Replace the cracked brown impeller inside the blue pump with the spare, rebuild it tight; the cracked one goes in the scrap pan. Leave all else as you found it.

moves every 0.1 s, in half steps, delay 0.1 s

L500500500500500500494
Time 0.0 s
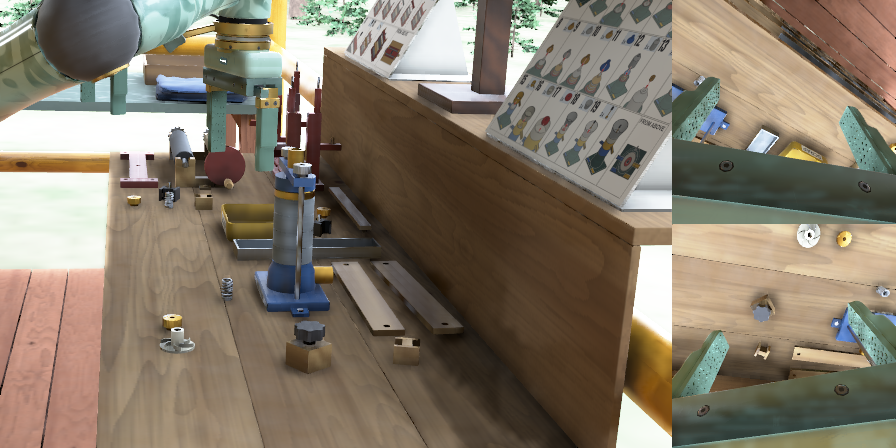C514 R473563564501600500446500584110e442521499 L417563637500600501446500584110e365506689

L493500513500510500500
L483498533500526500487
L472498557500542500500
L462500576500558500488
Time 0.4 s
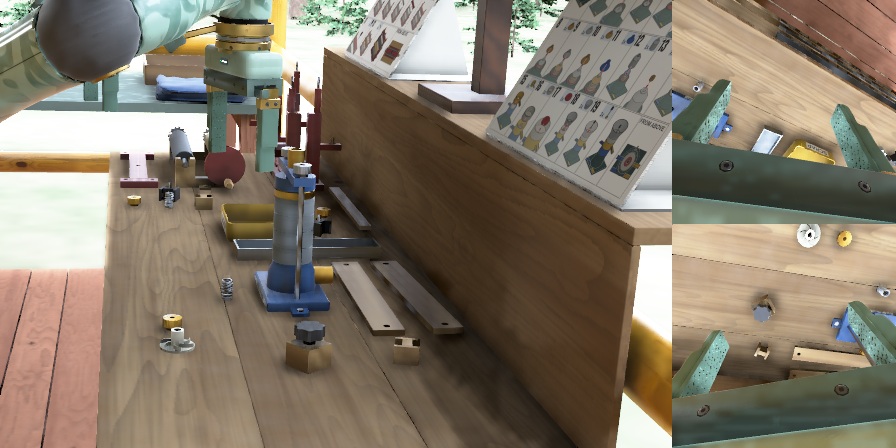C514 R473563564500600500446500584110e442521499 L414562644500600500463500593092e361509695

L458500587500566500500
L457500591502570500488
L456500593502572500500
L454500593502570500488
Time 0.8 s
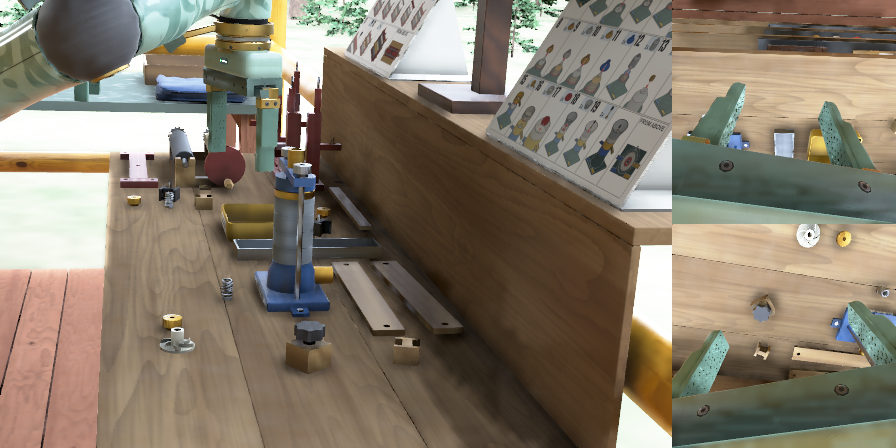C514 R473563564500600500446500584110e443522499 L404562664501600500515500599068e348519710

L454500593502570500500
L455498591502570502489
L457498589502568502500e436532526
L460500586502566500495e431516516
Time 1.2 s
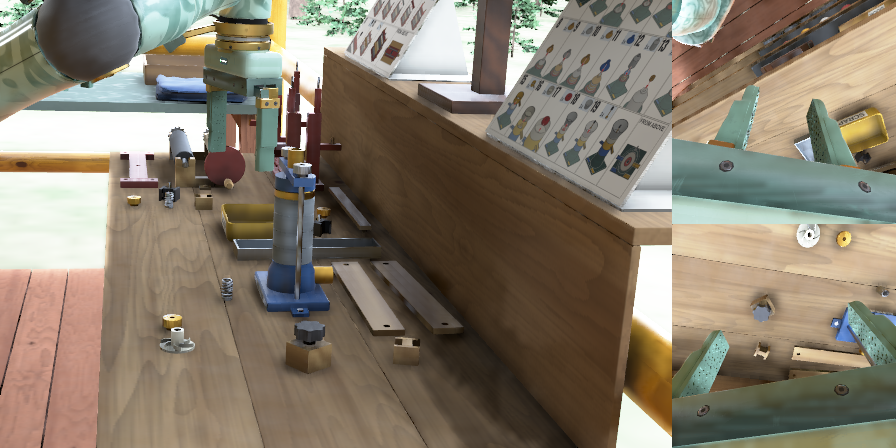C514 R473563564500600500446500584110e443522499 L395562684500600500562500578045e333529718

L465500570502556500500e441504508
L473498552500540500500e458502504
L486498530500524500500e477502501
R500500500 L496500511
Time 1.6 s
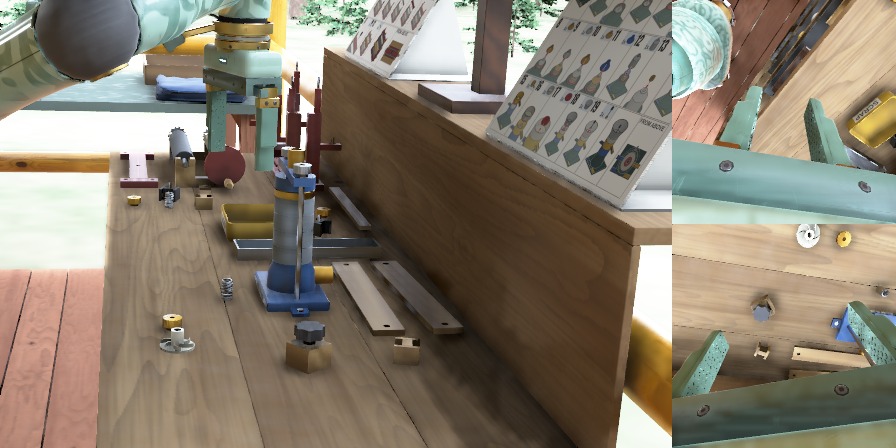C514 R473563564501600500446500584110e442521499 L389562696501600499583500555040e324530720

hold
hold
hold
hold
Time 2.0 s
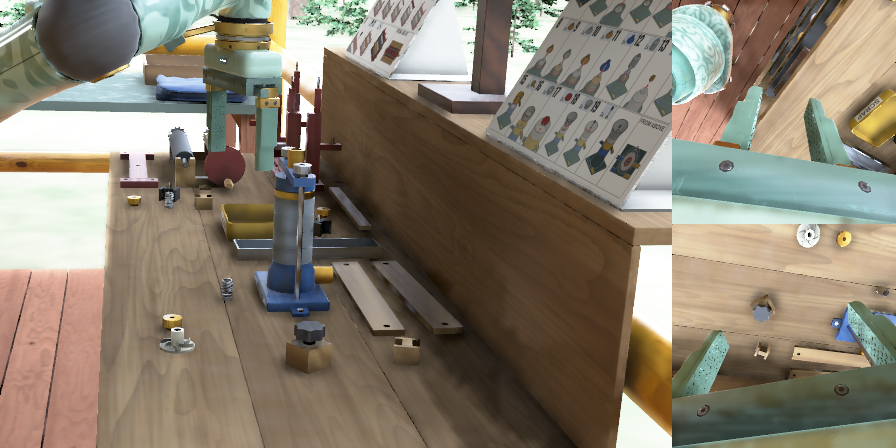C514 R473563564501600500446500584110e442522499 L389562696500600500584500554040e323530720

E503501
E521508
E548519
E571529
E577531
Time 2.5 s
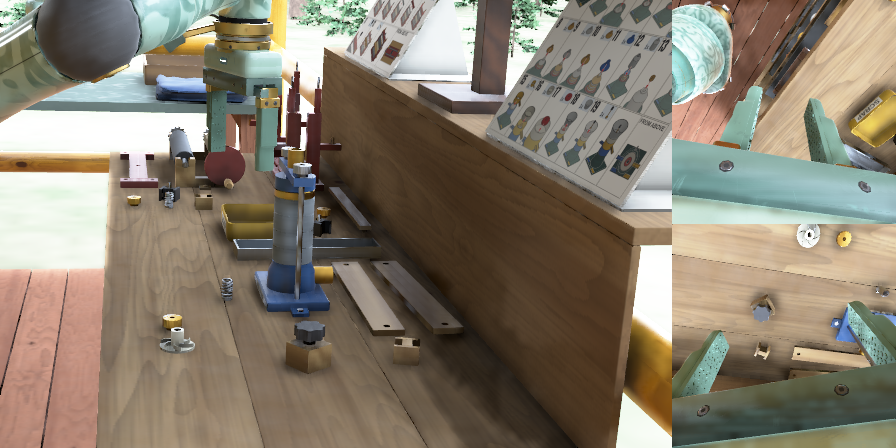C514 R473563564501600500446500584110e442522499 L389562696500600500584500554040e323530720

E560525
hold
hold
hold
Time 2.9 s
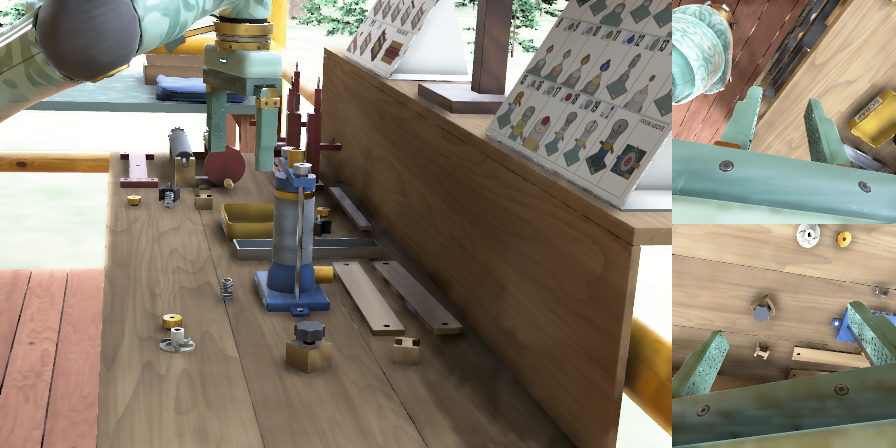C514 R473563564501600500446500584110e442522499 L389562696500600500584500554040e323530720

hold
hold
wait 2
R498492499e499496497 L498492499e498488496
R497476498e499486497 L497476498e493466493
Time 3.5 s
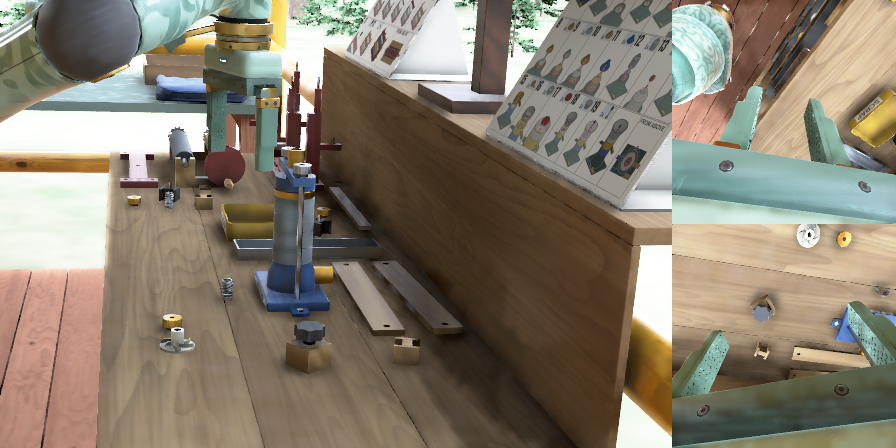C514 R473562564500600500446500584110e442521499 L389562696500600500584500554040e323529719

R497460498501500498500e498472499 L497460498e489448488
R497454498e497464501 L498454499e490444486
R501458498e498464503 L500458500e493448488
R504470500e501472503 L502470501e497460491
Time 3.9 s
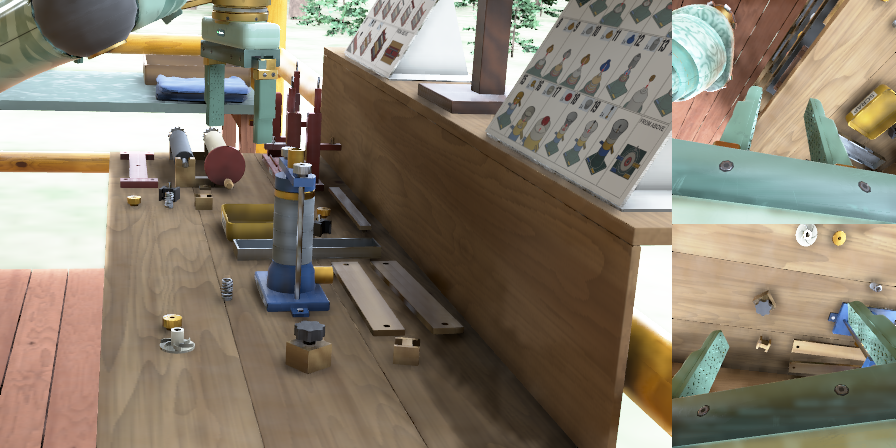C514 R472553564501600501446500584110e442514499 L388552696500600500584500554040e321517717

R503488502499500502500e504490505 L503488502e498478496
hold
hold
L500496500500500500500
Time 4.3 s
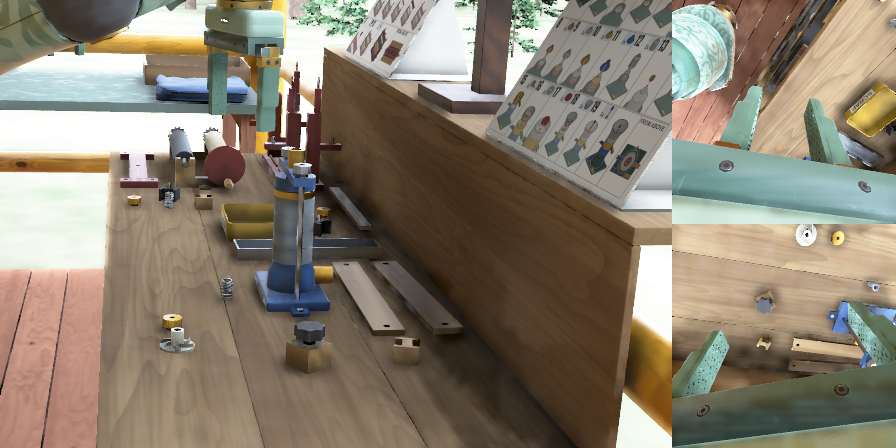C514 R473551564500600500446500584110e443513499 L389551696500600500584500554040e321514716

hold
hold
R500500500 B502501496
B506503488
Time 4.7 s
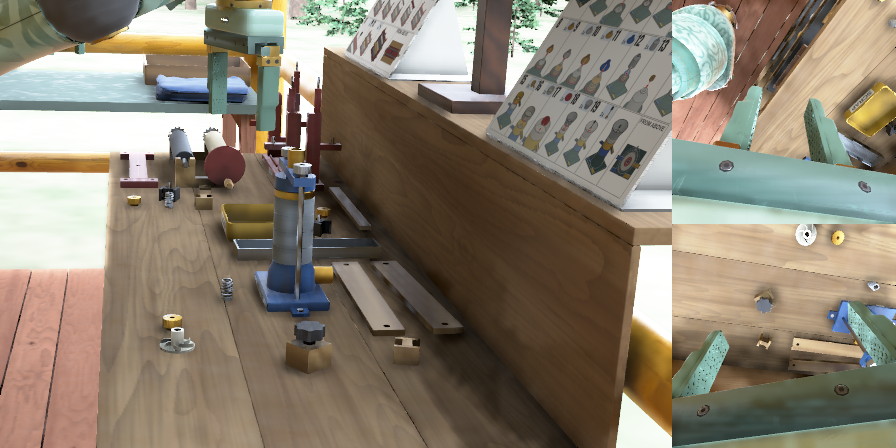C514 R473551564500600500446500584110e442513499 L390550696500600500584500554040e322514716

B510505478
B515508469
B518510462
B521510456
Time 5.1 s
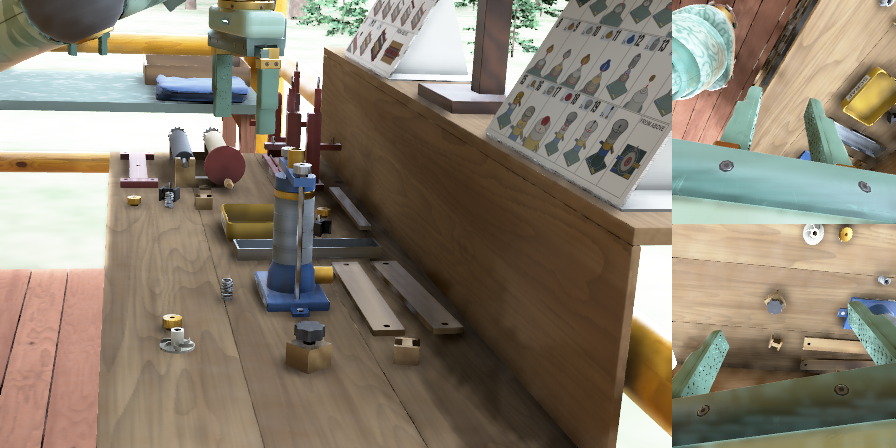C514 R474551557500600500454500589110e438513495 L403550697500600500589500546040e337514722

B523511453
L501500498 B524512451
B524511451
B522511454
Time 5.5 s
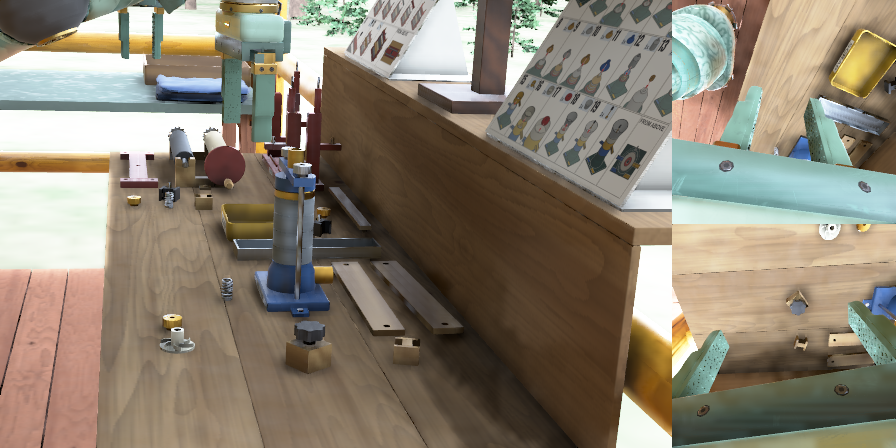C514 R476551547500600500466500594110e433513491 L424551695500600500594500534040e358514728

B520510459
B516508466
B512506474
B508504483
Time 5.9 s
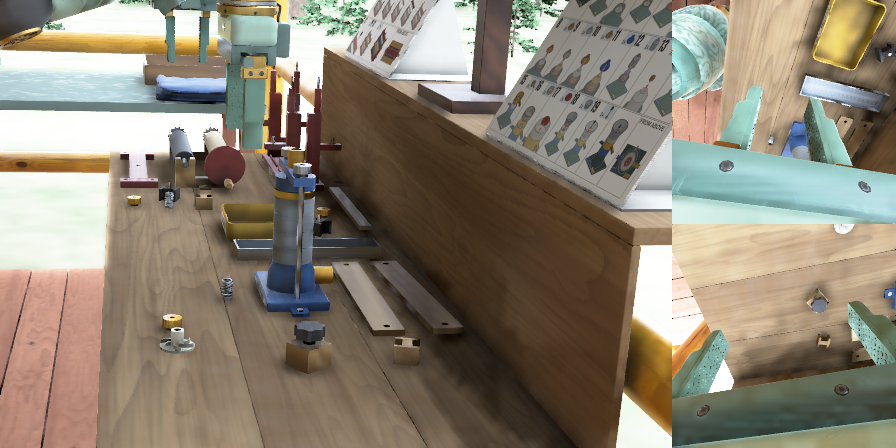C514 R476551537500600500478500598110e425513487 L443551690500600500598500522040e385514732

B504502492
hold
hold
hold
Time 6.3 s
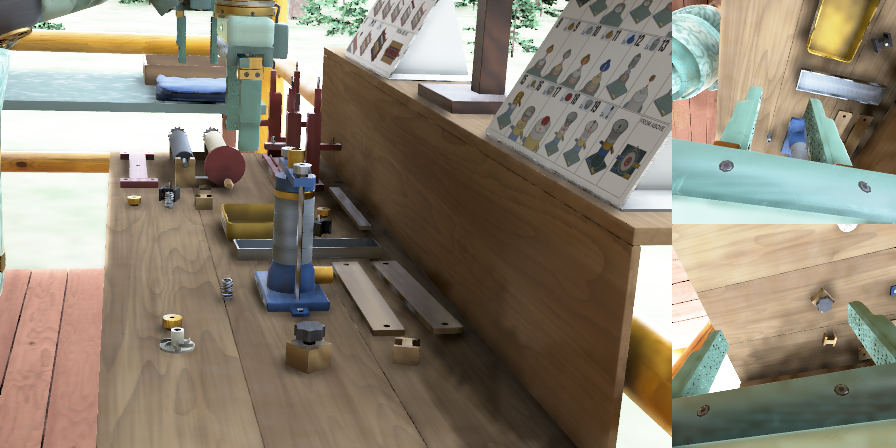C514 R476551536500600500479500598110e424513486 L445551690500600500598500520040e388514732

hold
R503504523500508500495 L506520499
R508508549500518500485 L513542497
R515512575500528500500 L519560498500502500500
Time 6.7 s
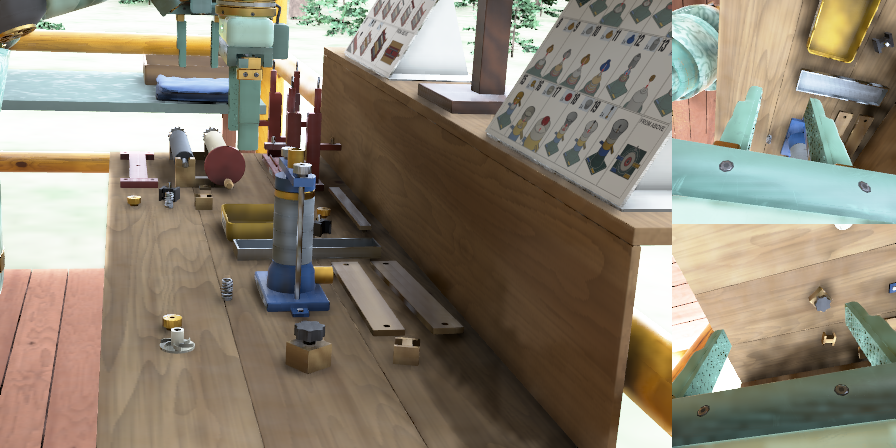C514 R476552539500600500484500599095e425512487 L445554689500600500598500520040e388515732

R518514590500534500489 L521568496
R518514598500536500500 L519560498
R518514600500538500490 L513540499
R518516600500538498500 L504520499
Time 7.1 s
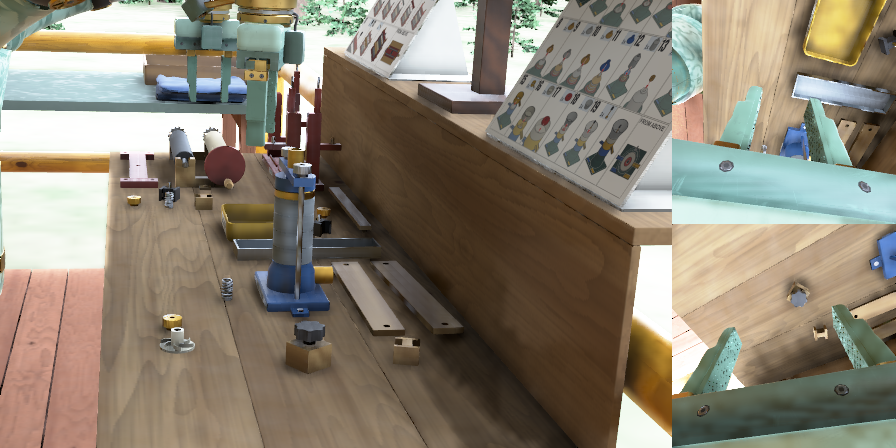C514 R480555559500600499509501600074e434505500 L450567689500600500598500519040e392522733

R519516602502538498490
R519516602502538498500
R519516602500538498490 L500498500
R520516600500538498500e536506589
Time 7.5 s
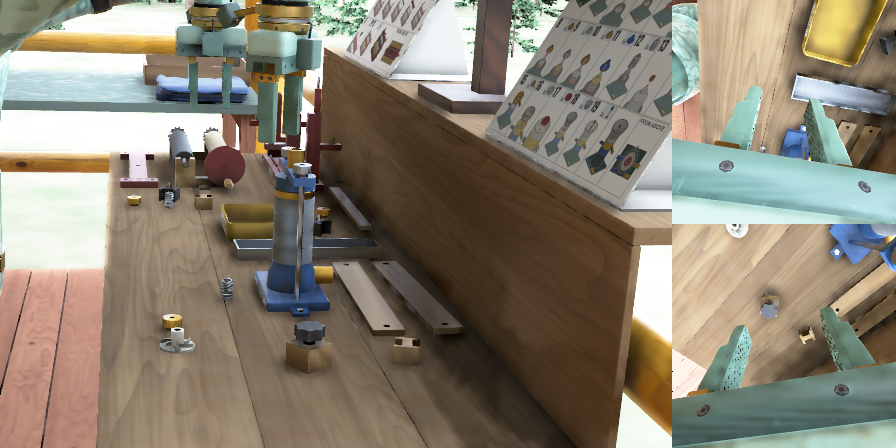C514 R485560585500600499541501591054e445499524 L450569689500600500598500519040e393524733

R520516600502538498490e535520585
R520516596502536498500e529522586
R517514592500532498496e522524587
R513510572500526498500
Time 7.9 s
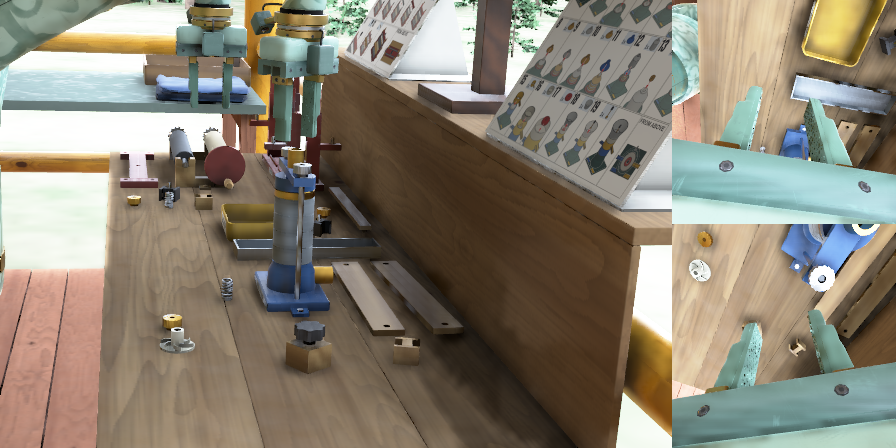C514 R489563606500600499563501577040e451504544 L450569689500600500598500519040e393524733

R510506549502518498500
R505502524502510498500
hold
hold
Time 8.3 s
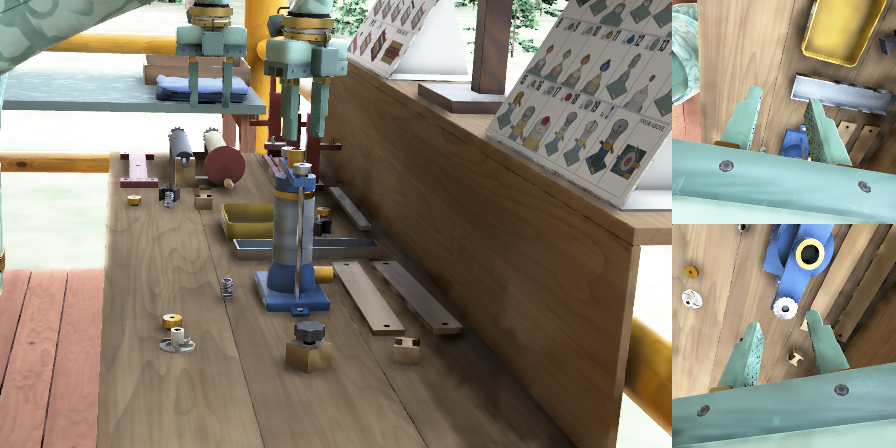C514 R490564613500600500570500571040e452505550 L450569689500600500598500519040e393524733

hold
hold
R502514500
R502526500
R500530500500498502500
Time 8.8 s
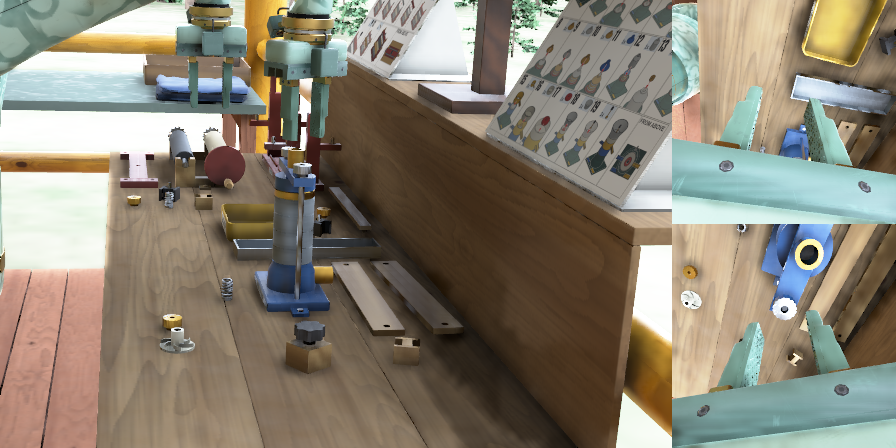C514 R490565613500600500570500571040e452505550 L450568689500600500598500519040e393524733

R500530500
R500528500500500500500
R498528500
R498526500
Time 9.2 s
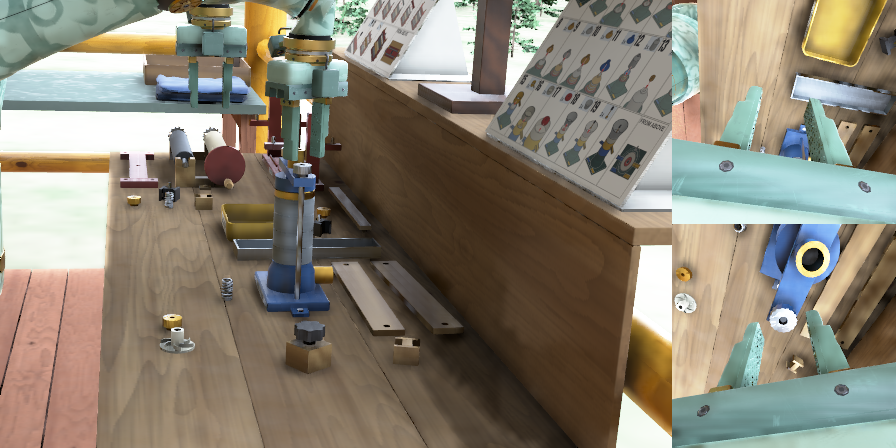C514 R490573613500600500570500572040e454509550 L450569689500600500598500519040e393524733

R500522500
R500514500
hold
hold
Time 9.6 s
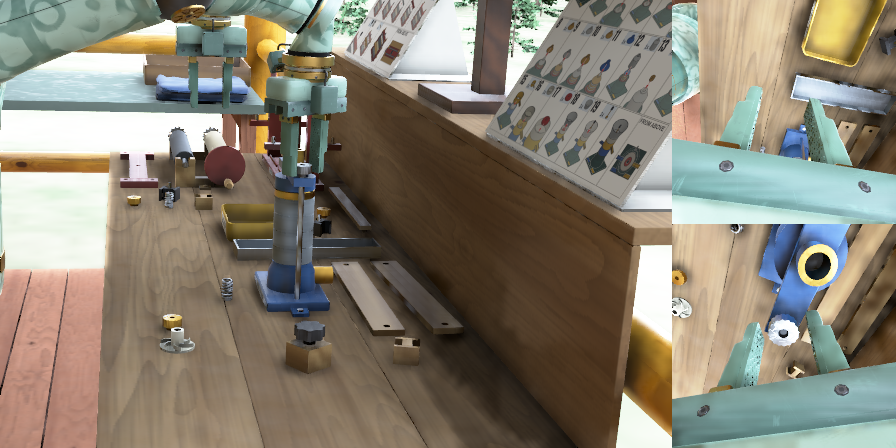C514 R490577613500600500570500572040e455511550 L450569689500600500598500519040e393524733

R500498500500500500475
hold
hold
hold
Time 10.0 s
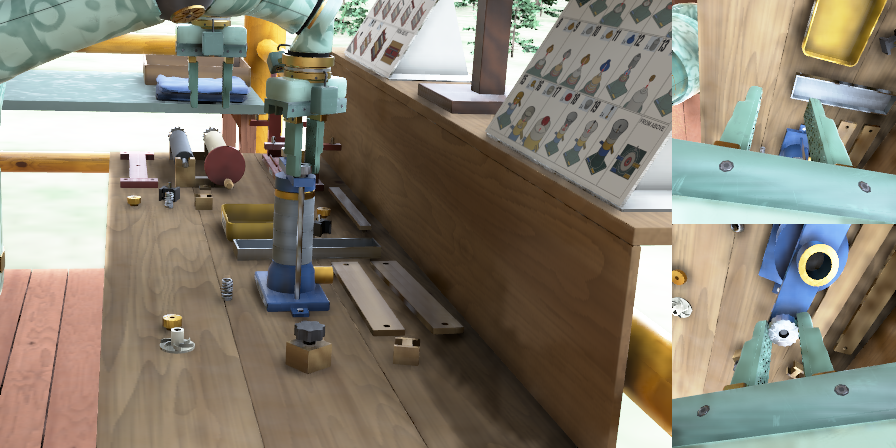C514 R490577613499600500570500572025e455511550 L450569689500600500598500519040e393524733

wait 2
R500498500500454500500
R500498500500408500500
R500498500500390500500
R500498500500390500500
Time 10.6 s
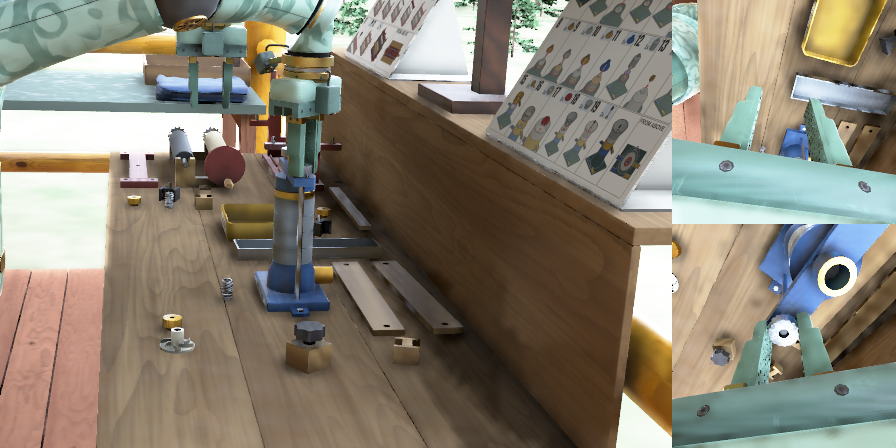C514 R490577613500600500532500595024e457516548 L450569689500600500598500519040e393524733

R500498500500390500500
R500498500500390502500
R500498500500390502500
R500498500500392500500
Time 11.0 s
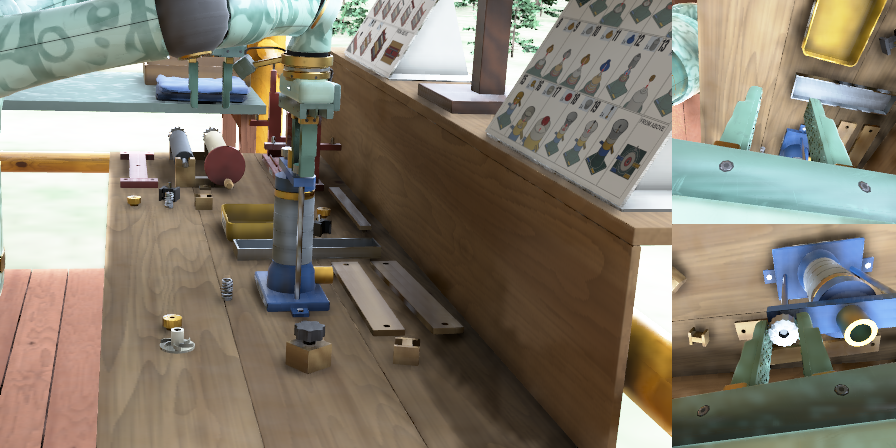C514 R490577613500600499450500587024e459524547 L450569689500600500598500519040e393524733

R502498500500392500500
R502498500500390500500
R502498500500390500500
R502498500500390502500
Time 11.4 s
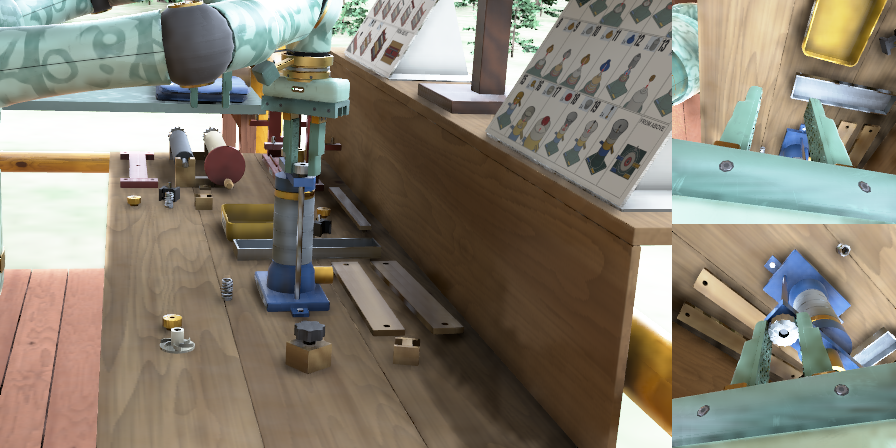C514 R490577613500600500402500521024e460531547 L450568689500600500598500519040e393524733

R502498500500392502500
R502498500500392500500
R502498500500390500500
R504496501500390500500
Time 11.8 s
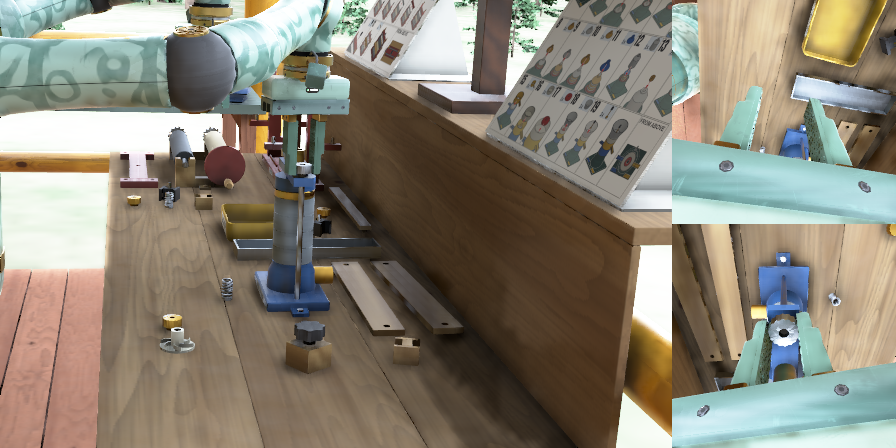C514 R490577613499600500419499442024e461538548 L450568689500600500598500519040e393524733

R504496501500392500500
R502496502500390500500
R502496500500390500500
R502496500500390500500e499506504
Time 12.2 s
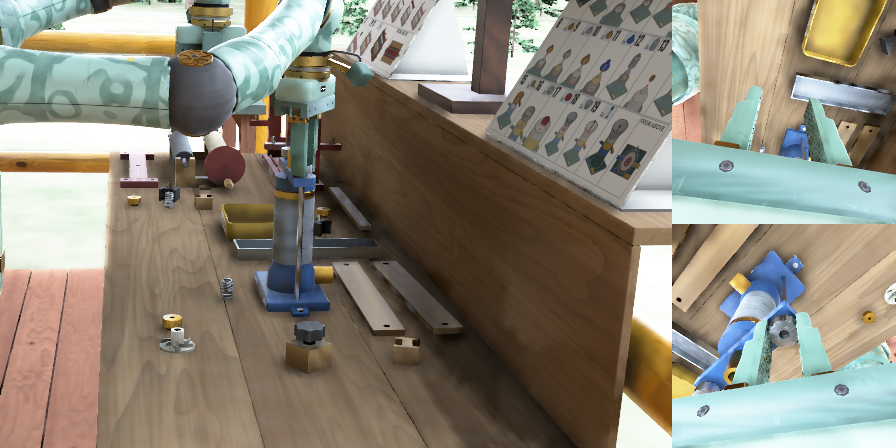C514 R490577613499600500489500401023e461545550 L450569689500600500598500519040e393524733

R502496500500392500500e500492500
R502496500498392500500e500496502
R502496500498390500500e500496500
R502496500498390500500e500498502
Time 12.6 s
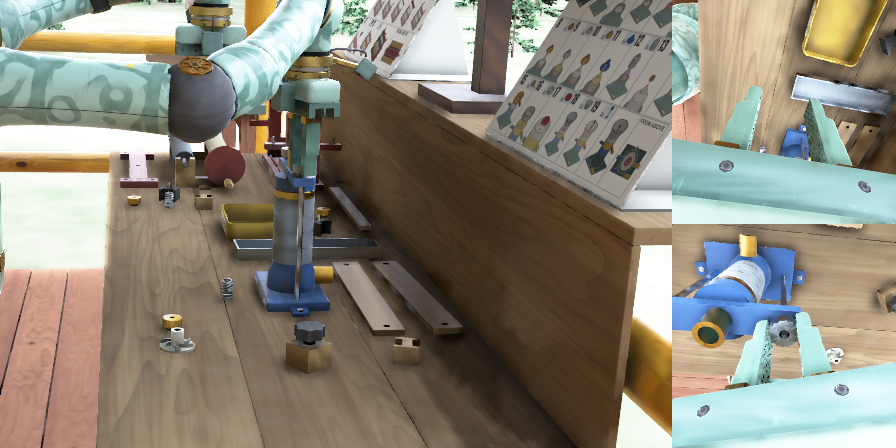C514 R490577613500600500558500418023e461544550 L450569689500600500598500519040e393524733

R502496500498390500500e500500502
R502496500498398500500e500496502
R502496500498438500500
R504496501498478500500
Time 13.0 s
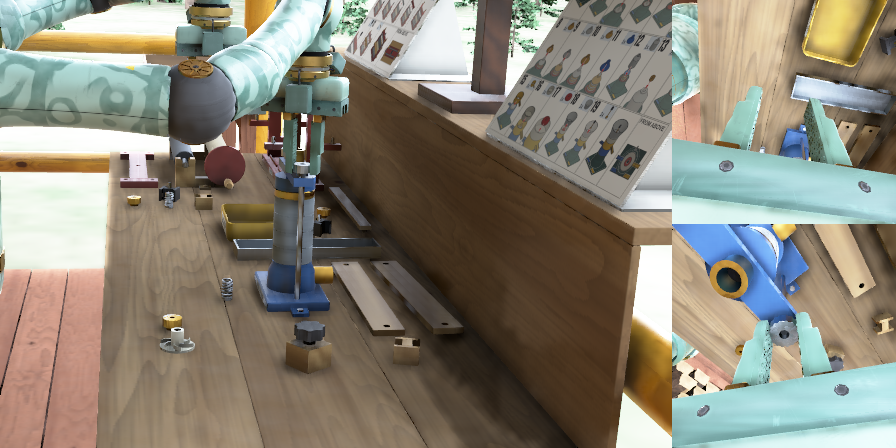C514 R490577613500600500600500492023e460545550 L450568689500600500598500519040e393524733

hold
hold
R500500500500500500500
hold
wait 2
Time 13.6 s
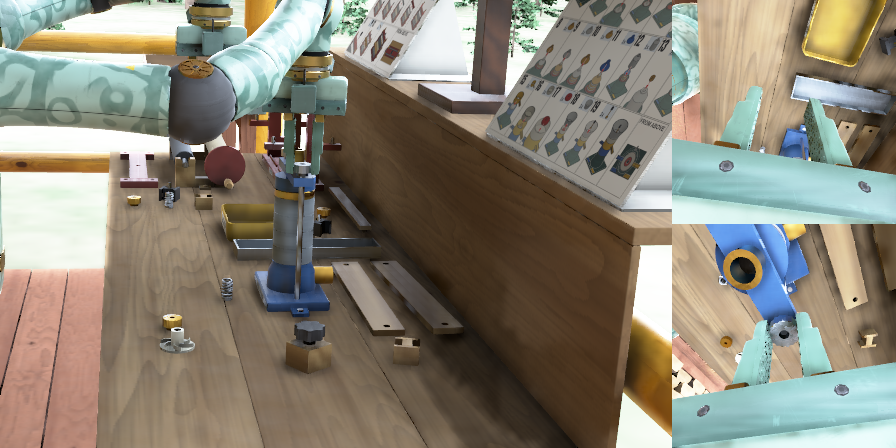C514 R490577613500600500600500497023e461545550 L450569689500600500598500519040e393524733

R500500500500500500500
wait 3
R500500500500502500511
hold
hold
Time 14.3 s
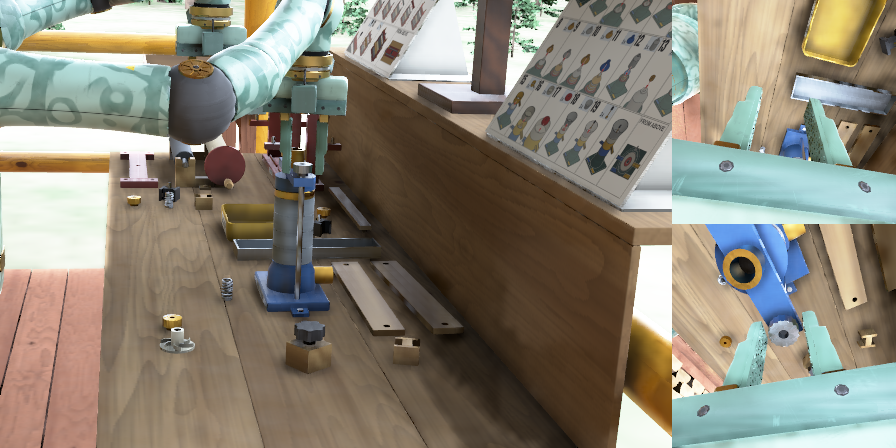C514 R490577613500600500600500497034e461545550 L450569689500600500598500519040e393524733

R500500500500532500500
R500498500500576500500
R500496500500602498500
R500498500500610498500
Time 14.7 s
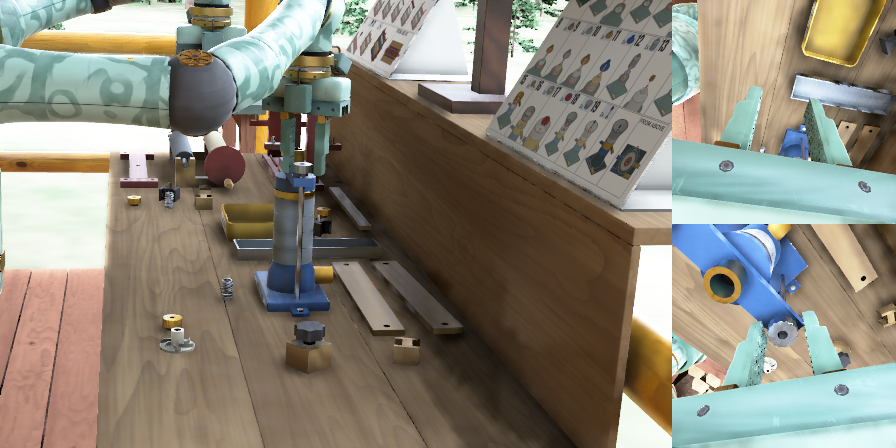C514 R490577613500600500587500451034e461540549 L450569689500600500598500519040e393524733

R500500500502610500500
R498500500502608500500
R498498500500608500500
R498498500500610498500
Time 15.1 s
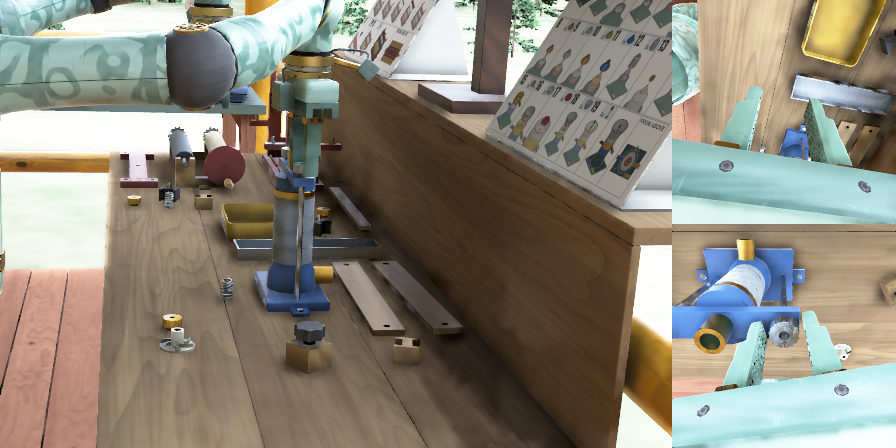C514 R490577613500600500522500402034e460533547 L450569689500600500598500519040e393524733

R500498500500610498500
R500498498500608500500
R498500500500608500500
R498500500500610500500
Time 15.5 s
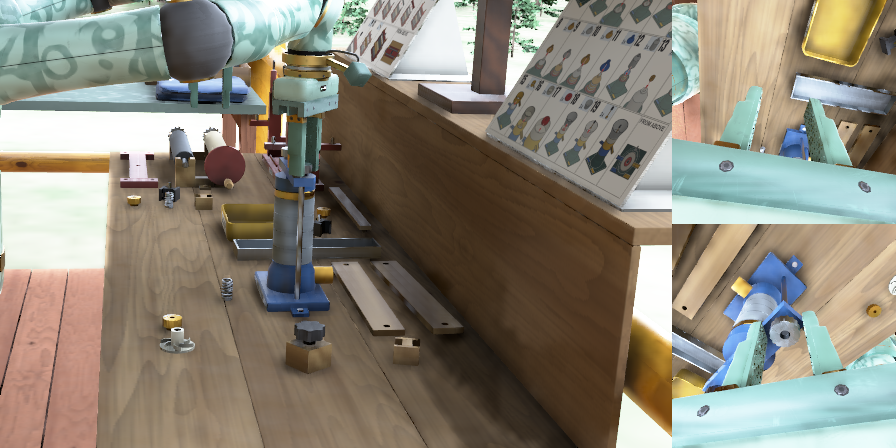C514 R490577613500600500442500419034e459525547 L450569689500600500598500519040e393524733

R500500500500610500500
R498498500500608500500
R498498500500608498500
R498498500500608498500
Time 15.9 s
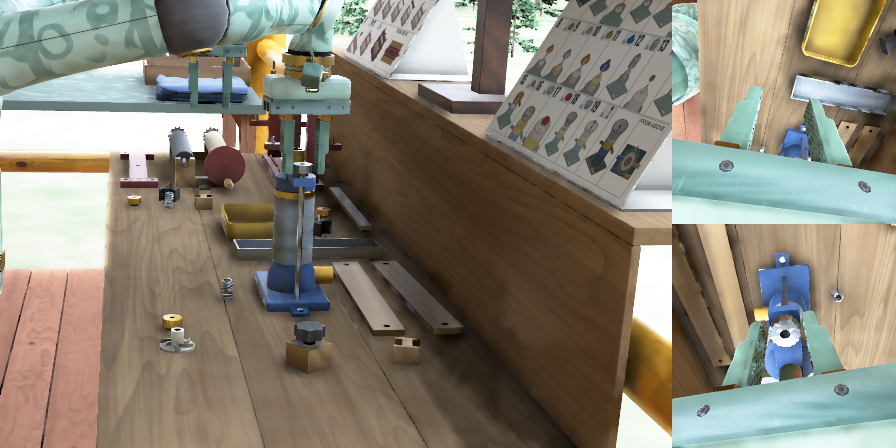C514 R490577613500600500401500489034e458518547 L450569689500600500598500519040e393524733

R500500500500608500500
R500500500500610500500e487464514
R500498500500610500500
R498498500500608500500e492482507
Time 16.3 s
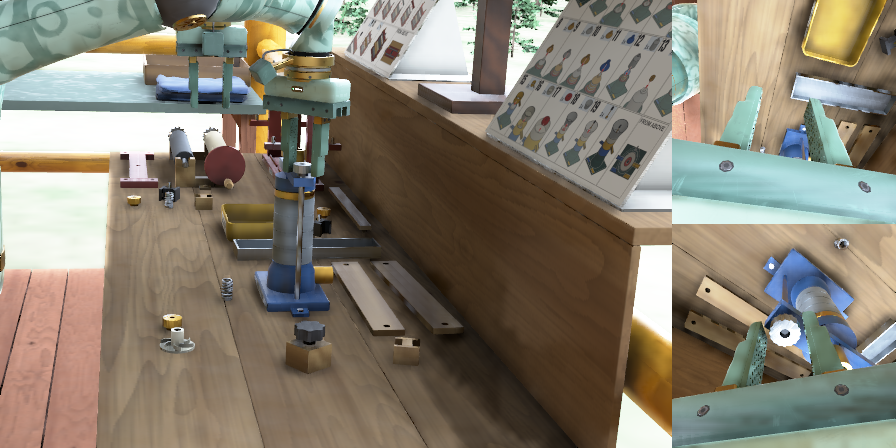C514 R490577613500600500425500566034e455511550 L450569689500600500598500519040e393524733

R498500498500610500500e498496500
R500500500500610500500e500502498
R500498500498610498500e501506494
R498498500498608498500e500502498
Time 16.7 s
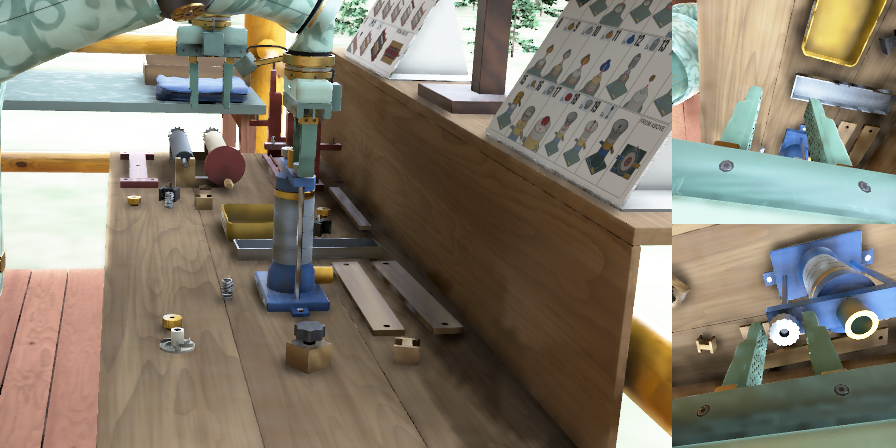C514 R490577613500600500489500599034e455511550 L450569689500600500598500519040e393524733

R498500500500608500500e500498502
R500500500500610500500e500500500
R500500500500580500500
R500500500500534500500
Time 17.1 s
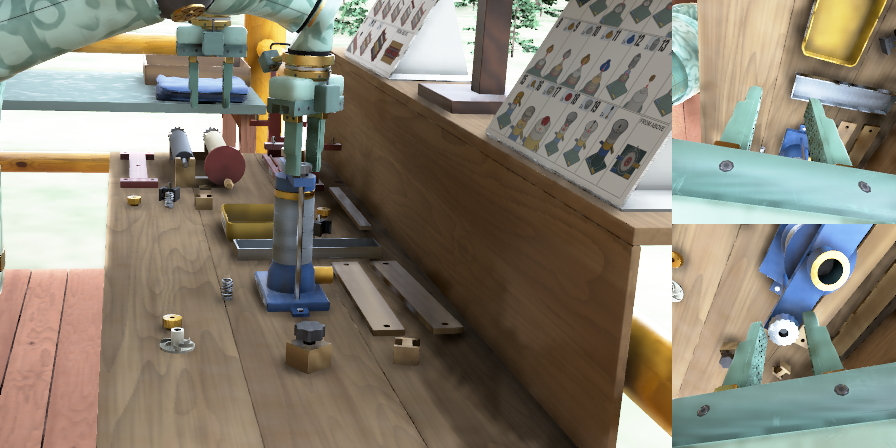C514 R490577613499600500564501577034e455511550 L450569689500600500598500519040e393524733

R500498500500508498500
R500500500500500498481
hold
hold
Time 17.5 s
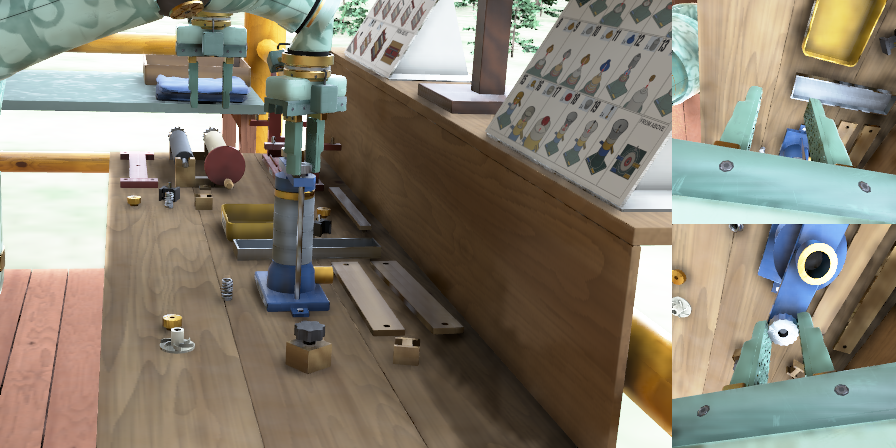C514 R490577613500600500570500572024e454510550 L450569689500600500598500519040e393524733

hold
hold
R498500500500472502500
R498500500500426502500
R498500500500398502500
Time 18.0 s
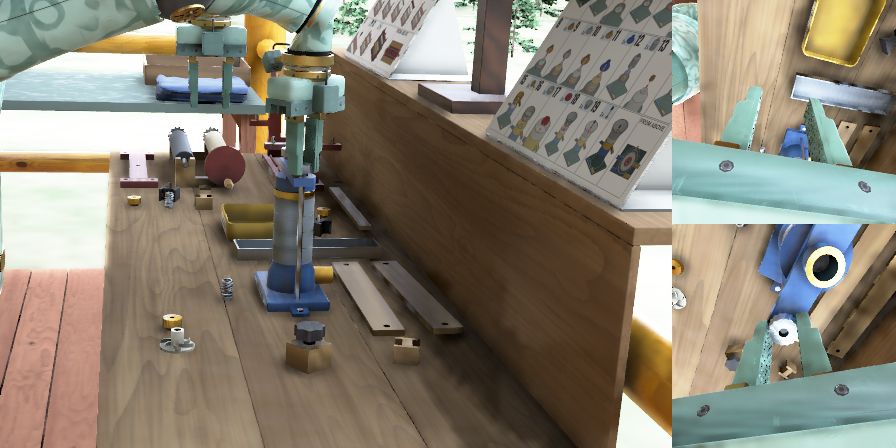C514 R490577613500600500557500582023e455511550 L450569689500600500598500519040e393524733

R498500500500390502500
R498500500500390502500
R498500500500392502500
R498500500500392502500
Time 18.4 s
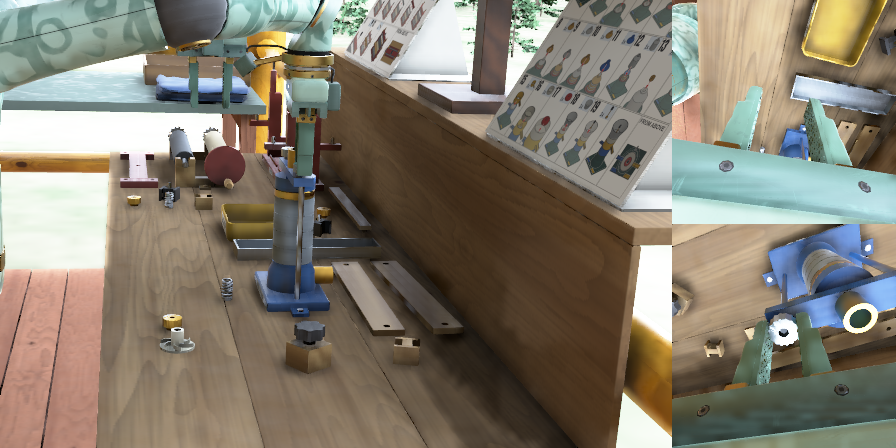C514 R490577613500600500468500595023e458520547 L450569689500600500598500519040e393524733

R498498500500390502500
R498498500500390502500
R498498500500390500500
R500498498500390500500
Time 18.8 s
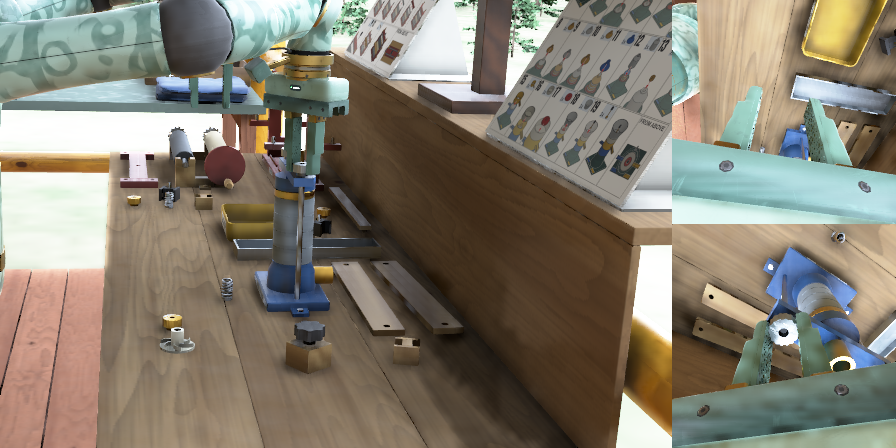C514 R490577613500600500408500539023e460528547 L450569689500600500598500519040e393524733

R500498498500392502500
R500498498500392502500
R500498498500390500500
R500498498500390500500
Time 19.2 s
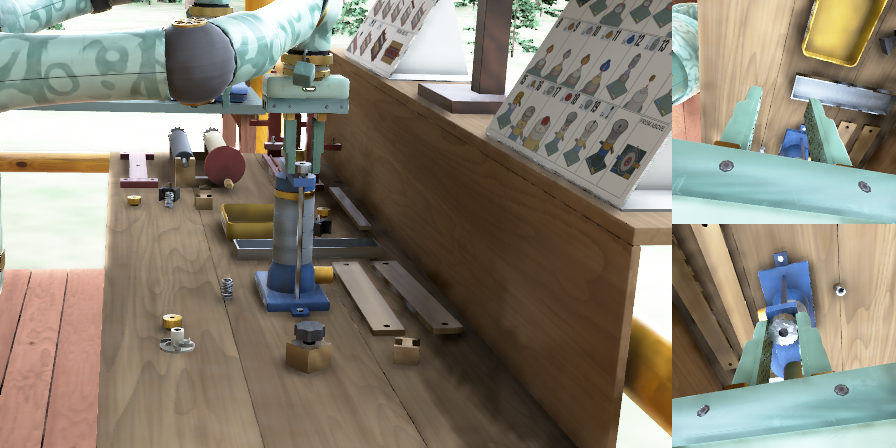C514 R490577613500600500405500468023e460533547 L450569689500600500598500519040e393524733

R502498498498392500500
R502498498498392500500
R502498498498390500500
R502498498498390500500
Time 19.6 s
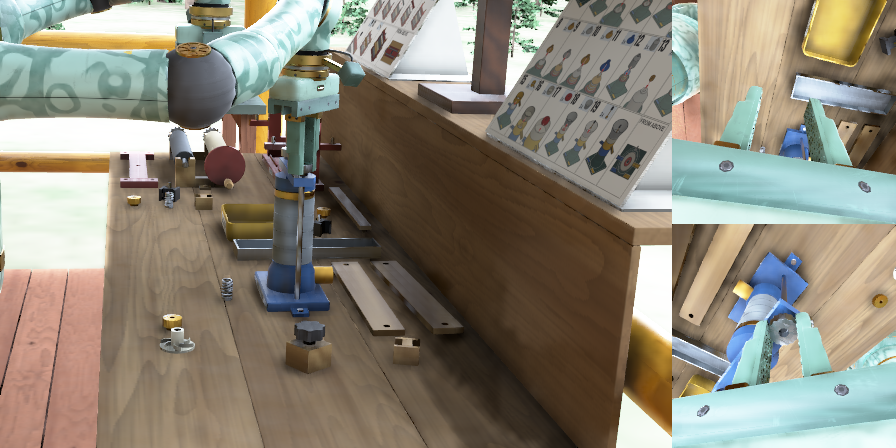C514 R490577613500600500471500404023e461542549 L450569689500600500598500519040e393524733

R502498500498392500500e500516510
R502498500498392502500e499502504
R502498500498390502500e500496502
R502498500498390500500e500498502
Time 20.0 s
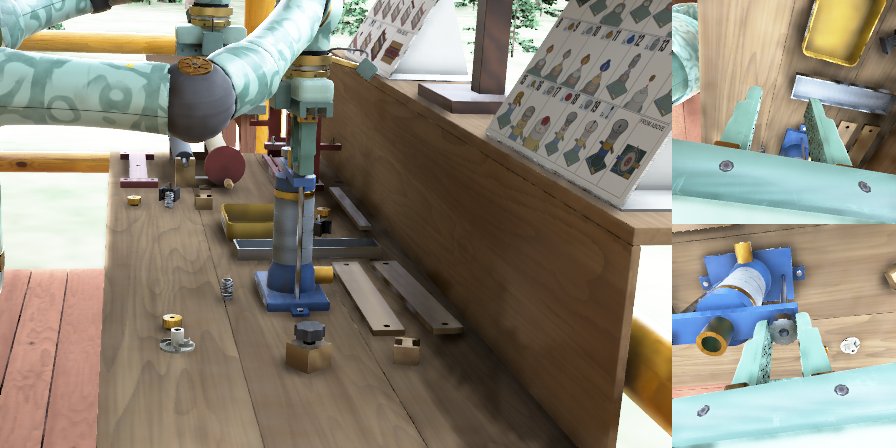C514 R490577613499600500551500414023e461544550 L450568689500600500598500519040e393524733

R502498500498390500500e500496502
R502498500498390500500e500494500
R502498500498392500500
R502498502498420500500
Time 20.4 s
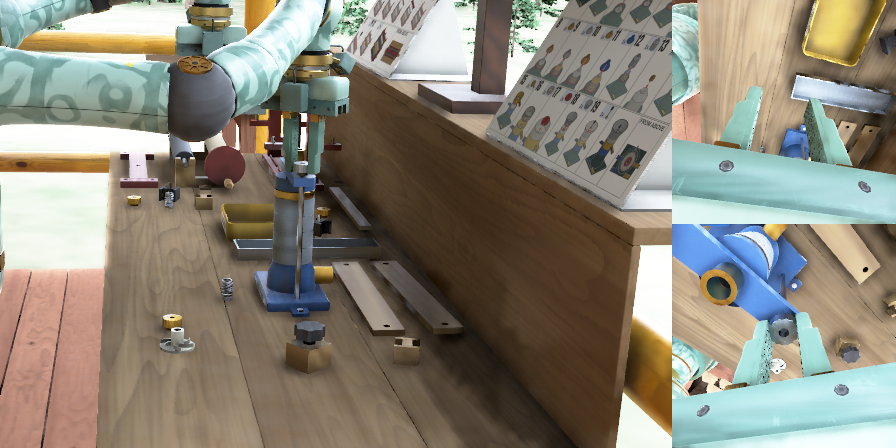C514 R490577612500600500598500480023e460545550 L450569689500600500598500519040e393524733

R502498502500464500500
hold
hold
R500500500500500500500
hold
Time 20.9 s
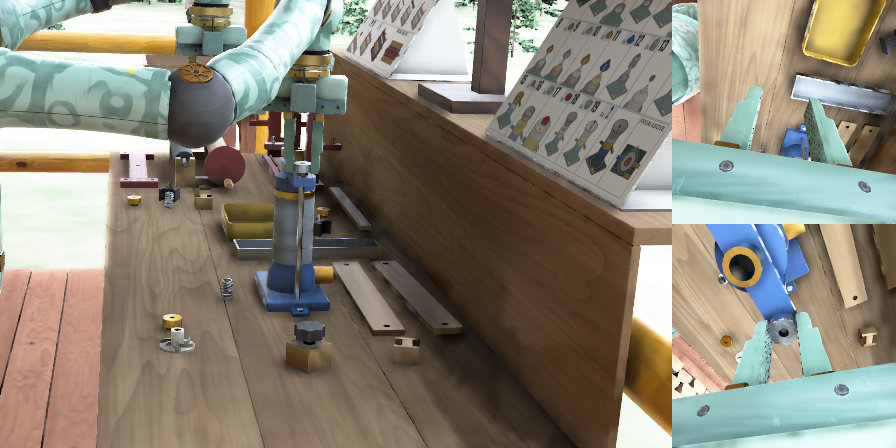C514 R490577612500600500600500497023e460546550 L450568689500600500598500519040e393524733

hold
hold
R500500500500500500500
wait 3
R500500500500500500511
hold
hold
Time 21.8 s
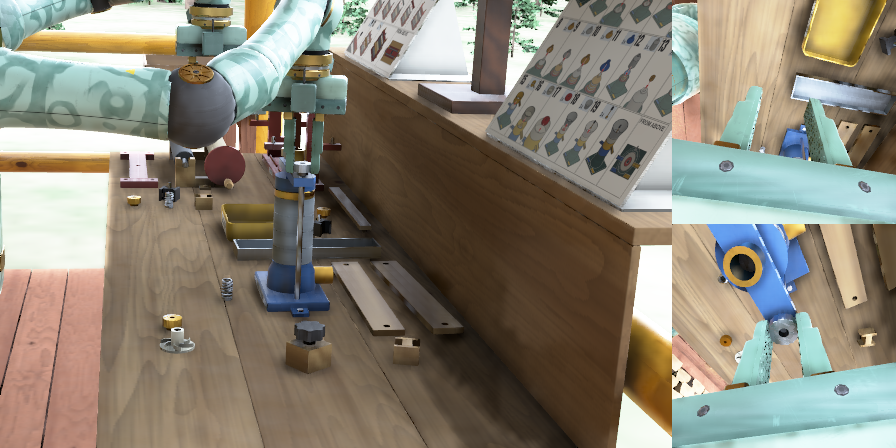C514 R490577612500600500600500497029e460546550 L450569689500600500598500519040e393524733

hold
R498498500500502500500
R500498500500536500500
R500498502500582498500
R500498502500604498500
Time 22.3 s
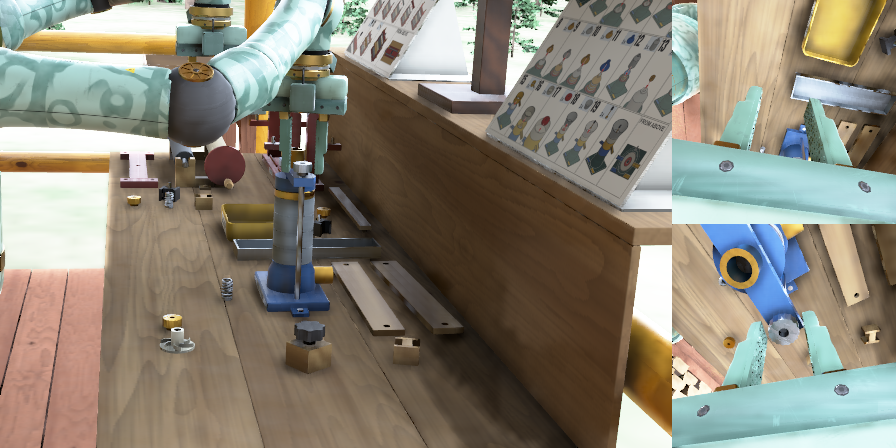C514 R490577612500600500599500486034e460545550 L450569689500600500598500519040e393524733

R500498500502608500500
R500498500502610500500
R500500500500610498500
R498500500500608498500
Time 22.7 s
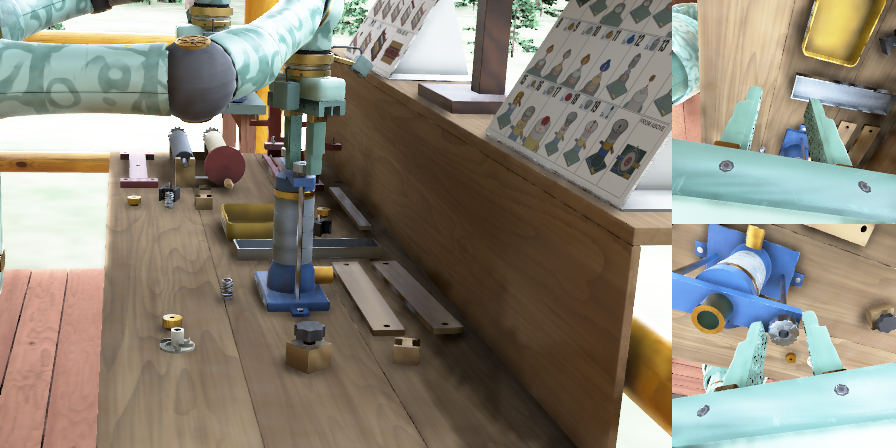C514 R490576613500600500549500413034e460535547 L450569689500600500598500519040e393524733

R498498500500608500500
R500498500500610500500
R500500500500610498500
R498500500500608498500
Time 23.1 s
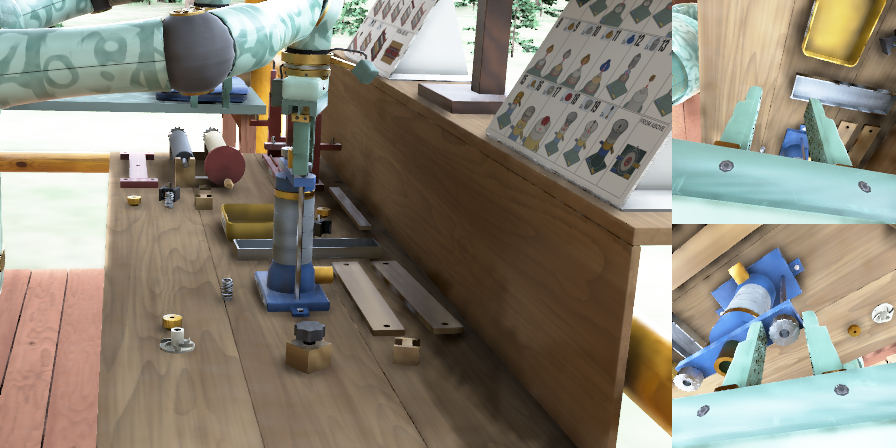C514 R490576613500600499468499405034e460528547 L450569689500600500598500519040e393524733

R498500498502608500500
R500498500502608500500
R500498500500610500500
R498500500500610500500
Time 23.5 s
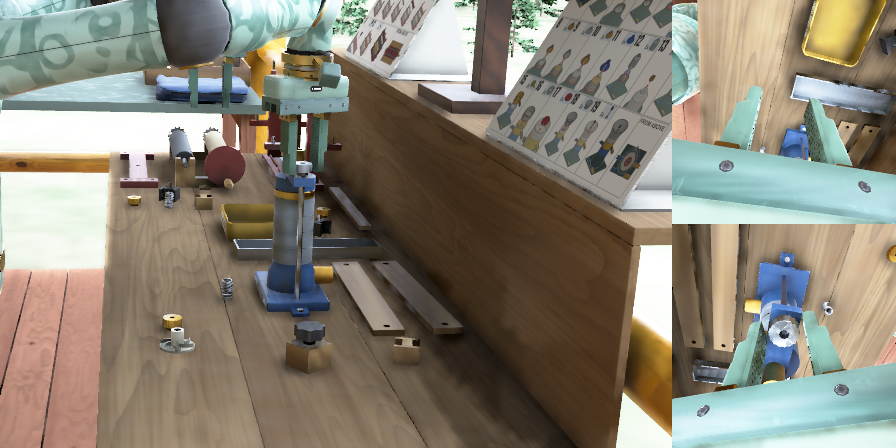C514 R490576613500600500408500460034e458521547 L450569689500600500598500519040e393524733

R498500500500608500500
R500498500500608500500
R500498500500608500500
R498500500498610500500
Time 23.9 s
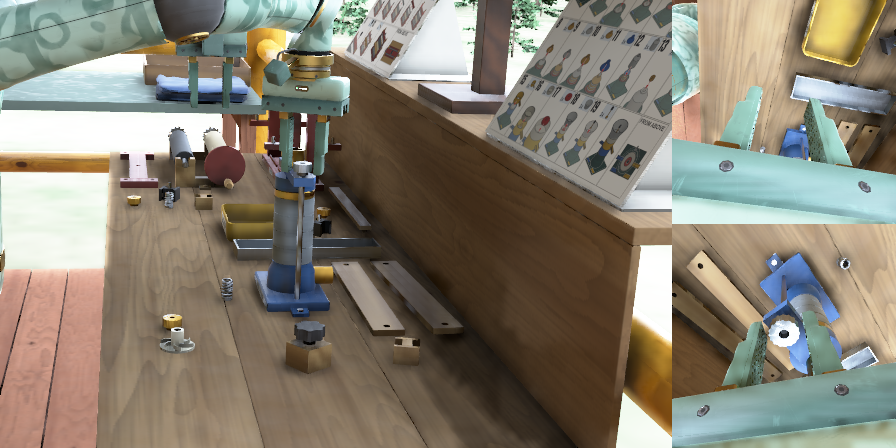C514 R490576613500600500409500542034e456514548 L450569689500600500598500519040e393524733

R498500500498610500500
R500498500500608498500e495488503
R500498498500608498500e502502498
R500500498500610500500e500500500
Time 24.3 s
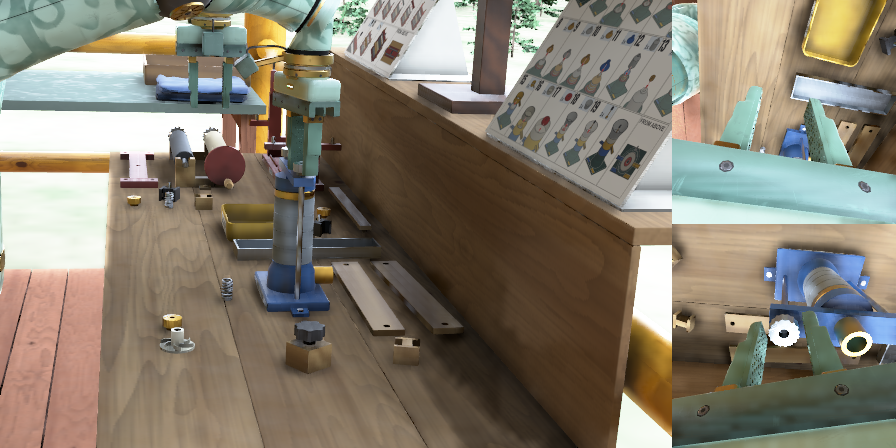C514 R490576613500600500470500595034e455511550 L450569689500600500598500519040e393524733

R500498500500610500500e498498500
R500500502500608498500e500502498
R500500500500606498500e498496498
R498498498500576500500
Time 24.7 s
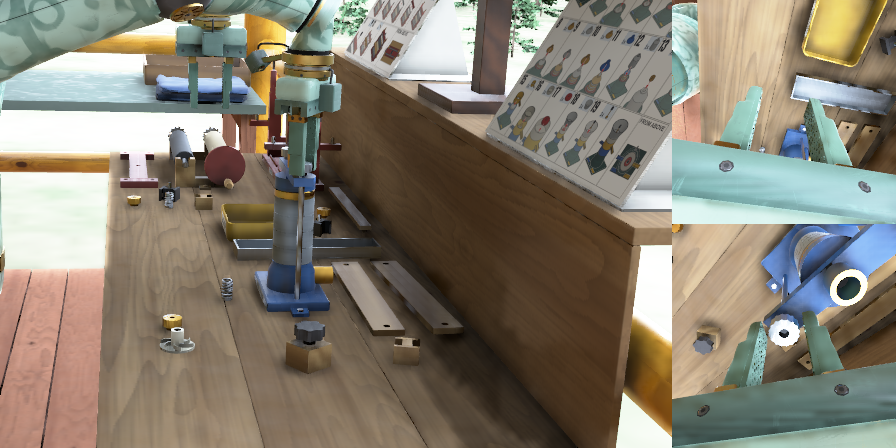C514 R490576613500600500550500586034e455510550 L450569689500600500598500519040e393524733

R498498500500532500500
hold
R500500500500500500481
hold
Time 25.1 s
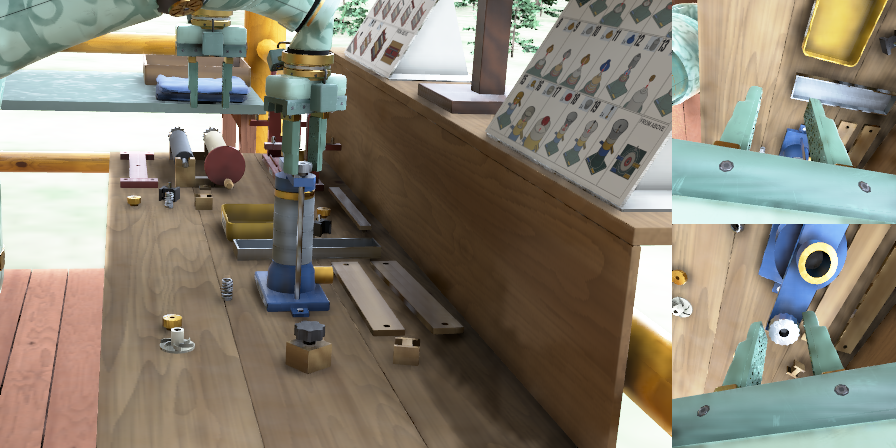C514 R490576613500600500570500571034e454509550 L450569689500600500598500519040e393524733

hold
hold
R500500500500498500500
R500500500500466500500
R500500500500422500500
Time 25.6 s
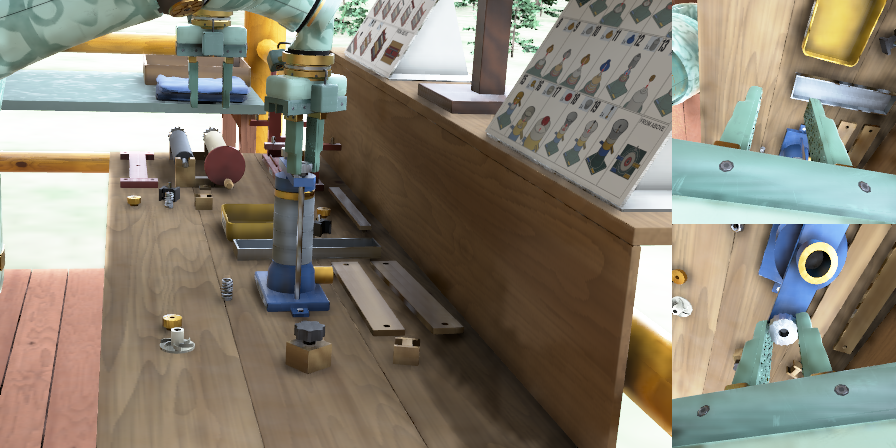C514 R490576613500600500562500579023e455510550 L450569689500600500598500519040e393524733

R498500500500398500500
R498498500500392500500
R498498500500390502500
R498498500500390502500
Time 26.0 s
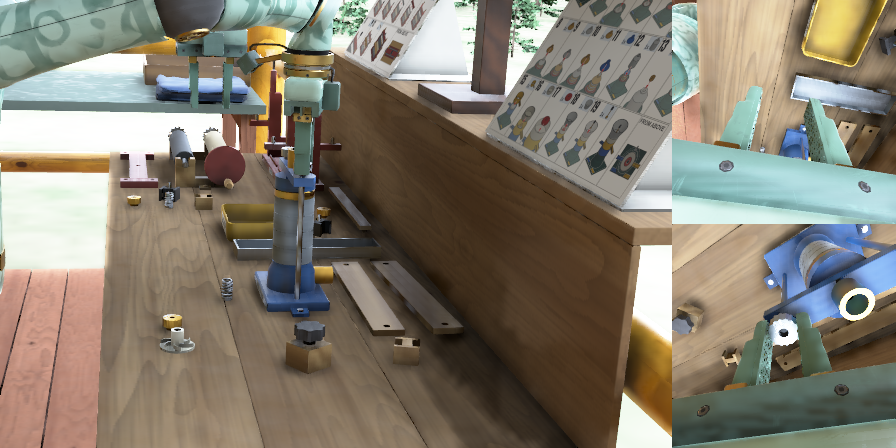C514 R490576613500600500496500600023e457516548 L450569689500600500598500519040e393524733

R498498500500390502500
R498498498500390502500
R498498498500392500500
R498498498500392500500
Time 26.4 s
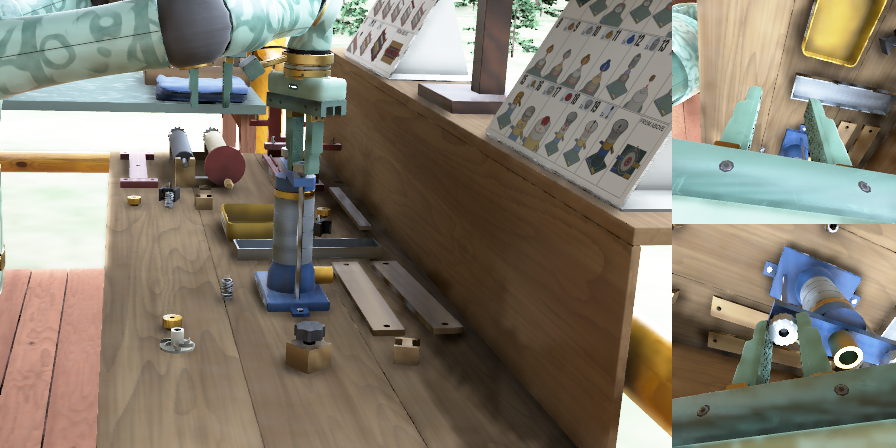C514 R490576613500600500417500556023e459525546 L450569689500600500598500519040e393524733

R498498498500392502500
R500498498500390502500
R500498498500390502500
R500498498500392500500
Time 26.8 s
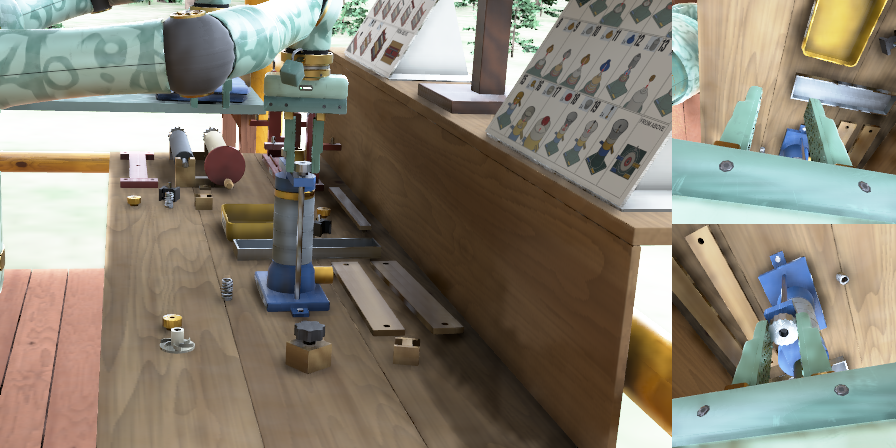C514 R490576613500600500403500476023e460533547 L450569689500600500598500519040e393524733

R501498496498392500500
R501498496498390500500
R500498498498390500500
R502496498498390500500e499536512
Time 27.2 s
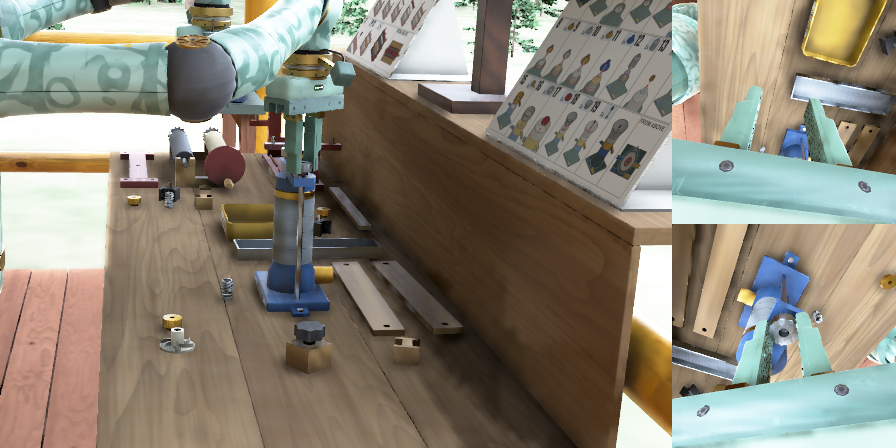C514 R490576613500600500444500417023e461538548 L450569689500600500598500519040e393524733

R502496498498392500500
R502496498498392500500e499508504
R502496498498390500500e500496500
R502496498498390500500e500496500
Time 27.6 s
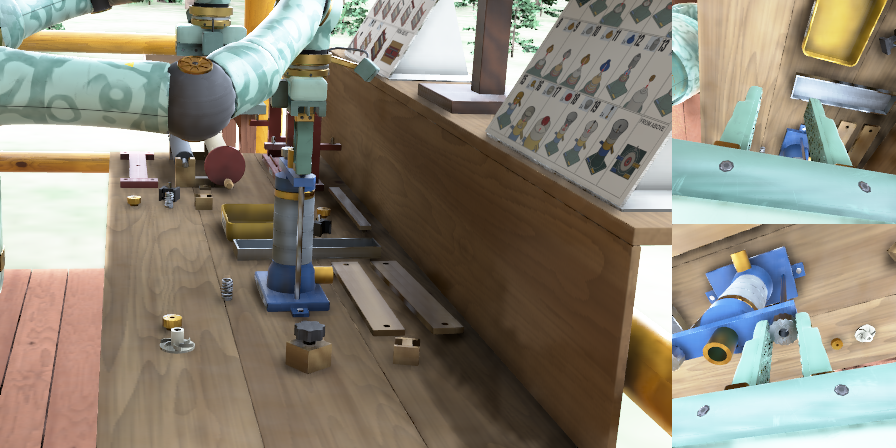C514 R490576613500600500534500406023e461544549 L450568689500600500598500519040e393524733

R502496498498392500500e500494500
R500496498498392500500e500496502
R500496498498390500500e500498500
R500496498498392500500e502494502
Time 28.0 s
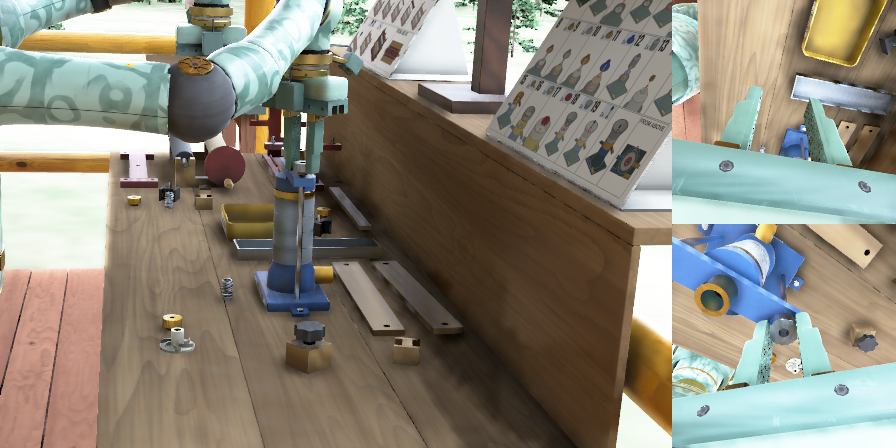C514 R490576613500600501593500463023e460544549 L450569689500600500598500519040e393524733

R500496500498424500500
R500496500498468500500
hold
hold
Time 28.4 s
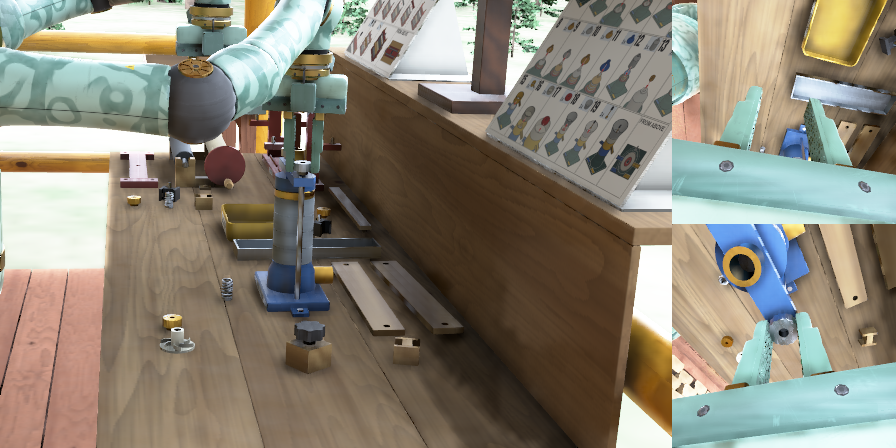C514 R490576612500600500600500497023e460545550 L450569689500600500598500519040e393524733

R500500500500500500500
hold
hold
hold
R500500500500500500500
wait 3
R500500500500500500511
hold
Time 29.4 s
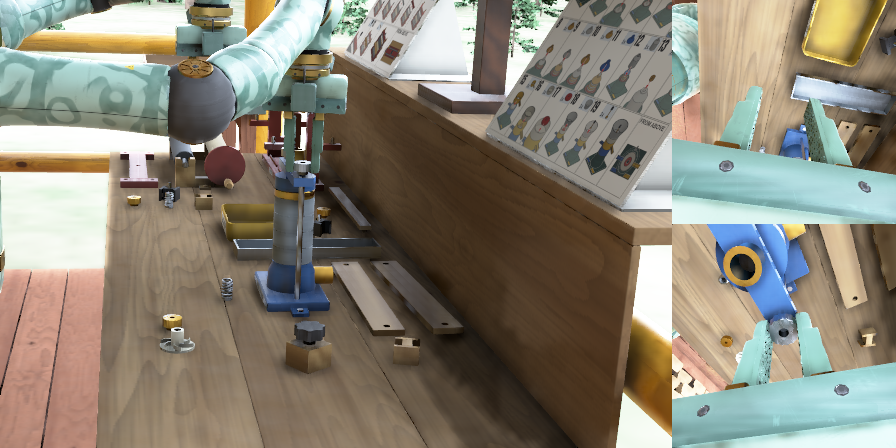C514 R490576612500600500600500497024e460545550 L450569689500600500598500519040e393524733

R500500500500504500500
R498498500500540500500
R498496500500584500500
R498496500500604500500
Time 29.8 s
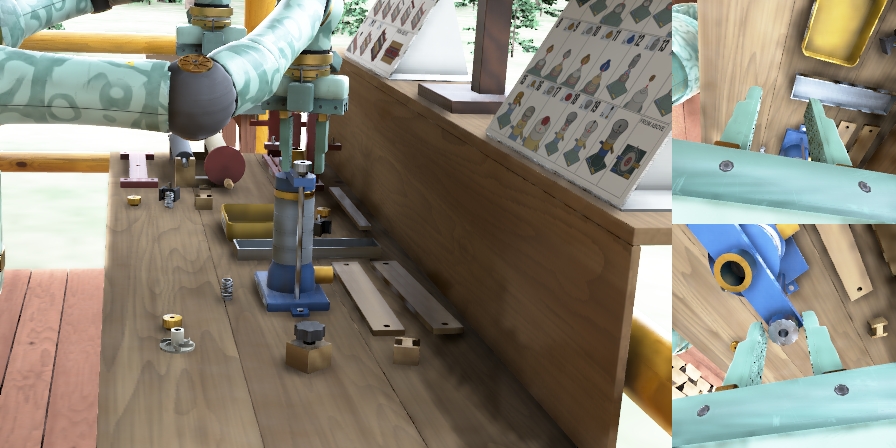C514 R490576613500600500594500466034e461541549 L450569689500600500598500519040e393524733

R500498500500608500500
R500500500500610498500
R500500500500610498500
R498500500500608500500
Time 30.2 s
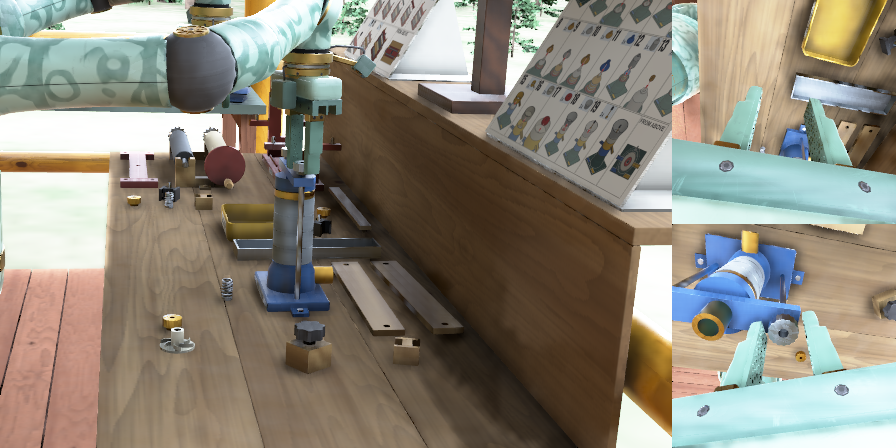C514 R490576613500600500547500412034e460535547 L450569689500600500598500519040e393524733

R498500500500608500500
R500498500500608498500
R500498498500610498500
R498498500502610500500
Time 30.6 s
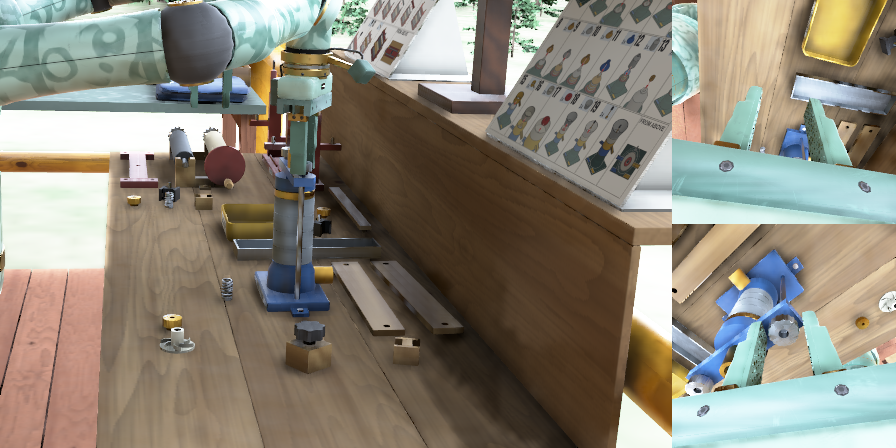C514 R490576613500600500456500410034e459526546 L450569689500600500598500519040e393524733

R500500500502608500500
R500500500500608500500
R498498500500610500500
R498498500500610500500
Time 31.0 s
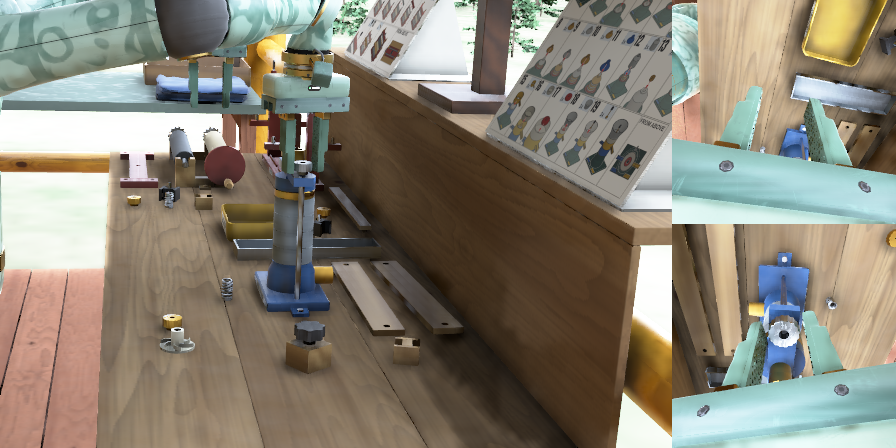C514 R490576613500600500404500473034e458519547 L450569689500600500598500519040e393524733

R500500500500608500500
R500500500498608500500
R500498500498608500500e485462513
R500498500500610498500e490472510
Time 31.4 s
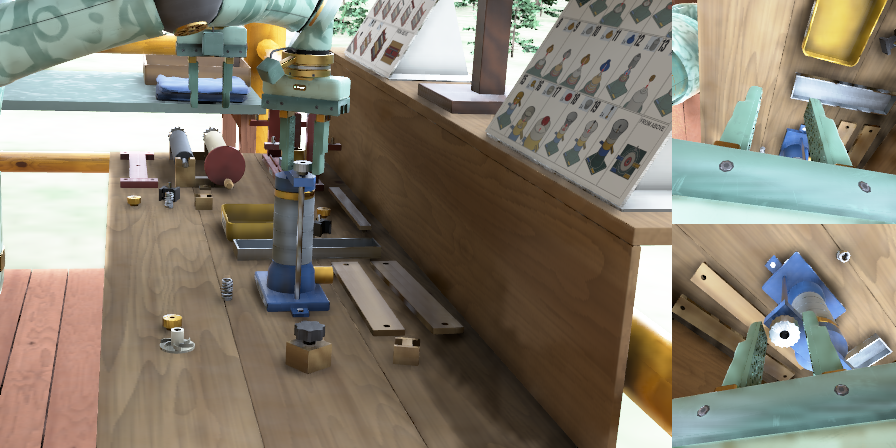C514 R490576613500600499415500552034e455512549 L450569689500600500598500519040e393523733

R500498500500610498500e493486503
R500500500500608500500e498498500
R500498500500608500500e500502498
R498500500500610500500e500500500
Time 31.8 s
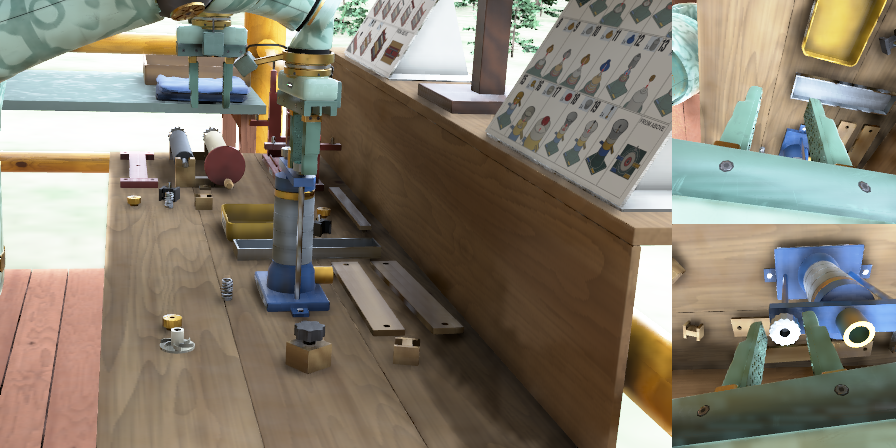C514 R490576613500600500472500596034e455510550 L450569689500600500598500519040e393524733

R498500500500610498500e500498500
R500500500500608498500e504506499
R500500500500606500500
R500500500500572500500
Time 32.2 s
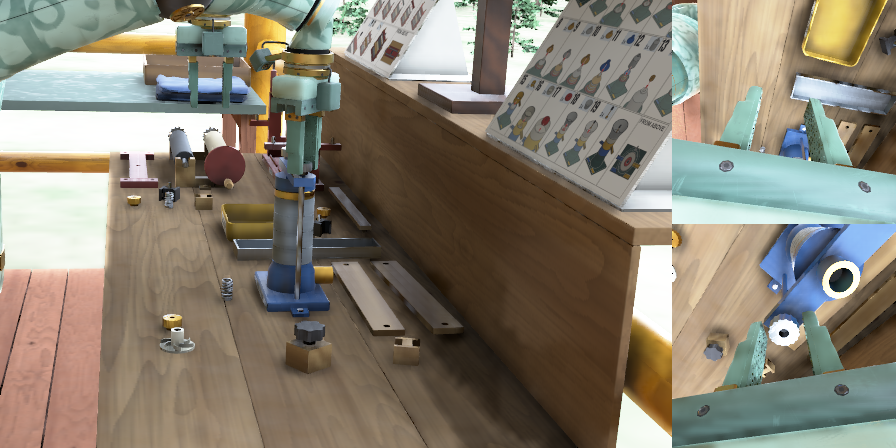C514 R490576613500600500552500585034e455511550 L450569689500600500598500519040e393524733

R500498500500528500500
hold
R500498500500500500481
hold
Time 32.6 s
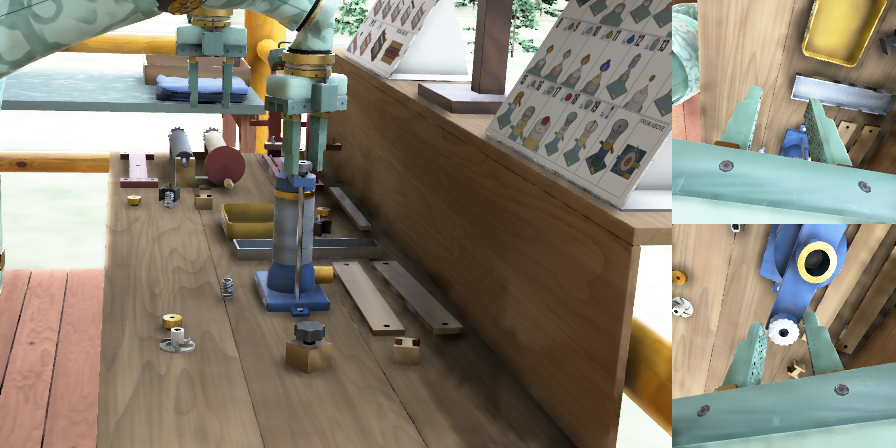C514 R490576613500600500570500571032e454509551 L450569689500600500598500519040e393524733

hold
hold
R498500500500496500500
R498500500500462500500
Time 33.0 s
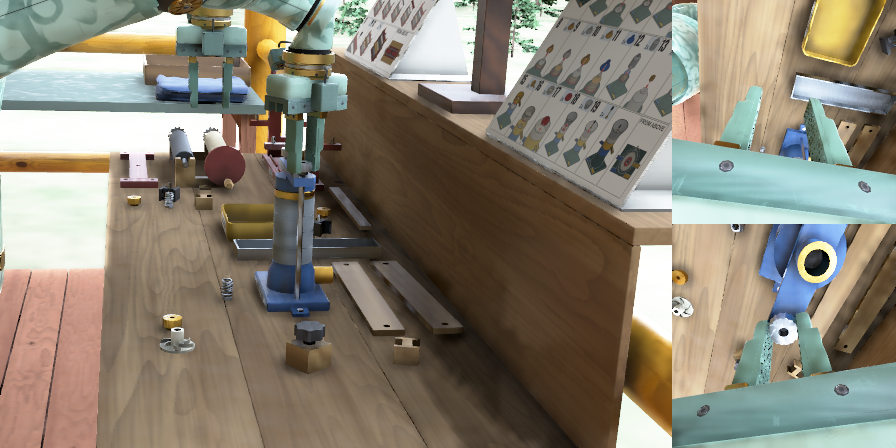C514 R490576613500600500570500572023e454509551 L450569689500600500598500519040e393524733

R498500500500418500500
R498500500500394500500
R498500500500390500500
R498500500500390502500
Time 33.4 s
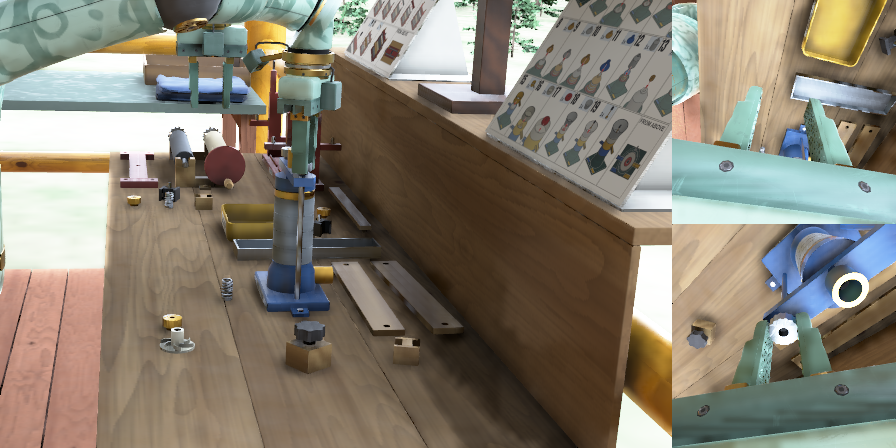C514 R490576613500600500515500599023e456513549 L450569689500600500598500519040e393524733

R498498500500390502500
R498498500500390502500
R498498498500392502500
R498498498500392500500
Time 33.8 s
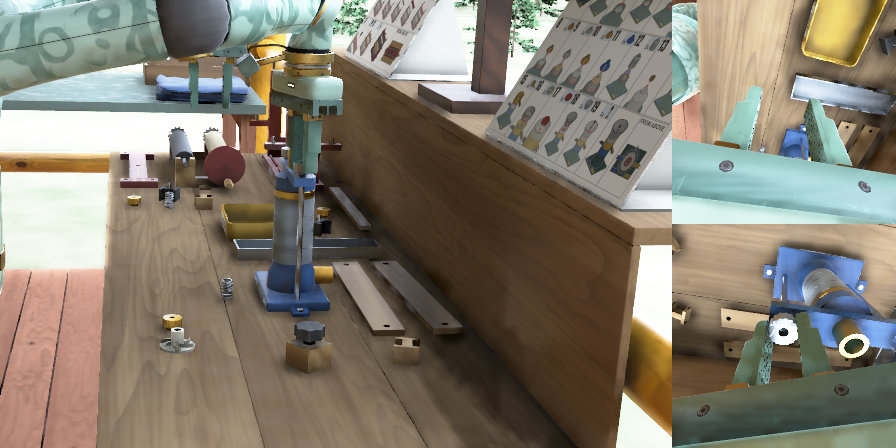C514 R490576613500600500437500577023e458521547 L450569689500600500598500519040e393524733

R498498498500390500500
R498498498500390502500
R498498498500392502500
R501498496500392502500
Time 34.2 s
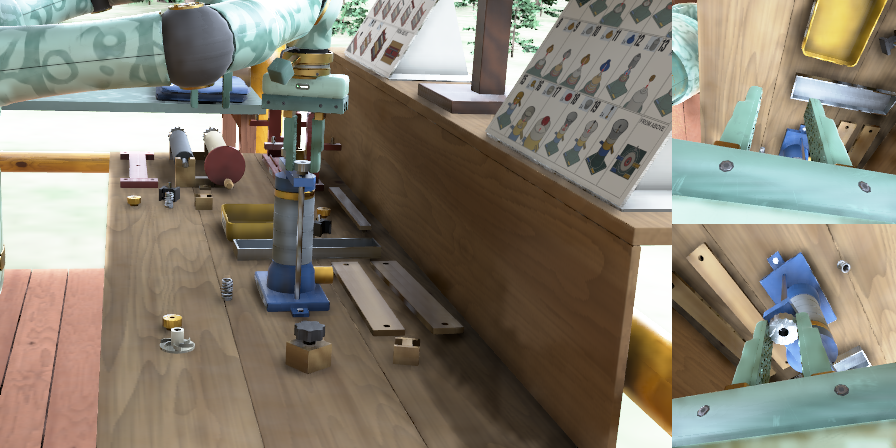C514 R490576613500600500400500494023e460531547 L450569689500600500598500519040e393524733

R501498496500390500500
R501498496498390500500
R501498496498392500500
R503498497498392500500
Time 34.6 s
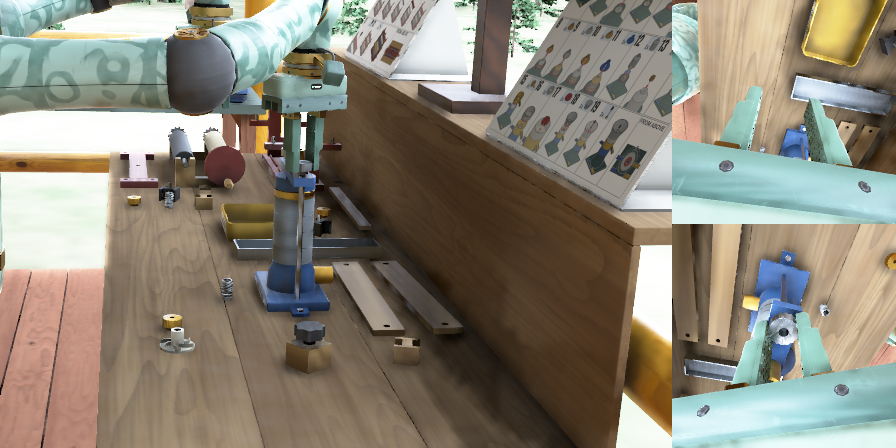C514 R490576613500600500430500429023e460536547 L450569689500600500598500519040e393524733

R503498497498390500500e499536512
R503498497498390500500e500526510
R502498498498392500500e501512506
R502498498498392500500e500502502
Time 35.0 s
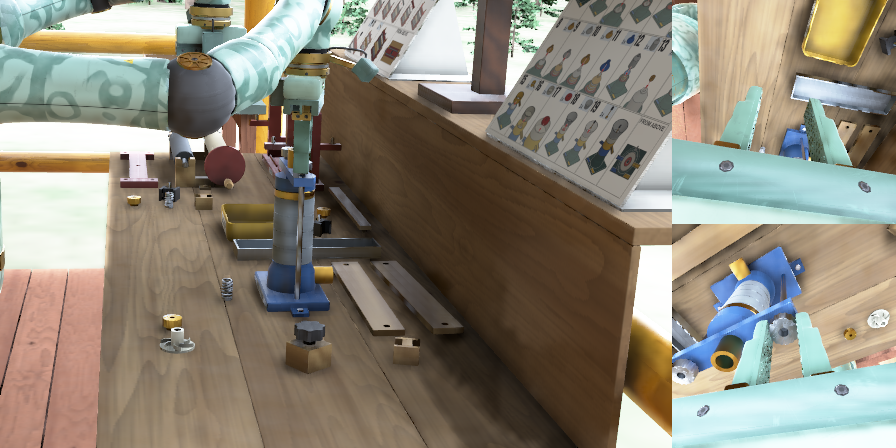C514 R489576613500600500516500401023e461543549 L450569689500600500598500519040e393524733

R502498498498390500500e500494500
R502496498498390500500e500496502
R502496498498392500500e500498502
R502496498498392500500e500496500
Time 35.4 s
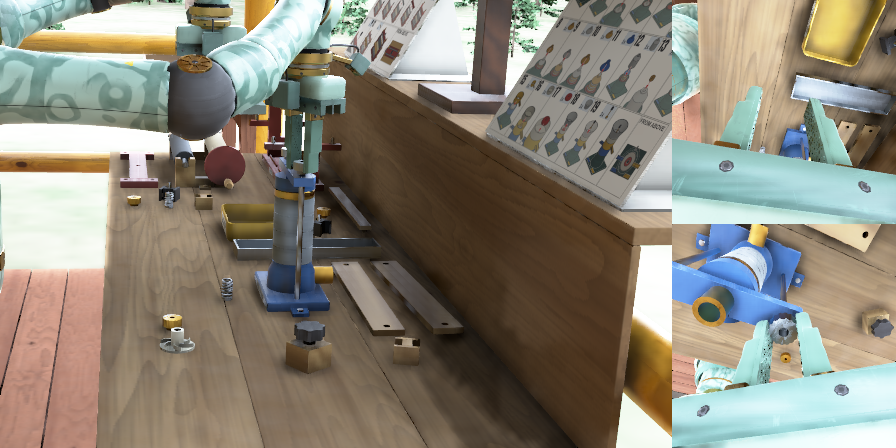C514 R490576612500600500584501446023e460544549 L450569689500600500598500519040e393524733

R500496498498394500500
R500496500498428500500
R500496500498472500500
R500498500500494500500
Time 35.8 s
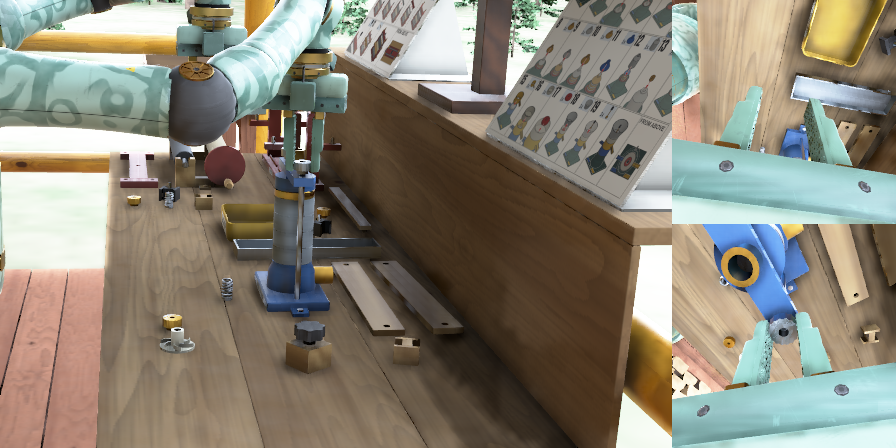C514 R490576612500600500600500495023e460545550 L450569689500600500598500519040e393524733

hold
hold
R500498500500500500511
hold
hold
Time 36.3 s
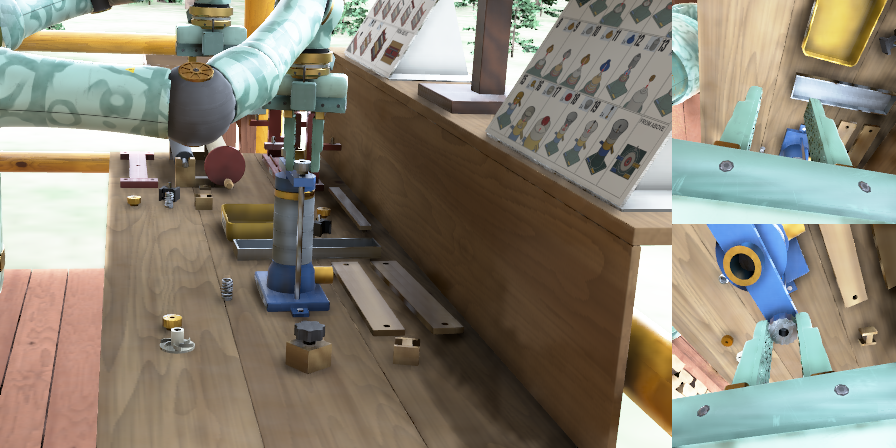C514 R490576612500600500600500496034e460545550 L450569689500600500598500519040e393524733

hold
R500498500500504500500
R498498500500538500500
R498500500500582500500
R500500500500604498500
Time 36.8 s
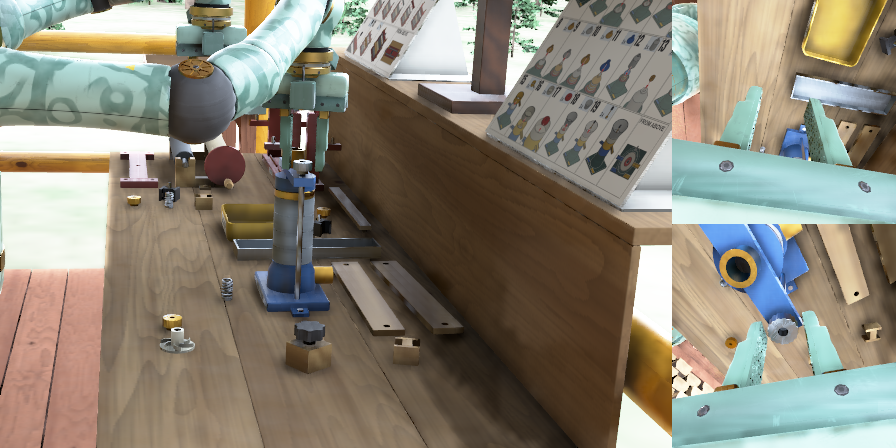C514 R490576612499600500597500475034e461542549 L450569689500600500598500519040e393524733

R500500500500608498500
R498500500500608500500
R498500500502610500500
R500500500502610498500
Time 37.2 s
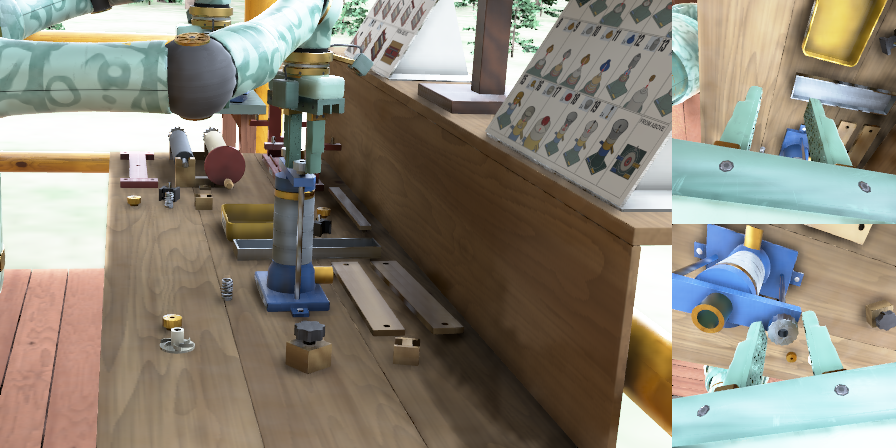C514 R490576613500600500547500412034e460534547 L450569689500600500598500519040e393524733

R500500500500608498500
R500498500500608500500
R500498500500610500500
R498500500500610500500
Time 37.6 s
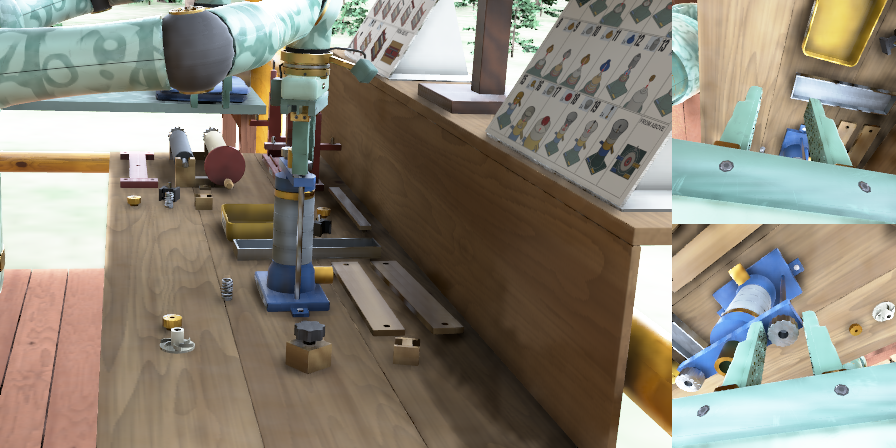C514 R490576613500600500476500403034e460529546 L450569689500600500598500519040e393524733

R498500500500608500500
R500500500500608498500
R500500500500610498500
R498500500500608500500
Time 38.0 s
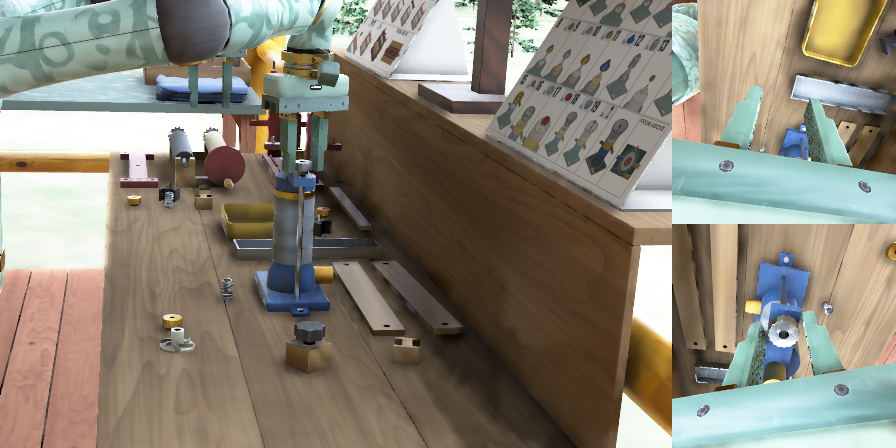C514 R490576613500600500412500453034e458522547 L450569689500600500598500519040e393524733

R498498500500608500500
R500498500500610500500
R500500500500610500500
R500500500500608500500
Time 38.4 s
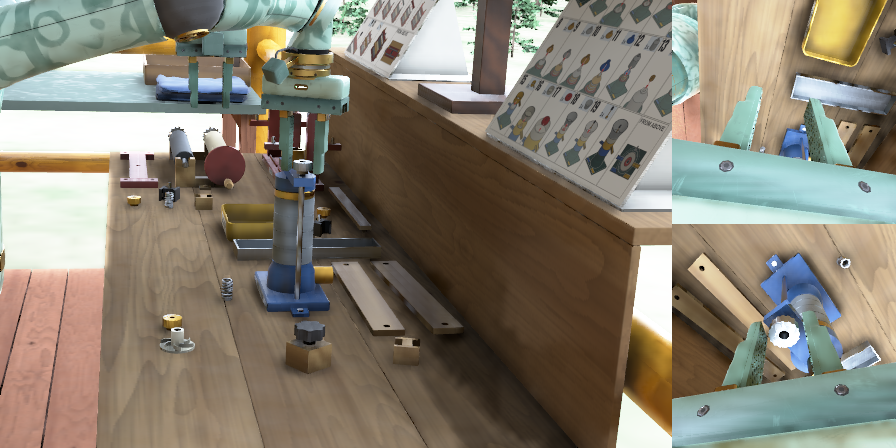C514 R490576613500600500410500544034e456513549 L450569689500600500598500519040e393524733

R500500500500608498500
R500500500500608498500e495488503
R498498500500608500500e503506497
R498500500500610500500e500502498
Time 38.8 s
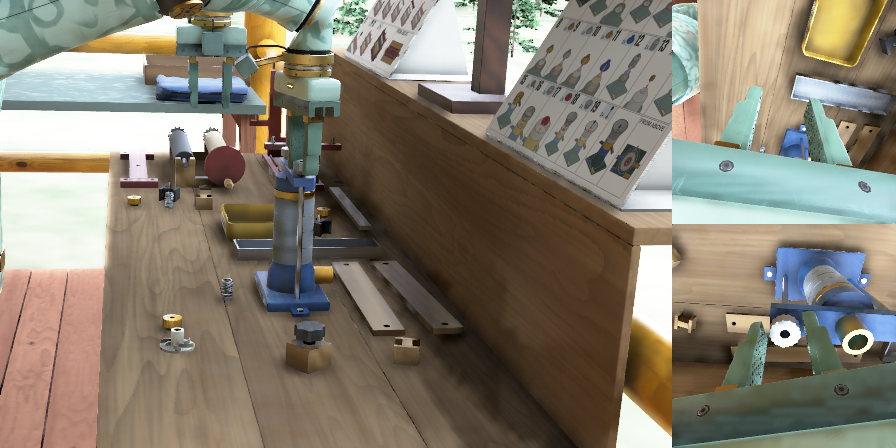C514 R490576613500600500462500592034e455510550 L450569689500600500598500519040e393524733

R500500500500610500500e500498502
R500500500500610500500e500498502
R500500500498606498500e502504500
R500500500498572498500
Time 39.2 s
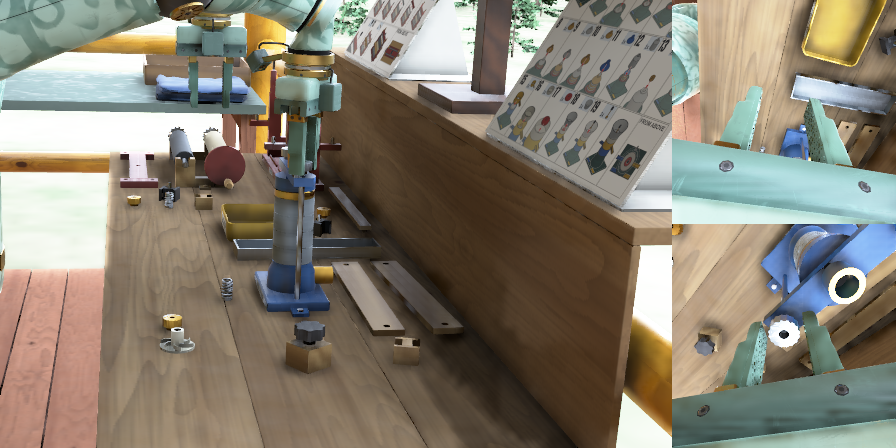C514 R490576613499600500544500590034e455510550 L450568689500600500598500519040e393524733

R500500500500528500500
hold
R498498500500498500481
hold
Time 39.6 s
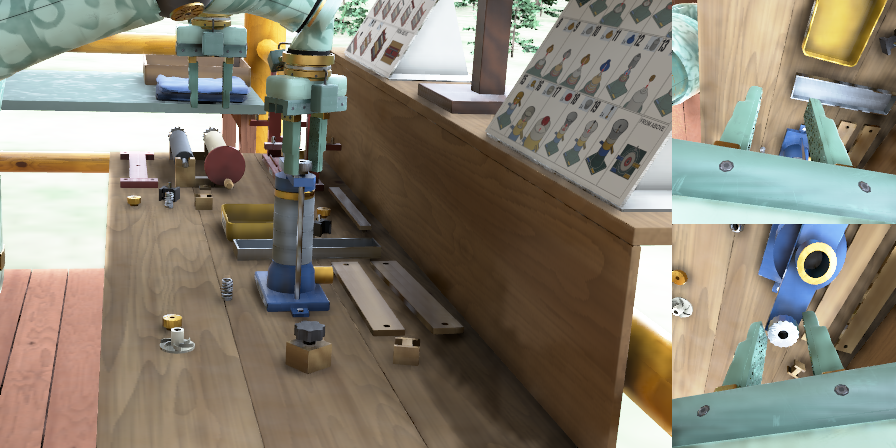C514 R490576613500600500570501571034e455510550 L450569689500600500598500519040e393524733

hold
hold
R500498500500498500500
R500498500500462500500
R500498500500418500500
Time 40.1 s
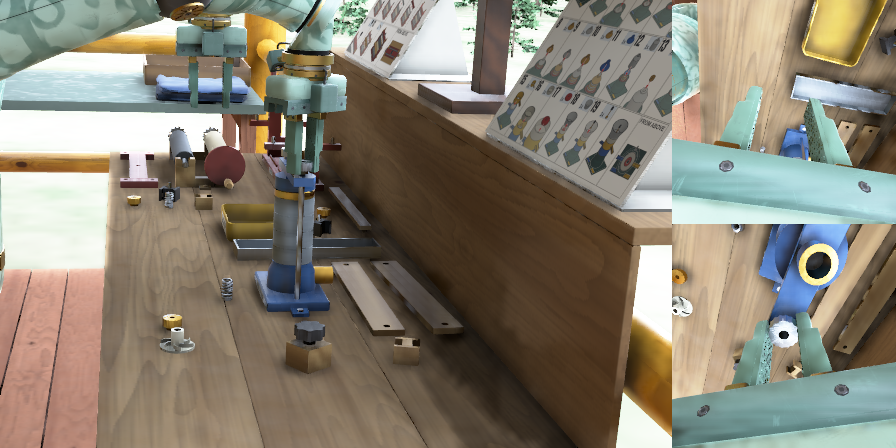C514 R490576613500600499566501575023e455511550 L450569689500600500598500519040e393524733

R500498500502396500500
R500498500502392502500
R500498500500392502500
R500498500500390500500
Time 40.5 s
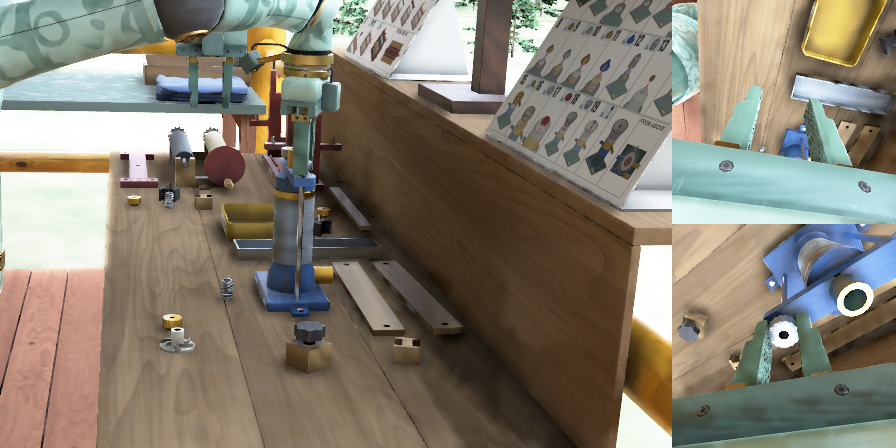C514 R490576613500600500505500600023e457517548 L450569689500600500598500519040e393524733

R500498500500390500500
R500498498500390502500
R500498498500392502500
R500498498500392500500
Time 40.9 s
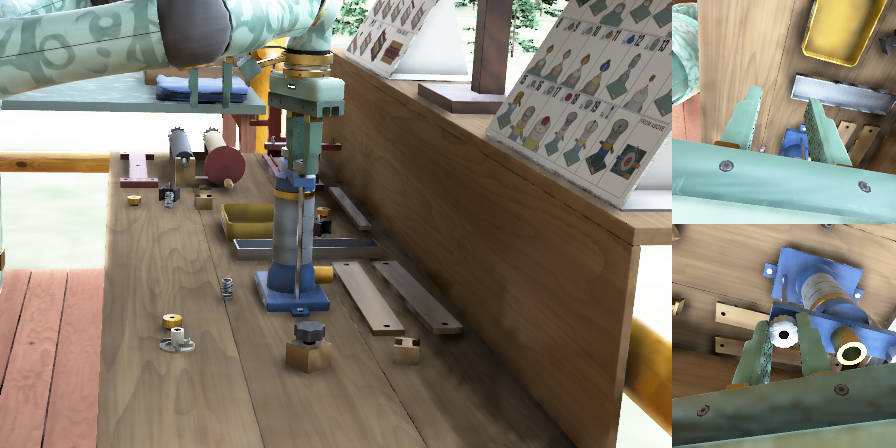C514 R490576613500600500429500570023e459525547 L450569689500600500598500519040e393524733

R500498498500390500500
R500498498500390502490
R500498498500390502500
R500498498500392500500
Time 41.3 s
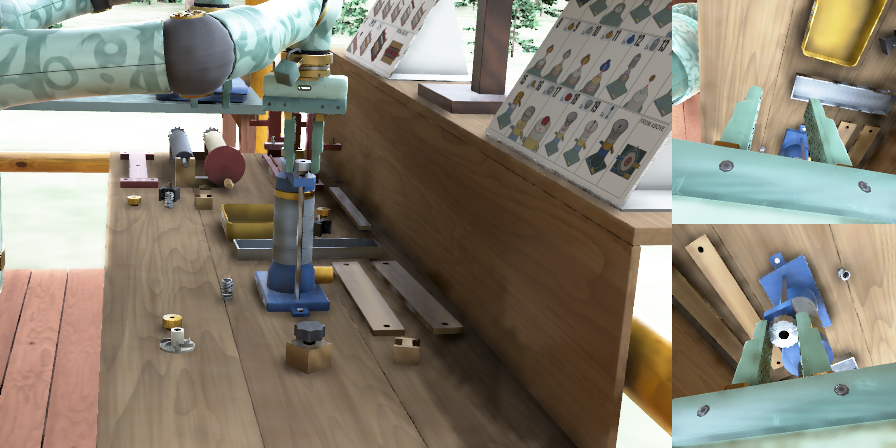C514 R490576613500600500401500484023e460534547 L450569689500600500598500519040e393524733

R500496498500392500500
R500496498498390500500
R500496498498390500500
R500500498498390502500
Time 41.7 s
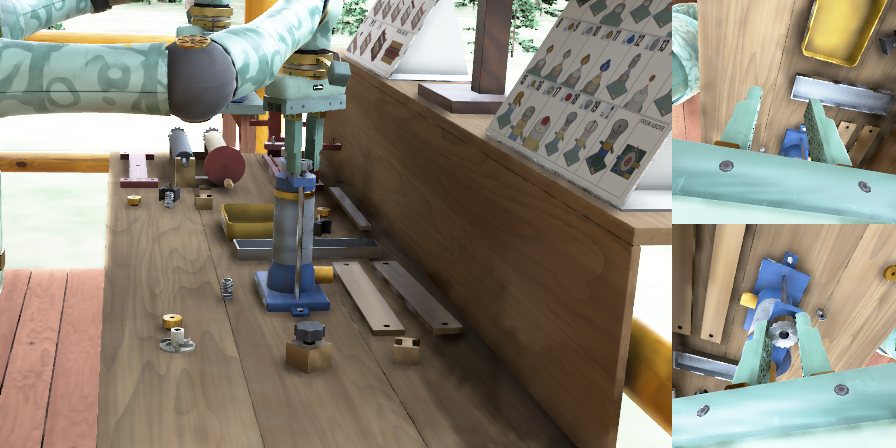C514 R490576613500600500446500416023e461540548 L450568689500600500598500519040e393524733

R500502498500390502500
R500500498500392500500e500512500
R500500498500392500500e500500498
R500500498498390500500e500498500
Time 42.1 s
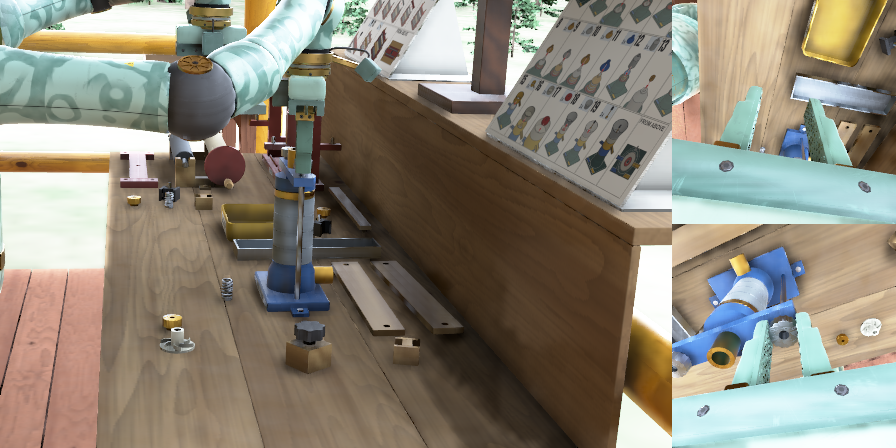C514 R490576613499600500516500401023e460544549 L450569689500600500598500519040e393524733

R500500498498390500500e500496498
R498500498498392500500e500500500
R498498498498392500500e500500500
R500498498498394502500e498504500
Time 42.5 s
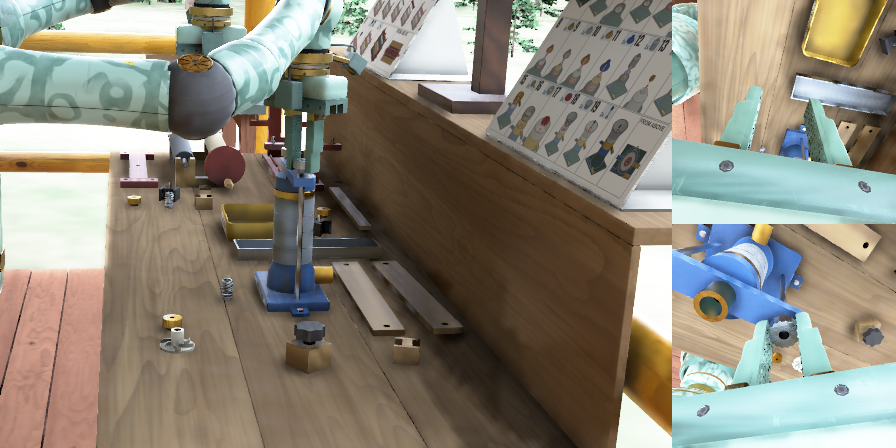C514 R490576613500600500589500454023e460544549 L450569689500600500598500519040e393524733

R500498498500428502500
R498496498500470500500
hold
R498496498
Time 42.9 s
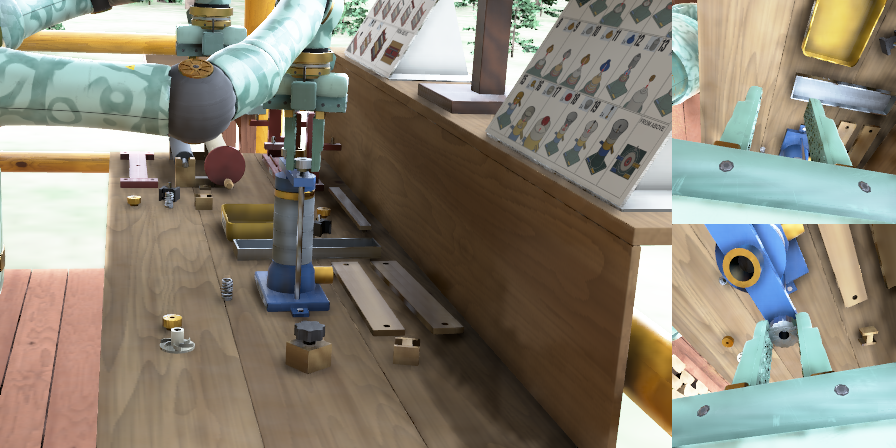C514 R490576613500600500600500497023e460545550 L450569689500600500598500519040e393524733

R500496498
hold
hold
hold
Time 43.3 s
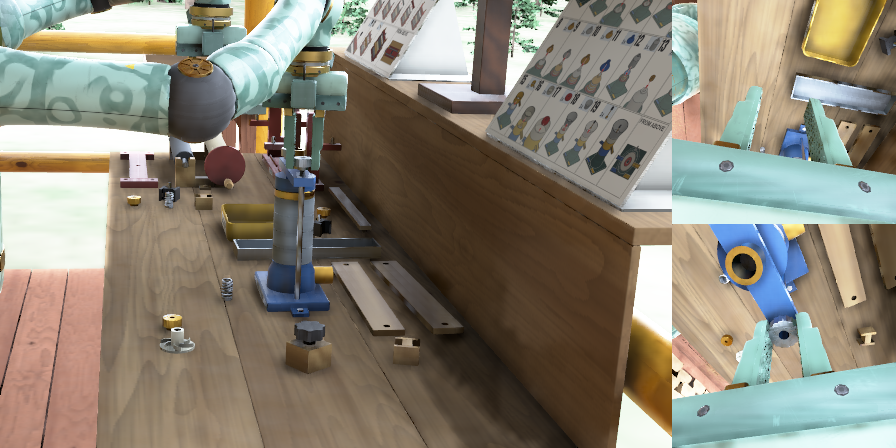C514 R490575613500600500600500497023e460544550 L450569689500600500598500519040e393524733

R499476494 L509498488500520500500
R496456489500508500500 L518498475500542500500
R492458478500534500500 L524498464500560500500
R489474465500562500500 L530498457500574500500
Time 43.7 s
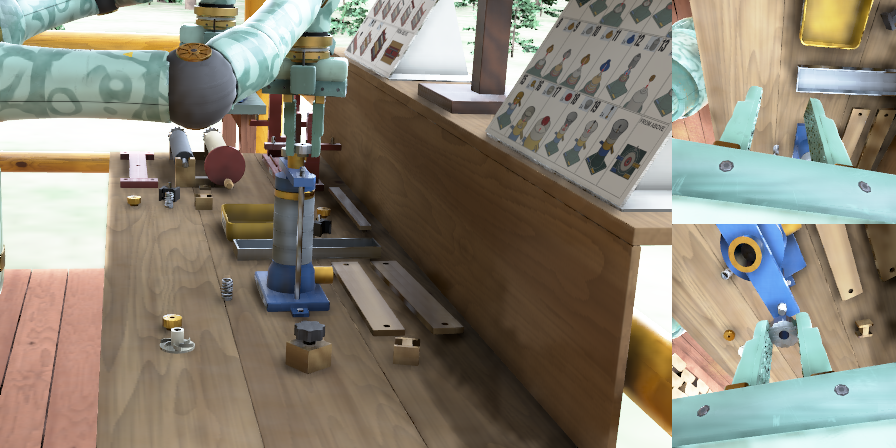C514 R489569611500600500600500491023e461540549 L453568685500600500600500498040e396524731

R485492454500578502500 L534498454500582498500
R483506445502584502500 L537496451500586498500
R483518443502586500500 L537496451500586498500
R483530445500586500500 L535496452500584498500
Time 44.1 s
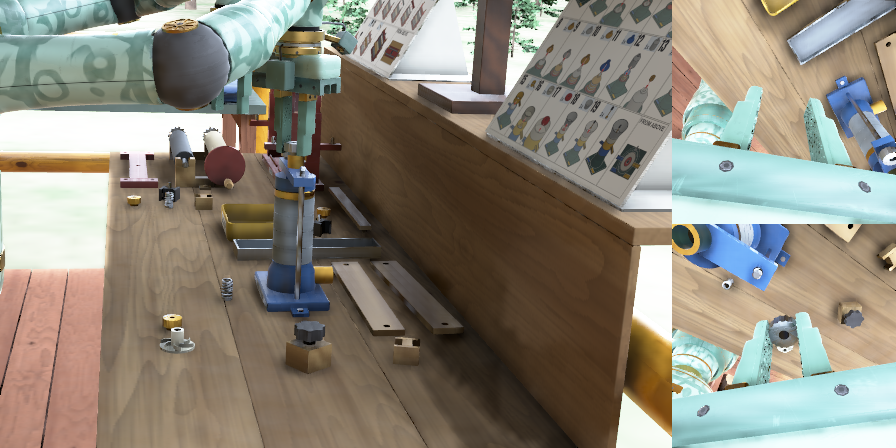C514 R487569600500600500577500437023e460533537 L460568675500600500579500439040e407527724

R485538448500586500500 L535498452500584498500
R485544448500586500500 L535498452500586500500
R483550445500586502500 L535496452500586500500
R483552445500586500500 L535496452500584498500
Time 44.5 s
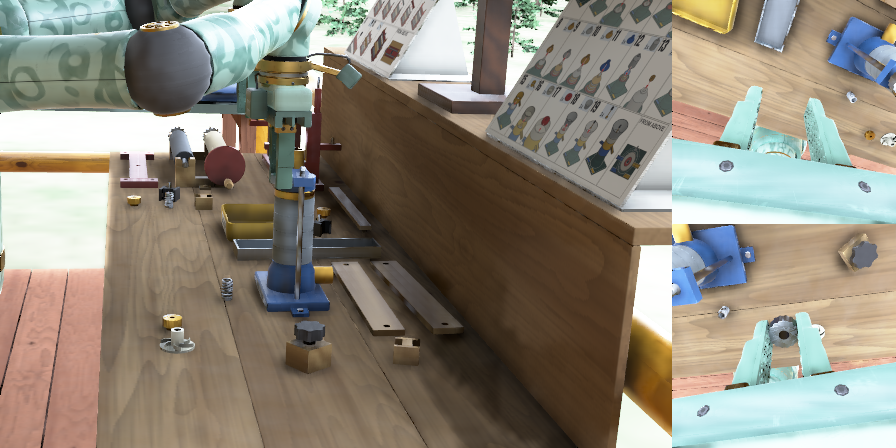C514 R483578588500600500522500402023e456532523 L468567664499600500525500403040e417532715

R483552447500586500500 L535498452500584498500e535514450
R483552447500586500500 L535498452500584498500e531504449
R485552446500586500500 L535496452500586498500e530496447
R485552446500584500500 L535496452500584498500e528500445
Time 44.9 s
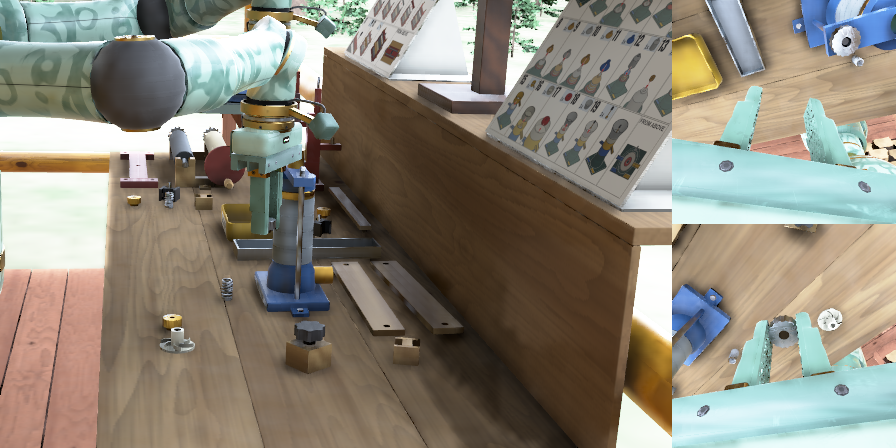C514 R480591575500600500449500414023e450535508 L477567652499600500454500411040e427534700

R485554448500584500500 L534496454498580498500e523500448
R484554452500586500500 L532498458498576498500
R484556458500582500500 L525498469500560498500
R489560465500572500500 L517500479500540500500
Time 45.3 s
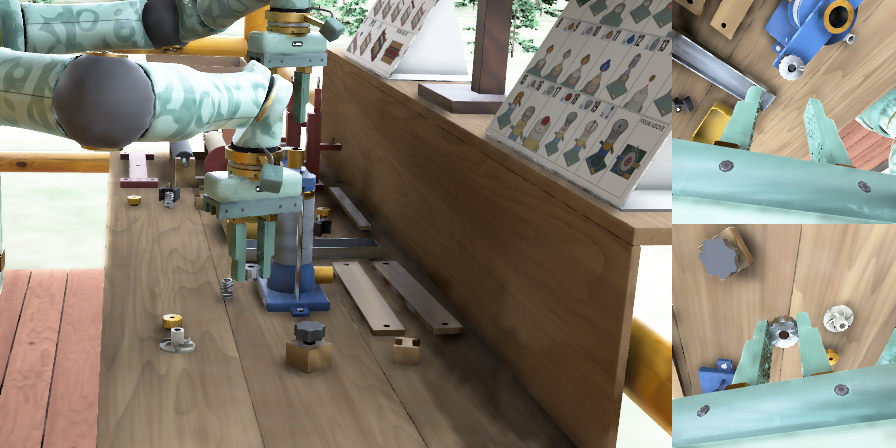C514 R477602565500600500411500455023e446538500 L483566643500600500416500445040e431535691

R493568474500544500500 L508498490500520500500
R494572482
R496560489
R499542496500500500500
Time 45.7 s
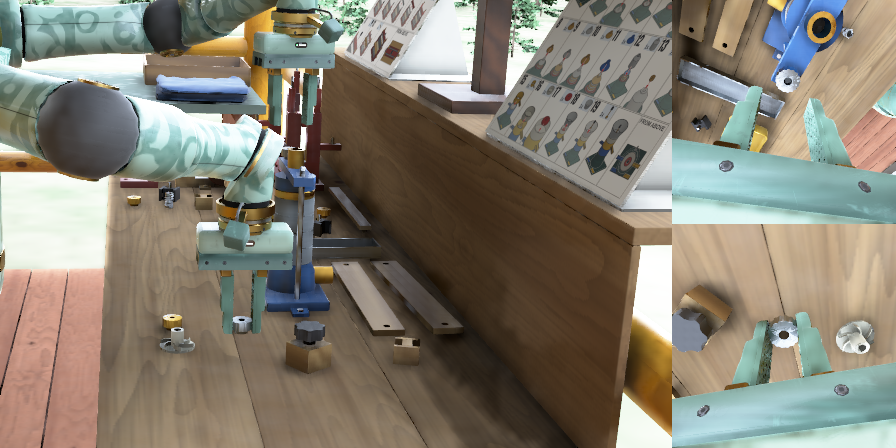C514 R475619560500600500402500480023e442546497 L485566641499600500410500457040e433536686

R500522500
hold
hold
hold
hold
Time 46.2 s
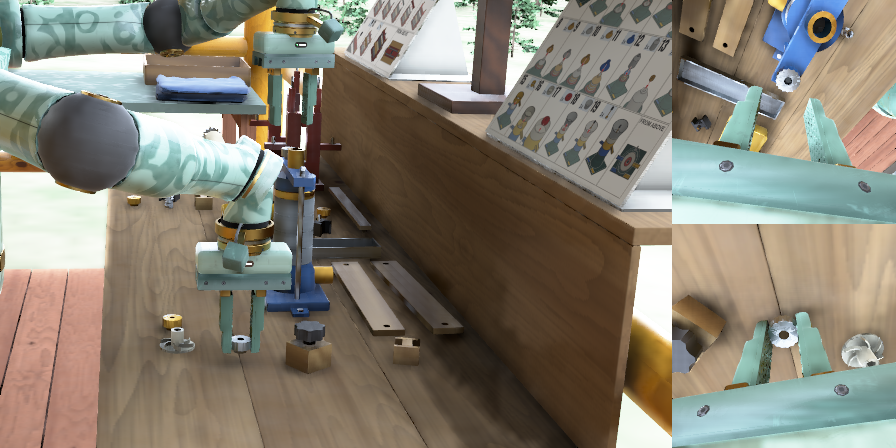C514 R475622559500600500402500480023e443547497 L485566641500600500410500457040e433536686

L499516494
L499534487
L500538490498502498500
L501536496
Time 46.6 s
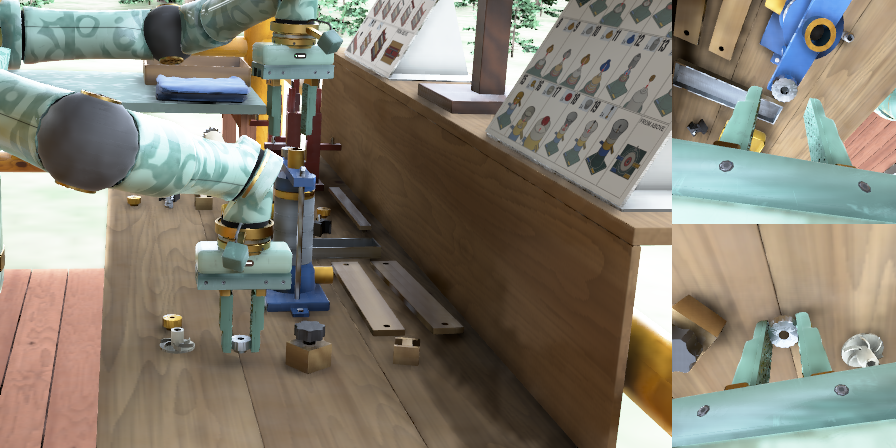C514 R475622559500600500402500480023e443547497 L485572639500600500410500457040e433541685

L500534502500500500500
L500530502
L500518500
hold
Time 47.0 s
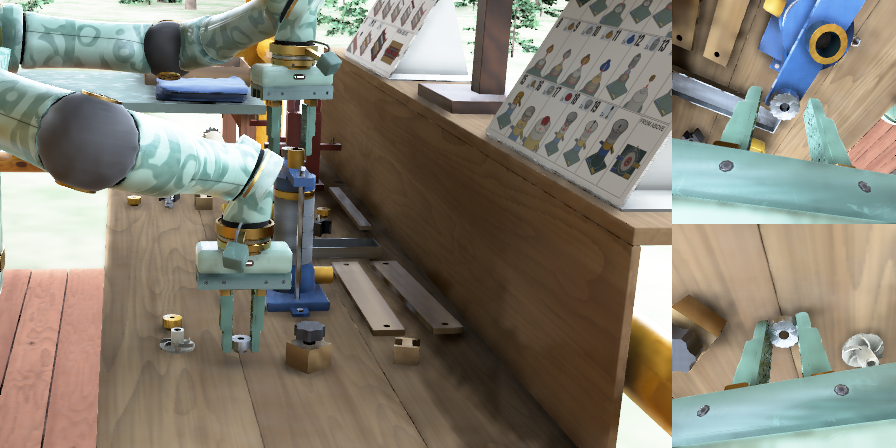C514 R475622559500600500402500480023e443547497 L485578640500600500410500457040e433546686

hold
L498498500500500500475
hold
hold
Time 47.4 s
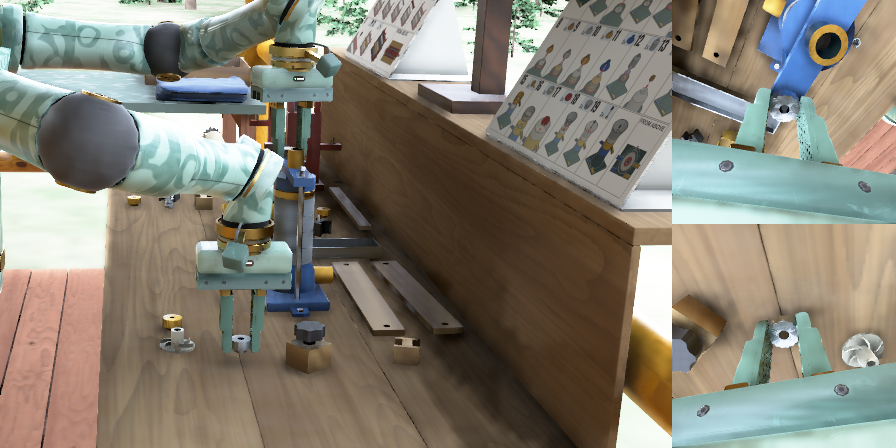C514 R475622559500600500402500480023e443547497 L485578639500600500410500457024e433546686

hold
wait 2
R500508500 L500500500500454500500
R498514500 L500500500500406500500
R498516500 L500498500500392502500
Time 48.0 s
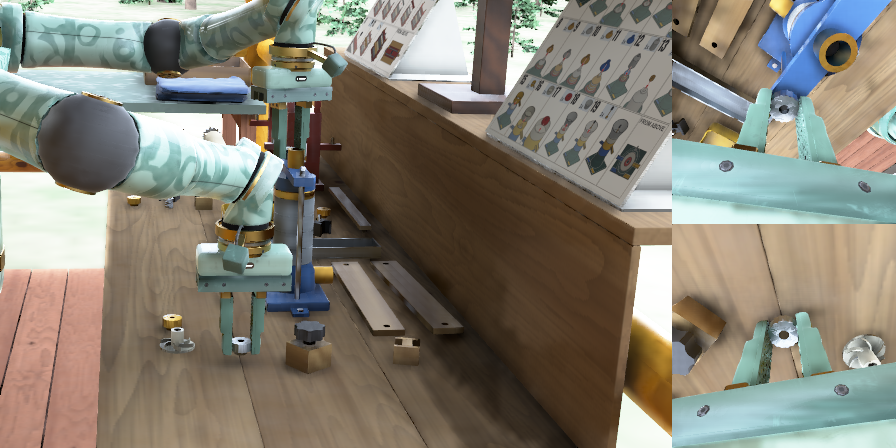C514 R475623559500600500402500480023e443548497 L485578639500600500430500429023e433543687

R500514500 L498498500500390502500
R500508500 L498498500500390502500
R500502502500500500517 L498498500500392502500
L498498500498390502500
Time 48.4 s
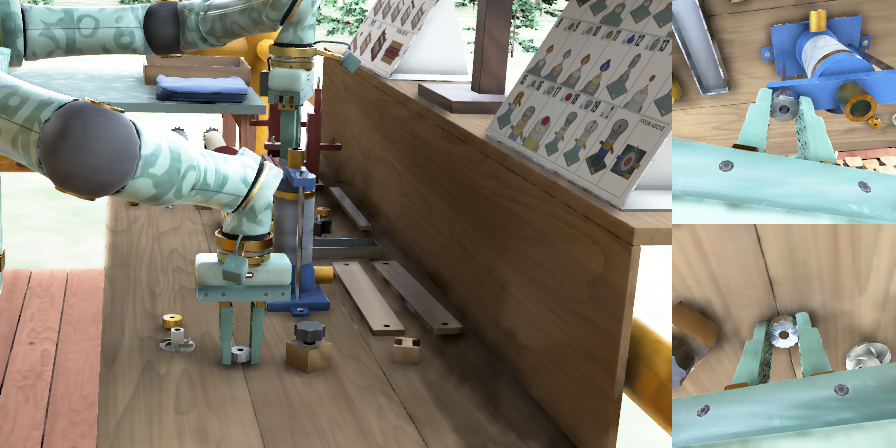C514 R475625560500600500402500480038e443549498 L485578640501600500505500400023e432535689

L498500500498390502500
L498500500498392502500
L498500500498392502500
L498500500498390502500
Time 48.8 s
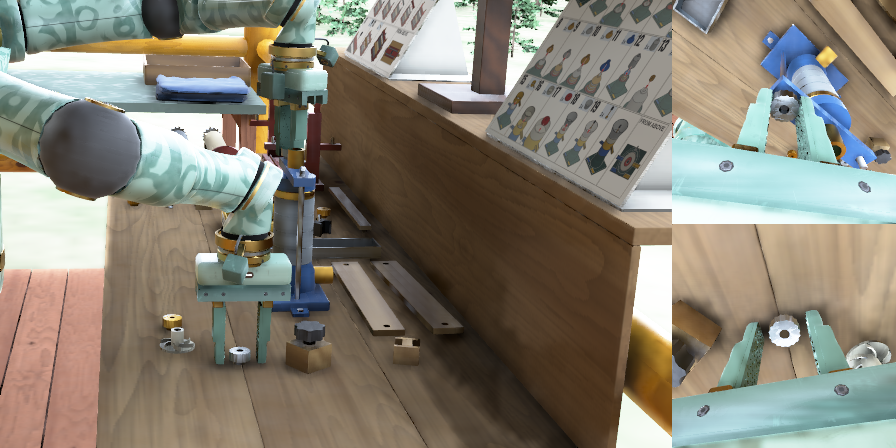C514 R475625560500600500402500480040e443549498 L485578640501600500578499437023e431528689

L498500500498390502500
L498500500500392502500
L496500499499392504500
L496500499499390504500
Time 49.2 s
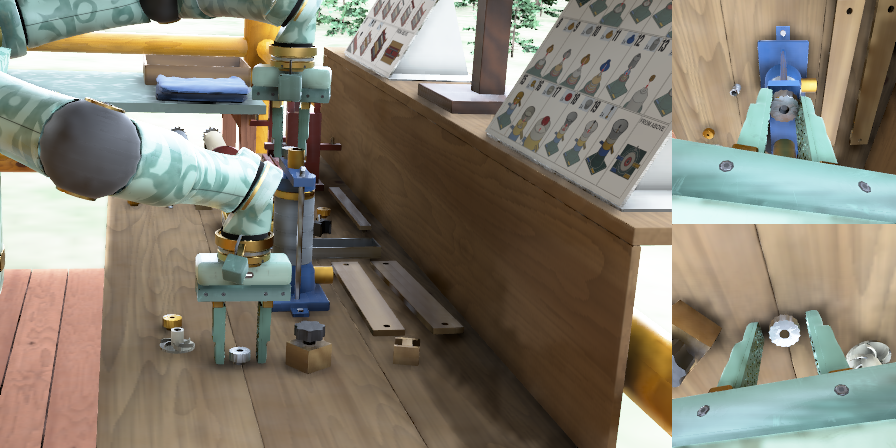C514 R475625560499600500402499480040e443549498 L485578640501600500599499516023e430521688

L496500499500390502500
L497500497500392502500
L497500497499392504500
L497500497497392503500
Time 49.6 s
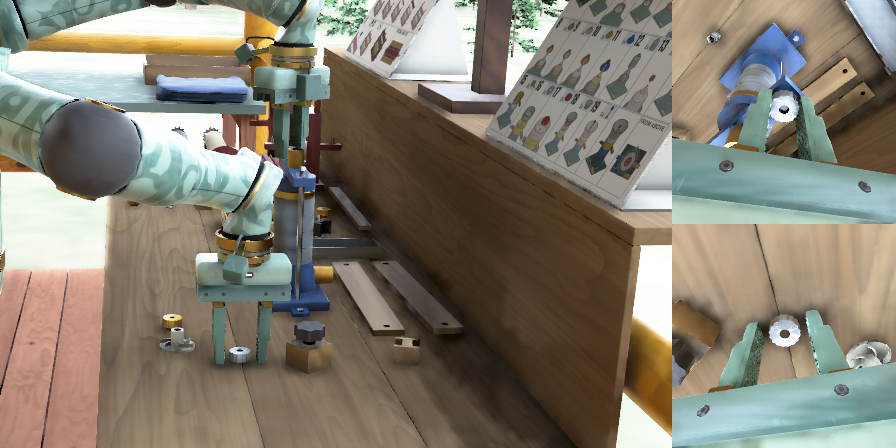C514 R475625560499600500402499480040e443549498 L485578640501600500562499578023e429516687

L495500497498392502500
L495500497500390502500e497490495
L495500497499392504500e502506500
L495500497497392503500e504506501
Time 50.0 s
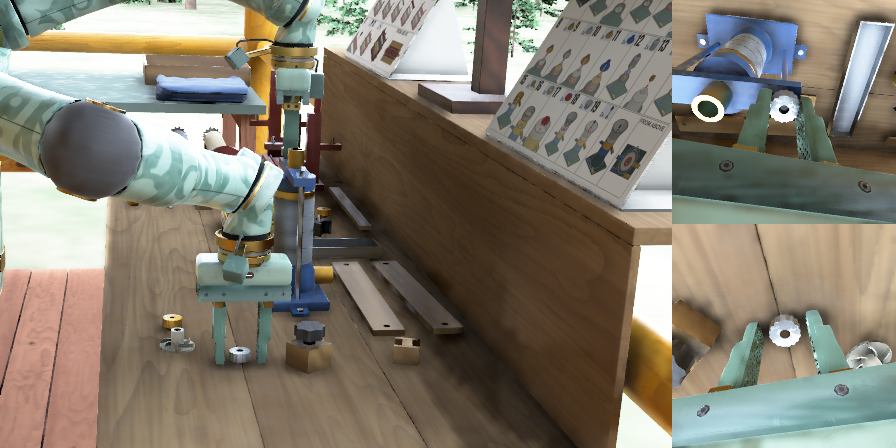C514 R475626560499600500402499480040e443549498 L485578640501600501483500599023e428512684

L495500497498392502500e500500502
L495500497498390502500e500498500
L495500497498398502500e502502502
L497500497498438502500
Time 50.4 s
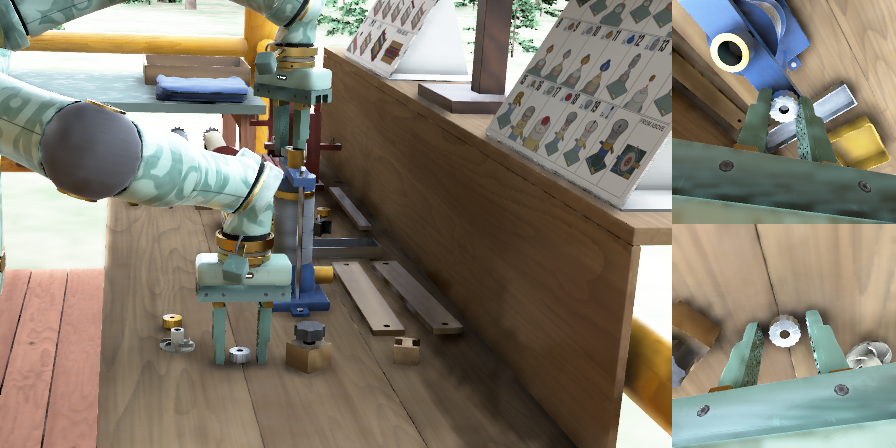C514 R475625560499600500402499480040e443549497 L485578640501600501416500554023e428511684

L497500497498480502500
hold
hold
R498474500 L497500497498502502511
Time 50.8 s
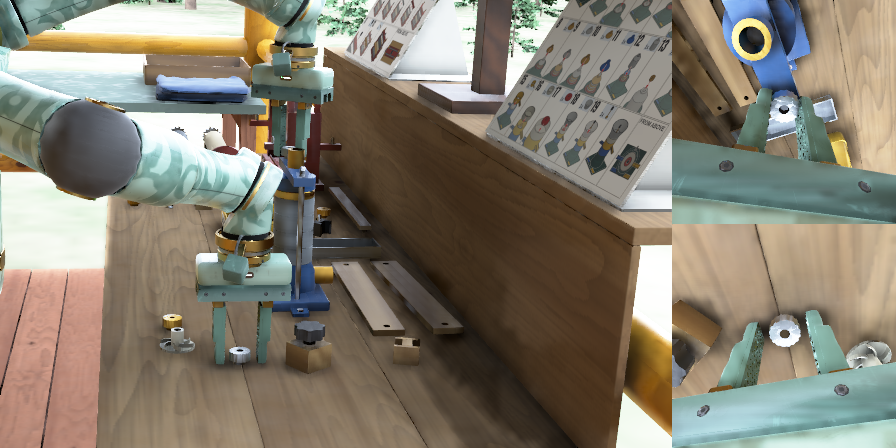C514 R475625560499600500402499480040e443549498 L485578640501600500408500538023e428511684

R498448500 L497500497500510502500
R500428498 L497498497500548500500
R500416498 L498500500498588498500
R501408496 L500500502498606498500
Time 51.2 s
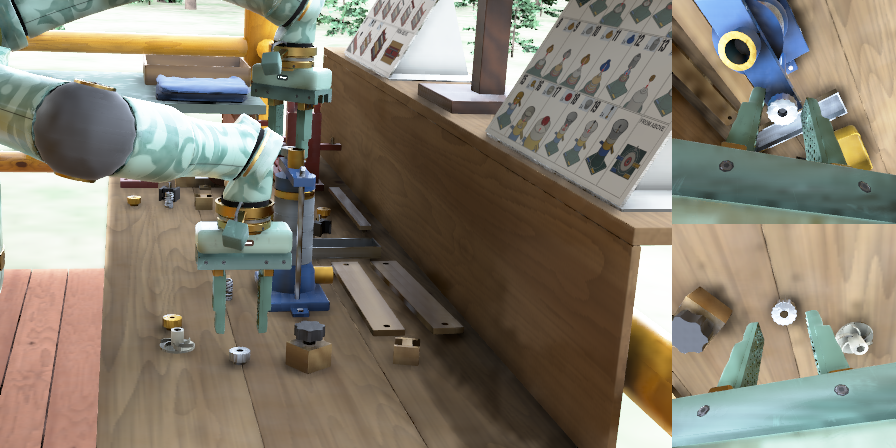C514 R475611559500600500402500480040e442542495 L485578639500600500426500568034e428515686

R501402496 L500498500500610498500
R502396492 L500498500502610498500
R502396490e491444496 L500500500502608498500
R502398490 L500500500500608500500
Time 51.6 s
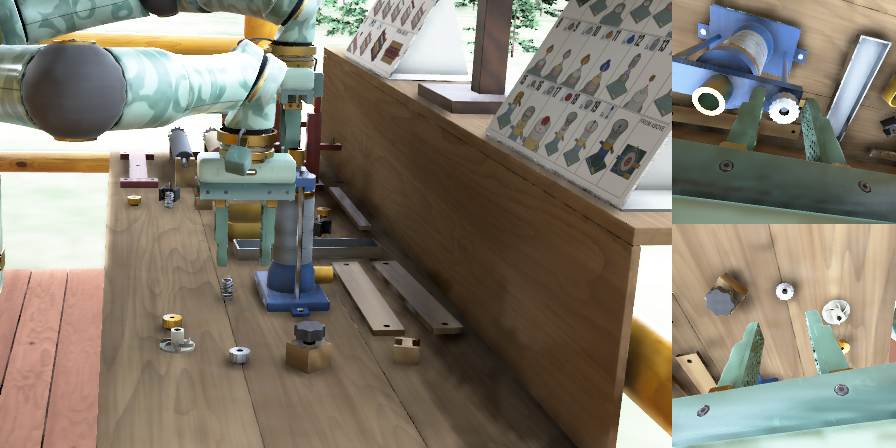C514 R476588558500600500402500480040e440531494 L485578639501600500501500600034e430522688

R502404492 L500500502500610500500
R502424492 L500500500500610498500
R501448494 L500500500500608498500
R500474498 L500500500500608498500
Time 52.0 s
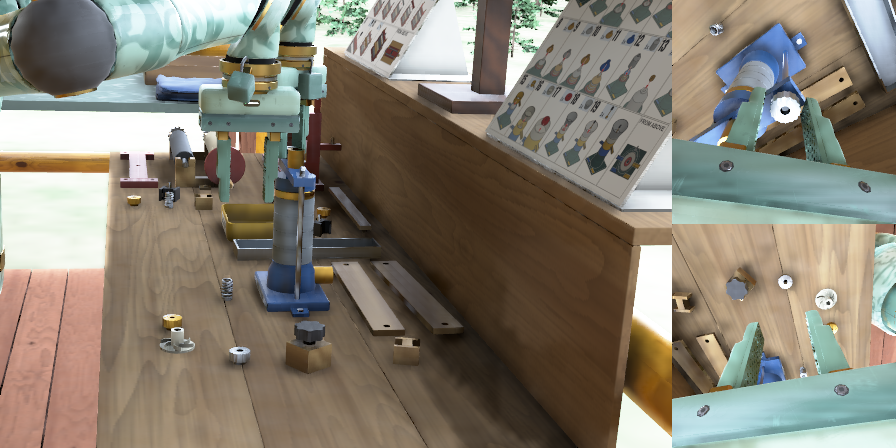C514 R476571556500600500402500480040e438524494 L485578639500600500575500566034e431530689

R500492500 L500500500500610498500
L500500500502610498500
L500500500502608498500
L500500500500608500500
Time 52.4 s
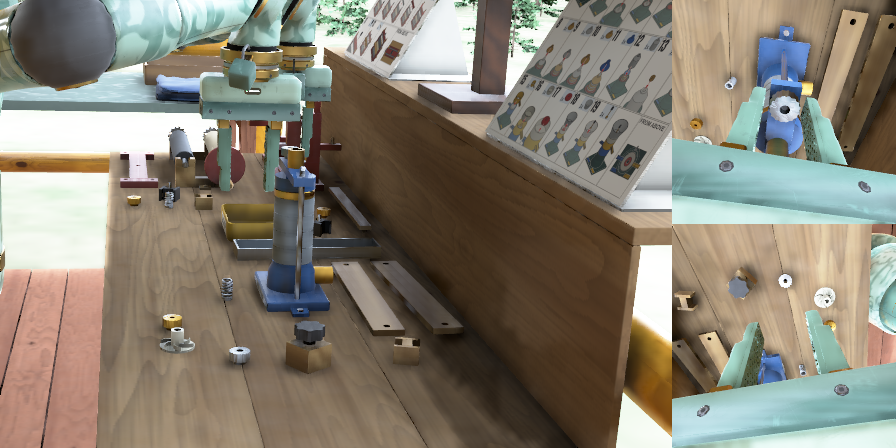C514 R476570556500600500402500480040e438523494 L485578639500600500600500499034e432535689

L500500500500610500500
L500500500500608498500
L500500500500608498500e502536488
L500500502500610498500
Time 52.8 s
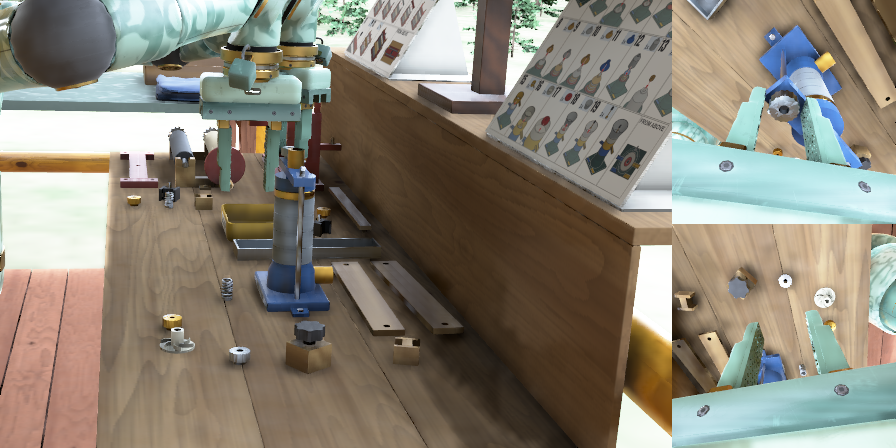C514 R476570556499600500402499480040e438523494 L485578639500600499558500419034e433544686

L500500500500610498500e501510496
L498500500502608498500e500498500
R500498500500500498500 L498500500502608498500e500498500
R500500500 L500500500500610498500e500500500
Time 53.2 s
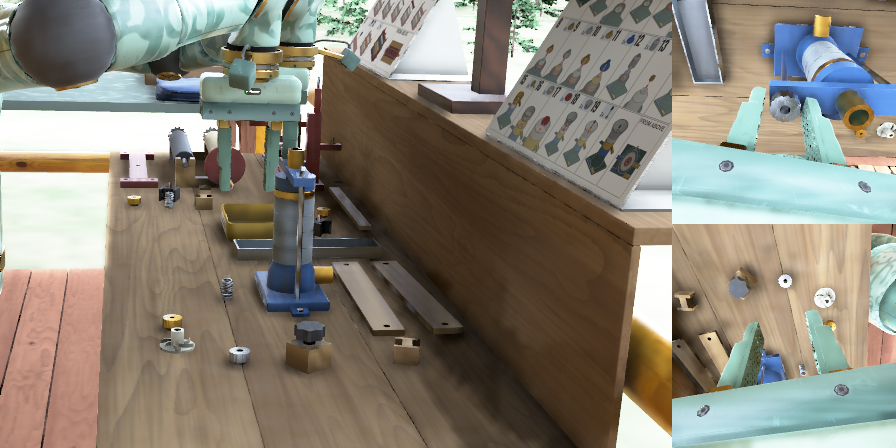C514 R476570556500600500402500480040e438523494 L485578639500600500479500402034e433545686

L500498500500610500500e498500502
L500498500500608500500e500498502
L500500500500600498500
L500500502500564498500
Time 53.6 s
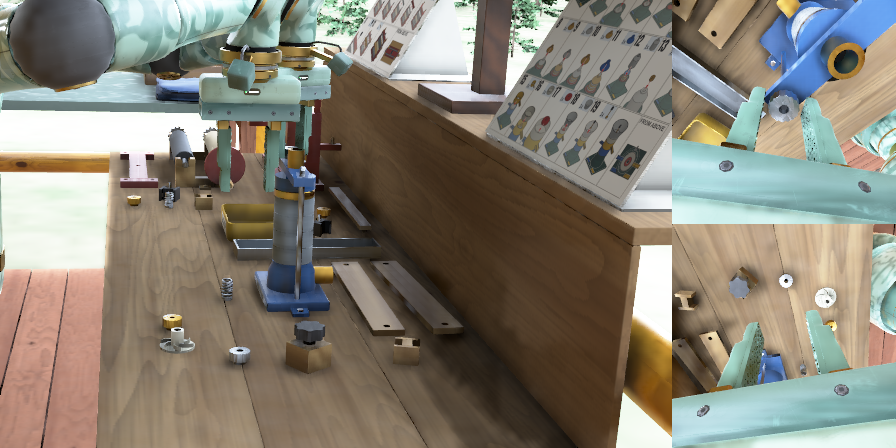C514 R476570556500600500402500480040e438523494 L485578640500600500414500448034e433546686

L498500500500522500500
hold
L500500500500500500481
hold
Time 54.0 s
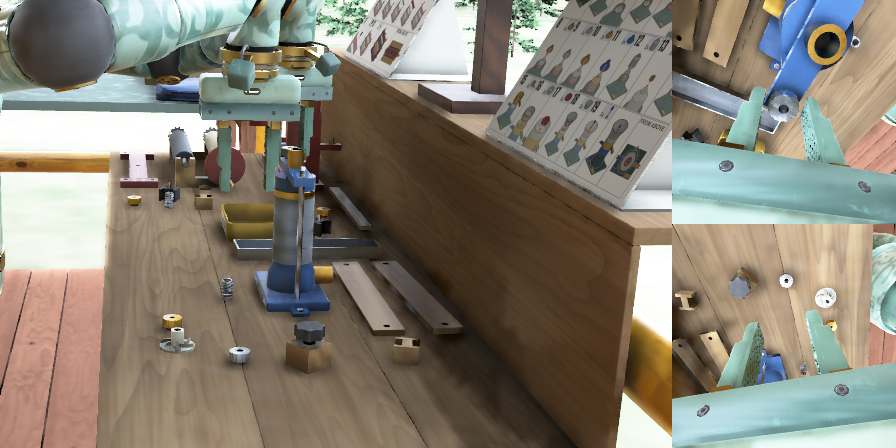C514 R476570556500600500402500480040e438523494 L485578639500600500410500457029e433547685

hold
hold
L500500500500492500500
L500500500500452500500
L500500500500410502500
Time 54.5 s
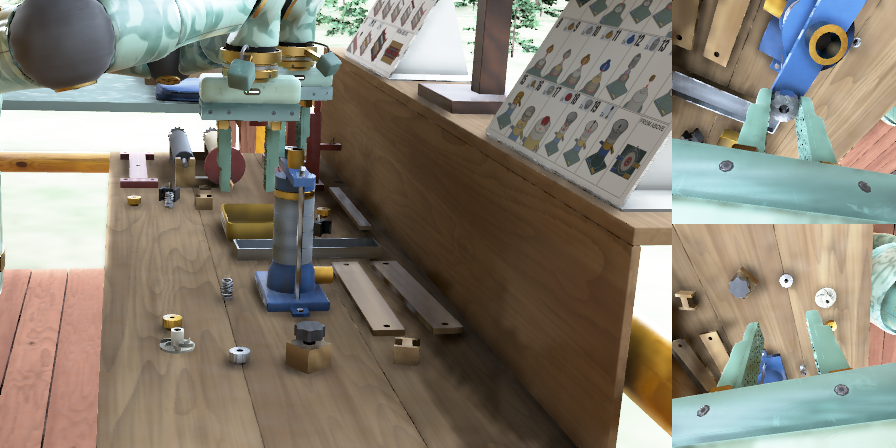C514 R476570556500600500402500480040e438523494 L485578639501600500413500451023e433545686

L500500500500394502500
R500500500 L500500500500392502500
L500500500500392502500
L500500500498390502500
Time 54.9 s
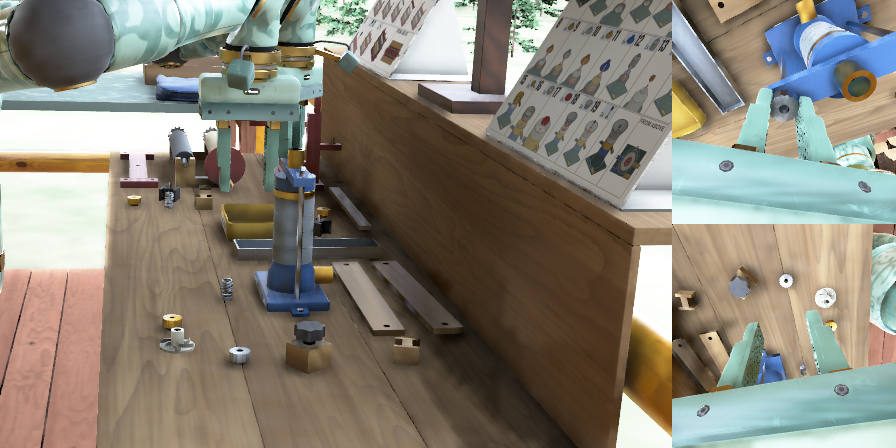C514 R476570556500600500402500480040e438523494 L485578640500600500465500406023e433540688

L500500500498390502500
L500500500500392502500
L500500500500392502500
L500500500500390502500
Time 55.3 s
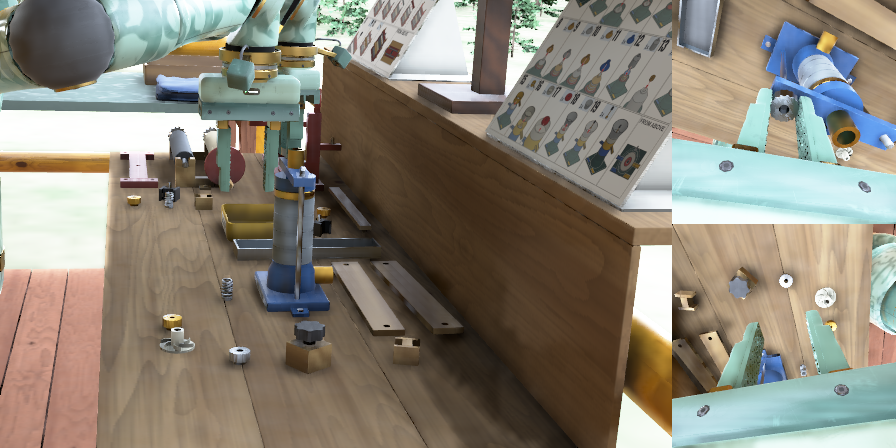C514 R476570556500600500402500480040e438523494 L485578639500600500555500416023e432531689

L500500500500390502500
L498500500500392502500
L498500500500392502500
L498500500500390502500
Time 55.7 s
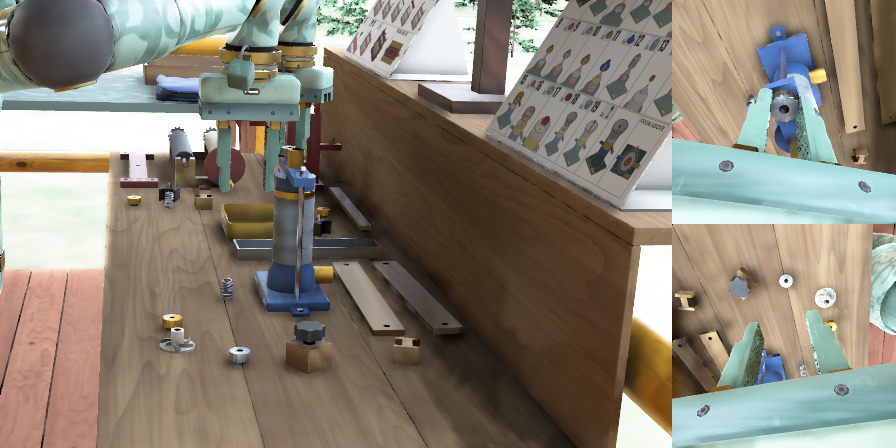C514 R476570556500600500402500480040e438523494 L485578640501600500597499475023e431525689

L498500500500390502500
L498500500500392502500
L498500500499392504500
L498500500499390504500
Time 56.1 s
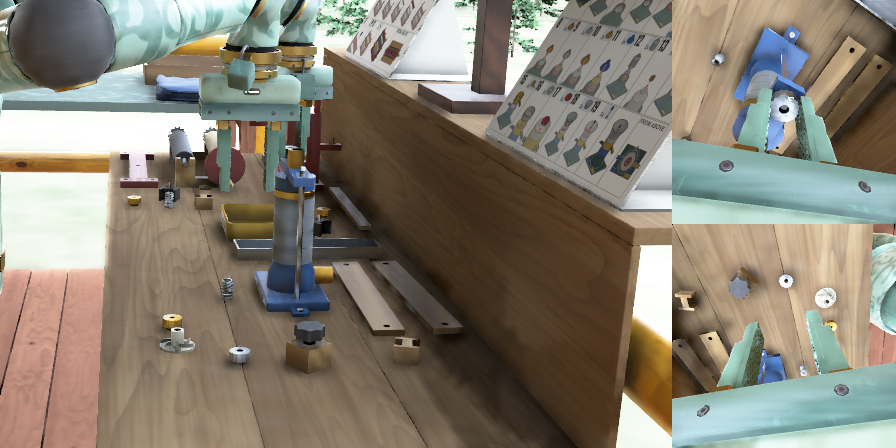C514 R476570556500600500402500480040e438523494 L485578640501600500577499563023e429517687

L496500499500390502500e491464484
L496500499500392502500e492474490
L496500499500392502500e498494498
L496500499498392502500e503506503
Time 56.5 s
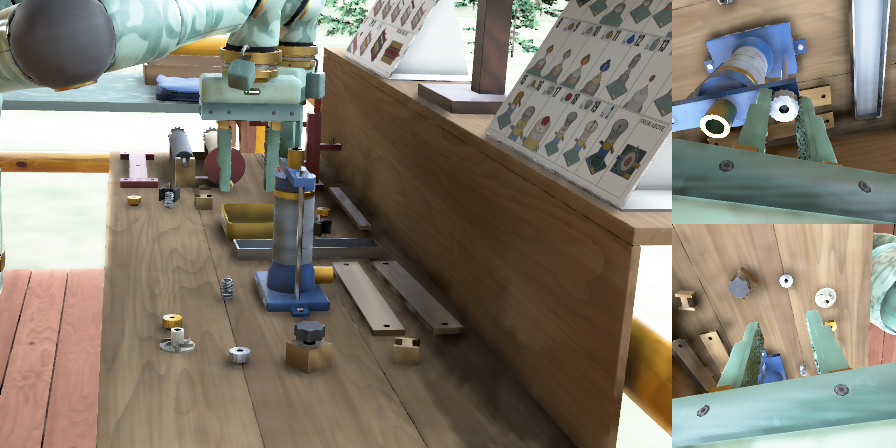C514 R476570556500600500402500480040e438523494 L485577640501600501505499600023e428512685

L496500499498390502500e500500502
L496500499498390502500e500498500
L498500500498392502500e502502500
L498500498498400502500
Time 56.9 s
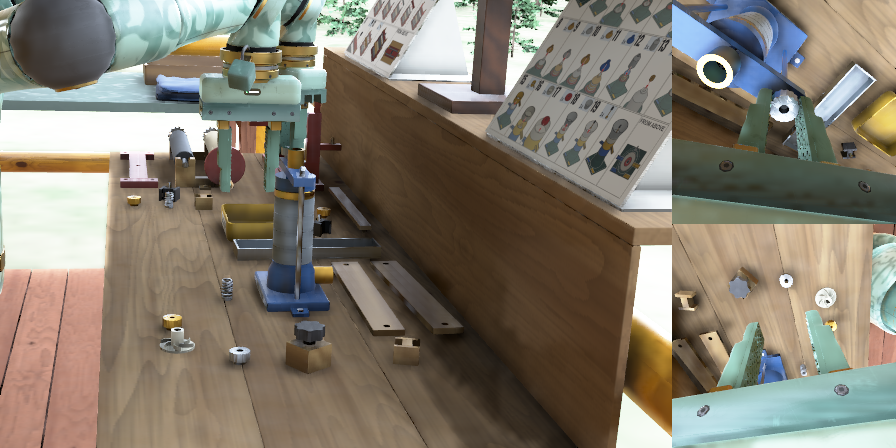C514 R476570556500600500402500480040e438523494 L485577640501600501436500577023e428512685

L498500498498438502500
hold
hold
L498500500500500500500
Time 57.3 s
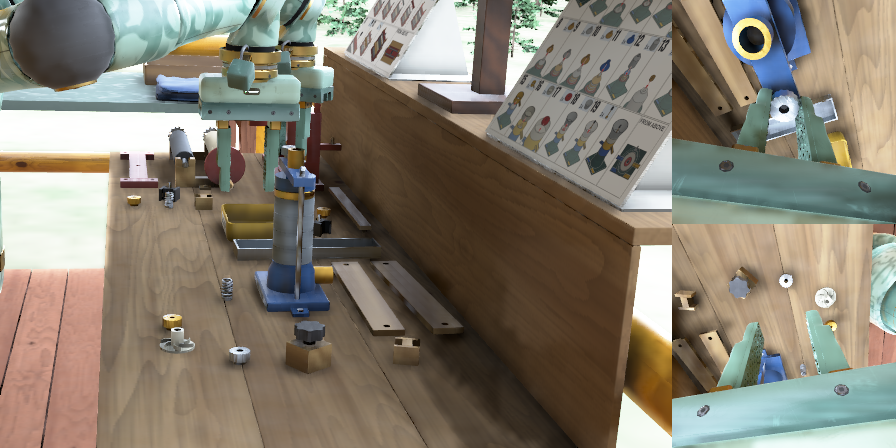C514 R476570556500600500402500480040e438523494 L485577640501600500408501538023e427510684

hold
hold
L498500498500500500511
hold
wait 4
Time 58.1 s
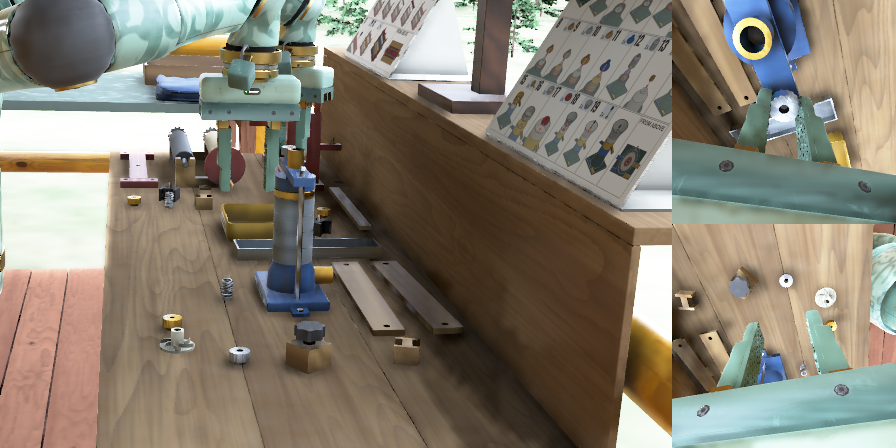C514 R476570556500600500402500480040e438523494 L485577640501600500407501538024e428510684

hold
hold
L500500502500508500500
L500498502500548500500
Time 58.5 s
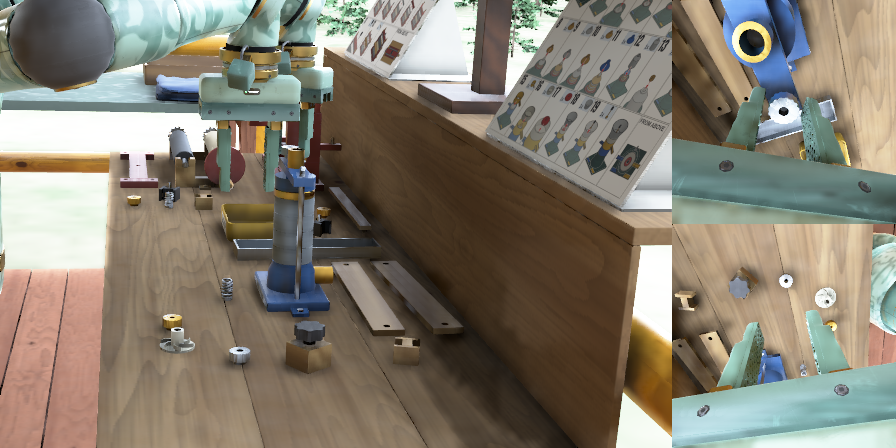C514 R476570556500600500402500480040e438523494 L485577640501600500408501539034e428511684

L500498500500588500500
L500500500500606500500
L500500500500610498500
L500500500500608498500
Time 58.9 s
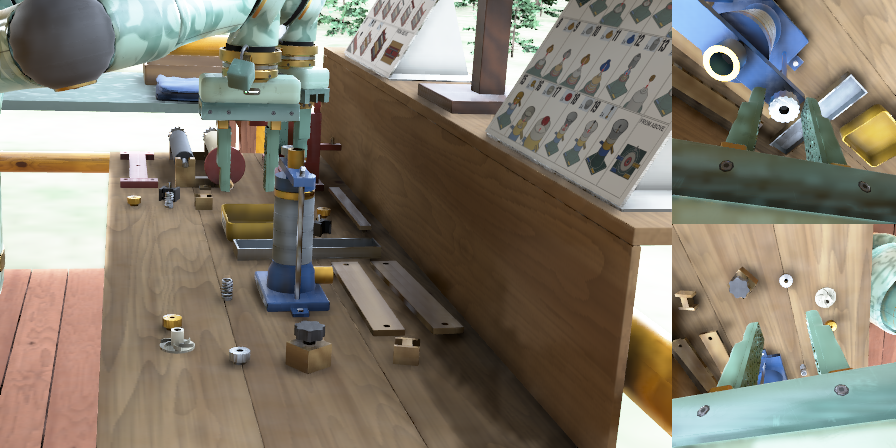C514 R476570556500600500402500480040e438523494 L485577640500600500451500587034e429517687

L500500502500608498500
L500500502500610500500
L498500500500610500500
L500500500500608498500
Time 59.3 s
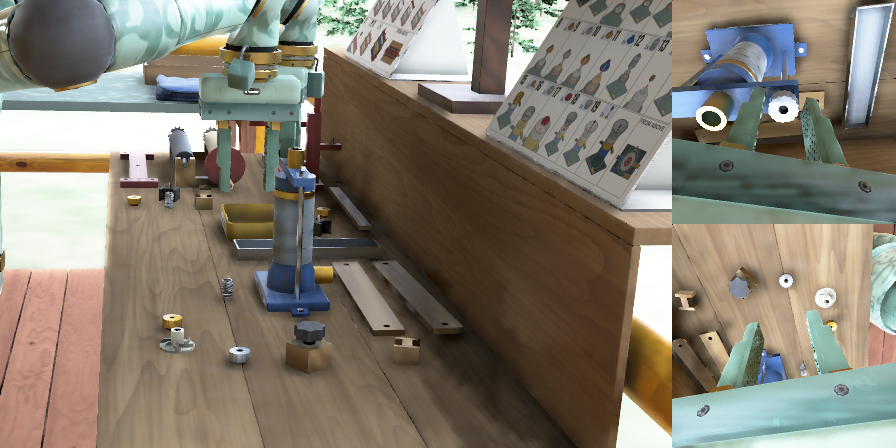C514 R476570556500600500402500480040e438523494 L485577640500600500532500595034e431525689

L500500500500608498500
L500500500500608498500
L500500500500610498500
L498500500502610498500
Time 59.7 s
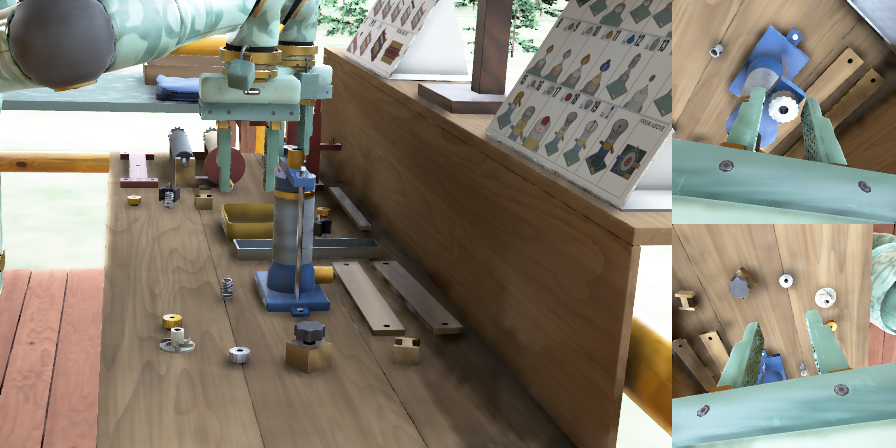C514 R476570556500600500402500480040e438523494 L485577640500600499587500550034e431530689

L498500500502608498500
L500500500500608498500
L500500500500608500500
L500500500502610498500
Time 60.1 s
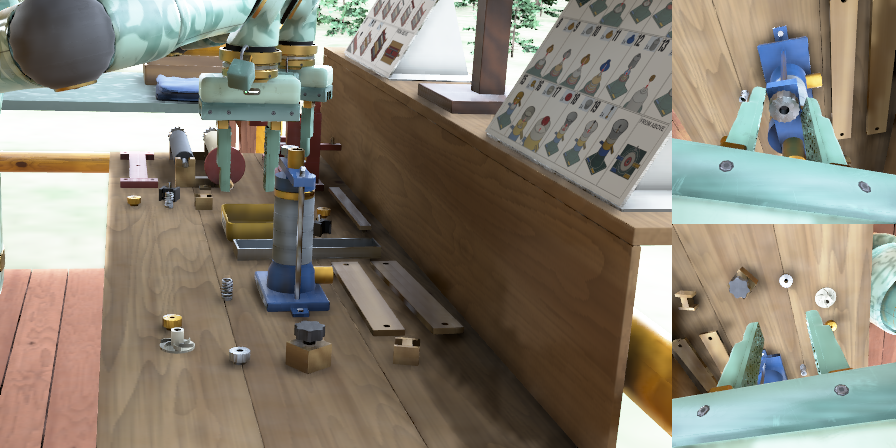C514 R476570556500600500402500480040e438523494 L485577640500600500595499469034e432537688

L500500500500610498500
L500500500500608498500
L500500500502608498500
L498500500502610498500e501506496
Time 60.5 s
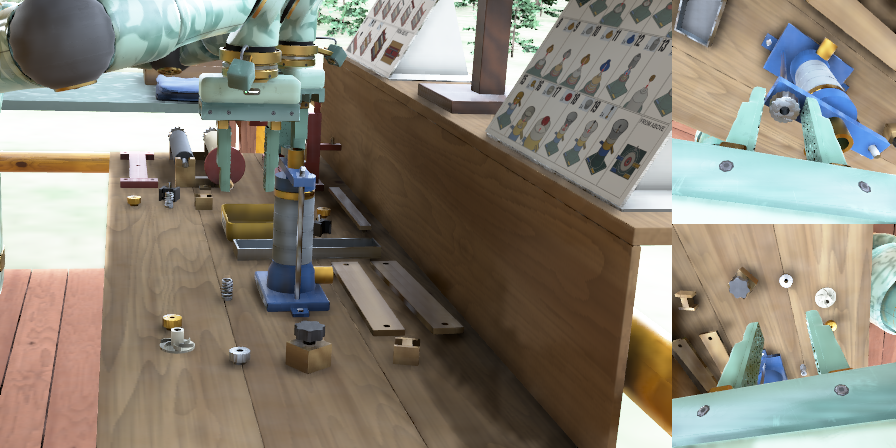C514 R476570556500600500402500480040e438523494 L485577640501600500530500405034e433545686

L498500500500610500500e500496502
L498498500500608500500e500496502
L500500500500608500500e500502500
L500498500500610498500e500504498
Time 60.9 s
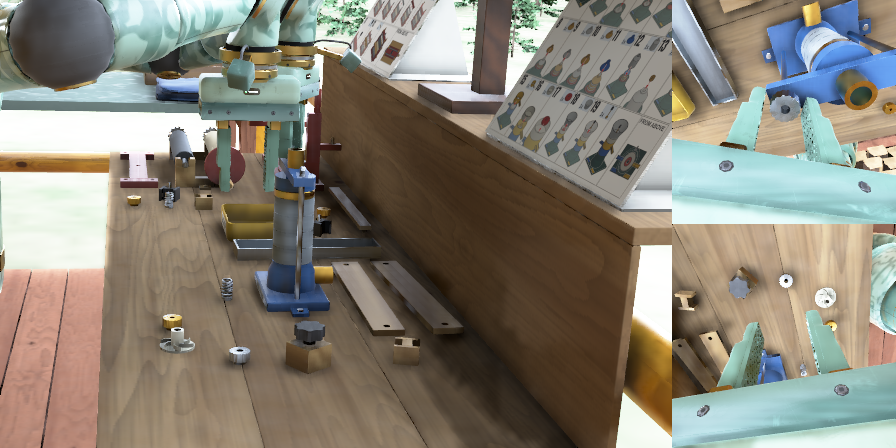C514 R476570556500600500402500480040e438523494 L485577640500600500450500414034e433545686

L498498500500602498500e500502500
L498500500500562500500
L500500500500522500500
hold
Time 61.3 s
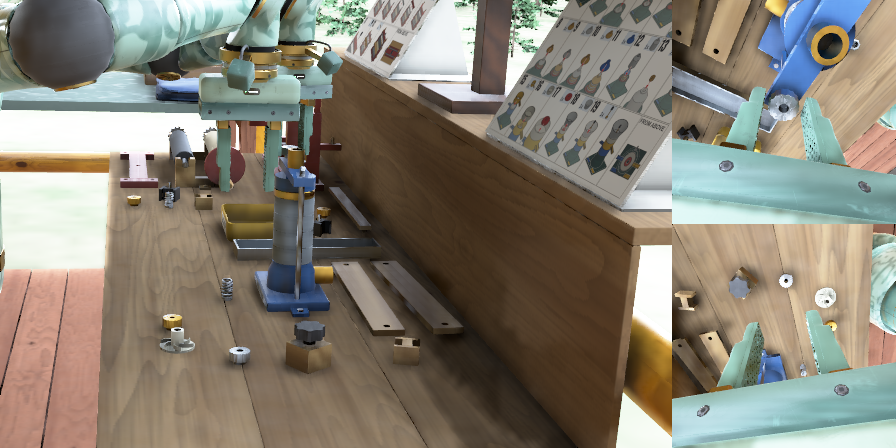C514 R476570556500600500402500480040e438523494 L485577640500600500410500456034e433545686

L500500500500498500481
hold
hold
hold
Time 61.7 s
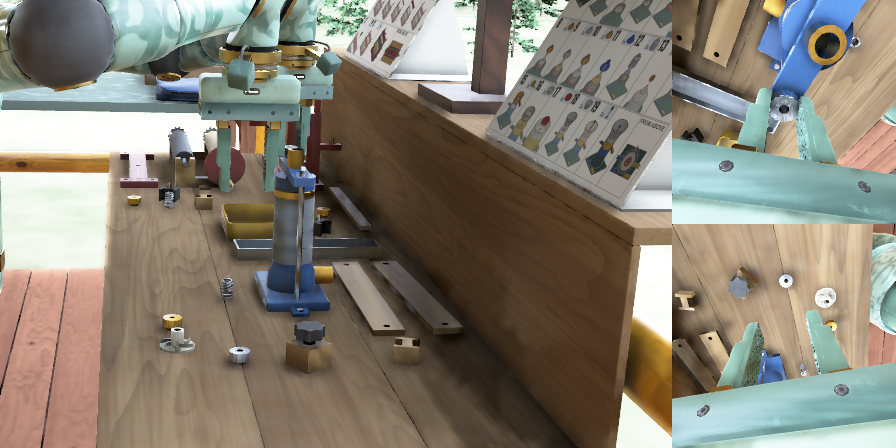C514 R476570556500600500402500480040e438523494 L485577639500600500410500457023e433545685

L500500502500492500500
L500500502500454500500
L500500500500412500500
L500500500500394502500
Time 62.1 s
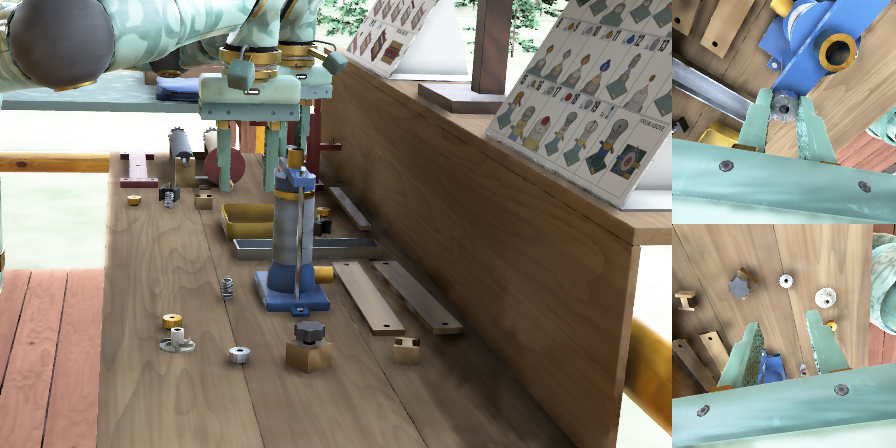C514 R476570556500600500402500480040e438523494 L485577639501600500423500436023e433544686

L500500500500390502500
L500500502500390502500
L500500502500390502500
L500500500500390502500
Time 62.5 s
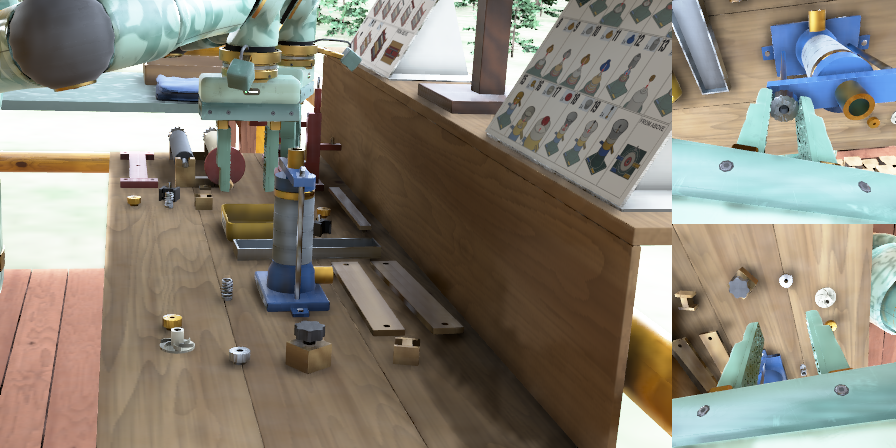C514 R476570556500600500402500480040e438523494 L485577640500600500496500400023e432537688

L500500500500392502500
L498500500500392502500
L498500500500390502500
L498500500500390502500
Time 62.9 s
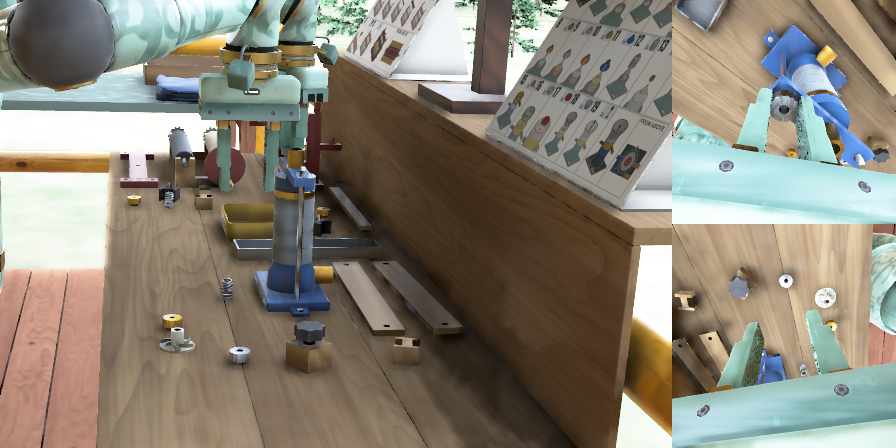C514 R476570556500600500402500480040e438523494 L485577640500600500571500430023e431530689

L498500500500392502500
L498500500500392502500
L498500500500392502500
L498500500500390502500e494464489
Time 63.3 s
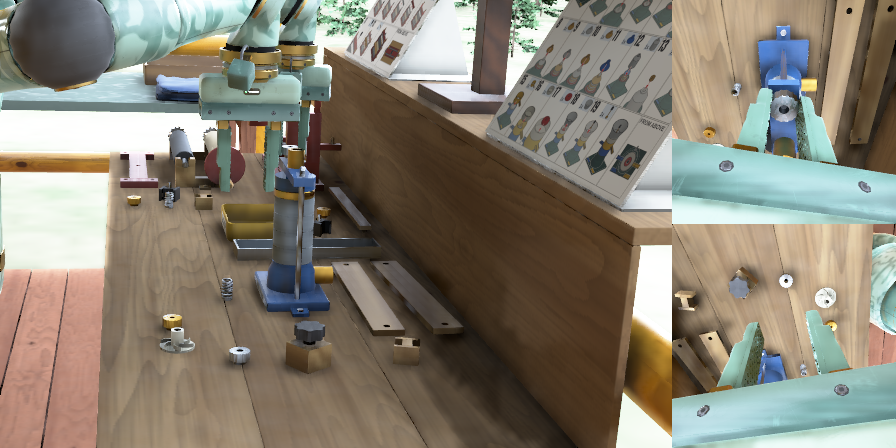C514 R476570556500600500402500480040e438523494 L485577640501600500600499506023e430523688

L498500500500390502500
L498500500500390502500
L498500500499390504500
L498500500500392502500
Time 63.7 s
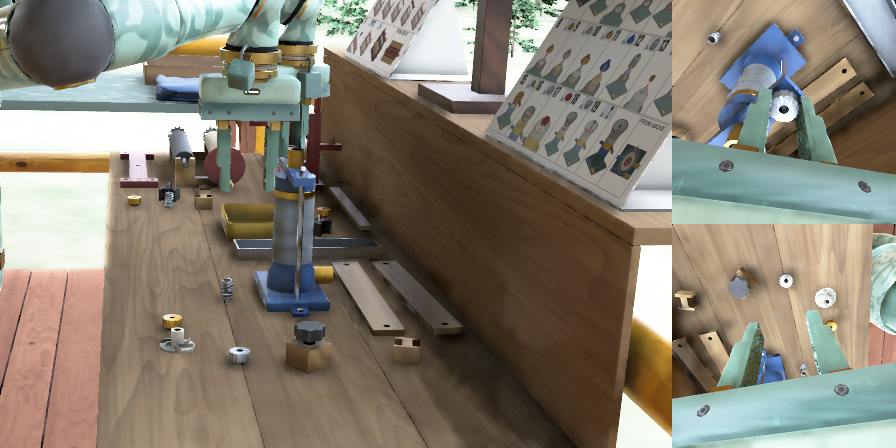C514 R476570556500600500402500480040e438523494 L485577640501600500554499584023e428514685

L498500500500392502500e497490495
L498500500498392502500e500500502
L498500502498390502500e499500504
L500500502500390502500e499504504
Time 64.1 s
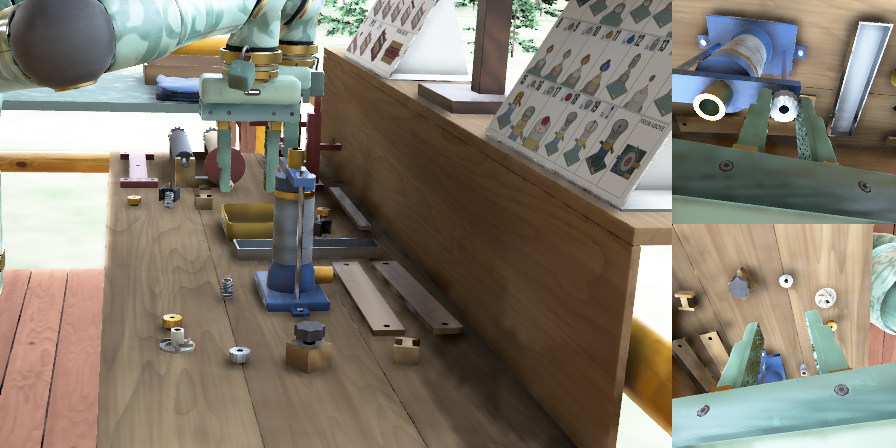C514 R476570556500600500402500480040e438523494 L485577640501600500484500599023e428512685

L500500502500392502500e501508504
L500500500498392502500e500500500
L500500500500398502500e498498500
L500500502500436500500
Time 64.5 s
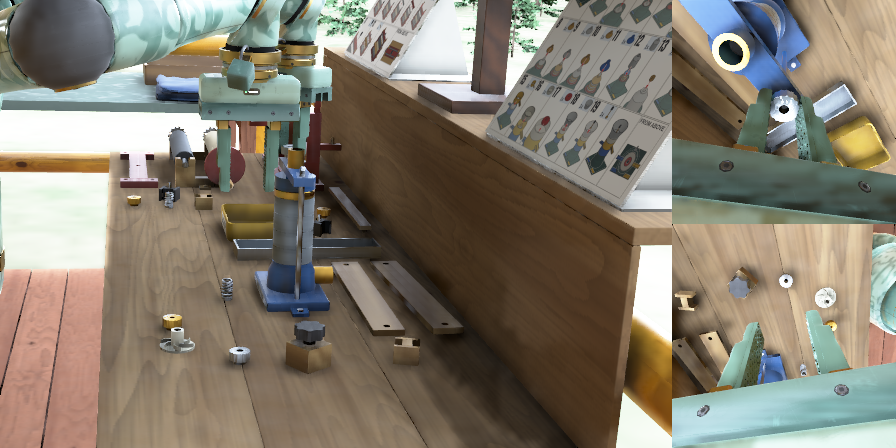C514 R476570556500600500402500480040e438523494 L485577640500600500412500547023e428512684

L500500502500478500500
hold
hold
L500500502500500500511
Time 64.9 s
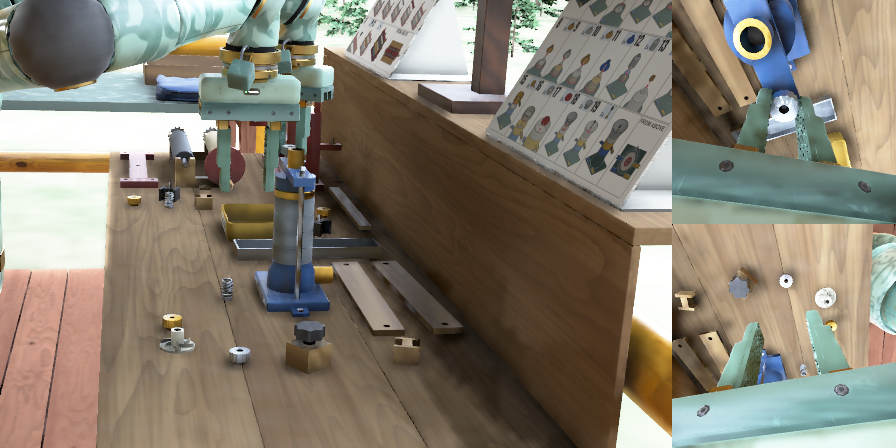C514 R476570556500600500402500480040e438523494 L485577640500600500408500538023e428512685

hold
hold
hold
L498500498500508500500
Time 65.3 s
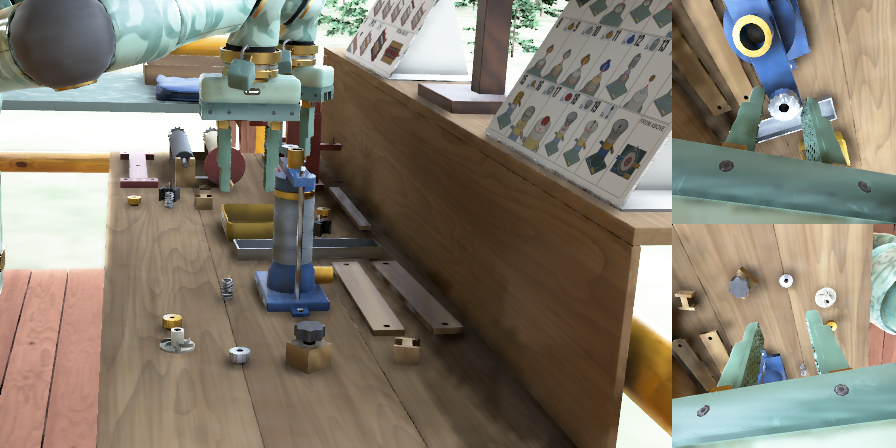C514 R476570556500600500402500480040e438523494 L485577640500600500407500538034e428512685

L498500498500548500500
L500500500500588500500
L500500502500606498500
L500500500500610498500
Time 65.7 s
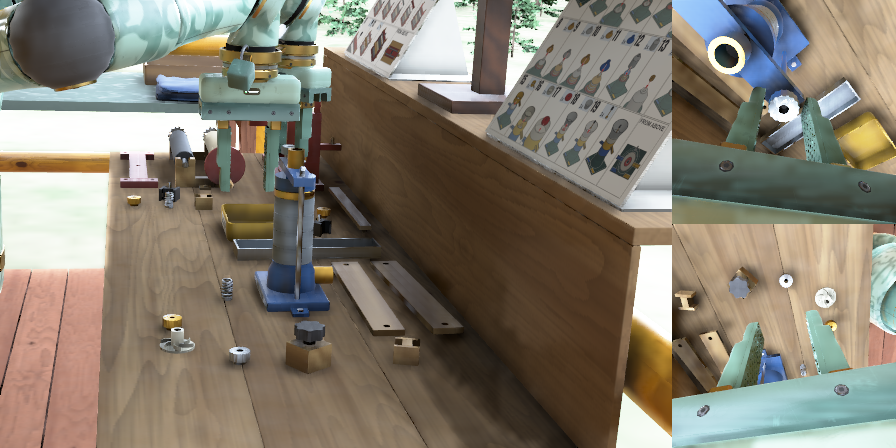C514 R476570556500600500402500480040e438523494 L485577640500600500442500581034e429517687

L500498500500608498500
L500498500500608498500
L500500500500610500500
L500502500500610500500
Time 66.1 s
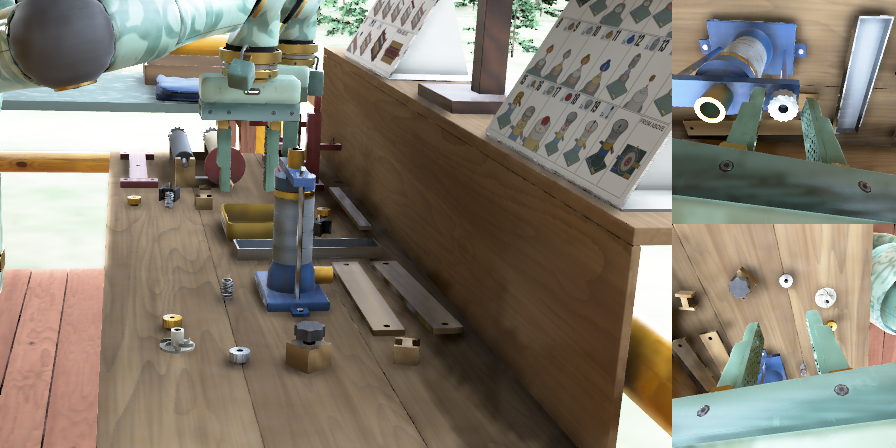C514 R476570556500600500402500480040e438523494 L485577640500600500522500598034e431524689

L498500500500608498500
L498500502502608498500
L500500500502610498500
L500500498500610498500
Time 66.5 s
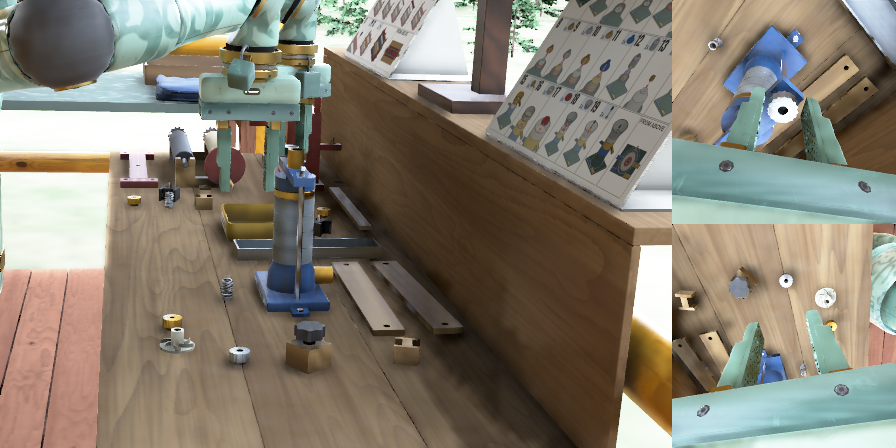C514 R476570556500600500402500480040e438523494 L485577640500600500587500549034e432531689

L500500500500608500500
L500500502500608498500
L498500500500610498500
L498500500502610498500
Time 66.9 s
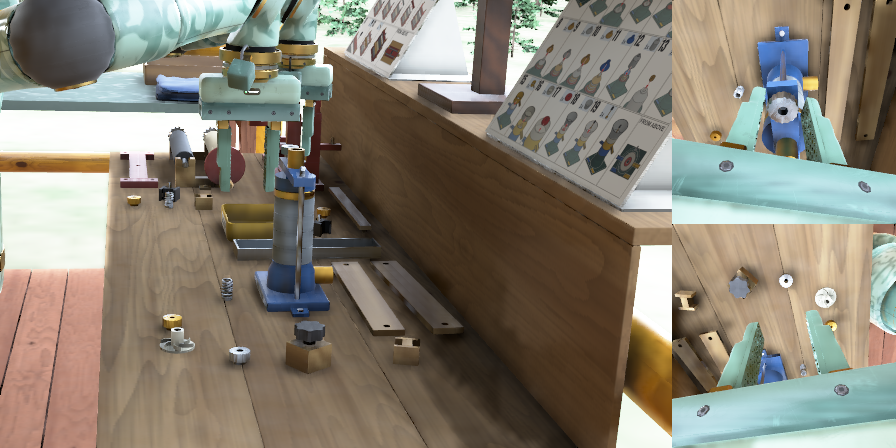C514 R476570556500600500402500480040e438523494 L485577640500600499598500478034e432537689

L500500498502608498500
L500500500500608500500
L500500500500608500500
L500500500500608498500e501514494
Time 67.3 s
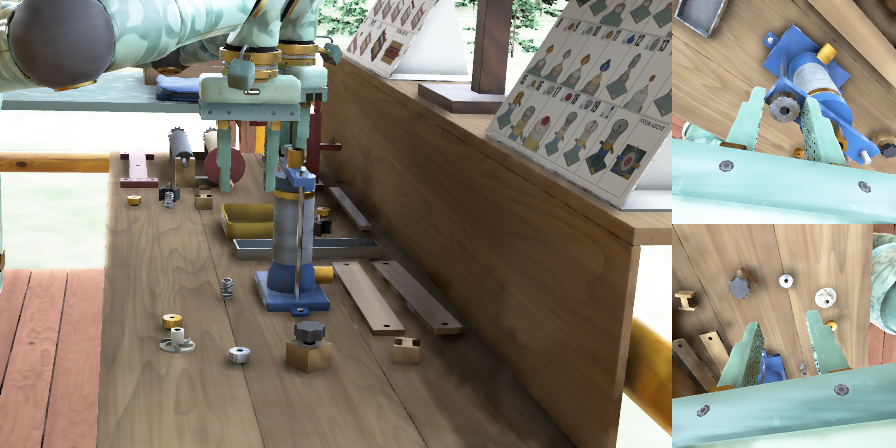C514 R476570556500600500402500480040e438523494 L485577640500600500540500408034e433544686

L498500500500610498500e500500502
L498498500500610498500e500498502
L500498500500608498500e500500500
L500500500502608498500e500498500
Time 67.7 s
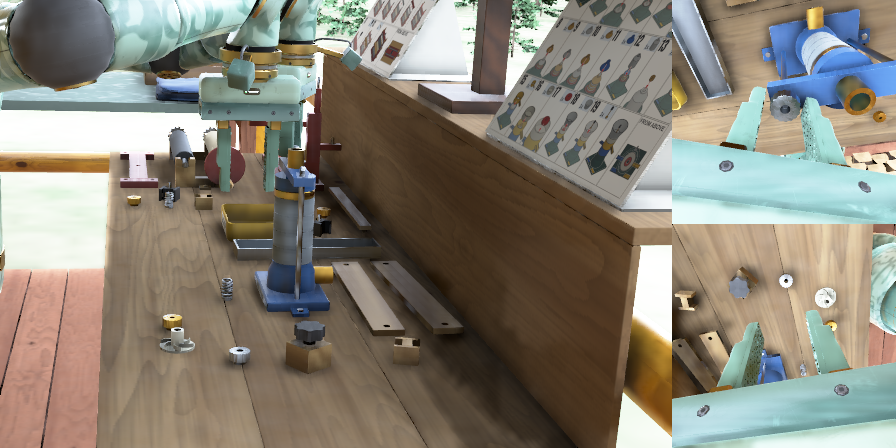C514 R476570556500600500402500480040e438523494 L485577640500600500459500409034e433545686

L498500500502610500500e500500500
L498500500500602500500
L500500500500562500500e498510498
L500500500500522500500
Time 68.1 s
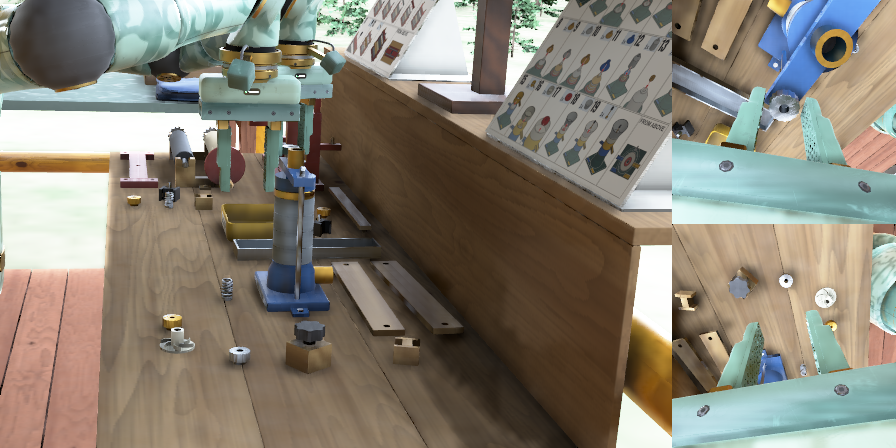C514 R476570556500600500402500480040e438523494 L485577640500600500410500456034e433546685

hold
L500500500500498500481
hold
hold
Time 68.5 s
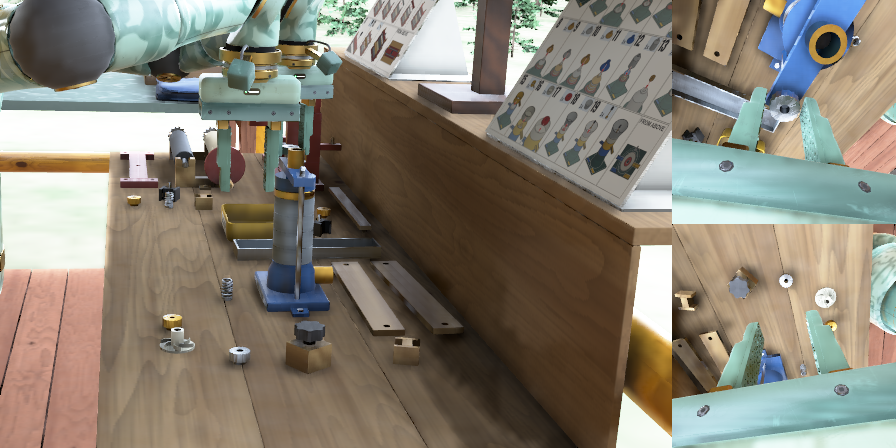C514 R476570556500600500402500480040e438523494 L485577639500600500410500457023e433546685

hold
L500498500500492500500
L500498500500454500500
L500498500500412500500
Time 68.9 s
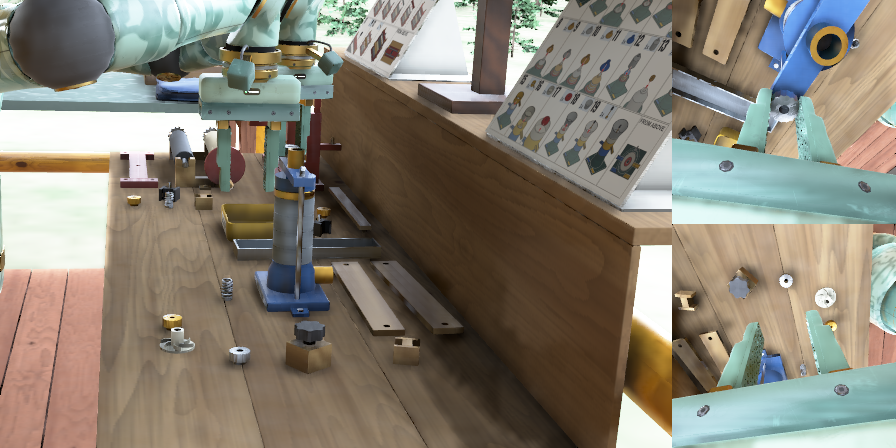C514 R476570556500600500402500480040e438523494 L485577639500600500418500443023e433544686

L500498502500394500500
L500498502500392500500
L500498500500390502500
L500498500500390502500
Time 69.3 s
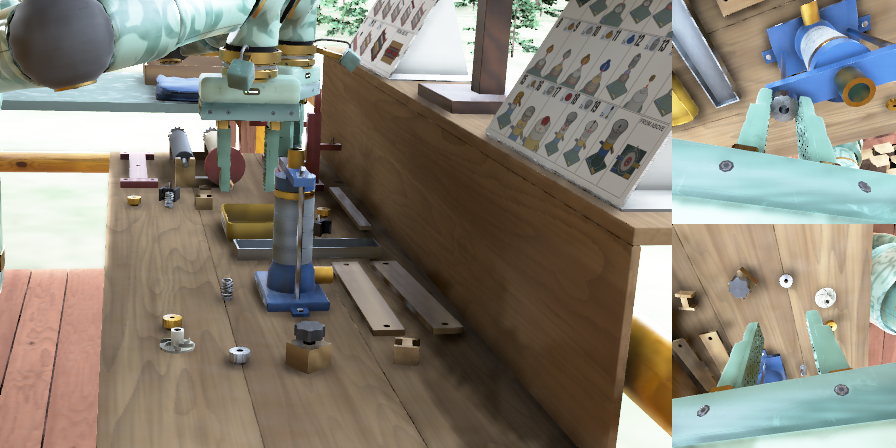C514 R476570556500600500402500480040e438523494 L485577639500600500475500403023e433539688

L500498500500392500500
L500498500500392500500
L500498500498390502500
L500498500498390502500
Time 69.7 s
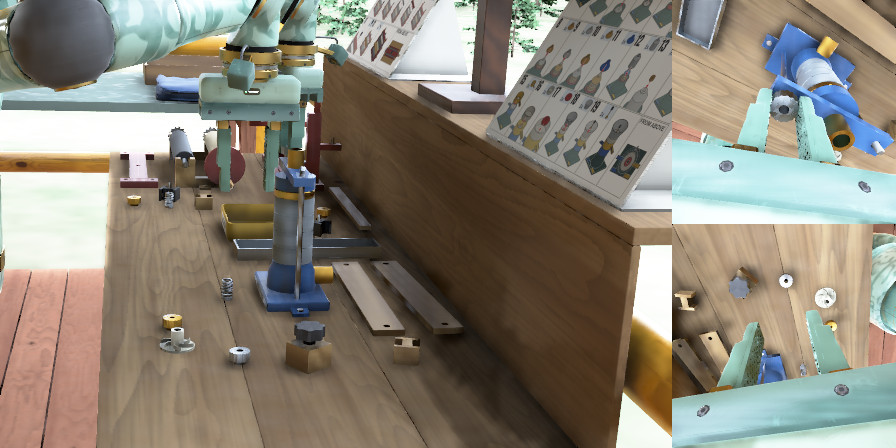C514 R476570556500600500402500480040e438523494 L485577640500600500563500423023e431530689

L500498502500390502500
L500498502500390500500
L500498500500392502500
L498498500500392502500
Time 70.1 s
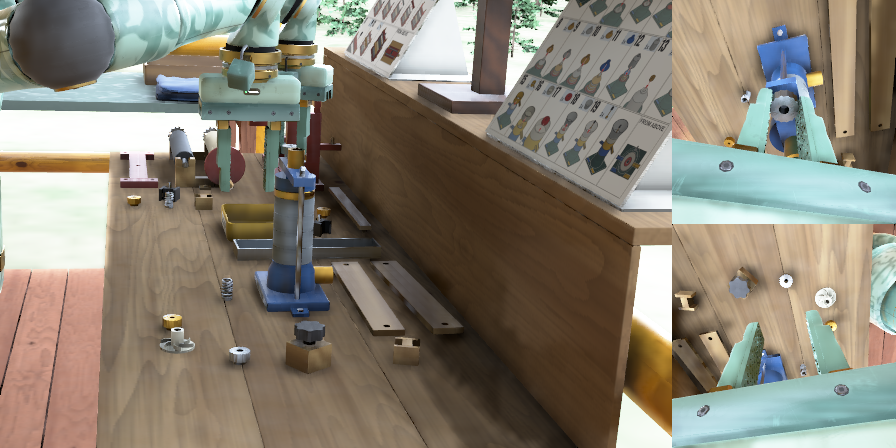C514 R476570556500600500402500480040e438523494 L485577640500600500600500495023e430523688

L498498500500390502500
L498500500500390502500
L498500500500392502500
Re498500500 L498500500500392502500e493464484
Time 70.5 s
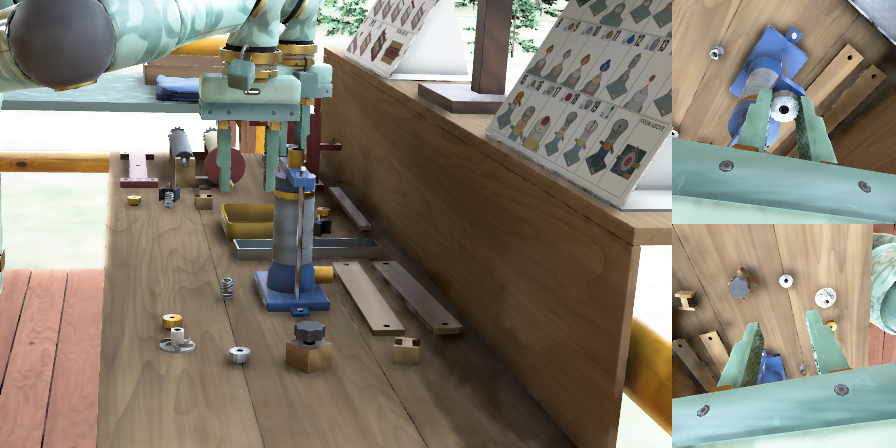C514 R476570556500600500402500480040e438523494 L485577640501600500577499564023e429518687

L498500500500390502500
L498500500499390504500e498486489
L498500500500392502500e498498500
L498500500500392502500e502506502
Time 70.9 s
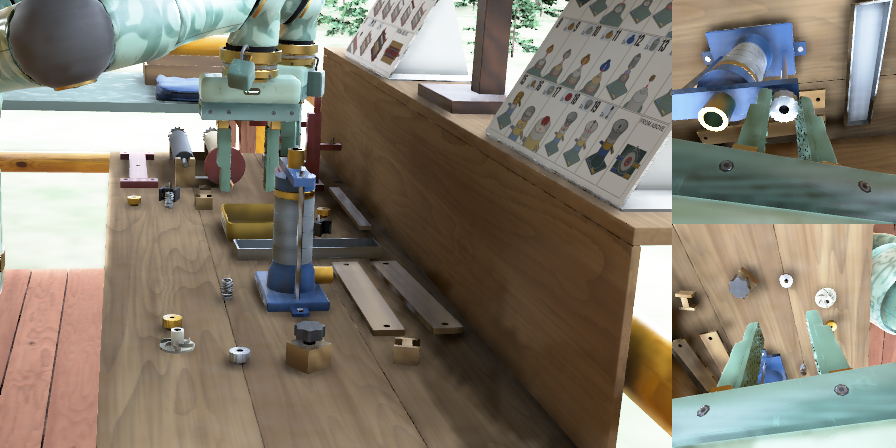C514 R476570556500600500402500480040e438523494 L485577640501600501494499600023e428512684

L498500500498390502500e502502500
L500500500498390502500e498496500
L500500500500392502500e498500502
L500500500500398500500e501506504
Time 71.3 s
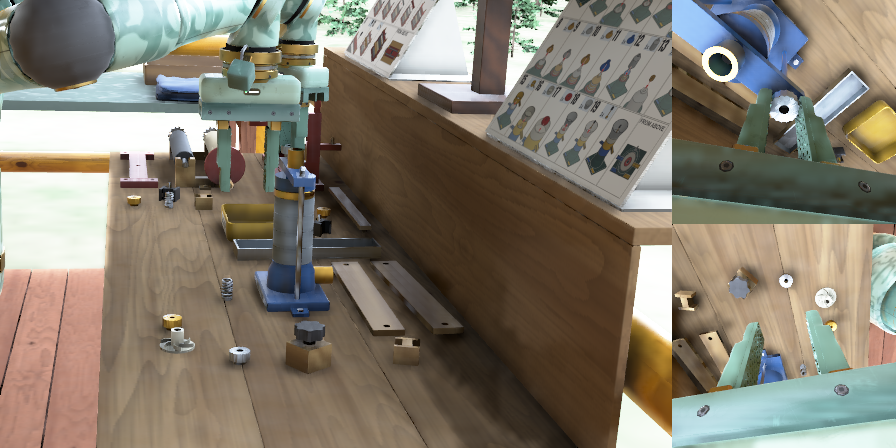C514 R476570556500600500402500480040e438523494 L485577640500600500429500570023e428512684

L500500500500436500500
hold
hold
hold
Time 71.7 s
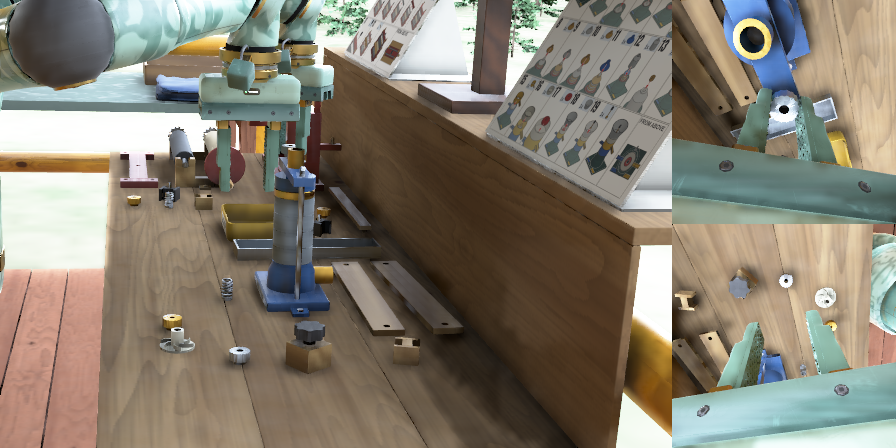C514 R476570556500600500402500480040e438523494 L485577640500600500408500539023e428512685

L500500500500500500511
hold
hold
hold
L498498500500524500500
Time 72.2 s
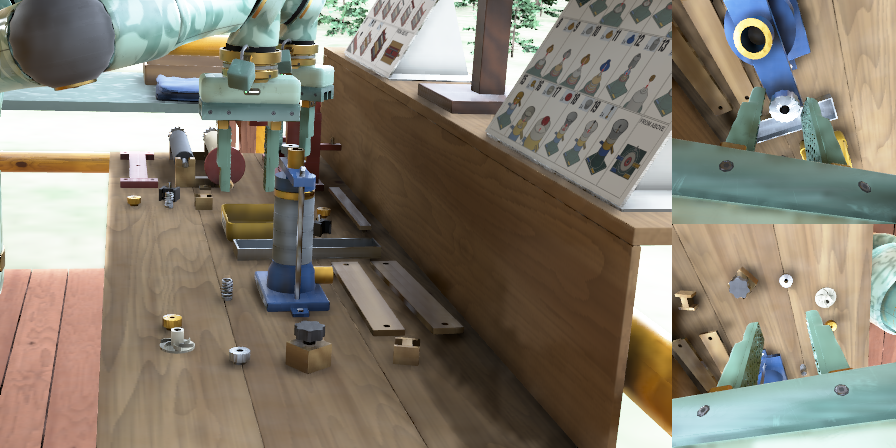C514 R476570556500600500402500480040e438523494 L485577640500600500408500538034e428512684

L498498500500570500500
L500500502500600500500
L500502502500608500500
L500500502500608498500
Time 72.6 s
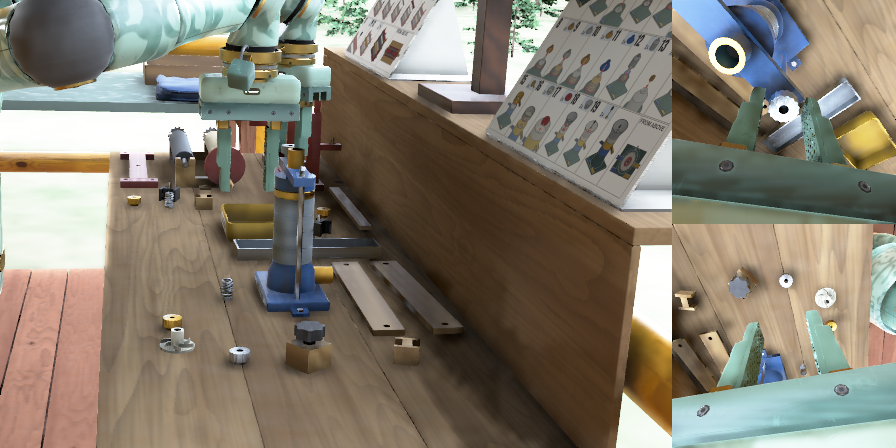C514 R476570556500600500402500480040e438523494 L485577640500600500434500575034e429516686

L500500500500610498500
L500500500500610500500
L500500500500608500500
L498500500500608498500
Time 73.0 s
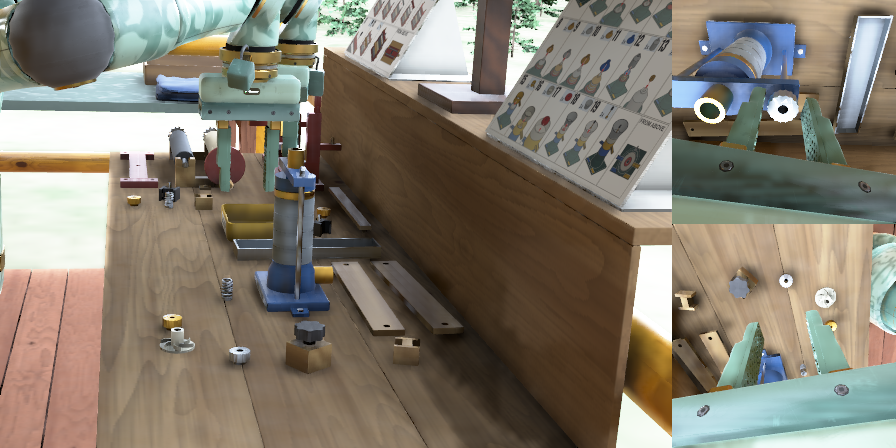C514 R476570556500600500402500480040e438523494 L485577640500600500522500598034e431525689

L498500500500610498500
L500500500500610498500
L500500500500608498500
L500502500502608498500
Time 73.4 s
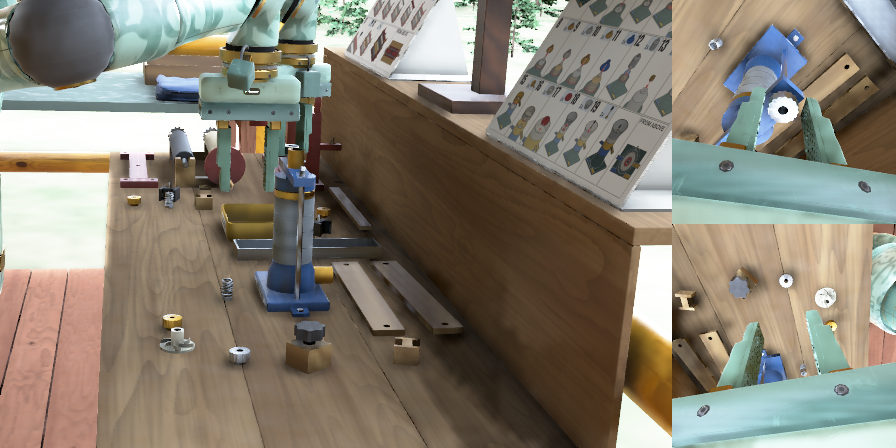C514 R476570556500600500402500480040e438523494 L485577640500600500587500549034e432533689

L500502500502608498500
L500500500500610500500
L498500500500610500500
L498500500500608498500
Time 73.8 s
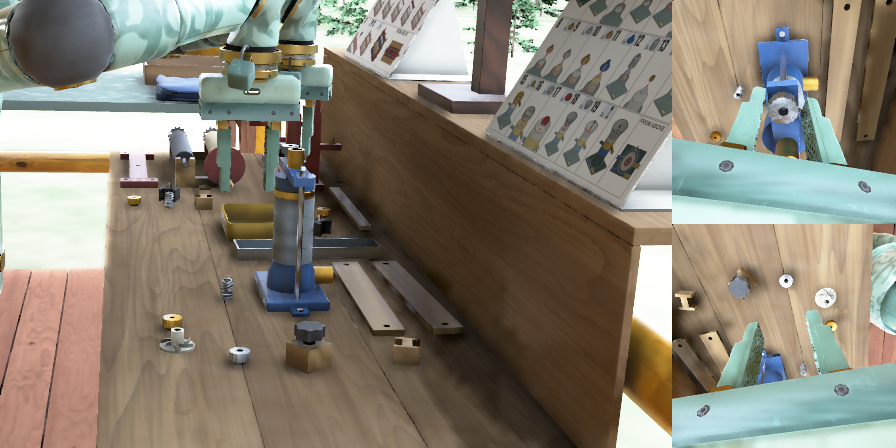C514 R476570556500600500402500480040e438523494 L485577640500600500595500468034e433539688

L500500500502608498500
L500500500502608498500
L500500500500610498500e501516494
L500500500500610500500e501504496
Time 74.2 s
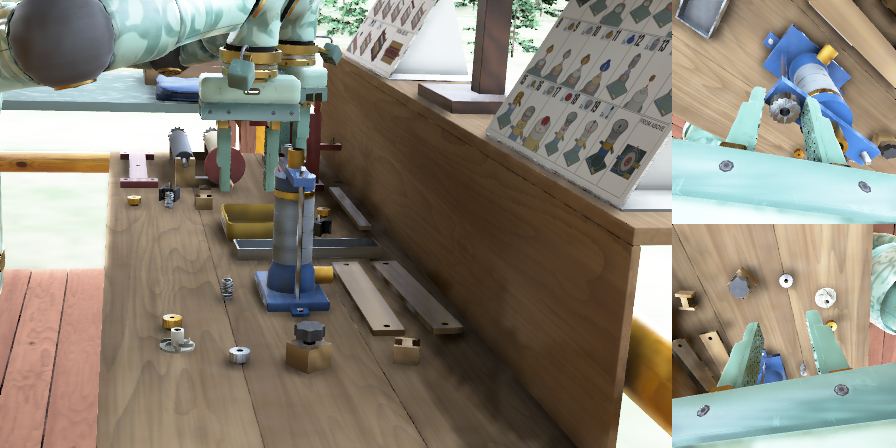C514 R476570556500600500402500480040e438523494 L485577640500600500540500408034e433544686

L498500500500608500500e500500500
L498500498500608498500e500500502
L500500500500610498500e500500502
L500500500500610500500e500500500
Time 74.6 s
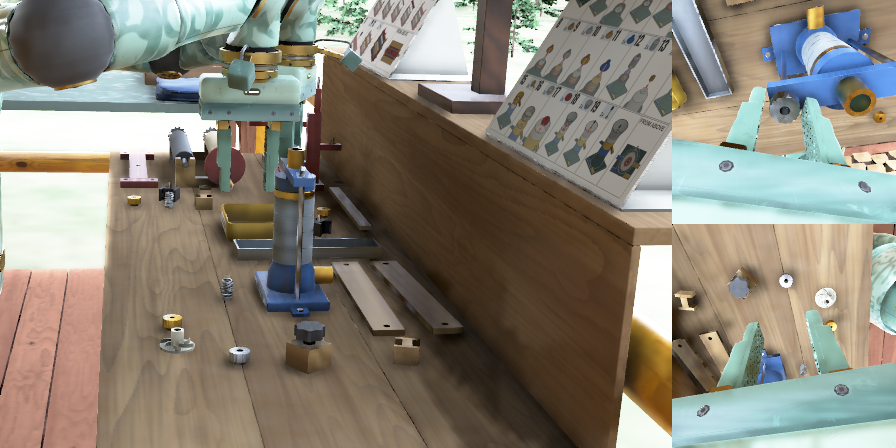C514 R476570556500600500402500480040e438523494 L485577639500600500469500405034e433545686

L498500500500608500500
L498500500500584498481
L500500500500540498500
L500500500500484500500
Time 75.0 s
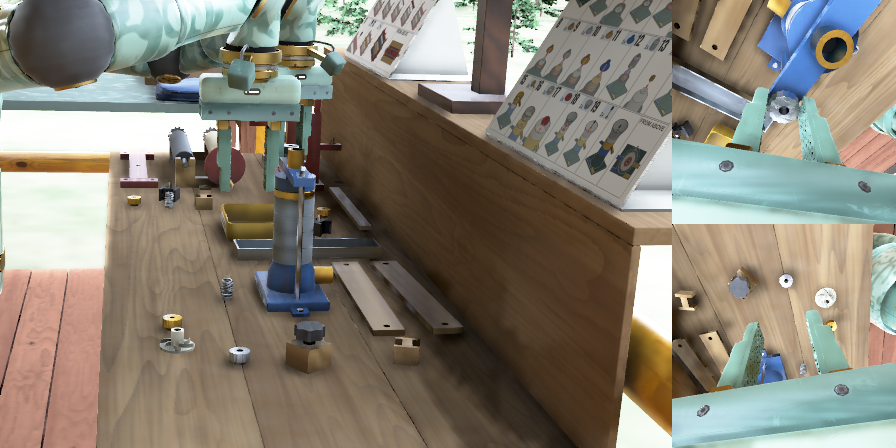C514 R476570556500600500402500480040e438523494 L485577639500600500412500453024e433547685

L500500500500430502500
L500500500500400502500
L500500500500392502500
L500500500500390502500
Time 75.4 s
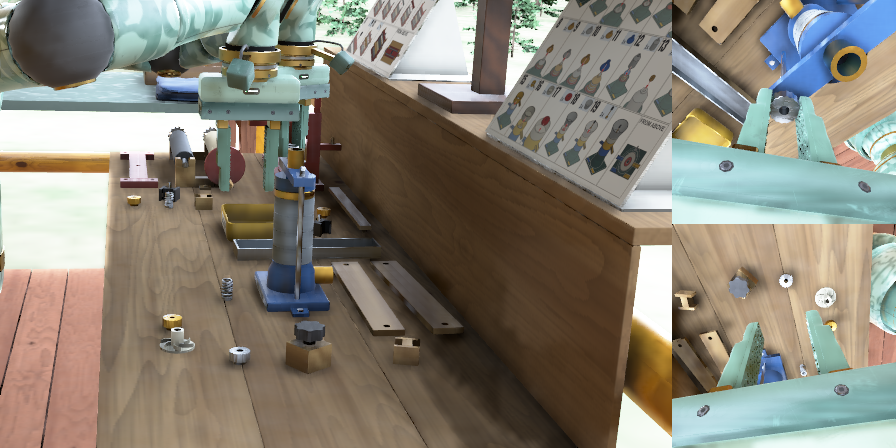C514 R476570556500600500402500480040e438523494 L485577639500600500446500416023e433541687

L500500500500390502500
L500500500500390502490
L500500500500390502500
L500500500500392502500
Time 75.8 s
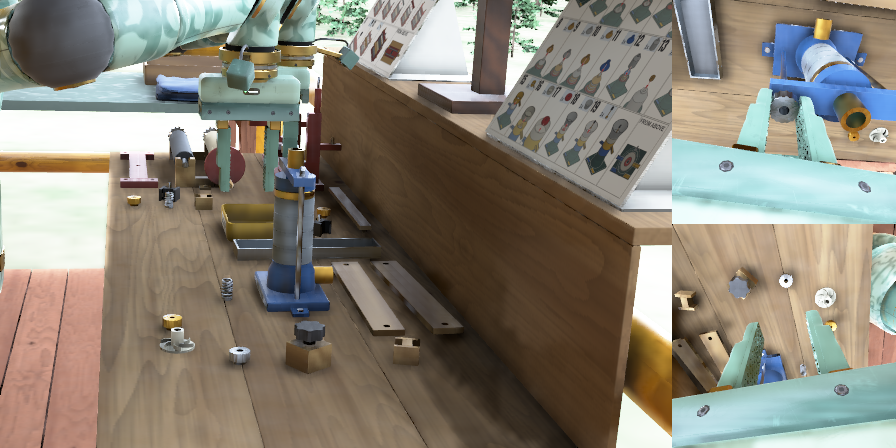C514 R476570556500600500402500480040e438523494 L485577639501600500516500401023e432535688

L500500500500392502500
L500500502498390502500
L500500502498390502500
L500500502500392502500
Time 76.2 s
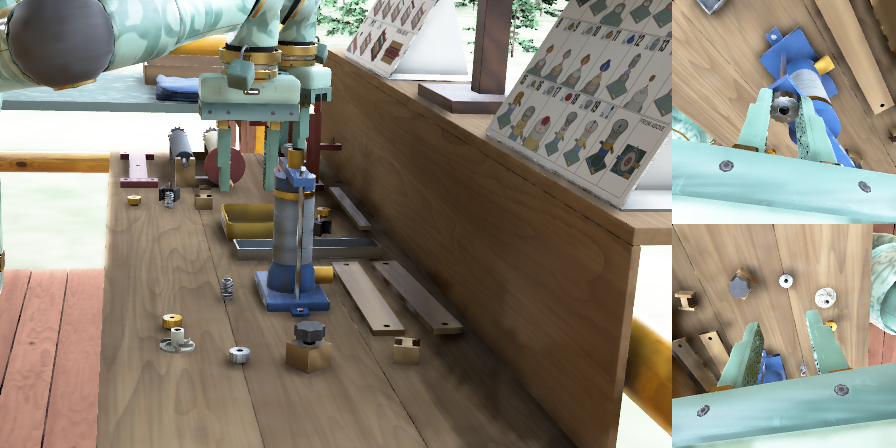C514 R476570556500600500402500480040e438523494 L485577640500600500584500446023e431528689

L500500502500392502500
L500500500500390502500
L498500502500390502500
L498500502500392502500
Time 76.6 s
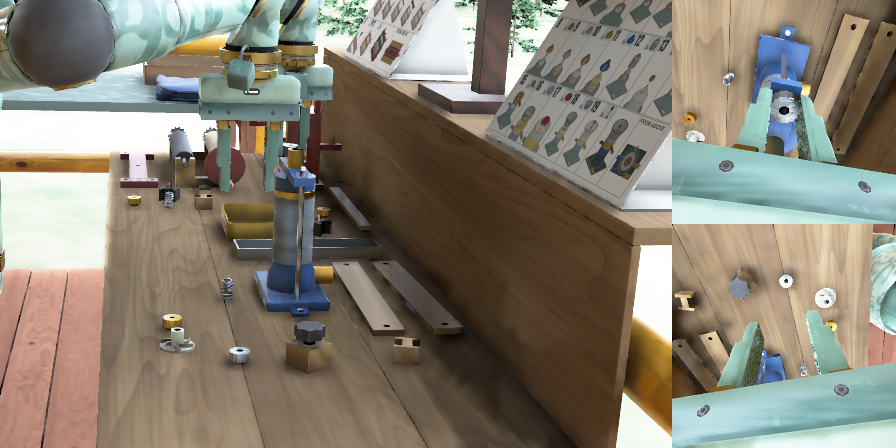C514 R476570556500600500402500480040e438523494 L485577640501600500593499537023e430520688

L498500502500392502500e495462485
L498500500500392502500
L498500500500390502500
L498500500500390502500e498486491
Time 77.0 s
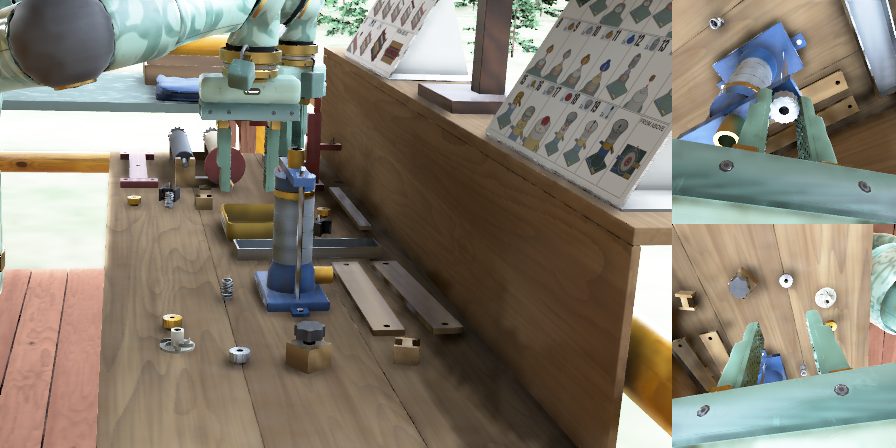C514 R476570556500600500402500480040e438523494 L485577640501600500535500594023e428512685

L498500500500392502500e502502498
L498500500500392502500e502506502
L498500500500390502500e499504504
L498500500500390502500e500500500
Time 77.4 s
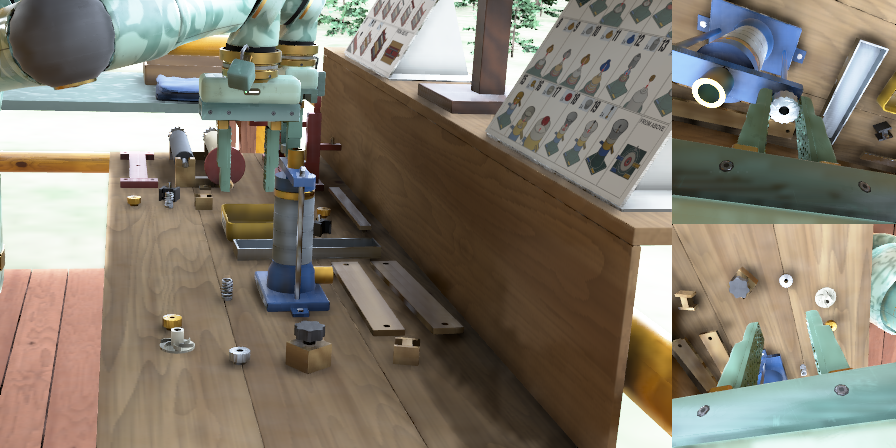C514 R476570556500600500402500480040e438523494 L485577640500600500454500589023e428512685

L500500500500392500500e498494498
L500498500500416500500
L498496500500460500500
L500496500500490500500
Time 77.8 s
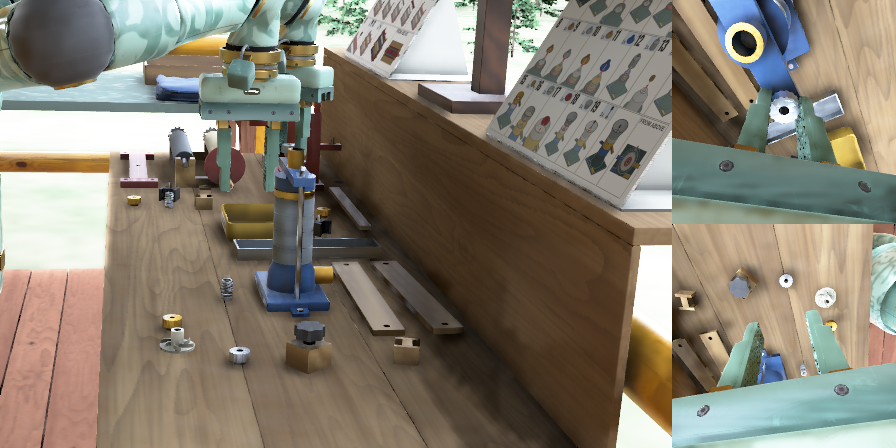C514 R476570556500600500402500480040e438523494 L485577640500600500409500542023e428511684

L500496500
L498496500
hold
L500498500
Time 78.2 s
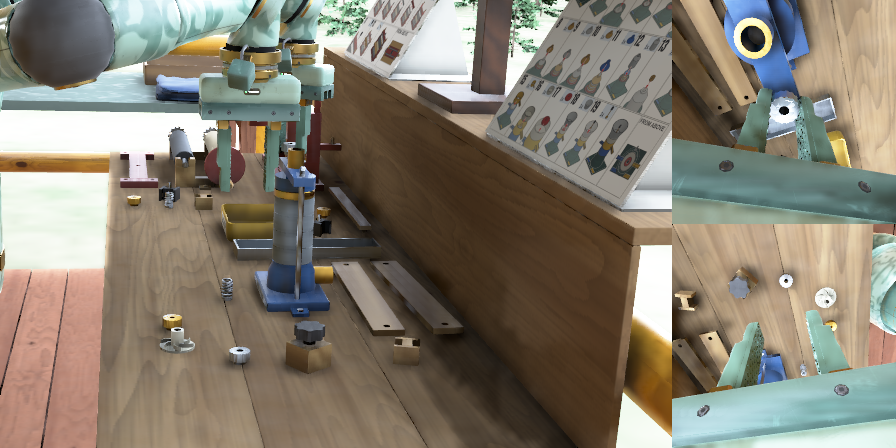C514 R476570556500600500402500480040e438523494 L485576640500600500408500538023e427510684

hold
hold
R502498521 L497476503
R507496544 L492456509500506500500
R510494568 L481460523500532500500
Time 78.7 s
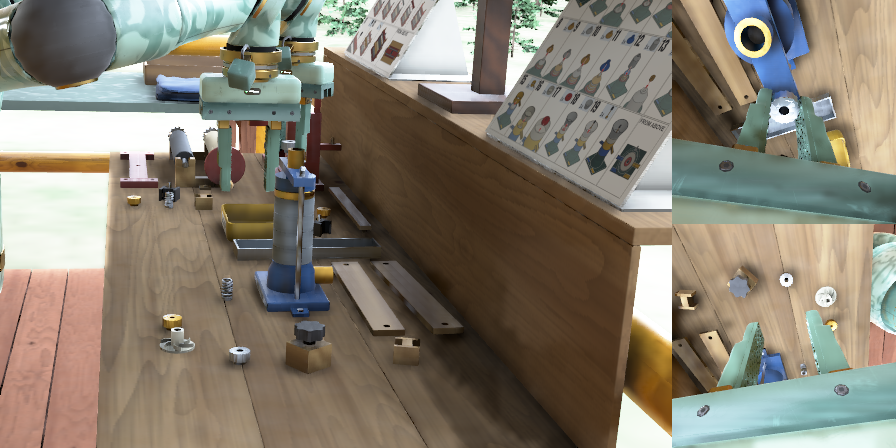C514 R476570558500600500402500480040e439522495 L485574640500600500408500538023e427509684

R513494584500500500503 L470476537500560500500
R515492593 L461496547500578500500
R515492593 L456512552500584500500
R515492593 L454526552500584500500
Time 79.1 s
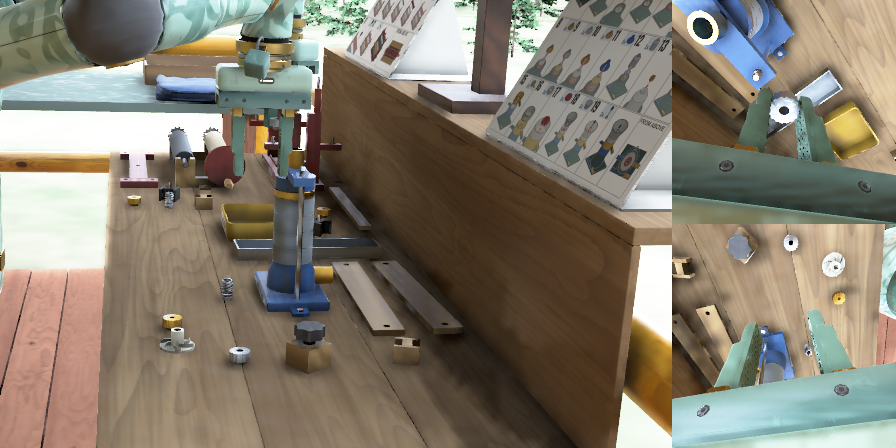C514 R479569575500600500402500480043e448519509 L479569647500600500430500571023e423509694

R515492595 L454538552500584500500
R515494595 L456550552502586500500
R516494596500500498504 L456558552502586500500
R516492596 L456560552502586500500
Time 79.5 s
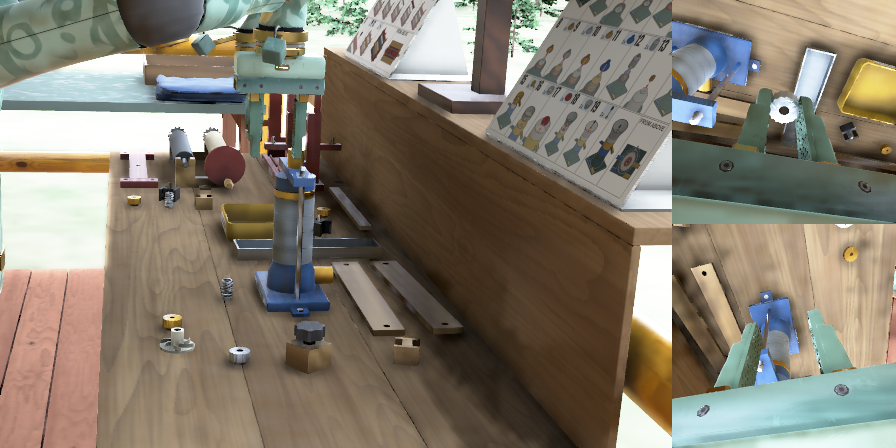C514 R483567599499600500402499480044e456516534 L468579660500600500497500600023e416522714

R515492595 L456560552500586500500
R515492591 L454560552500586500500
R513494583 L454560552500586500500
R509494561 L456560552502586500500
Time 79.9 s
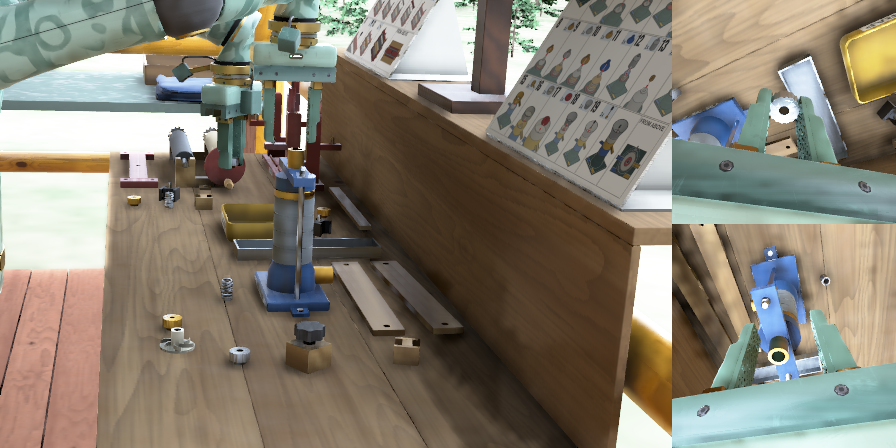C514 R486566617500600500402500480047e456515550 L459591670500600500552500585023e409533723

R507496542 L457562550502584498500
R506498522 L463564541500580498500
L470568535500572500500
L479572524502546500500
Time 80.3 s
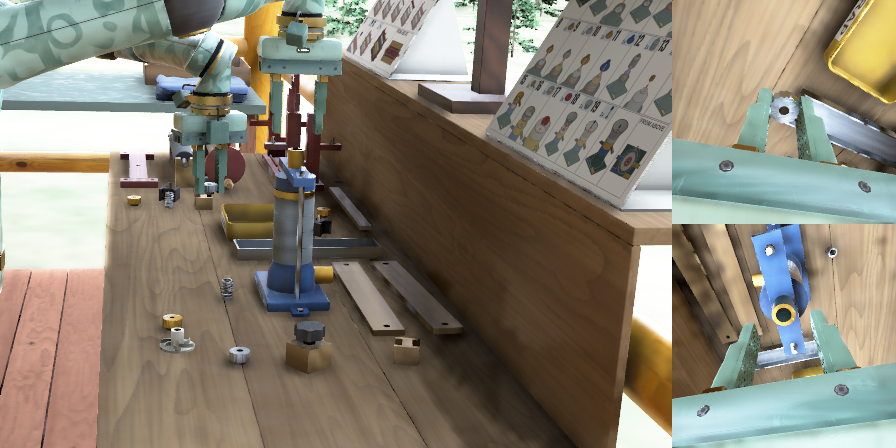C514 R487565627500600500402500480047e455516562 L450605681501600500593499538023e398545732

L486574516500516500500
L492562507
L498544502
L500522500
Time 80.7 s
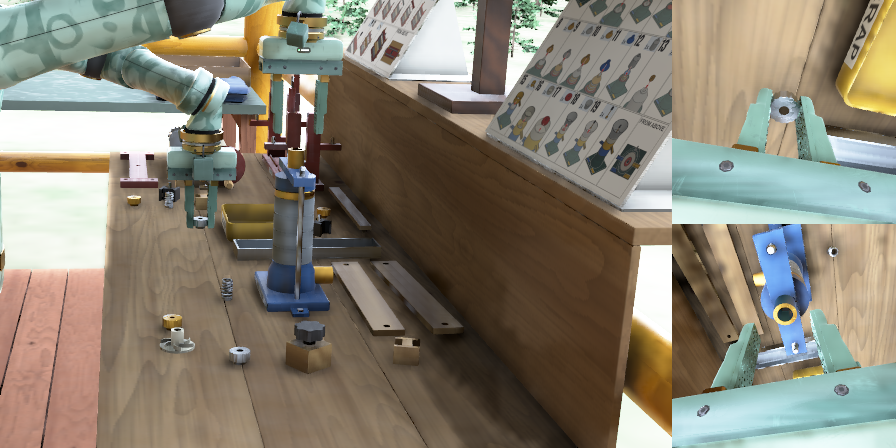C514 R487565627500600500402500480047e455516561 L447620685500600500598500518023e393554733

hold
hold
hold
hold
R498520500 L500506500
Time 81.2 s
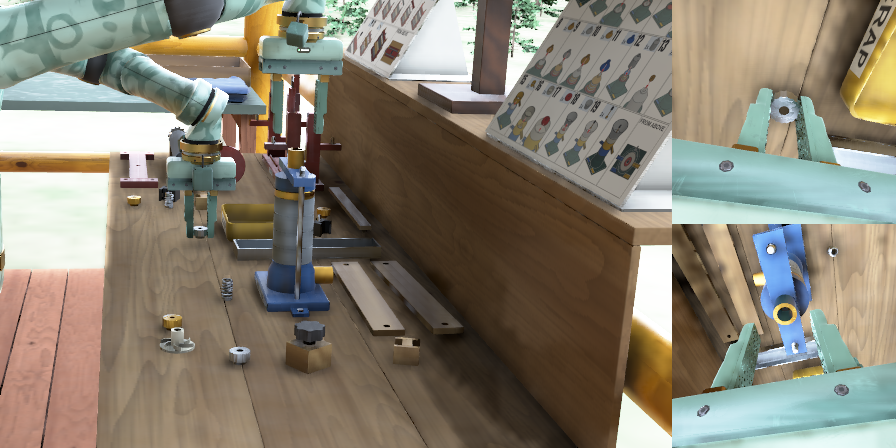C514 R487565627500600500402500480047e455516561 L447623685500600499598500518023e393555733

R497542497 L500514500
R498554498 L500516498
R500554500 L498514498
R500544500
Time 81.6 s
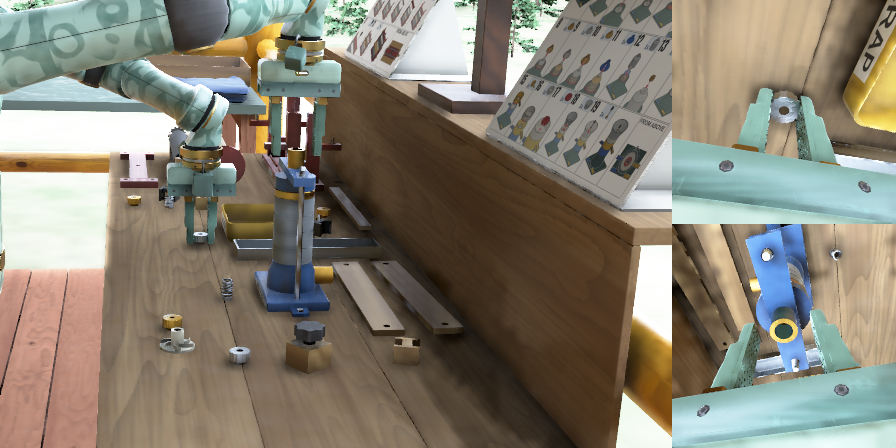C514 R487575627500600500402500480047e457521560 L447626685500600499598500518023e393556733

R498532500 L500502500500500500517
R498516500
hold
hold
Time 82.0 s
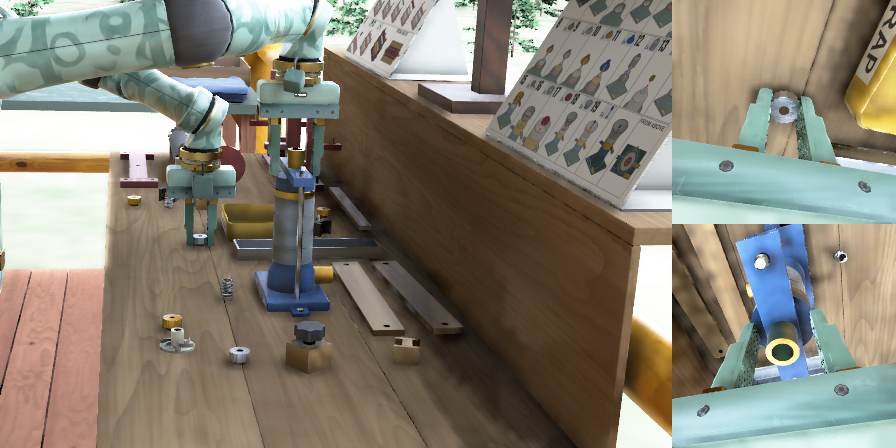C514 R487581627500600500402500480047e458525560 L447626685500600499598500518023e393557733

hold
hold
L500500500
hold
R500498500500500500468
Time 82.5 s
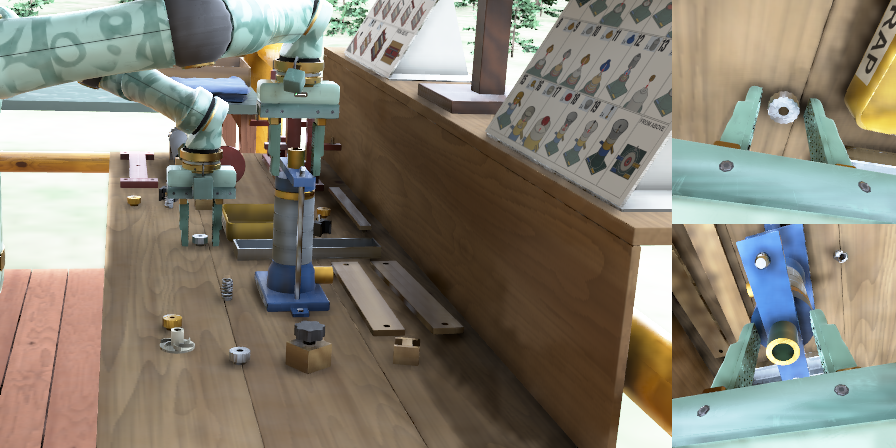C514 R487581627500600500402500480047e458525560 L447627685500600500598500518040e393557733

hold
hold
hold
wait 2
R498476500 L498476500
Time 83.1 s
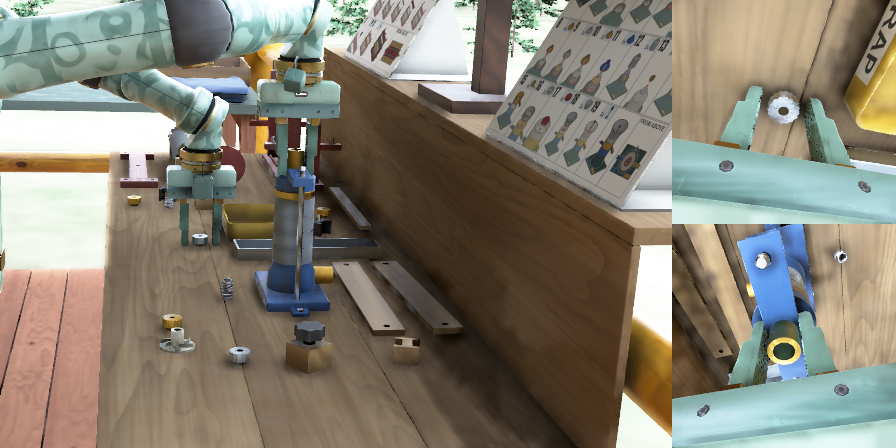C514 R487580627500600500402500480028e458525560 L447627685500600499598500518040e393557733

R498450500 L498452500
R499428496 L501432494
R497420485 L507422487500500500503
R494444452 L516420475
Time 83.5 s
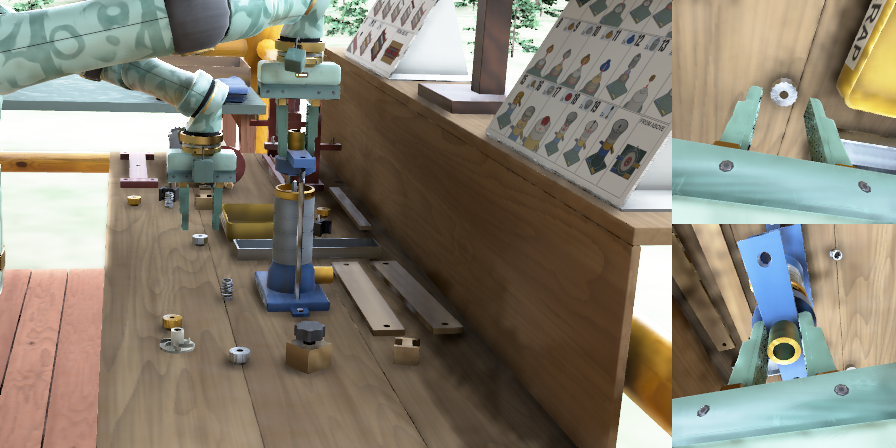C514 R487569626500600500402500480028e456518559 L447615684500600499598500518040e394550733

R491478416 L524422462502500500508
R489496397 L534428446
R488498395 L540434437500500502504
R487502397e486496401 L542436437e538480475
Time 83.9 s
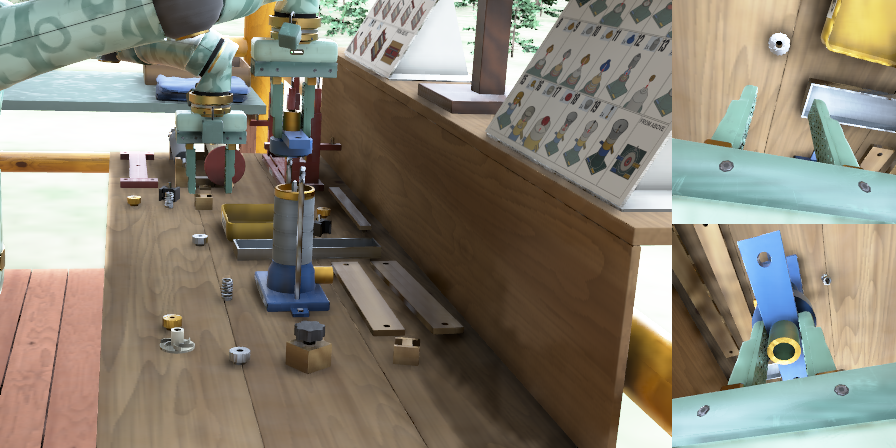C514 R485565608501600500402501480028e456515538 L454599675500600500598500518052e406542727

R487508397e482502404 L542436435500500500505e558454449
R487516397e479516406 L545438434
R489528399500500502500e478524411 L545436434500500500504
R490534404e473528417 L545438434
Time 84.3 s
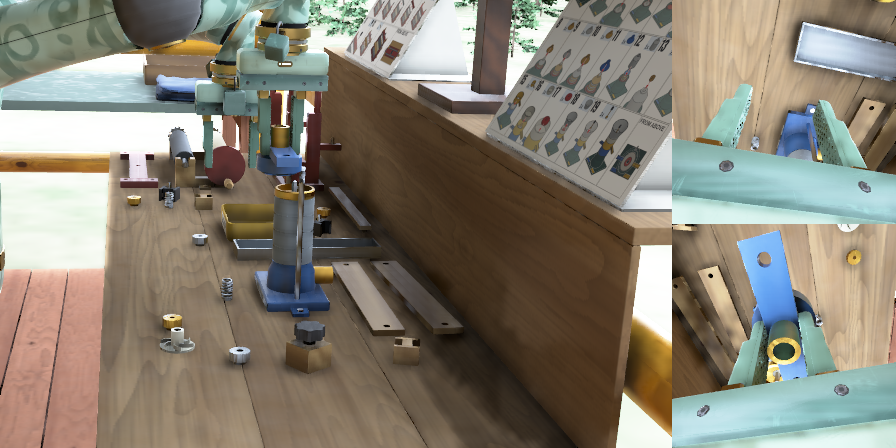C514 R483568586501600500402501480028e451518517 L464584660499600500598500519061e418531714

R487542407e468536418 L545444432500500498506
R487546407e463534423 L548456426
R489546408 L554470421500500500505
R489544410 L556482418
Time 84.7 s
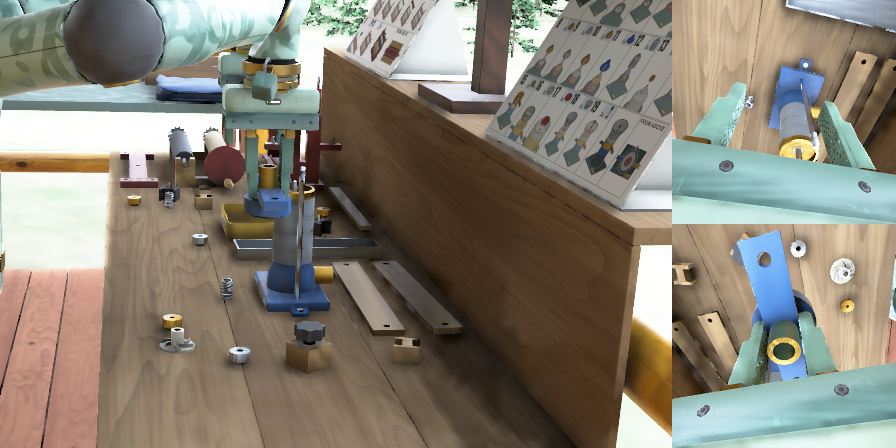C514 R481578565500600500402500480028e443526499 L474573644499600501598500519072e428525696

R488542412 L554498419498500498504
R488542412 L548520430
R488544412 L538538445
R488544412 L523544468
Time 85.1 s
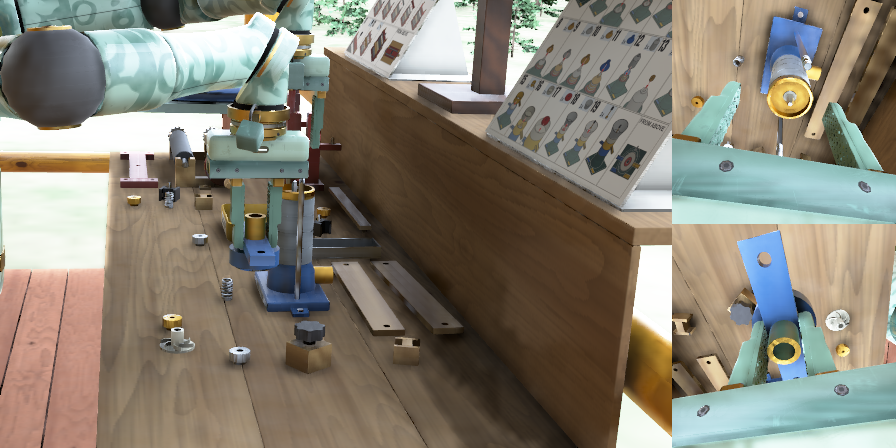C514 R479588545500600500402500480028e432534486 L485575628499600500598501519076e434528677

R490544412 L508540490
R490550420 L500524502
R490558430
R492566449 L500500502
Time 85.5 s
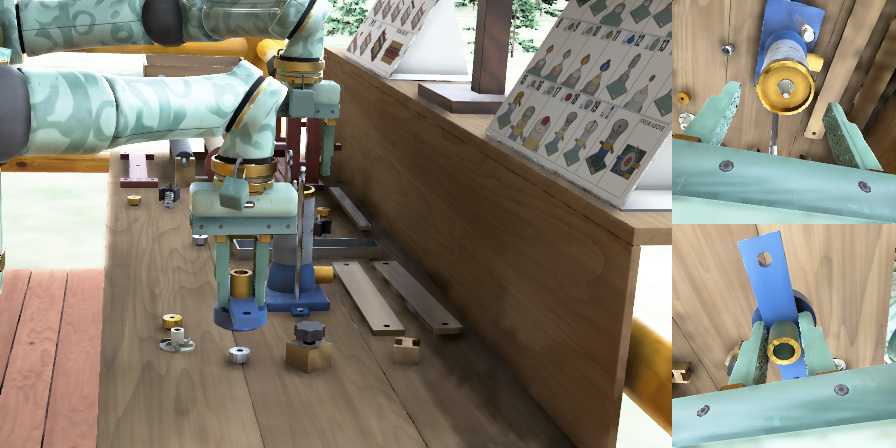C514 R477600526500600500402500480028e420540478 L487582625500600500598500519076e435531676

R496568471
R499558487
R498540498
R500518502
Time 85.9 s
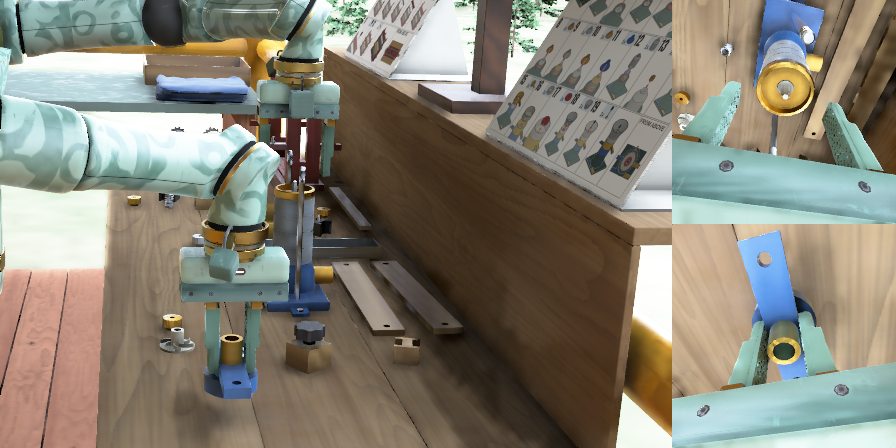C514 R476615520500600500402500480028e419543477 L487582625500600500598500519076e435531676

hold
R500496502
hold
hold
hold
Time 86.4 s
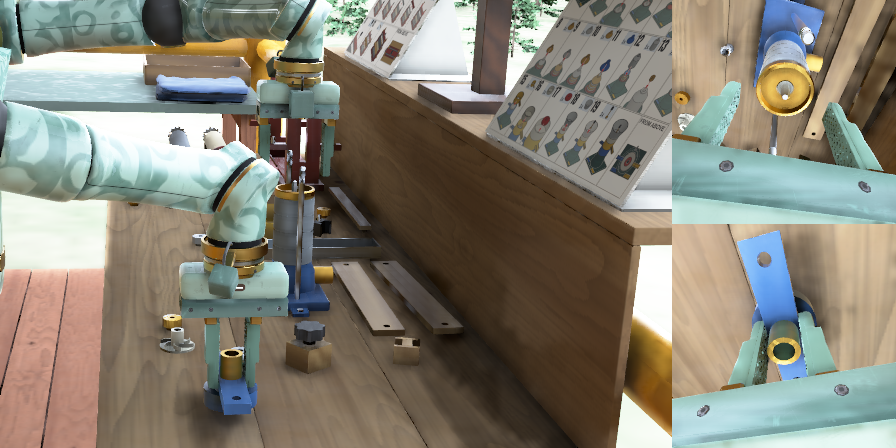C514 R476616520500600500402500480028e419543478 L487582625500600500598500519076e435531676

hold
R498494502
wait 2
R500496500
hold
R500500500 L500510500
R498508500 L502528500
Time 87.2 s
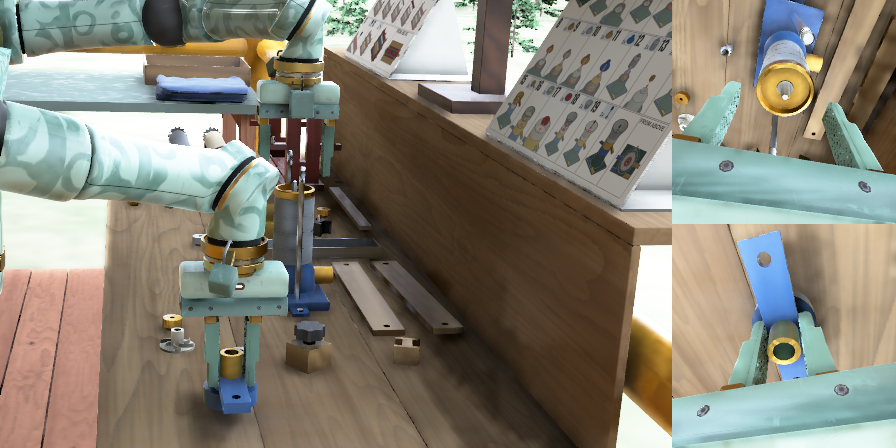C514 R476616520500600500402500480028e419543478 L487582625500600500598500519076e435532676

R498512500 L502542500
R500512500 L500548500
R500508502 L500544502
L500534502500500500500
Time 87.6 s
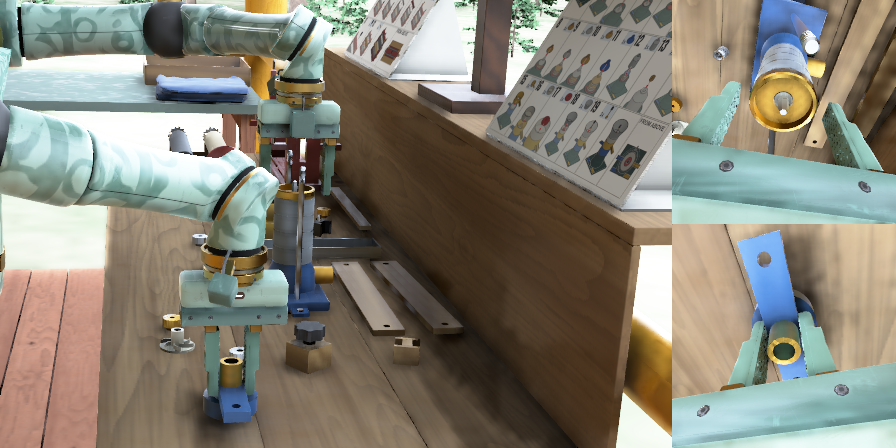C514 R476619520500600500402500480028e420544478 L488590625500600500598500518076e435536676

R498500500500500500520 L498520502
R498498500 L498508500
hold
hold
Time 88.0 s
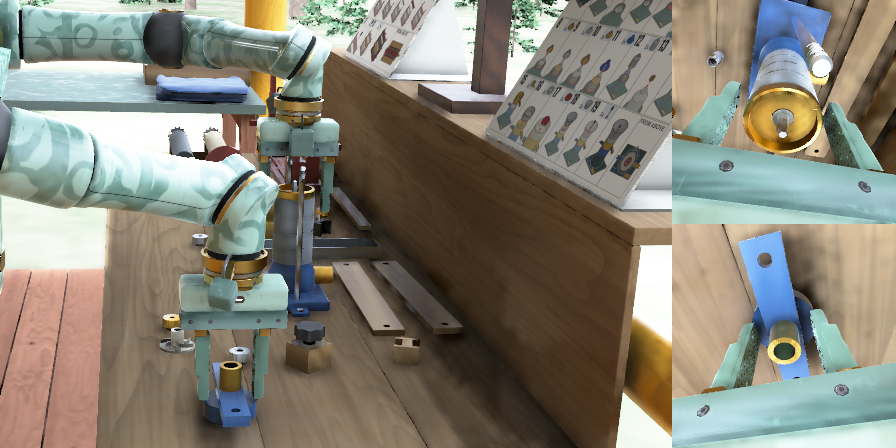C514 R476620520500600500402500480048e420544478 L488595625500600500598500518076e435540676

L500498500500500500472
hold
hold
hold
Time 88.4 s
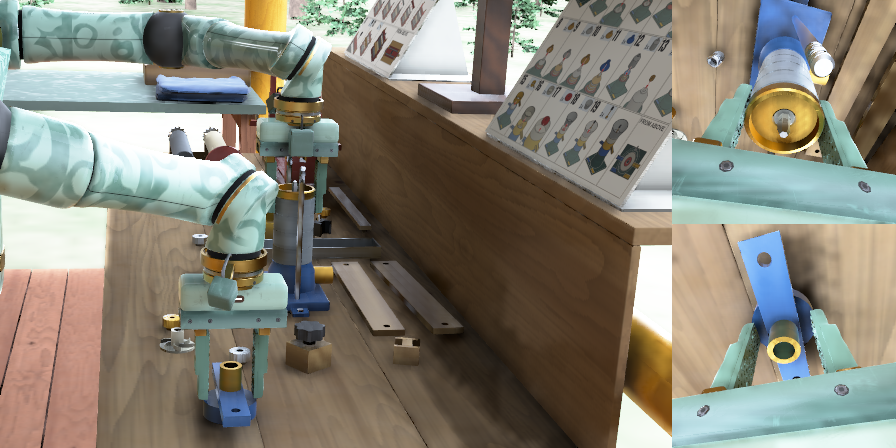C514 R476620520500600500402500480048e420544478 L488595625500600500598500518057e435540676

hold
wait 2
R500478500 L498484500
R500454500 L498466500
R499436506 L500446500
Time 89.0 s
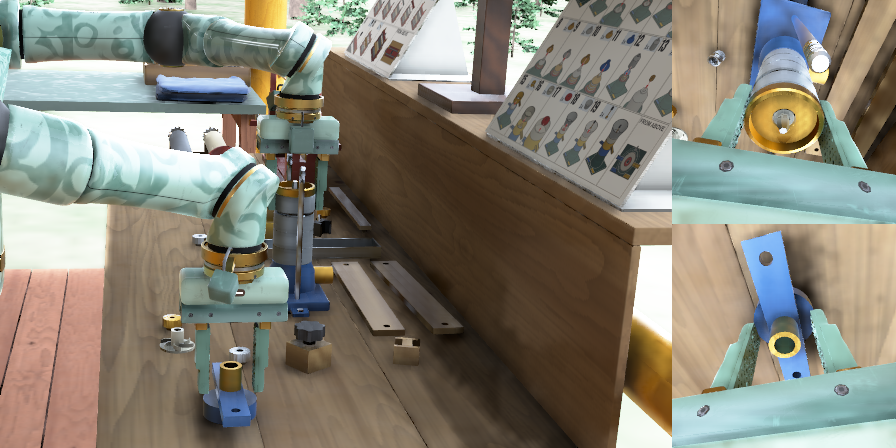C514 R476616520500600500402500480048e420544478 L488593625500600500598500518057e435539676

R499426516 L500430500
R500426537e518478510 L500424500
R500430559 L498426500
R499434571 L498440500
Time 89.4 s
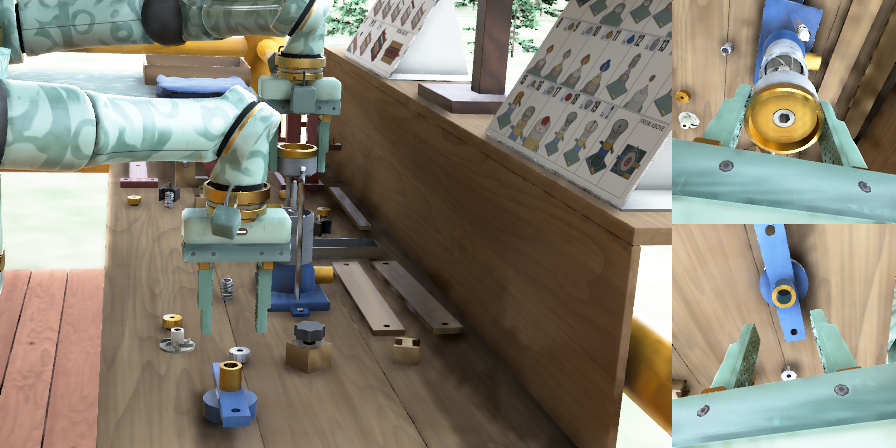C514 R476600526501600500402501480048e420540478 L488578625500600500598500519057e435531675

R497436571 L500458500
R499434571 L500478500
R499434571
R500436569
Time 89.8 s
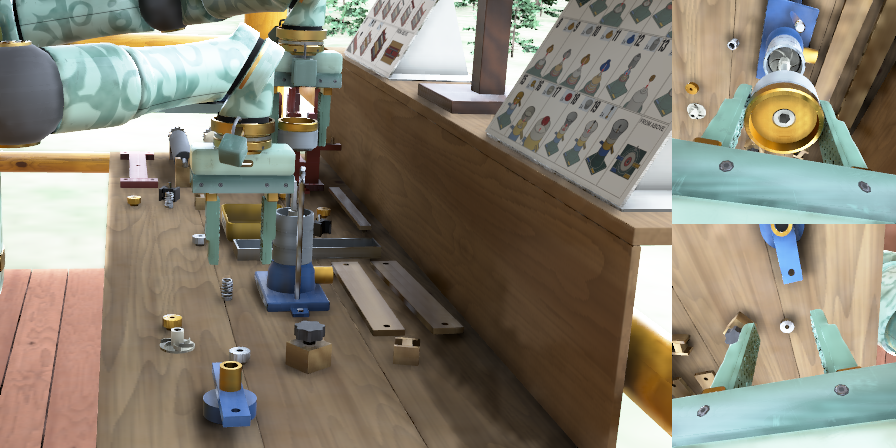C514 R476584544500600500402500480048e432533486 L488571625500600500598500519057e434525673

R499442563
R498456547
R499470533
R499484516
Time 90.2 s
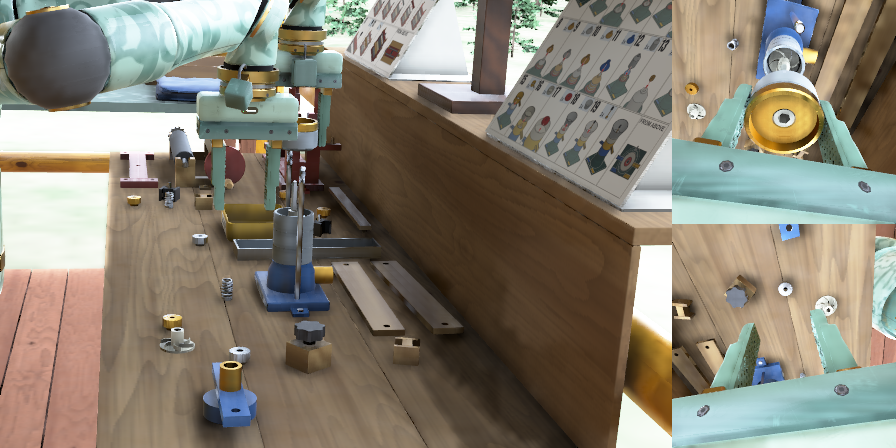C514 R476574555500600500402500480048e438527493 L488571625500600500598500519057e434525674

hold
hold
R500500500
R501500504500500500503 L495496503
R503498523e514486519 L479496512
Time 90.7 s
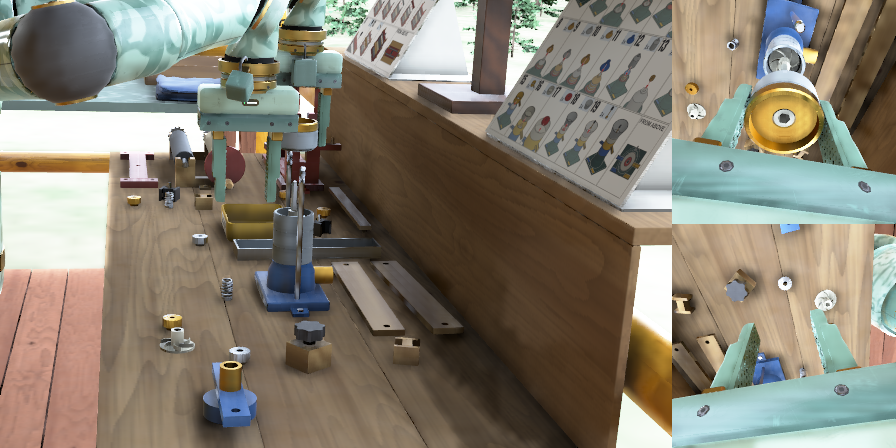C514 R476573556500600500402500480048e438526493 L488571625500600500598500519057e434525674

R506496548500500500504 L456498523
R511494574 L433504537
R515494591500500500505 L419514546
R518494600 L414528549
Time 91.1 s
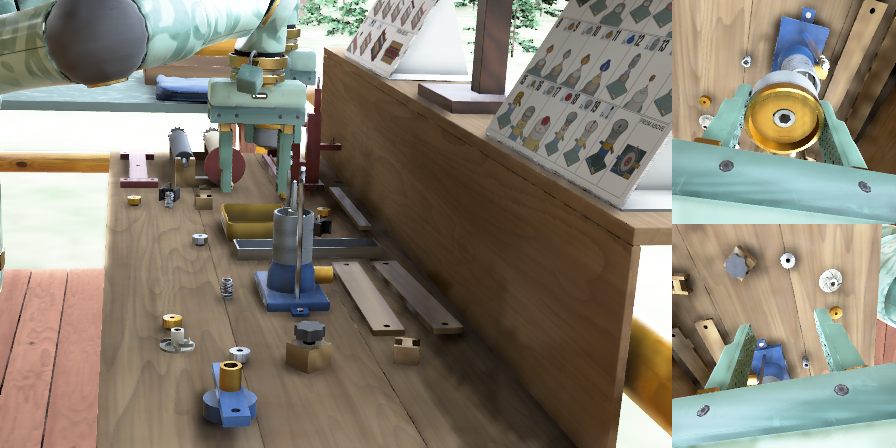C514 R478573568499600500402499480060e444523501 L477571631501600500598499519057e431524685

R517494602500500498504 L417542546
R515494603 L421554543
R517494604502500498504 L424562539
R517494602 L426564540
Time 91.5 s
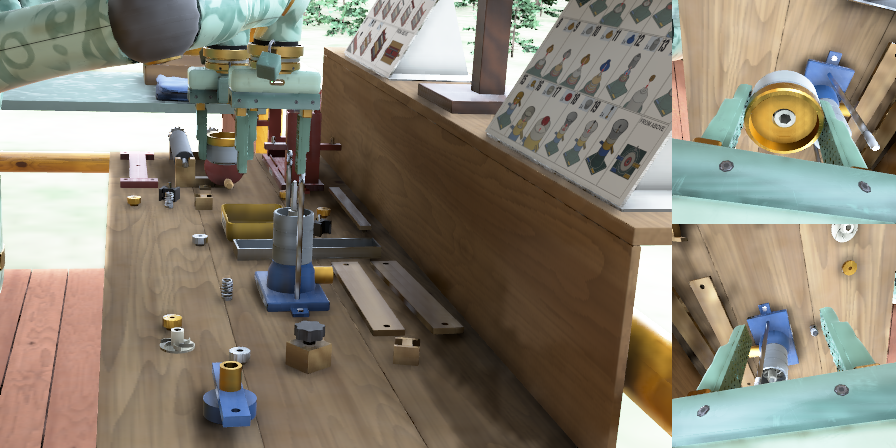C514 R482571594500600500402500480068e455519526 L457584642501600500598499519057e423530707

R517496602500500500505 L428564540
R517498602 L429564538
R517502602500500498503 L429566538
R515518591 L436570533
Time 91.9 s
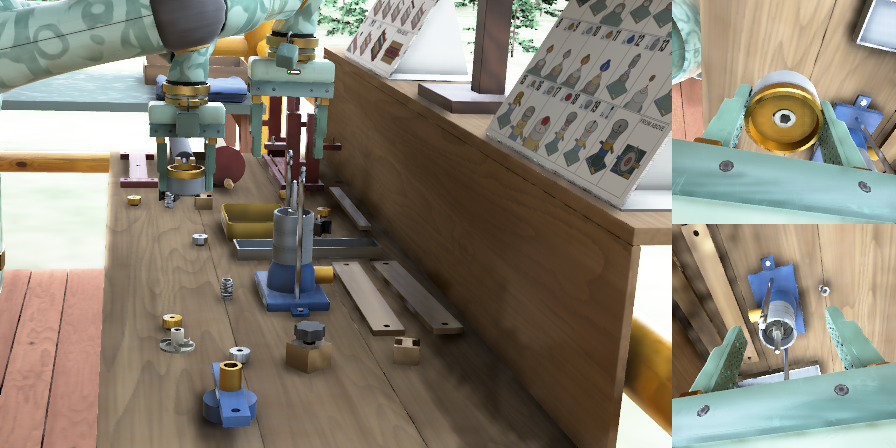C514 R485571614499600499402499480076e458519544 L444596650500600500598500518057e417536716

R511534572 L445574529
R508542540 L461578520
R503540513 L477576511
R502524500 L491562504502500500500
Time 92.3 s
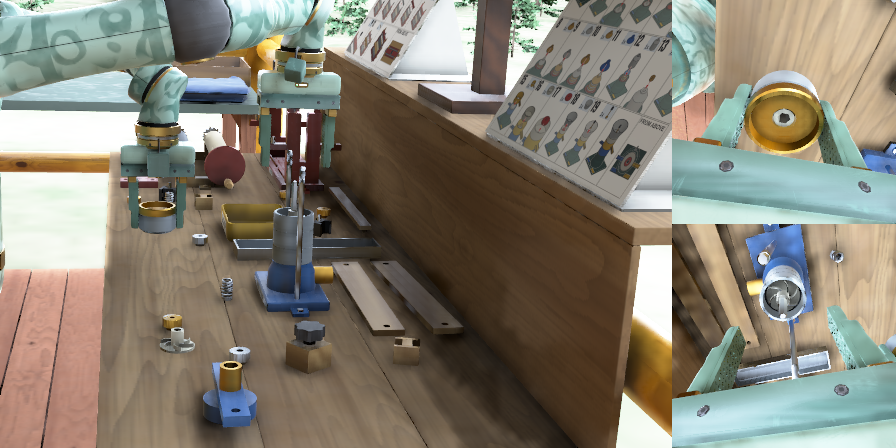C514 R487580627499600499402499481076e458525560 L433616656500600500598500518057e408551724

L498544502
L498522500
hold
hold
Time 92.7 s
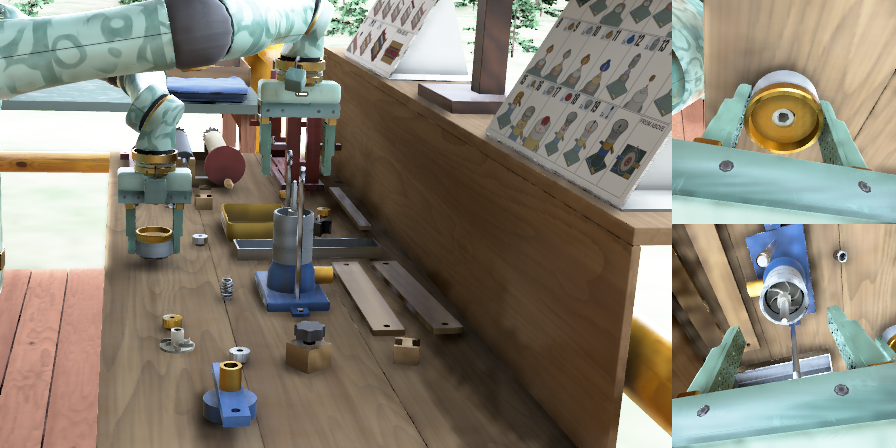C514 R487580627500600500402500481076e458526560 L432622656500600500598500518057e408555723

hold
R498500500
R498502500
R498516500 L500506500
R498534500 L500514500
R500552500 L500514500
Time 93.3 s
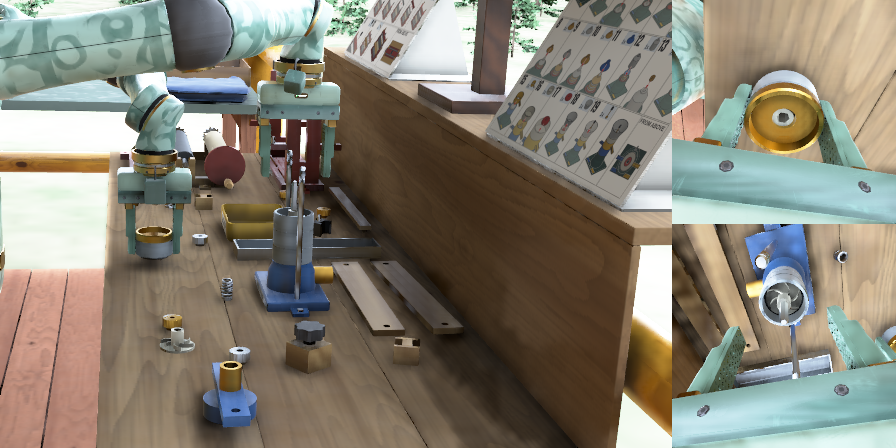C514 R487583627500600500402500481076e458528560 L432623656500600500598500518057e408556723

R500562500 L500512500
R500556500
R498546500 L500502500500500500519
R498534500
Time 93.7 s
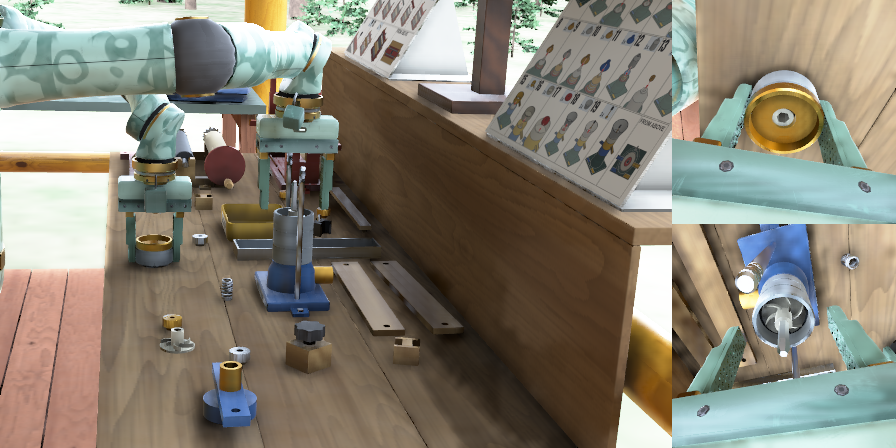C514 R487595627500600500402500481076e459535560 L432625656500600500598500518057e407557723

R500524500
R500514500
hold
hold
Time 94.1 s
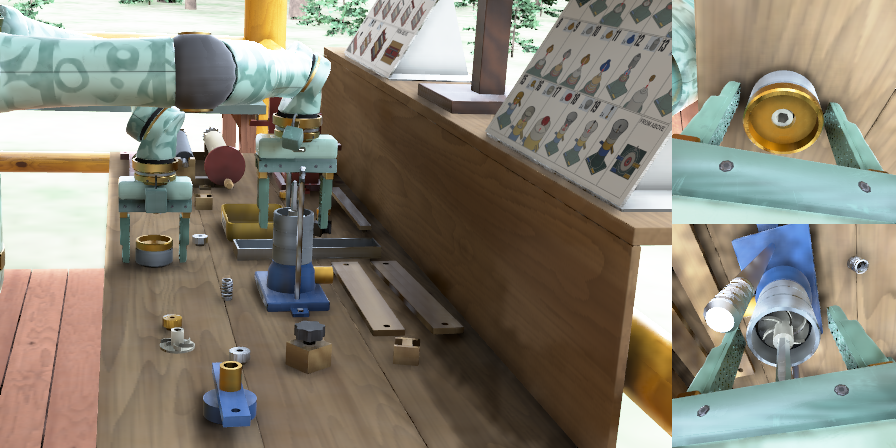C514 R487600627500600500402500481076e459538560 L432626656500600500598500518076e407557723

R500498500500500500472
hold
hold
hold
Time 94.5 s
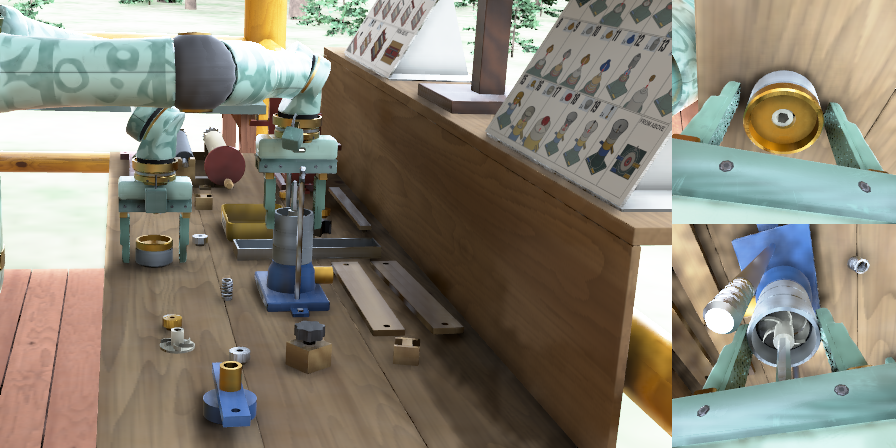C514 R487600627500600500402500481057e459538560 L432626656500600500598500518076e407557723

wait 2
R498486500 L498476500
R498468500 L498450500
R500450500 L501430504
R500440500e496458499 L506418511
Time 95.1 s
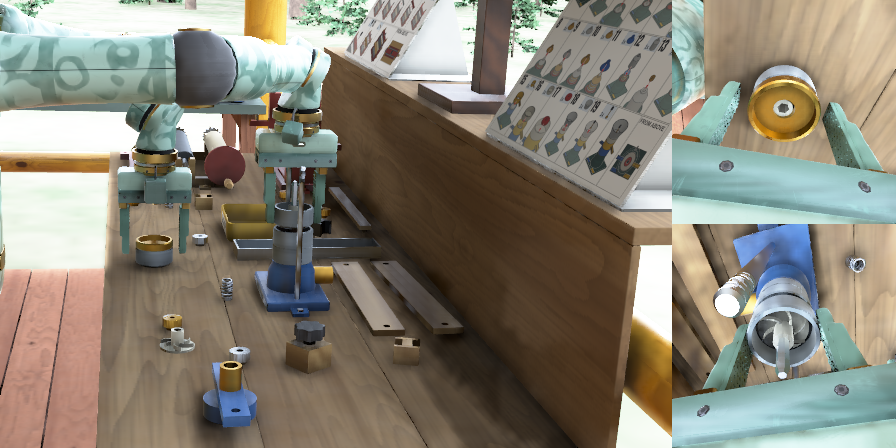C514 R487595627500600500402500480057e459534560 L432618656500600500598500518076e408550724

R500430500 L515418528
R498426500 L525420544
R498426500 L533424556
R500432500 L536428563500500500500
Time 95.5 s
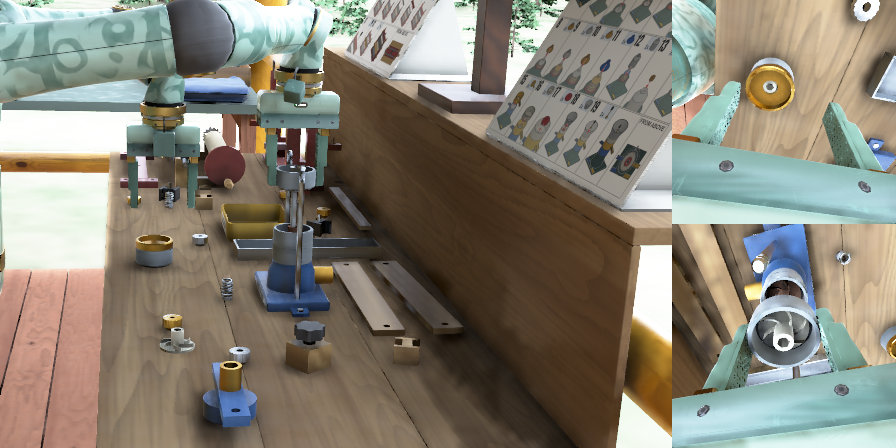C514 R487580627500600500402500480057e458524560 L437600664500600500598500519076e403539729

R500446500 L537430565
R500462500 L537430567
R500480500 L537432565
L535436558
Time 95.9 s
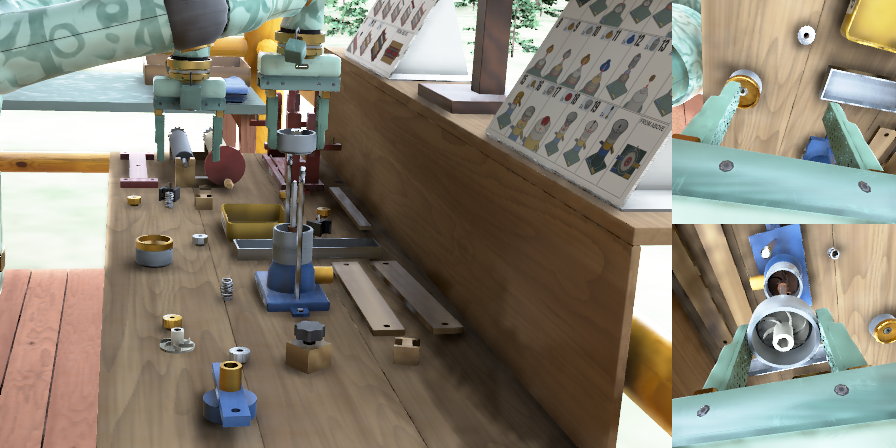C514 R487570627500600500402500480057e456519561 L445584678500600500598500518076e396532733

L527450545
L518466530
L509484516
hold
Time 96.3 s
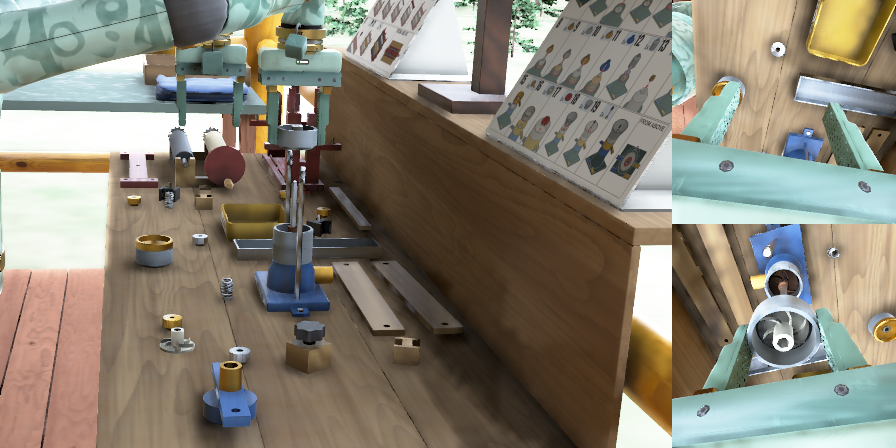C514 R487569627500600500402500480057e456519561 L451575687500600500598500519076e395529733

L500500500
hold
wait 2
R490500478 L511498478500500500495
R479500453 L526496456500500500487
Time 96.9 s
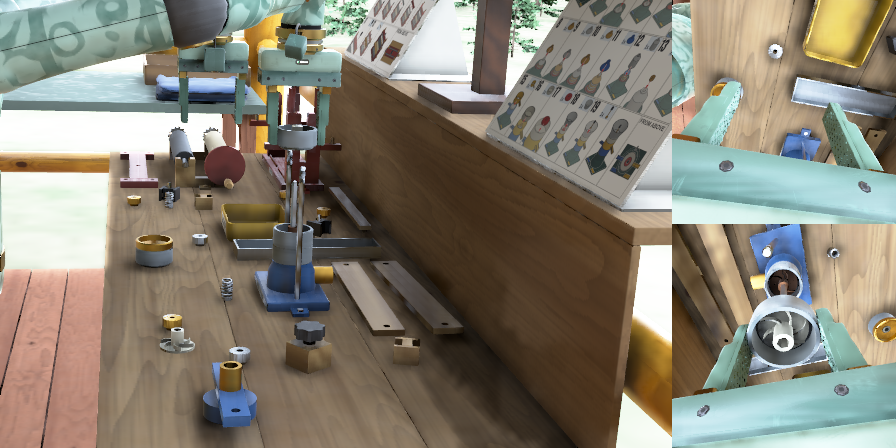C514 R486570627500600499402500480057e457519559 L451575687500600500598500519075e396528732

R472500429502500500500 L539494433
R465502415 L548494418500502500491
R460510408 L551494413
R460522408 L552494411498500498491
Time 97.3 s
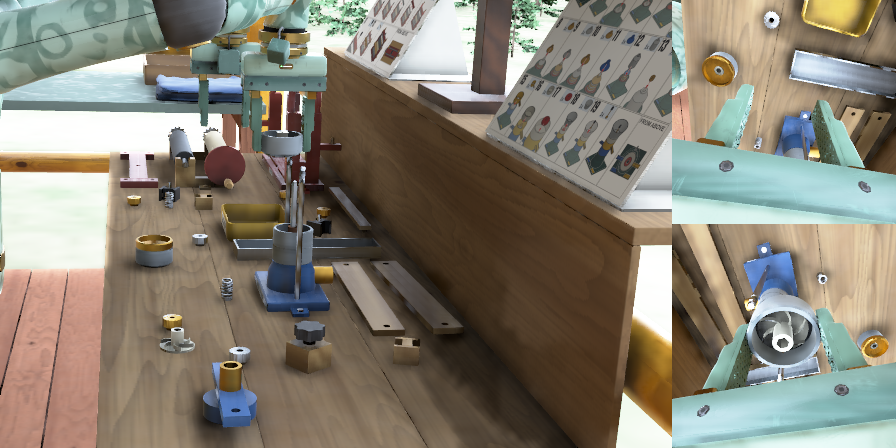C514 R481570613501600501402501481057e457518544 L459574674499600500598501518054e407526724

R462534410 L554492411
R461542412 L554494411500500500491
R463548414 L554496409
R465550417 L554496409498500498492
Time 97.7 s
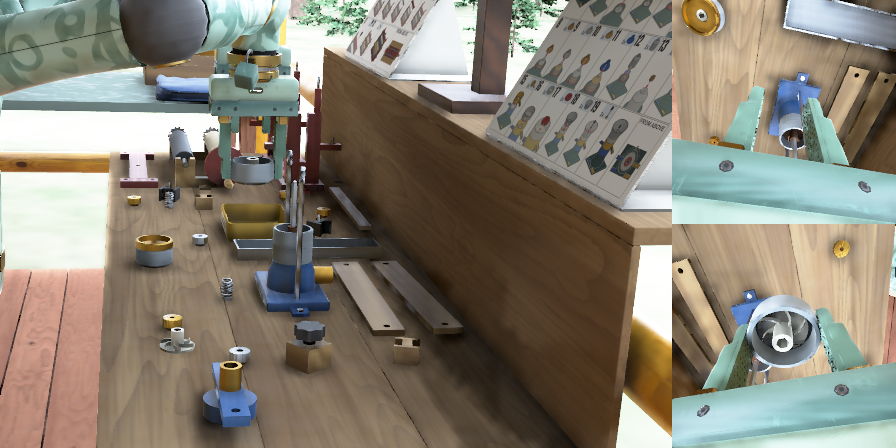C514 R473577594501600501402501481057e454522522 L470573654499600500598501518036e421523707

R464550419 L554498411498500498500
R464550419 L553502413498500498494
R465550417 L547518422
R464550419 L538536437
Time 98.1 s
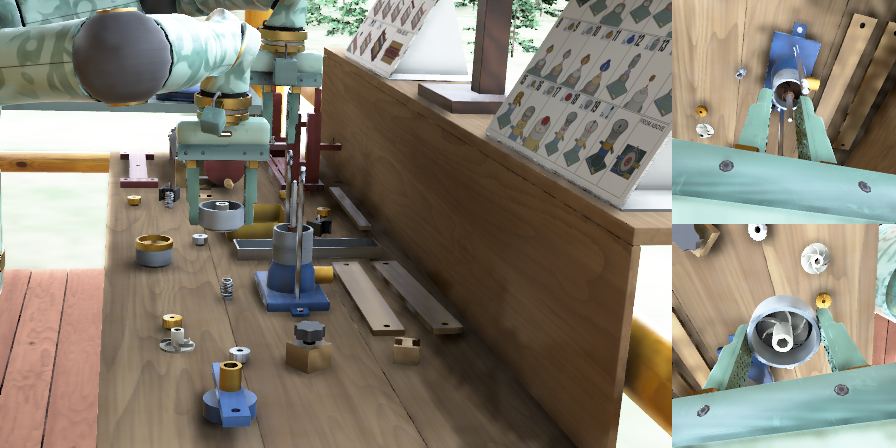C514 R465589573500600500402501481057e445531500 L483573632500600500598500518022e433525681

R464550421 L522542464
R465550423 L509540488
R466556429500500500500 L502524500500500500500
R471564436
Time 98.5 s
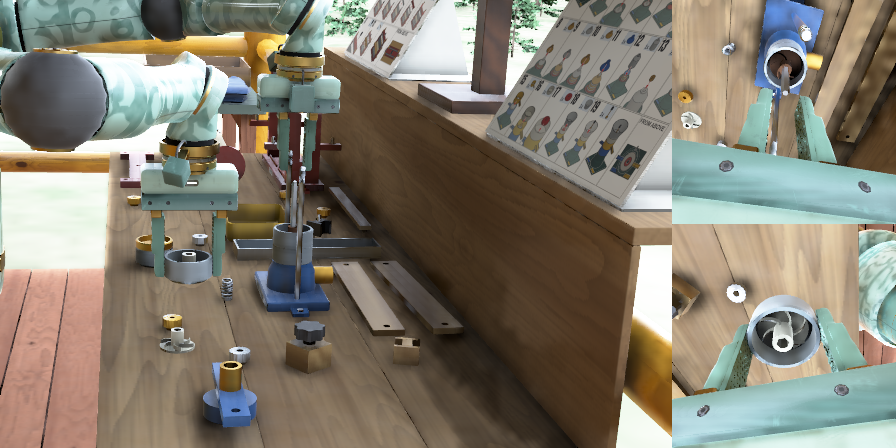C514 R457601555500600500402501481057e431539485 L487581625500600500598500518022e435530675

R481570455
R489572475 L500500500
R496560489
R499544496
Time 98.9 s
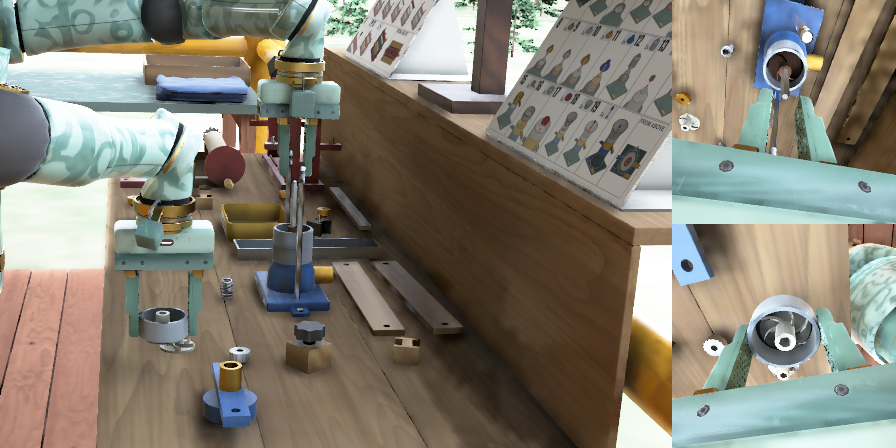C514 R453617547500600500402500481057e426545481 L488582625500600500598500518022e435530675

R498522500
hold
hold
hold
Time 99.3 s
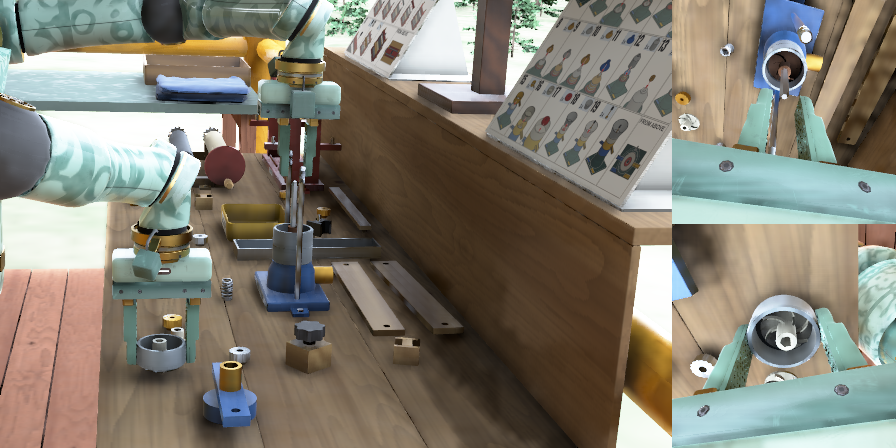C514 R453621547500600500402500480057e426546482 L488582625500600500598500518022e435530675

R502512500 L500522502
R500524500 L500546502500498500500
R500518500 L502564502
R500506500500500500519 L500570500
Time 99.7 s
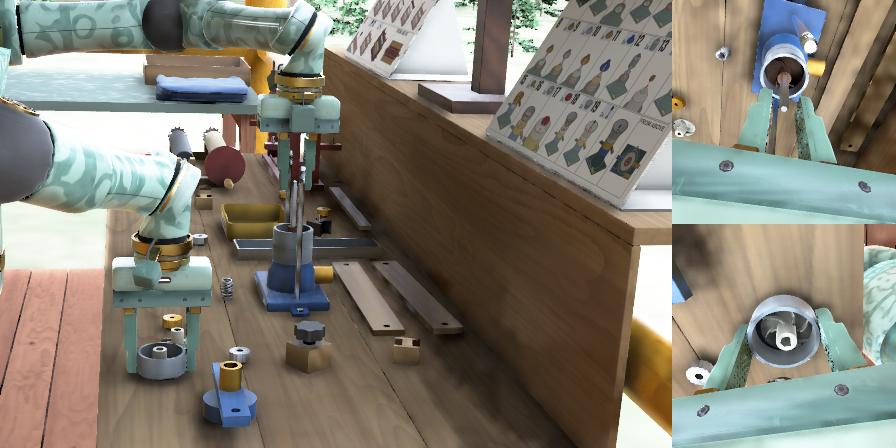C514 R453625547500600500402500481057e426547482 L488588625500600500598500519022e435533676

L500562500
L500550500
L500538500
L500528500
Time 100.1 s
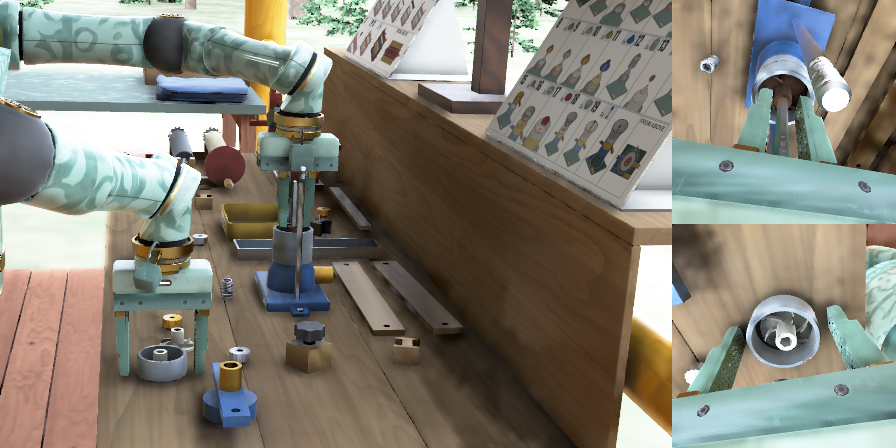C514 R453625547500600500402500481076e426548482 L488601625500600500598500519022e435541676

L500514500
hold
hold
L498498500500500498487
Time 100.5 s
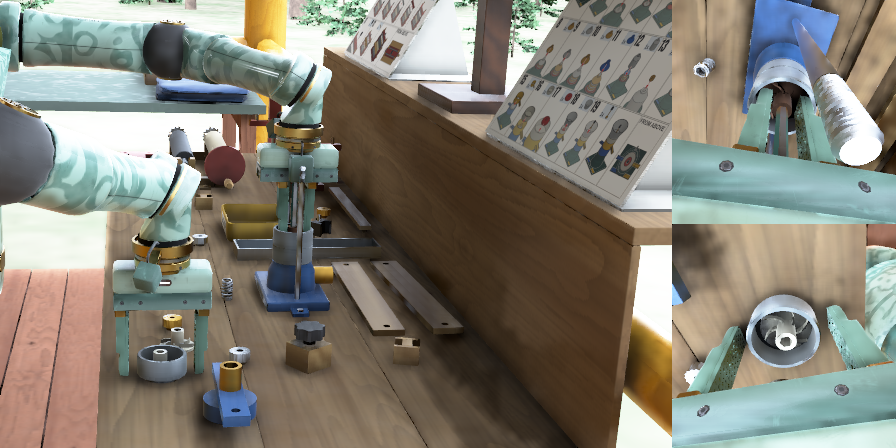C514 R453625547500600500402500481076e426548482 L488604625500600500598500519022e435544676

hold
L500500502500500500500
hold
L500500500500500500495
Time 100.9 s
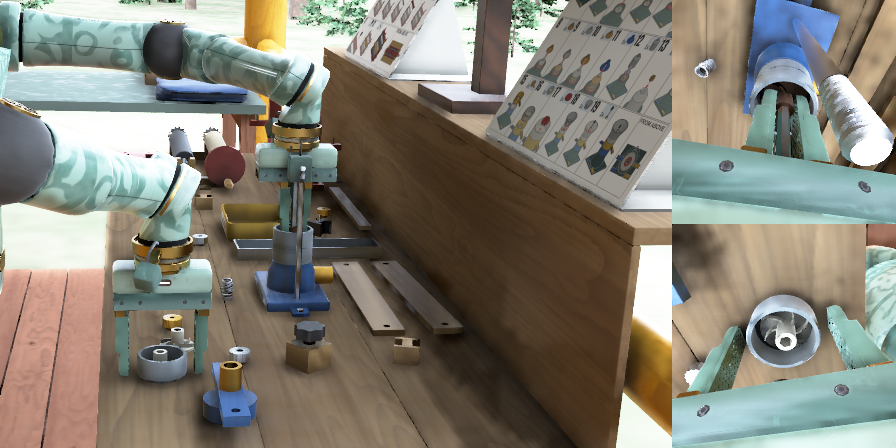C514 R453625547500600500402500481076e426548482 L488604625500600500598500518015e435544676

L500500500500500500504
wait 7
R500476500 L500484500
R500452502 L500464500
R498436510e500472498 L500444502
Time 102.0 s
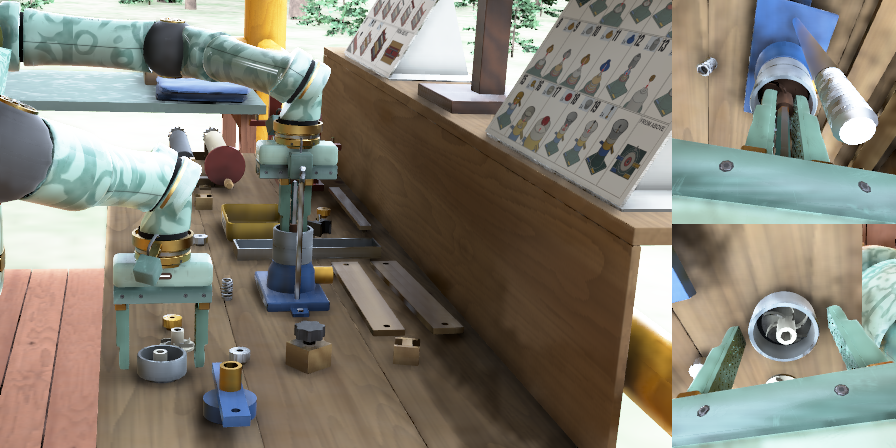C514 R453620547500600500402500481076e426546481 L488601625500600500598500519015e435542676

R499430522500500500477e514468509 L500430502
R501446551 L500422500
R504468578500500502460 L500418500
R504490589500500502479 L500420500
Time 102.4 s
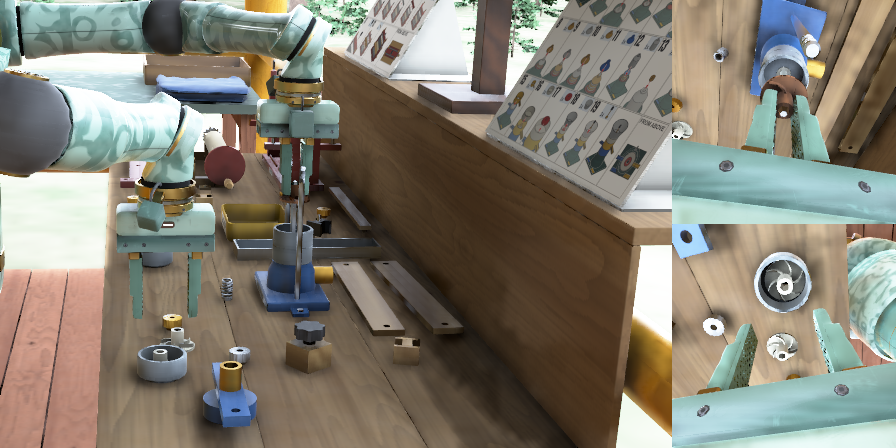C514 R453608555500600500402500481038e430541484 L488586625500600500598500519015e435535676

R502506584 L498424502
R500520555 L498438500
R499530524 L500456500
R499522506 L498476498
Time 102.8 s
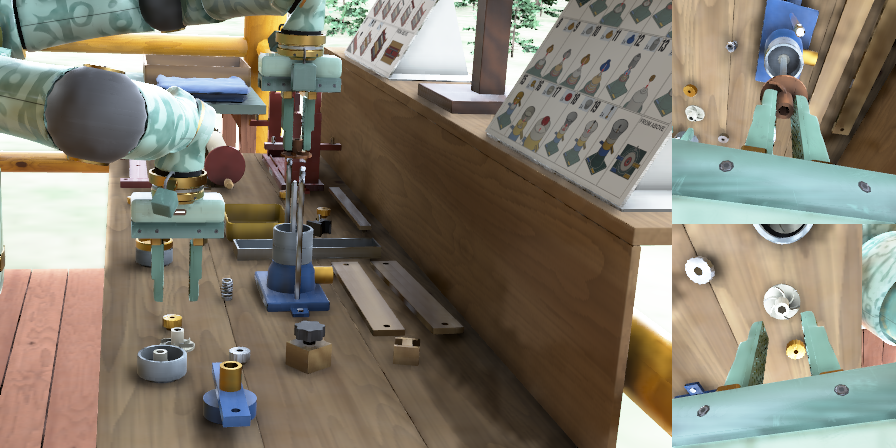C514 R454612570500600500402500481032e445542499 L488570626500600500598500519015e434524674

hold
hold
hold
R500502500500492500500 L495500523
R502504500500484500500 L490500549
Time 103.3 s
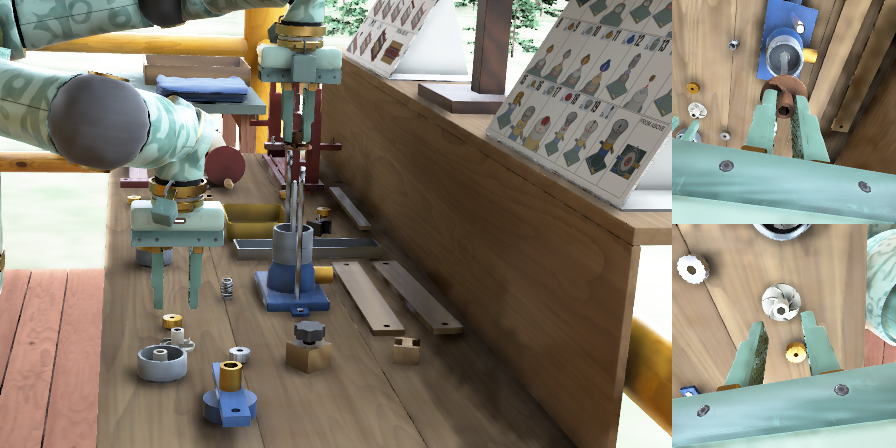C514 R454613570500600500402500481032e445543499 L488569626500600500598500519015e434524674

R502506500500476498500 L482500574
R502508500500470498500 L477502589
R500508498500468500500 L475508597
R500508498498468500500 L477516599
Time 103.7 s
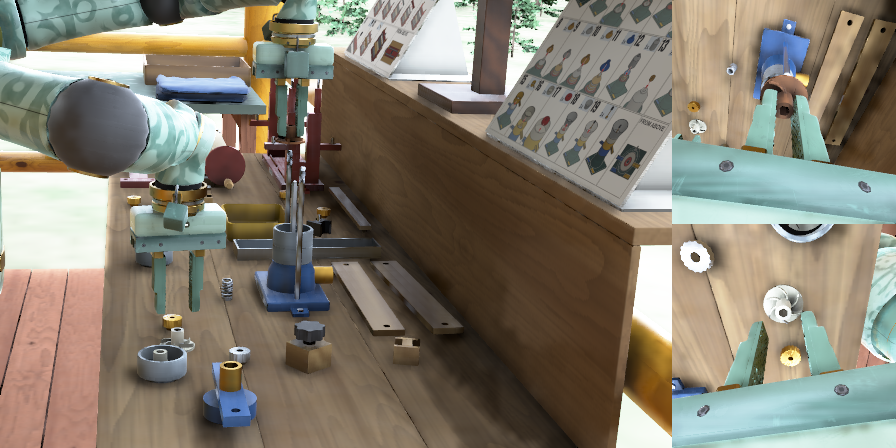C514 R454614570500600501408500461032e444545499 L484570643501600500598499519015e429525694

R500508500498474500500 L478526595
R500510500500482500500 L478538592
R500520498 L479548590
R500528498500498500500 L479552588
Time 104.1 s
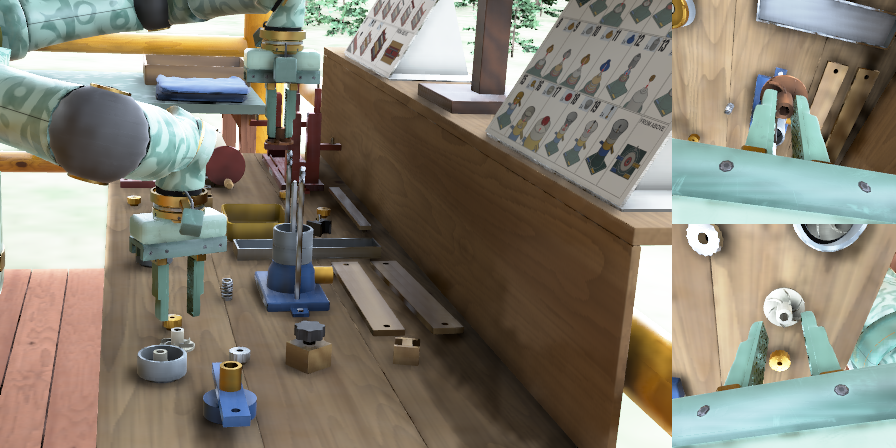C514 R454616570500600500416500446032e444546499 L480575662500600500598500519015e423529707

R500530500 L482554586
R500528502 L482554584
R500516500 L480552584
R500504498500500500478 L480552584
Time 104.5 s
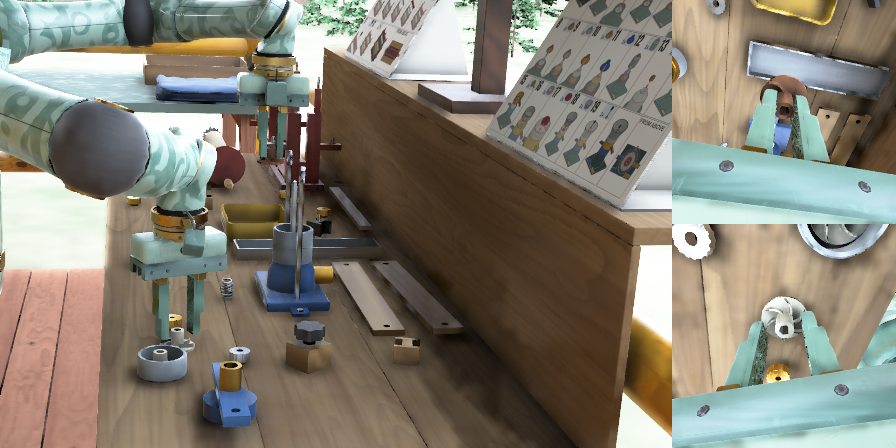C514 R455623570500600500416500445032e445550500 L475589683500600500598500519015e411539722

L480554586
L482554586
L483554578500500498500
L484554566
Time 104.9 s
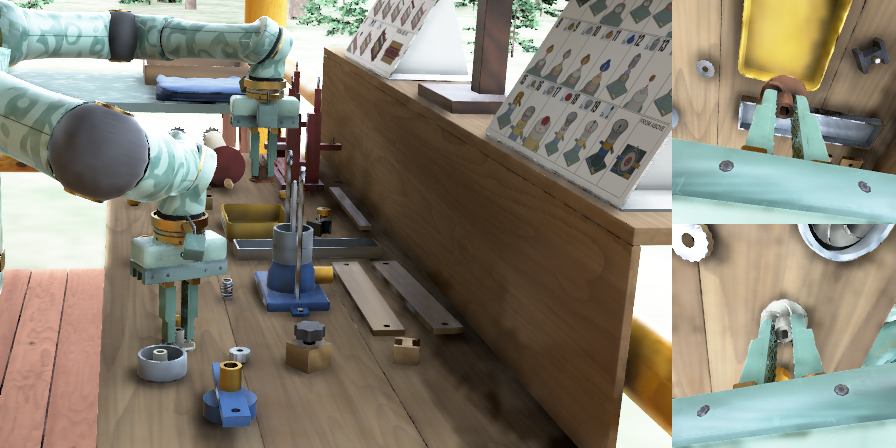C514 R455623570500600500416500445015e444550500 L471601702500600500598501518015e402547729

R500500500500500500494 L489548543
R500500500500500500504 L496540518
L499522504
L500506500
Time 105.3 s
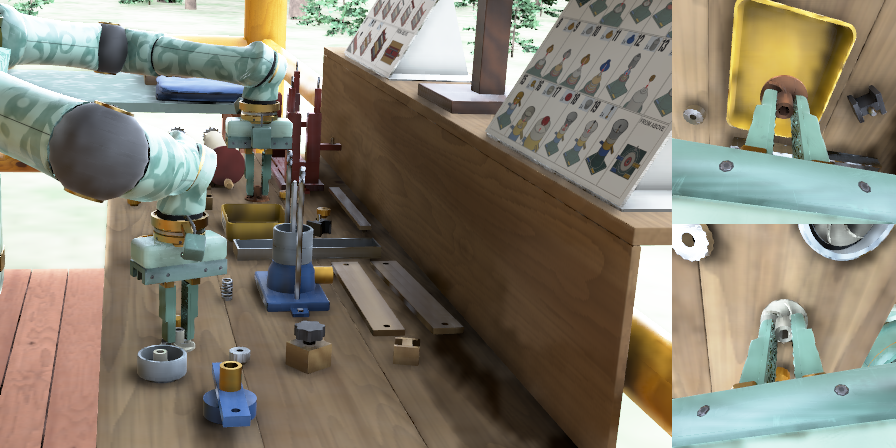C514 R455623570500600500416500445015e444550500 L469611710500600500598500518015e399551731

hold
hold
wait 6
R498476500 L500512500
R500450502 L500526500
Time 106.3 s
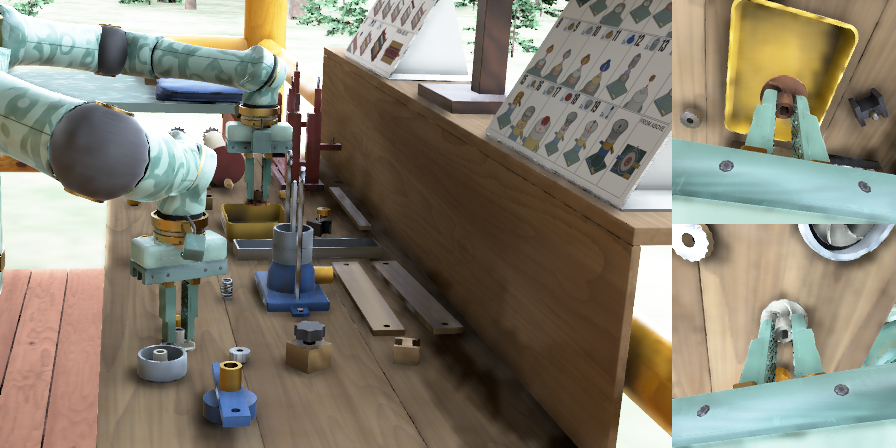C514 R455623570500600500416500445015e444550500 L469612710500600500598500518015e399551731

R503430507 L500530500
R507418514500502500500 L500528500
R517416528500506500500 L500526500
R524418542500508500500 L500526500
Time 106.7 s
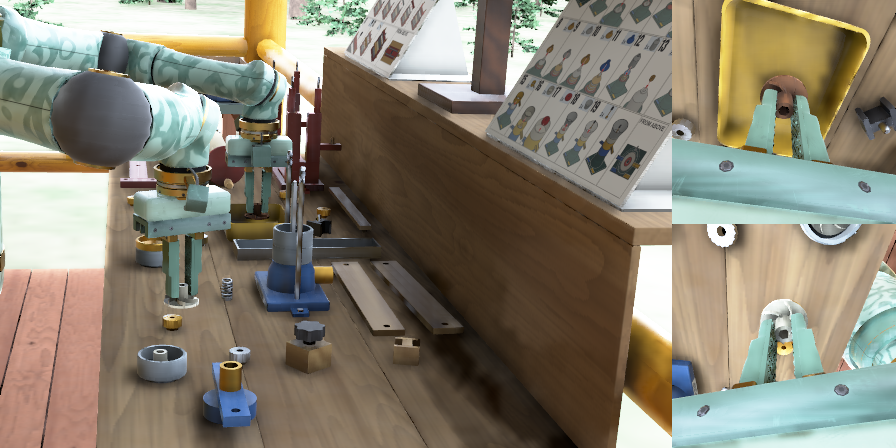C514 R456604573500600500415501447015e446539501 L469619710500600500598500518015e399555730

R533424556500512500500 L500526500
R539428566500514500500 L500522500
R540432570500514500500 L498512502
R540432572500512500500 L498504500500500500517
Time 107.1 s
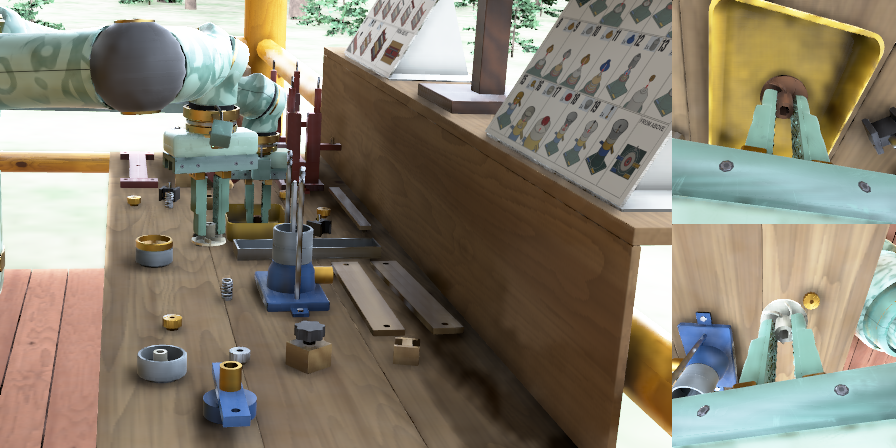C514 R464588587500600500410500456015e453528515 L469624710500600500598500518015e399557729

R540432570500512498500
R542432572500514498500
R543440575500516498500
R546450579500516498500
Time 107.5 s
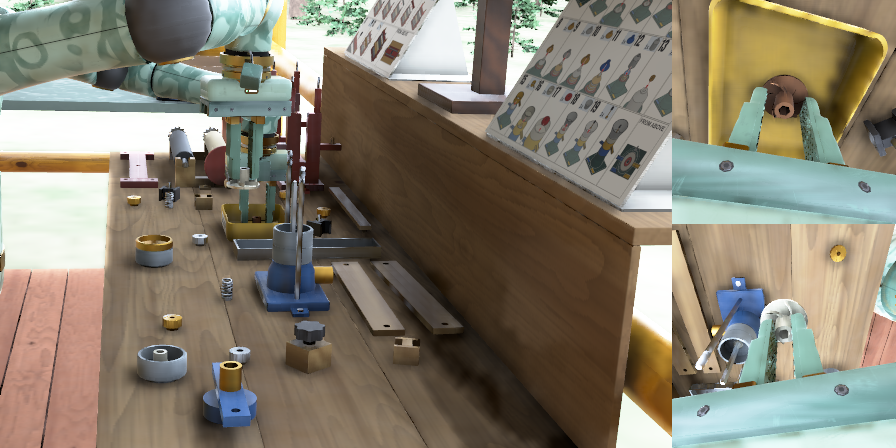C514 R473573604500600500406500465015e456518532 L469624710500600500598500518032e399557729

R549468586500516498500
R551486588502516498500
R546512579502516498500
R540534564500512498500
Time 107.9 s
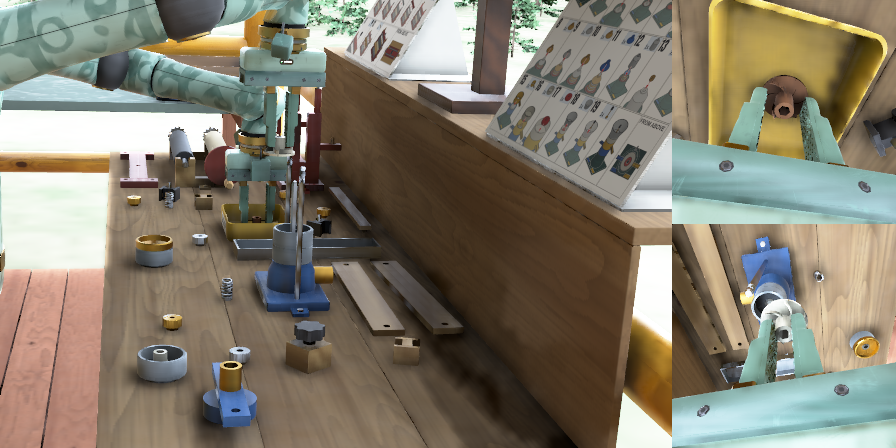C514 R483569620499600500403499476015e457516549 L469624710500600500598500518032e399557729

R523546538500506498500
R508544512
R502528498
hold
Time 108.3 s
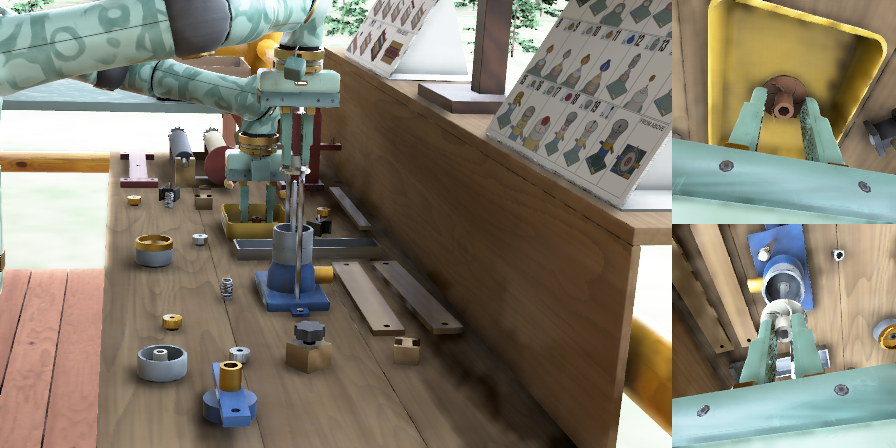C514 R487578627500600500402500480015e457522560 L469624710500600500598500518032e399557729

hold
hold
R498502500
R500508500
R500510500500498500500
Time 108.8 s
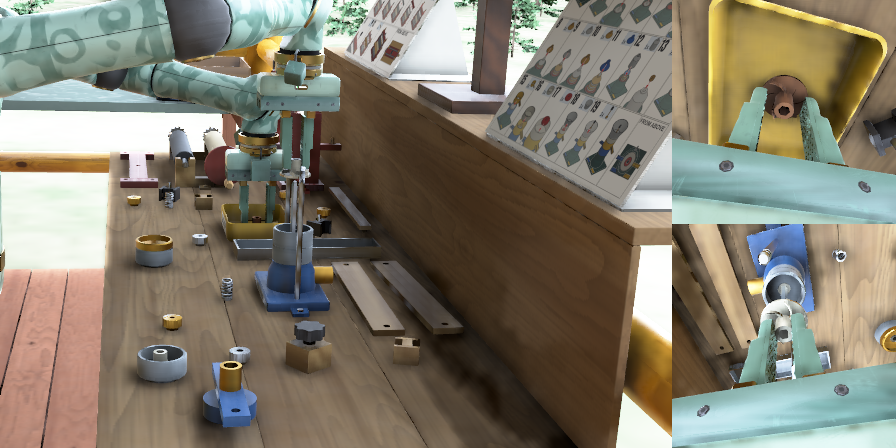C514 R487578627500600500402500480015e458524560 L469624710500600500598500518032e399557729

R500510500
R498510498500498500500
R498512498
R500512500
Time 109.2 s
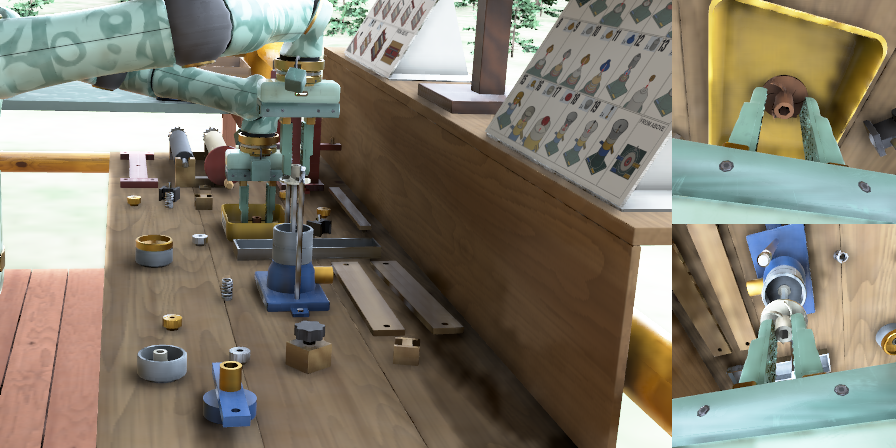C514 R487581627500600500402500479015e458525560 L469624710500600500598500518032e399557729

R500510502
R498508500
R498504500
hold
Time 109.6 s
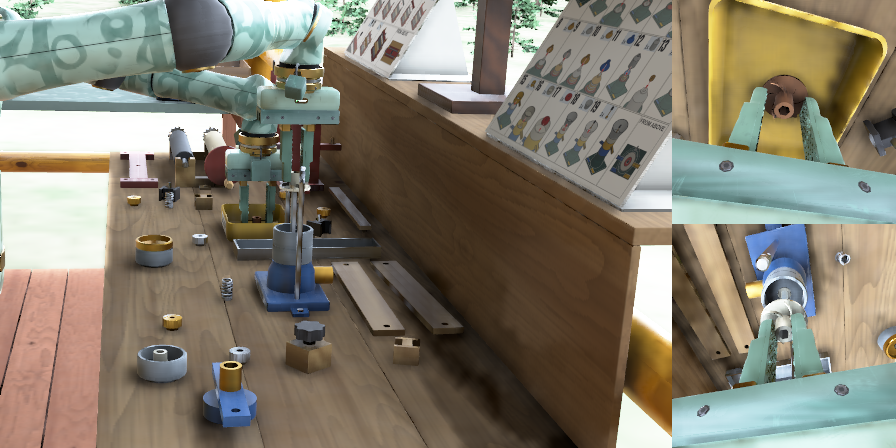C514 R487583627500600500402500478015e458526560 L469624710500600500598500518032e399557729

hold
R500520500 L500476500
R500540500 L497450497500500500503
R500552500e504524501 L487436483
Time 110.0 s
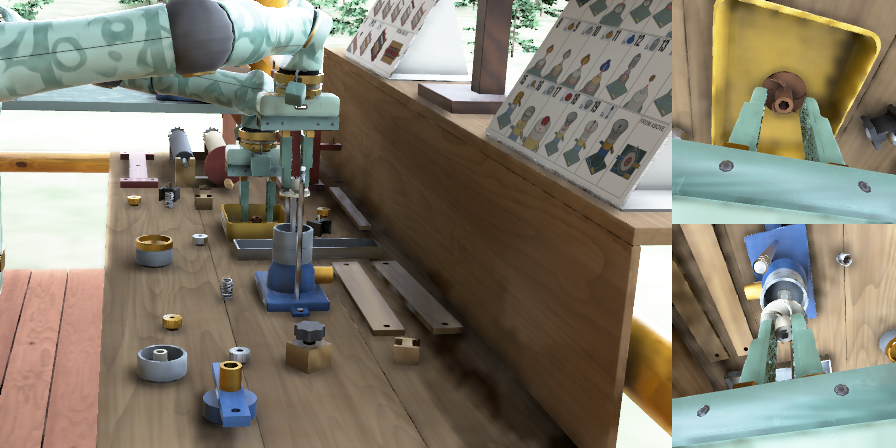C514 R487588627500600500402500478015e459529560 L469618709500600500598500518035e399555730

R498556500 L477436464500500500508
R498554502 L461456441
R500550500 L447480421500500502508
R500538500 L441494414
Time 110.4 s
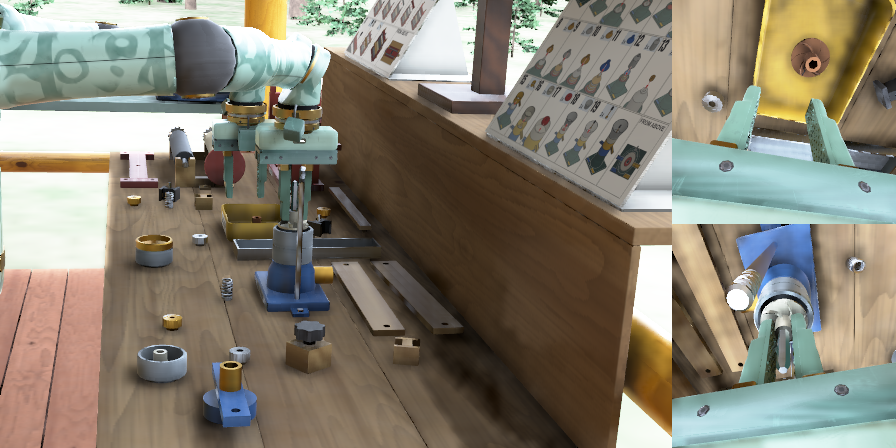C514 R487600627500600500402500478015e459535560 L461609697501600500598499518051e396550732

R500526500 L441500414500500502508
R498512500 L439502411e509490496
L439502411500500502508
L441500412
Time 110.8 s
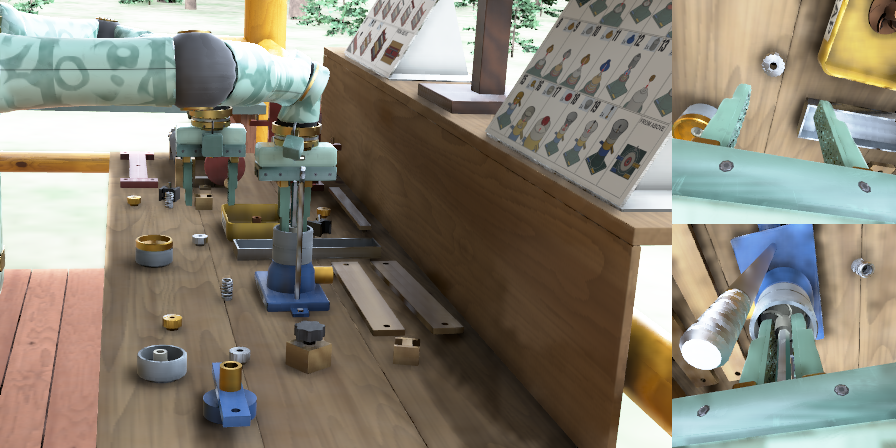C514 R487603627500600500402500478015e459537560 L448608678501600500598499518067e398548732

L441502412500500502507
L443502414
L447502421
L461510443
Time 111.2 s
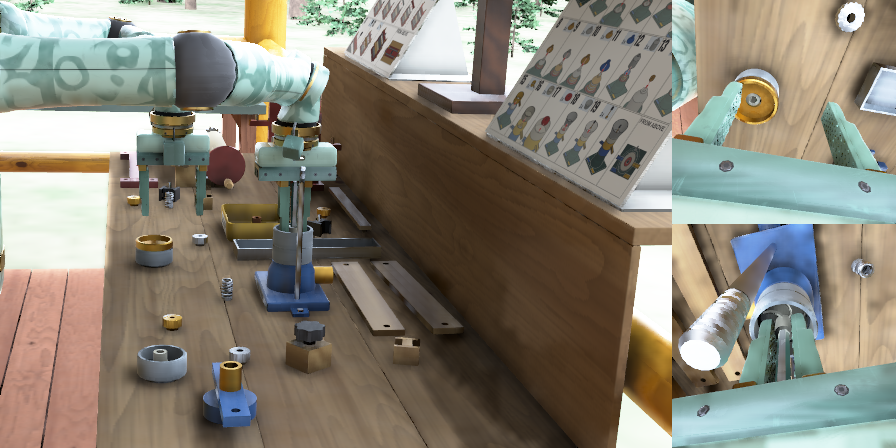C514 R487603627500600500402500478015e459537560 L435609660500600501598500519074e406548726

L478518467
L489514485
L497504495498500500503
hold
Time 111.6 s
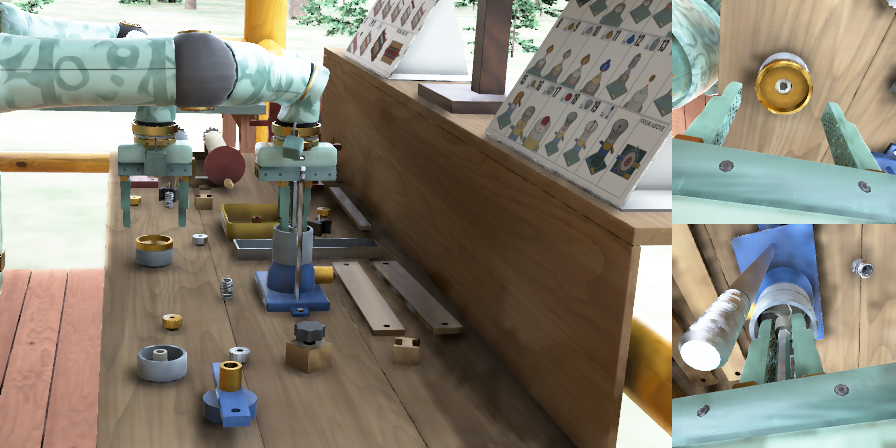C514 R487603627500600500402500478015e459537560 L432611656500600500598500518074e408549724

hold
hold
hold
R500502500500500500510 L500520500500498502500
R500498500500500500504 L500540500502496502500
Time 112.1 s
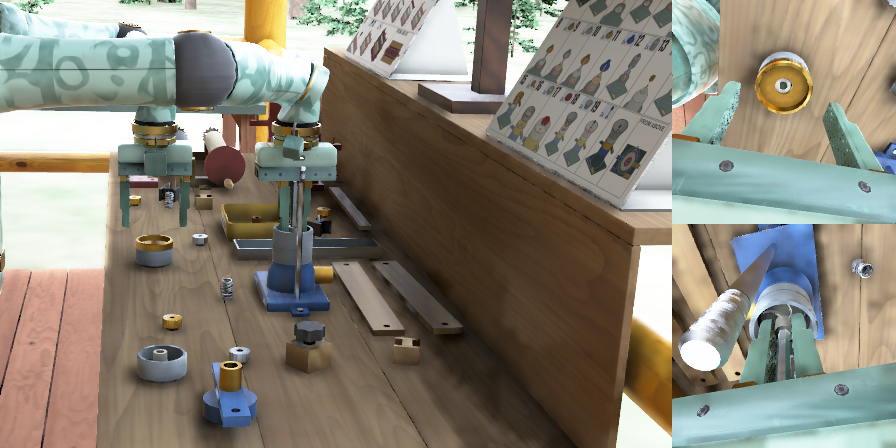C514 R487603627500600500402500478025e459537560 L433613656500600500598500519077e408551724

R500476500 L500552500
R500452500 L500552500
R498432500 L498542502
R500418500 L498528502
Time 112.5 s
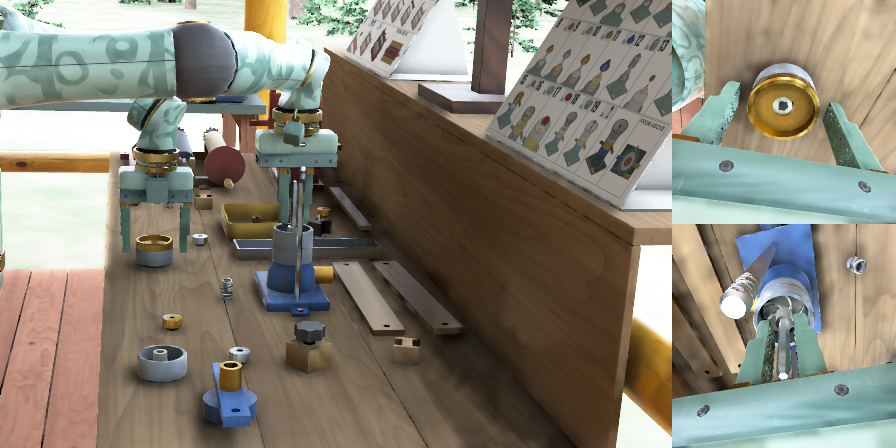C514 R487596627500600500402500478019e459535560 L432623656499600501598501520077e408556723

R500414500 L500514500
R497416497500500500504 L500504498498500498471
R490424479
R481438457500500500508 L498498500500500500500
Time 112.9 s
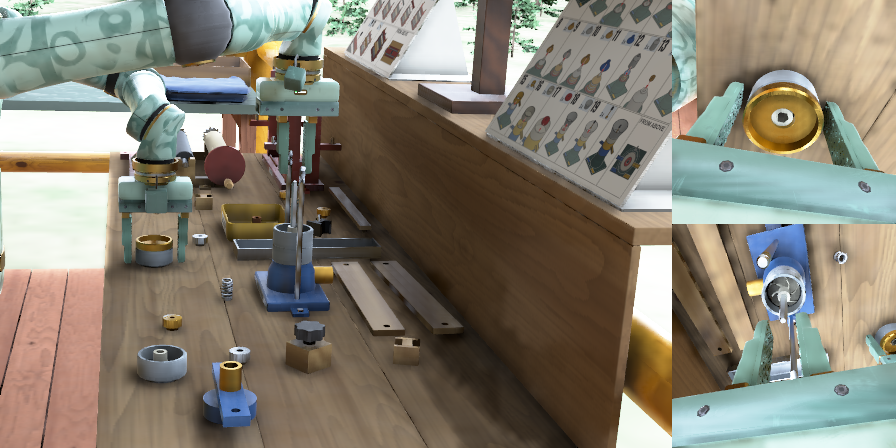C514 R486576625501600500402501478023e458522557 L432626656500600500598500520057e407559723

R472466431e496464422
R464492411500502502507
R459512405
R459526405500500502507
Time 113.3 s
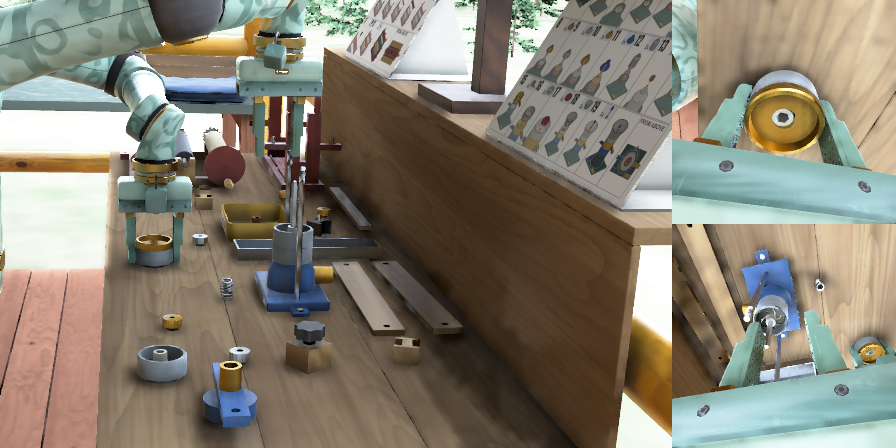C514 R479572608501600501402501479038e457517538 L432626656500600500598500520057e407559723

R460536410
R461546412498500502506
R463550416
R463552416500502502507
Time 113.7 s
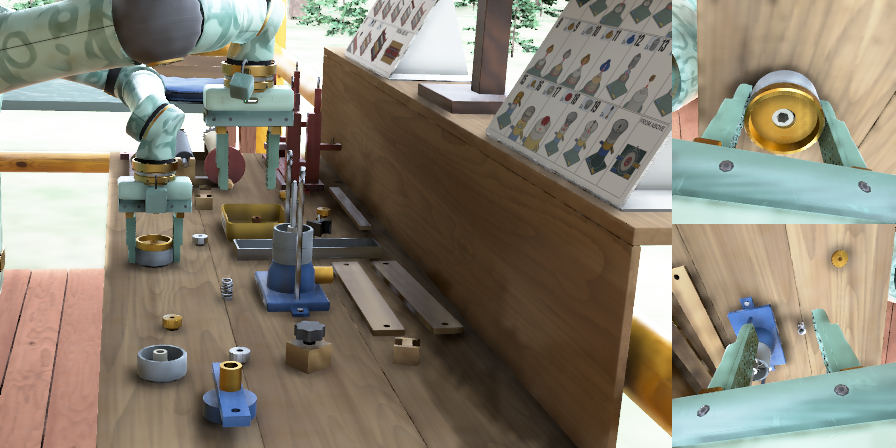C514 R471581589501600500402501479051e453522518 L432626656500600500598500520057e407559723

R463554416
R463554416500500502506
R462552418
R464550419500500502507
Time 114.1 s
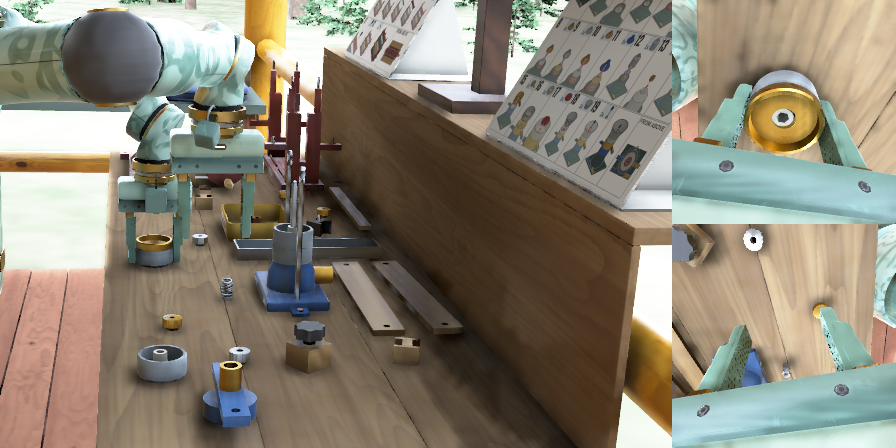C514 R463593570500600501402501480064e444530499 L432626656500600500598500520057e407559723

R464550419
R464550419498502500505
R467552425
R471552436
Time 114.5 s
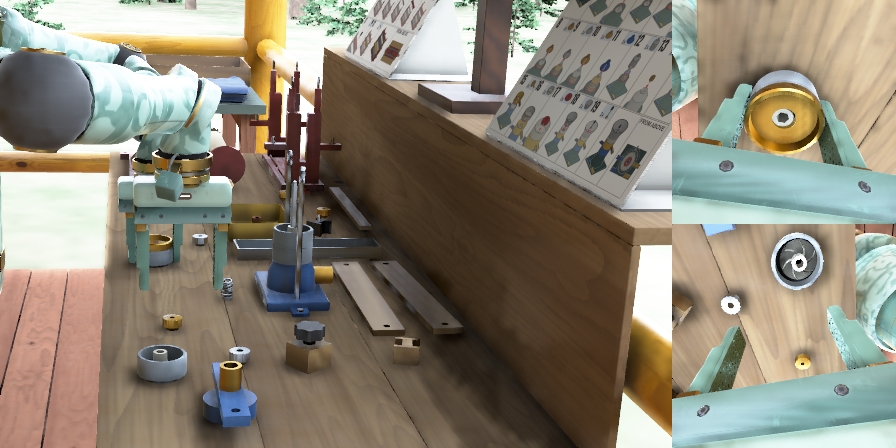C514 R457603554500600500402501481076e434536488 L432625656500600500598500520057e407559723

R482548459
R494540482
R499522496
hold
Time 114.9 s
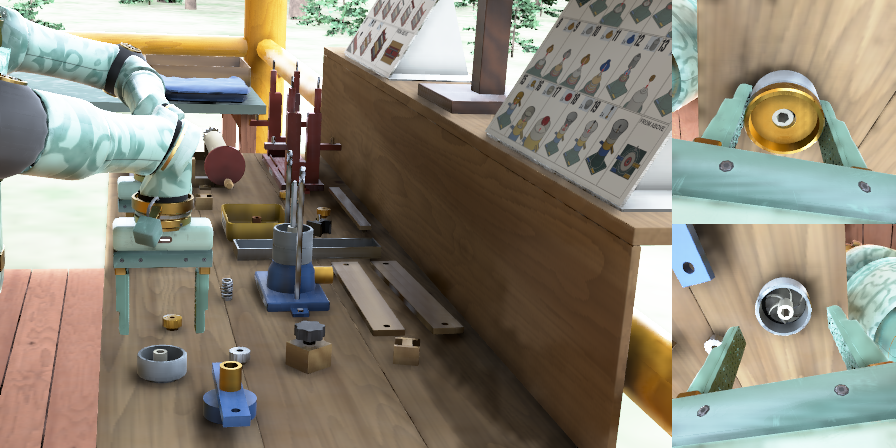C514 R453613547500600500402500481076e425542481 L432626656500600500598500520057e407559723

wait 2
R500500500 L500500500
R500508500502502500500 L500486500
R500524498502504500500 L500462500
R500534498500504500500 L502438502
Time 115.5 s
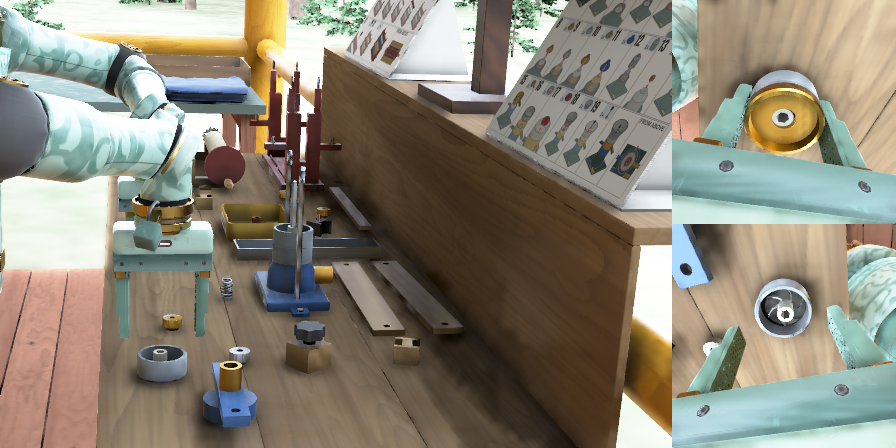C514 R454614547500600500402500481076e425542481 L432624656500600500598500520057e407558723

R500536500 L505420507
R500534500 L510414521
R500530500 L517414534
R498522500 L526416549
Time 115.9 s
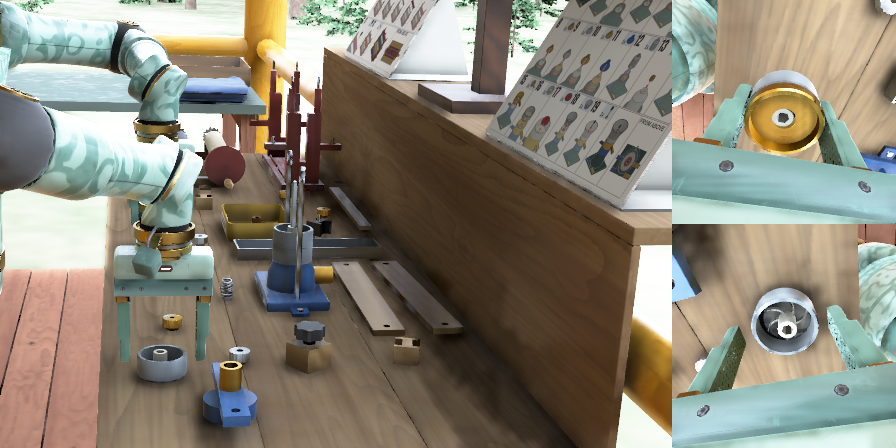C514 R454622547500600500401500483076e427545482 L434609658500600500598500520057e407547725

R498510500 L534420560500502500500
R500502500500500500472 L537424565
L539426568
L539428566502502500500
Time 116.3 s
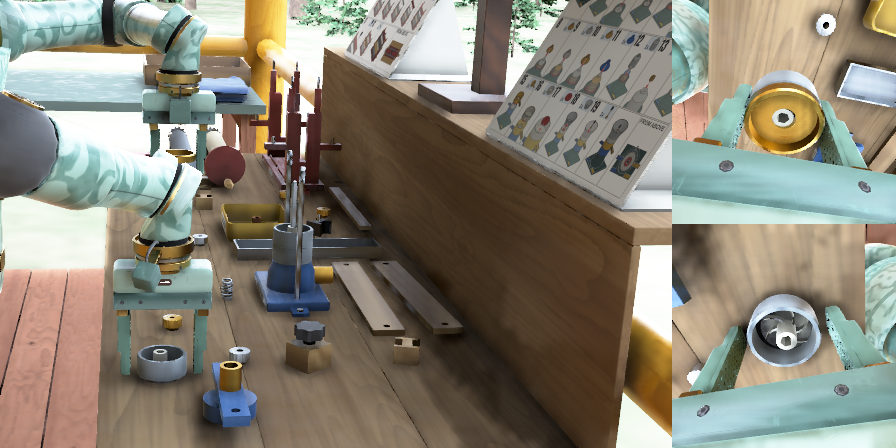C514 R454625547500600500401500483057e427546483 L442589672500600499598500519057e398535732

L540430564
L533440554
L522456541500500498500
L513474525
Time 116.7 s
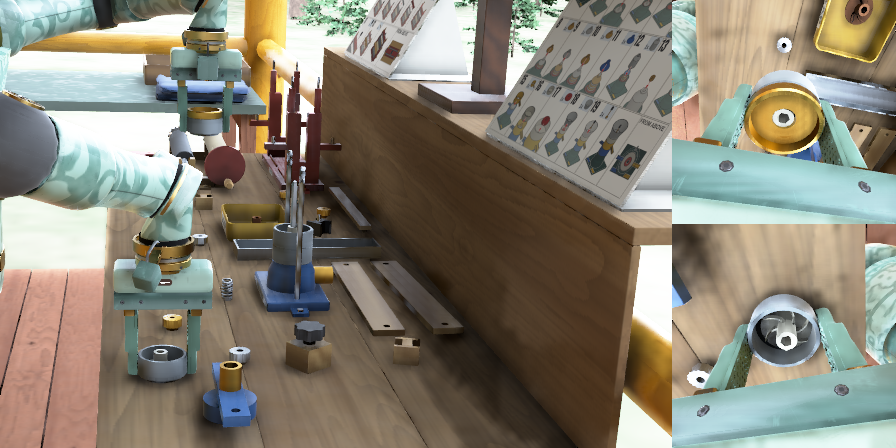C514 R454625547500600500401500483057e427546483 L450575685499600500598501519057e395529733

L506488509500500500500
hold
hold
L498500500
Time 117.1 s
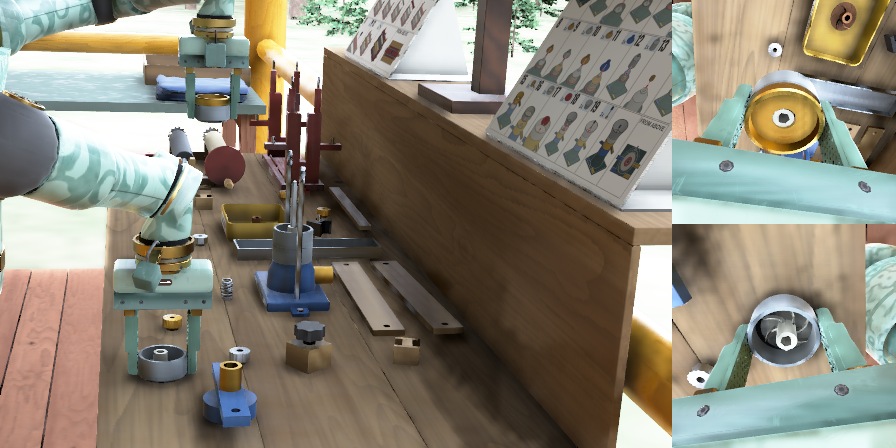C514 R454625547500600500401500483057e427546483 L451573687500600500598500518057e395529733

R500486500
R500464500
R499444504
R502428509
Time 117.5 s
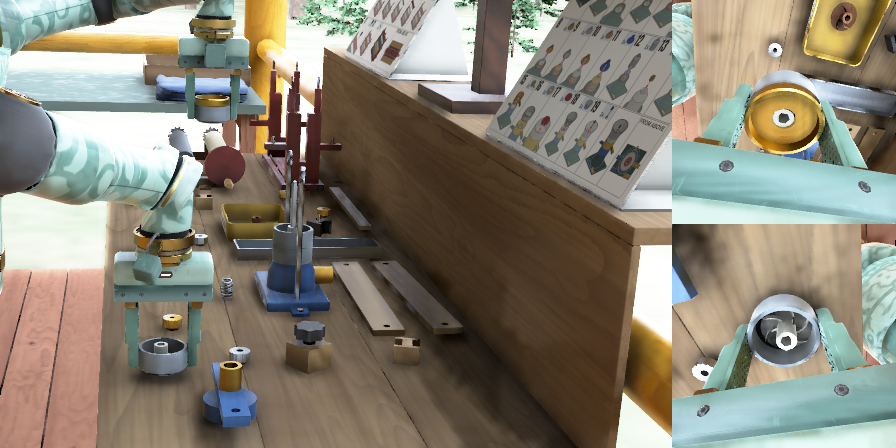C514 R454619547500600500401500483057e426544482 L451573687500600500598500519057e395529733

R510420521e514466509
R516424538e534460524
R524432558
R530440572
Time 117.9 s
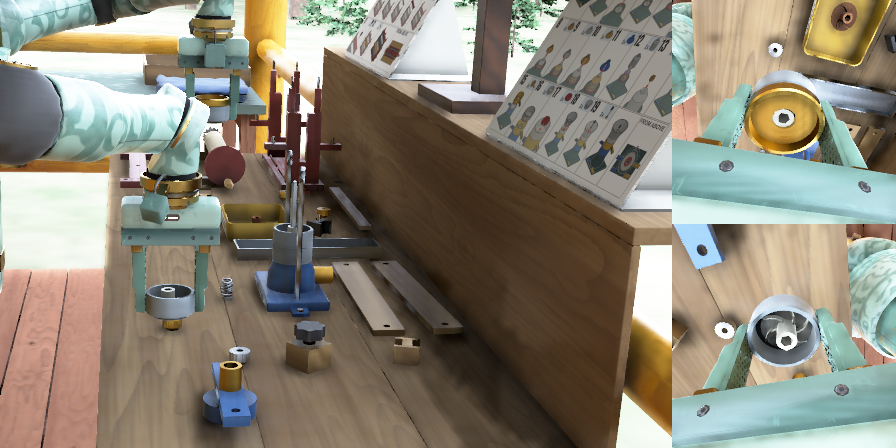C514 R456604551500600500401500483057e429538484 L451573687500600500598500519057e395529733

R534446579
R534448579
R534450579500498500500
R534450581
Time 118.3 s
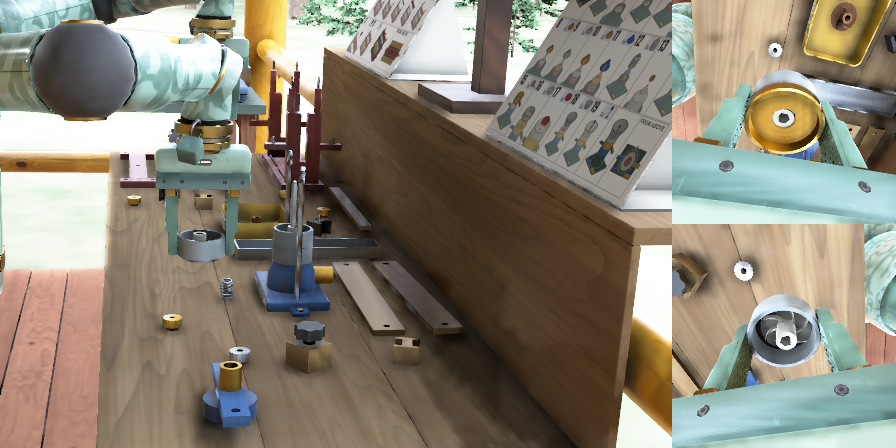C514 R463592568499600500402499483057e443530498 L451573687500600500598500519057e395529733

R534450581
R534448581
R534448581
R536450581502498498500
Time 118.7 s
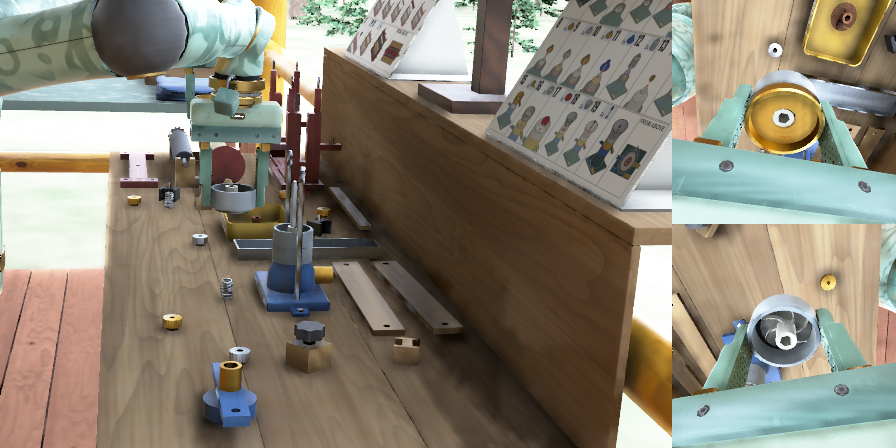C514 R471579589499600500402499482057e453520521 L451573687500600500598500519057e395529733

R537456584
R537464588
R538476590500500498500
R540486590
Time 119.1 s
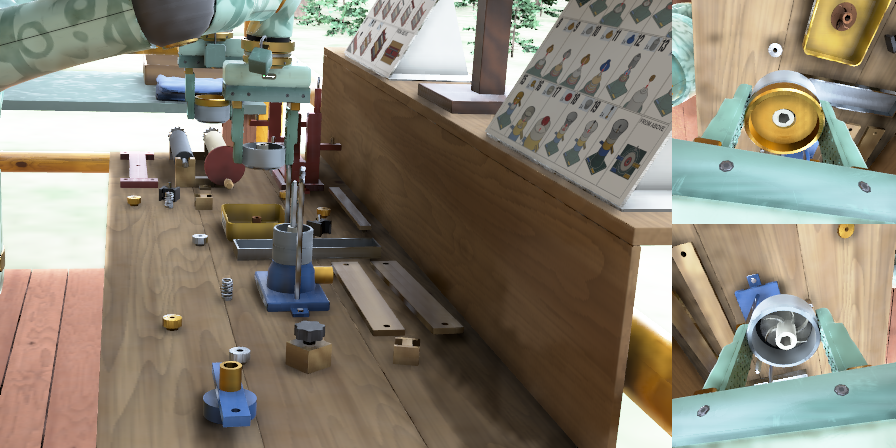C514 R479570608499600500402499481057e457516541 L451573687500600500598500519057e395529733

R537506586
R532530572501498496500
R522544550
R512544521
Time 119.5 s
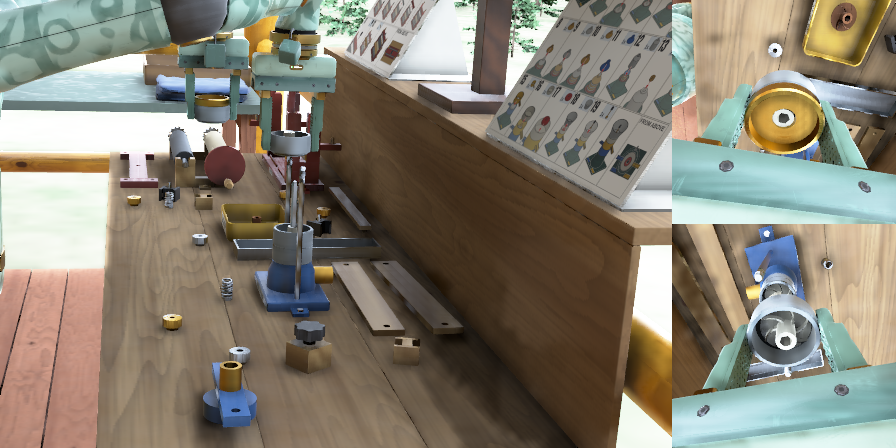C514 R486572624499600500402499480057e457519557 L451573687500600500598500519057e395529733

R503532503
R501516496
hold
R498500500
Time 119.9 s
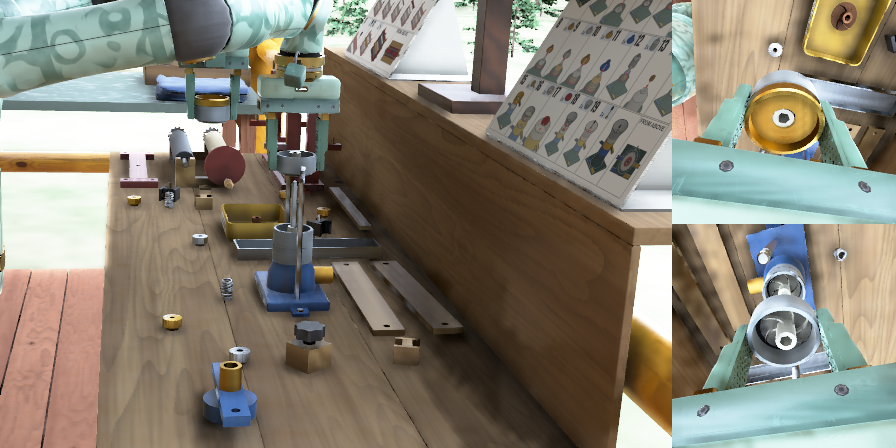C514 R487579627500600501402500480057e458524560 L451573687500600500598500518057e395529733

hold
R500504500
R502514498
R502522500
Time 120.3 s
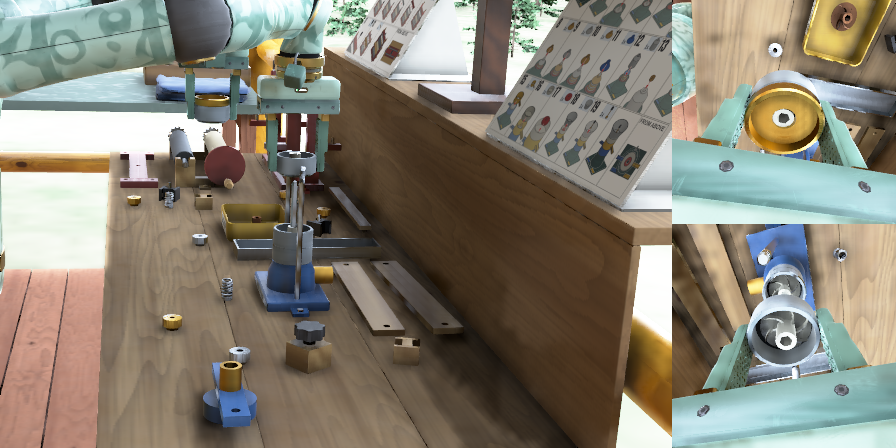C514 R487580627500600500402500480057e458525560 L451573687500600500598500519057e395529733

R500522500
R498520500500498500500
R498520498
R498528500
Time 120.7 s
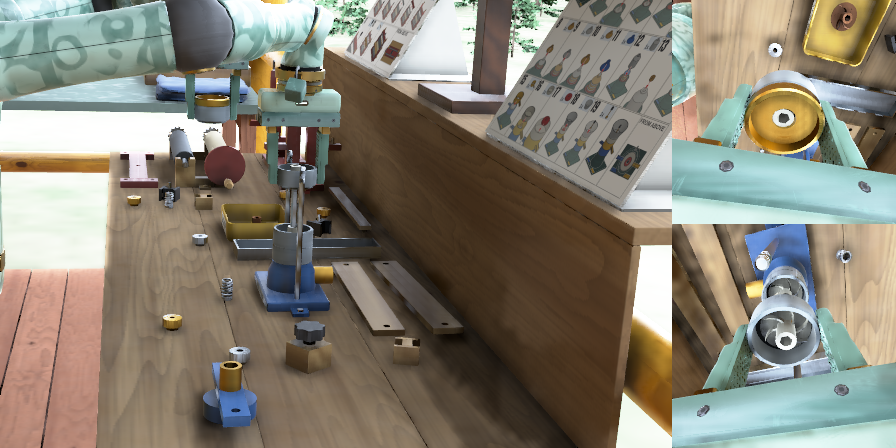C514 R487585627500600500402500479057e459528560 L451573687500600500598500519057e395529733

R498540500
R498546500
R498544500
R498530500
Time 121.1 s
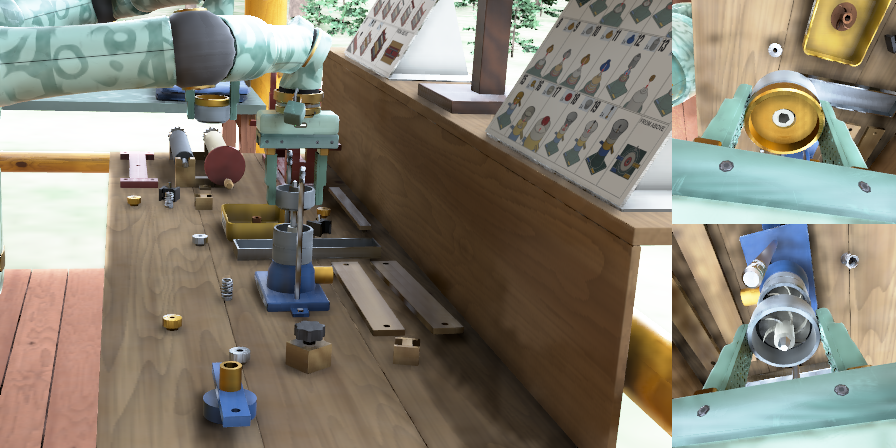C514 R487594627500600500402500479057e459533560 L451573687500600500598500519057e395529733

R498512500
hold
hold
hold
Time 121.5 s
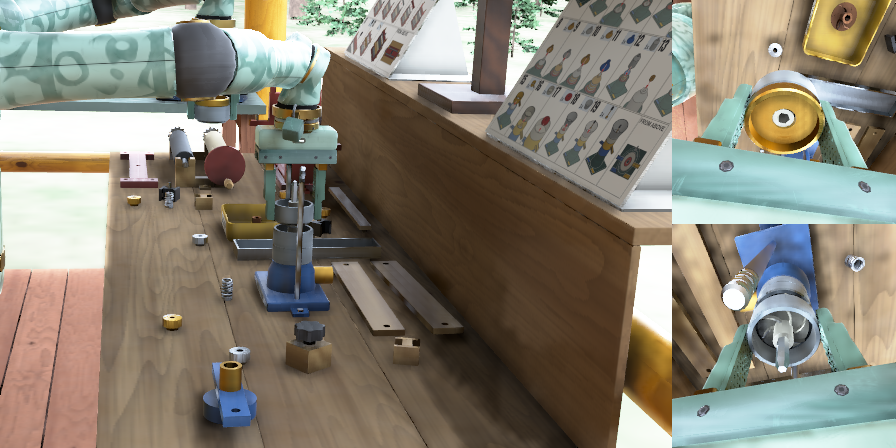C514 R487597627500600500402500479057e459534559 L451573687500600500598500519057e395529733

R500506498
R500512498
R500514500e501504506
R500512500e499498504
R500506500500500500500e500500502
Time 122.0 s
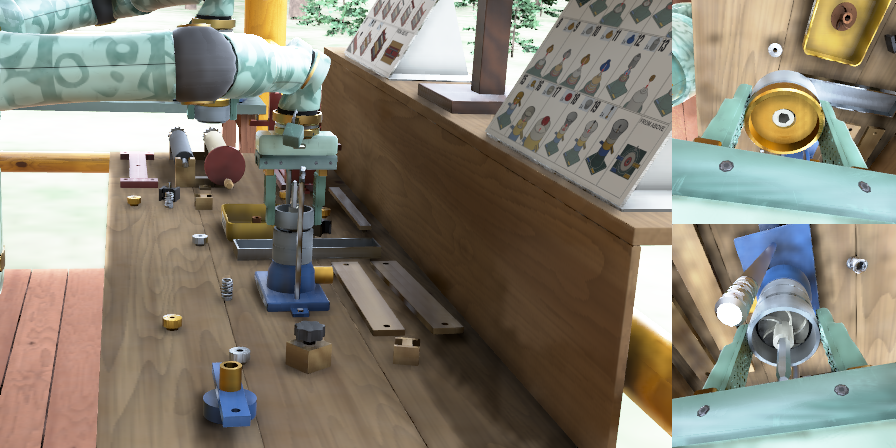C514 R487599627500600500402500479057e459535560 L451573687500600500598500519057e395529733

hold
hold
hold
R498500500500500500519
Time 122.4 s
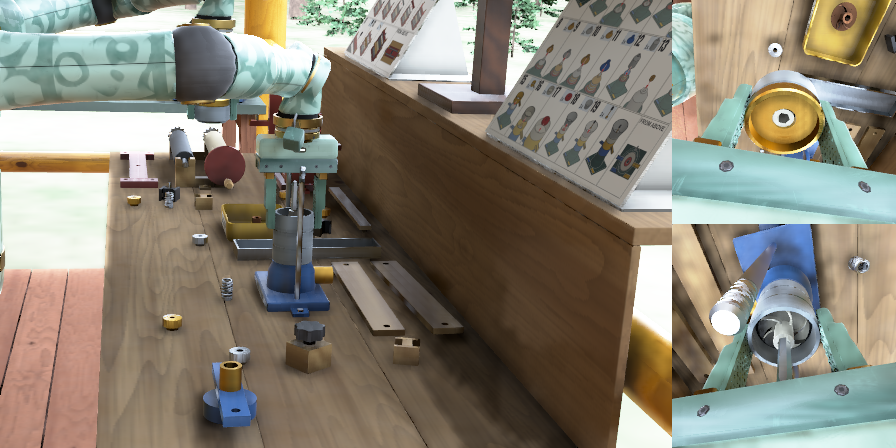C514 R487600627500600500402500479057e459535560 L451573687500600500598500518057e395529733

hold
hold
hold
R500486500
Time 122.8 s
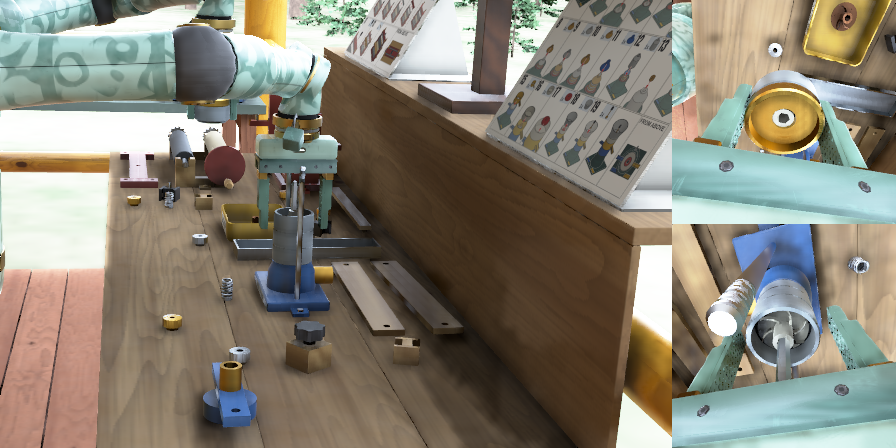C514 R487600627500600500402500479076e459535560 L451573687500600500598500518057e395529733

R500464500
R500442500 L506496489
R498426500 L517496469
R500418498 L532496445
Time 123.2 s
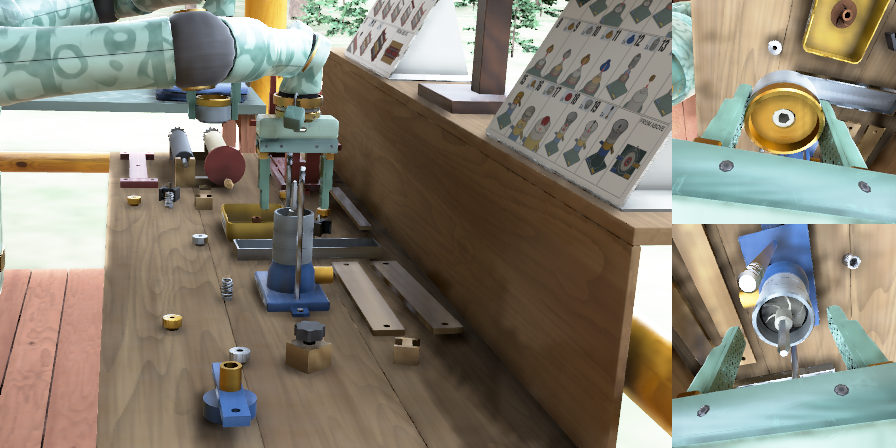C514 R487591627500600500402500479076e459531560 L452573685500600500598500518057e396529732

R500416498 L544494426
R498426479498500500497 L551492415
R492444449498502500497 L554492411e571494433
R490468422500502502497 L554492409e569498427
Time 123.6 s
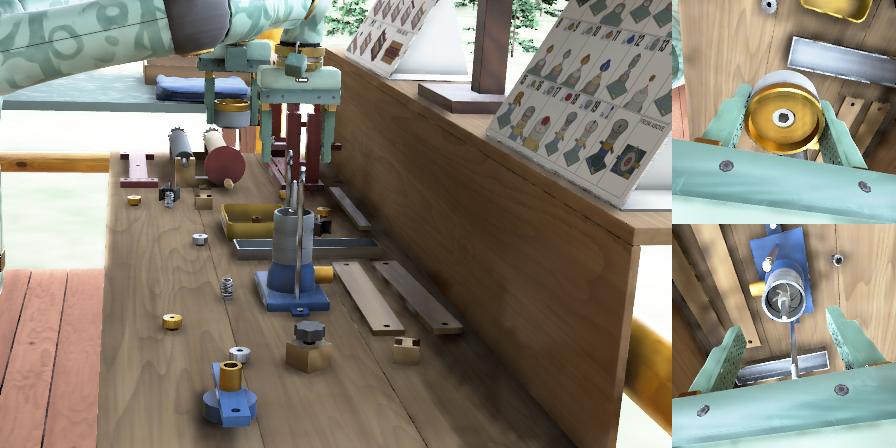C514 R486573622500600500402500480073e457519555 L463572667499600500598501519057e413526718

R489488406 L554492407
R489504399500500500497 L554492409
R487514399500500500500 L554494409
R488522401500500502497 L554496409
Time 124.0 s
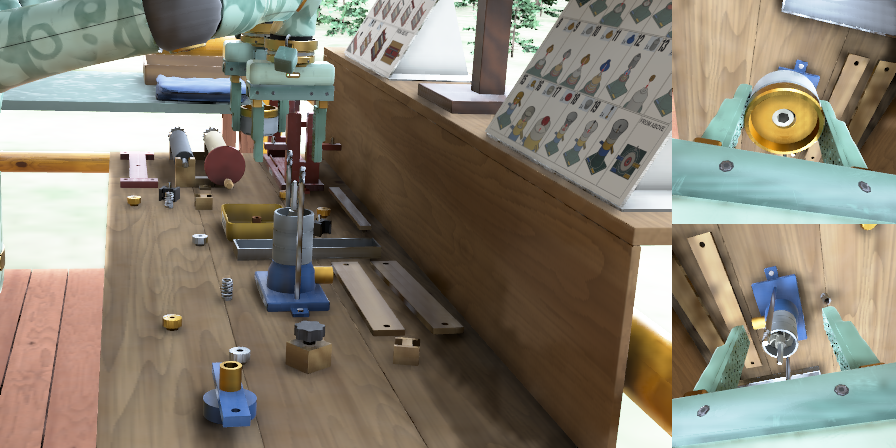C514 R485572604501600500402501480068e457518538 L474571649499600500598501518057e423525704

R488532401 L554498409
R488538403500500502497 L550510417
R487538405 L542528427
R487540407 L529540451
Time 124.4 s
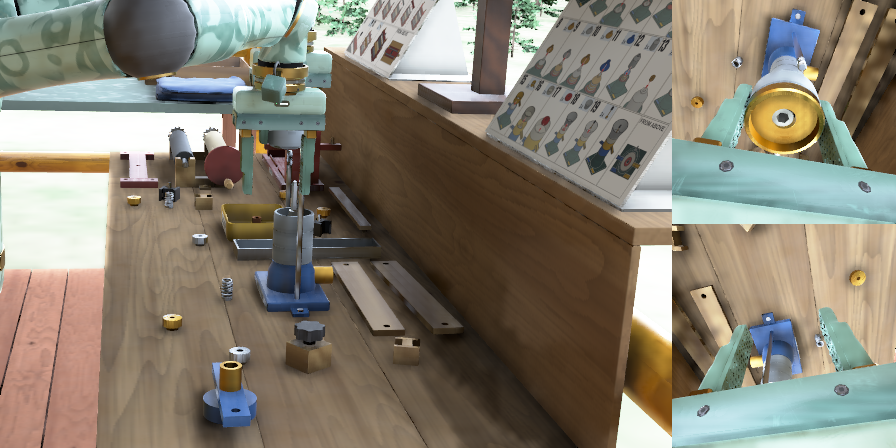C514 R482580579500600500402500480062e451525513 L486574628499600501598501518057e434527678

R489538408 L515542479
R489538410498500500495 L503532495
R489538410 L500514500
R487538407500500502497
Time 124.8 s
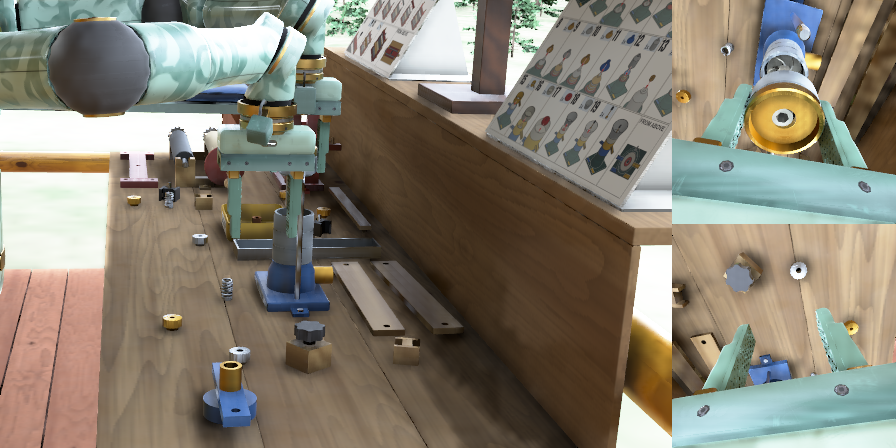C514 R480588559500600500402500480057e442532496 L488581625500600500598500518057e435531675

R487538407
R489538408
R491538408
R490536410498502500495
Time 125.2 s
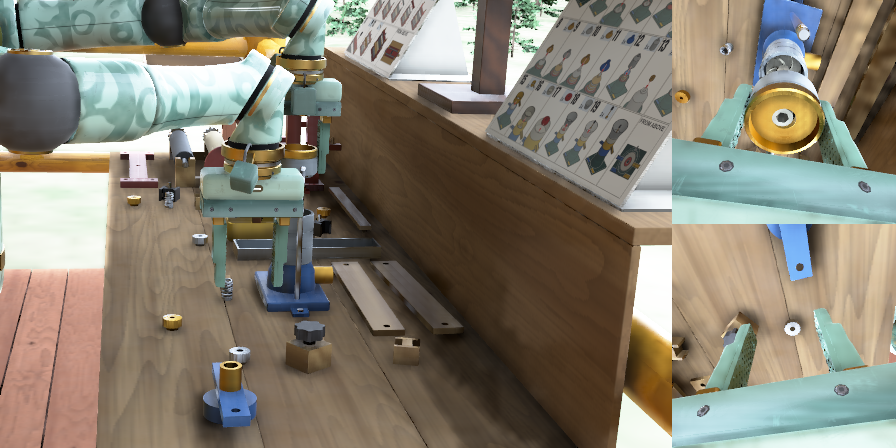C514 R478597538500600500402500480054e429538484 L488581625500600500598500518057e435531675

R489534416
R491530428500500500500
R493522447
R496512469
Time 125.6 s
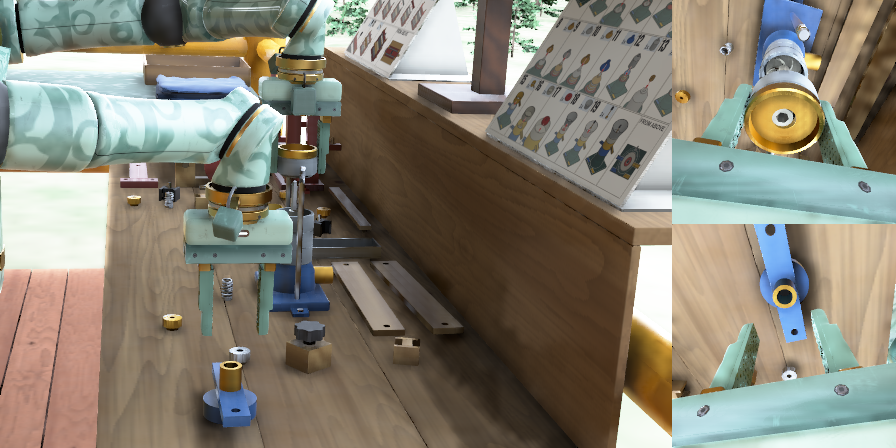C514 R476603523500600500402500481049e420540478 L488580625500600500598500518057e435531675

R499504487
hold
hold
L498500500
L498506500
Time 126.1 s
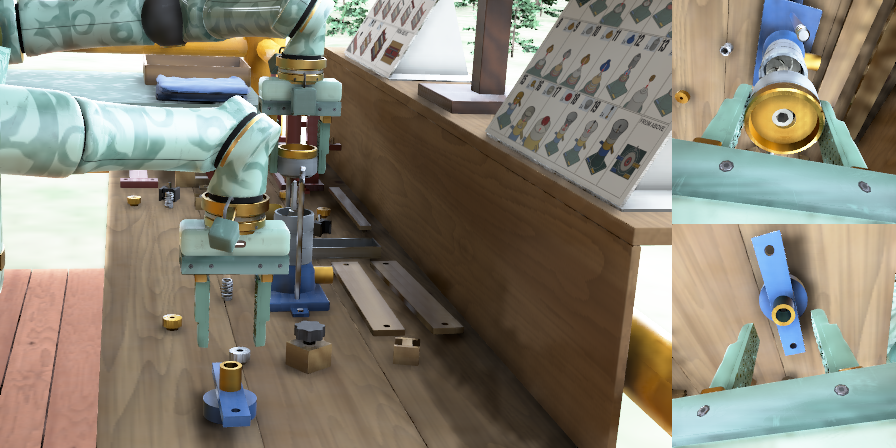C514 R476605520500600500402500481049e418541477 L488581625500600500598500518057e435531675

L500510502
L500510502
L500510500
L500510500500498500500
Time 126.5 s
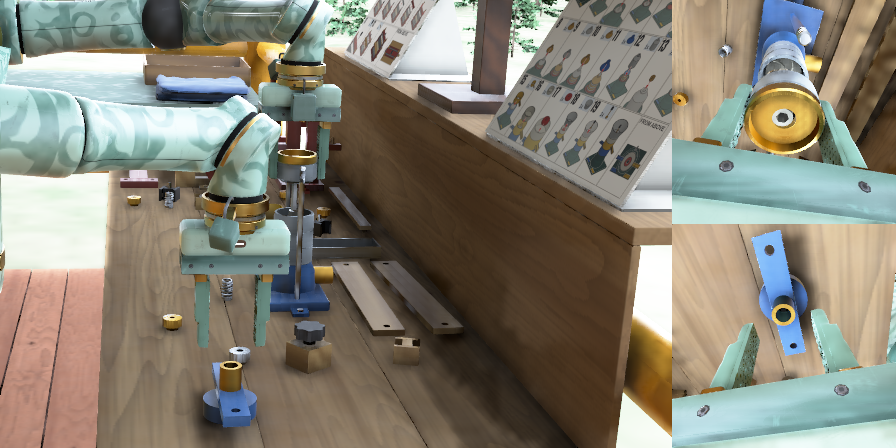C514 R476605520500600500402500481049e418541477 L488583625500600500598500518057e435533675

L500508500
L500508500
L498508500
L498510500
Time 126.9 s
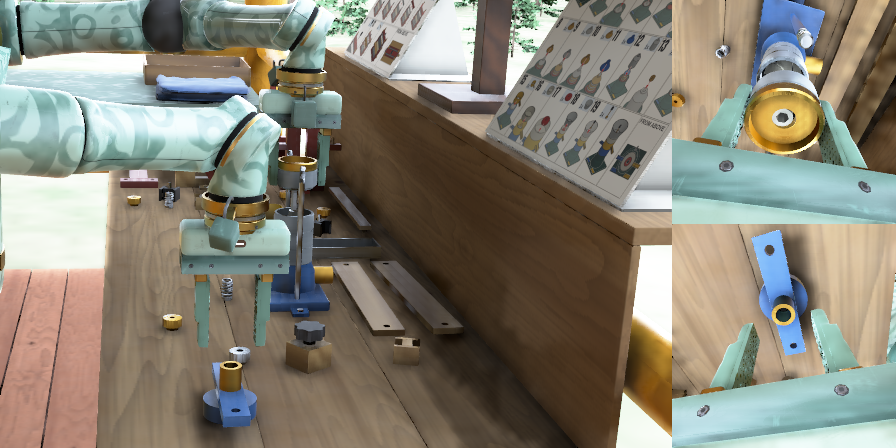C514 R476605520500600500402500481049e418541477 L488585625500600500598500519057e435534675

L500510502
hold
L498500500
hold
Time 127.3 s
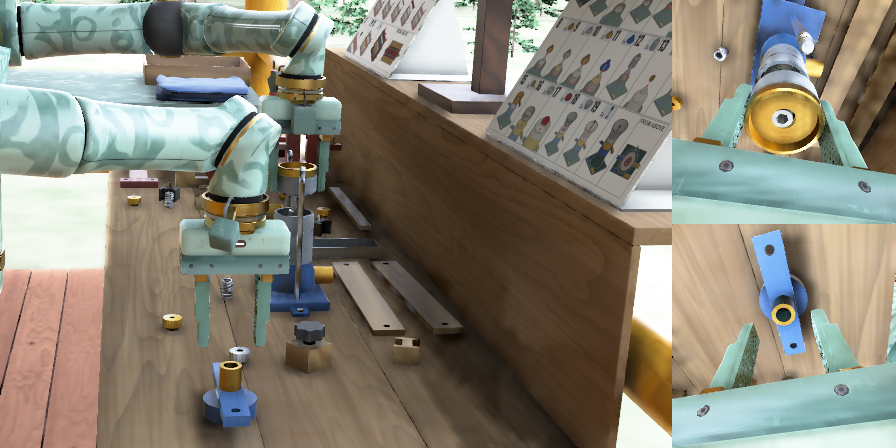C514 R476605520500600500402500481049e418541477 L488587625500600500598500519057e435535675

hold
R500520500 L500514500
R502542500 L498528500
R502554500 L498528498
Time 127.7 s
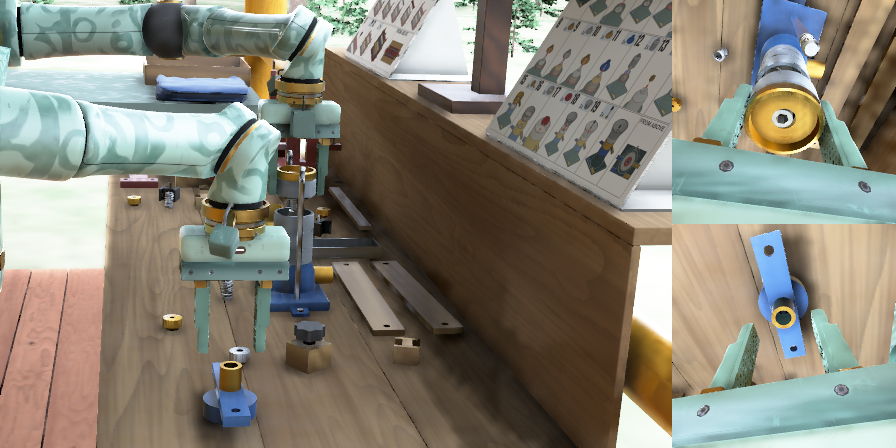C514 R476608520500600500402500481049e418541477 L488590625500600500598500519057e435536675

R500554500 L498522500
R498544500 L500516500
R498532500 L500512500
R500516500 L498506500
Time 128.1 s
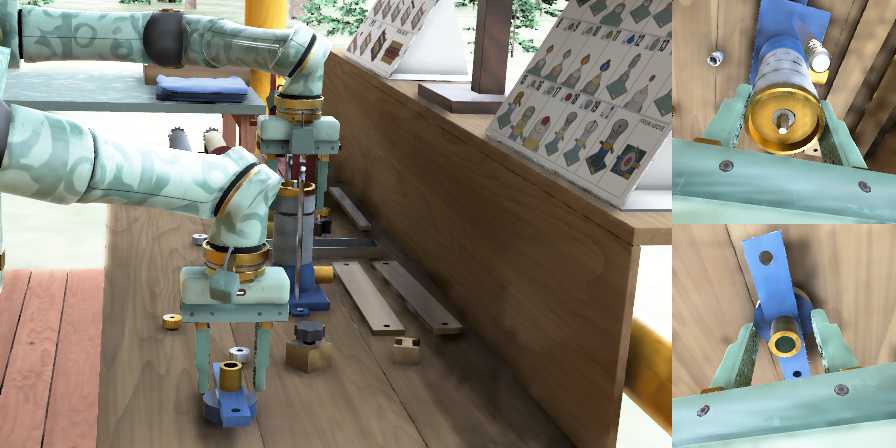C514 R476619520500600500402500481049e420544478 L488595625500600500598500519057e435540676

hold
hold
R498498500500500498466 L500498500
hold
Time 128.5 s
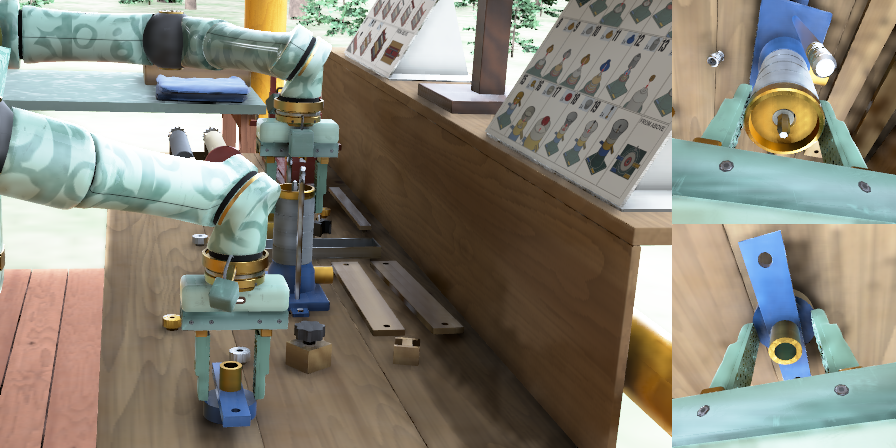C514 R476620520500600500402500481046e420544478 L488595625500600500598500519057e435540676

R500500500500500500500
hold
hold
hold
R500476500e497490497 L500500500498500500519
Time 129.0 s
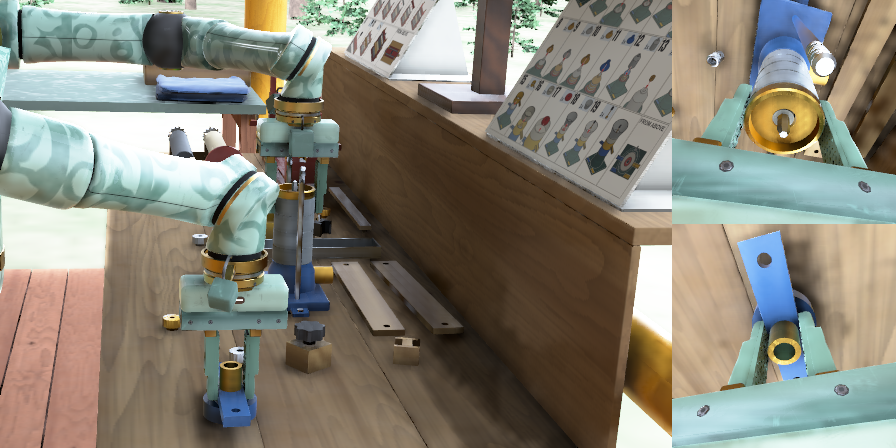C514 R476620520500600500402500481028e420544478 L488595625500600500598500519057e435540676

R500450502e497482497 L500496500
R500426510 L498474502
R502414521 L498450500
R504414540 L498430500
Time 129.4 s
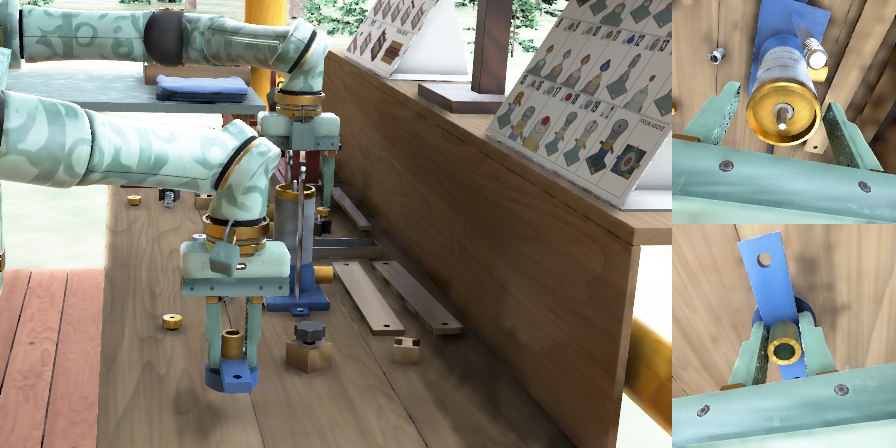C514 R477606522500600500402500481028e419541477 L488590625500600499598500519076e435537676

R507422561 L495420503500500500496
R510434580 L485424521
R509442592 L470438543500500500495
R508446596 L456464564
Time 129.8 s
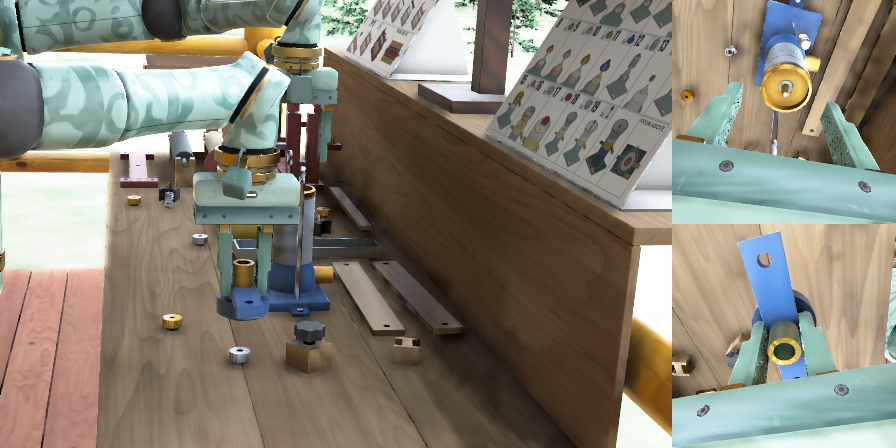C514 R478592539500600500402500481028e429536484 L485574630501600499598499519067e433527681

R509448594e558460555 L444490580502502502494
R509448594 L440512588
R509448594 L440524588500500502495
R509448592 L442542582
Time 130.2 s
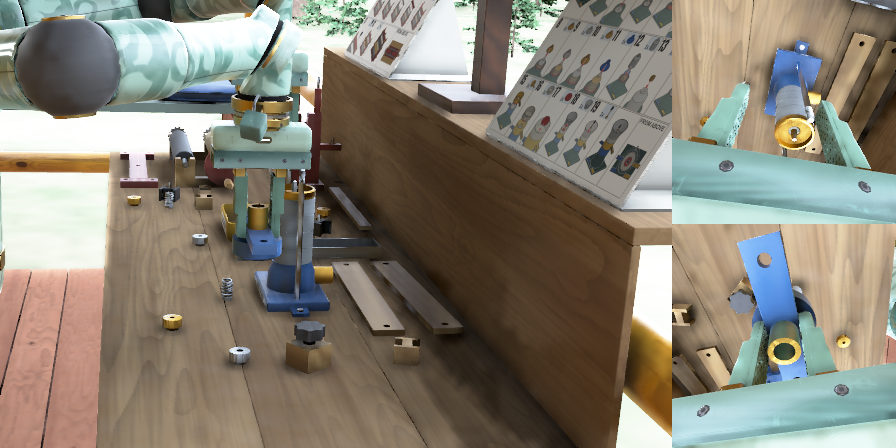C514 R480581560500600500402500481028e442527497 L473575648500600500598500519056e425527703

R511446592 L445556576500500502496
R511448592 L450562573
R509450594 L451564569502500500495
R508456596500500498500 L451566567
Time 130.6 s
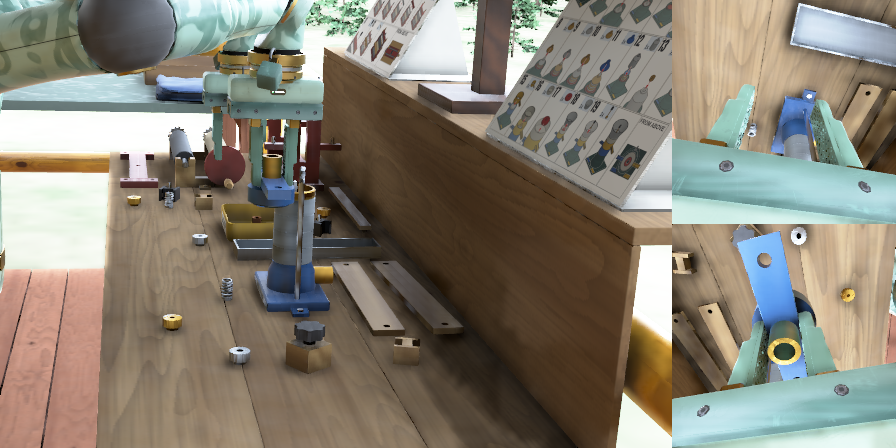C514 R482570581499600500402499481028e451519515 L462588664500600500598500519047e414536719

R510466598 L451566567500500502496
R511476601 L452566570
R511486603 L455566566500500500497
R511492603 L462570555
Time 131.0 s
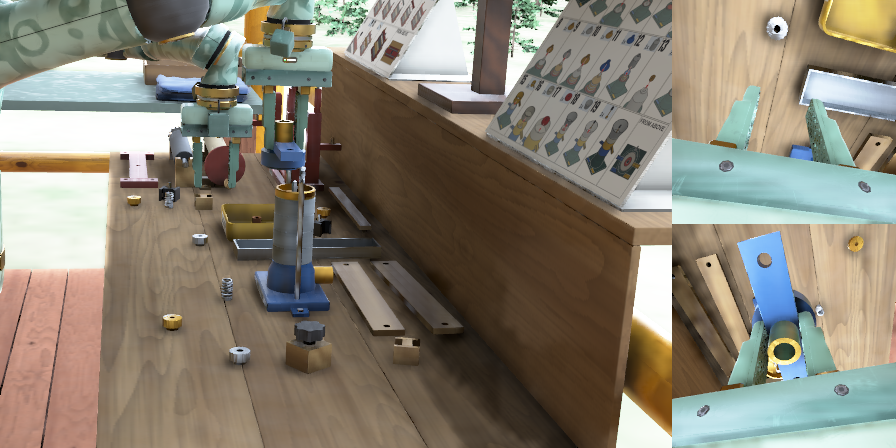C514 R485565603500600500402500481028e456515536 L451603679500600499598500518040e400546731

R511498603 L468572542
R512508597 L480560524
R511518584 L492544510
R506528550500500498500 L500524502
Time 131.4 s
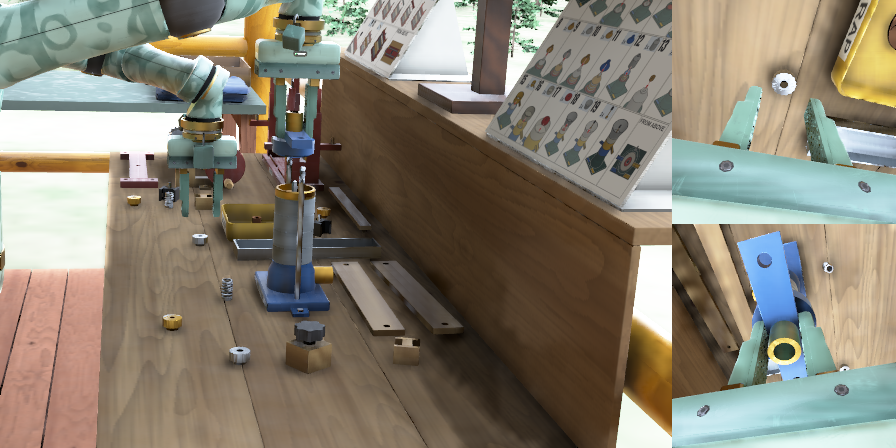C514 R487566623499600500402499481028e456516554 L447615685500600499598500518040e393551734

R502534519
R502522500
hold
hold
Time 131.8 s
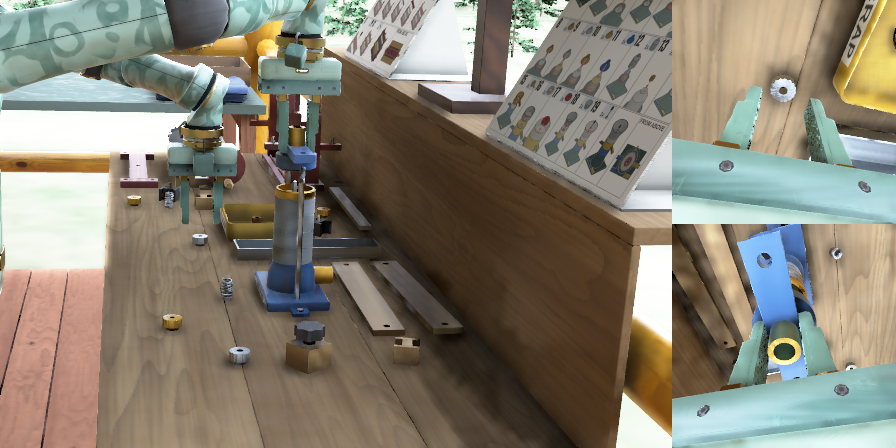C514 R487572627500600500402500481028e457520561 L447617685500600499598500518040e393553734

hold
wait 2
L498498500
R498496498
hold
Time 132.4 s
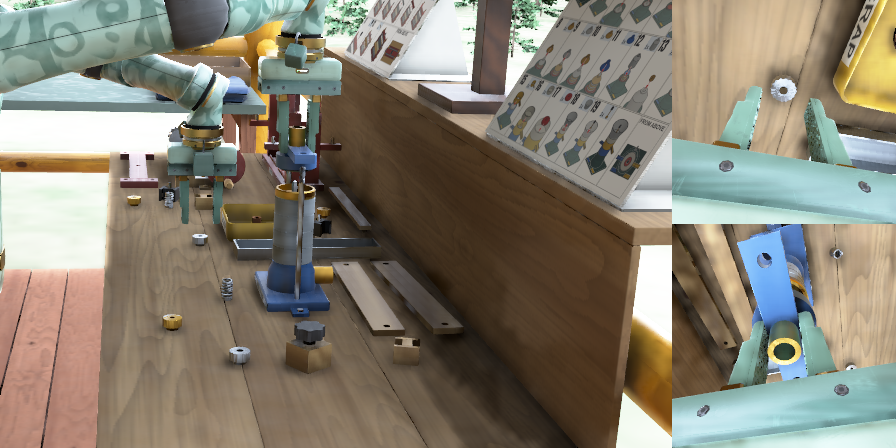C514 R487572627500600500402500481028e457520560 L447617685500600499598500518040e393553734

hold
hold
R500498500
R500502500
R498506500
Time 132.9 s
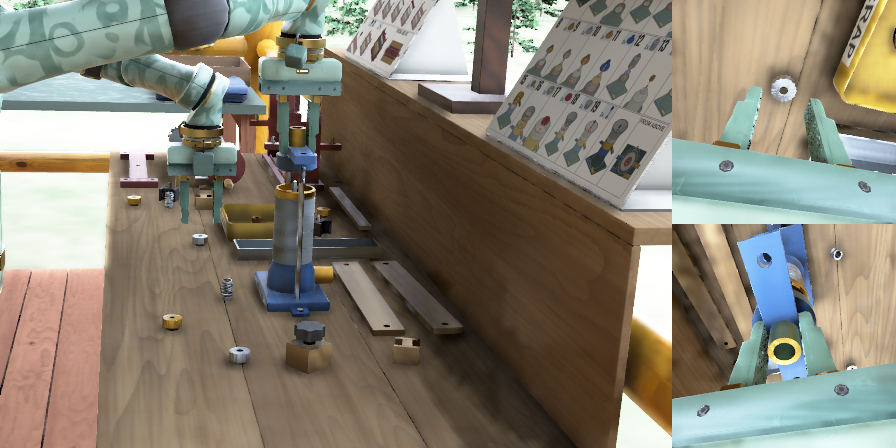C514 R487573627500600500402500481028e457520560 L447617685500600499598500518040e393553734

R498508500
R498508500
R498508500
R498508500
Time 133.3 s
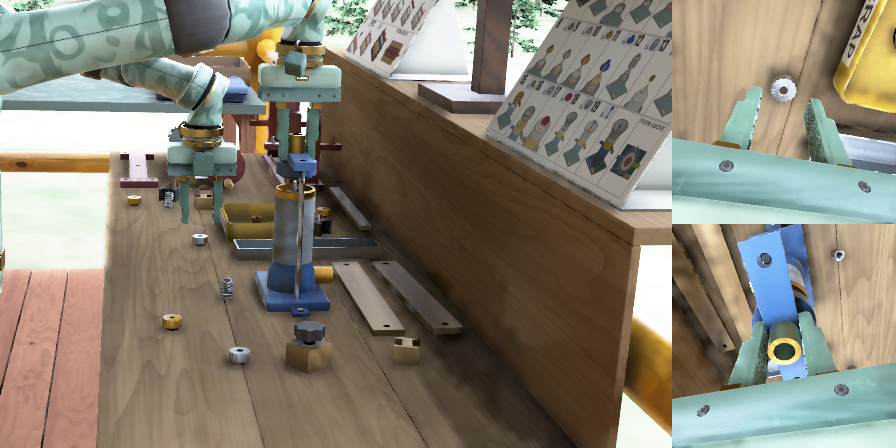C514 R487576627500600500402500481028e457522560 L447617685500600499598500518040e393553734

R500508500500498500500
hold
hold
R498496500
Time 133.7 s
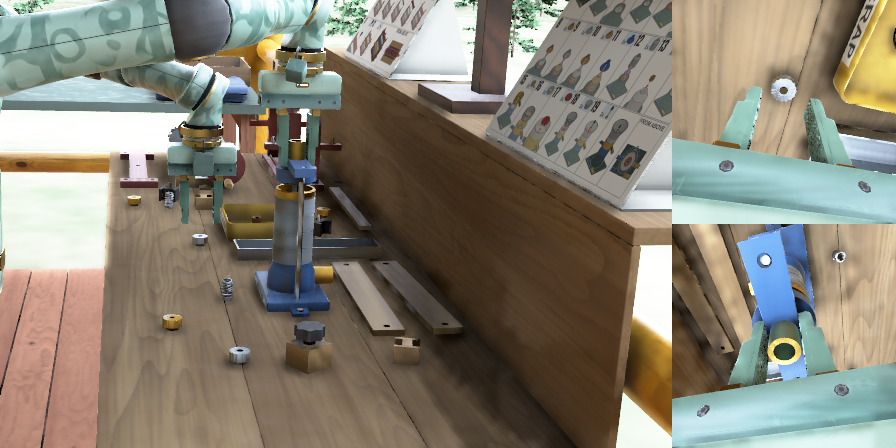C514 R487577627500600500402500480028e457523560 L447617685500600499598500518040e393553734

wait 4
R498496502
hold
hold
hold
R500502500 L498514500
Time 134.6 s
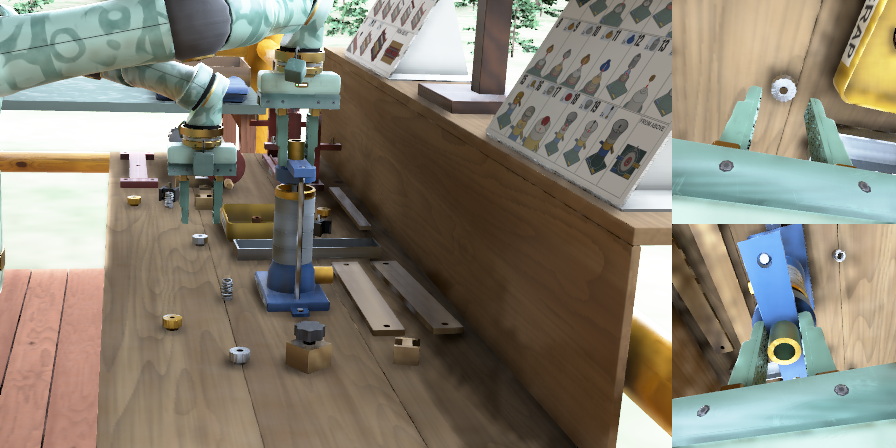C514 R487577627500600500402500480028e457523560 L447617685500600499598500518040e393553734

R498508498 L498528500502500500500
R498510500 L500532500
R498508500 L500528500
R498504500 L498526500
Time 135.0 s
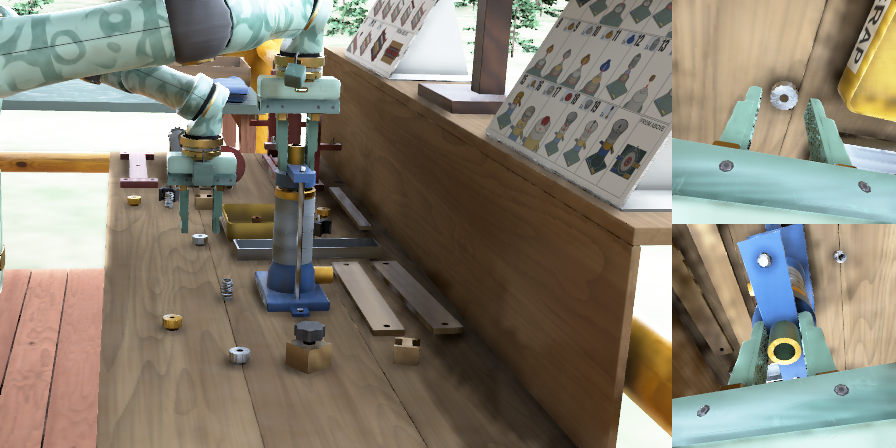C514 R487580627500600500402500480028e458525560 L447623685499600500598500518040e393556733

L498522500
L500514500
hold
hold
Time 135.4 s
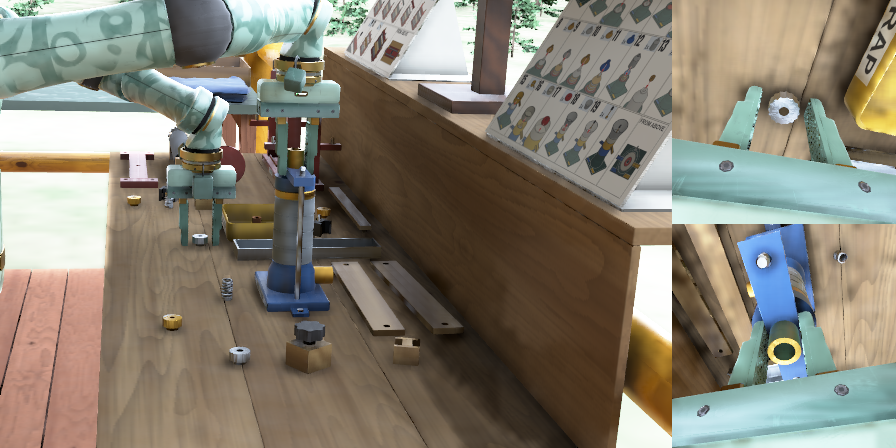C514 R487580627500600500402500480028e458525560 L447627685499600500598501518040e393558732

L498500498500500498474
hold
L500500500500500500500
hold
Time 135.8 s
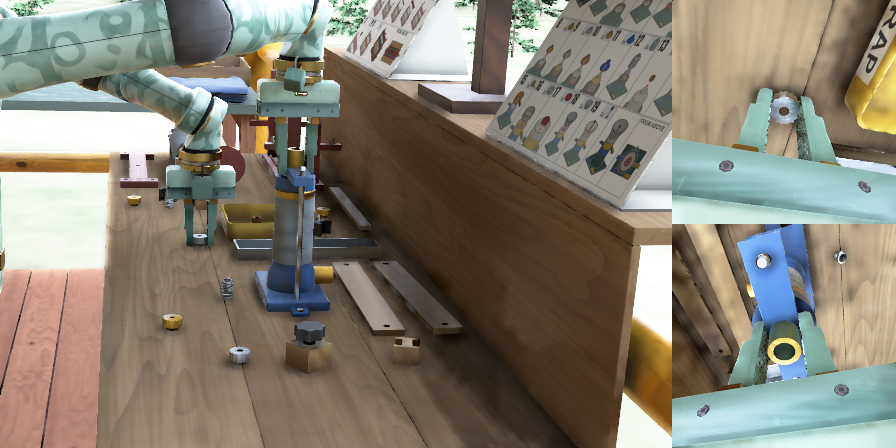C514 R487580627500600500402500480028e458525560 L447627685500600501598500518023e393558732

hold
hold
L500476500
R500502500500500500520 L500450500
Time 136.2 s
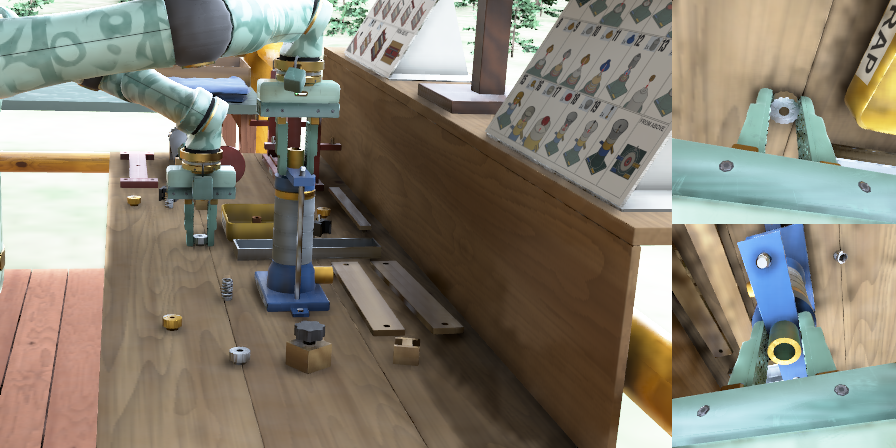C514 R487580627500600500402500480028e458525560 L447626685500600500598500518023e393558732

L501430496
R498496500 L506420489500496500500
R500476500 L516420481500474500500
R499454496 L524426472500448502500
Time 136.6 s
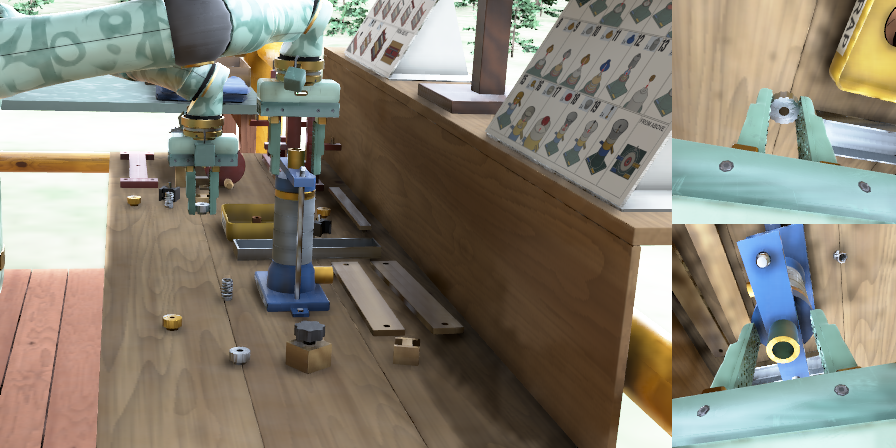C514 R487578627500600500402500480048e458524560 L449608683501600500596499527023e396549733

R496440483 L533432462500430502500
R494440462 L539436453500420500500
R488464432e497466428 L544436448500414500500
R483492406500500502497 L544438448498412500500
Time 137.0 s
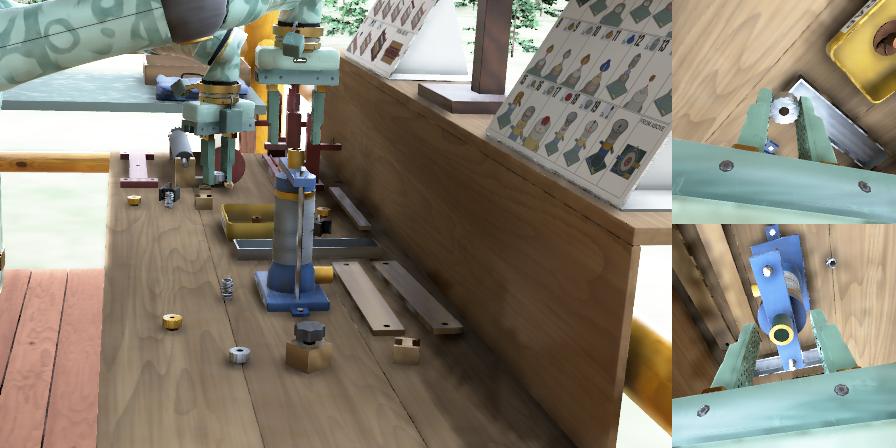C514 R486567621501600500402501480048e457518556 L456596675500600501571500570023e404540728

R479512395 L544438446498414500500
R479526397 L544438448500414500500
R482544404 L544438448500414500500
R484558413 L544438448500414500500
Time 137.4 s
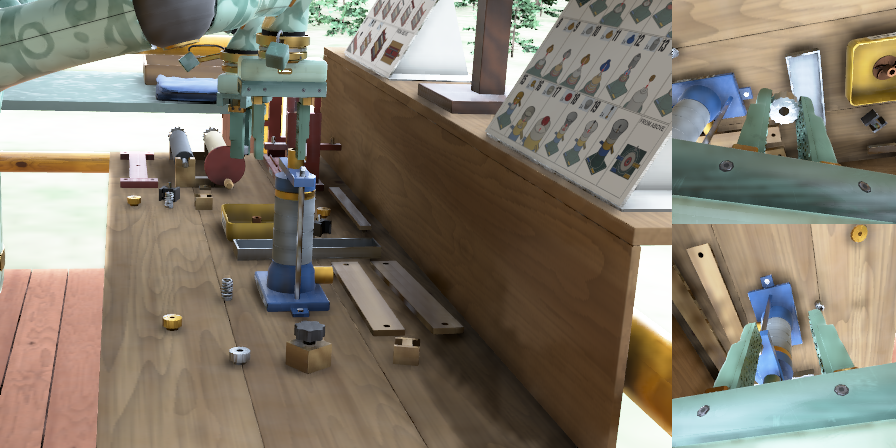C514 R482572597500600500402500480045e455519528 L467580662500600500504500600023e416523714

R485568419 L543442450500414500500
R484572421500500502497 L543448450500414500500
R484574423 L544454448500414498500
R485574425 L544460446498414498500
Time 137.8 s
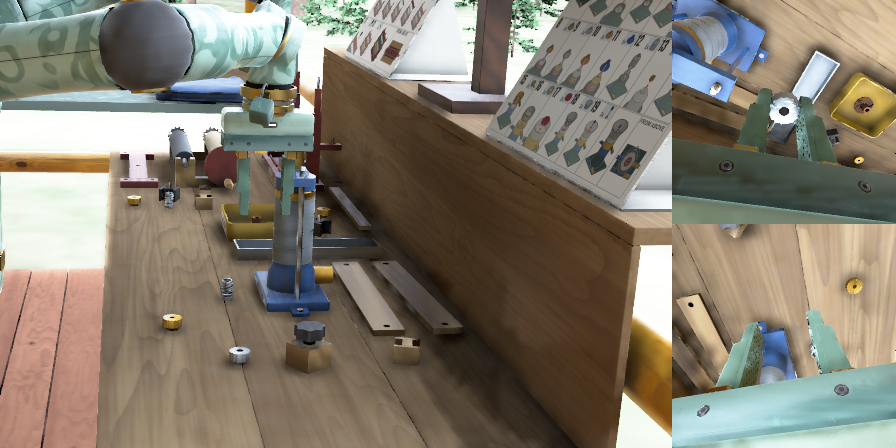C514 R479588579500600500402500480042e451529511 L477569650499600501442499581023e422510698

R485572425 L543470450498416500500
R485572427 L537482459500424500500
R489576438 L524504472500452500500
R490576453 L511522486500480498500
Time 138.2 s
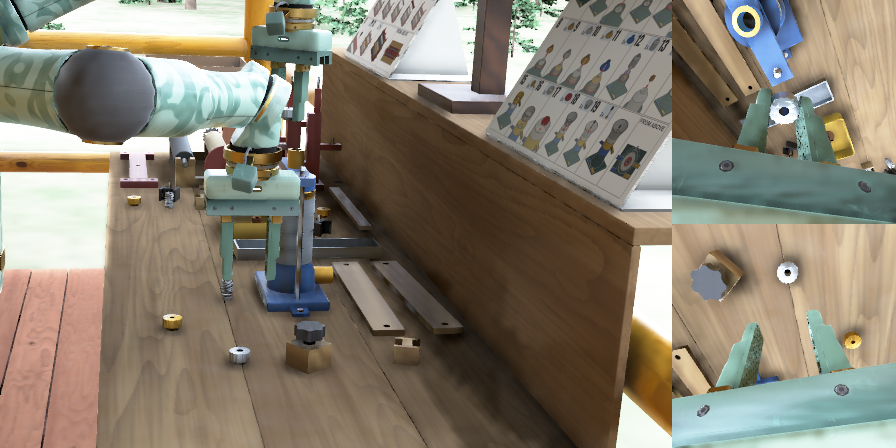C514 R476605563500600500402500480042e444539498 L485565641500600500409499541023e426507684

R493564474 L504518499
R498546491
R498524498
hold
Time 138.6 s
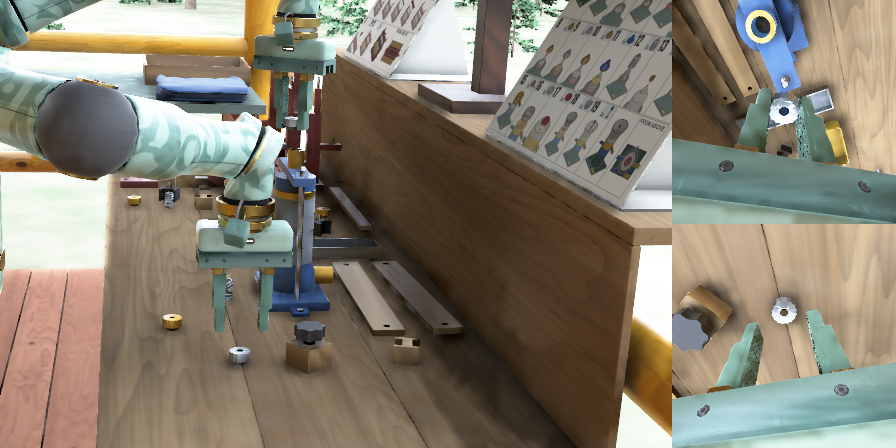C514 R475616560500600500402499480042e442544496 L486567641500600500408500538023e426507683

hold
hold
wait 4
L498516498
L497532495
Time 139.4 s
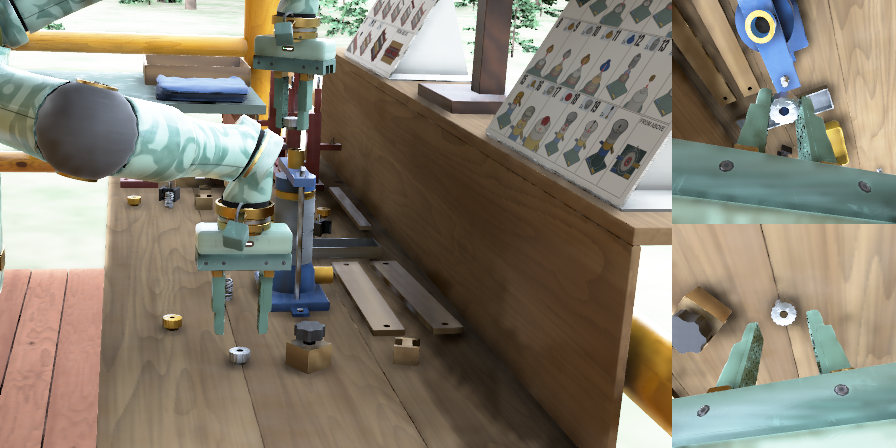C514 R475616560500600500402500480042e442544496 L485569641500600500408500538023e427508683

L497534497
L498530500
L500522500
L500516500
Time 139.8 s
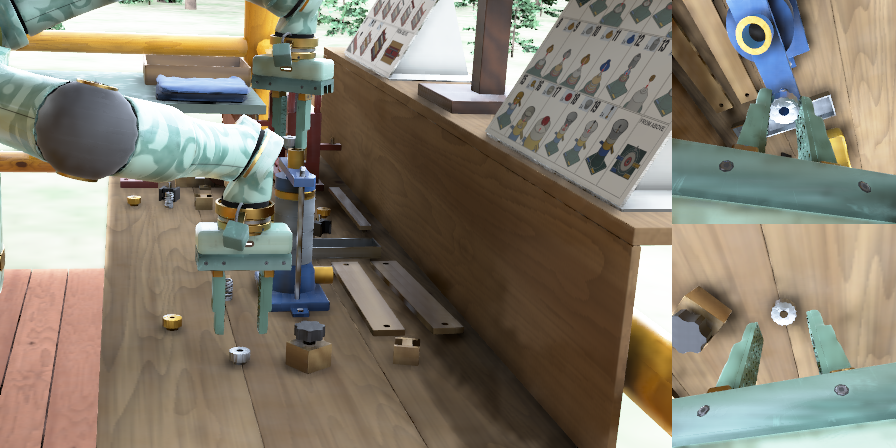C514 R475616560500600500402500480042e442544496 L485576640500600500408500538023e428511684

L500512500
L498512500
hold
hold
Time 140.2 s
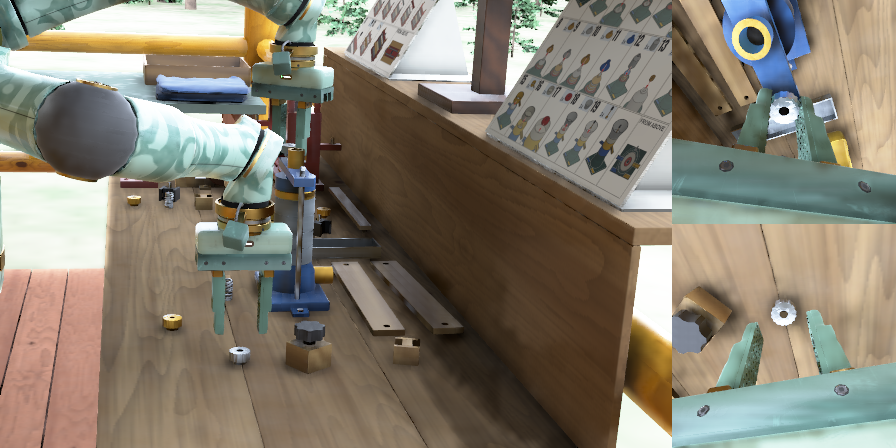C514 R475616560500600500402500480042e442544496 L485577640500600500408500539023e428512684

R502514500 L500504500500546500500
R502528500 L500504502500592500500
R500532502500500498500 L500504502500608500500
R500530502 L500504502500612500500
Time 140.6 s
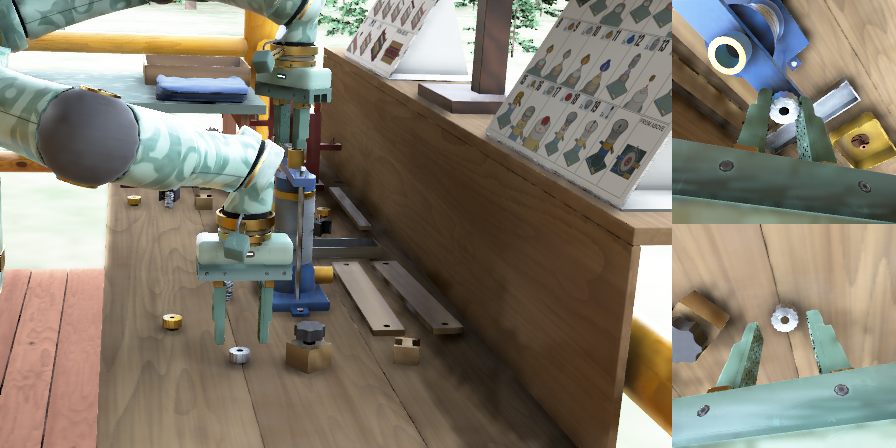C514 R476620560500600500402500480042e443546497 L485577640500600501433500574023e429515686

R500526500 L500504502500612500500
R500524500 L500504502500610500500
R500514500 L500504502500610498500
R498504502500500500473 L499504504500612498500
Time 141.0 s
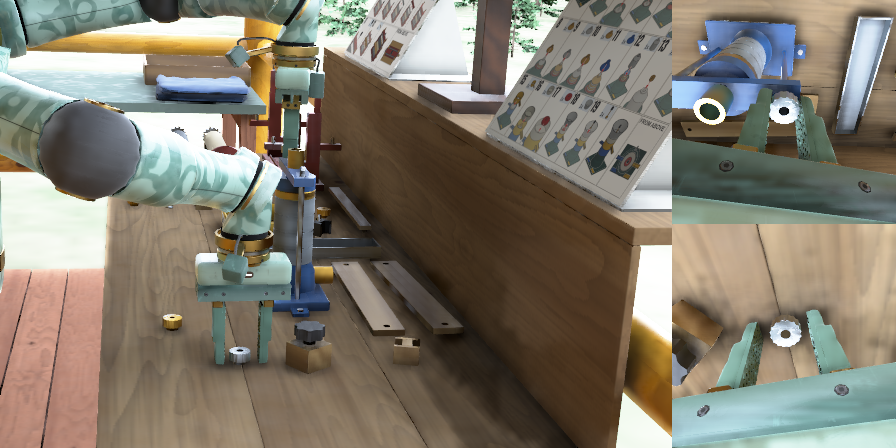C514 R476626560500600500402500480042e443549498 L485578640500600501510500599023e430523688

L499504504500610500500
L499504504500610500500
L501504504500610498500
L501504504500610498500
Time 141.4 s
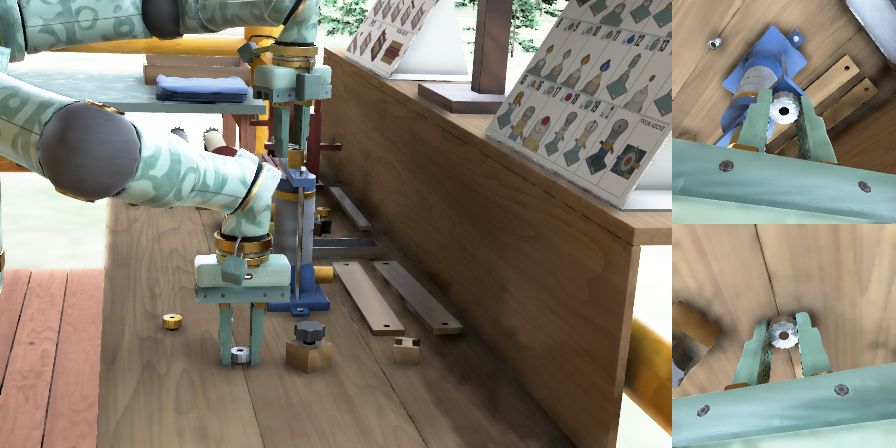C514 R475626560500600500402500480023e443549498 L485578639500600500581500559023e431530689

L501504506500612498500
L501504506500612498500
L501504506500610498500
L503504507500610498500
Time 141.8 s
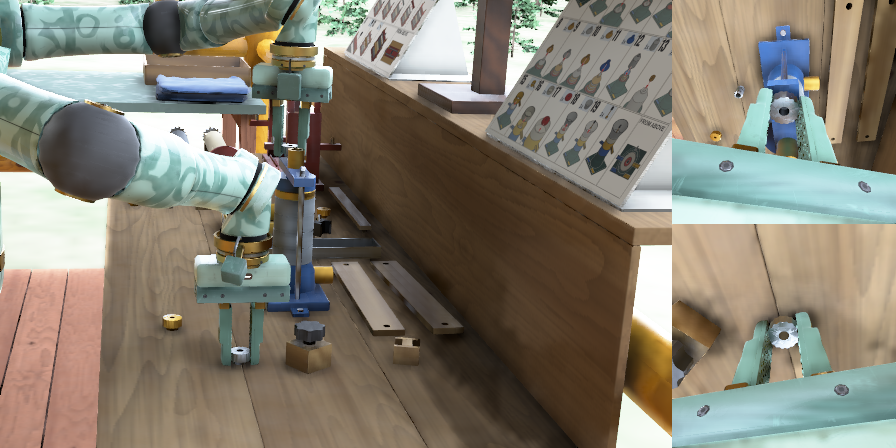C514 R475626560500600500402500480023e443549498 L485578639500600500598500479023e432537688

L503504507500610498500
L503504507500610498500
L503504507500610498500
L503504507501612496500e500520498
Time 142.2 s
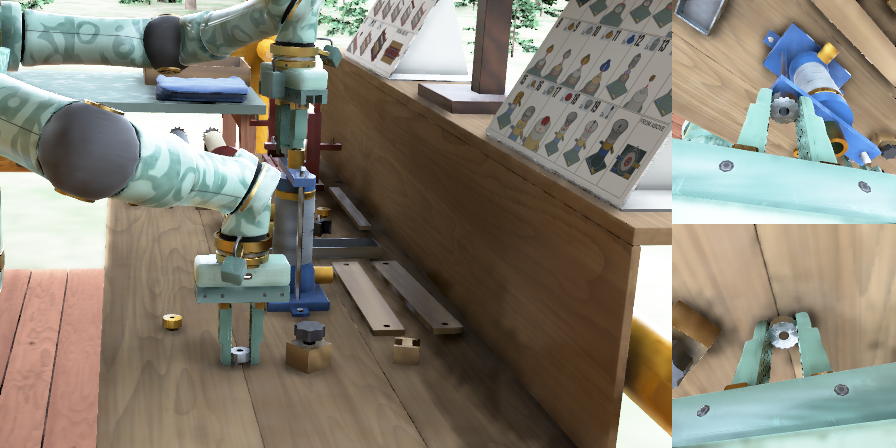C514 R475626560500600500402500480023e443549498 L485578639499600500541500409023e433544686

L503504507501610496500e500510502
L503504507500610498500e500506502
L503504507500612498500e500502502
L503504507500610498500e500502502
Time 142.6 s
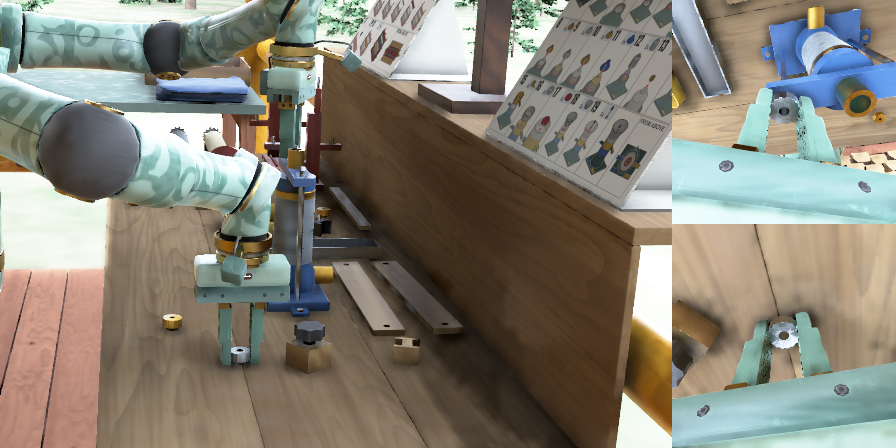C514 R475626560500600500402500480023e443549498 L485578639500600500459500409023e433545686

L503504507500610498500e500506502
L503504507500604498500e500508502
L503504505500564498500
L503504505500522498500
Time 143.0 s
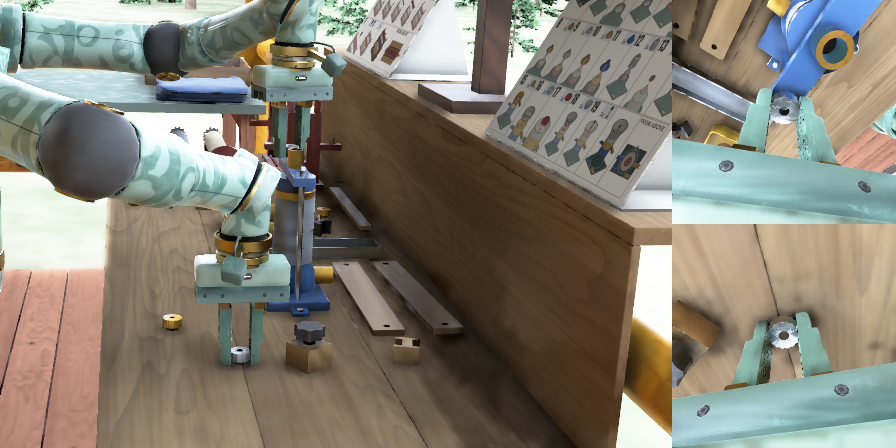C514 R475626560500600500402500480023e443549498 L485578639500600500412500453023e433545686

hold
hold
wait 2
R503500503
hold
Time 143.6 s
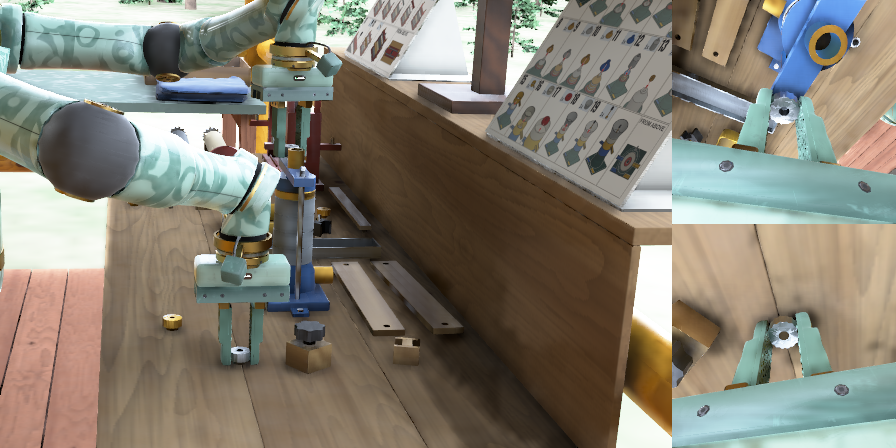C514 R475626560500600500402500480023e443549498 L485578639500600500410500457023e433546685

hold
hold
L500500500500500500500
hold
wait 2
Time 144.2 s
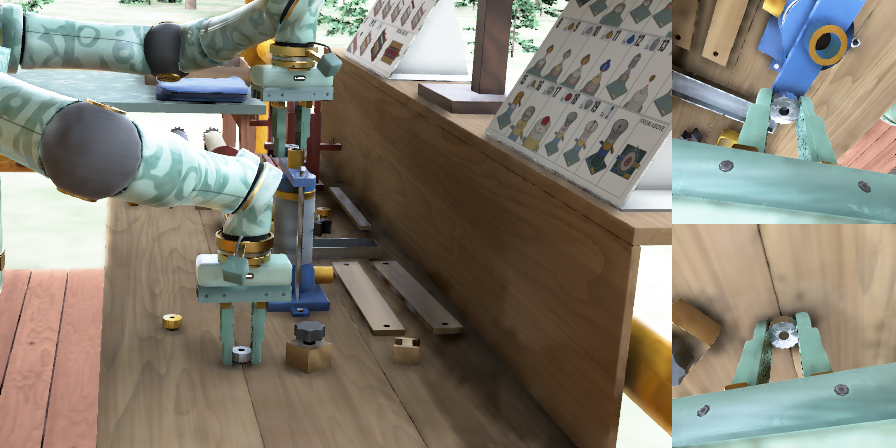C514 R476626560500600500402500480023e443549498 L485578639500600500410500457023e433546685

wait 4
R498480498 L500500500500500500511
R498458498 L500500500500492500500
R500440500 L502502502500454500500
R500428500 L501502504500414500500
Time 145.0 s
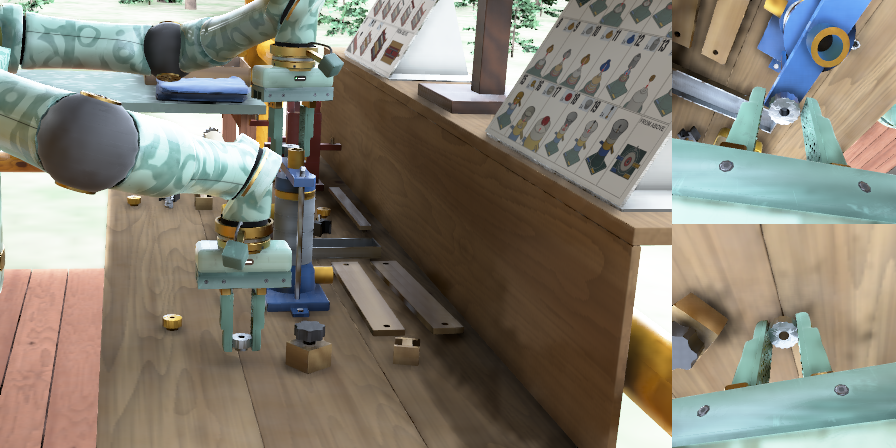C514 R476618560501600500402501480023e442546496 L485578640500600500418500443034e433545686

R500422498 L502500502500394500500
R500420498 L500498500500392500500
R501414496 L498498500500392500500
R502410492 L498498500500390500500
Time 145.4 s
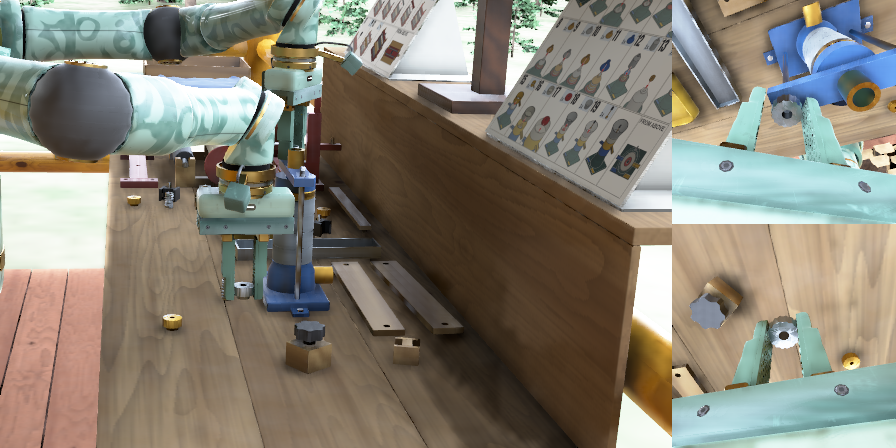C514 R476600559501600500402501480023e441537495 L485578640500600500485500401034e432537688

R500408492 L498498500500390500500
R500408492 L498498500498392500500
R502414492 L498498500498392502500
R502422492500502502500 L500498500500390502500
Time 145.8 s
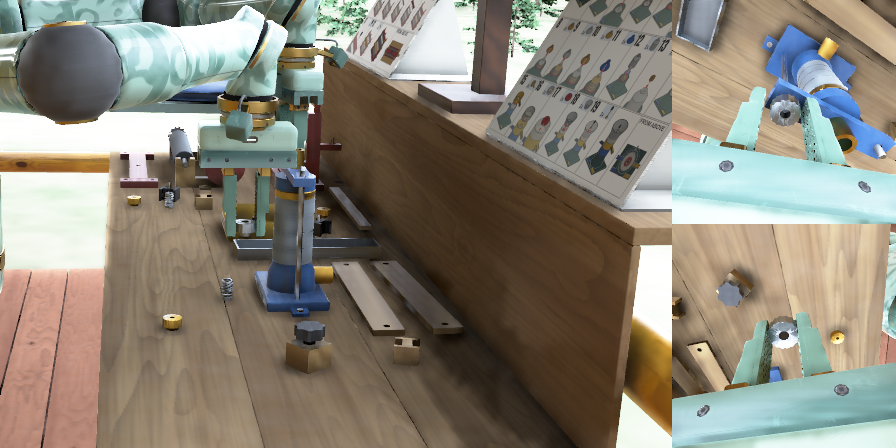C514 R476579557501600500402501480023e439529494 L485578640500600500563500423034e431530689

R501440494 L500498500500390500500
R501460496500500500500 L500498500500392500500
R500480498 L498500500500392502500
L498500498500390502500
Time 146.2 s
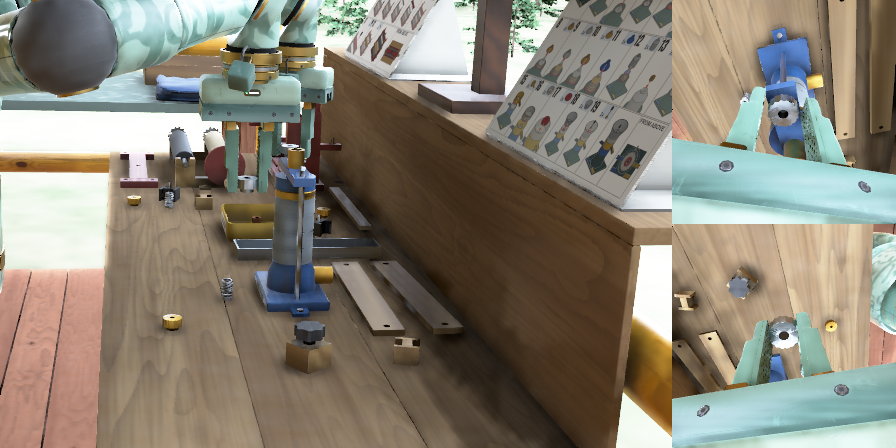C514 R476570556500600500402500481023e438524494 L485578640500600500599500485034e431525689

L498498498500392500500
L500498500500392500500
L498498500500390502500
L498498500500390502500
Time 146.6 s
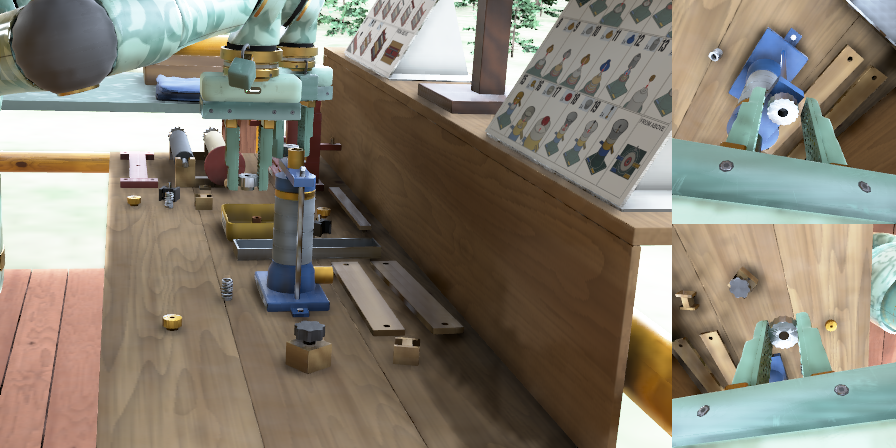C514 R476570556500600500402500481023e438524494 L485578640500600500570500571034e429517686

L500498500500392500500
L500498500500392500500
L498498500500390500500e497488495
L500498500500392500500e500500500
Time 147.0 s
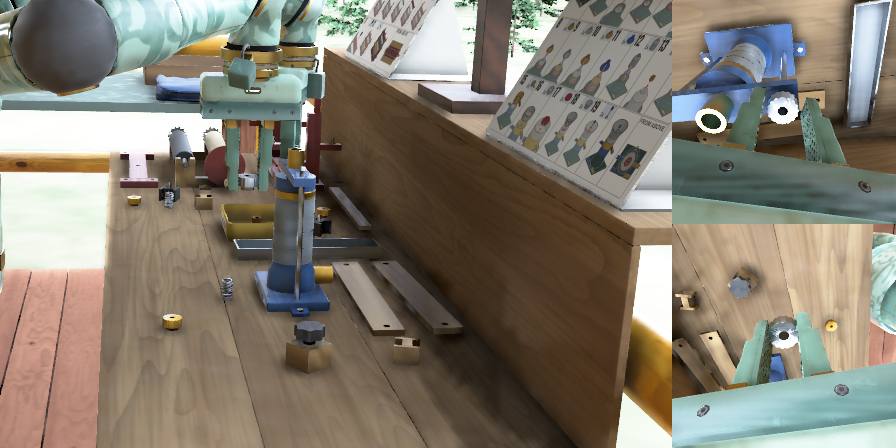C514 R476570556500600500402500481023e438524494 L485577640500600501504499600034e428512684

L500500500500392502500e500502500
L500498500500390502500e498500502
L498498500500390500500e500500502
L498498500500398500500
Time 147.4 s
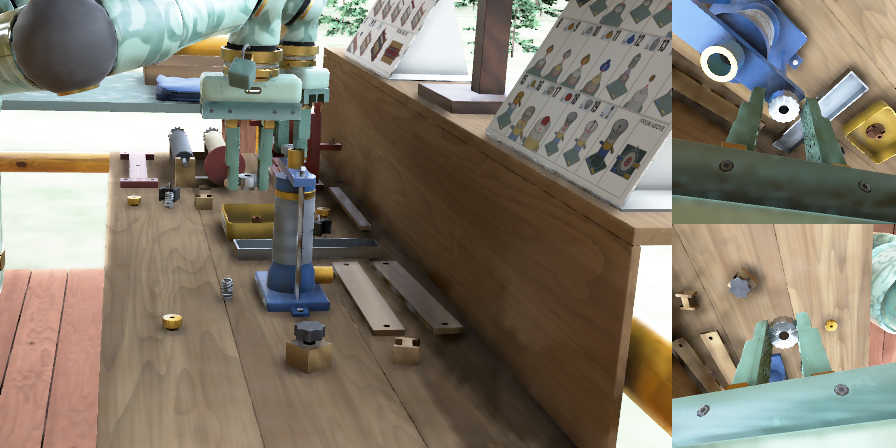C514 R476570556500600500402500481023e438524494 L485577640500600500422500562034e428512684

L500498500500438500500
hold
L500500500500498500500
hold
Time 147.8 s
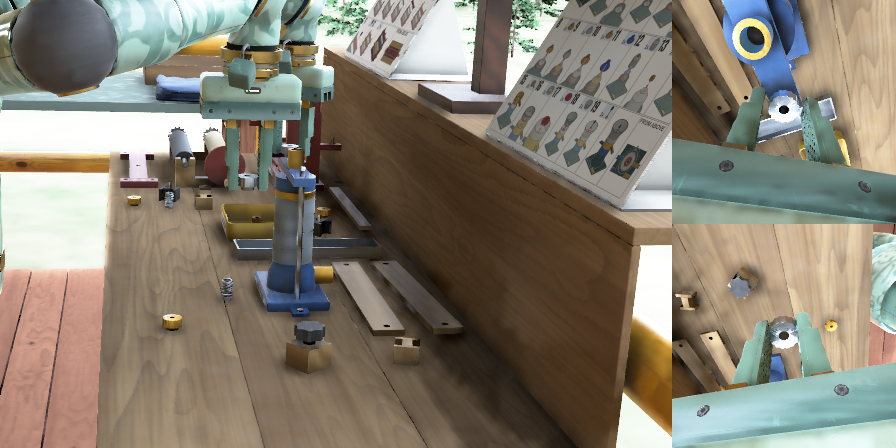C514 R476570556500600500402500481023e438524494 L485577640500600500408500538034e428510683

L498500500500500500481
hold
hold
hold
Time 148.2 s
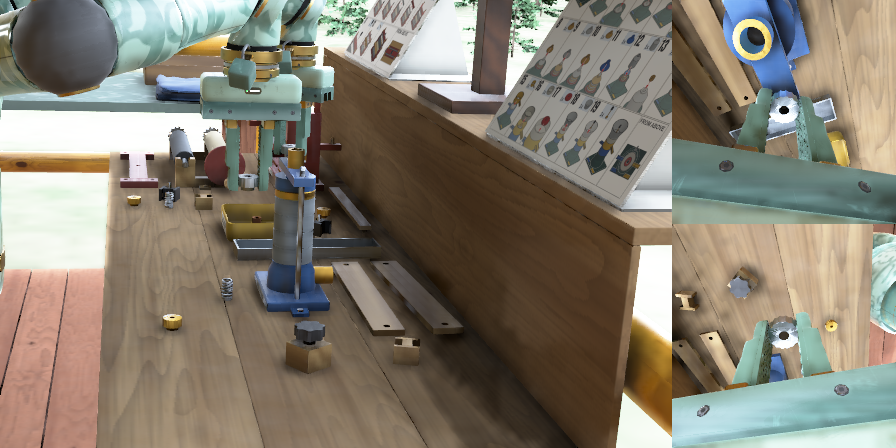C514 R476570556500600500402500481023e438524494 L485577640500600500408500538023e428510683

L500500500500526500500
L500500502500570500500
L500500502498600498500
L500498502500608498500
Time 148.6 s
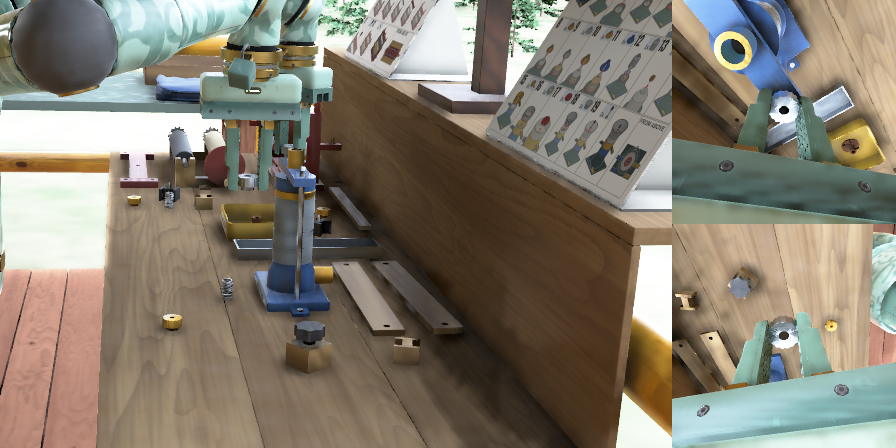C514 R476570556500600500402500481023e438524494 L485577640500600500434500575023e429514686

L500498502500608498500
L500498502500608500500
L500498502500610500500
L500498502500610498500
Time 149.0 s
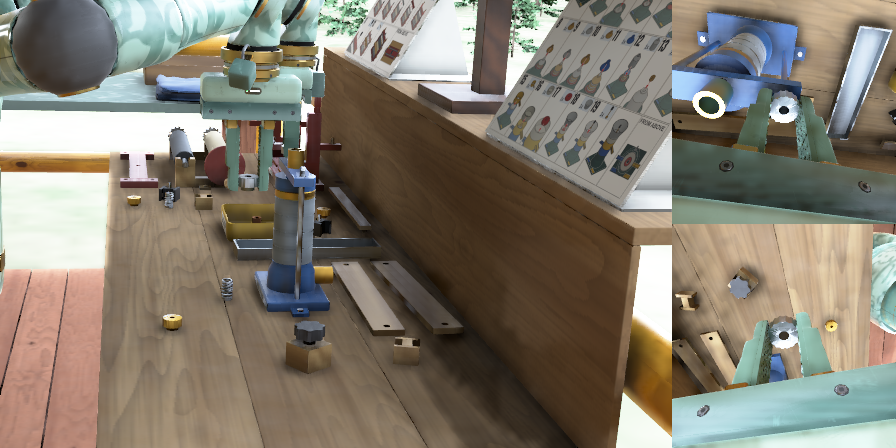C514 R476570556500600500402500481023e438524494 L485577640500600500511500599023e430522688

L500498502500608498500
L502498502500608500500
L501498504500610500500
L501498504500610498500
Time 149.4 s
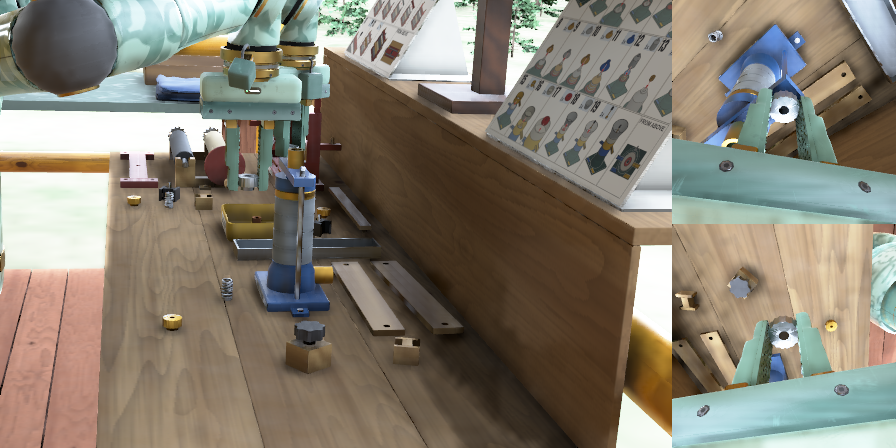C514 R476570556500600500402500481023e438524494 L485577640500600500575500567023e431527688

L501498504500610498500
L501498504500608498500
L501498504500608498500
L501498504500610498500
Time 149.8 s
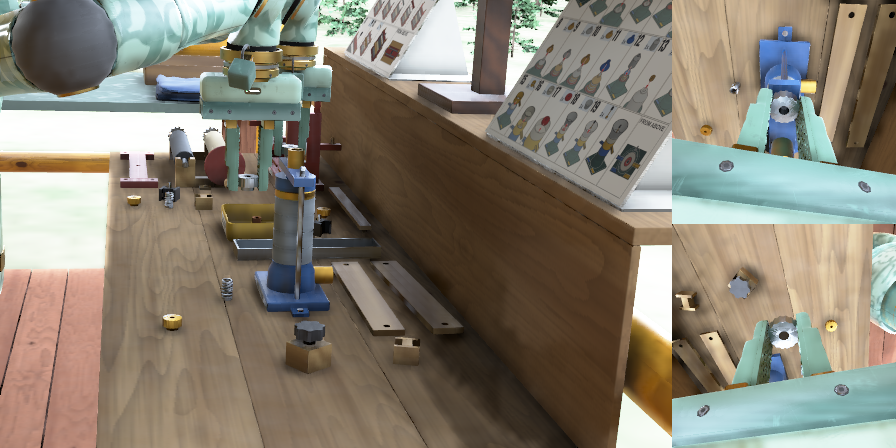C514 R476570556500600500402500481023e438524494 L485577639499600500598501479023e432536688

L501498504500610498500
L503498505500608498500
L503498505500608498500
L503498505500610498500
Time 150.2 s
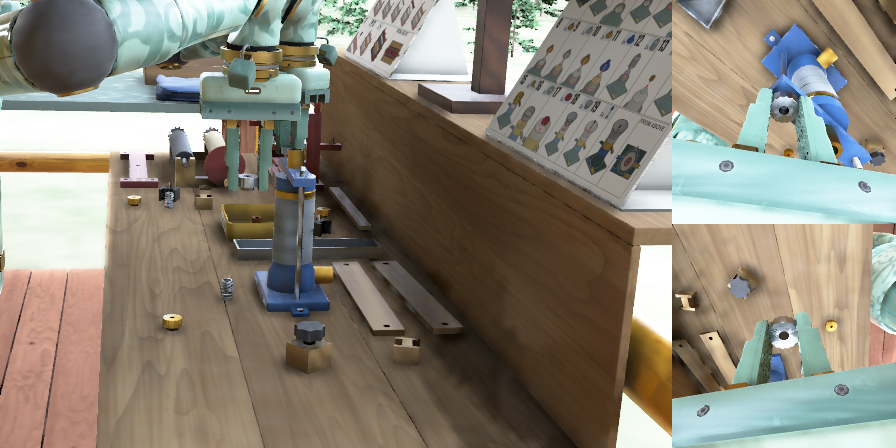C514 R476570556500600500402500481023e438524494 L485577639499600500559501419023e433541687

L503498505500610498500e498516498
L503498505498608498500e497504503
L503498505498608498500e499500504
L503498507500610498500e500500502
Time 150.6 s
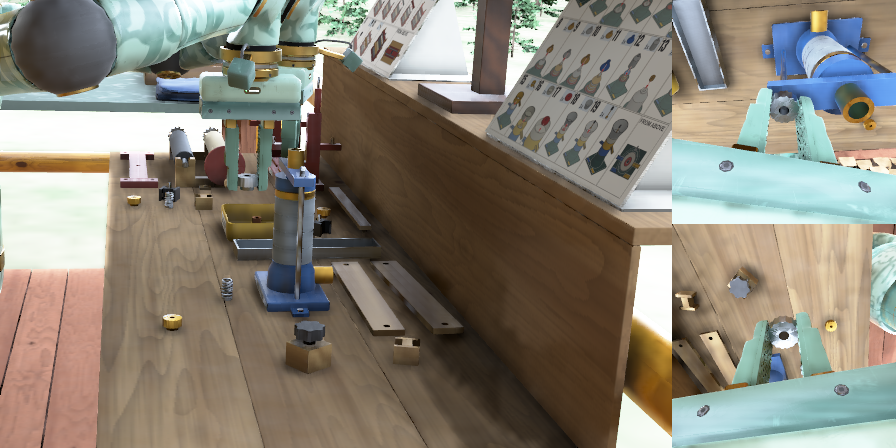C514 R476570556500600500402500481023e438524494 L485578639499600500469500405023e433545685

L503498507500610498500e499498504
L503498505500608498500
L503498505500584498500
L503498505500540498500
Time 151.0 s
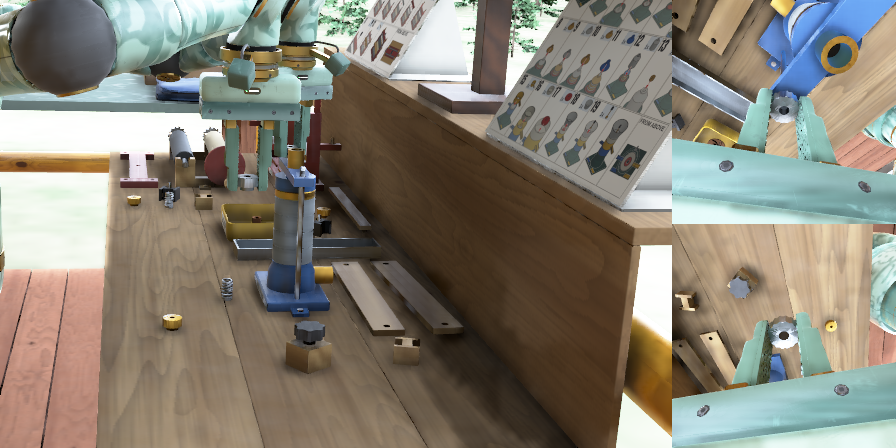C514 R476570556500600500402500481023e438524494 L485578639499600500415499448023e433546685

hold
hold
L500500502500500500500
hold
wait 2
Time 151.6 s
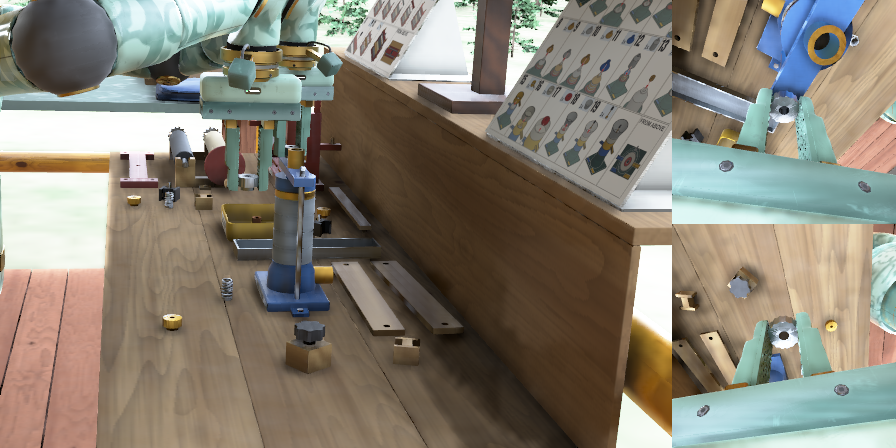C514 R476570556500600500402500481023e438524494 L485578639499600500409499458023e433547684

L500500502500500500500
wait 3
L500500502500498500511
hold
hold
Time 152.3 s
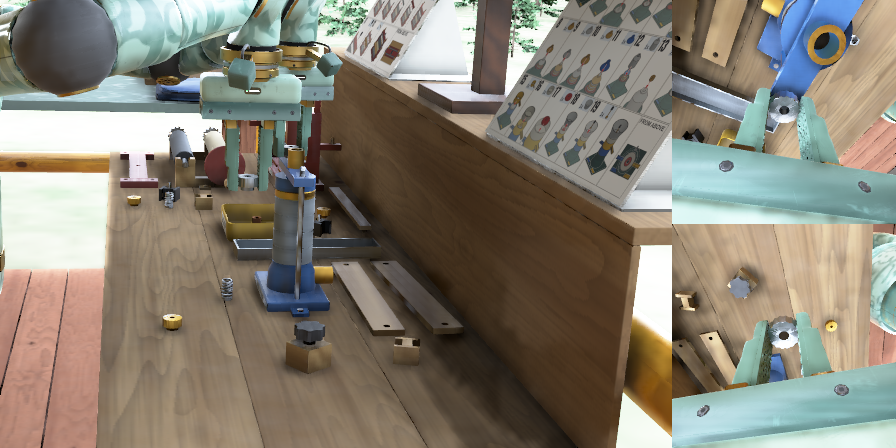C514 R476570556500600500402500481023e438524494 L485578640499600500409499458034e433547685

L498498498500470498500e498482510
L500498500500424498500
L501498504500398500500
L500500502500390502500
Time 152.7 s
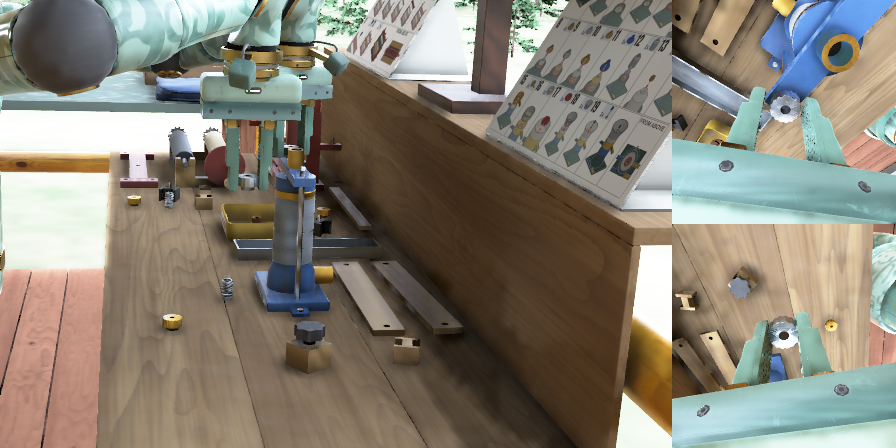C514 R476570556500600500402500481023e438524494 L485578640500600500431500427034e433542687

L500498500500390500500
L500498500500392500500
L498498500498392500500
L498498498498392500500
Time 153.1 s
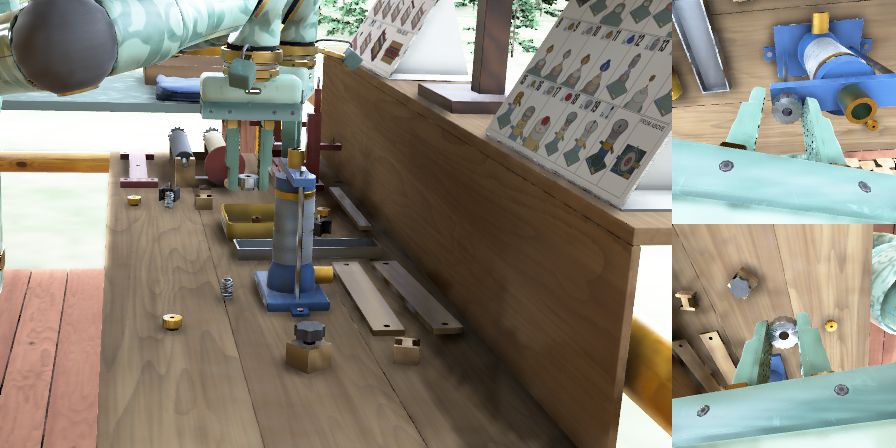C514 R476570556500600500402500481023e438524494 L485577640500600500508500400034e432534689

L498500498500392502500
L500500500500390502500
L500498500500390500500
L498498500500390500500
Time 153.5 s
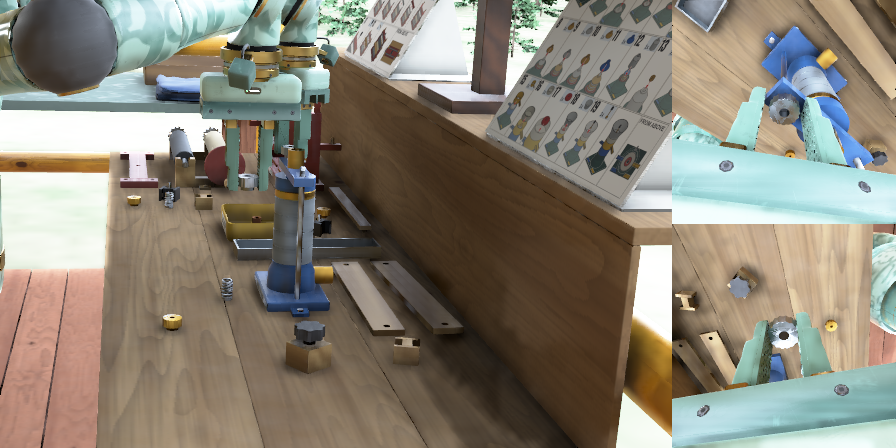C514 R476570556500600500402500481023e438524494 L485578640500600500580500440034e431527689

L498500500500392502500
L498500500498392502500
L498498500500392500500
L498498500500390500500
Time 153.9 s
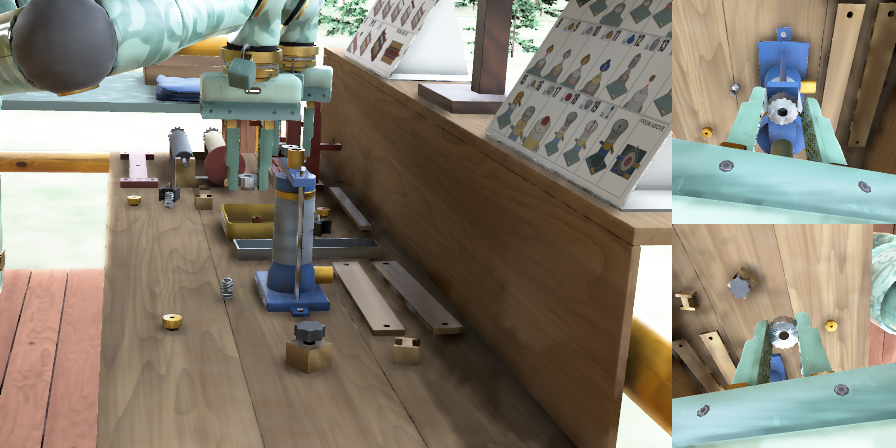C514 R476570556500600500402500481023e438524494 L485578640500600500598500519034e430520688

L498500498500390502500
L500500500500392502500
L500498500500392502500
L498498500500390500500
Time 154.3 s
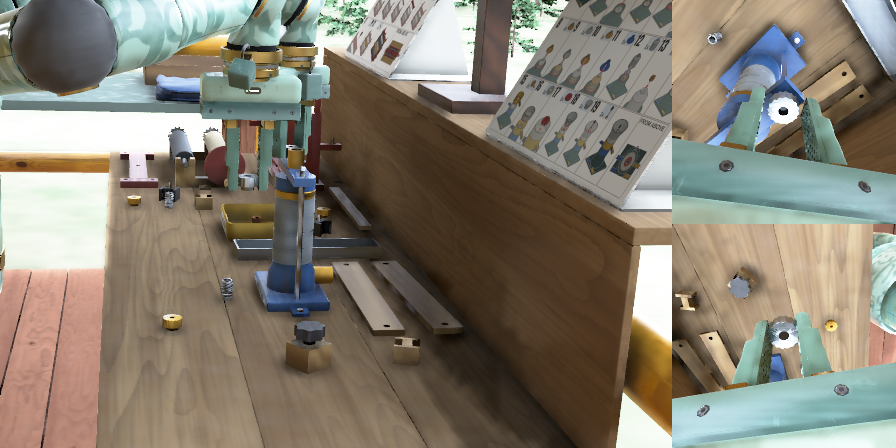C514 R476570556500600500402500481023e438524494 L485578640500600500561500579034e429516686

L498500500500392500500e495484495
L500500500500392500500e500498498
L500498500500390502500e502506502
L500498500500390502500e500502500
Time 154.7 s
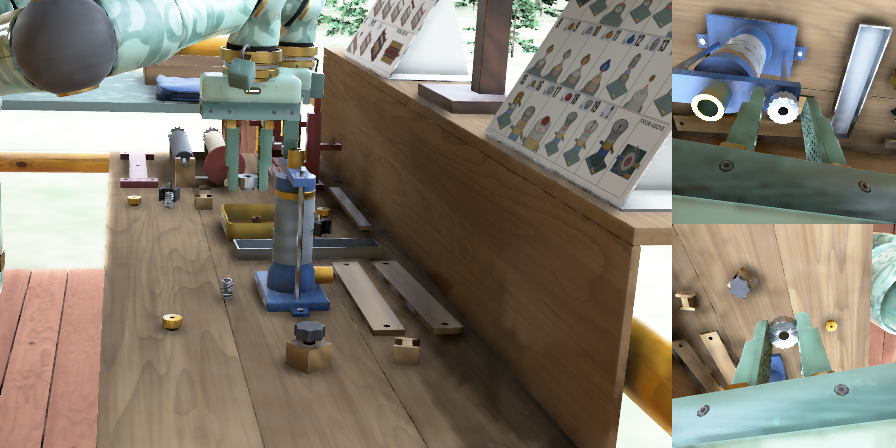C514 R476570556500600500402500481023e438524494 L485577640500600501471500596034e428513685

L500500502500390500500e500500502
L500500500500392500500e499502504
L498498500500420500500
L498500500500464500500
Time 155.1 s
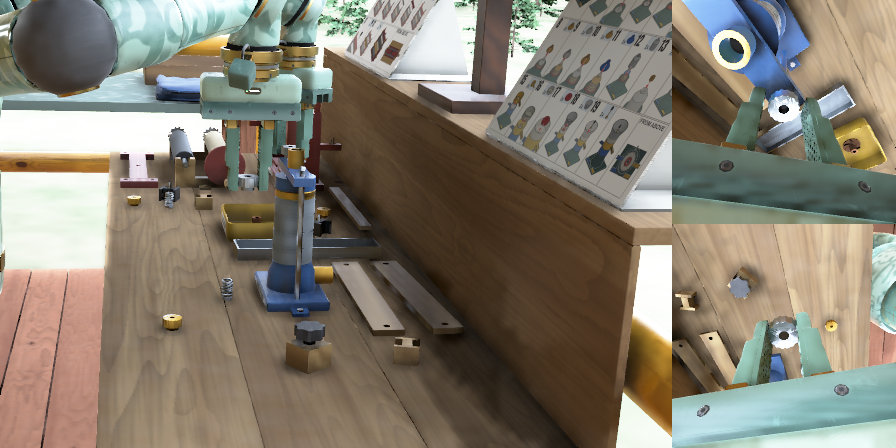C514 R476570556500600500402500481023e438524494 L485577640500600500411500546034e428512685

hold
L500500500
L500498500500502500481
hold
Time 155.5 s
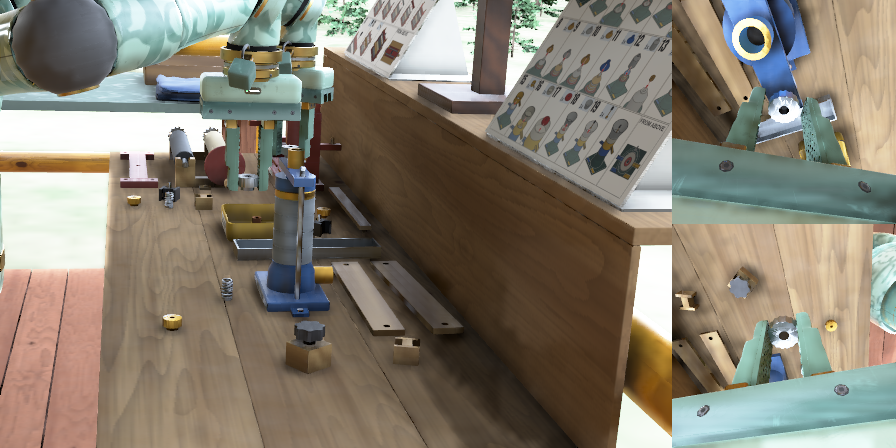C514 R476570556500600500402500481023e438524494 L485578640500600500407500538034e428512684

hold
hold
L498500500500510500500
L498500500500550500500
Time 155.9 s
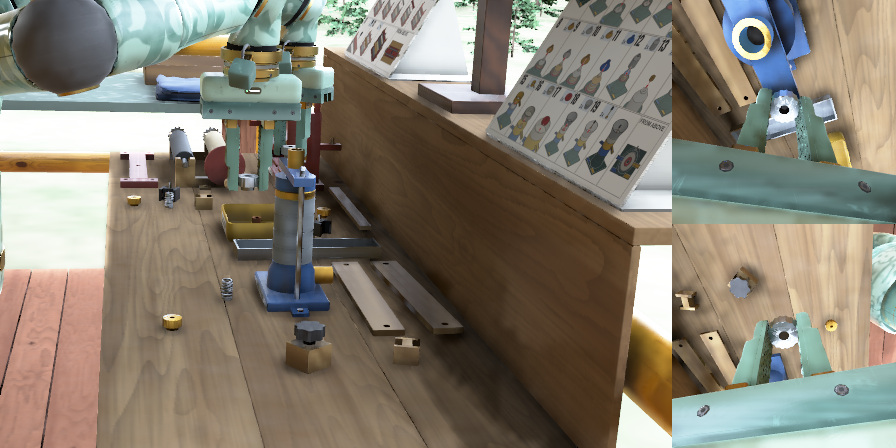C514 R476570556500600500402500481023e438524494 L485577640500600500408500538023e428512684

L498500500500590500500
L498500500500608500500
L498500500498610498500
L498498500498610498500
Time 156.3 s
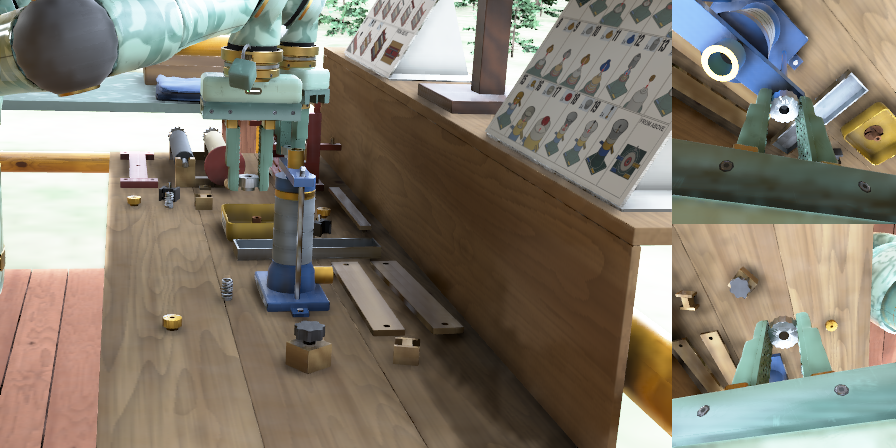C514 R476570556500600500402500481023e438524494 L485578640500600500452500588023e430519687

L498498502500610500500
L498498502500610500500
L498498502500608500500
L498498502500610498500
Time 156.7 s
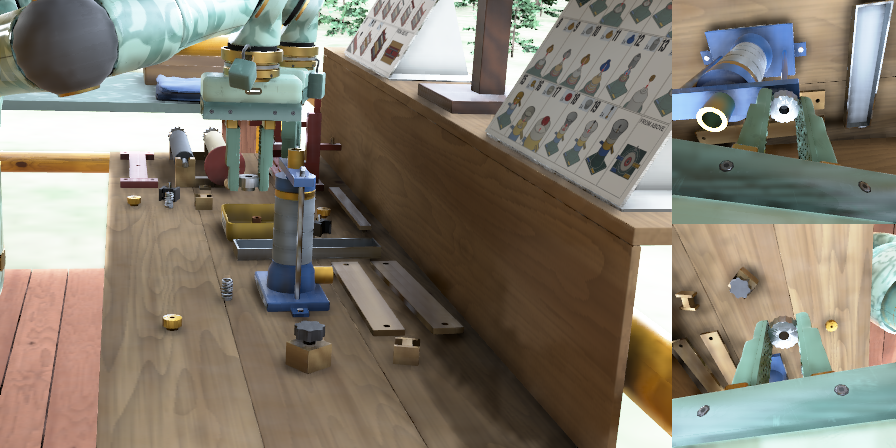C514 R476570556500600500402500481023e438524494 L485578640500600500534500594023e431526689

L500498502500610498500
L500498502500608500500
L500498502500608498500
L499498504500610498500
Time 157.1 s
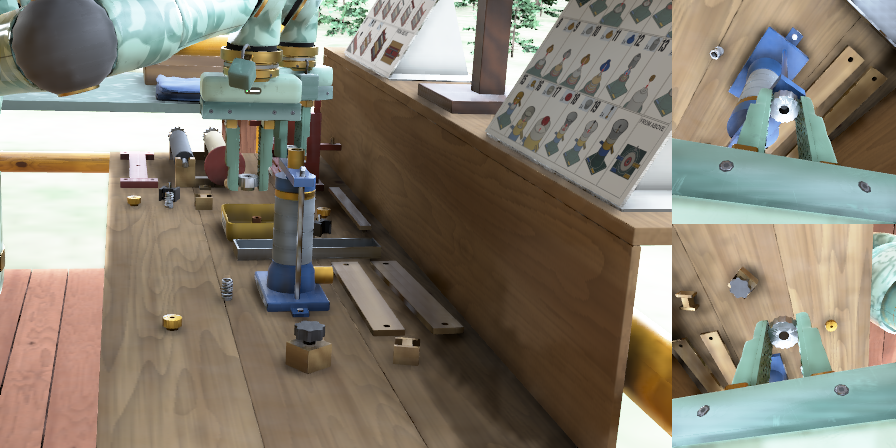C514 R476570556500600500402500481023e438524494 L485578639500600500592500538023e432533688

L499498504500610498500
L499498504500608498500
L501498504500608498500
L502498502500610498500
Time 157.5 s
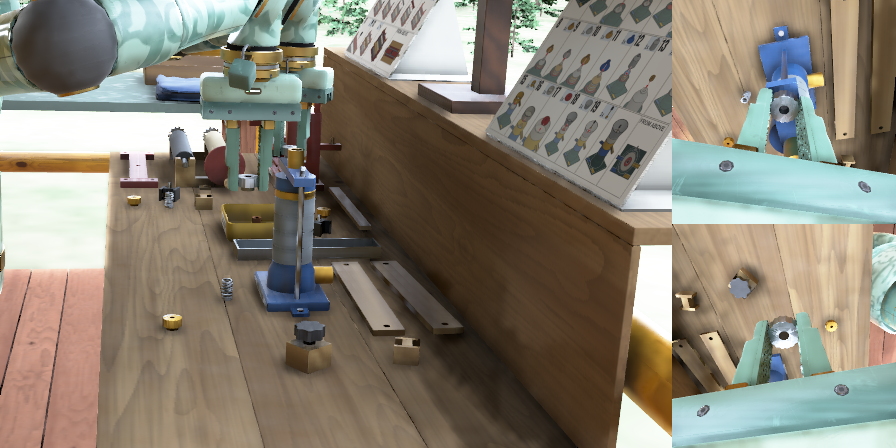C514 R476570556500600500402500481023e438524494 L485578639499600500590501457023e433540687

L502498502500610498500
L502498502498608498500
L502498502498608498500e500512500
L502498502498610498500e499502504
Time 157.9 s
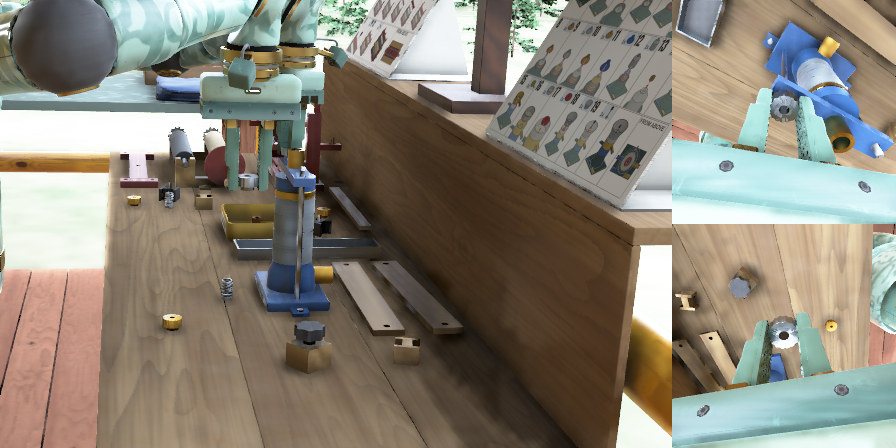C514 R476570556500600500402500481023e438524494 L485578639499600500529500404023e433545685

L502498502500610498500e497502503
L502498502500608498500e498504502
L502498500498608498500e500502502
L502498500498610498500e500500502
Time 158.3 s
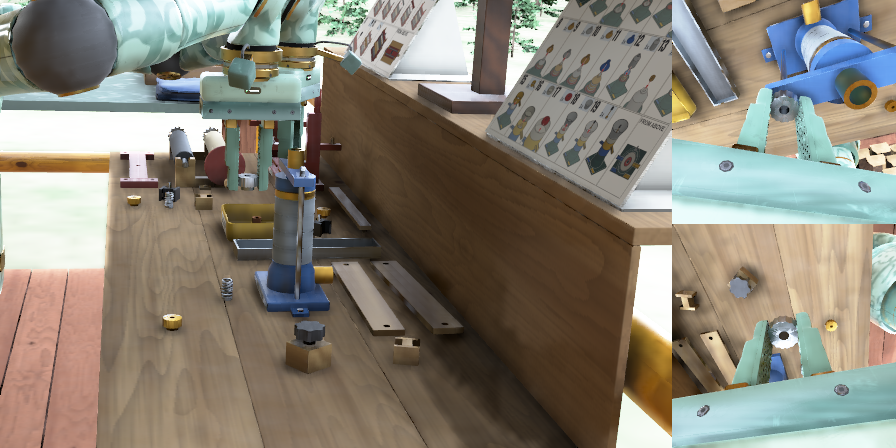C514 R476570556500600500402500481023e438524494 L485578639499600500457500410023e433545685

L500498500500600498500
L500498500500558498500
L500498500500518498500
hold
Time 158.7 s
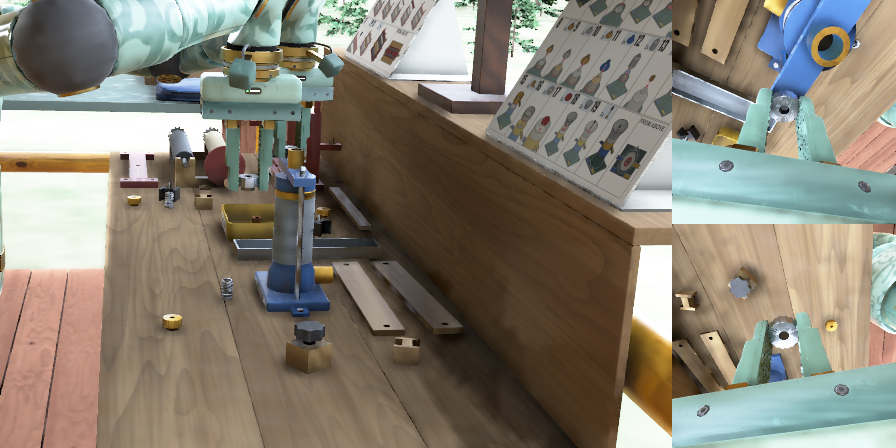C514 R476570556500600500402500481023e438524494 L485578640499600500410499456023e433546685

L500498500500500498490
L500498500500500498511
hold
hold
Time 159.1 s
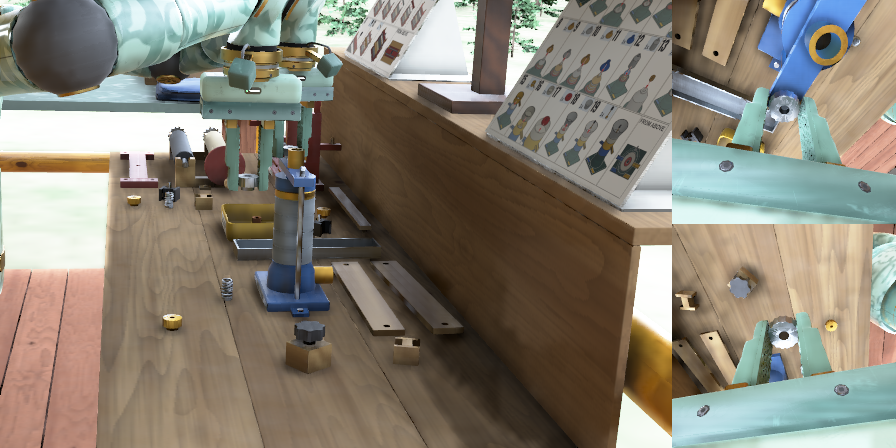C514 R476570556500600500402500481023e438524494 L485578640500600500410500457034e433546685

L500500500
L500500500498490500500
L500500500498450500500
L498500500500410500500
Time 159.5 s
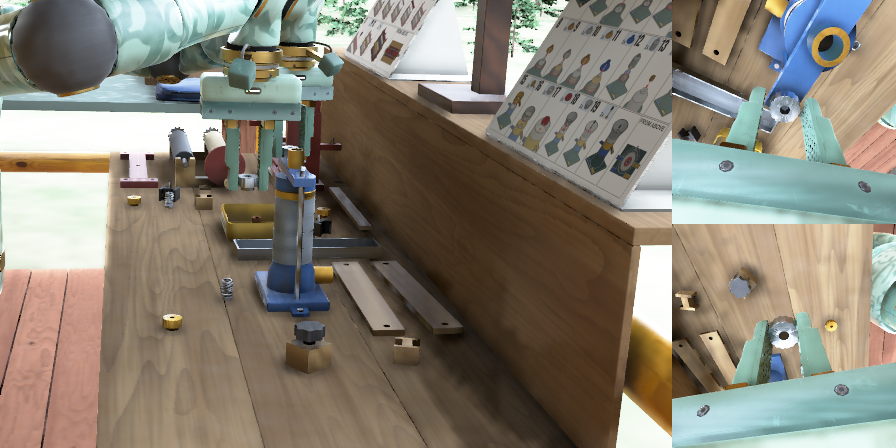C514 R476570556500600500402500481023e438524494 L485578640500600500418500442034e433545686

L498498500500392502500
L498498500500390502500
L500500500500392500500
L500500500500392500500
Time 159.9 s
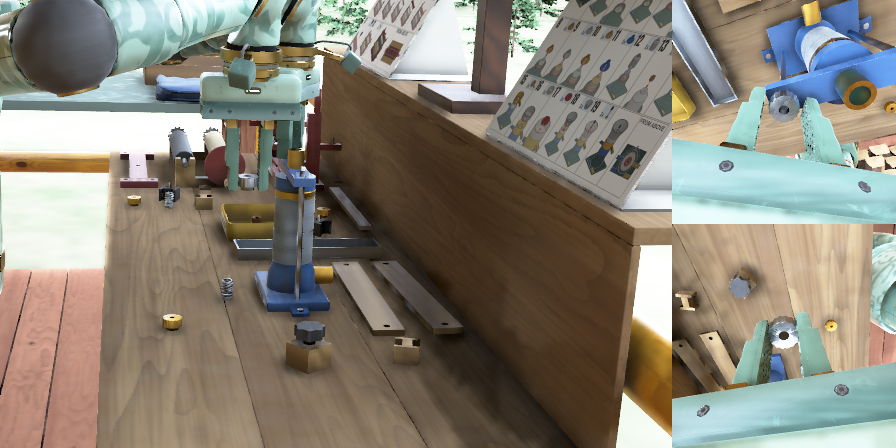C514 R476570556500600500402500481023e438524494 L485578640500600500477500403034e433539688

L500498500498390502500
L500498500498390502500
L498498500500392500500
L498498500500392500500
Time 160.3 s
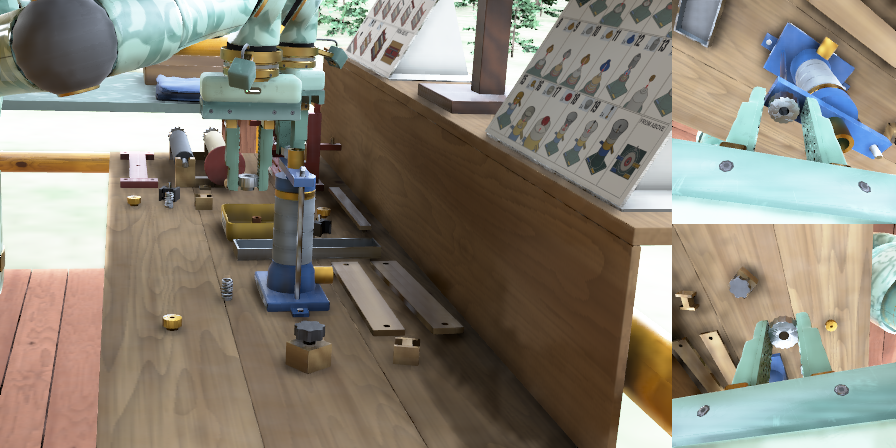C514 R476570556500600500402500481023e438524494 L485578640500600500557500418034e432532689

L498500500500392502500
L500500502500390502500
L500498500500390502500
L500498500500392502500
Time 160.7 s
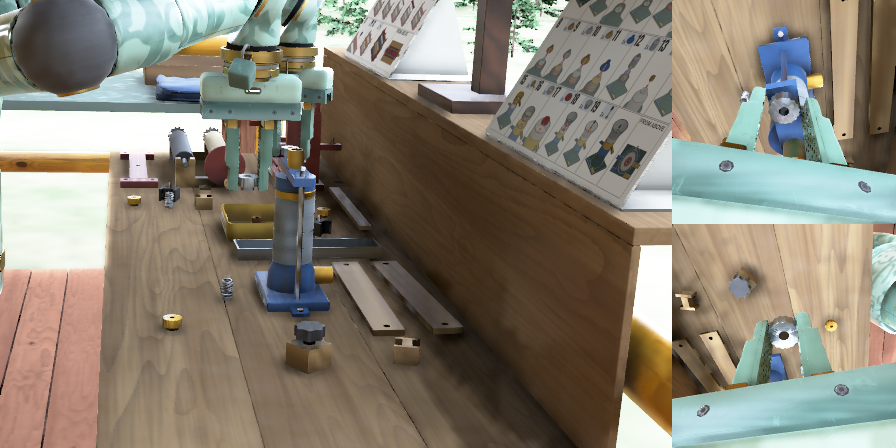C514 R476570556500600500402500481023e438524494 L485578640500600500599500488034e431525689

L498500500500392500500
L498500500500392500500
L498498500500392502500
L500498500500390502500e493462484
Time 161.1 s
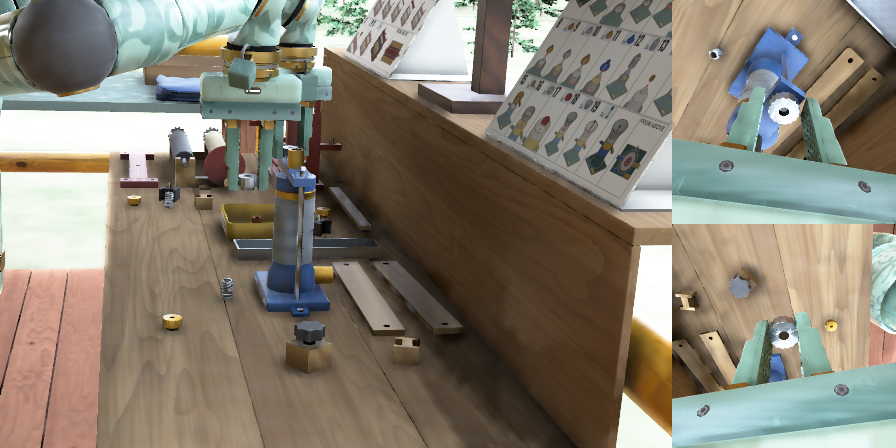C514 R476570556500600500402500481023e438524494 L485578640500600500576500565034e429519688

L500500500500390502500
L500498500500392500500e496480489
L500500500500392500500e502502500
L500500500500390502500e499504504
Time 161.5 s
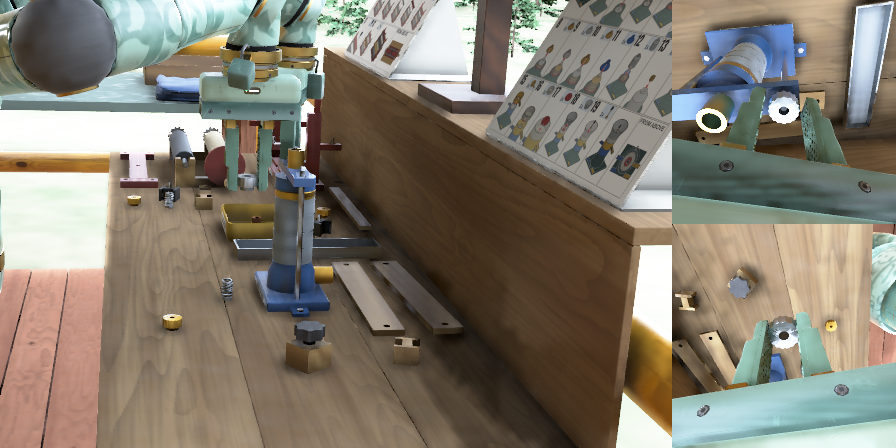C514 R476570556500600500402500481023e438524494 L485578640500600500492500600034e428513685

L500498502500390502500e500500500
L498498500500392500500e498494498
L500500500500392500500e500498500
L500500500500400502500
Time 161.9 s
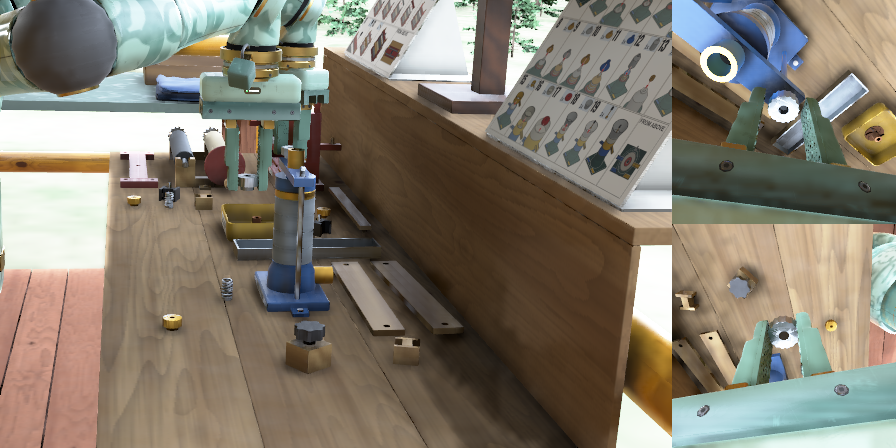C514 R476570556500600500402500481023e438524494 L485578640500600500421500561034e428512685

L498500500500440500500
L498500500
hold
L500498502500500500481
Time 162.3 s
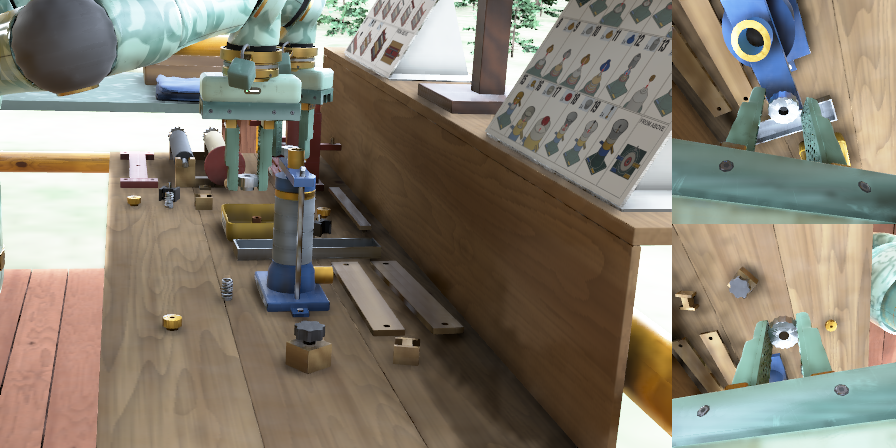C514 R476570556500600500402500481023e438524494 L485578640500600500408500538034e428511684

hold
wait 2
L500498500
L500498500500530500500
L500498500500574500500
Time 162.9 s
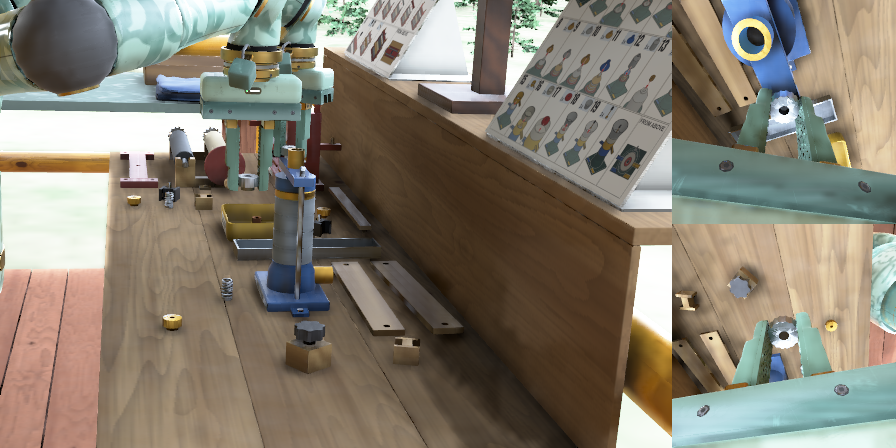C514 R476570556500600500402500481023e438524494 L485578640500600500409500541023e428512684

L500498500500602500500
L500498500500610498500
L500498502500610498500
L500498502500608498500
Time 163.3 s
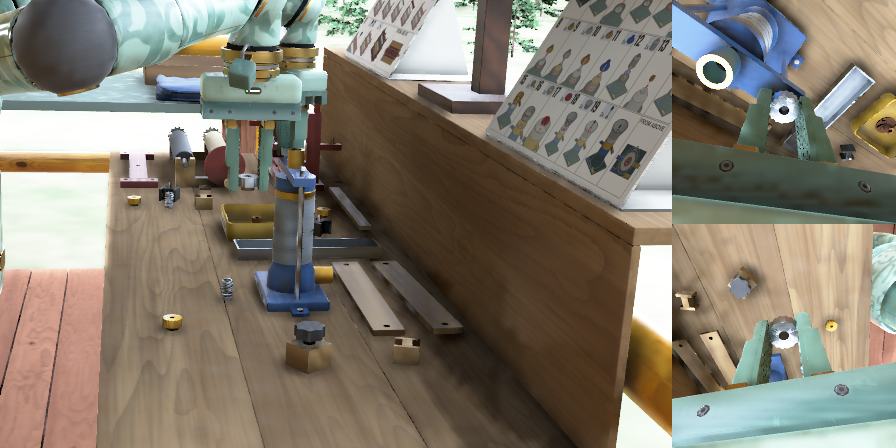C514 R476570556500600500402500481023e438524494 L485578640500600500462500593023e430519687

L500498502500608498500
L500498502500610498500
L500498502500610498500
L500498502500610500500
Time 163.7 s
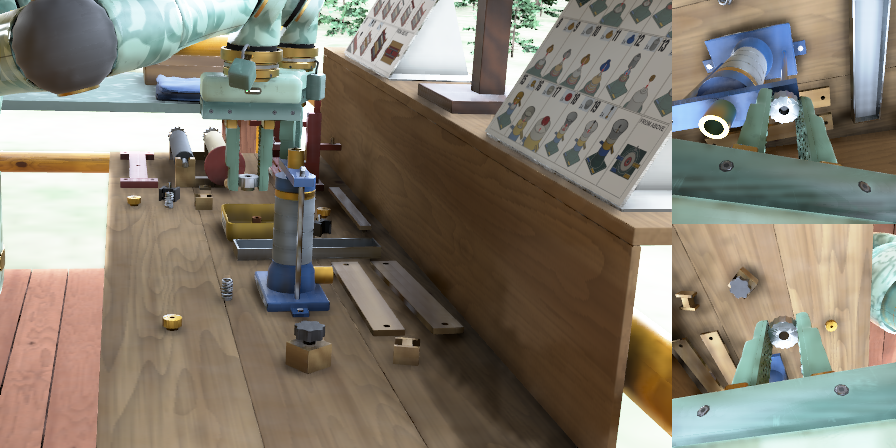C514 R476570556500600500402500481023e438524494 L485578640500600500533500594023e431525688

L500498502500608498500
L500498502500608498500
L500498502500608498500
L500498502500610498490
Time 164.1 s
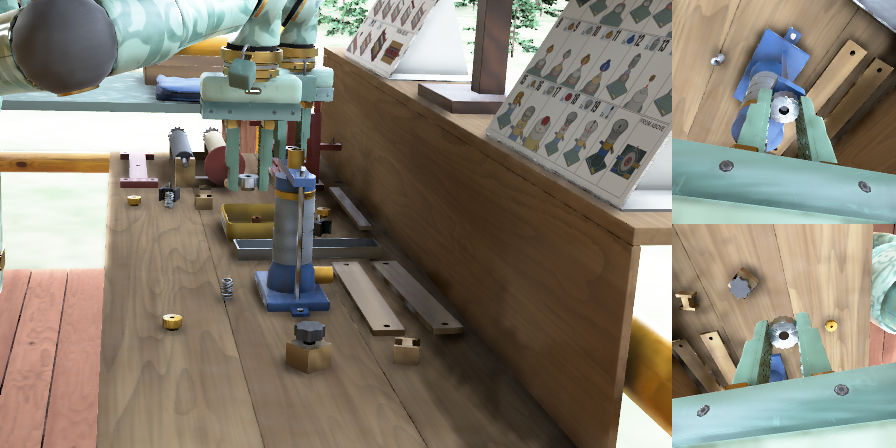C514 R476570556500600500402500481023e438524494 L485578639500600500592500538023e432532689

L500498502500610498500
L502498502500610498500
L502498502500610498500
L502498502500608498500
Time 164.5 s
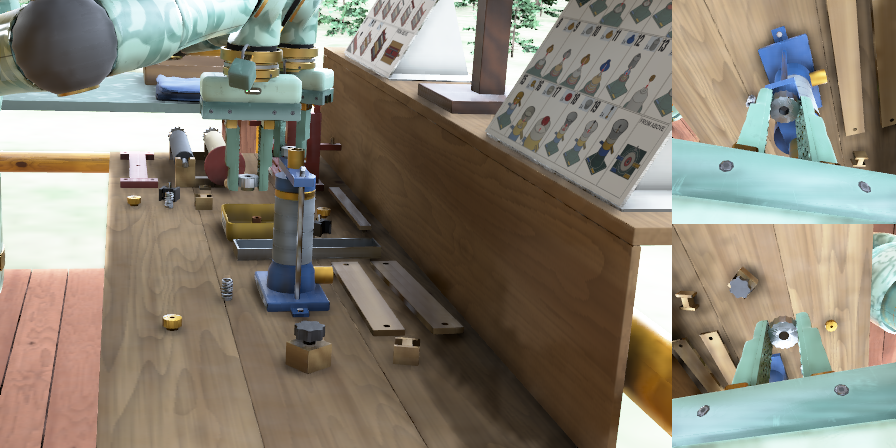C514 R476570556500600500402500481023e438524494 L485578639499600500585501448023e433540687

L502498502500608498500
L502498502498608498500
L502498502498610498500e501518496
L502498502498610498500e500504502
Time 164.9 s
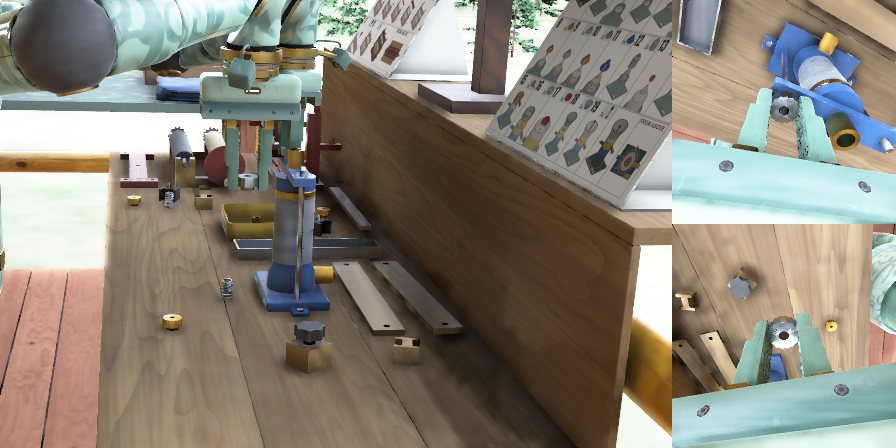C514 R476570556500600500402500481023e438524494 L485578639499600500519500402023e433545685

L502498502500610498500e500500502
L502498502500610498500e500500502
L500498500500608498500e499498504
L500498500500608498500
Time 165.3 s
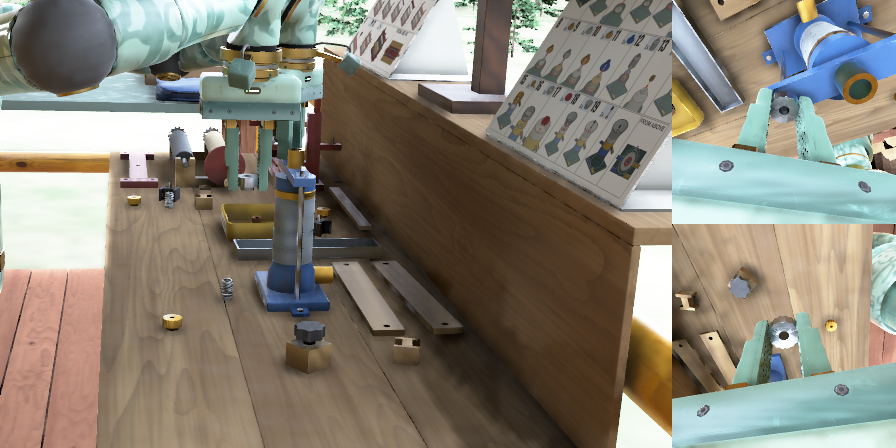C514 R476570556500600500402500481023e438524494 L485578639499600500439500421023e433545686

L500498500500580498500
L500498500498536498500
hold
hold
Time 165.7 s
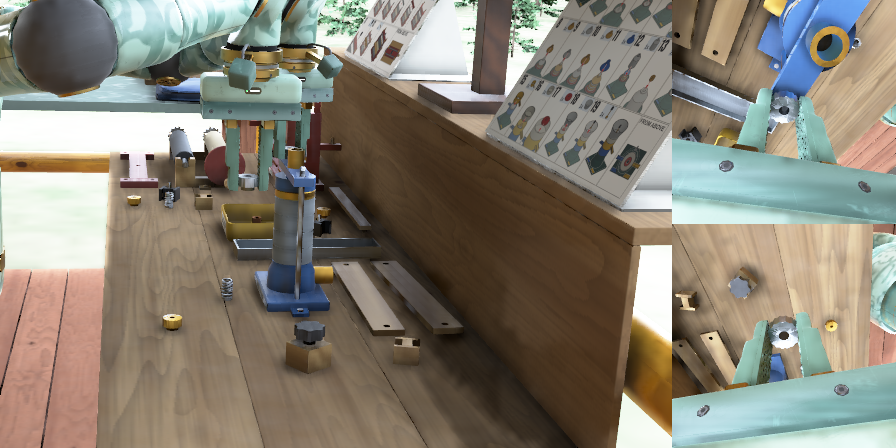C514 R476570556500600500402500481023e438524494 L485578639500600500410500456023e433547685

L500498500500500500511
hold
hold
hold
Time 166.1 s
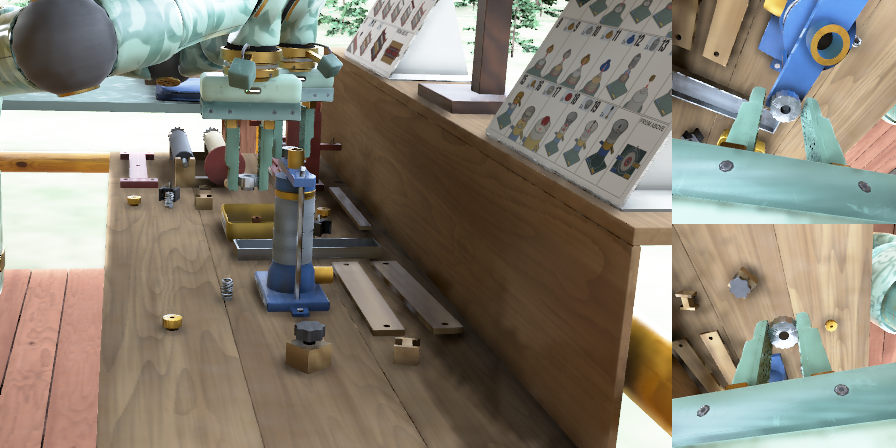C514 R476570556500600500402500481023e438524494 L485578640500600500410500457034e433547685

L498500500500490500500
L500500500500452500500
L500498500500414500500
L498498500500398500500
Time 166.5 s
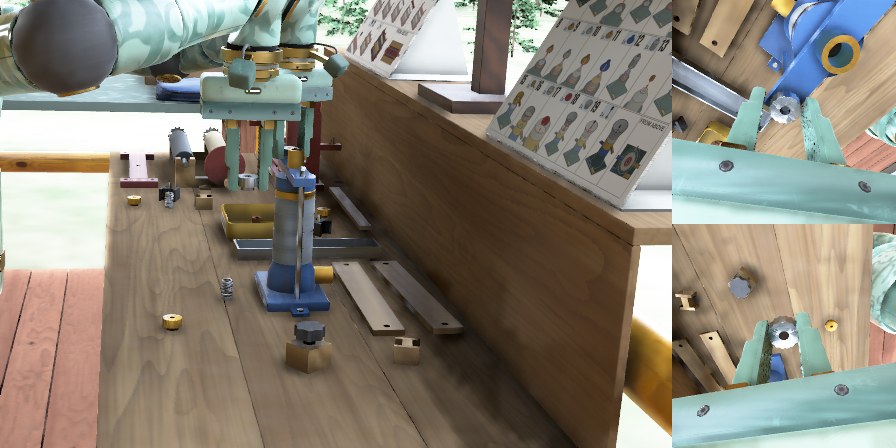C514 R476570556500600500402500481023e438524494 L485578640500600500423500436034e433546685

L498500500500398500500
L500500500498398500500
L500498500498396500500
L500498500500398502500
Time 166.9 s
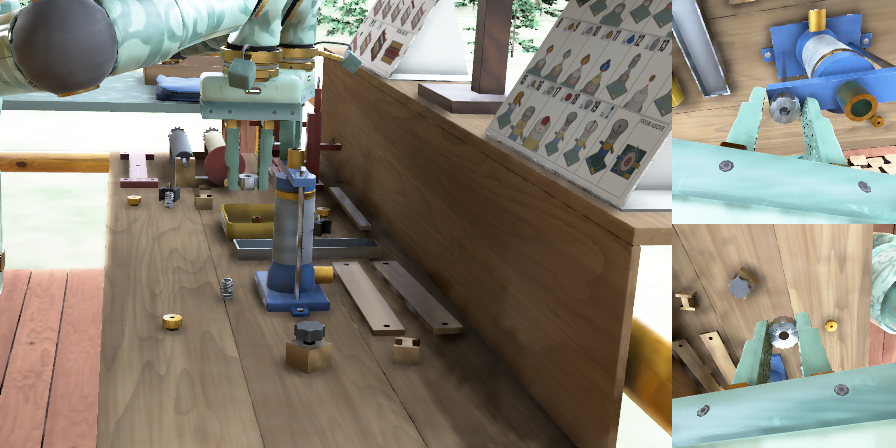C514 R476570556500600500402500481023e438524494 L485578640501600500502500400034e432537688

L500498500500398502500
L498500500500398500500
L498500500500398500500
L500498500498398502500
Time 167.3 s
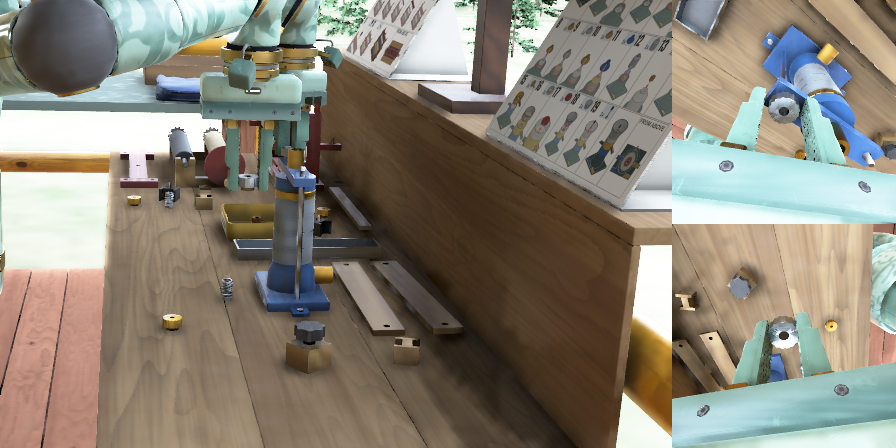C514 R476570556500600500402500481023e438524494 L485578640500600500572500430034e432531689

L500498500498396502500
L500500502500396500500
L498500502500398500500
L498498500500398502500
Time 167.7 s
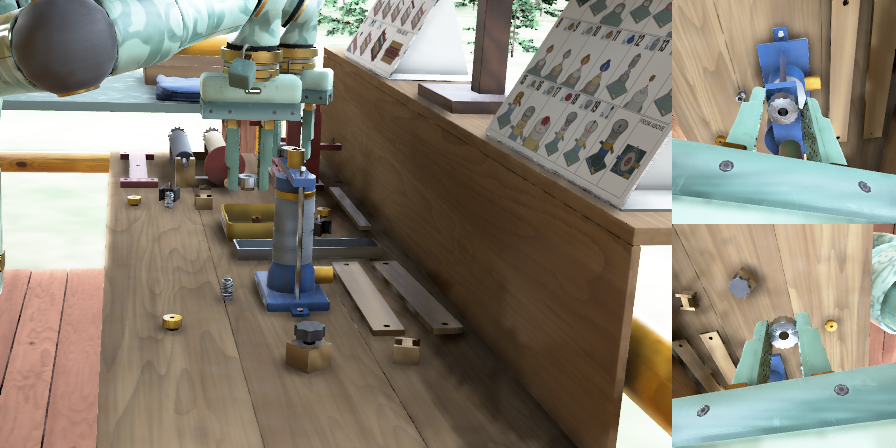C514 R476570556500600500402500481023e438524494 L485578640501600500600499502034e430524689

L500498500500398502500
L500498500500398502500
L500500500500398502500
L500500500500398500500
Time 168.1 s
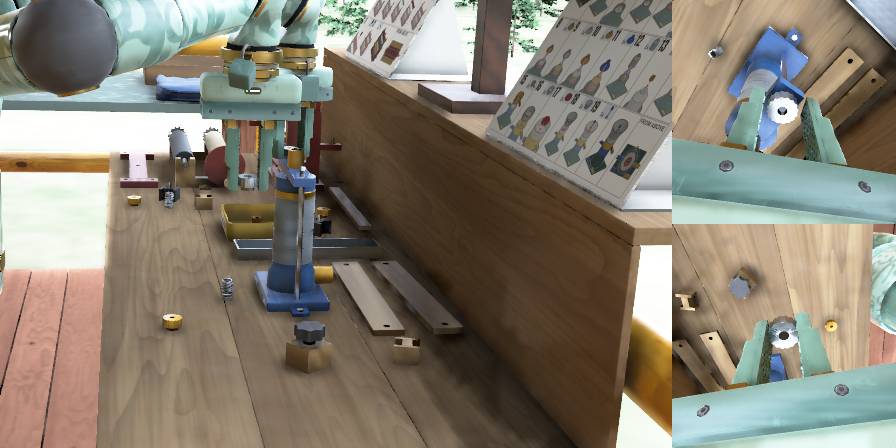C514 R476570556500600500402500481023e438524494 L485578640500600500576500565034e430520688

L498498500500408500500e494468489
L498498500500444500500
hold
hold
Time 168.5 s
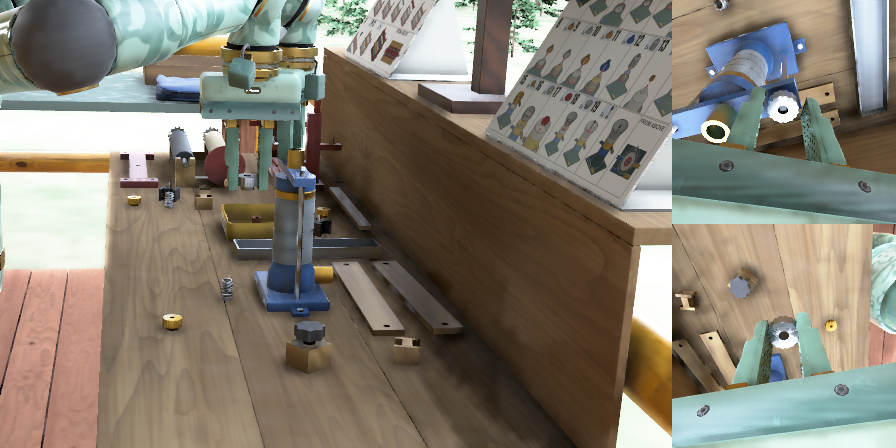C514 R476570556500600500402500481023e438524494 L485578640501600500531500595034e428514685

L500500500500502500481
hold
hold
hold
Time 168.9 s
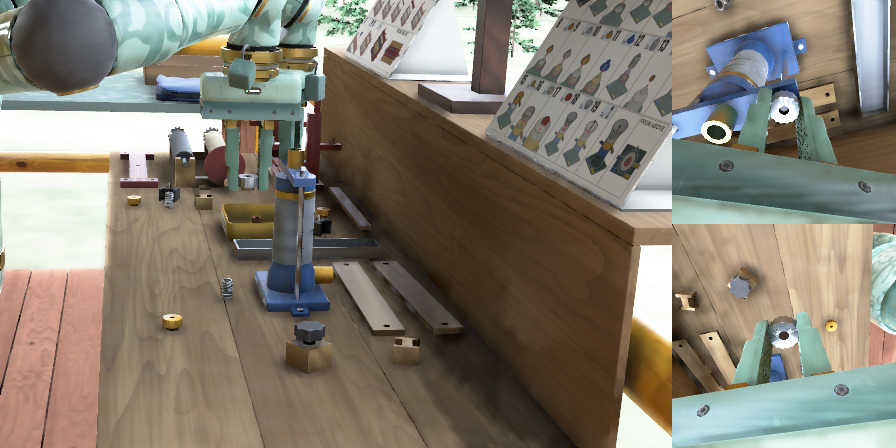C514 R476570556500600500402500481023e438524494 L485578640501600500532500595023e428514685

hold
L500498502500528500500
L500498502500570500500
L500498502500594500500
L500498502500602498500
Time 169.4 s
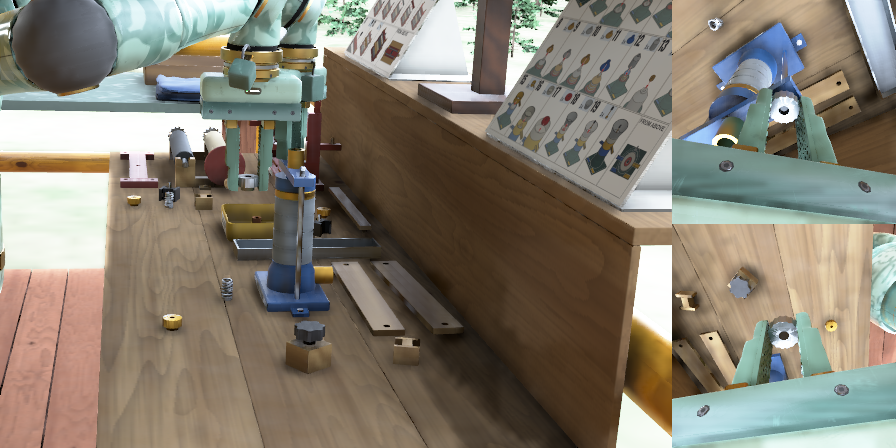C514 R476570556500600500402500481023e438524494 L485578640500600500569500572023e429518687

L500498502500604498500e504528511
L500498502500602498500
L500498502500602498500
L500498502500604498500
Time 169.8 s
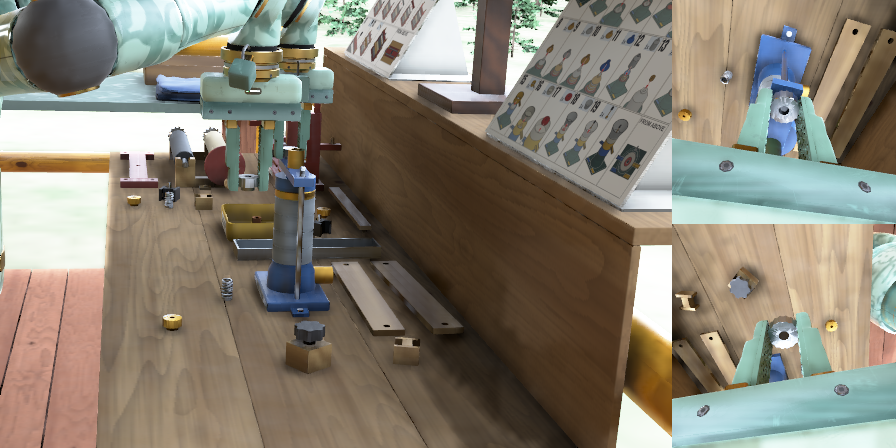C514 R476570556500600500402500481023e438524494 L485578640500600500599500512023e430523688

L502498502500602498500
L502498502500602498500e504524501
L502498502500602498500
L502498502498604498500
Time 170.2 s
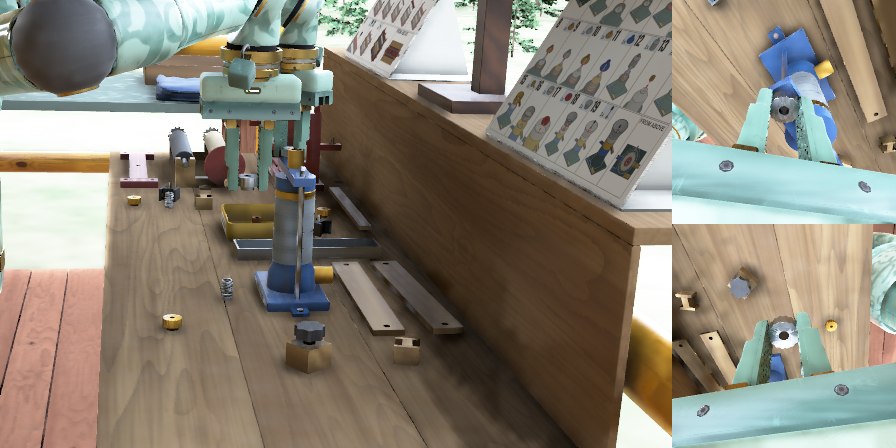C514 R476570556500600500402500481023e438524494 L485578640499600500572501431023e432531688

L502498502499604496500
L502498500499602496500
L502498500500602498500
L502498500500602498500
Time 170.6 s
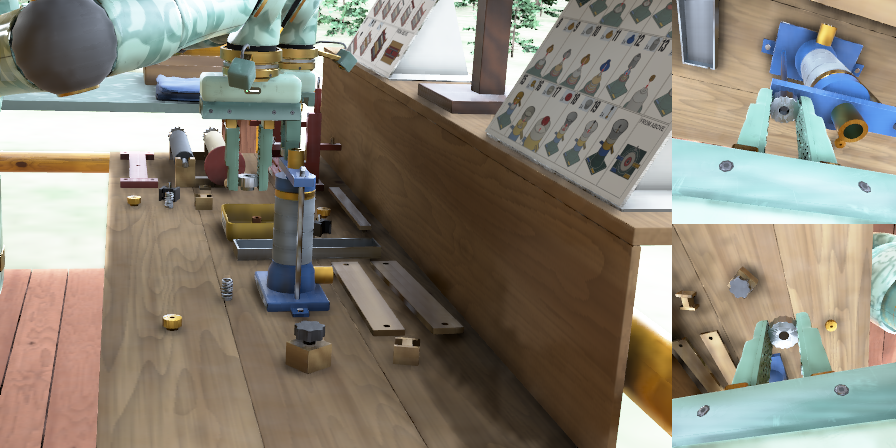C514 R476570556500600500402500481023e438524494 L485578639500600500511500401023e432536688

L502498500498604498500
L502498500498604498500
L502498500498602498500
L502498500500602498500
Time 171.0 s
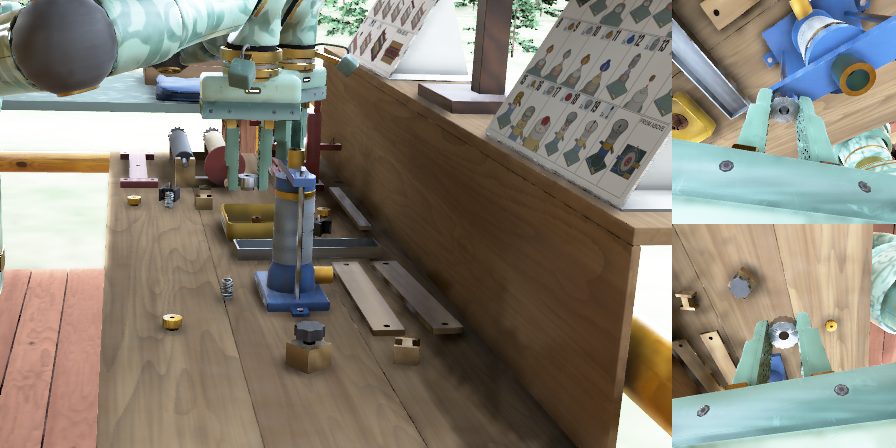C514 R476570556500600500402500481023e438524494 L485578639499600500430500429023e433544686

L502498500500576498500
L502498500498534498500
hold
hold
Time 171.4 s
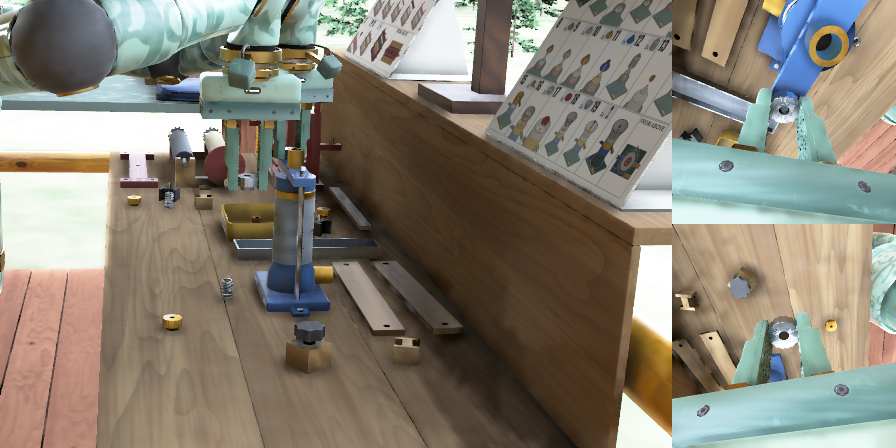C514 R476570556500600500402500481023e438524494 L485578639500600500410500457023e433547685

L500500500500500500500
hold
hold
hold
L500500500500500500500
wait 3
R503498515500480500500 L500500500500498500517
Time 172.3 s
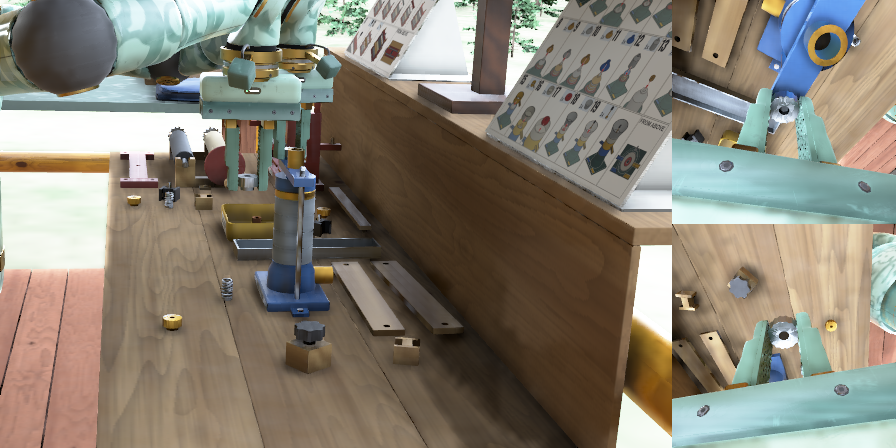C514 R476570556500600500402500481023e438524494 L485578639500600500409500458023e433547685

R508494530500456500500 L500496500
R511492543500436500500 L500478500500498498500
R513492552500422500500 L498458502500494498500
R515490556500414498500 L491456514500474500500e495448522
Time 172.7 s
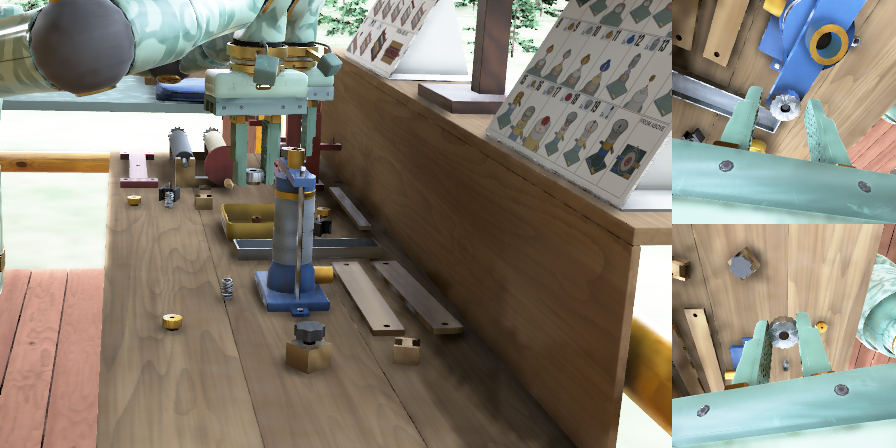C514 R478569564500600500416500446023e444525501 L485575640500600500410501457040e433543685

R514490558500412498500 L487468530500450500500e488448538
R514490560500412500500 L483484541498432500500
R516490559500412500500 L480496547498420502500
R516490559500412500500 L479502551500416502500
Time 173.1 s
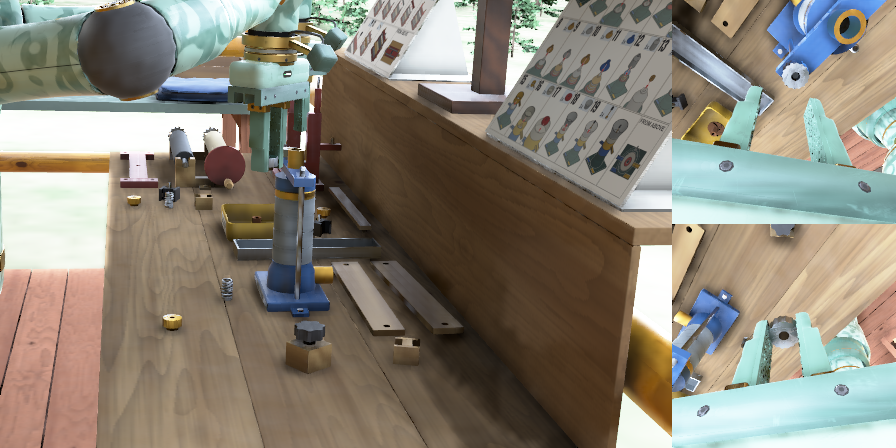C514 R481567575500600500460500408023e450527510 L483570645501600500429501429040e431536693

R514490558500412498500 L479502549500418502500
R514490558500412498500 L479502549500418502500
R514490558500412500500 L479500551500418500500
R514490558500412500500e517508563 L479502551500418500500e470488543
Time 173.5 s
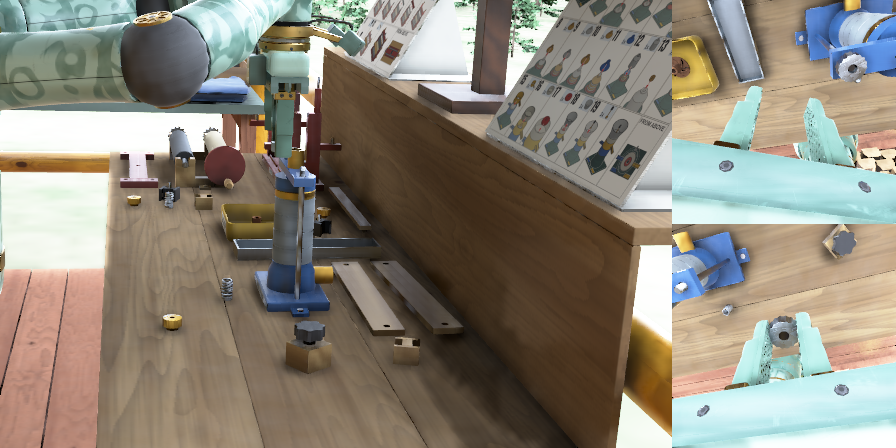C514 R485565590500600500535500406023e458532527 L478570658500600500493500400040e423529707

R514490560500412500500e512498560 L479502549498416502500
R514490558500412498500e509496561 L481502549498416502500
R514490558500412498500e506496560 L481502551500418502500
R513494554500414500500e504496560 L479500549500418500500
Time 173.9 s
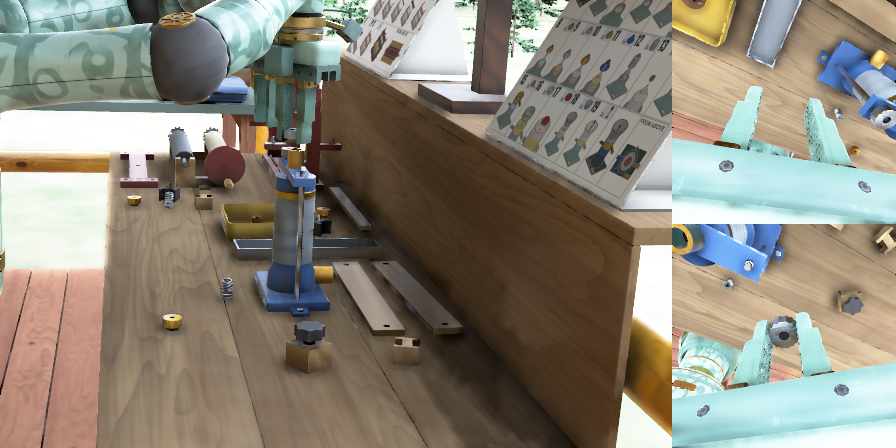C514 R487563601500600500582500442023e460531538 L474571668501600499548499412040e418527713

R513500546500422500500e503508554 L479502549500418500500
R510514531500450498500 L481502551500418502500
R505524515500480498500 L479502549500418502500
R501518506500494500500 L480500545500422502500
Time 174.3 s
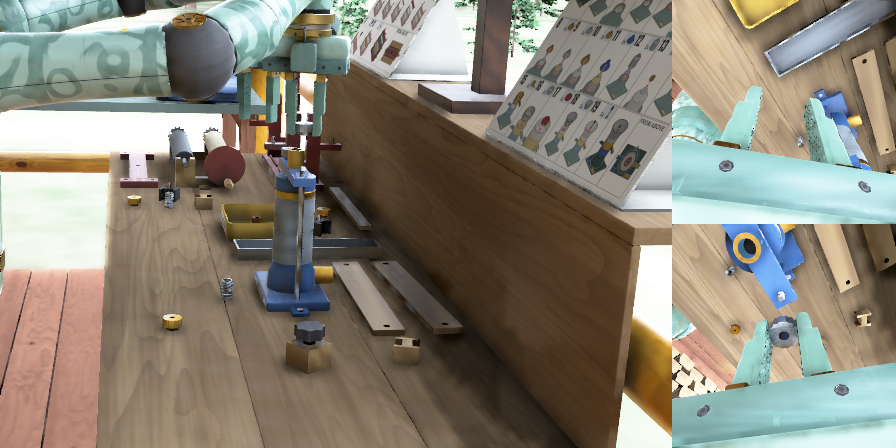C514 R490565612500600500600500494023e460534549 L469571681501600500594499465040e408522722

L483500543500428502500
R498500500 L487502534500444502500
L491500523500462500500
L496500509500480500500
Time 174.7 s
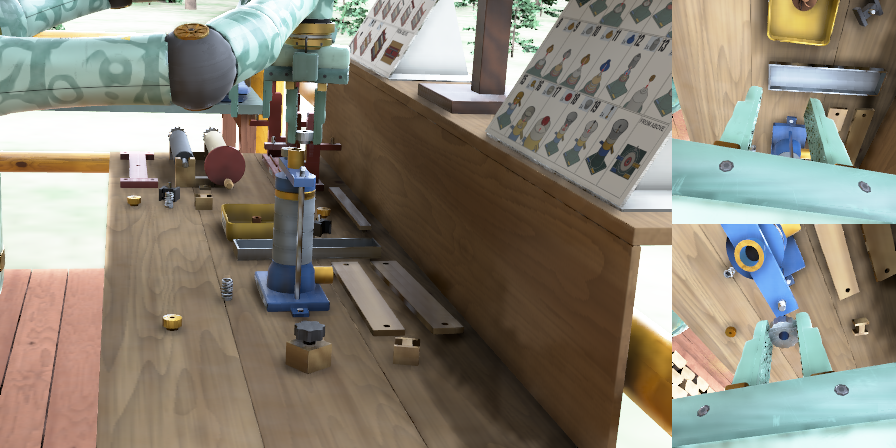C514 R490566612500600500600500496023e460535550 L466572689500600500599500513040e402520726

L498500502
hold
hold
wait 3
R498498498
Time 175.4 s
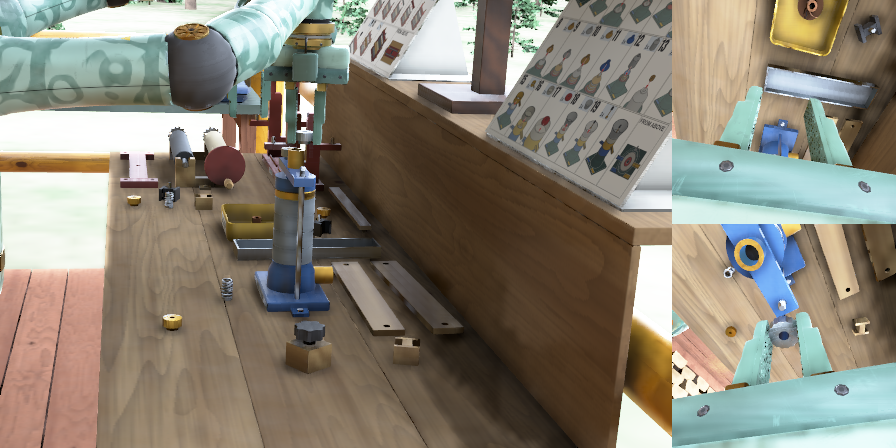C514 R490566612500600500600500496023e460535550 L466572690500600500598500518040e402520726

hold
hold
hold
R499516506
R498532510
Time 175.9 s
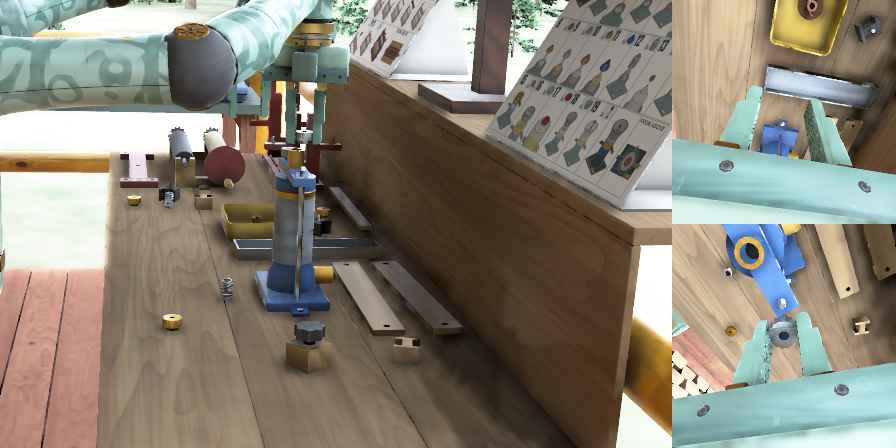C514 R490567612500600500600500495023e460536550 L466572690500600500598500518040e402520726

R498534508
R500528502
R498522500
R498516500
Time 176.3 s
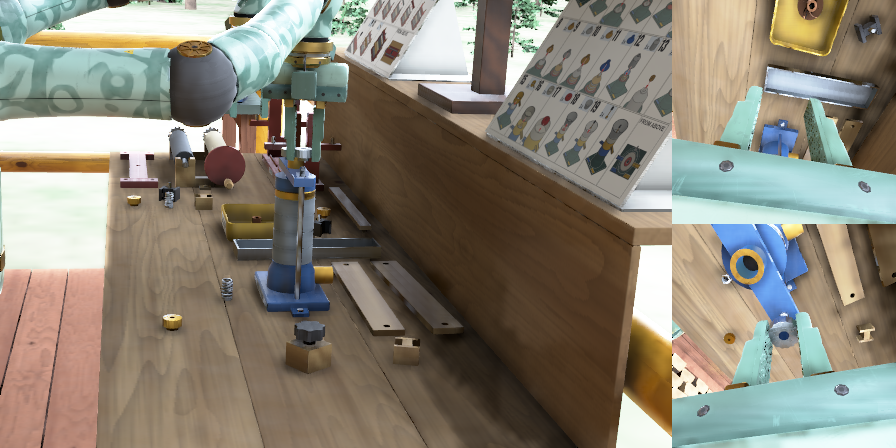C514 R490574613500600500600500496023e461541550 L466572690500600500598500518040e402520726

R500512500
R500514500
hold
hold
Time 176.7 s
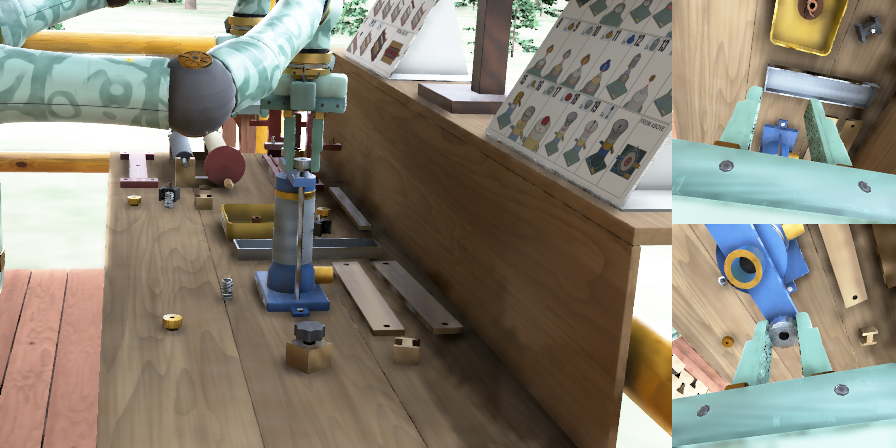C514 R490577613500600500600500495023e461543550 L466572690500600500598500518040e402520726

hold
R500500502500546498500
R498502502500592498500
R498502502500608498500
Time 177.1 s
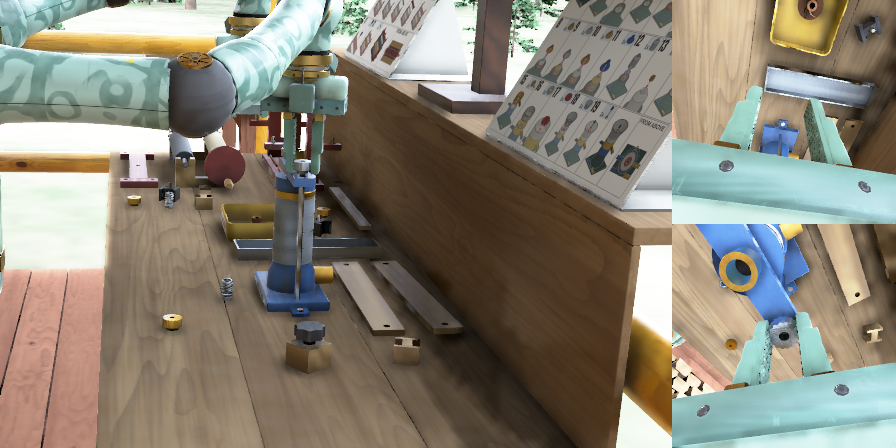C514 R490577613500600500596500472023e461540549 L466572690500600500598500518040e402520726

R498502502502610498500 L500500502
R498502502502610498500
R498502502500610500500
R498502502500610500500
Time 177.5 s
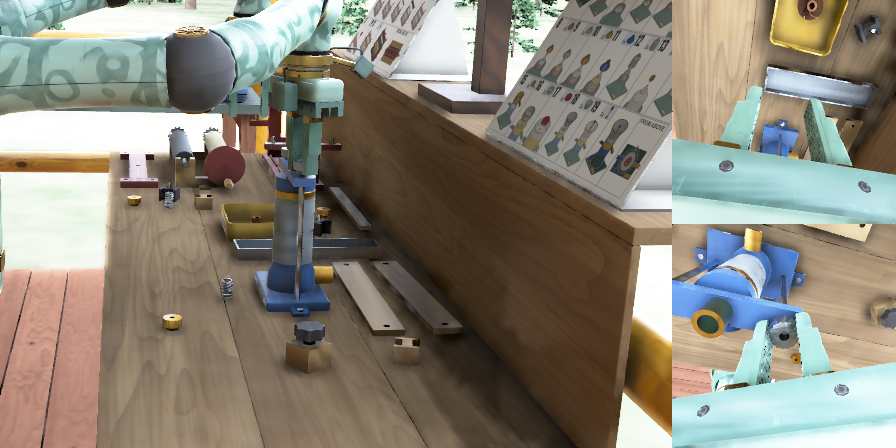C514 R490577613500600500544500410023e460533547 L466572690500600500598500518040e402520726

R498502502500610500500
R496502501500610500500
R496502501500610500500
R496502501500610500500
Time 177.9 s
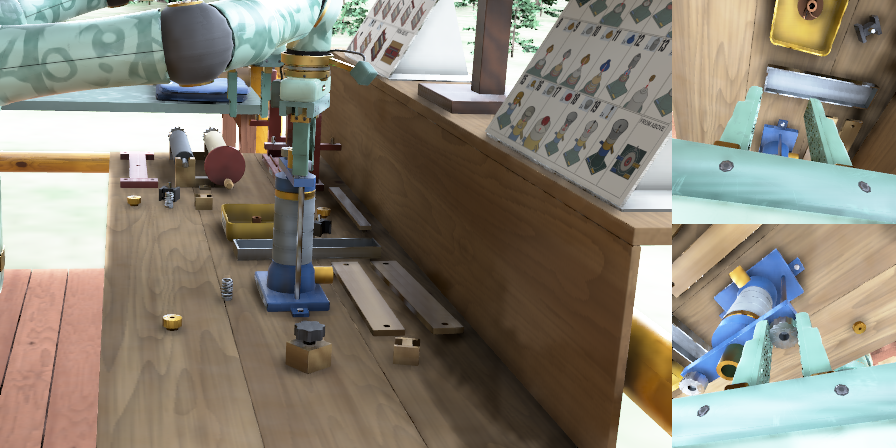C514 R490577613500600500472500404023e460527547 L466572690500600500598500518040e402520726

R496502501500610500500
R496502501500610500500
R496502501500610500500
R496504501500610500500
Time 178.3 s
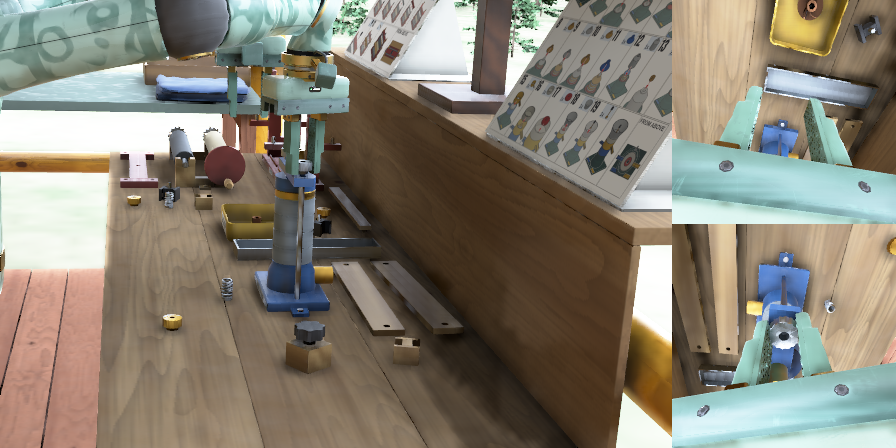C514 R490577613500600500406500466023e458519547 L466572690500600500598500518040e402520726

R496504501500610500500e490464508
R496504501500610500500
R496504501500610500500
R498504502500610500500e494484509
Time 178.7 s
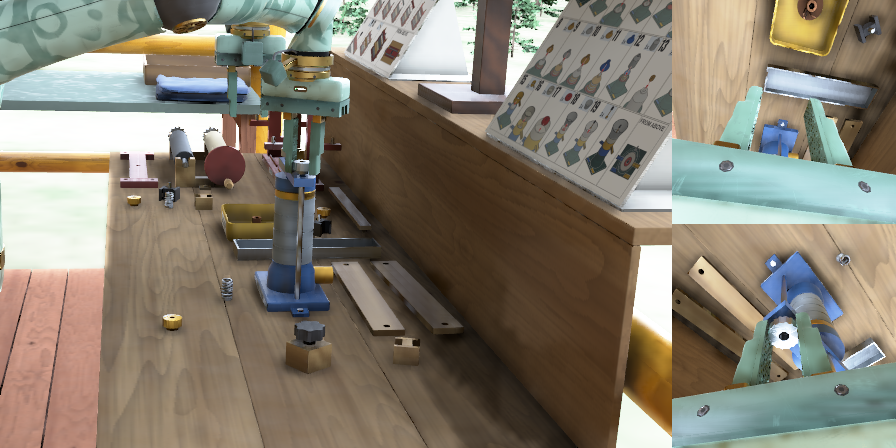C514 R490577613500600500412500547023e455511549 L466572690500600500598500518040e402520726

R498504502500610500500e497494503
R498504502500610498500e502502500
R498504502498610500500e500504498 L500498500
R498504502500610500500e502502502
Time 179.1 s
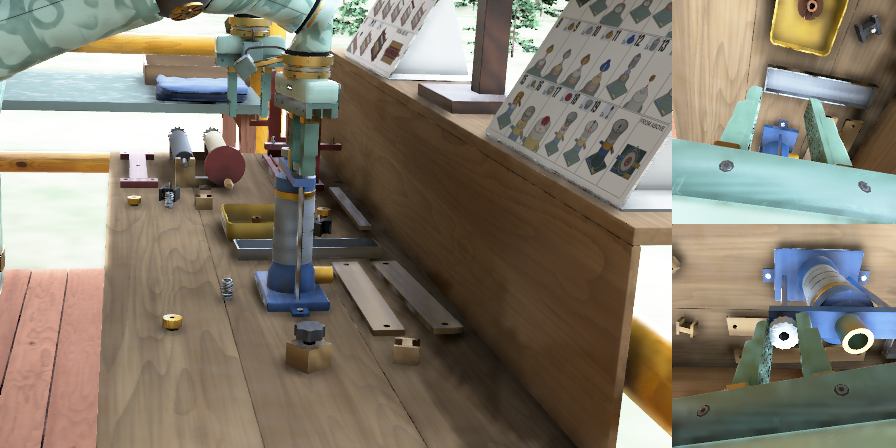C514 R490577613500600500466500594023e455510549 L466572690500600500598500518040e402520726

R498504502500608500500e500502498
R498504500500608500500e500498502
R498504500498602500500e500502500
R498504500498564500500
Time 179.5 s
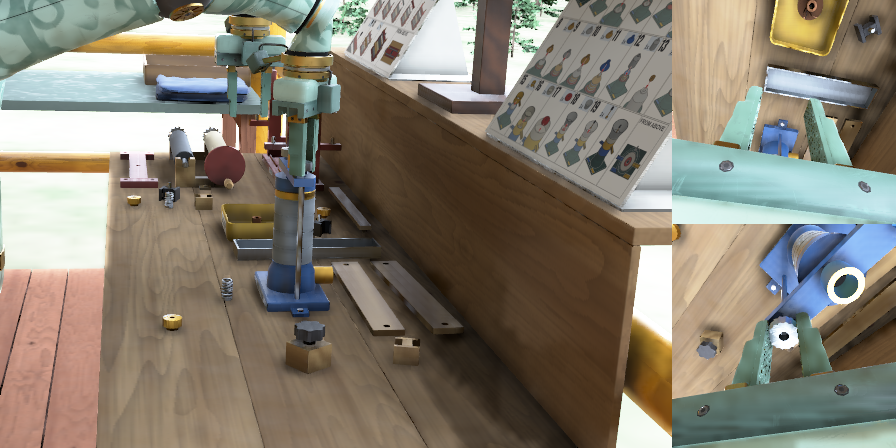C514 R490577613500600501547499588023e455510550 L466572690500600500598500518040e402520726

R498504500500522500500
hold
hold
R500500500
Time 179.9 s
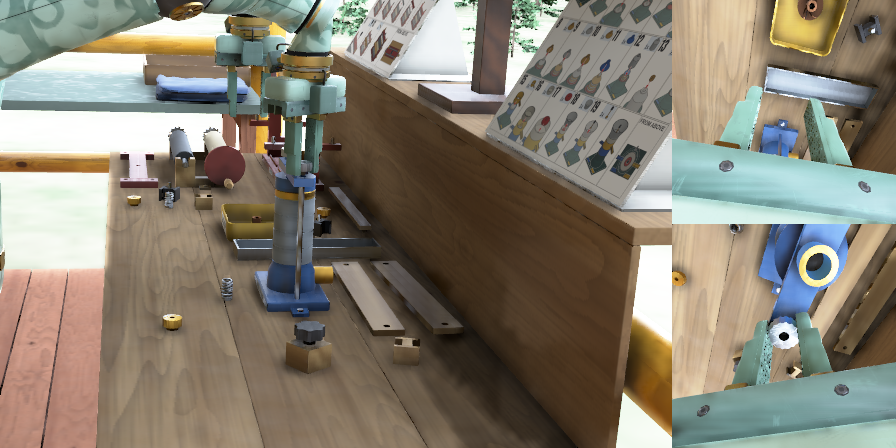C514 R490577613500600500570500572023e455510550 L466572690500600500598500518040e402520726

hold
hold
hold
R500500500500500500511
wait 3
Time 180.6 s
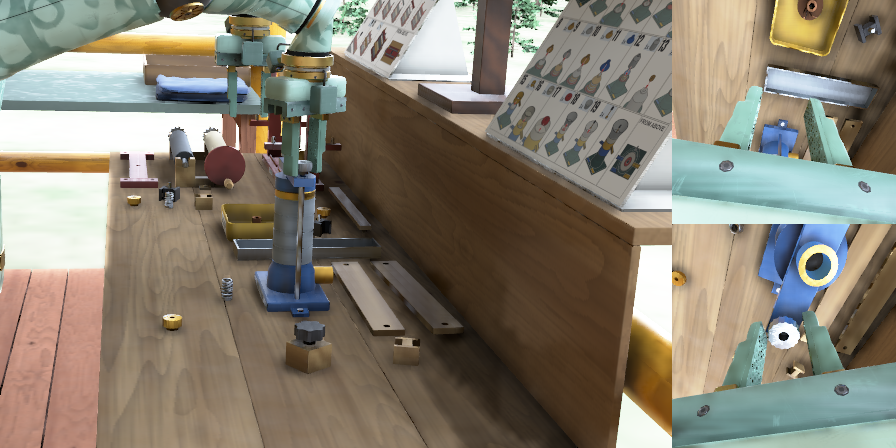C514 R490577613500600500570500571034e455510550 L466572690500600500598500518040e402520726

R498500500500482500500
R498502500500440500500
R498502500500406500500
R498500500500392500500
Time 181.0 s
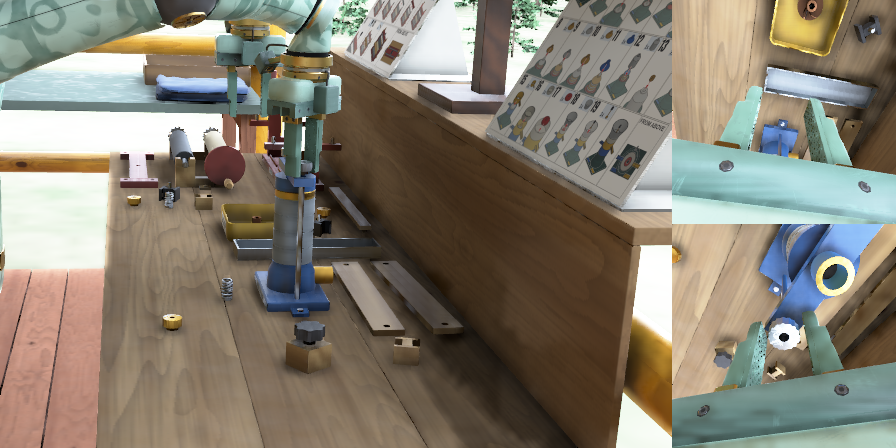C514 R490577613500600500536500593034e456514548 L466572690500600500598500518040e402520726

R498500500500390500500
R500500500500392500500
R500500500500392500500
R500500500498390500500
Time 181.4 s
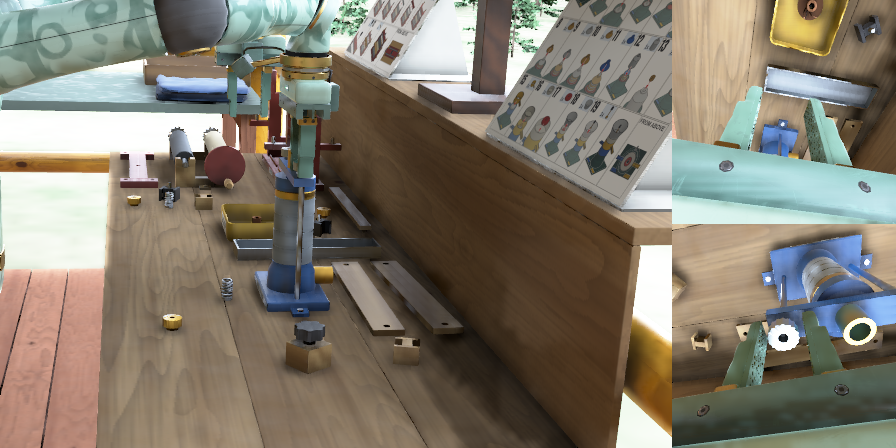C514 R490577613500600501455499589034e458522546 L466572690500600500598500518040e402520726

R500498500498390500500
R500498500500392500500
R500500500500392502500
R500500498498390500500
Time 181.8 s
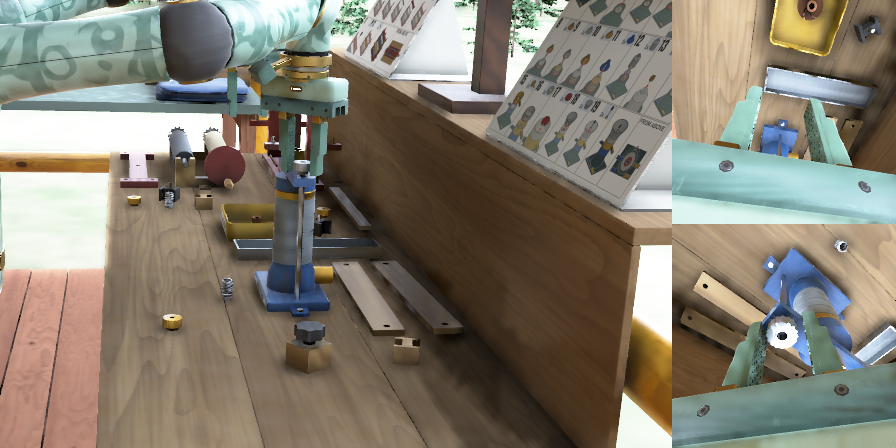C514 R490577613500600501407500536034e460527546 L466572690500600500598500518040e402520726

R500500500498390500500
R500500500500392500500
R500498500500392500500
R500498500498390500500
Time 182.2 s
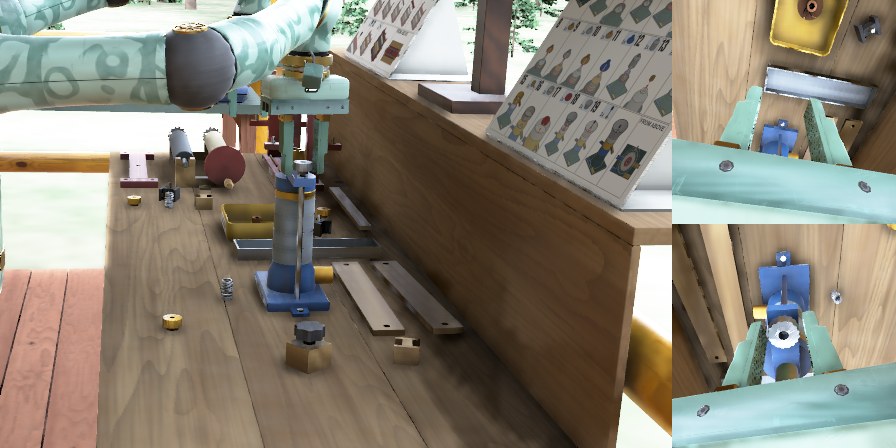C514 R490577613500600501416500446034e460536547 L466572690500600500598500518040e402520726

R498500500498390500500
R498500502500392500500
R500498500500392500500
R500500500498392500500
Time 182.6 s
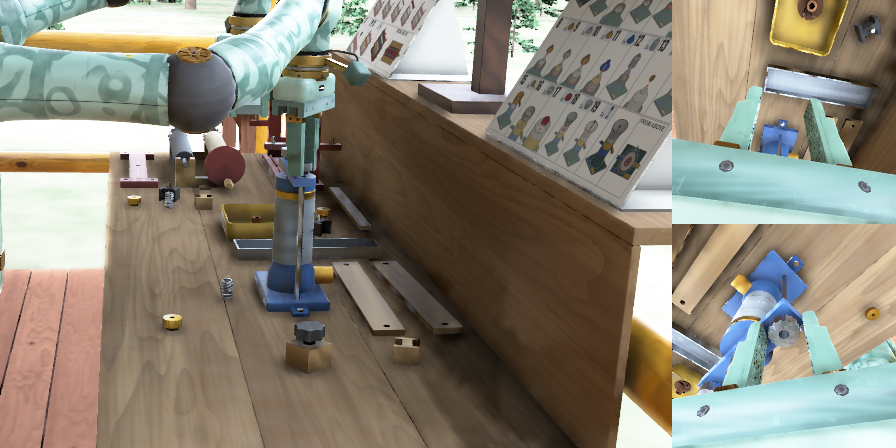C514 R490577613500600501484501401034e460543549 L466572690500600500598500518040e402520726

R500500500498390500500e499510506
R500500500498390502500e500498500
R500498498498392500500e500498500
R498500500500392500500e500498498
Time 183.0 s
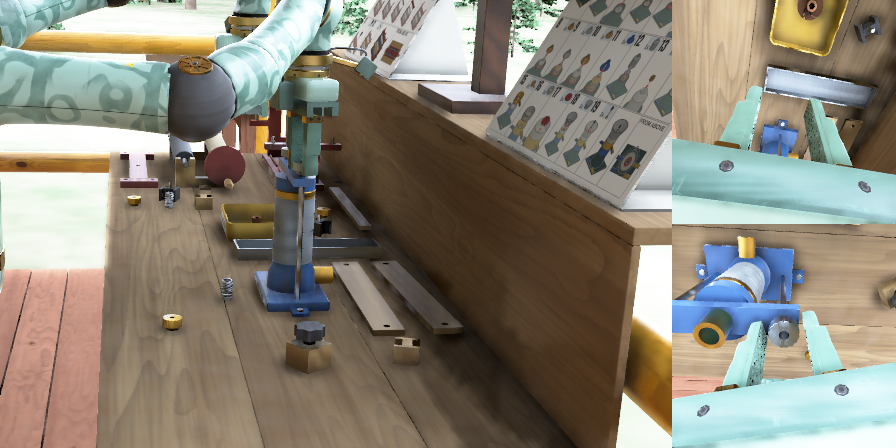C514 R490577613500600500563500422034e460544550 L466572690500600500598500518040e402520726

R498498500500390502500e500500500
R498500500500390502500e500504500
R500500500500408500500
R500498500500450500500
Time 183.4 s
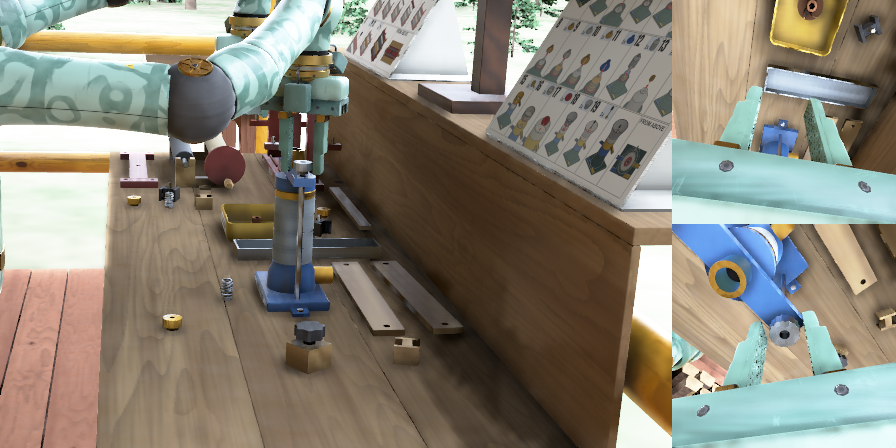C514 R490577613500600500599500490034e460545550 L466572690500600500598500518040e402520726

hold
hold
R500500500500502500481
hold
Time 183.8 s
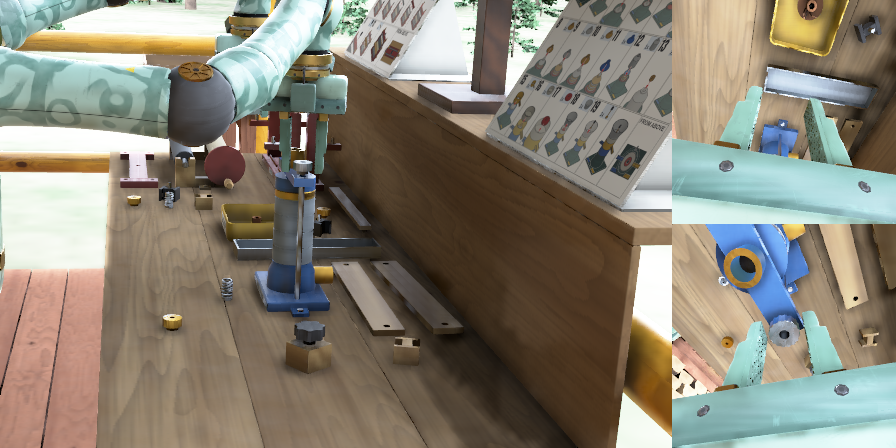C514 R490577613500600500600500496024e460545550 L466572690500600500598500518040e402520726

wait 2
R500500500500502500500
R500500500500538498500
R498500500500582498500
R498500500500604500500
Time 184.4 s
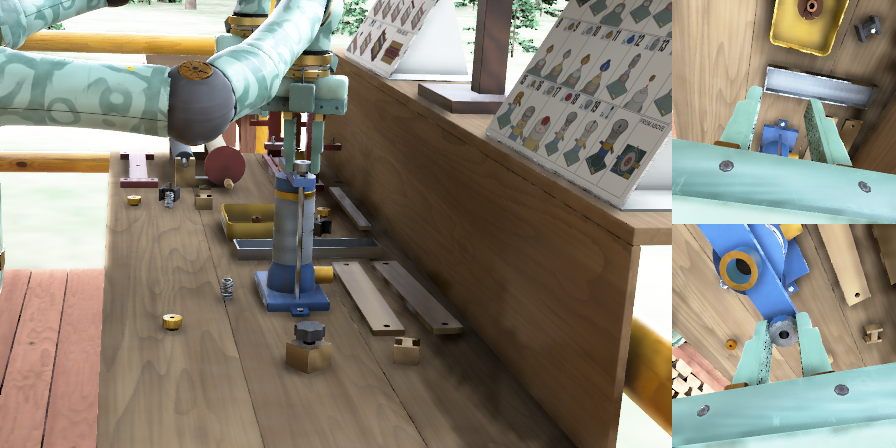C514 R490577613500600501597500475023e460543549 L466572690500600500598500518040e402520726

R498500500500610500500
R498500500500610500500
R498500500500610500500
R498502500500608500500
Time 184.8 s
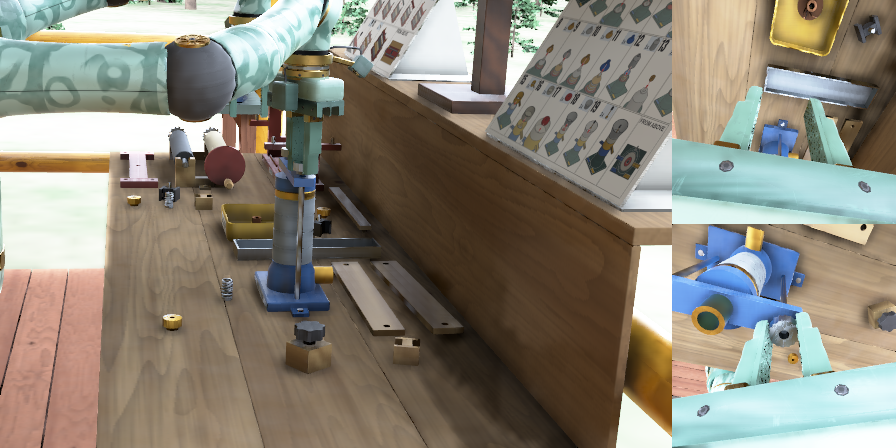C514 R490576613500600500547500412023e460535547 L466572690500600500598500518040e402520726

R498502500500608500500
R498502500500610500500
R498502500500610500500
R496502499500608500500
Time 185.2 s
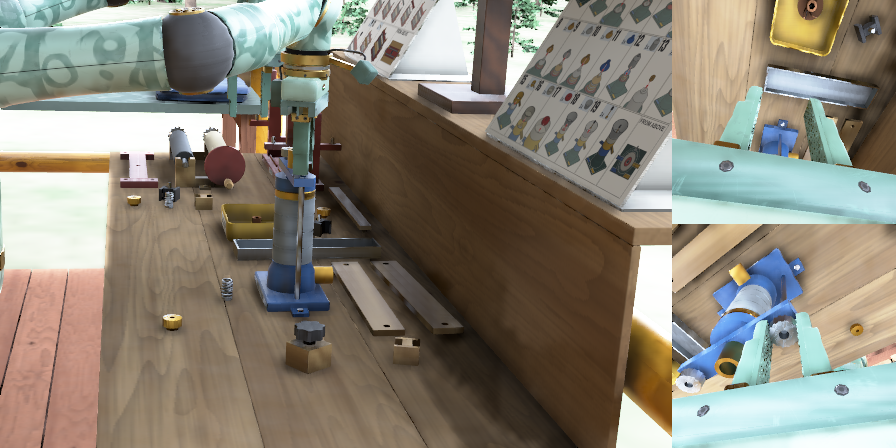C514 R490576613500600500466500406023e460527546 L466572690500600500598500518040e402520726

R496502499500608500500
R496502499500608500500
R496502499500610500500
R496502499500610500500
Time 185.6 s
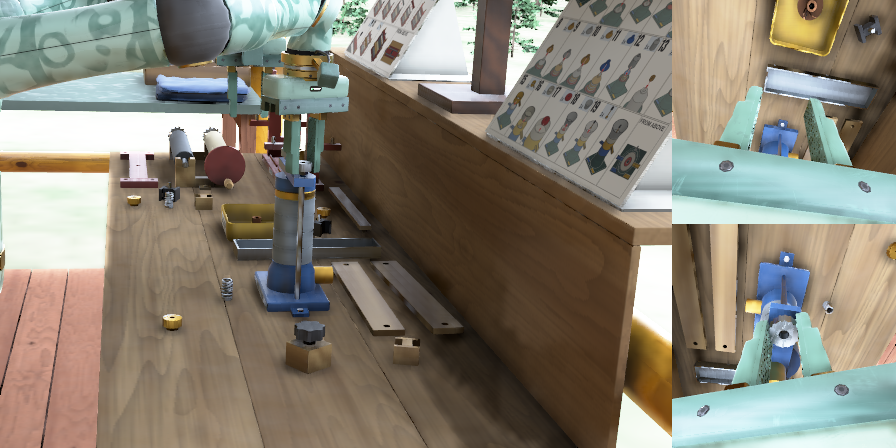C514 R490576613500600500407500462023e458520547 L466572690500600500598500518040e402520726

R496502499500608500500
R496502499500608500500
R496502499500610500500
R497502497498610500500
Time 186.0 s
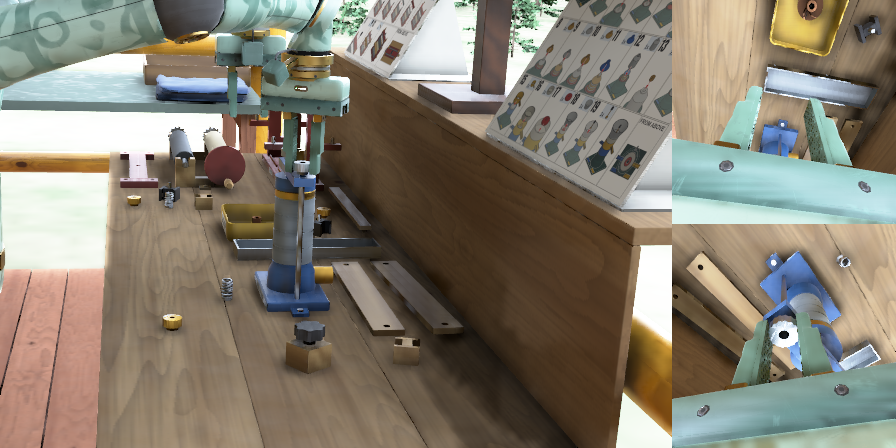C514 R490576613500600501410500544023e456514548 L466572690500600500598500518040e402520726

R497502497498608500500
R497502497500608500500e494484507
R497502497500610500500e502500502
R497502497498608500500e502504500
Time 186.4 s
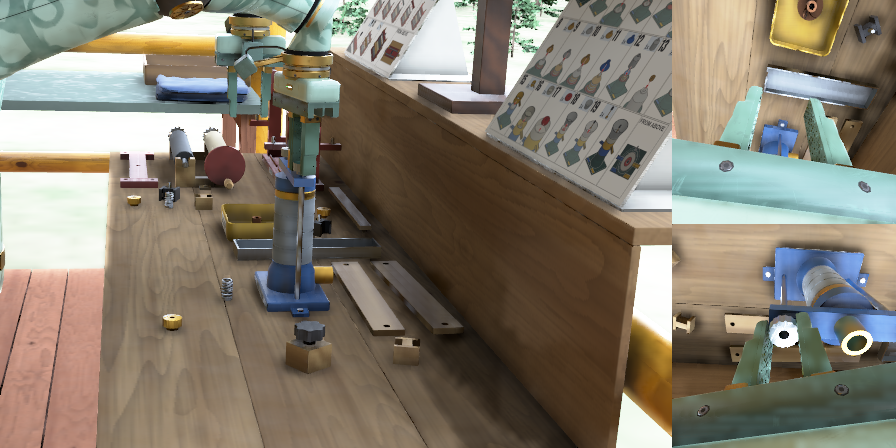C514 R490576613500600501472499596023e455510549 L466572690500600500598500518040e402520726

R497502497500608500500e502502500
R497502497500610500500e502502500
R497502497498606500500
R497502497500570500500
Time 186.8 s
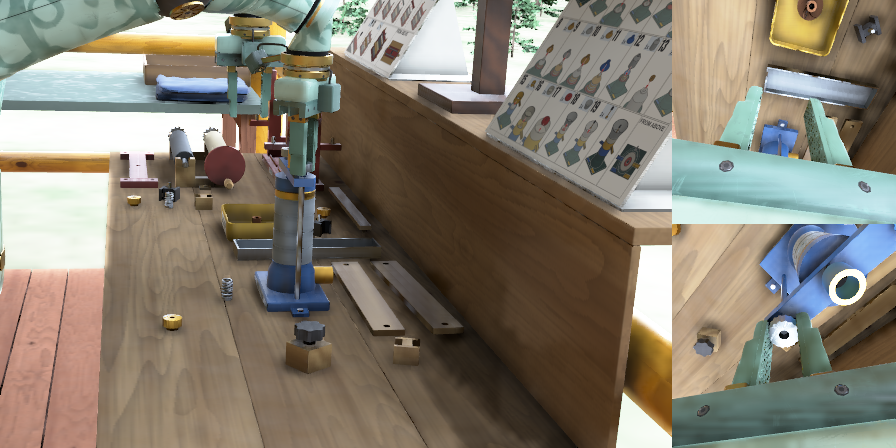C514 R490577613500600501553499585023e454509550 L466572690500600500598500518040e402520726

R497502497500528500500
hold
hold
R498500498500500500500
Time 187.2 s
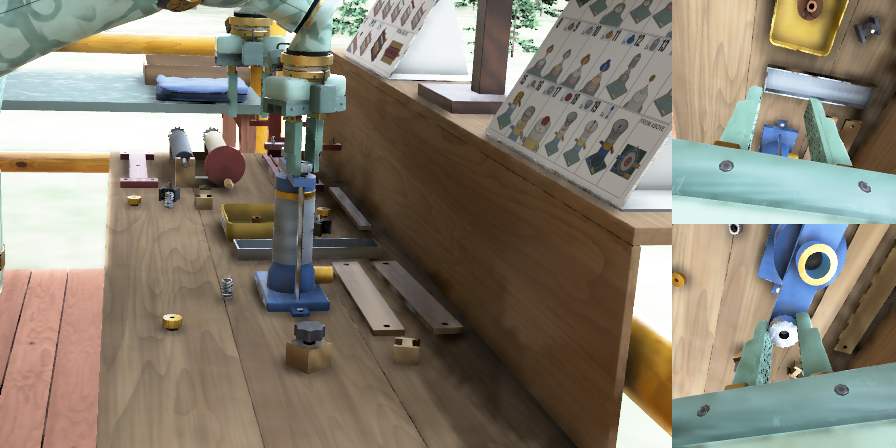C514 R490577613500600501571499571023e454508550 L466572690500600500598500518040e402520726

hold
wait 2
R500500500500500500500
hold
hold
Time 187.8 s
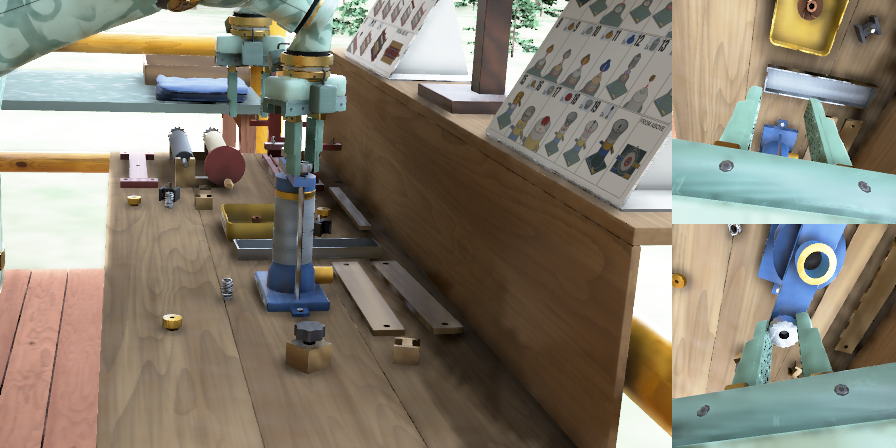C514 R490577613500600501572499570023e454508550 L466572690500600500598500518040e402520726

hold
R500500500500500500500
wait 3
R500500500500500500511
hold
hold
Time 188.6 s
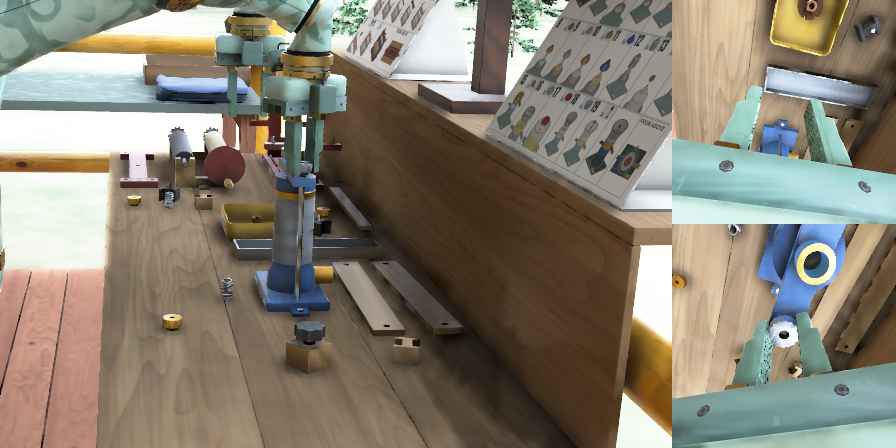C514 R490577613500600501572499570032e454508550 L466572690500600500598500518040e402520726

hold
R498500500500498500500
R498500500498462500500e512526492
R497500497498416500500
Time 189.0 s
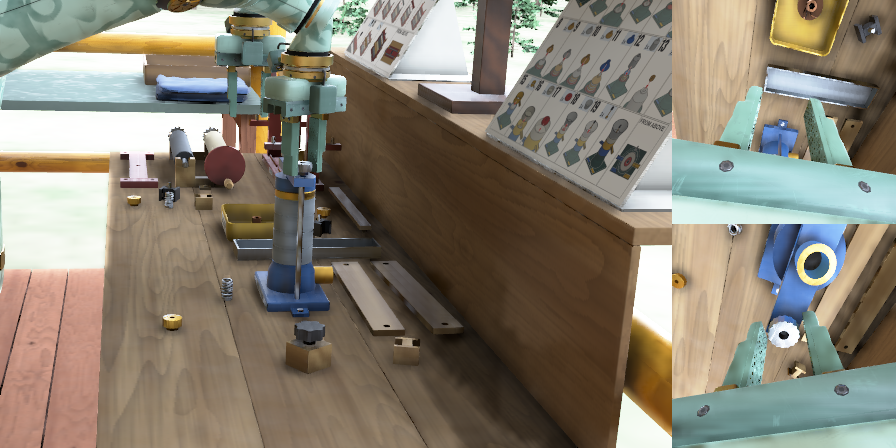C514 R490577613500600500563500578034e455510550 L466572690500600500598500518040e402520726

R499502496500396500500
R500502500500392500500
R500500500500392500500
R500500500500390502500
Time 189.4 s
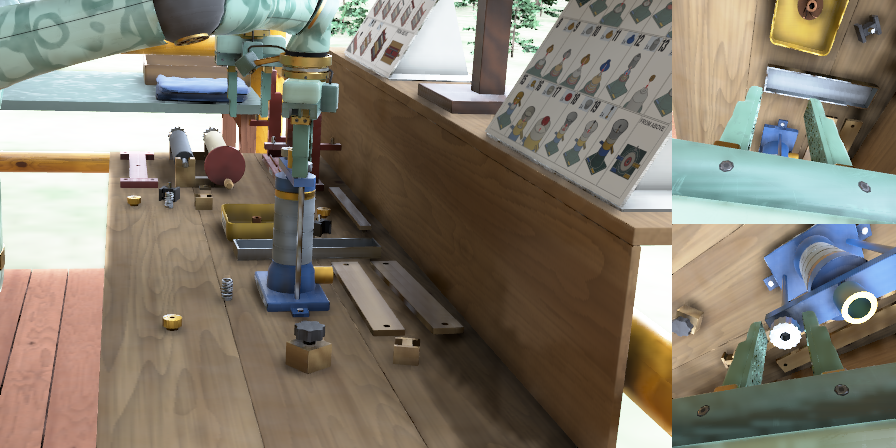C514 R490577613500600501487499599034e458519546 L466572690500600500598500518040e402520726

R500500500498390502500
R500500500498392500500
R498500500500392500500
R500500500500390500500
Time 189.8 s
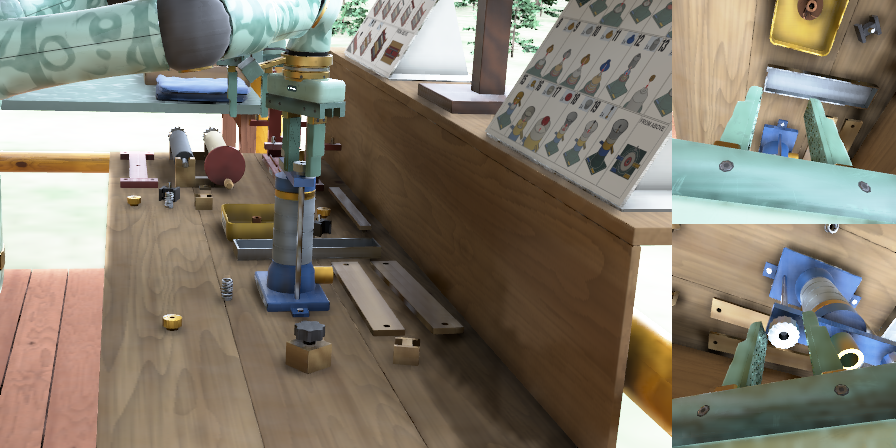C514 R490577613500600500417500556034e459526546 L466572690500600500598500518040e402520726

R500500500500390500500
R500500502500392500500
R500500500498392500500
R500500500498390500500
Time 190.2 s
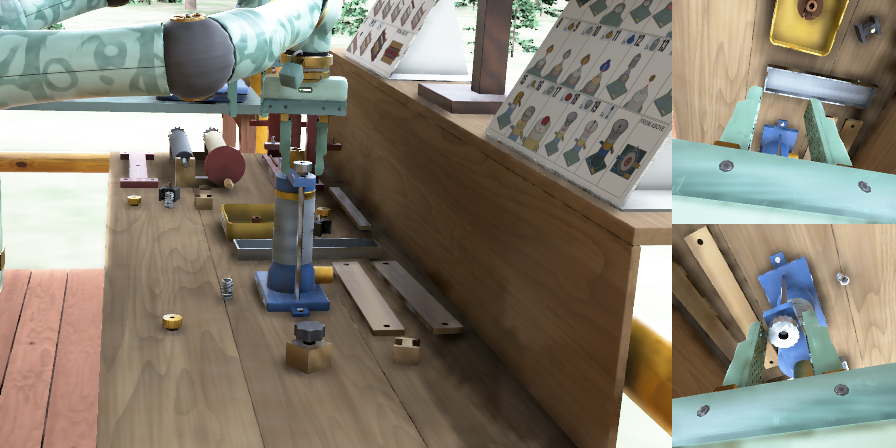C514 R490577613500600500401500487034e460532546 L466572690500600500598500518040e402520726

R500498500500390500500
R500498500500392500500
R498500500498392500500
R498500502498390500500
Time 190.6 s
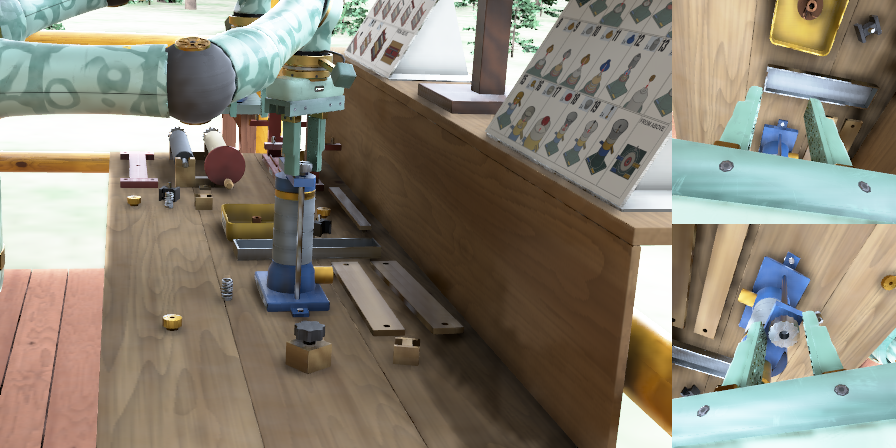C514 R490577613500600500444500417034e460538548 L466572690500600500598500518040e402520726

R500500502500390500500
R500500500500392500500e499520506
R500500500498392500500e499508504
R498500500498390500500e500502500
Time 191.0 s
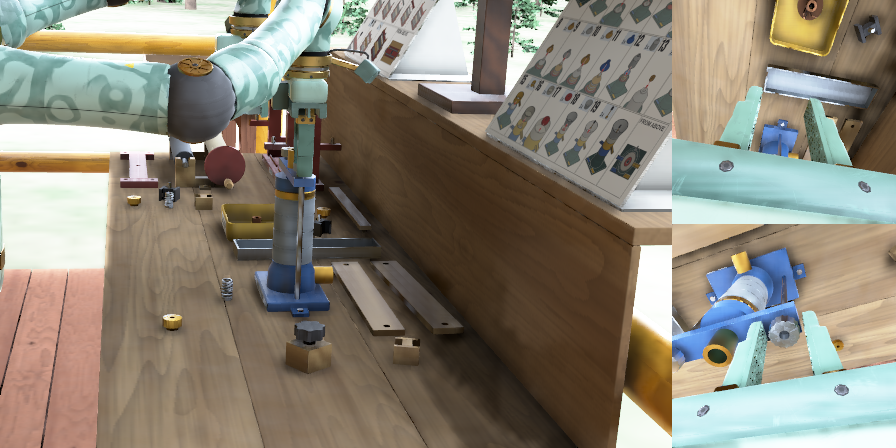C514 R490577613500600500534500406034e460544550 L466572690500600500598500518040e402520726

R498500500498390502500e500498500
R500498500498392502500e500496500
R500498500500392500500e500500500
R500500500500392500500
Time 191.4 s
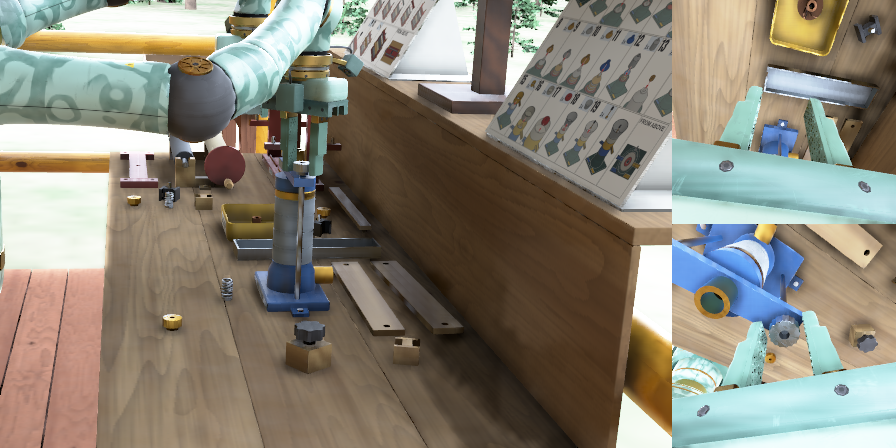C514 R490577613500600500588500453034e460544550 L466572690500600500598500518040e402520726

R500500500500424500500
R500500500500468500500
hold
hold
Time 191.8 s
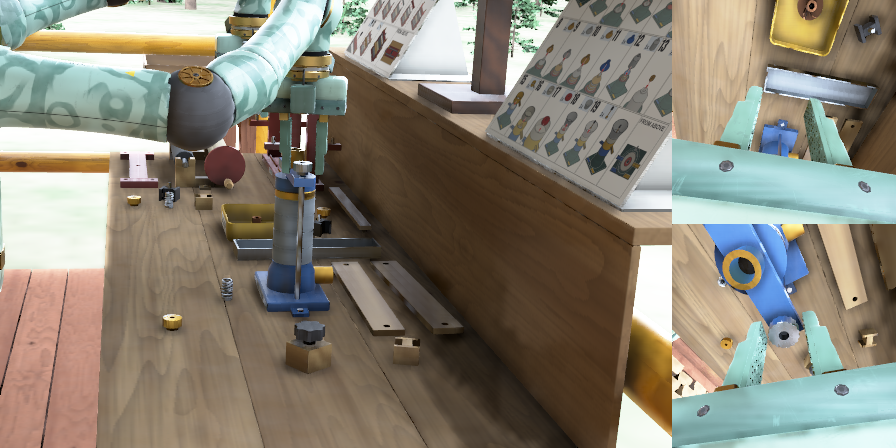C514 R490577613500600500600500496034e460547551 L466572690500600500598500518040e402520726

R498500500500502500481
hold
hold
hold
R500500500500514500500
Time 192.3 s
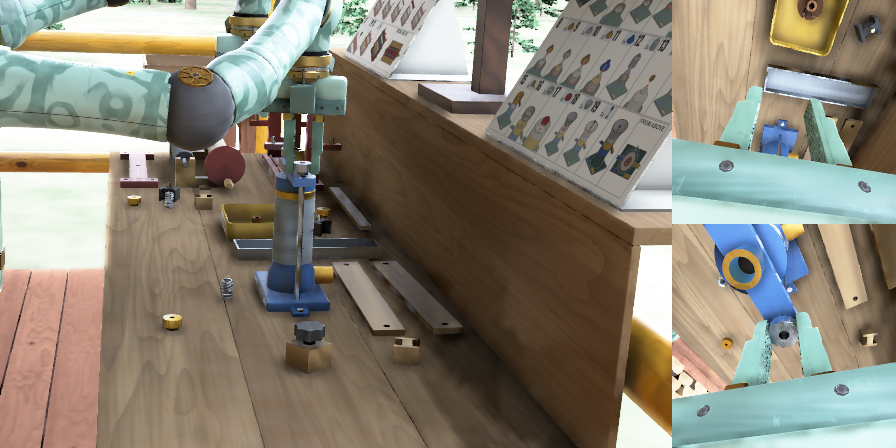C514 R490577613500600500600500495023e460547550 L466572690500600500598500518040e402520726

R500500500500554500500
R500500500500592500500
R498500500500608500500
R498500500500610500500
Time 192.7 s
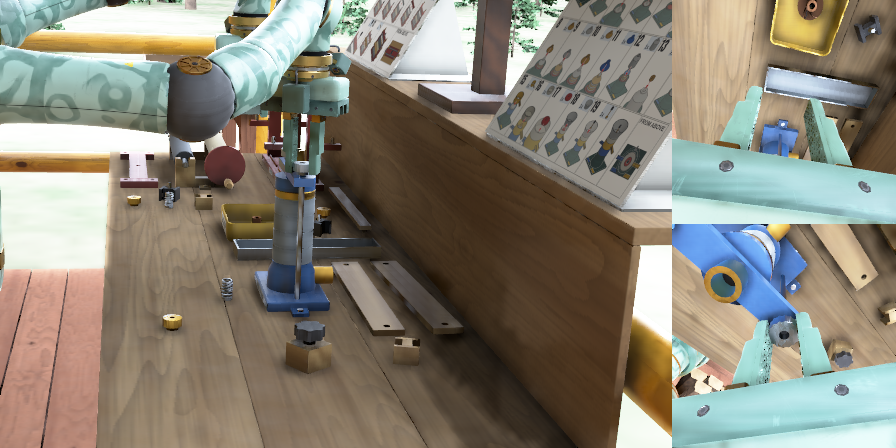C514 R490577613500600500586500449023e460541549 L466572690500600500598500518040e402520726

R498500500502608500500
R498500500502608498500
R498500500500610500500
R498500500500608500500
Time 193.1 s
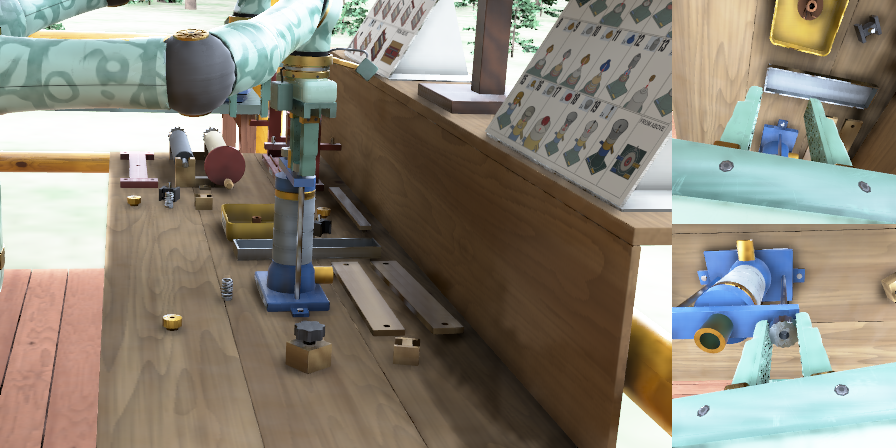C514 R490577613500600500519500402023e460533547 L466572690500600500598500518040e402520726

R498502500500608500500
R498502500500610500500
R498502500500610500500
R498502500500608500500
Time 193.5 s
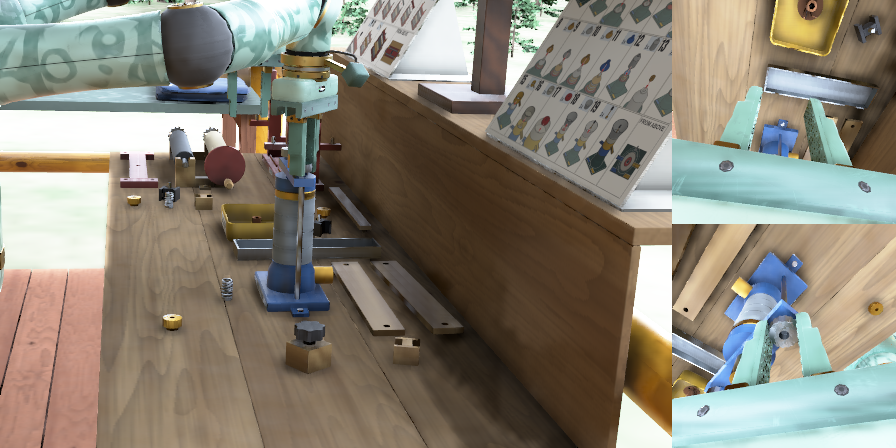C514 R490577613500600500440500420023e459526546 L466572690500600500598500518040e402520726

R498502500500608500500
R498502500500608500500
R498502502500610498500
R498502502500610498490
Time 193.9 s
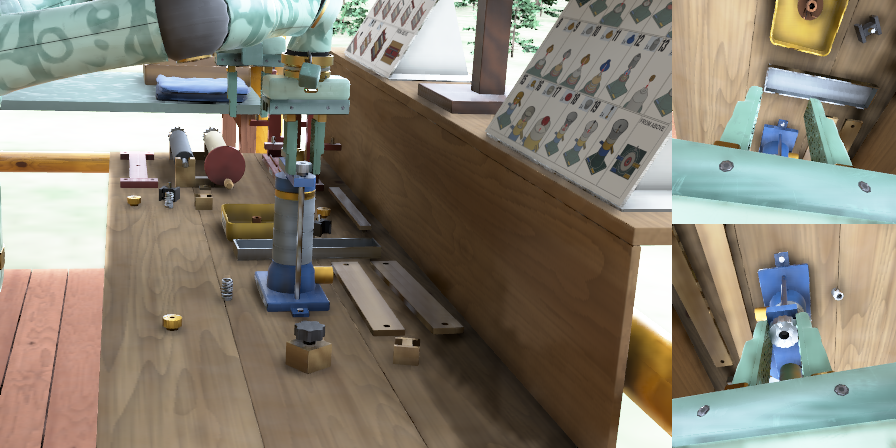C514 R490577613500600500402500480023e458521547 L466572690500600500598500518040e402520726

R498502500500608500500e490464508
R498502500500608500500
R498502500500610500500
R498502500500608500500
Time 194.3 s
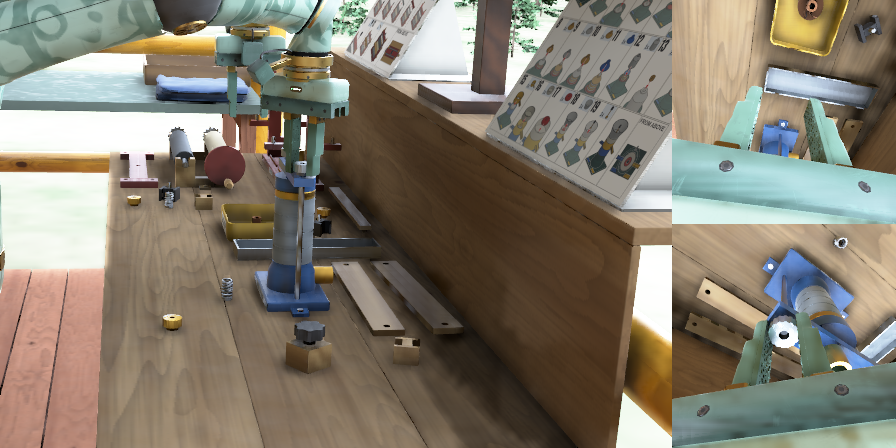C514 R490577613500600500427500568023e455512549 L466572690500600500598500518040e402520726

R498502500500608500500e498494502
R500502500500608500500e504508499
R500502500500610500500e502502502
R500502500500610500500e502502502
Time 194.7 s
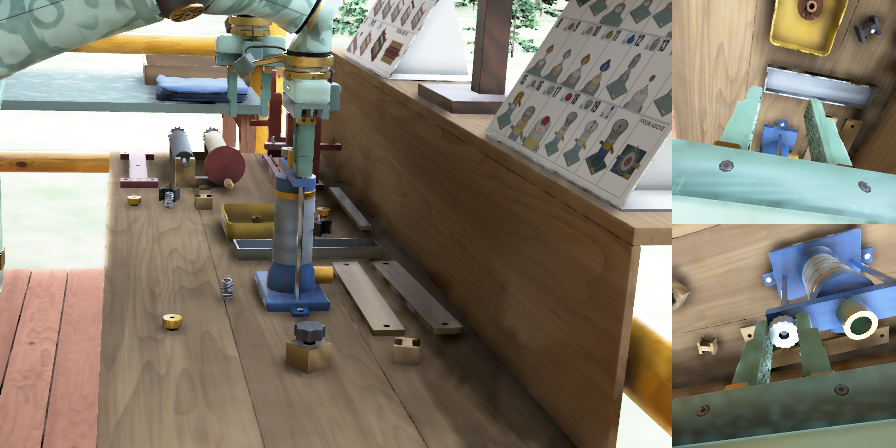C514 R490577613500600501501499600023e455510550 L466572690500600500598500518040e402520726

R500502500498608500500e500504498
R500502500498594500500
R500502500500554500500
hold
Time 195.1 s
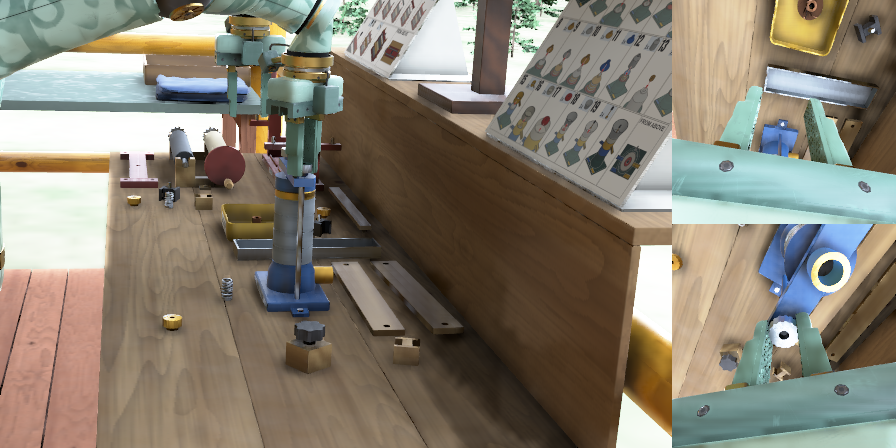C514 R490577613500600501568500573023e454509550 L466572690500600500598500518040e402520726

hold
R500500500500500500500
hold
hold
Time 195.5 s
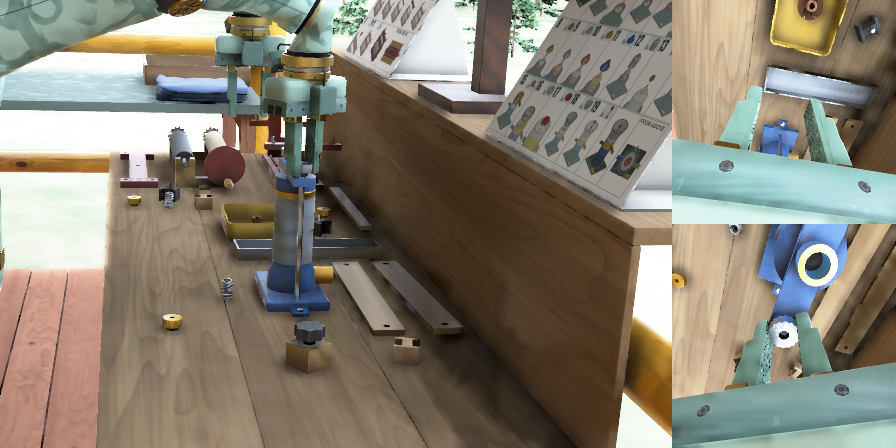C514 R490577613500600501571500571023e454509550 L466572690500600500598500518040e402520726

hold
hold
R500500500500500500511
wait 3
R498500500500472500500
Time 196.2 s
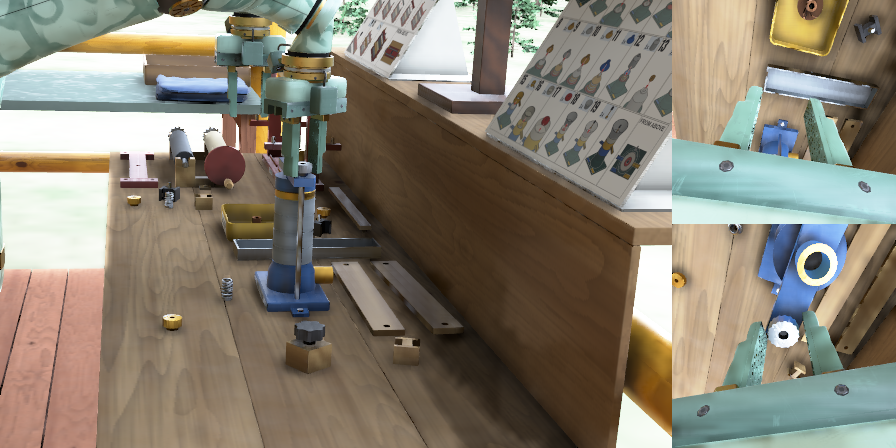C514 R490577613500600501571500571034e454509550 L466572690500600500598500518040e402520726

R498500500500428500500
R500502498500400500500
R500502498500392500500
R500500500500392500500
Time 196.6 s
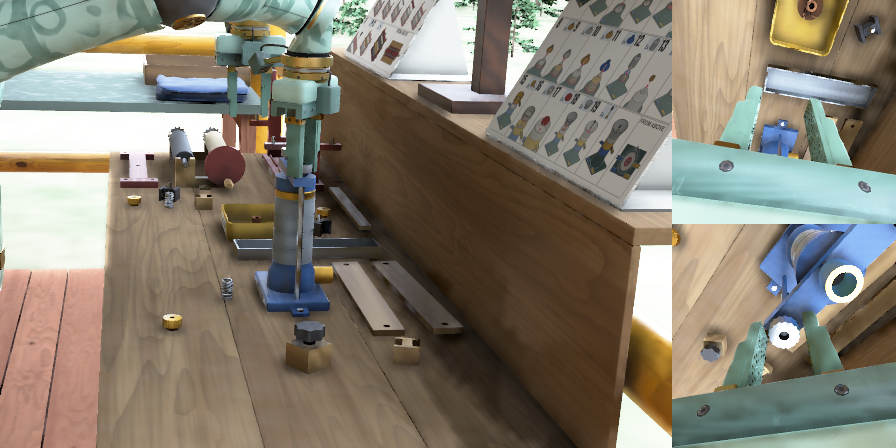C514 R490577613500600501521499598034e457516548 L466572690500600500598500518040e402520726

R500498500500392500500
R500500500498390500500
R498500500498390500500
R498500500500390500500
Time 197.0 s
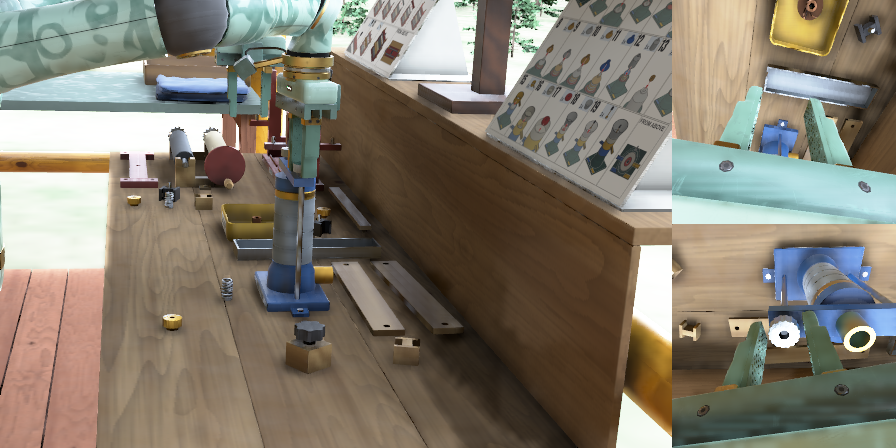C514 R490577613500600500451500587034e458521547 L466572690500600500598500518040e402520726

R500500500500392500500
R500500500500392500500
R500500500500390500500
R500500500498390500500
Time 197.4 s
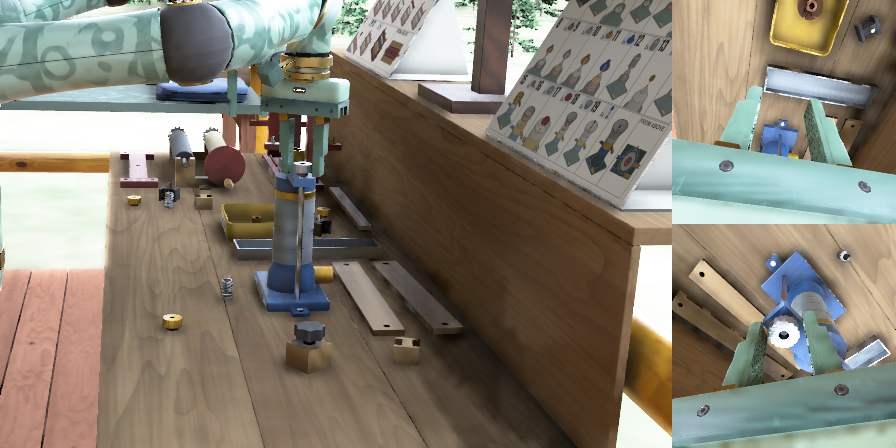C514 R490577613500600501401500511034e460531546 L466572690500600500598500518040e402520726

R500500500498392500500
R500500500500392500500
R498500500500390500500
R498500500498392500500
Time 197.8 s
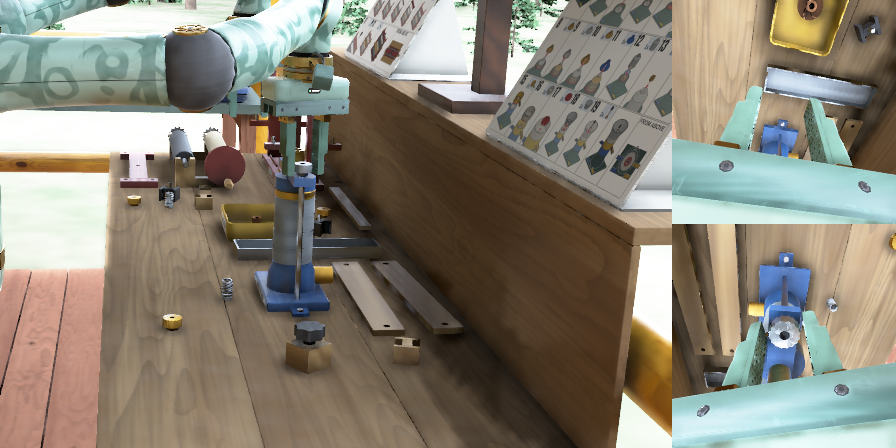C514 R490577613500600501425500434034e460538547 L466572690500600500598500518040e402520726

R500498502498392500500
R500498502500392500500
R500500500500390500500
R500500498498390500500e498520508
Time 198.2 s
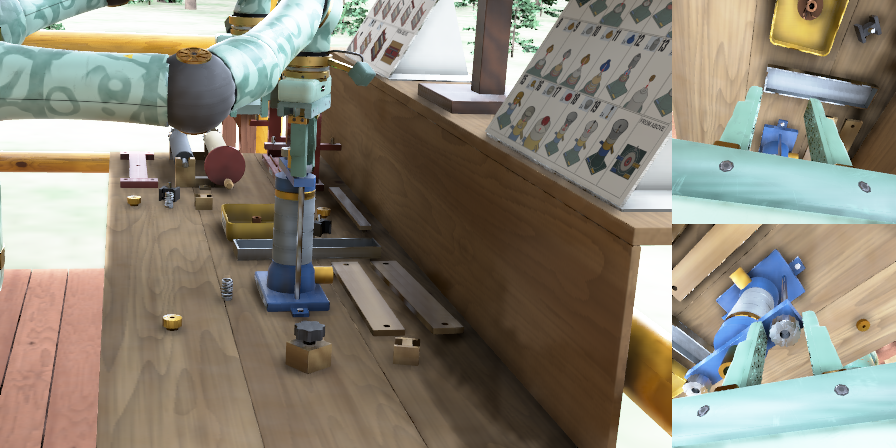C514 R490577613500600501489501401034e460542549 L466572690500600500598500518040e402520726

R498500500498392500500e500504502
R498500500498392500500e500498500
R500500500498392500500e500500500
R500500500500392502500e500498500
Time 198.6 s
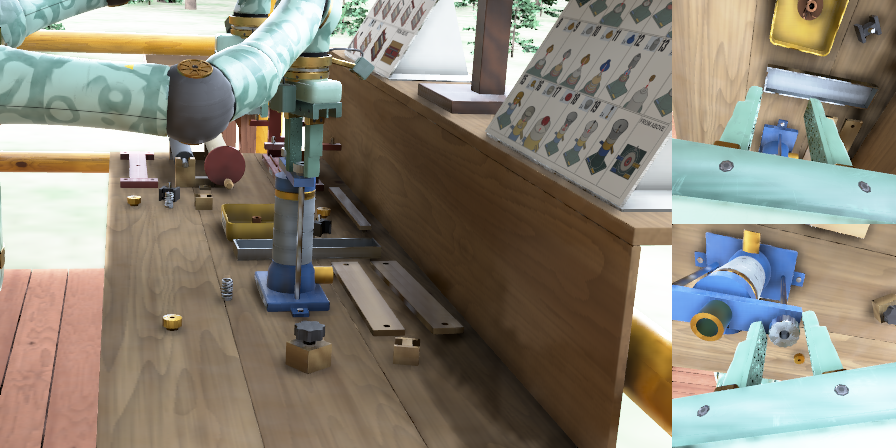C514 R490577613500600500566500425034e460545550 L466572690500600500598500518040e402520726

R500500500500390502500
R500498500500416500500
R498500500500460500500
hold
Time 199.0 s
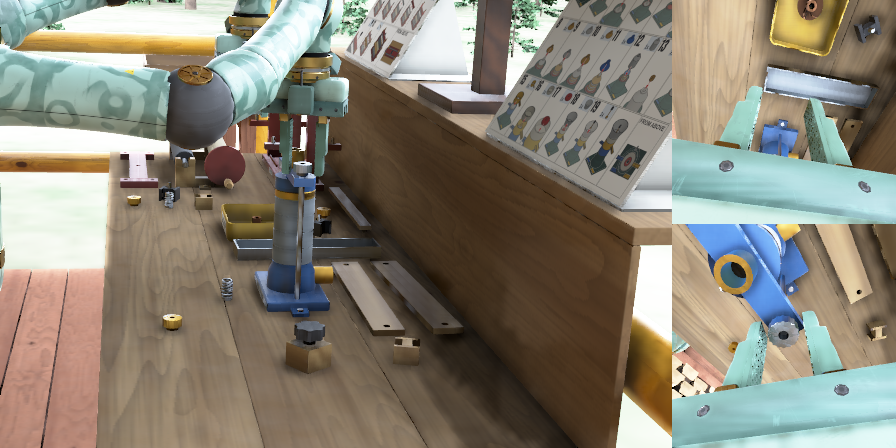C514 R490577613500600501600500494034e460547551 L466572690500600500598500518040e402520726

hold
R500500500500502500481
hold
R498498500500500500500
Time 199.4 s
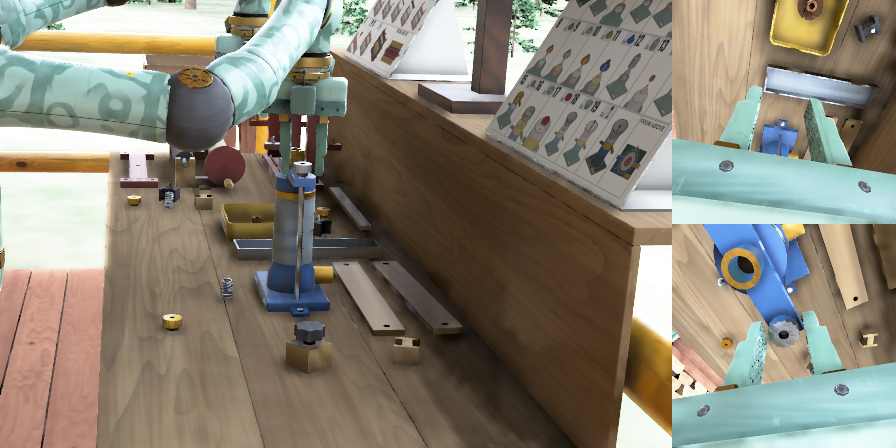C514 R490577613500600501600500495024e460547551 L466572690500600500598500518040e402520726

R500498500
R500498500500508500500
R500500500500546500500
R500500500500588500500
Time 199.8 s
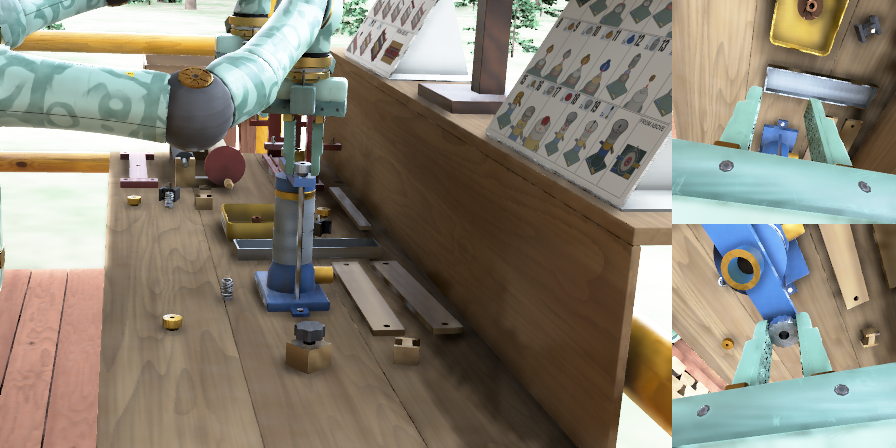C514 R490577613500600500599500488023e460546550 L466572690500600500598500518040e402520726

R500500500500606498500
R498500500500608498500
R498500500500608500500
R498500500500610500500
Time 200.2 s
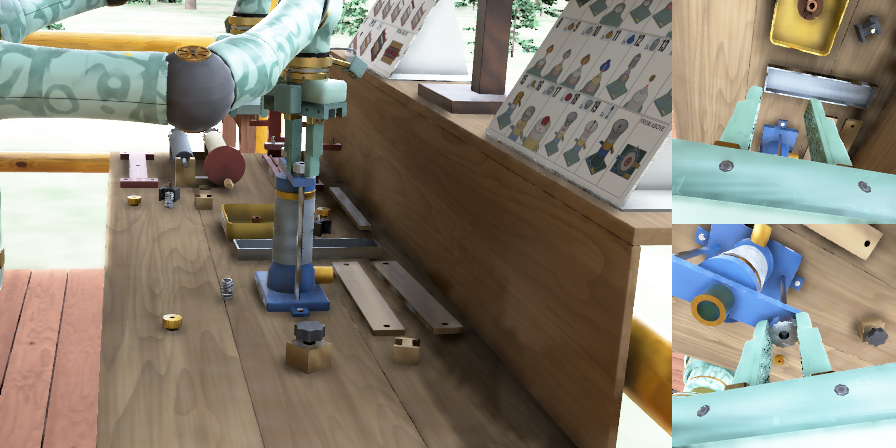C514 R490577613500600500569500428023e460540548 L466572690500600500598500518040e402520726

R498500500500610500500
R498500500500608500500
R498500500500608500500
R498500500500610500500
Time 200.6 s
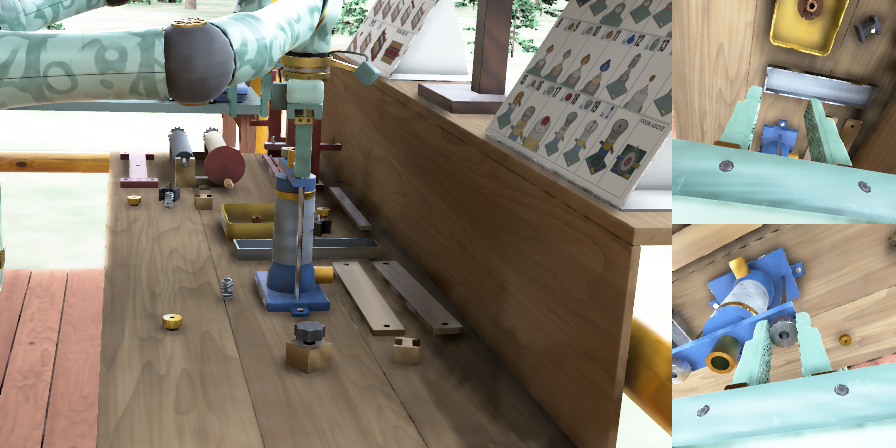C514 R490577613500600500482500402023e460530547 L466572690500600500598500518040e402520726

R498500500500610498500
R498502500500610498500
R498502500502608500500
R498502500502608500500
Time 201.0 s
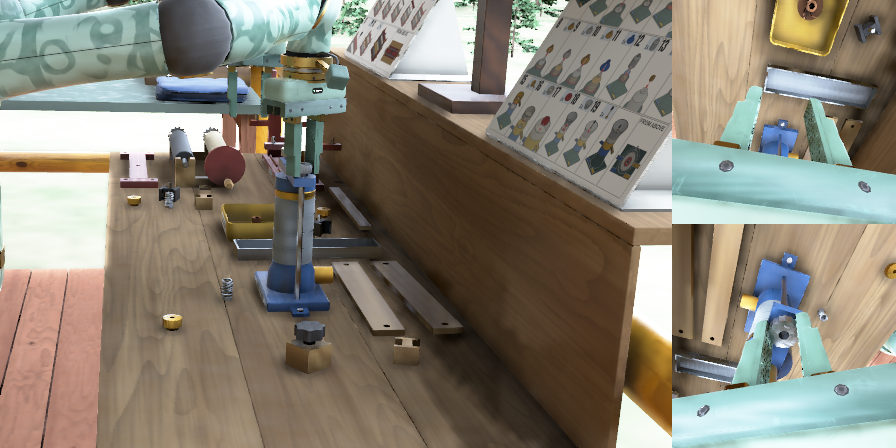C514 R490577613500600500421500439023e459525546 L466572690500600500598500518040e402520726

R498502500500608500500
R498502500500608500500
R498502500500608500500
R498502500500610500500
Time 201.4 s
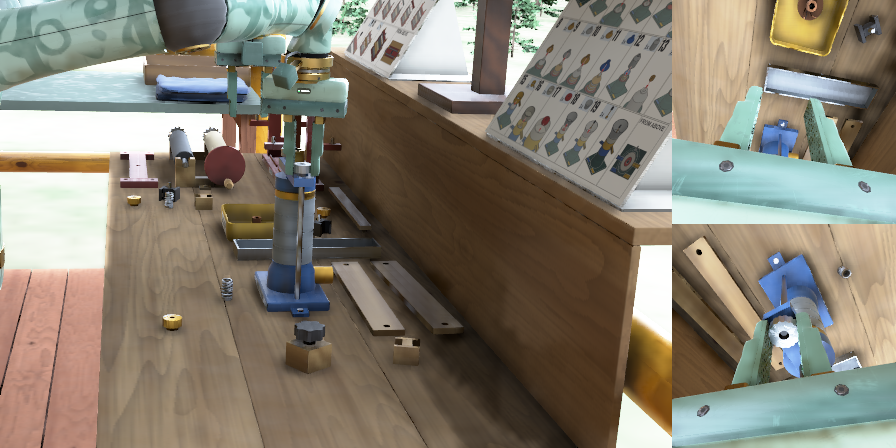C514 R490577613500600501402500518023e457518547 L466572690500600500598500518040e402520726

R498502500500610500500e487464514
R498502500500608500500
R498502500500608500500e494482509
R498502500500610500500e499494506
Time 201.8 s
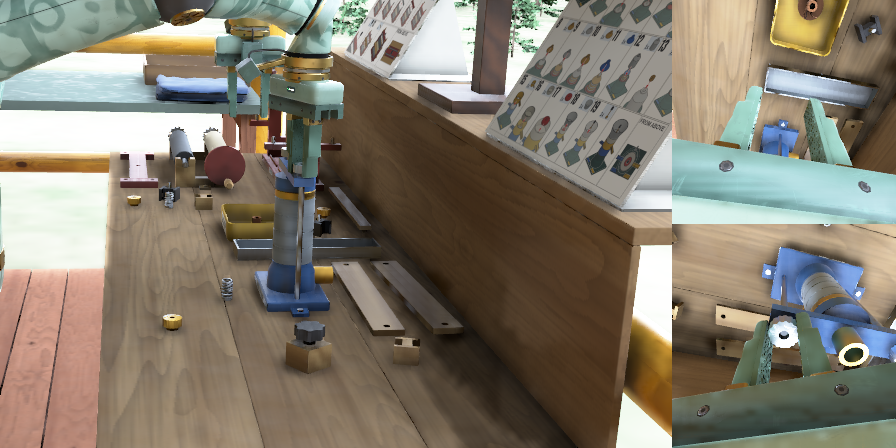C514 R490577613500600501457500590023e455510549 L466572690500600500598500518040e402520726

R498502500500610500500e500500500
R498502500500608500500e503506497
R498502500500608500500e504506501
R498502500500602500500e502502502
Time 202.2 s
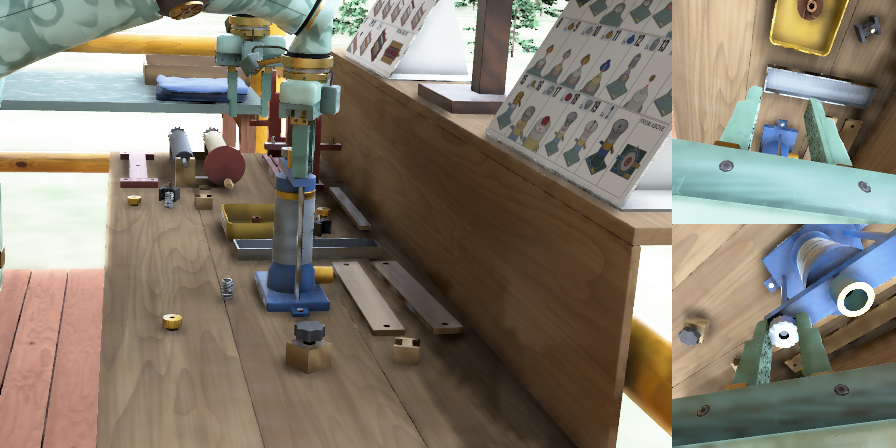C514 R490577613500600501528499596023e455510550 L466572690500600500598500518040e402520726

R498502500500562500500
R498502500500520500500
hold
hold
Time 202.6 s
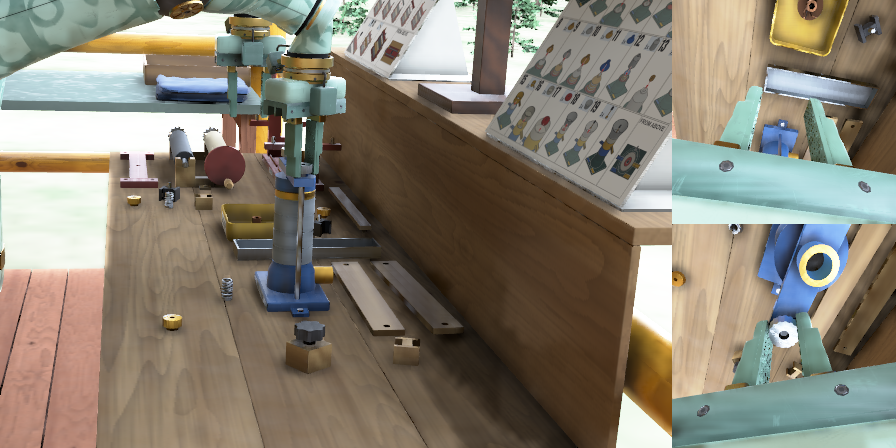C514 R490577613500600501570499571023e454510550 L466572690500600500598500518040e402520726

R500500500500500500500
hold
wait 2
R500500500500498500511
hold
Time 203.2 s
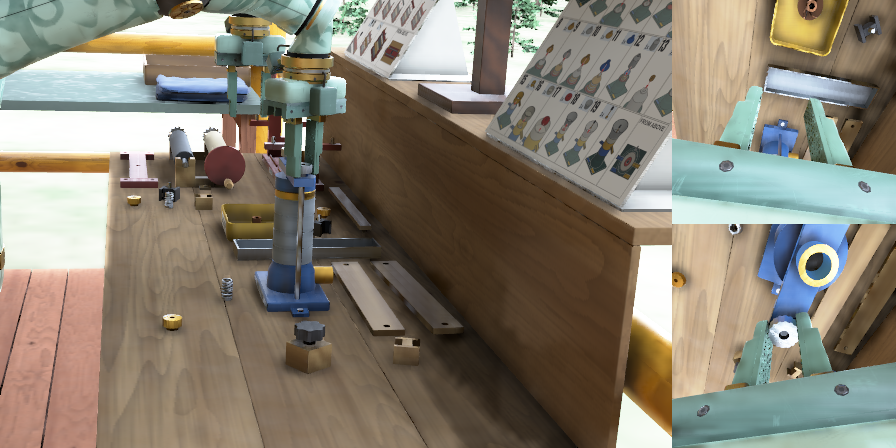C514 R490577613500600501570500571034e454510550 L466572690500600500598500518040e402520726

R498498500500496500500
R498500500500462500500
R500502500500418500500
R500502500500396500500
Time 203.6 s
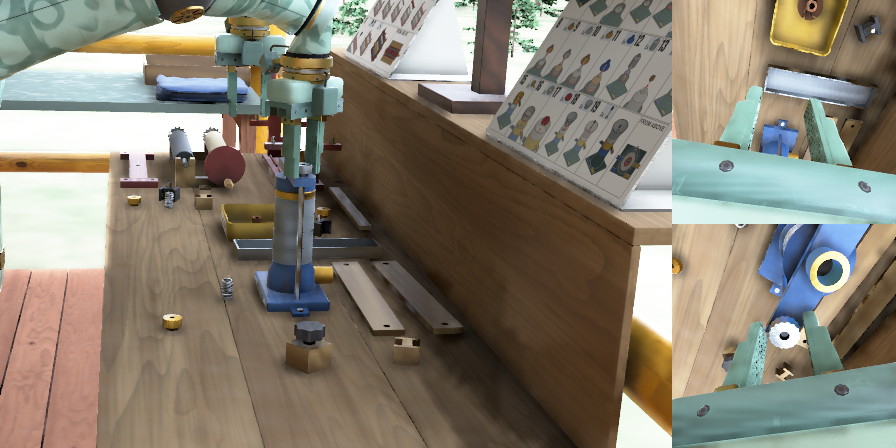C514 R490577613500600501554499584034e455511549 L466572690500600500598500518040e402520726

R500500500500392500500
R500498500500392500500
R500498500498390500500
R498500500498390500500
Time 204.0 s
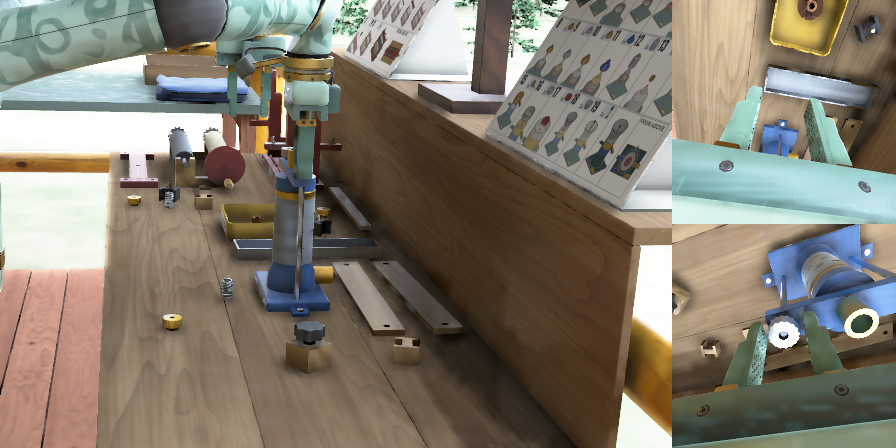C514 R490577613500600500464500593034e458521547 L466572690500600500598500518040e402520726

R498500500500390500500
R500500500500392500500
R500500500500392500500
R500500500500392500500
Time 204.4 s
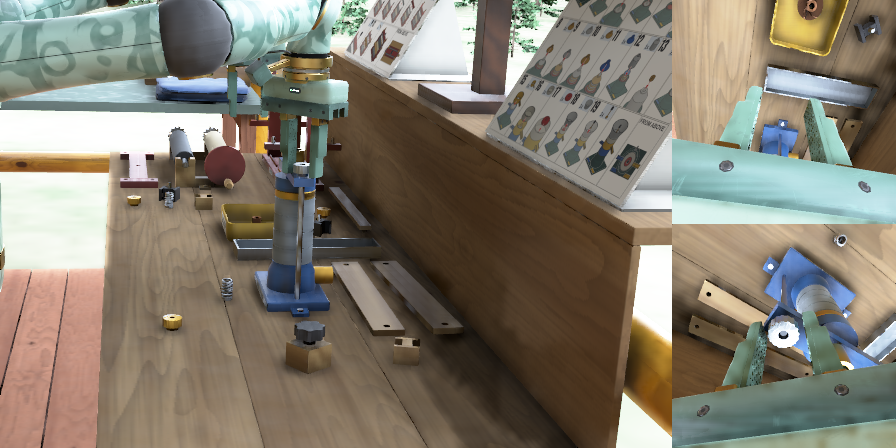C514 R490577613500600500411500545034e459526546 L466572690500600500598500518040e402520726

R500500500498390500500
R498500500498390500500
R500500500500392500500
R500500500500392500500
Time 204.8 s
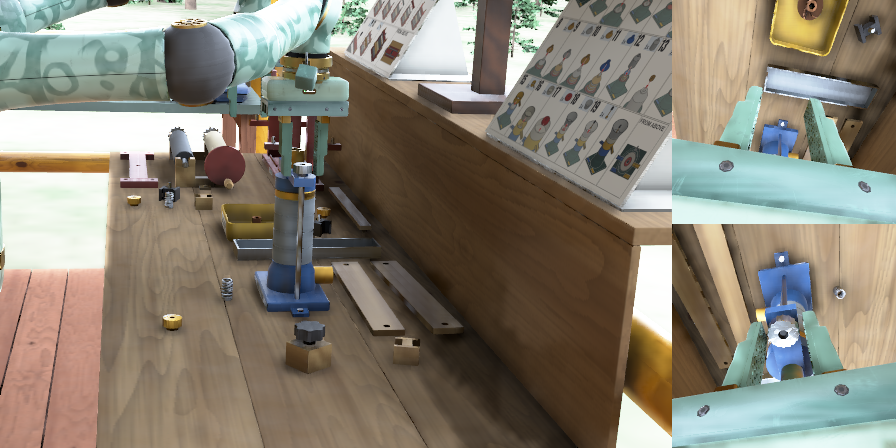C514 R490577613500600500407500464034e460533547 L466572690500600500598500518040e402520726

R500500500498390500500
R500500500498390500500
R498500500498392500500
R498500500498392500500
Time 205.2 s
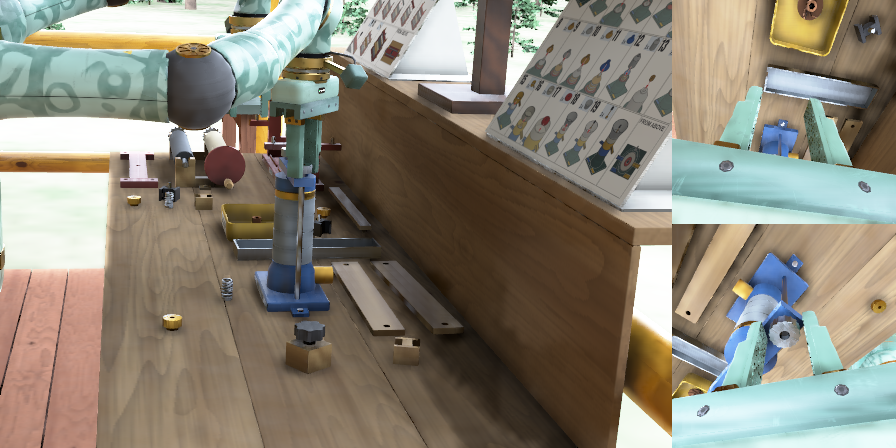C514 R490578613500600500465500406034e460540548 L466572690500600500598500518040e402520726

R500500500500392500500
R500500500500392500500e500510502
R500500500498390500500e500500500
R500498500498390500500e500498502
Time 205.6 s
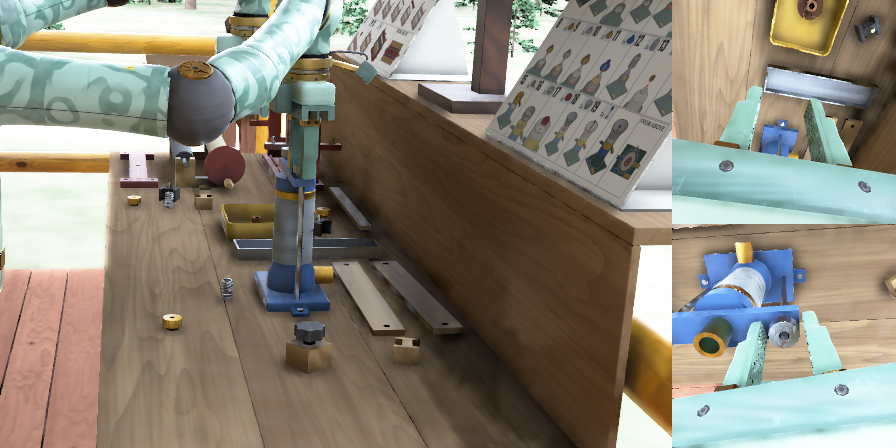C514 R490578613500600500555500416034e460545549 L466572690500600500598500518040e402520726

R498500500498392502500e500502502
R498500500500392502500e500502500
R500500500500394502500e500502500
R500498500500428500500
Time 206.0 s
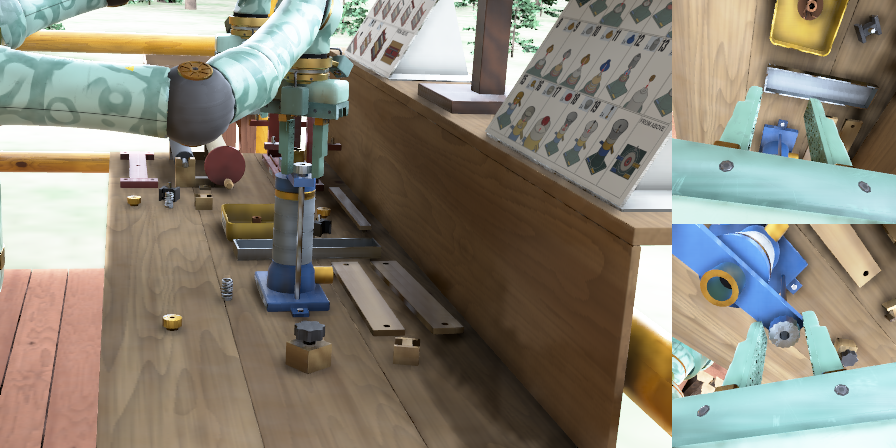C514 R490578613500600500599500483034e460545550 L466572690500600500598500518040e402520726

R498498500500472500500
hold
R500500500
R500500500500500500481
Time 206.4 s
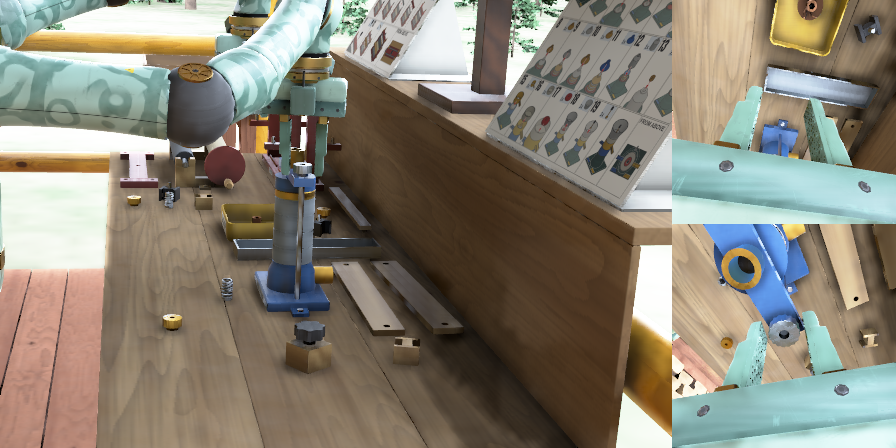C514 R490577613500600500600500496034e460546550 L466572690500600500598500518040e402520726

hold
hold
hold
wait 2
R500500500500548498500
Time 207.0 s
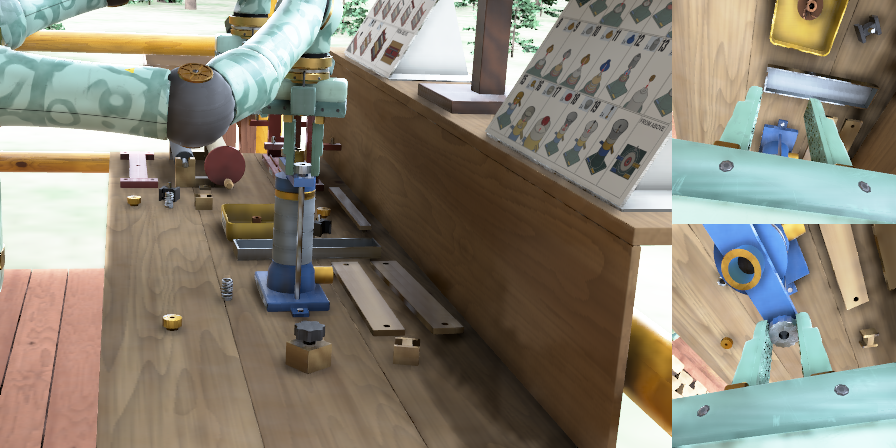C514 R490578613500600500600500496023e460546550 L466572690500600500598500518040e402520726

R500500500500594498500
R500500500500608500500
R498500500500610500500
R498500500500610500500
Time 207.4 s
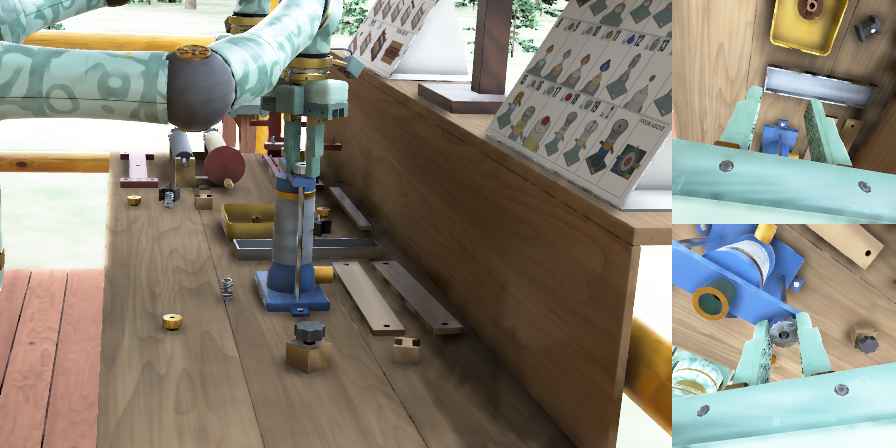C514 R490577613500600500569500427023e460539548 L466572690500600500598500518040e402520726

R498500500500608500500
R498500500500608498500
R498500500500610498500
R498500500500610500500
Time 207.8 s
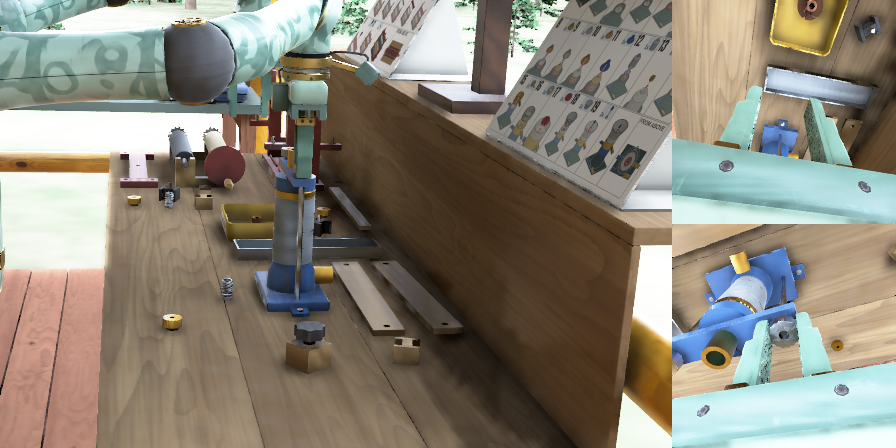C514 R490577613500600500492500400023e460531546 L466572690500600500598500518040e402520726

R498500500502610500500
R498500500502608500500
R498500500500608500500
R498500500500610500500
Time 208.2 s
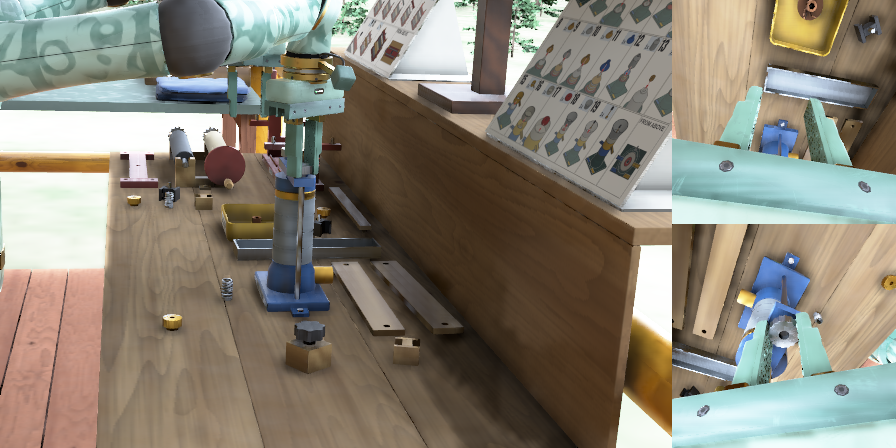C514 R490577613500600500428500431023e459526546 L466572690500600500598500518040e402520726

R498500500500610500500
R498500500500608500500
R498500500500608500500e489462506
R498500500500610500500
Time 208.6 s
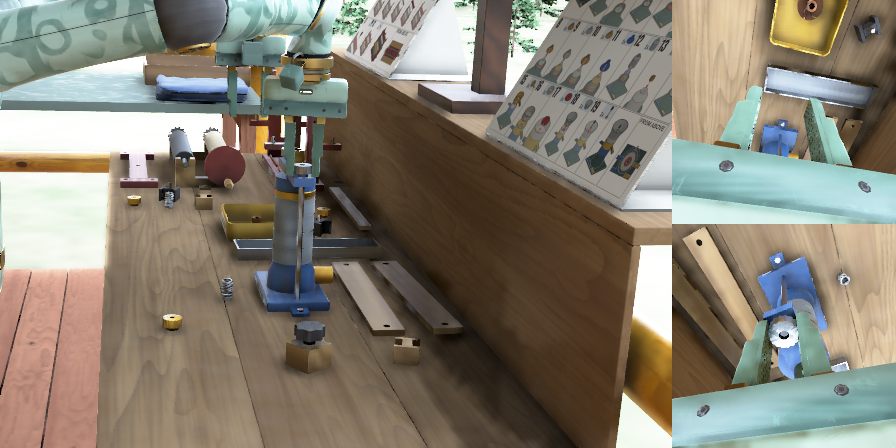C514 R490577613500600500400500507023e458519547 L466572690500600500598500518040e402520726

R498500500500610500500
R498500500500608500500
R498500500500608500500e494482509
R498500500500608500500e498494502
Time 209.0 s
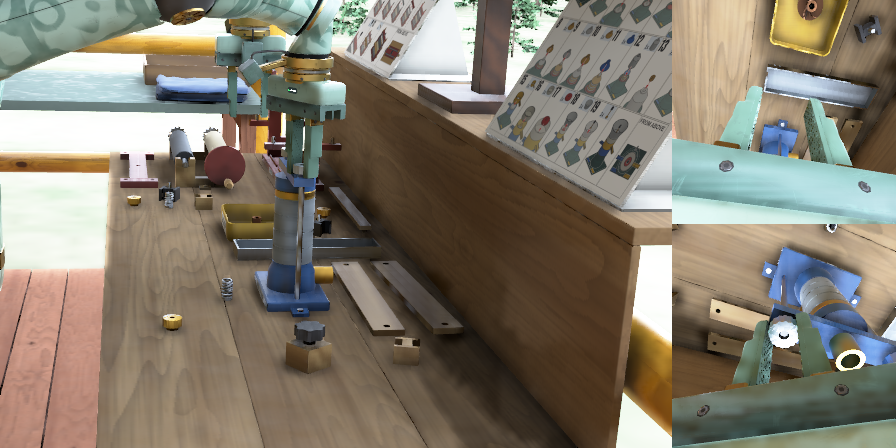C514 R490577613500600501448500585023e455511549 L466572690500600500598500518040e402520726

R498500500498608500500e499498504
R498500500498610500500e500502500
R500500500500478500500e500502498
hold
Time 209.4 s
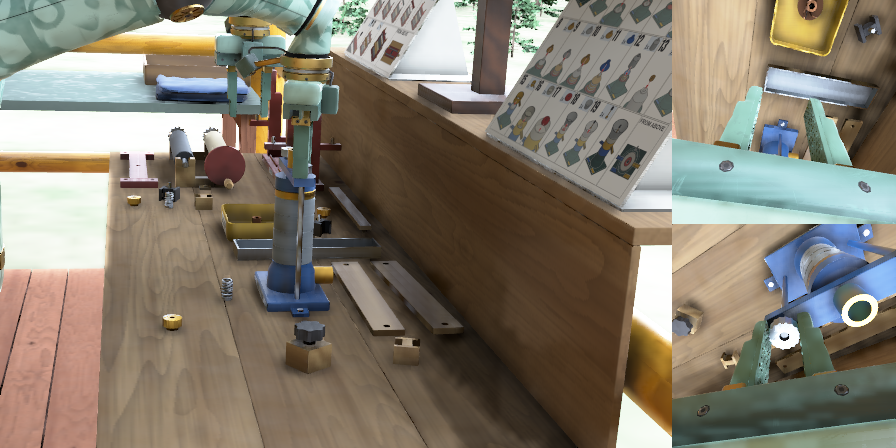C514 R490577613500600500503500600025e455511550 L466572690500600500598500518040e402520726

hold
R500500500500500500500
hold
R500500500500500500516
hold
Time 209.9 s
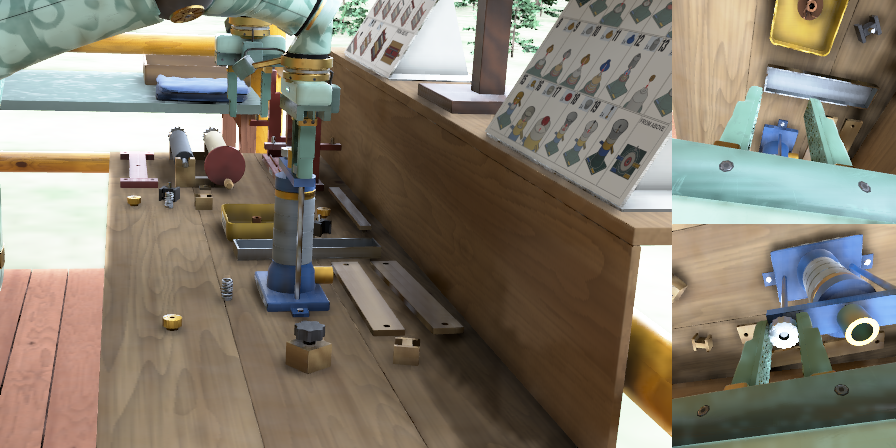C514 R490577613500600500475500597025e455511549 L466572690500600500598500518040e402520726

hold
hold
R498494500
R498476500
R500458492500500500503
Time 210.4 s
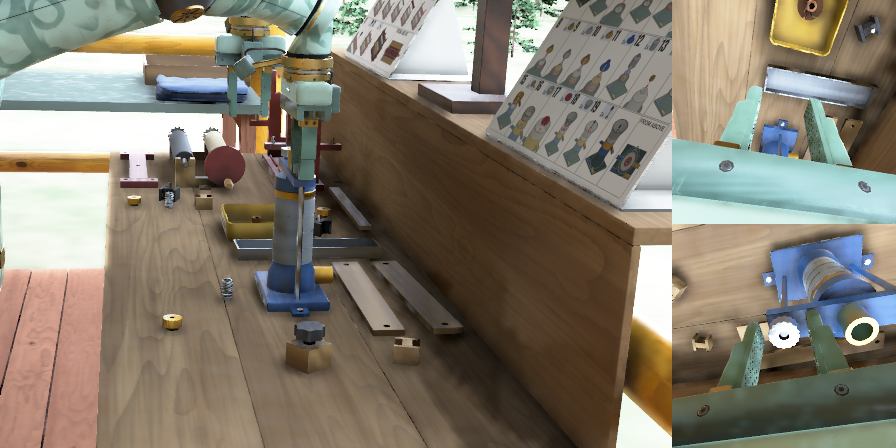C514 R490577613500600500475500597040e455510549 L466572690500600500598500518040e402520726

R499456465
R499466438500502500504
R499484416
R500500406500500500504
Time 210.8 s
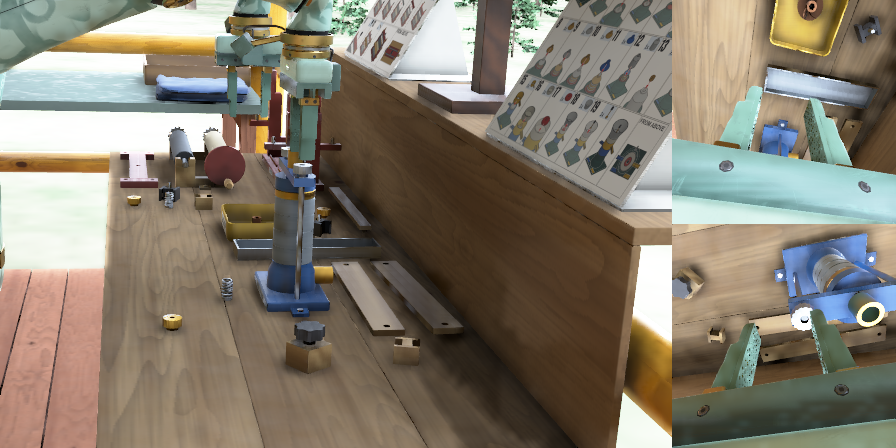C514 R490568603500600500475500597047e452506538 L466572690500600500598500518040e402520726

R500504404
R500504404500500502504e480502422
R500504404
R498506405500500502504
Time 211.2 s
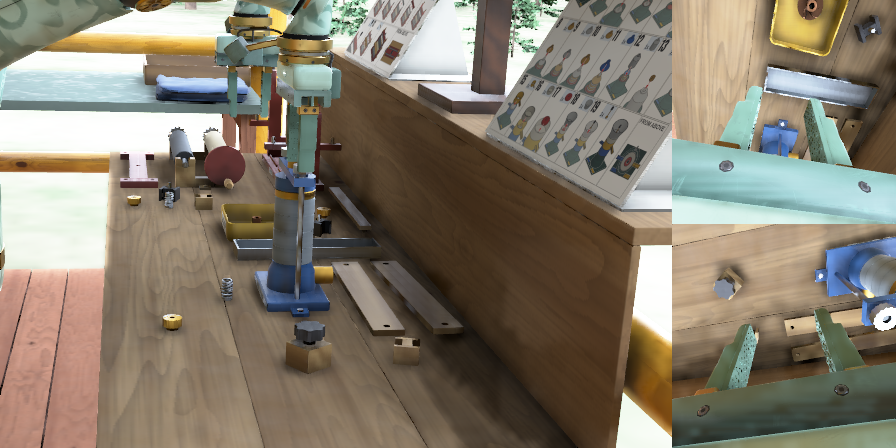C514 R490569582500600501475499597055e448507519 L466572690500600500598500518040e402520726

R499504410
R499504418498500500500
R499504438
R499502459
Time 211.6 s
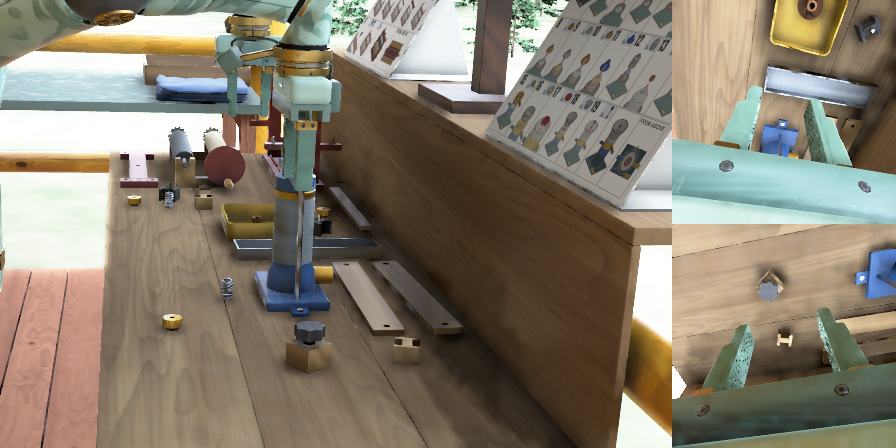C514 R490570565500600501475499597059e443510508 L466572690500600500598500518040e402520726

R500500480
hold
hold
hold
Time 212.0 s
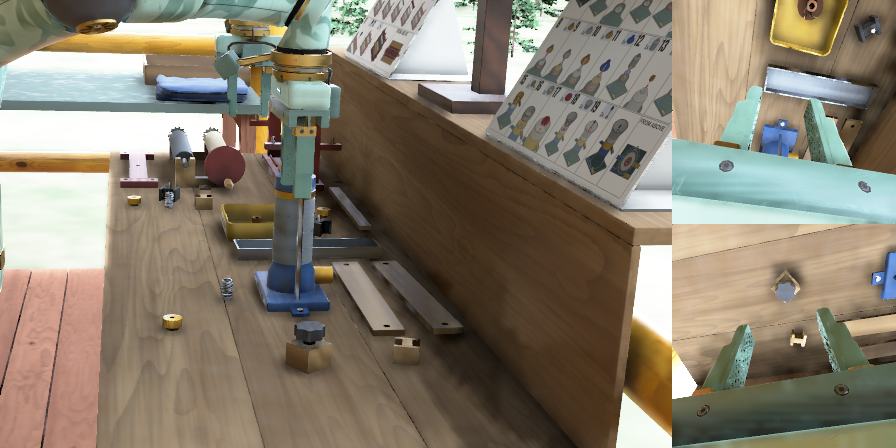C514 R490570559500600500475500597059e441511504 L466572690500600500598500518040e402520726

hold
hold
hold
hold
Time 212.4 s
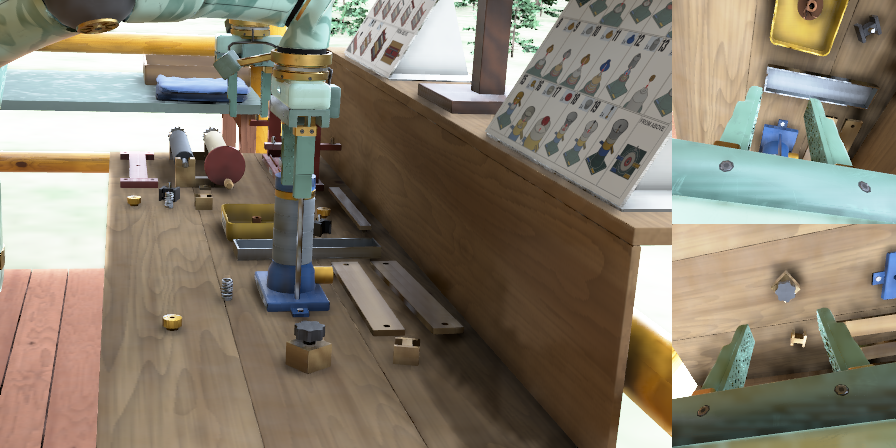C514 R490570559500600500475500597059e441511504 L466572690500600500598500518040e402520726

hold
hold
hold
hold
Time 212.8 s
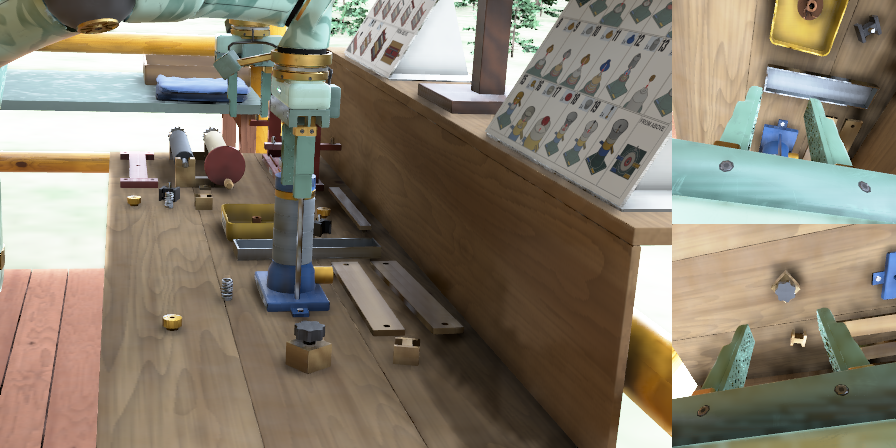C514 R490570559500600500475500597059e441511504 L466572690500600500598500518040e402520726

done
